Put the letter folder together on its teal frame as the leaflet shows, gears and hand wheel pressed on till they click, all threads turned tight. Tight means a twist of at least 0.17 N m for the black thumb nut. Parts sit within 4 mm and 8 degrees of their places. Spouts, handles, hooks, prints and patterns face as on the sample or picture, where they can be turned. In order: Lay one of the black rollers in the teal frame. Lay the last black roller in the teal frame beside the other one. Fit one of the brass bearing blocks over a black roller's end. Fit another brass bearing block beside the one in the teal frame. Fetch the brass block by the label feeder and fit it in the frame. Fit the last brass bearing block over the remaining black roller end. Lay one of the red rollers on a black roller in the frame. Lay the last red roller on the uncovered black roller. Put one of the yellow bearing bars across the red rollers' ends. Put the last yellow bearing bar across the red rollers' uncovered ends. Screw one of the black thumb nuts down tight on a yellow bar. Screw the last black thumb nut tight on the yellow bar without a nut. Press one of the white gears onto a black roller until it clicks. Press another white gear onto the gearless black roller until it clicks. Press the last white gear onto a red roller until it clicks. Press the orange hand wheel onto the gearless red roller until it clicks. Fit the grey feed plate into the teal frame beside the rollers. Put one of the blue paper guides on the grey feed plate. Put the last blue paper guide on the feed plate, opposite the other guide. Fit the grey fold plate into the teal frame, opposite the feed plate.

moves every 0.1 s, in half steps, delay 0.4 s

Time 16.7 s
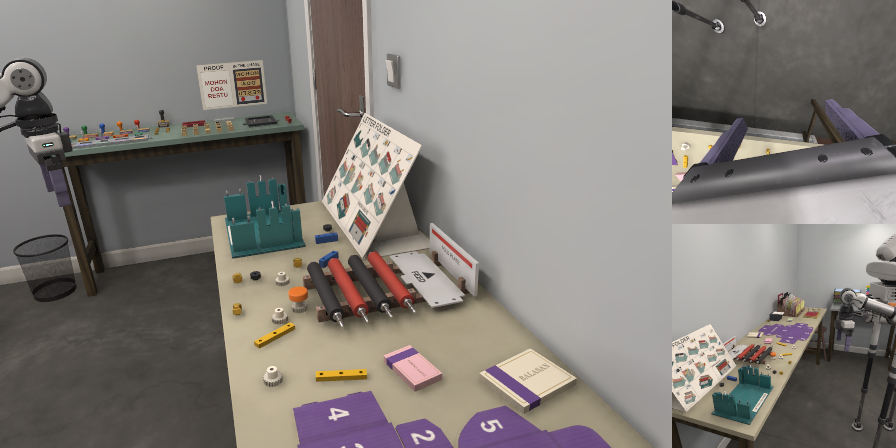C523 R357583496499600500441499580110e281555456

hold
B502502498
B506507493
B512513486
B518520480
B524526474
B529531468
B533535463
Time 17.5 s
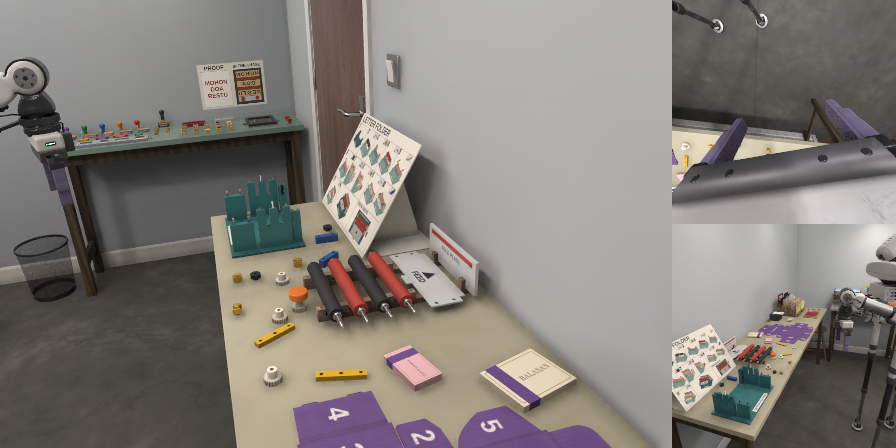C523 R359583497499600500442499581110e282555457

B536537460
B538539459
B539540458
B539540458
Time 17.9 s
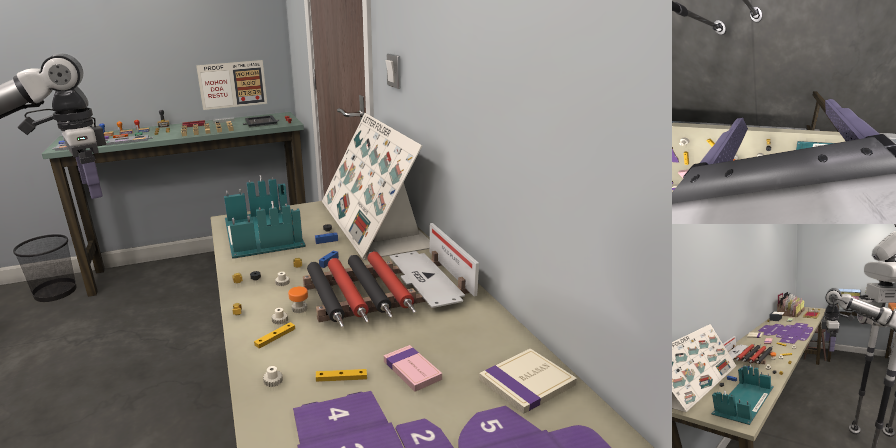C523 R372583507499600500448499586110e291555472

B537539459
B535536462
B531533465
B527528470
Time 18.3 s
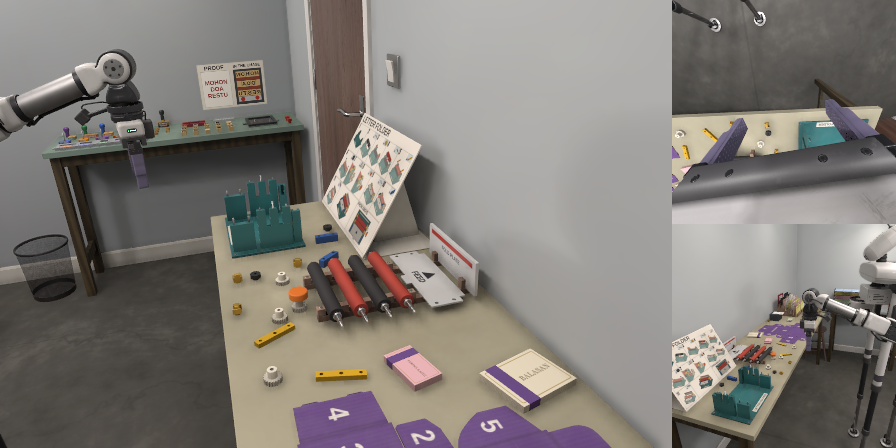C523 R393583520499600500459499591110e308555494

B521523476
B516517482
B510511489
hold
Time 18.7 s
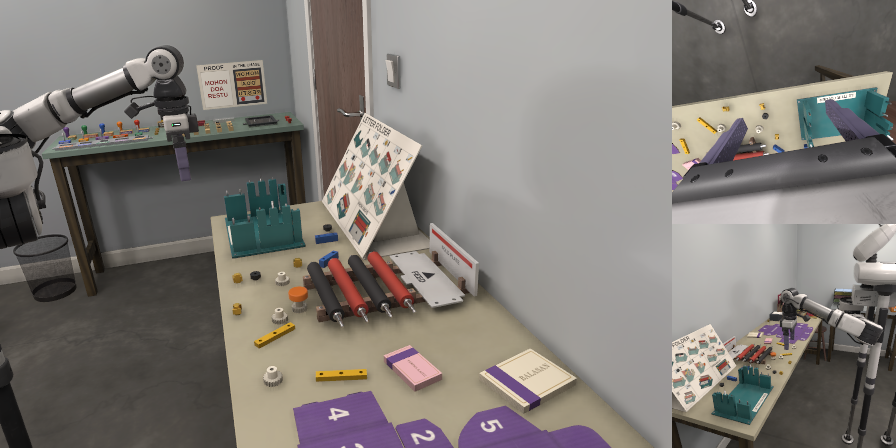C523 R414583529499600500470500595110e327555513

hold
hold
hold
hold
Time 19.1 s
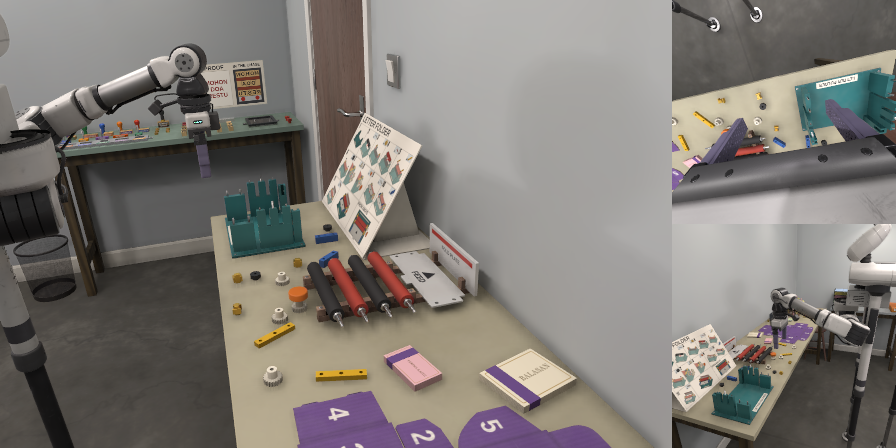C523 R423583532499600500474500597110e337555522

R514504492500472500500e498456491
R527508483500444500500e501412482
R537512476500424500500e513416484
R543516473500414500460e525448496
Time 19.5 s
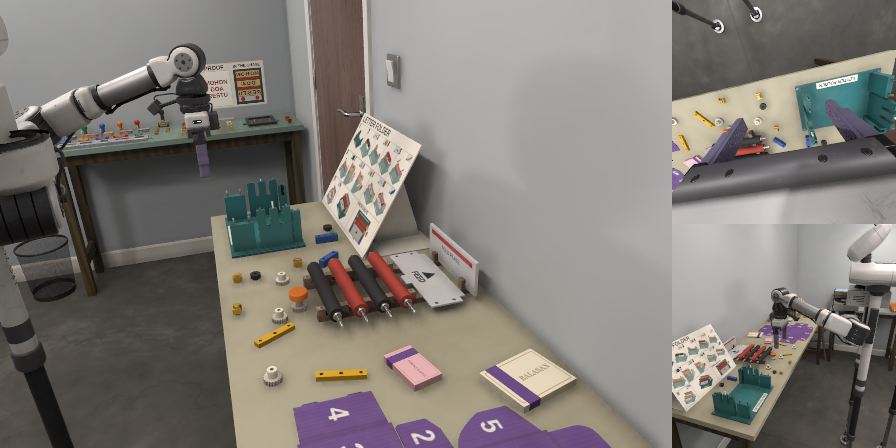C523 R422583531499600500474500597110e337555522

R546516474500408500460e532464502
R544516472500408500460e535466502
R544516472499408498500e538478506
R546516471499408498500e538498513
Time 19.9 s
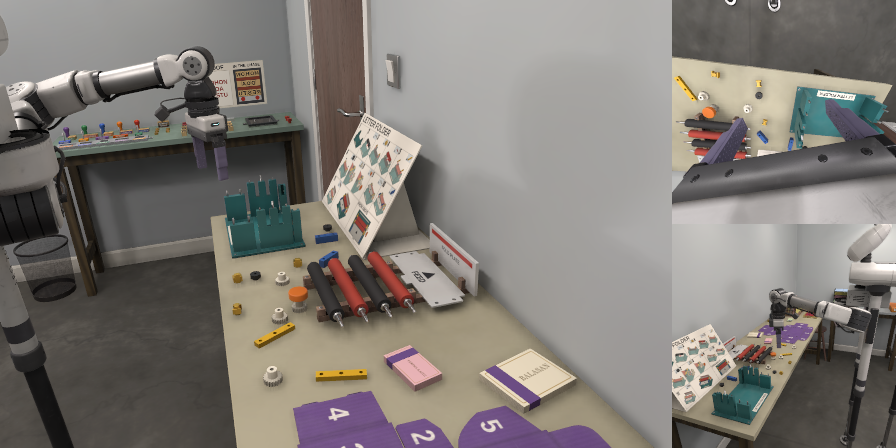C523 R428585528499600500437499578110e338543519

R544518472500408500460e541500513
R544518472500408500460e542512517
R544516472500408500471e544506513
R544516472500408500500e544510513
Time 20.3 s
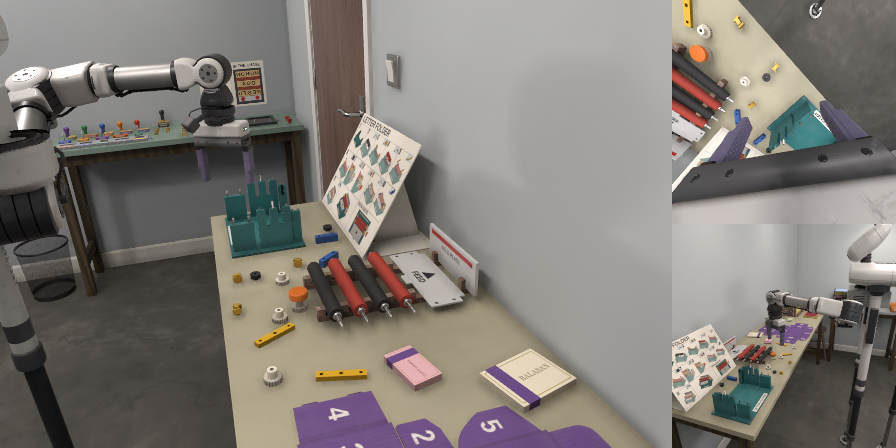C523 R438589522499600500402499522088e345536520

R544518472500408500500e546510512
R544518472500408500500e545498508
R544518472500408500500e546506509
R544518472502408499500e546512509
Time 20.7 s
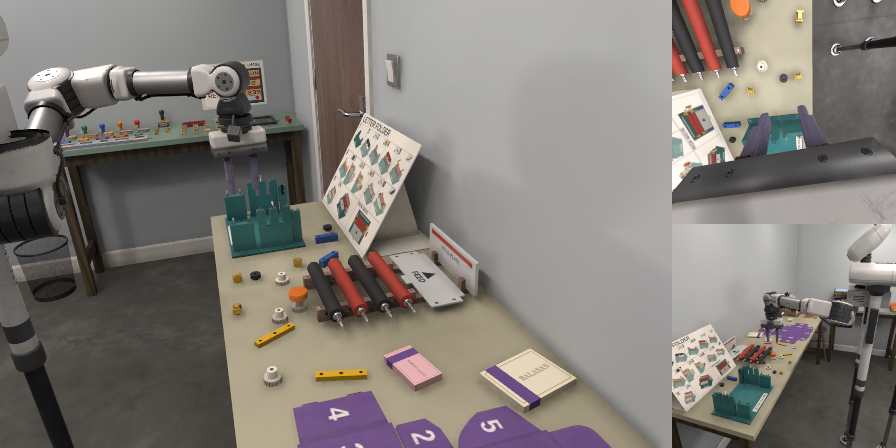C523 R447593516499600500410499457038e355537523

R544520472499406498500
R543520473499406498500
R543518473500408500500e548506502
R543518473500408500500e549514504
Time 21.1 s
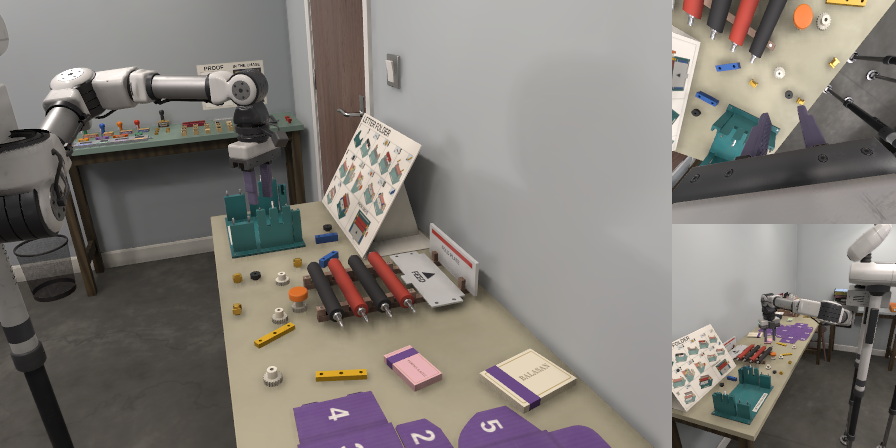C523 R456596509499600500456500410038e365538525

R544522472500408500500e550502498
R543522473500408500500
R543522473500408500500e549498494
R543522473500408500500e548518500
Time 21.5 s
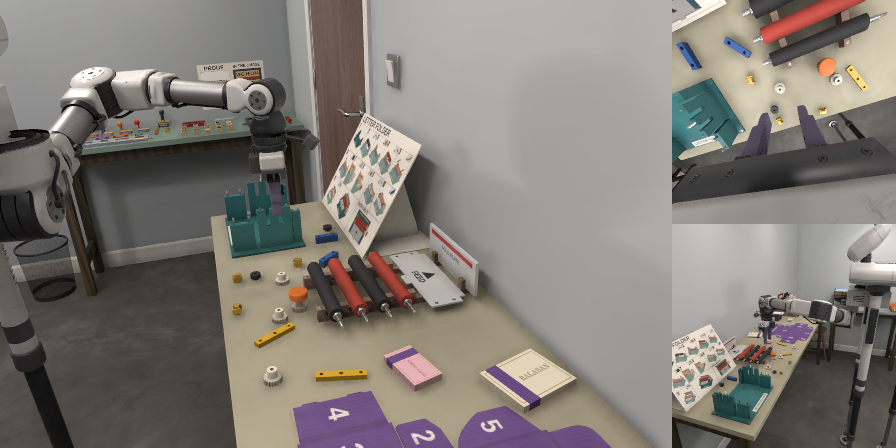C523 R465600503500600500521500402038e375538525

R543526473500408500500e549516497
R541526475500408500500e547502491
R535528477500412500500
R531530481500418500500
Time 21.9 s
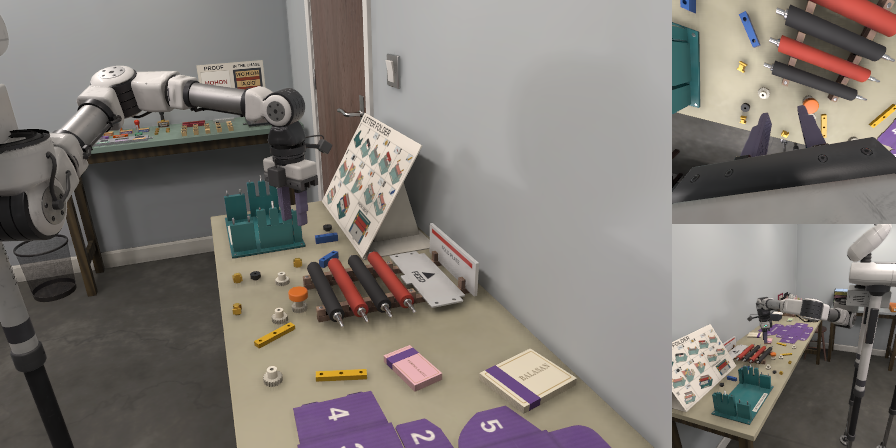C523 R474605498500600500577500437038e386538524

R523526487500436500500
R514518492500456500500
R505510496500478500500
R500504500500492500500
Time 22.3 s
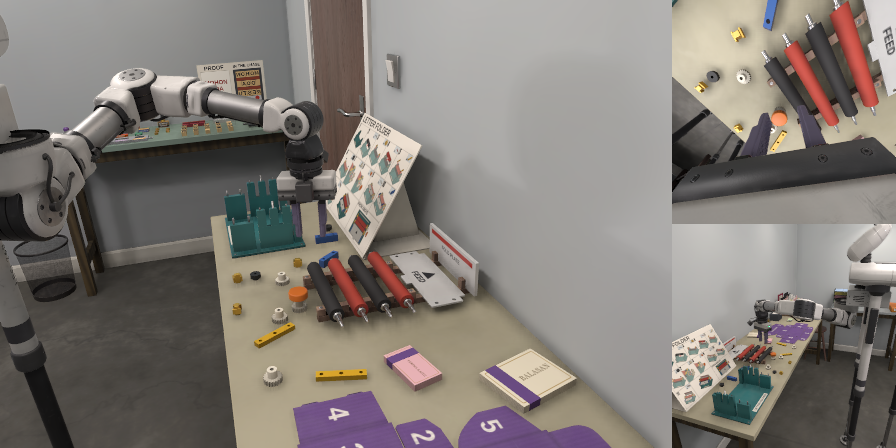C523 R482611492499600500600501496038e396539523

hold
hold
R500522503
R500546503502498499500
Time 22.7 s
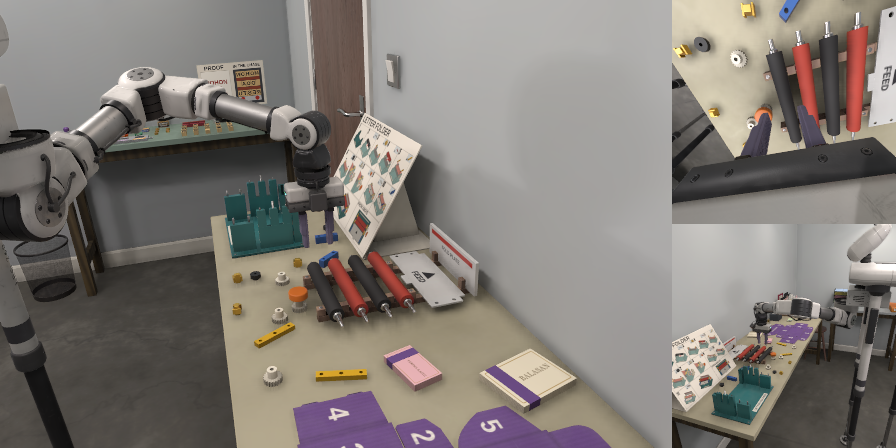C523 R485614491499600500597501524038e400539521

R500562503
R500562503
R500550503
R500532503
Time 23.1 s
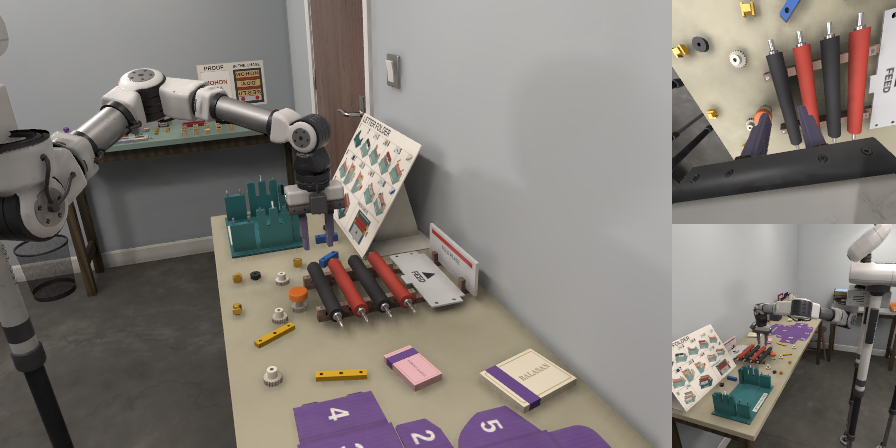C523 R484617491499600500597500524038e400540522

R500516503502498499500
hold
R500500500
hold
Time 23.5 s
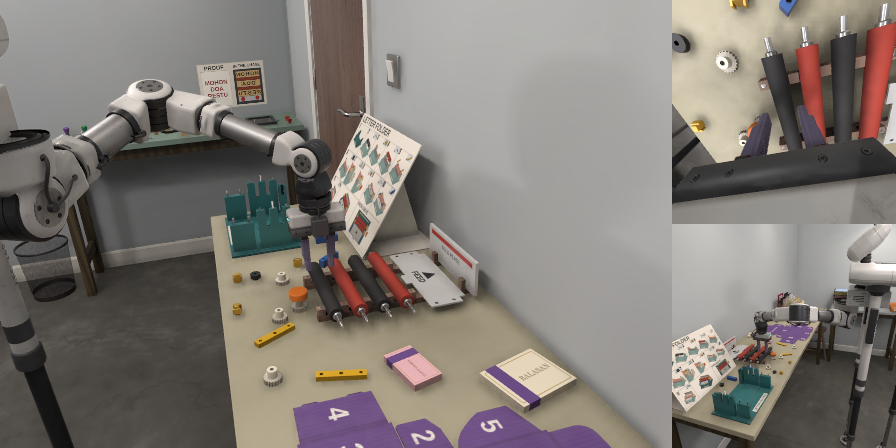C523 R484629492500600501597500525038e402545523

R500504500
R500522500
R500542500498500501500
R500548500
R500538500
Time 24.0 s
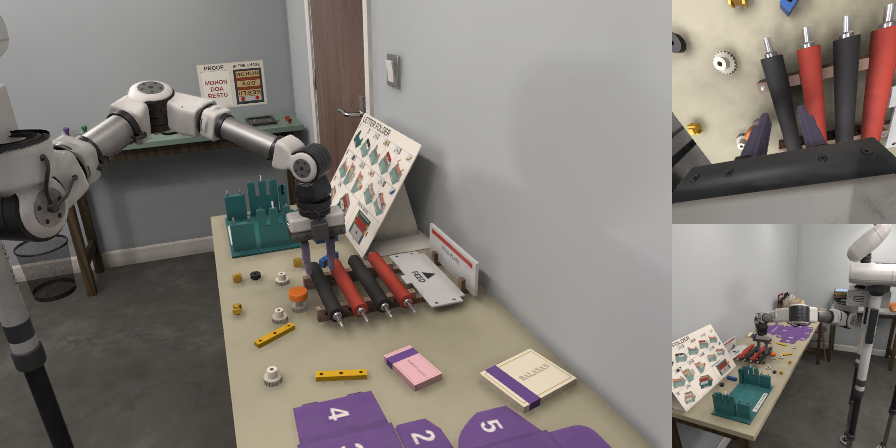C523 R484630492501600501597499526038e402546523

R500520500
hold
hold
R500500500500502500462
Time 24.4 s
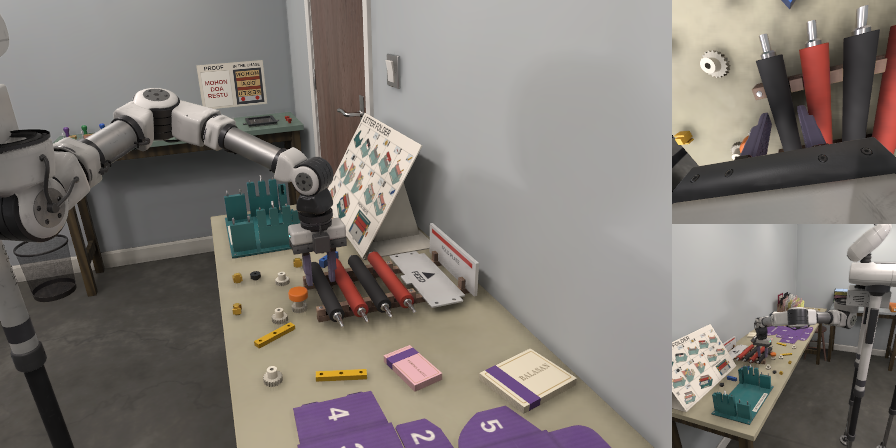C523 R485638492500600501597500526038e403550523

hold
R500500500500500500500
hold
hold
hold
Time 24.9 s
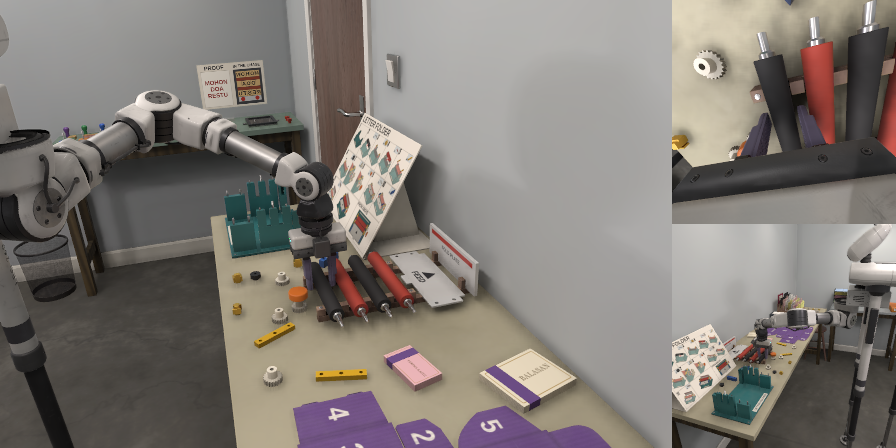C523 R485640492500600501597500525038e404551523

hold
hold
hold
hold
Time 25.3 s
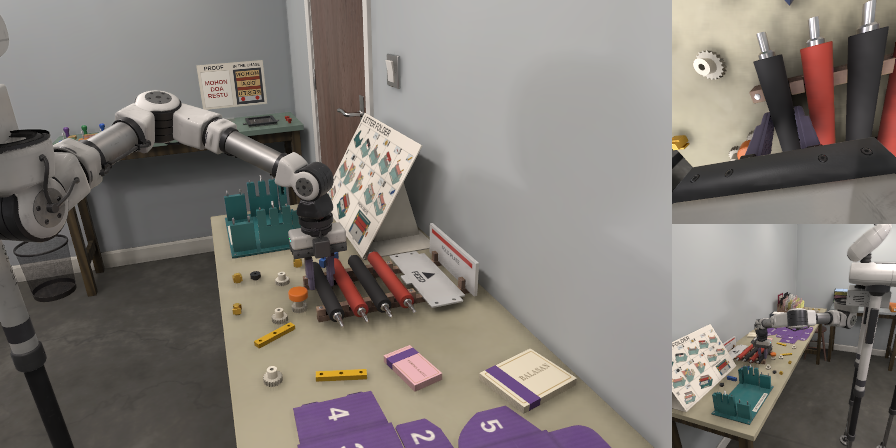C523 R485640492500600501597500525029e404551523

R500478500
R498454504
R491426520
R483412542e455464505
R474412570
R466422592
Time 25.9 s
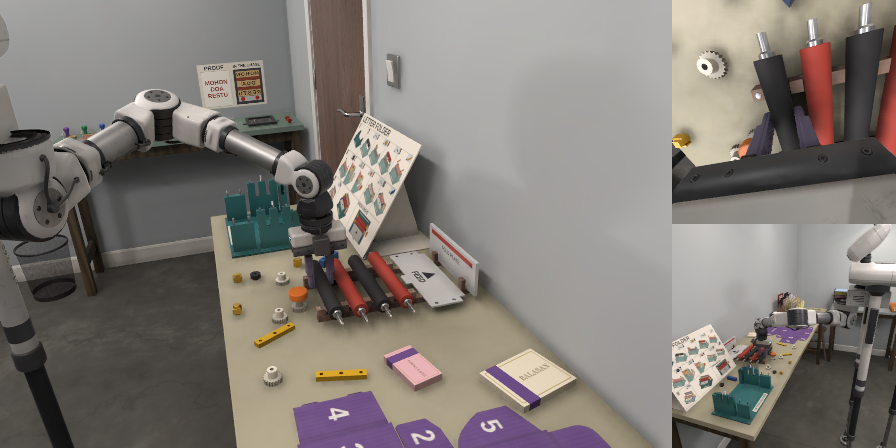C523 R485637492500600501597500525029e404550523

R459436605
R458446611
R456458615
R455464616
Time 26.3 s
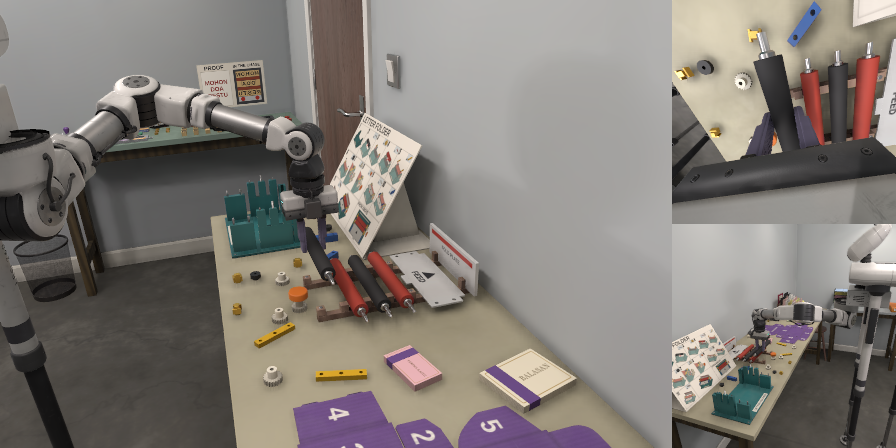C523 R480620503500600501597500525029e395543524

R454470619
R454472619
R454478619
R453484620
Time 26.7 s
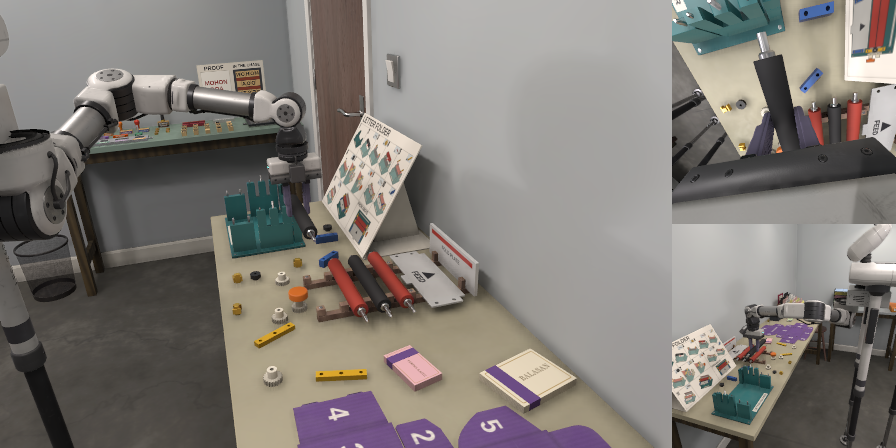C523 R472609527500600500597500525029e382539525

R452492623
R453498620
R455506616
R457516609
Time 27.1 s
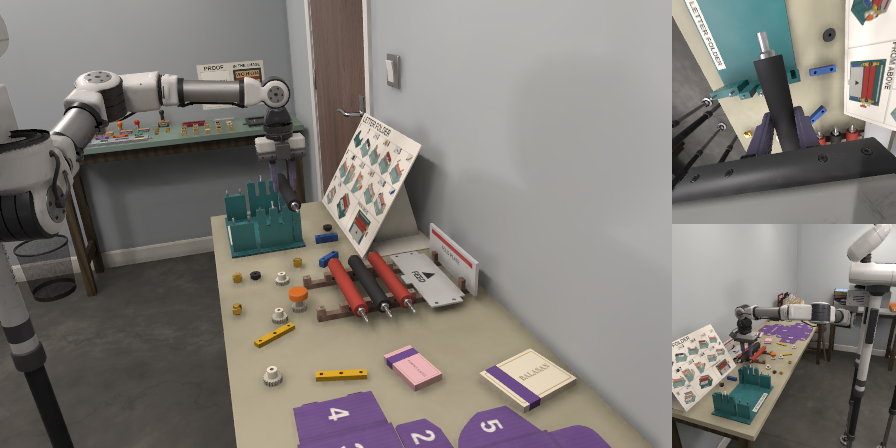C523 R463604552500600500597500525029e376540526

R466528589503500500500
R476536566
R487536538
R493528521
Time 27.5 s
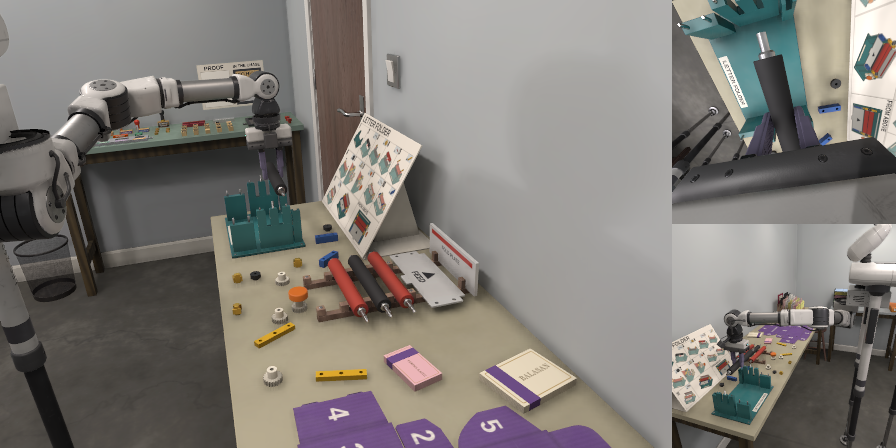C523 R453604577500600499597500525029e376544527

R498516507
hold
hold
R500498500
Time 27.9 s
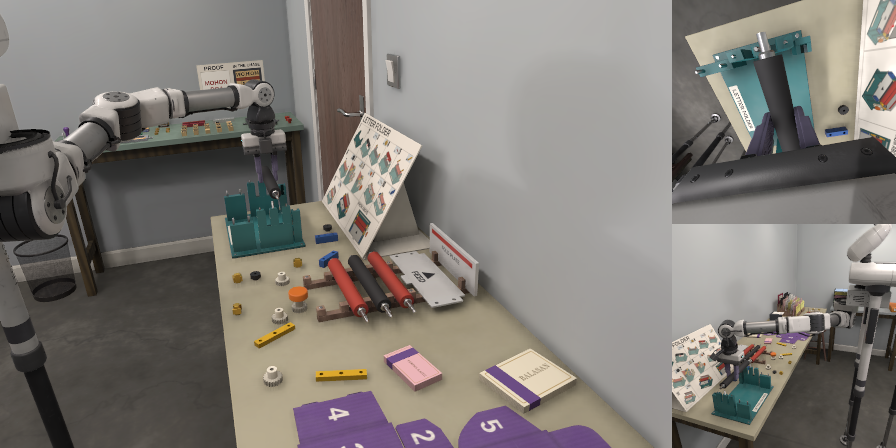C523 R449611589500600500597500525029e381551528

hold
R505504496497500500500
R509508492
R508512494
R503514497
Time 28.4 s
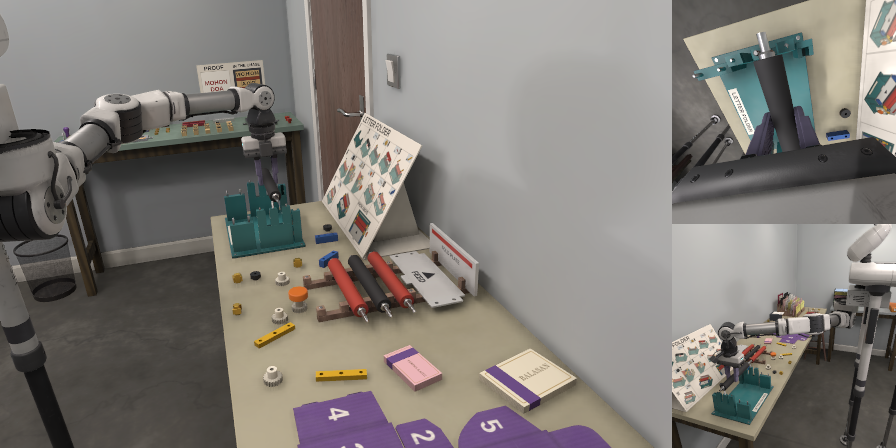C523 R449613590500600501597500525029e381552529

R502516499
R502516499
R502518499
R500522500
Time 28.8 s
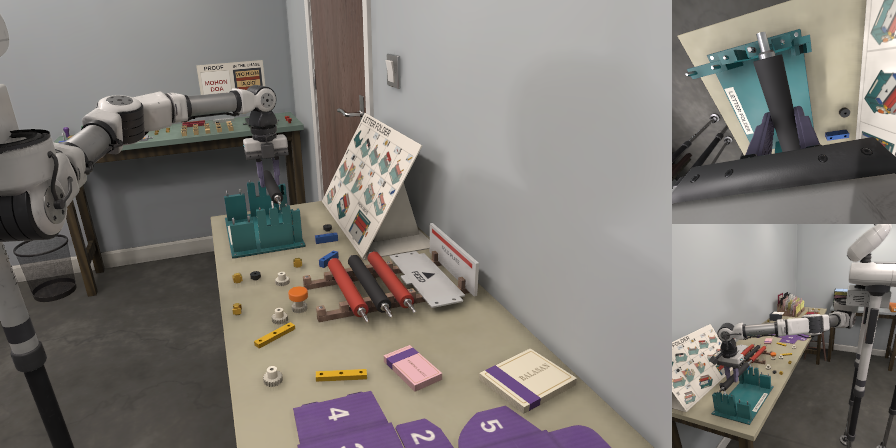C523 R450614589500600500597500525029e382553529

R500532500
R500542500
R500542500
R500532500
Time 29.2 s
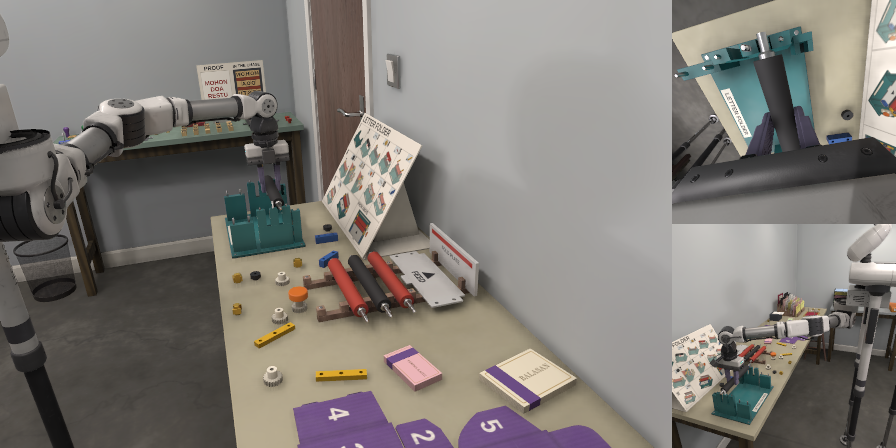C523 R450618589500600500597500525029e382555529

R499516498
R499504498
hold
hold
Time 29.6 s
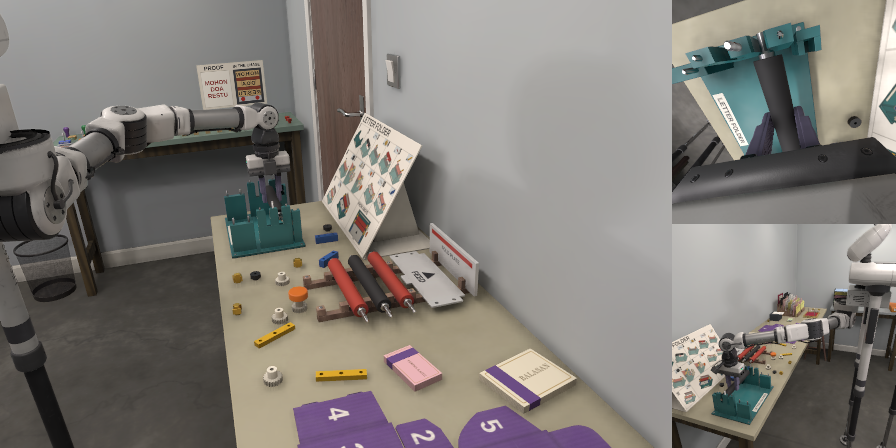C523 R450626589500600500597500525029e382559529

R500500500500500500510
R500500500500500500508
hold
hold
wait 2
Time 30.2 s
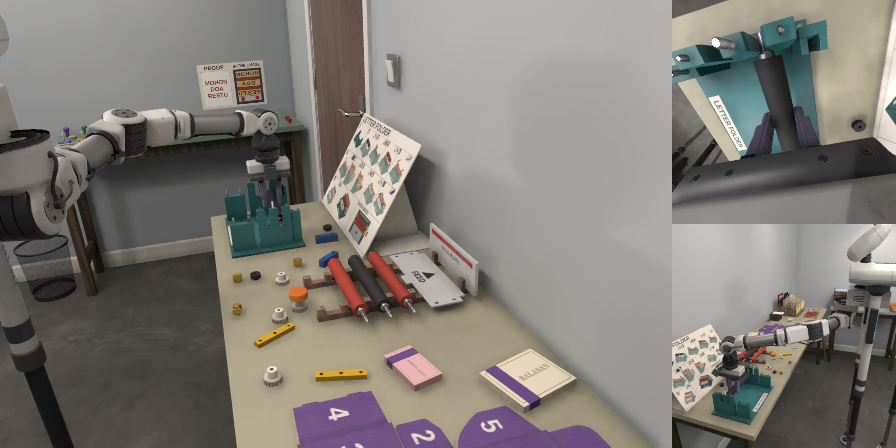C523 R450629589500600500597500525029e382560529

hold
hold
hold
hold
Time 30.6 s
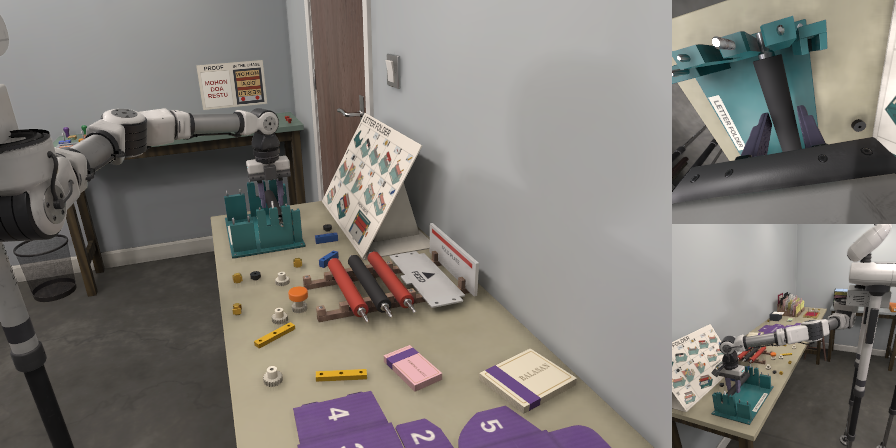C523 R450629589500600500597500525037e382560529

hold
R500478500
R503456495
R519436472
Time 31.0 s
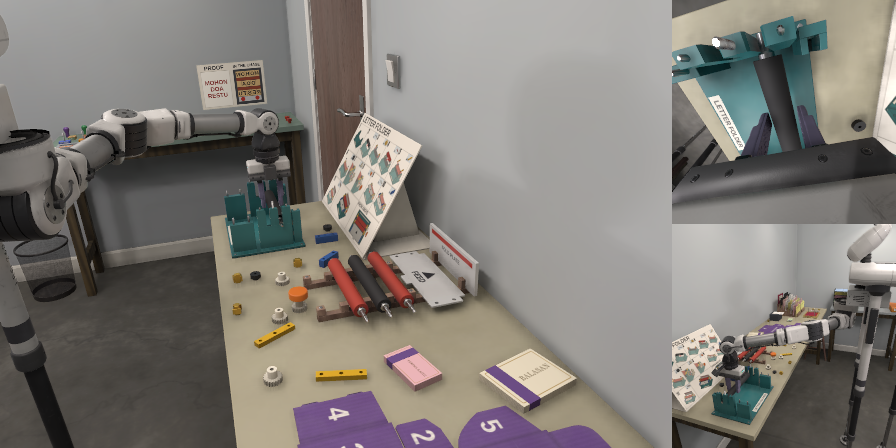C523 R450629589500600500597500525037e382560529

R536434446
R554444421
R565460405
R570476395
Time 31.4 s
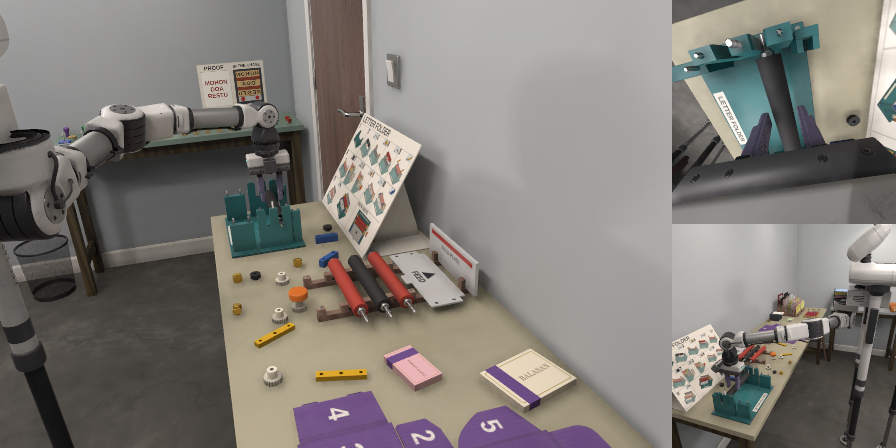C523 R451623588500600500597500525037e381558529

R571486394
R573492393
R573496390
R572502391e541498493
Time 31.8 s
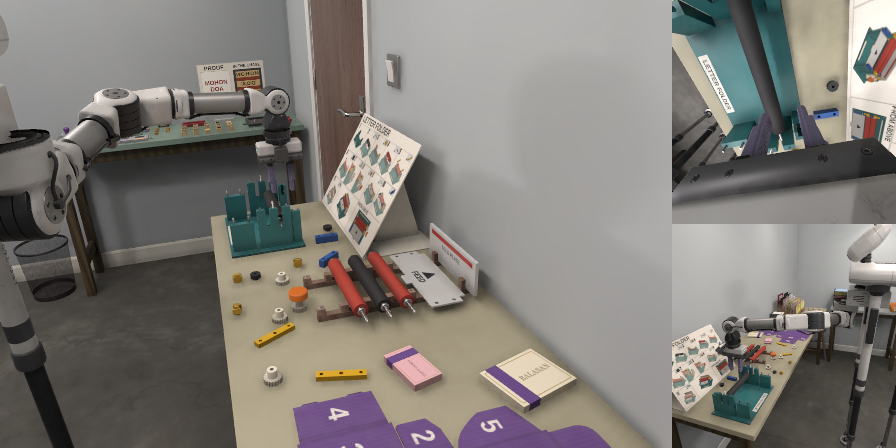C523 R462612570500600500597500525037e381549528

R572506391
R571512394
R571514394
R571520394
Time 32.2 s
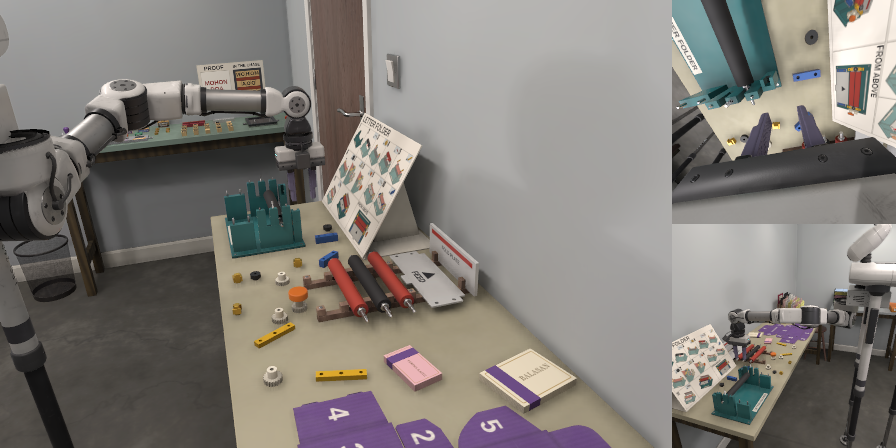C523 R477611547499600501597500525037e387545526

R570526395
R566534401
R561540407
R548546426
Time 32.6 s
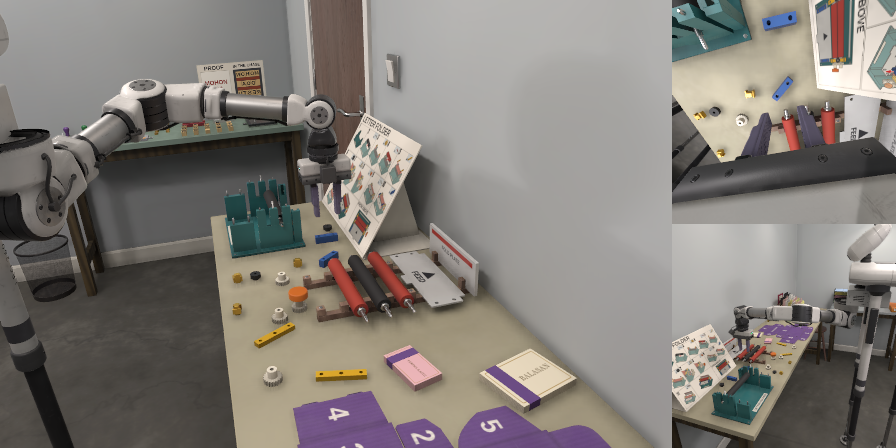C523 R491613524500600501597500525037e398545524

R536548448
R520542471
R510532484
hold
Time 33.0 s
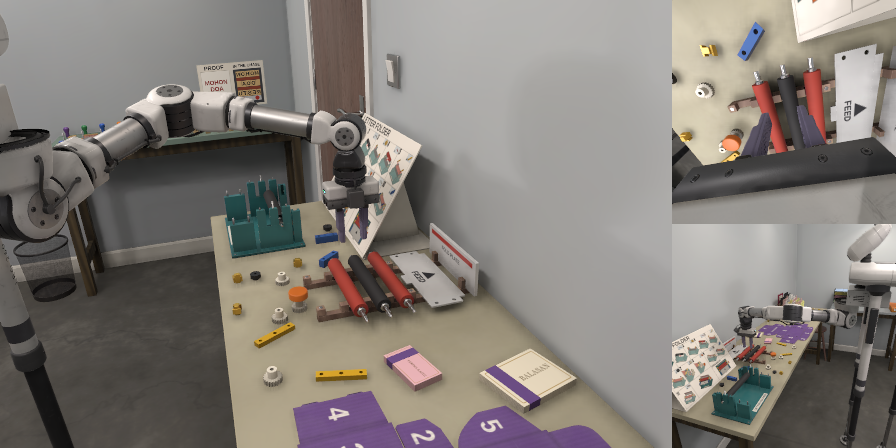C523 R504621504499600501597501525037e413548518

R502504499
hold
hold
R497524500
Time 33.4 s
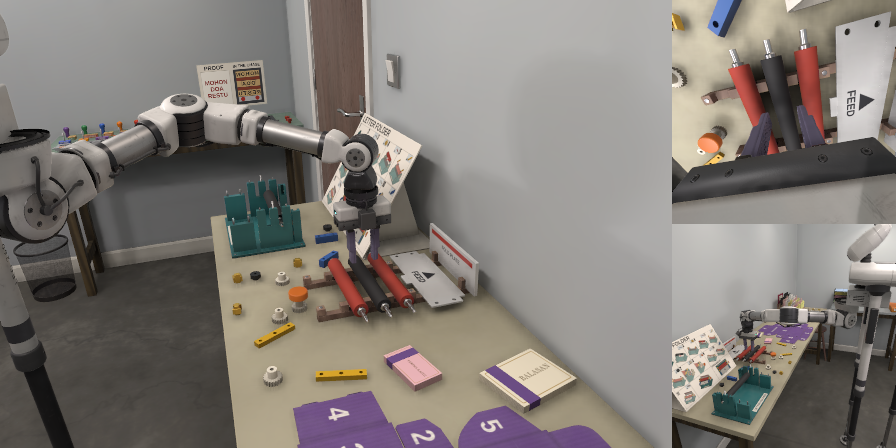C523 R508629498500600500597500525037e420552516

R497546500
R497552500
R500540500
R500522500
hold
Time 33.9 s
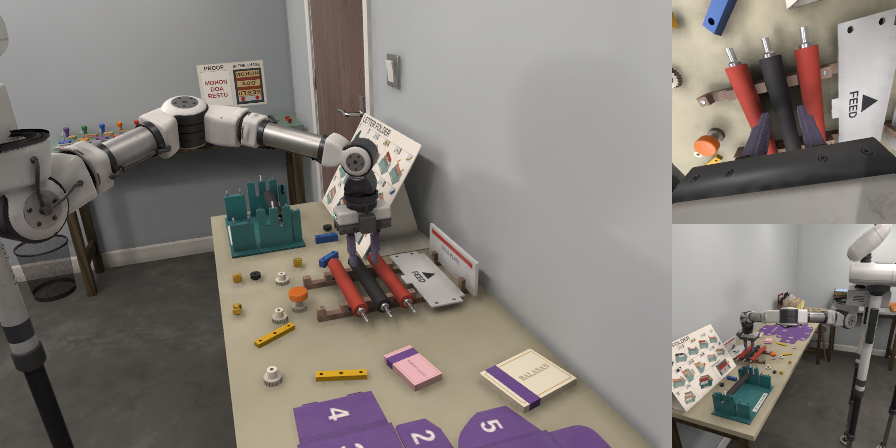C523 R508630498500600500597500525037e420553516

hold
R500500500500500500463
hold
hold
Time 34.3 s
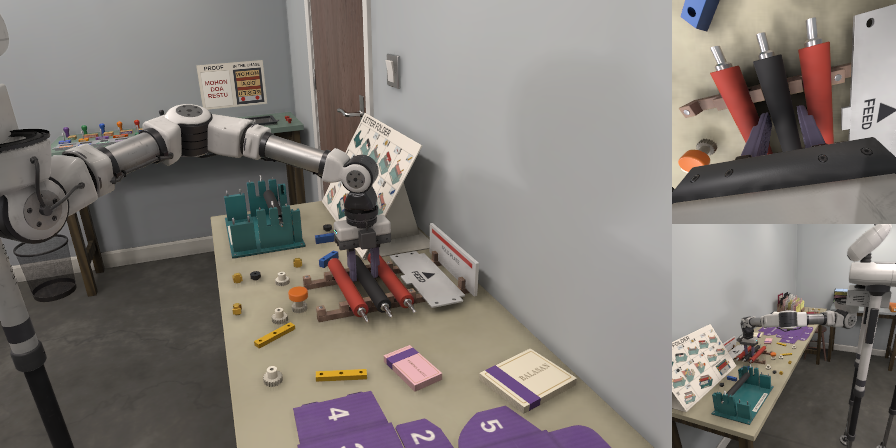C523 R508639498500600500597500525037e421558516

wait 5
R500476500
R494452505502500496500
R471430521502500490500
R444422539503500482500
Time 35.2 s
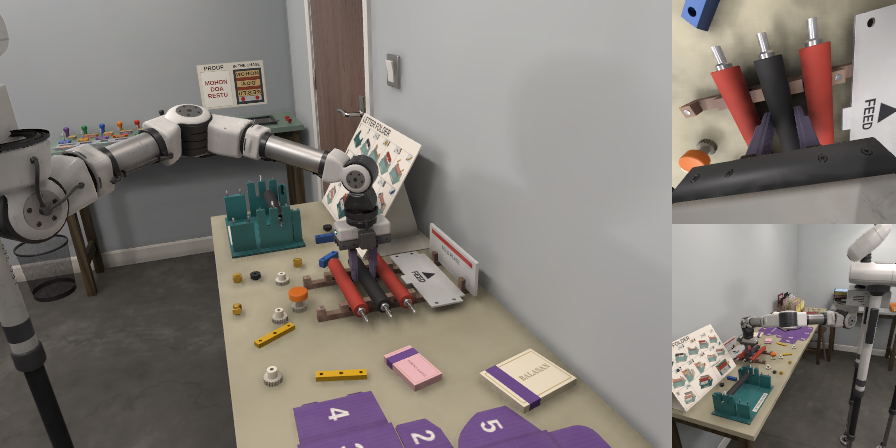C523 R508639498499600500597500525029e421558516

R429426565505500478500
R424438584505500478500e368468537
R423448595505500478500e364484529
R424454600505500478500
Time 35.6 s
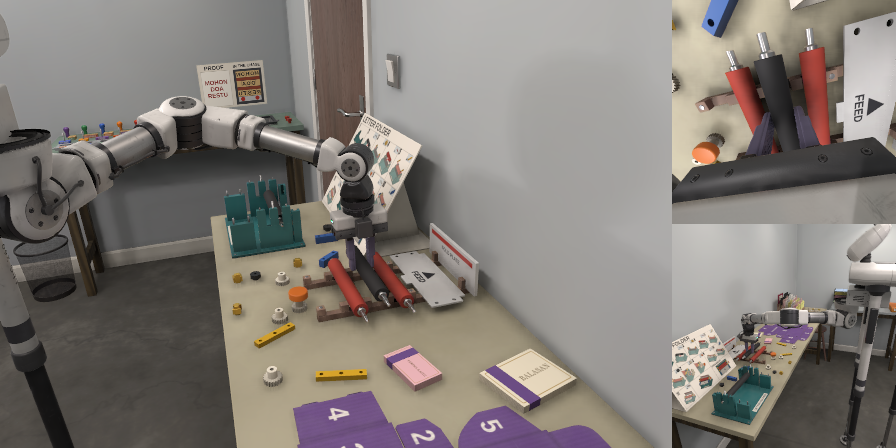C523 R505631499503600502597497525029e416552518

R425456601504500476500
R426460606506500475500
R426464606507500477500
R426466606507500477500
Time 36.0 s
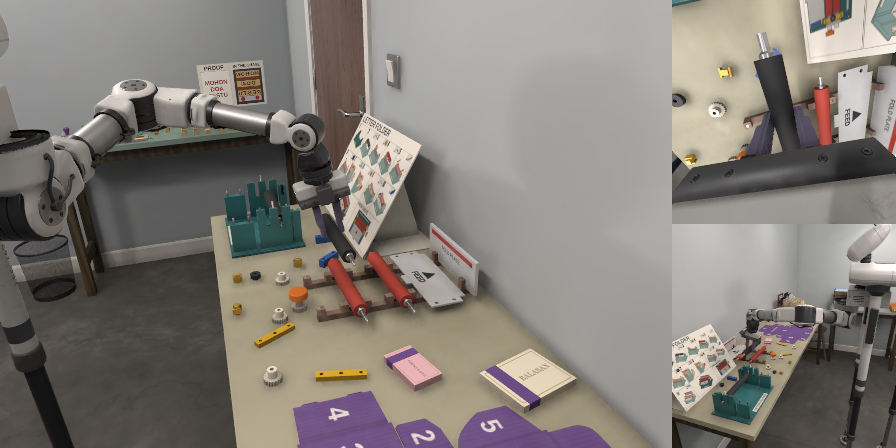C523 R490618516519598506595480524029e390545526

R427470607507500477500
R424474610507500477500
R424480610505498478500
R424486610504498476500
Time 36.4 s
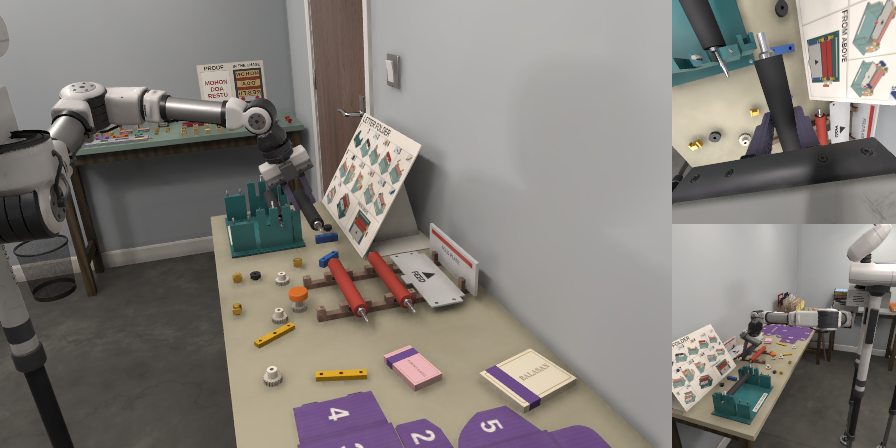C523 R475609538536593509590463523029e363545527

R428496609507500477500
R430508602507500477500
R445524582505500481500
R459536561505500483500
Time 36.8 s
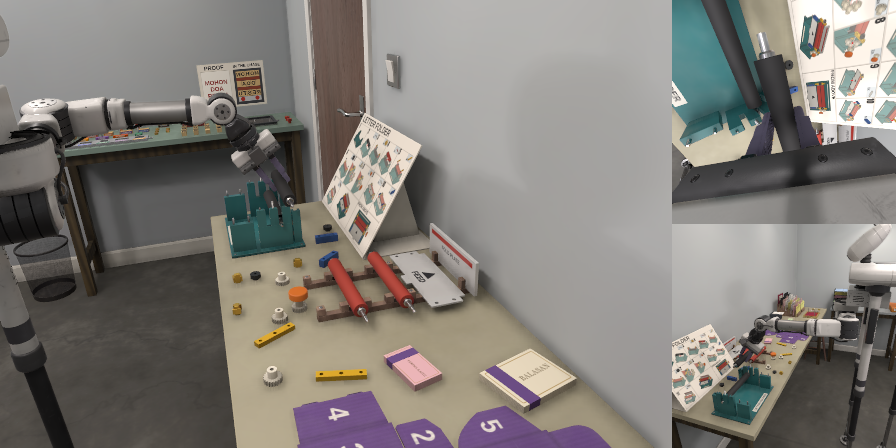C523 R460604561551585513583448521029e343553524

R478538533504500489500
R490532516502498493500
R498518504
hold
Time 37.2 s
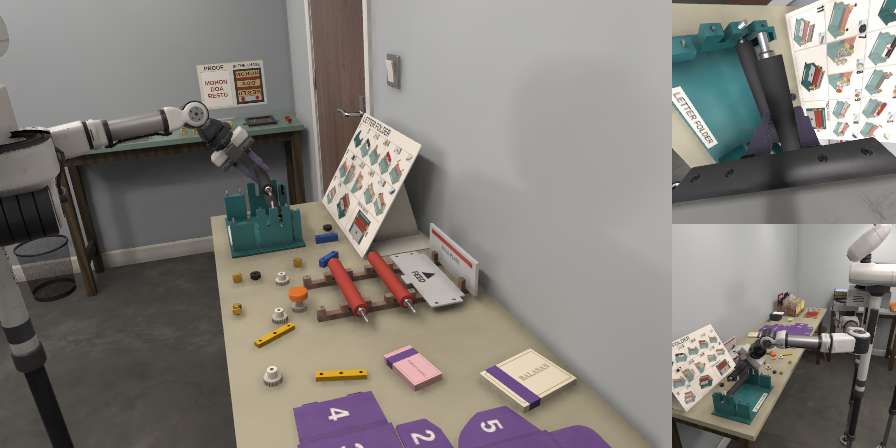C523 R446606583564575515573434519029e333566521

hold
hold
hold
R500510500
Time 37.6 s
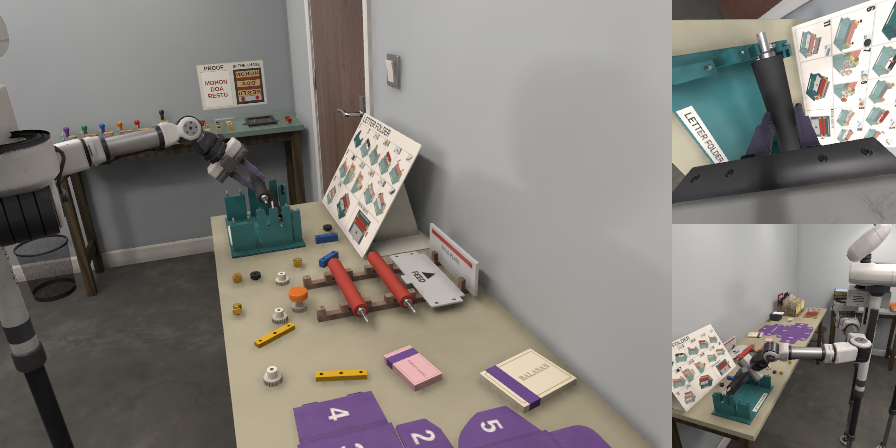C523 R443612588568571517569430518029e332574520

R502520499
R502524499
R500520497
R499520498
R500522500
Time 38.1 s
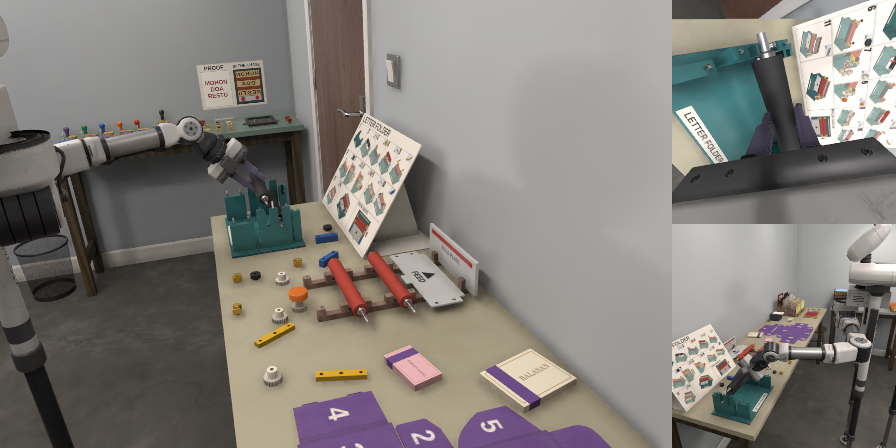C523 R443613587568571517569430518029e332574520

R500532500
R499542498499500498500
R499540498
R498532501
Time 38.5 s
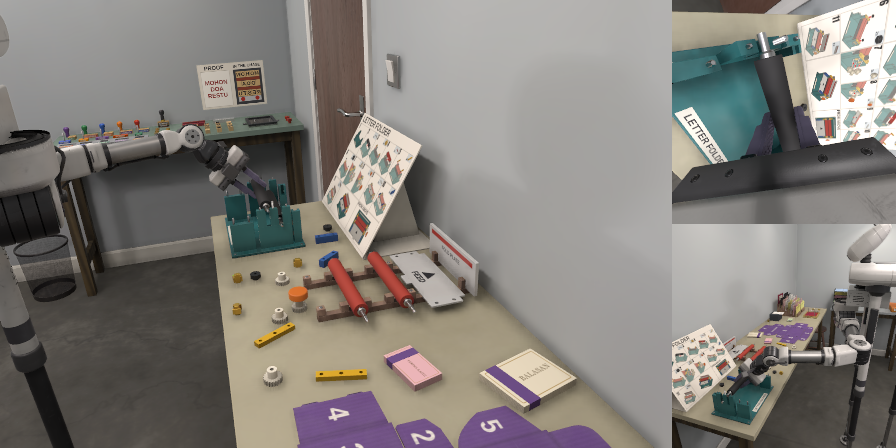C523 R443618587568571517569430518029e332577520

R498516501
hold
hold
hold
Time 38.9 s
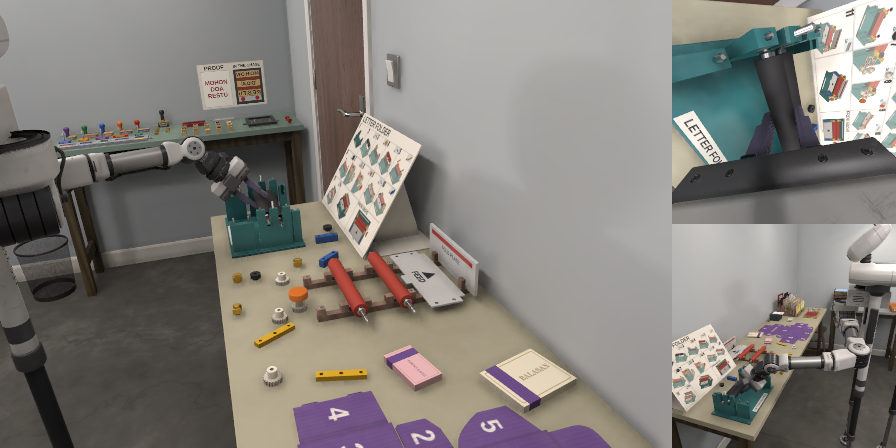C523 R444626587569571517568429518029e332581519

hold
R499498498
hold
hold
R497498500
hold
hold
R497498500500500500510
R497498500500500500508
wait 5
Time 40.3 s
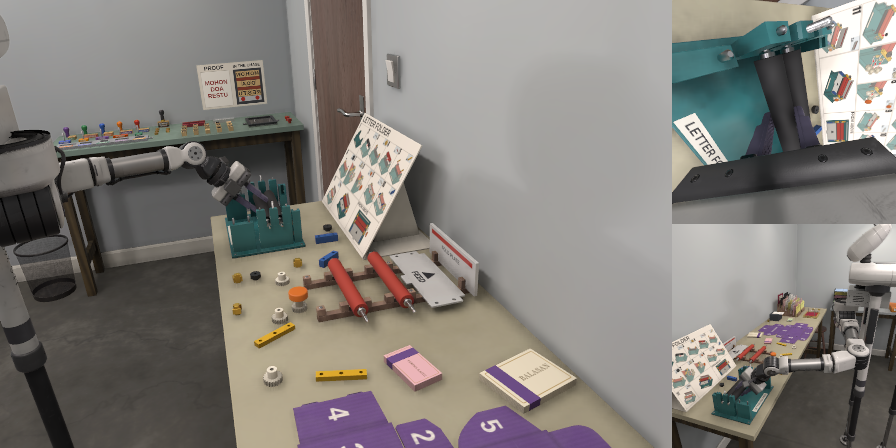C523 R444628587568571517569429518029e332582519

hold
hold
hold
R502502499
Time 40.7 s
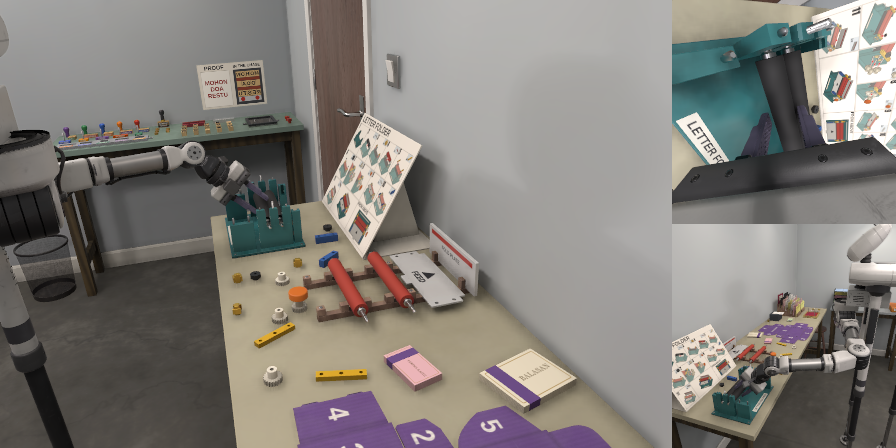C523 R443628587569571517569429518037e332582519

hold
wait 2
R490482490500500503500
R482462474498500507490
R483448437494498518500
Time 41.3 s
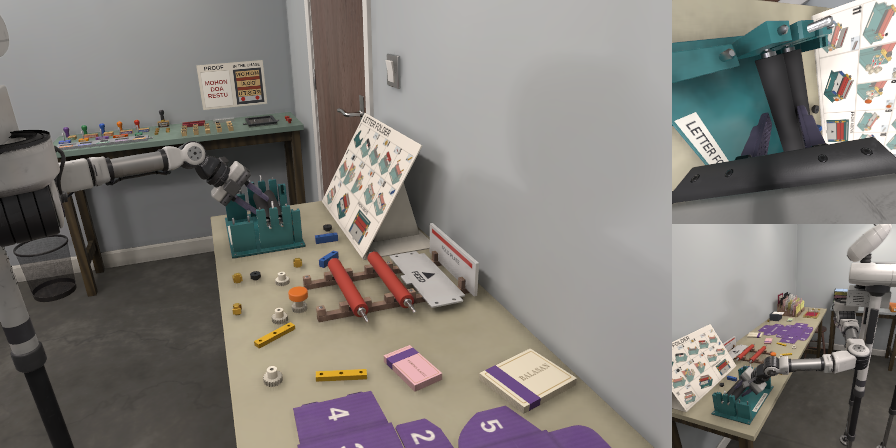C523 R443628587568571517569429518037e332582519

R494448400491498527500e479408496
R497458374488498533500e487400493
R498470363486498534500e498406494
R494480359488496536500
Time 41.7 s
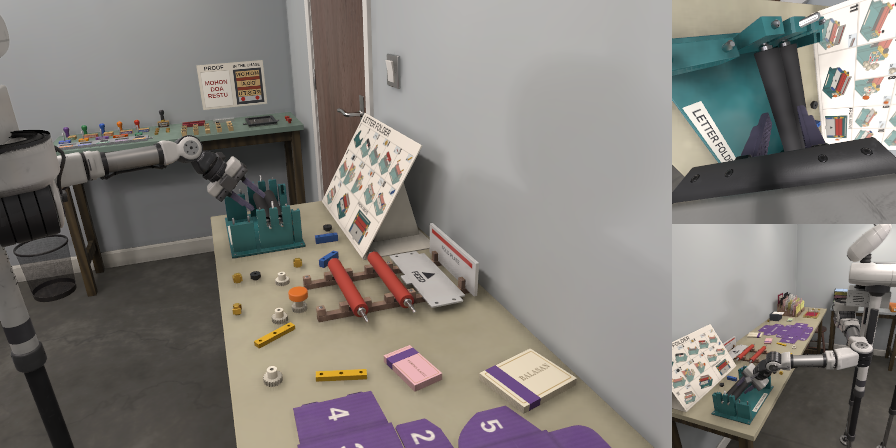C523 R441623583566573516571432519037e330579518

R496486357488496536500
R496502354488496536500
R496514357486496534500
R494534364486496534500
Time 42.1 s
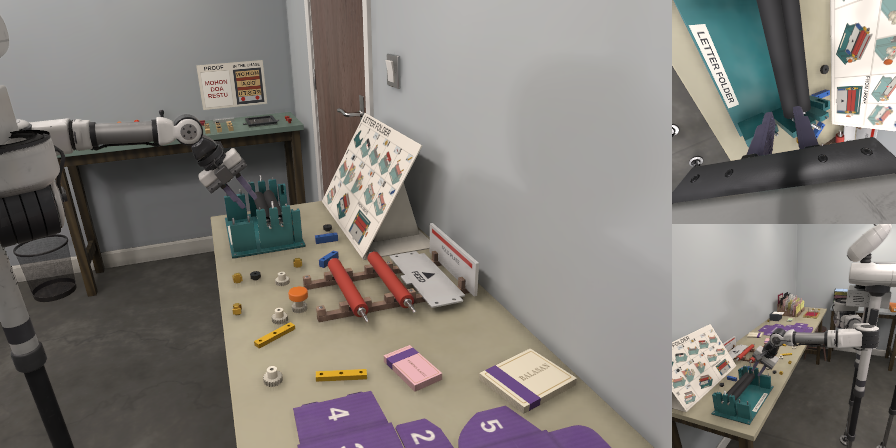C523 R439615557547588512584452525027e327559517

R495552379489498534500
R496568408491498530500
R495572443492498525500
R495560471494498518500
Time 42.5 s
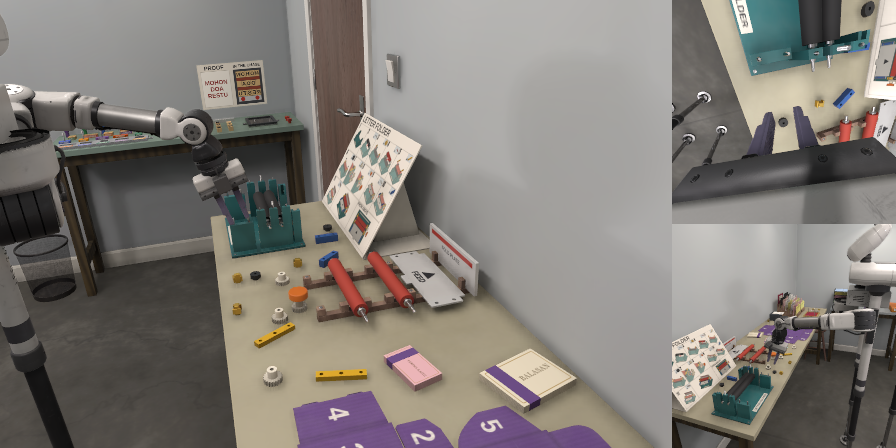C523 R437616528523597507592476531027e333543517

R497542487496498511500
R499520496
R500506500
hold
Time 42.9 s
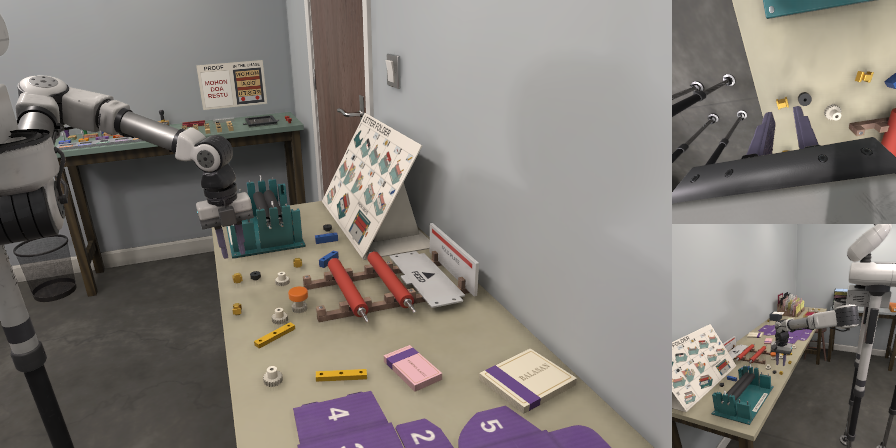C523 R436630511503600502594497533027e347540522

hold
R503520500500504500500
R504540502500508500500
R503544500
R501532502
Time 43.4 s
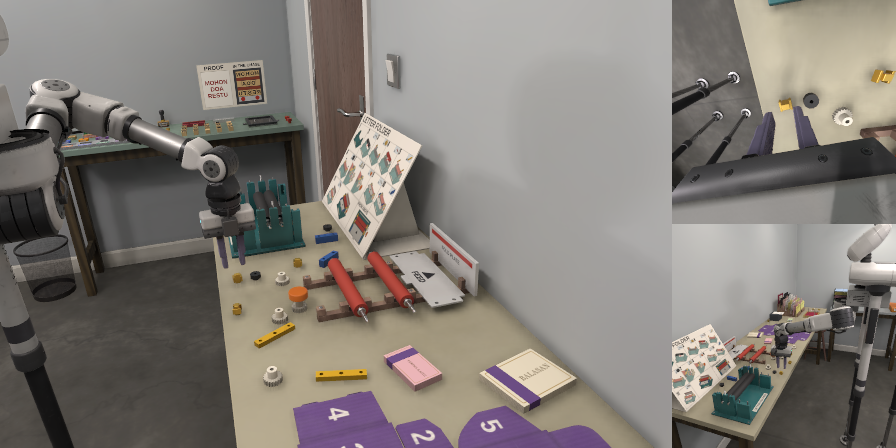C523 R436633510500600501594500534027e352542524

R500518500
hold
hold
R500498500500500500473
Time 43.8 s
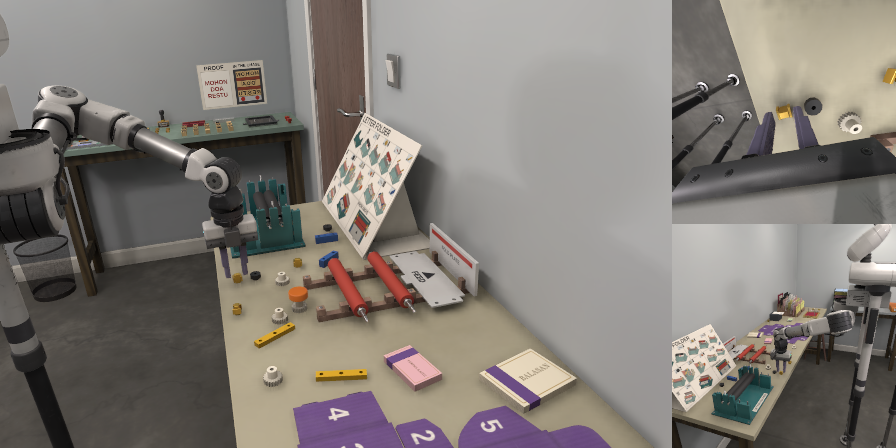C523 R436641510499600500595500531027e353546525

hold
hold
hold
hold
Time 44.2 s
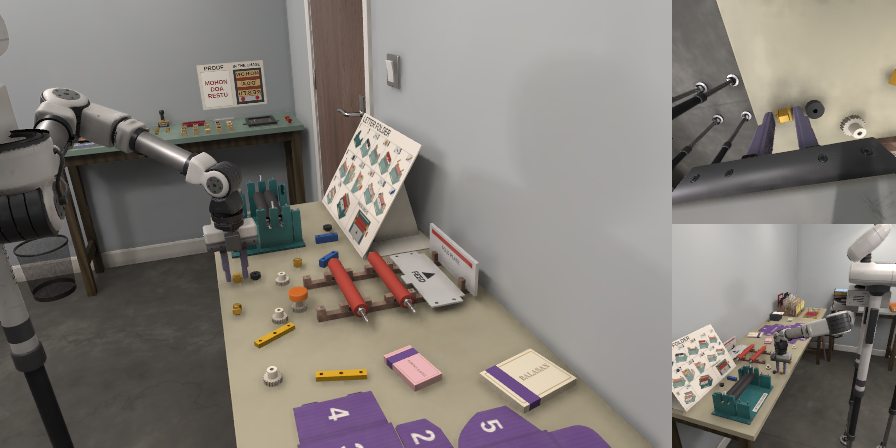C523 R436642510500600501595500531027e354547526

hold
hold
hold
R501478502500504500500
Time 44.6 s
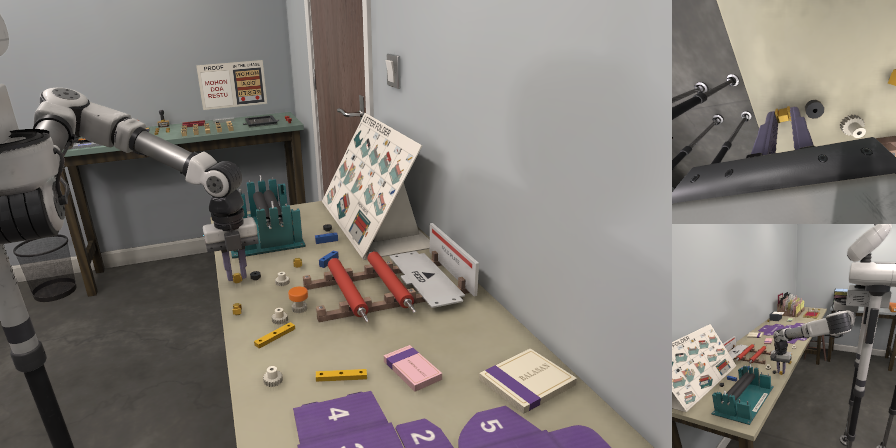C523 R436642511500600501595500531019e354547526

R503454507500512500500e489482493
R514434530500538500500e491478492
R527426553500566500500e501480494
R535424569500582500500e512486498
R540428578500588500500e517500505
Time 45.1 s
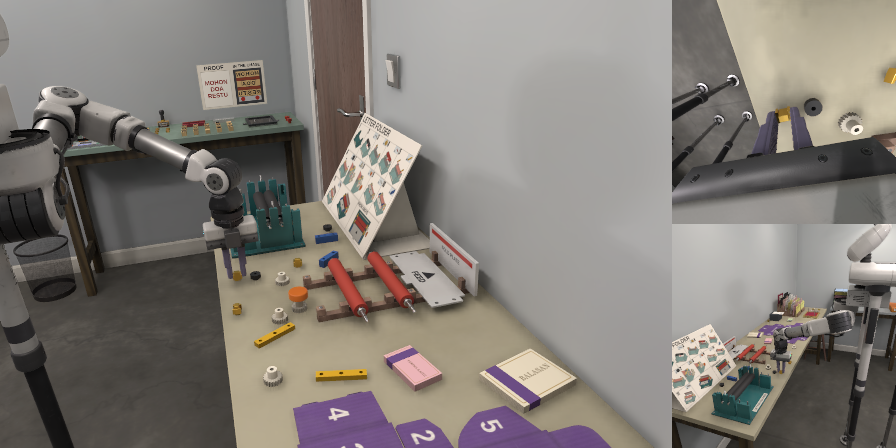C523 R436640511500600500595500530018e354546526

R542432584500588500500e526504507
R543438586500590500500
R546442589502590499500
R544450590502588499500
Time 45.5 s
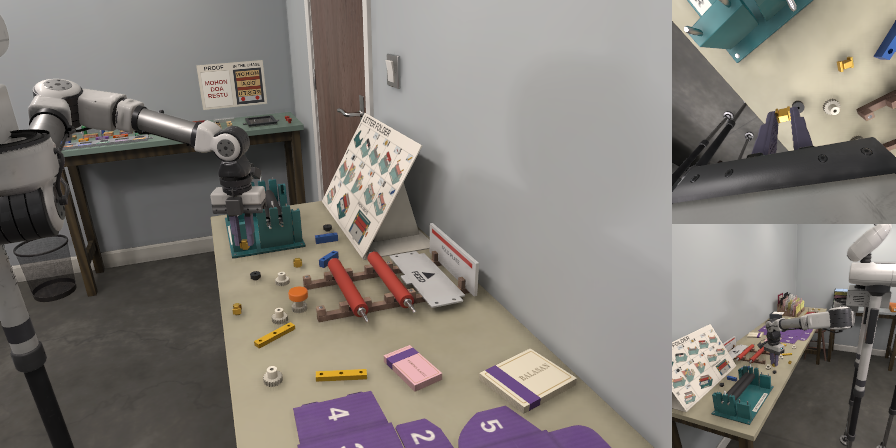C523 R442623522499600500598501482018e353542524

R539468584500578500500
R534486571501568502500
R523506548503550500500
R513518528502534499500
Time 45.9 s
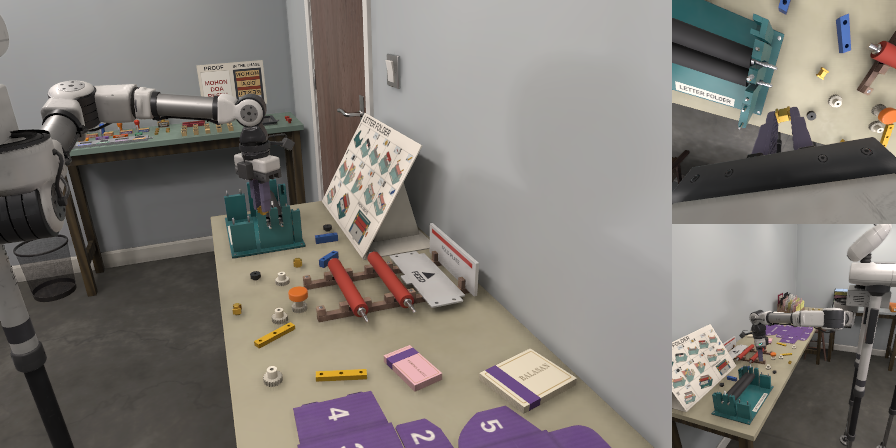C523 R452610540500600500568500426018e361544526

R504516512502518499500
R503506503
hold
hold
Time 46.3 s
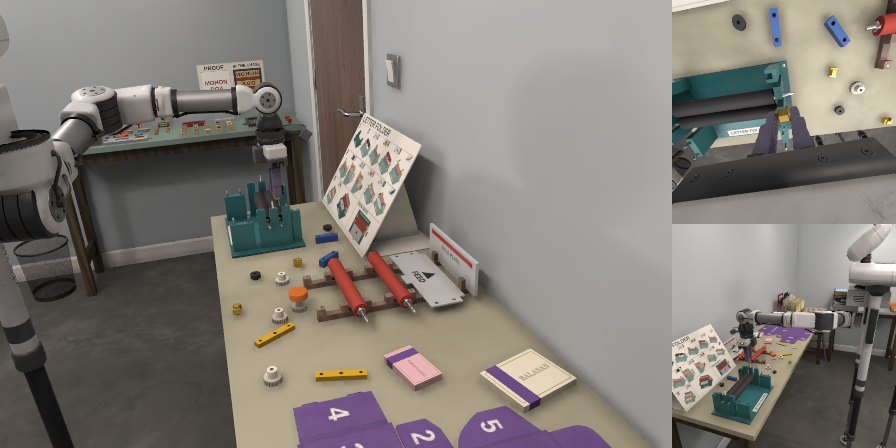C523 R458609553499600500530500405018e370547528

R500512500
R498524501500498500500
R500526500
R500522500
R499526498
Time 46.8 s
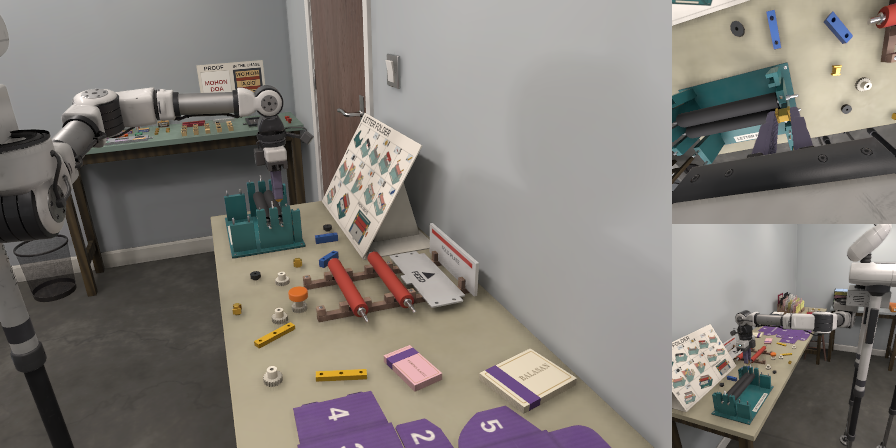C523 R459610554499600500525501403018e371549528

R499534498
R500536500
R500532500
R500518500
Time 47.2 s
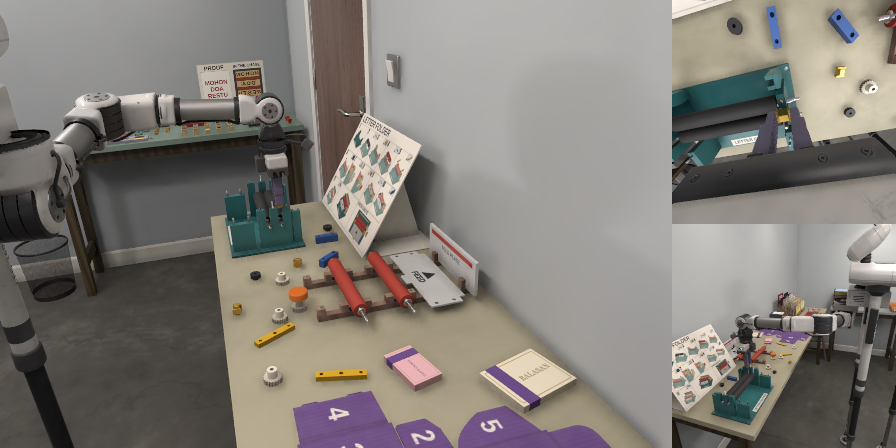C523 R459615554499600500526501403018e371551529

hold
R500500500
hold
R500500500500500500510
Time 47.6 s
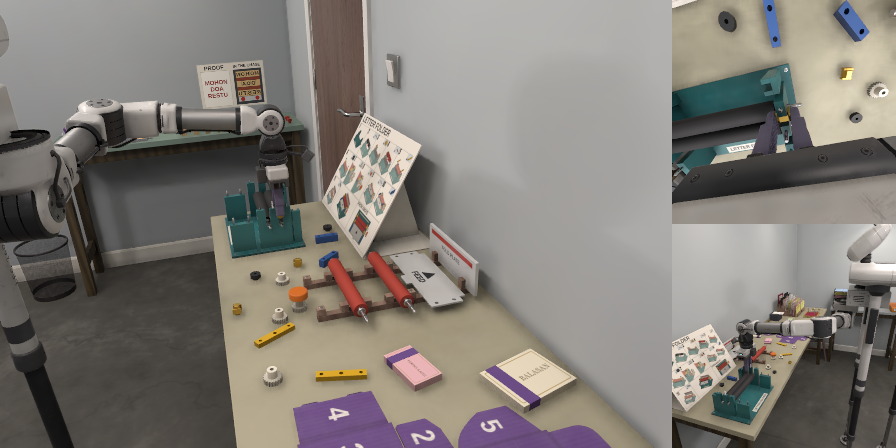C523 R459621554499600500526501403018e371554529

R500500500500500500507
hold
hold
hold
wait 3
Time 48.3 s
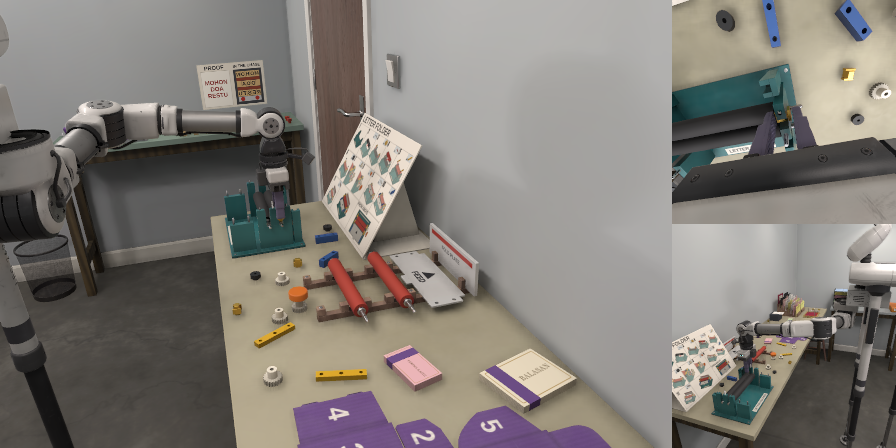C523 R459623554499600500526501403028e371555529

R500478500
R500454497
R496432485500502500500
R492428465500502500508
R485444427500504500500
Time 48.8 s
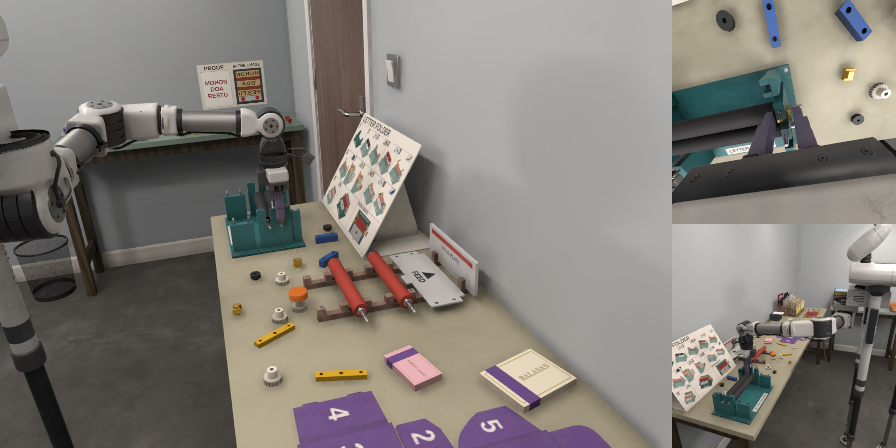C523 R459622554499600500526500403025e371555529

R478472392498504501500
R474498372498506501500
R473518368
R473532370500504500500
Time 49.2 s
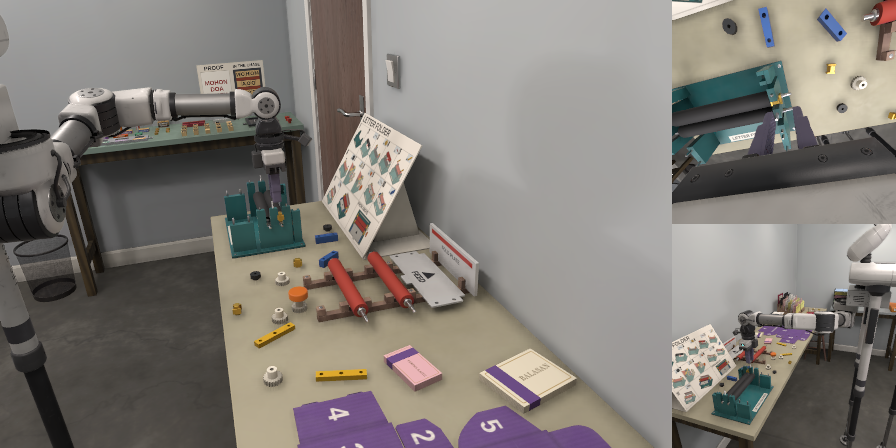C523 R458609549500600501525501403025e369548528

R473540373500506500500
R475546374497506500500e497512503
R475550376497506500500e508518507
R476556381
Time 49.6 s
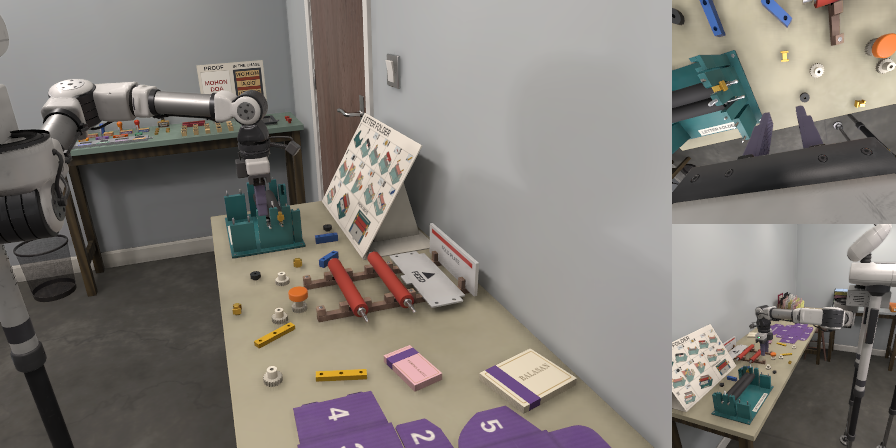C523 R452609523499600501521501402033e361543526

R478558389500504500500
R480556408498504501500
R485550430497504500500
R492540455
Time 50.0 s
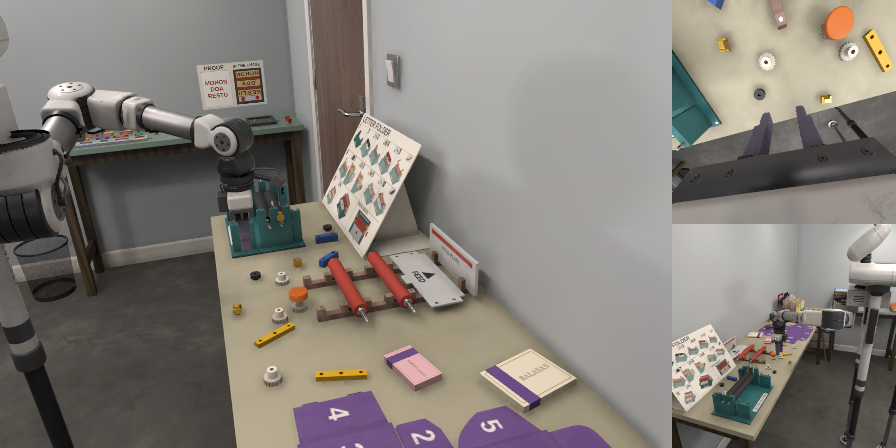C523 R446619497500600501517501401033e360544526

R494530474500502500500
R498516488
hold
hold
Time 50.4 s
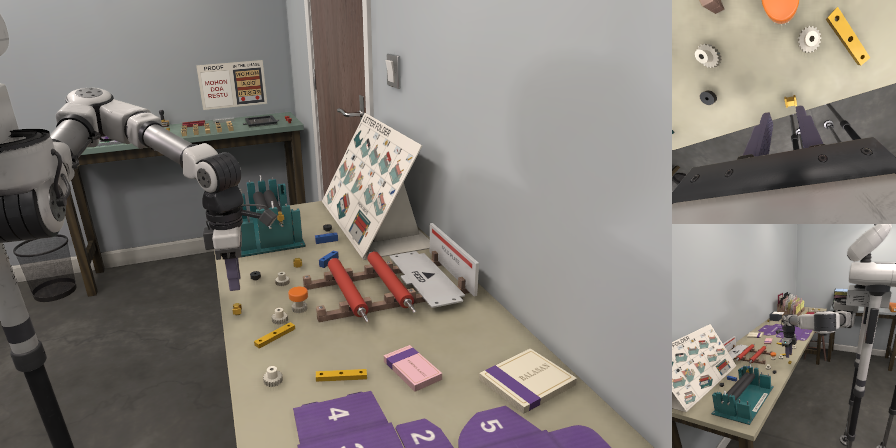C523 R442630479500600501515501401033e368548528

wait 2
R501522502500504500500
R503542503500508500500
R501544502500508500500
R501532502
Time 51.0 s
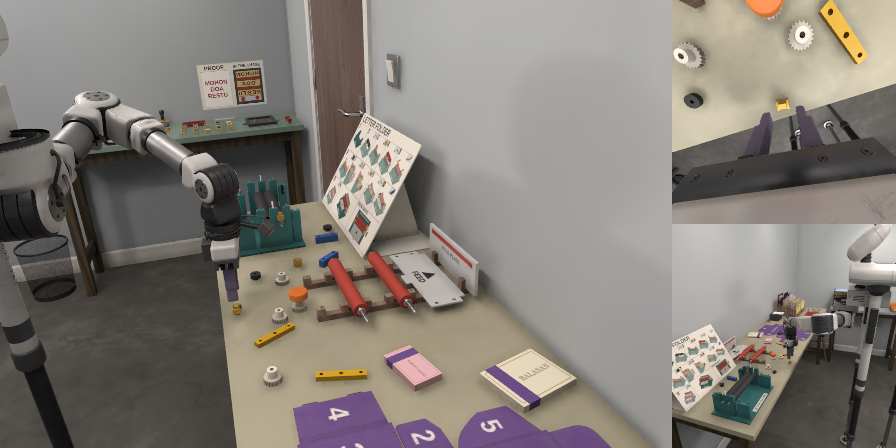C523 R441633477500600501514501401033e370550528

R500518500
hold
hold
R500500500500500500466
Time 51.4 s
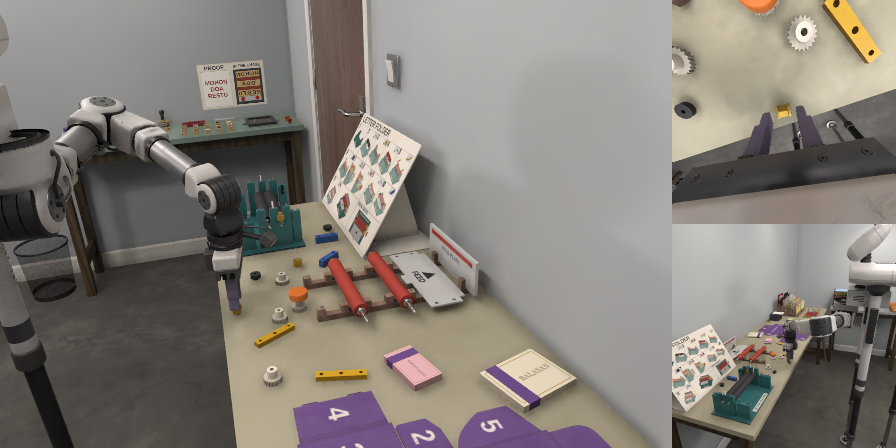C523 R442640478500600501510501400033e372553529

hold
hold
hold
hold
hold
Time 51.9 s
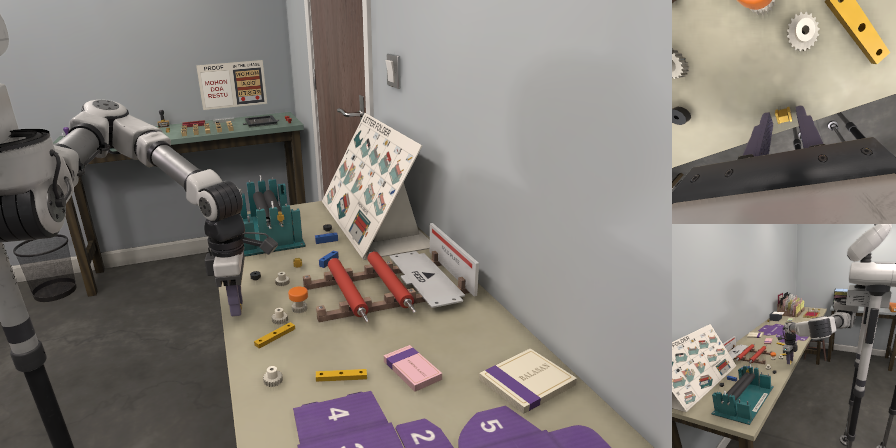C523 R442642478500600501510501400033e372555529

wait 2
R498476501
R500452510500498500500
R505436542500496500500
R509430575500494500500
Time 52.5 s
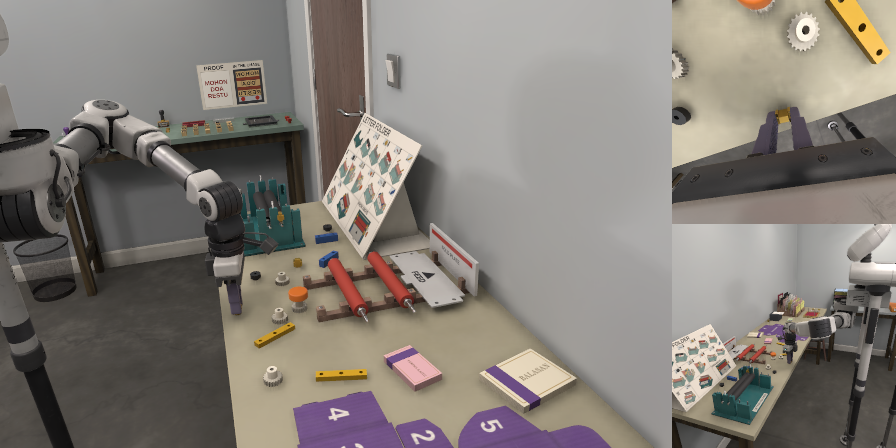C523 R442642478500600501510501400018e372555529

R511432604500494500500e442474488
R514438617500494500500
R515446624500492500500
R513450625500492500500
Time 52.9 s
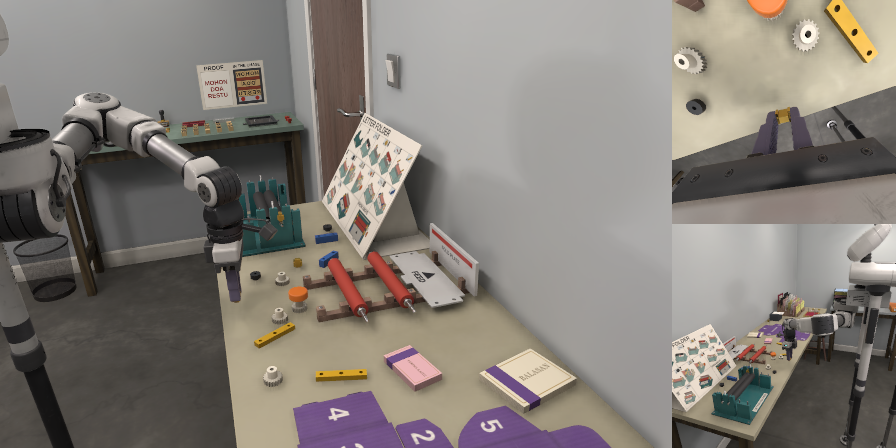C523 R442634481500600501511501401018e369550528

R513454628500494500500
R514458630501494502500
R513464628503492500500
R514470622503492500500
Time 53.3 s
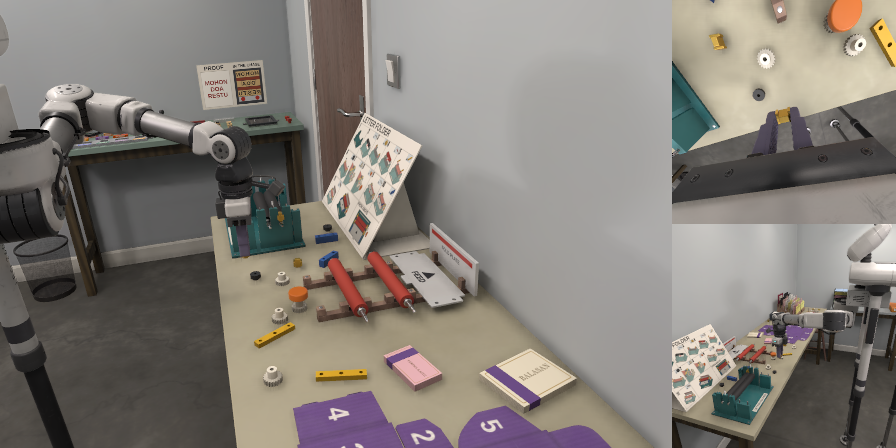C523 R445620504500600500516500401018e358545526

R511480606502494499500
R510492587500496500500
R508506561501496502500
R506512539
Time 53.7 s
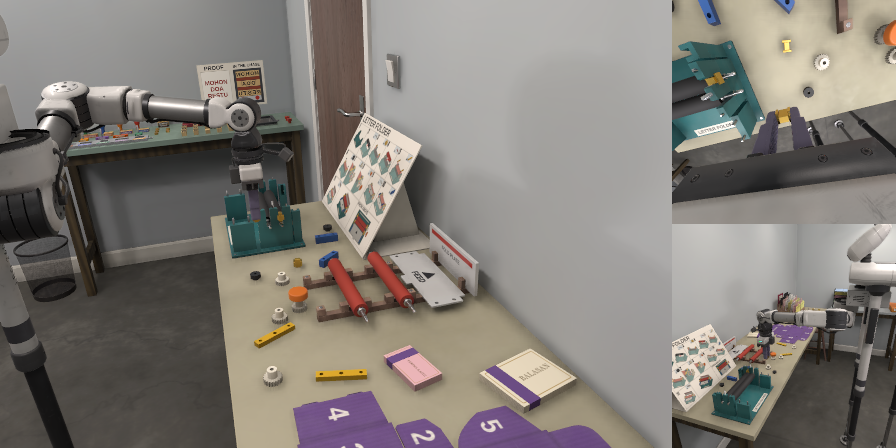C523 R448611531499600500521500402018e358544526

R502510519
R501504504502500499500
hold
hold
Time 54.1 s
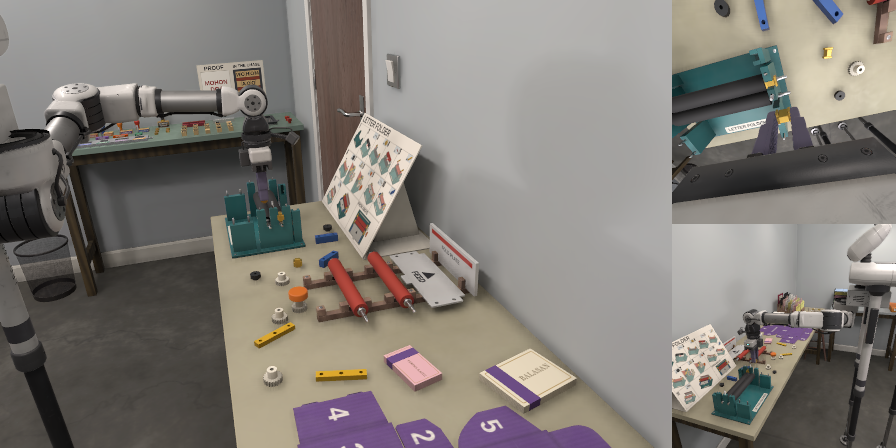C523 R451609550499600499525499403018e363546527

R500512500
R500524500498498501500
R502526499
R502524499
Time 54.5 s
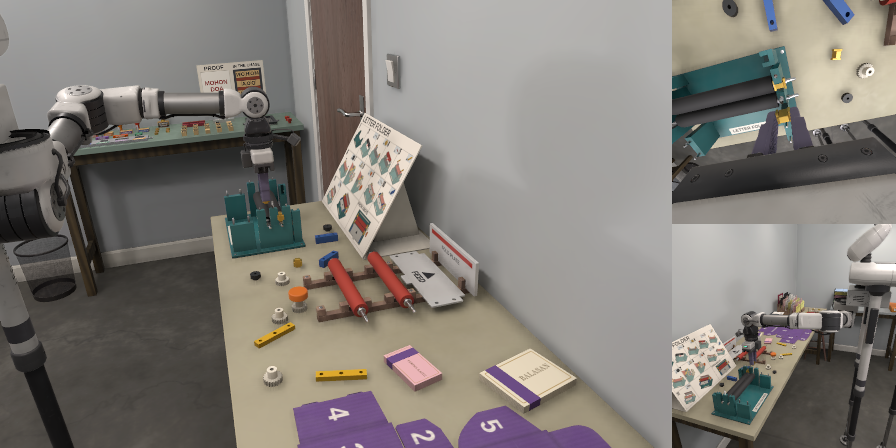C523 R451610552499600500525500403018e363546527

R500528500
R498534501
R500536500
R500530500
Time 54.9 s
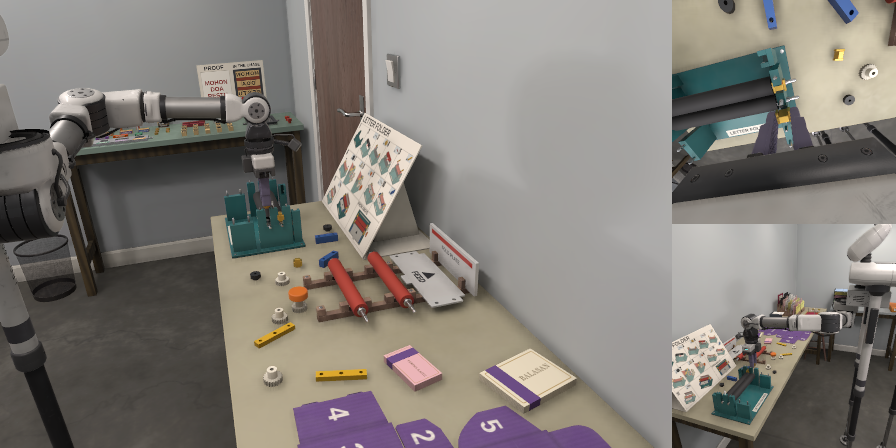C523 R451614552499600500526500403018e364548528

R500518500
R500508500
hold
hold
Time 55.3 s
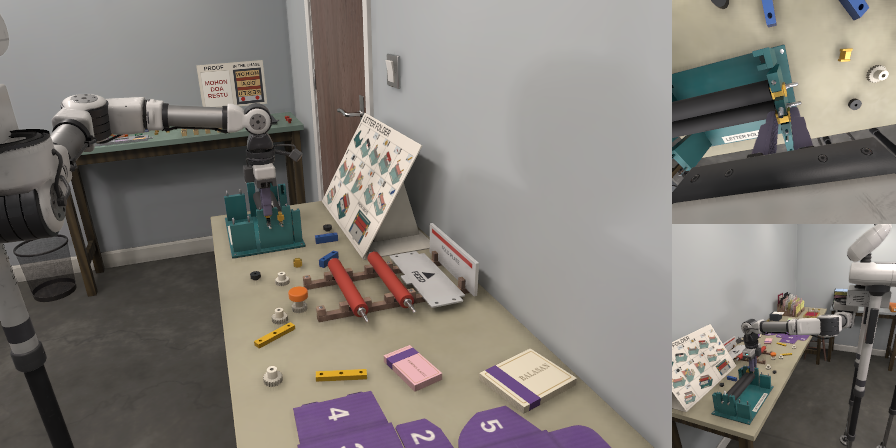C523 R451620552499600500526500403018e364551528

R500498500500500500510
R500498500500500500507
hold
R500500500
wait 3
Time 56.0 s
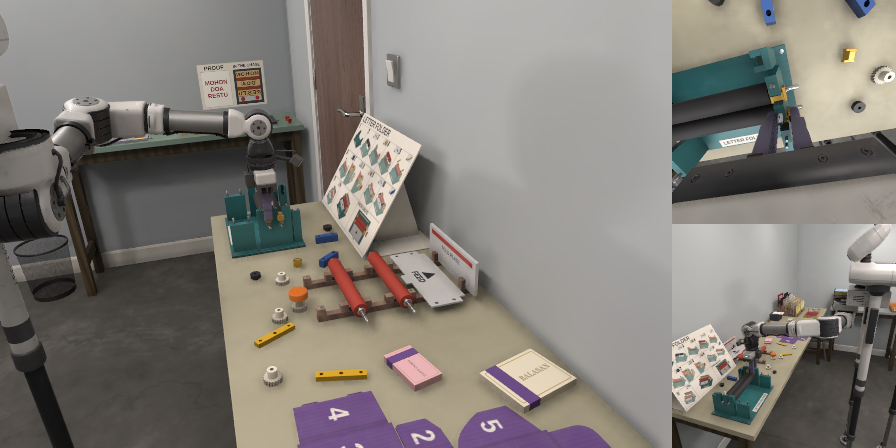C523 R451623552499600500526500403018e364552529

hold
R500476500
R502452499
R513430487503492497500
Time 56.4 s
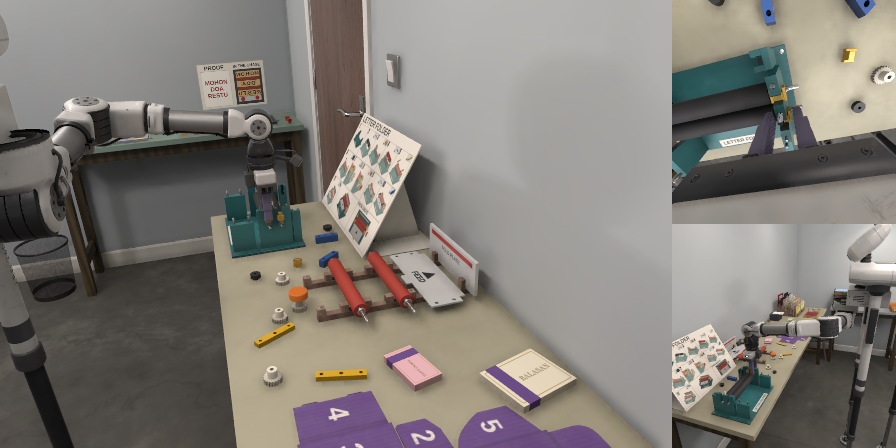C523 R451623552499600500526500403025e364552529

R529420469505482496507
R553422445505474493500
R573430421507470492500
R585442408507468492500
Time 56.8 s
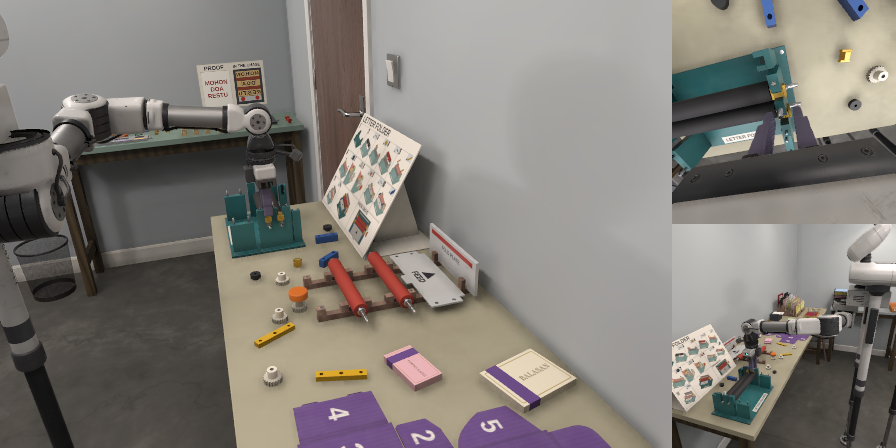C523 R451618552499600500526500403025e364550528

R589452403505466491500e565472491
R592460401504466489500e570500498
R592466401504466489500e577500494
R592472401504466489500e588506491
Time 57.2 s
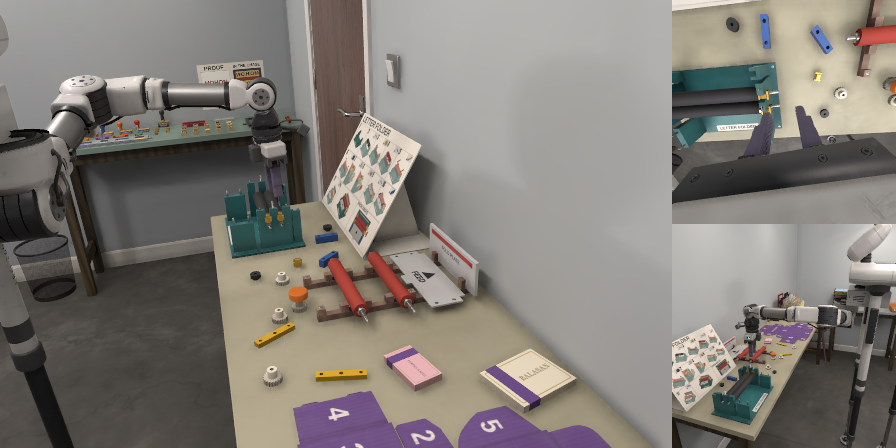C523 R461602541503600504542502409032e369540526

R594472399503468488500e593504485
R594478399503468488500e595496475
R595478401503466488500e598488465
R594482399503466488500e602506461
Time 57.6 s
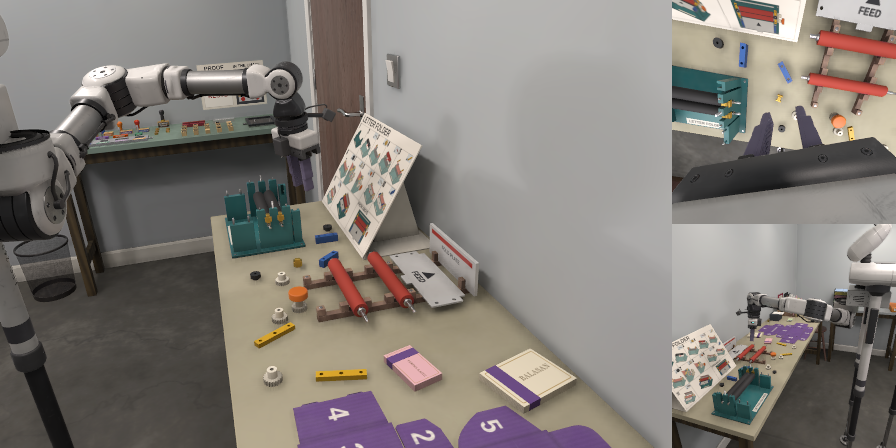C523 R477594523508599509560502420032e384537524

R594486399502468486500e605510455
R592492398502468486500e600500443
R592494398503468485500e597492432
R592498398502468483500
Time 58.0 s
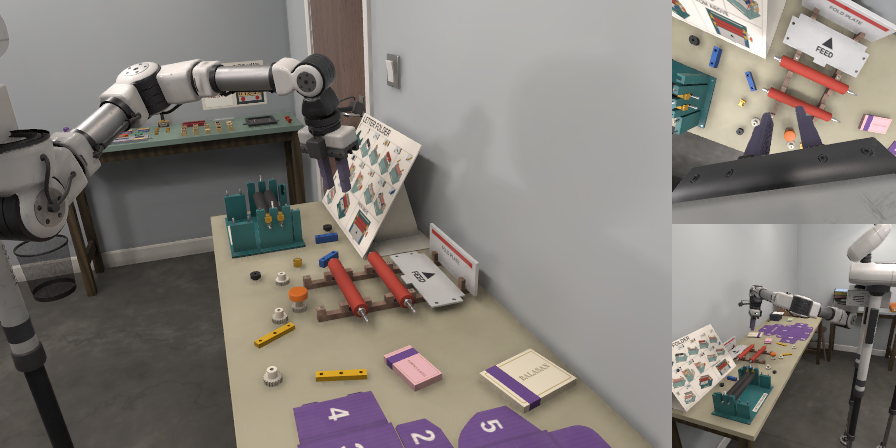C523 R499588498514598515580497439032e404536519

R590506405500470484500
R576516419500474487500
R560522437500478487500
R539526459500484490500
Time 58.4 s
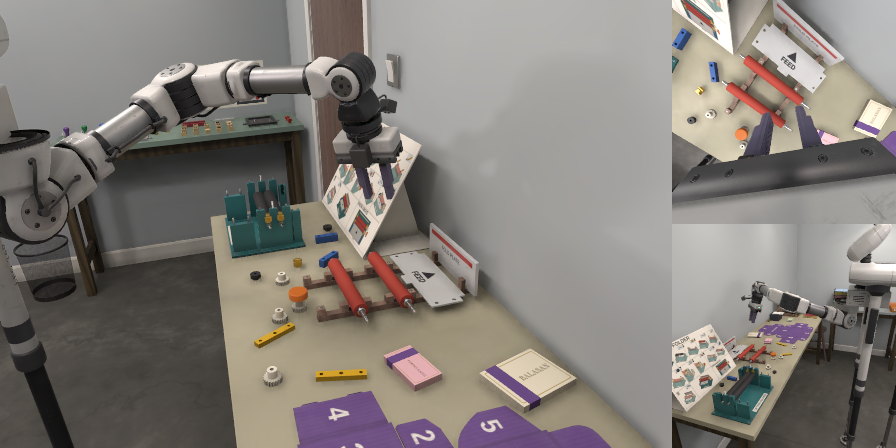C523 R518586476520596520591490460032e426537507

R522524477501490494500
R511516491
hold
hold
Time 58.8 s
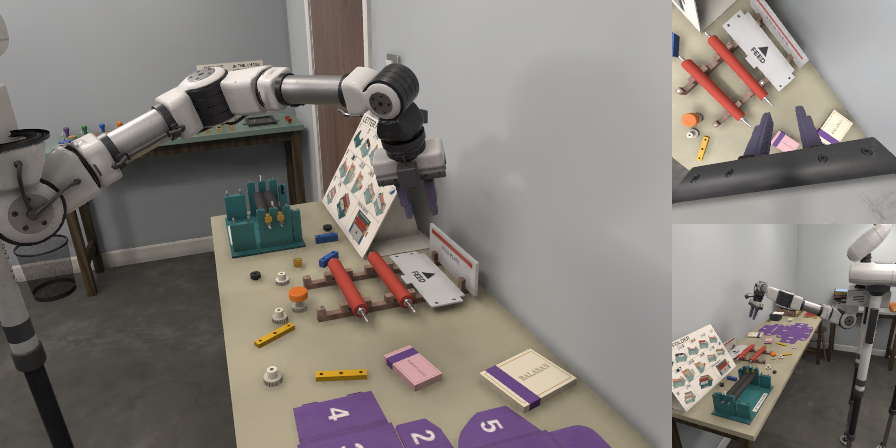C523 R534588458525594525596480478032e441538492

hold
hold
hold
B500498500
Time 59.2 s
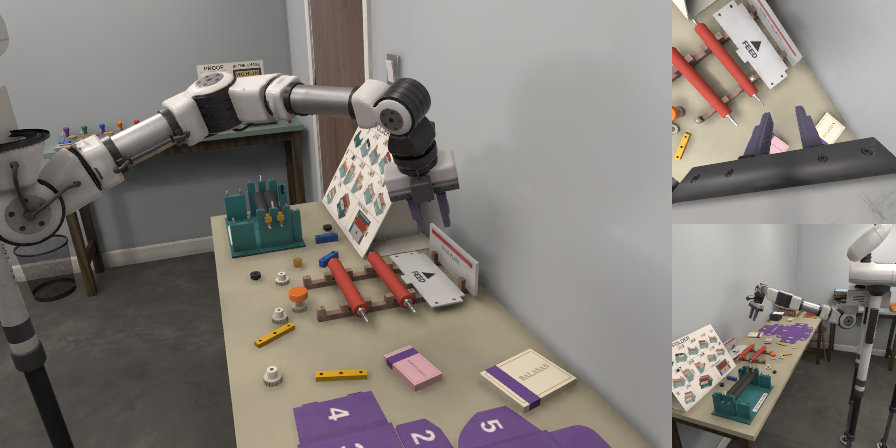C523 R537592455526593526596478483032e444540489

B500495500
B500492500
B500490500
B501487500
B501483500
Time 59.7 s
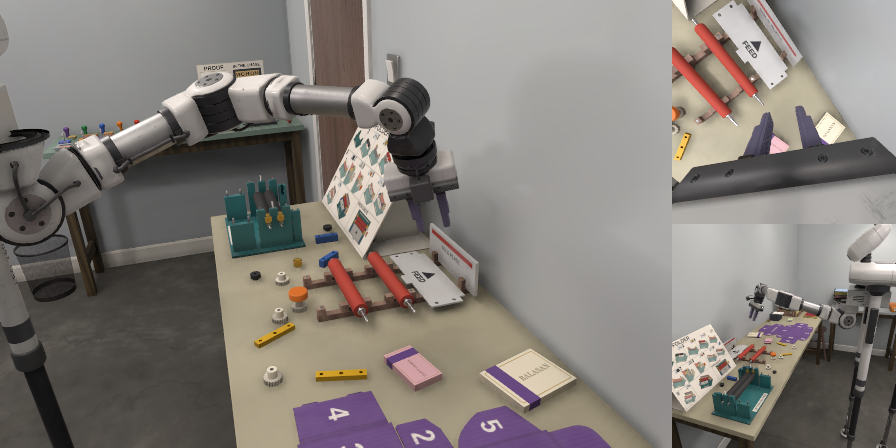C523 R537592455526593526596478482032e444540489

B501480500
B501477500
B502475501
B502472501
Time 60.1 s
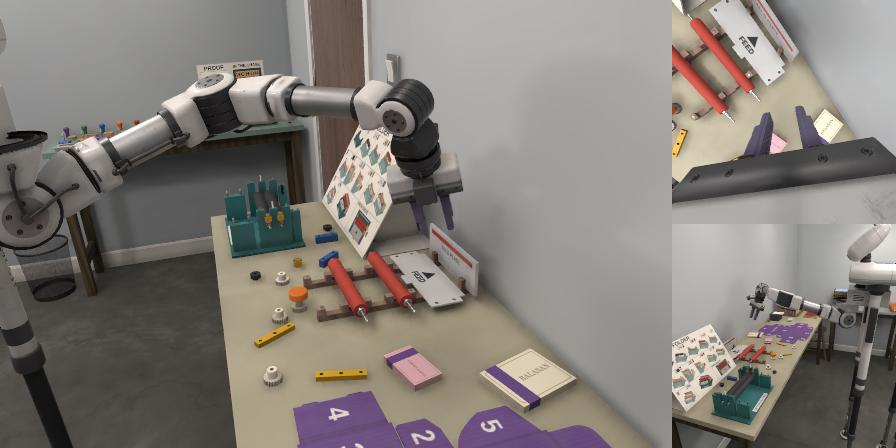C523 R538592451526593526596478482032e445540485

B502470500
B501467500
B501465500
B502463500
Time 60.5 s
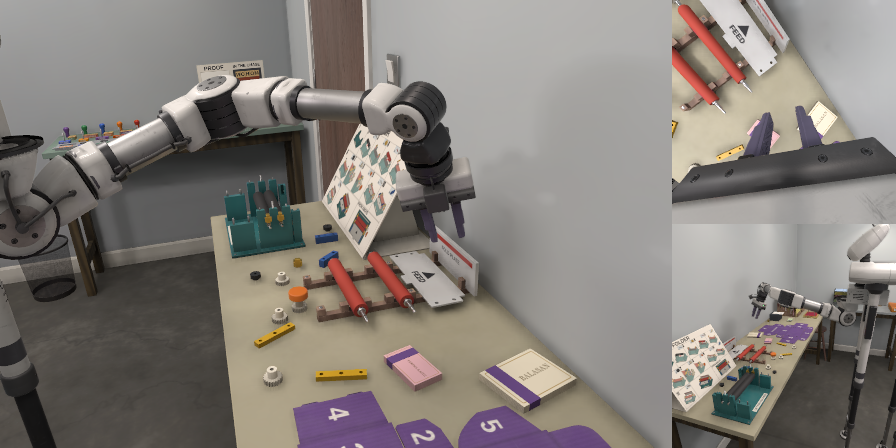C523 R541592442526593526596478482032e448540476

B503461500
B503460501
B502458501
B502457500
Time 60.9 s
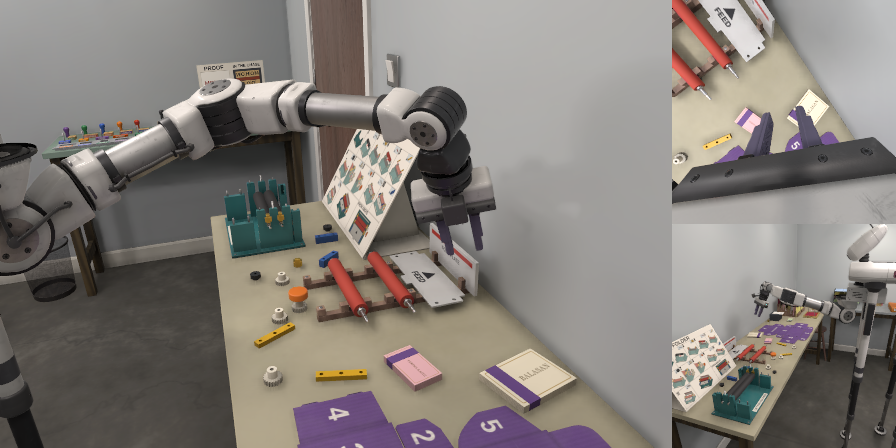C523 R545592432526593526596478482032e452540463

B502455500
B502454500
B502454501
B503454501
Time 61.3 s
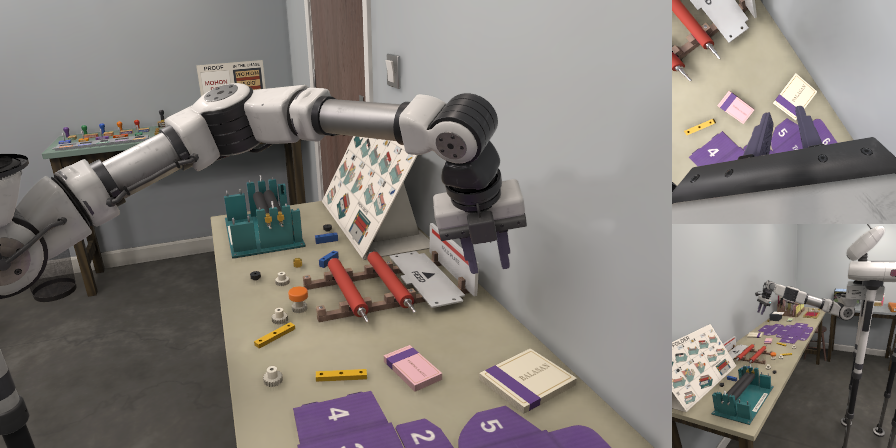C523 R551592414526593526596478483032e458540447

B503453500
B503453500
B502453500
B502453501
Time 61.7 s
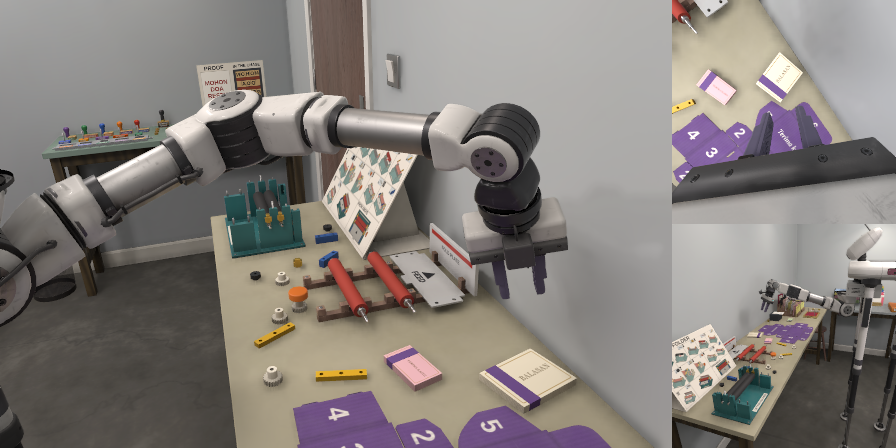C523 R557592396526593526596478483032e464540429

B502454500
B503455500
B503456500
B503457501
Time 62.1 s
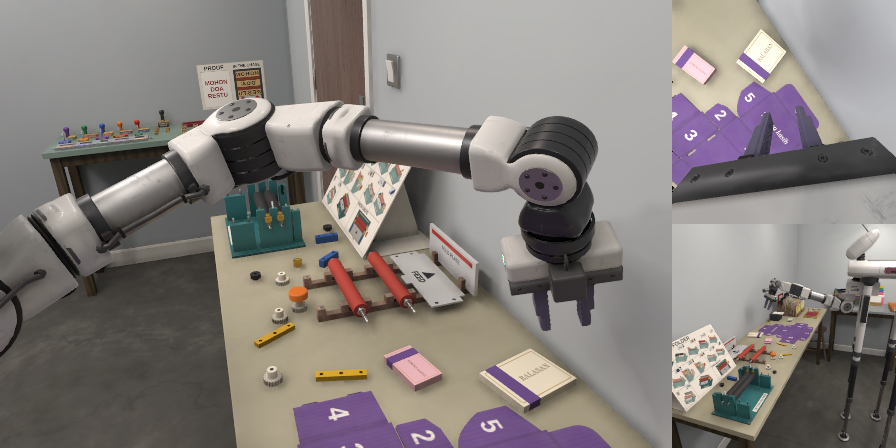C523 R563592377526593526596478483032e470540411

B502458501
B502460500
B502462500
B502464500
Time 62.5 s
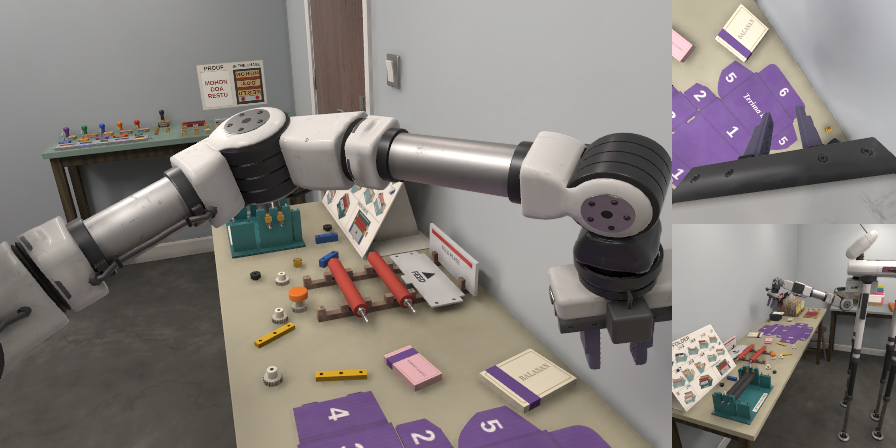C523 R569592359526593526596478483032e476540392

B502465501
B502468500
B501470500
B501473500
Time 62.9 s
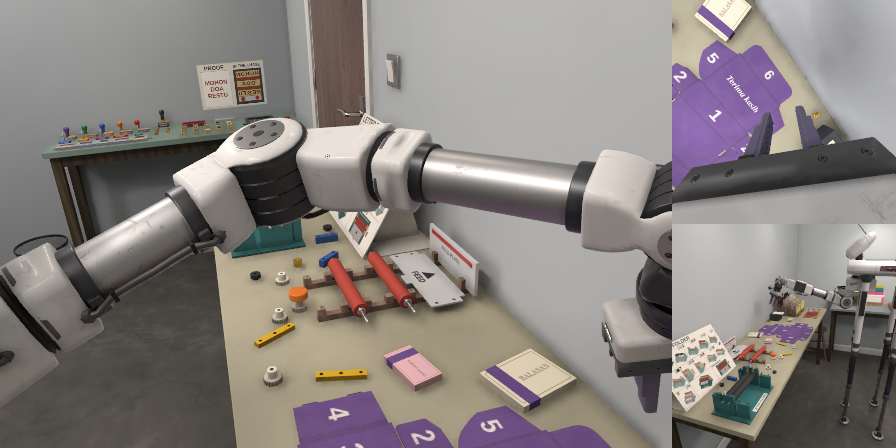C523 R574592345526593526596478483032e482540376

B501475501
B501478500
B501481500
B501484500
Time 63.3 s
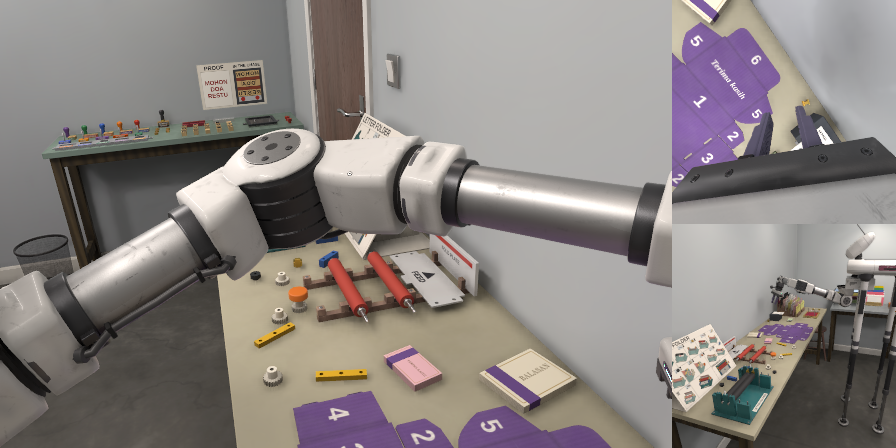C523 R579592330526593526596478483032e486540363

B501487500
B501490500
B501494500
B500497500
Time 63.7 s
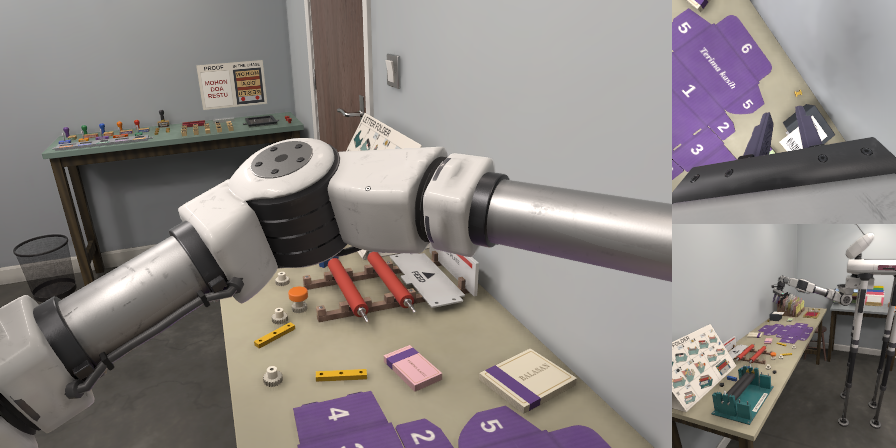C523 R582592322526593526596478483032e489540354

hold
hold
hold
hold
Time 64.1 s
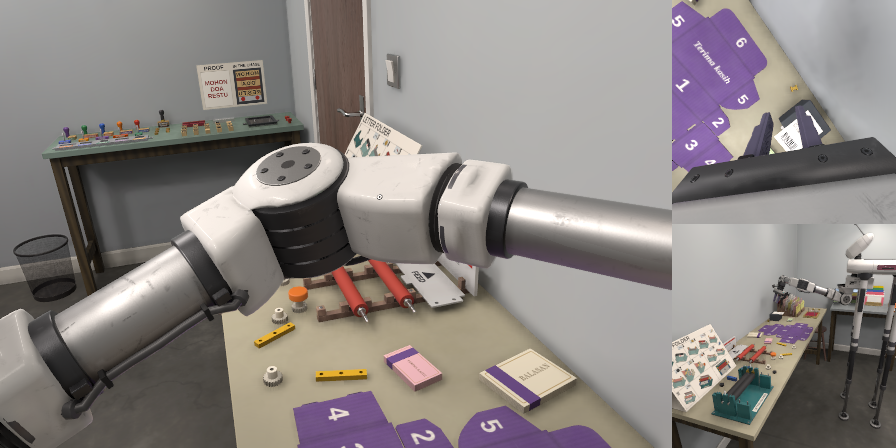C523 R584592317526593526596478483032e491540350

R511524504500498500500
R525552508500496500500
R541586516500494503500
R551606518500492503500
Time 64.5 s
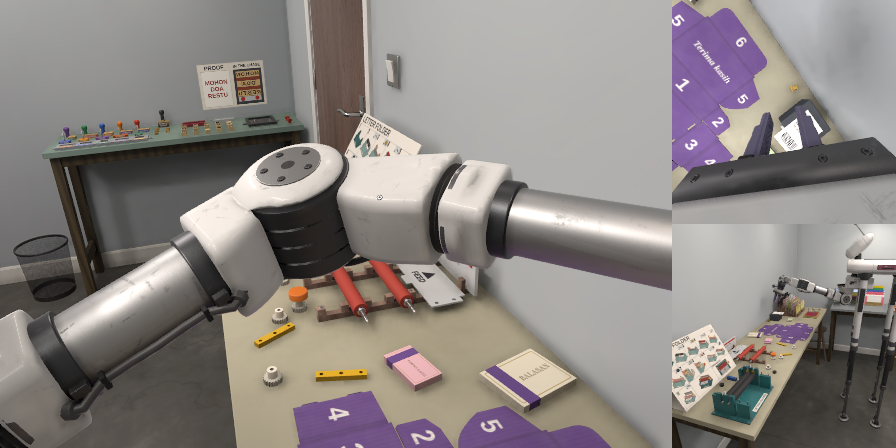C523 R584592317526593526596478483032e491540350

R553614519500490503500
R552612517500492503500
R544596516501494502500
R534578514500494500500
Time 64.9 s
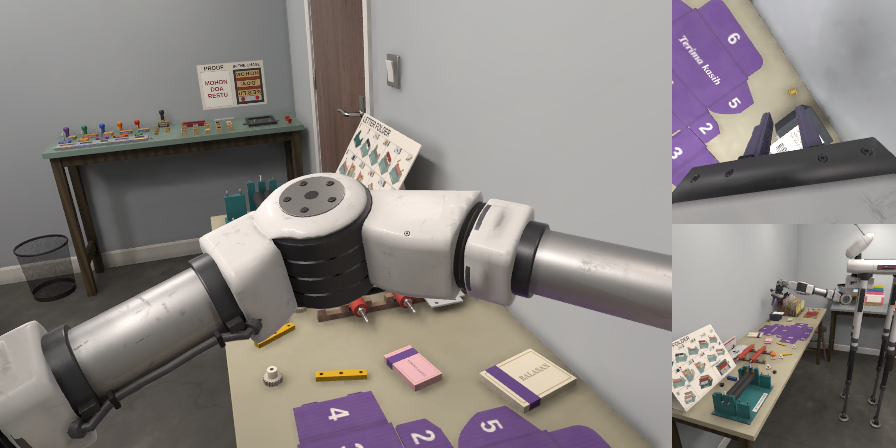C523 R590605320524593527597479486032e494546348

R525554508
R517536505502498499500
R507518502
hold
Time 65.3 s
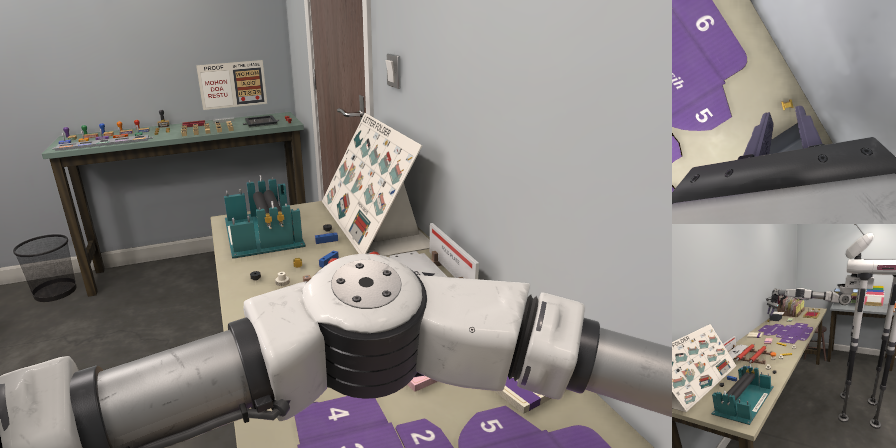C523 R600626323520594528598482492032e502560338

hold
hold
R502520499498502501500
R502540499498506501500
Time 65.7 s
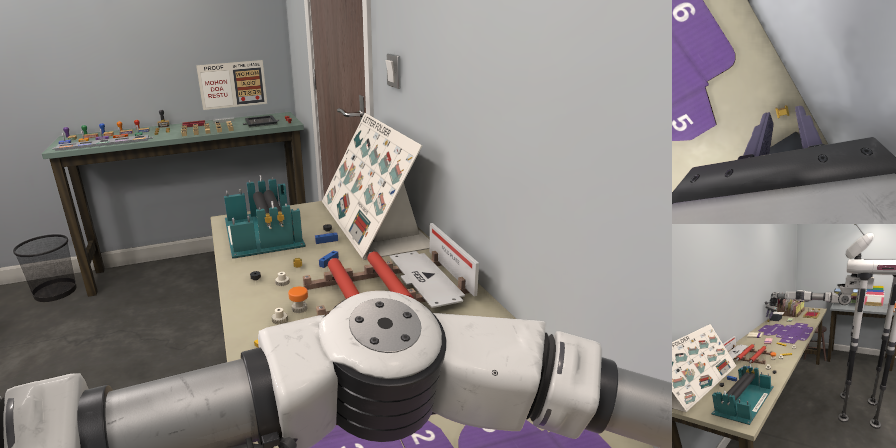C523 R602633324520594529598481494032e504566333

R500546500
R500534503
R500518500
hold
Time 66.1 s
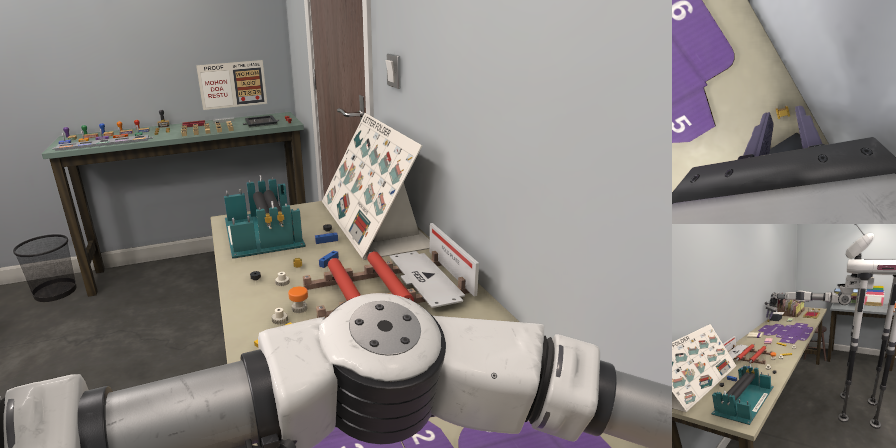C523 R602636323520594528598482493032e504567333

hold
R500500500500500500467
hold
hold
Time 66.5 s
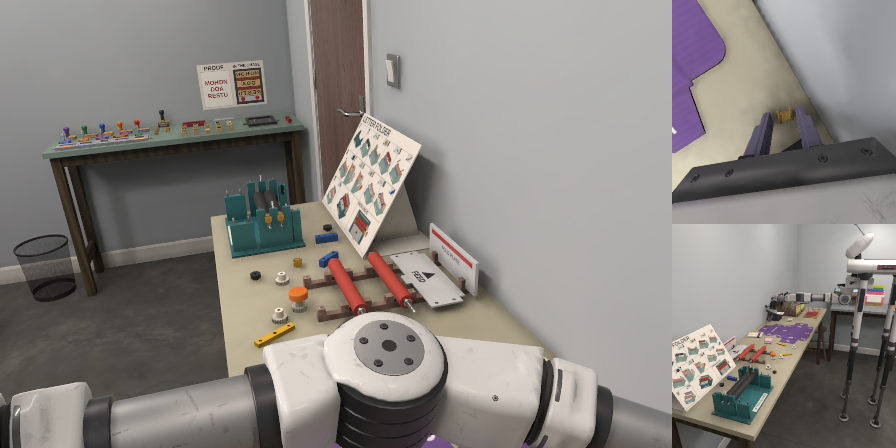C523 R603642324520594528598482491032e505571332

hold
hold
hold
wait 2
R498476501
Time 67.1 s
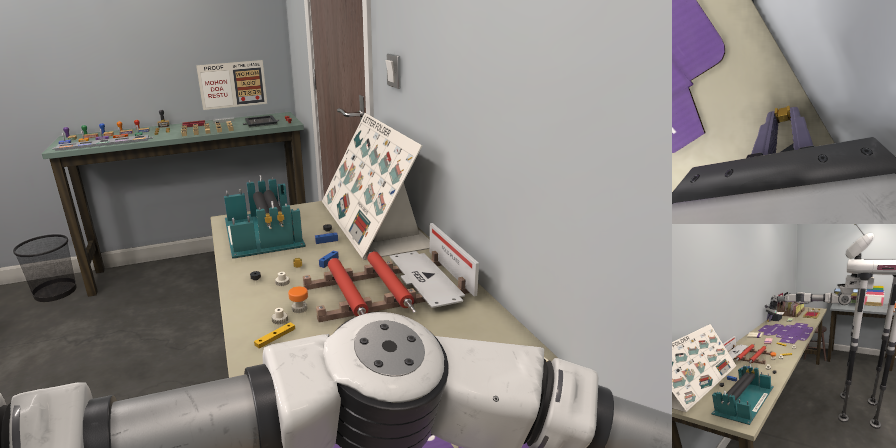C523 R603642324520594528598482491019e505571332

R493450508500504500500
R476426527501510504500
R452418549499518508500
R431420568499524511500
R419428581497526512500
R414434587497526512500
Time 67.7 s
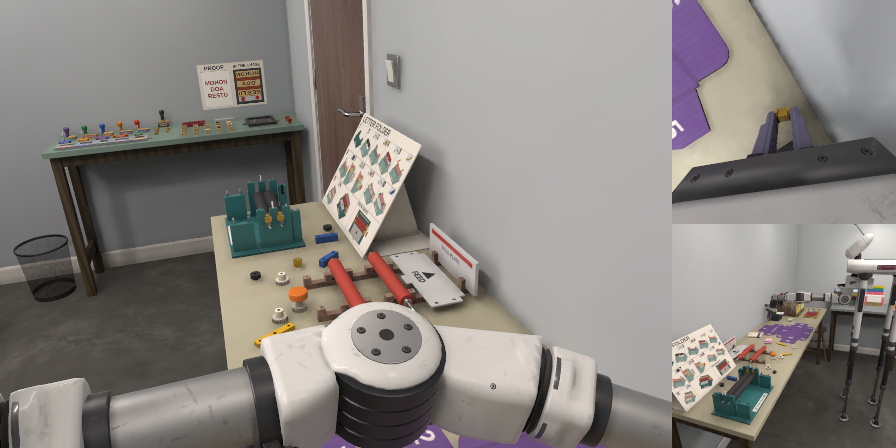C523 R602637324521594528598482490018e504568334

R410440590497524512500
R409444591497526512500
R409448591497526512500
R409450594497526512500
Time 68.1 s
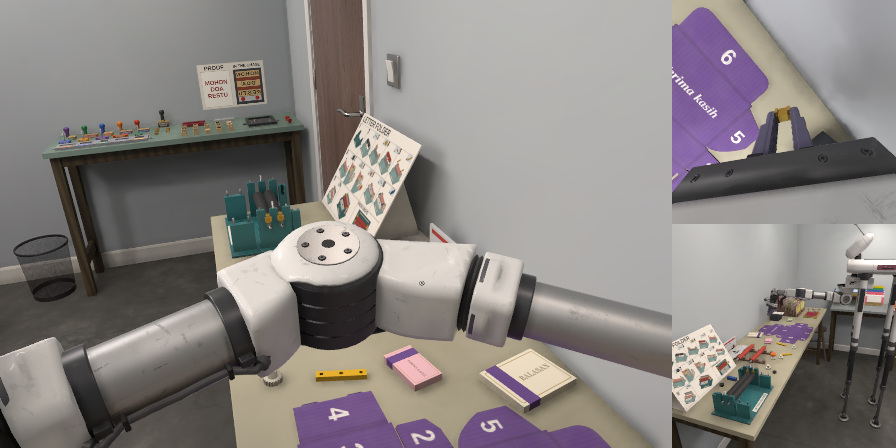C523 R590621337518595524596488475018e493556353

R407452592496526511500
R406454593498526510500
R406456593498526510500
R407458595496526511500
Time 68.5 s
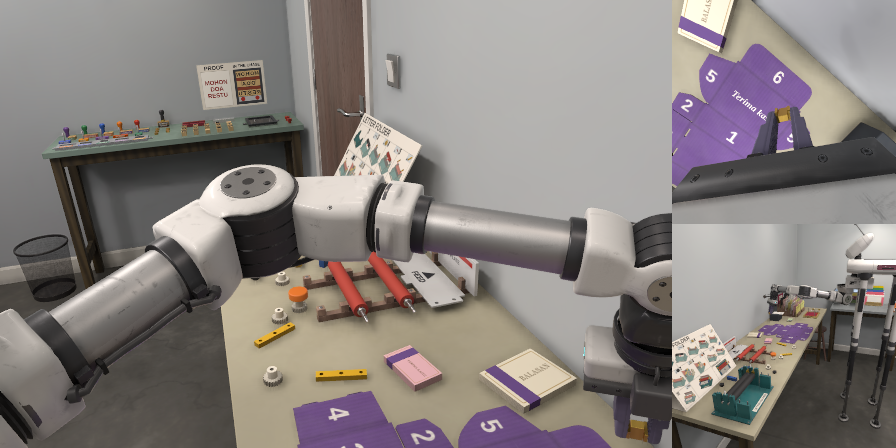C523 R571609356515597520590495458018e475548370

R409460594495526509500
R407462595496526508500
R407464595496526508500
R404464595496526508500
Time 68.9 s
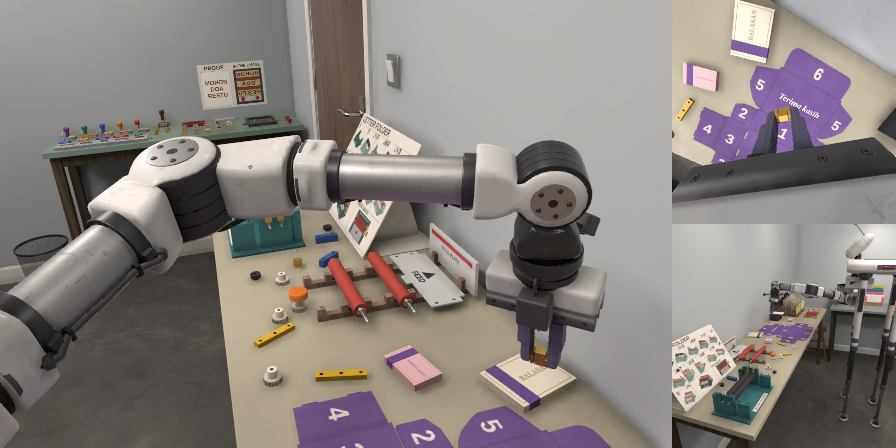C523 R552599376511598516581500441018e455543380

R406466593496526508500
R405468596496526508500
R405472596495526507500
R404474598495526507500
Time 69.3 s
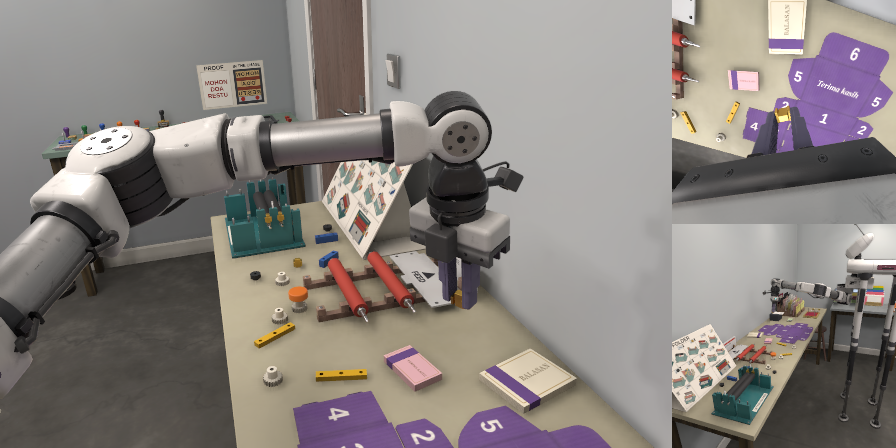C523 R533591397507599511568503427018e438541385

R404478598495526507500
R405486596495526507500
R409494591495526507500
R422506578497524505500
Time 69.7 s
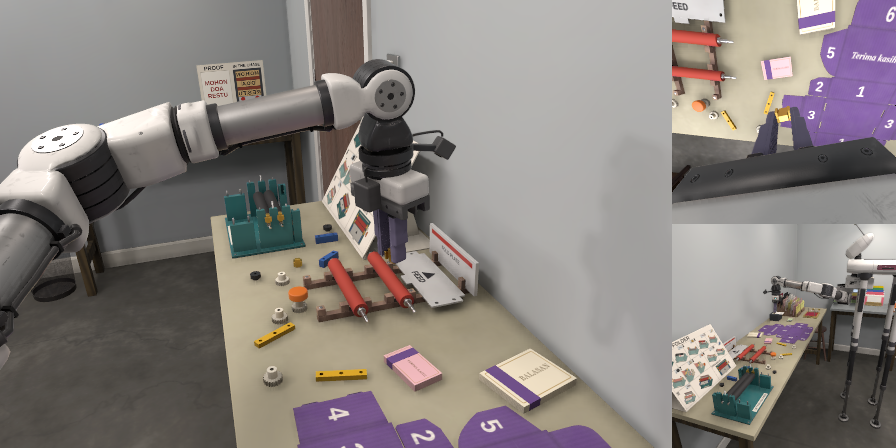C523 R513584417504600506553503415018e425540387

R438516563498518504500
R459524541498512504500
R478524523498510501500
R492514509
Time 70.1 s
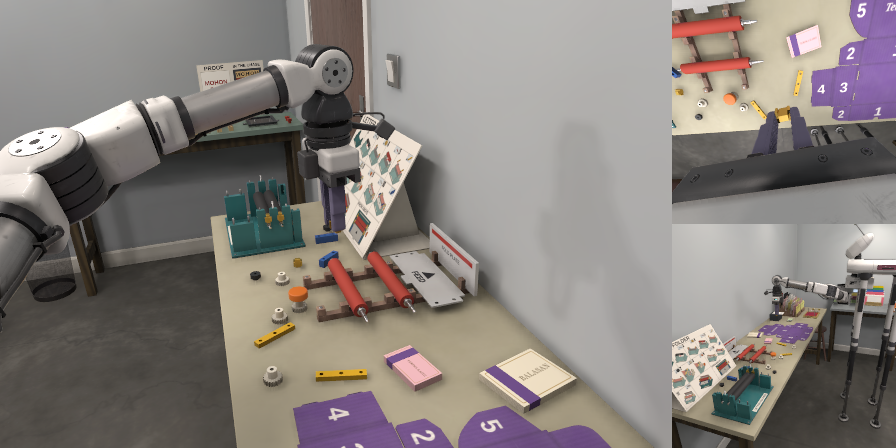C523 R494581438500600501536501407018e420541387

hold
hold
hold
B500502500
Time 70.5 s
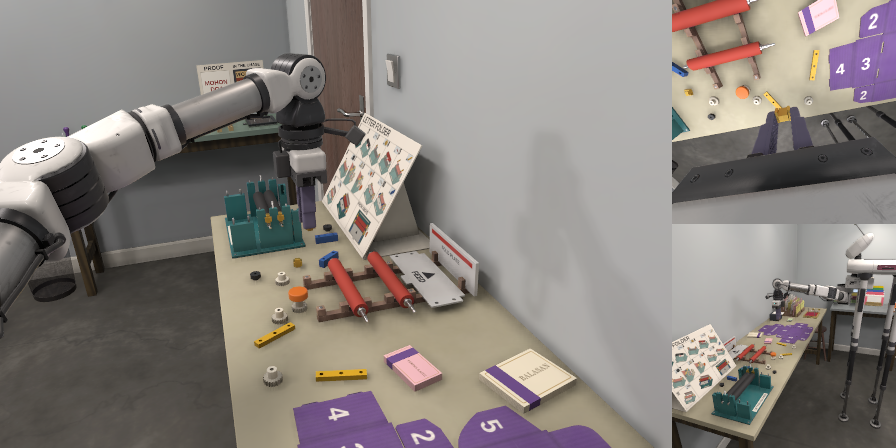C523 R485585447498600499526500403018e419544388

B500504500
R500502500 B500507500
B500510500
B500513500
B501515500
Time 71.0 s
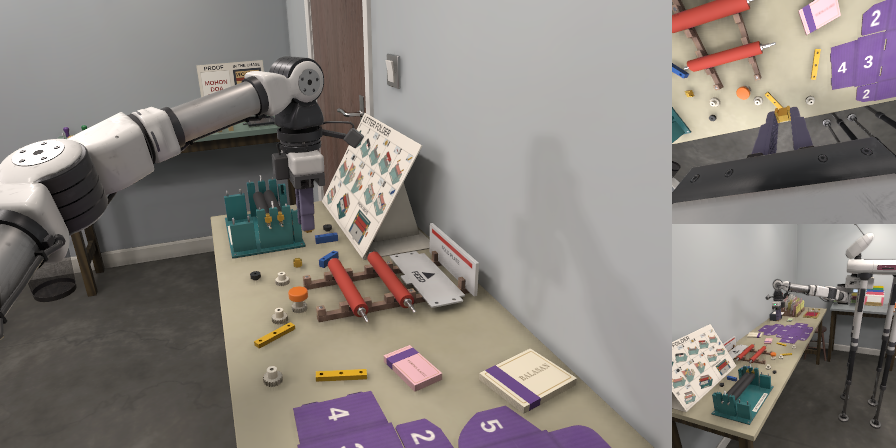C523 R484585448498600499525500403018e419544388

B501518500
B501521500
B500524500
B500526501
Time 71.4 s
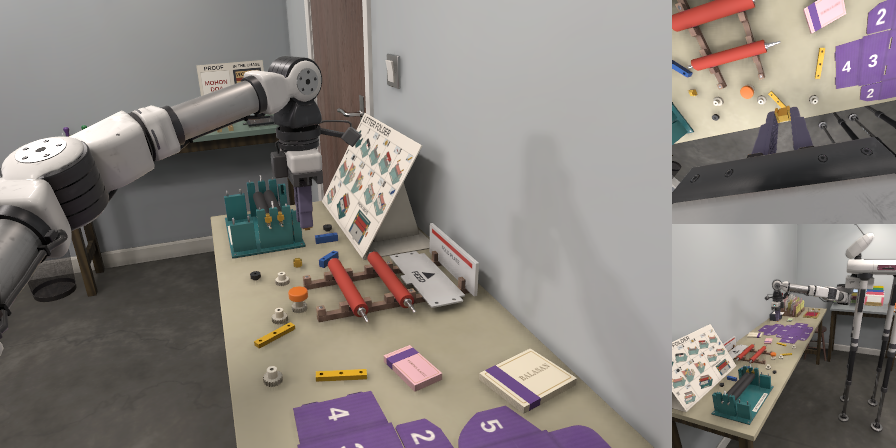C523 R483585451498600499525500403018e418544392

B500529501
B501531500
B501533500
B501535500
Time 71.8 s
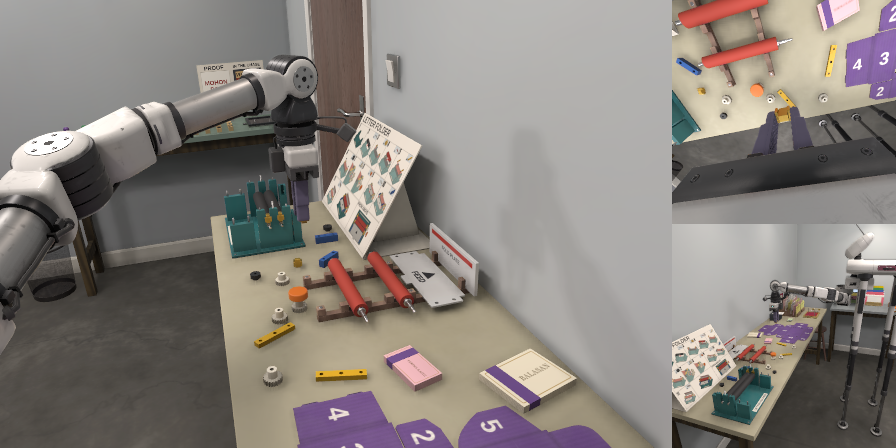C523 R481586460498600499525500403018e416544400

B501537500
B501539500
B501540501
B501542501
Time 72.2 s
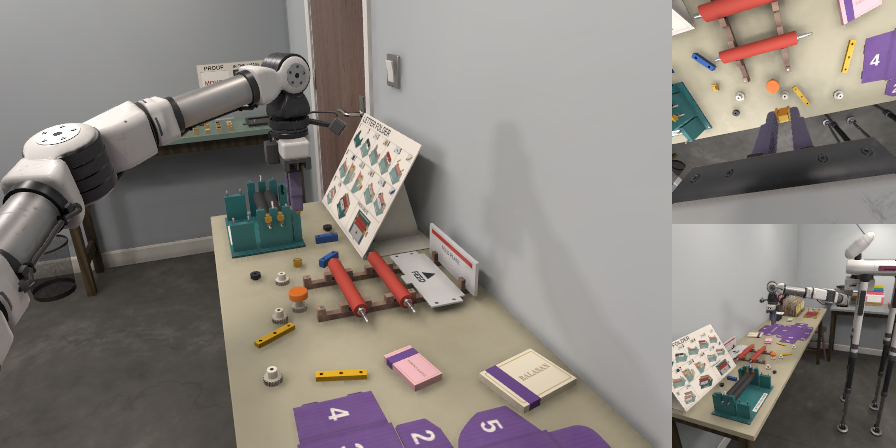C523 R478586472498600499525500403018e412544413

B501543500
B501544500
B501545500
B501546501
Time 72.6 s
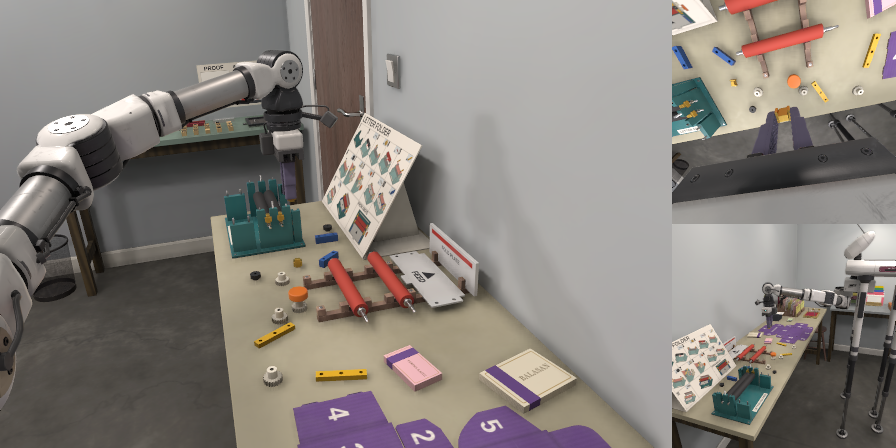C523 R474586488498600499525500403018e408544428

B501547501
B501547501
B501547500
B501547500
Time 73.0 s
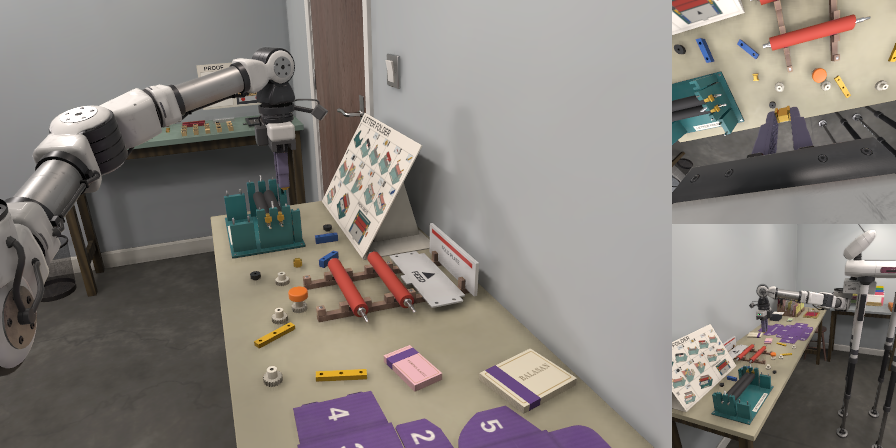C523 R469586506498600499526500403018e403544446

B501547500
B501547500
B501546501
B501546501
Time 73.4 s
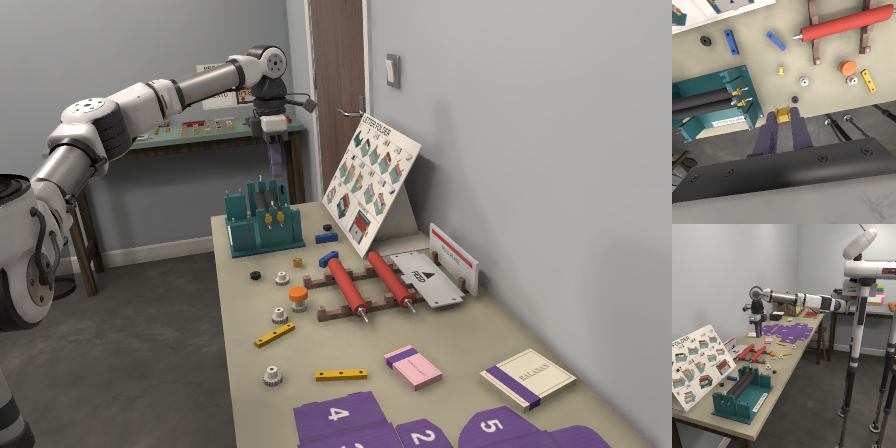C523 R463586526498600499526500403018e398544466

B501545500
B501544500
B501542500
B501541501
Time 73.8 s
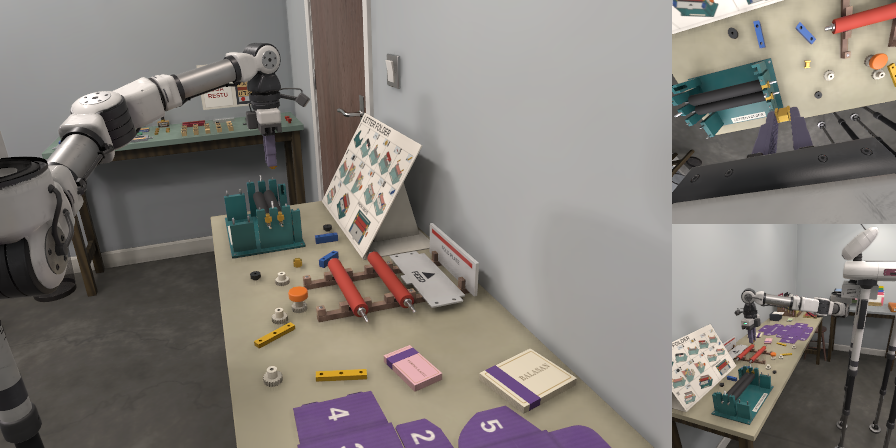C523 R458586545498600499526500403018e393544485

B501540500
B501538500
B501536500
B501534501
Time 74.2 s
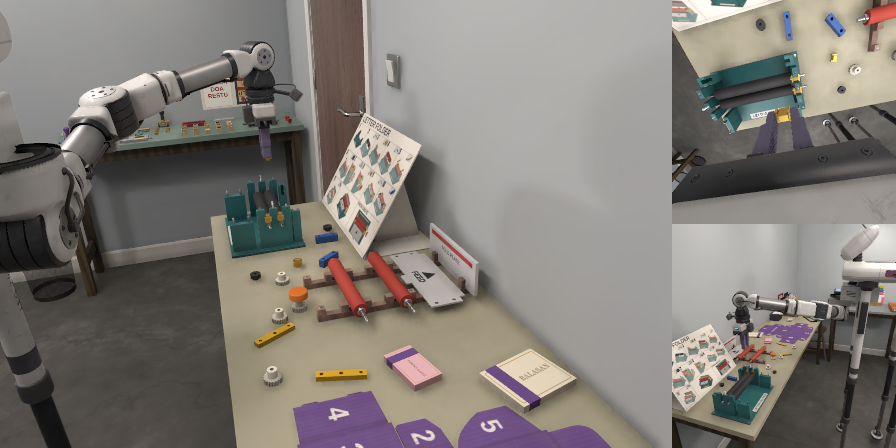C523 R453586563498600499526500403018e388544503

B501532501
B501530500
B501528500
B500525500
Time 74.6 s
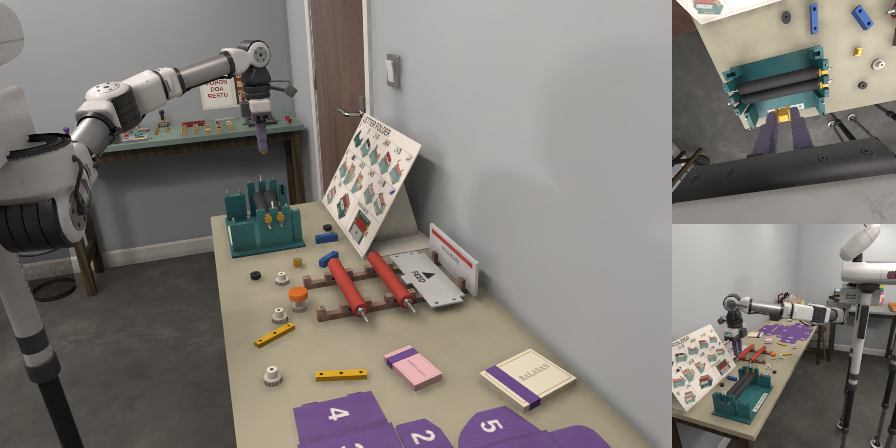C523 R449586579498600499526500403018e384544519

B500522500
B500520500
B501517500
B501514500
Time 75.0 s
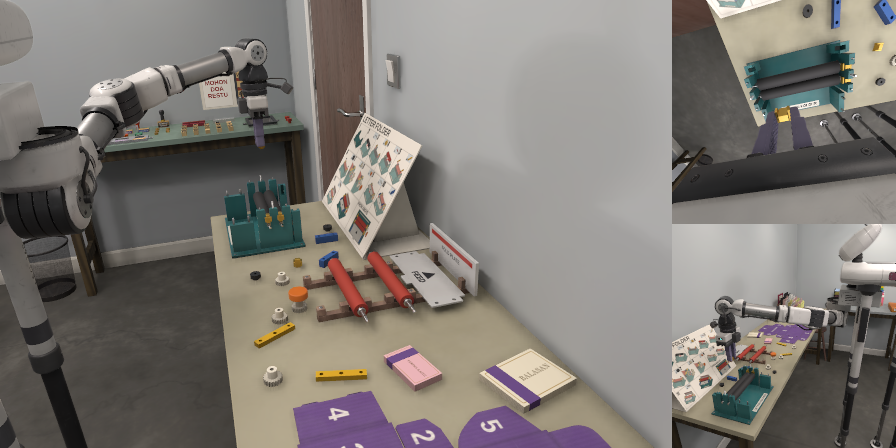C523 R446586591498600499526500403018e381544531

B500511500
B500509501
B500506501
hold
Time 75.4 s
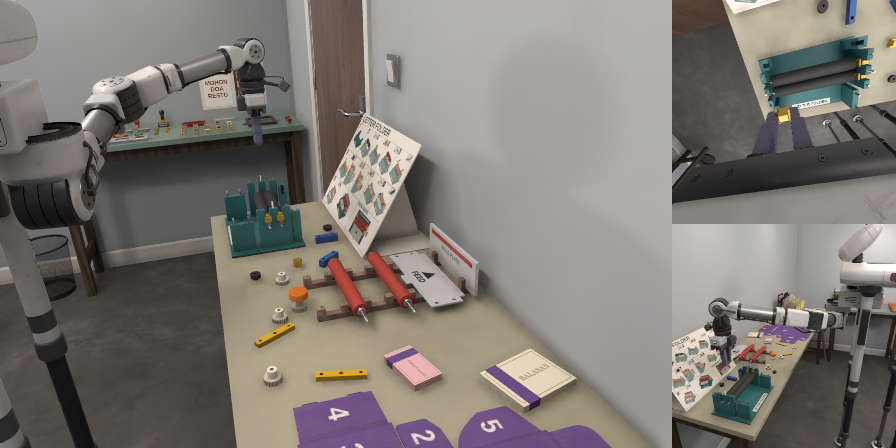C523 R443586600498600499526500403018e378544539

hold
hold
hold
hold
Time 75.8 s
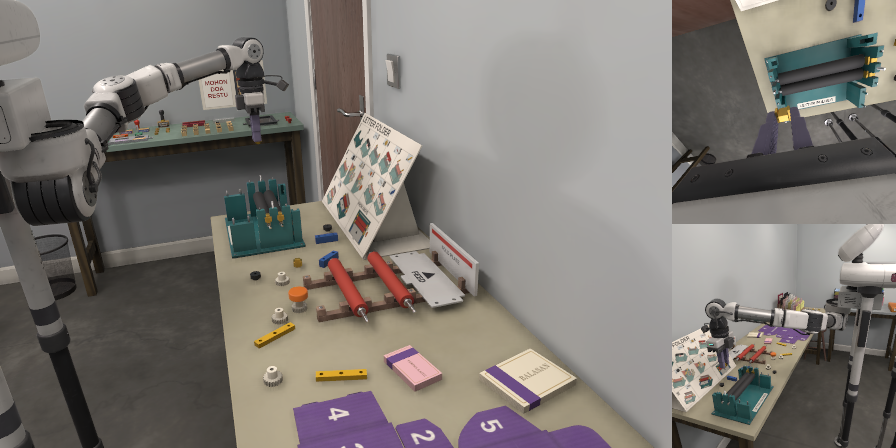C523 R442586604498600499526500404018e377544543

R502522506
R504546512498500501500
R507572518500502503500
R509584521500502503500
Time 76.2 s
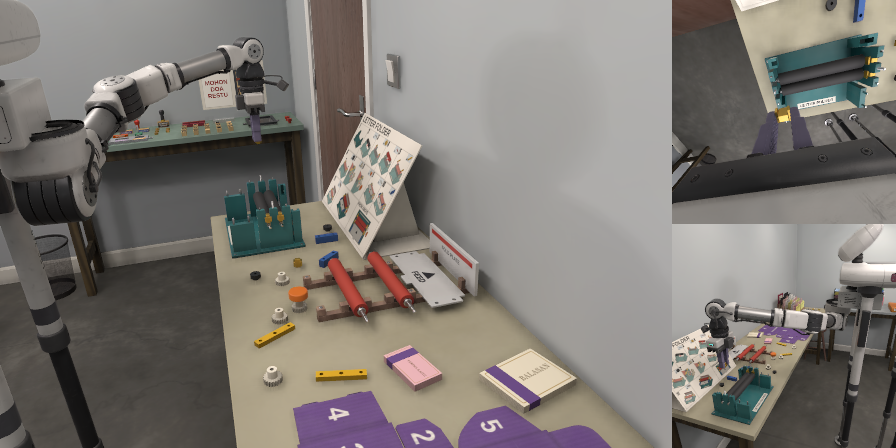C523 R442585603498600499526500404018e377544543

R507580518500500503500
R507566515500500503500
R503546510
R502530506
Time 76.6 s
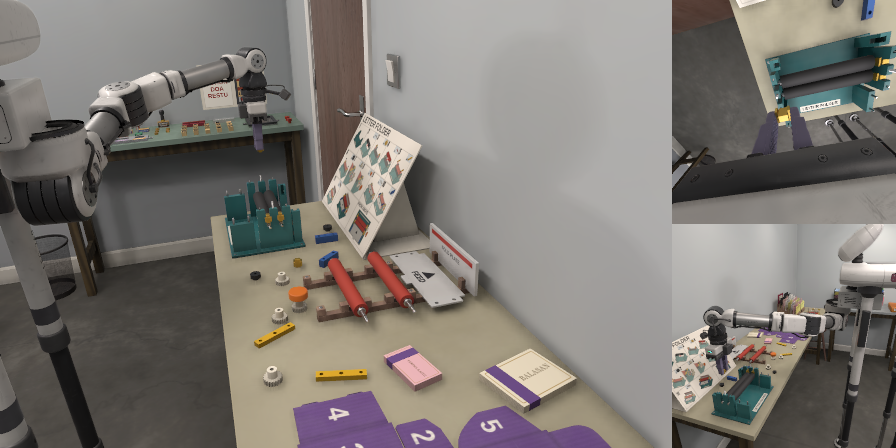C523 R443594606497600499526500403018e379549544

R500514503
hold
hold
hold
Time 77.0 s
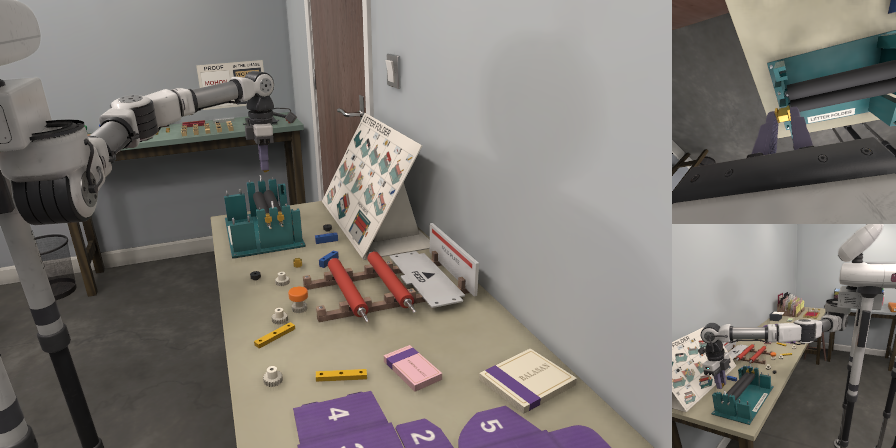C523 R444608609495600498525500403018e383556545

R500510500
R500522500
R500526500
R500524500
R500526500
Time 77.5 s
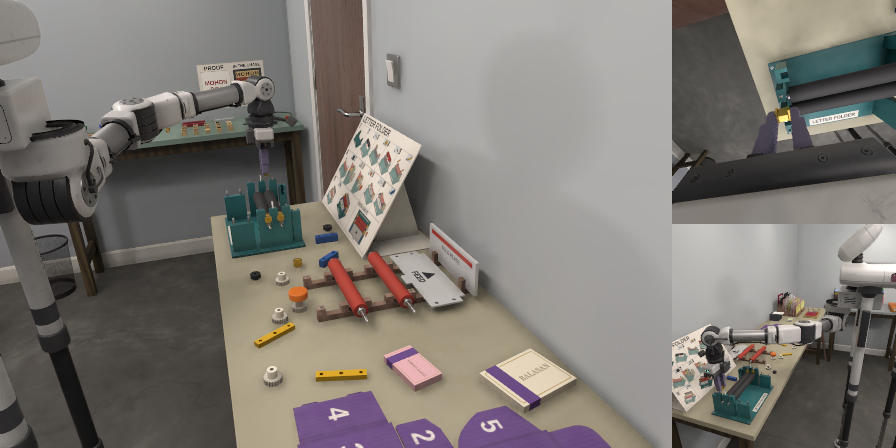C523 R444610609495600499525500403018e383557546

R500532500
R500536500
R500532500
R500518500
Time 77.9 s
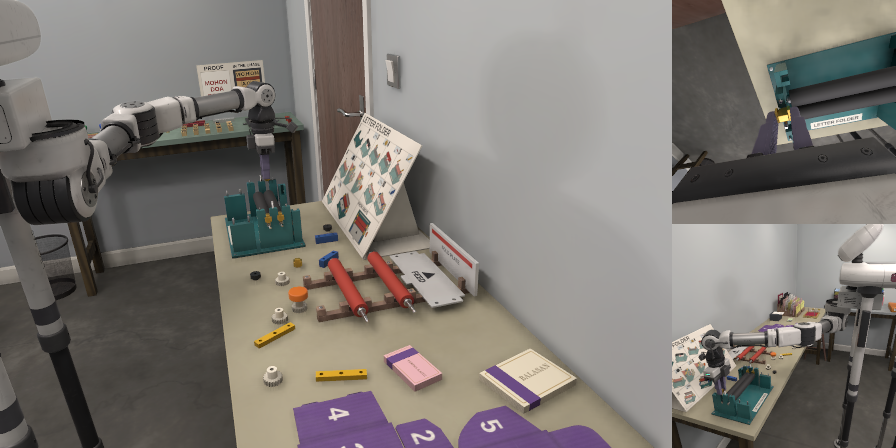C523 R444615609495600498525500403018e382559546

R500506500
hold
hold
R500500500500500500510
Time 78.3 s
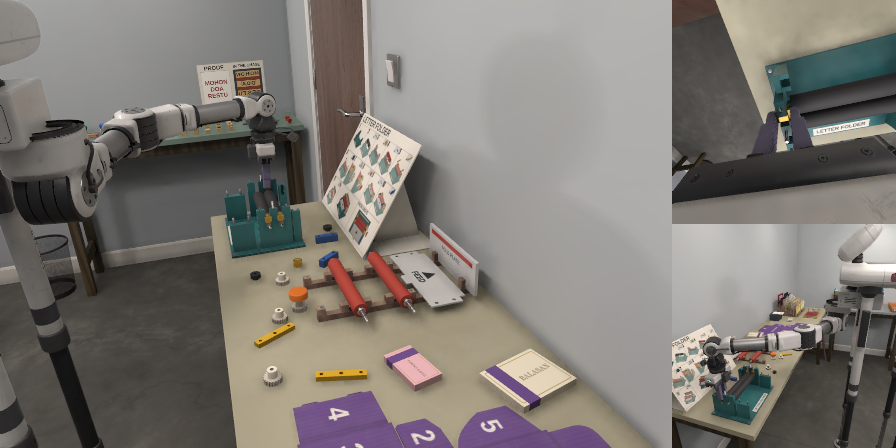C523 R444622609495600498525500403018e382562546

R500500500500500500507
hold
hold
hold
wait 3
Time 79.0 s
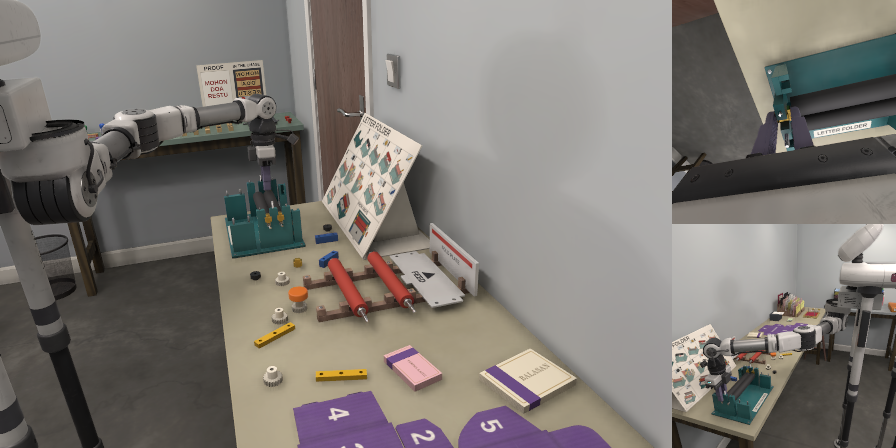C523 R444623609495600499525500403025e382563546

R500476500
R500452497500498500500
R506428485500486500500
R512418467502474499508
R525422432502462499500
R534438396502454499500
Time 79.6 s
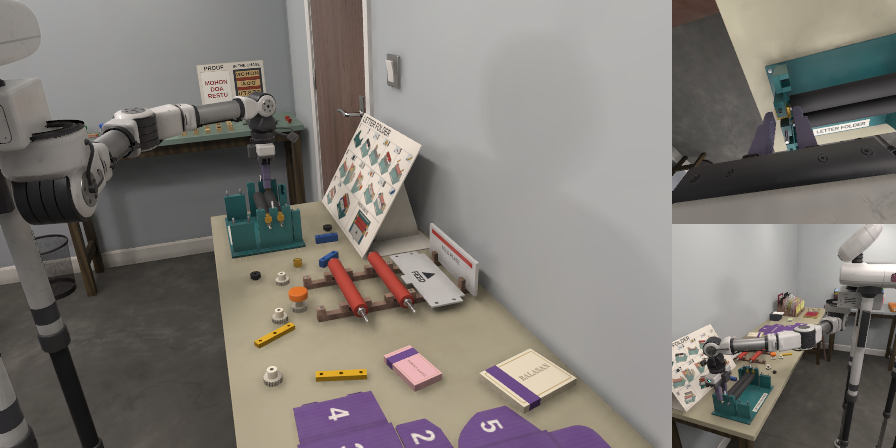C523 R444620609495600499526500403025e382562546

R541462375502450499500
R543482368502450499500
R545498367499450498500
R545510367499450498500
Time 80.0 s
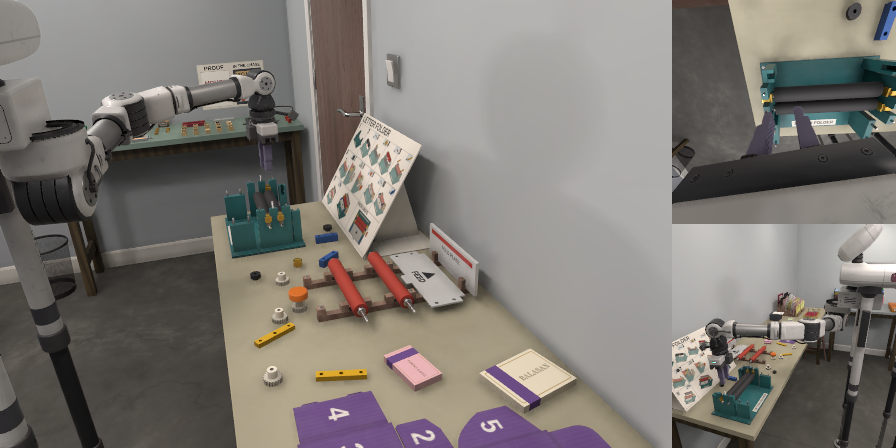C523 R448604599496600499545501411033e378553545

R543524368499450498500
R544534370499450498500
R542546374499450498500e521506504
R539556379500450500500e532510505
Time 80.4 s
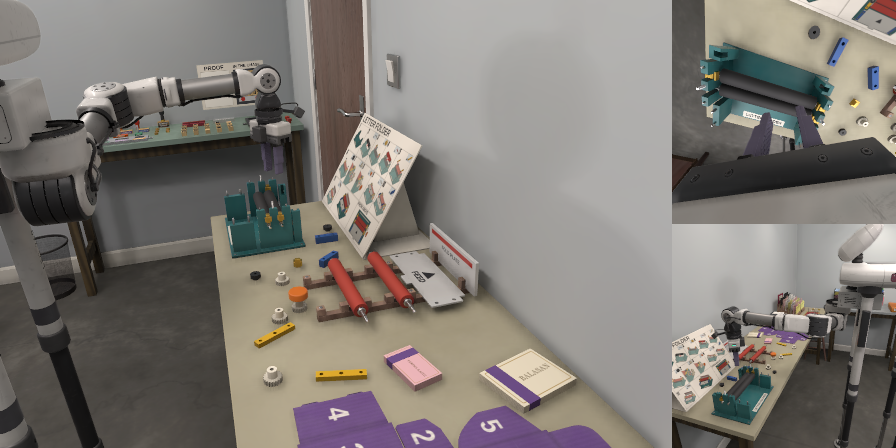C523 R456601572498600500574502433033e370547544

R535572390500450500500e536518507
R531584404500452497500e539528507
R522586431500458497500
R512580457499466498500
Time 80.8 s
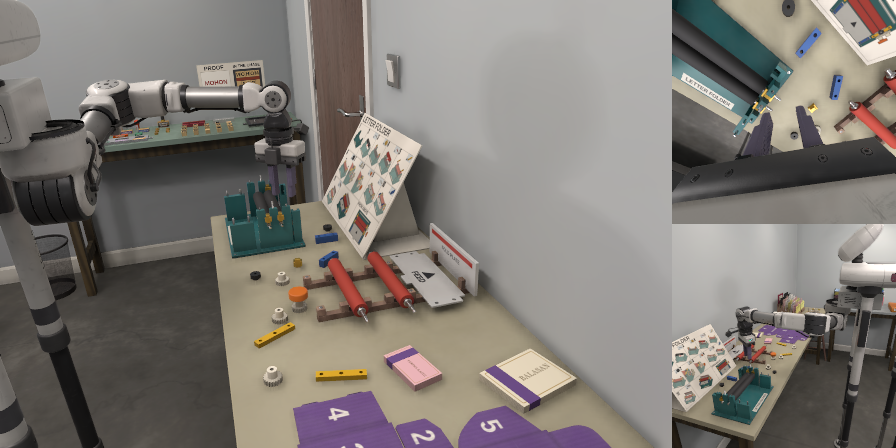C523 R464608545498600500593501463033e372546544

R507560479499474498500
R504540492500484500500
R502520499500492500500
hold
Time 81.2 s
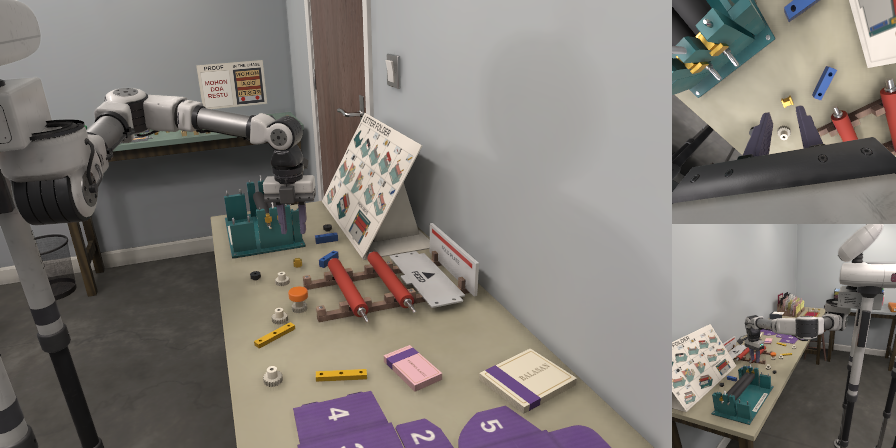C523 R469625527499600501600501495033e380551545

hold
hold
hold
hold
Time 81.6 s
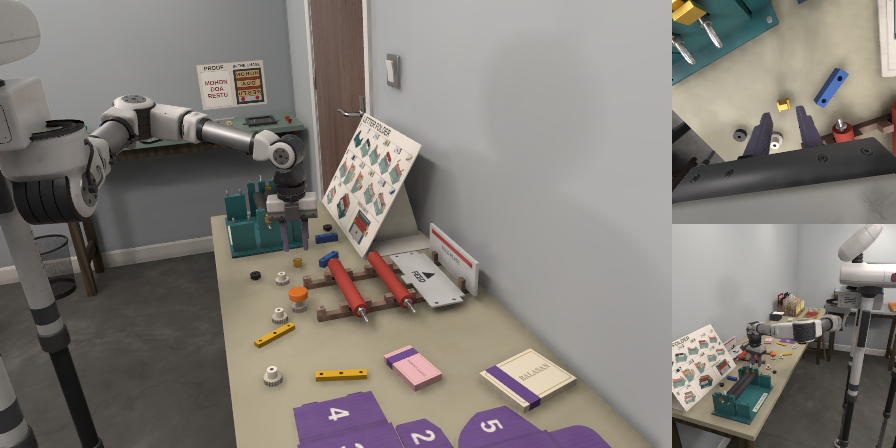C523 R470633525499600500600500505033e383555545

R500522500
R500542500500502500500
R500544500
R500534500
R500518500
hold
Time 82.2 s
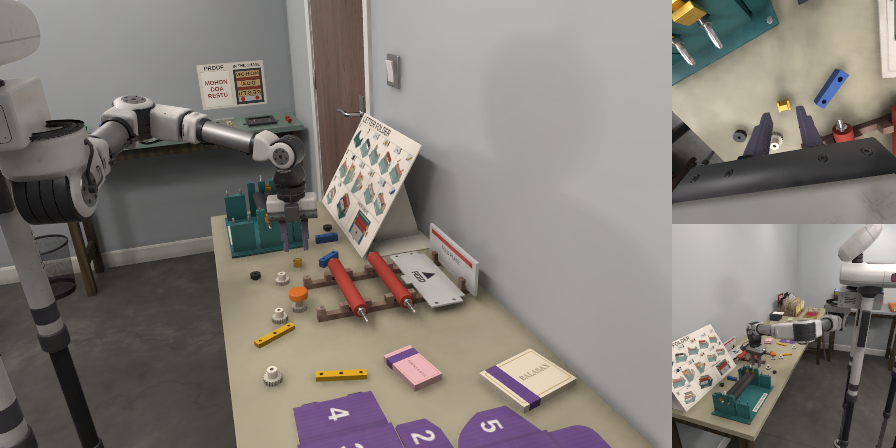C523 R470634526500600500600500505033e383556546

hold
R500500500500500500466
hold
hold
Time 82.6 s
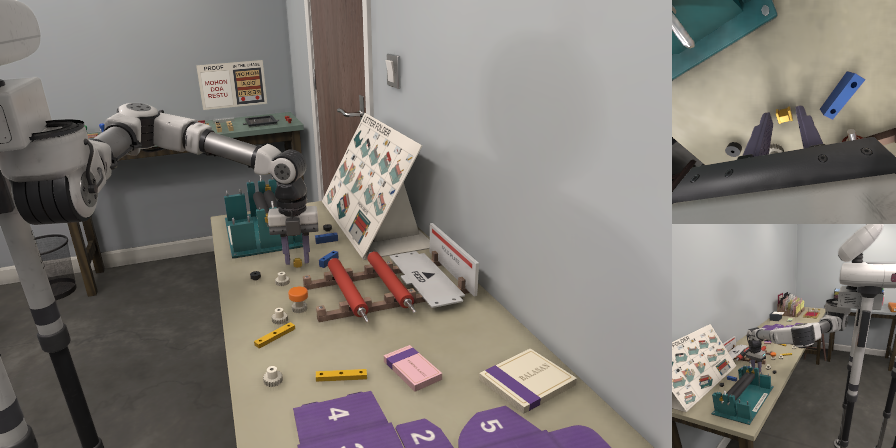C523 R470642526499600500600501505033e384560546

hold
hold
hold
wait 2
R500476500
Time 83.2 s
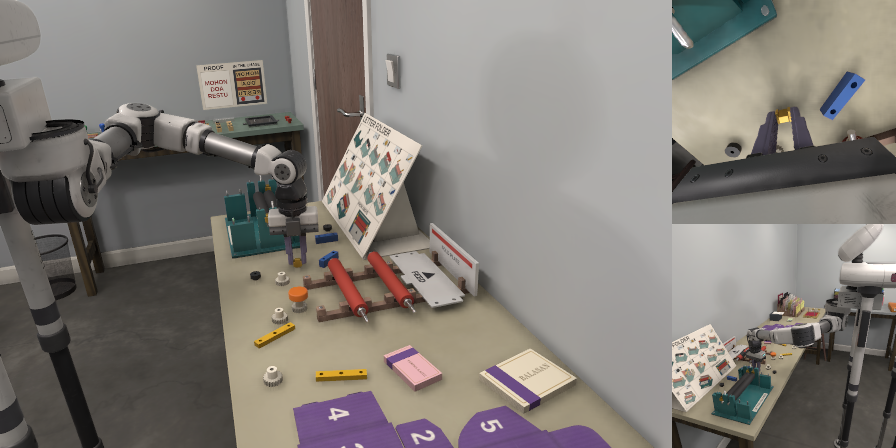C523 R470642526500600500600500505019e384560546

R500450500500504500500
R496418508500520500500
R492398522500534500500
R482388545500544500500
R474394567500548500500
R463410588500548500500e453476492
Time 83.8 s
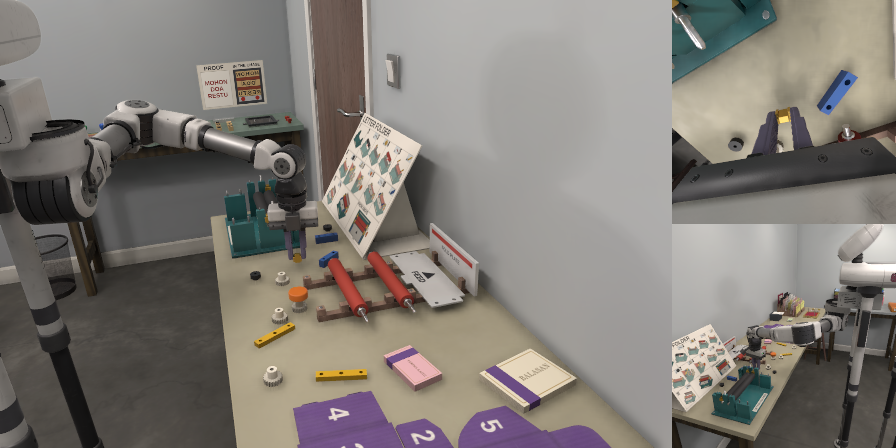C523 R470637526500600501600500504018e383557546

R457428603500548500500e452494495
R452448613500548500500
R451462618501548502500
R448476621501548502500
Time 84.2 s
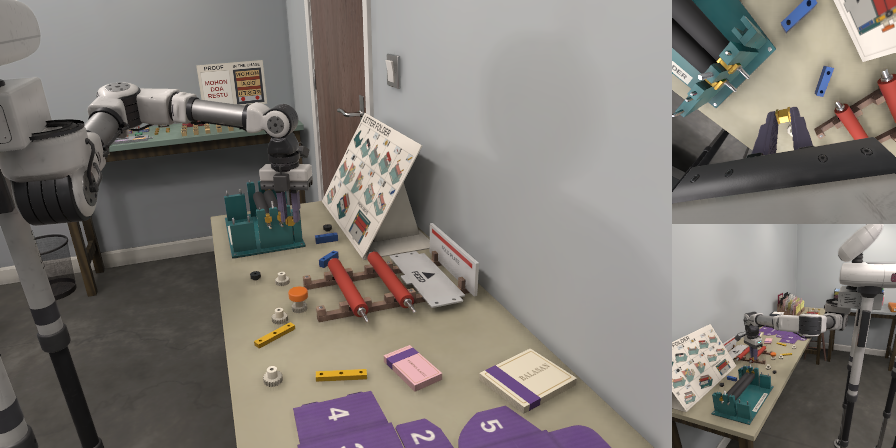C523 R466615534500600501597500474018e376547544

R448486624500548500500
R446496625500548500500
R448504624503550500500
R450514620503548500500
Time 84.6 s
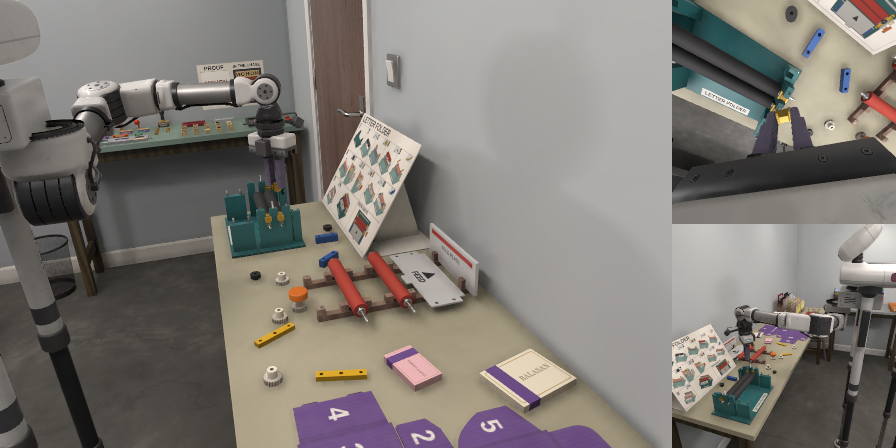C523 R457603557500600500582500443018e367546543

R452522613503546500500
R460530597501540502500
R470534575501534502500
R482532548503524500500
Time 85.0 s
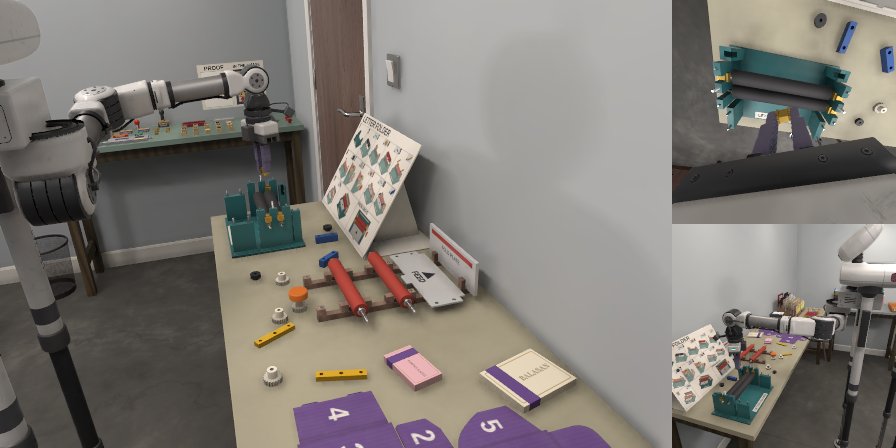C523 R447601583500600499558500418018e365550543

R490526529503516500500
R496516514
hold
R502500499
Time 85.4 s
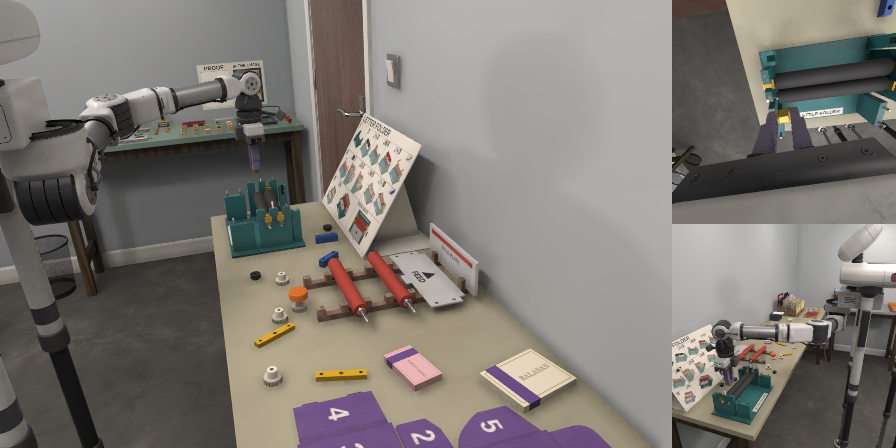C523 R438606604499600499532499405018e370554545

hold
R500500500
R500512500
R502522499
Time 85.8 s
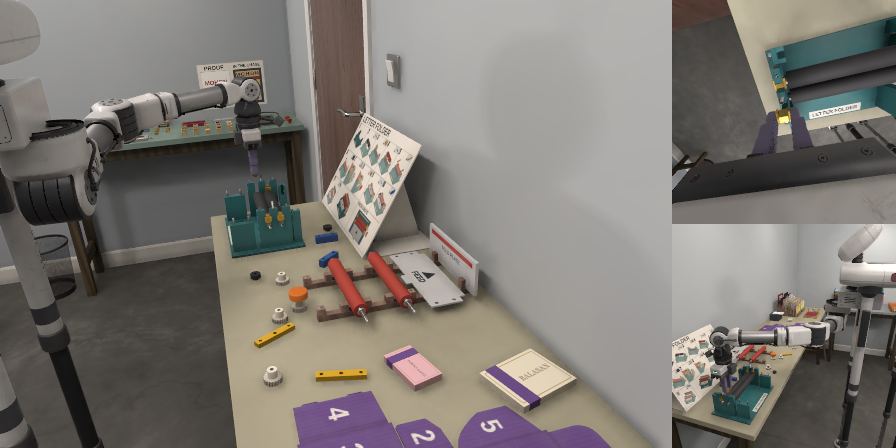C523 R437610608499600500525500403018e371556545

R500526500
R500524500
R500528500
R500532500
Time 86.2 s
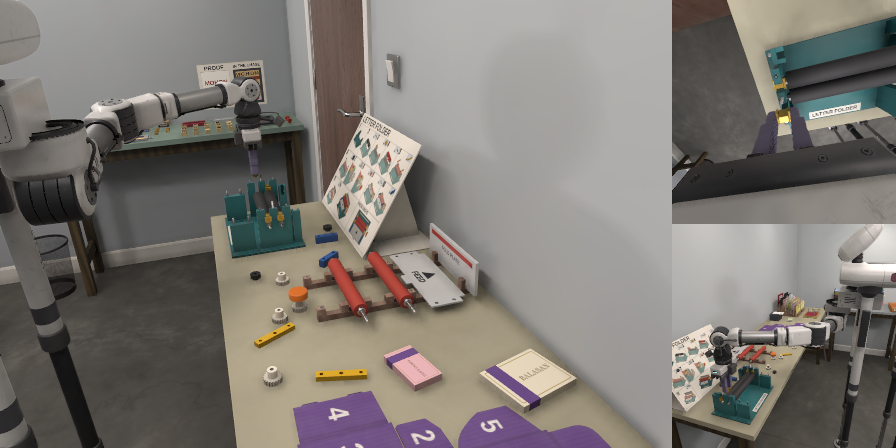C523 R437611608499600500525500403018e371557545

R500534500
R500532500
R500520500
hold
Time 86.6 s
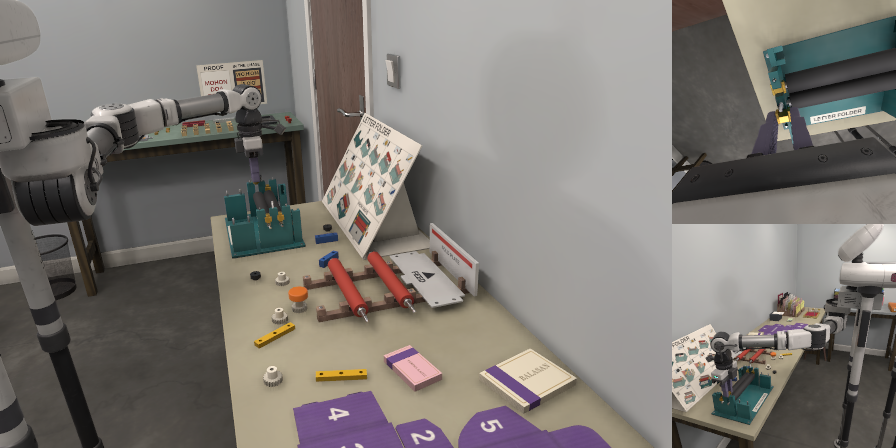C523 R437616608499600500525500403018e371559546

hold
hold
hold
hold
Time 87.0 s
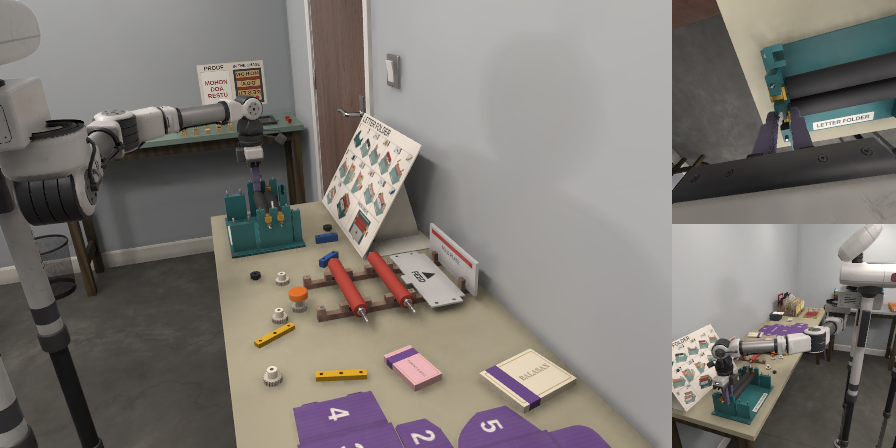C523 R437623608499600500526500403018e371563546

hold
hold
R500498500500500503510
R500498500500500503507
R502500499500500500500
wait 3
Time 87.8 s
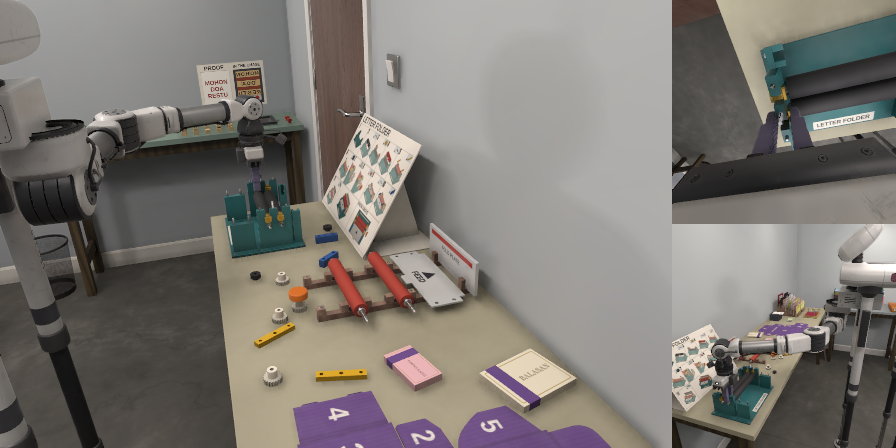C523 R437622608498600500525500403018e371562546

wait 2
R498476501
R502450499500498500500
R509428485500488500500
R519420467500476500512
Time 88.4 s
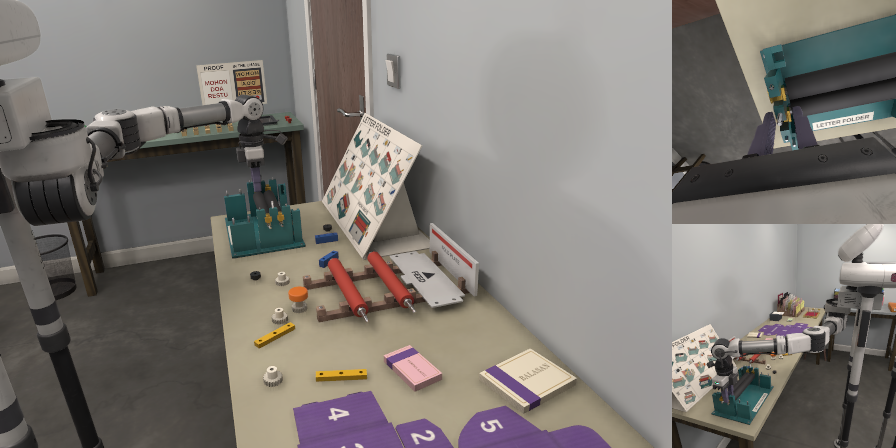C523 R437622607498600500525500403025e371562546

R539430433500466500500
R556448401500458500500
R565472383500456500500
R567488379499456498500
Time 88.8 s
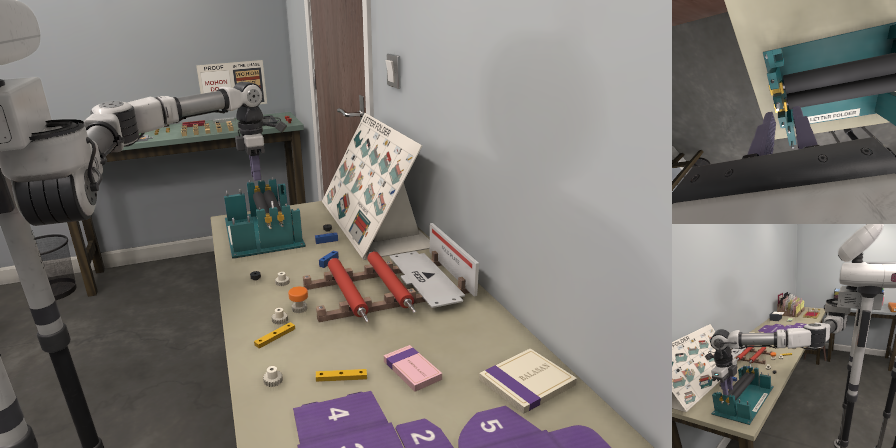C523 R439612605498600500531500405025e371558545

R568500377499454498500
R568506377499454498500
R568514377499454498500e531500503
R568518377499454498500e541500503
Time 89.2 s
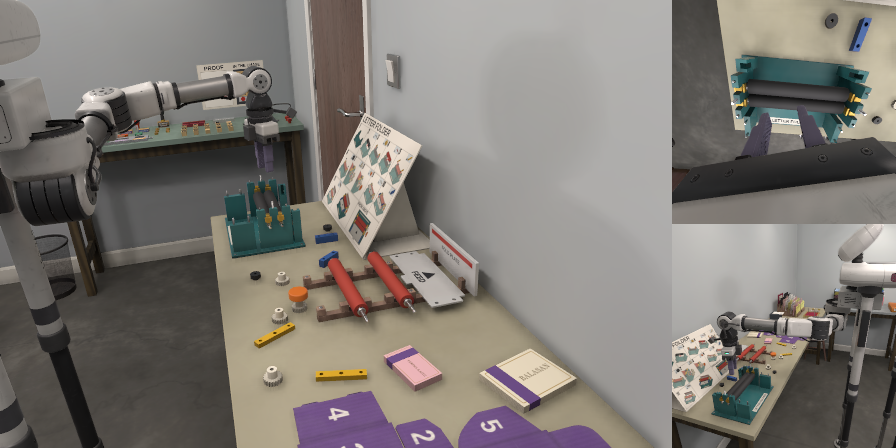C523 R450602585499600501557501418037e369550544

R569524378499454498500
R567526379499456498500
R566530381499456498500
R564532382498454501500
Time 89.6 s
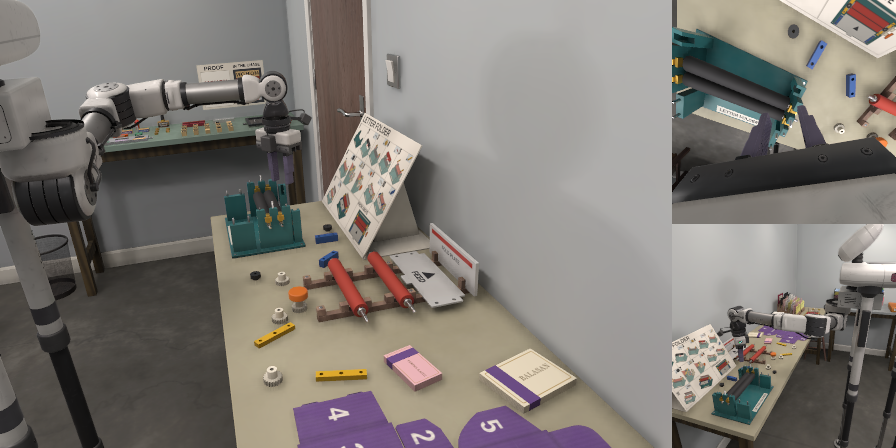C523 R463604559499600501581501441037e372548544

R564536382498454501500
R565540383500454500500
R561544387500454500500
R559548394499456498500e587520481
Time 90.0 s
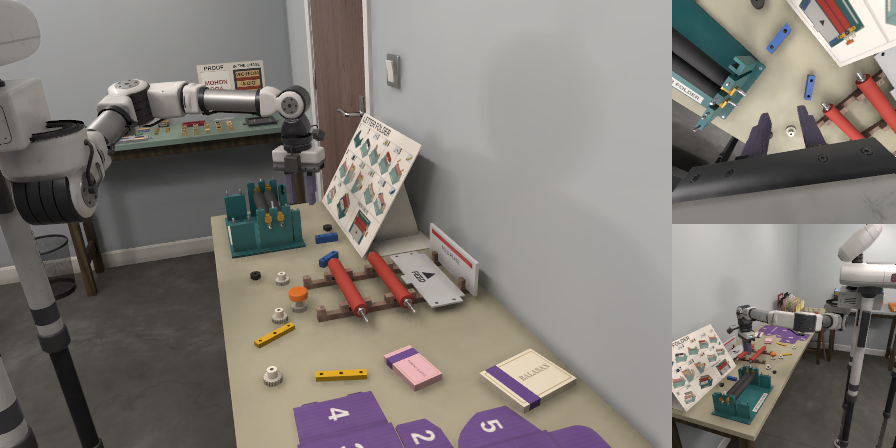C523 R477609533500600501595500470037e384547544

R548550410499462498500e573524482
R536550433500468500500e559522484
R522540457500478500500e541520487
R514532476500486500500
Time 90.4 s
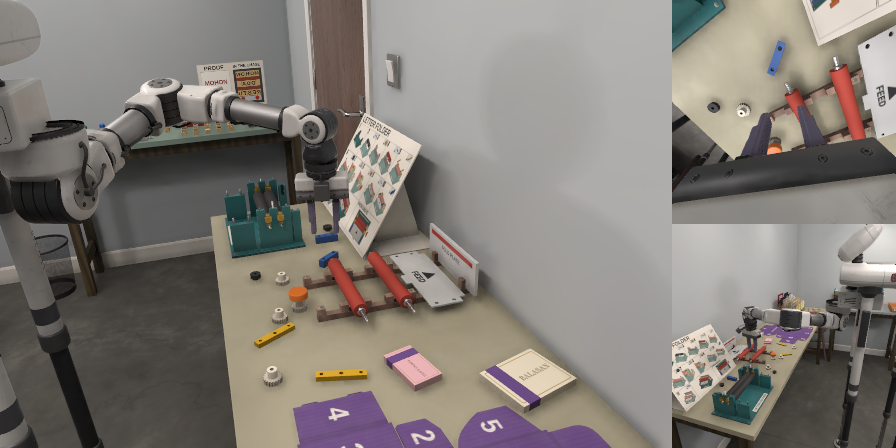C523 R489618509499600501600501503037e402547541

R505518491
R500506497499498498500
hold
hold
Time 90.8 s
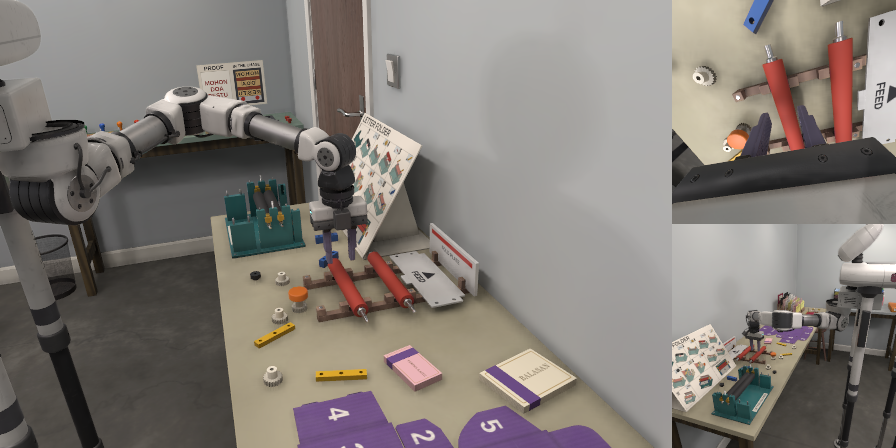C523 R496628496499600501597501523037e416551537

R500524500
R500546500
R500550500
R500540500
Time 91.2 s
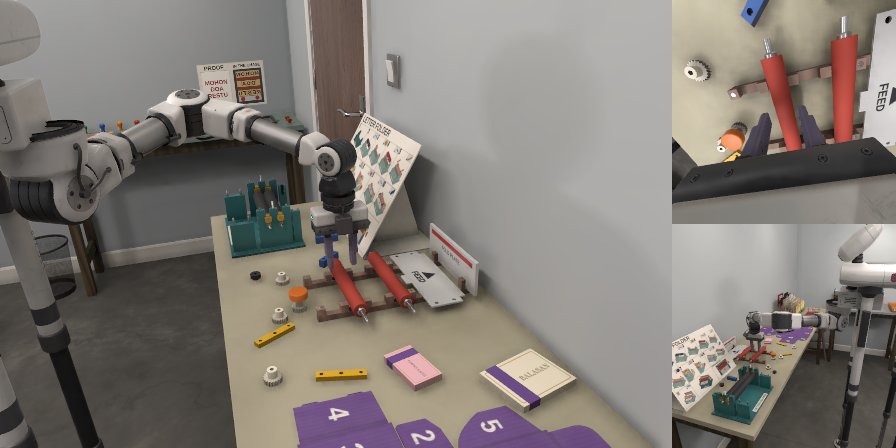C523 R496629495500600500597500525037e417553537

R500522500
hold
hold
R500500500502500499462
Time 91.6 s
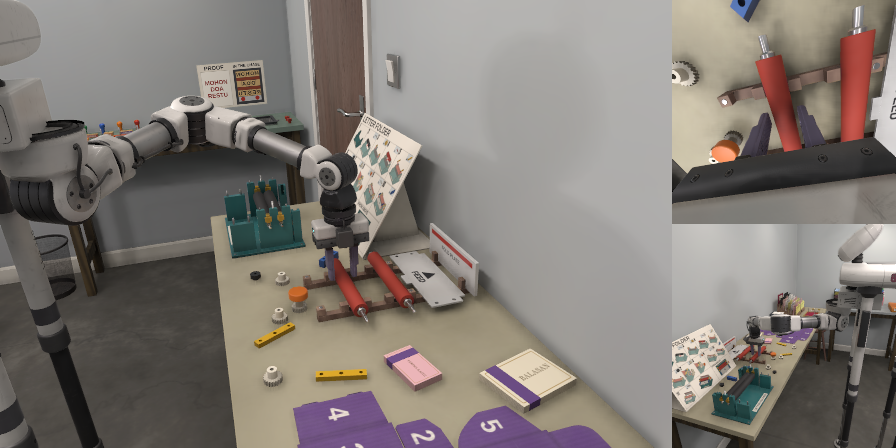C523 R496637495500600500597500525037e418556537

hold
hold
hold
hold
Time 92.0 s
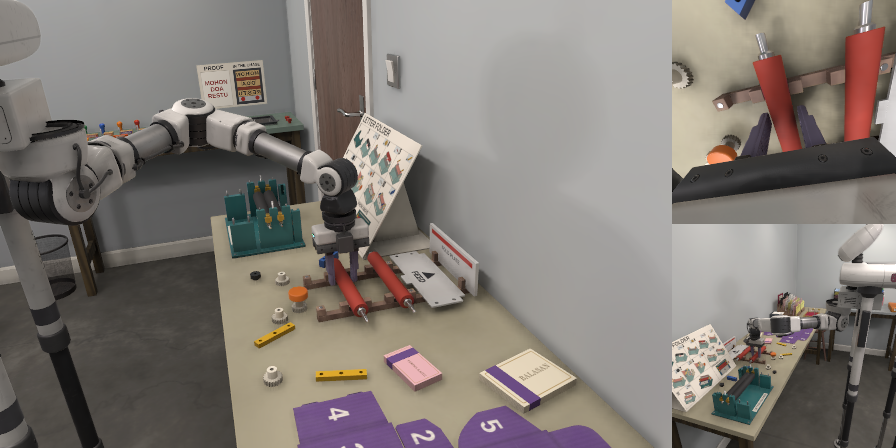C523 R496639495500600500597500525037e418558537

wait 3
R501478502
R499454506
R489432524
R474420547
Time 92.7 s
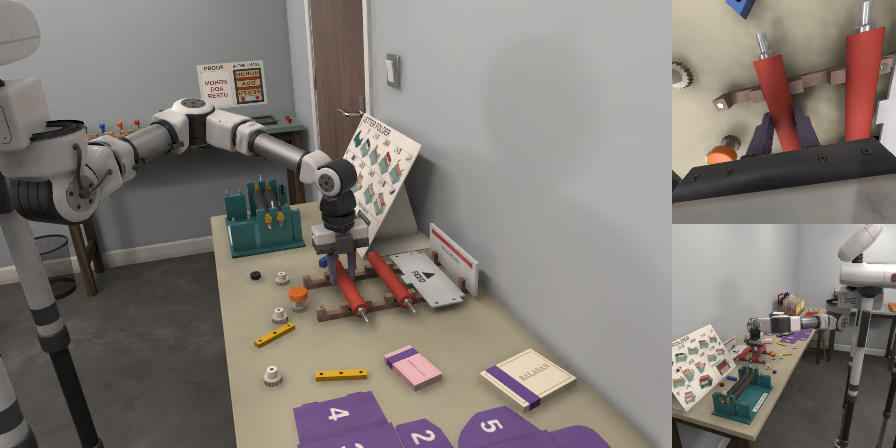C523 R496639495500600501597500525029e418558537

R461422573
R452432590
R446444602
R445452608
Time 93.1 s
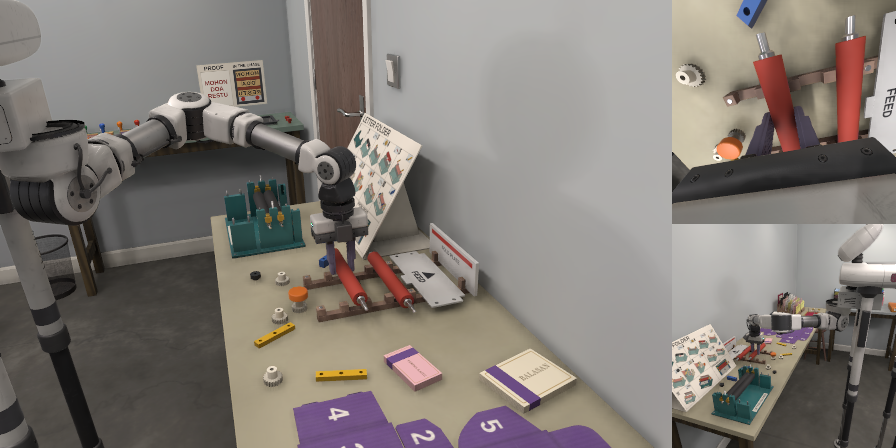C523 R496633496500600501597499525029e415553538

R445460608e426492510
R444462609e429496508
R442468610
R442472610500498500500
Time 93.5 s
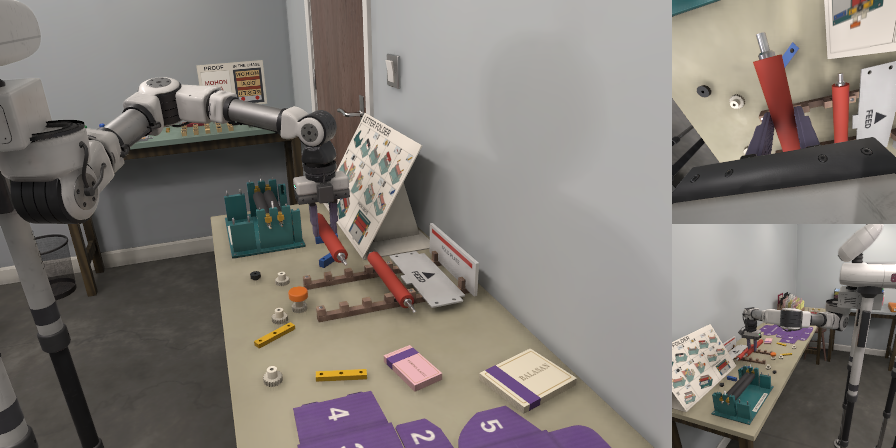C523 R486617515500600501597499525029e399546541

R442476610
R442480613
R442486613
R441492612
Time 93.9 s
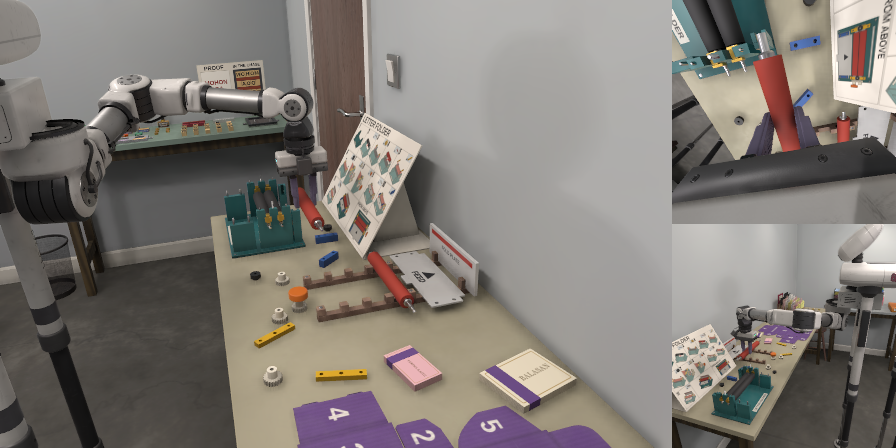C523 R475609538500600501597500524029e383544543

R442500610
R446510602
R457522583
R469530561
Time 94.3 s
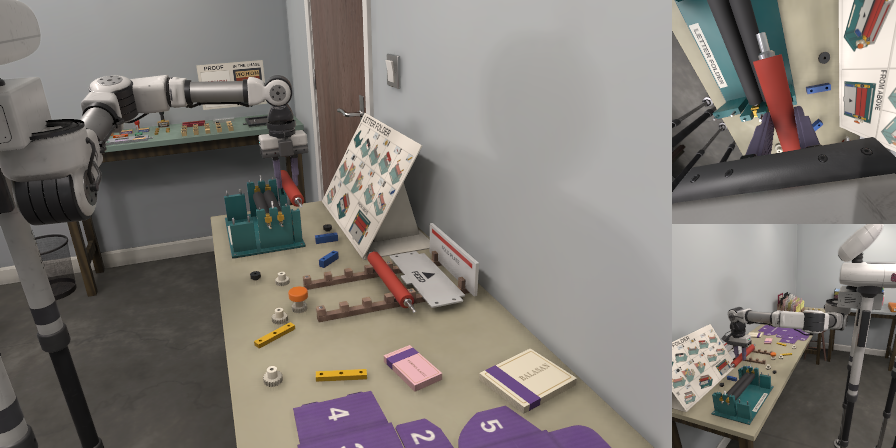C523 R463605562500600500597500525029e374544543

R482532535
R491526518
R498512507
R498504501
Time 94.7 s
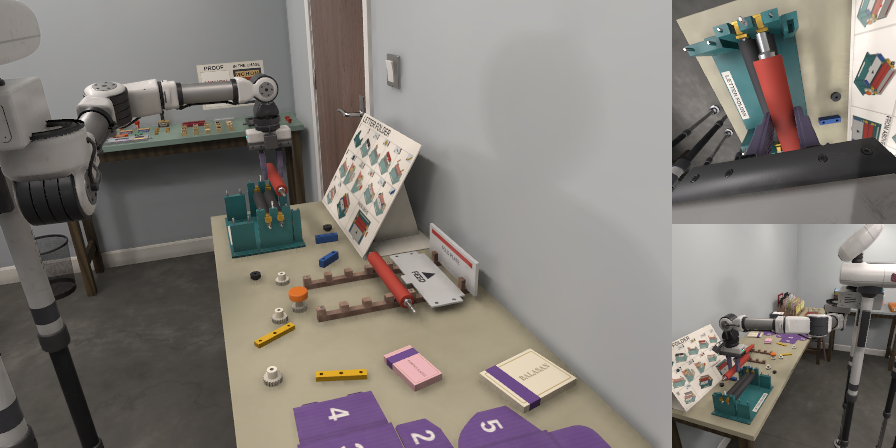C523 R452607584500600500597500525029e370548544

hold
hold
R502508499498500501500
R502518499
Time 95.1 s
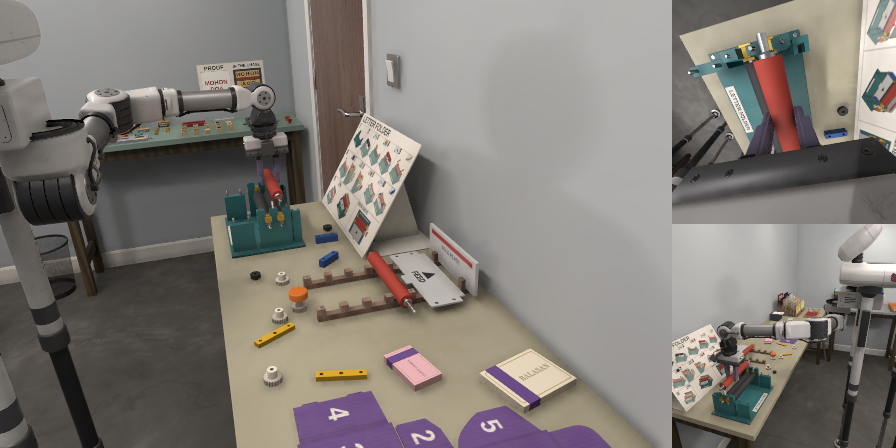C523 R450613589500600501597500525029e370551544

R500520500
R500516500499502498500
R500514500
R500516500
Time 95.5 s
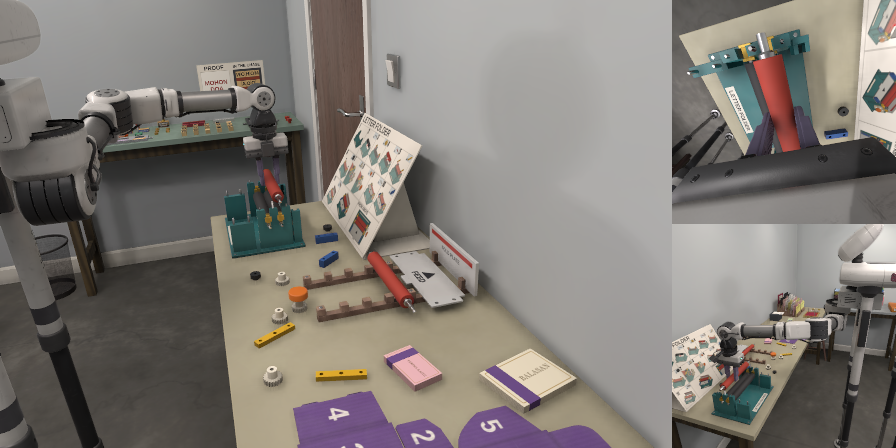C523 R450613589500600500597500525029e370551544

R500516500
R500514500
R500508500
hold
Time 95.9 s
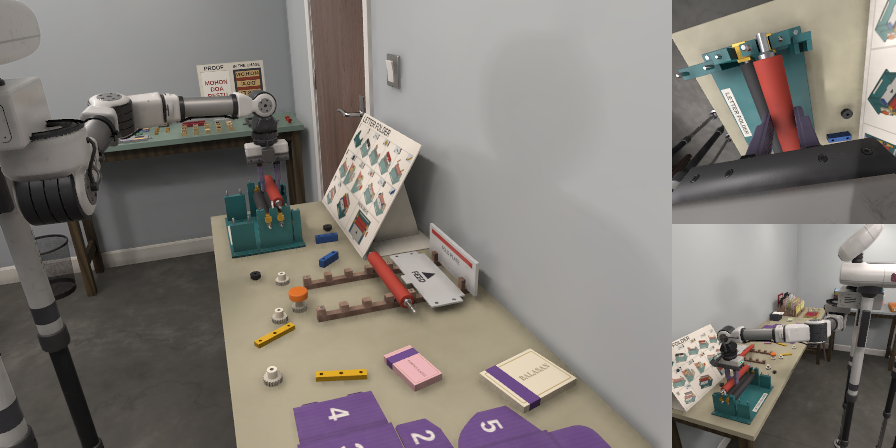C523 R450618589500600500597500525029e370553545

hold
R500500500500500500510
R500500500500500500508
hold
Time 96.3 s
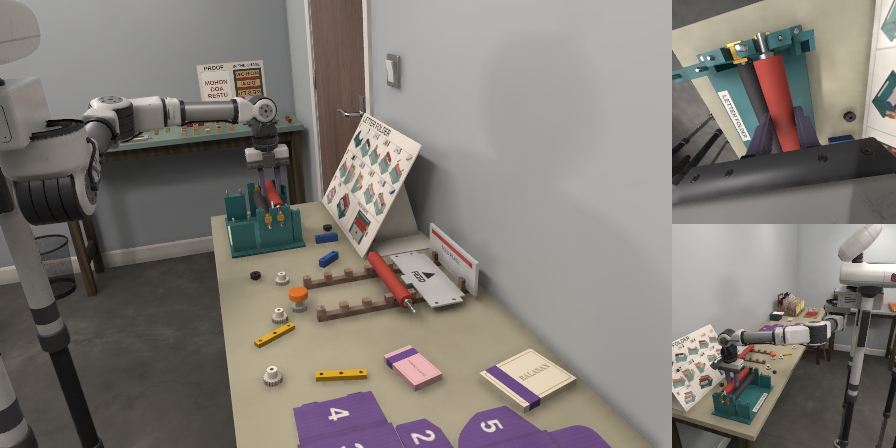C523 R450621589500600500597500525029e370555545

hold
hold
hold
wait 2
R500478497
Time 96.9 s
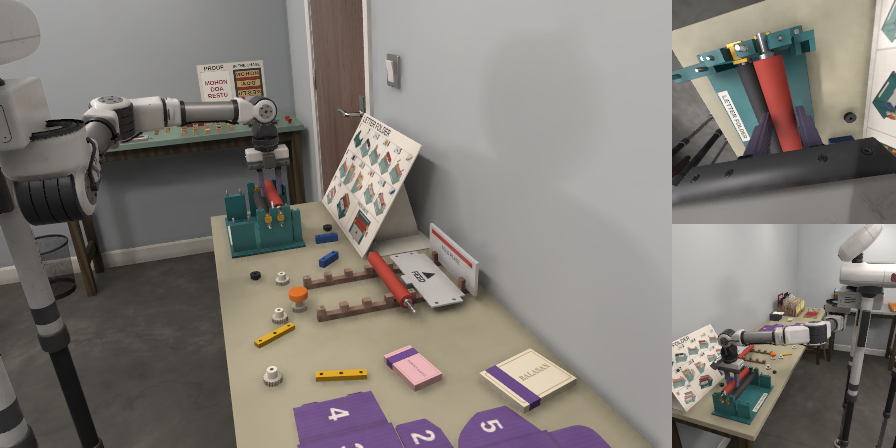C523 R450621589500600500597500525037e370555545

R507458492
R528450467
R551456439
R569470417e530484499
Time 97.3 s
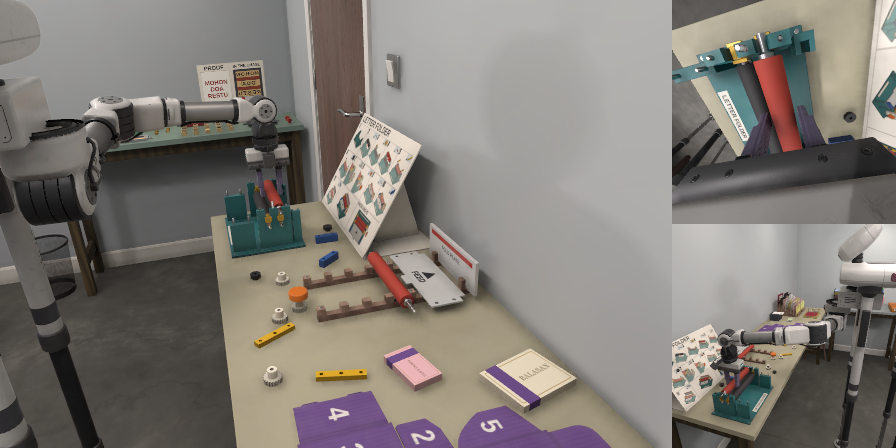C523 R450621589500600500597500525037e370555545

R576486406
R582498401
R584502400
R582506398
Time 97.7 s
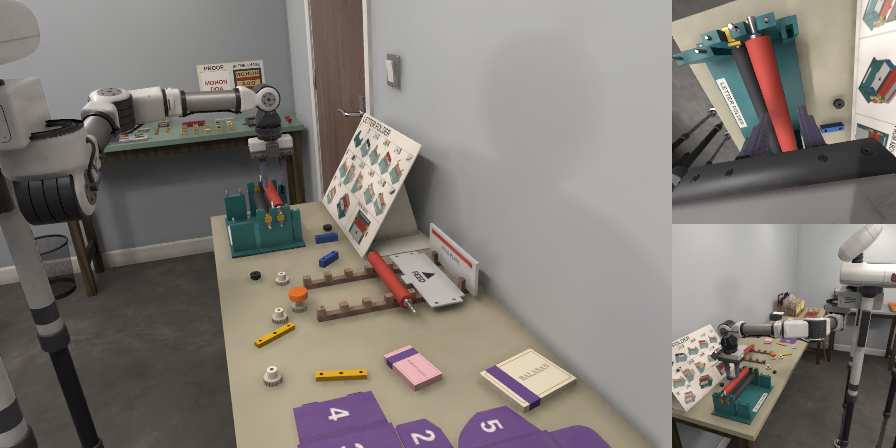C523 R455612582500600500597500524037e372550544

R581510399
R580514402
R582514401
R582516401
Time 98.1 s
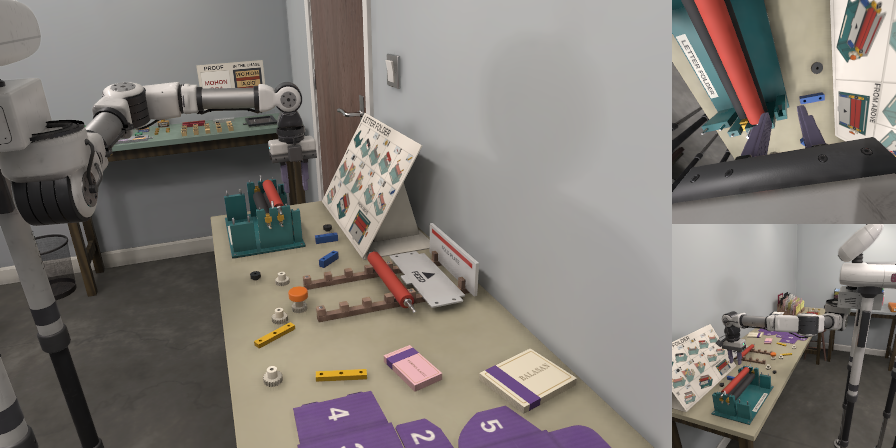C523 R472610562500600500597500525037e382548544

R580520402500498500500
R579524403
R579526403e590524471
R577530407e585526468
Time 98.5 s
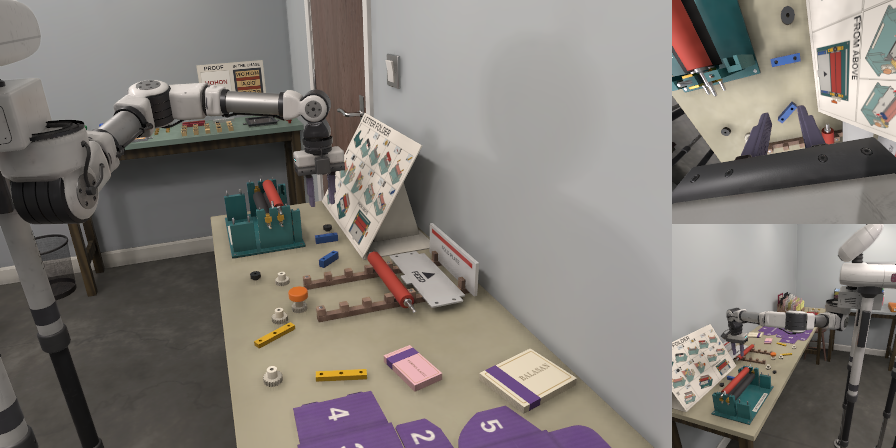C523 R488613540500600500597500525037e397548542

R572534414
R559538427
R545538444
R528532465
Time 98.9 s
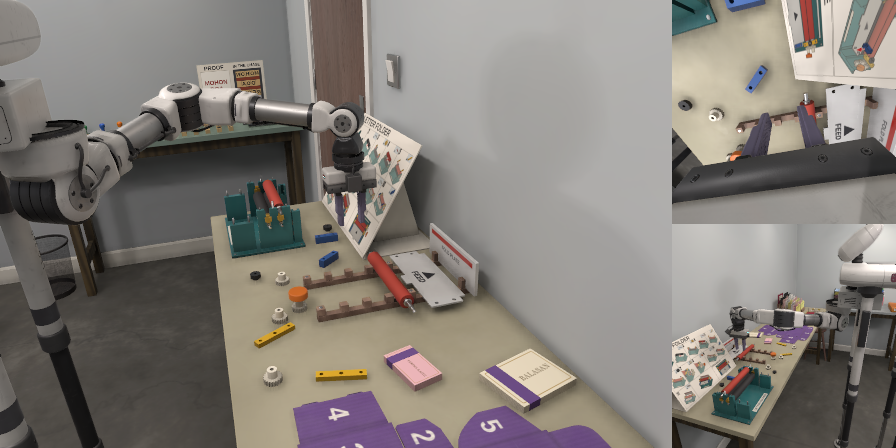C523 R505617519499600501597501525037e415550537

R516524482
R507514492
hold
hold
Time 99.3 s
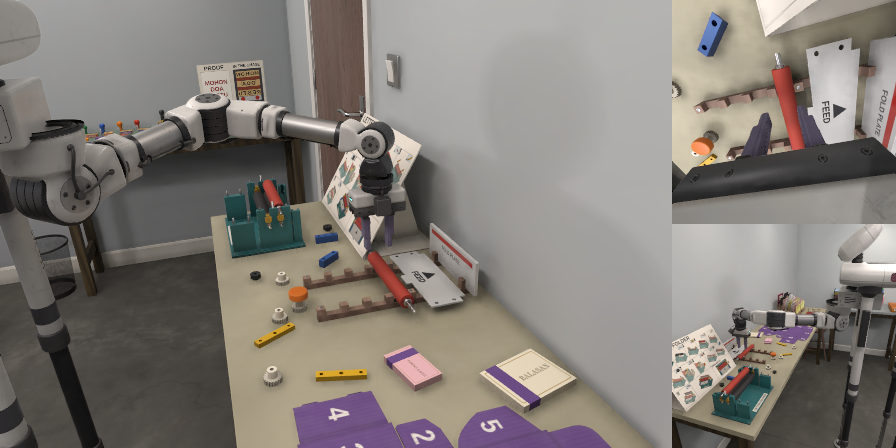C523 R517625503499600501597501525037e430555530

hold
R500524500
R500546500
R500552500
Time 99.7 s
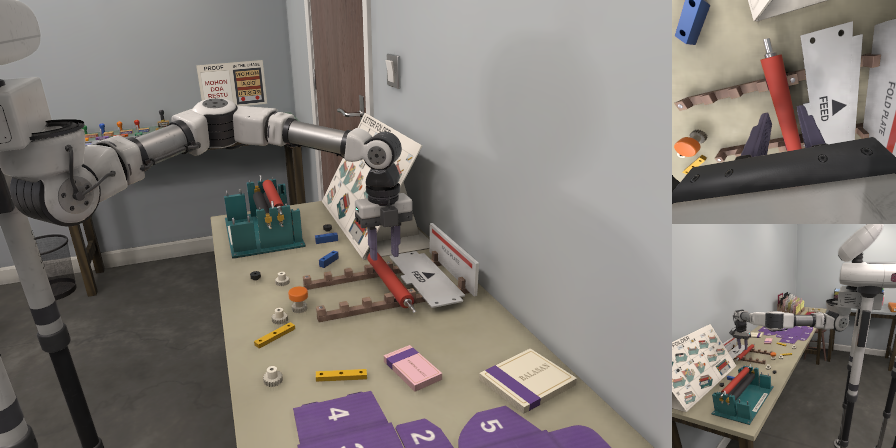C523 R519629501500600500597500525037e433557528

R500538500
R500522500
hold
R500500500
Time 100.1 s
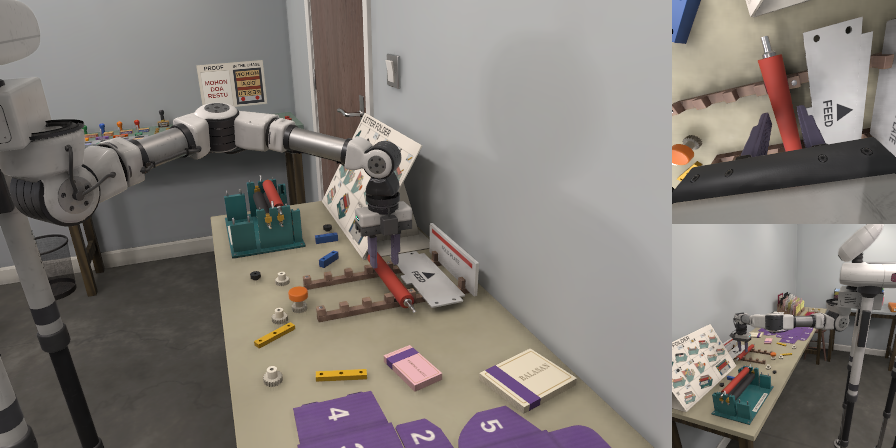C523 R519635501500600500597500525037e433559528

R500498500500500500463
hold
R500500500
hold
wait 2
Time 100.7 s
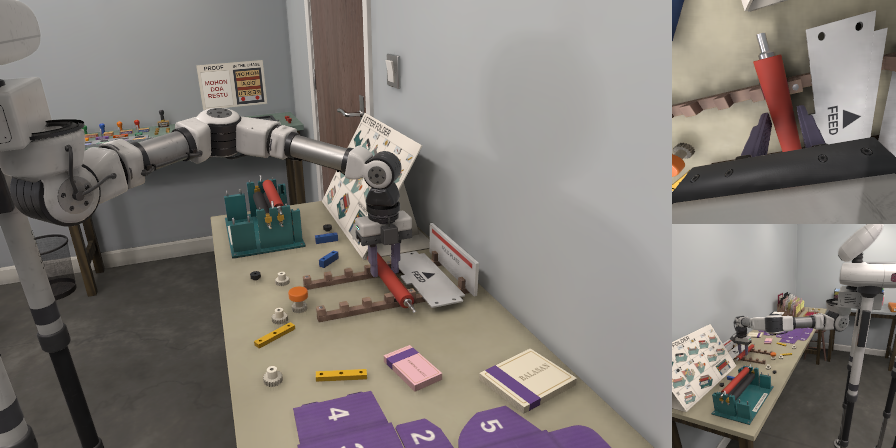C523 R519639501500600500597500525037e434562528

hold
hold
R500478503
R492456509502500496500
R467440532502500490500
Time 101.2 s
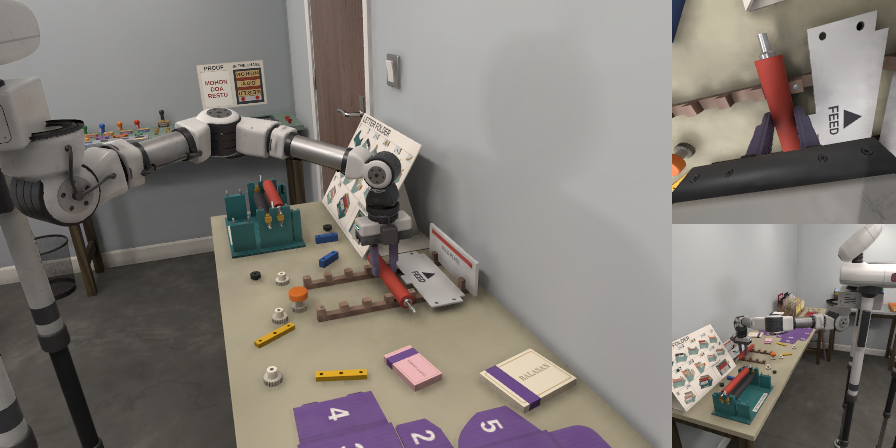C523 R519639501499600500597500525029e434562528

R439438559505500483500
R421442581505500478500
R415450589504502476500
R413454593505500478500
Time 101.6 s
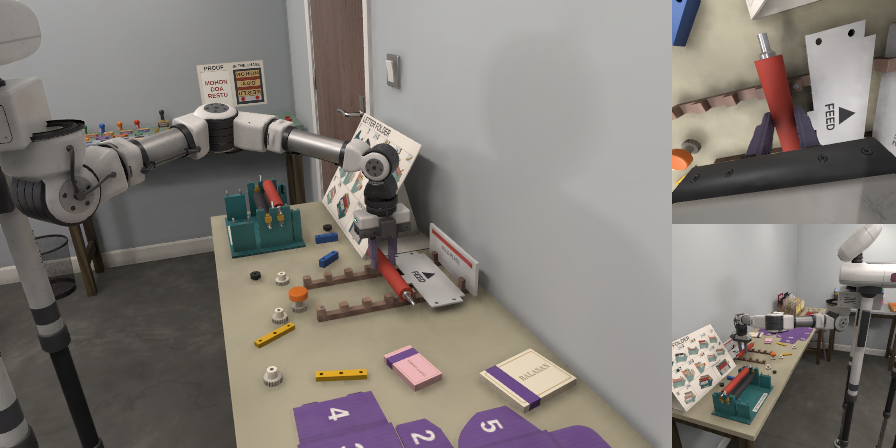C523 R518633502501600502597498525029e432560529

R414454594505500478500e354490530
R414456594505500478500
R413458596505500478500
R413460596507500477500
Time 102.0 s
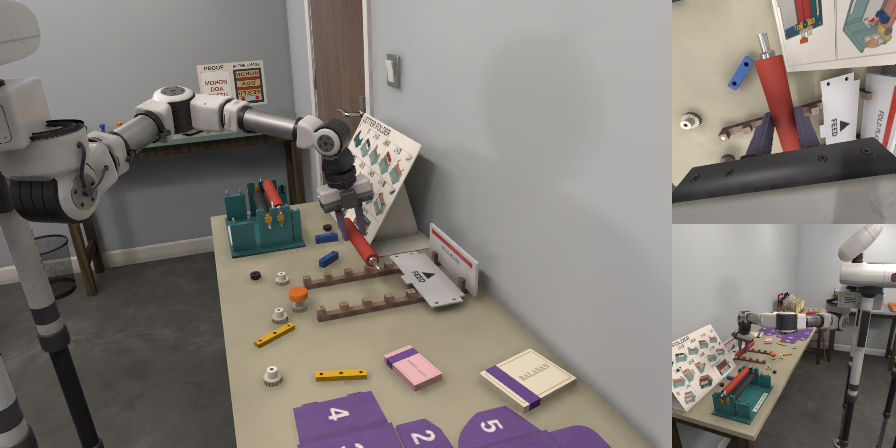C523 R504623517515599505596484525029e408551540

R413462596506500475500
R413466596506500475500
R412468598507500477500
R412472598507500477500
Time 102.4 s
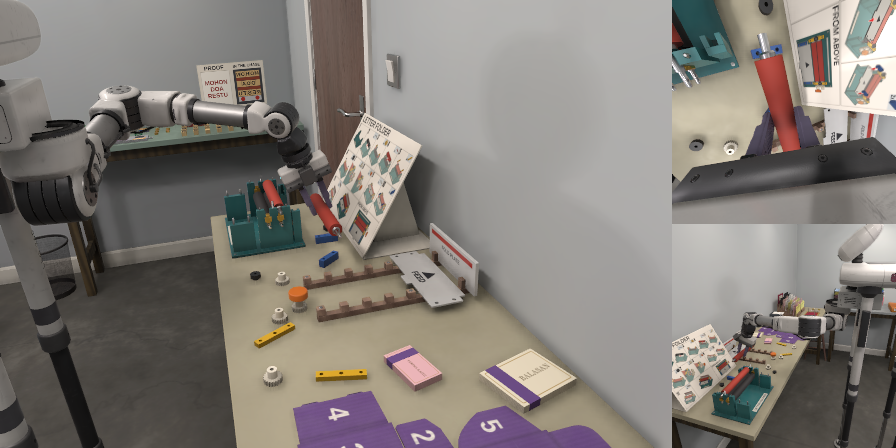C523 R484613540533594509591466523029e377550545

R412478598505500478500
R414488597505500478500
R416500593505498478500
R430516576507498479500
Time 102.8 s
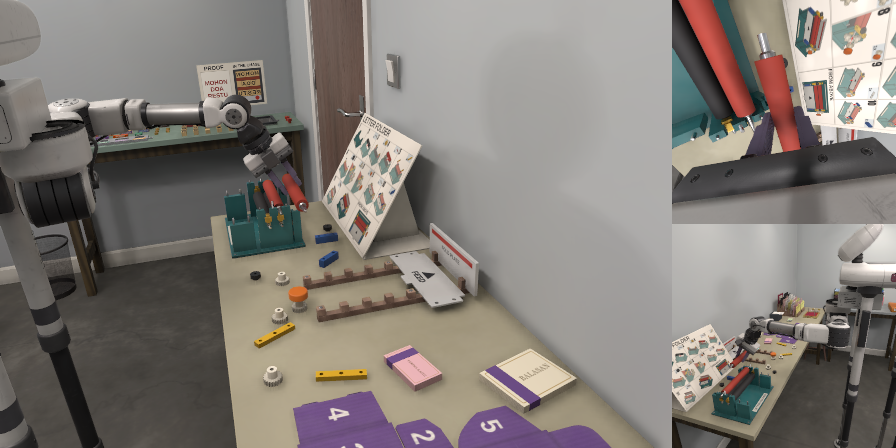C523 R468607558547587512585451521029e349554540

R448530557505500483500
R471536531501500489500
R487530516502500493500
R497516505
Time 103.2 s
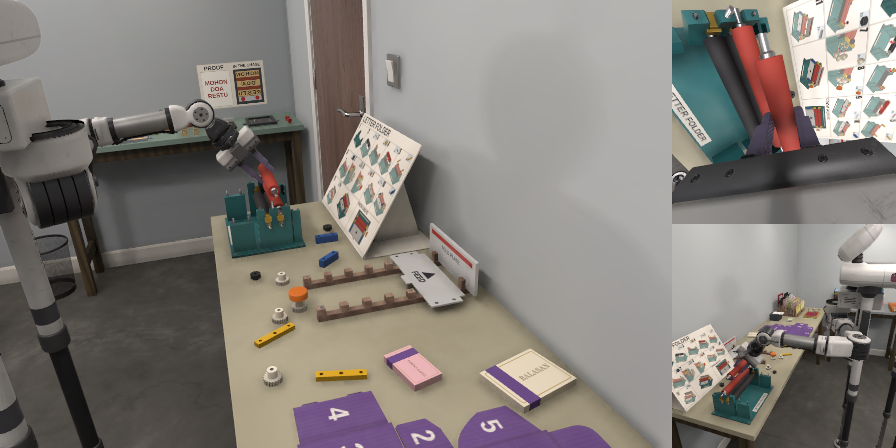C523 R448605581562577516574436519029e331566532

R500506500499500498500
hold
hold
R499508498
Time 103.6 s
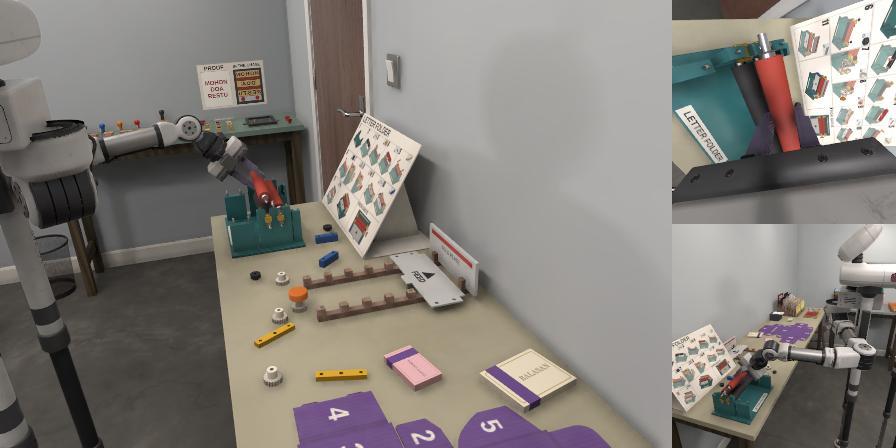C523 R443612587568571517569430517029e326576528

R499518498
R500520500
R500516500
R500516500
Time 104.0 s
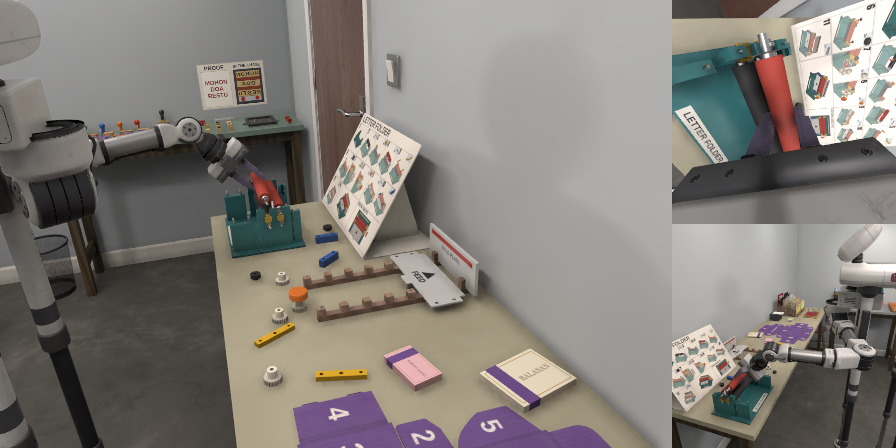C523 R443612587568571517569430518029e326577528

R500516500
R500516500
R499514498
R499508498
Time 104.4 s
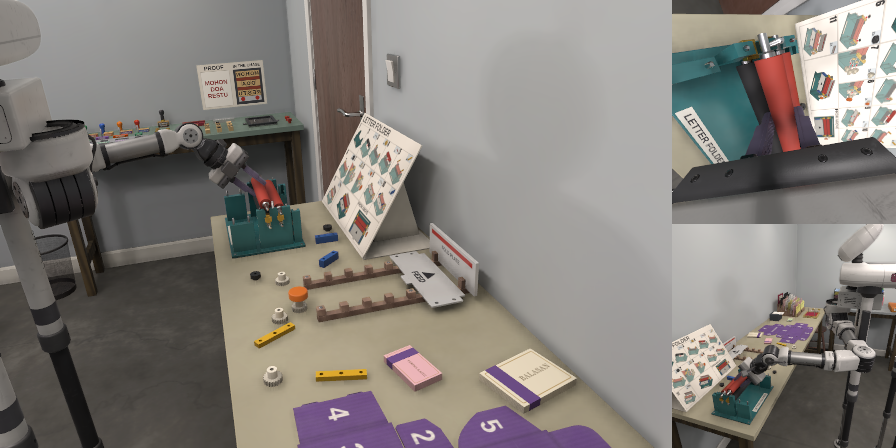C523 R443617587568571517569430518029e326579528

hold
hold
hold
R500498500500500500510
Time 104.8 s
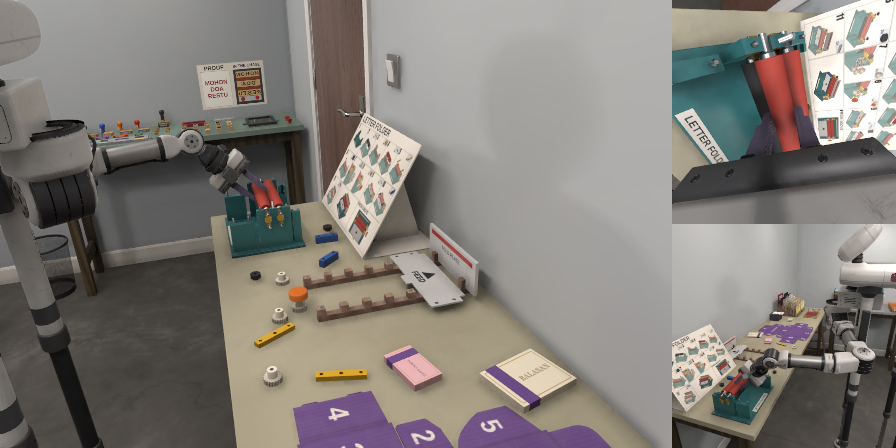C523 R443620587568571517569430518029e326581528

R500498500500500500508
hold
hold
hold
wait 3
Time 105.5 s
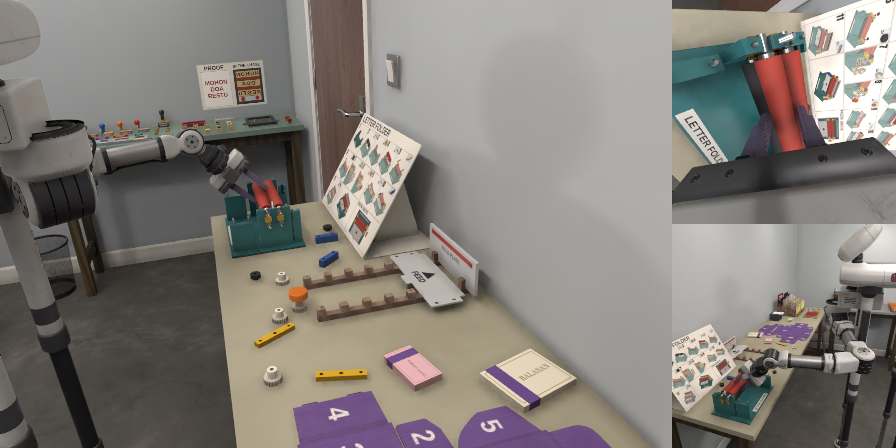C523 R443620587568571517569430518037e326581528

R490484490500502503500
R486468476501504507500
R495460440505512519500
R511466404508518532492
R520478378508524539500
R523492369507526541500
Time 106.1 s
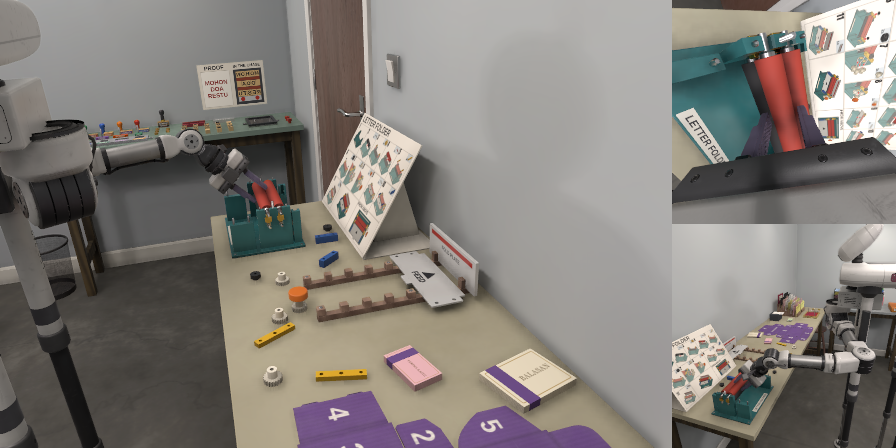C523 R442619587568572516570430518037e325580527

R523502366504526540500
R522506367503528539500
R522510367500528538500e576444534
R522512367497530538500
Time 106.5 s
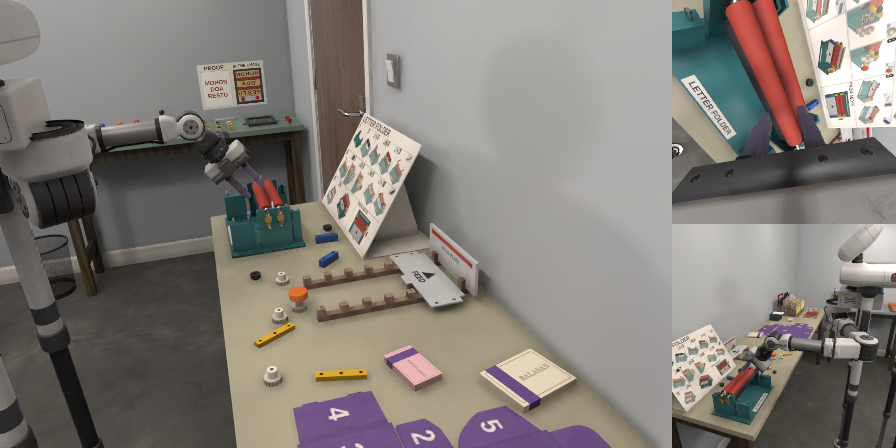C523 R443612569554583514583445505030e325564528

R523514366496530537500
R522516367496530537500
R522516367495530532500
R525518368494530528500
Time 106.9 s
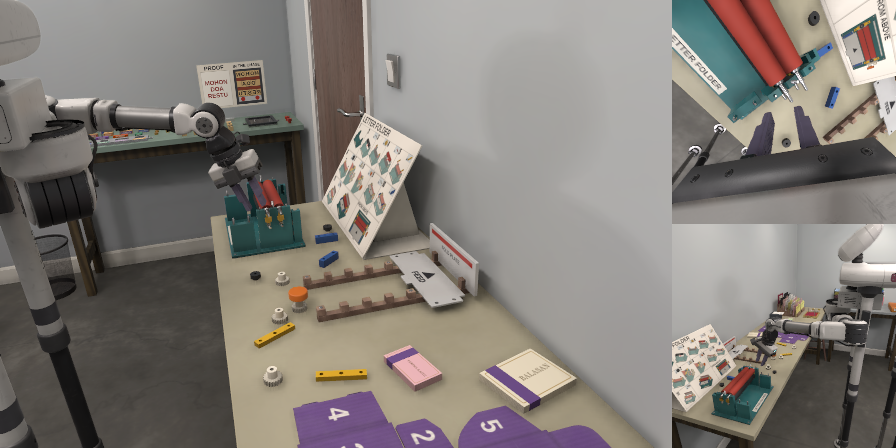C523 R447613541531595509595471486029e338549534

R527520371495530517500
R530522371498530507500
R528526372500530500500
R528530372499530498500e626518491
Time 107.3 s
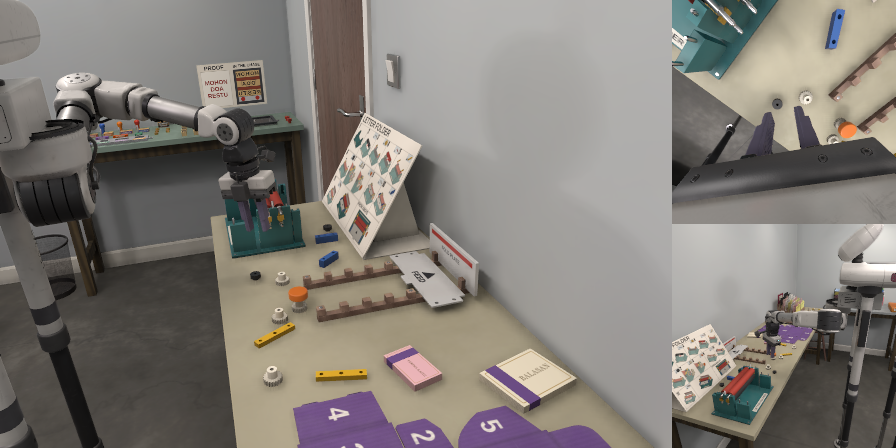C523 R451616513507600503594495466029e362541541

R529534377497530500500e630528483
R527538383497528500500
R522540403499524498500
R515540426500520500500
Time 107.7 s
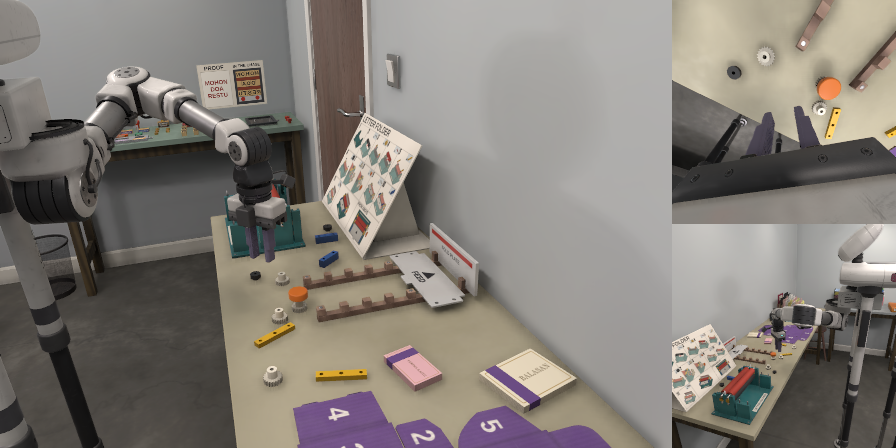C523 R456621486499600502584502446029e389540542

R509536454500514500500
R506528475499510498500
R504516489
hold
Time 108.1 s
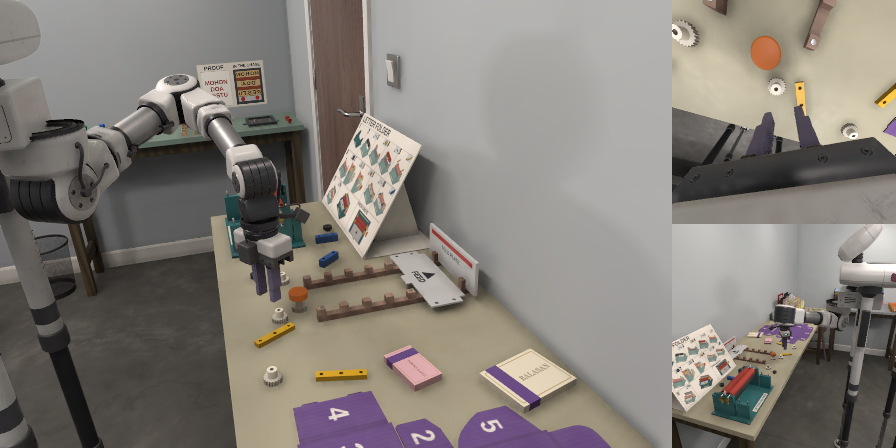C523 R461629462500600501572501430029e415545536

R501500502500500500500
R501498502
R500502500
R501522502500498500500
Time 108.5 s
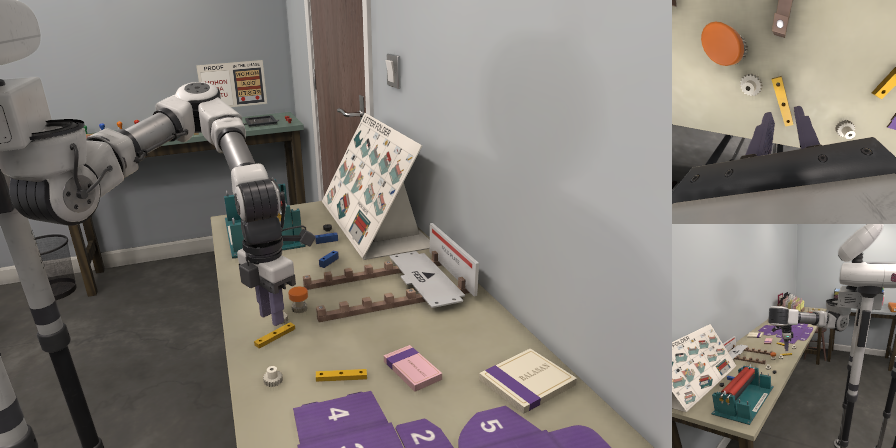C523 R463635455500600501566501425029e424549533

R501540504
R501542504500498500500
R500534503
R500520500
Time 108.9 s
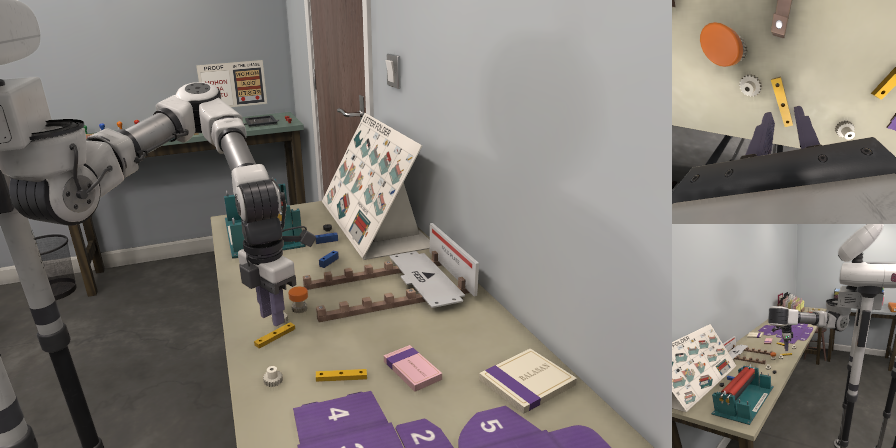C523 R463635455500600501566501425029e424549532

hold
hold
R500498500500500500471
hold
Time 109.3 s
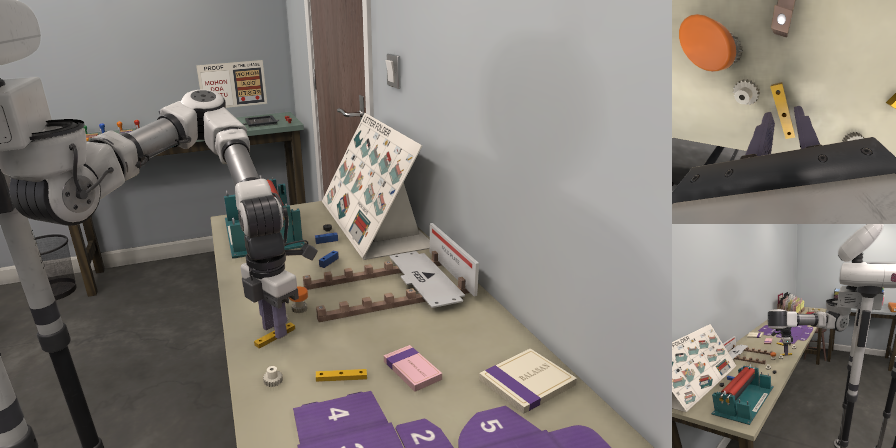C523 R463643456500600501567501426029e425554532

hold
hold
hold
hold
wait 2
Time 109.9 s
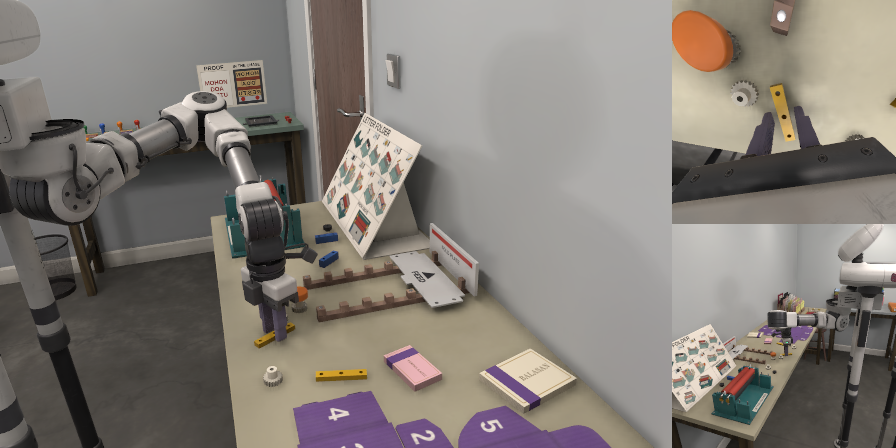C523 R463643455500600501567501426029e426554532

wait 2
R500478500
R499452506500502500500
R494428531500504500500
R489416560500508500500
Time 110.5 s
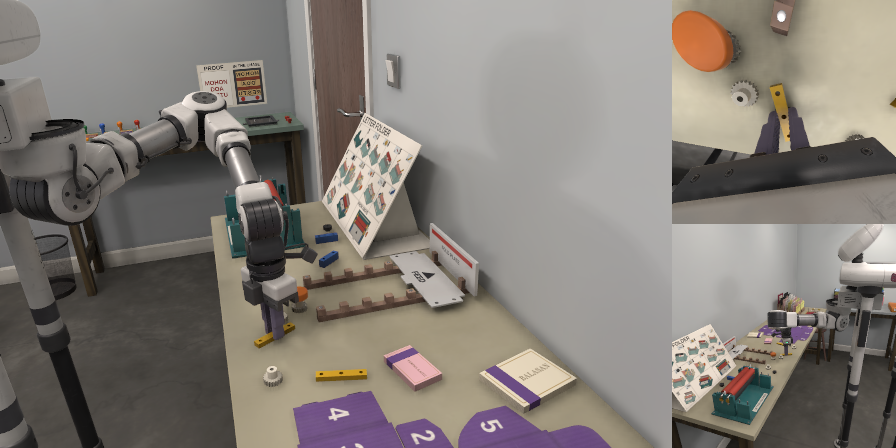C523 R463643455500600501567501426014e426554532

R486420588500510500500
R484432608500510500500e374472534
R481444620500510500500
R479450624500512500500
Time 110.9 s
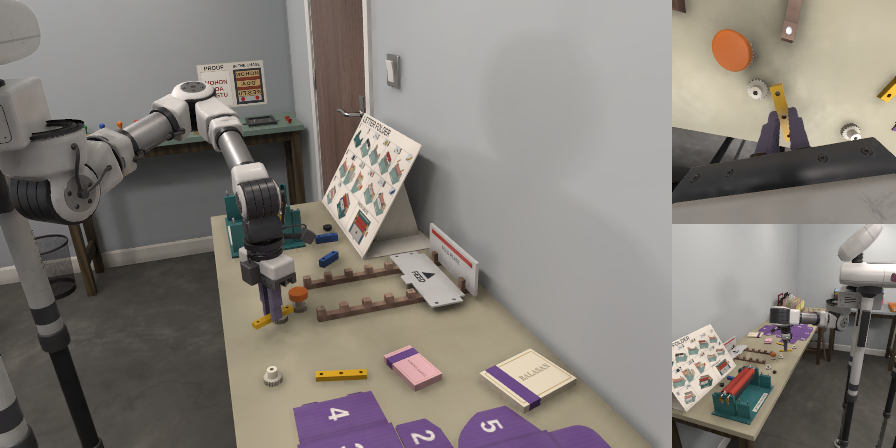C523 R462632460500600501565501424014e421549534

R480456626500512500500
R479462627501512502500
R480466629501510502500
R480468629500510500500
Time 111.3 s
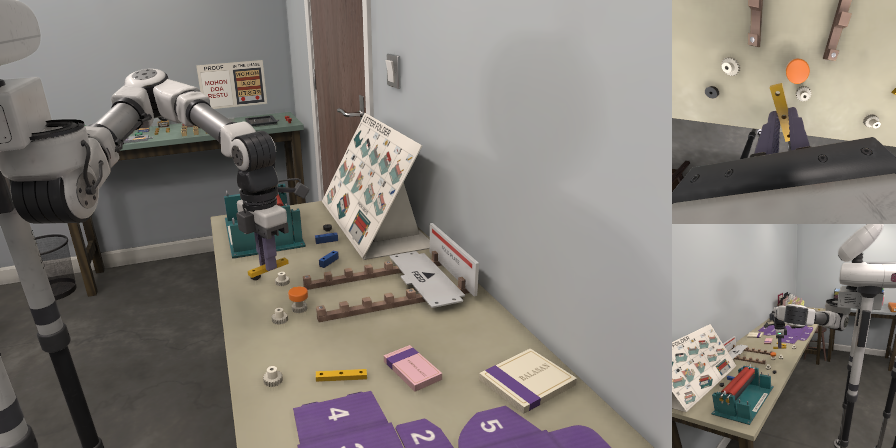C523 R459618482500600501559500419014e395542541

R480470632502512499500
R479472630502512499500e447514494
R479474630501512502500e459518497
R480478632501512502500e472512497
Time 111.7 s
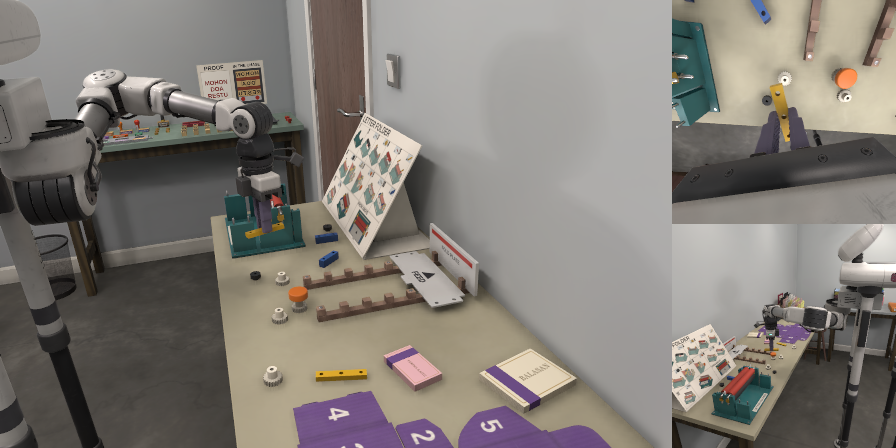C523 R455610509500600500553500415014e373541542

R478480633501512502500
R478482633502510499500
R478484633502510499500
R478488633501512502500
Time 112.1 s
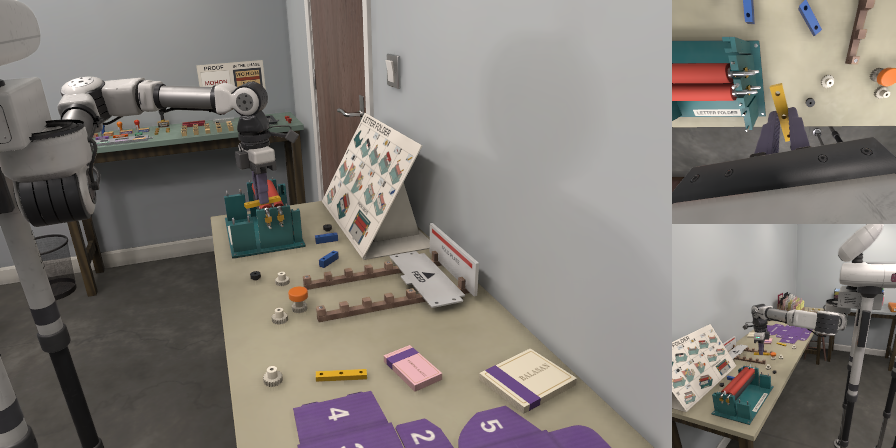C523 R451604537500600500545500411014e361544541

R480492634501512502500
R481496633503512500500
R481502630503512500500
R482508625503510500500
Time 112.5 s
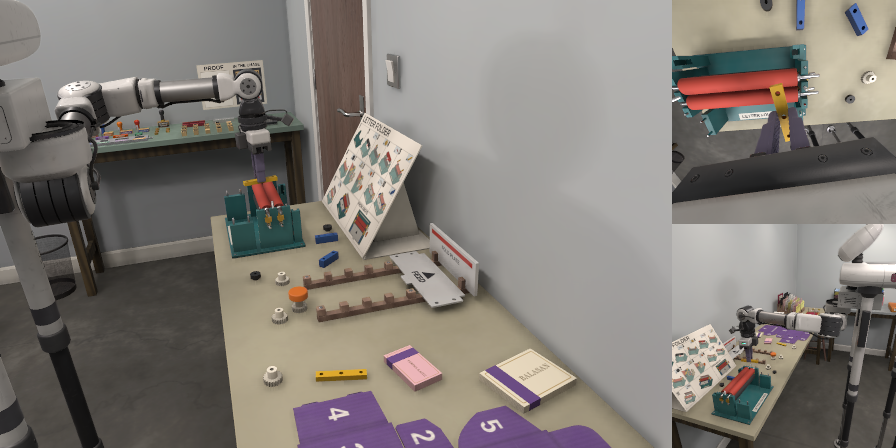C523 R447601565500600499538499408014e358546541

R484518605503508500500
R488526581503508500500
R494528553
R501526530501504502500
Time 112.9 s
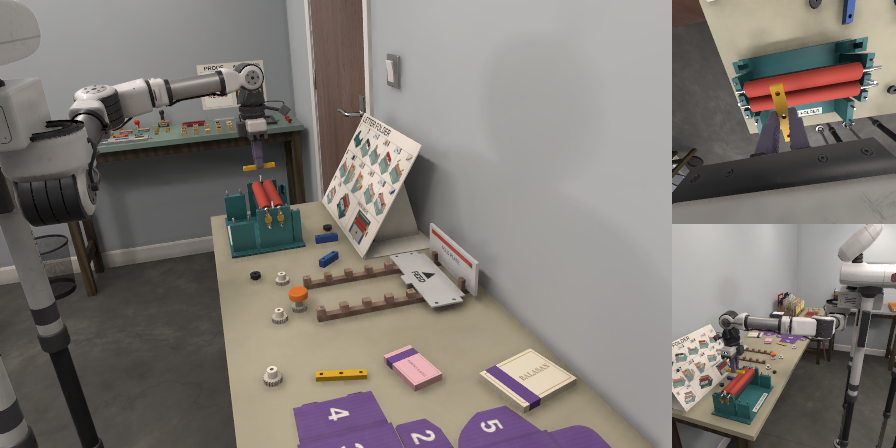C523 R443600592500600499530499405014e365548543

R503516513
R503506503
hold
hold
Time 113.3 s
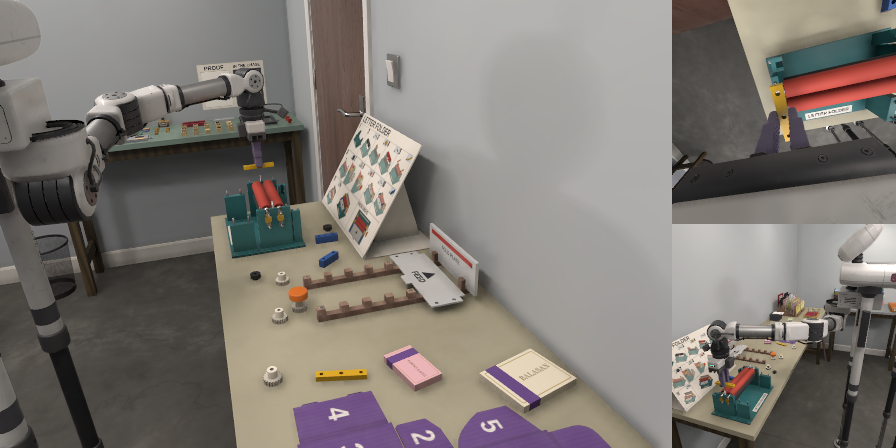C523 R441605608500600499526500404014e374553545

R502510499
R502520499
R500524500
R500518500
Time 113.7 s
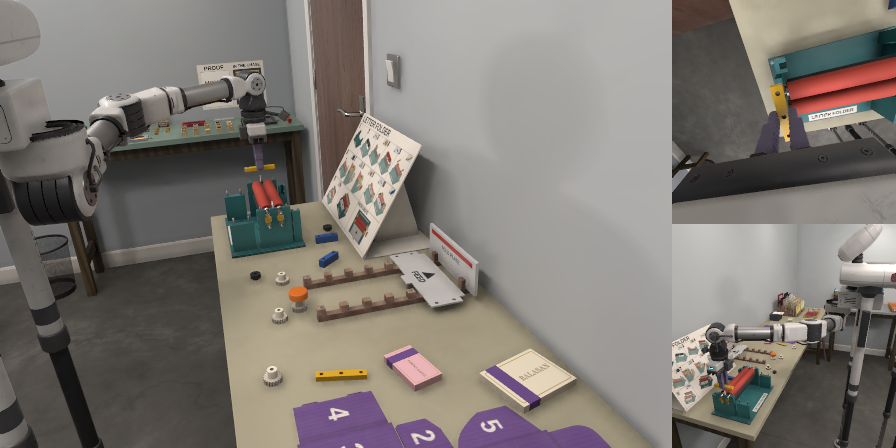C523 R441607609499600500525500403014e376554545

R500516500
R500518500
R500518500
R500516500
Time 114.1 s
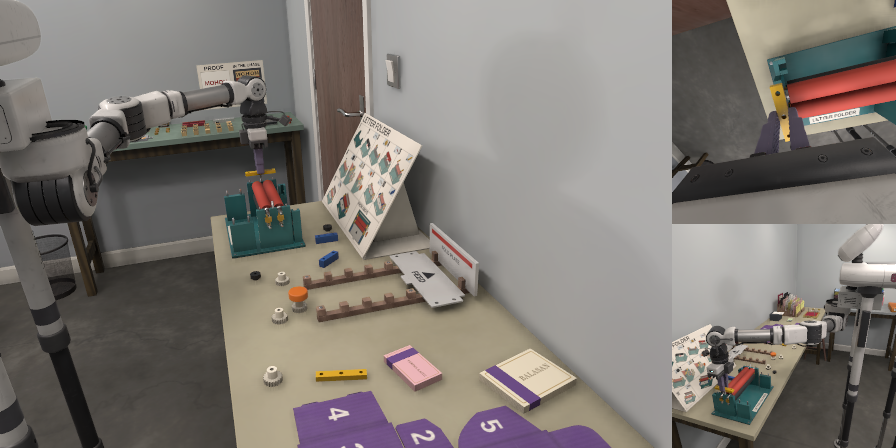C523 R441611609499600500525500403014e376555545

R500508500
hold
hold
R500500500500500500510
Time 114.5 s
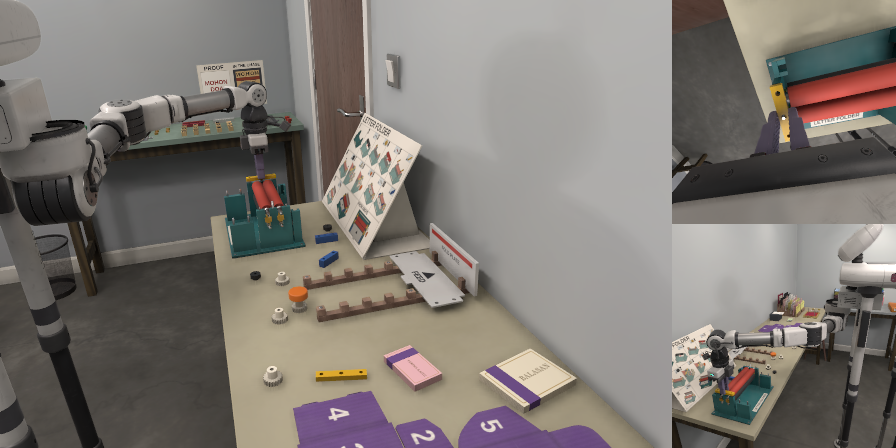C523 R441614608499600500525500403014e375557546

R500500500500500500507
hold
hold
hold
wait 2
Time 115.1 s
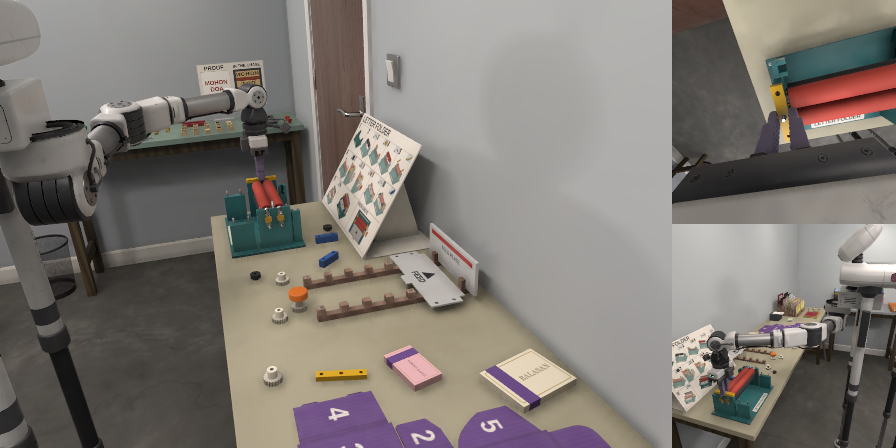C523 R441615608499600500525500403015e375558546

hold
R502476496
R506454482
R517442448500502500500
R527448409499504498508
R534462383499506498500
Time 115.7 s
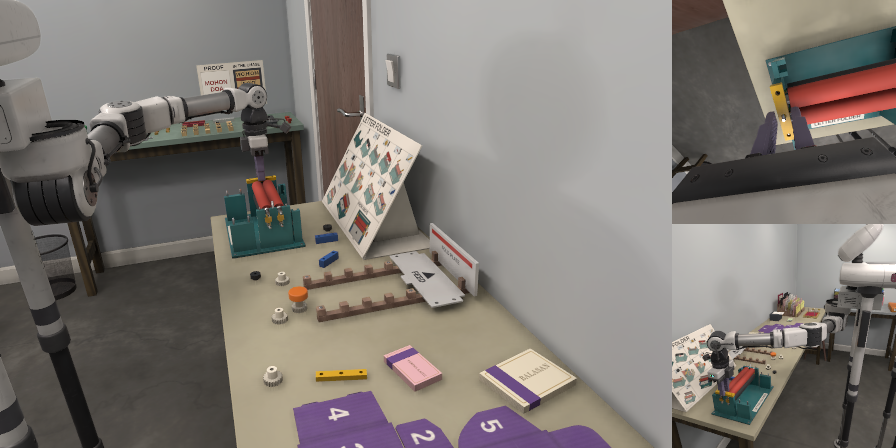C523 R441615608499600500525500403021e375558546

R540478371500506500500
R542490367498506501500
R542496367
R542500367497504500500
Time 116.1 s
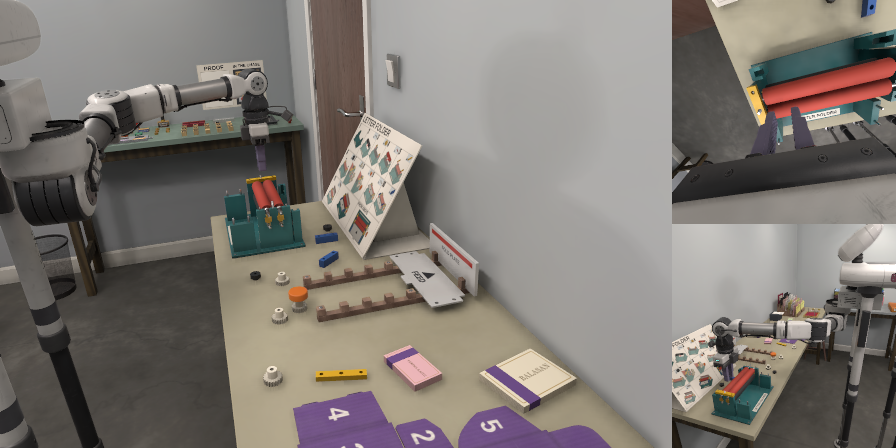C523 R445604595500600500523500403021e371552544

R542504367499506498500
R543506365499506498500e517496502
R540508365497504500500e531496503
R542510367497504500500e539496504
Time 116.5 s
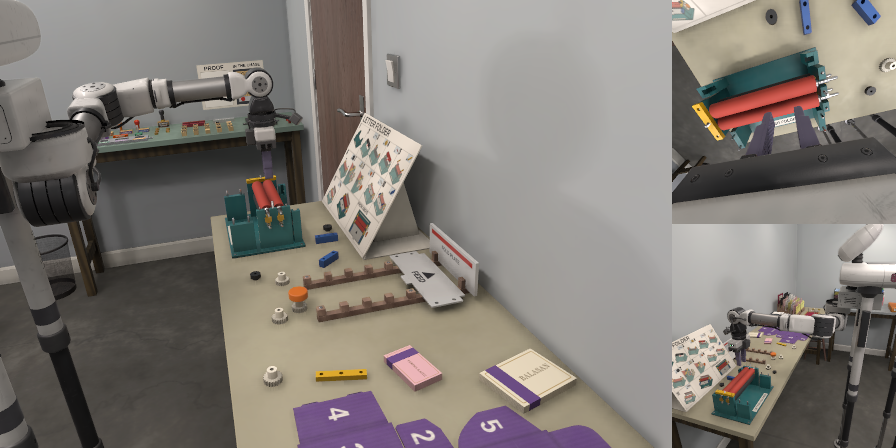C523 R453602568499600501520501402029e365547543

R542512367500506500500e552496504
R542514367500506500500e559496504
R540516368
R540518371497504500500
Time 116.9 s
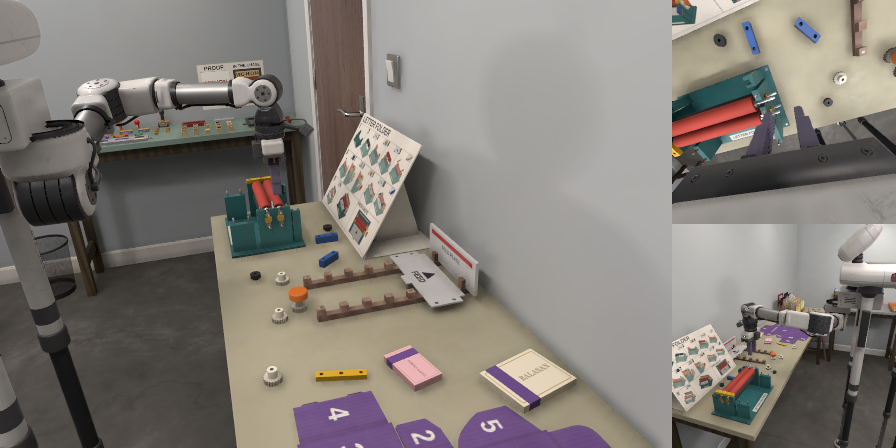C523 R460603540499600500516500401029e368545543

R540518371497506500500
R540520371500506500500
R540522371500506500500
R540524371
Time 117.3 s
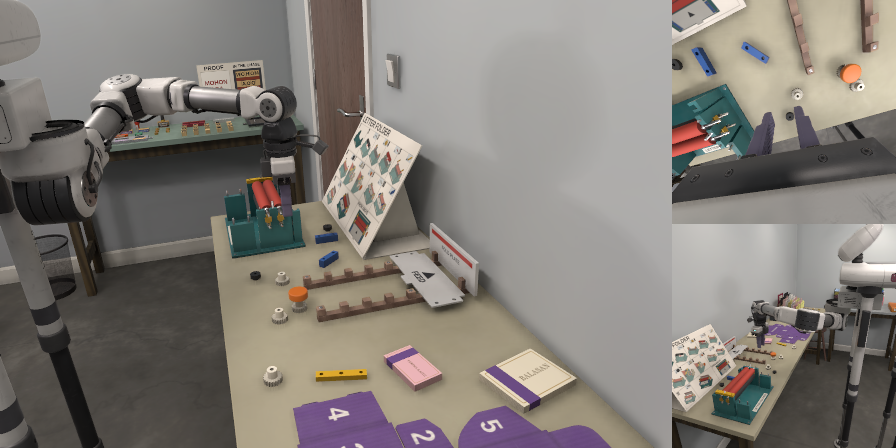C523 R469606512500600501513501401029e381544543

R540526371499504498500
R540528371500506500500
R540530371500506500500
R540534373500506500500
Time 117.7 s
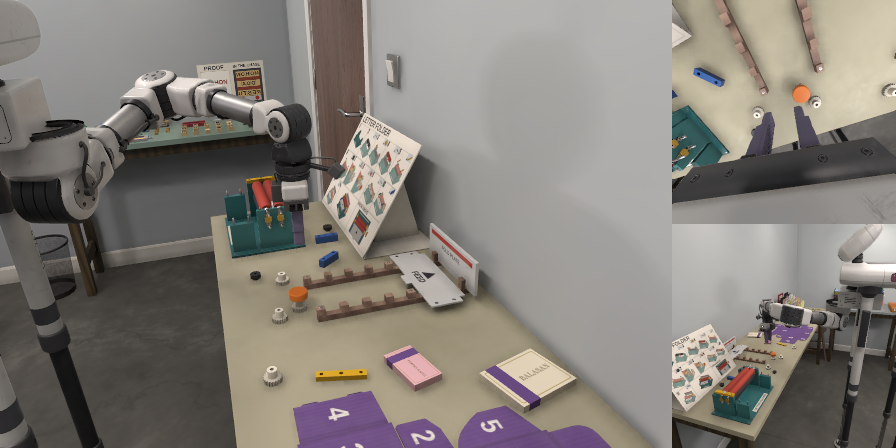C523 R476610484500600501509501400029e401543540

R536538376499506498500e606528428
R536542379499504498500
R535548387499504498500
R530550407500504500500
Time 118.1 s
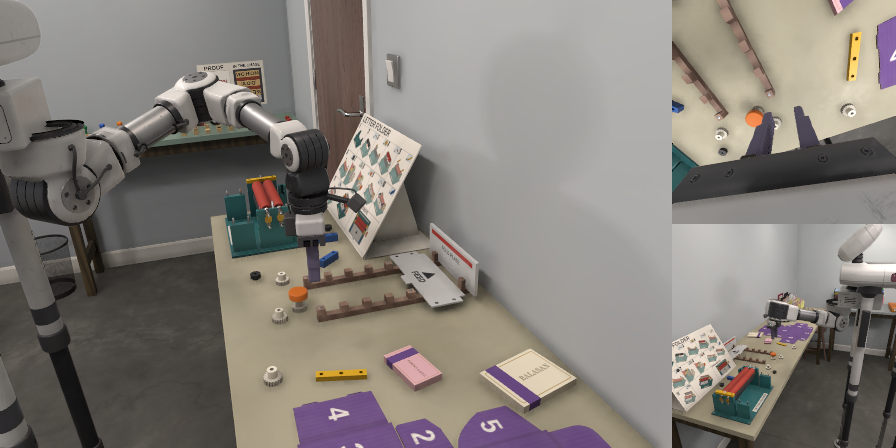C523 R484617457500600502505502400029e426543529

R522550428500504500500
R515542458
R508532478499502498500
R504516492
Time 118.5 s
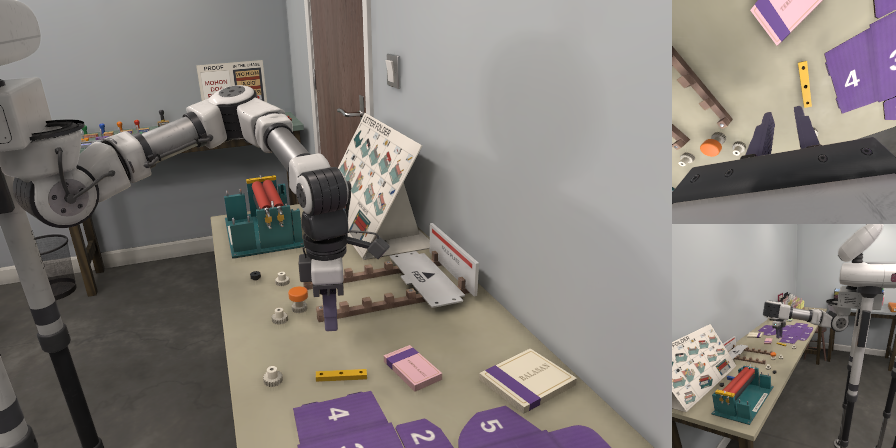C523 R491626432500600501501501400029e447549513

hold
hold
hold
R498522501
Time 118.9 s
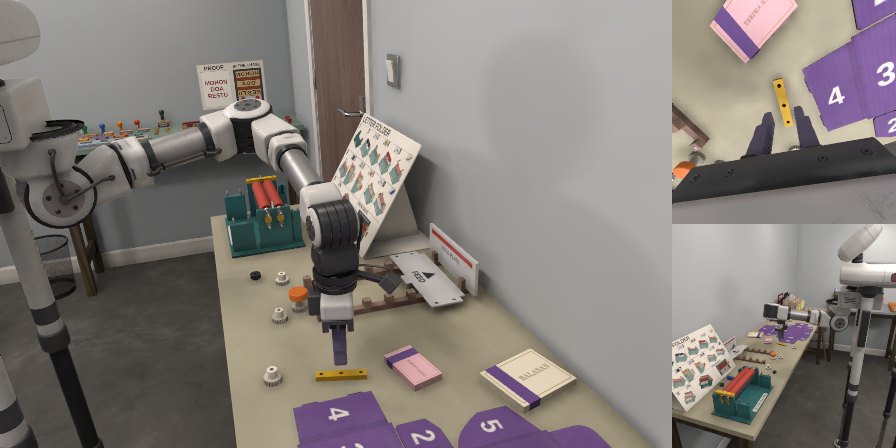C523 R494634424500600501500501400029e455555504

R498542501
R498546501
R500534503
R500518500
hold
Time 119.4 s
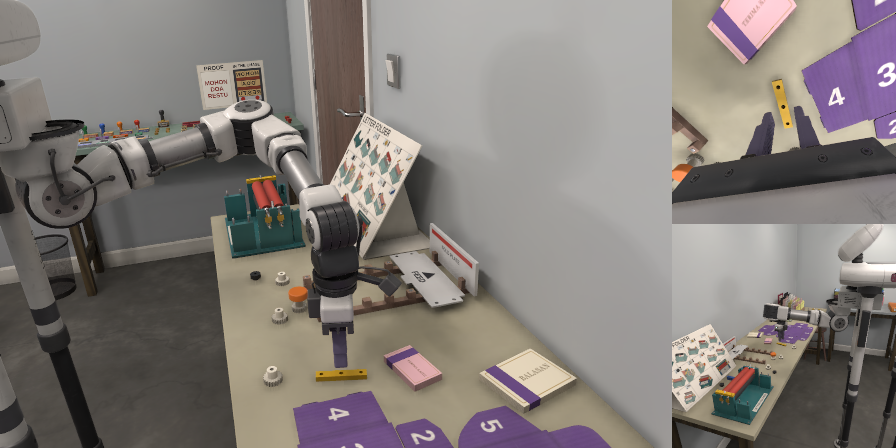C523 R494636424500600501500501400029e455556503

hold
R500500500500500500471
hold
hold
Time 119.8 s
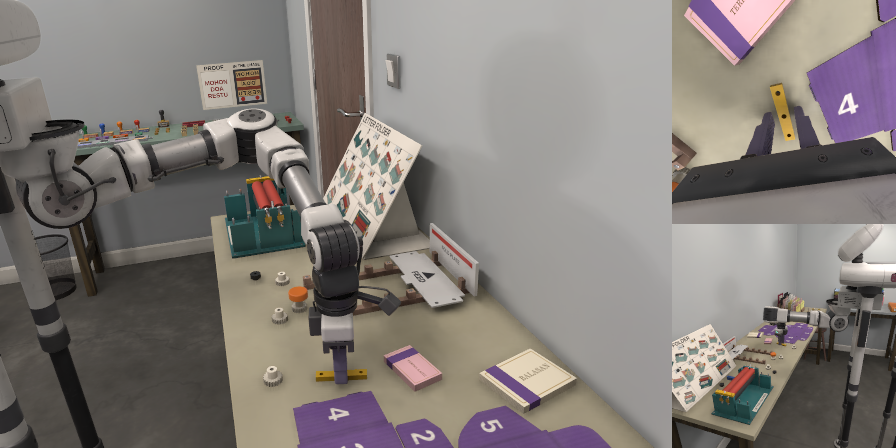C523 R493643424500600501500501400029e456560503

hold
hold
hold
hold
hold
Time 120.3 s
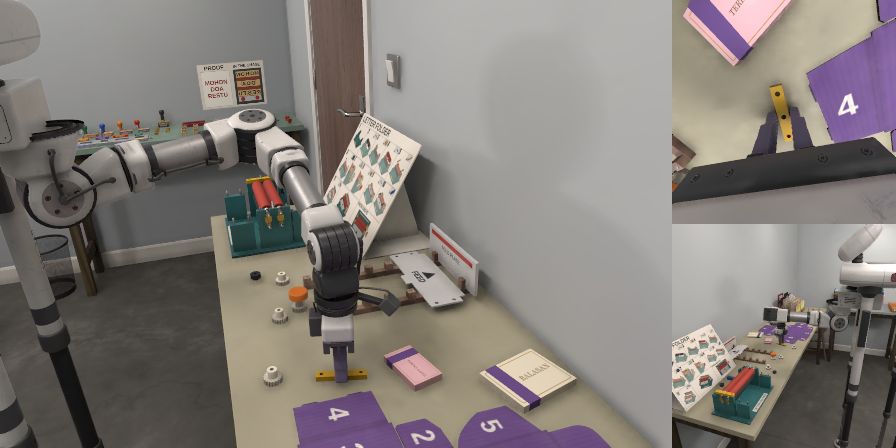C523 R494643424500600501500501400014e456560503

R498478501
R498456507
R489436532500498500500
R480430562500496500500
R472432589500494500500
R467440603500494500500
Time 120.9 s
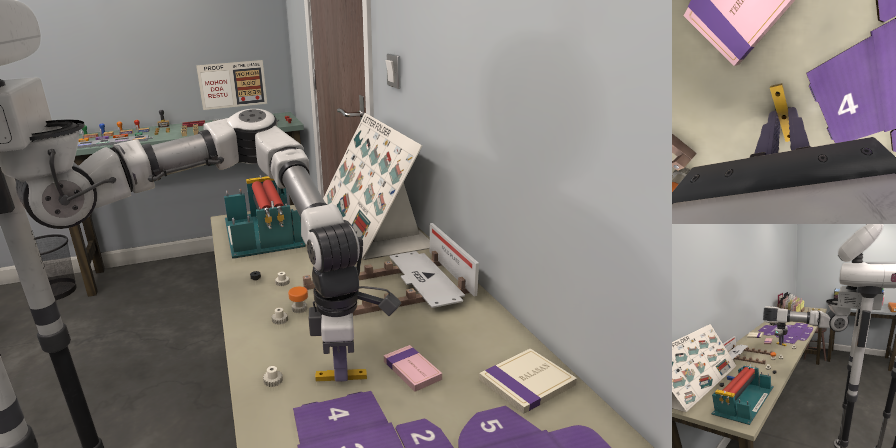C523 R493642424500600501500501400014e456559503

R464450611500492503500
R463456614500492503500e402478576
R463458617500494500500e396482568
R463462617500494500500e392484561
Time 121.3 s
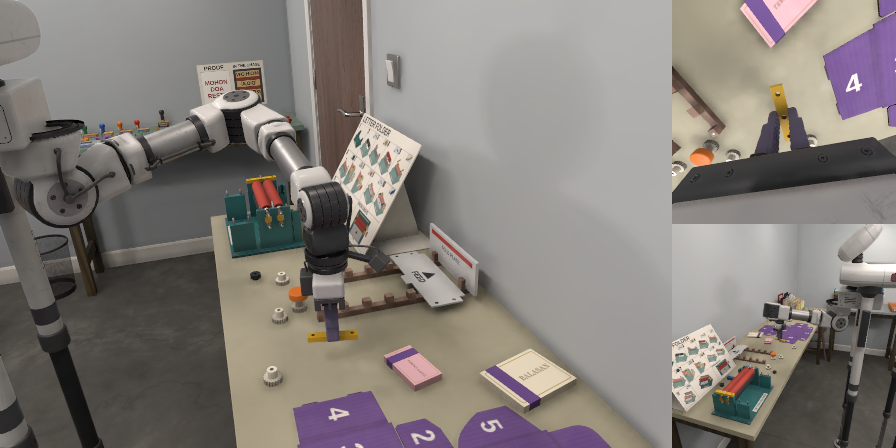C523 R490628436501600501502501400014e447550514

R461464618501494502500e392484551
R461466618501494502500e390486542
R461468618500494500500e391492534
R461470618500492500500
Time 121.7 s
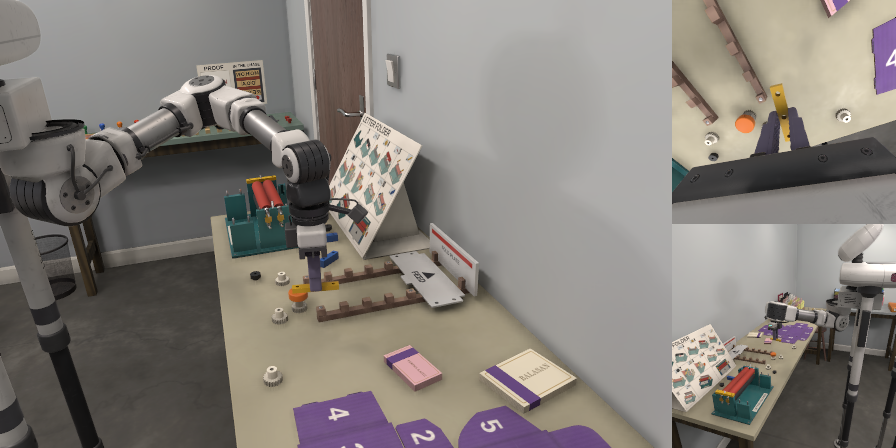C523 R483618459500600500507500400014e426545530

R463472620500492500500
R463474620501494502500
R463476620501494502500
R461480621503494500500
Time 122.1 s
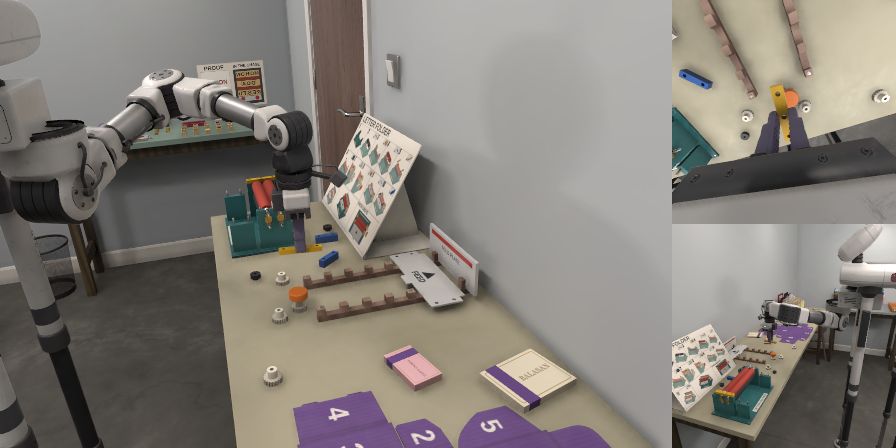C523 R475611485500600500512500401014e403542539

R462482622502494499500
R461486621500492500500
R461492618500492500500
R464498611501494502500
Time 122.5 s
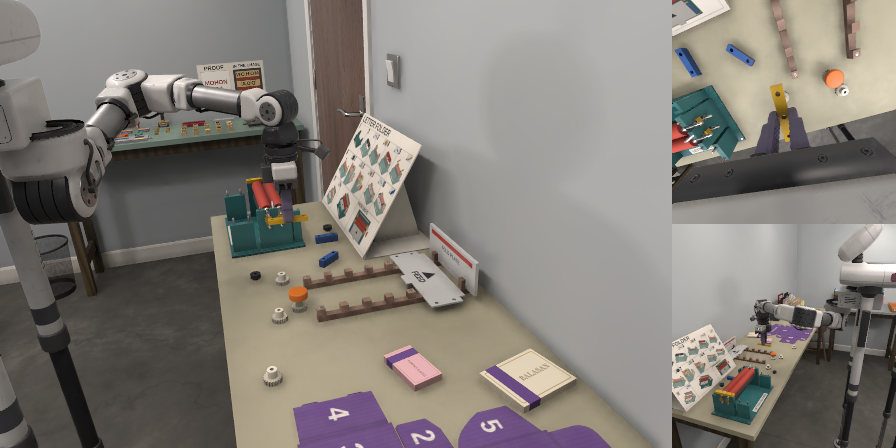C523 R468605510499600500517500401014e383542543

R470506593501496502500
R476516573501496502500
R485522548
R493520529502498499500
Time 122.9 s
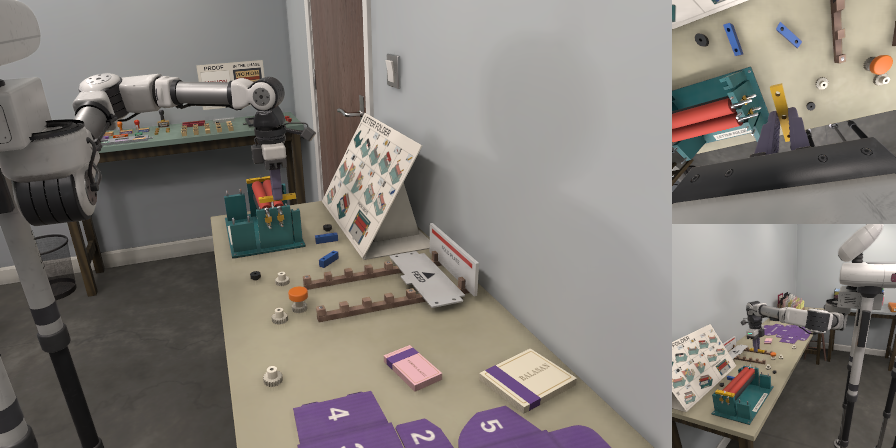C523 R460603535500600500522500402014e369543542

R497512512
hold
hold
hold
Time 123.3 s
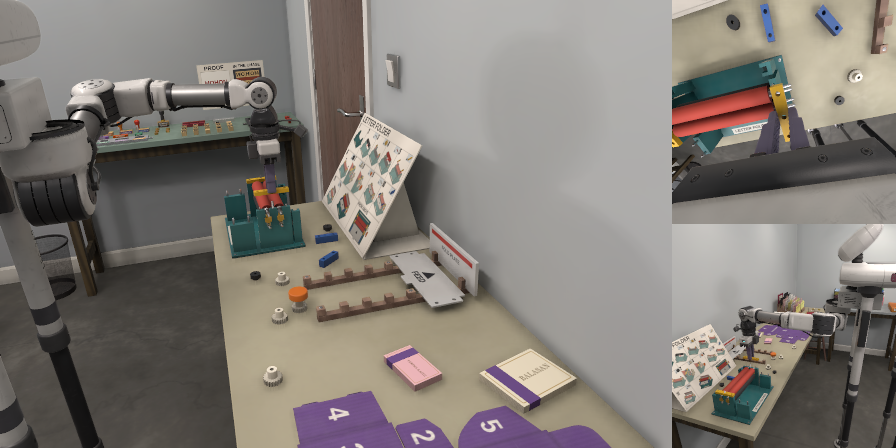C523 R455605552499600500525501403014e365546542

R502510499
R502520499498500501500
R502522499
R500520500
R499518498
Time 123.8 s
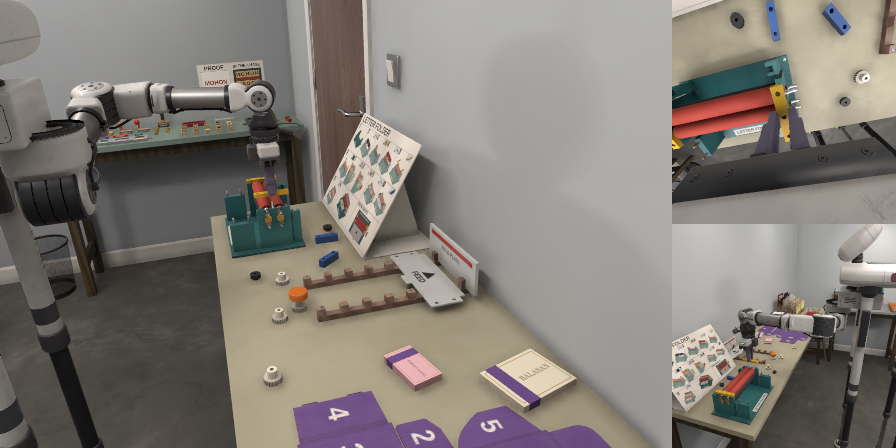C523 R455607553499600501525501403014e364547543

R500518500
R500516500
R500514500
R500508500
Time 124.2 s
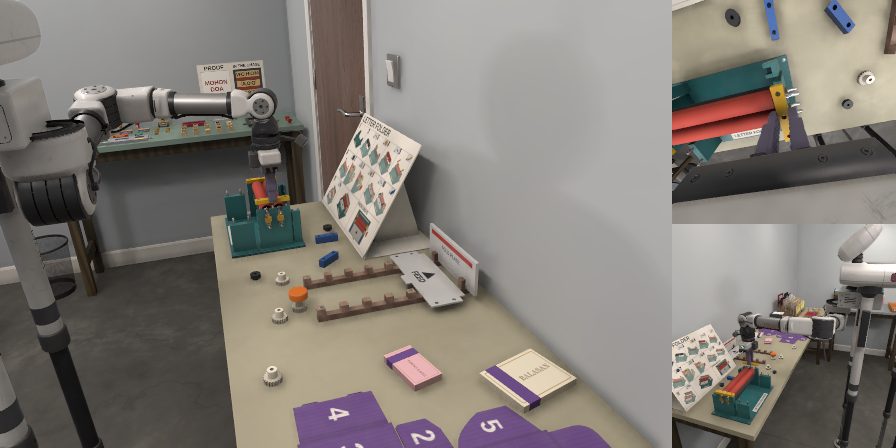C523 R455612553499600500525500403014e365549543

R500504500
hold
hold
R500500500500500500510
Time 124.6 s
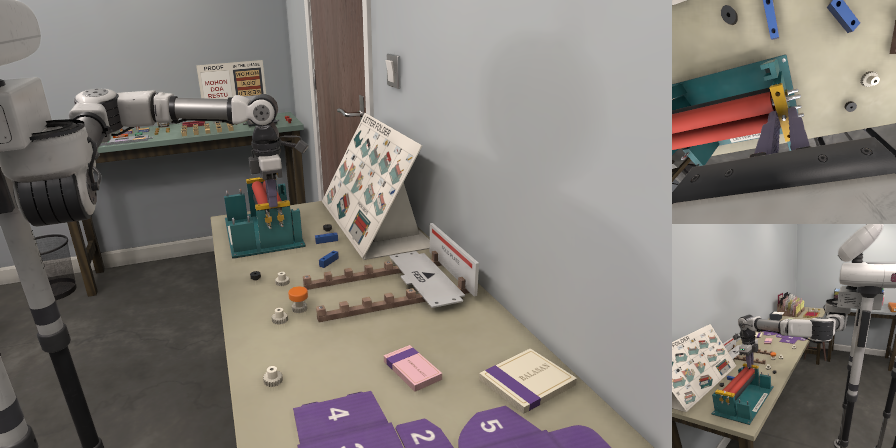C523 R455615553499600500525500403014e365550543

R500500500500500500507
hold
hold
hold
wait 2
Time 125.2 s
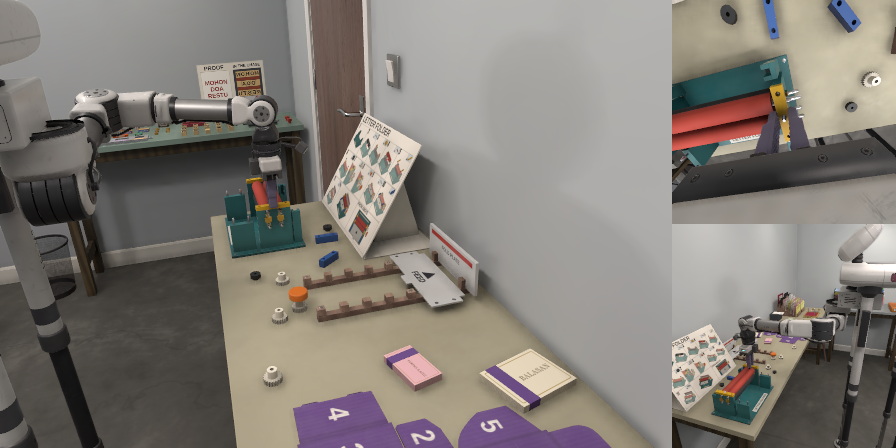C523 R455615553499600500525500403014e365551544

hold
R498478494500494500500
R497462484500486500518
R491472451500464500500e485484494
R484500416500442500500e478484492
R479532397500430500500e479490493
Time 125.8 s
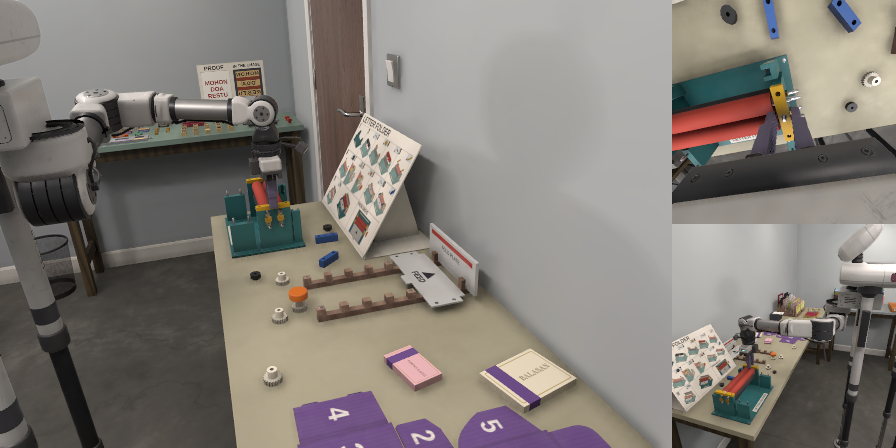C523 R455615553499600500525500403021e365551544

R479554394500426500500
R480566398500426500500
R482568407500432500500
R486564424500442500500
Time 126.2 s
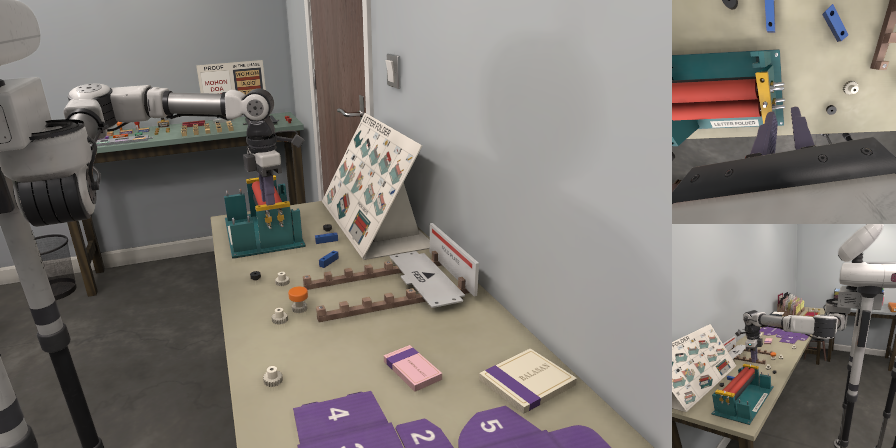C523 R453611543499600500548501412026e362547542

R488556443500452500500
R492540465499464498500
R495528478499476498500
hold
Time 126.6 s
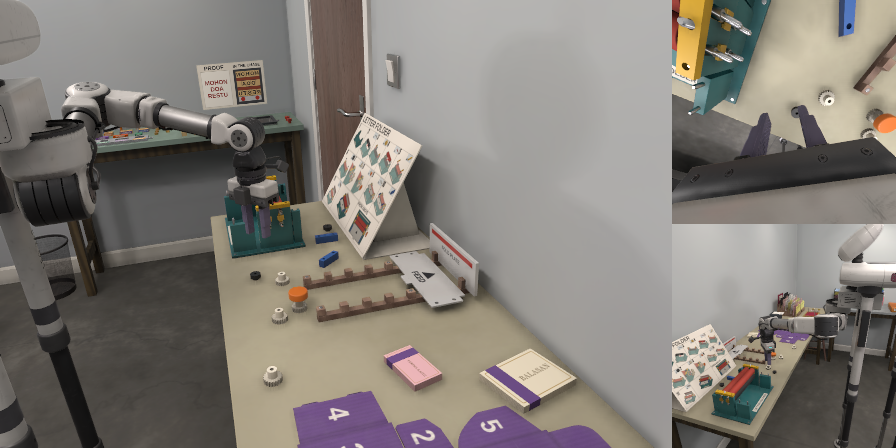C523 R448624523499600501585501447039e361547542

R500504497
hold
hold
R500524500
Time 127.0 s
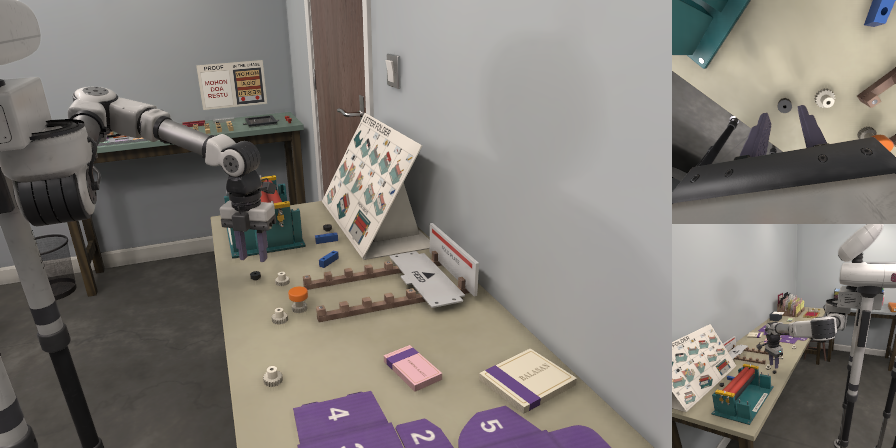C523 R446633514500600501596500472039e363550543

R500548500
R500552500
R501538502
R500520500
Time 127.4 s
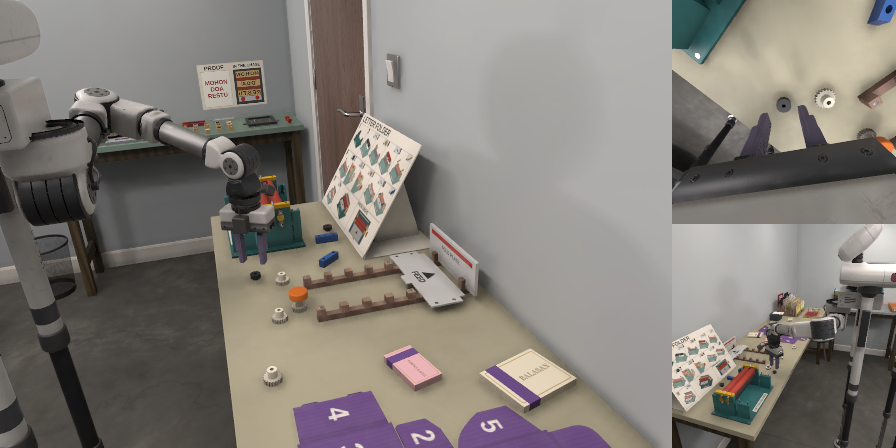C523 R446634513500600501596500473039e364550543

R500508500
hold
R500500500500500500461
hold
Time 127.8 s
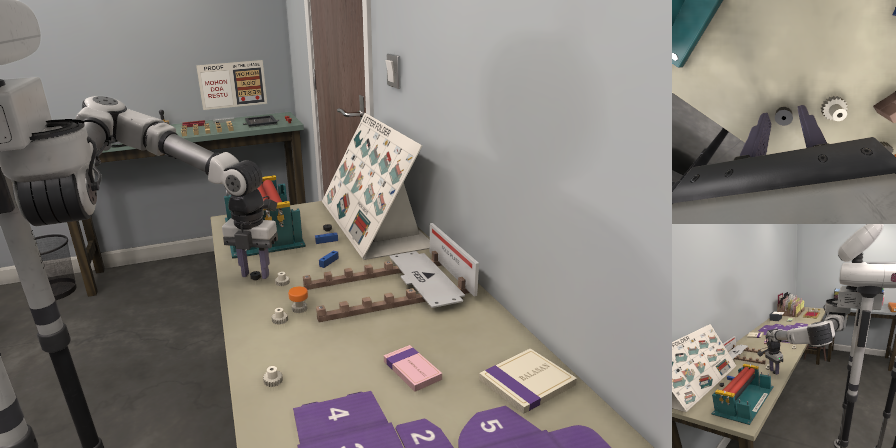C523 R446643514500600501596501473039e366555544

hold
hold
hold
hold
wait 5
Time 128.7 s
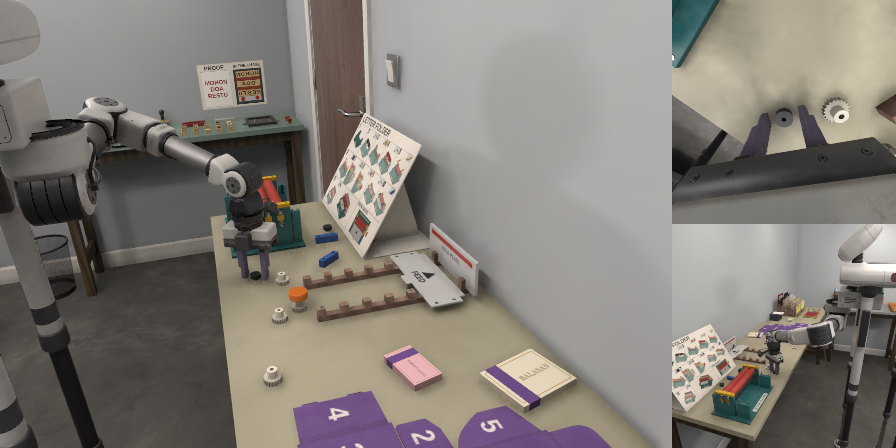C523 R446644514500600501596501473039e366555545

hold
R500476500500498500500
R500450503500490500500
R497418518501468502500e476460489
R497400538501446502500
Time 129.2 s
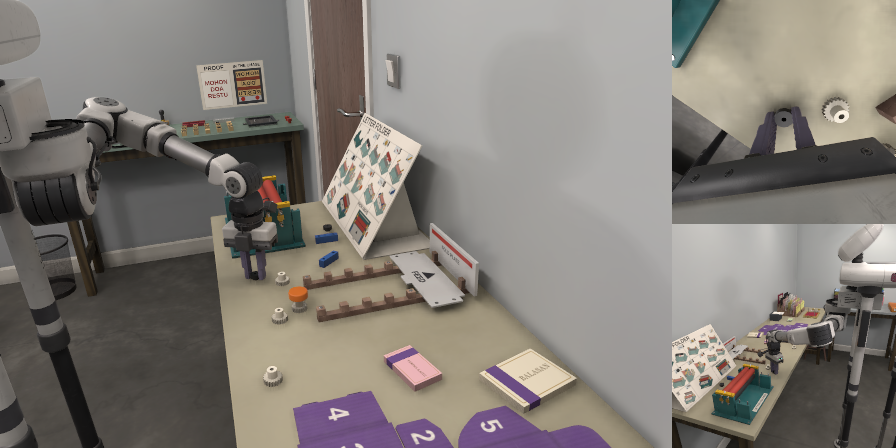C523 R446644514500600501596501473022e366555545

R495398568500432500500
R493406590500426500500
R491422610500424500500
R491436620500424500500
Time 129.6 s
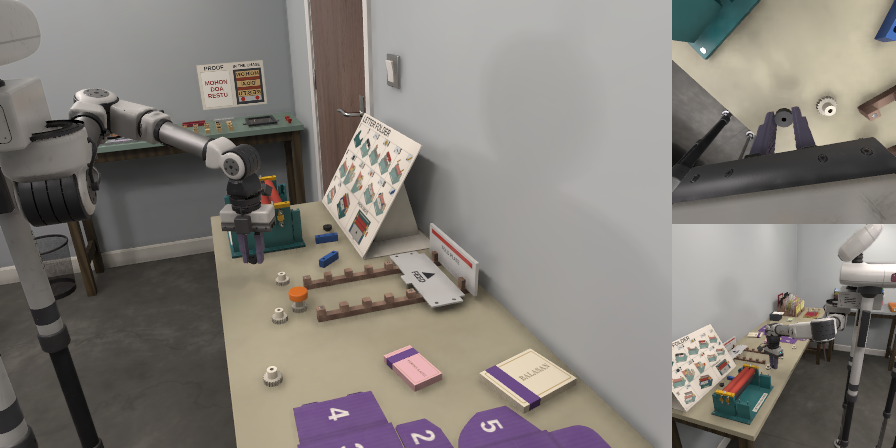C523 R446631516499600501599501488022e363550543

R490448628500424500500
R490458631500424500500
R490466634502424499500
R491474636502426499500e522502508
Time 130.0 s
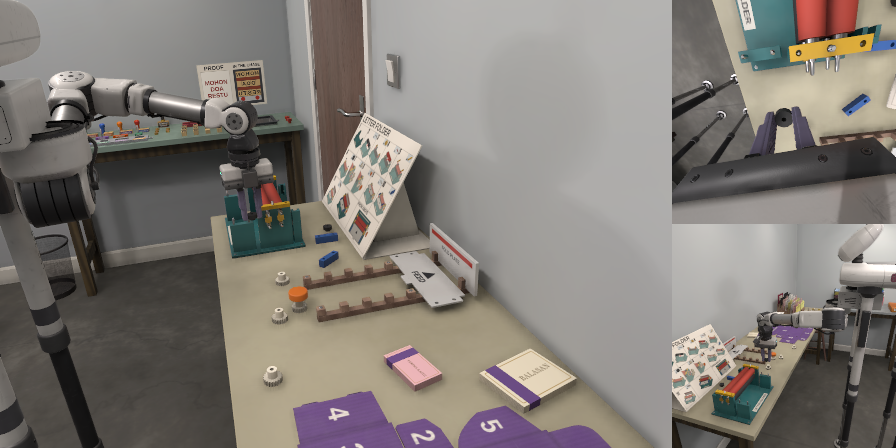C523 R445613535499600501591500541022e356540539

R491480636502426499500
R489488637501426502500
R491496636501426502500
R490504628503428500500
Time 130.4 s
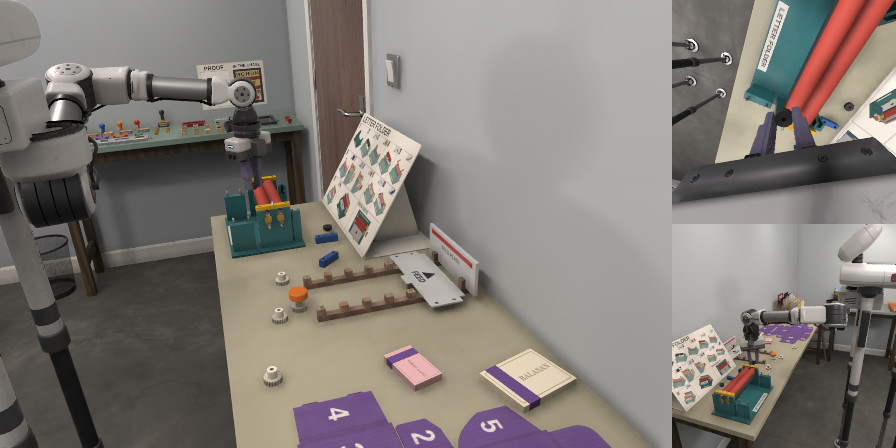C523 R443604563500600500556500583022e355536537

R491516610503438500500
R493522587503450500500
R498526558501464502500
R500524536501476502500
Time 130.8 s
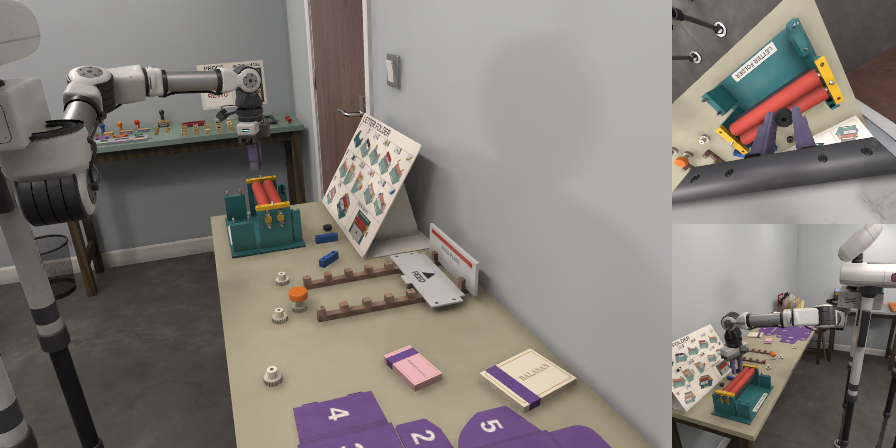C523 R442602591500600499505501600022e364538540

R500518516
R501508504502496499500
hold
hold
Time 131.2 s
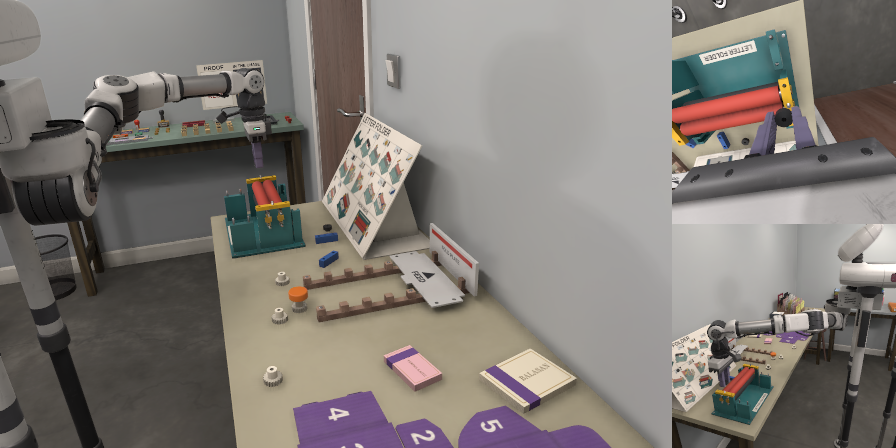C523 R441606607499600500472500596022e375544543

R500508500500488500500
R500516500500476500500
R500522500500480500500
R500520500500490500500
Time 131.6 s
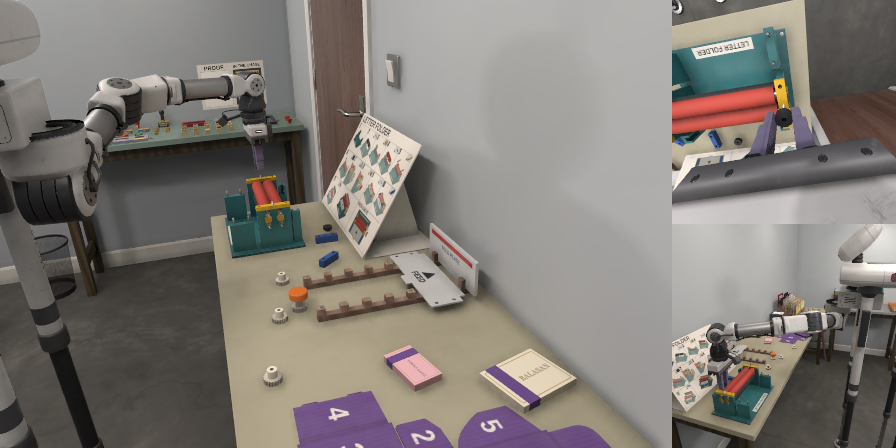C523 R441607609500600500468500595022e377546544

R500518500500496500500
R500516500
hold
R500504500
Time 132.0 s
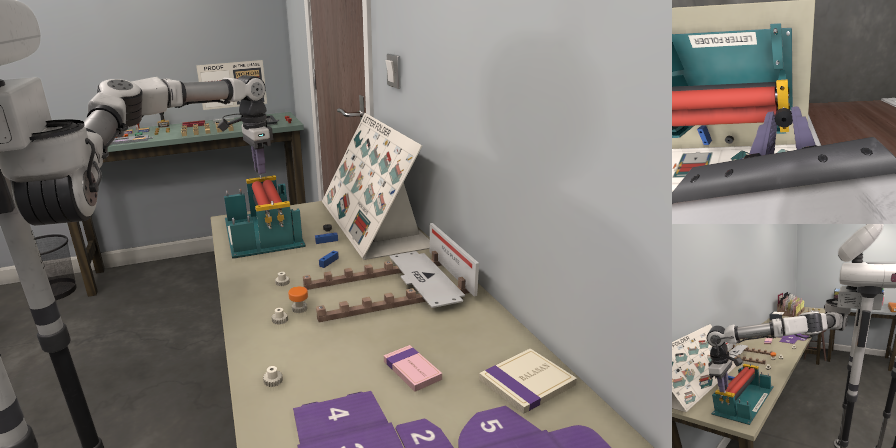C523 R441610609500600500457500590022e377546544

hold
hold
R500504500500532500500
R500504500500566500500
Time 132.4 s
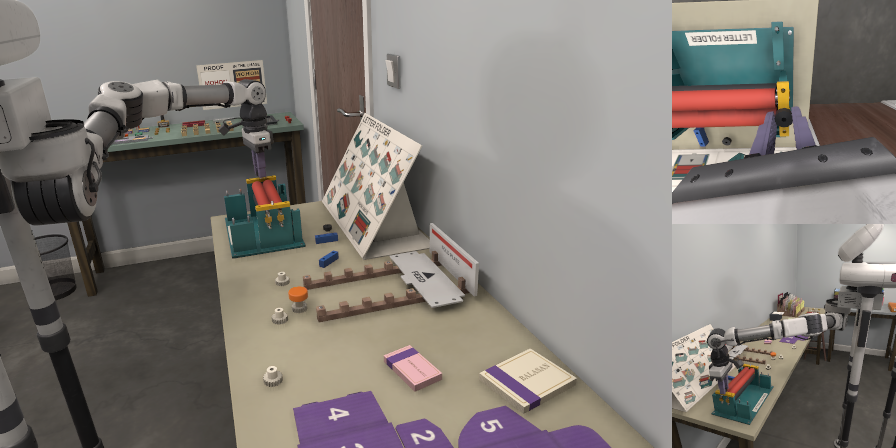C523 R441613609500600500456500590022e377548544

R500504500500596500500
R500504500500612500500
R500504500500622500500
R500504500500624500500
R500504500500624500500
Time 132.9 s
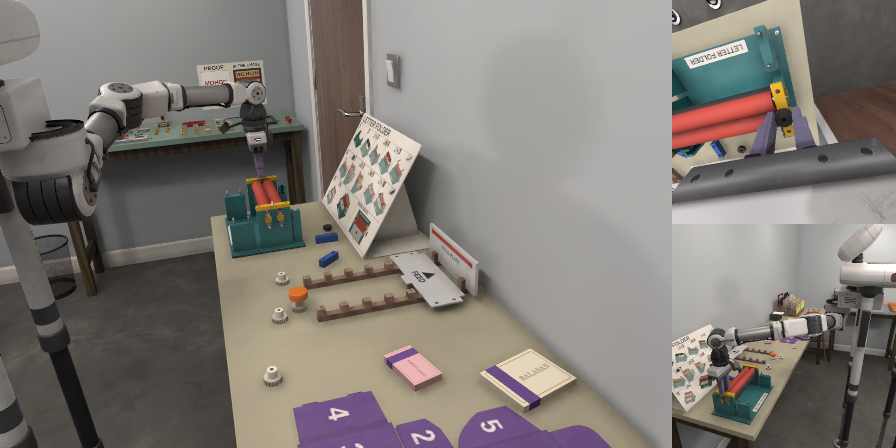C523 R441613609500600500485500599022e376548544

R500504500500624500500
R500504500500624500500
R500504500500624500500
R500504500500624500500
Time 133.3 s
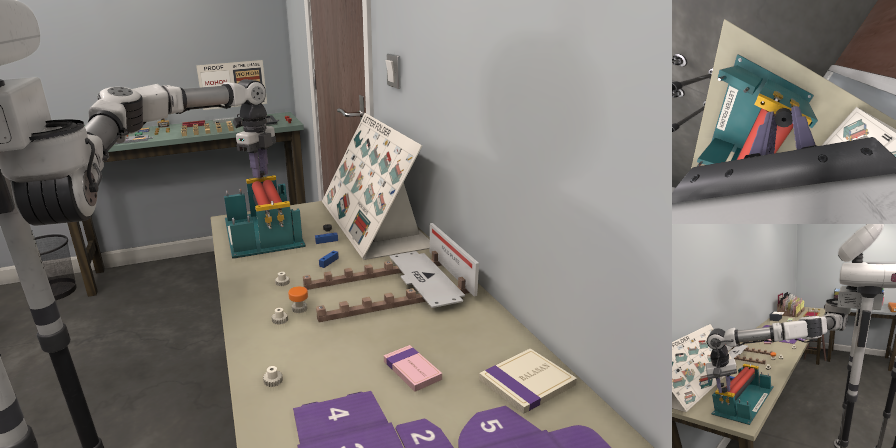C523 R441613609500600500565500576022e376550545

R500504500500624500500
R500502500500624500500
R500502500500626500500
R500502500500626500500
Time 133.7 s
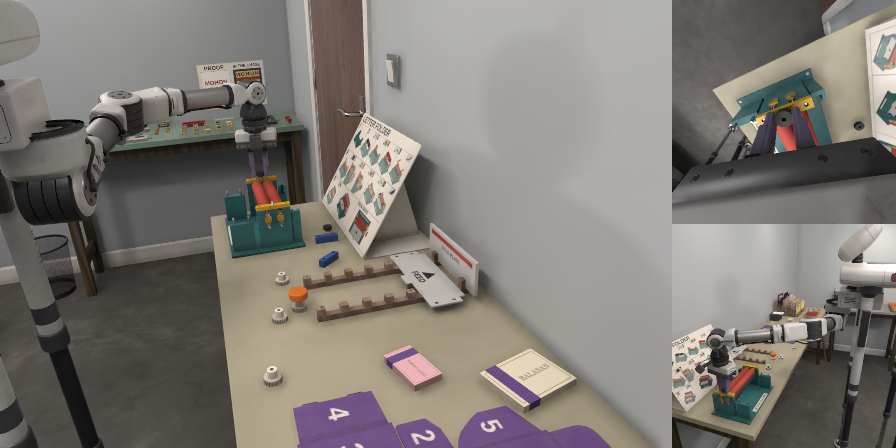C523 R441613608500600499600500497022e376552545

R500502500500624500500
R500502500500622500500
R500502500500622500500
R500502500500622500500
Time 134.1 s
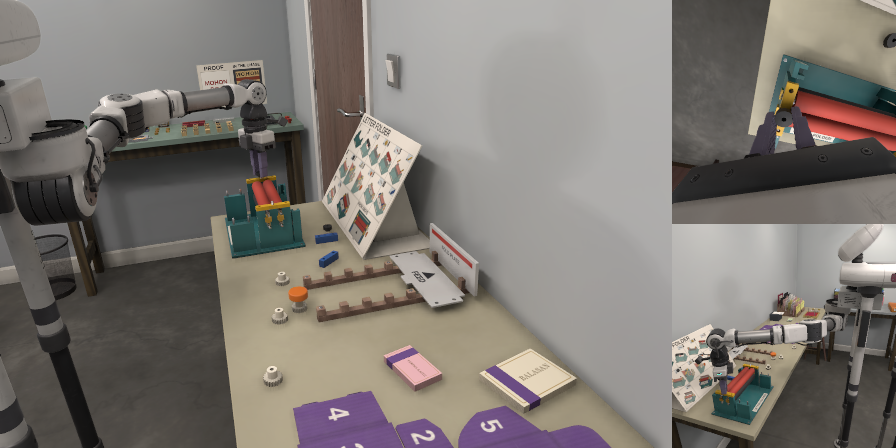C523 R441613609499600500560500420022e376554545

R500502500500622500500
R500502500500622500500
R500502500500624500500
R500502500500624500500
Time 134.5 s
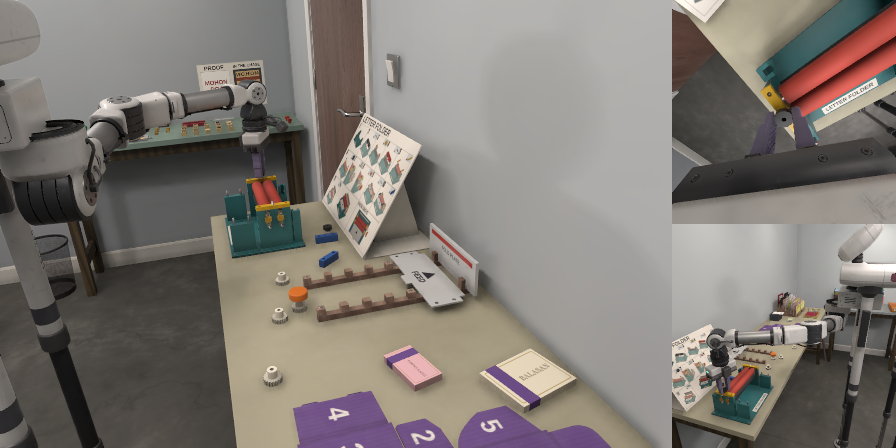C523 R441613609499600500476500403022e375555545

R500502500500620500500
R500502500500610500500
R500502500500598500500
R500502500500574500500
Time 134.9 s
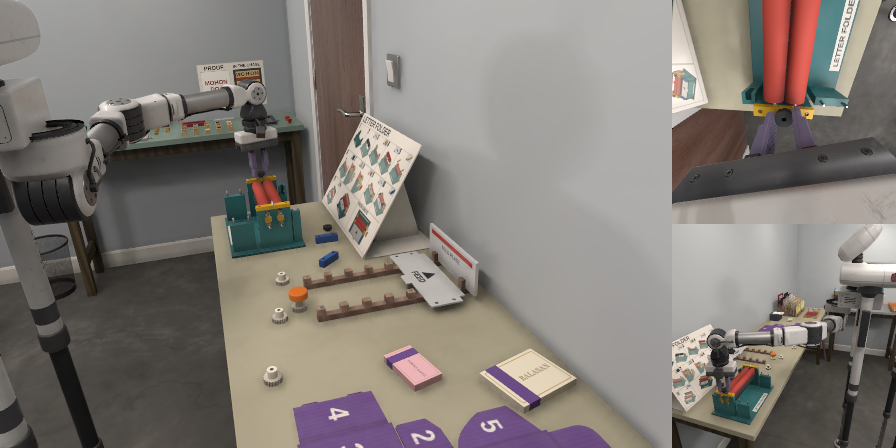C523 R441613609499600500410499457022e375556546

R500502500500550500500
R500502500500526500500
hold
hold
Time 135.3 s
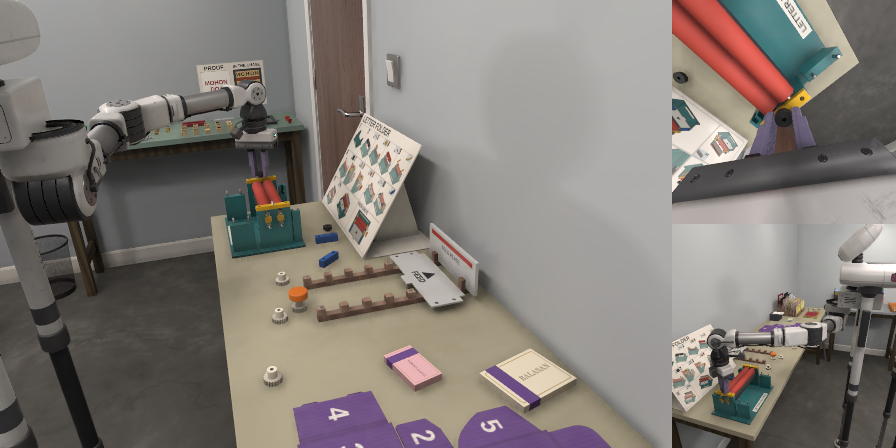C523 R441613609500600500405500531022e375557546

R500502500500500500510
R500502500500500500509
hold
hold
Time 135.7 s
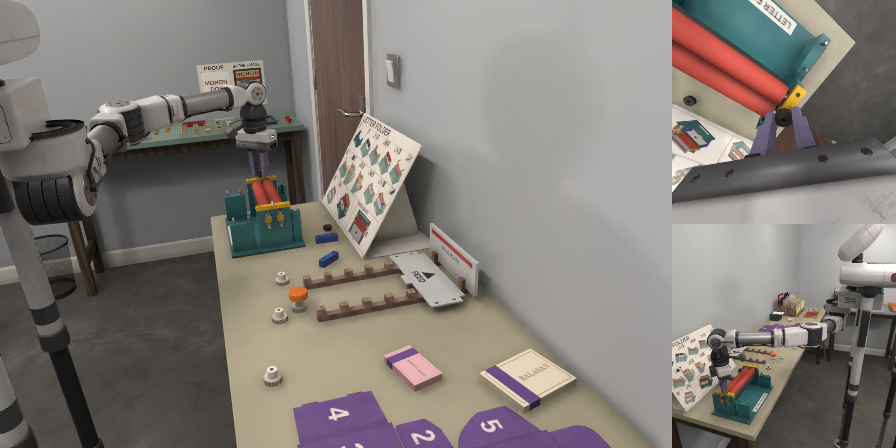C523 R441613609500600500412500547022e375558546

R500500500500494500500
R500498500500468500500
R500498500500436500500
R500498500500406500500
R500498500500388500500
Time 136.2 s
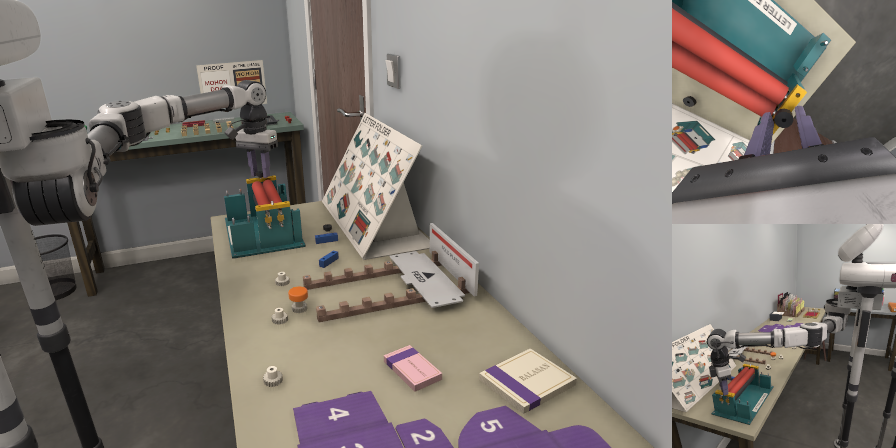C523 R441613609500600500412500547031e375558546

R500498500500380500500
R500500500500378500500
R502500499499376498500
R502500499499376498500
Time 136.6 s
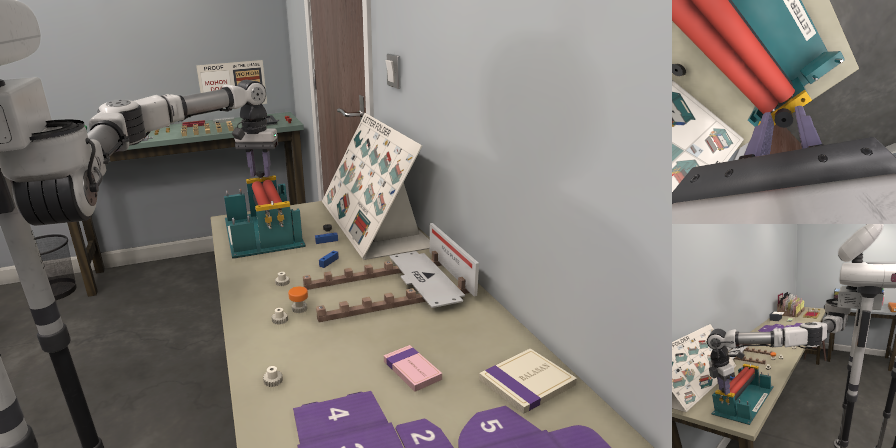C523 R441613609499600500400499507031e375557546

R500500500500378500500
R498500501500378500500
R500500500500378500500
R500500500500378500500
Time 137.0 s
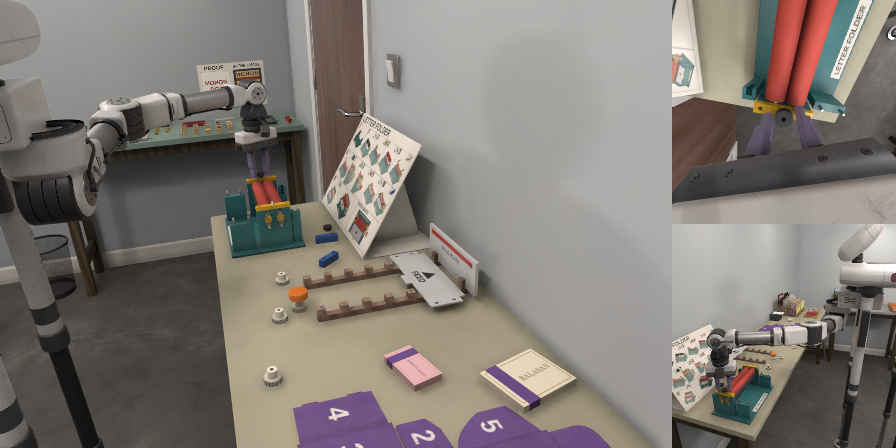C523 R441613608499600500431499428031e375556545

R500500500500378500500
R500500500500376500500
R500500500500376500500
R500500500500378500500
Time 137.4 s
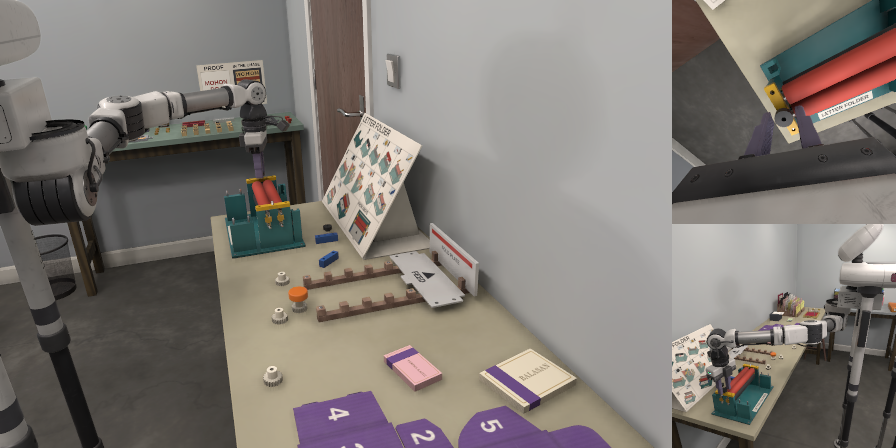C523 R441613608500600500512500401031e375555545

R500500500500378500500
R500498500500378500500
R500500500500378500500
R500500500500378500500
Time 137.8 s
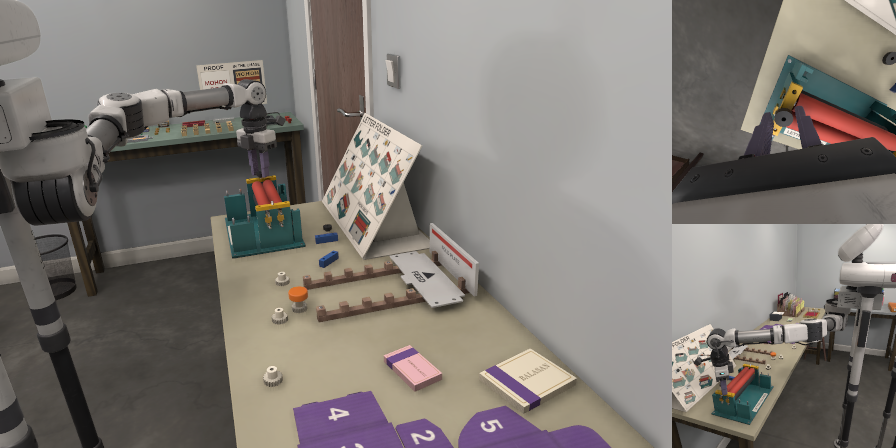C523 R441613608500600500585500447031e375553545

R500500500500378500500
R500500500500376500500
R500500500500376500500e503496500
R500500500500380500500
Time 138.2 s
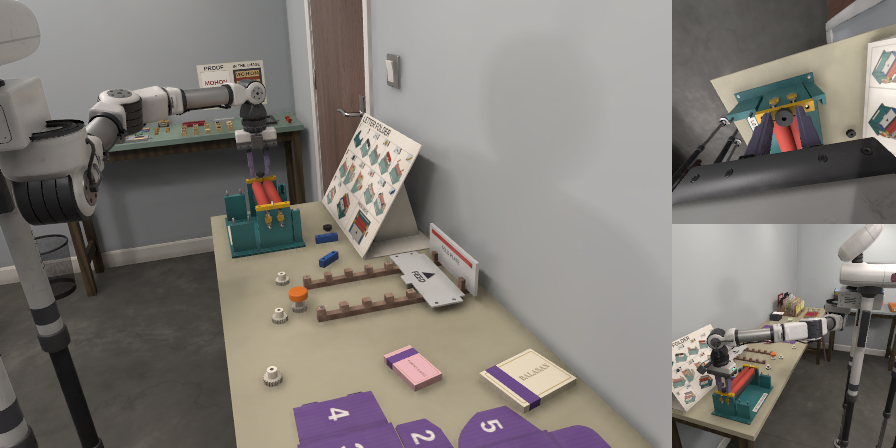C523 R441613609500600500595500532031e376551545

R500502500500390500500
R500500500500404500500
R500500500500426500500
R500500500500448500486
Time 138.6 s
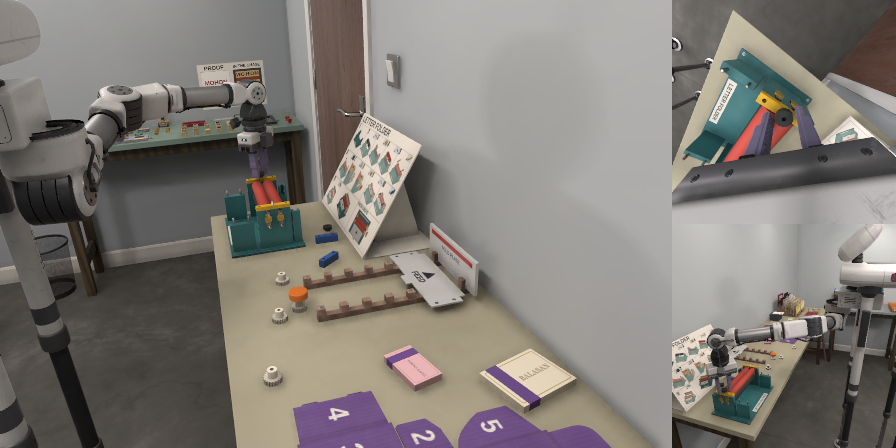C523 R441612609500600500535500594031e376550544

R500500500500474500500
R500498500500492500500
hold
hold
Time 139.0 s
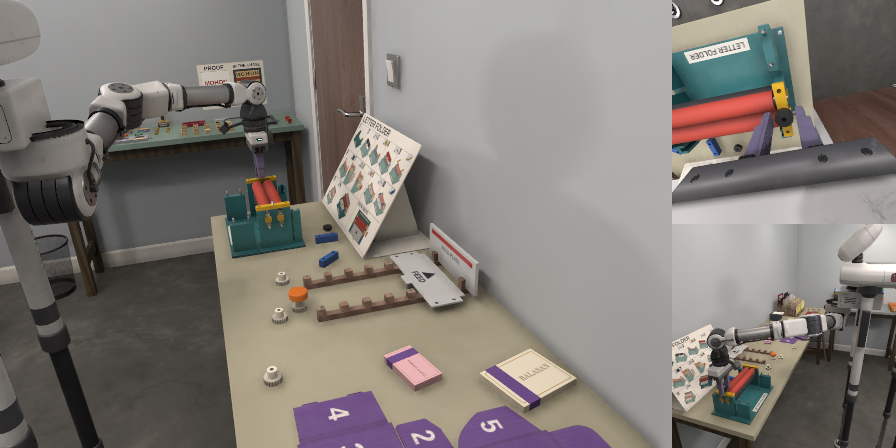C523 R441613608499600500467500594031e377548544

R500500500
R500500500500506500500
R500500500500532500494
R500500500500562500500
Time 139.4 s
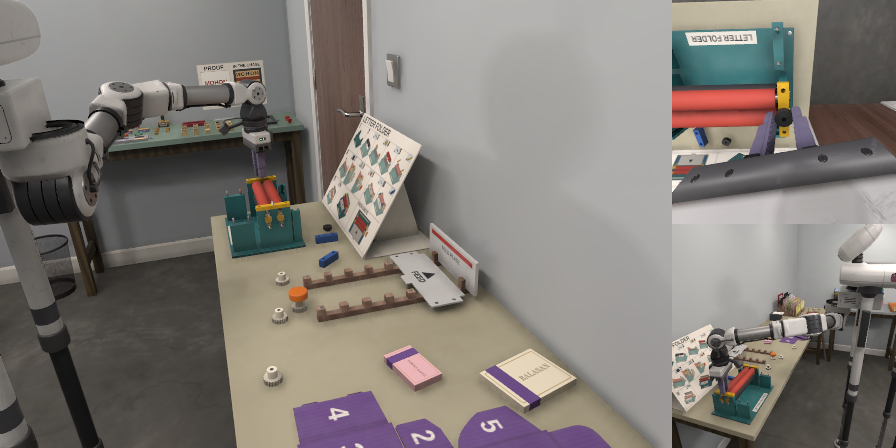C523 R441613609499600500456500590023e377548544

R500500500500592500500
R500500500500612500500
R500500500500620500500
R500500500500622500500
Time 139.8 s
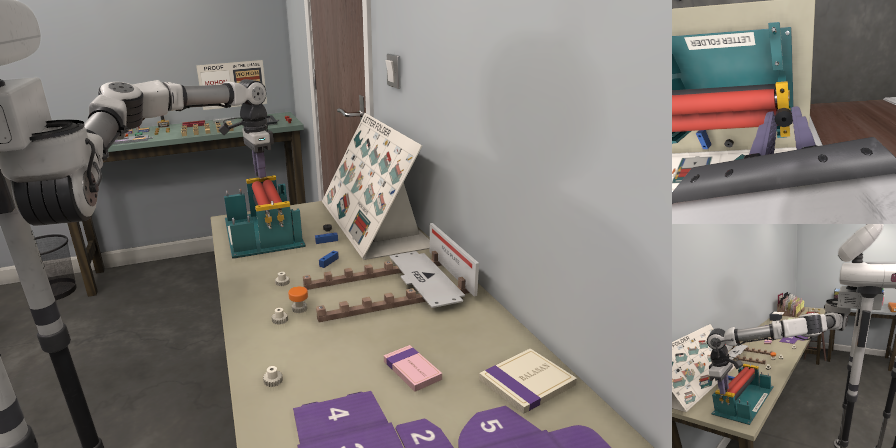C523 R441613609499600500464500593023e377548544

R500500500500624500500
R500500500500624500500
R500500500500622500500
R500500500501622502500
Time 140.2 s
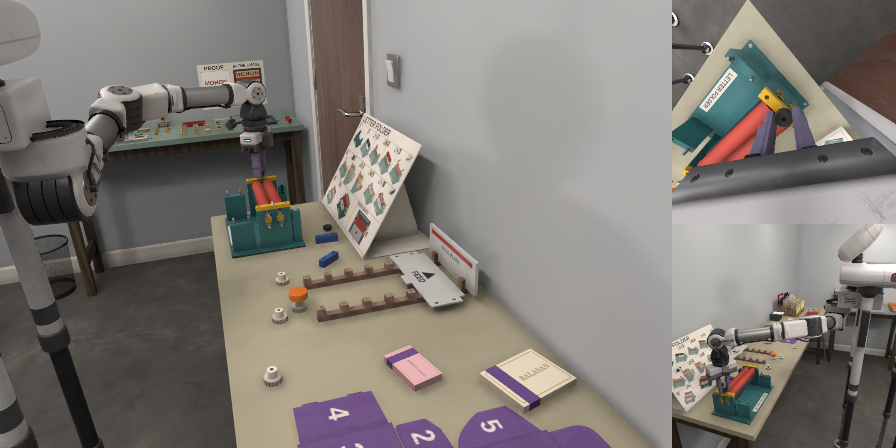C523 R441613609500600500537500593023e376550545

R500500500501622502500
R500500500500622500500
R500500500501624502500
R500500500501624502500
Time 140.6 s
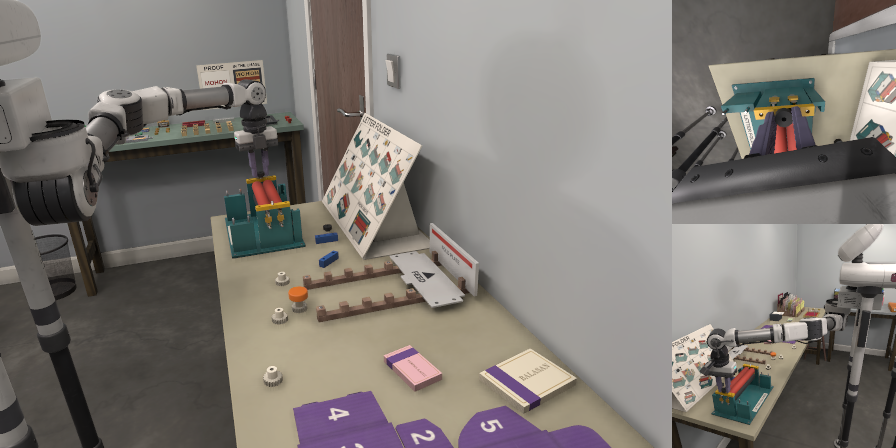C523 R441613609500600500596500529023e376552545

R500500500500622500500
R500500500500622500500
R500500500501622502500
R500500500500622500500
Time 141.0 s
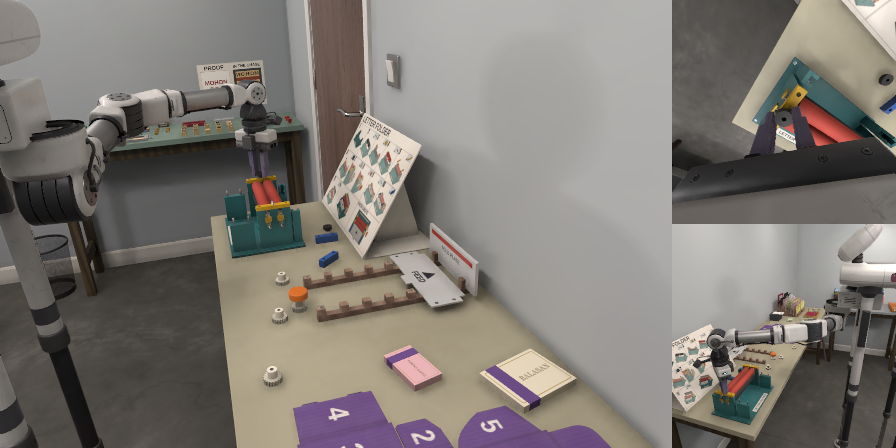C523 R441613609500600500583500444023e375554545

R500500500500624500500
R500500500502624499500
R500500500502622499500
R500500500500622500500
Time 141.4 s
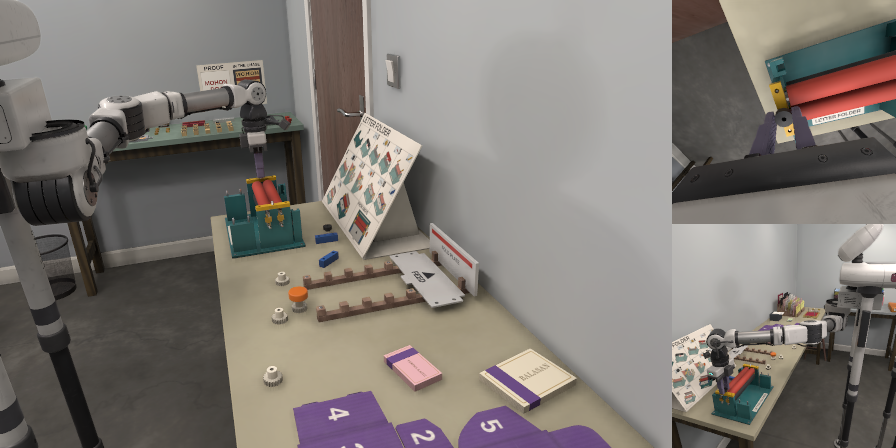C523 R441613609499600500510500400023e375555545

R500500500500622500500
R500500500502620499500
R500500500500612500500
R500500500500598500500
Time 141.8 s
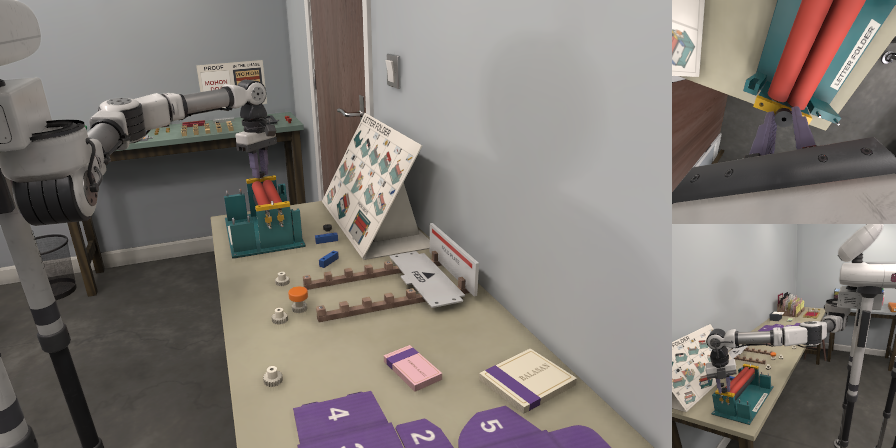C523 R441613609499600500429499430023e375556546

R500500500500574500500
R500500500500550500500
R500500500500526500500
hold
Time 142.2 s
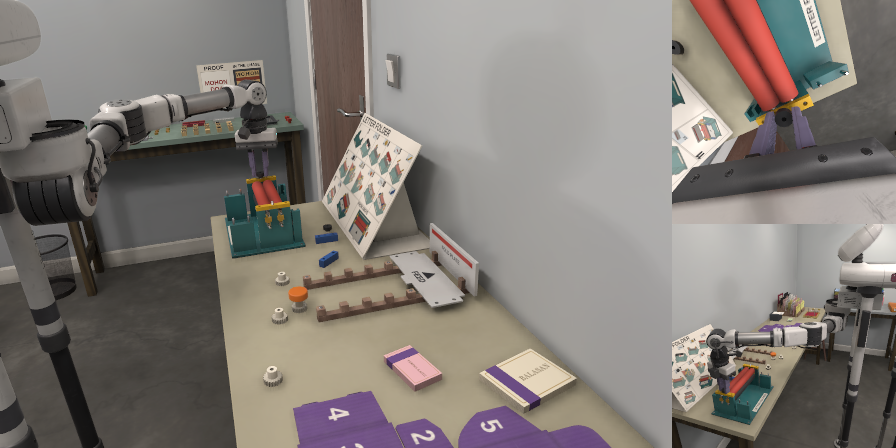C523 R441613609499600500400499508023e375557546

hold
R500500500500500500510
R500500500500500500509
hold
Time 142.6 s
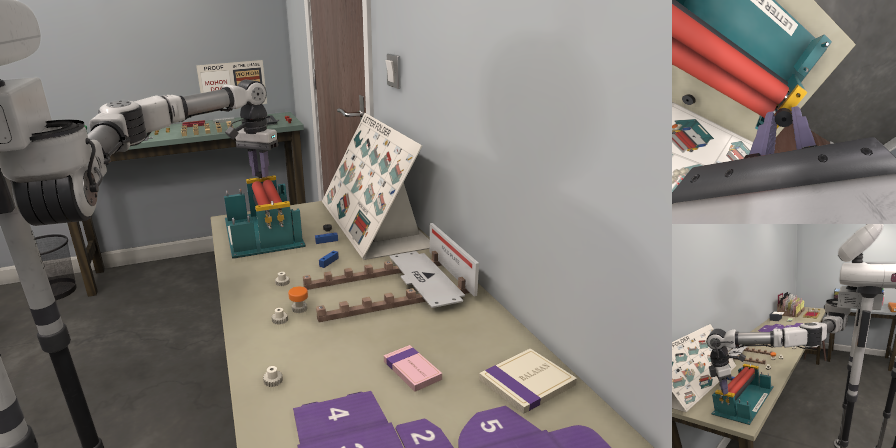C523 R441613609499600500411499546023e375558546

hold
R500500500500494500500
R500500500500468500500
R500500500500438500500
R500500500500408500500
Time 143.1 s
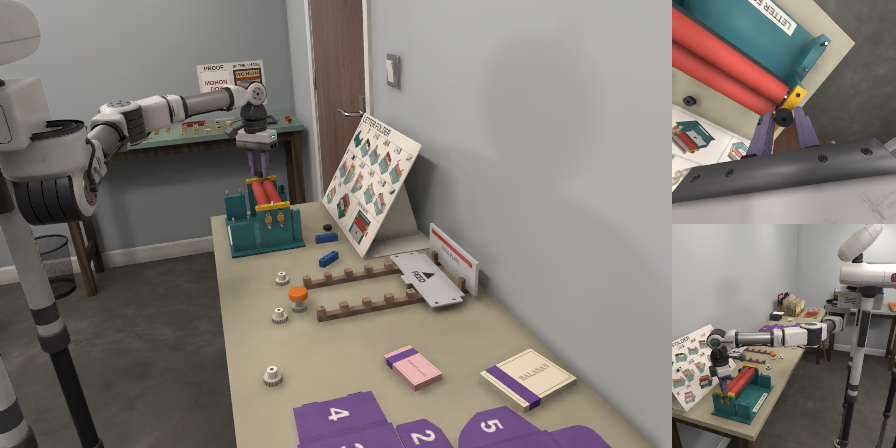C523 R441613609499600500411499546032e375558546

R500500500500388500500
R500500500502378499500
R500500500502378499500
R500500500500378500500
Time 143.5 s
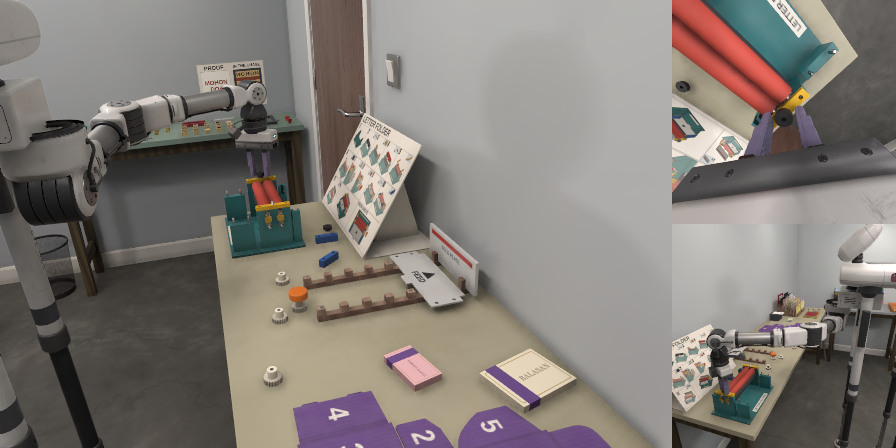C523 R441613609499600500403499525032e375557546

R500500500499378498500
R502500499499378498500
R500500500500376500500
R500500500500376500500
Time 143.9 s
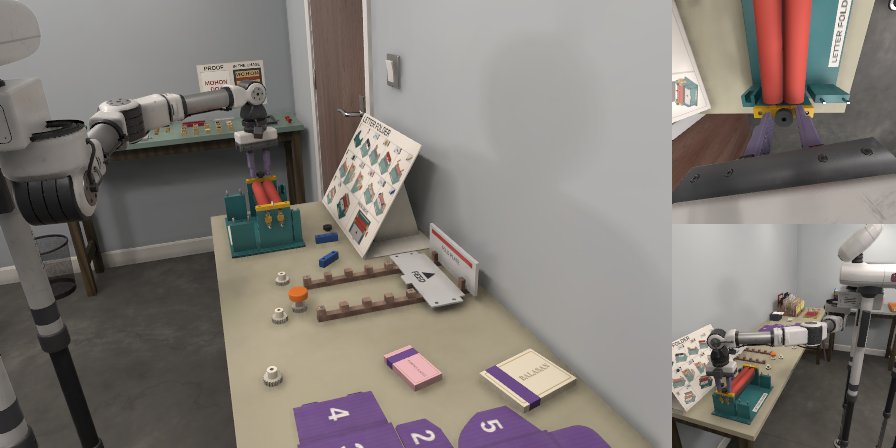C523 R441613609499600500417500445032e375556546

R500500500500378500500
R500500500500378500500
R500500500500378500500
R500500500500378500500
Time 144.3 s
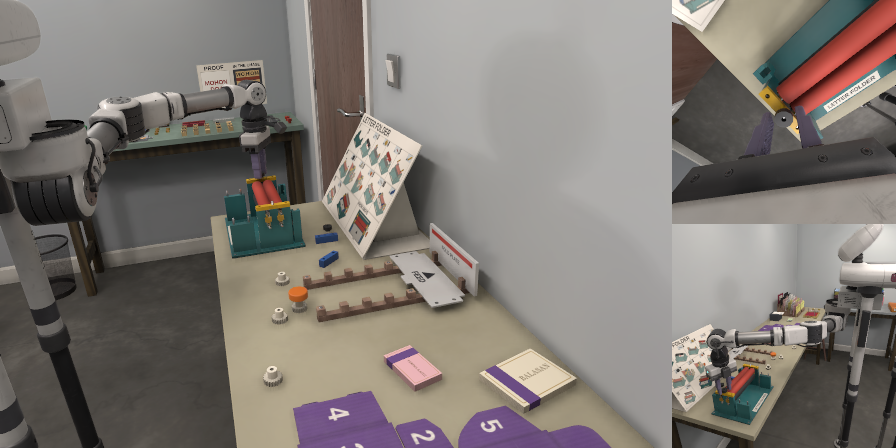C523 R441613608500600500490500400032e375555545

R500500500500378500500
R500500500500378500500
R500500500500376500500
R500500500500376500500
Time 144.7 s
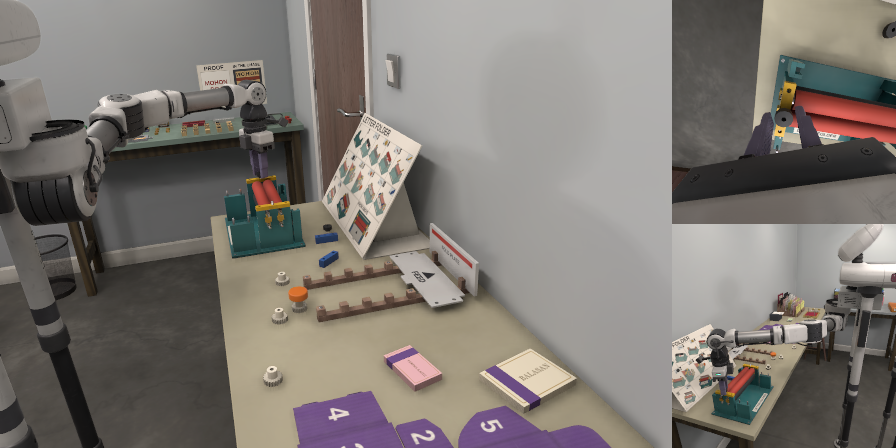C523 R441613608500600500571500430032e375554545

R500500500500378500500
R500500500500378500500
R500500500500378500500
R500500500500378500500
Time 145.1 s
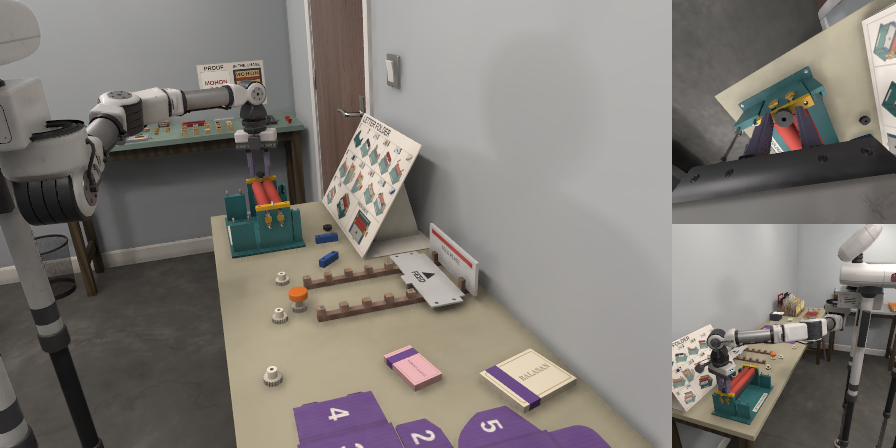C523 R441613608500600500599500511032e376552545

R500500500500380500500e503496500
R500500500500388500500
R500500500500402500500
R500500500500426500500
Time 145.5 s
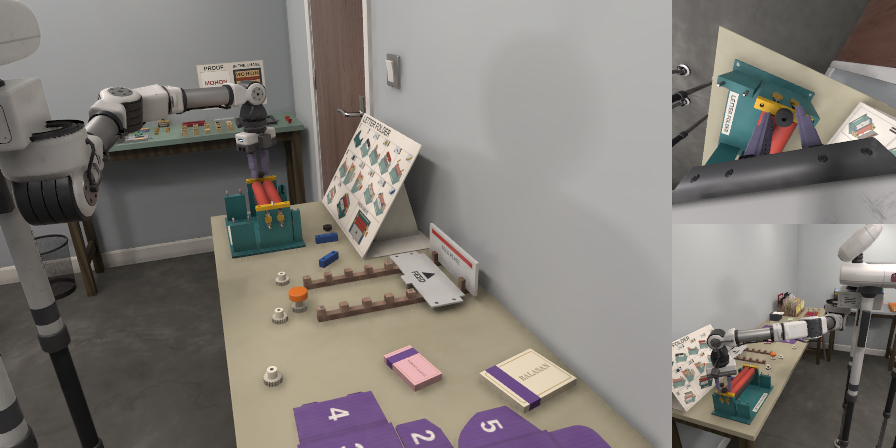C523 R441613609500600500555500584032e376550545

R500500500500450500486
R500500500500474500500
hold
hold
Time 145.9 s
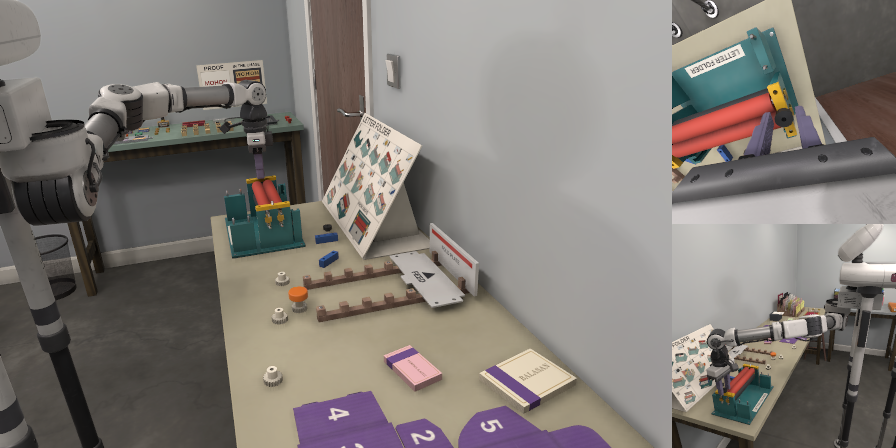C523 R441613609500600500478500597032e376549544

hold
hold
R500500500500504500500
R500500500500530500494
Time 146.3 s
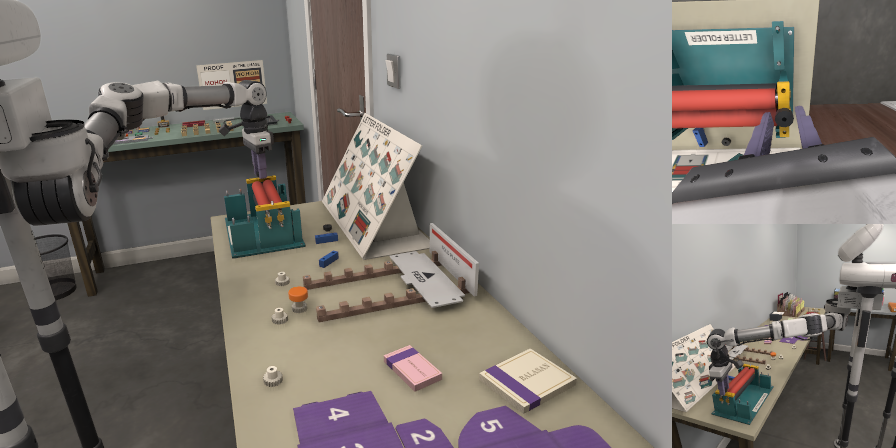C523 R441613608499600500455500590027e377548544

R500500500500562500500
R500500500500590500500
R500500500500608500500
R500500500500616500500
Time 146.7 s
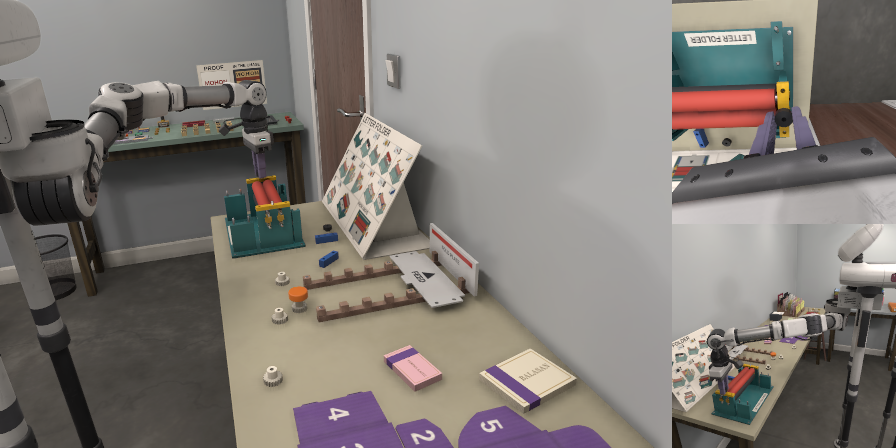C523 R441613609499600500458500591023e377548544

R500500500500620500500
R500500500500620500500
R500500500500620500500
R500500500500618500500
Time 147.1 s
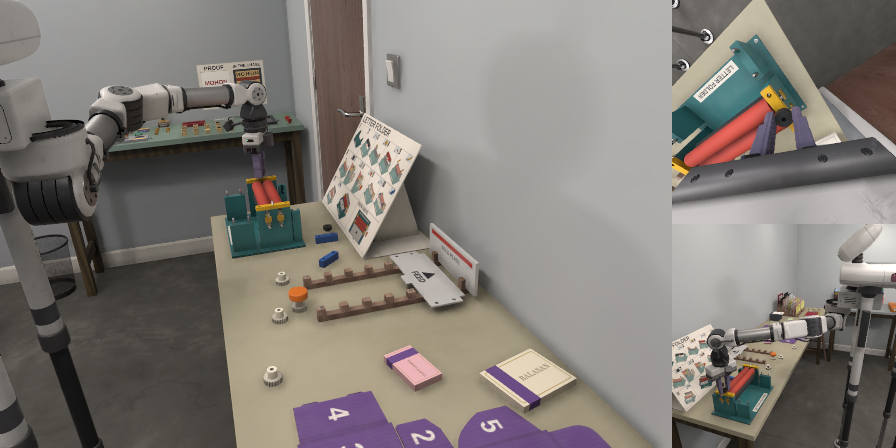C523 R441613609500600500525500597023e376550545

R500500500500618500500
R500500500501620502500
R500500500501620502500
R500500500500620500500
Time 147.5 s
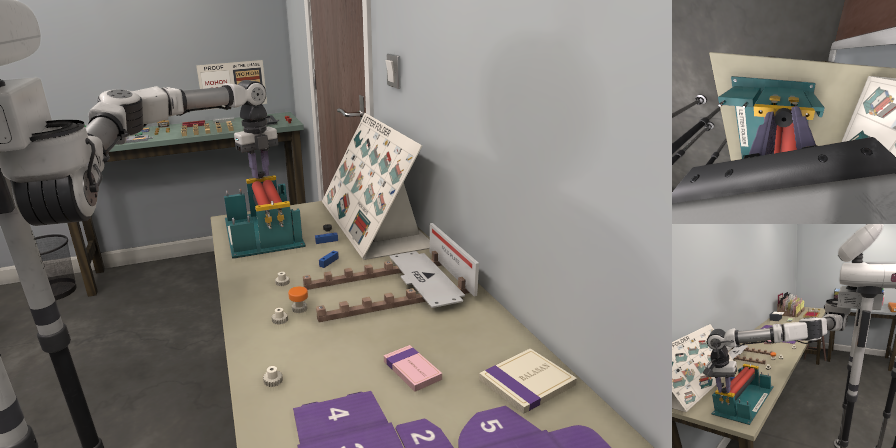C523 R441613608500600500590500544023e376552545

R500500500500620500500
R500500500500620500500
R500500500500620500500
R500500500500620500500
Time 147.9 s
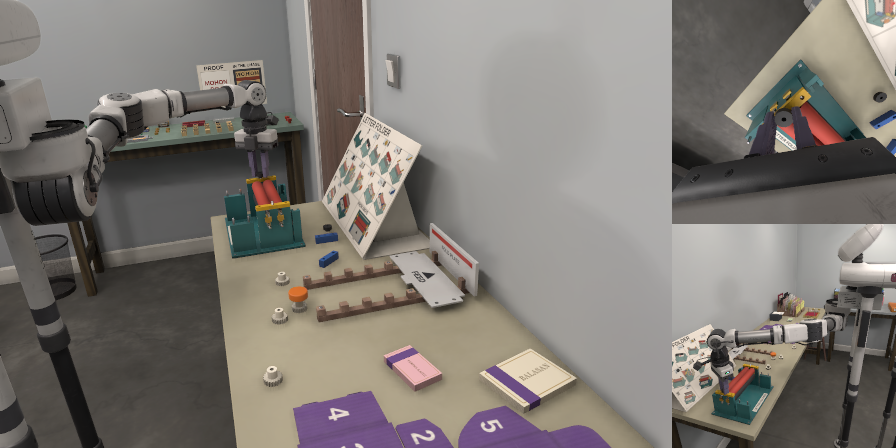C523 R441613608500600500592500460023e375553545

R500500500502618499500
R500500500502618499500
R500500500500620500500
R502500499500620500500
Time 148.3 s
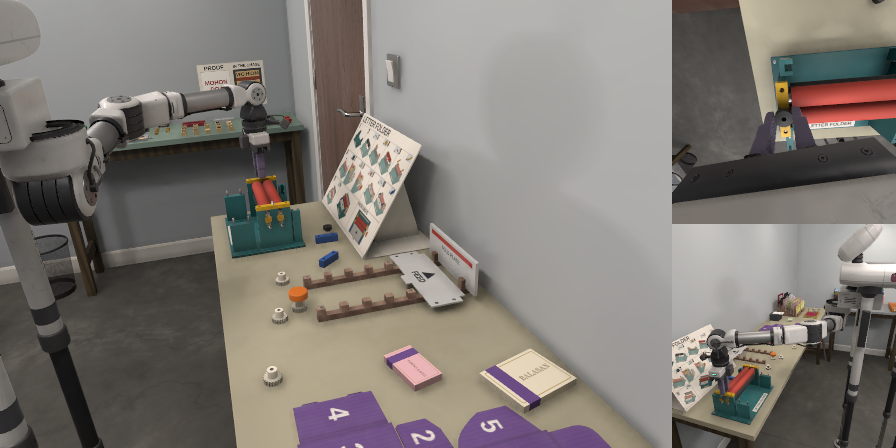C523 R441613609499600500529500404023e375555545

R502500499502620499500
R502500499500620500500
R500500500500618500500
R500500500500612500500
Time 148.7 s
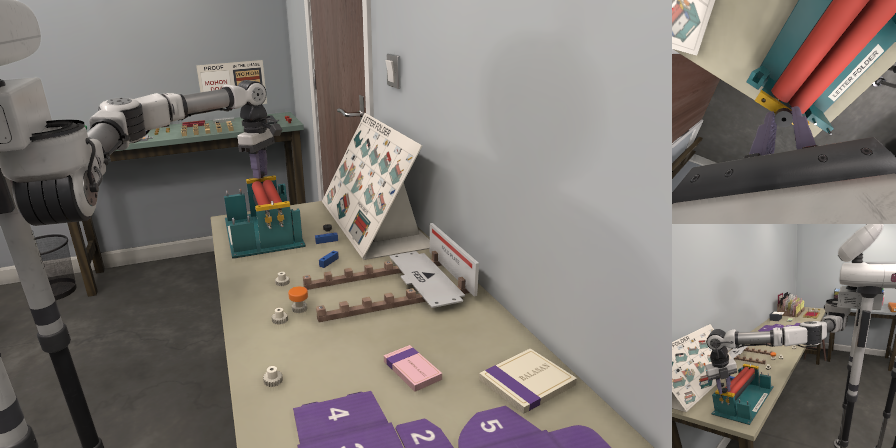C523 R441613609499600500446499416023e375556546

R500500500500602500500
R500500500500580500500
R500500500500558500500
R500500500500536500500
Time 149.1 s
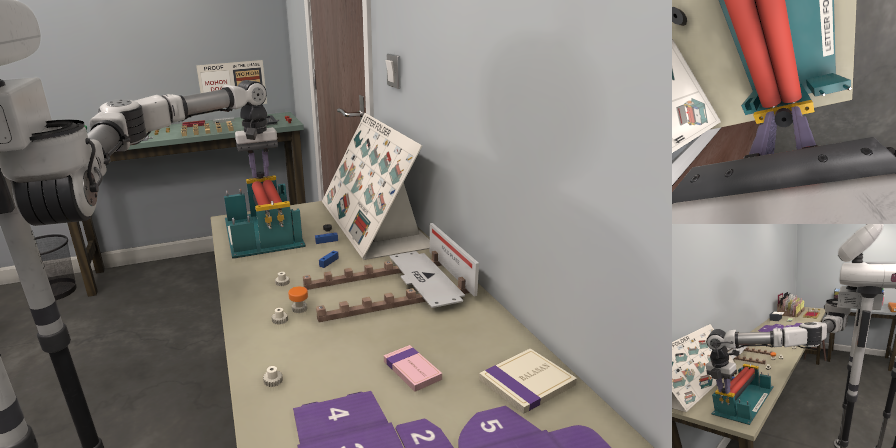C523 R441613609499600500401499485023e375557546

R500500500500522500500
R500500500500514500500
R500500500500510500500
hold
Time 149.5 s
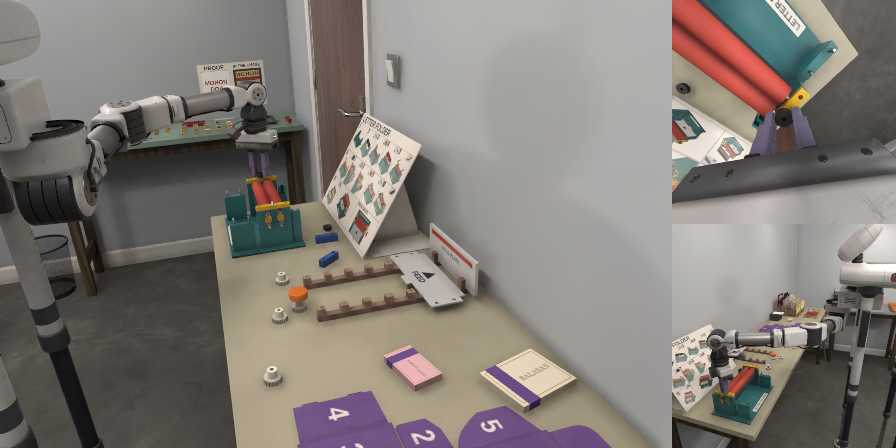C523 R441613609499600500407499537023e375558546

R500500500500502500500
hold
hold
R500500500500500500510
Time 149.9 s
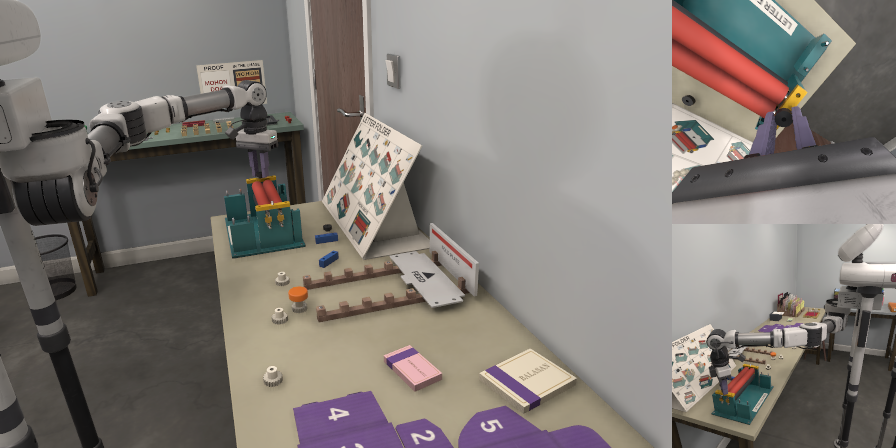C523 R441613609499600500411499546023e375558546

R500500500500500500509
hold
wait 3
R500500500500482500500
R500500500500452500500
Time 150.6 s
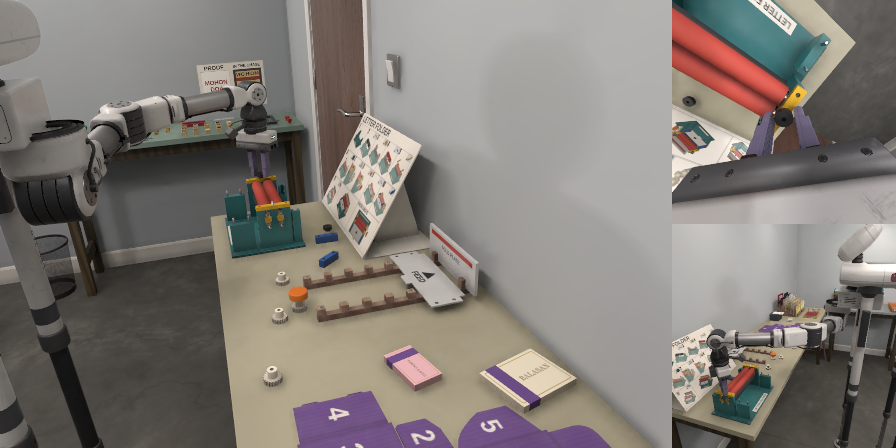C523 R441613609499600500412499547032e375558546

R500500500500422500500
R500500500500396500500
R500500500500382500500
R500500500502378499500
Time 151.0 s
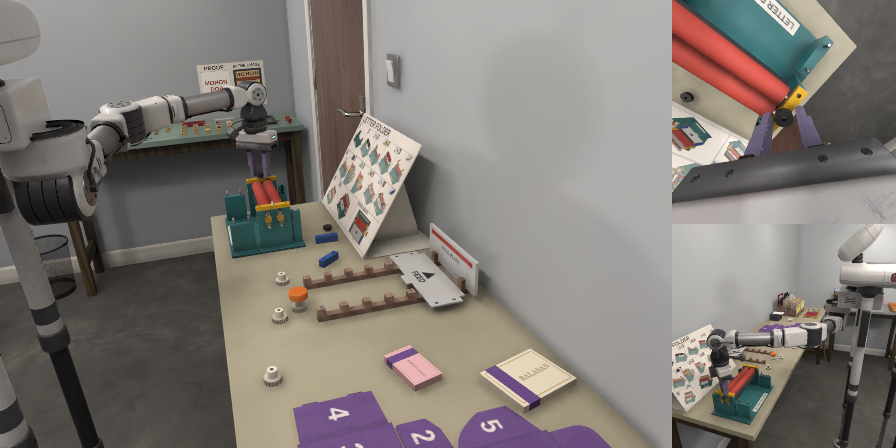C523 R441613609499600500408499538032e375558546

R500500500502378499500
R500500500500378500500
R500500500499378498500
R502500499499378498500
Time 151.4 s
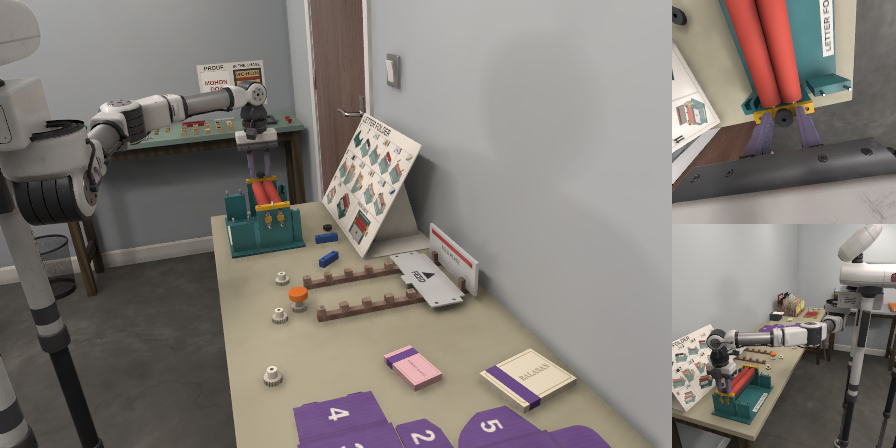C523 R441613609499600500407499464032e375557546

R500500500500376500500
R500500500500376500500
R500500500500378500500
R500500500500378500500
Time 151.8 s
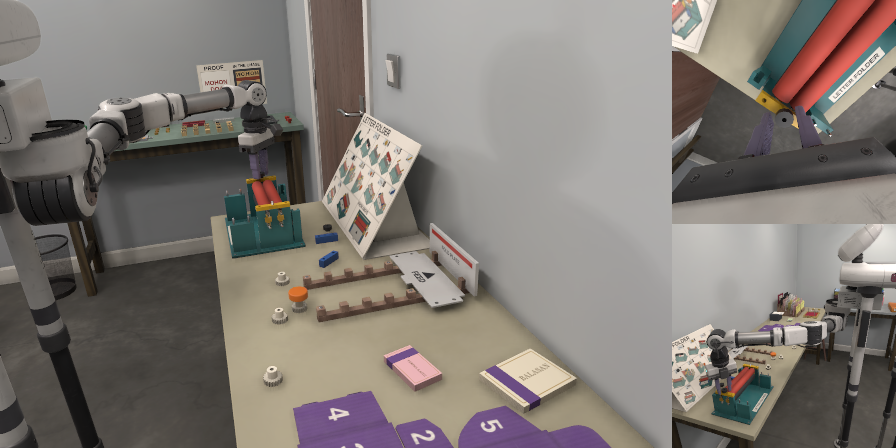C523 R441613609500600500468500405032e375556545

R500500500500378500500
R500500500500378500500
R500500500500378500500
R500500500500376500500
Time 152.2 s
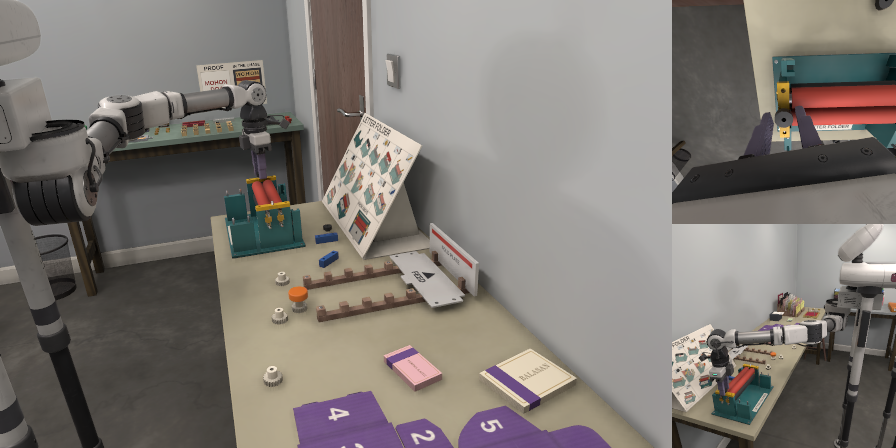C523 R441613609499600500554500416032e375555545

R500498500500376500500
R500498500500378500500
R500500500500378500500
R500502500500378500500
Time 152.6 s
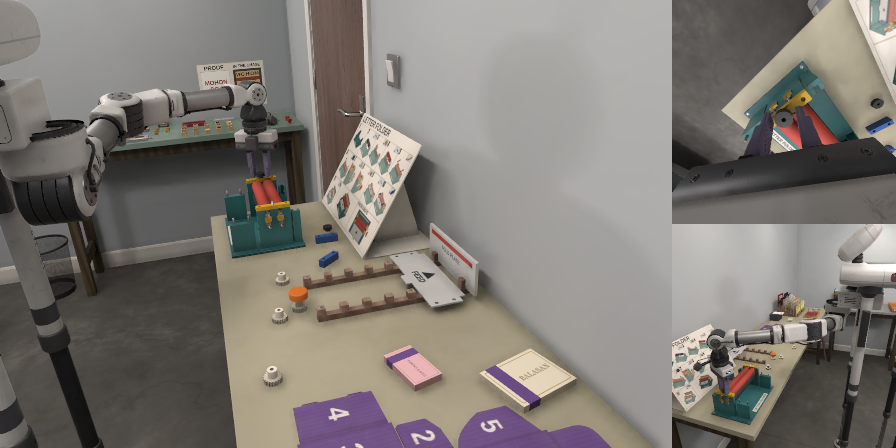C523 R441613609499600500599501488032e376553545

R500500500500378500500e500498500
R500500500500378500500
R500500500500384500500
R500500500500394500500
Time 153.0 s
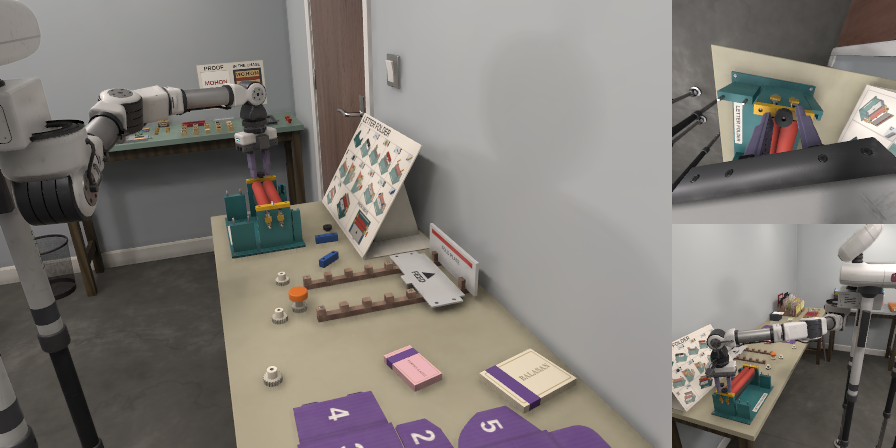C523 R441613609500600500572500570032e376551545

R500498500500414500500
R500500500500438500500
R500500500500462500486
hold
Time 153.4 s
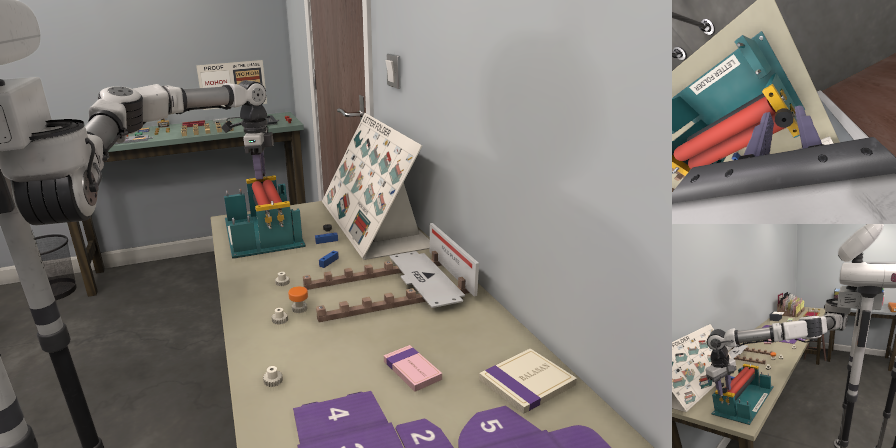C523 R441613609500600500495500600032e376550545

R500500500500496500500
hold
hold
hold
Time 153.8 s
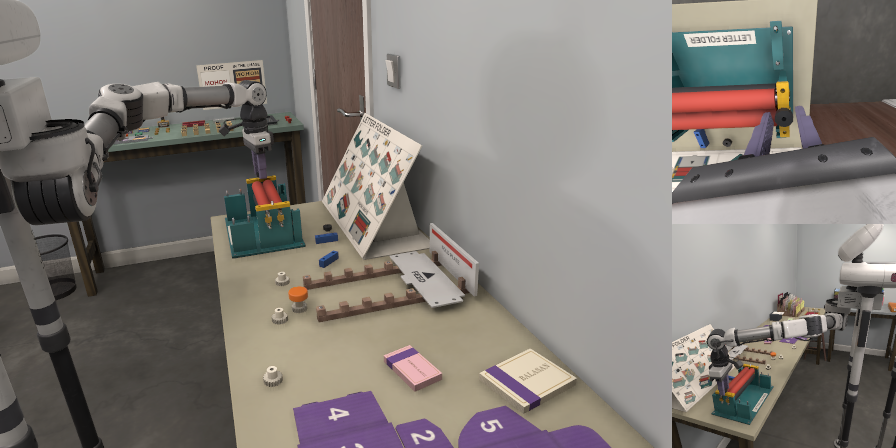C523 R441613609500600500456500590032e377549544

R500500500500516500493
R500500500500546500504
R500500500500578500500
R500500500500600500500
R500500500500614500500
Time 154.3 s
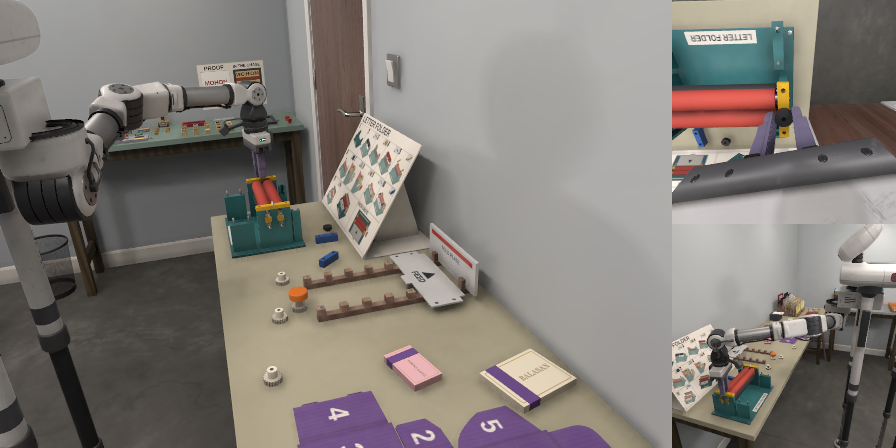C523 R441613609500600500455500590023e377549544

R500500500500618500500
R500500500500620500500
R500500500501620502500
R500500500501620502500
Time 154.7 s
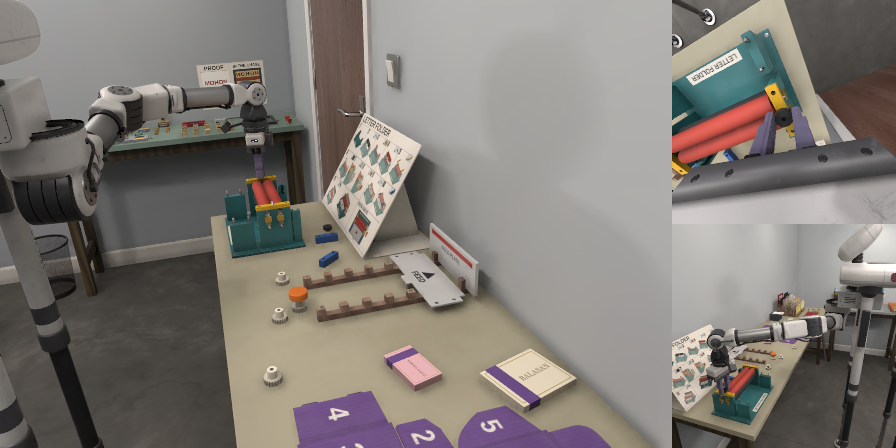C523 R441613609500600500504500600023e376550545

R500500500501618502500
R500500500501618502500
R500500500501620502500
R500500500501620502500
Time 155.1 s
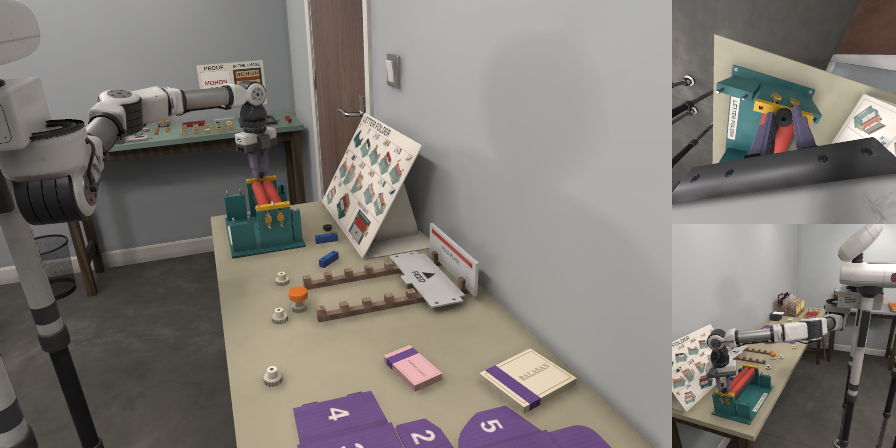C523 R441613608500600500578500562023e376552545

R501500502501620502500
R501500502501620502500
R501502502501620502500
R501502502502620499500
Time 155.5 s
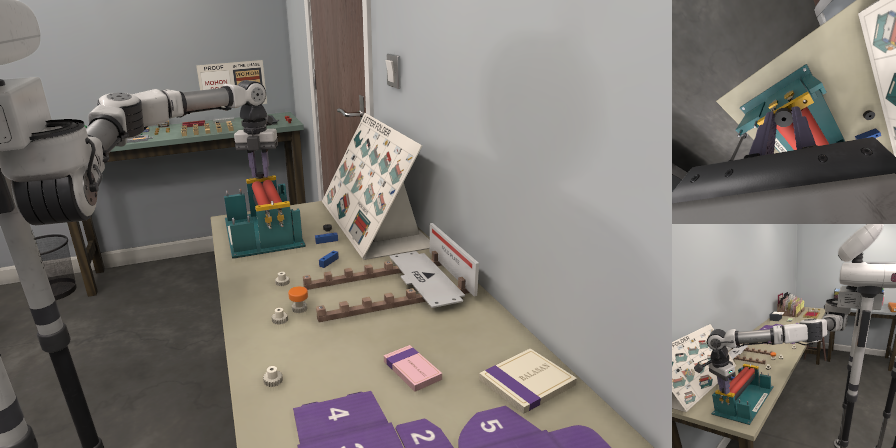C523 R441613608500600500598500481023e375554545

R501502502502620499500
R501502502502618499500
R503502500502618499500
R502502499502620499500
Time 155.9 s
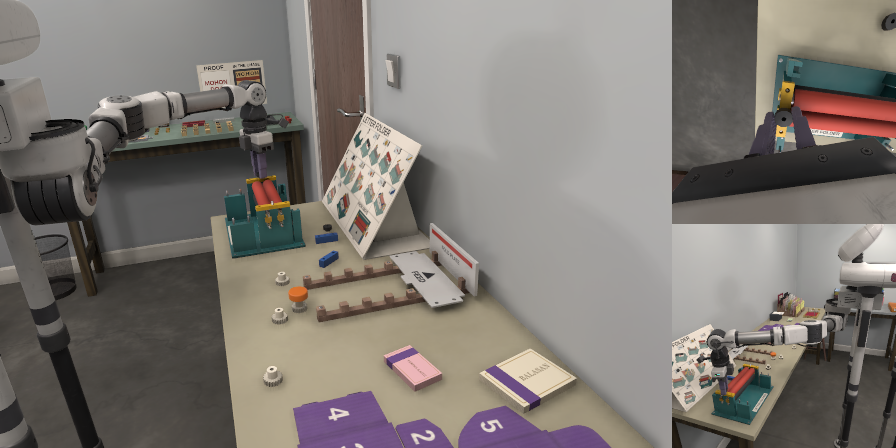C523 R441613608499600500549500413023e375555545

R502502499502620499500
R502502499502620499500
R502502499502620499500
R502502499500616500500
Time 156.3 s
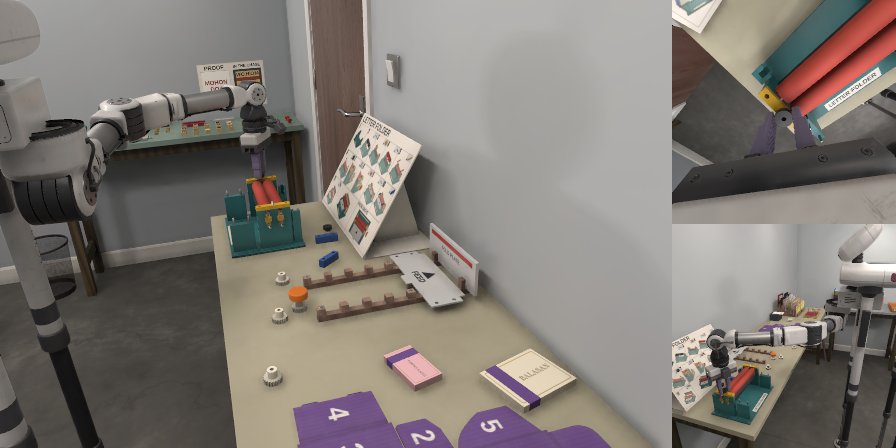C523 R441613609499600500466499406023e375556546

R502502499500608500500
R502502499500592500500
R502502499500570500500
R500502500500548500500
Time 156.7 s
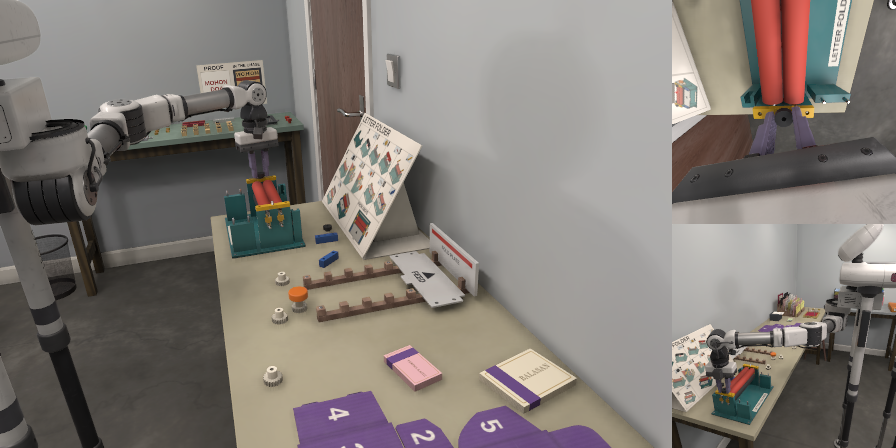C523 R441613609499600500406499465023e375557546

R500502500500528500500
R500502500500516500500
R500502500500510500500
R502502499500508500500
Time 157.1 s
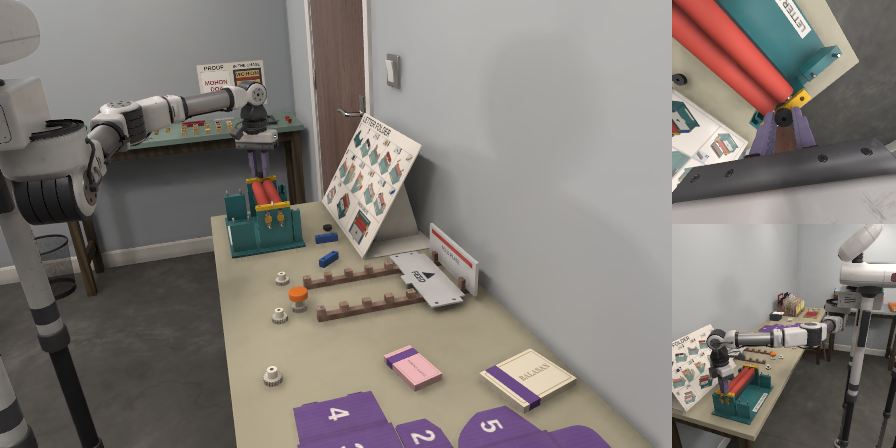C523 R441613609499600500405499531023e375558546

hold
hold
R500502500500500500510
R500502500500500500508
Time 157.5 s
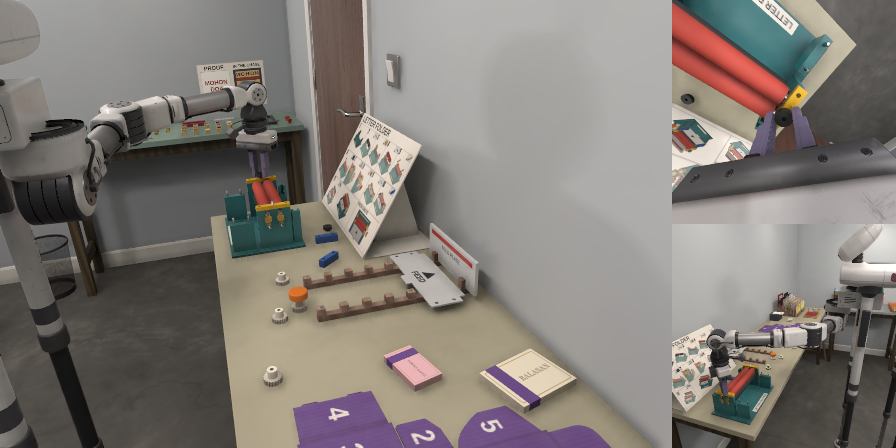C523 R441613609499600500411499545023e375558546

hold
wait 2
R500500500
R500498500500494500500
R500498500500468500500
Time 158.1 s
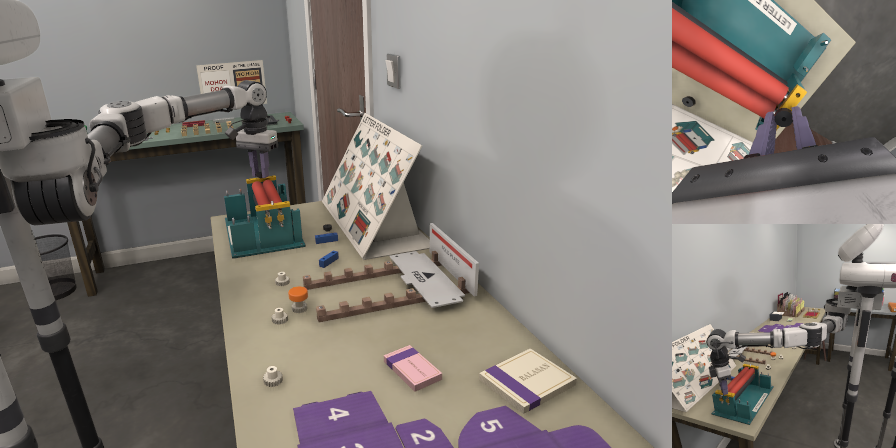C523 R441613609499600500412499547023e375558546

R500500500500436500500
R500500500500408500500
R500500500502388499500
R500500500502380499500
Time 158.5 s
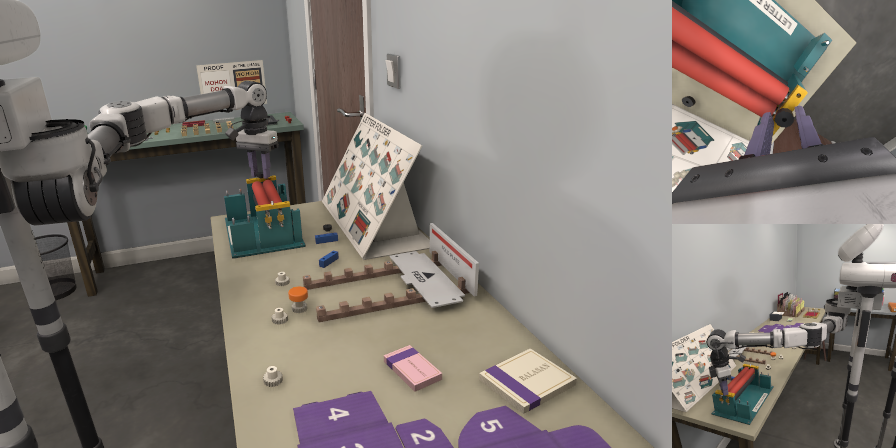C523 R441614609499600500411499545031e375558546

R500500500499378498500
R500500500499378498500
R500500500500376500500
R500500500500376500500
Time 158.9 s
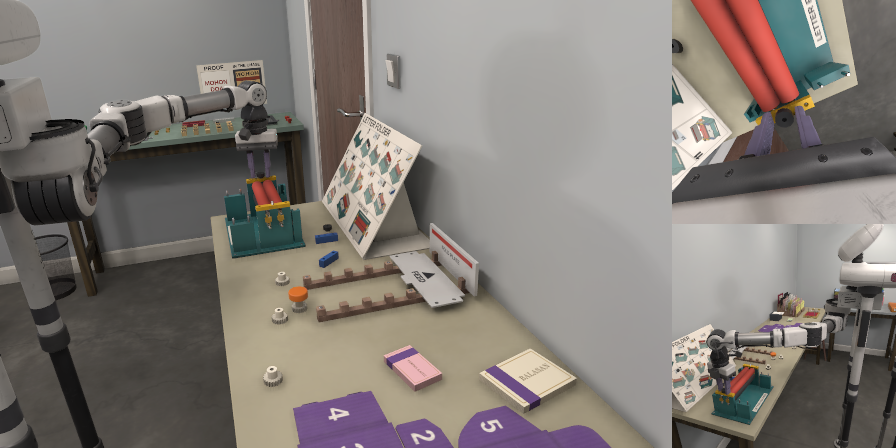C523 R441614609499600500401499486031e375557546

R500500500500378500500
R500500500500378500500
R500500500500378500500
R500500500500378500500
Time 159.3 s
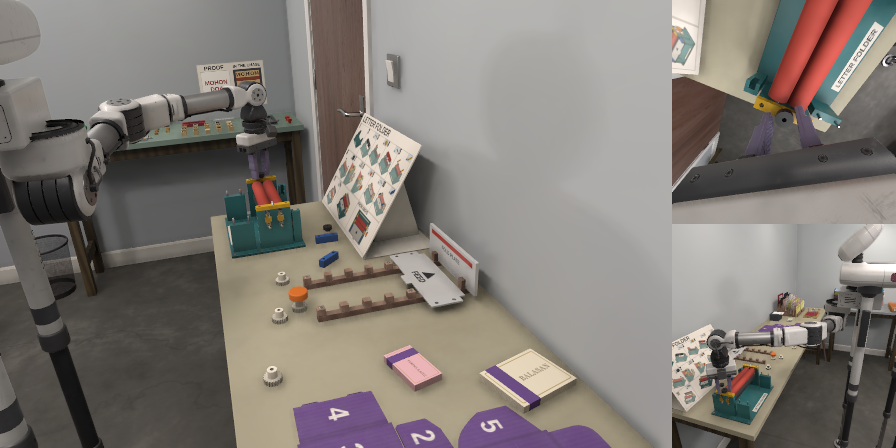C523 R441613609500600500448500414031e375556546

R500500500500378500500
R500500500502376499500
R500500500502376499500
R500500500500378500500
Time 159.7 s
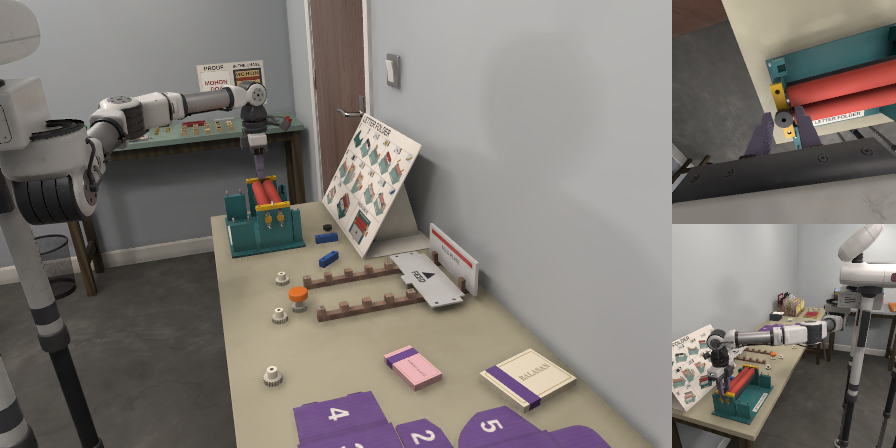C523 R441614609499600500534500406031e375555545

R500500500500378500500
R500500500500378500500
R500500500500378500500
R500500500500378500500
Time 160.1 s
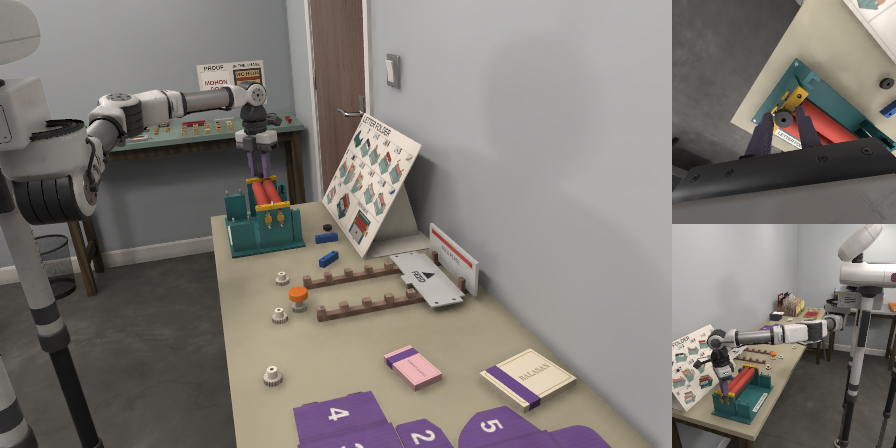C523 R441614609500600500594500467031e375554545

R500500500500378500500
R499500498500376500500e500498500
R500498500500378500500
R498500501500390500500
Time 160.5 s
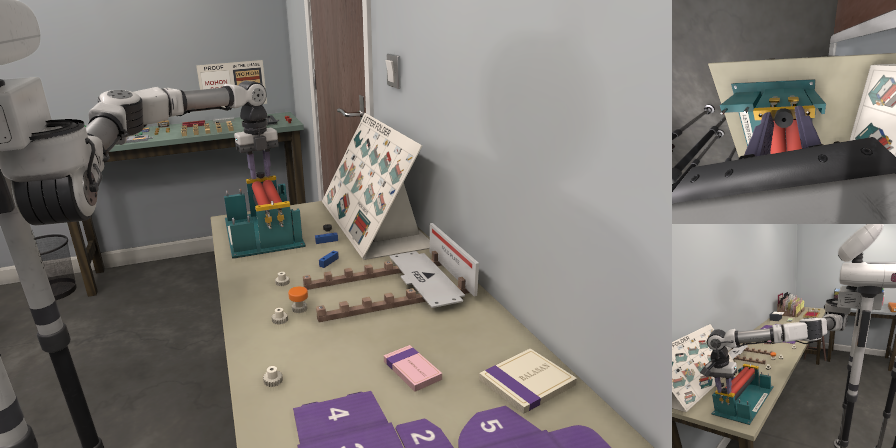C523 R441614609499600500585501552031e376552545

R500500500500404500500
R500500500500426500500
R500500500500450500486
R500500500500474500500
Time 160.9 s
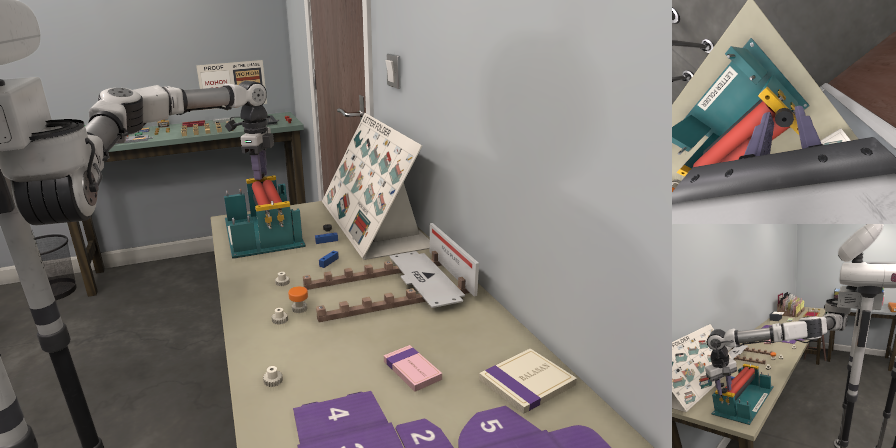C523 R441614608499600500514500599031e376551545

R500500500
hold
hold
hold
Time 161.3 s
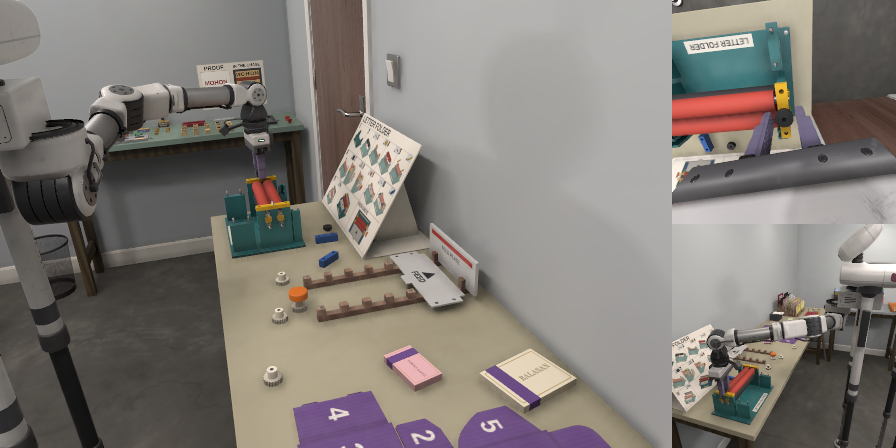C523 R441613609499600500460500591031e377549544

R500500500500504500500
R500500500500530500494
R500500500500560500500
R500500500500590500500
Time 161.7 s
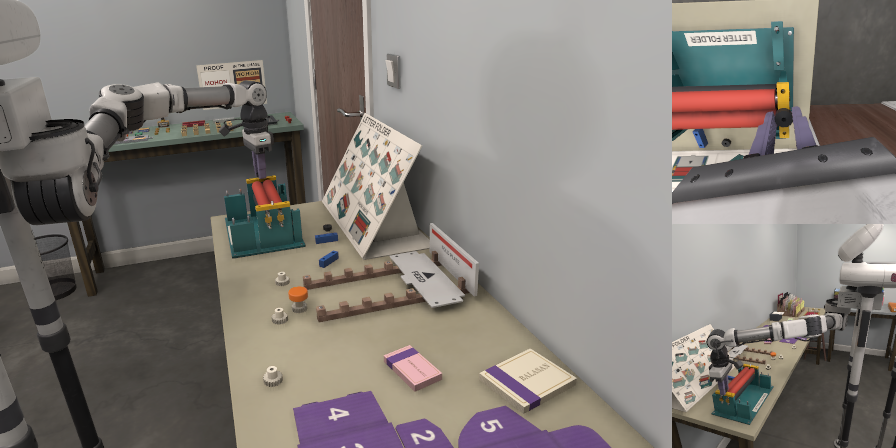C523 R441613609499600500456500590023e377549544

R500500500500608500500
R500500500500618500500
R500500500500620500500
R500500500500620500500
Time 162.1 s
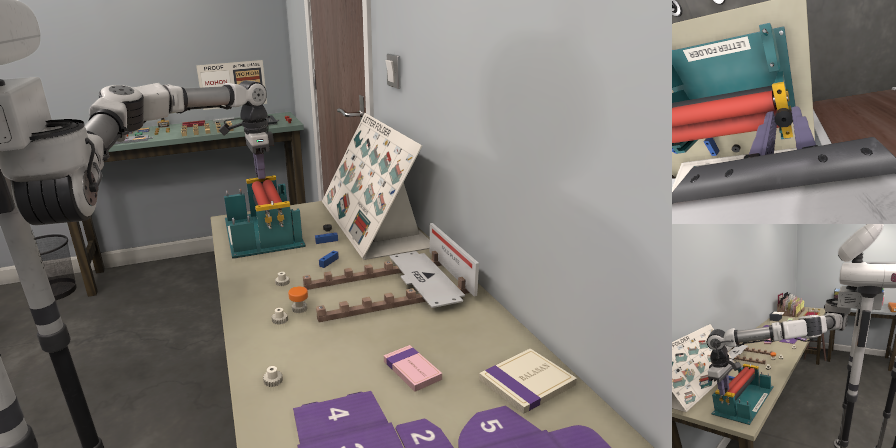C523 R441613609499600500476500597023e377550545

R500500500500618500500
R500500500500618500500
R500500500500620500500
R500500500500620500500
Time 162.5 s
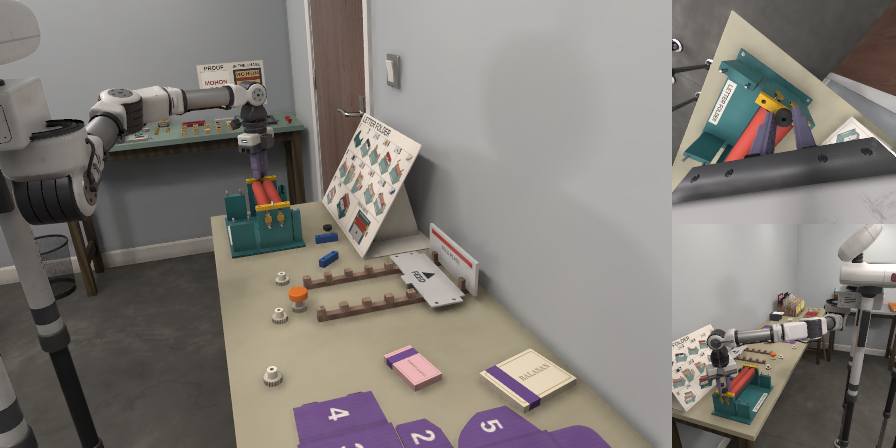C523 R441613609499600500555500584023e376551545

R500500500500620500500
R500500500500620500500
R500500500500620500500
R500500500501618502500
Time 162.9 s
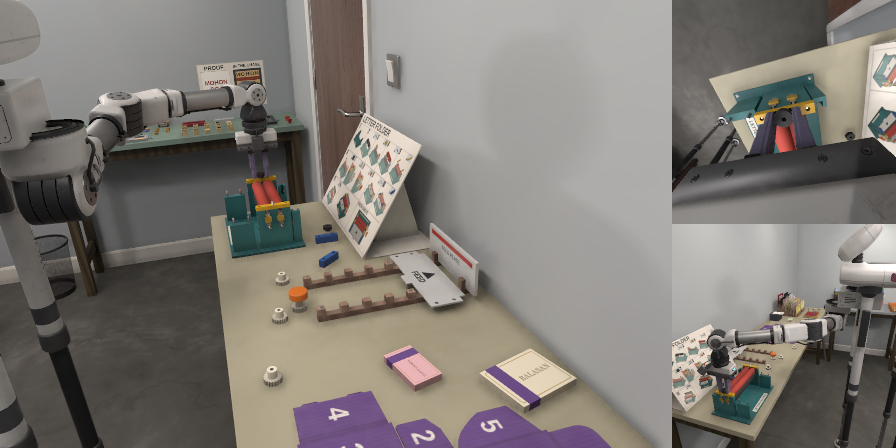C523 R441613608500600500599500513023e375553545

R500502500501618502500
R500502500501620502500
R500502500501620502500
R500502500501620502500
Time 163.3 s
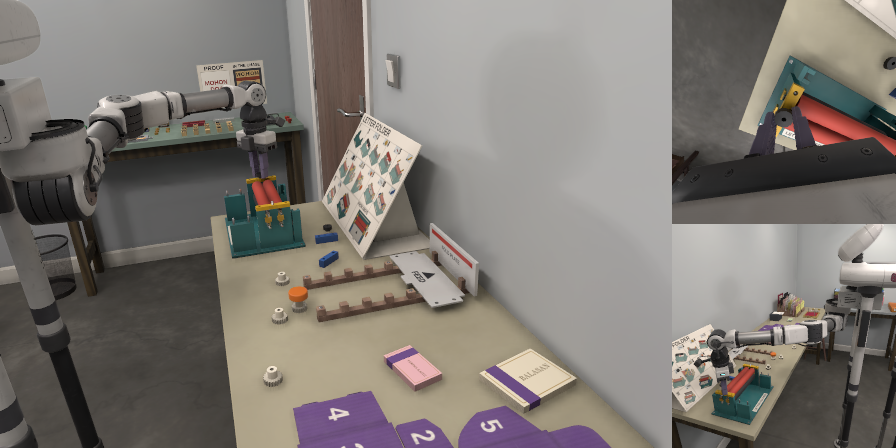C523 R441614608500600500574500433023e375555545

R500502500501620502500
R500502500501620502500
R500502500502620499500
R500502500502620499500
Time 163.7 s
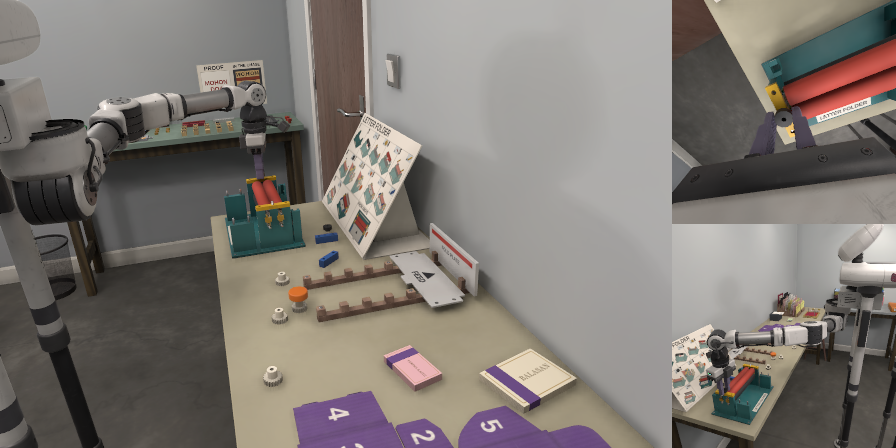C523 R441614609500600500497500400023e375556546

R500502500502618499500
R502502499502612499500
R502502499502600499500
R500502500502580499500
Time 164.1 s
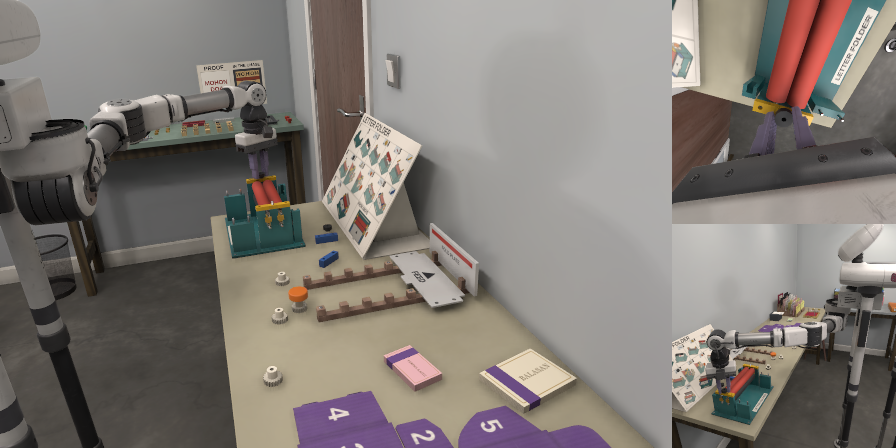C523 R441614609500600499422499437023e375557546

R500502500502560499500
R500500500502538499500
R500500500502522499500
R500500500500512500500
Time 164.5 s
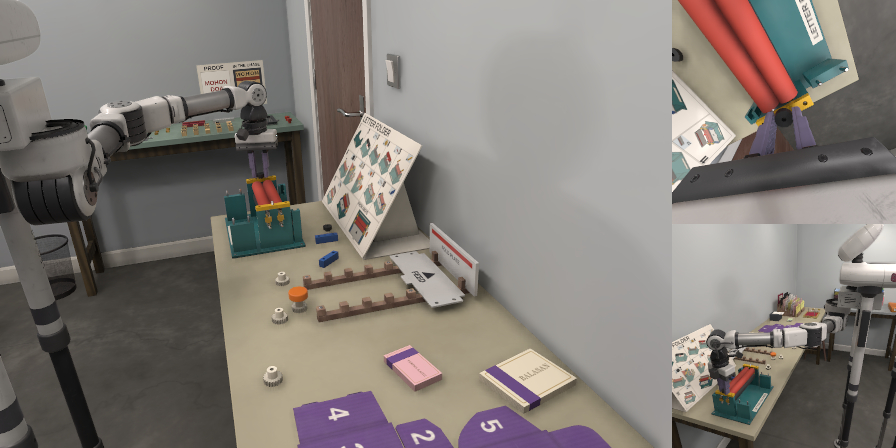C523 R441614609499600500401499512023e375558546

R500500500500510500500
hold
hold
R500500500500500500510
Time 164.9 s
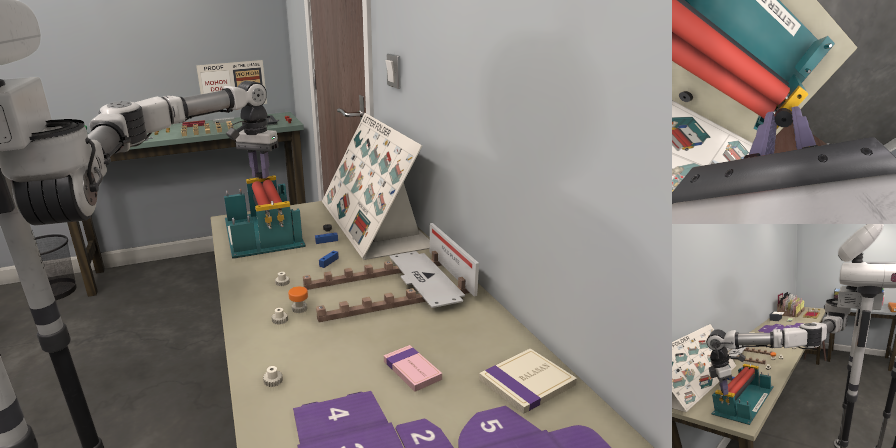C523 R441614609499600500410499543023e375558546

R500500500500500500508
hold
hold
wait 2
R500500500500494500500
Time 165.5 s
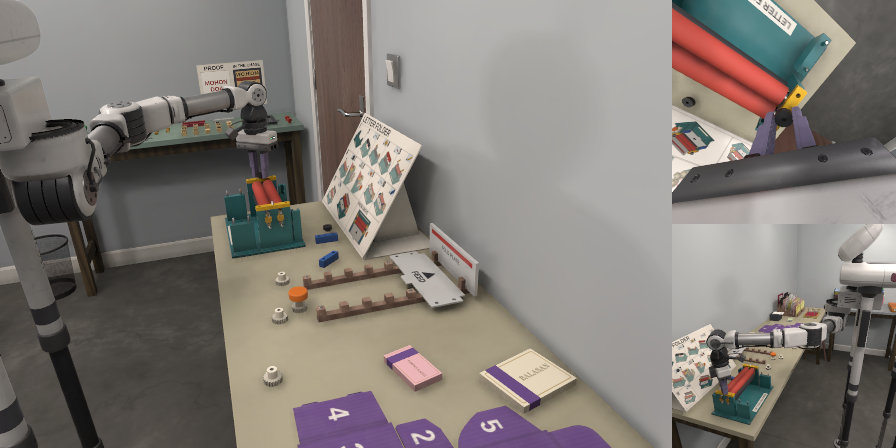C523 R441614609499600500412499547023e375558546

R500500500502468499500
R500500500502438499500
R500500500499408498500
R500500500499388498500
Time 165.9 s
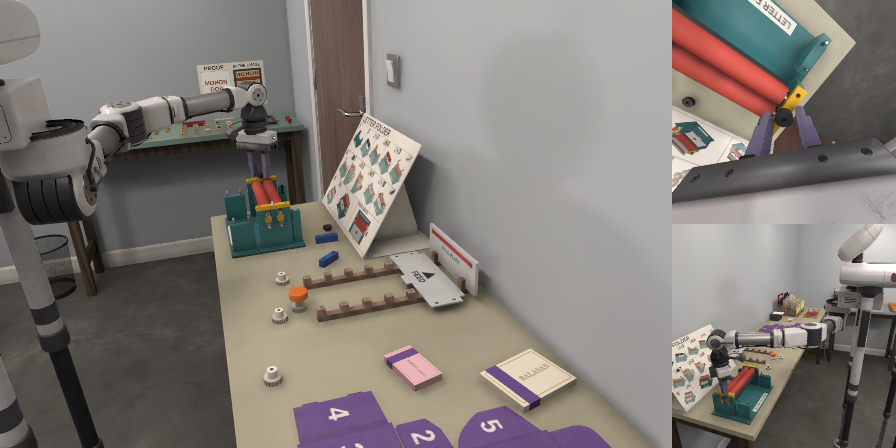C523 R441614609499600500412499547031e375558546

R500500500500378500500
R500500500500378500500
R502500499500378500500
R500500500500378500500
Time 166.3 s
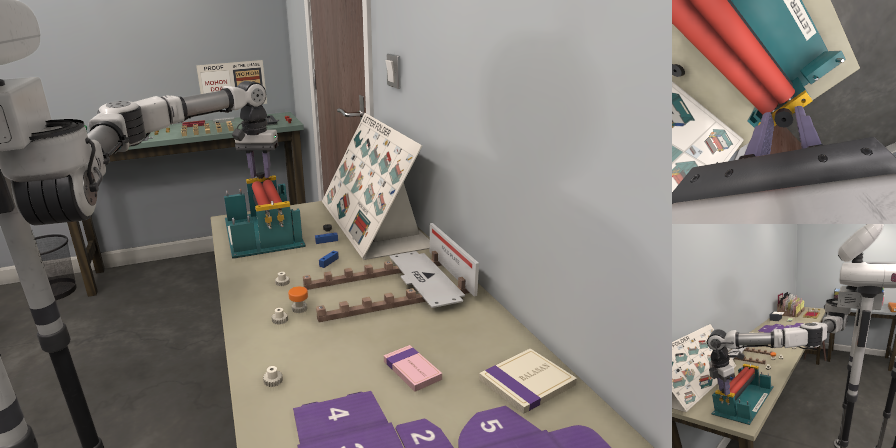C523 R441614609500600500400500508031e375558546

R500500500500378500500
R500500500500376500500
R500500500500376500500
R500500500500378500500
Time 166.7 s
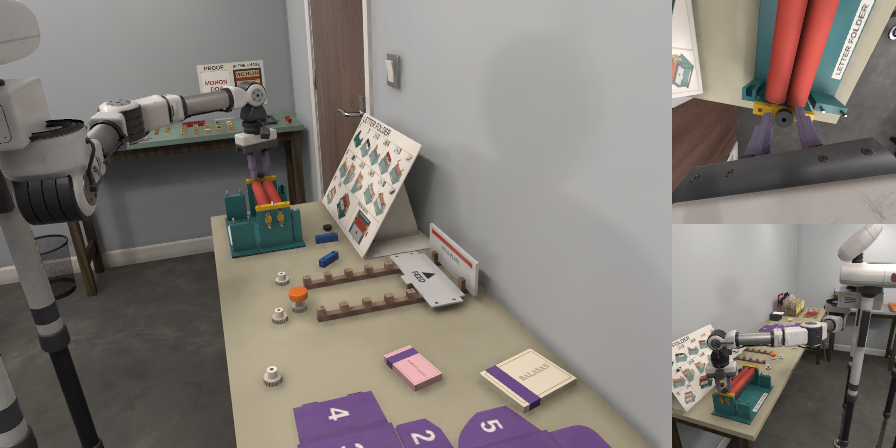C523 R441614609500600500430500428031e375557546

R500500500502378499500
R500500500502378499500
R500500500500378500500
R500500500500378500500
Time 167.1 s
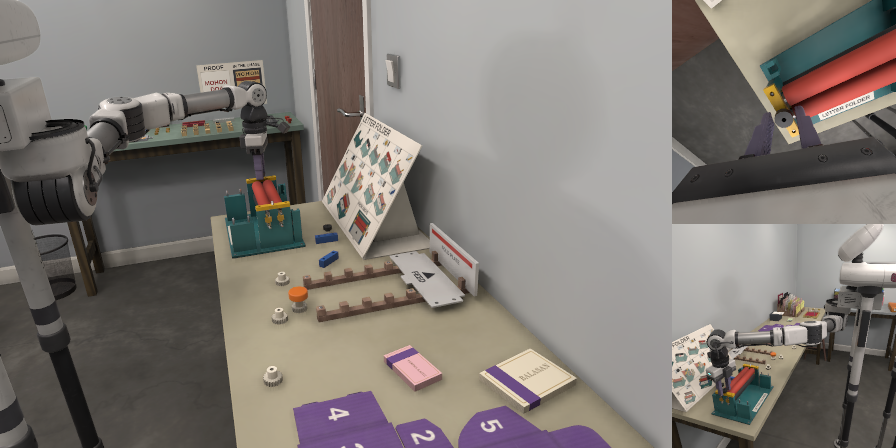C523 R441614609499600500512500401031e375556545

R500500500500378500500
R500500500500376500500
R500500500500376500500
R500500500500378500500
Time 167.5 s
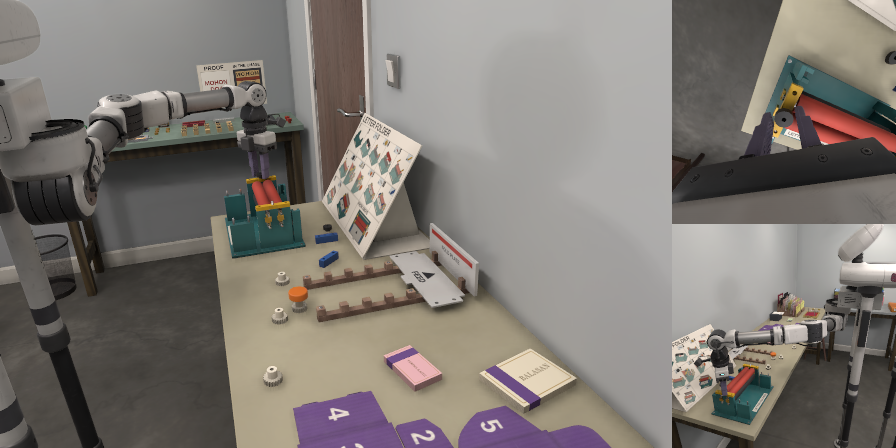C523 R441614609499600500584501446031e375554545

R500500500502378499500
R500500500502378499500e497498500
R499500498500378500500
R500500500499380498500
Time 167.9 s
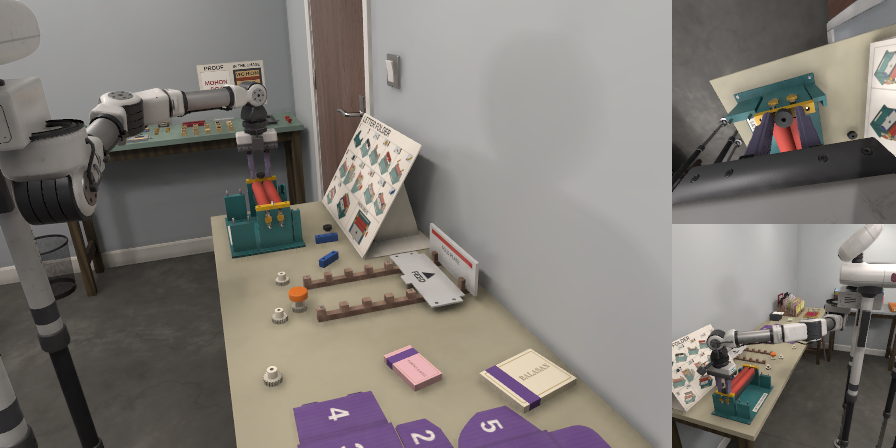C523 R441614609499600500598501521031e376552545

R500500500500388500500
R500500500500402500500
R502500499500426500500
R500500500500450500486
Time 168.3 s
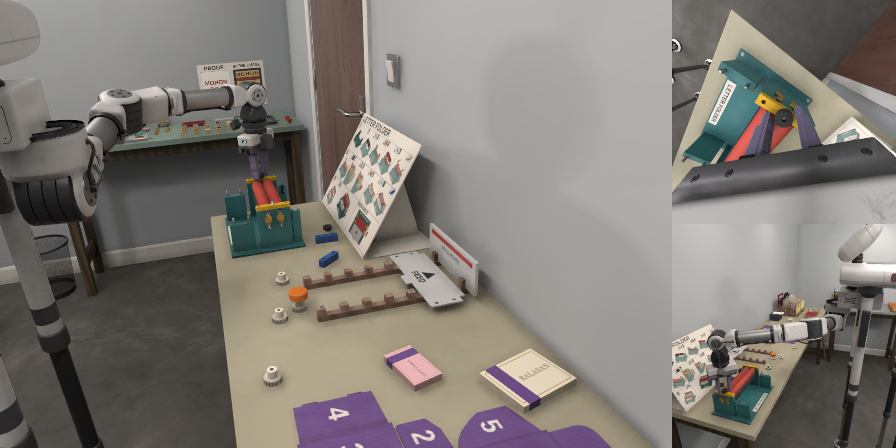C523 R441614608499600500535500594031e376551545

R500500500500474500500
hold
hold
hold
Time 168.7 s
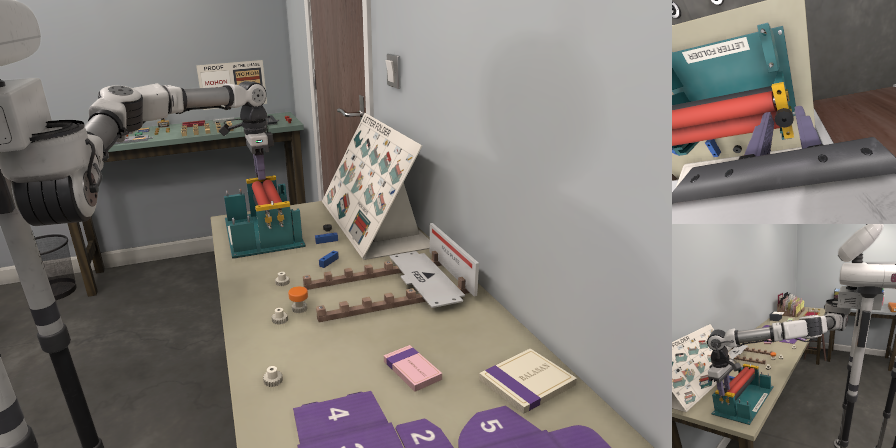C523 R441614608500600500467500594031e376550544

hold
R500500500500506500494
R500500500500530500500
R500500500500560500500
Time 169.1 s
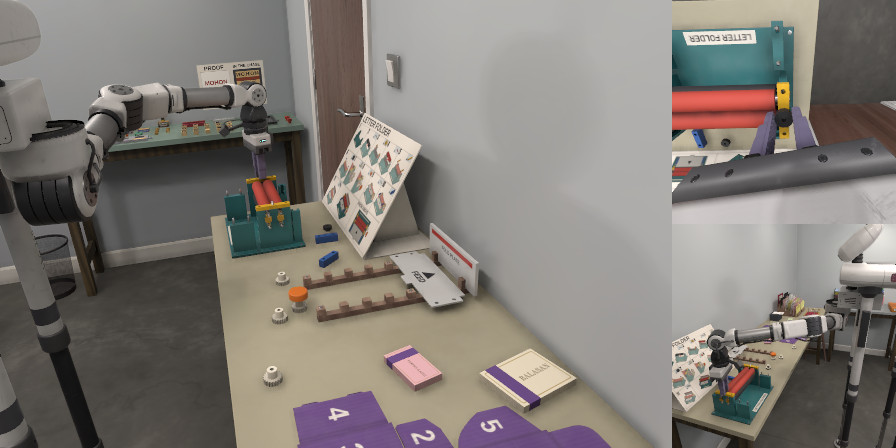C523 R441614609499600500456499590023e376549544

R500500500498590501500
R500500500498610501500
R500500500500620500500
R500500500500622500500
R500500500500624500500
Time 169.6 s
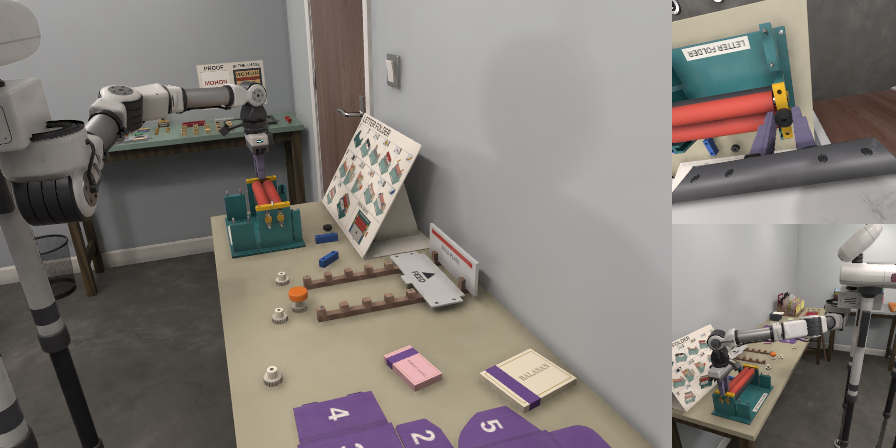C523 R441614609500600500476500597023e376550545

R500500500500626500500
R500500500500626500500
R500500500500626500500
R500500500500626500500
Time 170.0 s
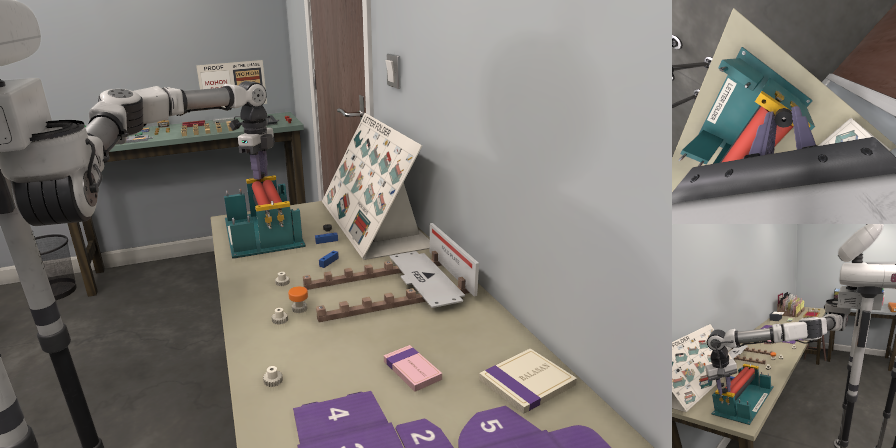C523 R441614609499600500543500590023e376552545

R500500500500626500500
R500500497500628500500
R499500498500626500500
R500500500500626500500
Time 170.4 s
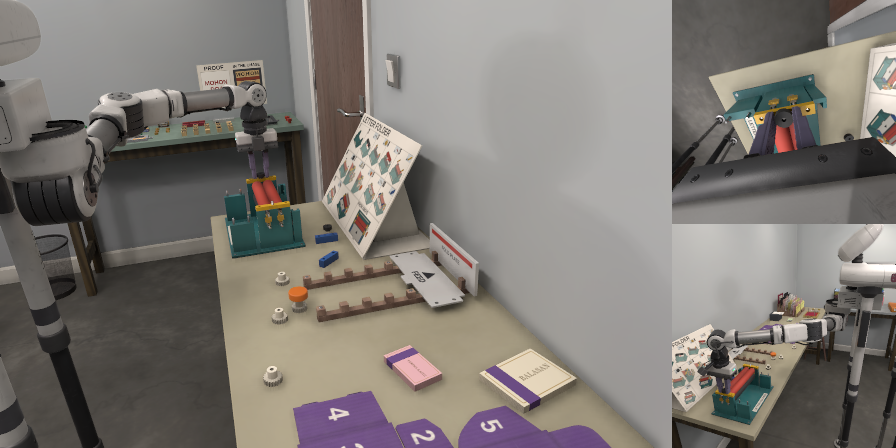C523 R441614609500600500599500516024e375553545

R500500500501626502500
R500500500500626500500
R500500500501628502500
R500500500501626502500
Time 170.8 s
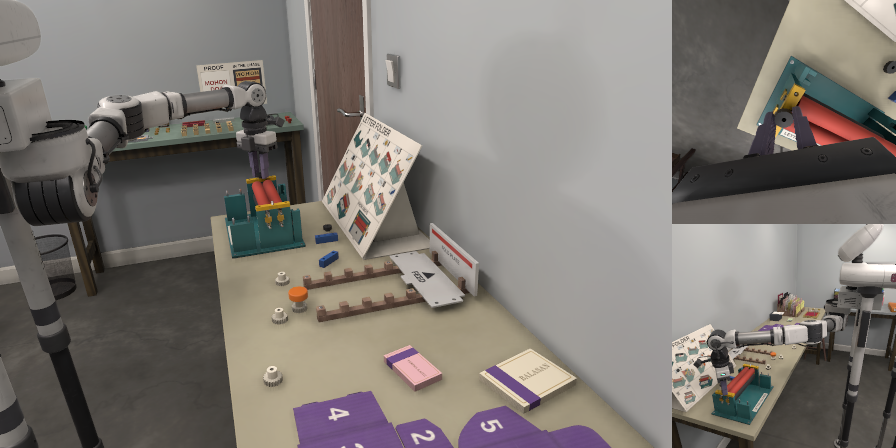C523 R441614609500600500576500435024e375555545

R500500500500626500500
R500500500501626502500
R500500500501626502500
R500500500501628502500
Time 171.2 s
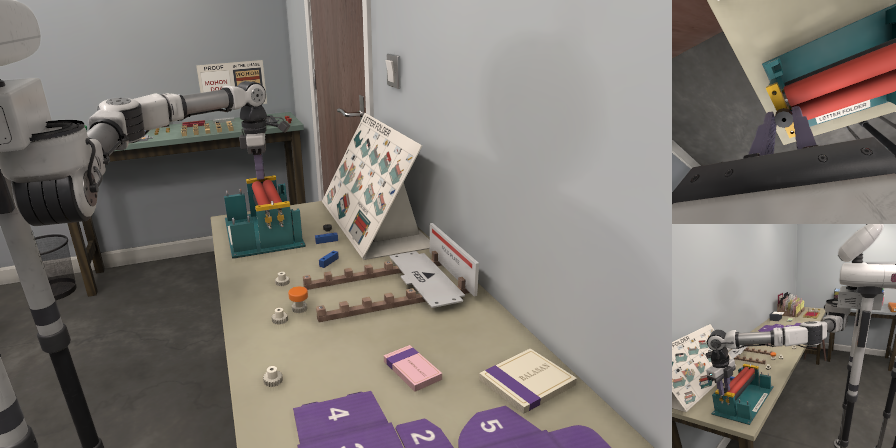C523 R441614609500600500500500400024e375556545

R500500500502624499504
R500500500500618500500
R500500500500608500500
R500500500500588500500
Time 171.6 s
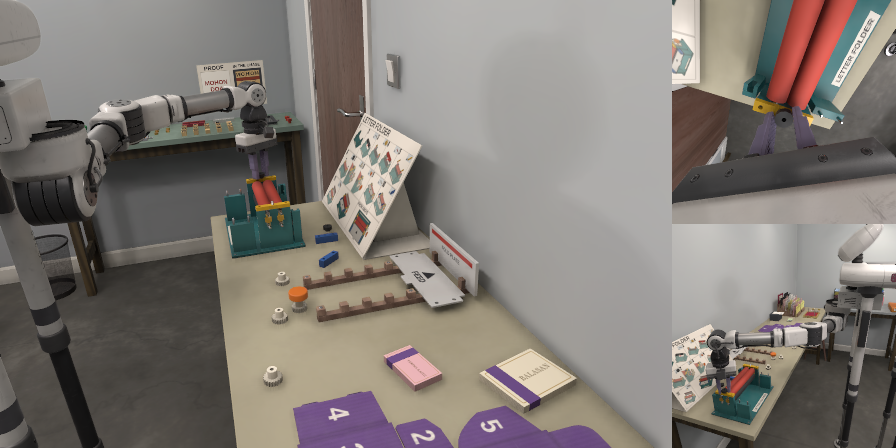C523 R441614609500600500424499435024e375557546

R500500500500568500500
R502500499500544500500
R500500500500526500500
R500500500500516500500
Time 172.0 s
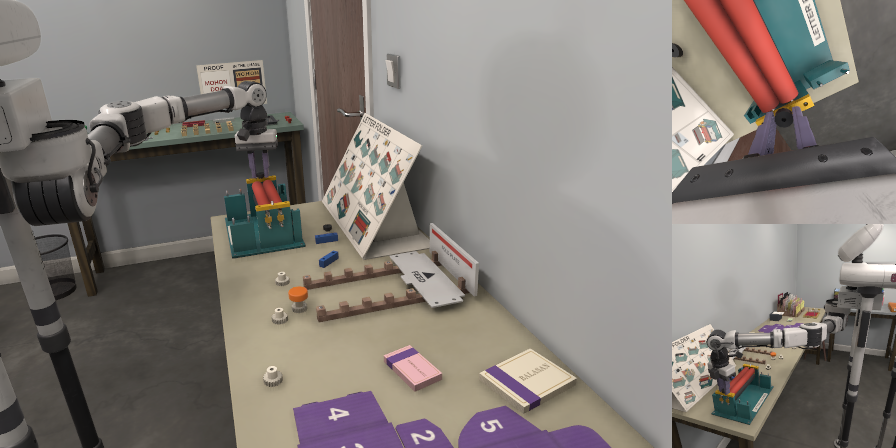C523 R441614609500600500400500509024e375558546

R500500500500514500500
hold
R500500500500508500500
hold
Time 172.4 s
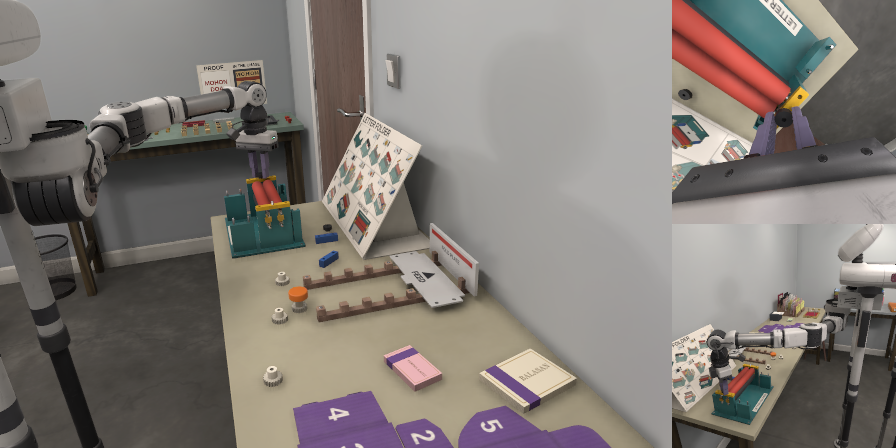C523 R441614609499600500409500541023e375558546

hold
R500500500500504500510
R500500500500504500509
hold
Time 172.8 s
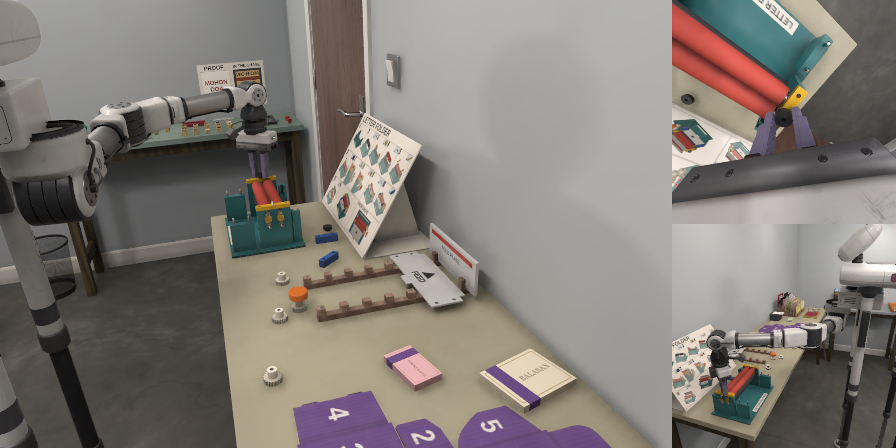C523 R441614609499600500411500545023e375558546

hold
hold
hold
hold
hold
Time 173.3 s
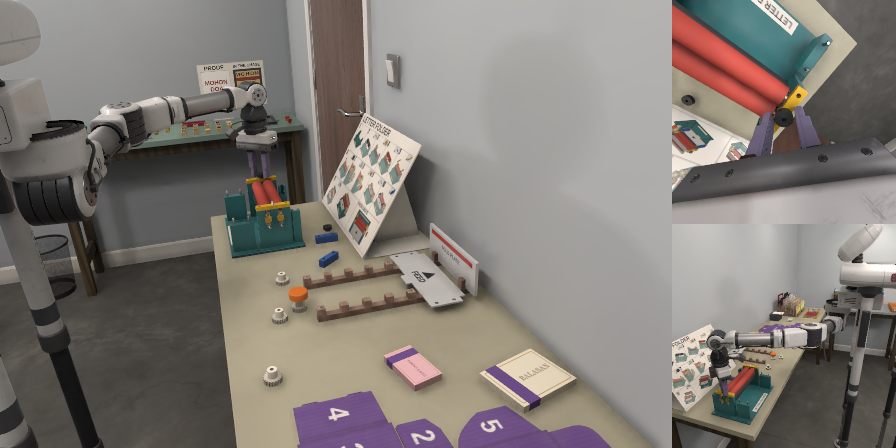C523 R441614609499600500411500546033e375558546

hold
R505478496500494500500
R514460489500484500507
R545464469500460500500
R576486452500434500500
R596514438500420500500
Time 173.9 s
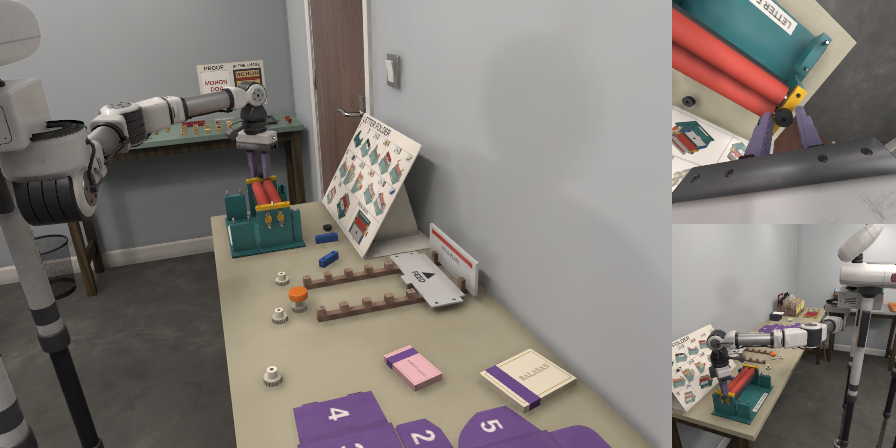C523 R441614609499600500412500547032e375558546

R601536434500416500500
R601552434499414498500
R597560435499414498500
R591564440502416499500
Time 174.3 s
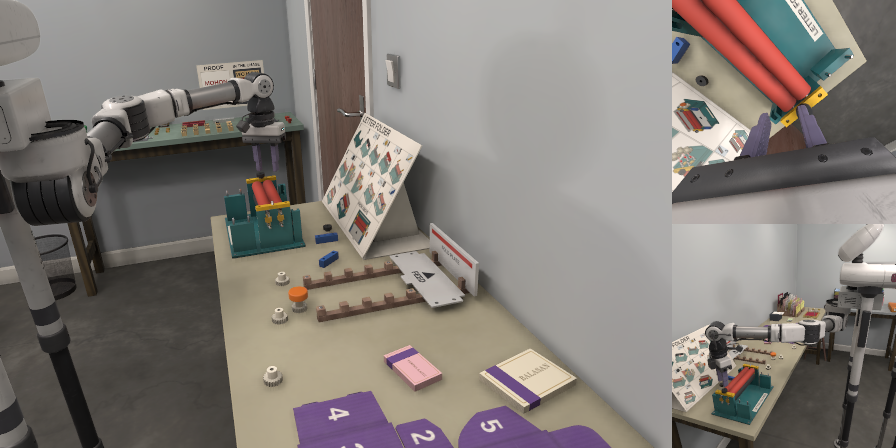C523 R450608603499600500402500521039e379555545

R584562445502420499500
R568560453500430500500
R551554464500444500500
R535542477500460500500
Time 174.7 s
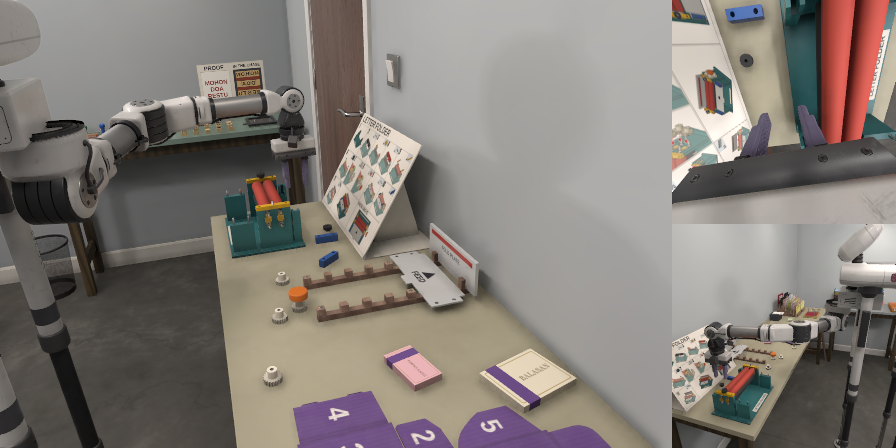C523 R470617589500600500408500460039e390558545

R520528487499474498500
R509514495499486498500
R502504499
R500500500
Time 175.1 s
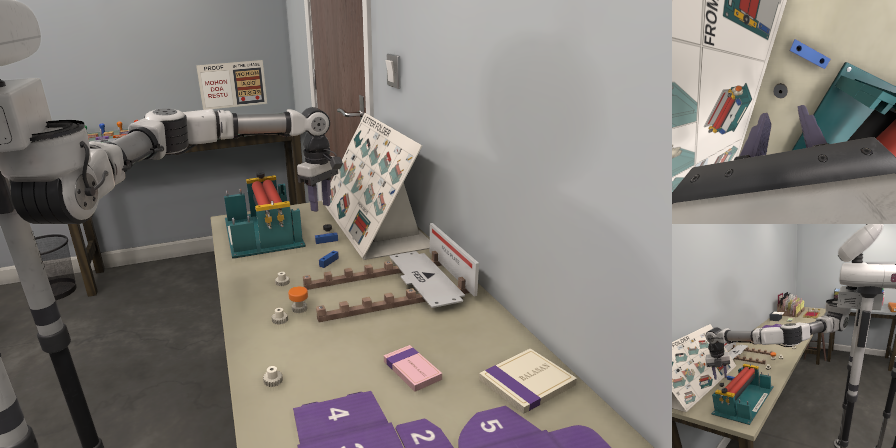C523 R485630578499600501439500421039e401564544

hold
R500504500
R500524500
R500544500
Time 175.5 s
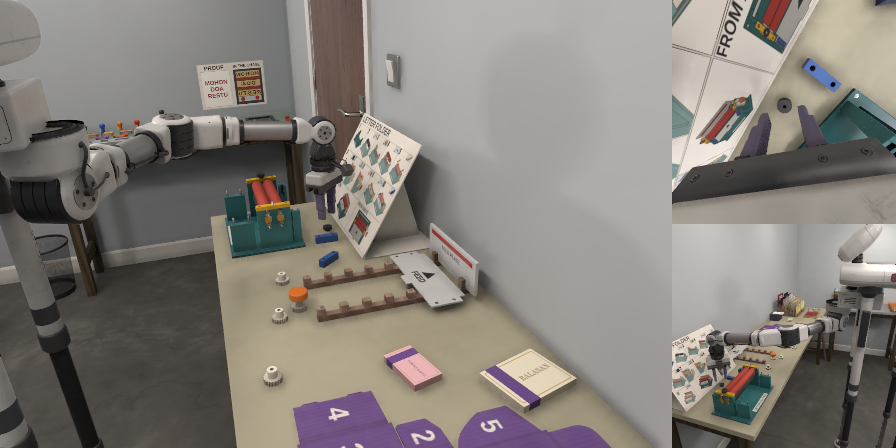C523 R487634576500600500449500414039e403566543

R500548500
R500538500
R499522498
hold
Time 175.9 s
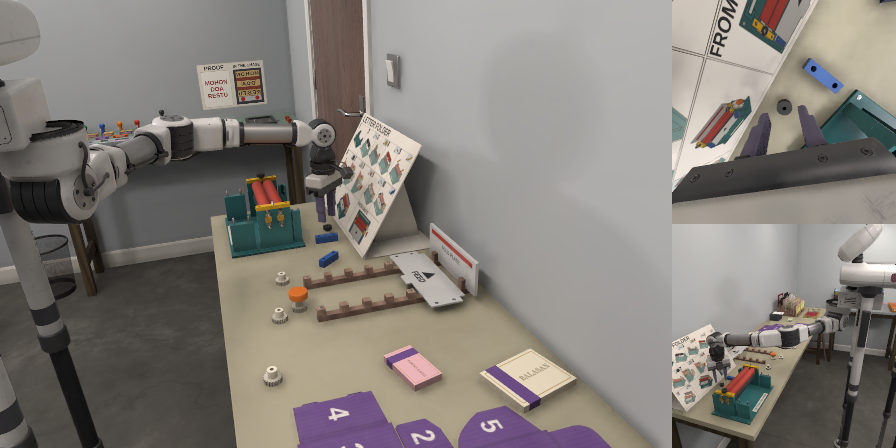C523 R487637576500600500449500414039e403567543

hold
R500500500501500502461
hold
hold
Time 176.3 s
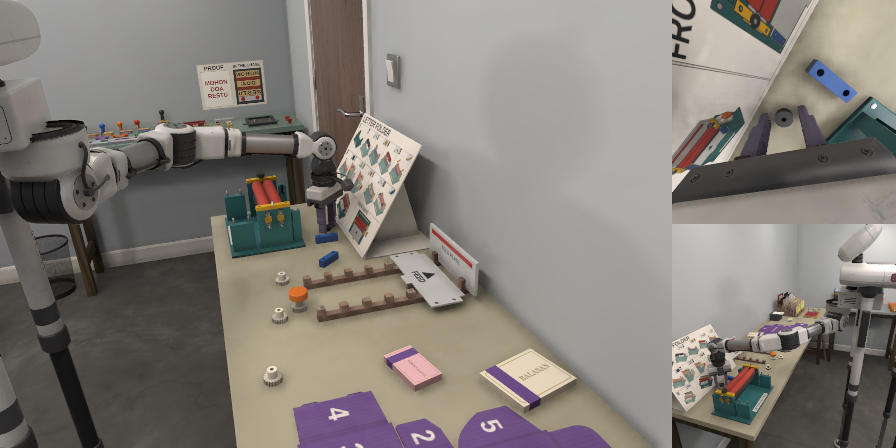C523 R487644576500600500449500414039e404571543

hold
hold
hold
hold
hold
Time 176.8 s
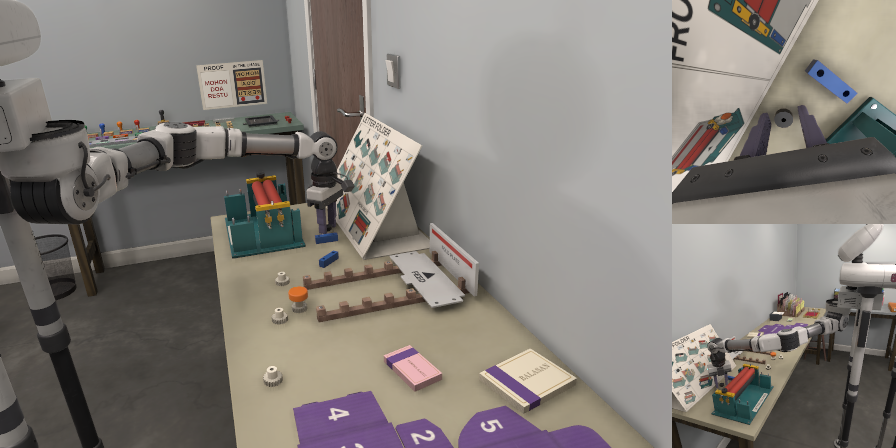C523 R487644576499600500449500414039e404571543

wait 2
R500480500500498500500
R500458500499488498500
R496446498499460498500
R495450494500432500500
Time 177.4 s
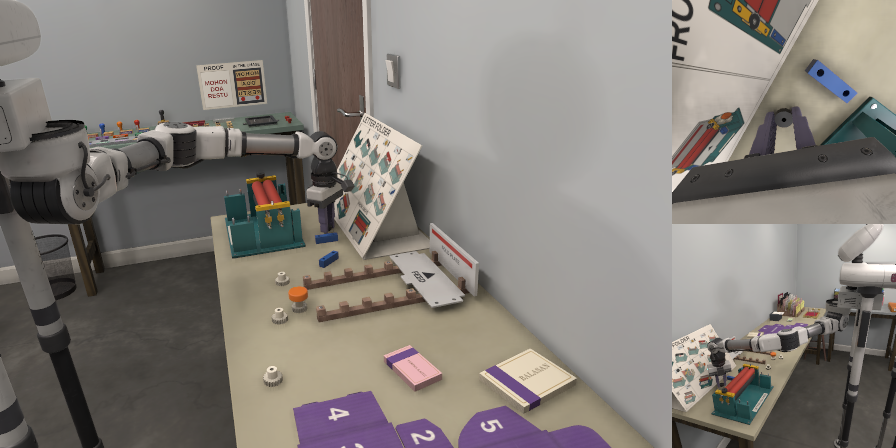C523 R487644576499600500449500414023e404571543

R490452490500416500500
R484452487500412500500
R480454485499412498500
R479458481499412498500e468478505
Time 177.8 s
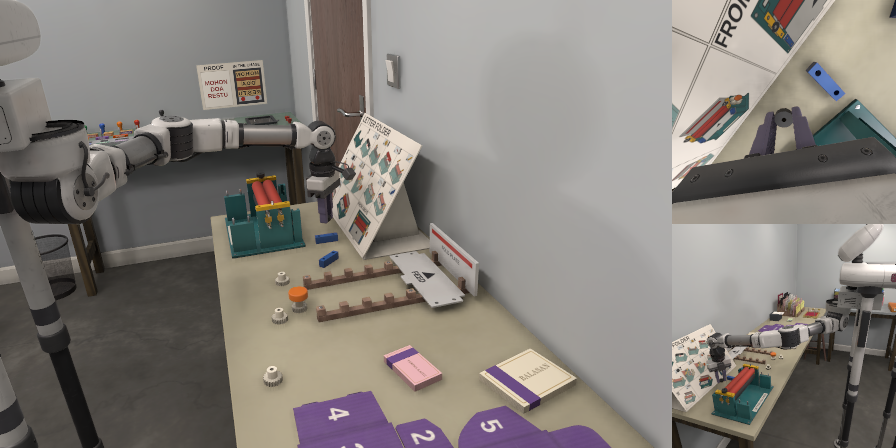C523 R487636576500600500467500406023e403567543

R477462480500412500500
R472464478498410501500
R470464478497410500500
R468466477499412498500
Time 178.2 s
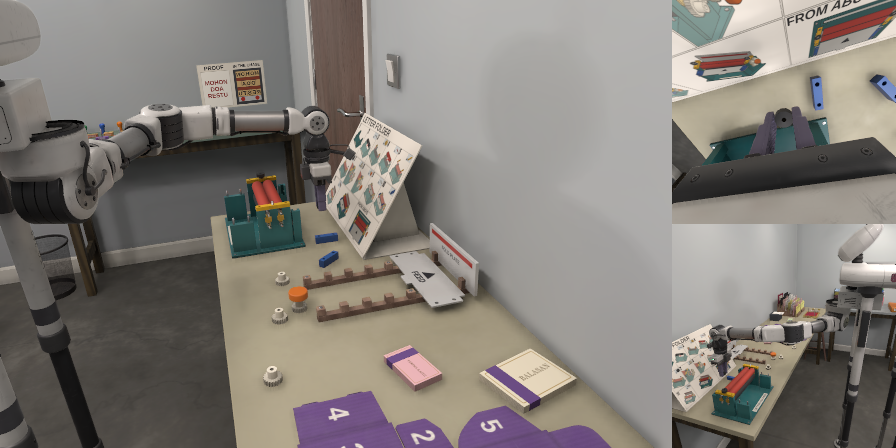C523 R484627574500600500521500402023e398561544

R467470478500412500500
R467472475498412501500
R466472476498412501500
R464474475498412501500
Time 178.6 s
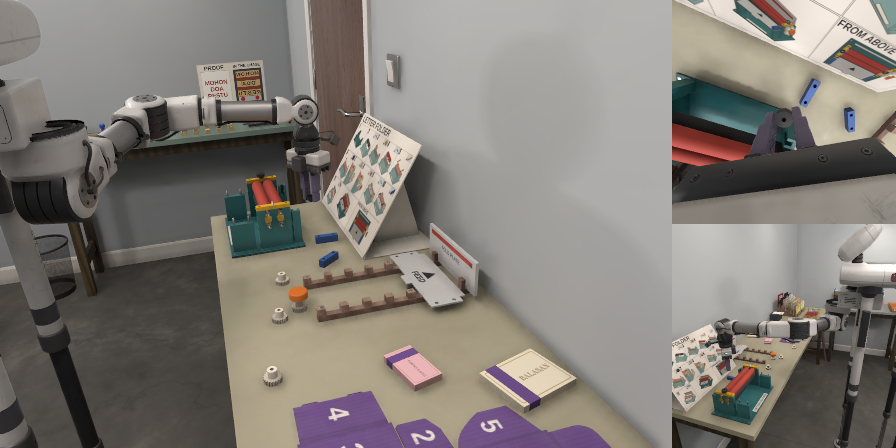C523 R477618569500600500581500441023e390555545

R462476474500412500500
R462478472499412498500
R461480470497410500500
R461484470497412500500
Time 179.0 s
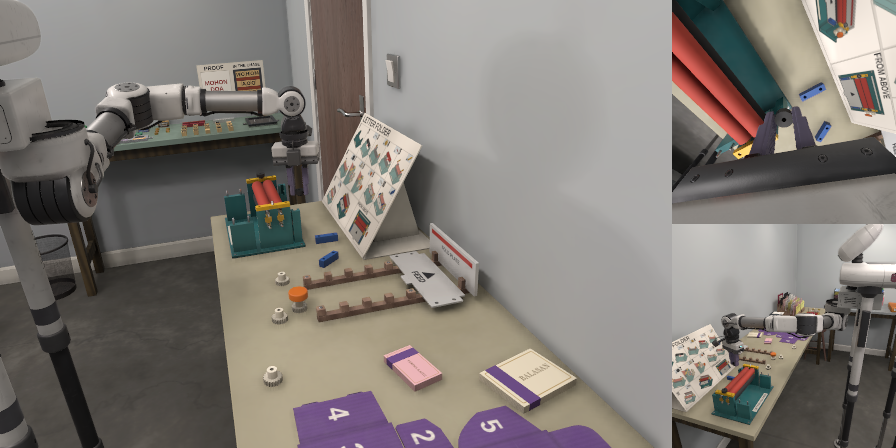C523 R470612564500600501600500501023e382548544

R460490473498416501500e462474487
R464496475498422501500
R474502480498440501500
R484506487498460501500
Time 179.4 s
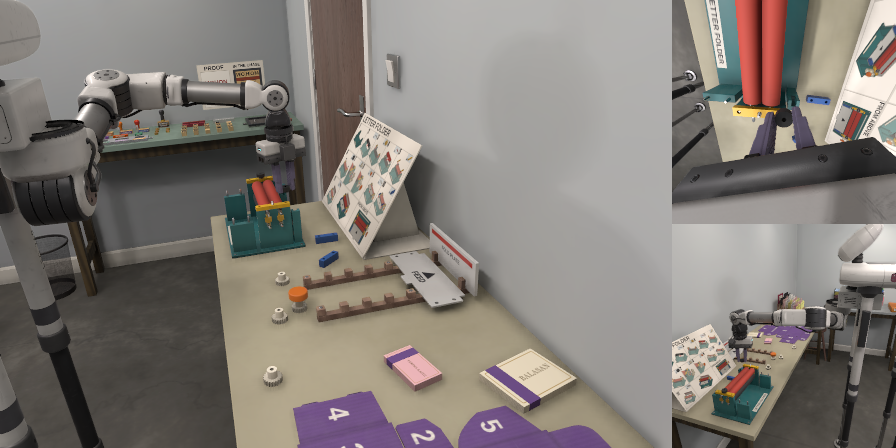C523 R462607558500600501579499561023e373541542

R492506493500480500500
R497502500500492500500
hold
hold
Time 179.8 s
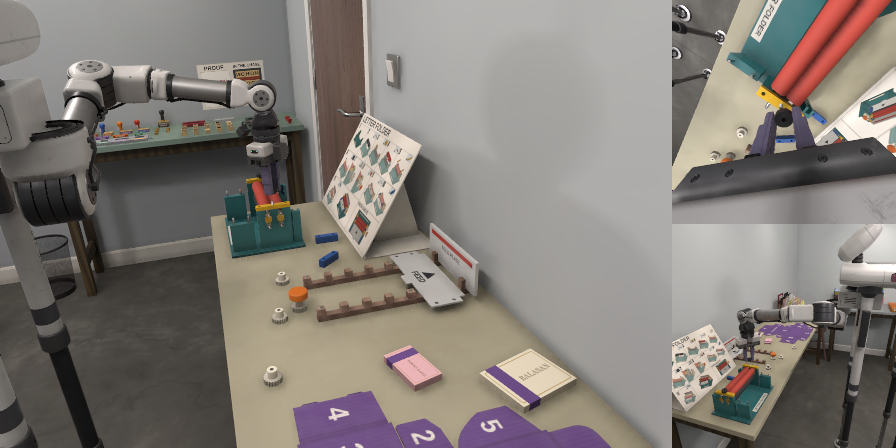C523 R455607553500600500541500591023e366535540

R502508499500486500500
R502516499500472500500
R502520499500474500500
R500520500500484500500
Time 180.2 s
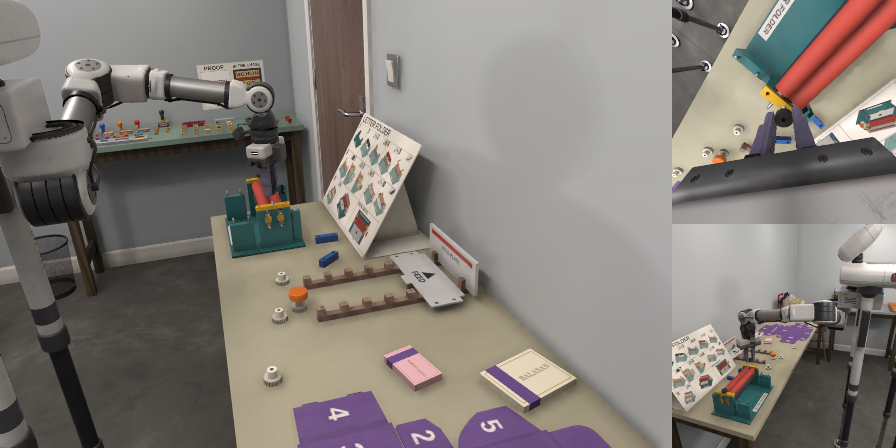C523 R455607553500600500535500594023e365535539

R500518500
R500516500
R500510500
hold
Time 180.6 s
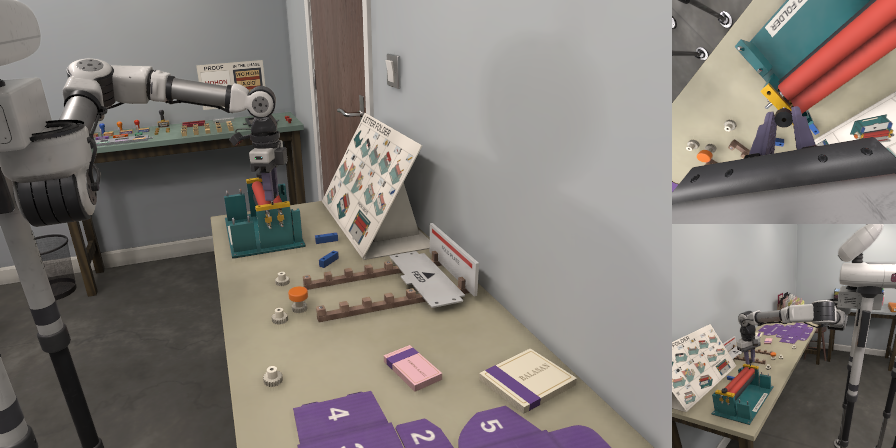C523 R455611553500600500520500598023e366535539

hold
R500506500500532500500
R500506500500566500500
R500506500500596500500
R500506500500612500500
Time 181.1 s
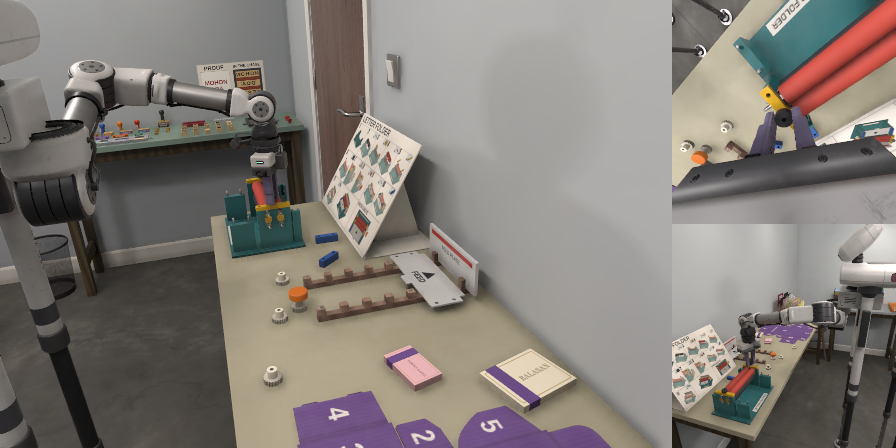C523 R455613553500600500519500598023e366536540

R500506500500622500500
R500506500500624500500
R500506500500624500500e498536510
R500504500500624500500
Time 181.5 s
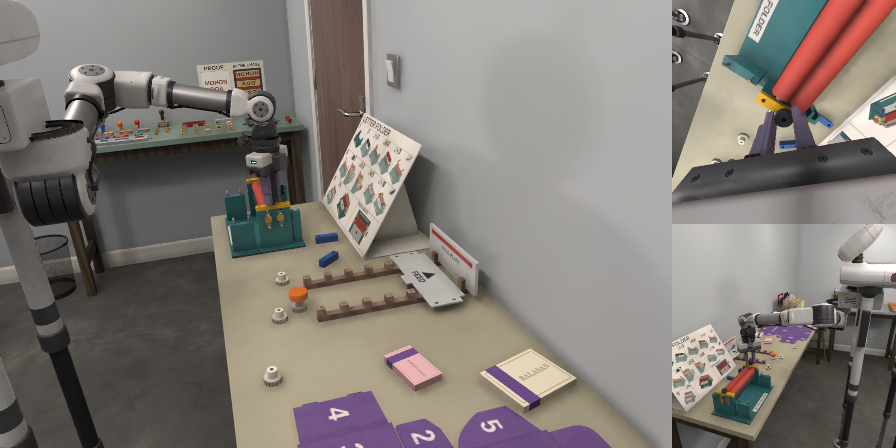C523 R455613553500600500556500583023e366538540

R500504500500624500500
R500504500500624500500
R500504500500626500500
R500504500500626500500
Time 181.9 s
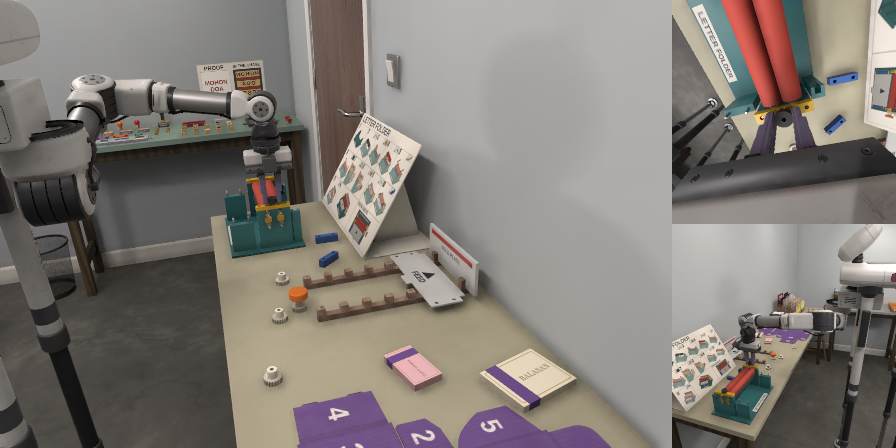C523 R455613553499600500599501510023e365544542

R500504500500624500500
R500504500500624500500
R500504500500624500500
R500504500500624500500
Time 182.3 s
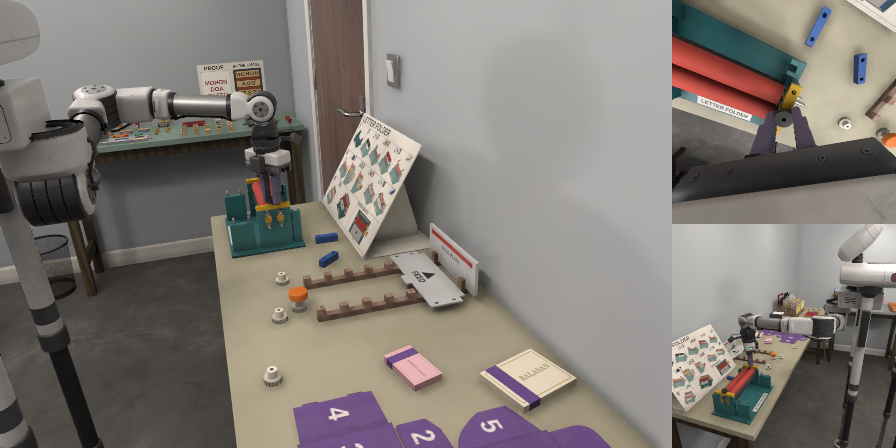C523 R455613553499600500571501429023e364549543

R500504500500624500500
R500504500500624500500
R500504500500624500500
R500504500500626500500
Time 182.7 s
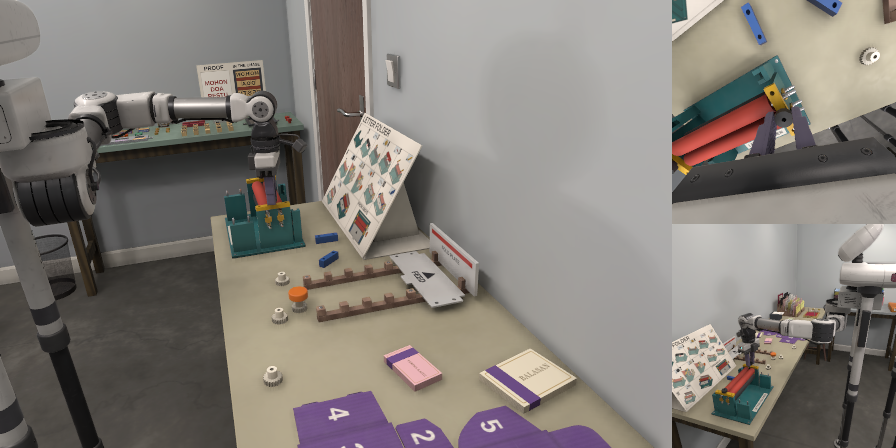C523 R455613553499600500490500401023e364552544

R500504500500626500500
R500504500500624500500
R502504499500624500500
R502504499500622500500
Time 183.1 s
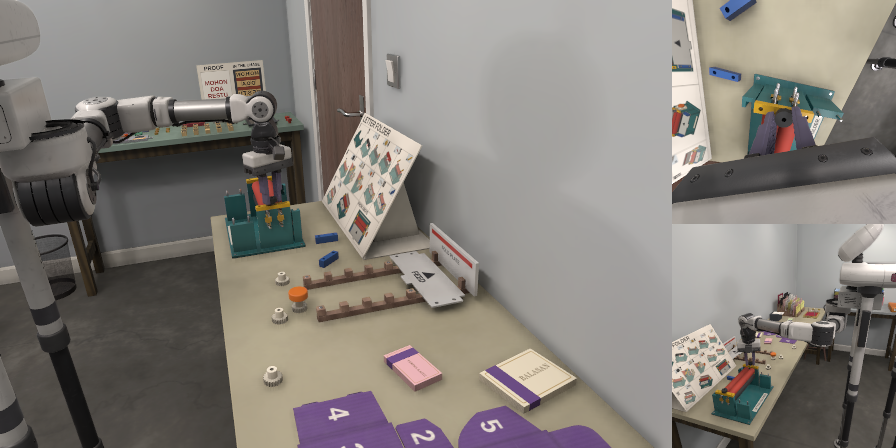C523 R455613553499600501417500445023e364555544

R500504500500614500500
R500504500500600500500
R500504500500576500500
R500504500500552500500
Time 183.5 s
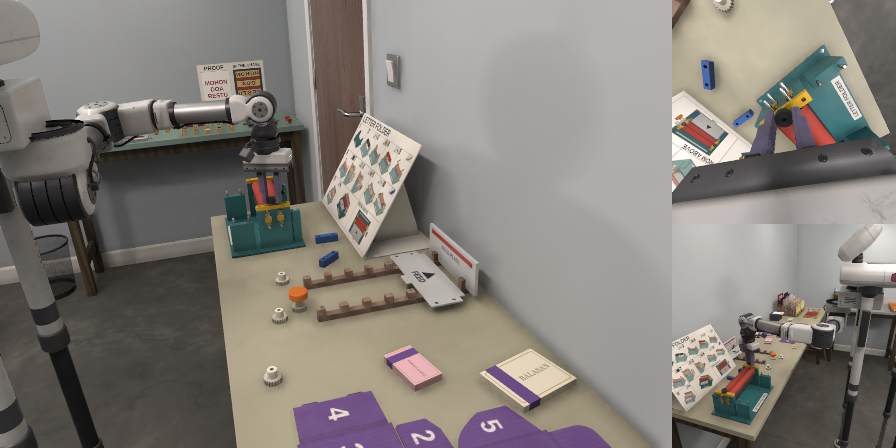C523 R455613553500600501405499530023e364558544

R500504500500528500500
hold
hold
R500504500500500500510
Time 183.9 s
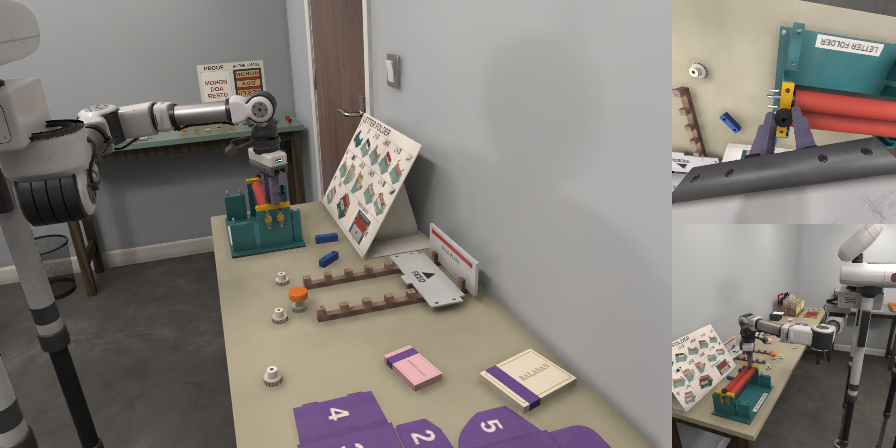C523 R455613553500600500447499585023e364559545

R500504500500500500509
hold
hold
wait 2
R500498500500496500500
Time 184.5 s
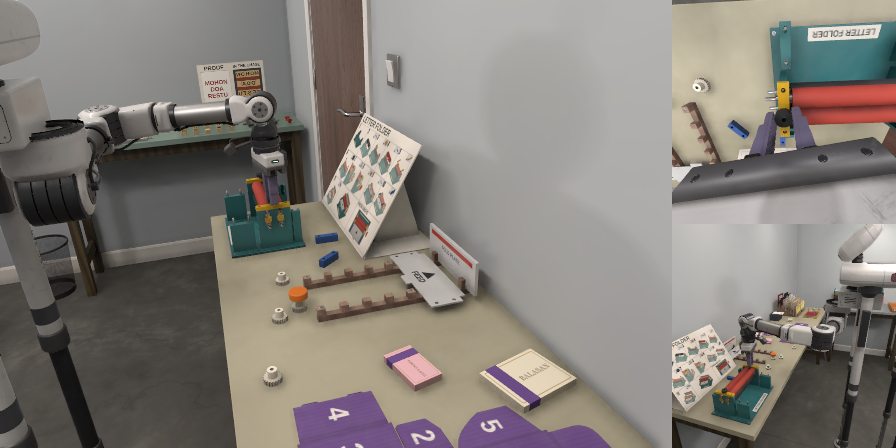C523 R455613553500600500457499590023e364559545

R500498500500470500500
R500498500500436500500e500500500
R500498500500406500500
R500498500500388500500
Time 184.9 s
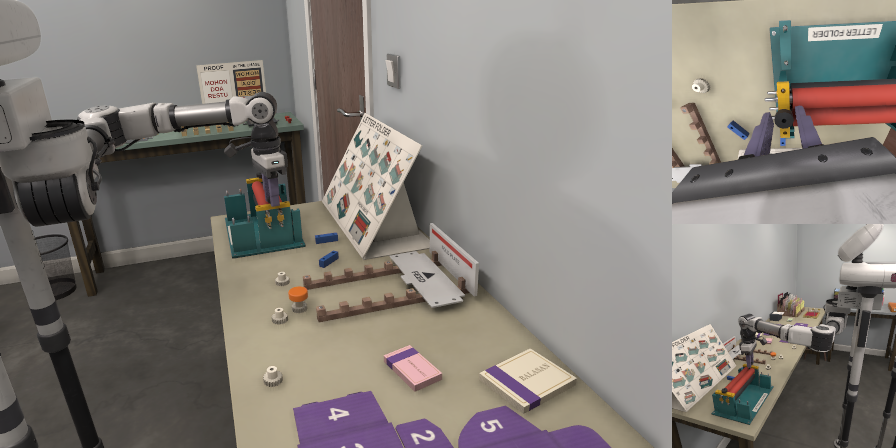C523 R455614553500600500457499590032e364560545

R500498500500380500500
R500498500500378500500
R500500500500378500500
R500500500500378500500
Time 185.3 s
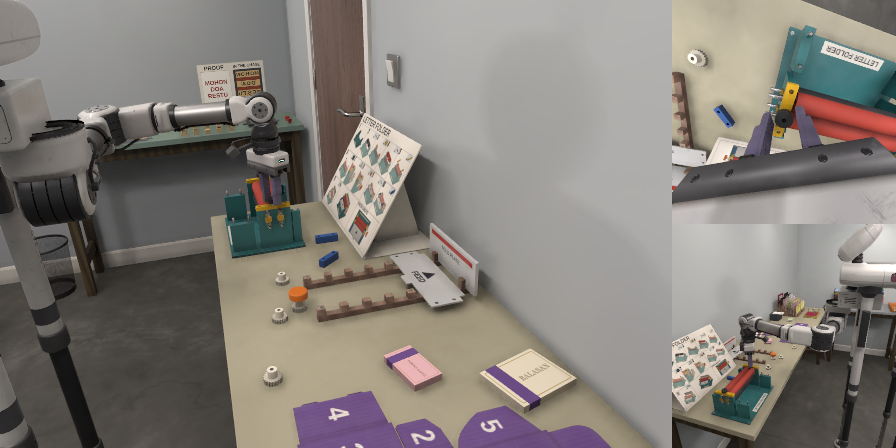C523 R455613553500600500425499566032e364559545

R500500500499378498500
R500500500499376498500
R500500500500376500500e499490498
R500500500500378500500
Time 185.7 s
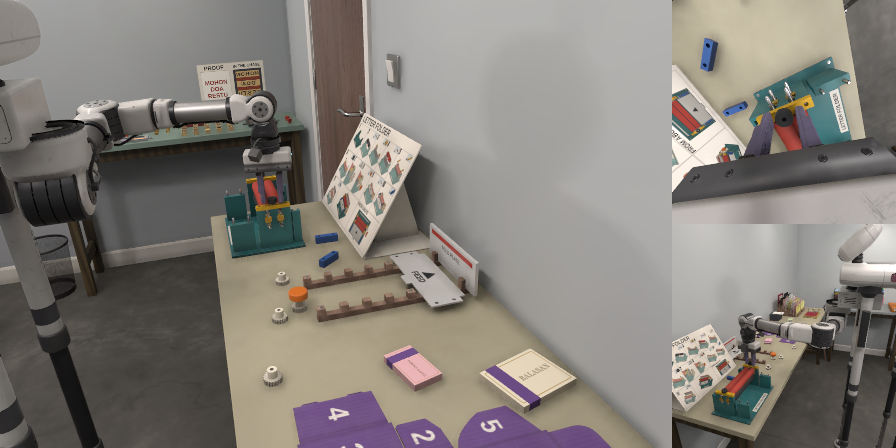C523 R455613553499600501401499484032e364556544

R500500500500378500500
R500500500500378500500
R500500500500378500500
R500500500500378500500
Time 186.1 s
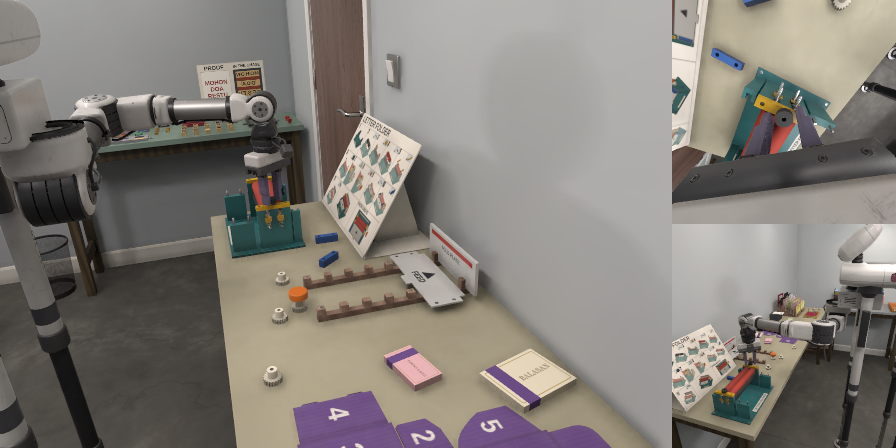C523 R455613553499600500450500413032e364553544

R500500500500376500500
R500500500502376499500e503486497
R499500498500378500500
R500500500500378500500
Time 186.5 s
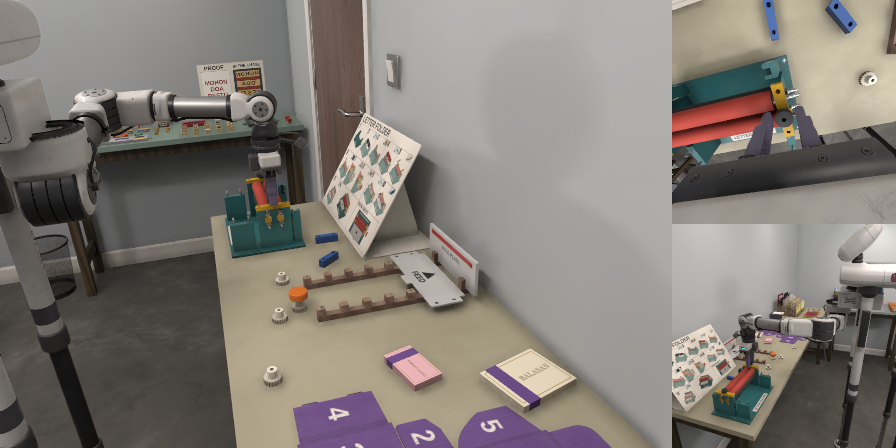C523 R455613553499600500535501406032e364550543

R500500500500378500500
R500500500500378500500
R500500500500378500500
R500500500500380500500
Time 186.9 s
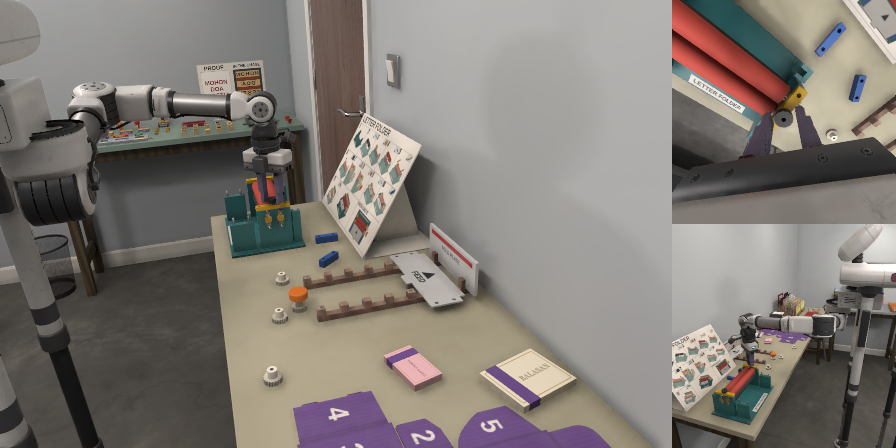C523 R455613553499600500595501469032e364546543

R500500500500388500500
R500500500500402500500
R500500500500426500500e505488496
R500500500500450500486
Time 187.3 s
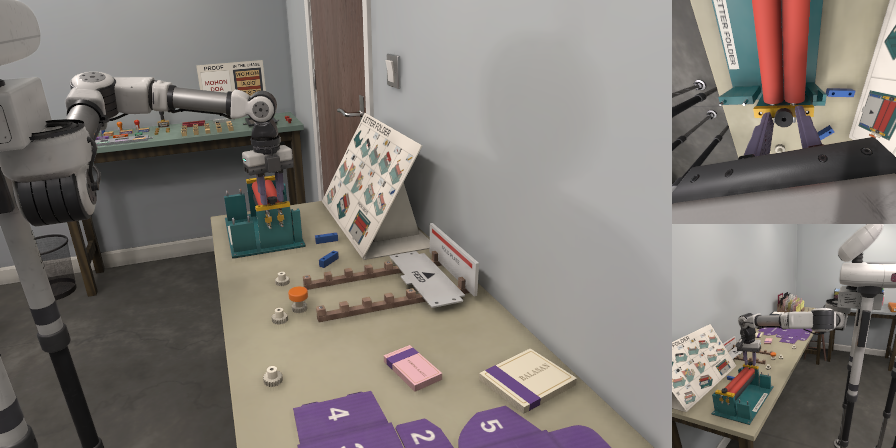C523 R455613553499600500584500554032e365541541

R500500500500474500500
hold
hold
hold
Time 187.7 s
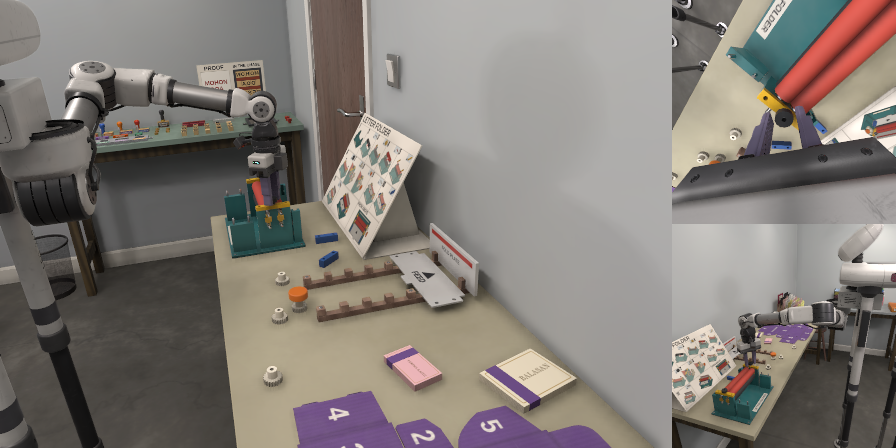C523 R455613553499600500530500595032e367536540

hold
R500500500500506500494
R500500500500532500500
R500500500500562500500
R500500500500592500500
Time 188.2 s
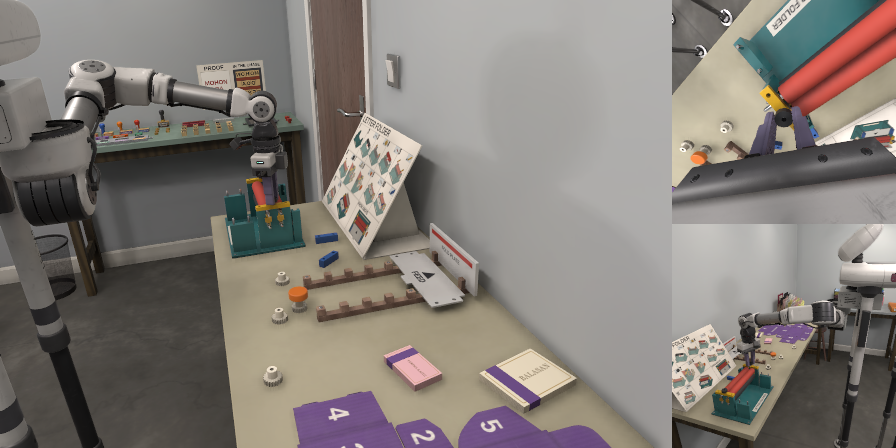C523 R455613553499600500519500598023e367535540

R500500500500612500500
R500500500500622500500
R500500500500622500500
R500500500500622500500
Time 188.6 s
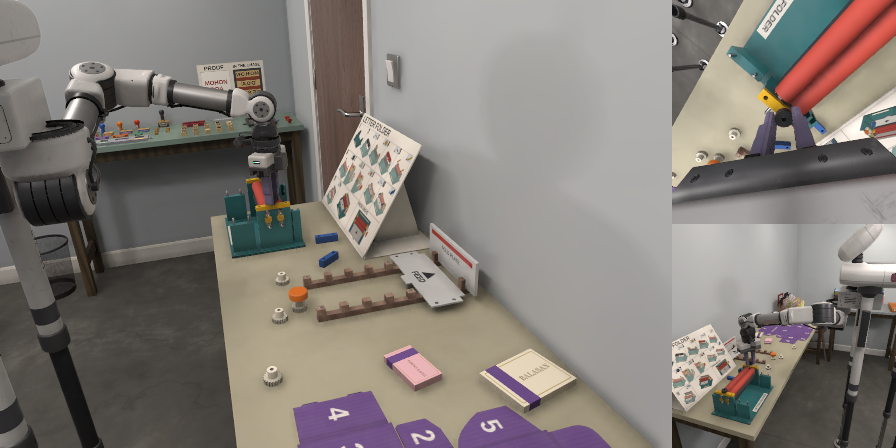C523 R455613553499600500533500594023e366537540

R500500500500622500500
R500500500500624500500
R500500500500624500500e498530507
R500500500500622500500
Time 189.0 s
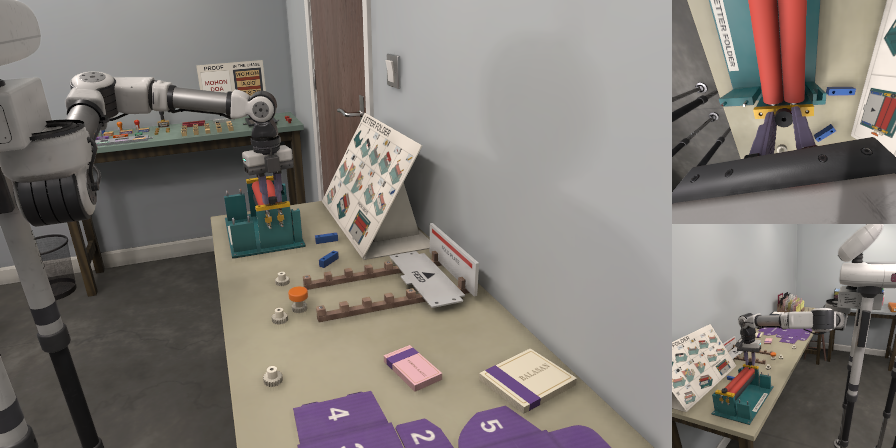C523 R455613553499600501595501531023e365542542

R500500500501622502500
R500500500501622502500
R500500500501622502500
R500500500501624502500
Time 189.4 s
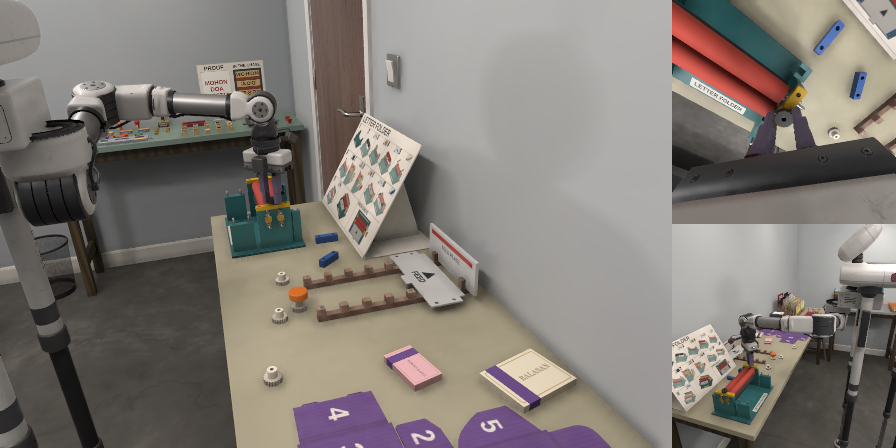C523 R455613553499600501584501446023e364547543

R500500500501624502500
R500500500501622502500
R500500500500622500500
R502500499500622500500
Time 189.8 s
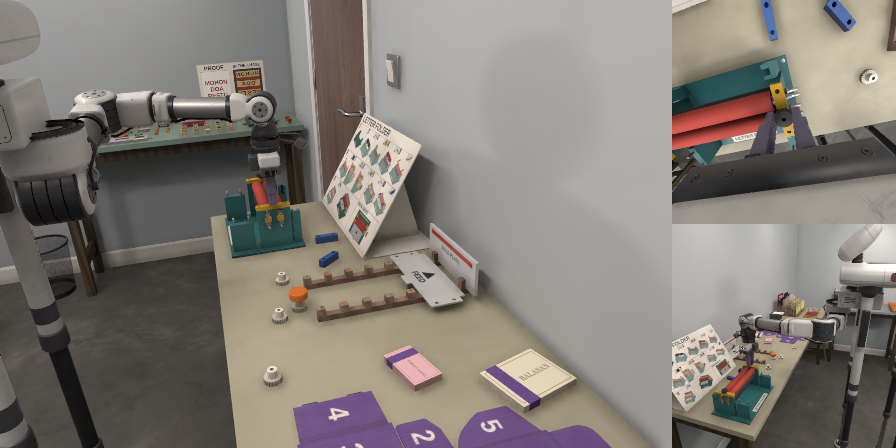C523 R455613553500600501511501401023e364552544

R502500499502624499500
R502500499502624499500
R502500499502622499500
R502500499500622500500
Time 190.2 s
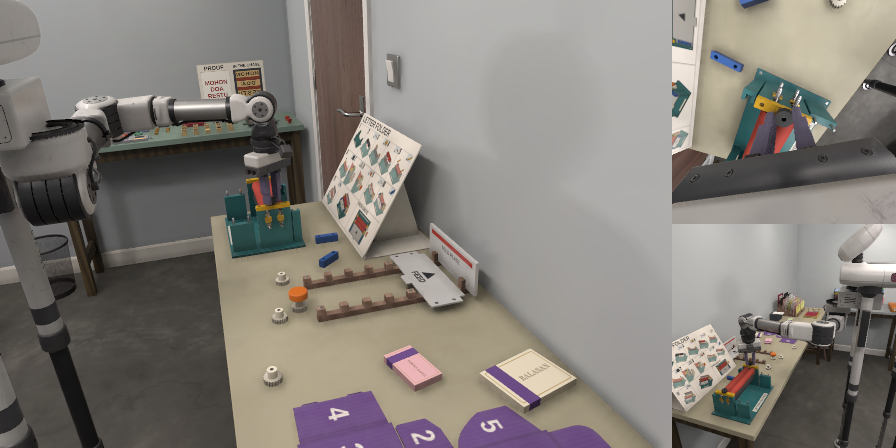C523 R455613553499600500430500428023e364555544

R502500499500622500500
R502500499499612498500
R500500500499596498500
R500500500500574500500
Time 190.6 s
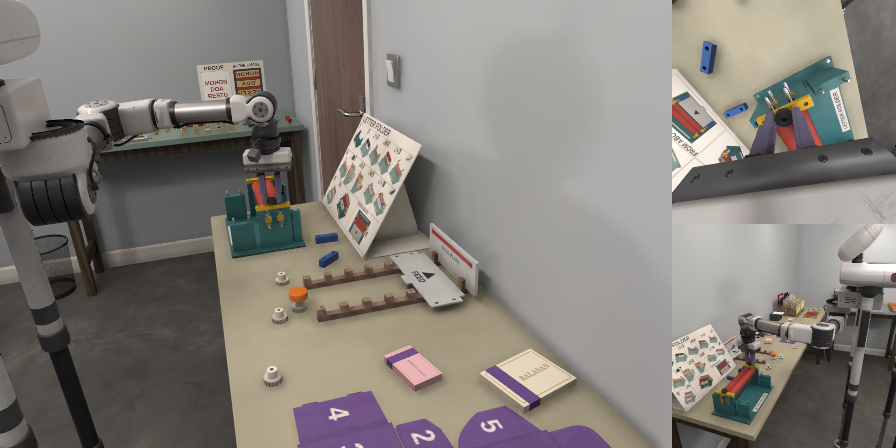C523 R455613553499600500400499509023e364557544

R502500499500550500500
R502500499499526498500
hold
hold
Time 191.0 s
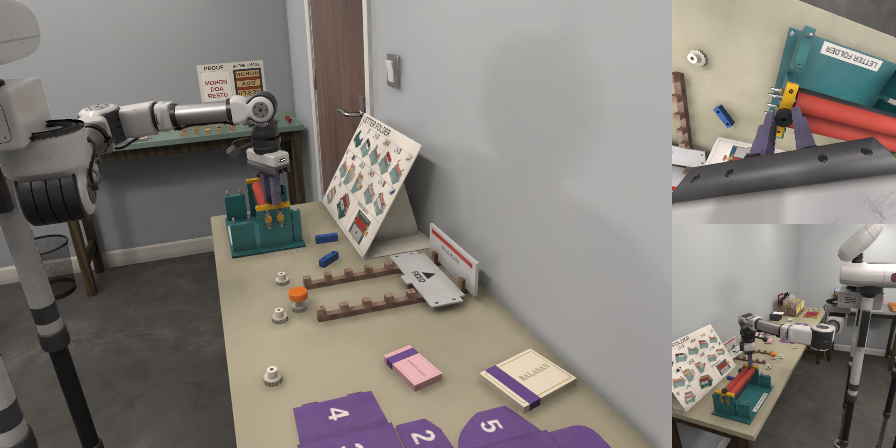C523 R455613553499600501437499578023e364559545

R500500500499500498510
R500500500500500500509
hold
hold
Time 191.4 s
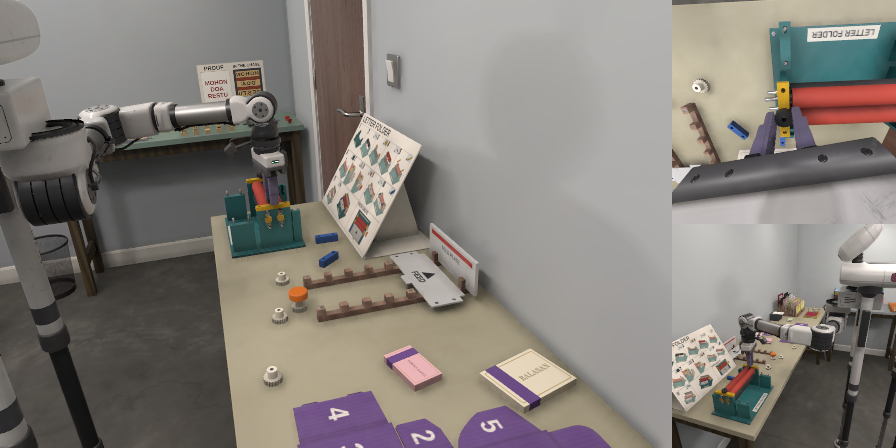C523 R455613553499600501457499590023e364559545

hold
hold
R500500500500494500500
R500500500500468500500e500504500
R500500500500438500500
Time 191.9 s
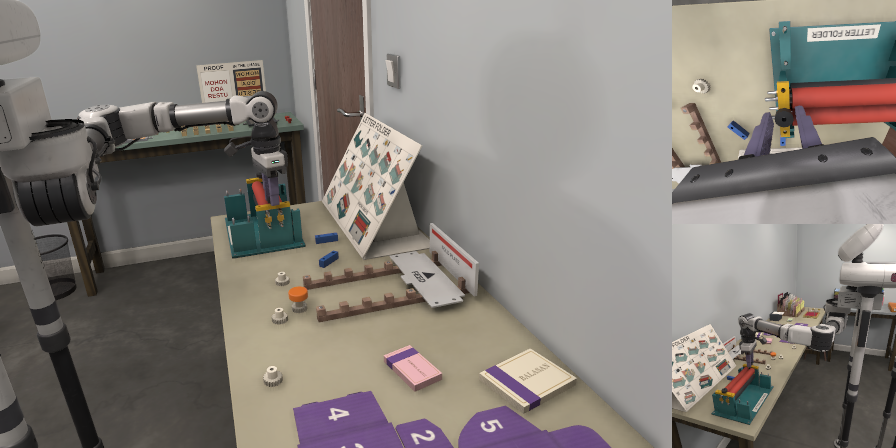C523 R455613553499600501457499590032e364559545

R500500500499408498500
R500500500499388498500
R500500500500380500500
R500500500500378500500
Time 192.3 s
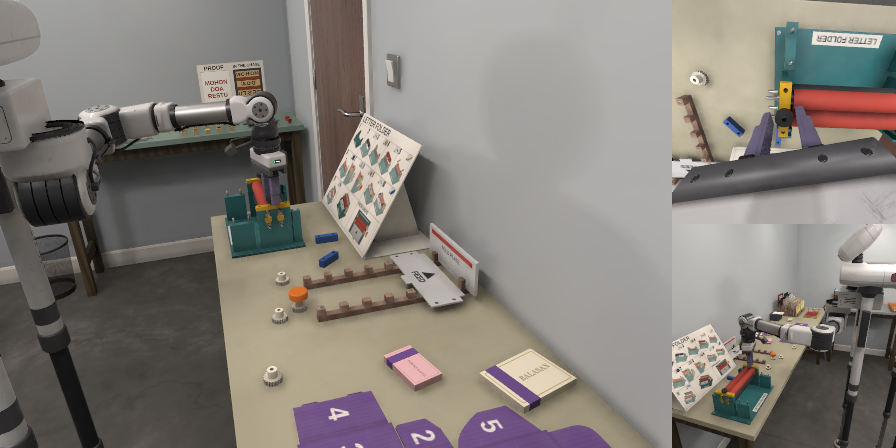C523 R455613553499600501444499583032e364560545

R500500500500376500500
R500500500500376500500e500496500
R500500500500378500500
R500502500500378500500
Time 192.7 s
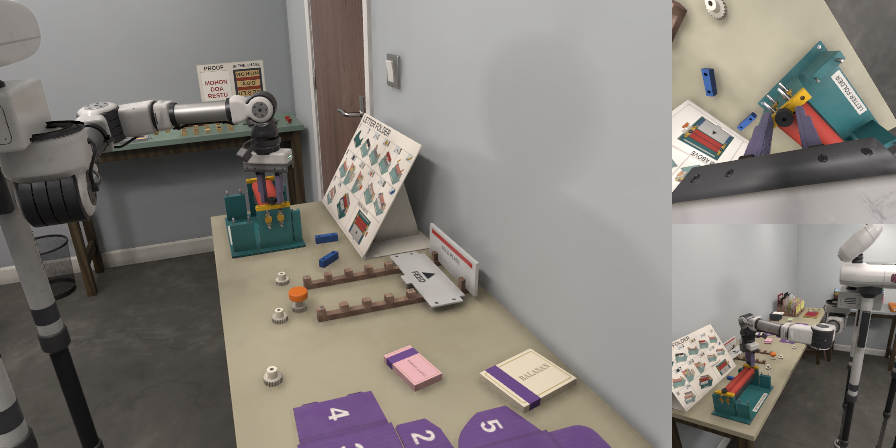C523 R455613553499600501402499518032e364558544

R500500500500378500500
R500500500502378499500
R500500500502378499500
R499500498500376500500
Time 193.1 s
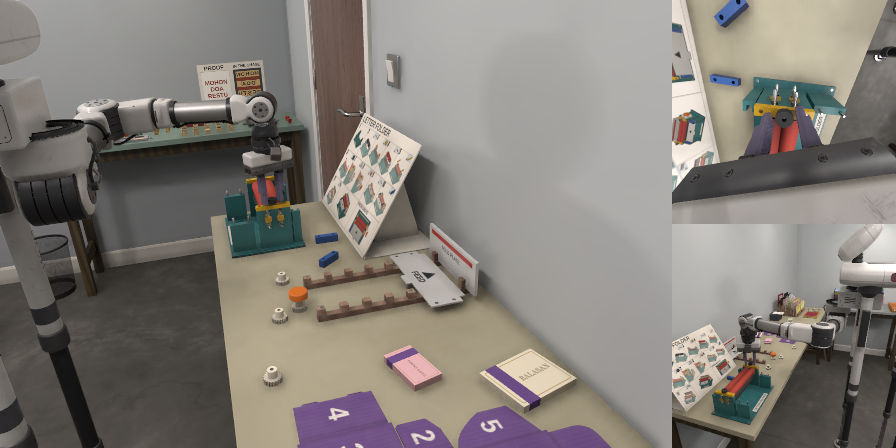C523 R455613553499600501418500443032e364556544

R500500500499376498500
R500500500500378500500
R500500500500378500500
R500500500500378500500
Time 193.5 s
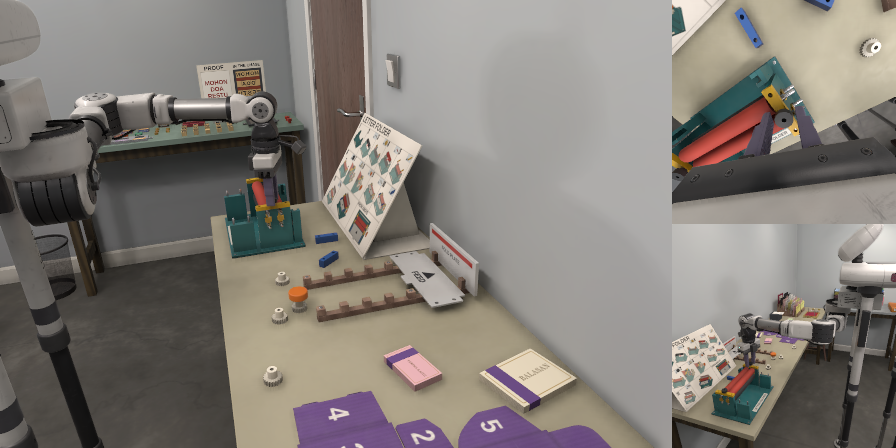C523 R455613553499600501492501400032e364553544

R500500500502378499500
R500500500500378500500
R500498500500378500500
R500500500500376500500e502484496
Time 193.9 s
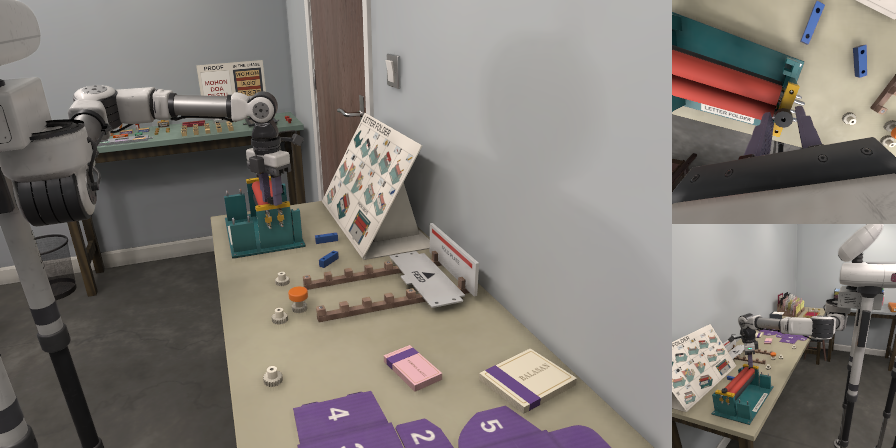C523 R455613553499600501579501439032e365549543

R500500500500376500500
R500500500500380500500
R500500500500390500500
R500500500500404500500
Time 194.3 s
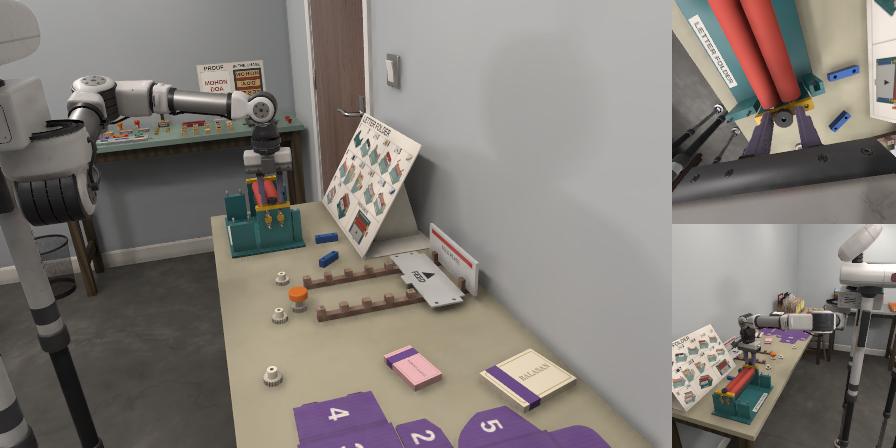C523 R455613553499600500597501523032e365544542

R500500500500426500500
R500500500500450500486
R500500500500474500500
hold
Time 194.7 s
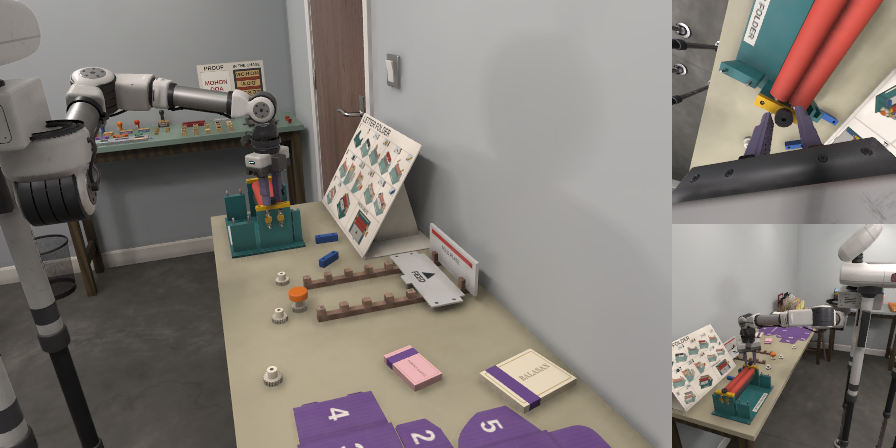C523 R455613553499600500548500587032e366539541

hold
R500500500500500500500
hold
R500500500500504500500
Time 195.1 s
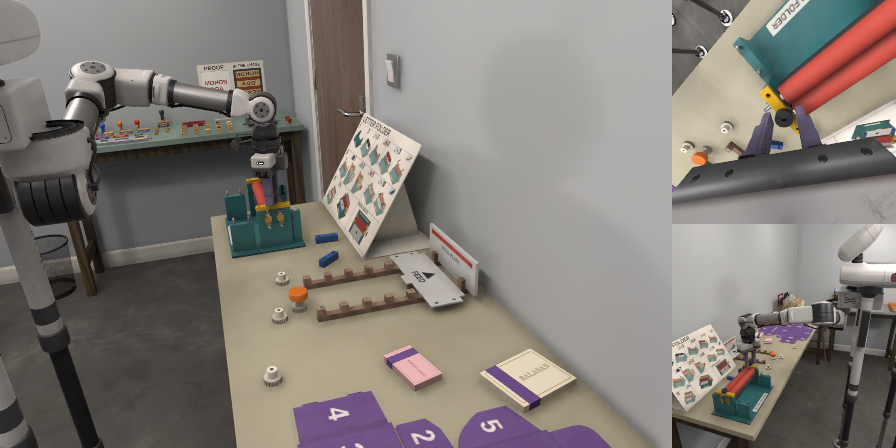C523 R455613553499600500519500598031e367536540

R500500500500530500494
R500500500500562500500
R500500500500590500500
R500500500500608500500
R500500500500618500500e492532509
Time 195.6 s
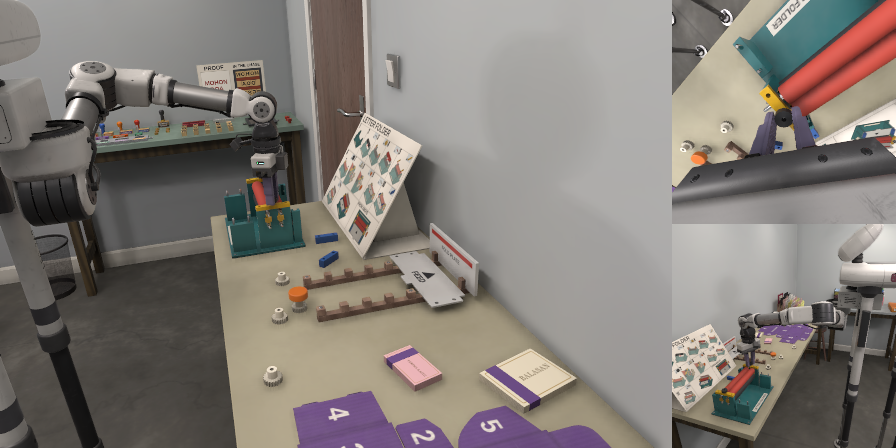C523 R455613553499600500520500598023e367536540

R500500500500620500500
R500500500500618500500
R500500500500618500500
R500500500500620500500
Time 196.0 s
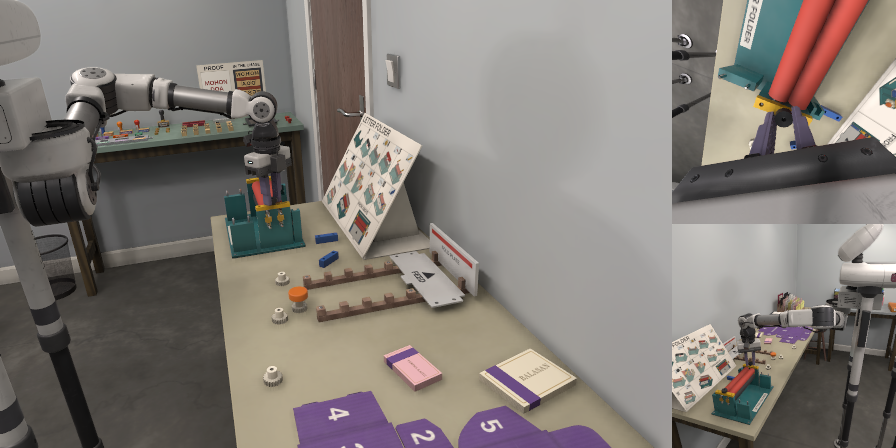C523 R455613553499600500571501570023e366540541

R500500500500620500500
R500500500500620500500
R500500500500620500500
R500500500500620500500
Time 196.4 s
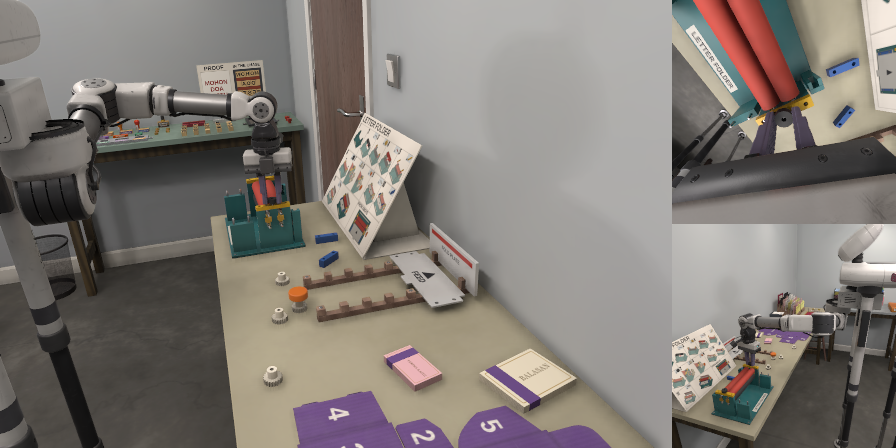C523 R455613553499600501600501492023e365545542

R500500500500618500500
R502500499500618500500
R502500499500620500500
R502500499500620500500
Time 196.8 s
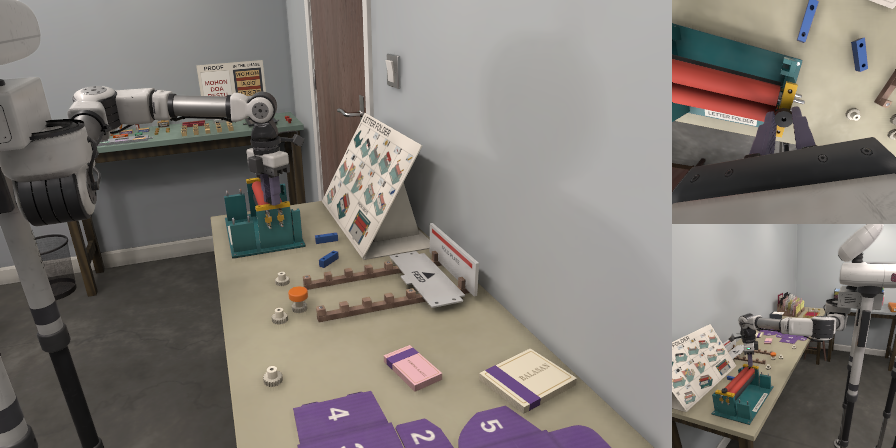C523 R455613553499600501558501419023e364549543

R502500499500620500500
R502500499500620500500
R502500499500620500500e503522503
R502500499500620500500
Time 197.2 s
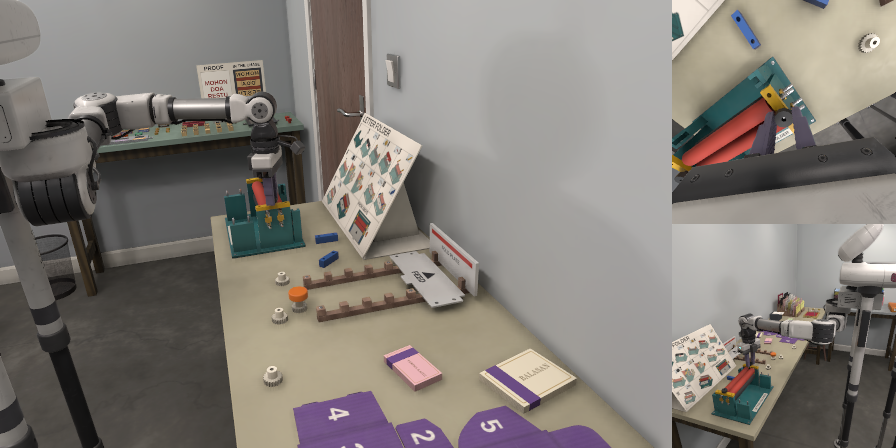C523 R455613553500600501476501403023e364553544

R502500499501620502500
R502500499501618502500
R500500497501618502500
R500500497501612502500
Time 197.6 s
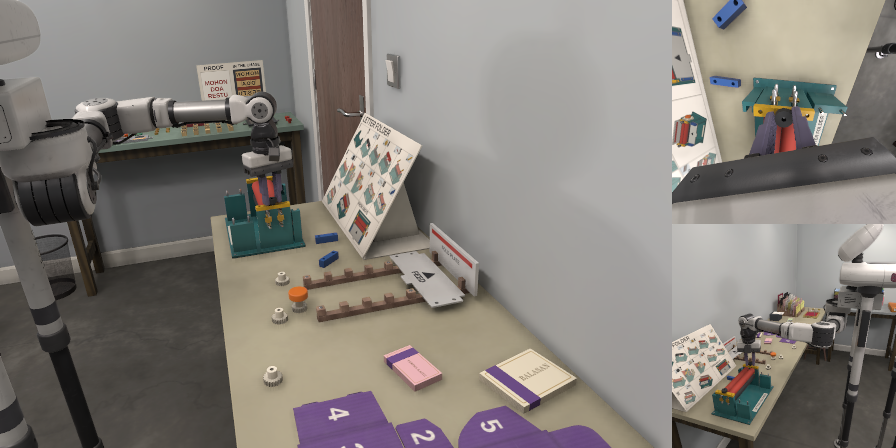C523 R455613553500600501411500455023e364556544

R500500497501602502500
R499500498501582502500
R499500498501560502500
R499500498501536502500
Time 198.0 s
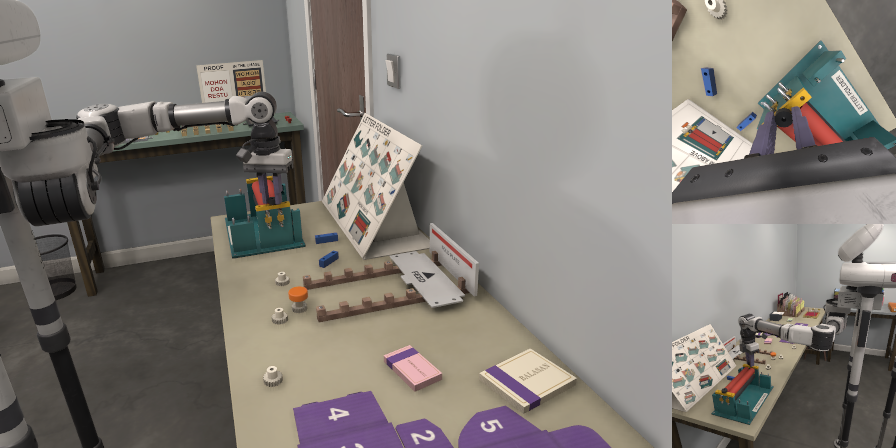C523 R455613553500600500408500538023e364559545

R499500498501520502500
R499500498501514502500
R499500498501510502500
hold
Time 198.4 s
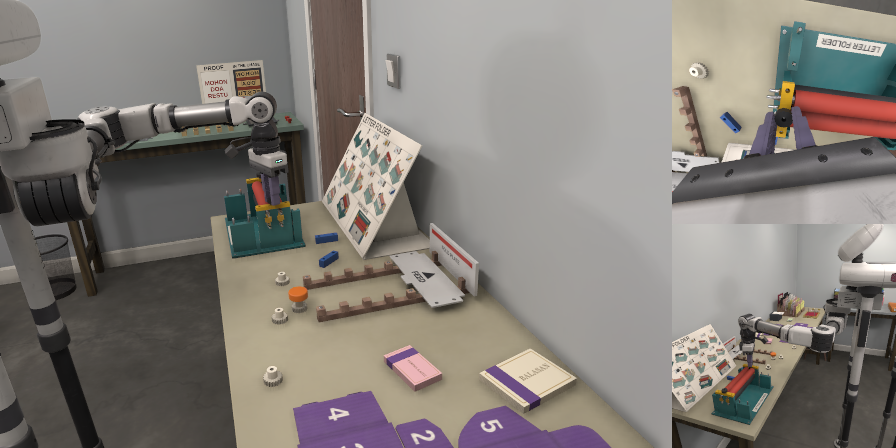C523 R455613553500600500446500584023e364560545

R499500498503502500500
hold
hold
R499500498501514502500
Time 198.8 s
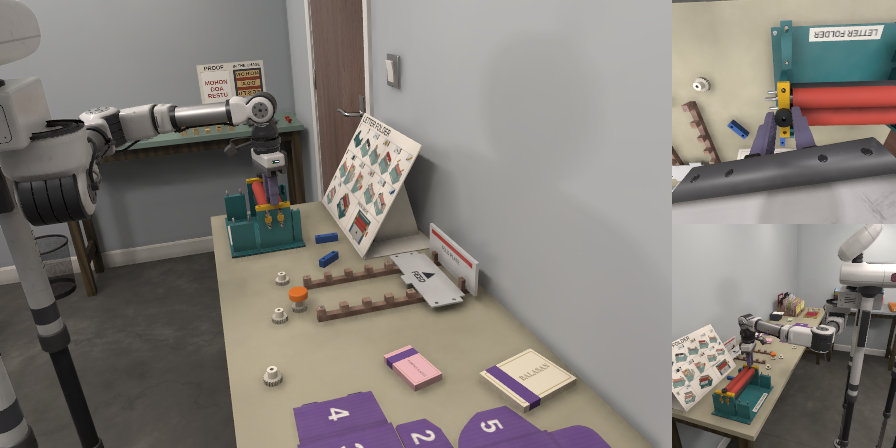C523 R455613553500600499457500590023e364560545

R499500498501528502500
R499500498503528500500
R499500498503518500500
R499500498503512500500
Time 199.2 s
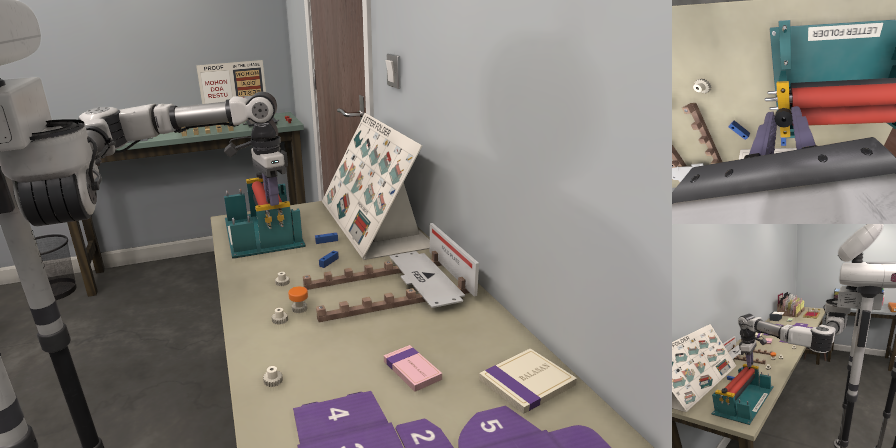C523 R455613553500600500458500591023e364560545

R499500498503510500500
hold
hold
R499500498503500500510
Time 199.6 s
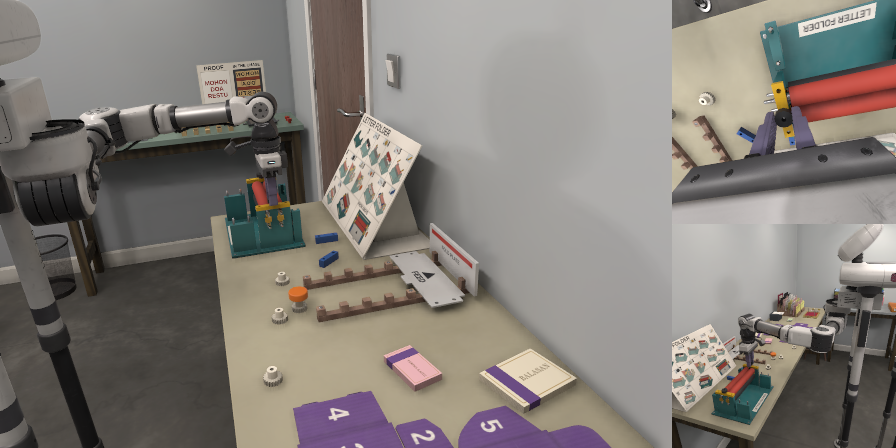C523 R455613553500600499474500597023e364561545

R499500498503500500509
hold
R500500500
R500500500501494502500
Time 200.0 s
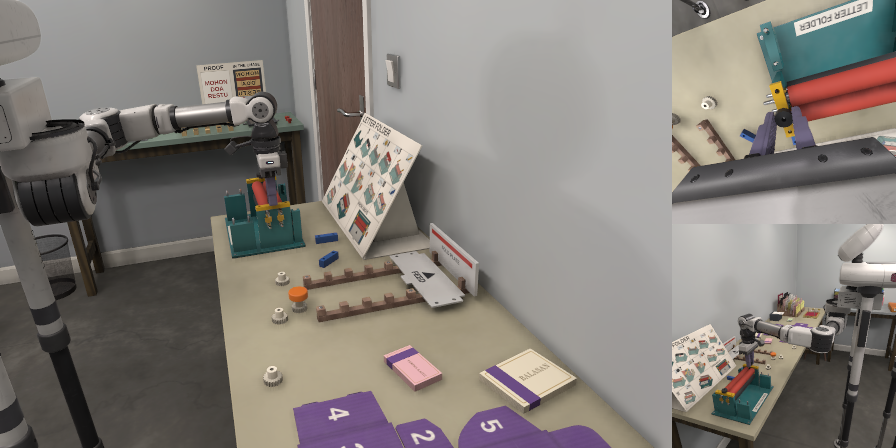C523 R455613553500600499479501598023e364561545

R500500500500468500500
R500500500500438500500
R500500500500410500500
R501500502500392500500
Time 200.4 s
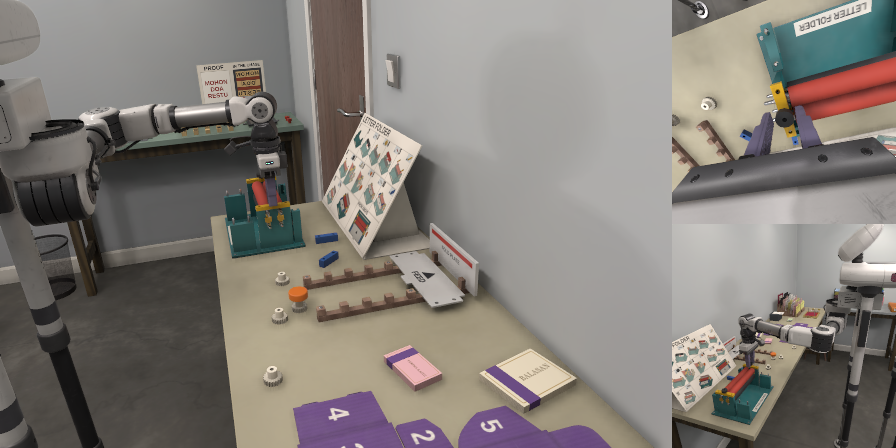C523 R455613553499600500479500598032e364561545

R501500502500384500500e500498500
R500500500500382500500
R500500500500382500500
R500500500502382499500
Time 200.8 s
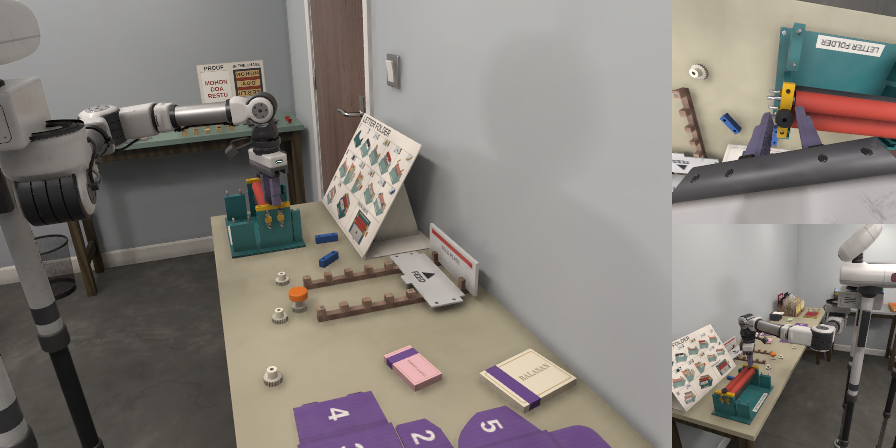C523 R455613553499600500435499576032e364560545

R500500500500382500500
R499500498500382500500
R500500500500382500500
R500500500500382500500
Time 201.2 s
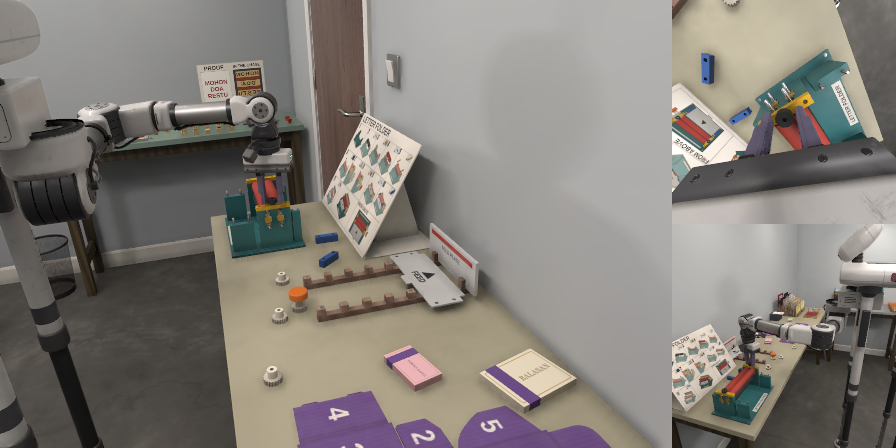C523 R455613553499600500400499501032e364558545

R500500500500380500500
R500500500502380499500
R500500500502382499500
R500500500500382500500
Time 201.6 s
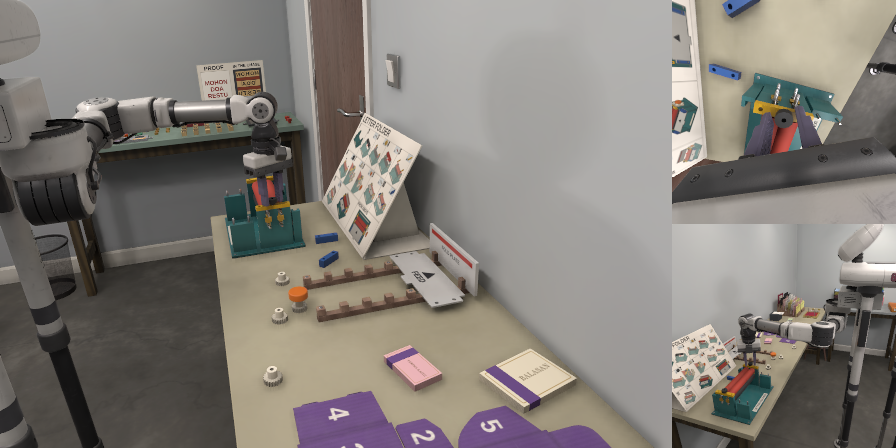C523 R455613553499600501434500425032e364555544

R500500500500382500500e500488497
R500500500500382500500
R500500500500382500500
R500498500502382499500
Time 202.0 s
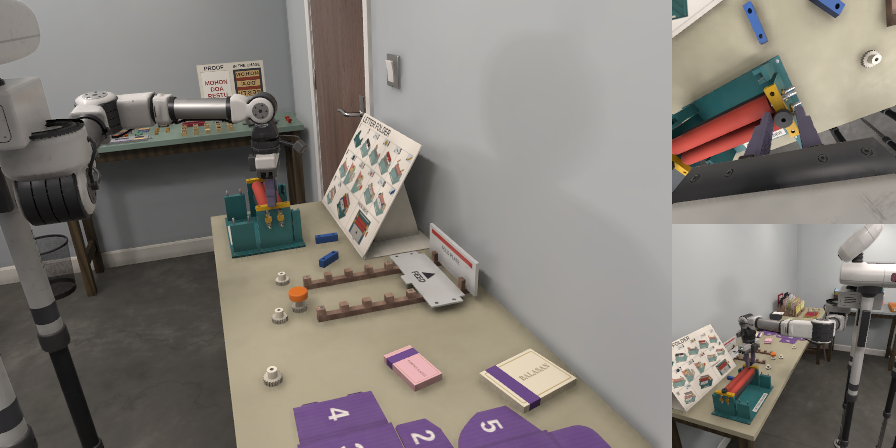C523 R455614553499600501514501401032e364552544

R500500500502380499500
R500500500500380500500e500484497
R500500500500382500500
R500500500500382500500
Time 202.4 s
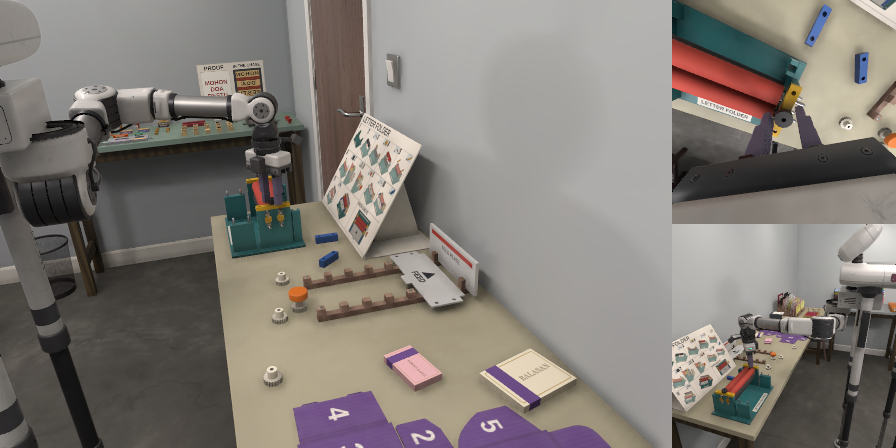C523 R455613553499600501584501446032e365549543

R500500500500382500500
R500500500502384499500
R500500500500394500500
R500500500500408500500
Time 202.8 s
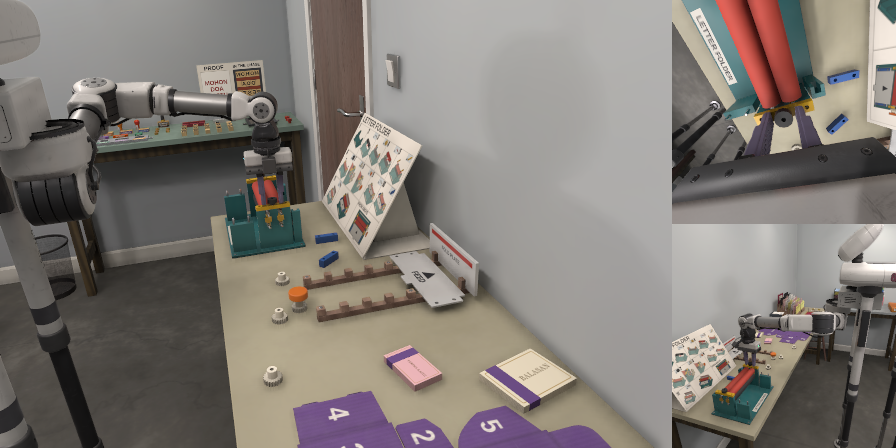C523 R455614553499600501596501528032e365545542

R500500500500430500500
R500500500500452500486e499496498
R500500500500476500500
R498500501500492500500
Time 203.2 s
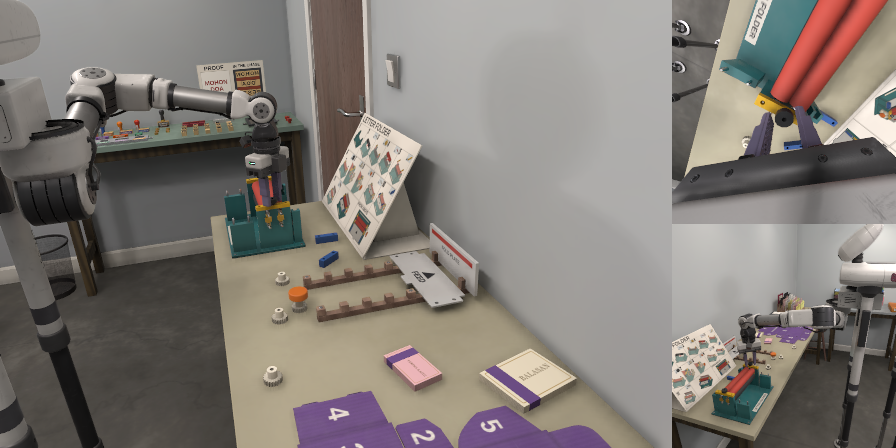C523 R455613553499600500547500588032e366539541

hold
R500500500500506500500
R500500500500530500494
R500500500500560500500
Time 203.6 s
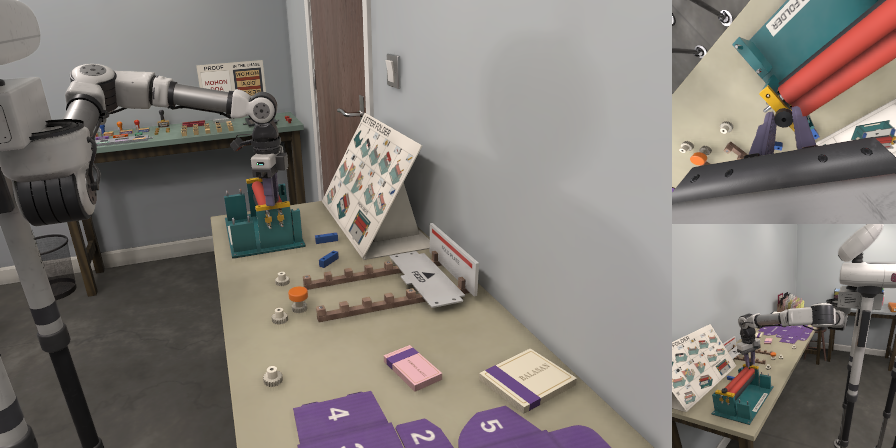C523 R455614553499600500519500598023e366537540

R500500500500590500500
R500500500500610500500
R500500500500618500500
R500500500500618500500
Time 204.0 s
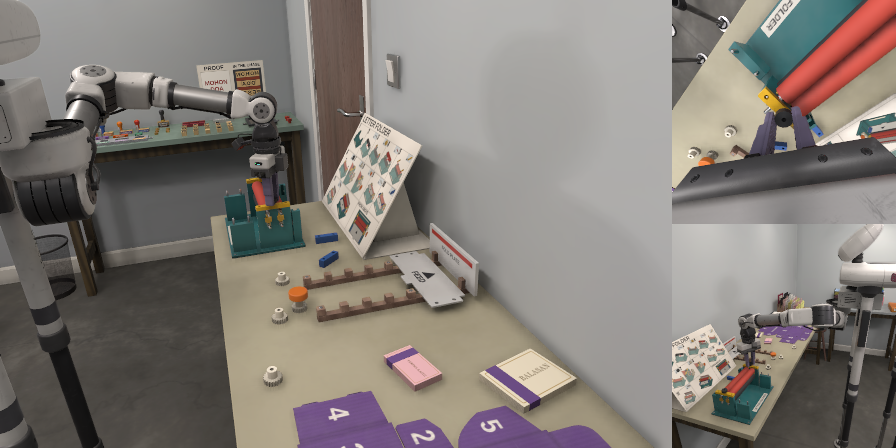C523 R455614553499600501532500595023e366538540

R500500500500618500500
R500500500500620500500
R500500500500620500500
R500500500500620500500e499528506
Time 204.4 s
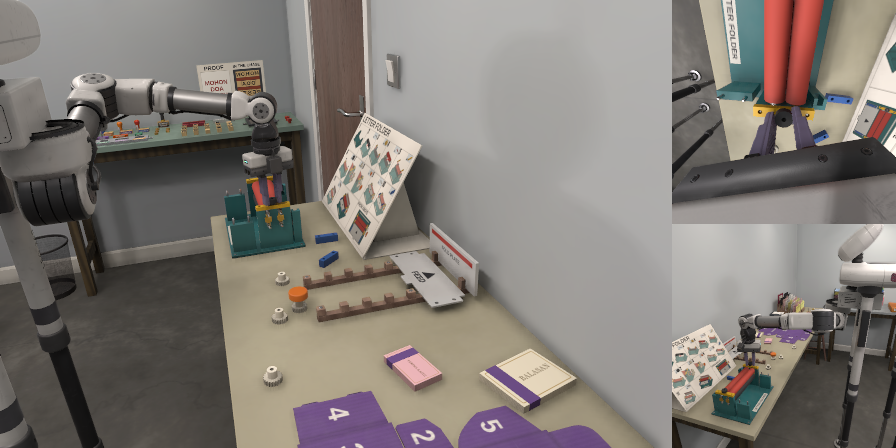C523 R455614553499600501590500544023e365542542

R500500500500620500500
R500500500500620500500
R500500500501618502500
R500500500501618502500
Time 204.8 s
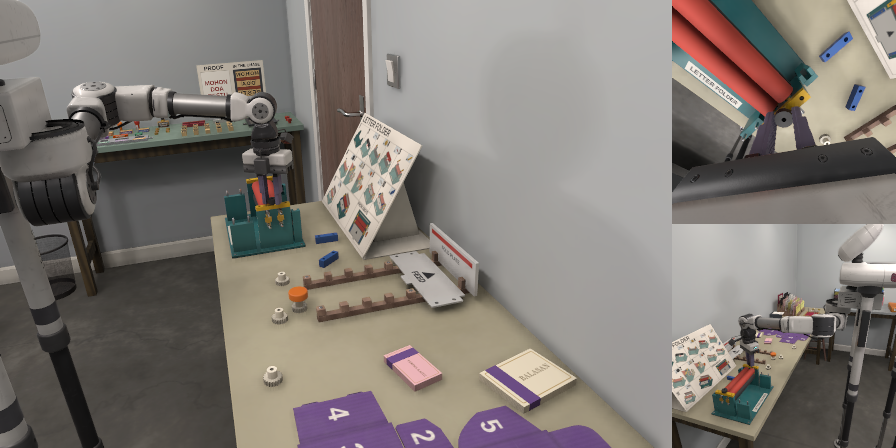C523 R455614553499600501592501461023e364547543

R500500500501620502500
R500500500501620502500
R502500499501620502500
R502500499501620502500
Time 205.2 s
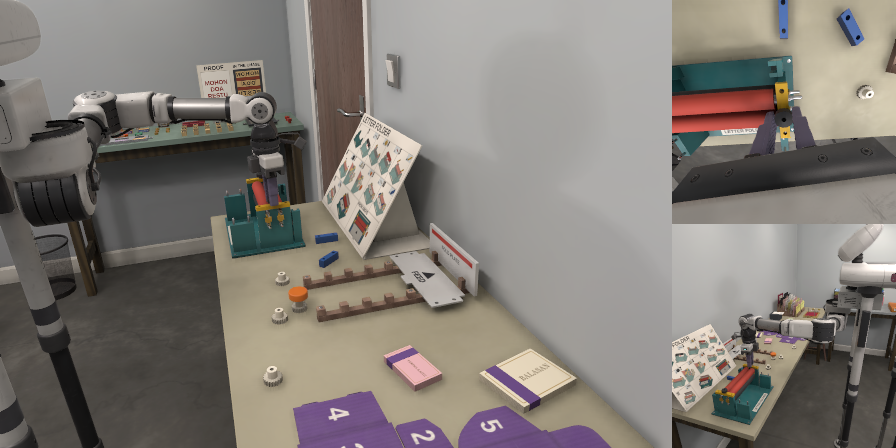C523 R455614553500600501530501405023e364551544

R502500499501620502500
R502500499503620500500
R502500499503620500500
R502500499502620499500
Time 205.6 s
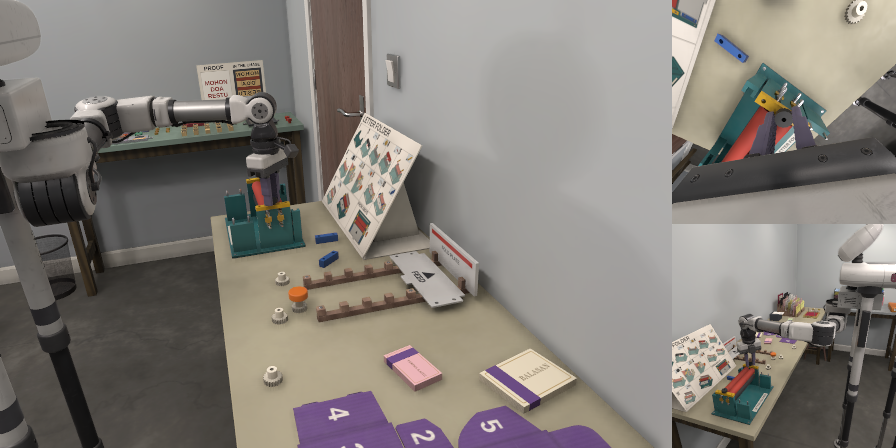C523 R455614553500600500447500415023e364555544

R502500499502618499500
R502500499500618500500
R502500499500612500500
R500500497500602500500
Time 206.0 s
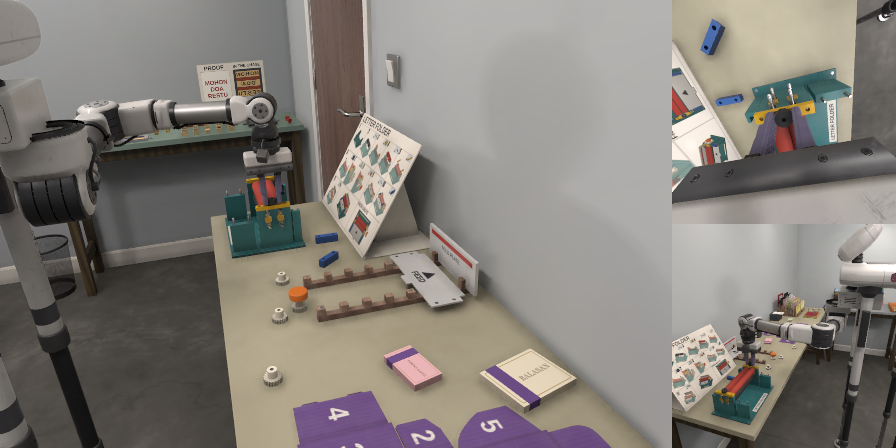C523 R455614553499600500401499486023e364557544

R500500497500582500500
R499500498500560500500
R499500498500536500500
R500500500500520500500
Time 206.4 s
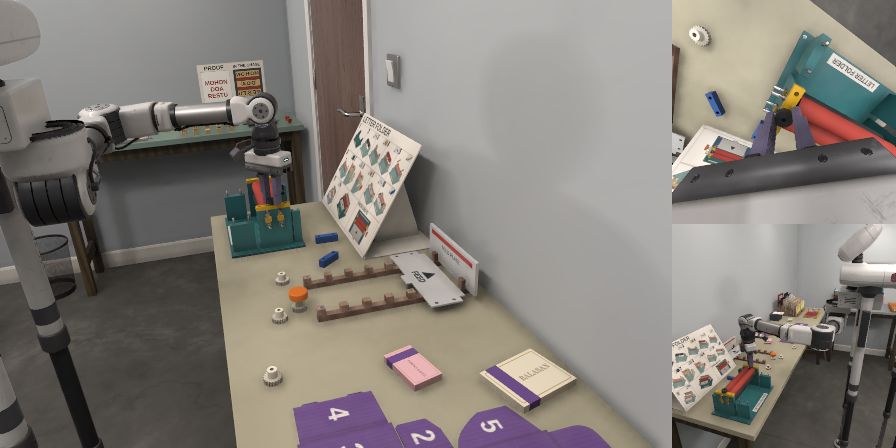C523 R455614553499600500422499563023e364559545

R499500498499512498500
R500500497499510498500
hold
hold
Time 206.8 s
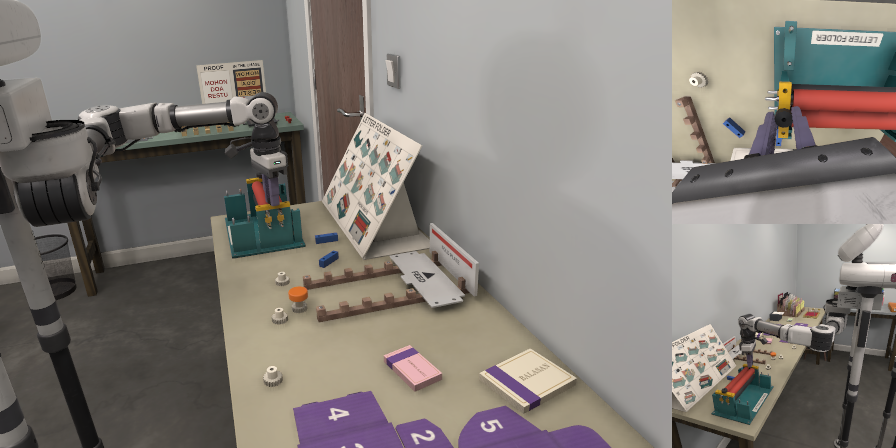C523 R455614553499600501452499588023e364560545

R499500498499500498510
R499500498499500498509
hold
hold
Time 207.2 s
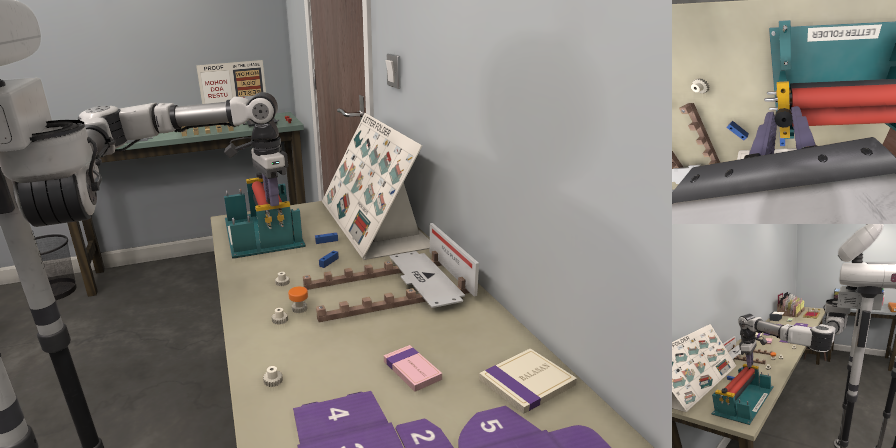C523 R455614553499600501457499590023e364560545

R500500500
hold
R501500502500494500500
R500500500500468500500e503502500
R500500500500438500500
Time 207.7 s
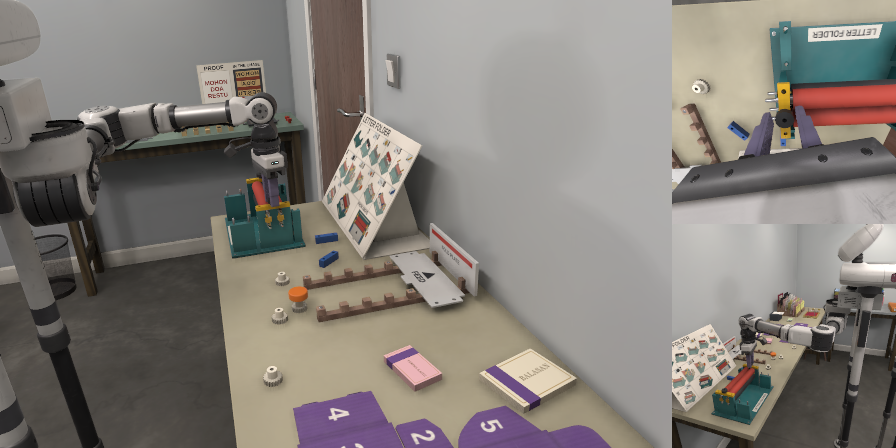C523 R455614553499600501457499590032e364560545

R500500500500408500500
R500500500500388500500
R500500500500378500500
R500500500500378500500e500496500
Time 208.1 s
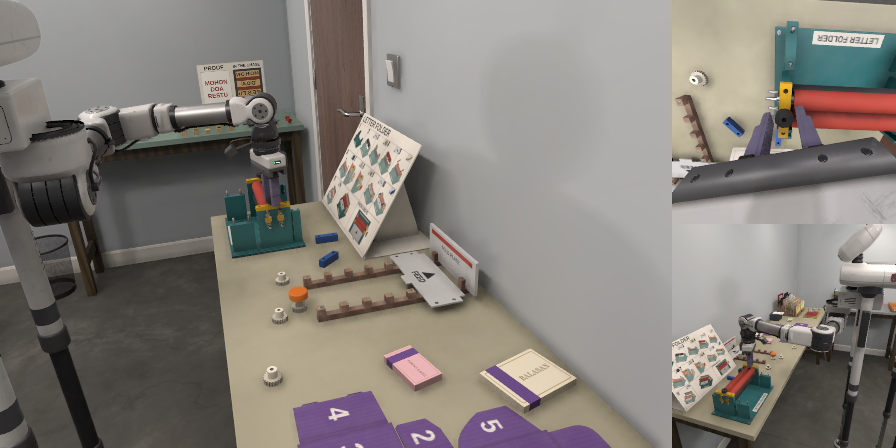C523 R455614553500600500444499583032e364560545

R500500500500378500500
R500500500500378500500
R500500500500376500500
R500500500502376499500
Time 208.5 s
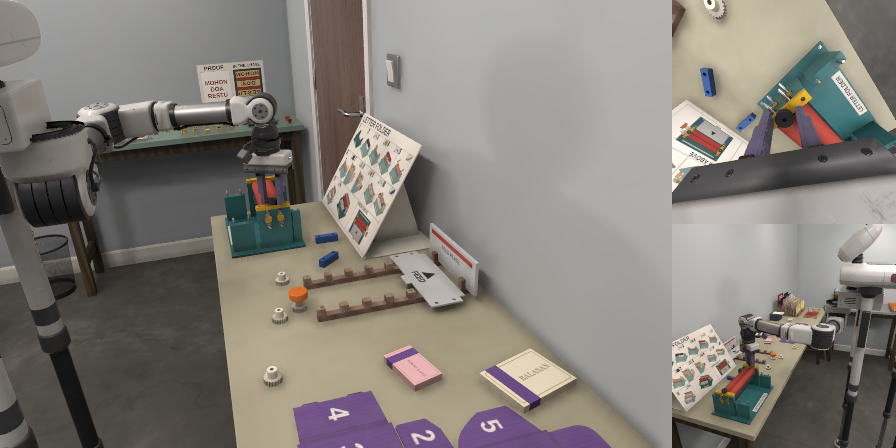C523 R455614553499600501401499517032e364558544

R500500500502378499500
R500500500499378498500
R500500500499378498500
R500500500500378500500
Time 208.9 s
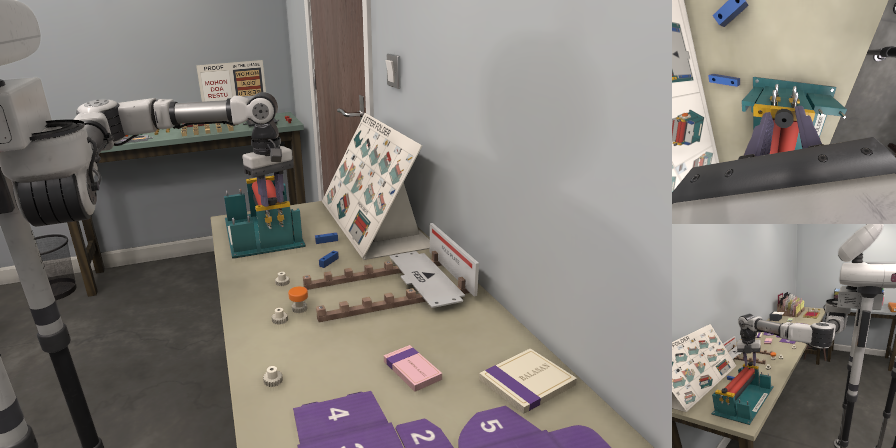C523 R455614553499600501425500434032e364556544

R500500500500378500500
R500500500500376500500
R500500500500376500500e500486497
R500500500500378500500
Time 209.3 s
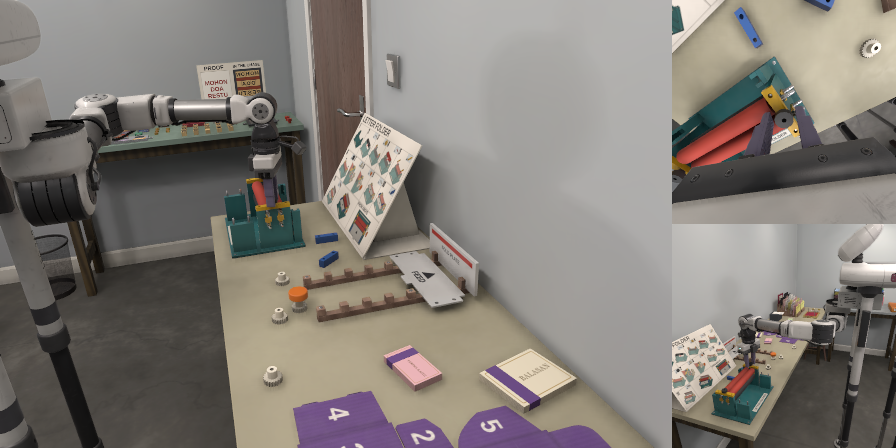C523 R455614553499600501503501400032e364553544

R500500500500378500500
R500500500500378500500
R499500498500378500500
R500498500502378499500e502482496
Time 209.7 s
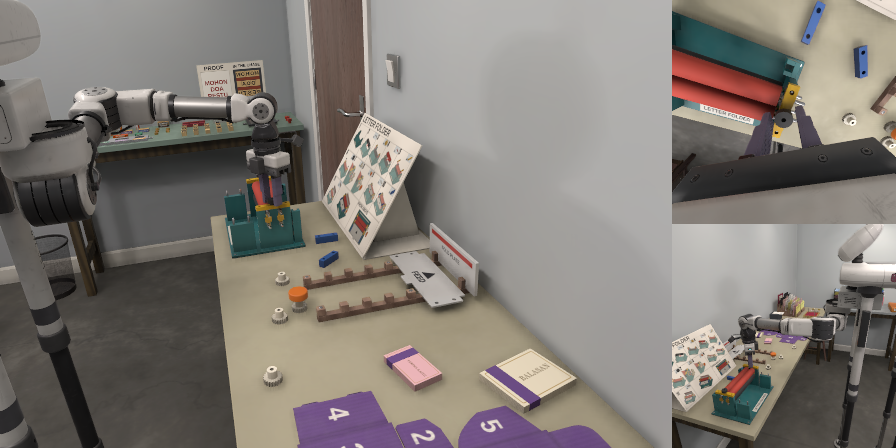C523 R455614553499600500580501440032e364549543

R500500500500378500500
R500500500500378500500
R500500500500388500500
R500500500500404500500
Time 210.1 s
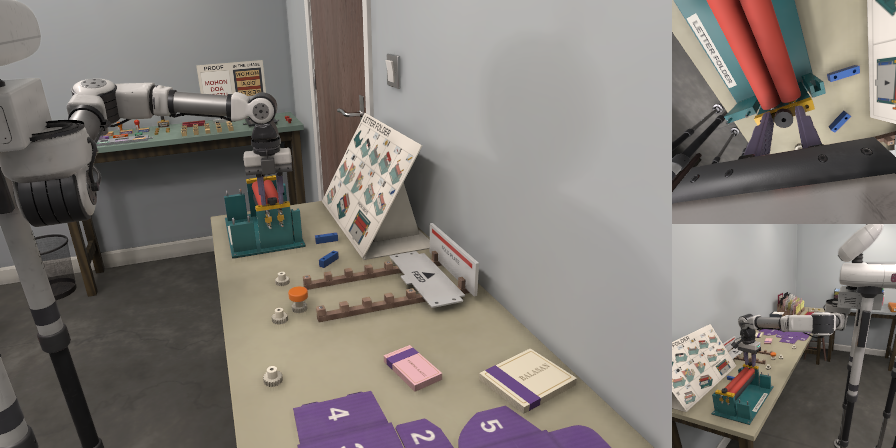C523 R455614553499600500597501523032e365545542

R500500500500426500500
R500500500500450500486
R500500500500474500500
hold
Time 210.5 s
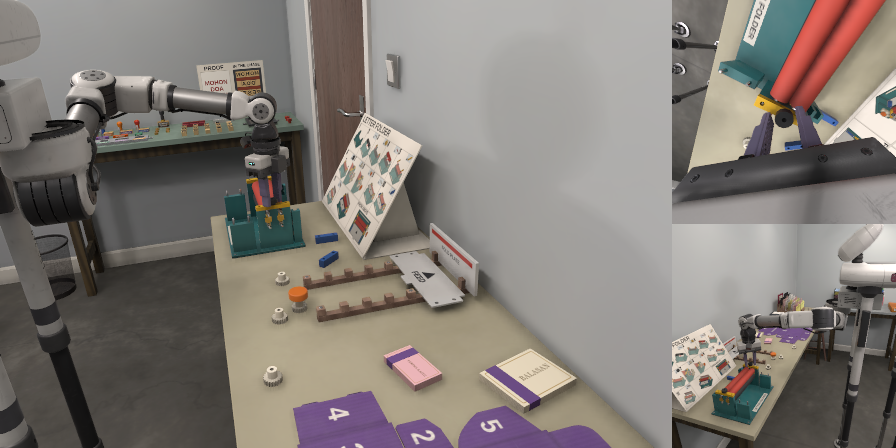C523 R455614553499600500548500588032e365540541

hold
R500500500500506500500
R500500500500530500500
R500500500500560500494
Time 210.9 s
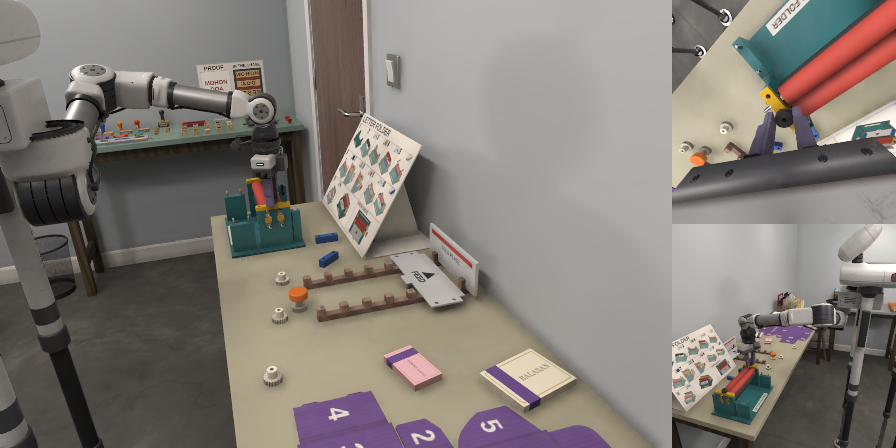C523 R455614553499600501518500598023e366538540

R500500500500590500500e493528508
R500500500500610500500
R500500500498618501500
R500500500498618501500
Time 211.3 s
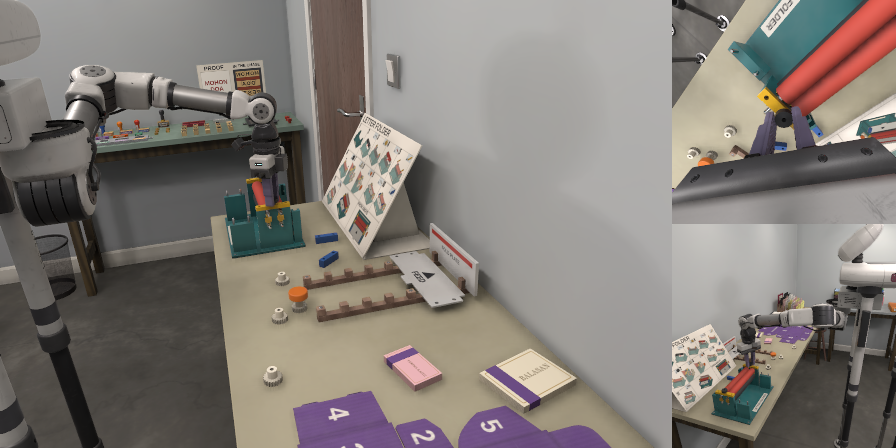C523 R455614553499600501532500595023e366538540

R500500500500618500500
R500500500501620502500
R500500500501620502500
R500500500501620502500
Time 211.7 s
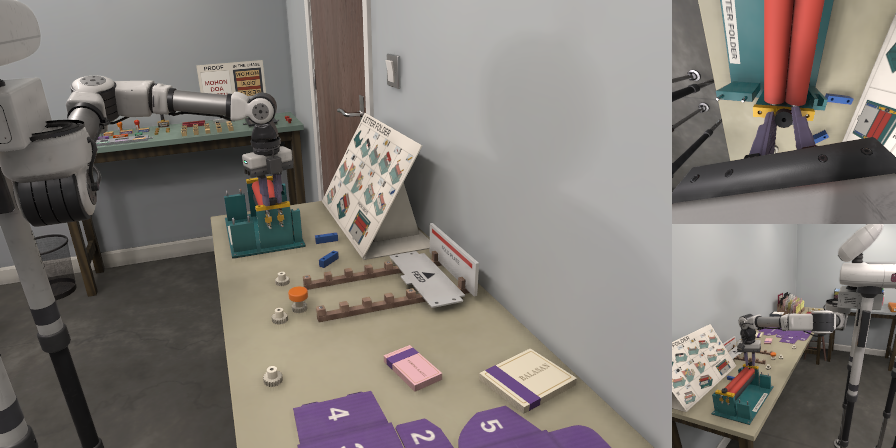C523 R455614553500600501590500544023e365543542

R500500500501620502500
R500500500501620502500
R500500500501620502500
R500500500501618502500
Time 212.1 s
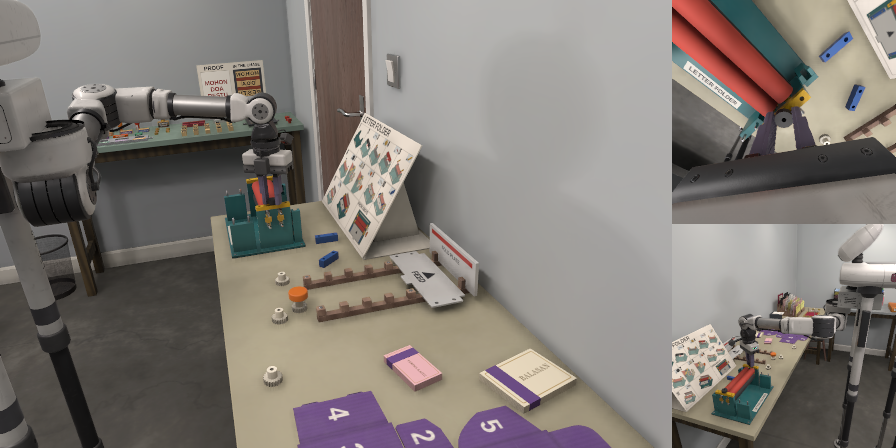C523 R455614553500600500592500461023e364548543

R500500500501618502500
R500500500501620502500
R500500500503620500500e500520503
R502500499503620500500
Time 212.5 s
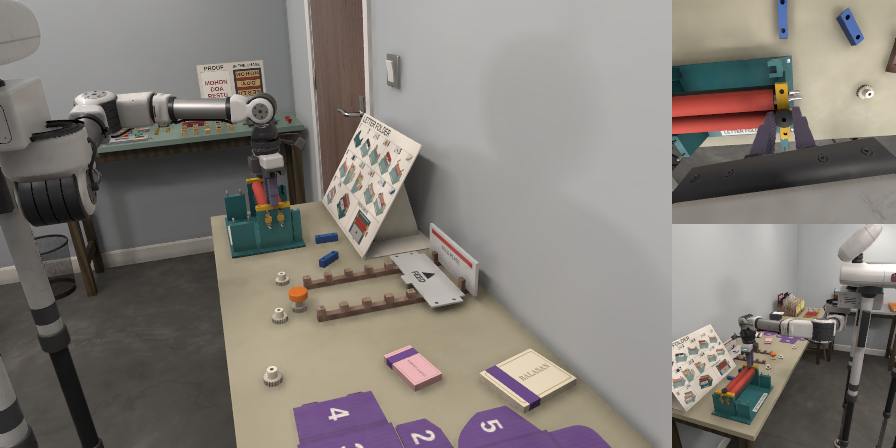C523 R455614553500600500529500404023e364551544

R502500499502620499500
R502500499502620499500
R500500500502620499500
R502500499500620500500
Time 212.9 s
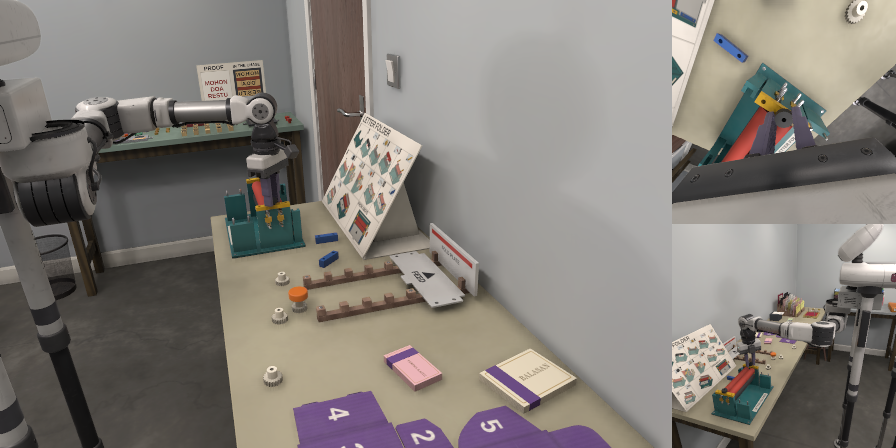C523 R455614553499600500447500415023e364555544

R502500499500618500500
R502500499500618500500
R502500499500612500500
R500500500500602500500
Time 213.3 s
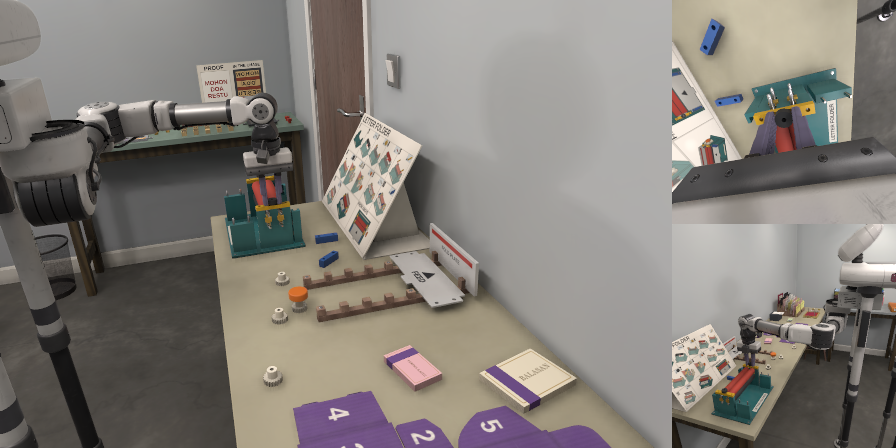C523 R455614553499600500401499486023e364558544

R500500500500580500500
R500500500500558500500
R502500499500538500500
R502500499500522500500
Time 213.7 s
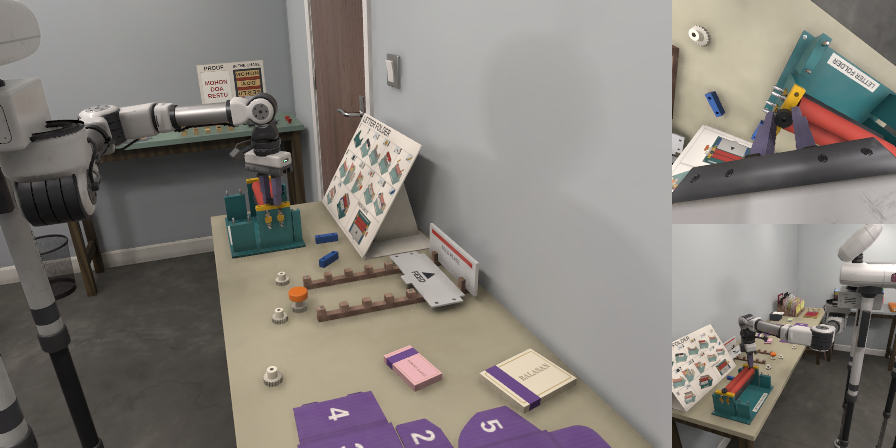C523 R455614553499600501422499563023e364559545

R502500499500514500500
R500500500500510500500
R500500500500508500500
hold
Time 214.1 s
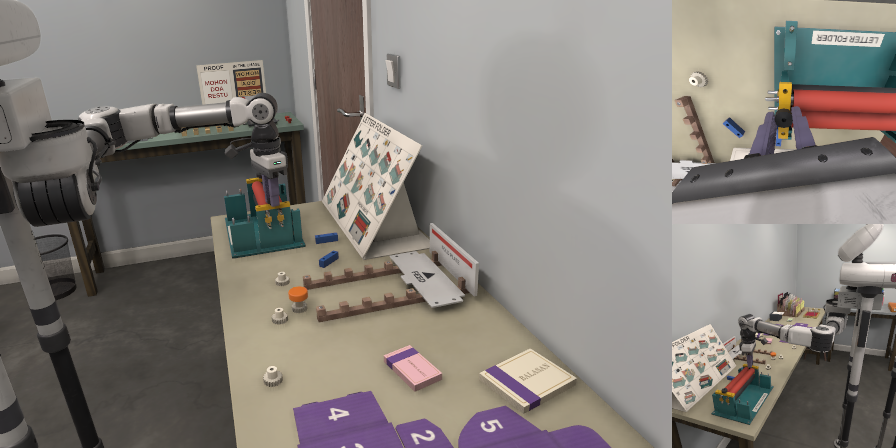C523 R455614553499600501452499587023e364560545

hold
R502500499500500500510
R502500499500500500509
hold
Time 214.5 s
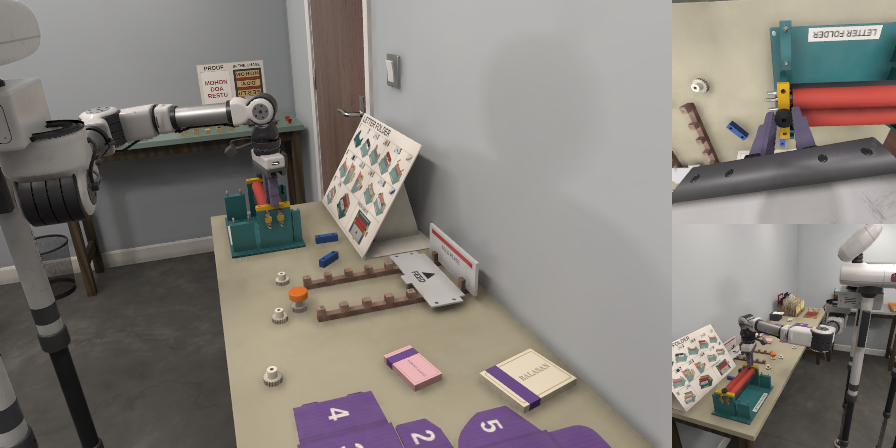C523 R455614553499600501457499590023e364560545

R500500500
R498500501500494500500
R498500501500468500500
R500500500500438500500
R500500500500408500500
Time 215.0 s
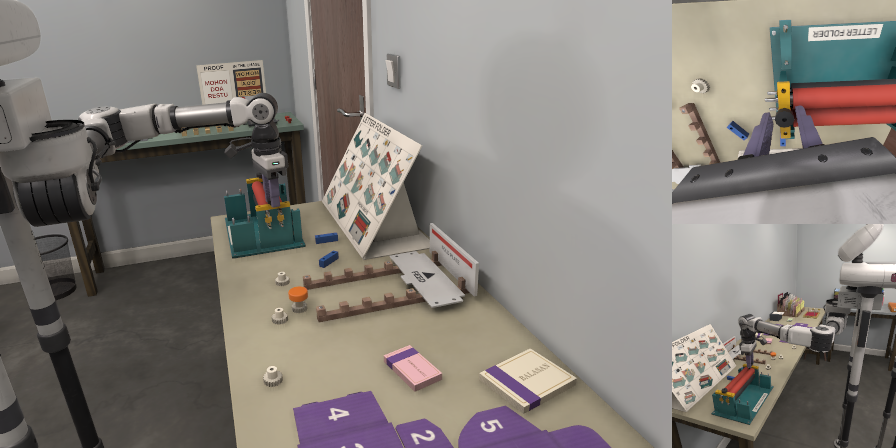C523 R455614553499600501457499590033e364560545

R500500500500388500500e497500500
R500500500500378500500
R500500500500378500500
R500500500502378499500
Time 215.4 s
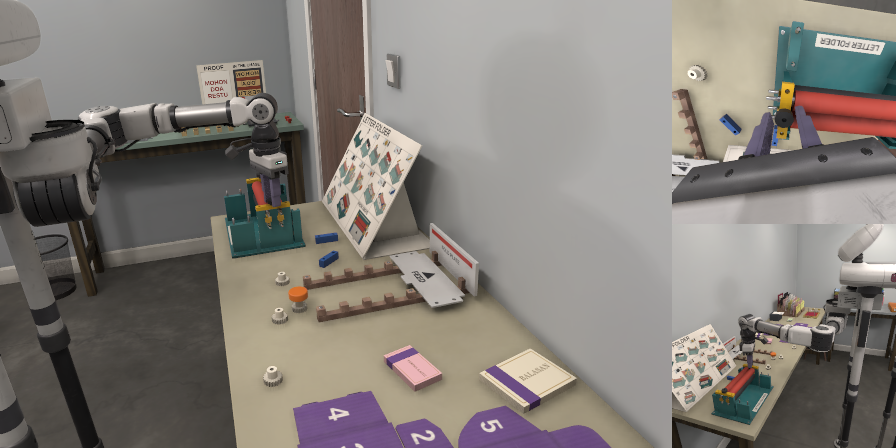C523 R455614553499600501438499579032e364560545

R500500500502378499500
R500500500499376498500
R500500500499376498500
R500500500500378500500
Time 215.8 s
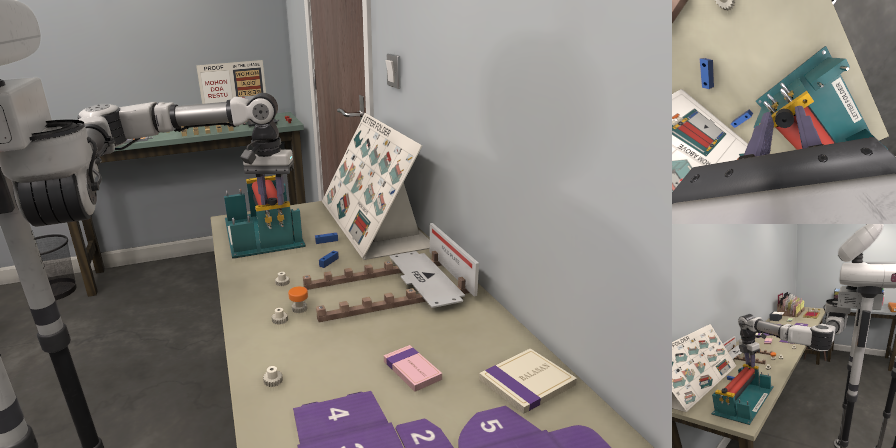C523 R455614553499600500400499506032e364559545

R500500500500378500500
R500500500500378500500
R500500500500378500500
R500500500500378500500e499490498
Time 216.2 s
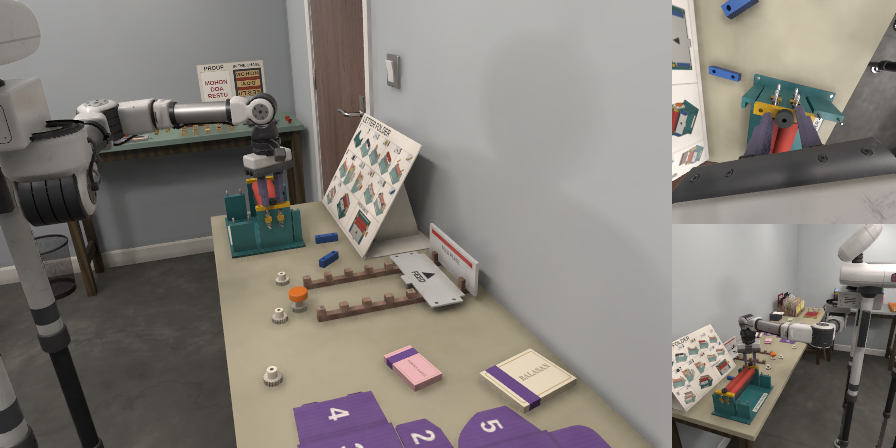C523 R455614553500600501433500426032e364556544

R500500500500376500500
R500500500500376500500
R500500500502378499500
R500500500502378499500
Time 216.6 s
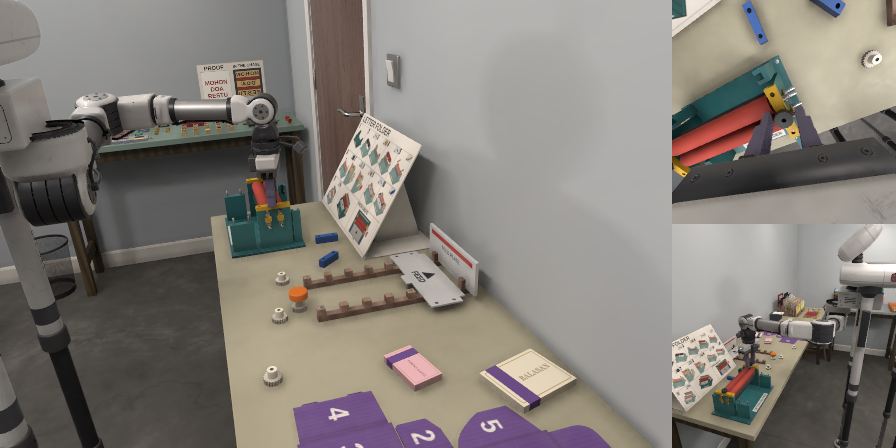C523 R455614553499600501514501401032e364552544

R500500500500378500500
R500500500500378500500
R500500500500378500500e502482496
R499500498500378500500
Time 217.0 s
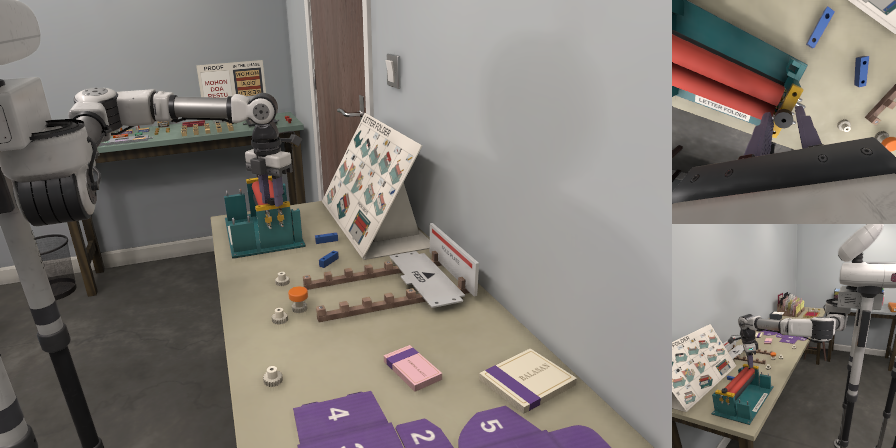C523 R455614553499600501586501449032e364549543

R500500500500378500500
R500498500500388500500
R500500500500404500500
R500500500500426500500
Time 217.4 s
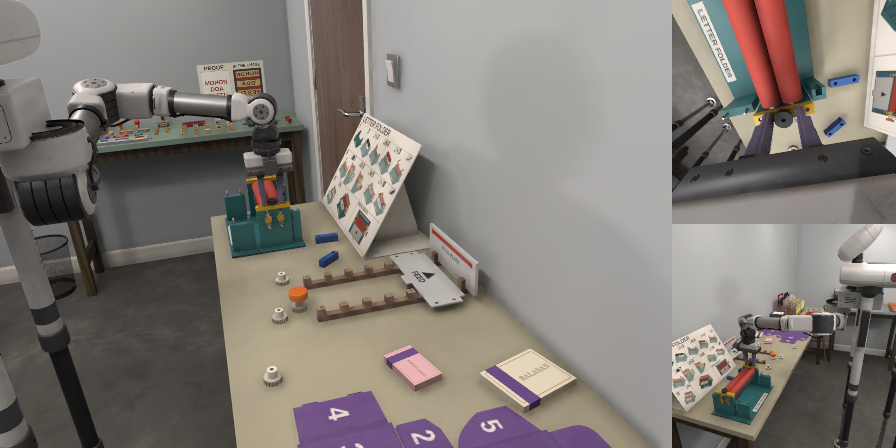C523 R455614553499600501594501534032e365545542

R500500500500450500486
R500500500500474500500
R500500500
hold
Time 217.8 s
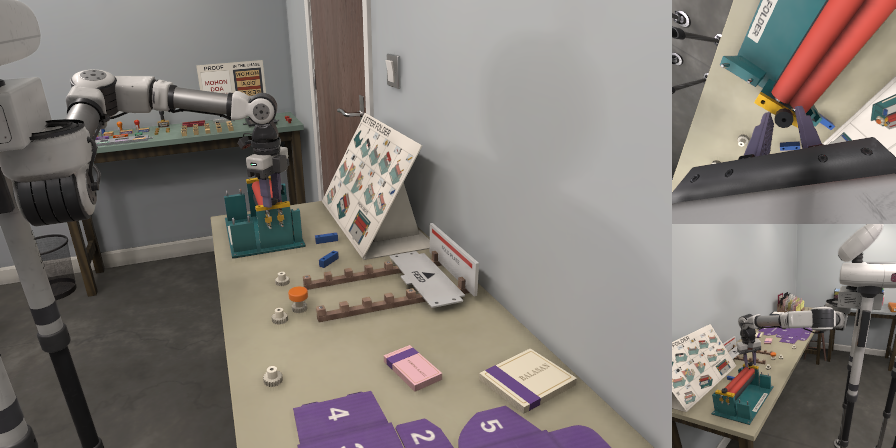C523 R455614553499600500541500591032e366540541

hold
hold
R500500500500506500494
R500500500500530500500e495514504
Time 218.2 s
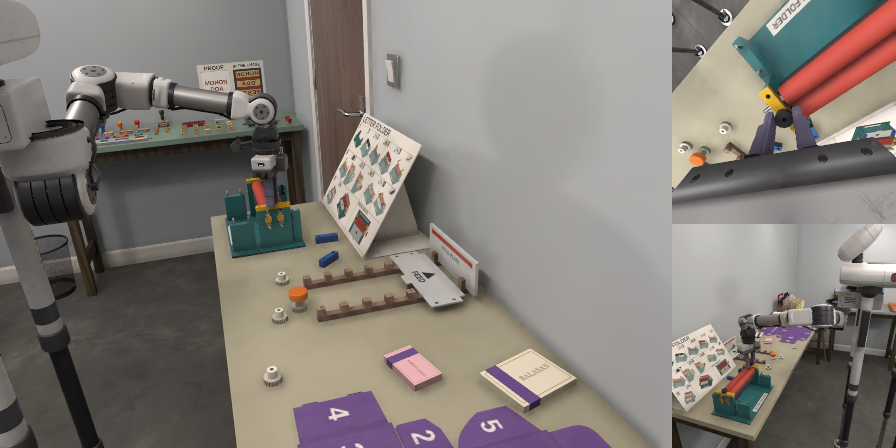C523 R455614553499600500518500598023e366538541

R500500500500562500500
R500500500500592500500
R500500500500610500500
R500500500500620500500
R500500500500624500500
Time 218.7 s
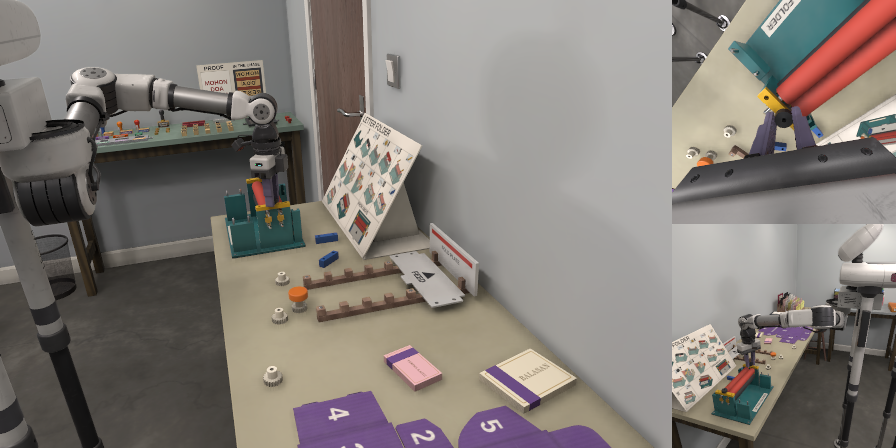C523 R455614553499600500531500595023e366539541

R500500500500626500500
R500500500500626500500
R500500500500624500500
R502500499500626500500e499526506
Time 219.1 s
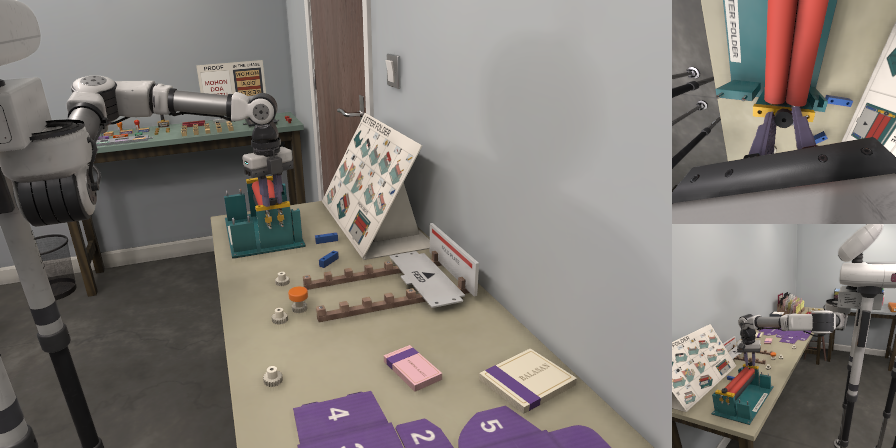C523 R455614553499600501588501547024e365543542

R500500497498628501500
R499500498500626500500
R500500500500626500500
R500500500501626502500
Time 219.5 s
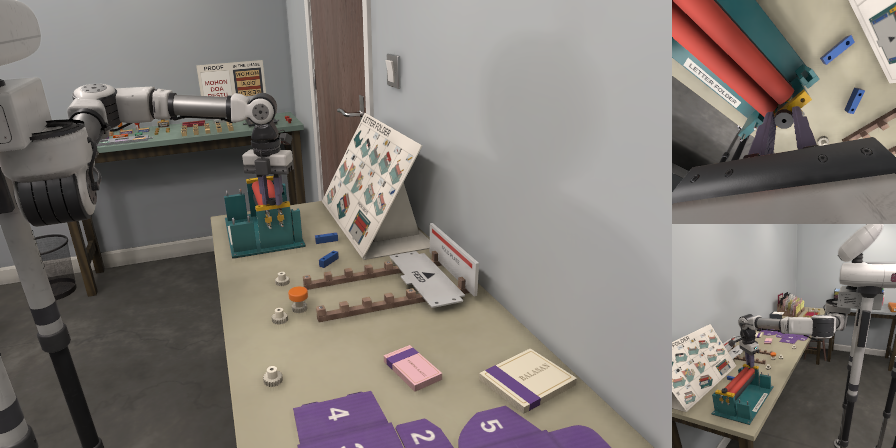C523 R455614553499600501593501464024e364548543

R500500500501626502500
R500500500501628502500
R500500500501626502500
R500500500501626502500
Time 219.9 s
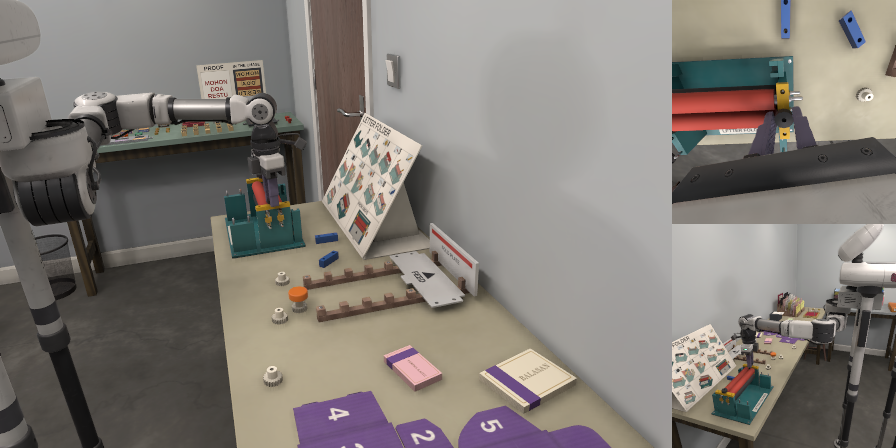C523 R455614553500600501533501406024e364552544

R500500500501626502500
R500500500501626502500e501516502
R500500500500626500500
R500500500500624500500
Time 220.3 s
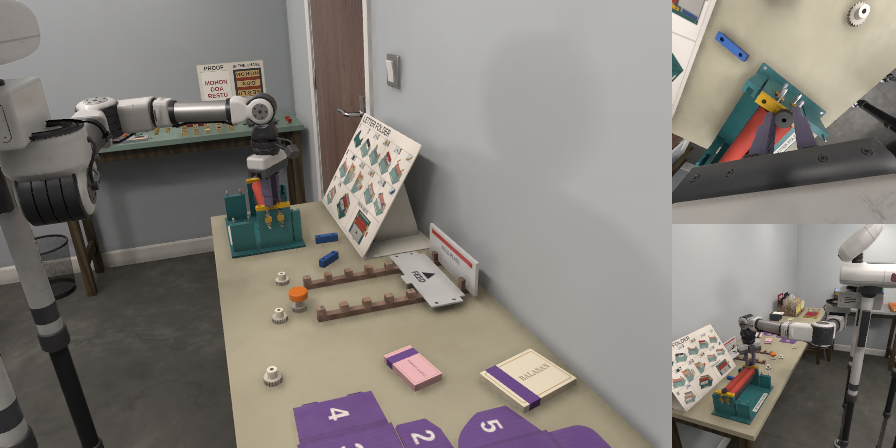C523 R455614553500600500449500414024e364555544

R502500499500626500500
R500500497500626500500
R502500499500618500500
R500500500500608500500
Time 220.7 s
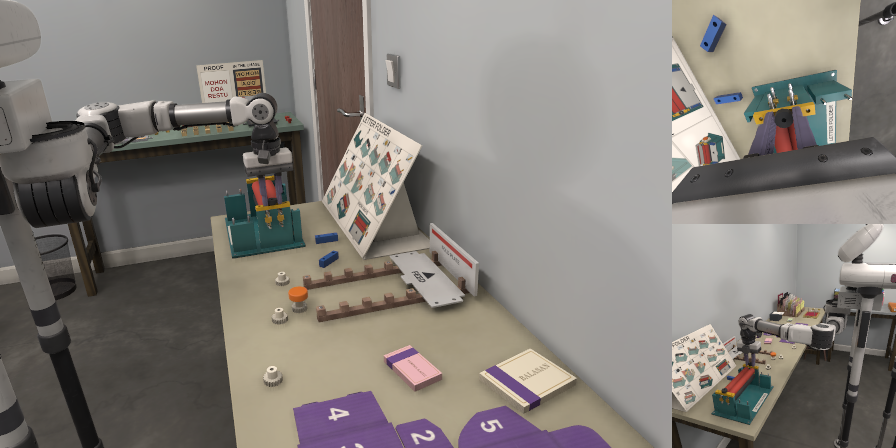C523 R455614553499600501402499482024e364558544

R501500502500586500500
R500500500500568500500
R502500499500544500500
R502500499500528500500
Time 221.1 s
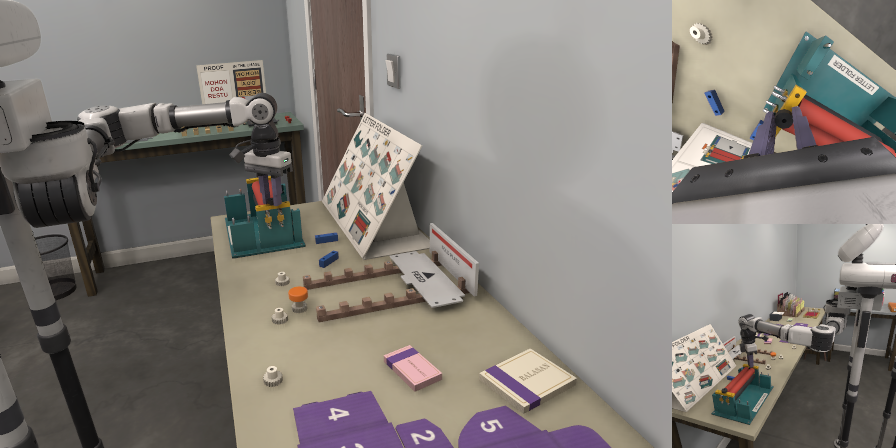C523 R455614553499600500420499561024e364560545

R502500499500518500500
R502500499500514500500
R500500500500510500500
hold
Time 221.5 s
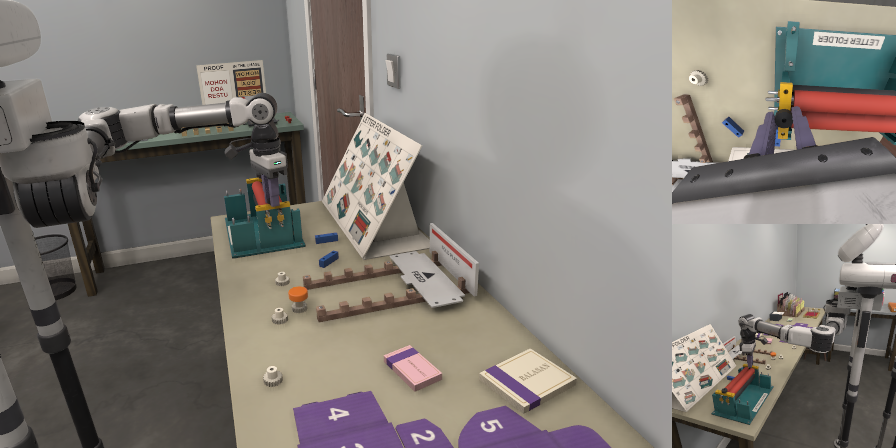C523 R455614553499600500450499587023e364561545

hold
R502500499500504500510
R502500499500504500509
hold
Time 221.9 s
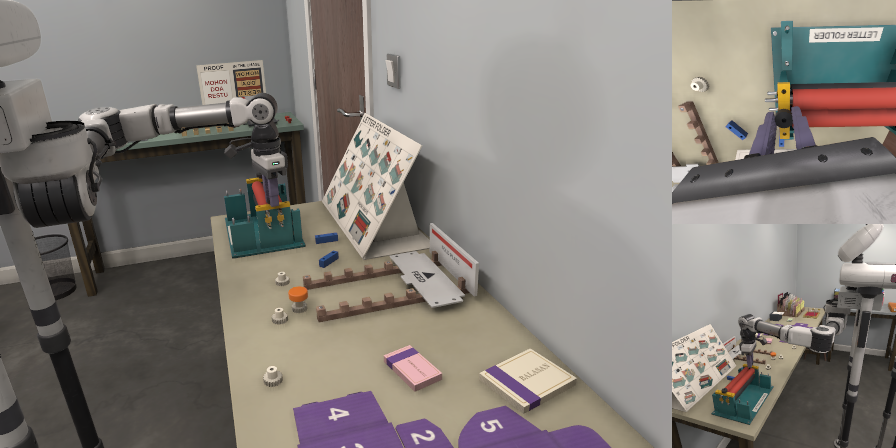C523 R455614553499600500455499589023e364561545

hold
hold
hold
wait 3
R499480498498490501500
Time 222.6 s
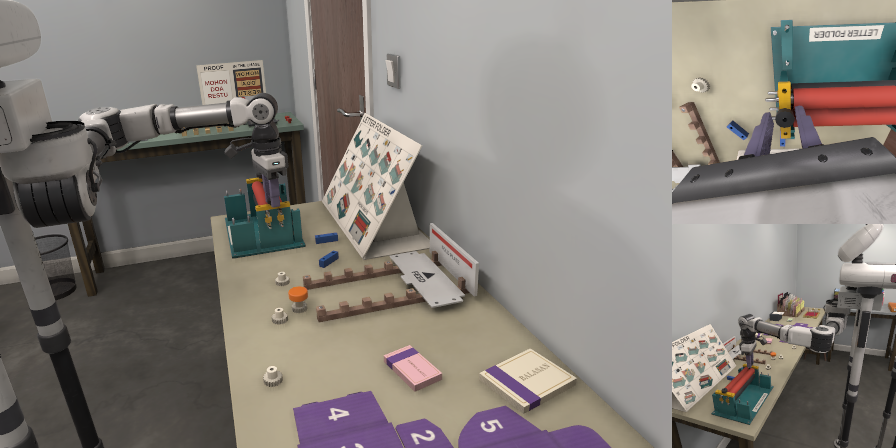C523 R455614553499600500456499590032e364561545

R499462493497476503493
R504462479495448507500
R507478464492424512500
R508494455493412516500
R508506450494410518500
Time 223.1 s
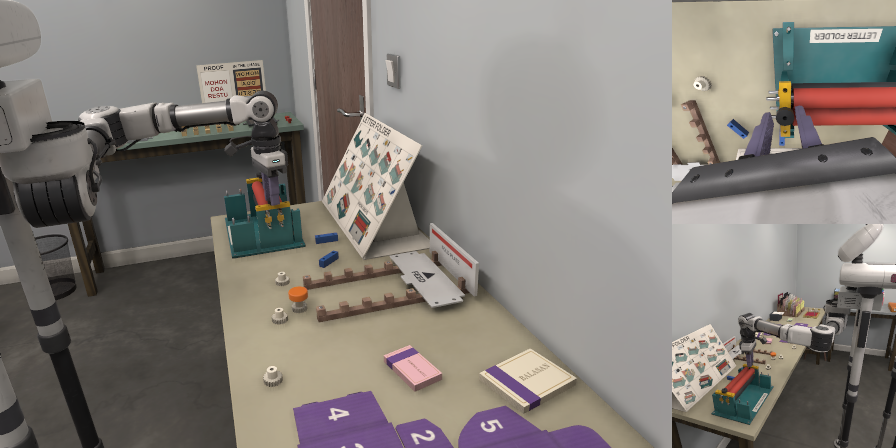C523 R455611553499600500452500588032e364560545

R508514450497410518500
R510518451498410520500
R508520453500410523500
R509522454502412524500
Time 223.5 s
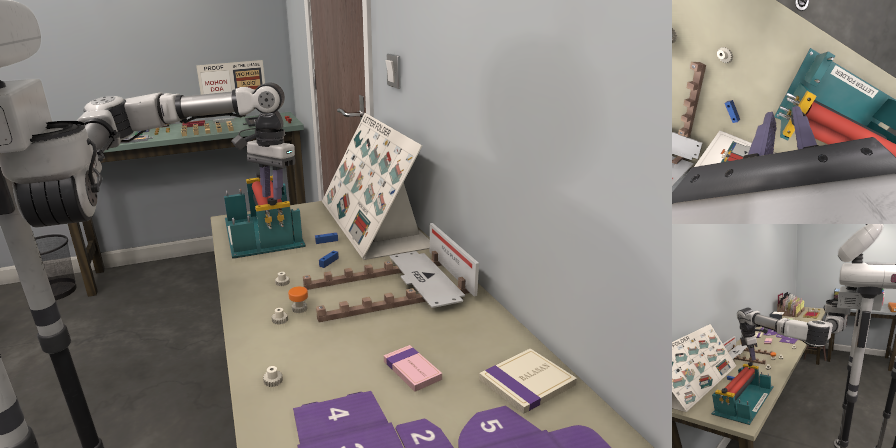C523 R456608545492599493414496551025e369555545

R508524455503412526500
R509524457506412526500
R509526457508412529500
R507526458509414531500
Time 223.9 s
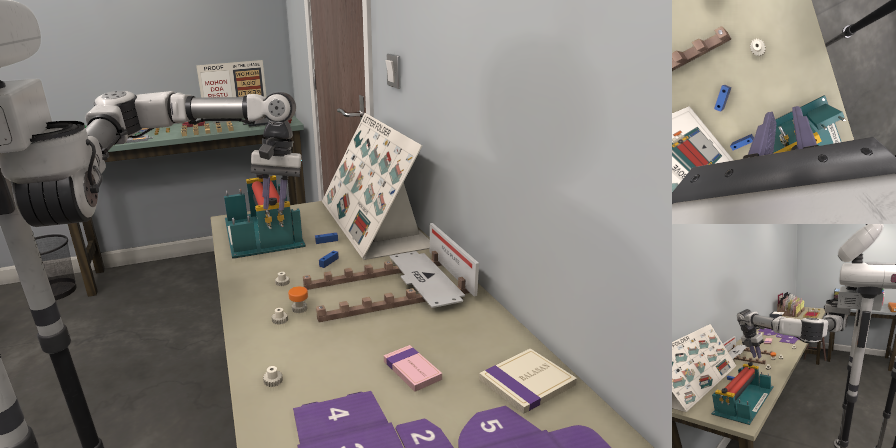C523 R458612535484598485402482489025e375552545

R506526459511416532500
R506526459512416534500
R505528458514416537500
R506530459516418539500
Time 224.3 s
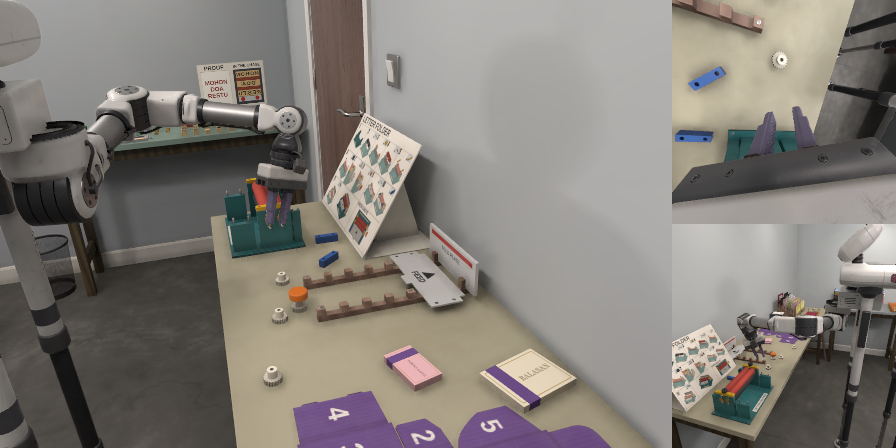C523 R459617525476595478433467433025e382550545

R504530461518420539500
R504530461520422541500
R502530465521424542500
R503530469520430541500
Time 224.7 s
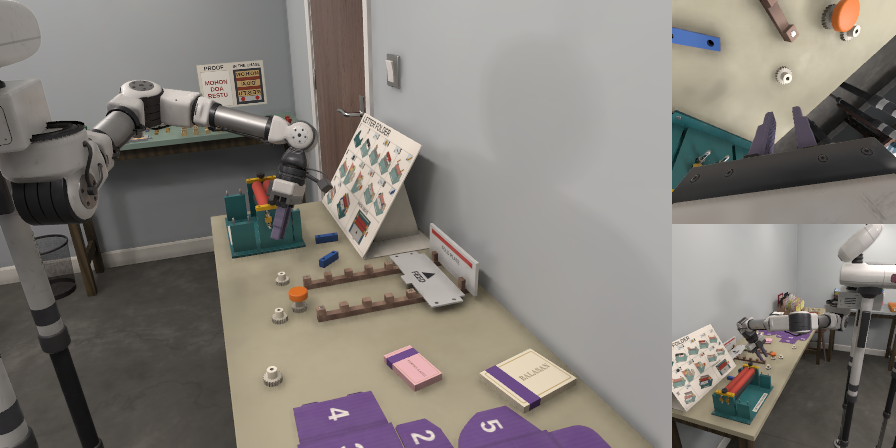C523 R460623517468590471493467406025e389548543

R502524478515446532500
R503518488512464521500
R499510496506482511500
hold
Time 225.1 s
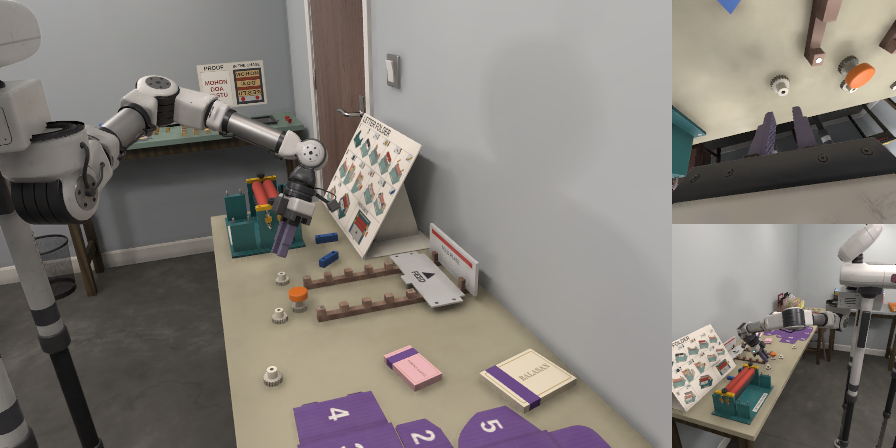C523 R461629509461585464551488415025e398546541

hold
hold
R502520499
R500540497
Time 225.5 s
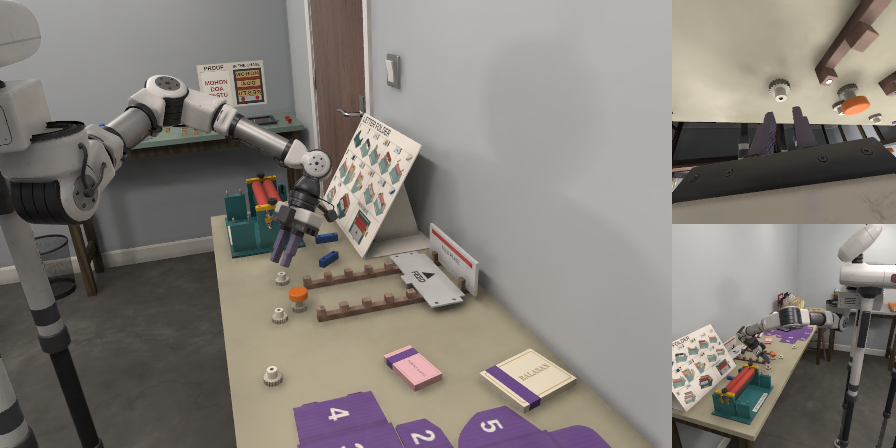C523 R461632506458582461570502429025e403546540

R499544498
R500532500
R500518500
hold
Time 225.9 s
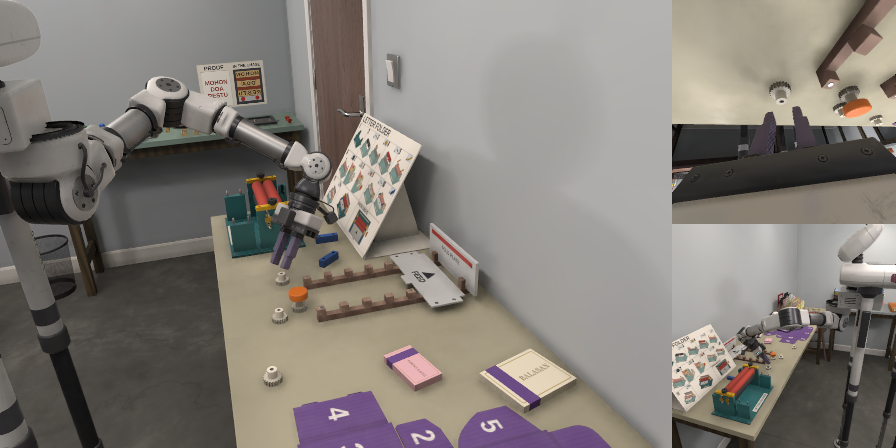C523 R461635506458582461570501429025e403547540

hold
R500502500500500500475
hold
hold
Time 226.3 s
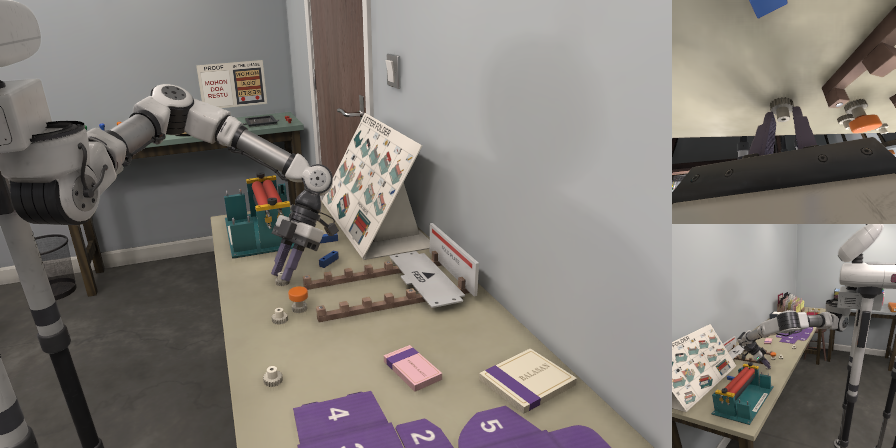C523 R461641506458582461570501428025e405551541

hold
hold
R500502500
hold
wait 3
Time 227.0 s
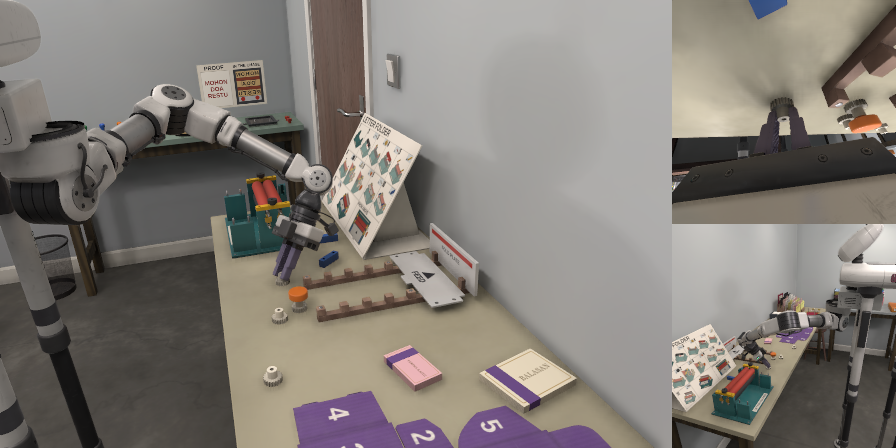C523 R461641506458582460570501428015e405551541

R500482500
R501464504508498501500
R501464520532488502500
R500478536559478504500e502444486
R501490546572472501500e493474495
R502494550576468498500e494490499
R503494552575466494500e500494497
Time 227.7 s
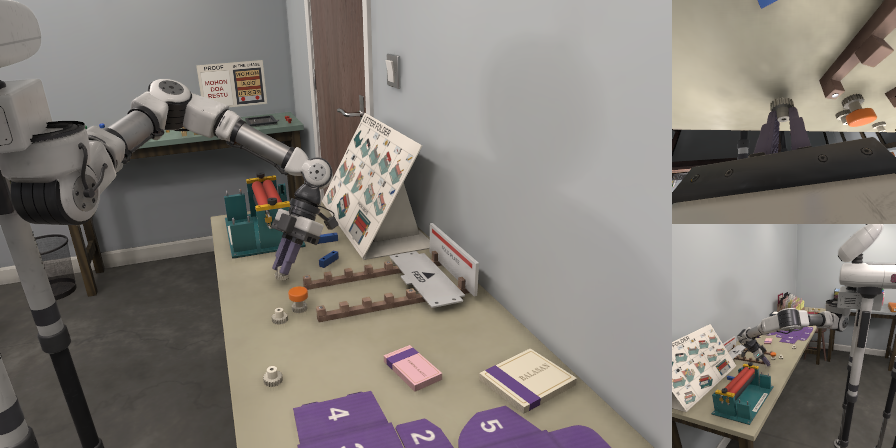C523 R461636507459584464571505430015e404548540

R504490553575468488500e506498498
R503492554574470484500e508512501
R503490554573470480500e519504495
R501490553574470474500e530490486
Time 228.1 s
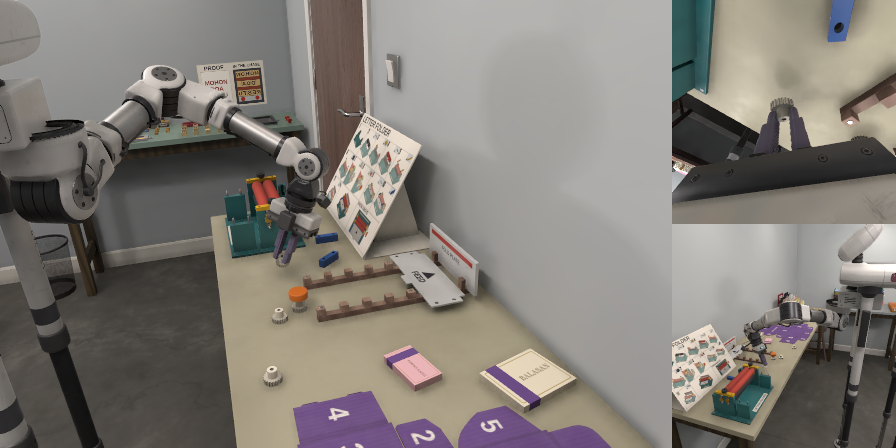C523 R461634517463593502584534457015e404540539

R500486551573472472500
R500488548567476469500
R501488543560480470500
R499490531545486477500
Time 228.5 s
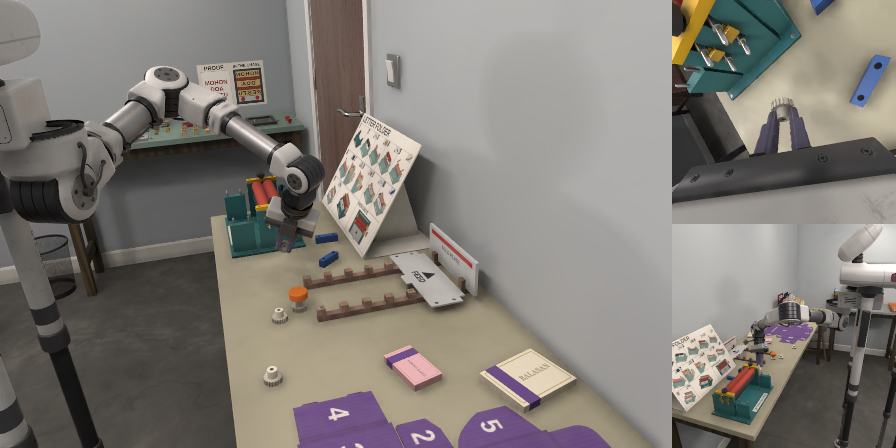C523 R462632527470587539593536492015e405541538

R498492520530492483500
R498498510515496490500
R498500504
hold
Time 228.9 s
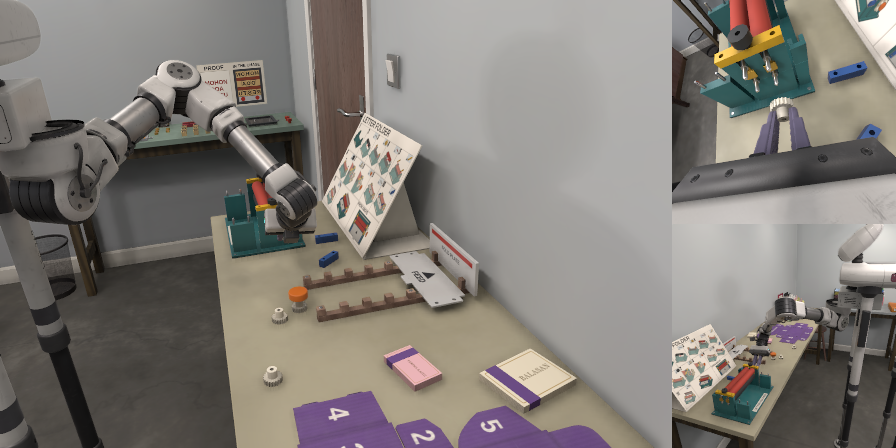C523 R463629537479563574597507522015e413538535

hold
R498500510e491504505
R496500521501500502500e482510512
R493500523e478514515
R495500519e480516513
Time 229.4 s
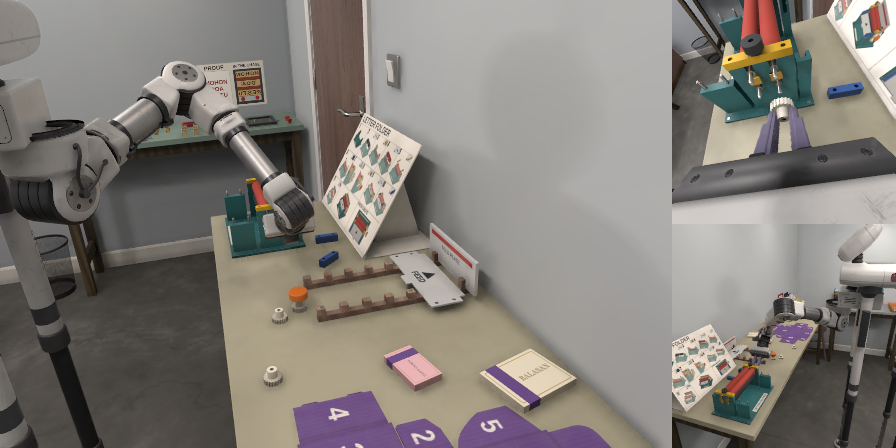C523 R462628539480557580597499525015e415539534

R495500517
R495500517
hold
hold
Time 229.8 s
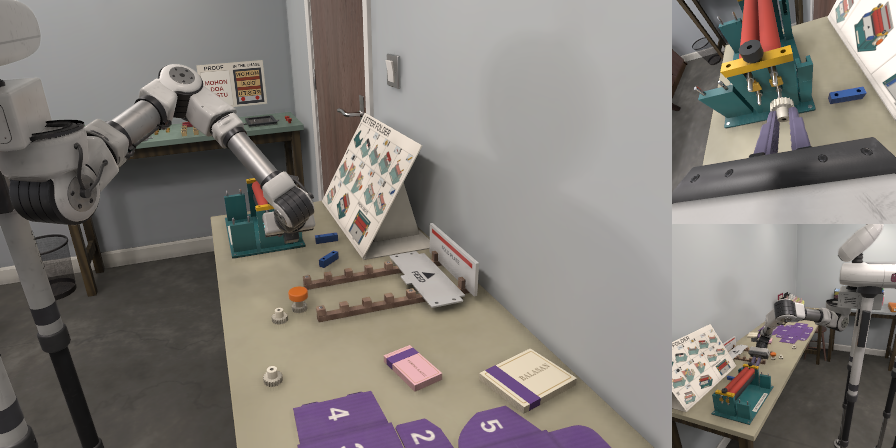C523 R462628542480556580597499525015e412541536

hold
hold
hold
R498500507
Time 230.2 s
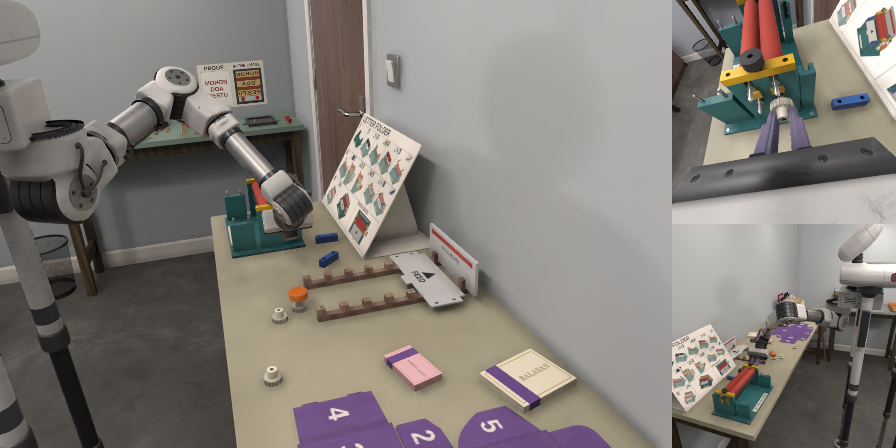C523 R461628546480556580597499525015e410542537

R496500514
R495502519
R495502519
R495502519
R493502523
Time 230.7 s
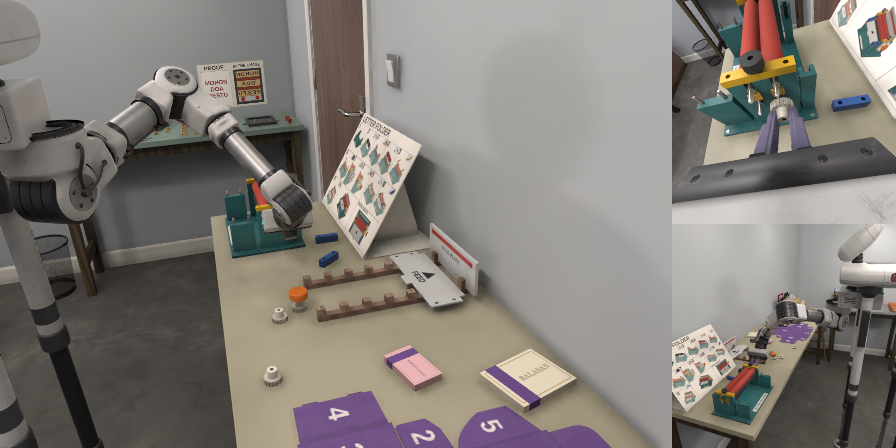C523 R461628547480556580597499525015e410541537

R493502523
R493502521
R496502514
R498502504
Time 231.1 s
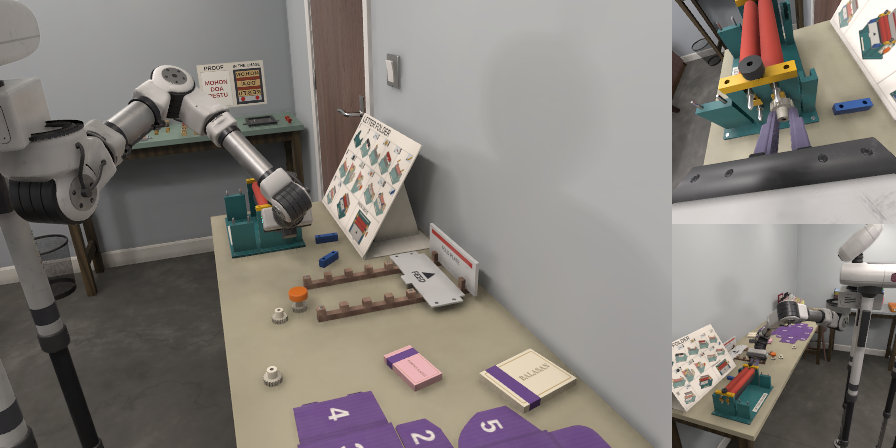C523 R461628548480557580597499525015e408541537

R500502497
R501502492
hold
R501502494
hold
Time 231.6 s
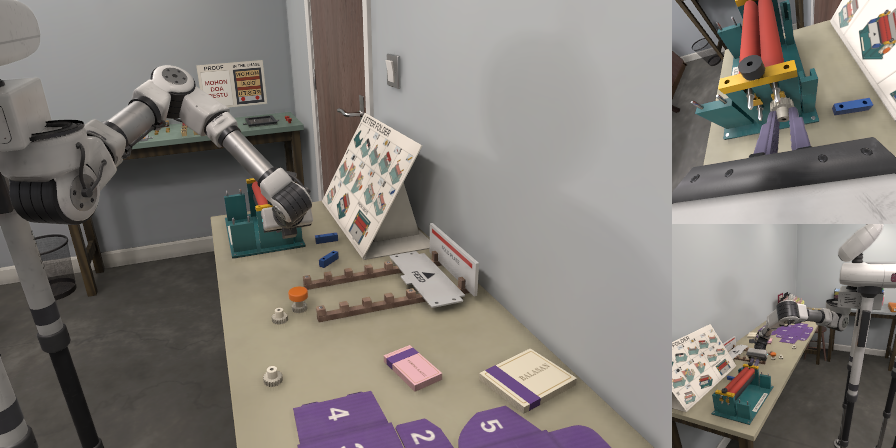C523 R461628548480557580597499525015e408541538

hold
R502502496500500500510
R502502496500500500508
hold
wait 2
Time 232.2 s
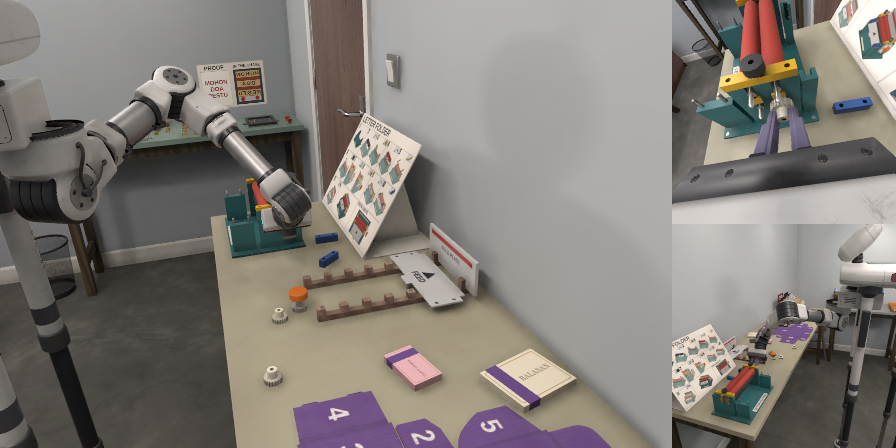C523 R460628547480556580597499525015e409541537

hold
hold
hold
R505500478498500501500
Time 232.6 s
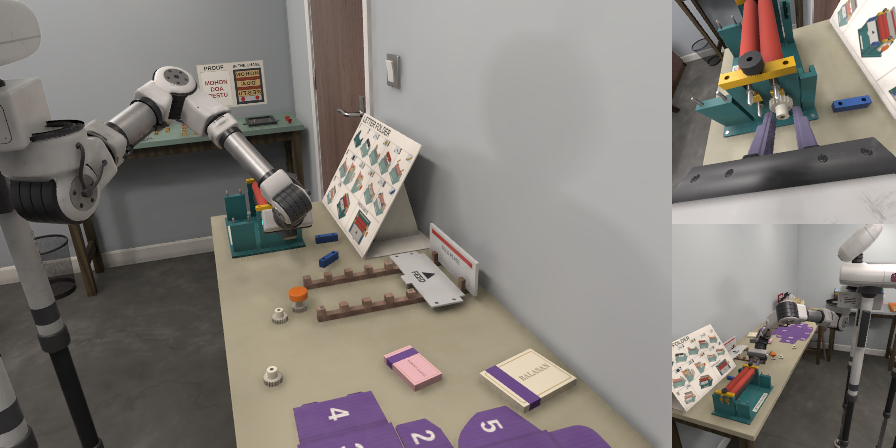C523 R461628547480556580597499525023e409542537

R511498456493502503500
R515490426470508517500
R513482408446516528500
R509482393432522534500
R507488384427526533500
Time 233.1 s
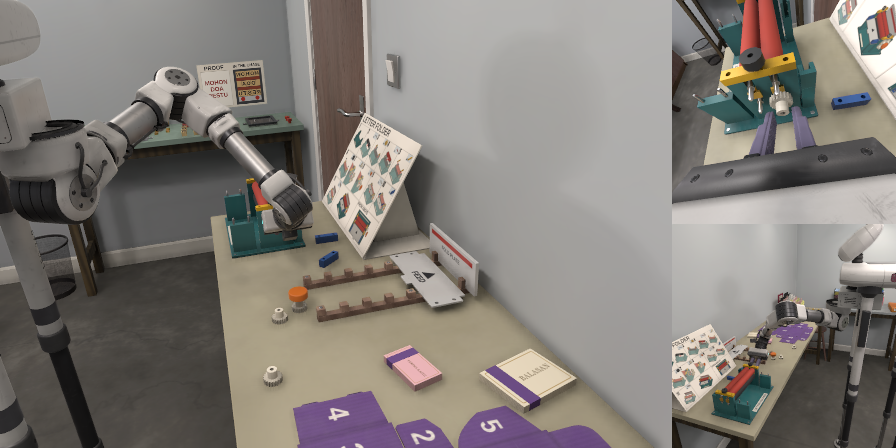C523 R461628544480557580597500525023e410542537

R506496380424528530500
R505500378423530526500
R504504377421532520500e500562516
R504506377420532515500e503580516
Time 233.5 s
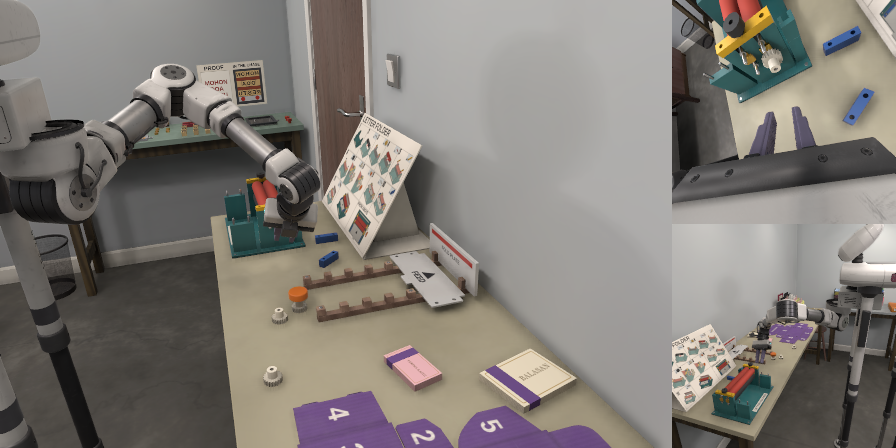C523 R463625524474578556596527507023e410540536

R502512378421532510500
R500514382423532506500
R499518396428528504500
R500522413438524499500
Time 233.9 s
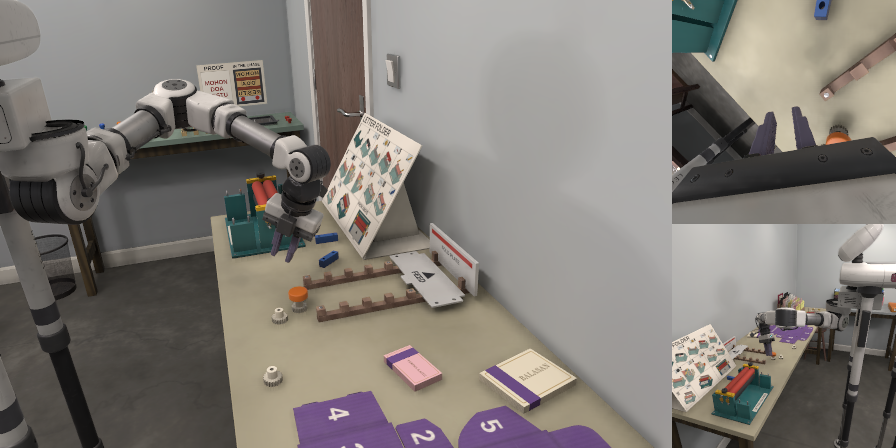C523 R464626498466593515587537468023e410548539

R500524439453516496500
R500520464470510498500
R500512484484504500500
hold
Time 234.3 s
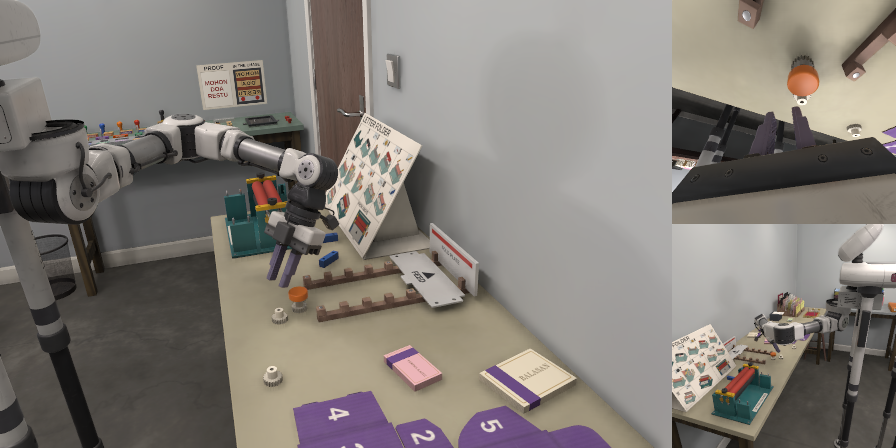C523 R463629476459588475574516435023e411566541

hold
hold
R498520501
R498540501
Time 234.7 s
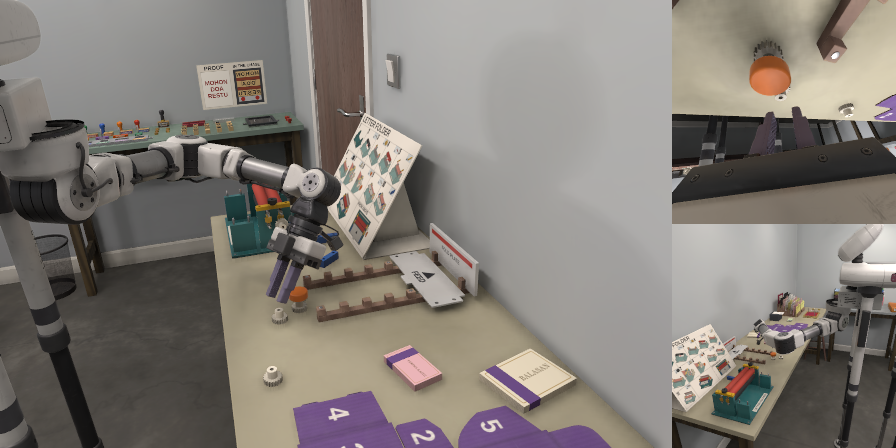C523 R463632469458582461570502428023e410577540

R500544500
R500534500e502520496
R500518500e500514497
Re499510498
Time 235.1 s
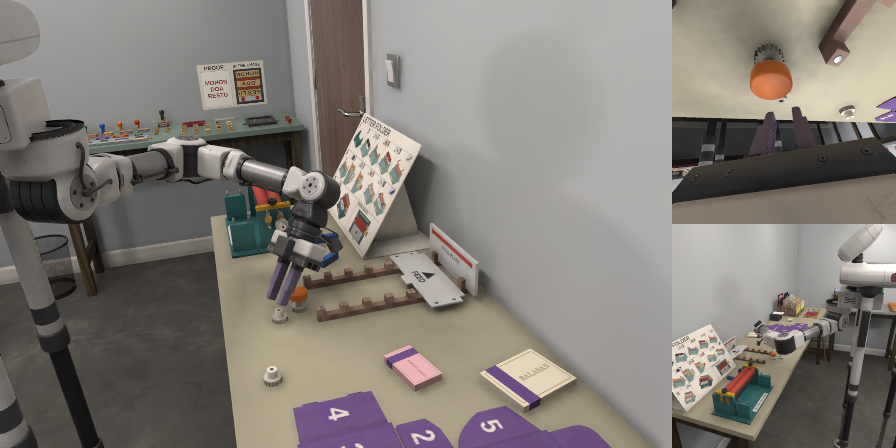C523 R463634469458582461570502428023e410578540

hold
R500500500502500499477
hold
hold
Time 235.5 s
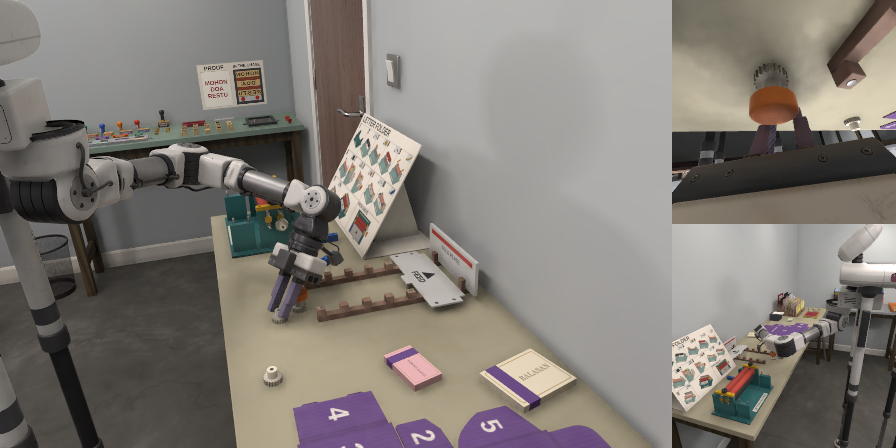C523 R463641469458582461570502428023e410582540

hold
hold
hold
hold
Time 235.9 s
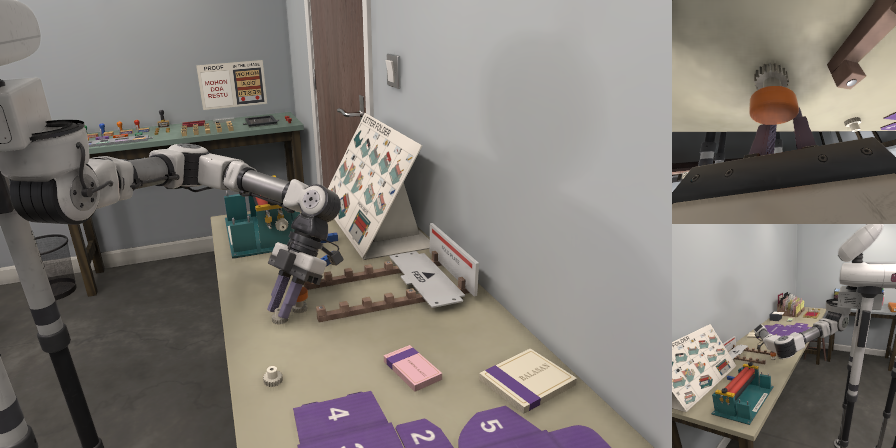C523 R463641469458582462570502428023e410583540

hold
R500478500
R501454502508498501500
R503432516532488502500
R503426536558478505500
R502452573574470502500
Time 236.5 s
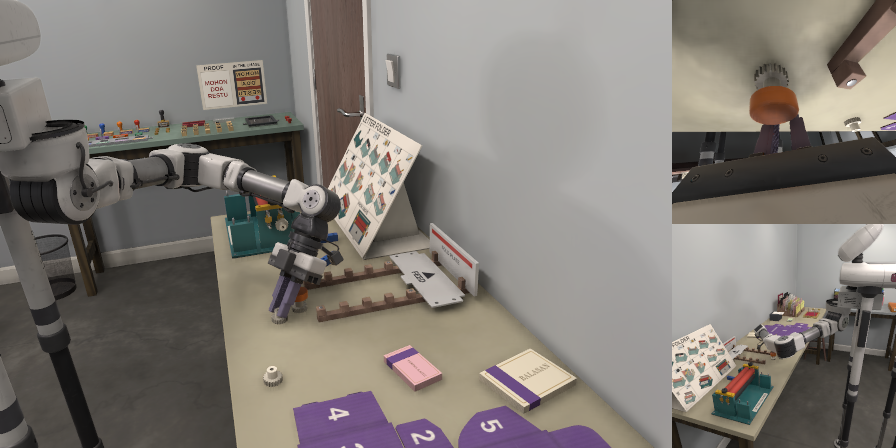C523 R463641469458582462570502428015e410583540

R499488604578468499500
R491512623579466493500e495420491
R485516628580468487500e491434492
R479514627579468480500
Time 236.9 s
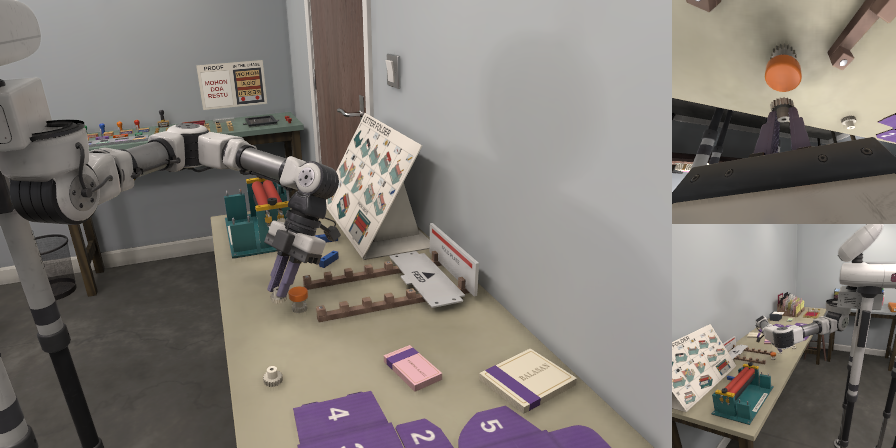C523 R463629472460589477575518437015e413568540

R478510626578470476500
R478506626576470473500
R477502621574474471500
R477498608566478470500
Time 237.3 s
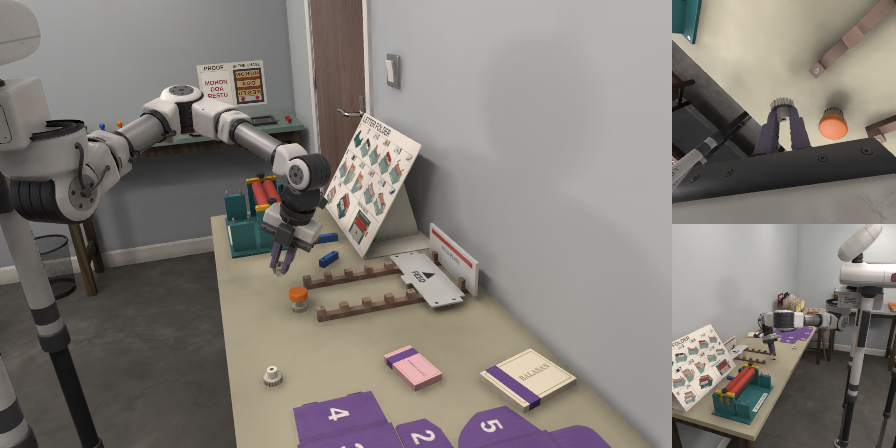C523 R462628496466592521589539474015e413549538

R479494589556484473500
R484496564539490479500
R491498540526494487500
R495500519512496493500
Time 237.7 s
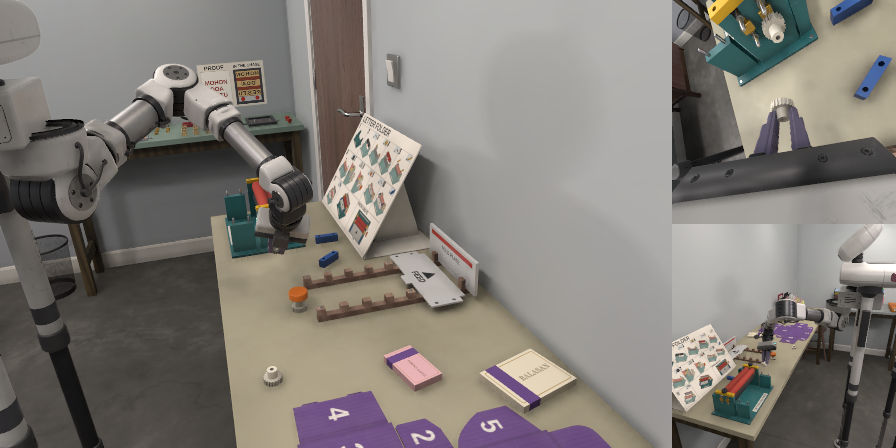C523 R458629522475575561597522513015e411539536

R498500507
hold
hold
hold
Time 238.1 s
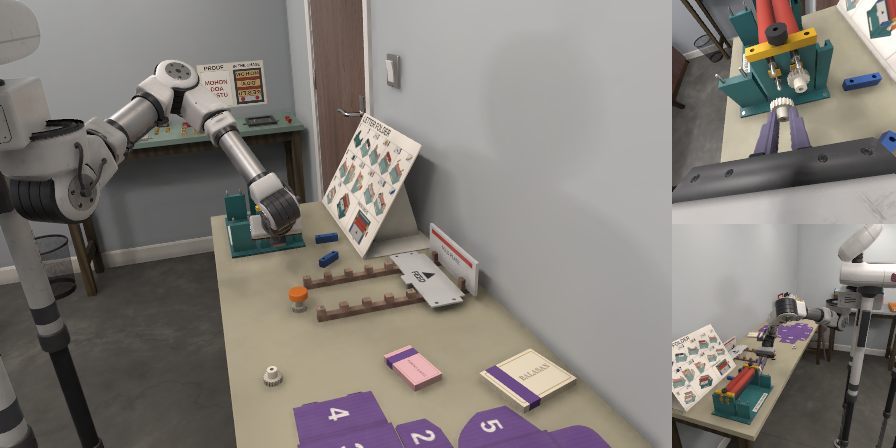C523 R455628536480558579597502524015e411538535

hold
hold
R499502498
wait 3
R499500511
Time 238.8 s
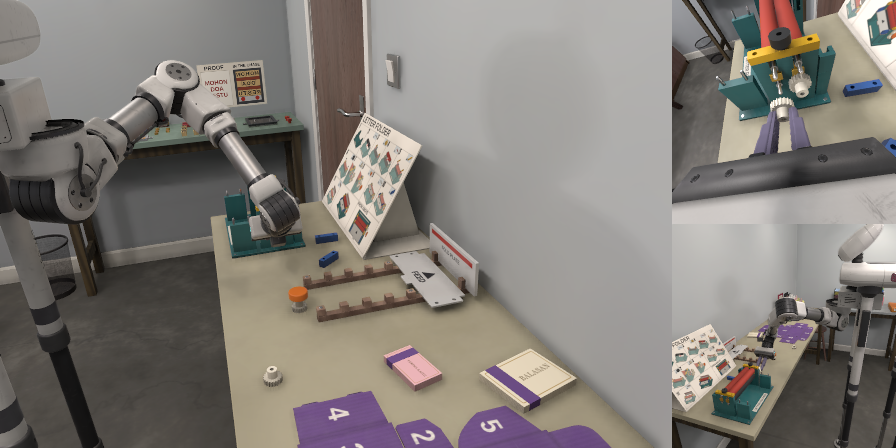C523 R455628538480556580597499525015e411538535

R496498521
R493498523e481508508
R493500521e474514513
R495500517e479516512
R495500517e480514511
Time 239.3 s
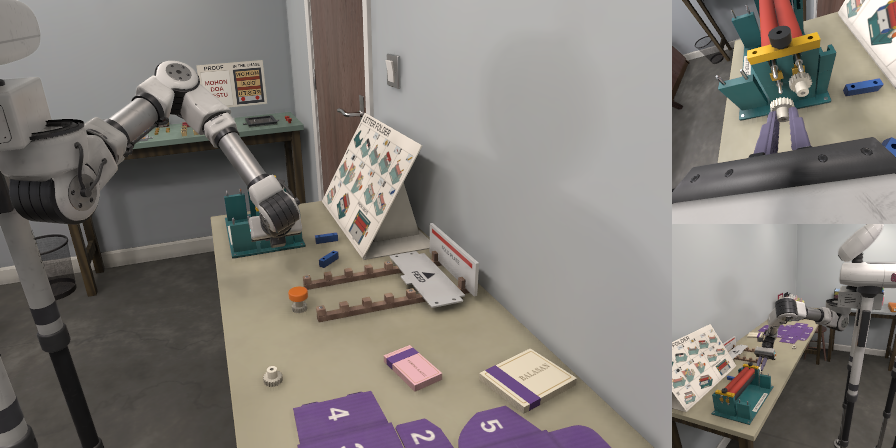C523 R455629538480556580597499525015e411539536

R495500517503500500500e488508507
Re493504503
hold
hold
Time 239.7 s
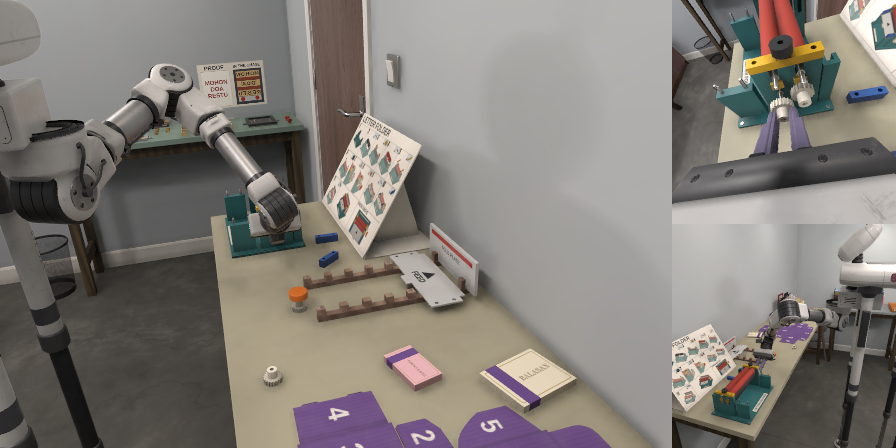C523 R454628542480557580597499525015e407540538

R498500504
R501500492
R505500483
R507500477
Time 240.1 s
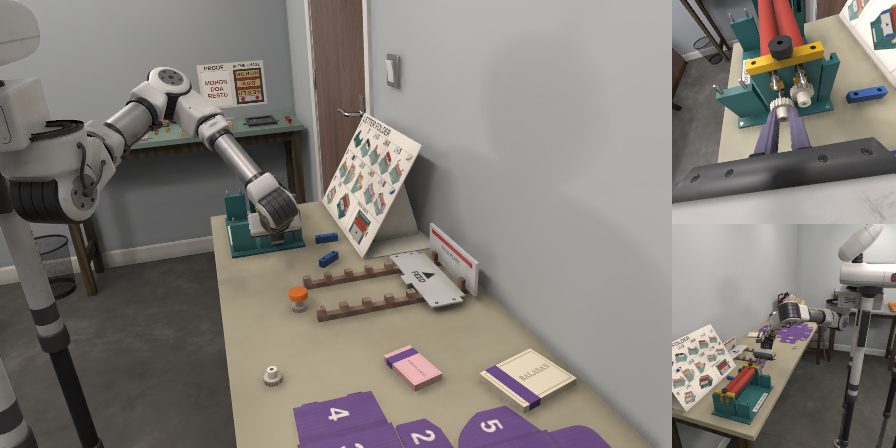C523 R454628542480557580597499525015e406542538

hold
R501500494
hold
hold
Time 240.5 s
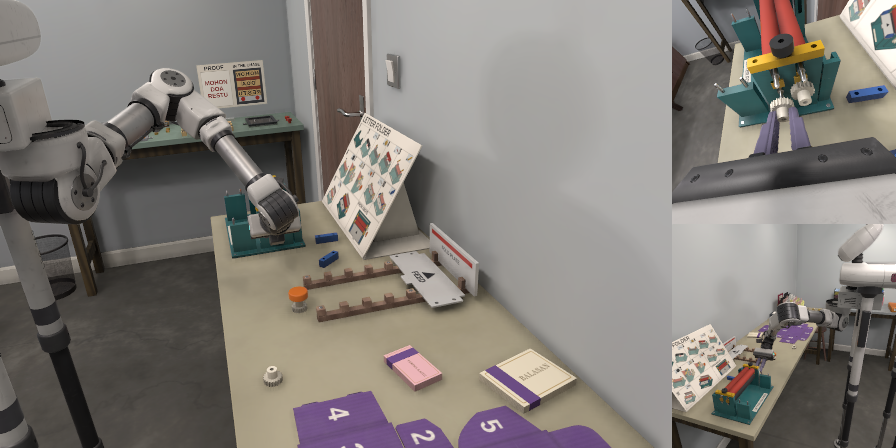C523 R454628541480556580597499525015e407543538

R499498508
R497496518
R495498519
R495500517
R497500515
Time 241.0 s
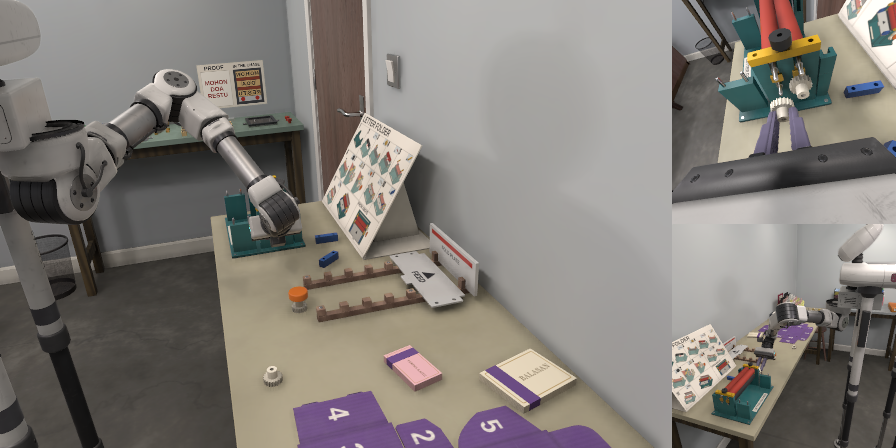C523 R455628538480556580597499525015e409543538

R496500514
R496500511
R498500504
hold
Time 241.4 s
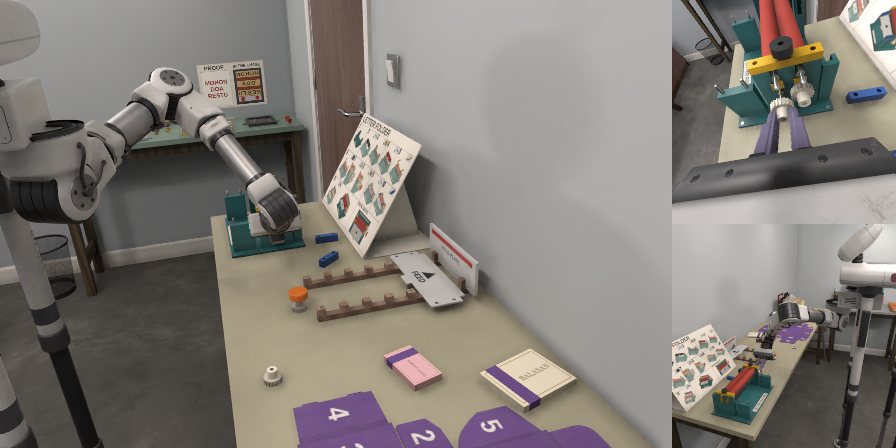C523 R454628542480556581597499525015e406542538

hold
R498500507
R496500514
R494500518
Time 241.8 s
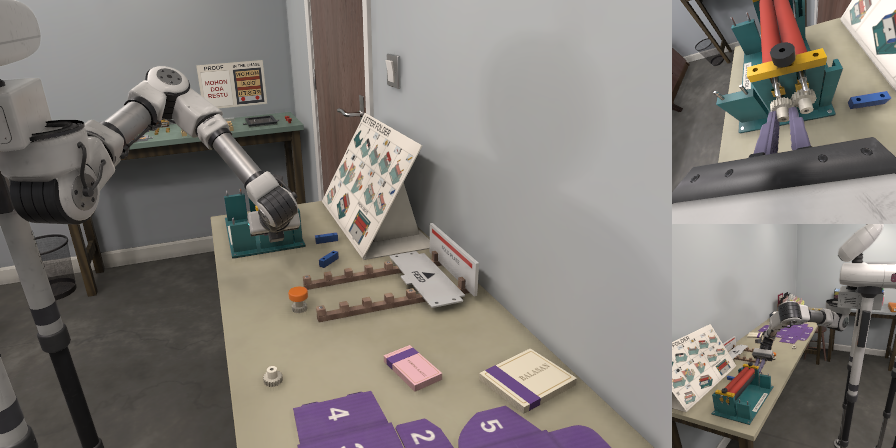C523 R453628544480556580597499525015e405541539

R495500517
R495500519
R494500525
hold
hold
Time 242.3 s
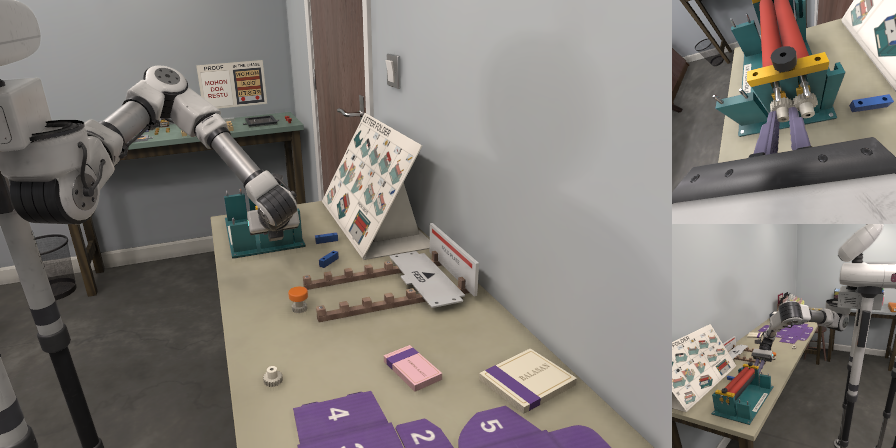C523 R453628546480556580597499525015e403541539

R496500514
R498500504
R500502497
R502500493
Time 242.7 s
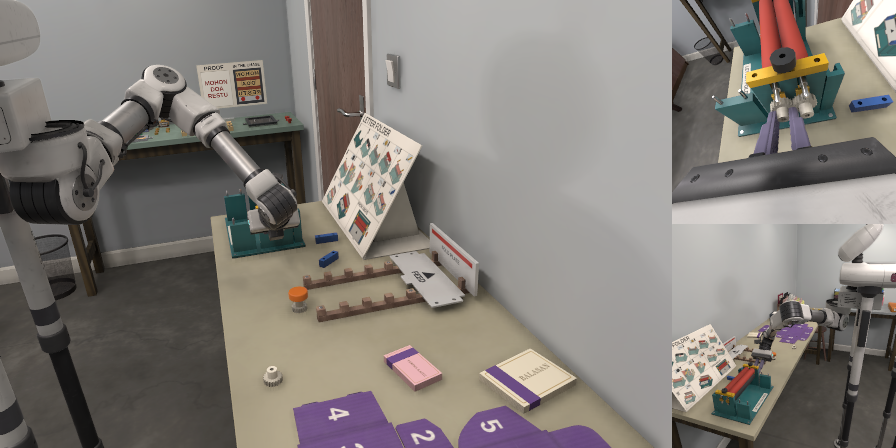C523 R453628546480557580597499525015e403541539

R502500493
R501500494
hold
hold
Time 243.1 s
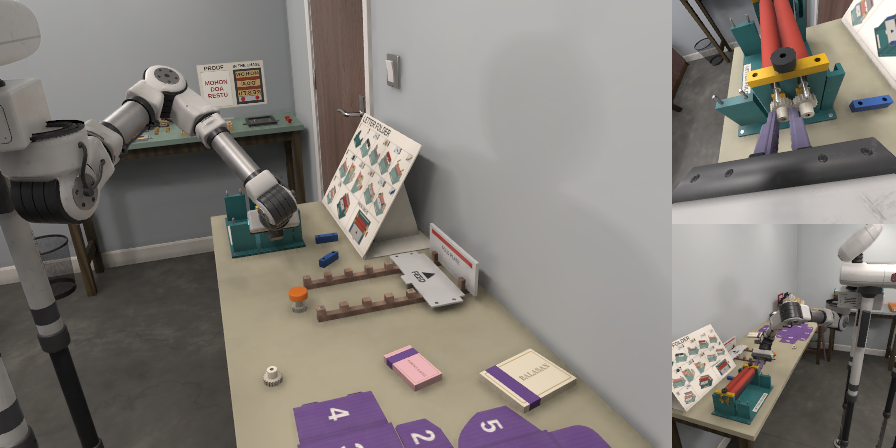C523 R453628546480556580597499525015e403541539

R502500496500500500510
R502500496500500500508
hold
hold
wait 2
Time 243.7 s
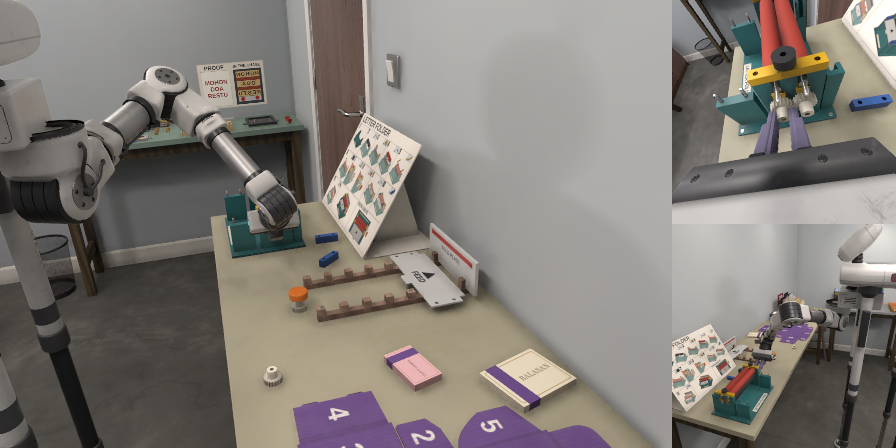C523 R453628546480556580597499525015e404541539

hold
hold
hold
hold
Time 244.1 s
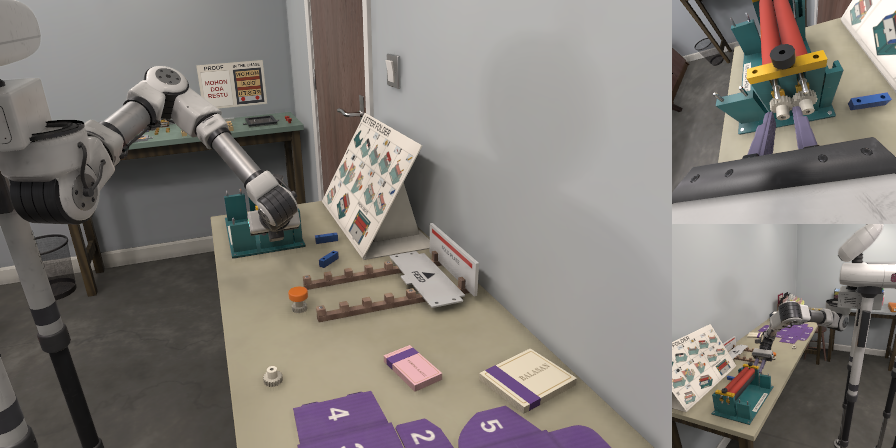C523 R453628545480556580597499525025e404541539

R505500478498500501500
R511502450494500499500
R516502415479502499500
R518502391460504498500
R519500370449504497500
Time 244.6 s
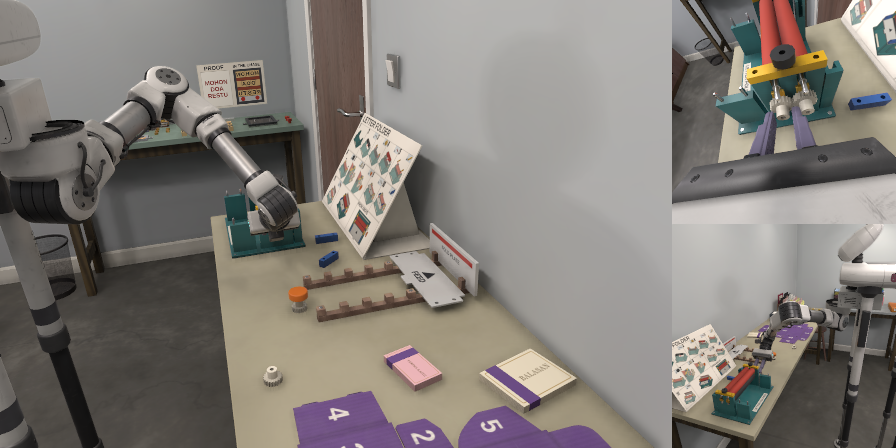C523 R453628545479556580597499525023e404541539

R518500360443504497500
R517500355442504495500
R516498354442504495500
R515498352442506495500
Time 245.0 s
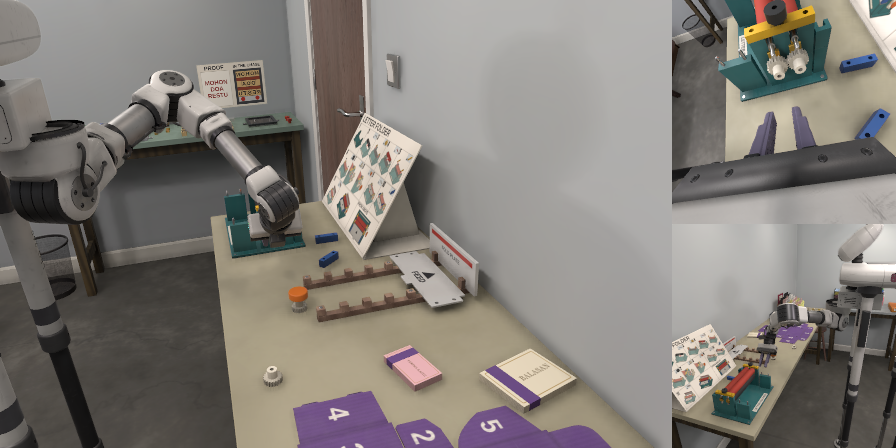C523 R456628525481571568597503523023e407543538

R516496351443506492500
R516496351443506492500
R515496349443506492500
R515498349443506489500
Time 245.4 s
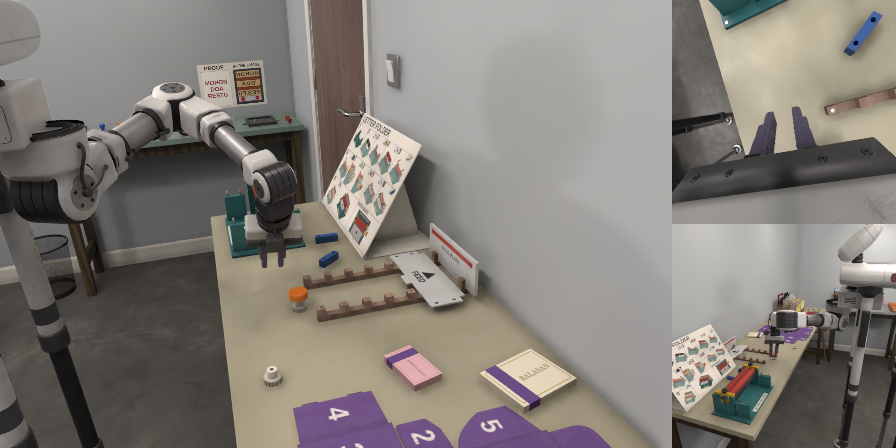C523 R459628495485592535598509517023e408549540

R515500349443506489500e525592490
R515502355443506489500e525600483
R515504362447506489500e522600480
R511510383453504489500e512586480
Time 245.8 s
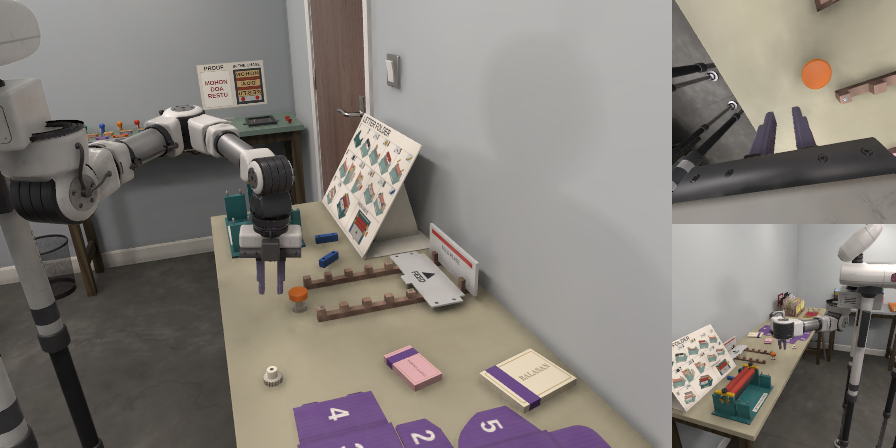C523 R462627464490599497599510508023e412561540

R509518406461504490500e505578481
R507522438471502493500
R504520463481502495500
R502512483
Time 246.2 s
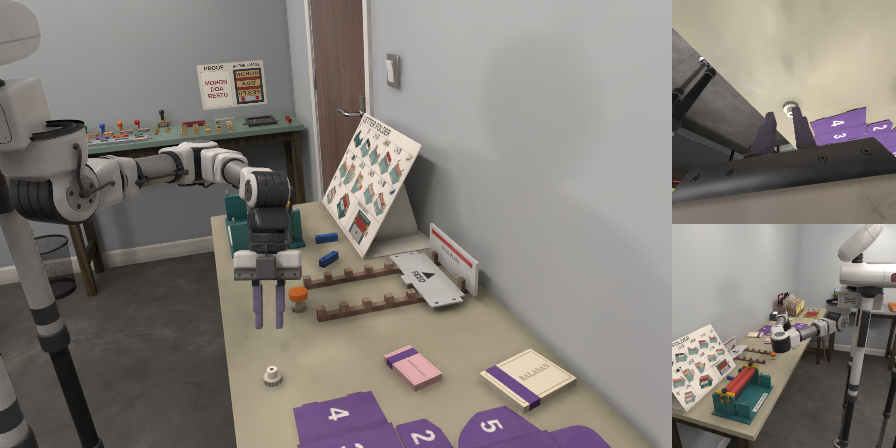C523 R464628435496592460600505501023e418580537

hold
hold
hold
R501522502
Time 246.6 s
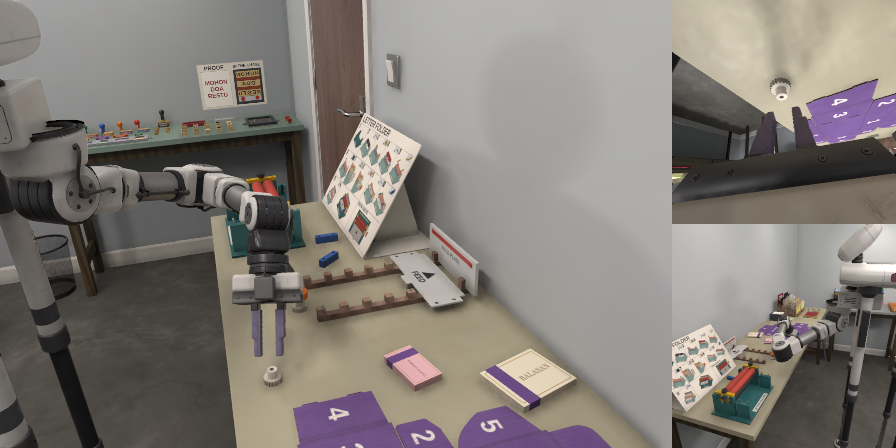C523 R465632423498583444600501498023e418593533

R501542502
R500544500
R500532500
R500518500
hold
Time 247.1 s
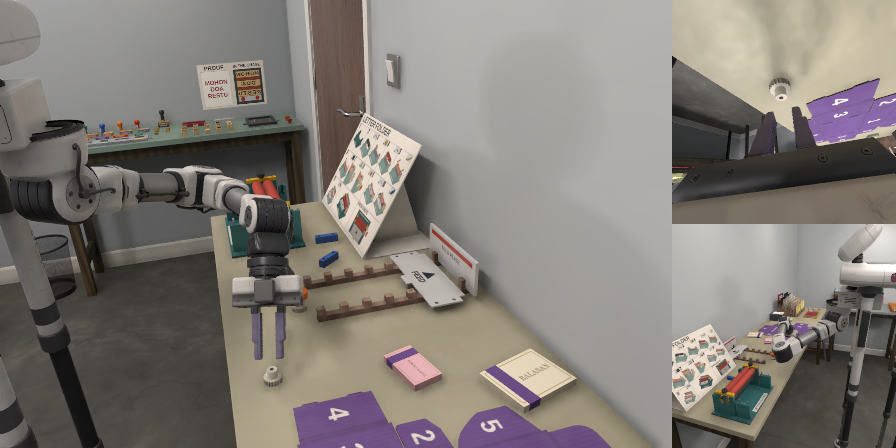C523 R465634423498583444600501498023e418594533

hold
R500500500500500500477
hold
hold
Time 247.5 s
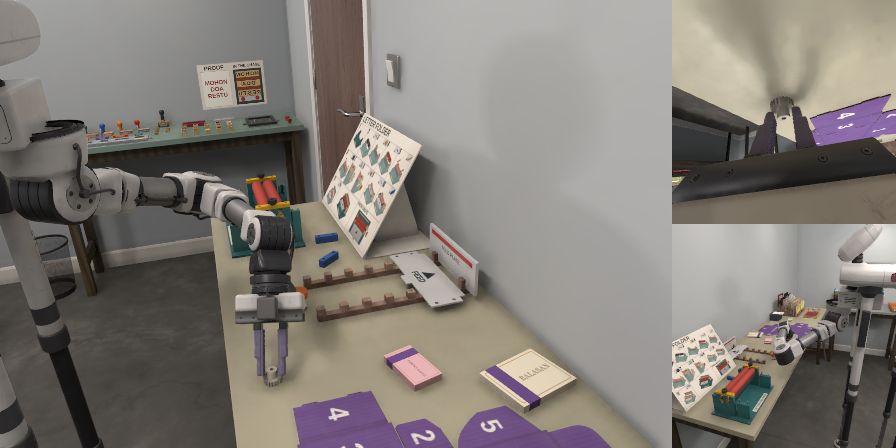C523 R465641423498583444600501498023e416597533

hold
hold
hold
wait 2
R500480503
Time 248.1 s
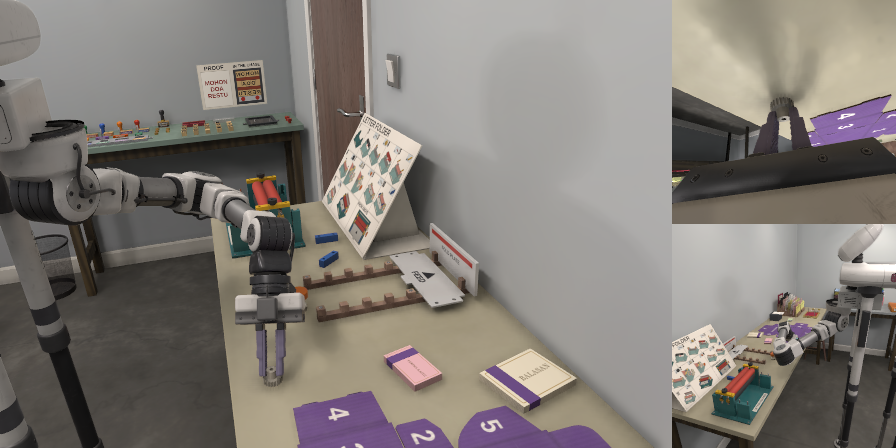C523 R465641423498583444600501498016e416597533

R500458513506498501500
R499448550522496505500
R499450588539496510500
R497462621548496512500e502398519
R498474638554494513500e493402516
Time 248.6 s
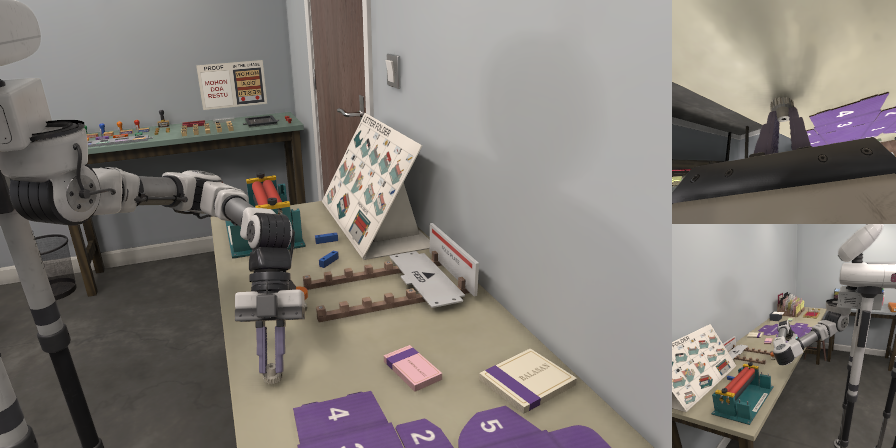C523 R465639423498583444600501499015e416597533

R498484648556494512500
R496486649557494511500
R495488650557494511500
R496490652557494511500
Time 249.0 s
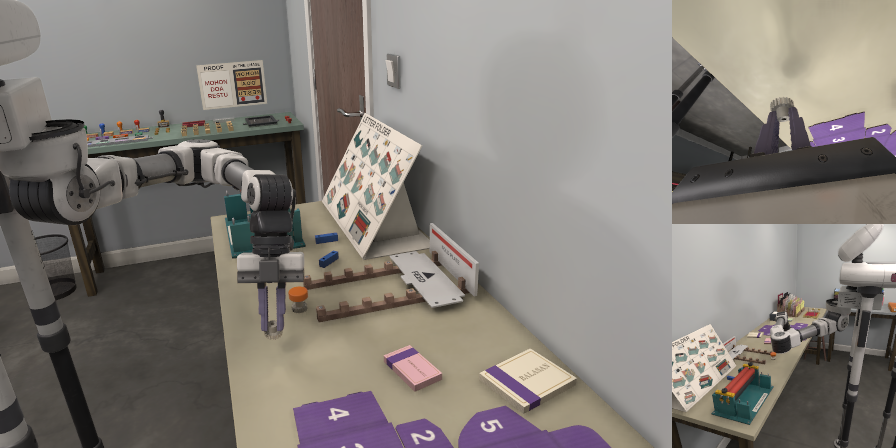C523 R465629443495595469600506503015e418580537

R496490652557494508500e485434497
R495490650557494508500
R495490650557494508500
R495488650558494505500
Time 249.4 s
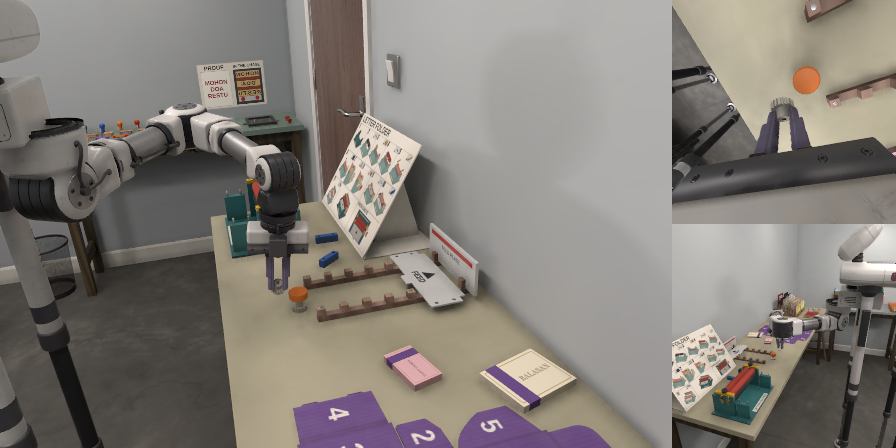C523 R465626474489599508599510511015e414560539

R494488646558494505500
R492490637555496505500
R491492620547498504500
R491492597538498503500
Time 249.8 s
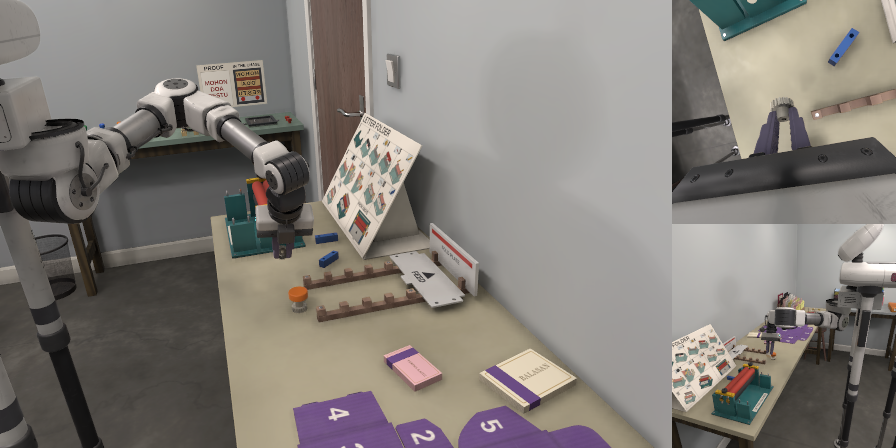C523 R464624505483587546598508520015e411547538

R492494570528498500500
R495498545518500501500
R498500522510500500500
R498500507
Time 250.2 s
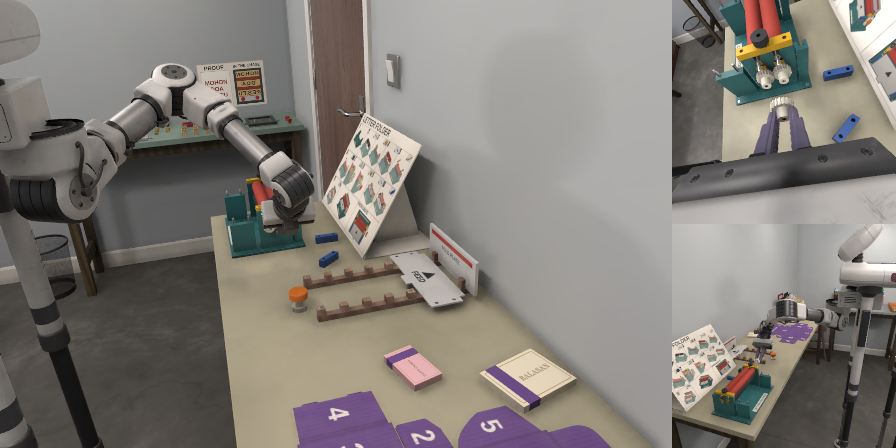C523 R463621531480565573597502525015e410540536

hold
hold
R499500511
R496500521
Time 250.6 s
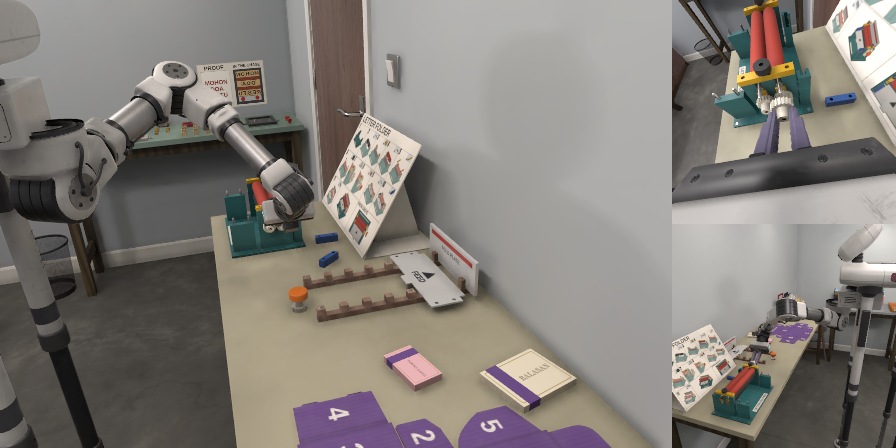C523 R463621539480556580597499525015e410539536

R493500523
R494500518
R495500517
R497500515501500502500
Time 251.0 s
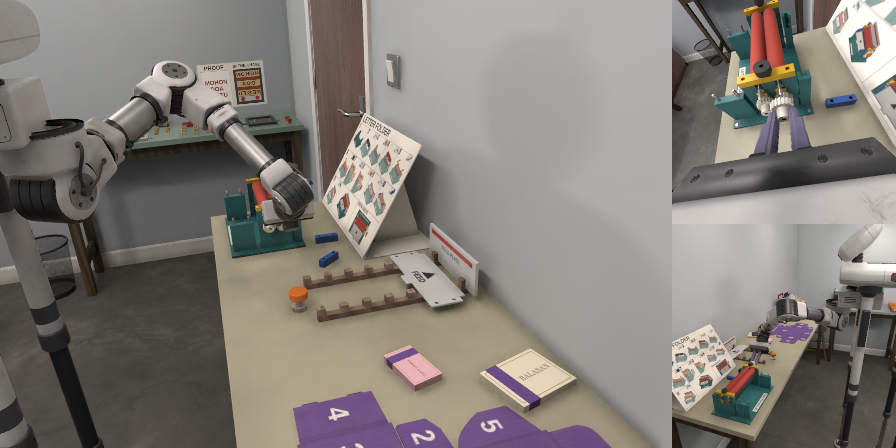C523 R462621541480556580597499525015e410539536

R498500510
hold
hold
R500500500
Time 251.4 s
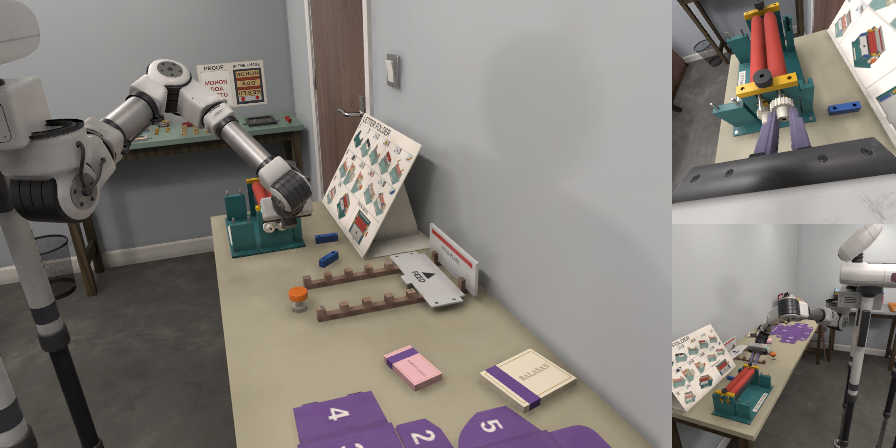C523 R461620545480556580597499525015e407538537

R500500503
R499500508
R496500514
R495500517
R495500517
R495500519
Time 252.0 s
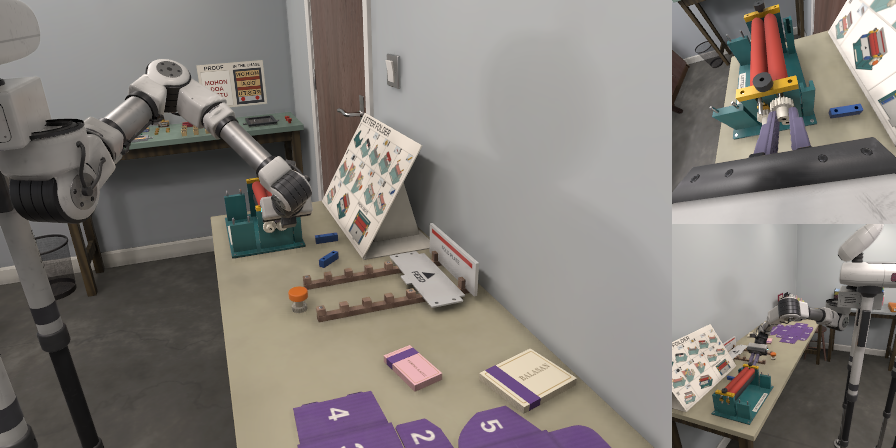C523 R461621546480556580597499525015e407538537

R493500523
R493500523
hold
R496502514
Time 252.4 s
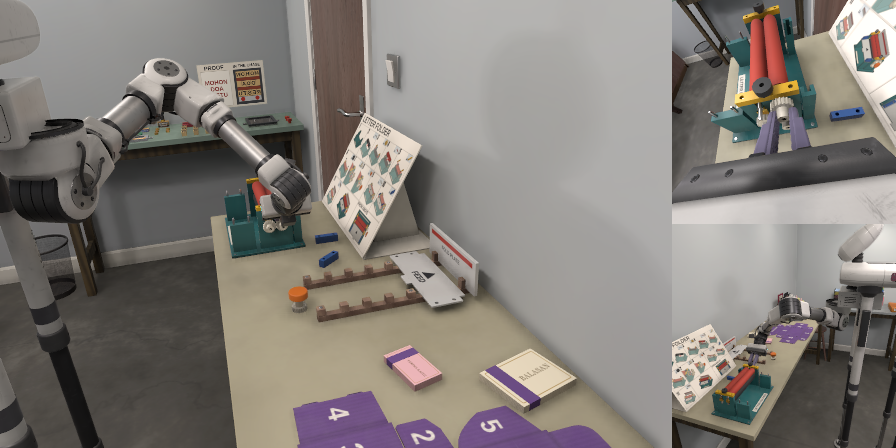C523 R461620548480556580597499525015e405537537

R498502504
R500500497
R501500492500500500500
hold
hold
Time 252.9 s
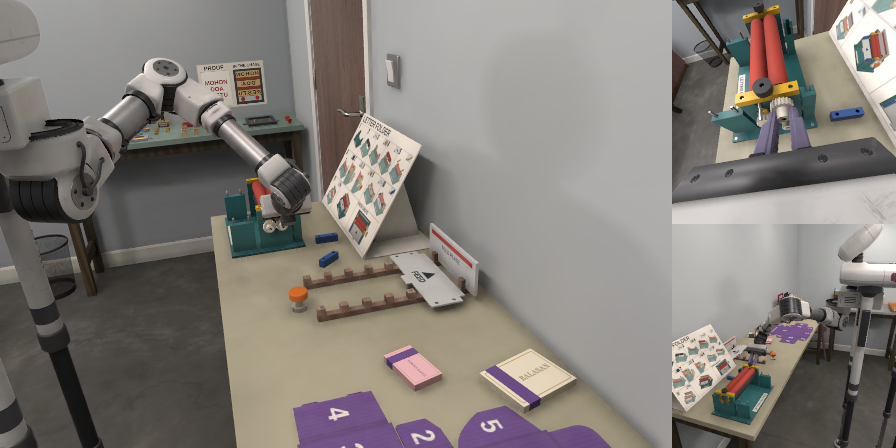C523 R461620548480557580597499525015e405537537

hold
R502500496500500500510
R502500496500500500508
hold
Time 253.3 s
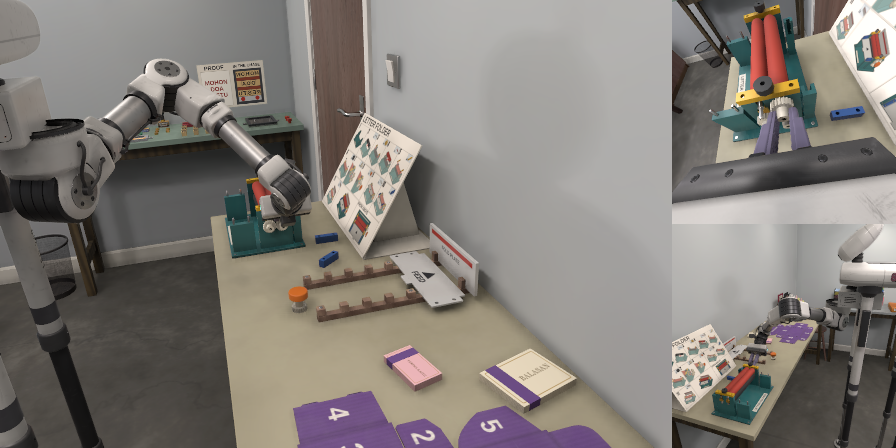C523 R460620547480556580597499525015e406537537

hold
hold
hold
hold
hold
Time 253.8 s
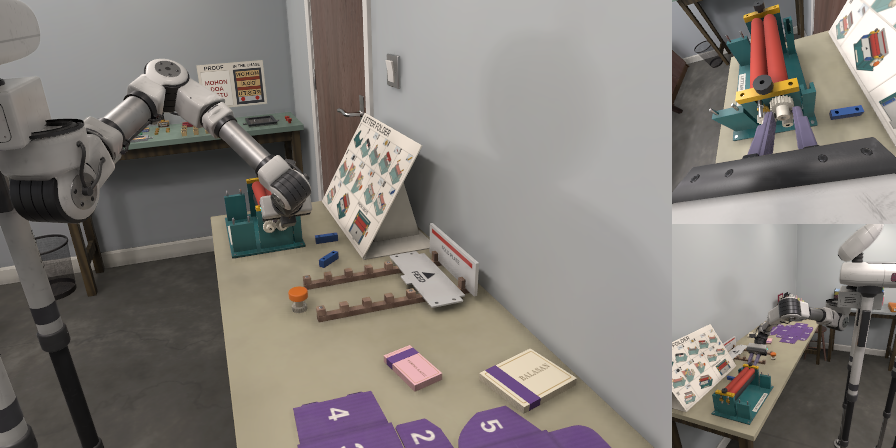C523 R461620547480556580597499525025e406537537

R507500479497500500500
R512502454490500498529
R518508424467500491500
R521514401438500483500
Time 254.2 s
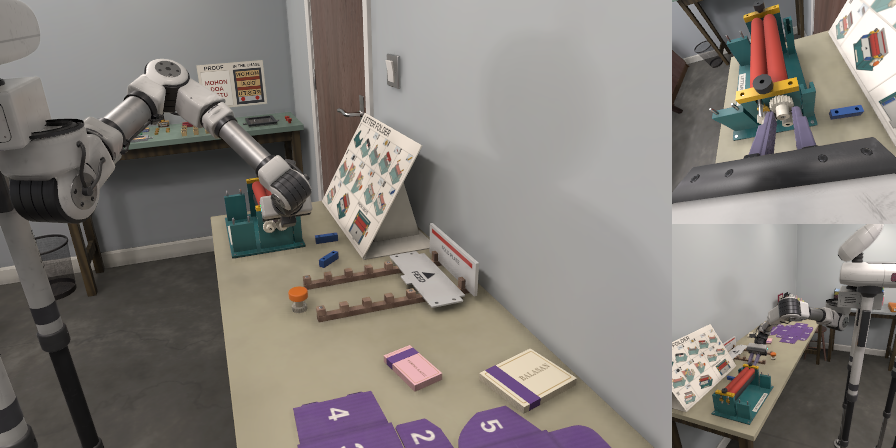C523 R461620547480556580597499525023e406537537

R524514386421500479500
R523514379417500477500
R525512375417500477500
R525510375416500478500e440594528
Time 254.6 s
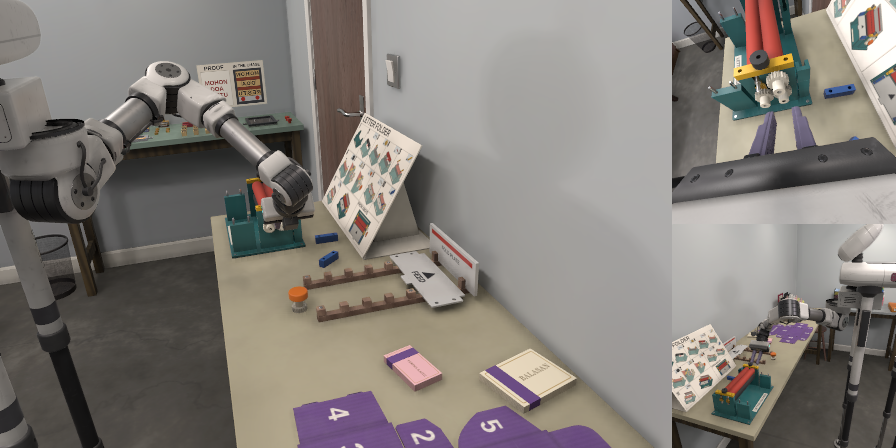C523 R463622535482569570597499525023e407539537

R525508375414500476500e445612521
R525508378416500478500e452624513
R522508390424500479500e457624504
R519510408434500481500
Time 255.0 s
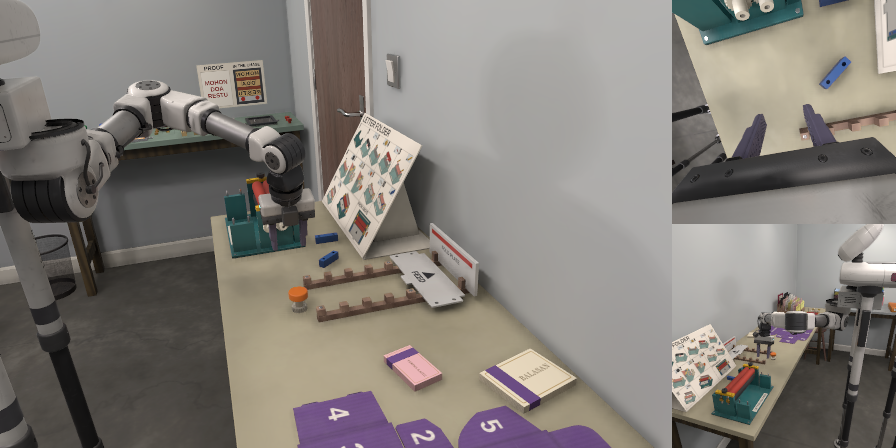C523 R468625510495598519597500525052e394548543

R513512436450498486500
R507514461467498491500
R503510482483500495500
hold
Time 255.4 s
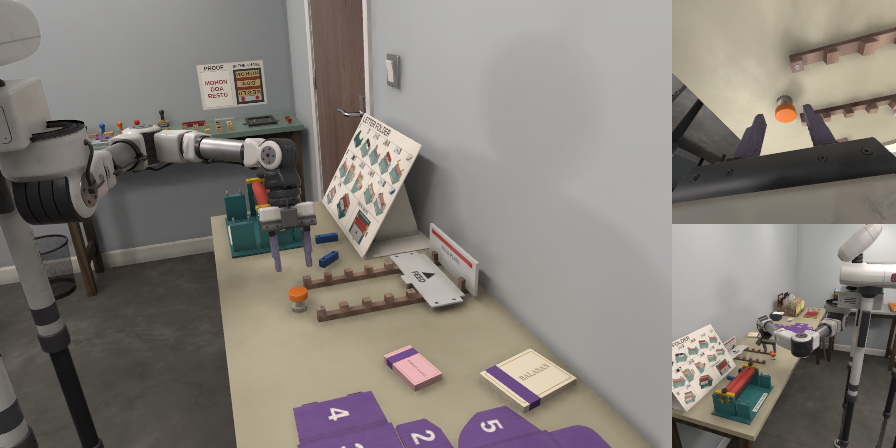C523 R472627486508593463597501524052e385572546

hold
hold
hold
R500522500
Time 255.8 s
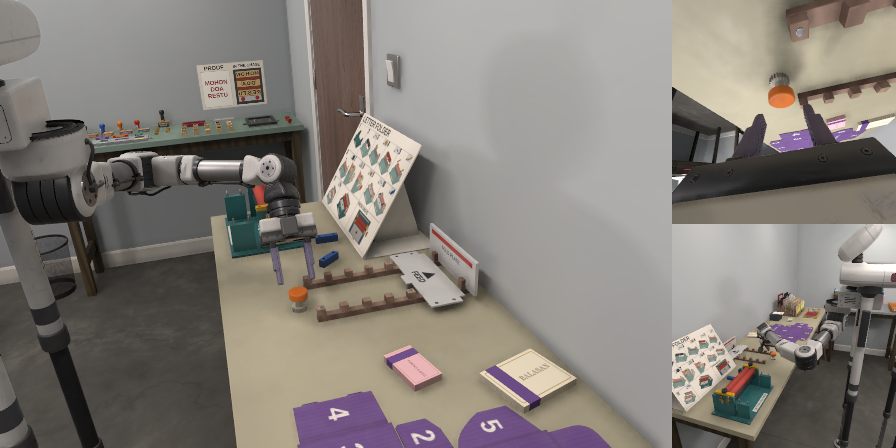C523 R473629478513583445597501525052e380586544

R500542500
R500544500
R501534502
R500518500
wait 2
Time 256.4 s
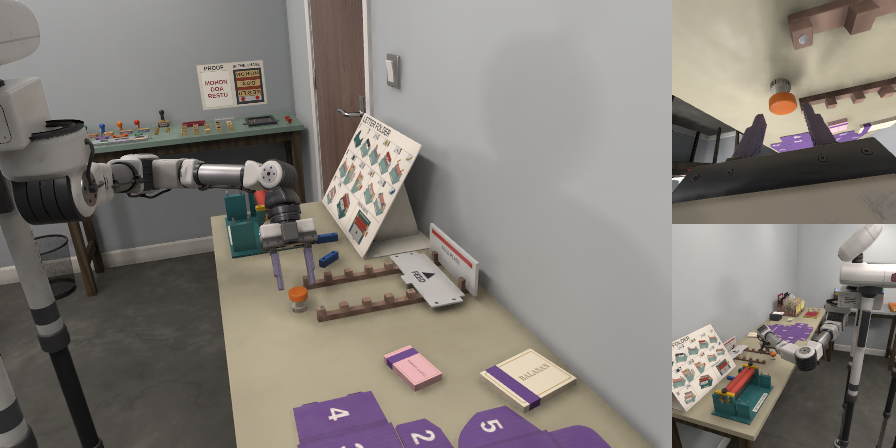C523 R473633478513582445597501524052e380588544

R500500500502500499460
R500500500500500500460
R500500500500500500460
hold
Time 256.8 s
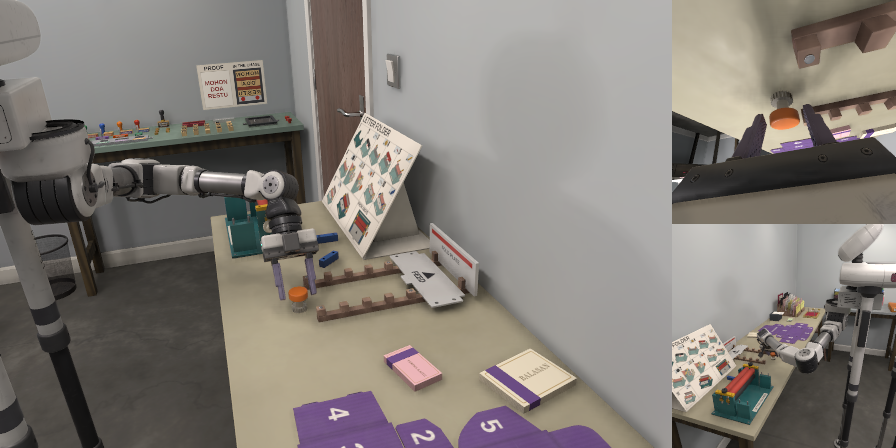C523 R473638478513582445597501525052e380590543

hold
R500500500500500500461
hold
hold
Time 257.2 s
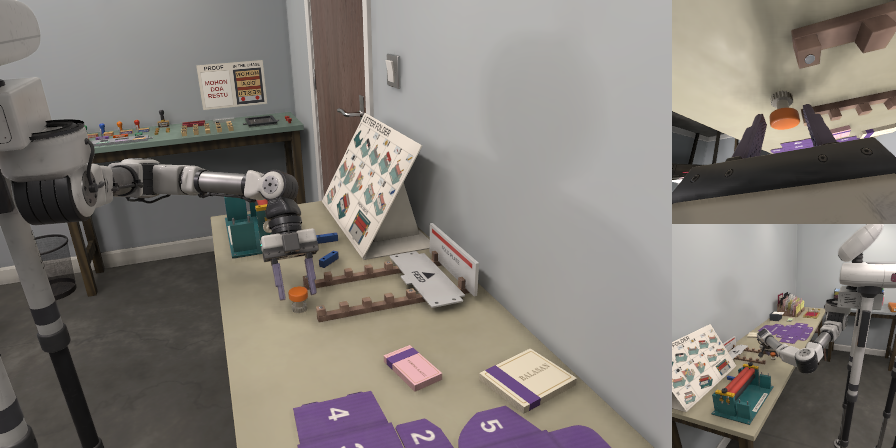C523 R473638478513582445597501525052e380590543

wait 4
R498480501501500502500
R496460508507500502500e505472506
R486454537535500508500e517422515
R474460570562500517500e535372515
R467468593577500523500e540350509
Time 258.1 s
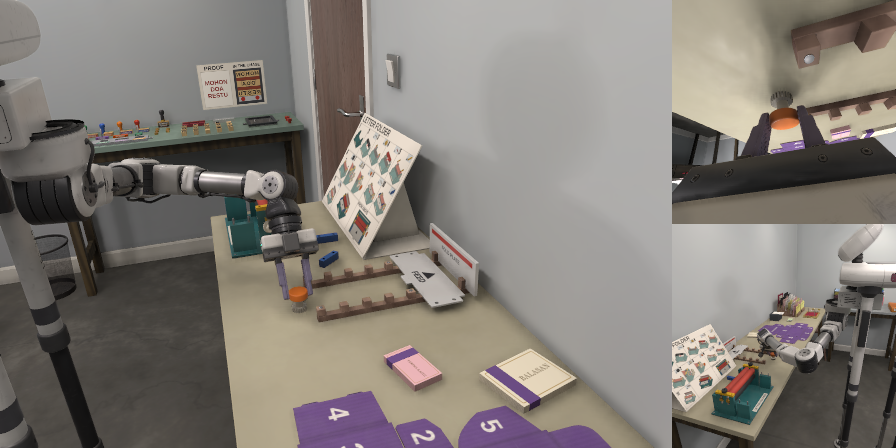C523 R473638478513583445597501525037e380590543

R465476603580500523500e545362495
R463480607583500523500e547378485
R462480610583500523500
R462482610583500523500
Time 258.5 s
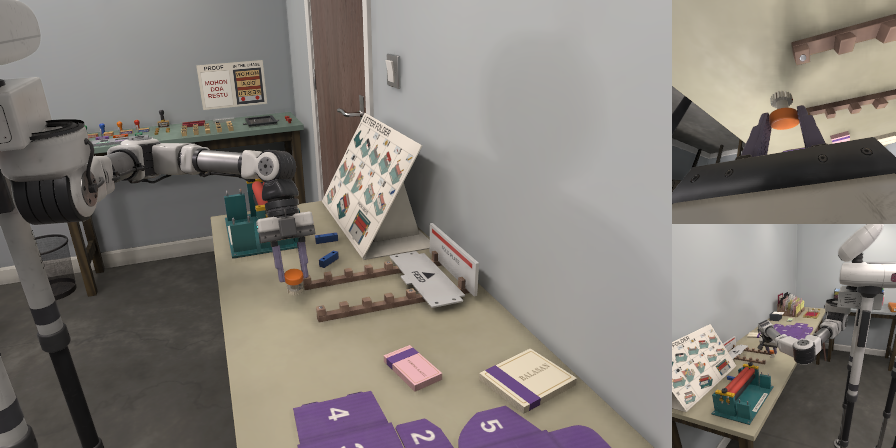C523 R470629486508594466597500525037e383574546

R467482609582500522500
R469482599576500521500
R474484585566500519500
R482488563550500514500
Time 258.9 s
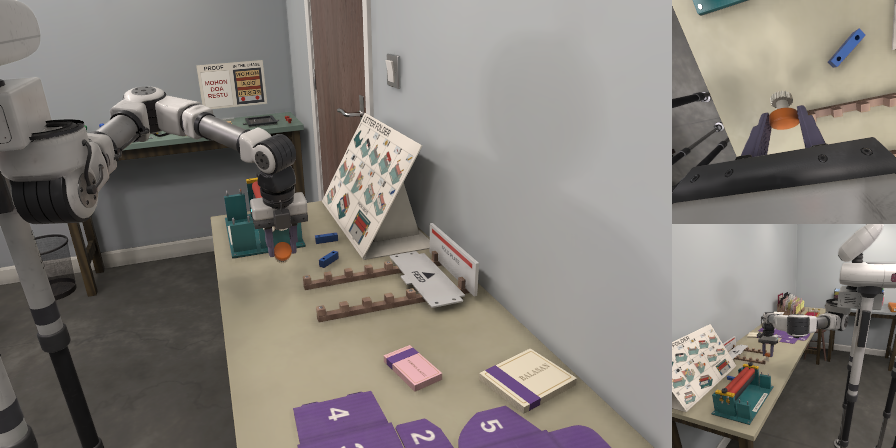C523 R463625508494597524597500525037e392548543

R487494541533500509500
R493498521518500506500
hold
hold
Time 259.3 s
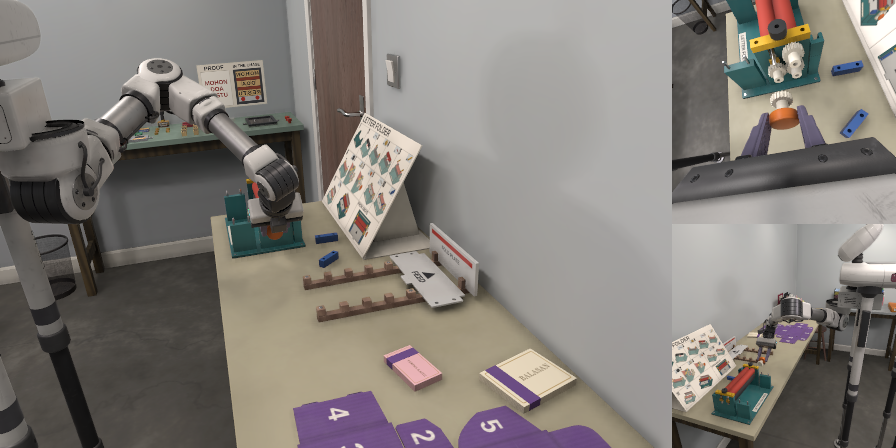C523 R457620529483569570597499525037e405536537

hold
R496500511
R493500521
R493500523
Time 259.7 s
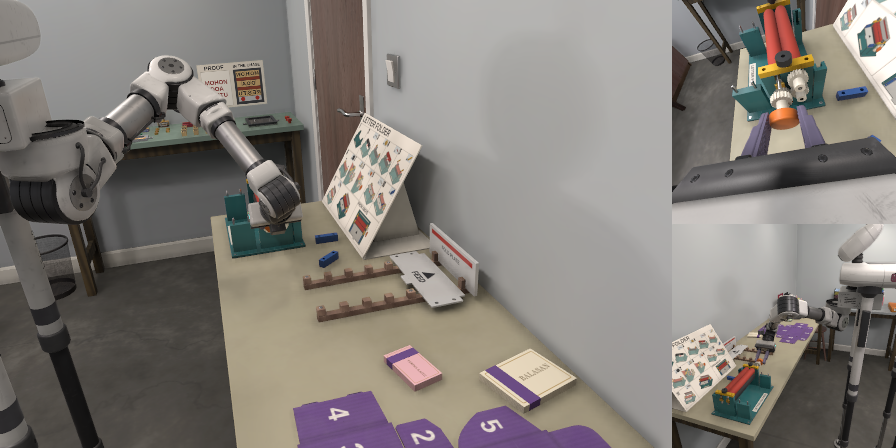C523 R456619534480556580597499525037e409536535

R495500519
R495500517
R494500515
R498500510
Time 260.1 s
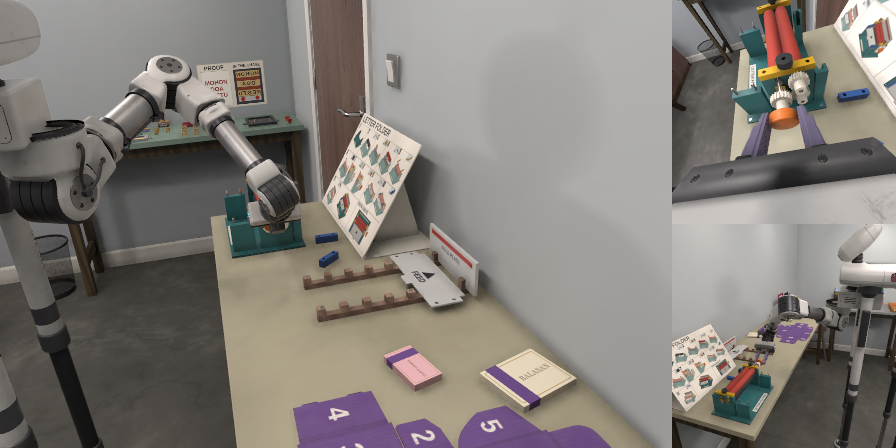C523 R455619536480556580597499525037e408535536

hold
R500500500
hold
hold
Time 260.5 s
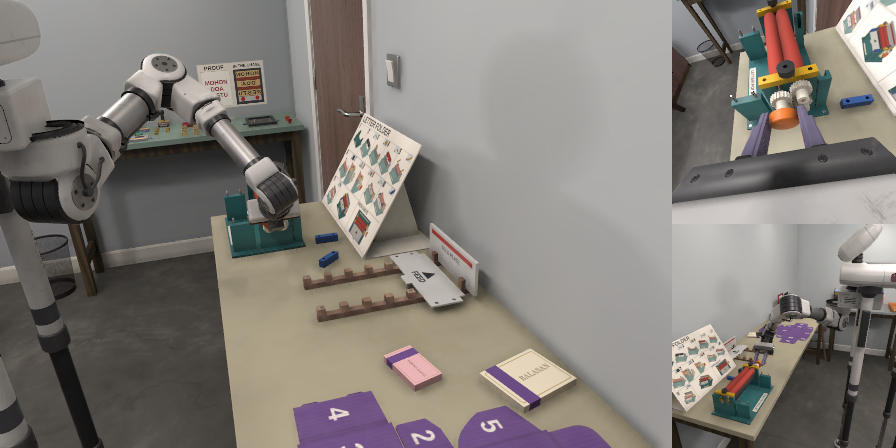C523 R454619540480556580597499525037e405535536

hold
R498500507
R497500515
R497500518
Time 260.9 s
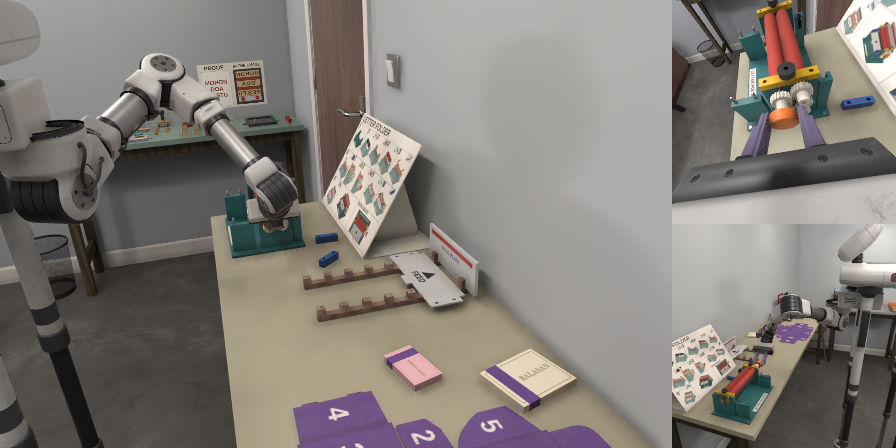C523 R454619541480556580597499525037e404534536

R495500517
R494500518
R493500523500500500500
hold
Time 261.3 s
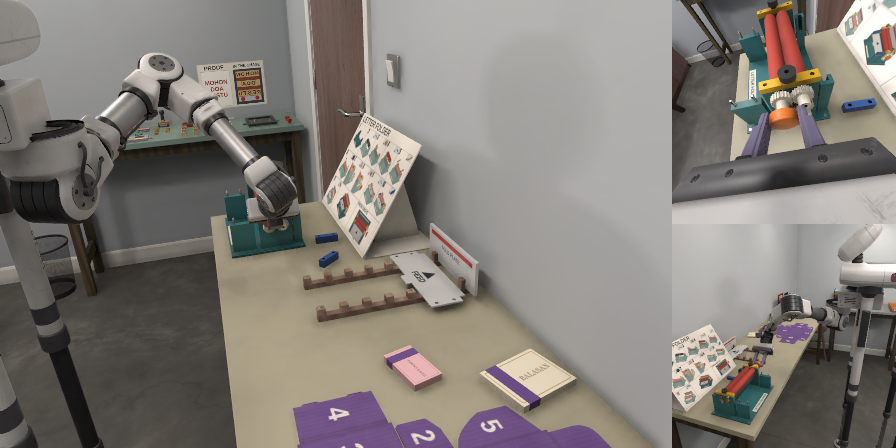C523 R454619542480556580597499525037e404534537

hold
R497502512
R498502504
R500502497
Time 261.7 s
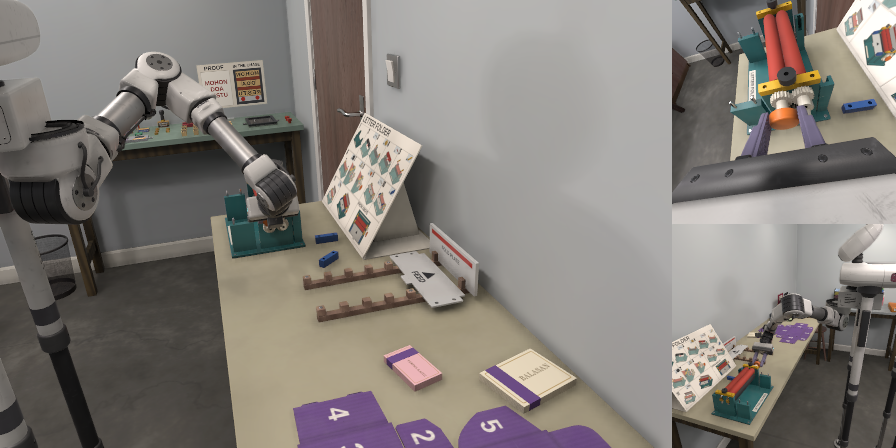C523 R454619543480557580597499525037e402534536

R501502492
R501500492
hold
hold
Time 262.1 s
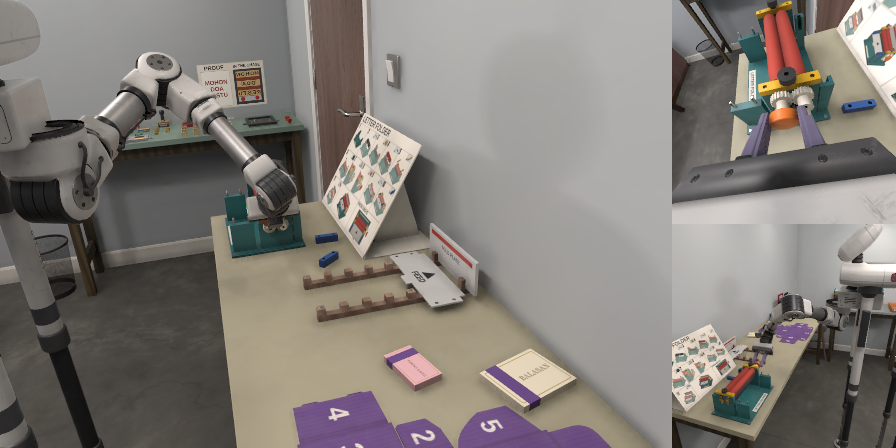C523 R454619543480557580597499525037e402534537

R502500496500500500510
R502500496500500500508
hold
hold
hold
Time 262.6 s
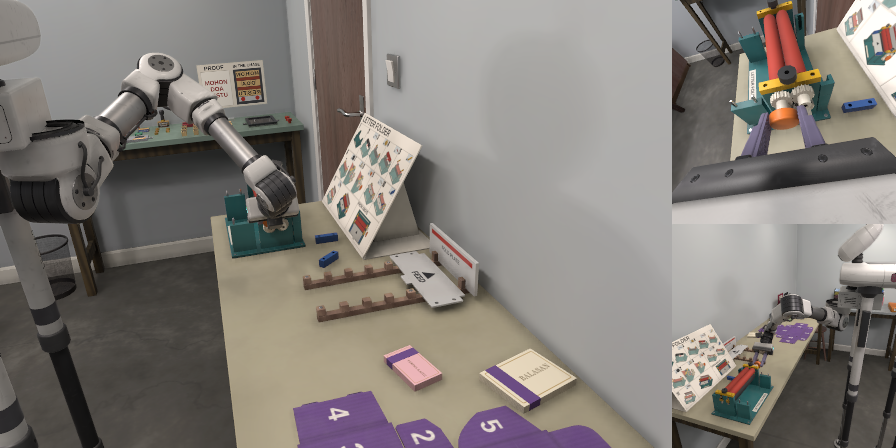C523 R454619542480556580597499525037e403534537

R500500497
hold
hold
hold
R508500478498502501500
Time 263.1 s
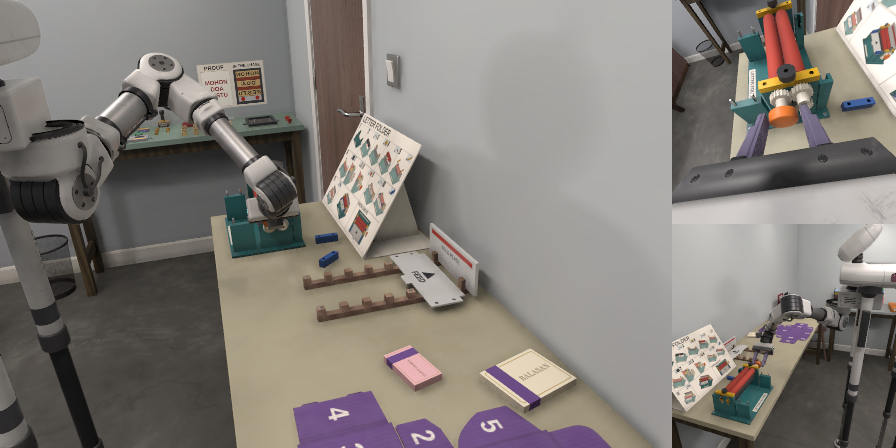C523 R454619541480556580597499525045e404534536

R521500455494506505508
R553504435475518517500
R583510428458534531500
R608512426448546537500
R619512431445554534500
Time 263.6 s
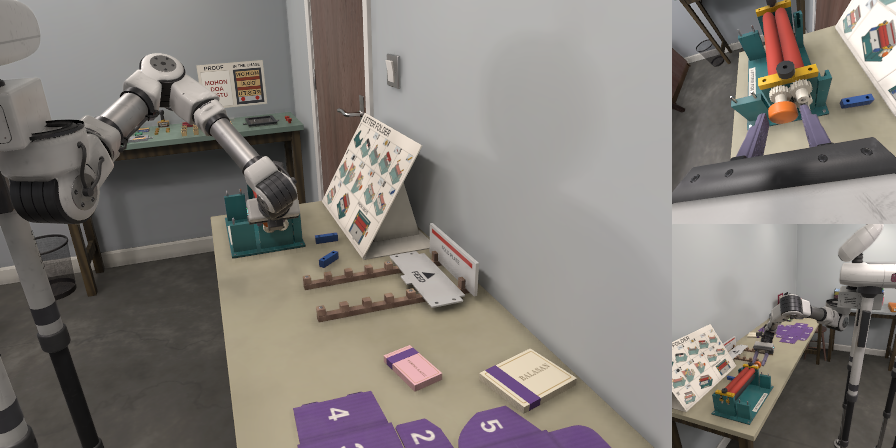C523 R455619538481557580597500524045e405535536

R627512434445558531500
R629512437446562528500
R630514439446566523500
R629516440448570516500
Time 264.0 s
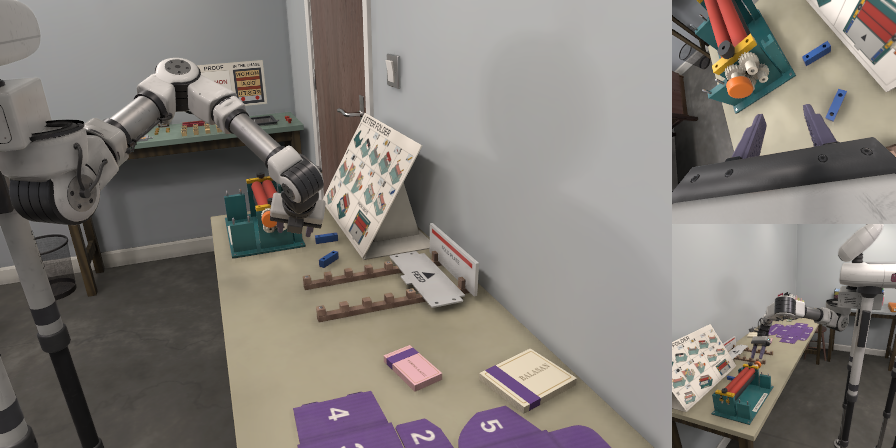C523 R473621523484575565597525495053e414537534

R627518444451570509500
R621520446454568503500
R603526456462560500500
R583528466469550497500
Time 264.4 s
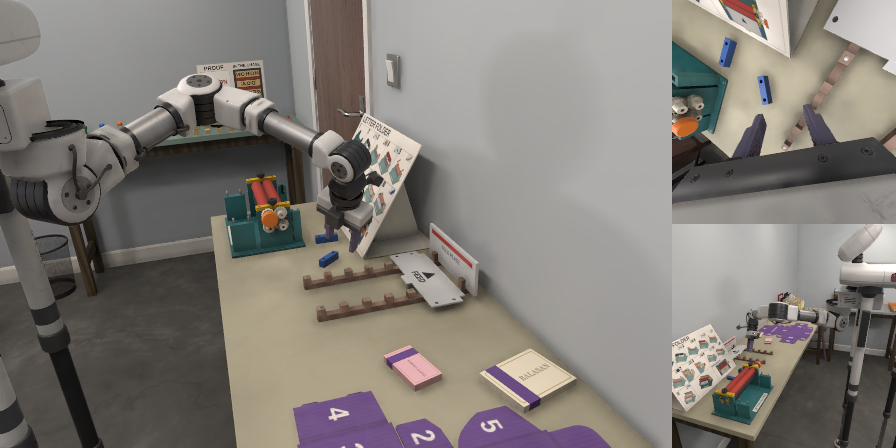C523 R500624509490592537576531443053e426545530

R558528479478536495500
R534524488486524496500
R515514496493512498500
hold
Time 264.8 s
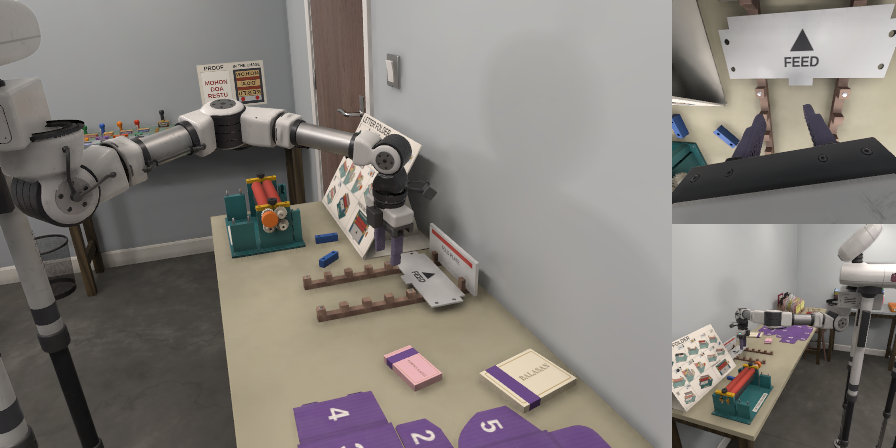C523 R523629498496599510540511409053e438557524

hold
R498500501
hold
hold
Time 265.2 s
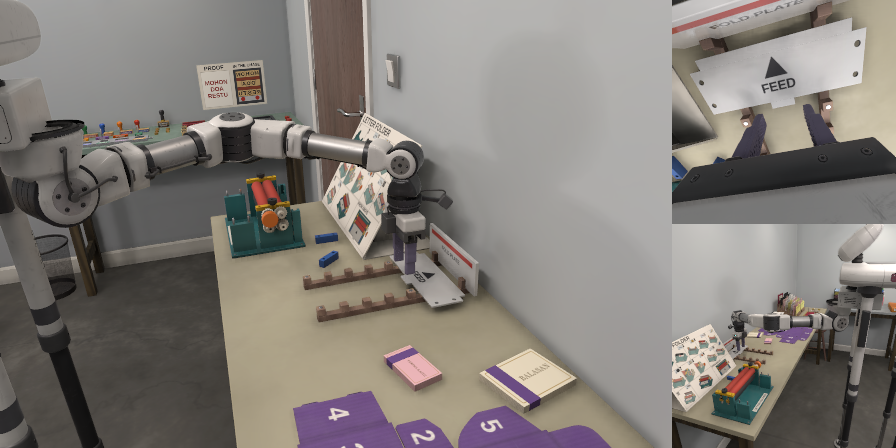C523 R529632496499600501525501403053e442563521

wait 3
R498516501
R498534501
R500544500
R500542500
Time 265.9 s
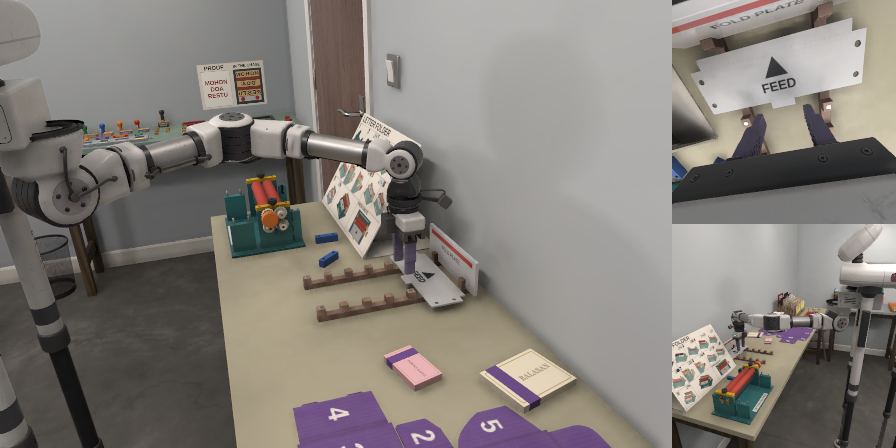C523 R529632496499600501526501403053e442563521

R499536498
R499524498
R500512500
R500504500
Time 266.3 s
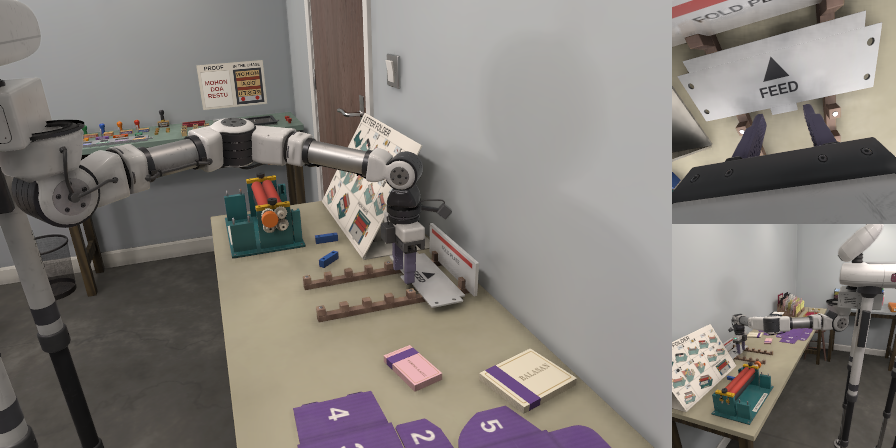C523 R529639496499600501526501403053e442566521

hold
R500500500500502500460
R500500500500502500460
R500500500500500500460
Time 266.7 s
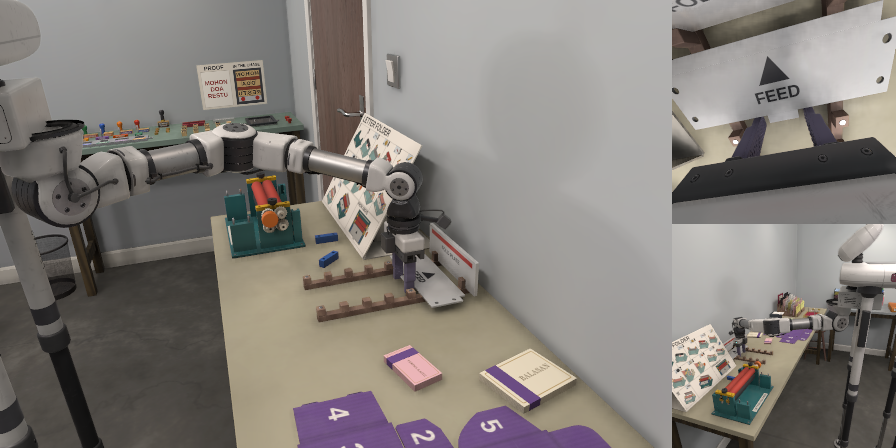C523 R529644496499600501526501403053e443569520

hold
hold
R500500500500500500461
hold
hold
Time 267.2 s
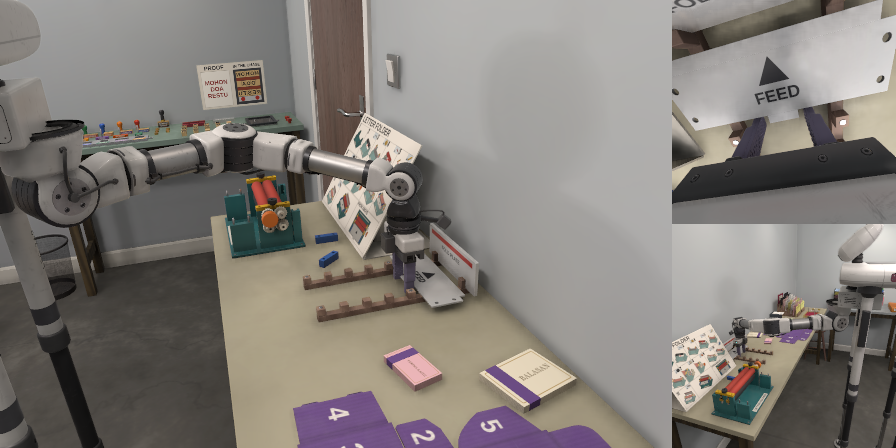C523 R529644496499600501525501403053e443569520

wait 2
R500486500
R500472500
R496462498
R486460496
R456454489
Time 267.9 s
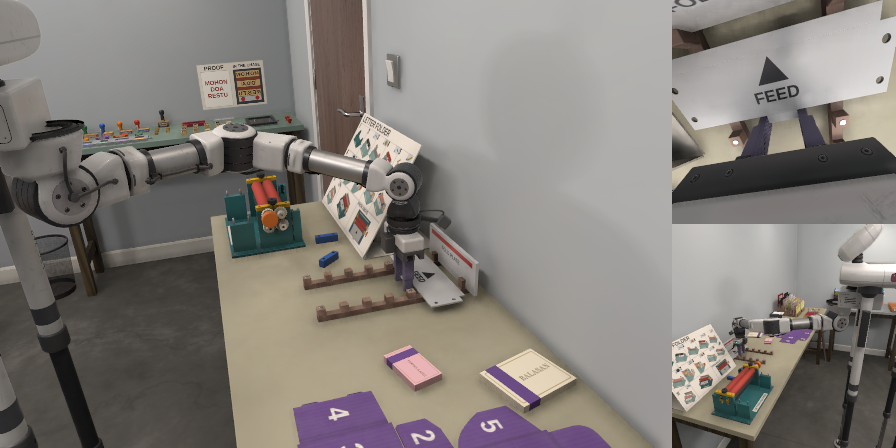C523 R529644496499600501525501403037e443569520

R423448484
R398444482e420464557
R385442485
R378446492
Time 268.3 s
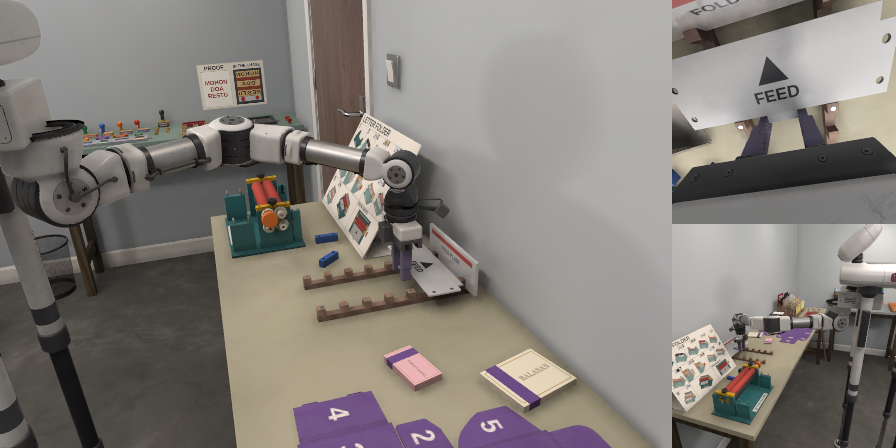C523 R526636495499600501525501403037e441565522

R378446501
R378452511
R378456524498500501500
R379460538
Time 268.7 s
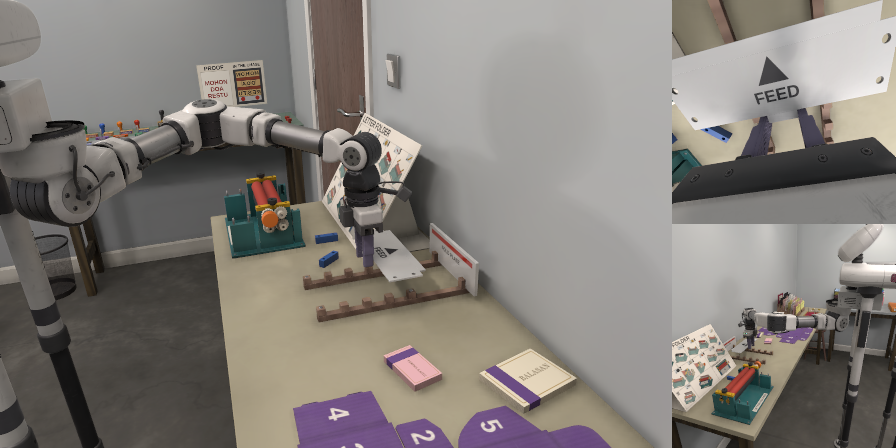C523 R505624492500600501525501403037e426558532

R382464548
R387470560e362494513
R390476570
R396480581
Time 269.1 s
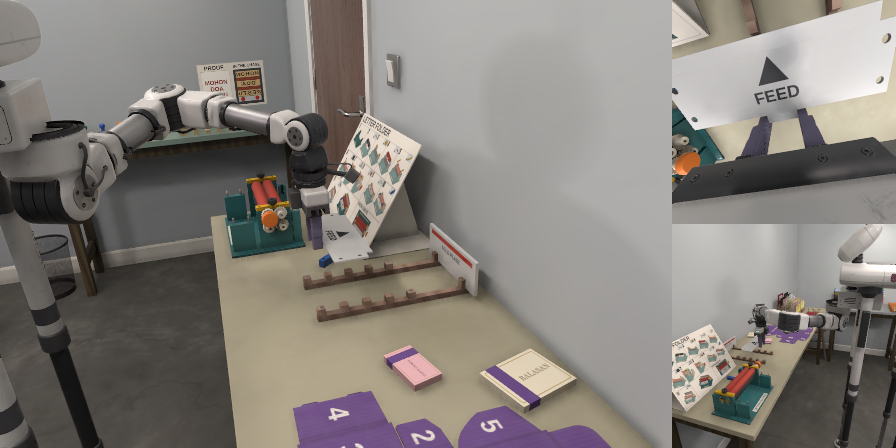C523 R480615496500600501525501403037e404550541

R402484589
R409490594
R412496598
R417500605
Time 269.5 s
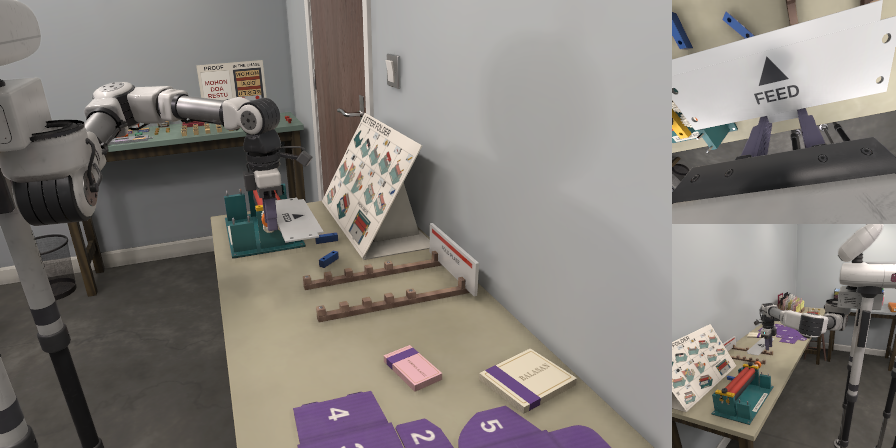C523 R459610508500600501525501403037e376548544

R423504608
R427508610
R432512611
R440518610
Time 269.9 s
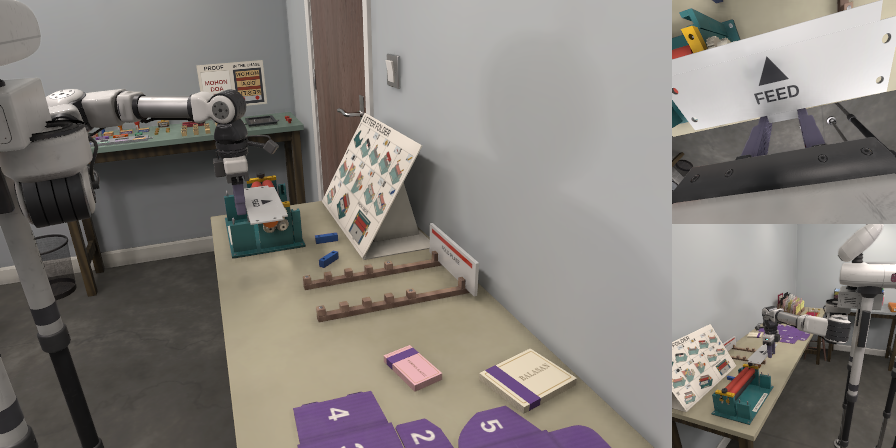C523 R438607530499600500525500403037e350549539

R447524607
R462532590
R478534572
R492530547
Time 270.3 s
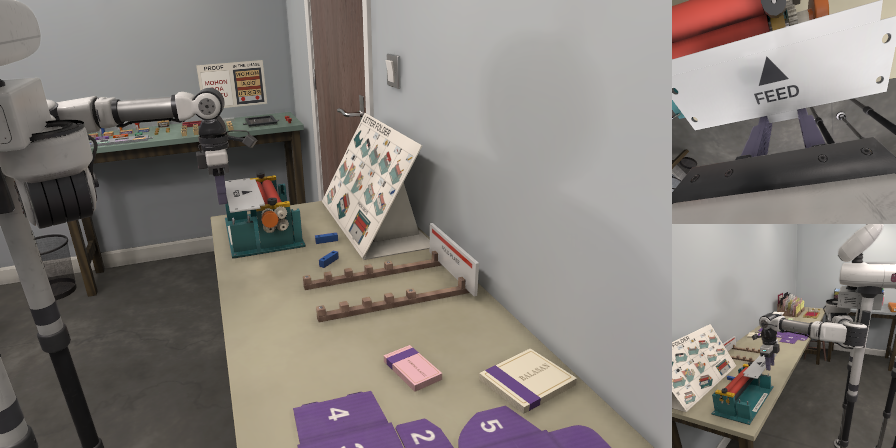C523 R423610553499600500525500403037e335553534

R500524528
R503514510
R503504503
hold
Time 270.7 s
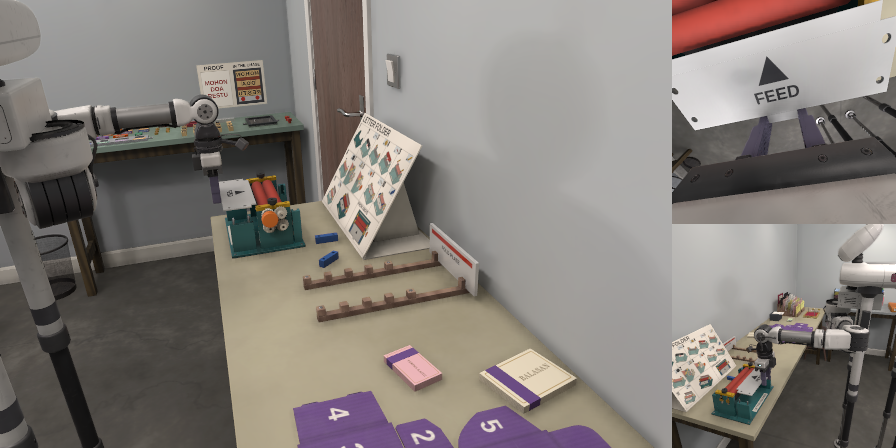C523 R416616571499600500525500403037e333557533

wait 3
R502498499
hold
R502498499
hold
hold
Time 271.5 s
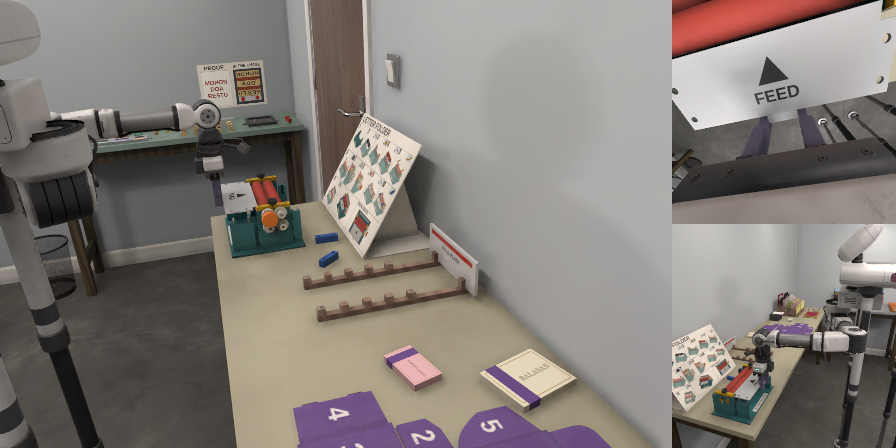C523 R417619573499600500525500403037e335559534

R500508500
R500518500
R500522500e497516500
R500520500e497516500
R500518500e497516500
R500516500
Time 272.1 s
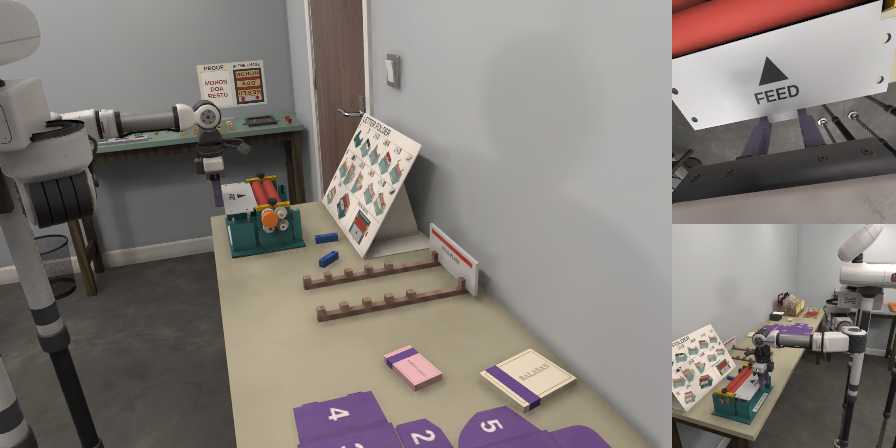C523 R417620573499600500525500403037e335559534

R500516500
R500514500
hold
hold
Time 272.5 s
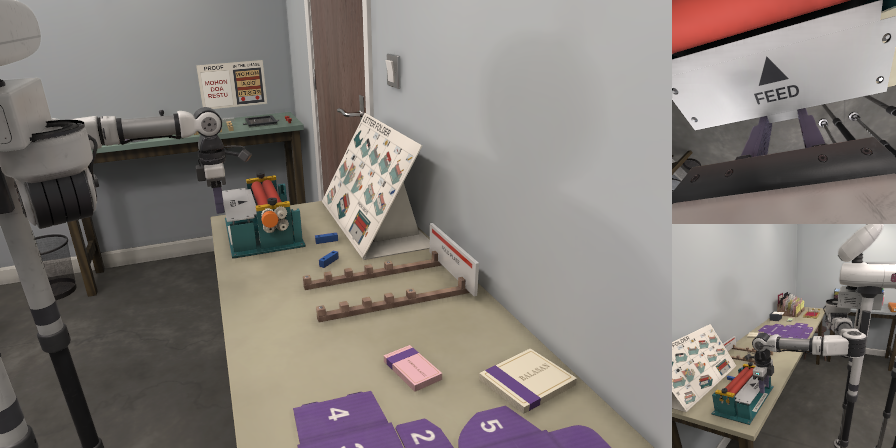C523 R417624573499600500525500403037e335562534

hold
R500500500500498500510
R500500500500498500509
R500500500500500500500
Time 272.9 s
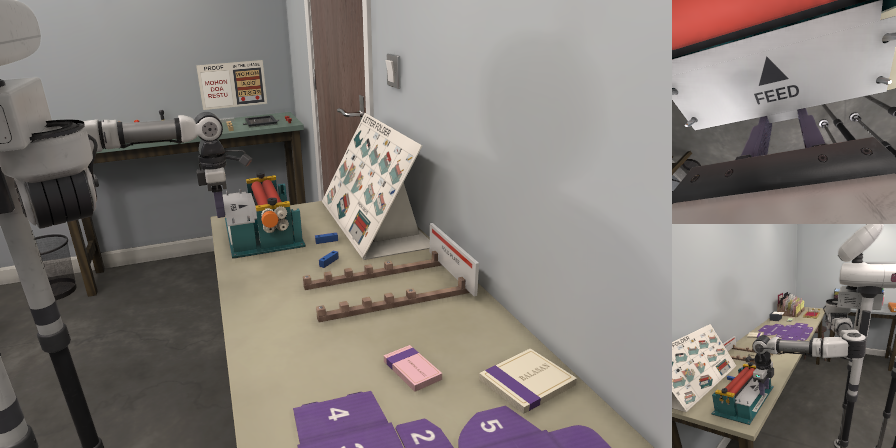C523 R417627573499600500525501403037e334564534

hold
hold
hold
hold
hold
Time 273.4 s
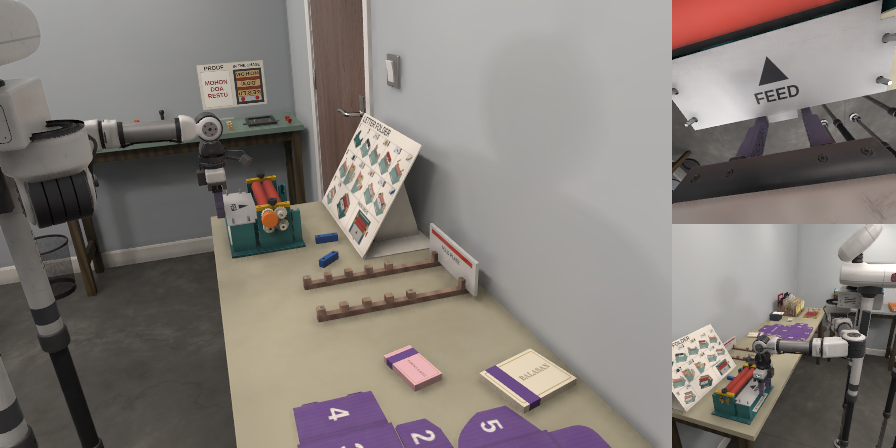C523 R417627573499600500526501403047e335564534

R500478500
R504456499500500500483
R529438495
R561436490500502500500
R593442485
R612452480500502500500
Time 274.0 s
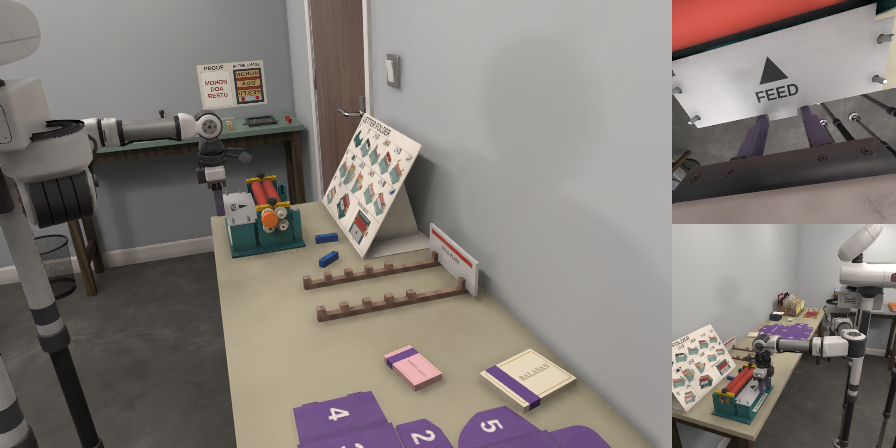C523 R417624573499600500526501403046e335563534

R623462478
R626472475500502500500
R629486476
R629500476502502499500
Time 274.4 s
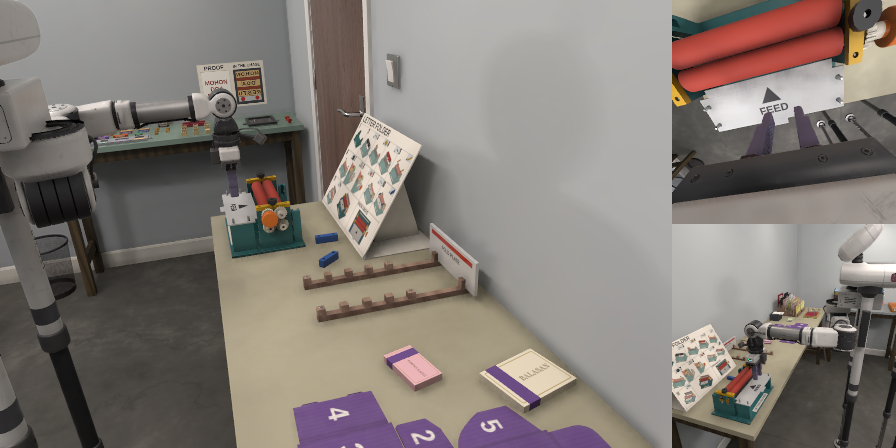C523 R431611570499600500525501403029e343557538

R626520478502502499500
R619540479
R601568483499502498500
R578586486
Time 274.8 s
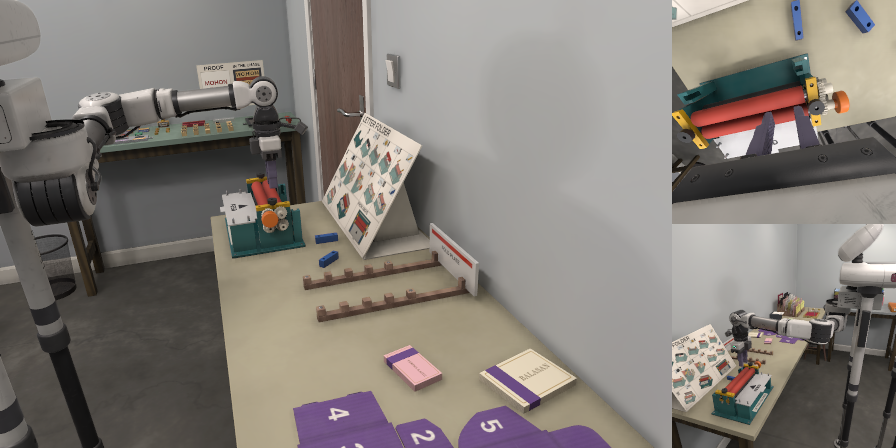C523 R458606565498600500523501403029e366553544

R549590491502502499500
R527580496502502499500
R510560500
R503540500
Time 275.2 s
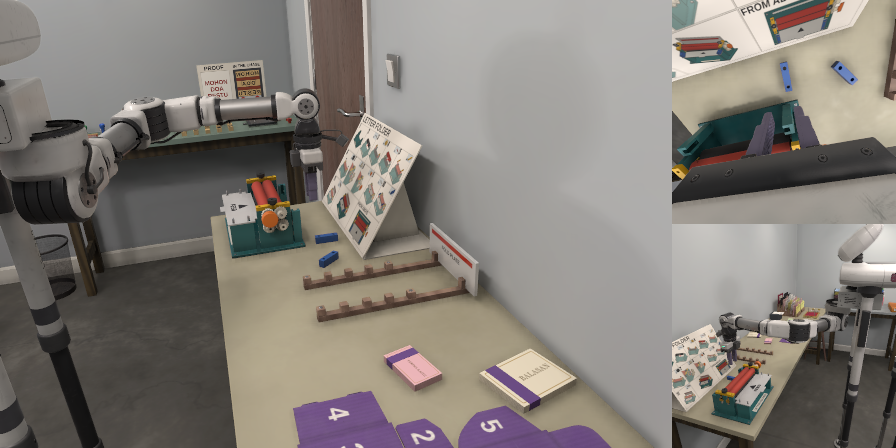C523 R481617560499600500522500402029e390557545

R500520500
hold
hold
hold
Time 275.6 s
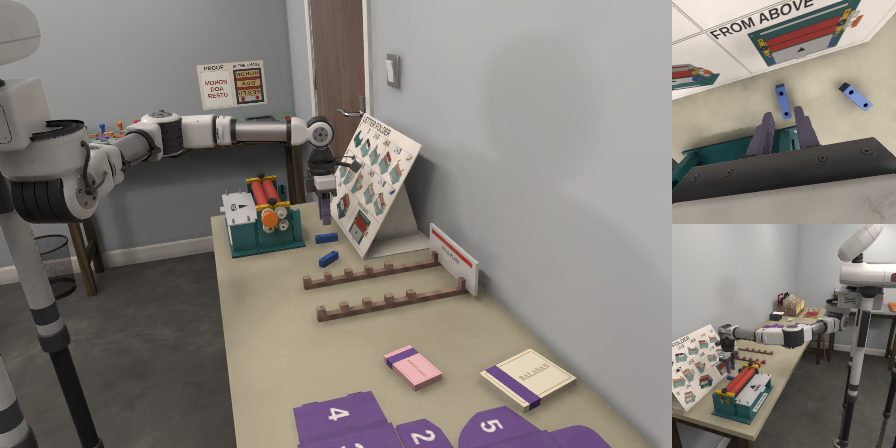C523 R487631559499600500521501402029e397565544

hold
hold
R498500501
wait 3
R500524500500502500500
R500546500
R500552500
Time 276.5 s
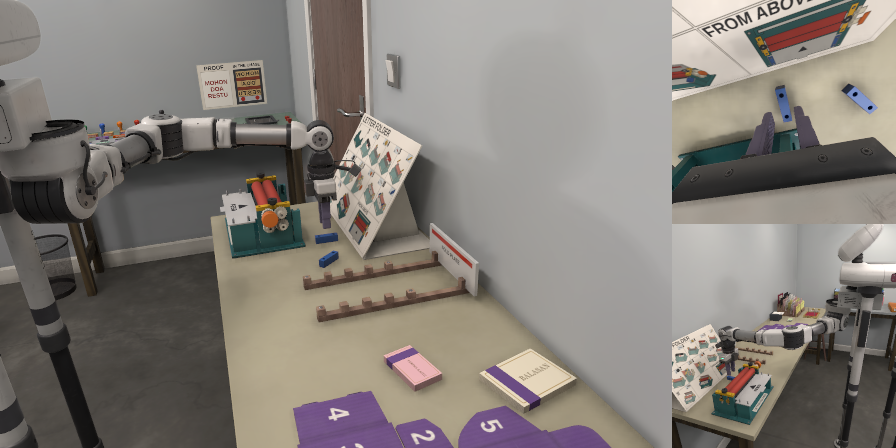C523 R486633559499600500521501402029e397566545

R502538499
R500522500
R500508500
hold
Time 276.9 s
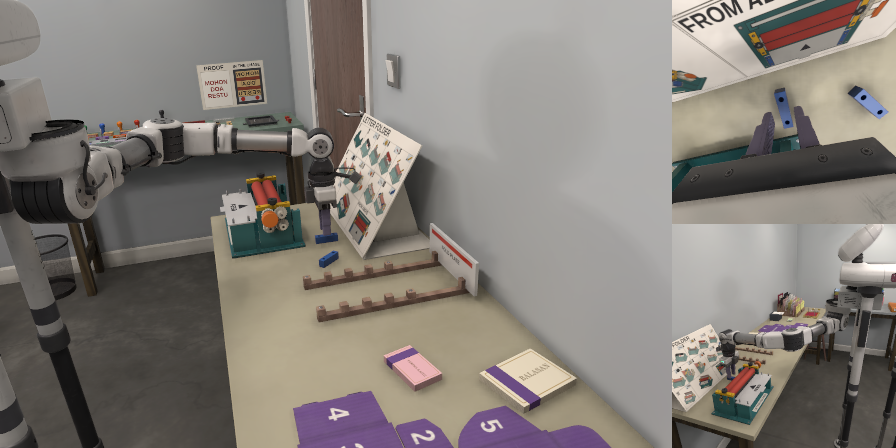C523 R486639559499600500520501402029e397568544

R500498500500500500471
hold
R500500500
hold
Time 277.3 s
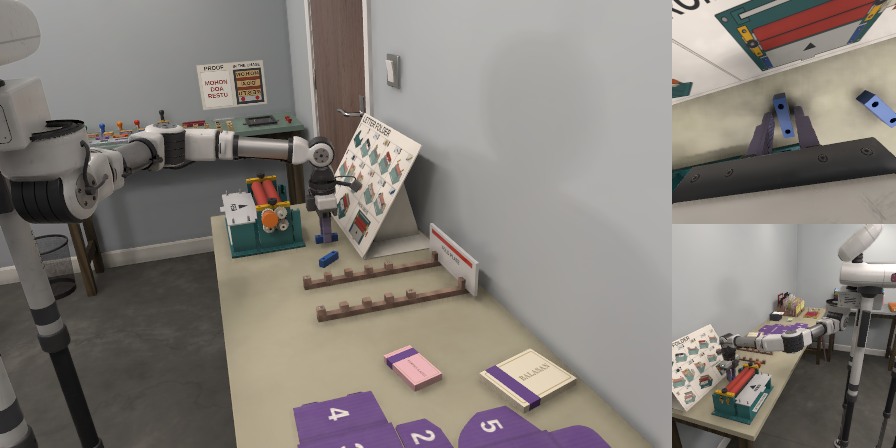C523 R486643559499600500520501402029e397571544

hold
hold
hold
hold
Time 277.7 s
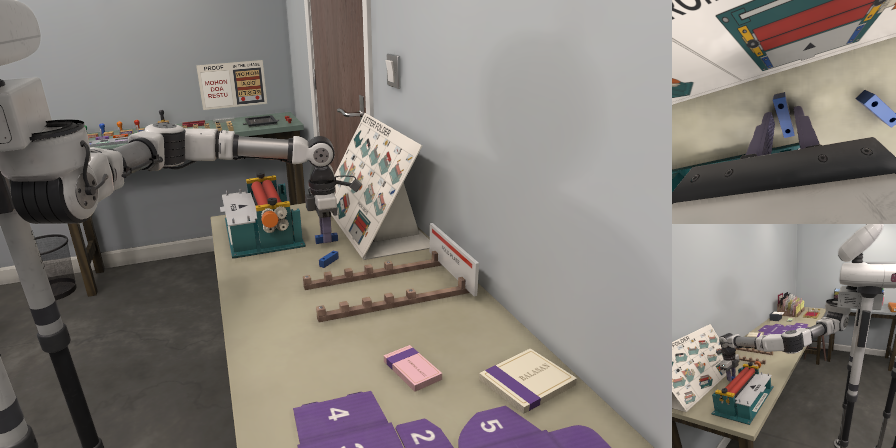C523 R486643559499600500520501402023e397571544

R500478500
R500454500e494484505
R494424505
R483404511500498500500
R466392522
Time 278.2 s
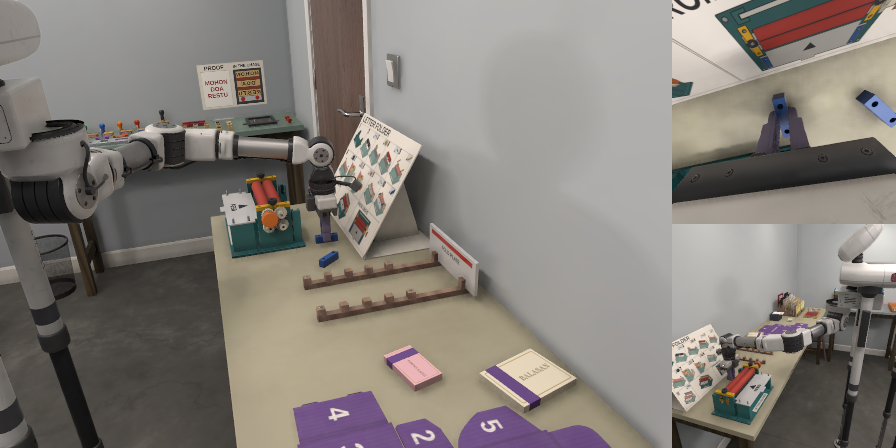C523 R486643559499600500520501402013e397571544

R450394530500498500500
R430406543
R417422554498498501500
R407440559
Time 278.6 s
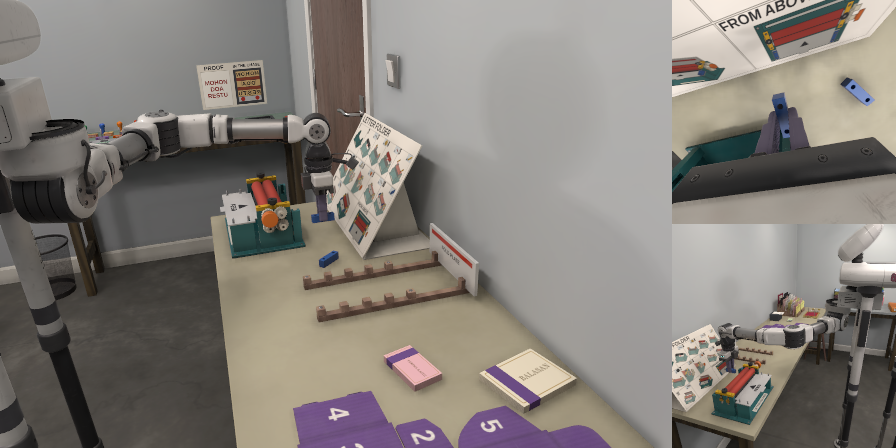C523 R484626561500600501521501402013e395565545

R399456563500498500500
R395472567500498500500
R393484568
R393498568501498502500
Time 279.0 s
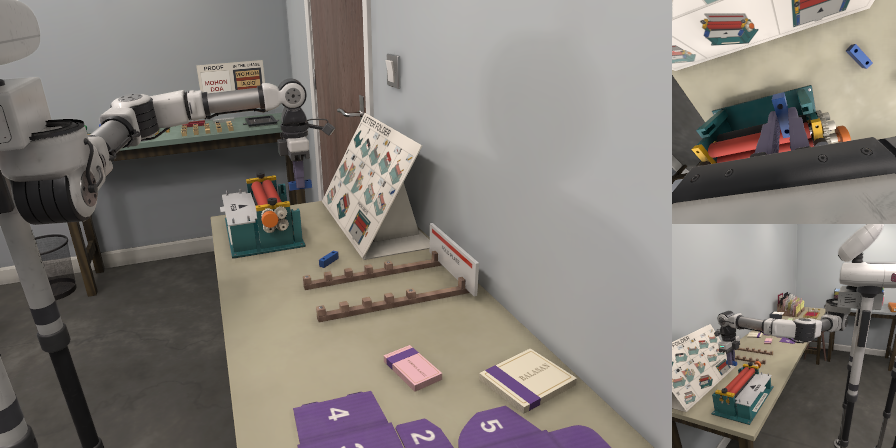C523 R469607570499600500522500402013e383555545

R393508568
R396522565500498500500
R407532559500498500500
R427542546
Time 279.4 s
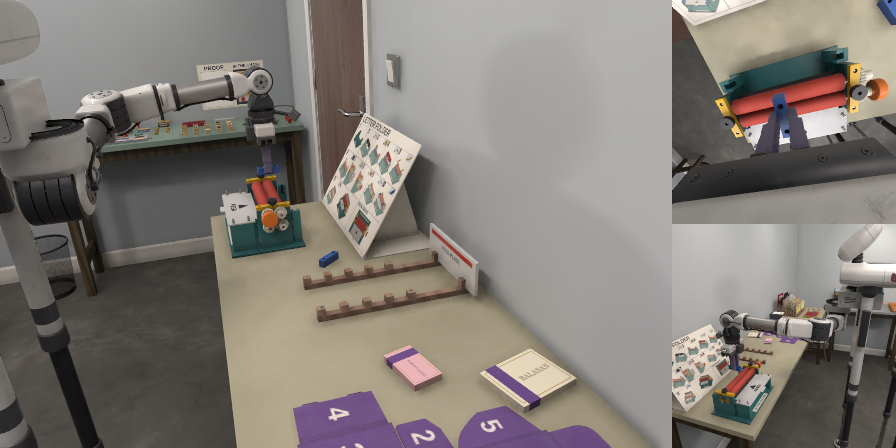C523 R447602585500600500523500403013e368552544

R448544534
R468540521
R483532511500498500500
hold
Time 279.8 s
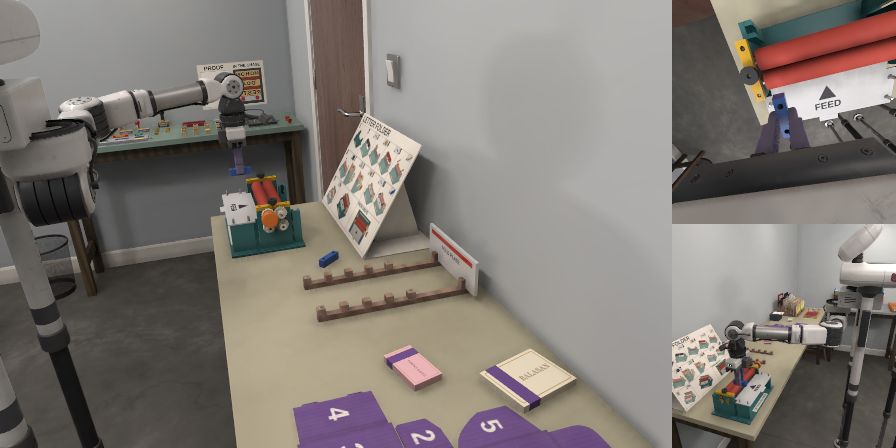C523 R427607598500600500525500403013e356554542

R498506501
hold
hold
hold
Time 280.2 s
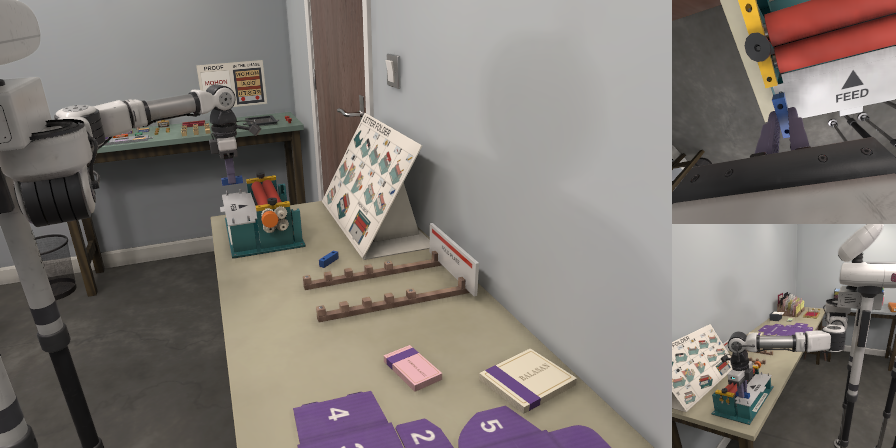C523 R421614602499600500525500403013e352558542

R502510499500502503500
R500522500
R500526500
R500522500
R500518500
R500518500
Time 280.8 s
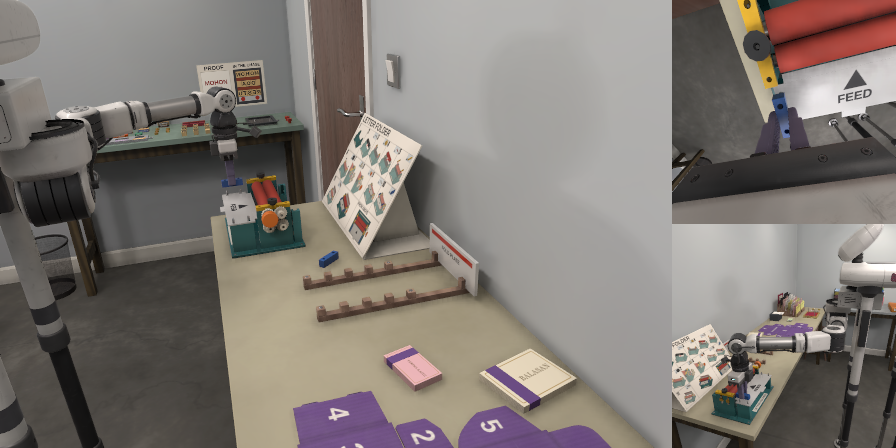C523 R421616602498600500525501403013e353559542

hold
hold
hold
R500500500500500500510
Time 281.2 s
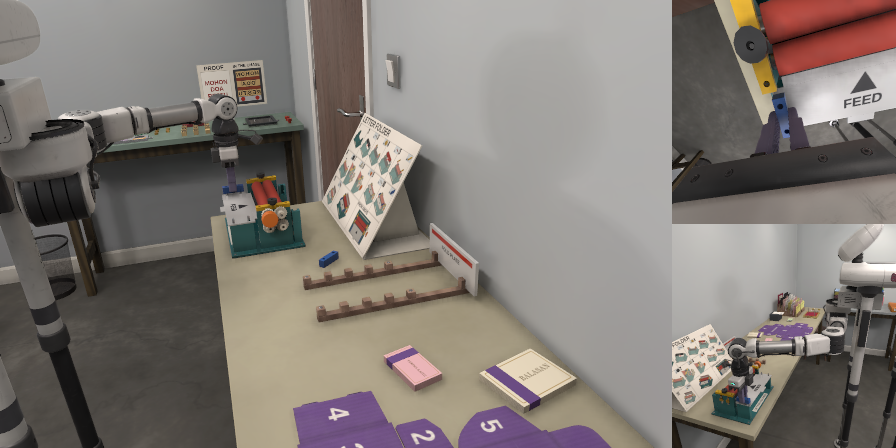C523 R421621602498600500525501403013e353561542

R500500500500500500507
hold
hold
hold
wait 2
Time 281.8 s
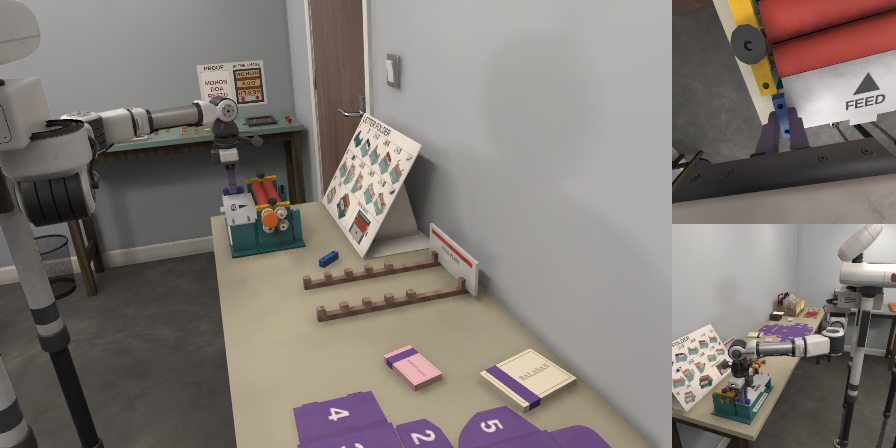C523 R421622602498600500525501403013e353562542

hold
R502478499
R508456491500496500500
R534442465500490500500
R561444436500484500508e511476501
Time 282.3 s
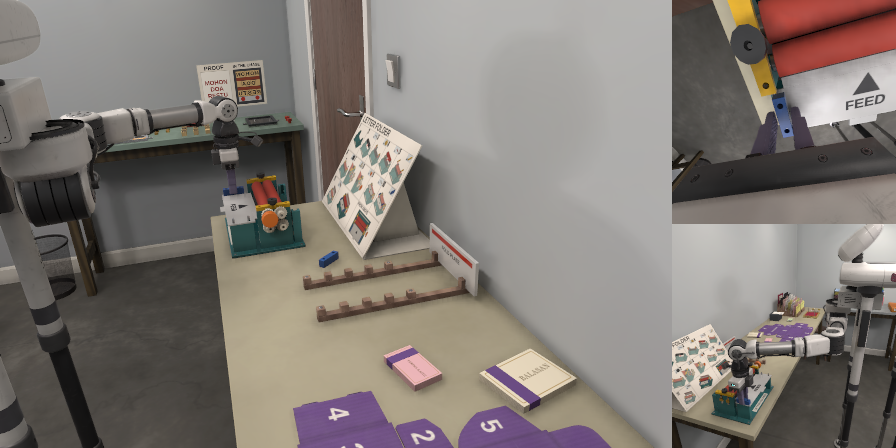C523 R421622602498600500525501403020e353562542

R582456414500478500500
R590470405499476498500
R595482401499476498500
R596488400500476500500
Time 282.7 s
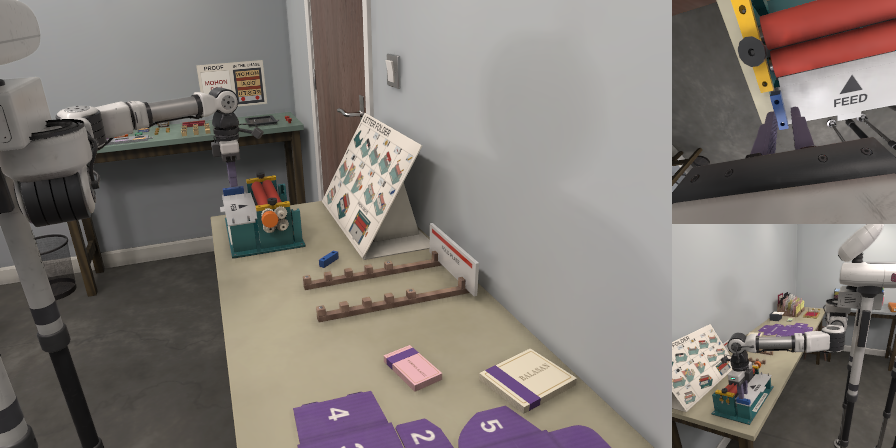C523 R424614599498600500528501404020e353558542

R596496400500476500500
R596502400499476498500
R595510401499476498500
R595518401500476500500
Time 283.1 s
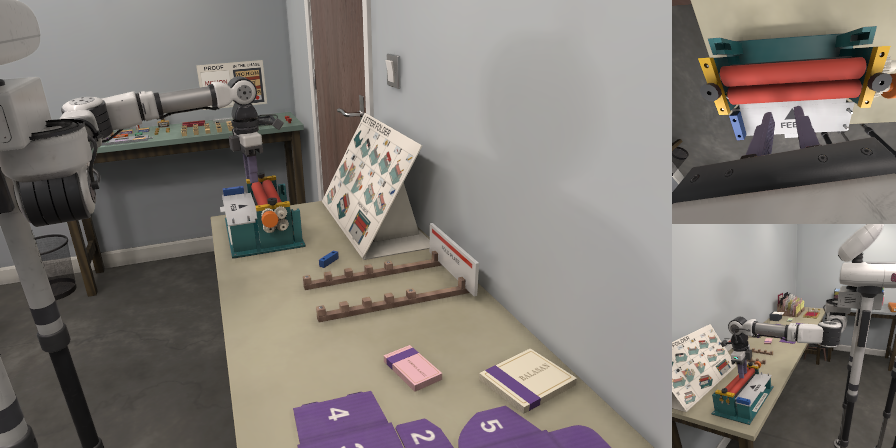C523 R441607580499600500543501410028e358554543

R593528402500478500500
R590540405499478498500
R584556412499476498500
R574570423500476500500
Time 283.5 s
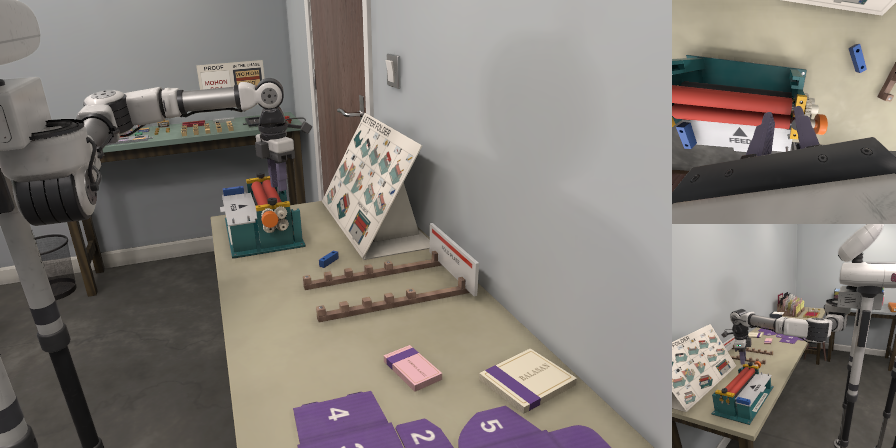C523 R461607558499600501558501419028e371552545

R553576442500480500500
R534574465502484499500e539540497
R517560483500488497500e520538499
R507540492
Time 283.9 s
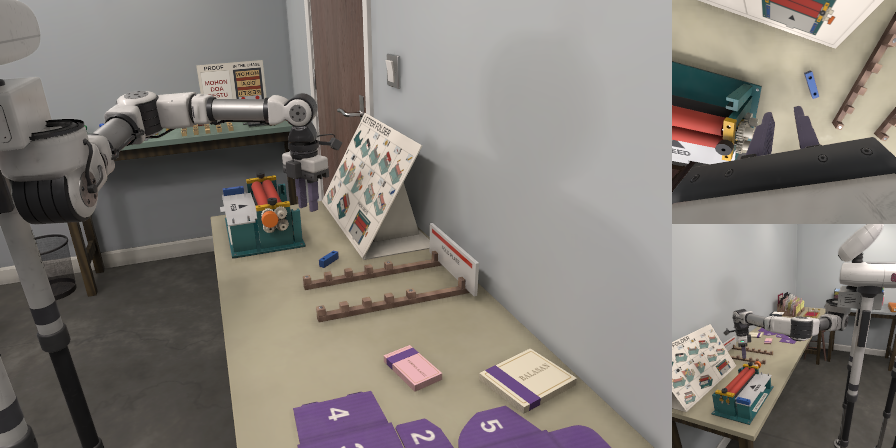C523 R480615538499600501571501429028e389554545

R502520499500498500500
R500506500500498500500
hold
hold
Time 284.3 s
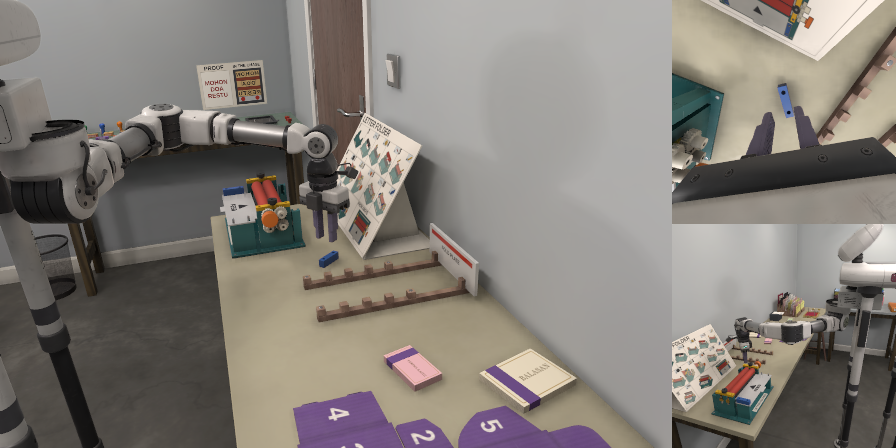C523 R488630529499600501579501439028e399561544

R500524500
R500546500
R500552500
R500538500
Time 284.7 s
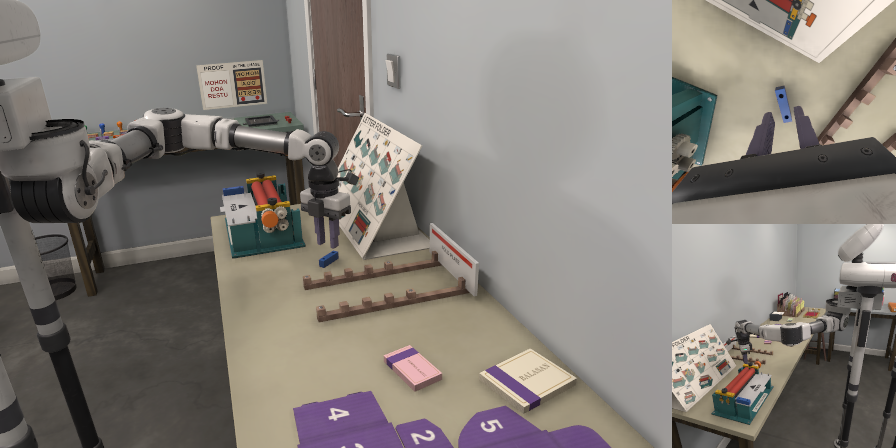C523 R488633529499600501580501440028e399563544

R499522498
hold
R500500500
R500500500500500500471
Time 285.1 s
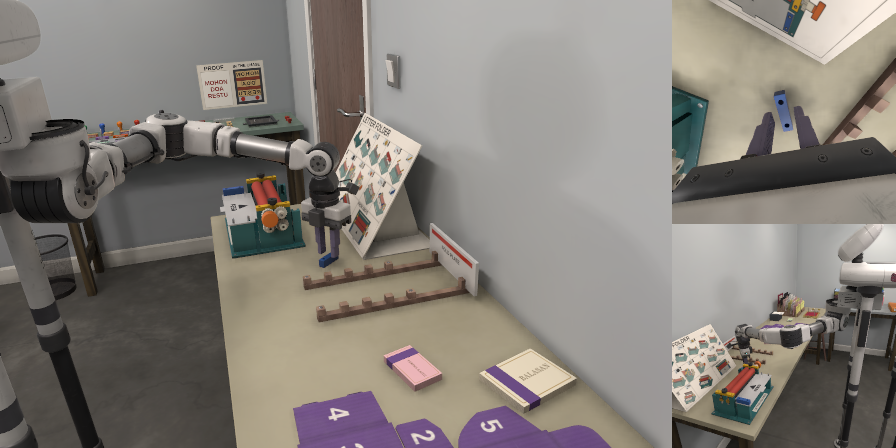C523 R488640529499600501580501440028e400566544

hold
R500500500
hold
hold
hold
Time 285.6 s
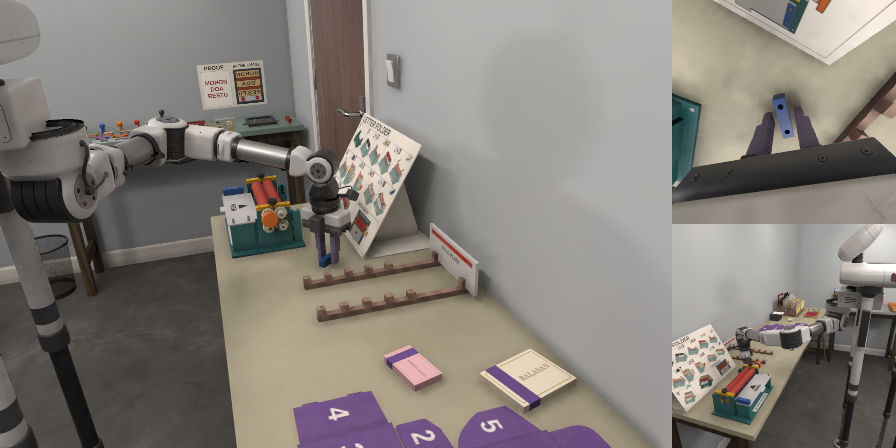C523 R488643529499600501580501440028e400568544

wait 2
R500476500500502500500
R498450501500504500500
R487420506500512500500
R472400510500522500500
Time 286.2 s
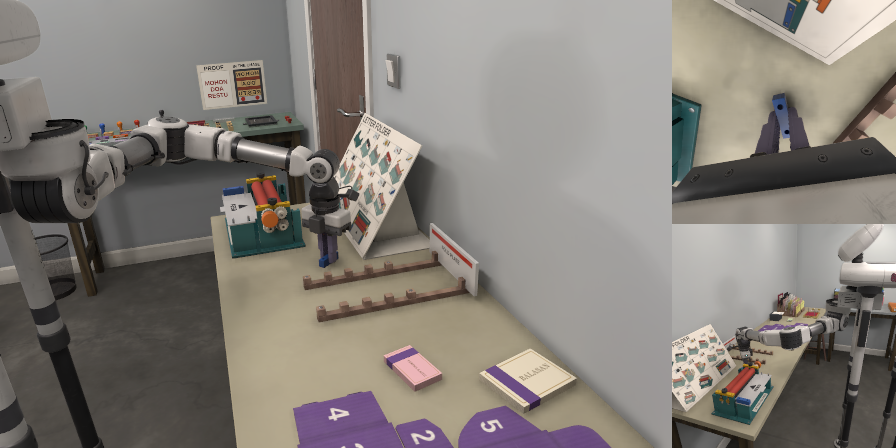C523 R488643529499600501580501440013e400568544

R451392519500528500500
R429398526498532501500
R409412534498532501500e406464501
R395428538500532500500e392476497
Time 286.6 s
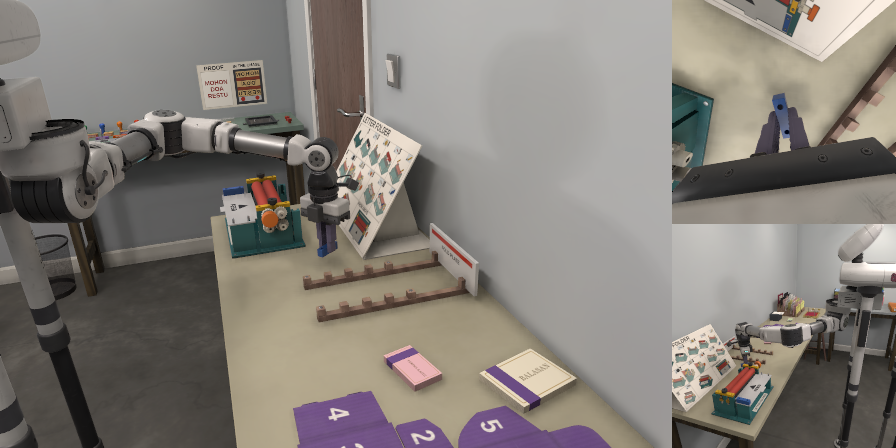C523 R487634529499600501577501437013e398563544

R384446541500532500500
R381462544498532501500
R380488545500532503500
R387510542500530503500
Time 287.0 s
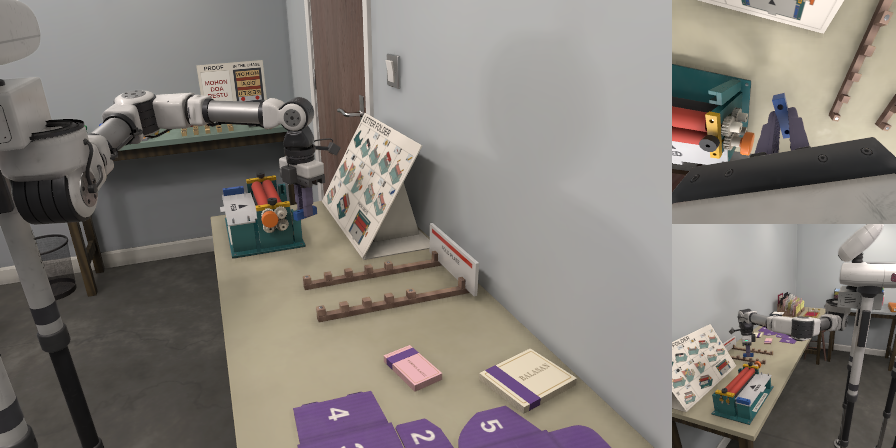C523 R473612534500600501562501421013e383552545

R410532531498526501500
R436548523500520500500
R467548513501514502500
R485536507501510502500
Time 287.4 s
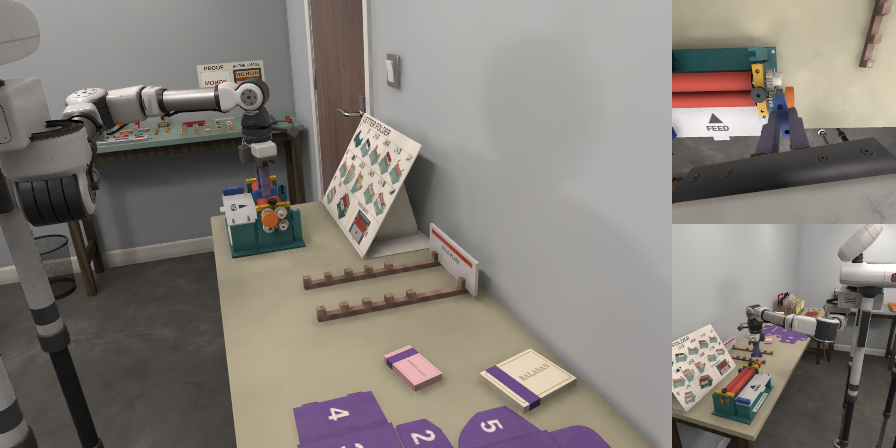C523 R449604544500600501542501409013e358550542

R496518501
R498506501
hold
hold
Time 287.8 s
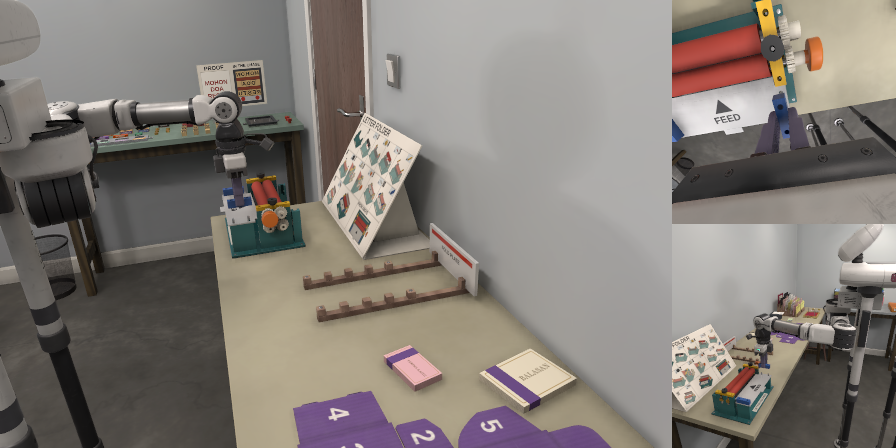C523 R435611549499600501528501404013e344556538

R500512500
R500522500
R502526499
R502522499
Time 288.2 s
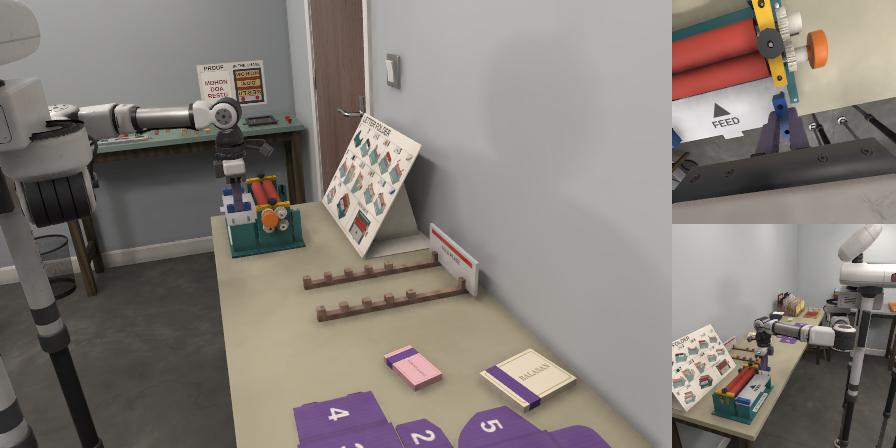C523 R434615550499600501525501403013e344557538

R500520500
R500516500
R500510500
hold
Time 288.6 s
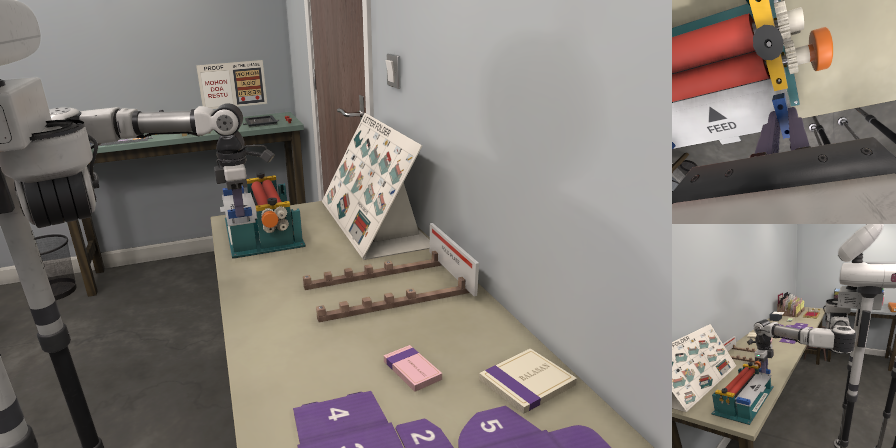C523 R434619550499600501525501403013e344559539

hold
hold
R500500500498500501510
R500500500498500501507
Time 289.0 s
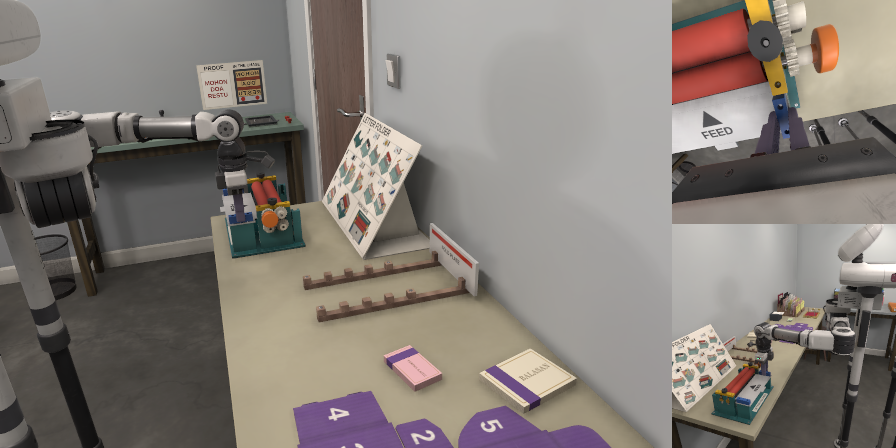C523 R434622550499600501525501403013e344560539

hold
hold
hold
hold
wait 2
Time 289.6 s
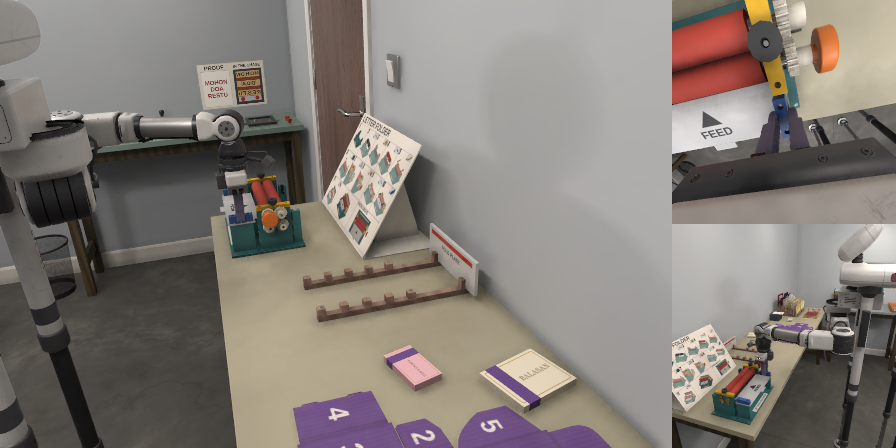C523 R434622550498600500525501403013e344560539

R502478499502498499500
R509456495500494497500
R540446483499480496500
R577450469501466494507
R607462455501456492500
R621476449501452492500e602486525
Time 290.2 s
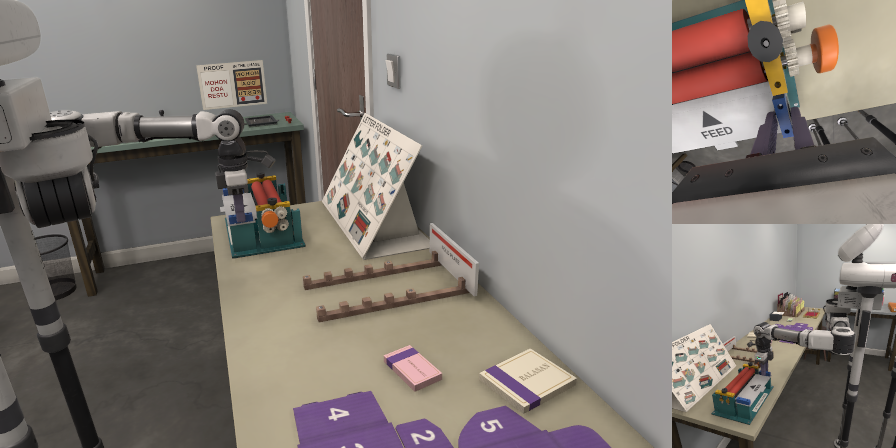C523 R435621550499600501526501403020e344559539

R625486448500452490500e610494522
R626494450498452491500
R625498448497450490500
R625500448498450488500
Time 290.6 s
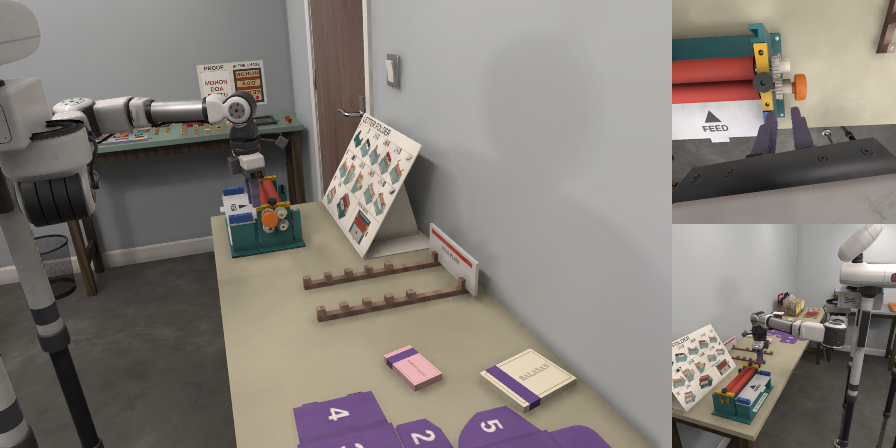C523 R448610543503600501546500411020e355554542

R626502450498452488500
R628504451496452488500
R628506451496450488500
R627508454496450488500
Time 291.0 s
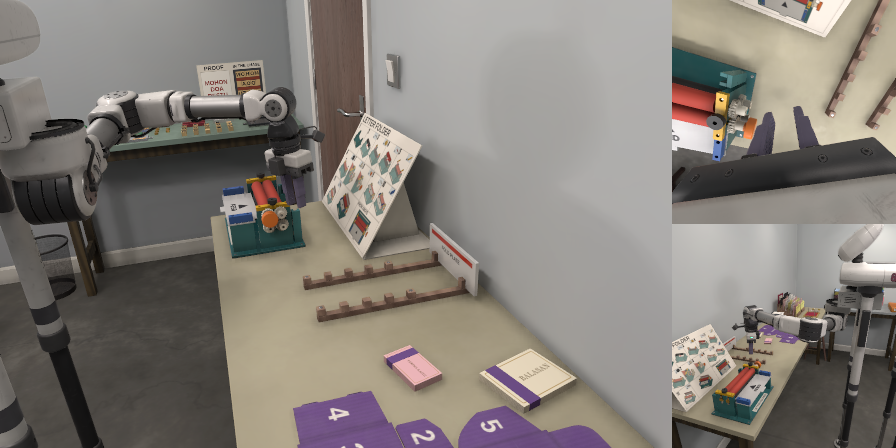C523 R475608532509600502574495433027e379552545

R627510454494452489500
R629514456493452488500
R626518458493452488500
R618520462493454488500
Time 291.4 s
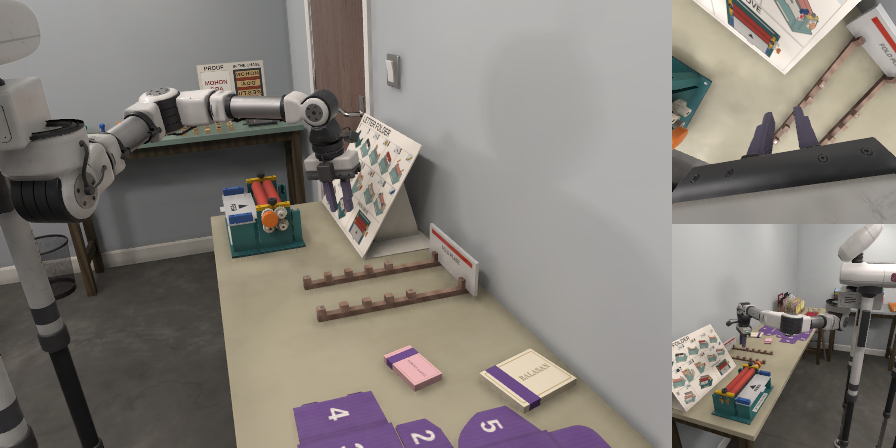C523 R501609521515599504592487463027e404552542

R603520471494462489500
R585520481495468491500
R559518491497476493500
R537516496498486494500
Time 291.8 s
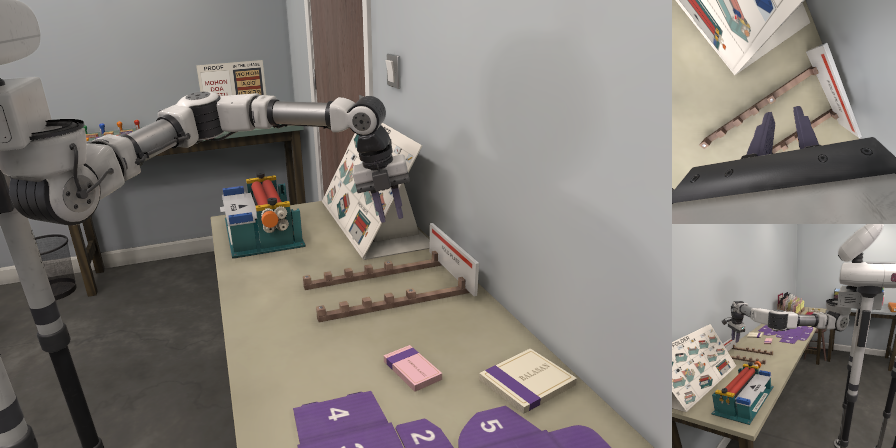C523 R528612510521598505598479497027e427554532

R517508502500494497500
hold
R500500503
hold
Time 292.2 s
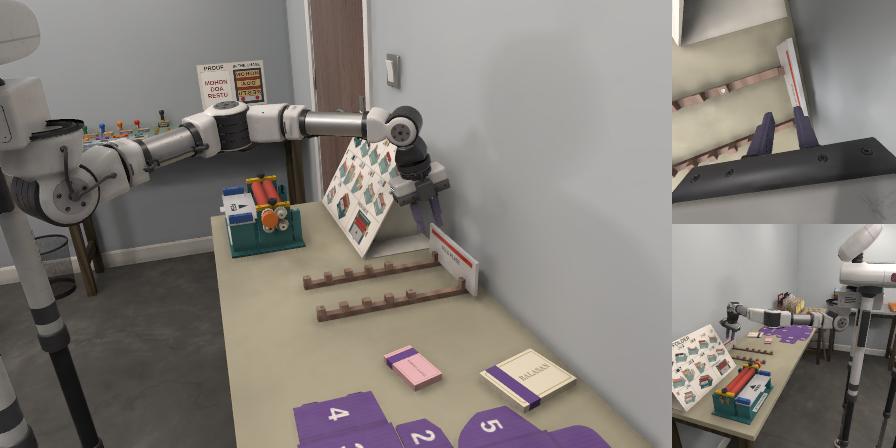C523 R546616505525597507594474521027e442558521

hold
hold
R519510495
R537522491
R540534489
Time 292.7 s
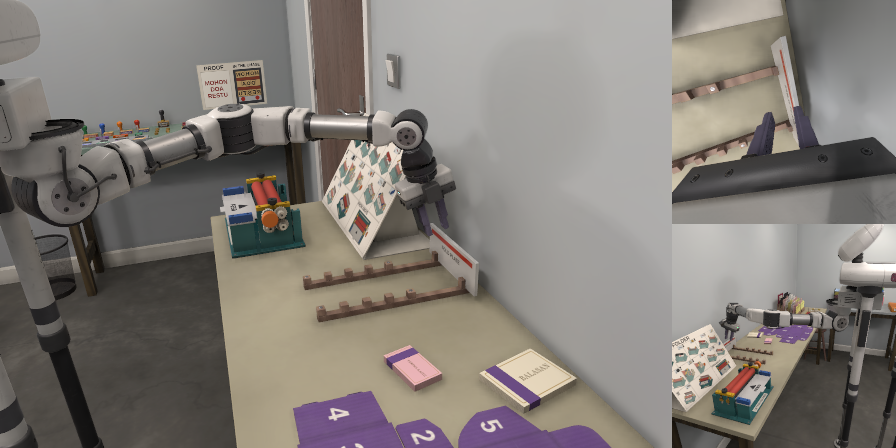C523 R548617505526596507593473524027e443559519

R531536493
R520532497
R512528498
R507516499
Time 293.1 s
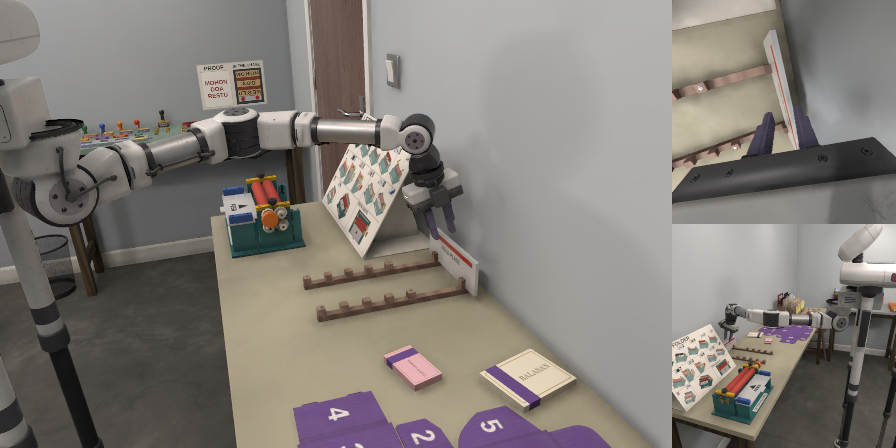C523 R553620503526596507593473524027e446560516

R503506500
hold
R498500501500500500472
hold
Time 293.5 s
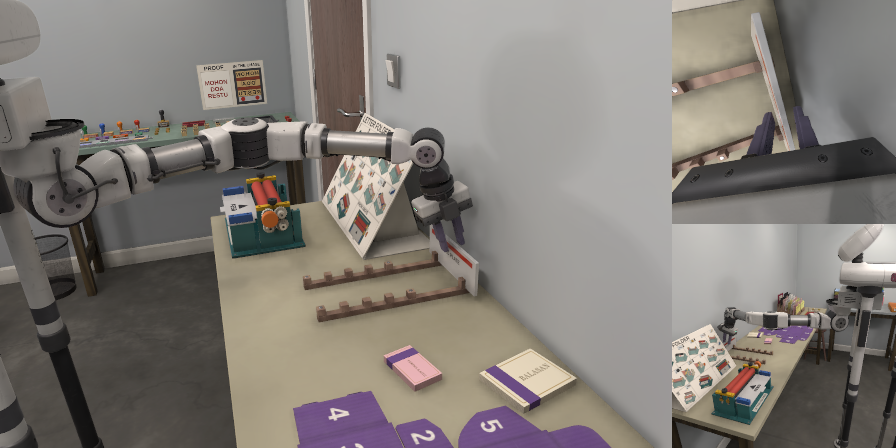C523 R556626502526596507593473524027e451564511

hold
hold
hold
hold
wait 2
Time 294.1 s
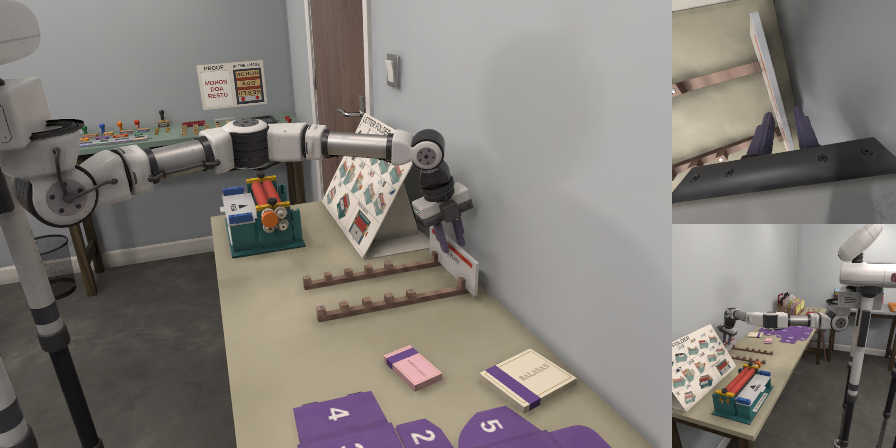C523 R557626503526596507593473524027e451565511

R507492502
R507482502501500494500
R508472501
R506468501
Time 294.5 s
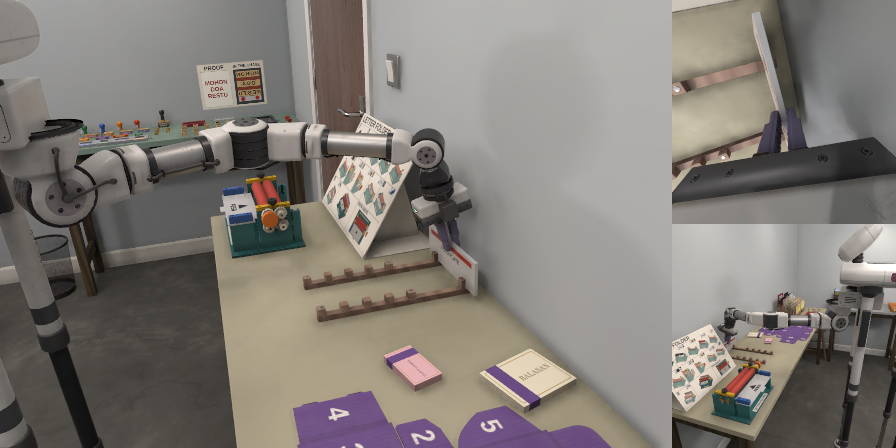C523 R556626502524597507594475524009e451565511

R481462495502500493500
R450454489502500496500
R412446483500500500500
R384442480498500504500e414460574
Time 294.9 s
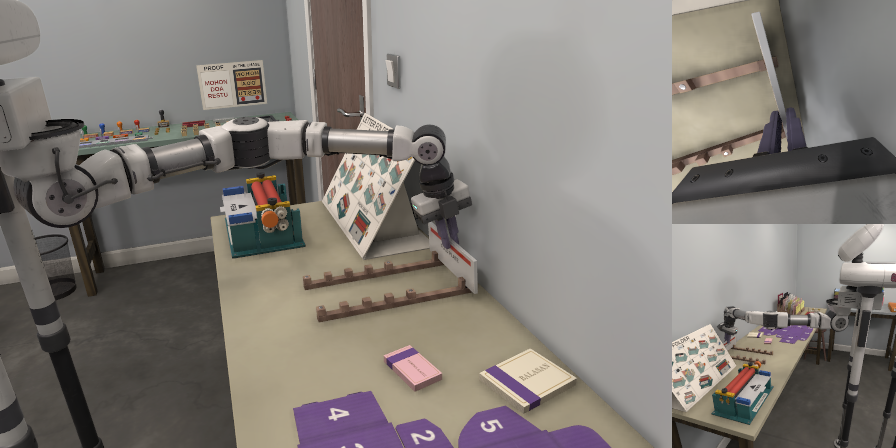C523 R555624502523597506594477525009e451564510

R370442489497500505500e408464571
R369444500498500507500
R369446515496500508500
R370450530496502508500
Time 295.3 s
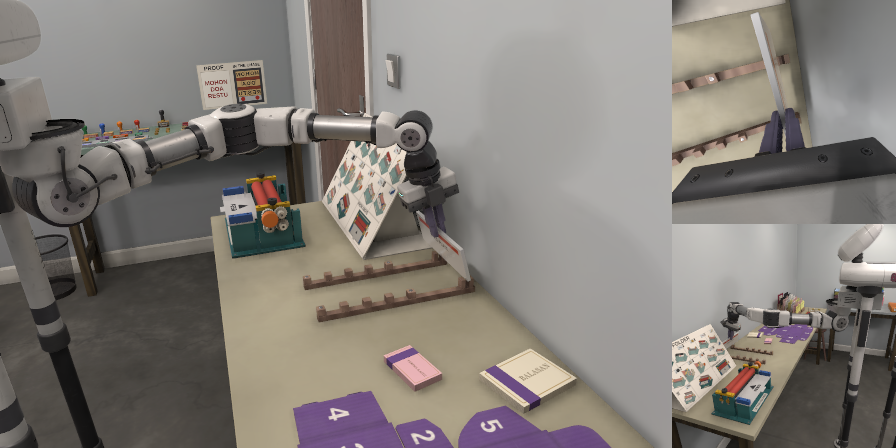C523 R545615500523597507594476525006e443557519

R375454549498500510500
R383458565498500510500
R393466581498500510500
R400472596498500507500
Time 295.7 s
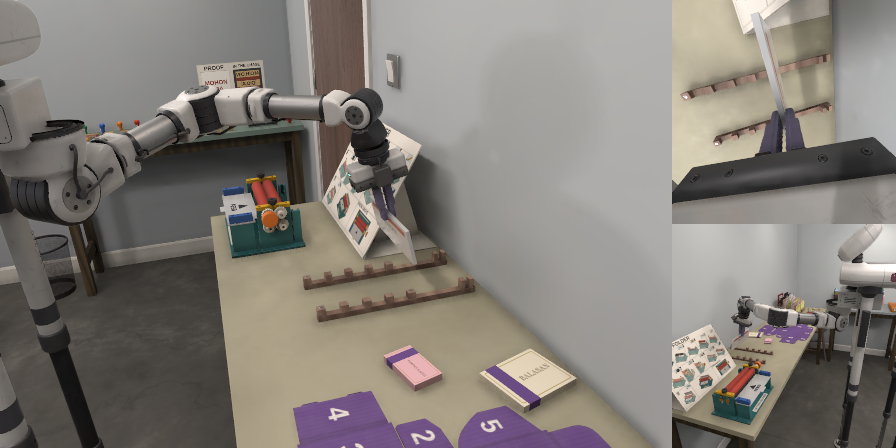C523 R518604501520598506595479525006e422549533

R410478608498500507500
R420482615498500507500
R430490620499500508500e435510506
R435494624499500508500e450514504
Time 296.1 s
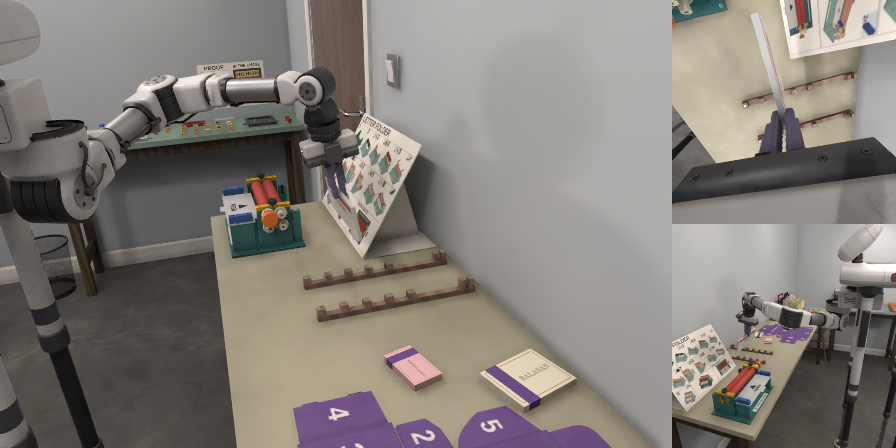C523 R494596514514599504596485525006e399545541

R440500627499500508500
R447506629499500508500
R453514627499500508500
R458520623499500506500
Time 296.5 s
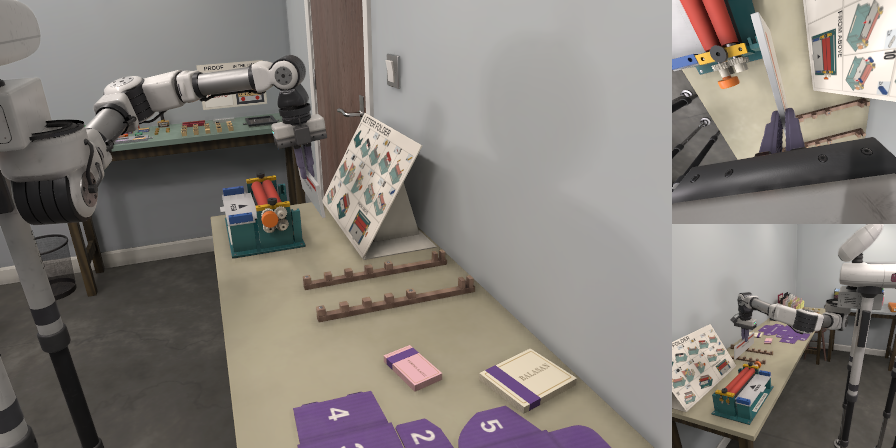C523 R478592538509600502596491525006e382546544

R467526606501500504500
R475530584501500504500
R487530554501500504500
R494528531
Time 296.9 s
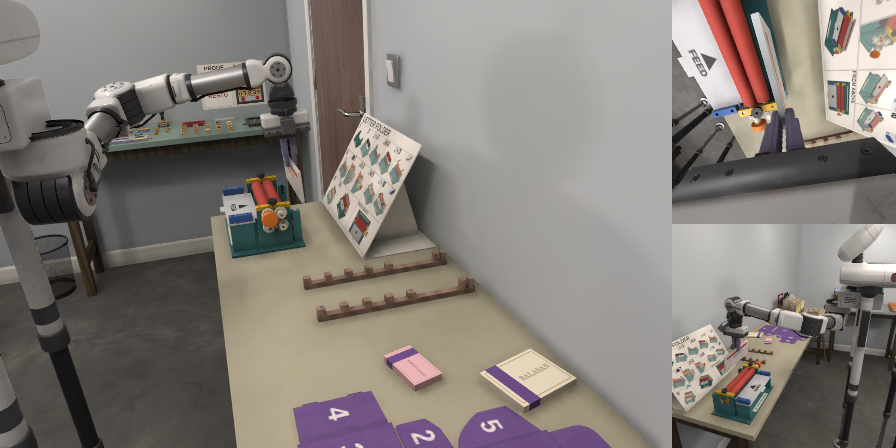C523 R467593565503600501597497525006e377548544

R500516513
hold
hold
hold
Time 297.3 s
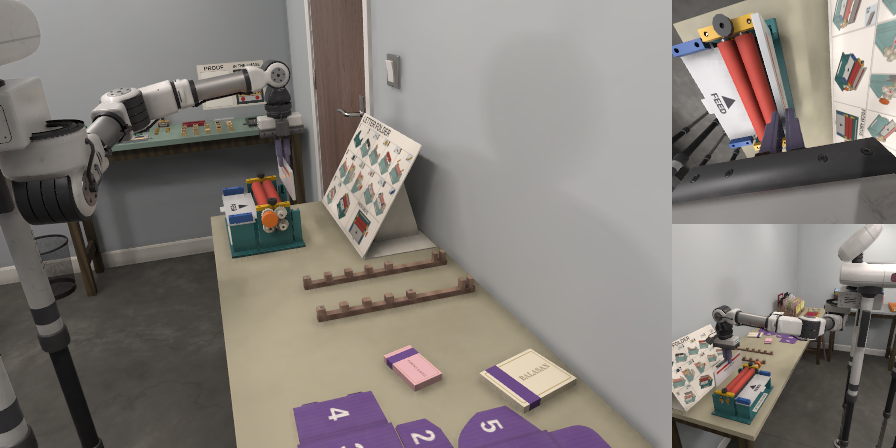C523 R461599583500600500597500525006e379551545

hold
R500506500498500501500
R500512500
R500516500
R500514500
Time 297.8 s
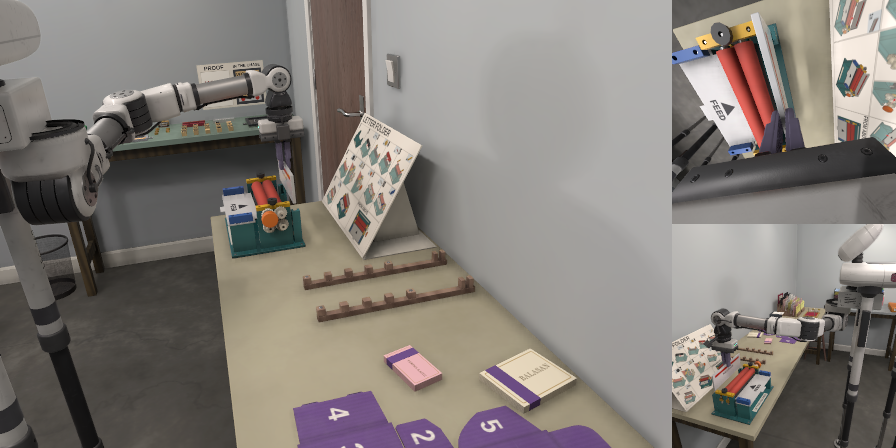C523 R461601585500600500597500525006e379552545

R500514500
R500514500
R500514500
R500512500
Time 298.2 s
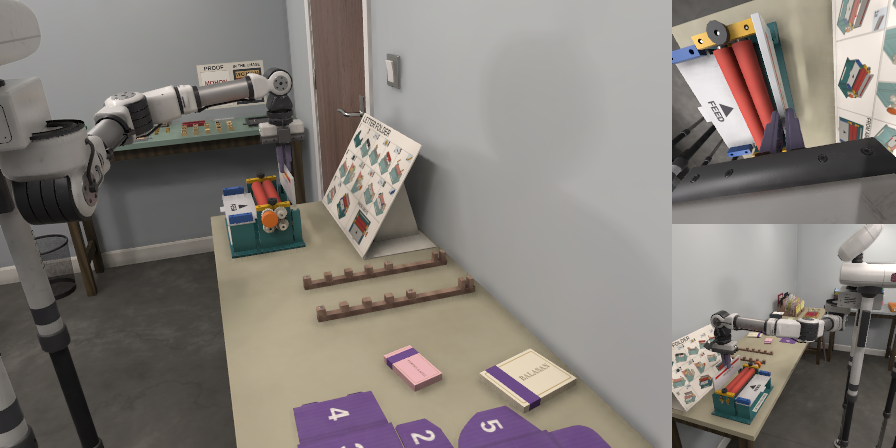C523 R461604585499600500597501525006e380553545

hold
hold
hold
R500512500
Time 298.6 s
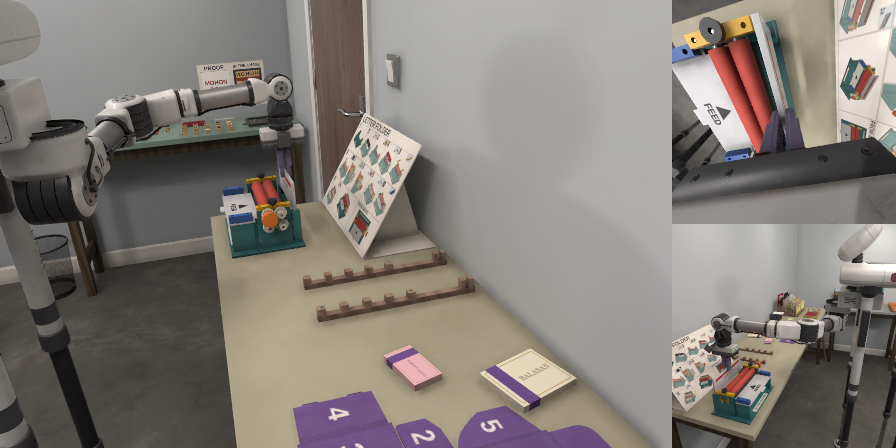C523 R461607585499600500597501525006e380555545

R500526500
R500530500
R500524500500500500510
R500512500
hold
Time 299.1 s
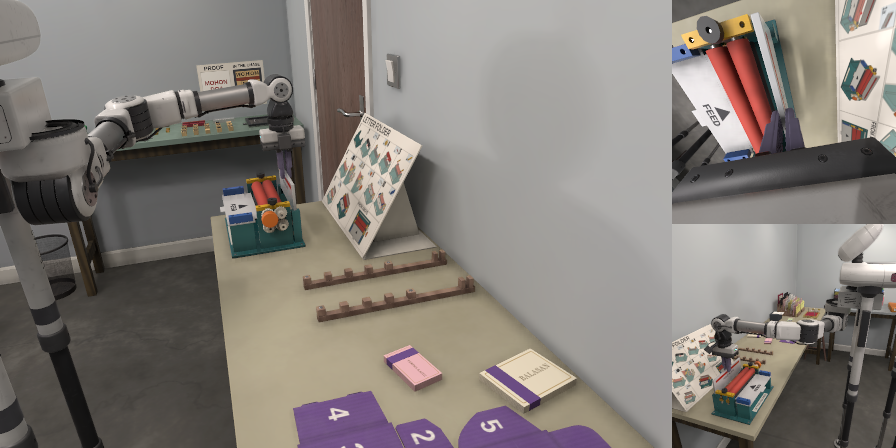C523 R461608585499600500597501525006e379556546

hold
hold
hold
hold
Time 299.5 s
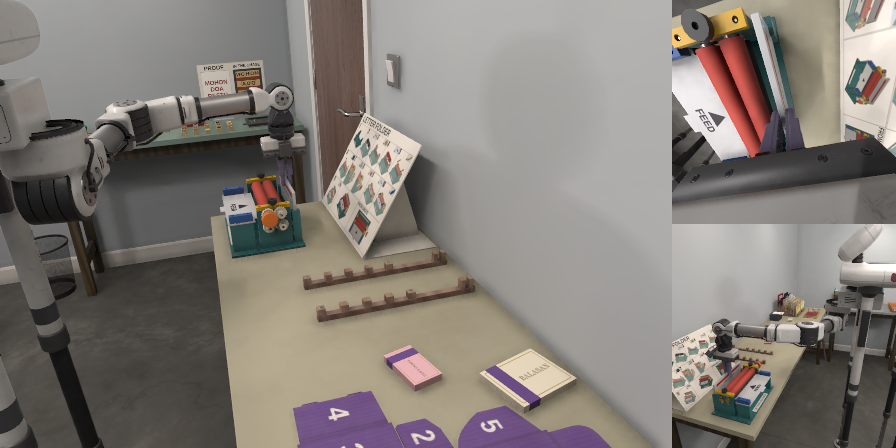C523 R461613585499600500597501525006e379558546

hold
hold
R500478500
R499452498
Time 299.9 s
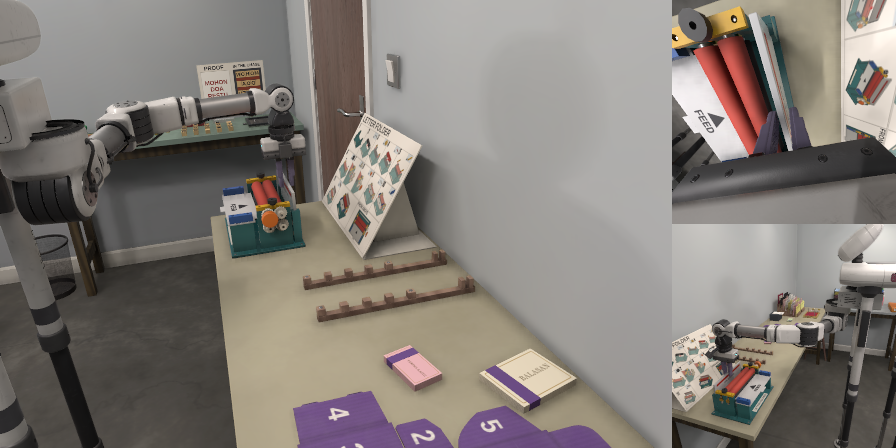C523 R461613585499600500597501525016e379558546

R492432496
R481426492500500500540
R458432480500500500540
R435442467500500500540
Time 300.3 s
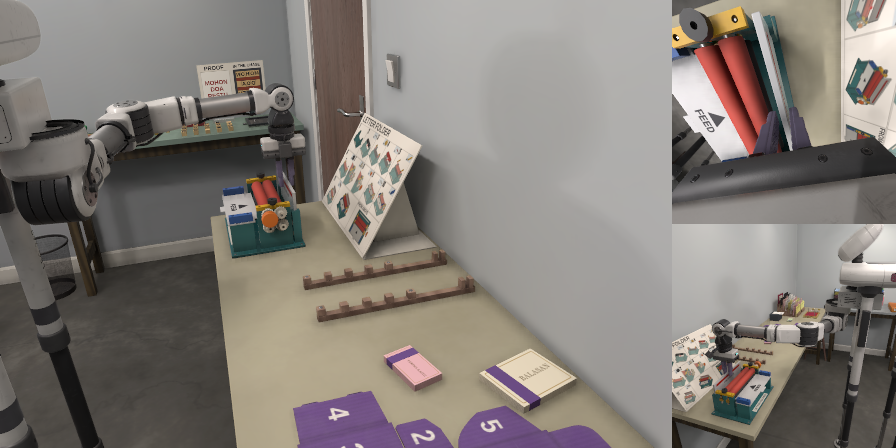C523 R461612585499600500597501525016e379557546

R417452461498498501540e413480485
R412456458498500501531e410484480
R412458458e410484474
R414458456
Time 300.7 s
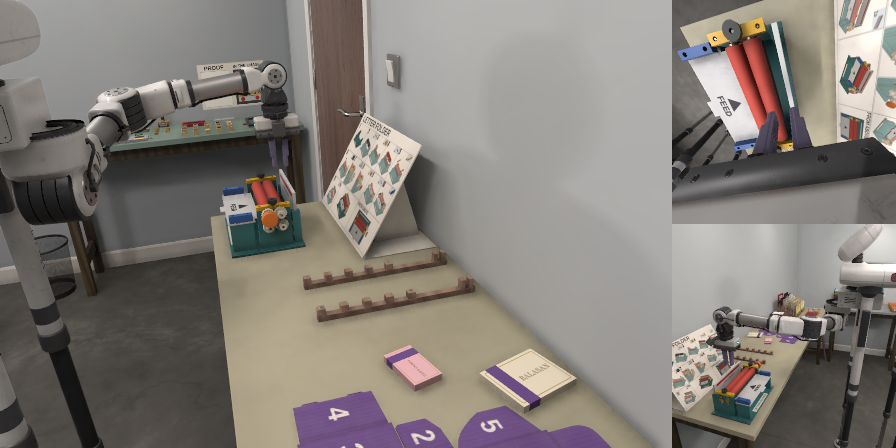C523 R457598583499600500597501525025e375550545

R420464461
R431468465
R447476473
R462482482
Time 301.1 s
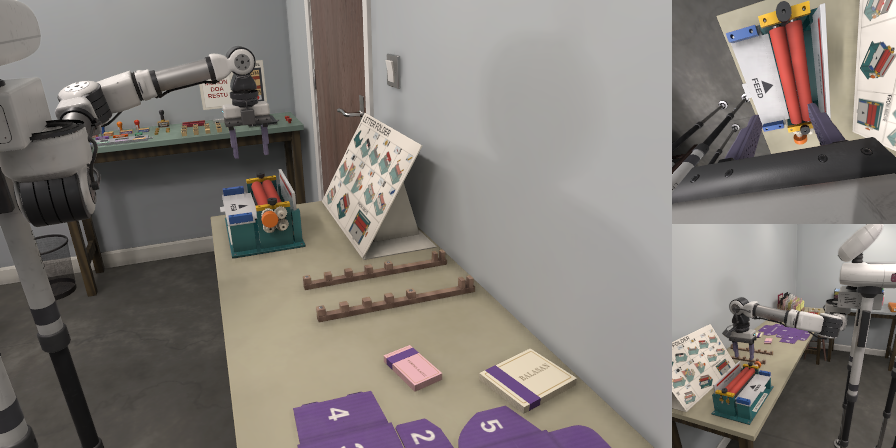C523 R439588575499600500597501525070e356545541

R480492491
hold
hold
R500500500
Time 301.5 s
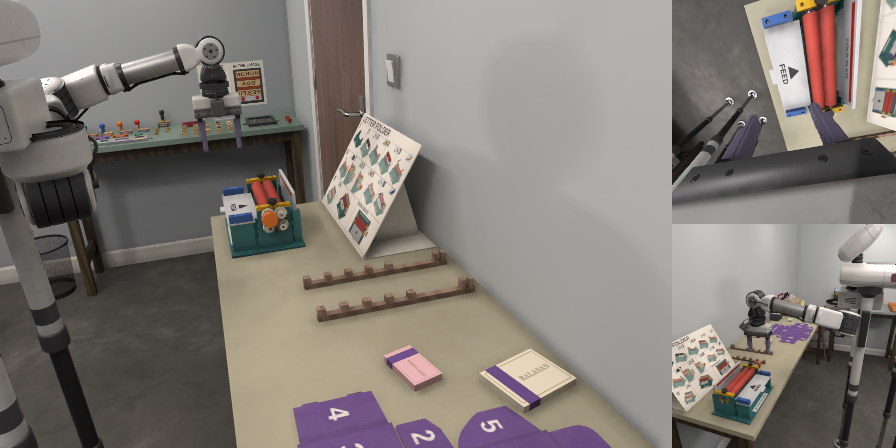C523 R425581568499600500597501525070e342542534

hold
hold
hold
hold
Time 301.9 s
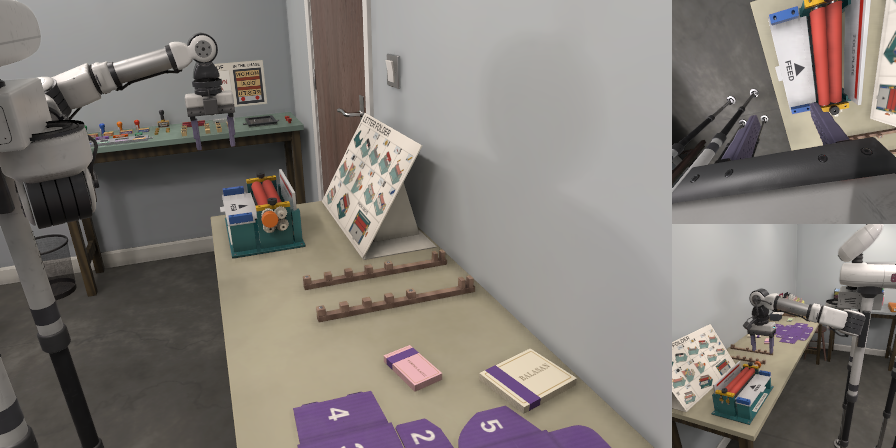C523 R422580567499600500597501525070e340542533

hold
hold
hold
hold
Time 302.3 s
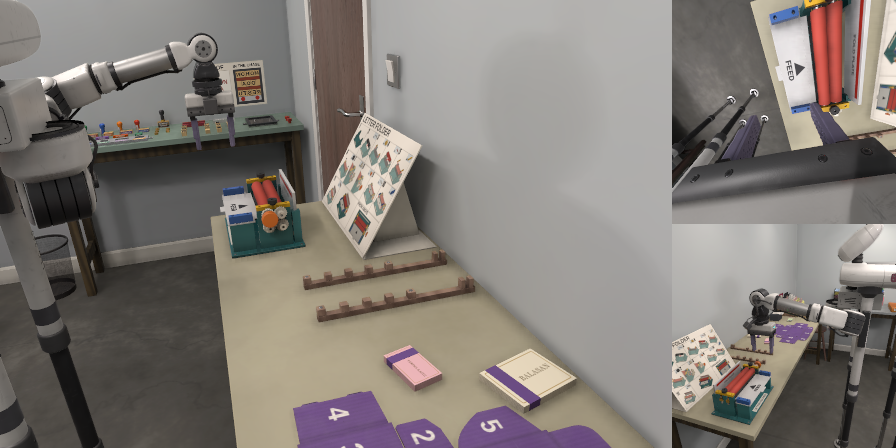C523 R422580566499600500597502525070e340542533

hold
hold
hold
hold
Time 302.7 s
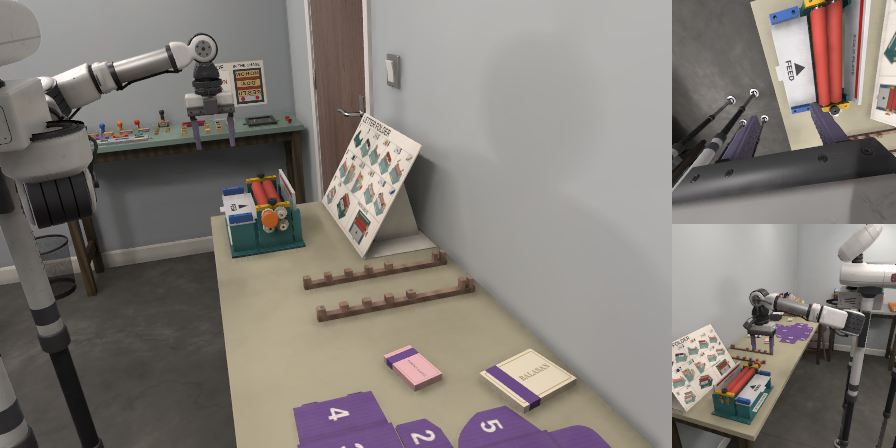C523 R422580567499600500597502525070e340542533

done
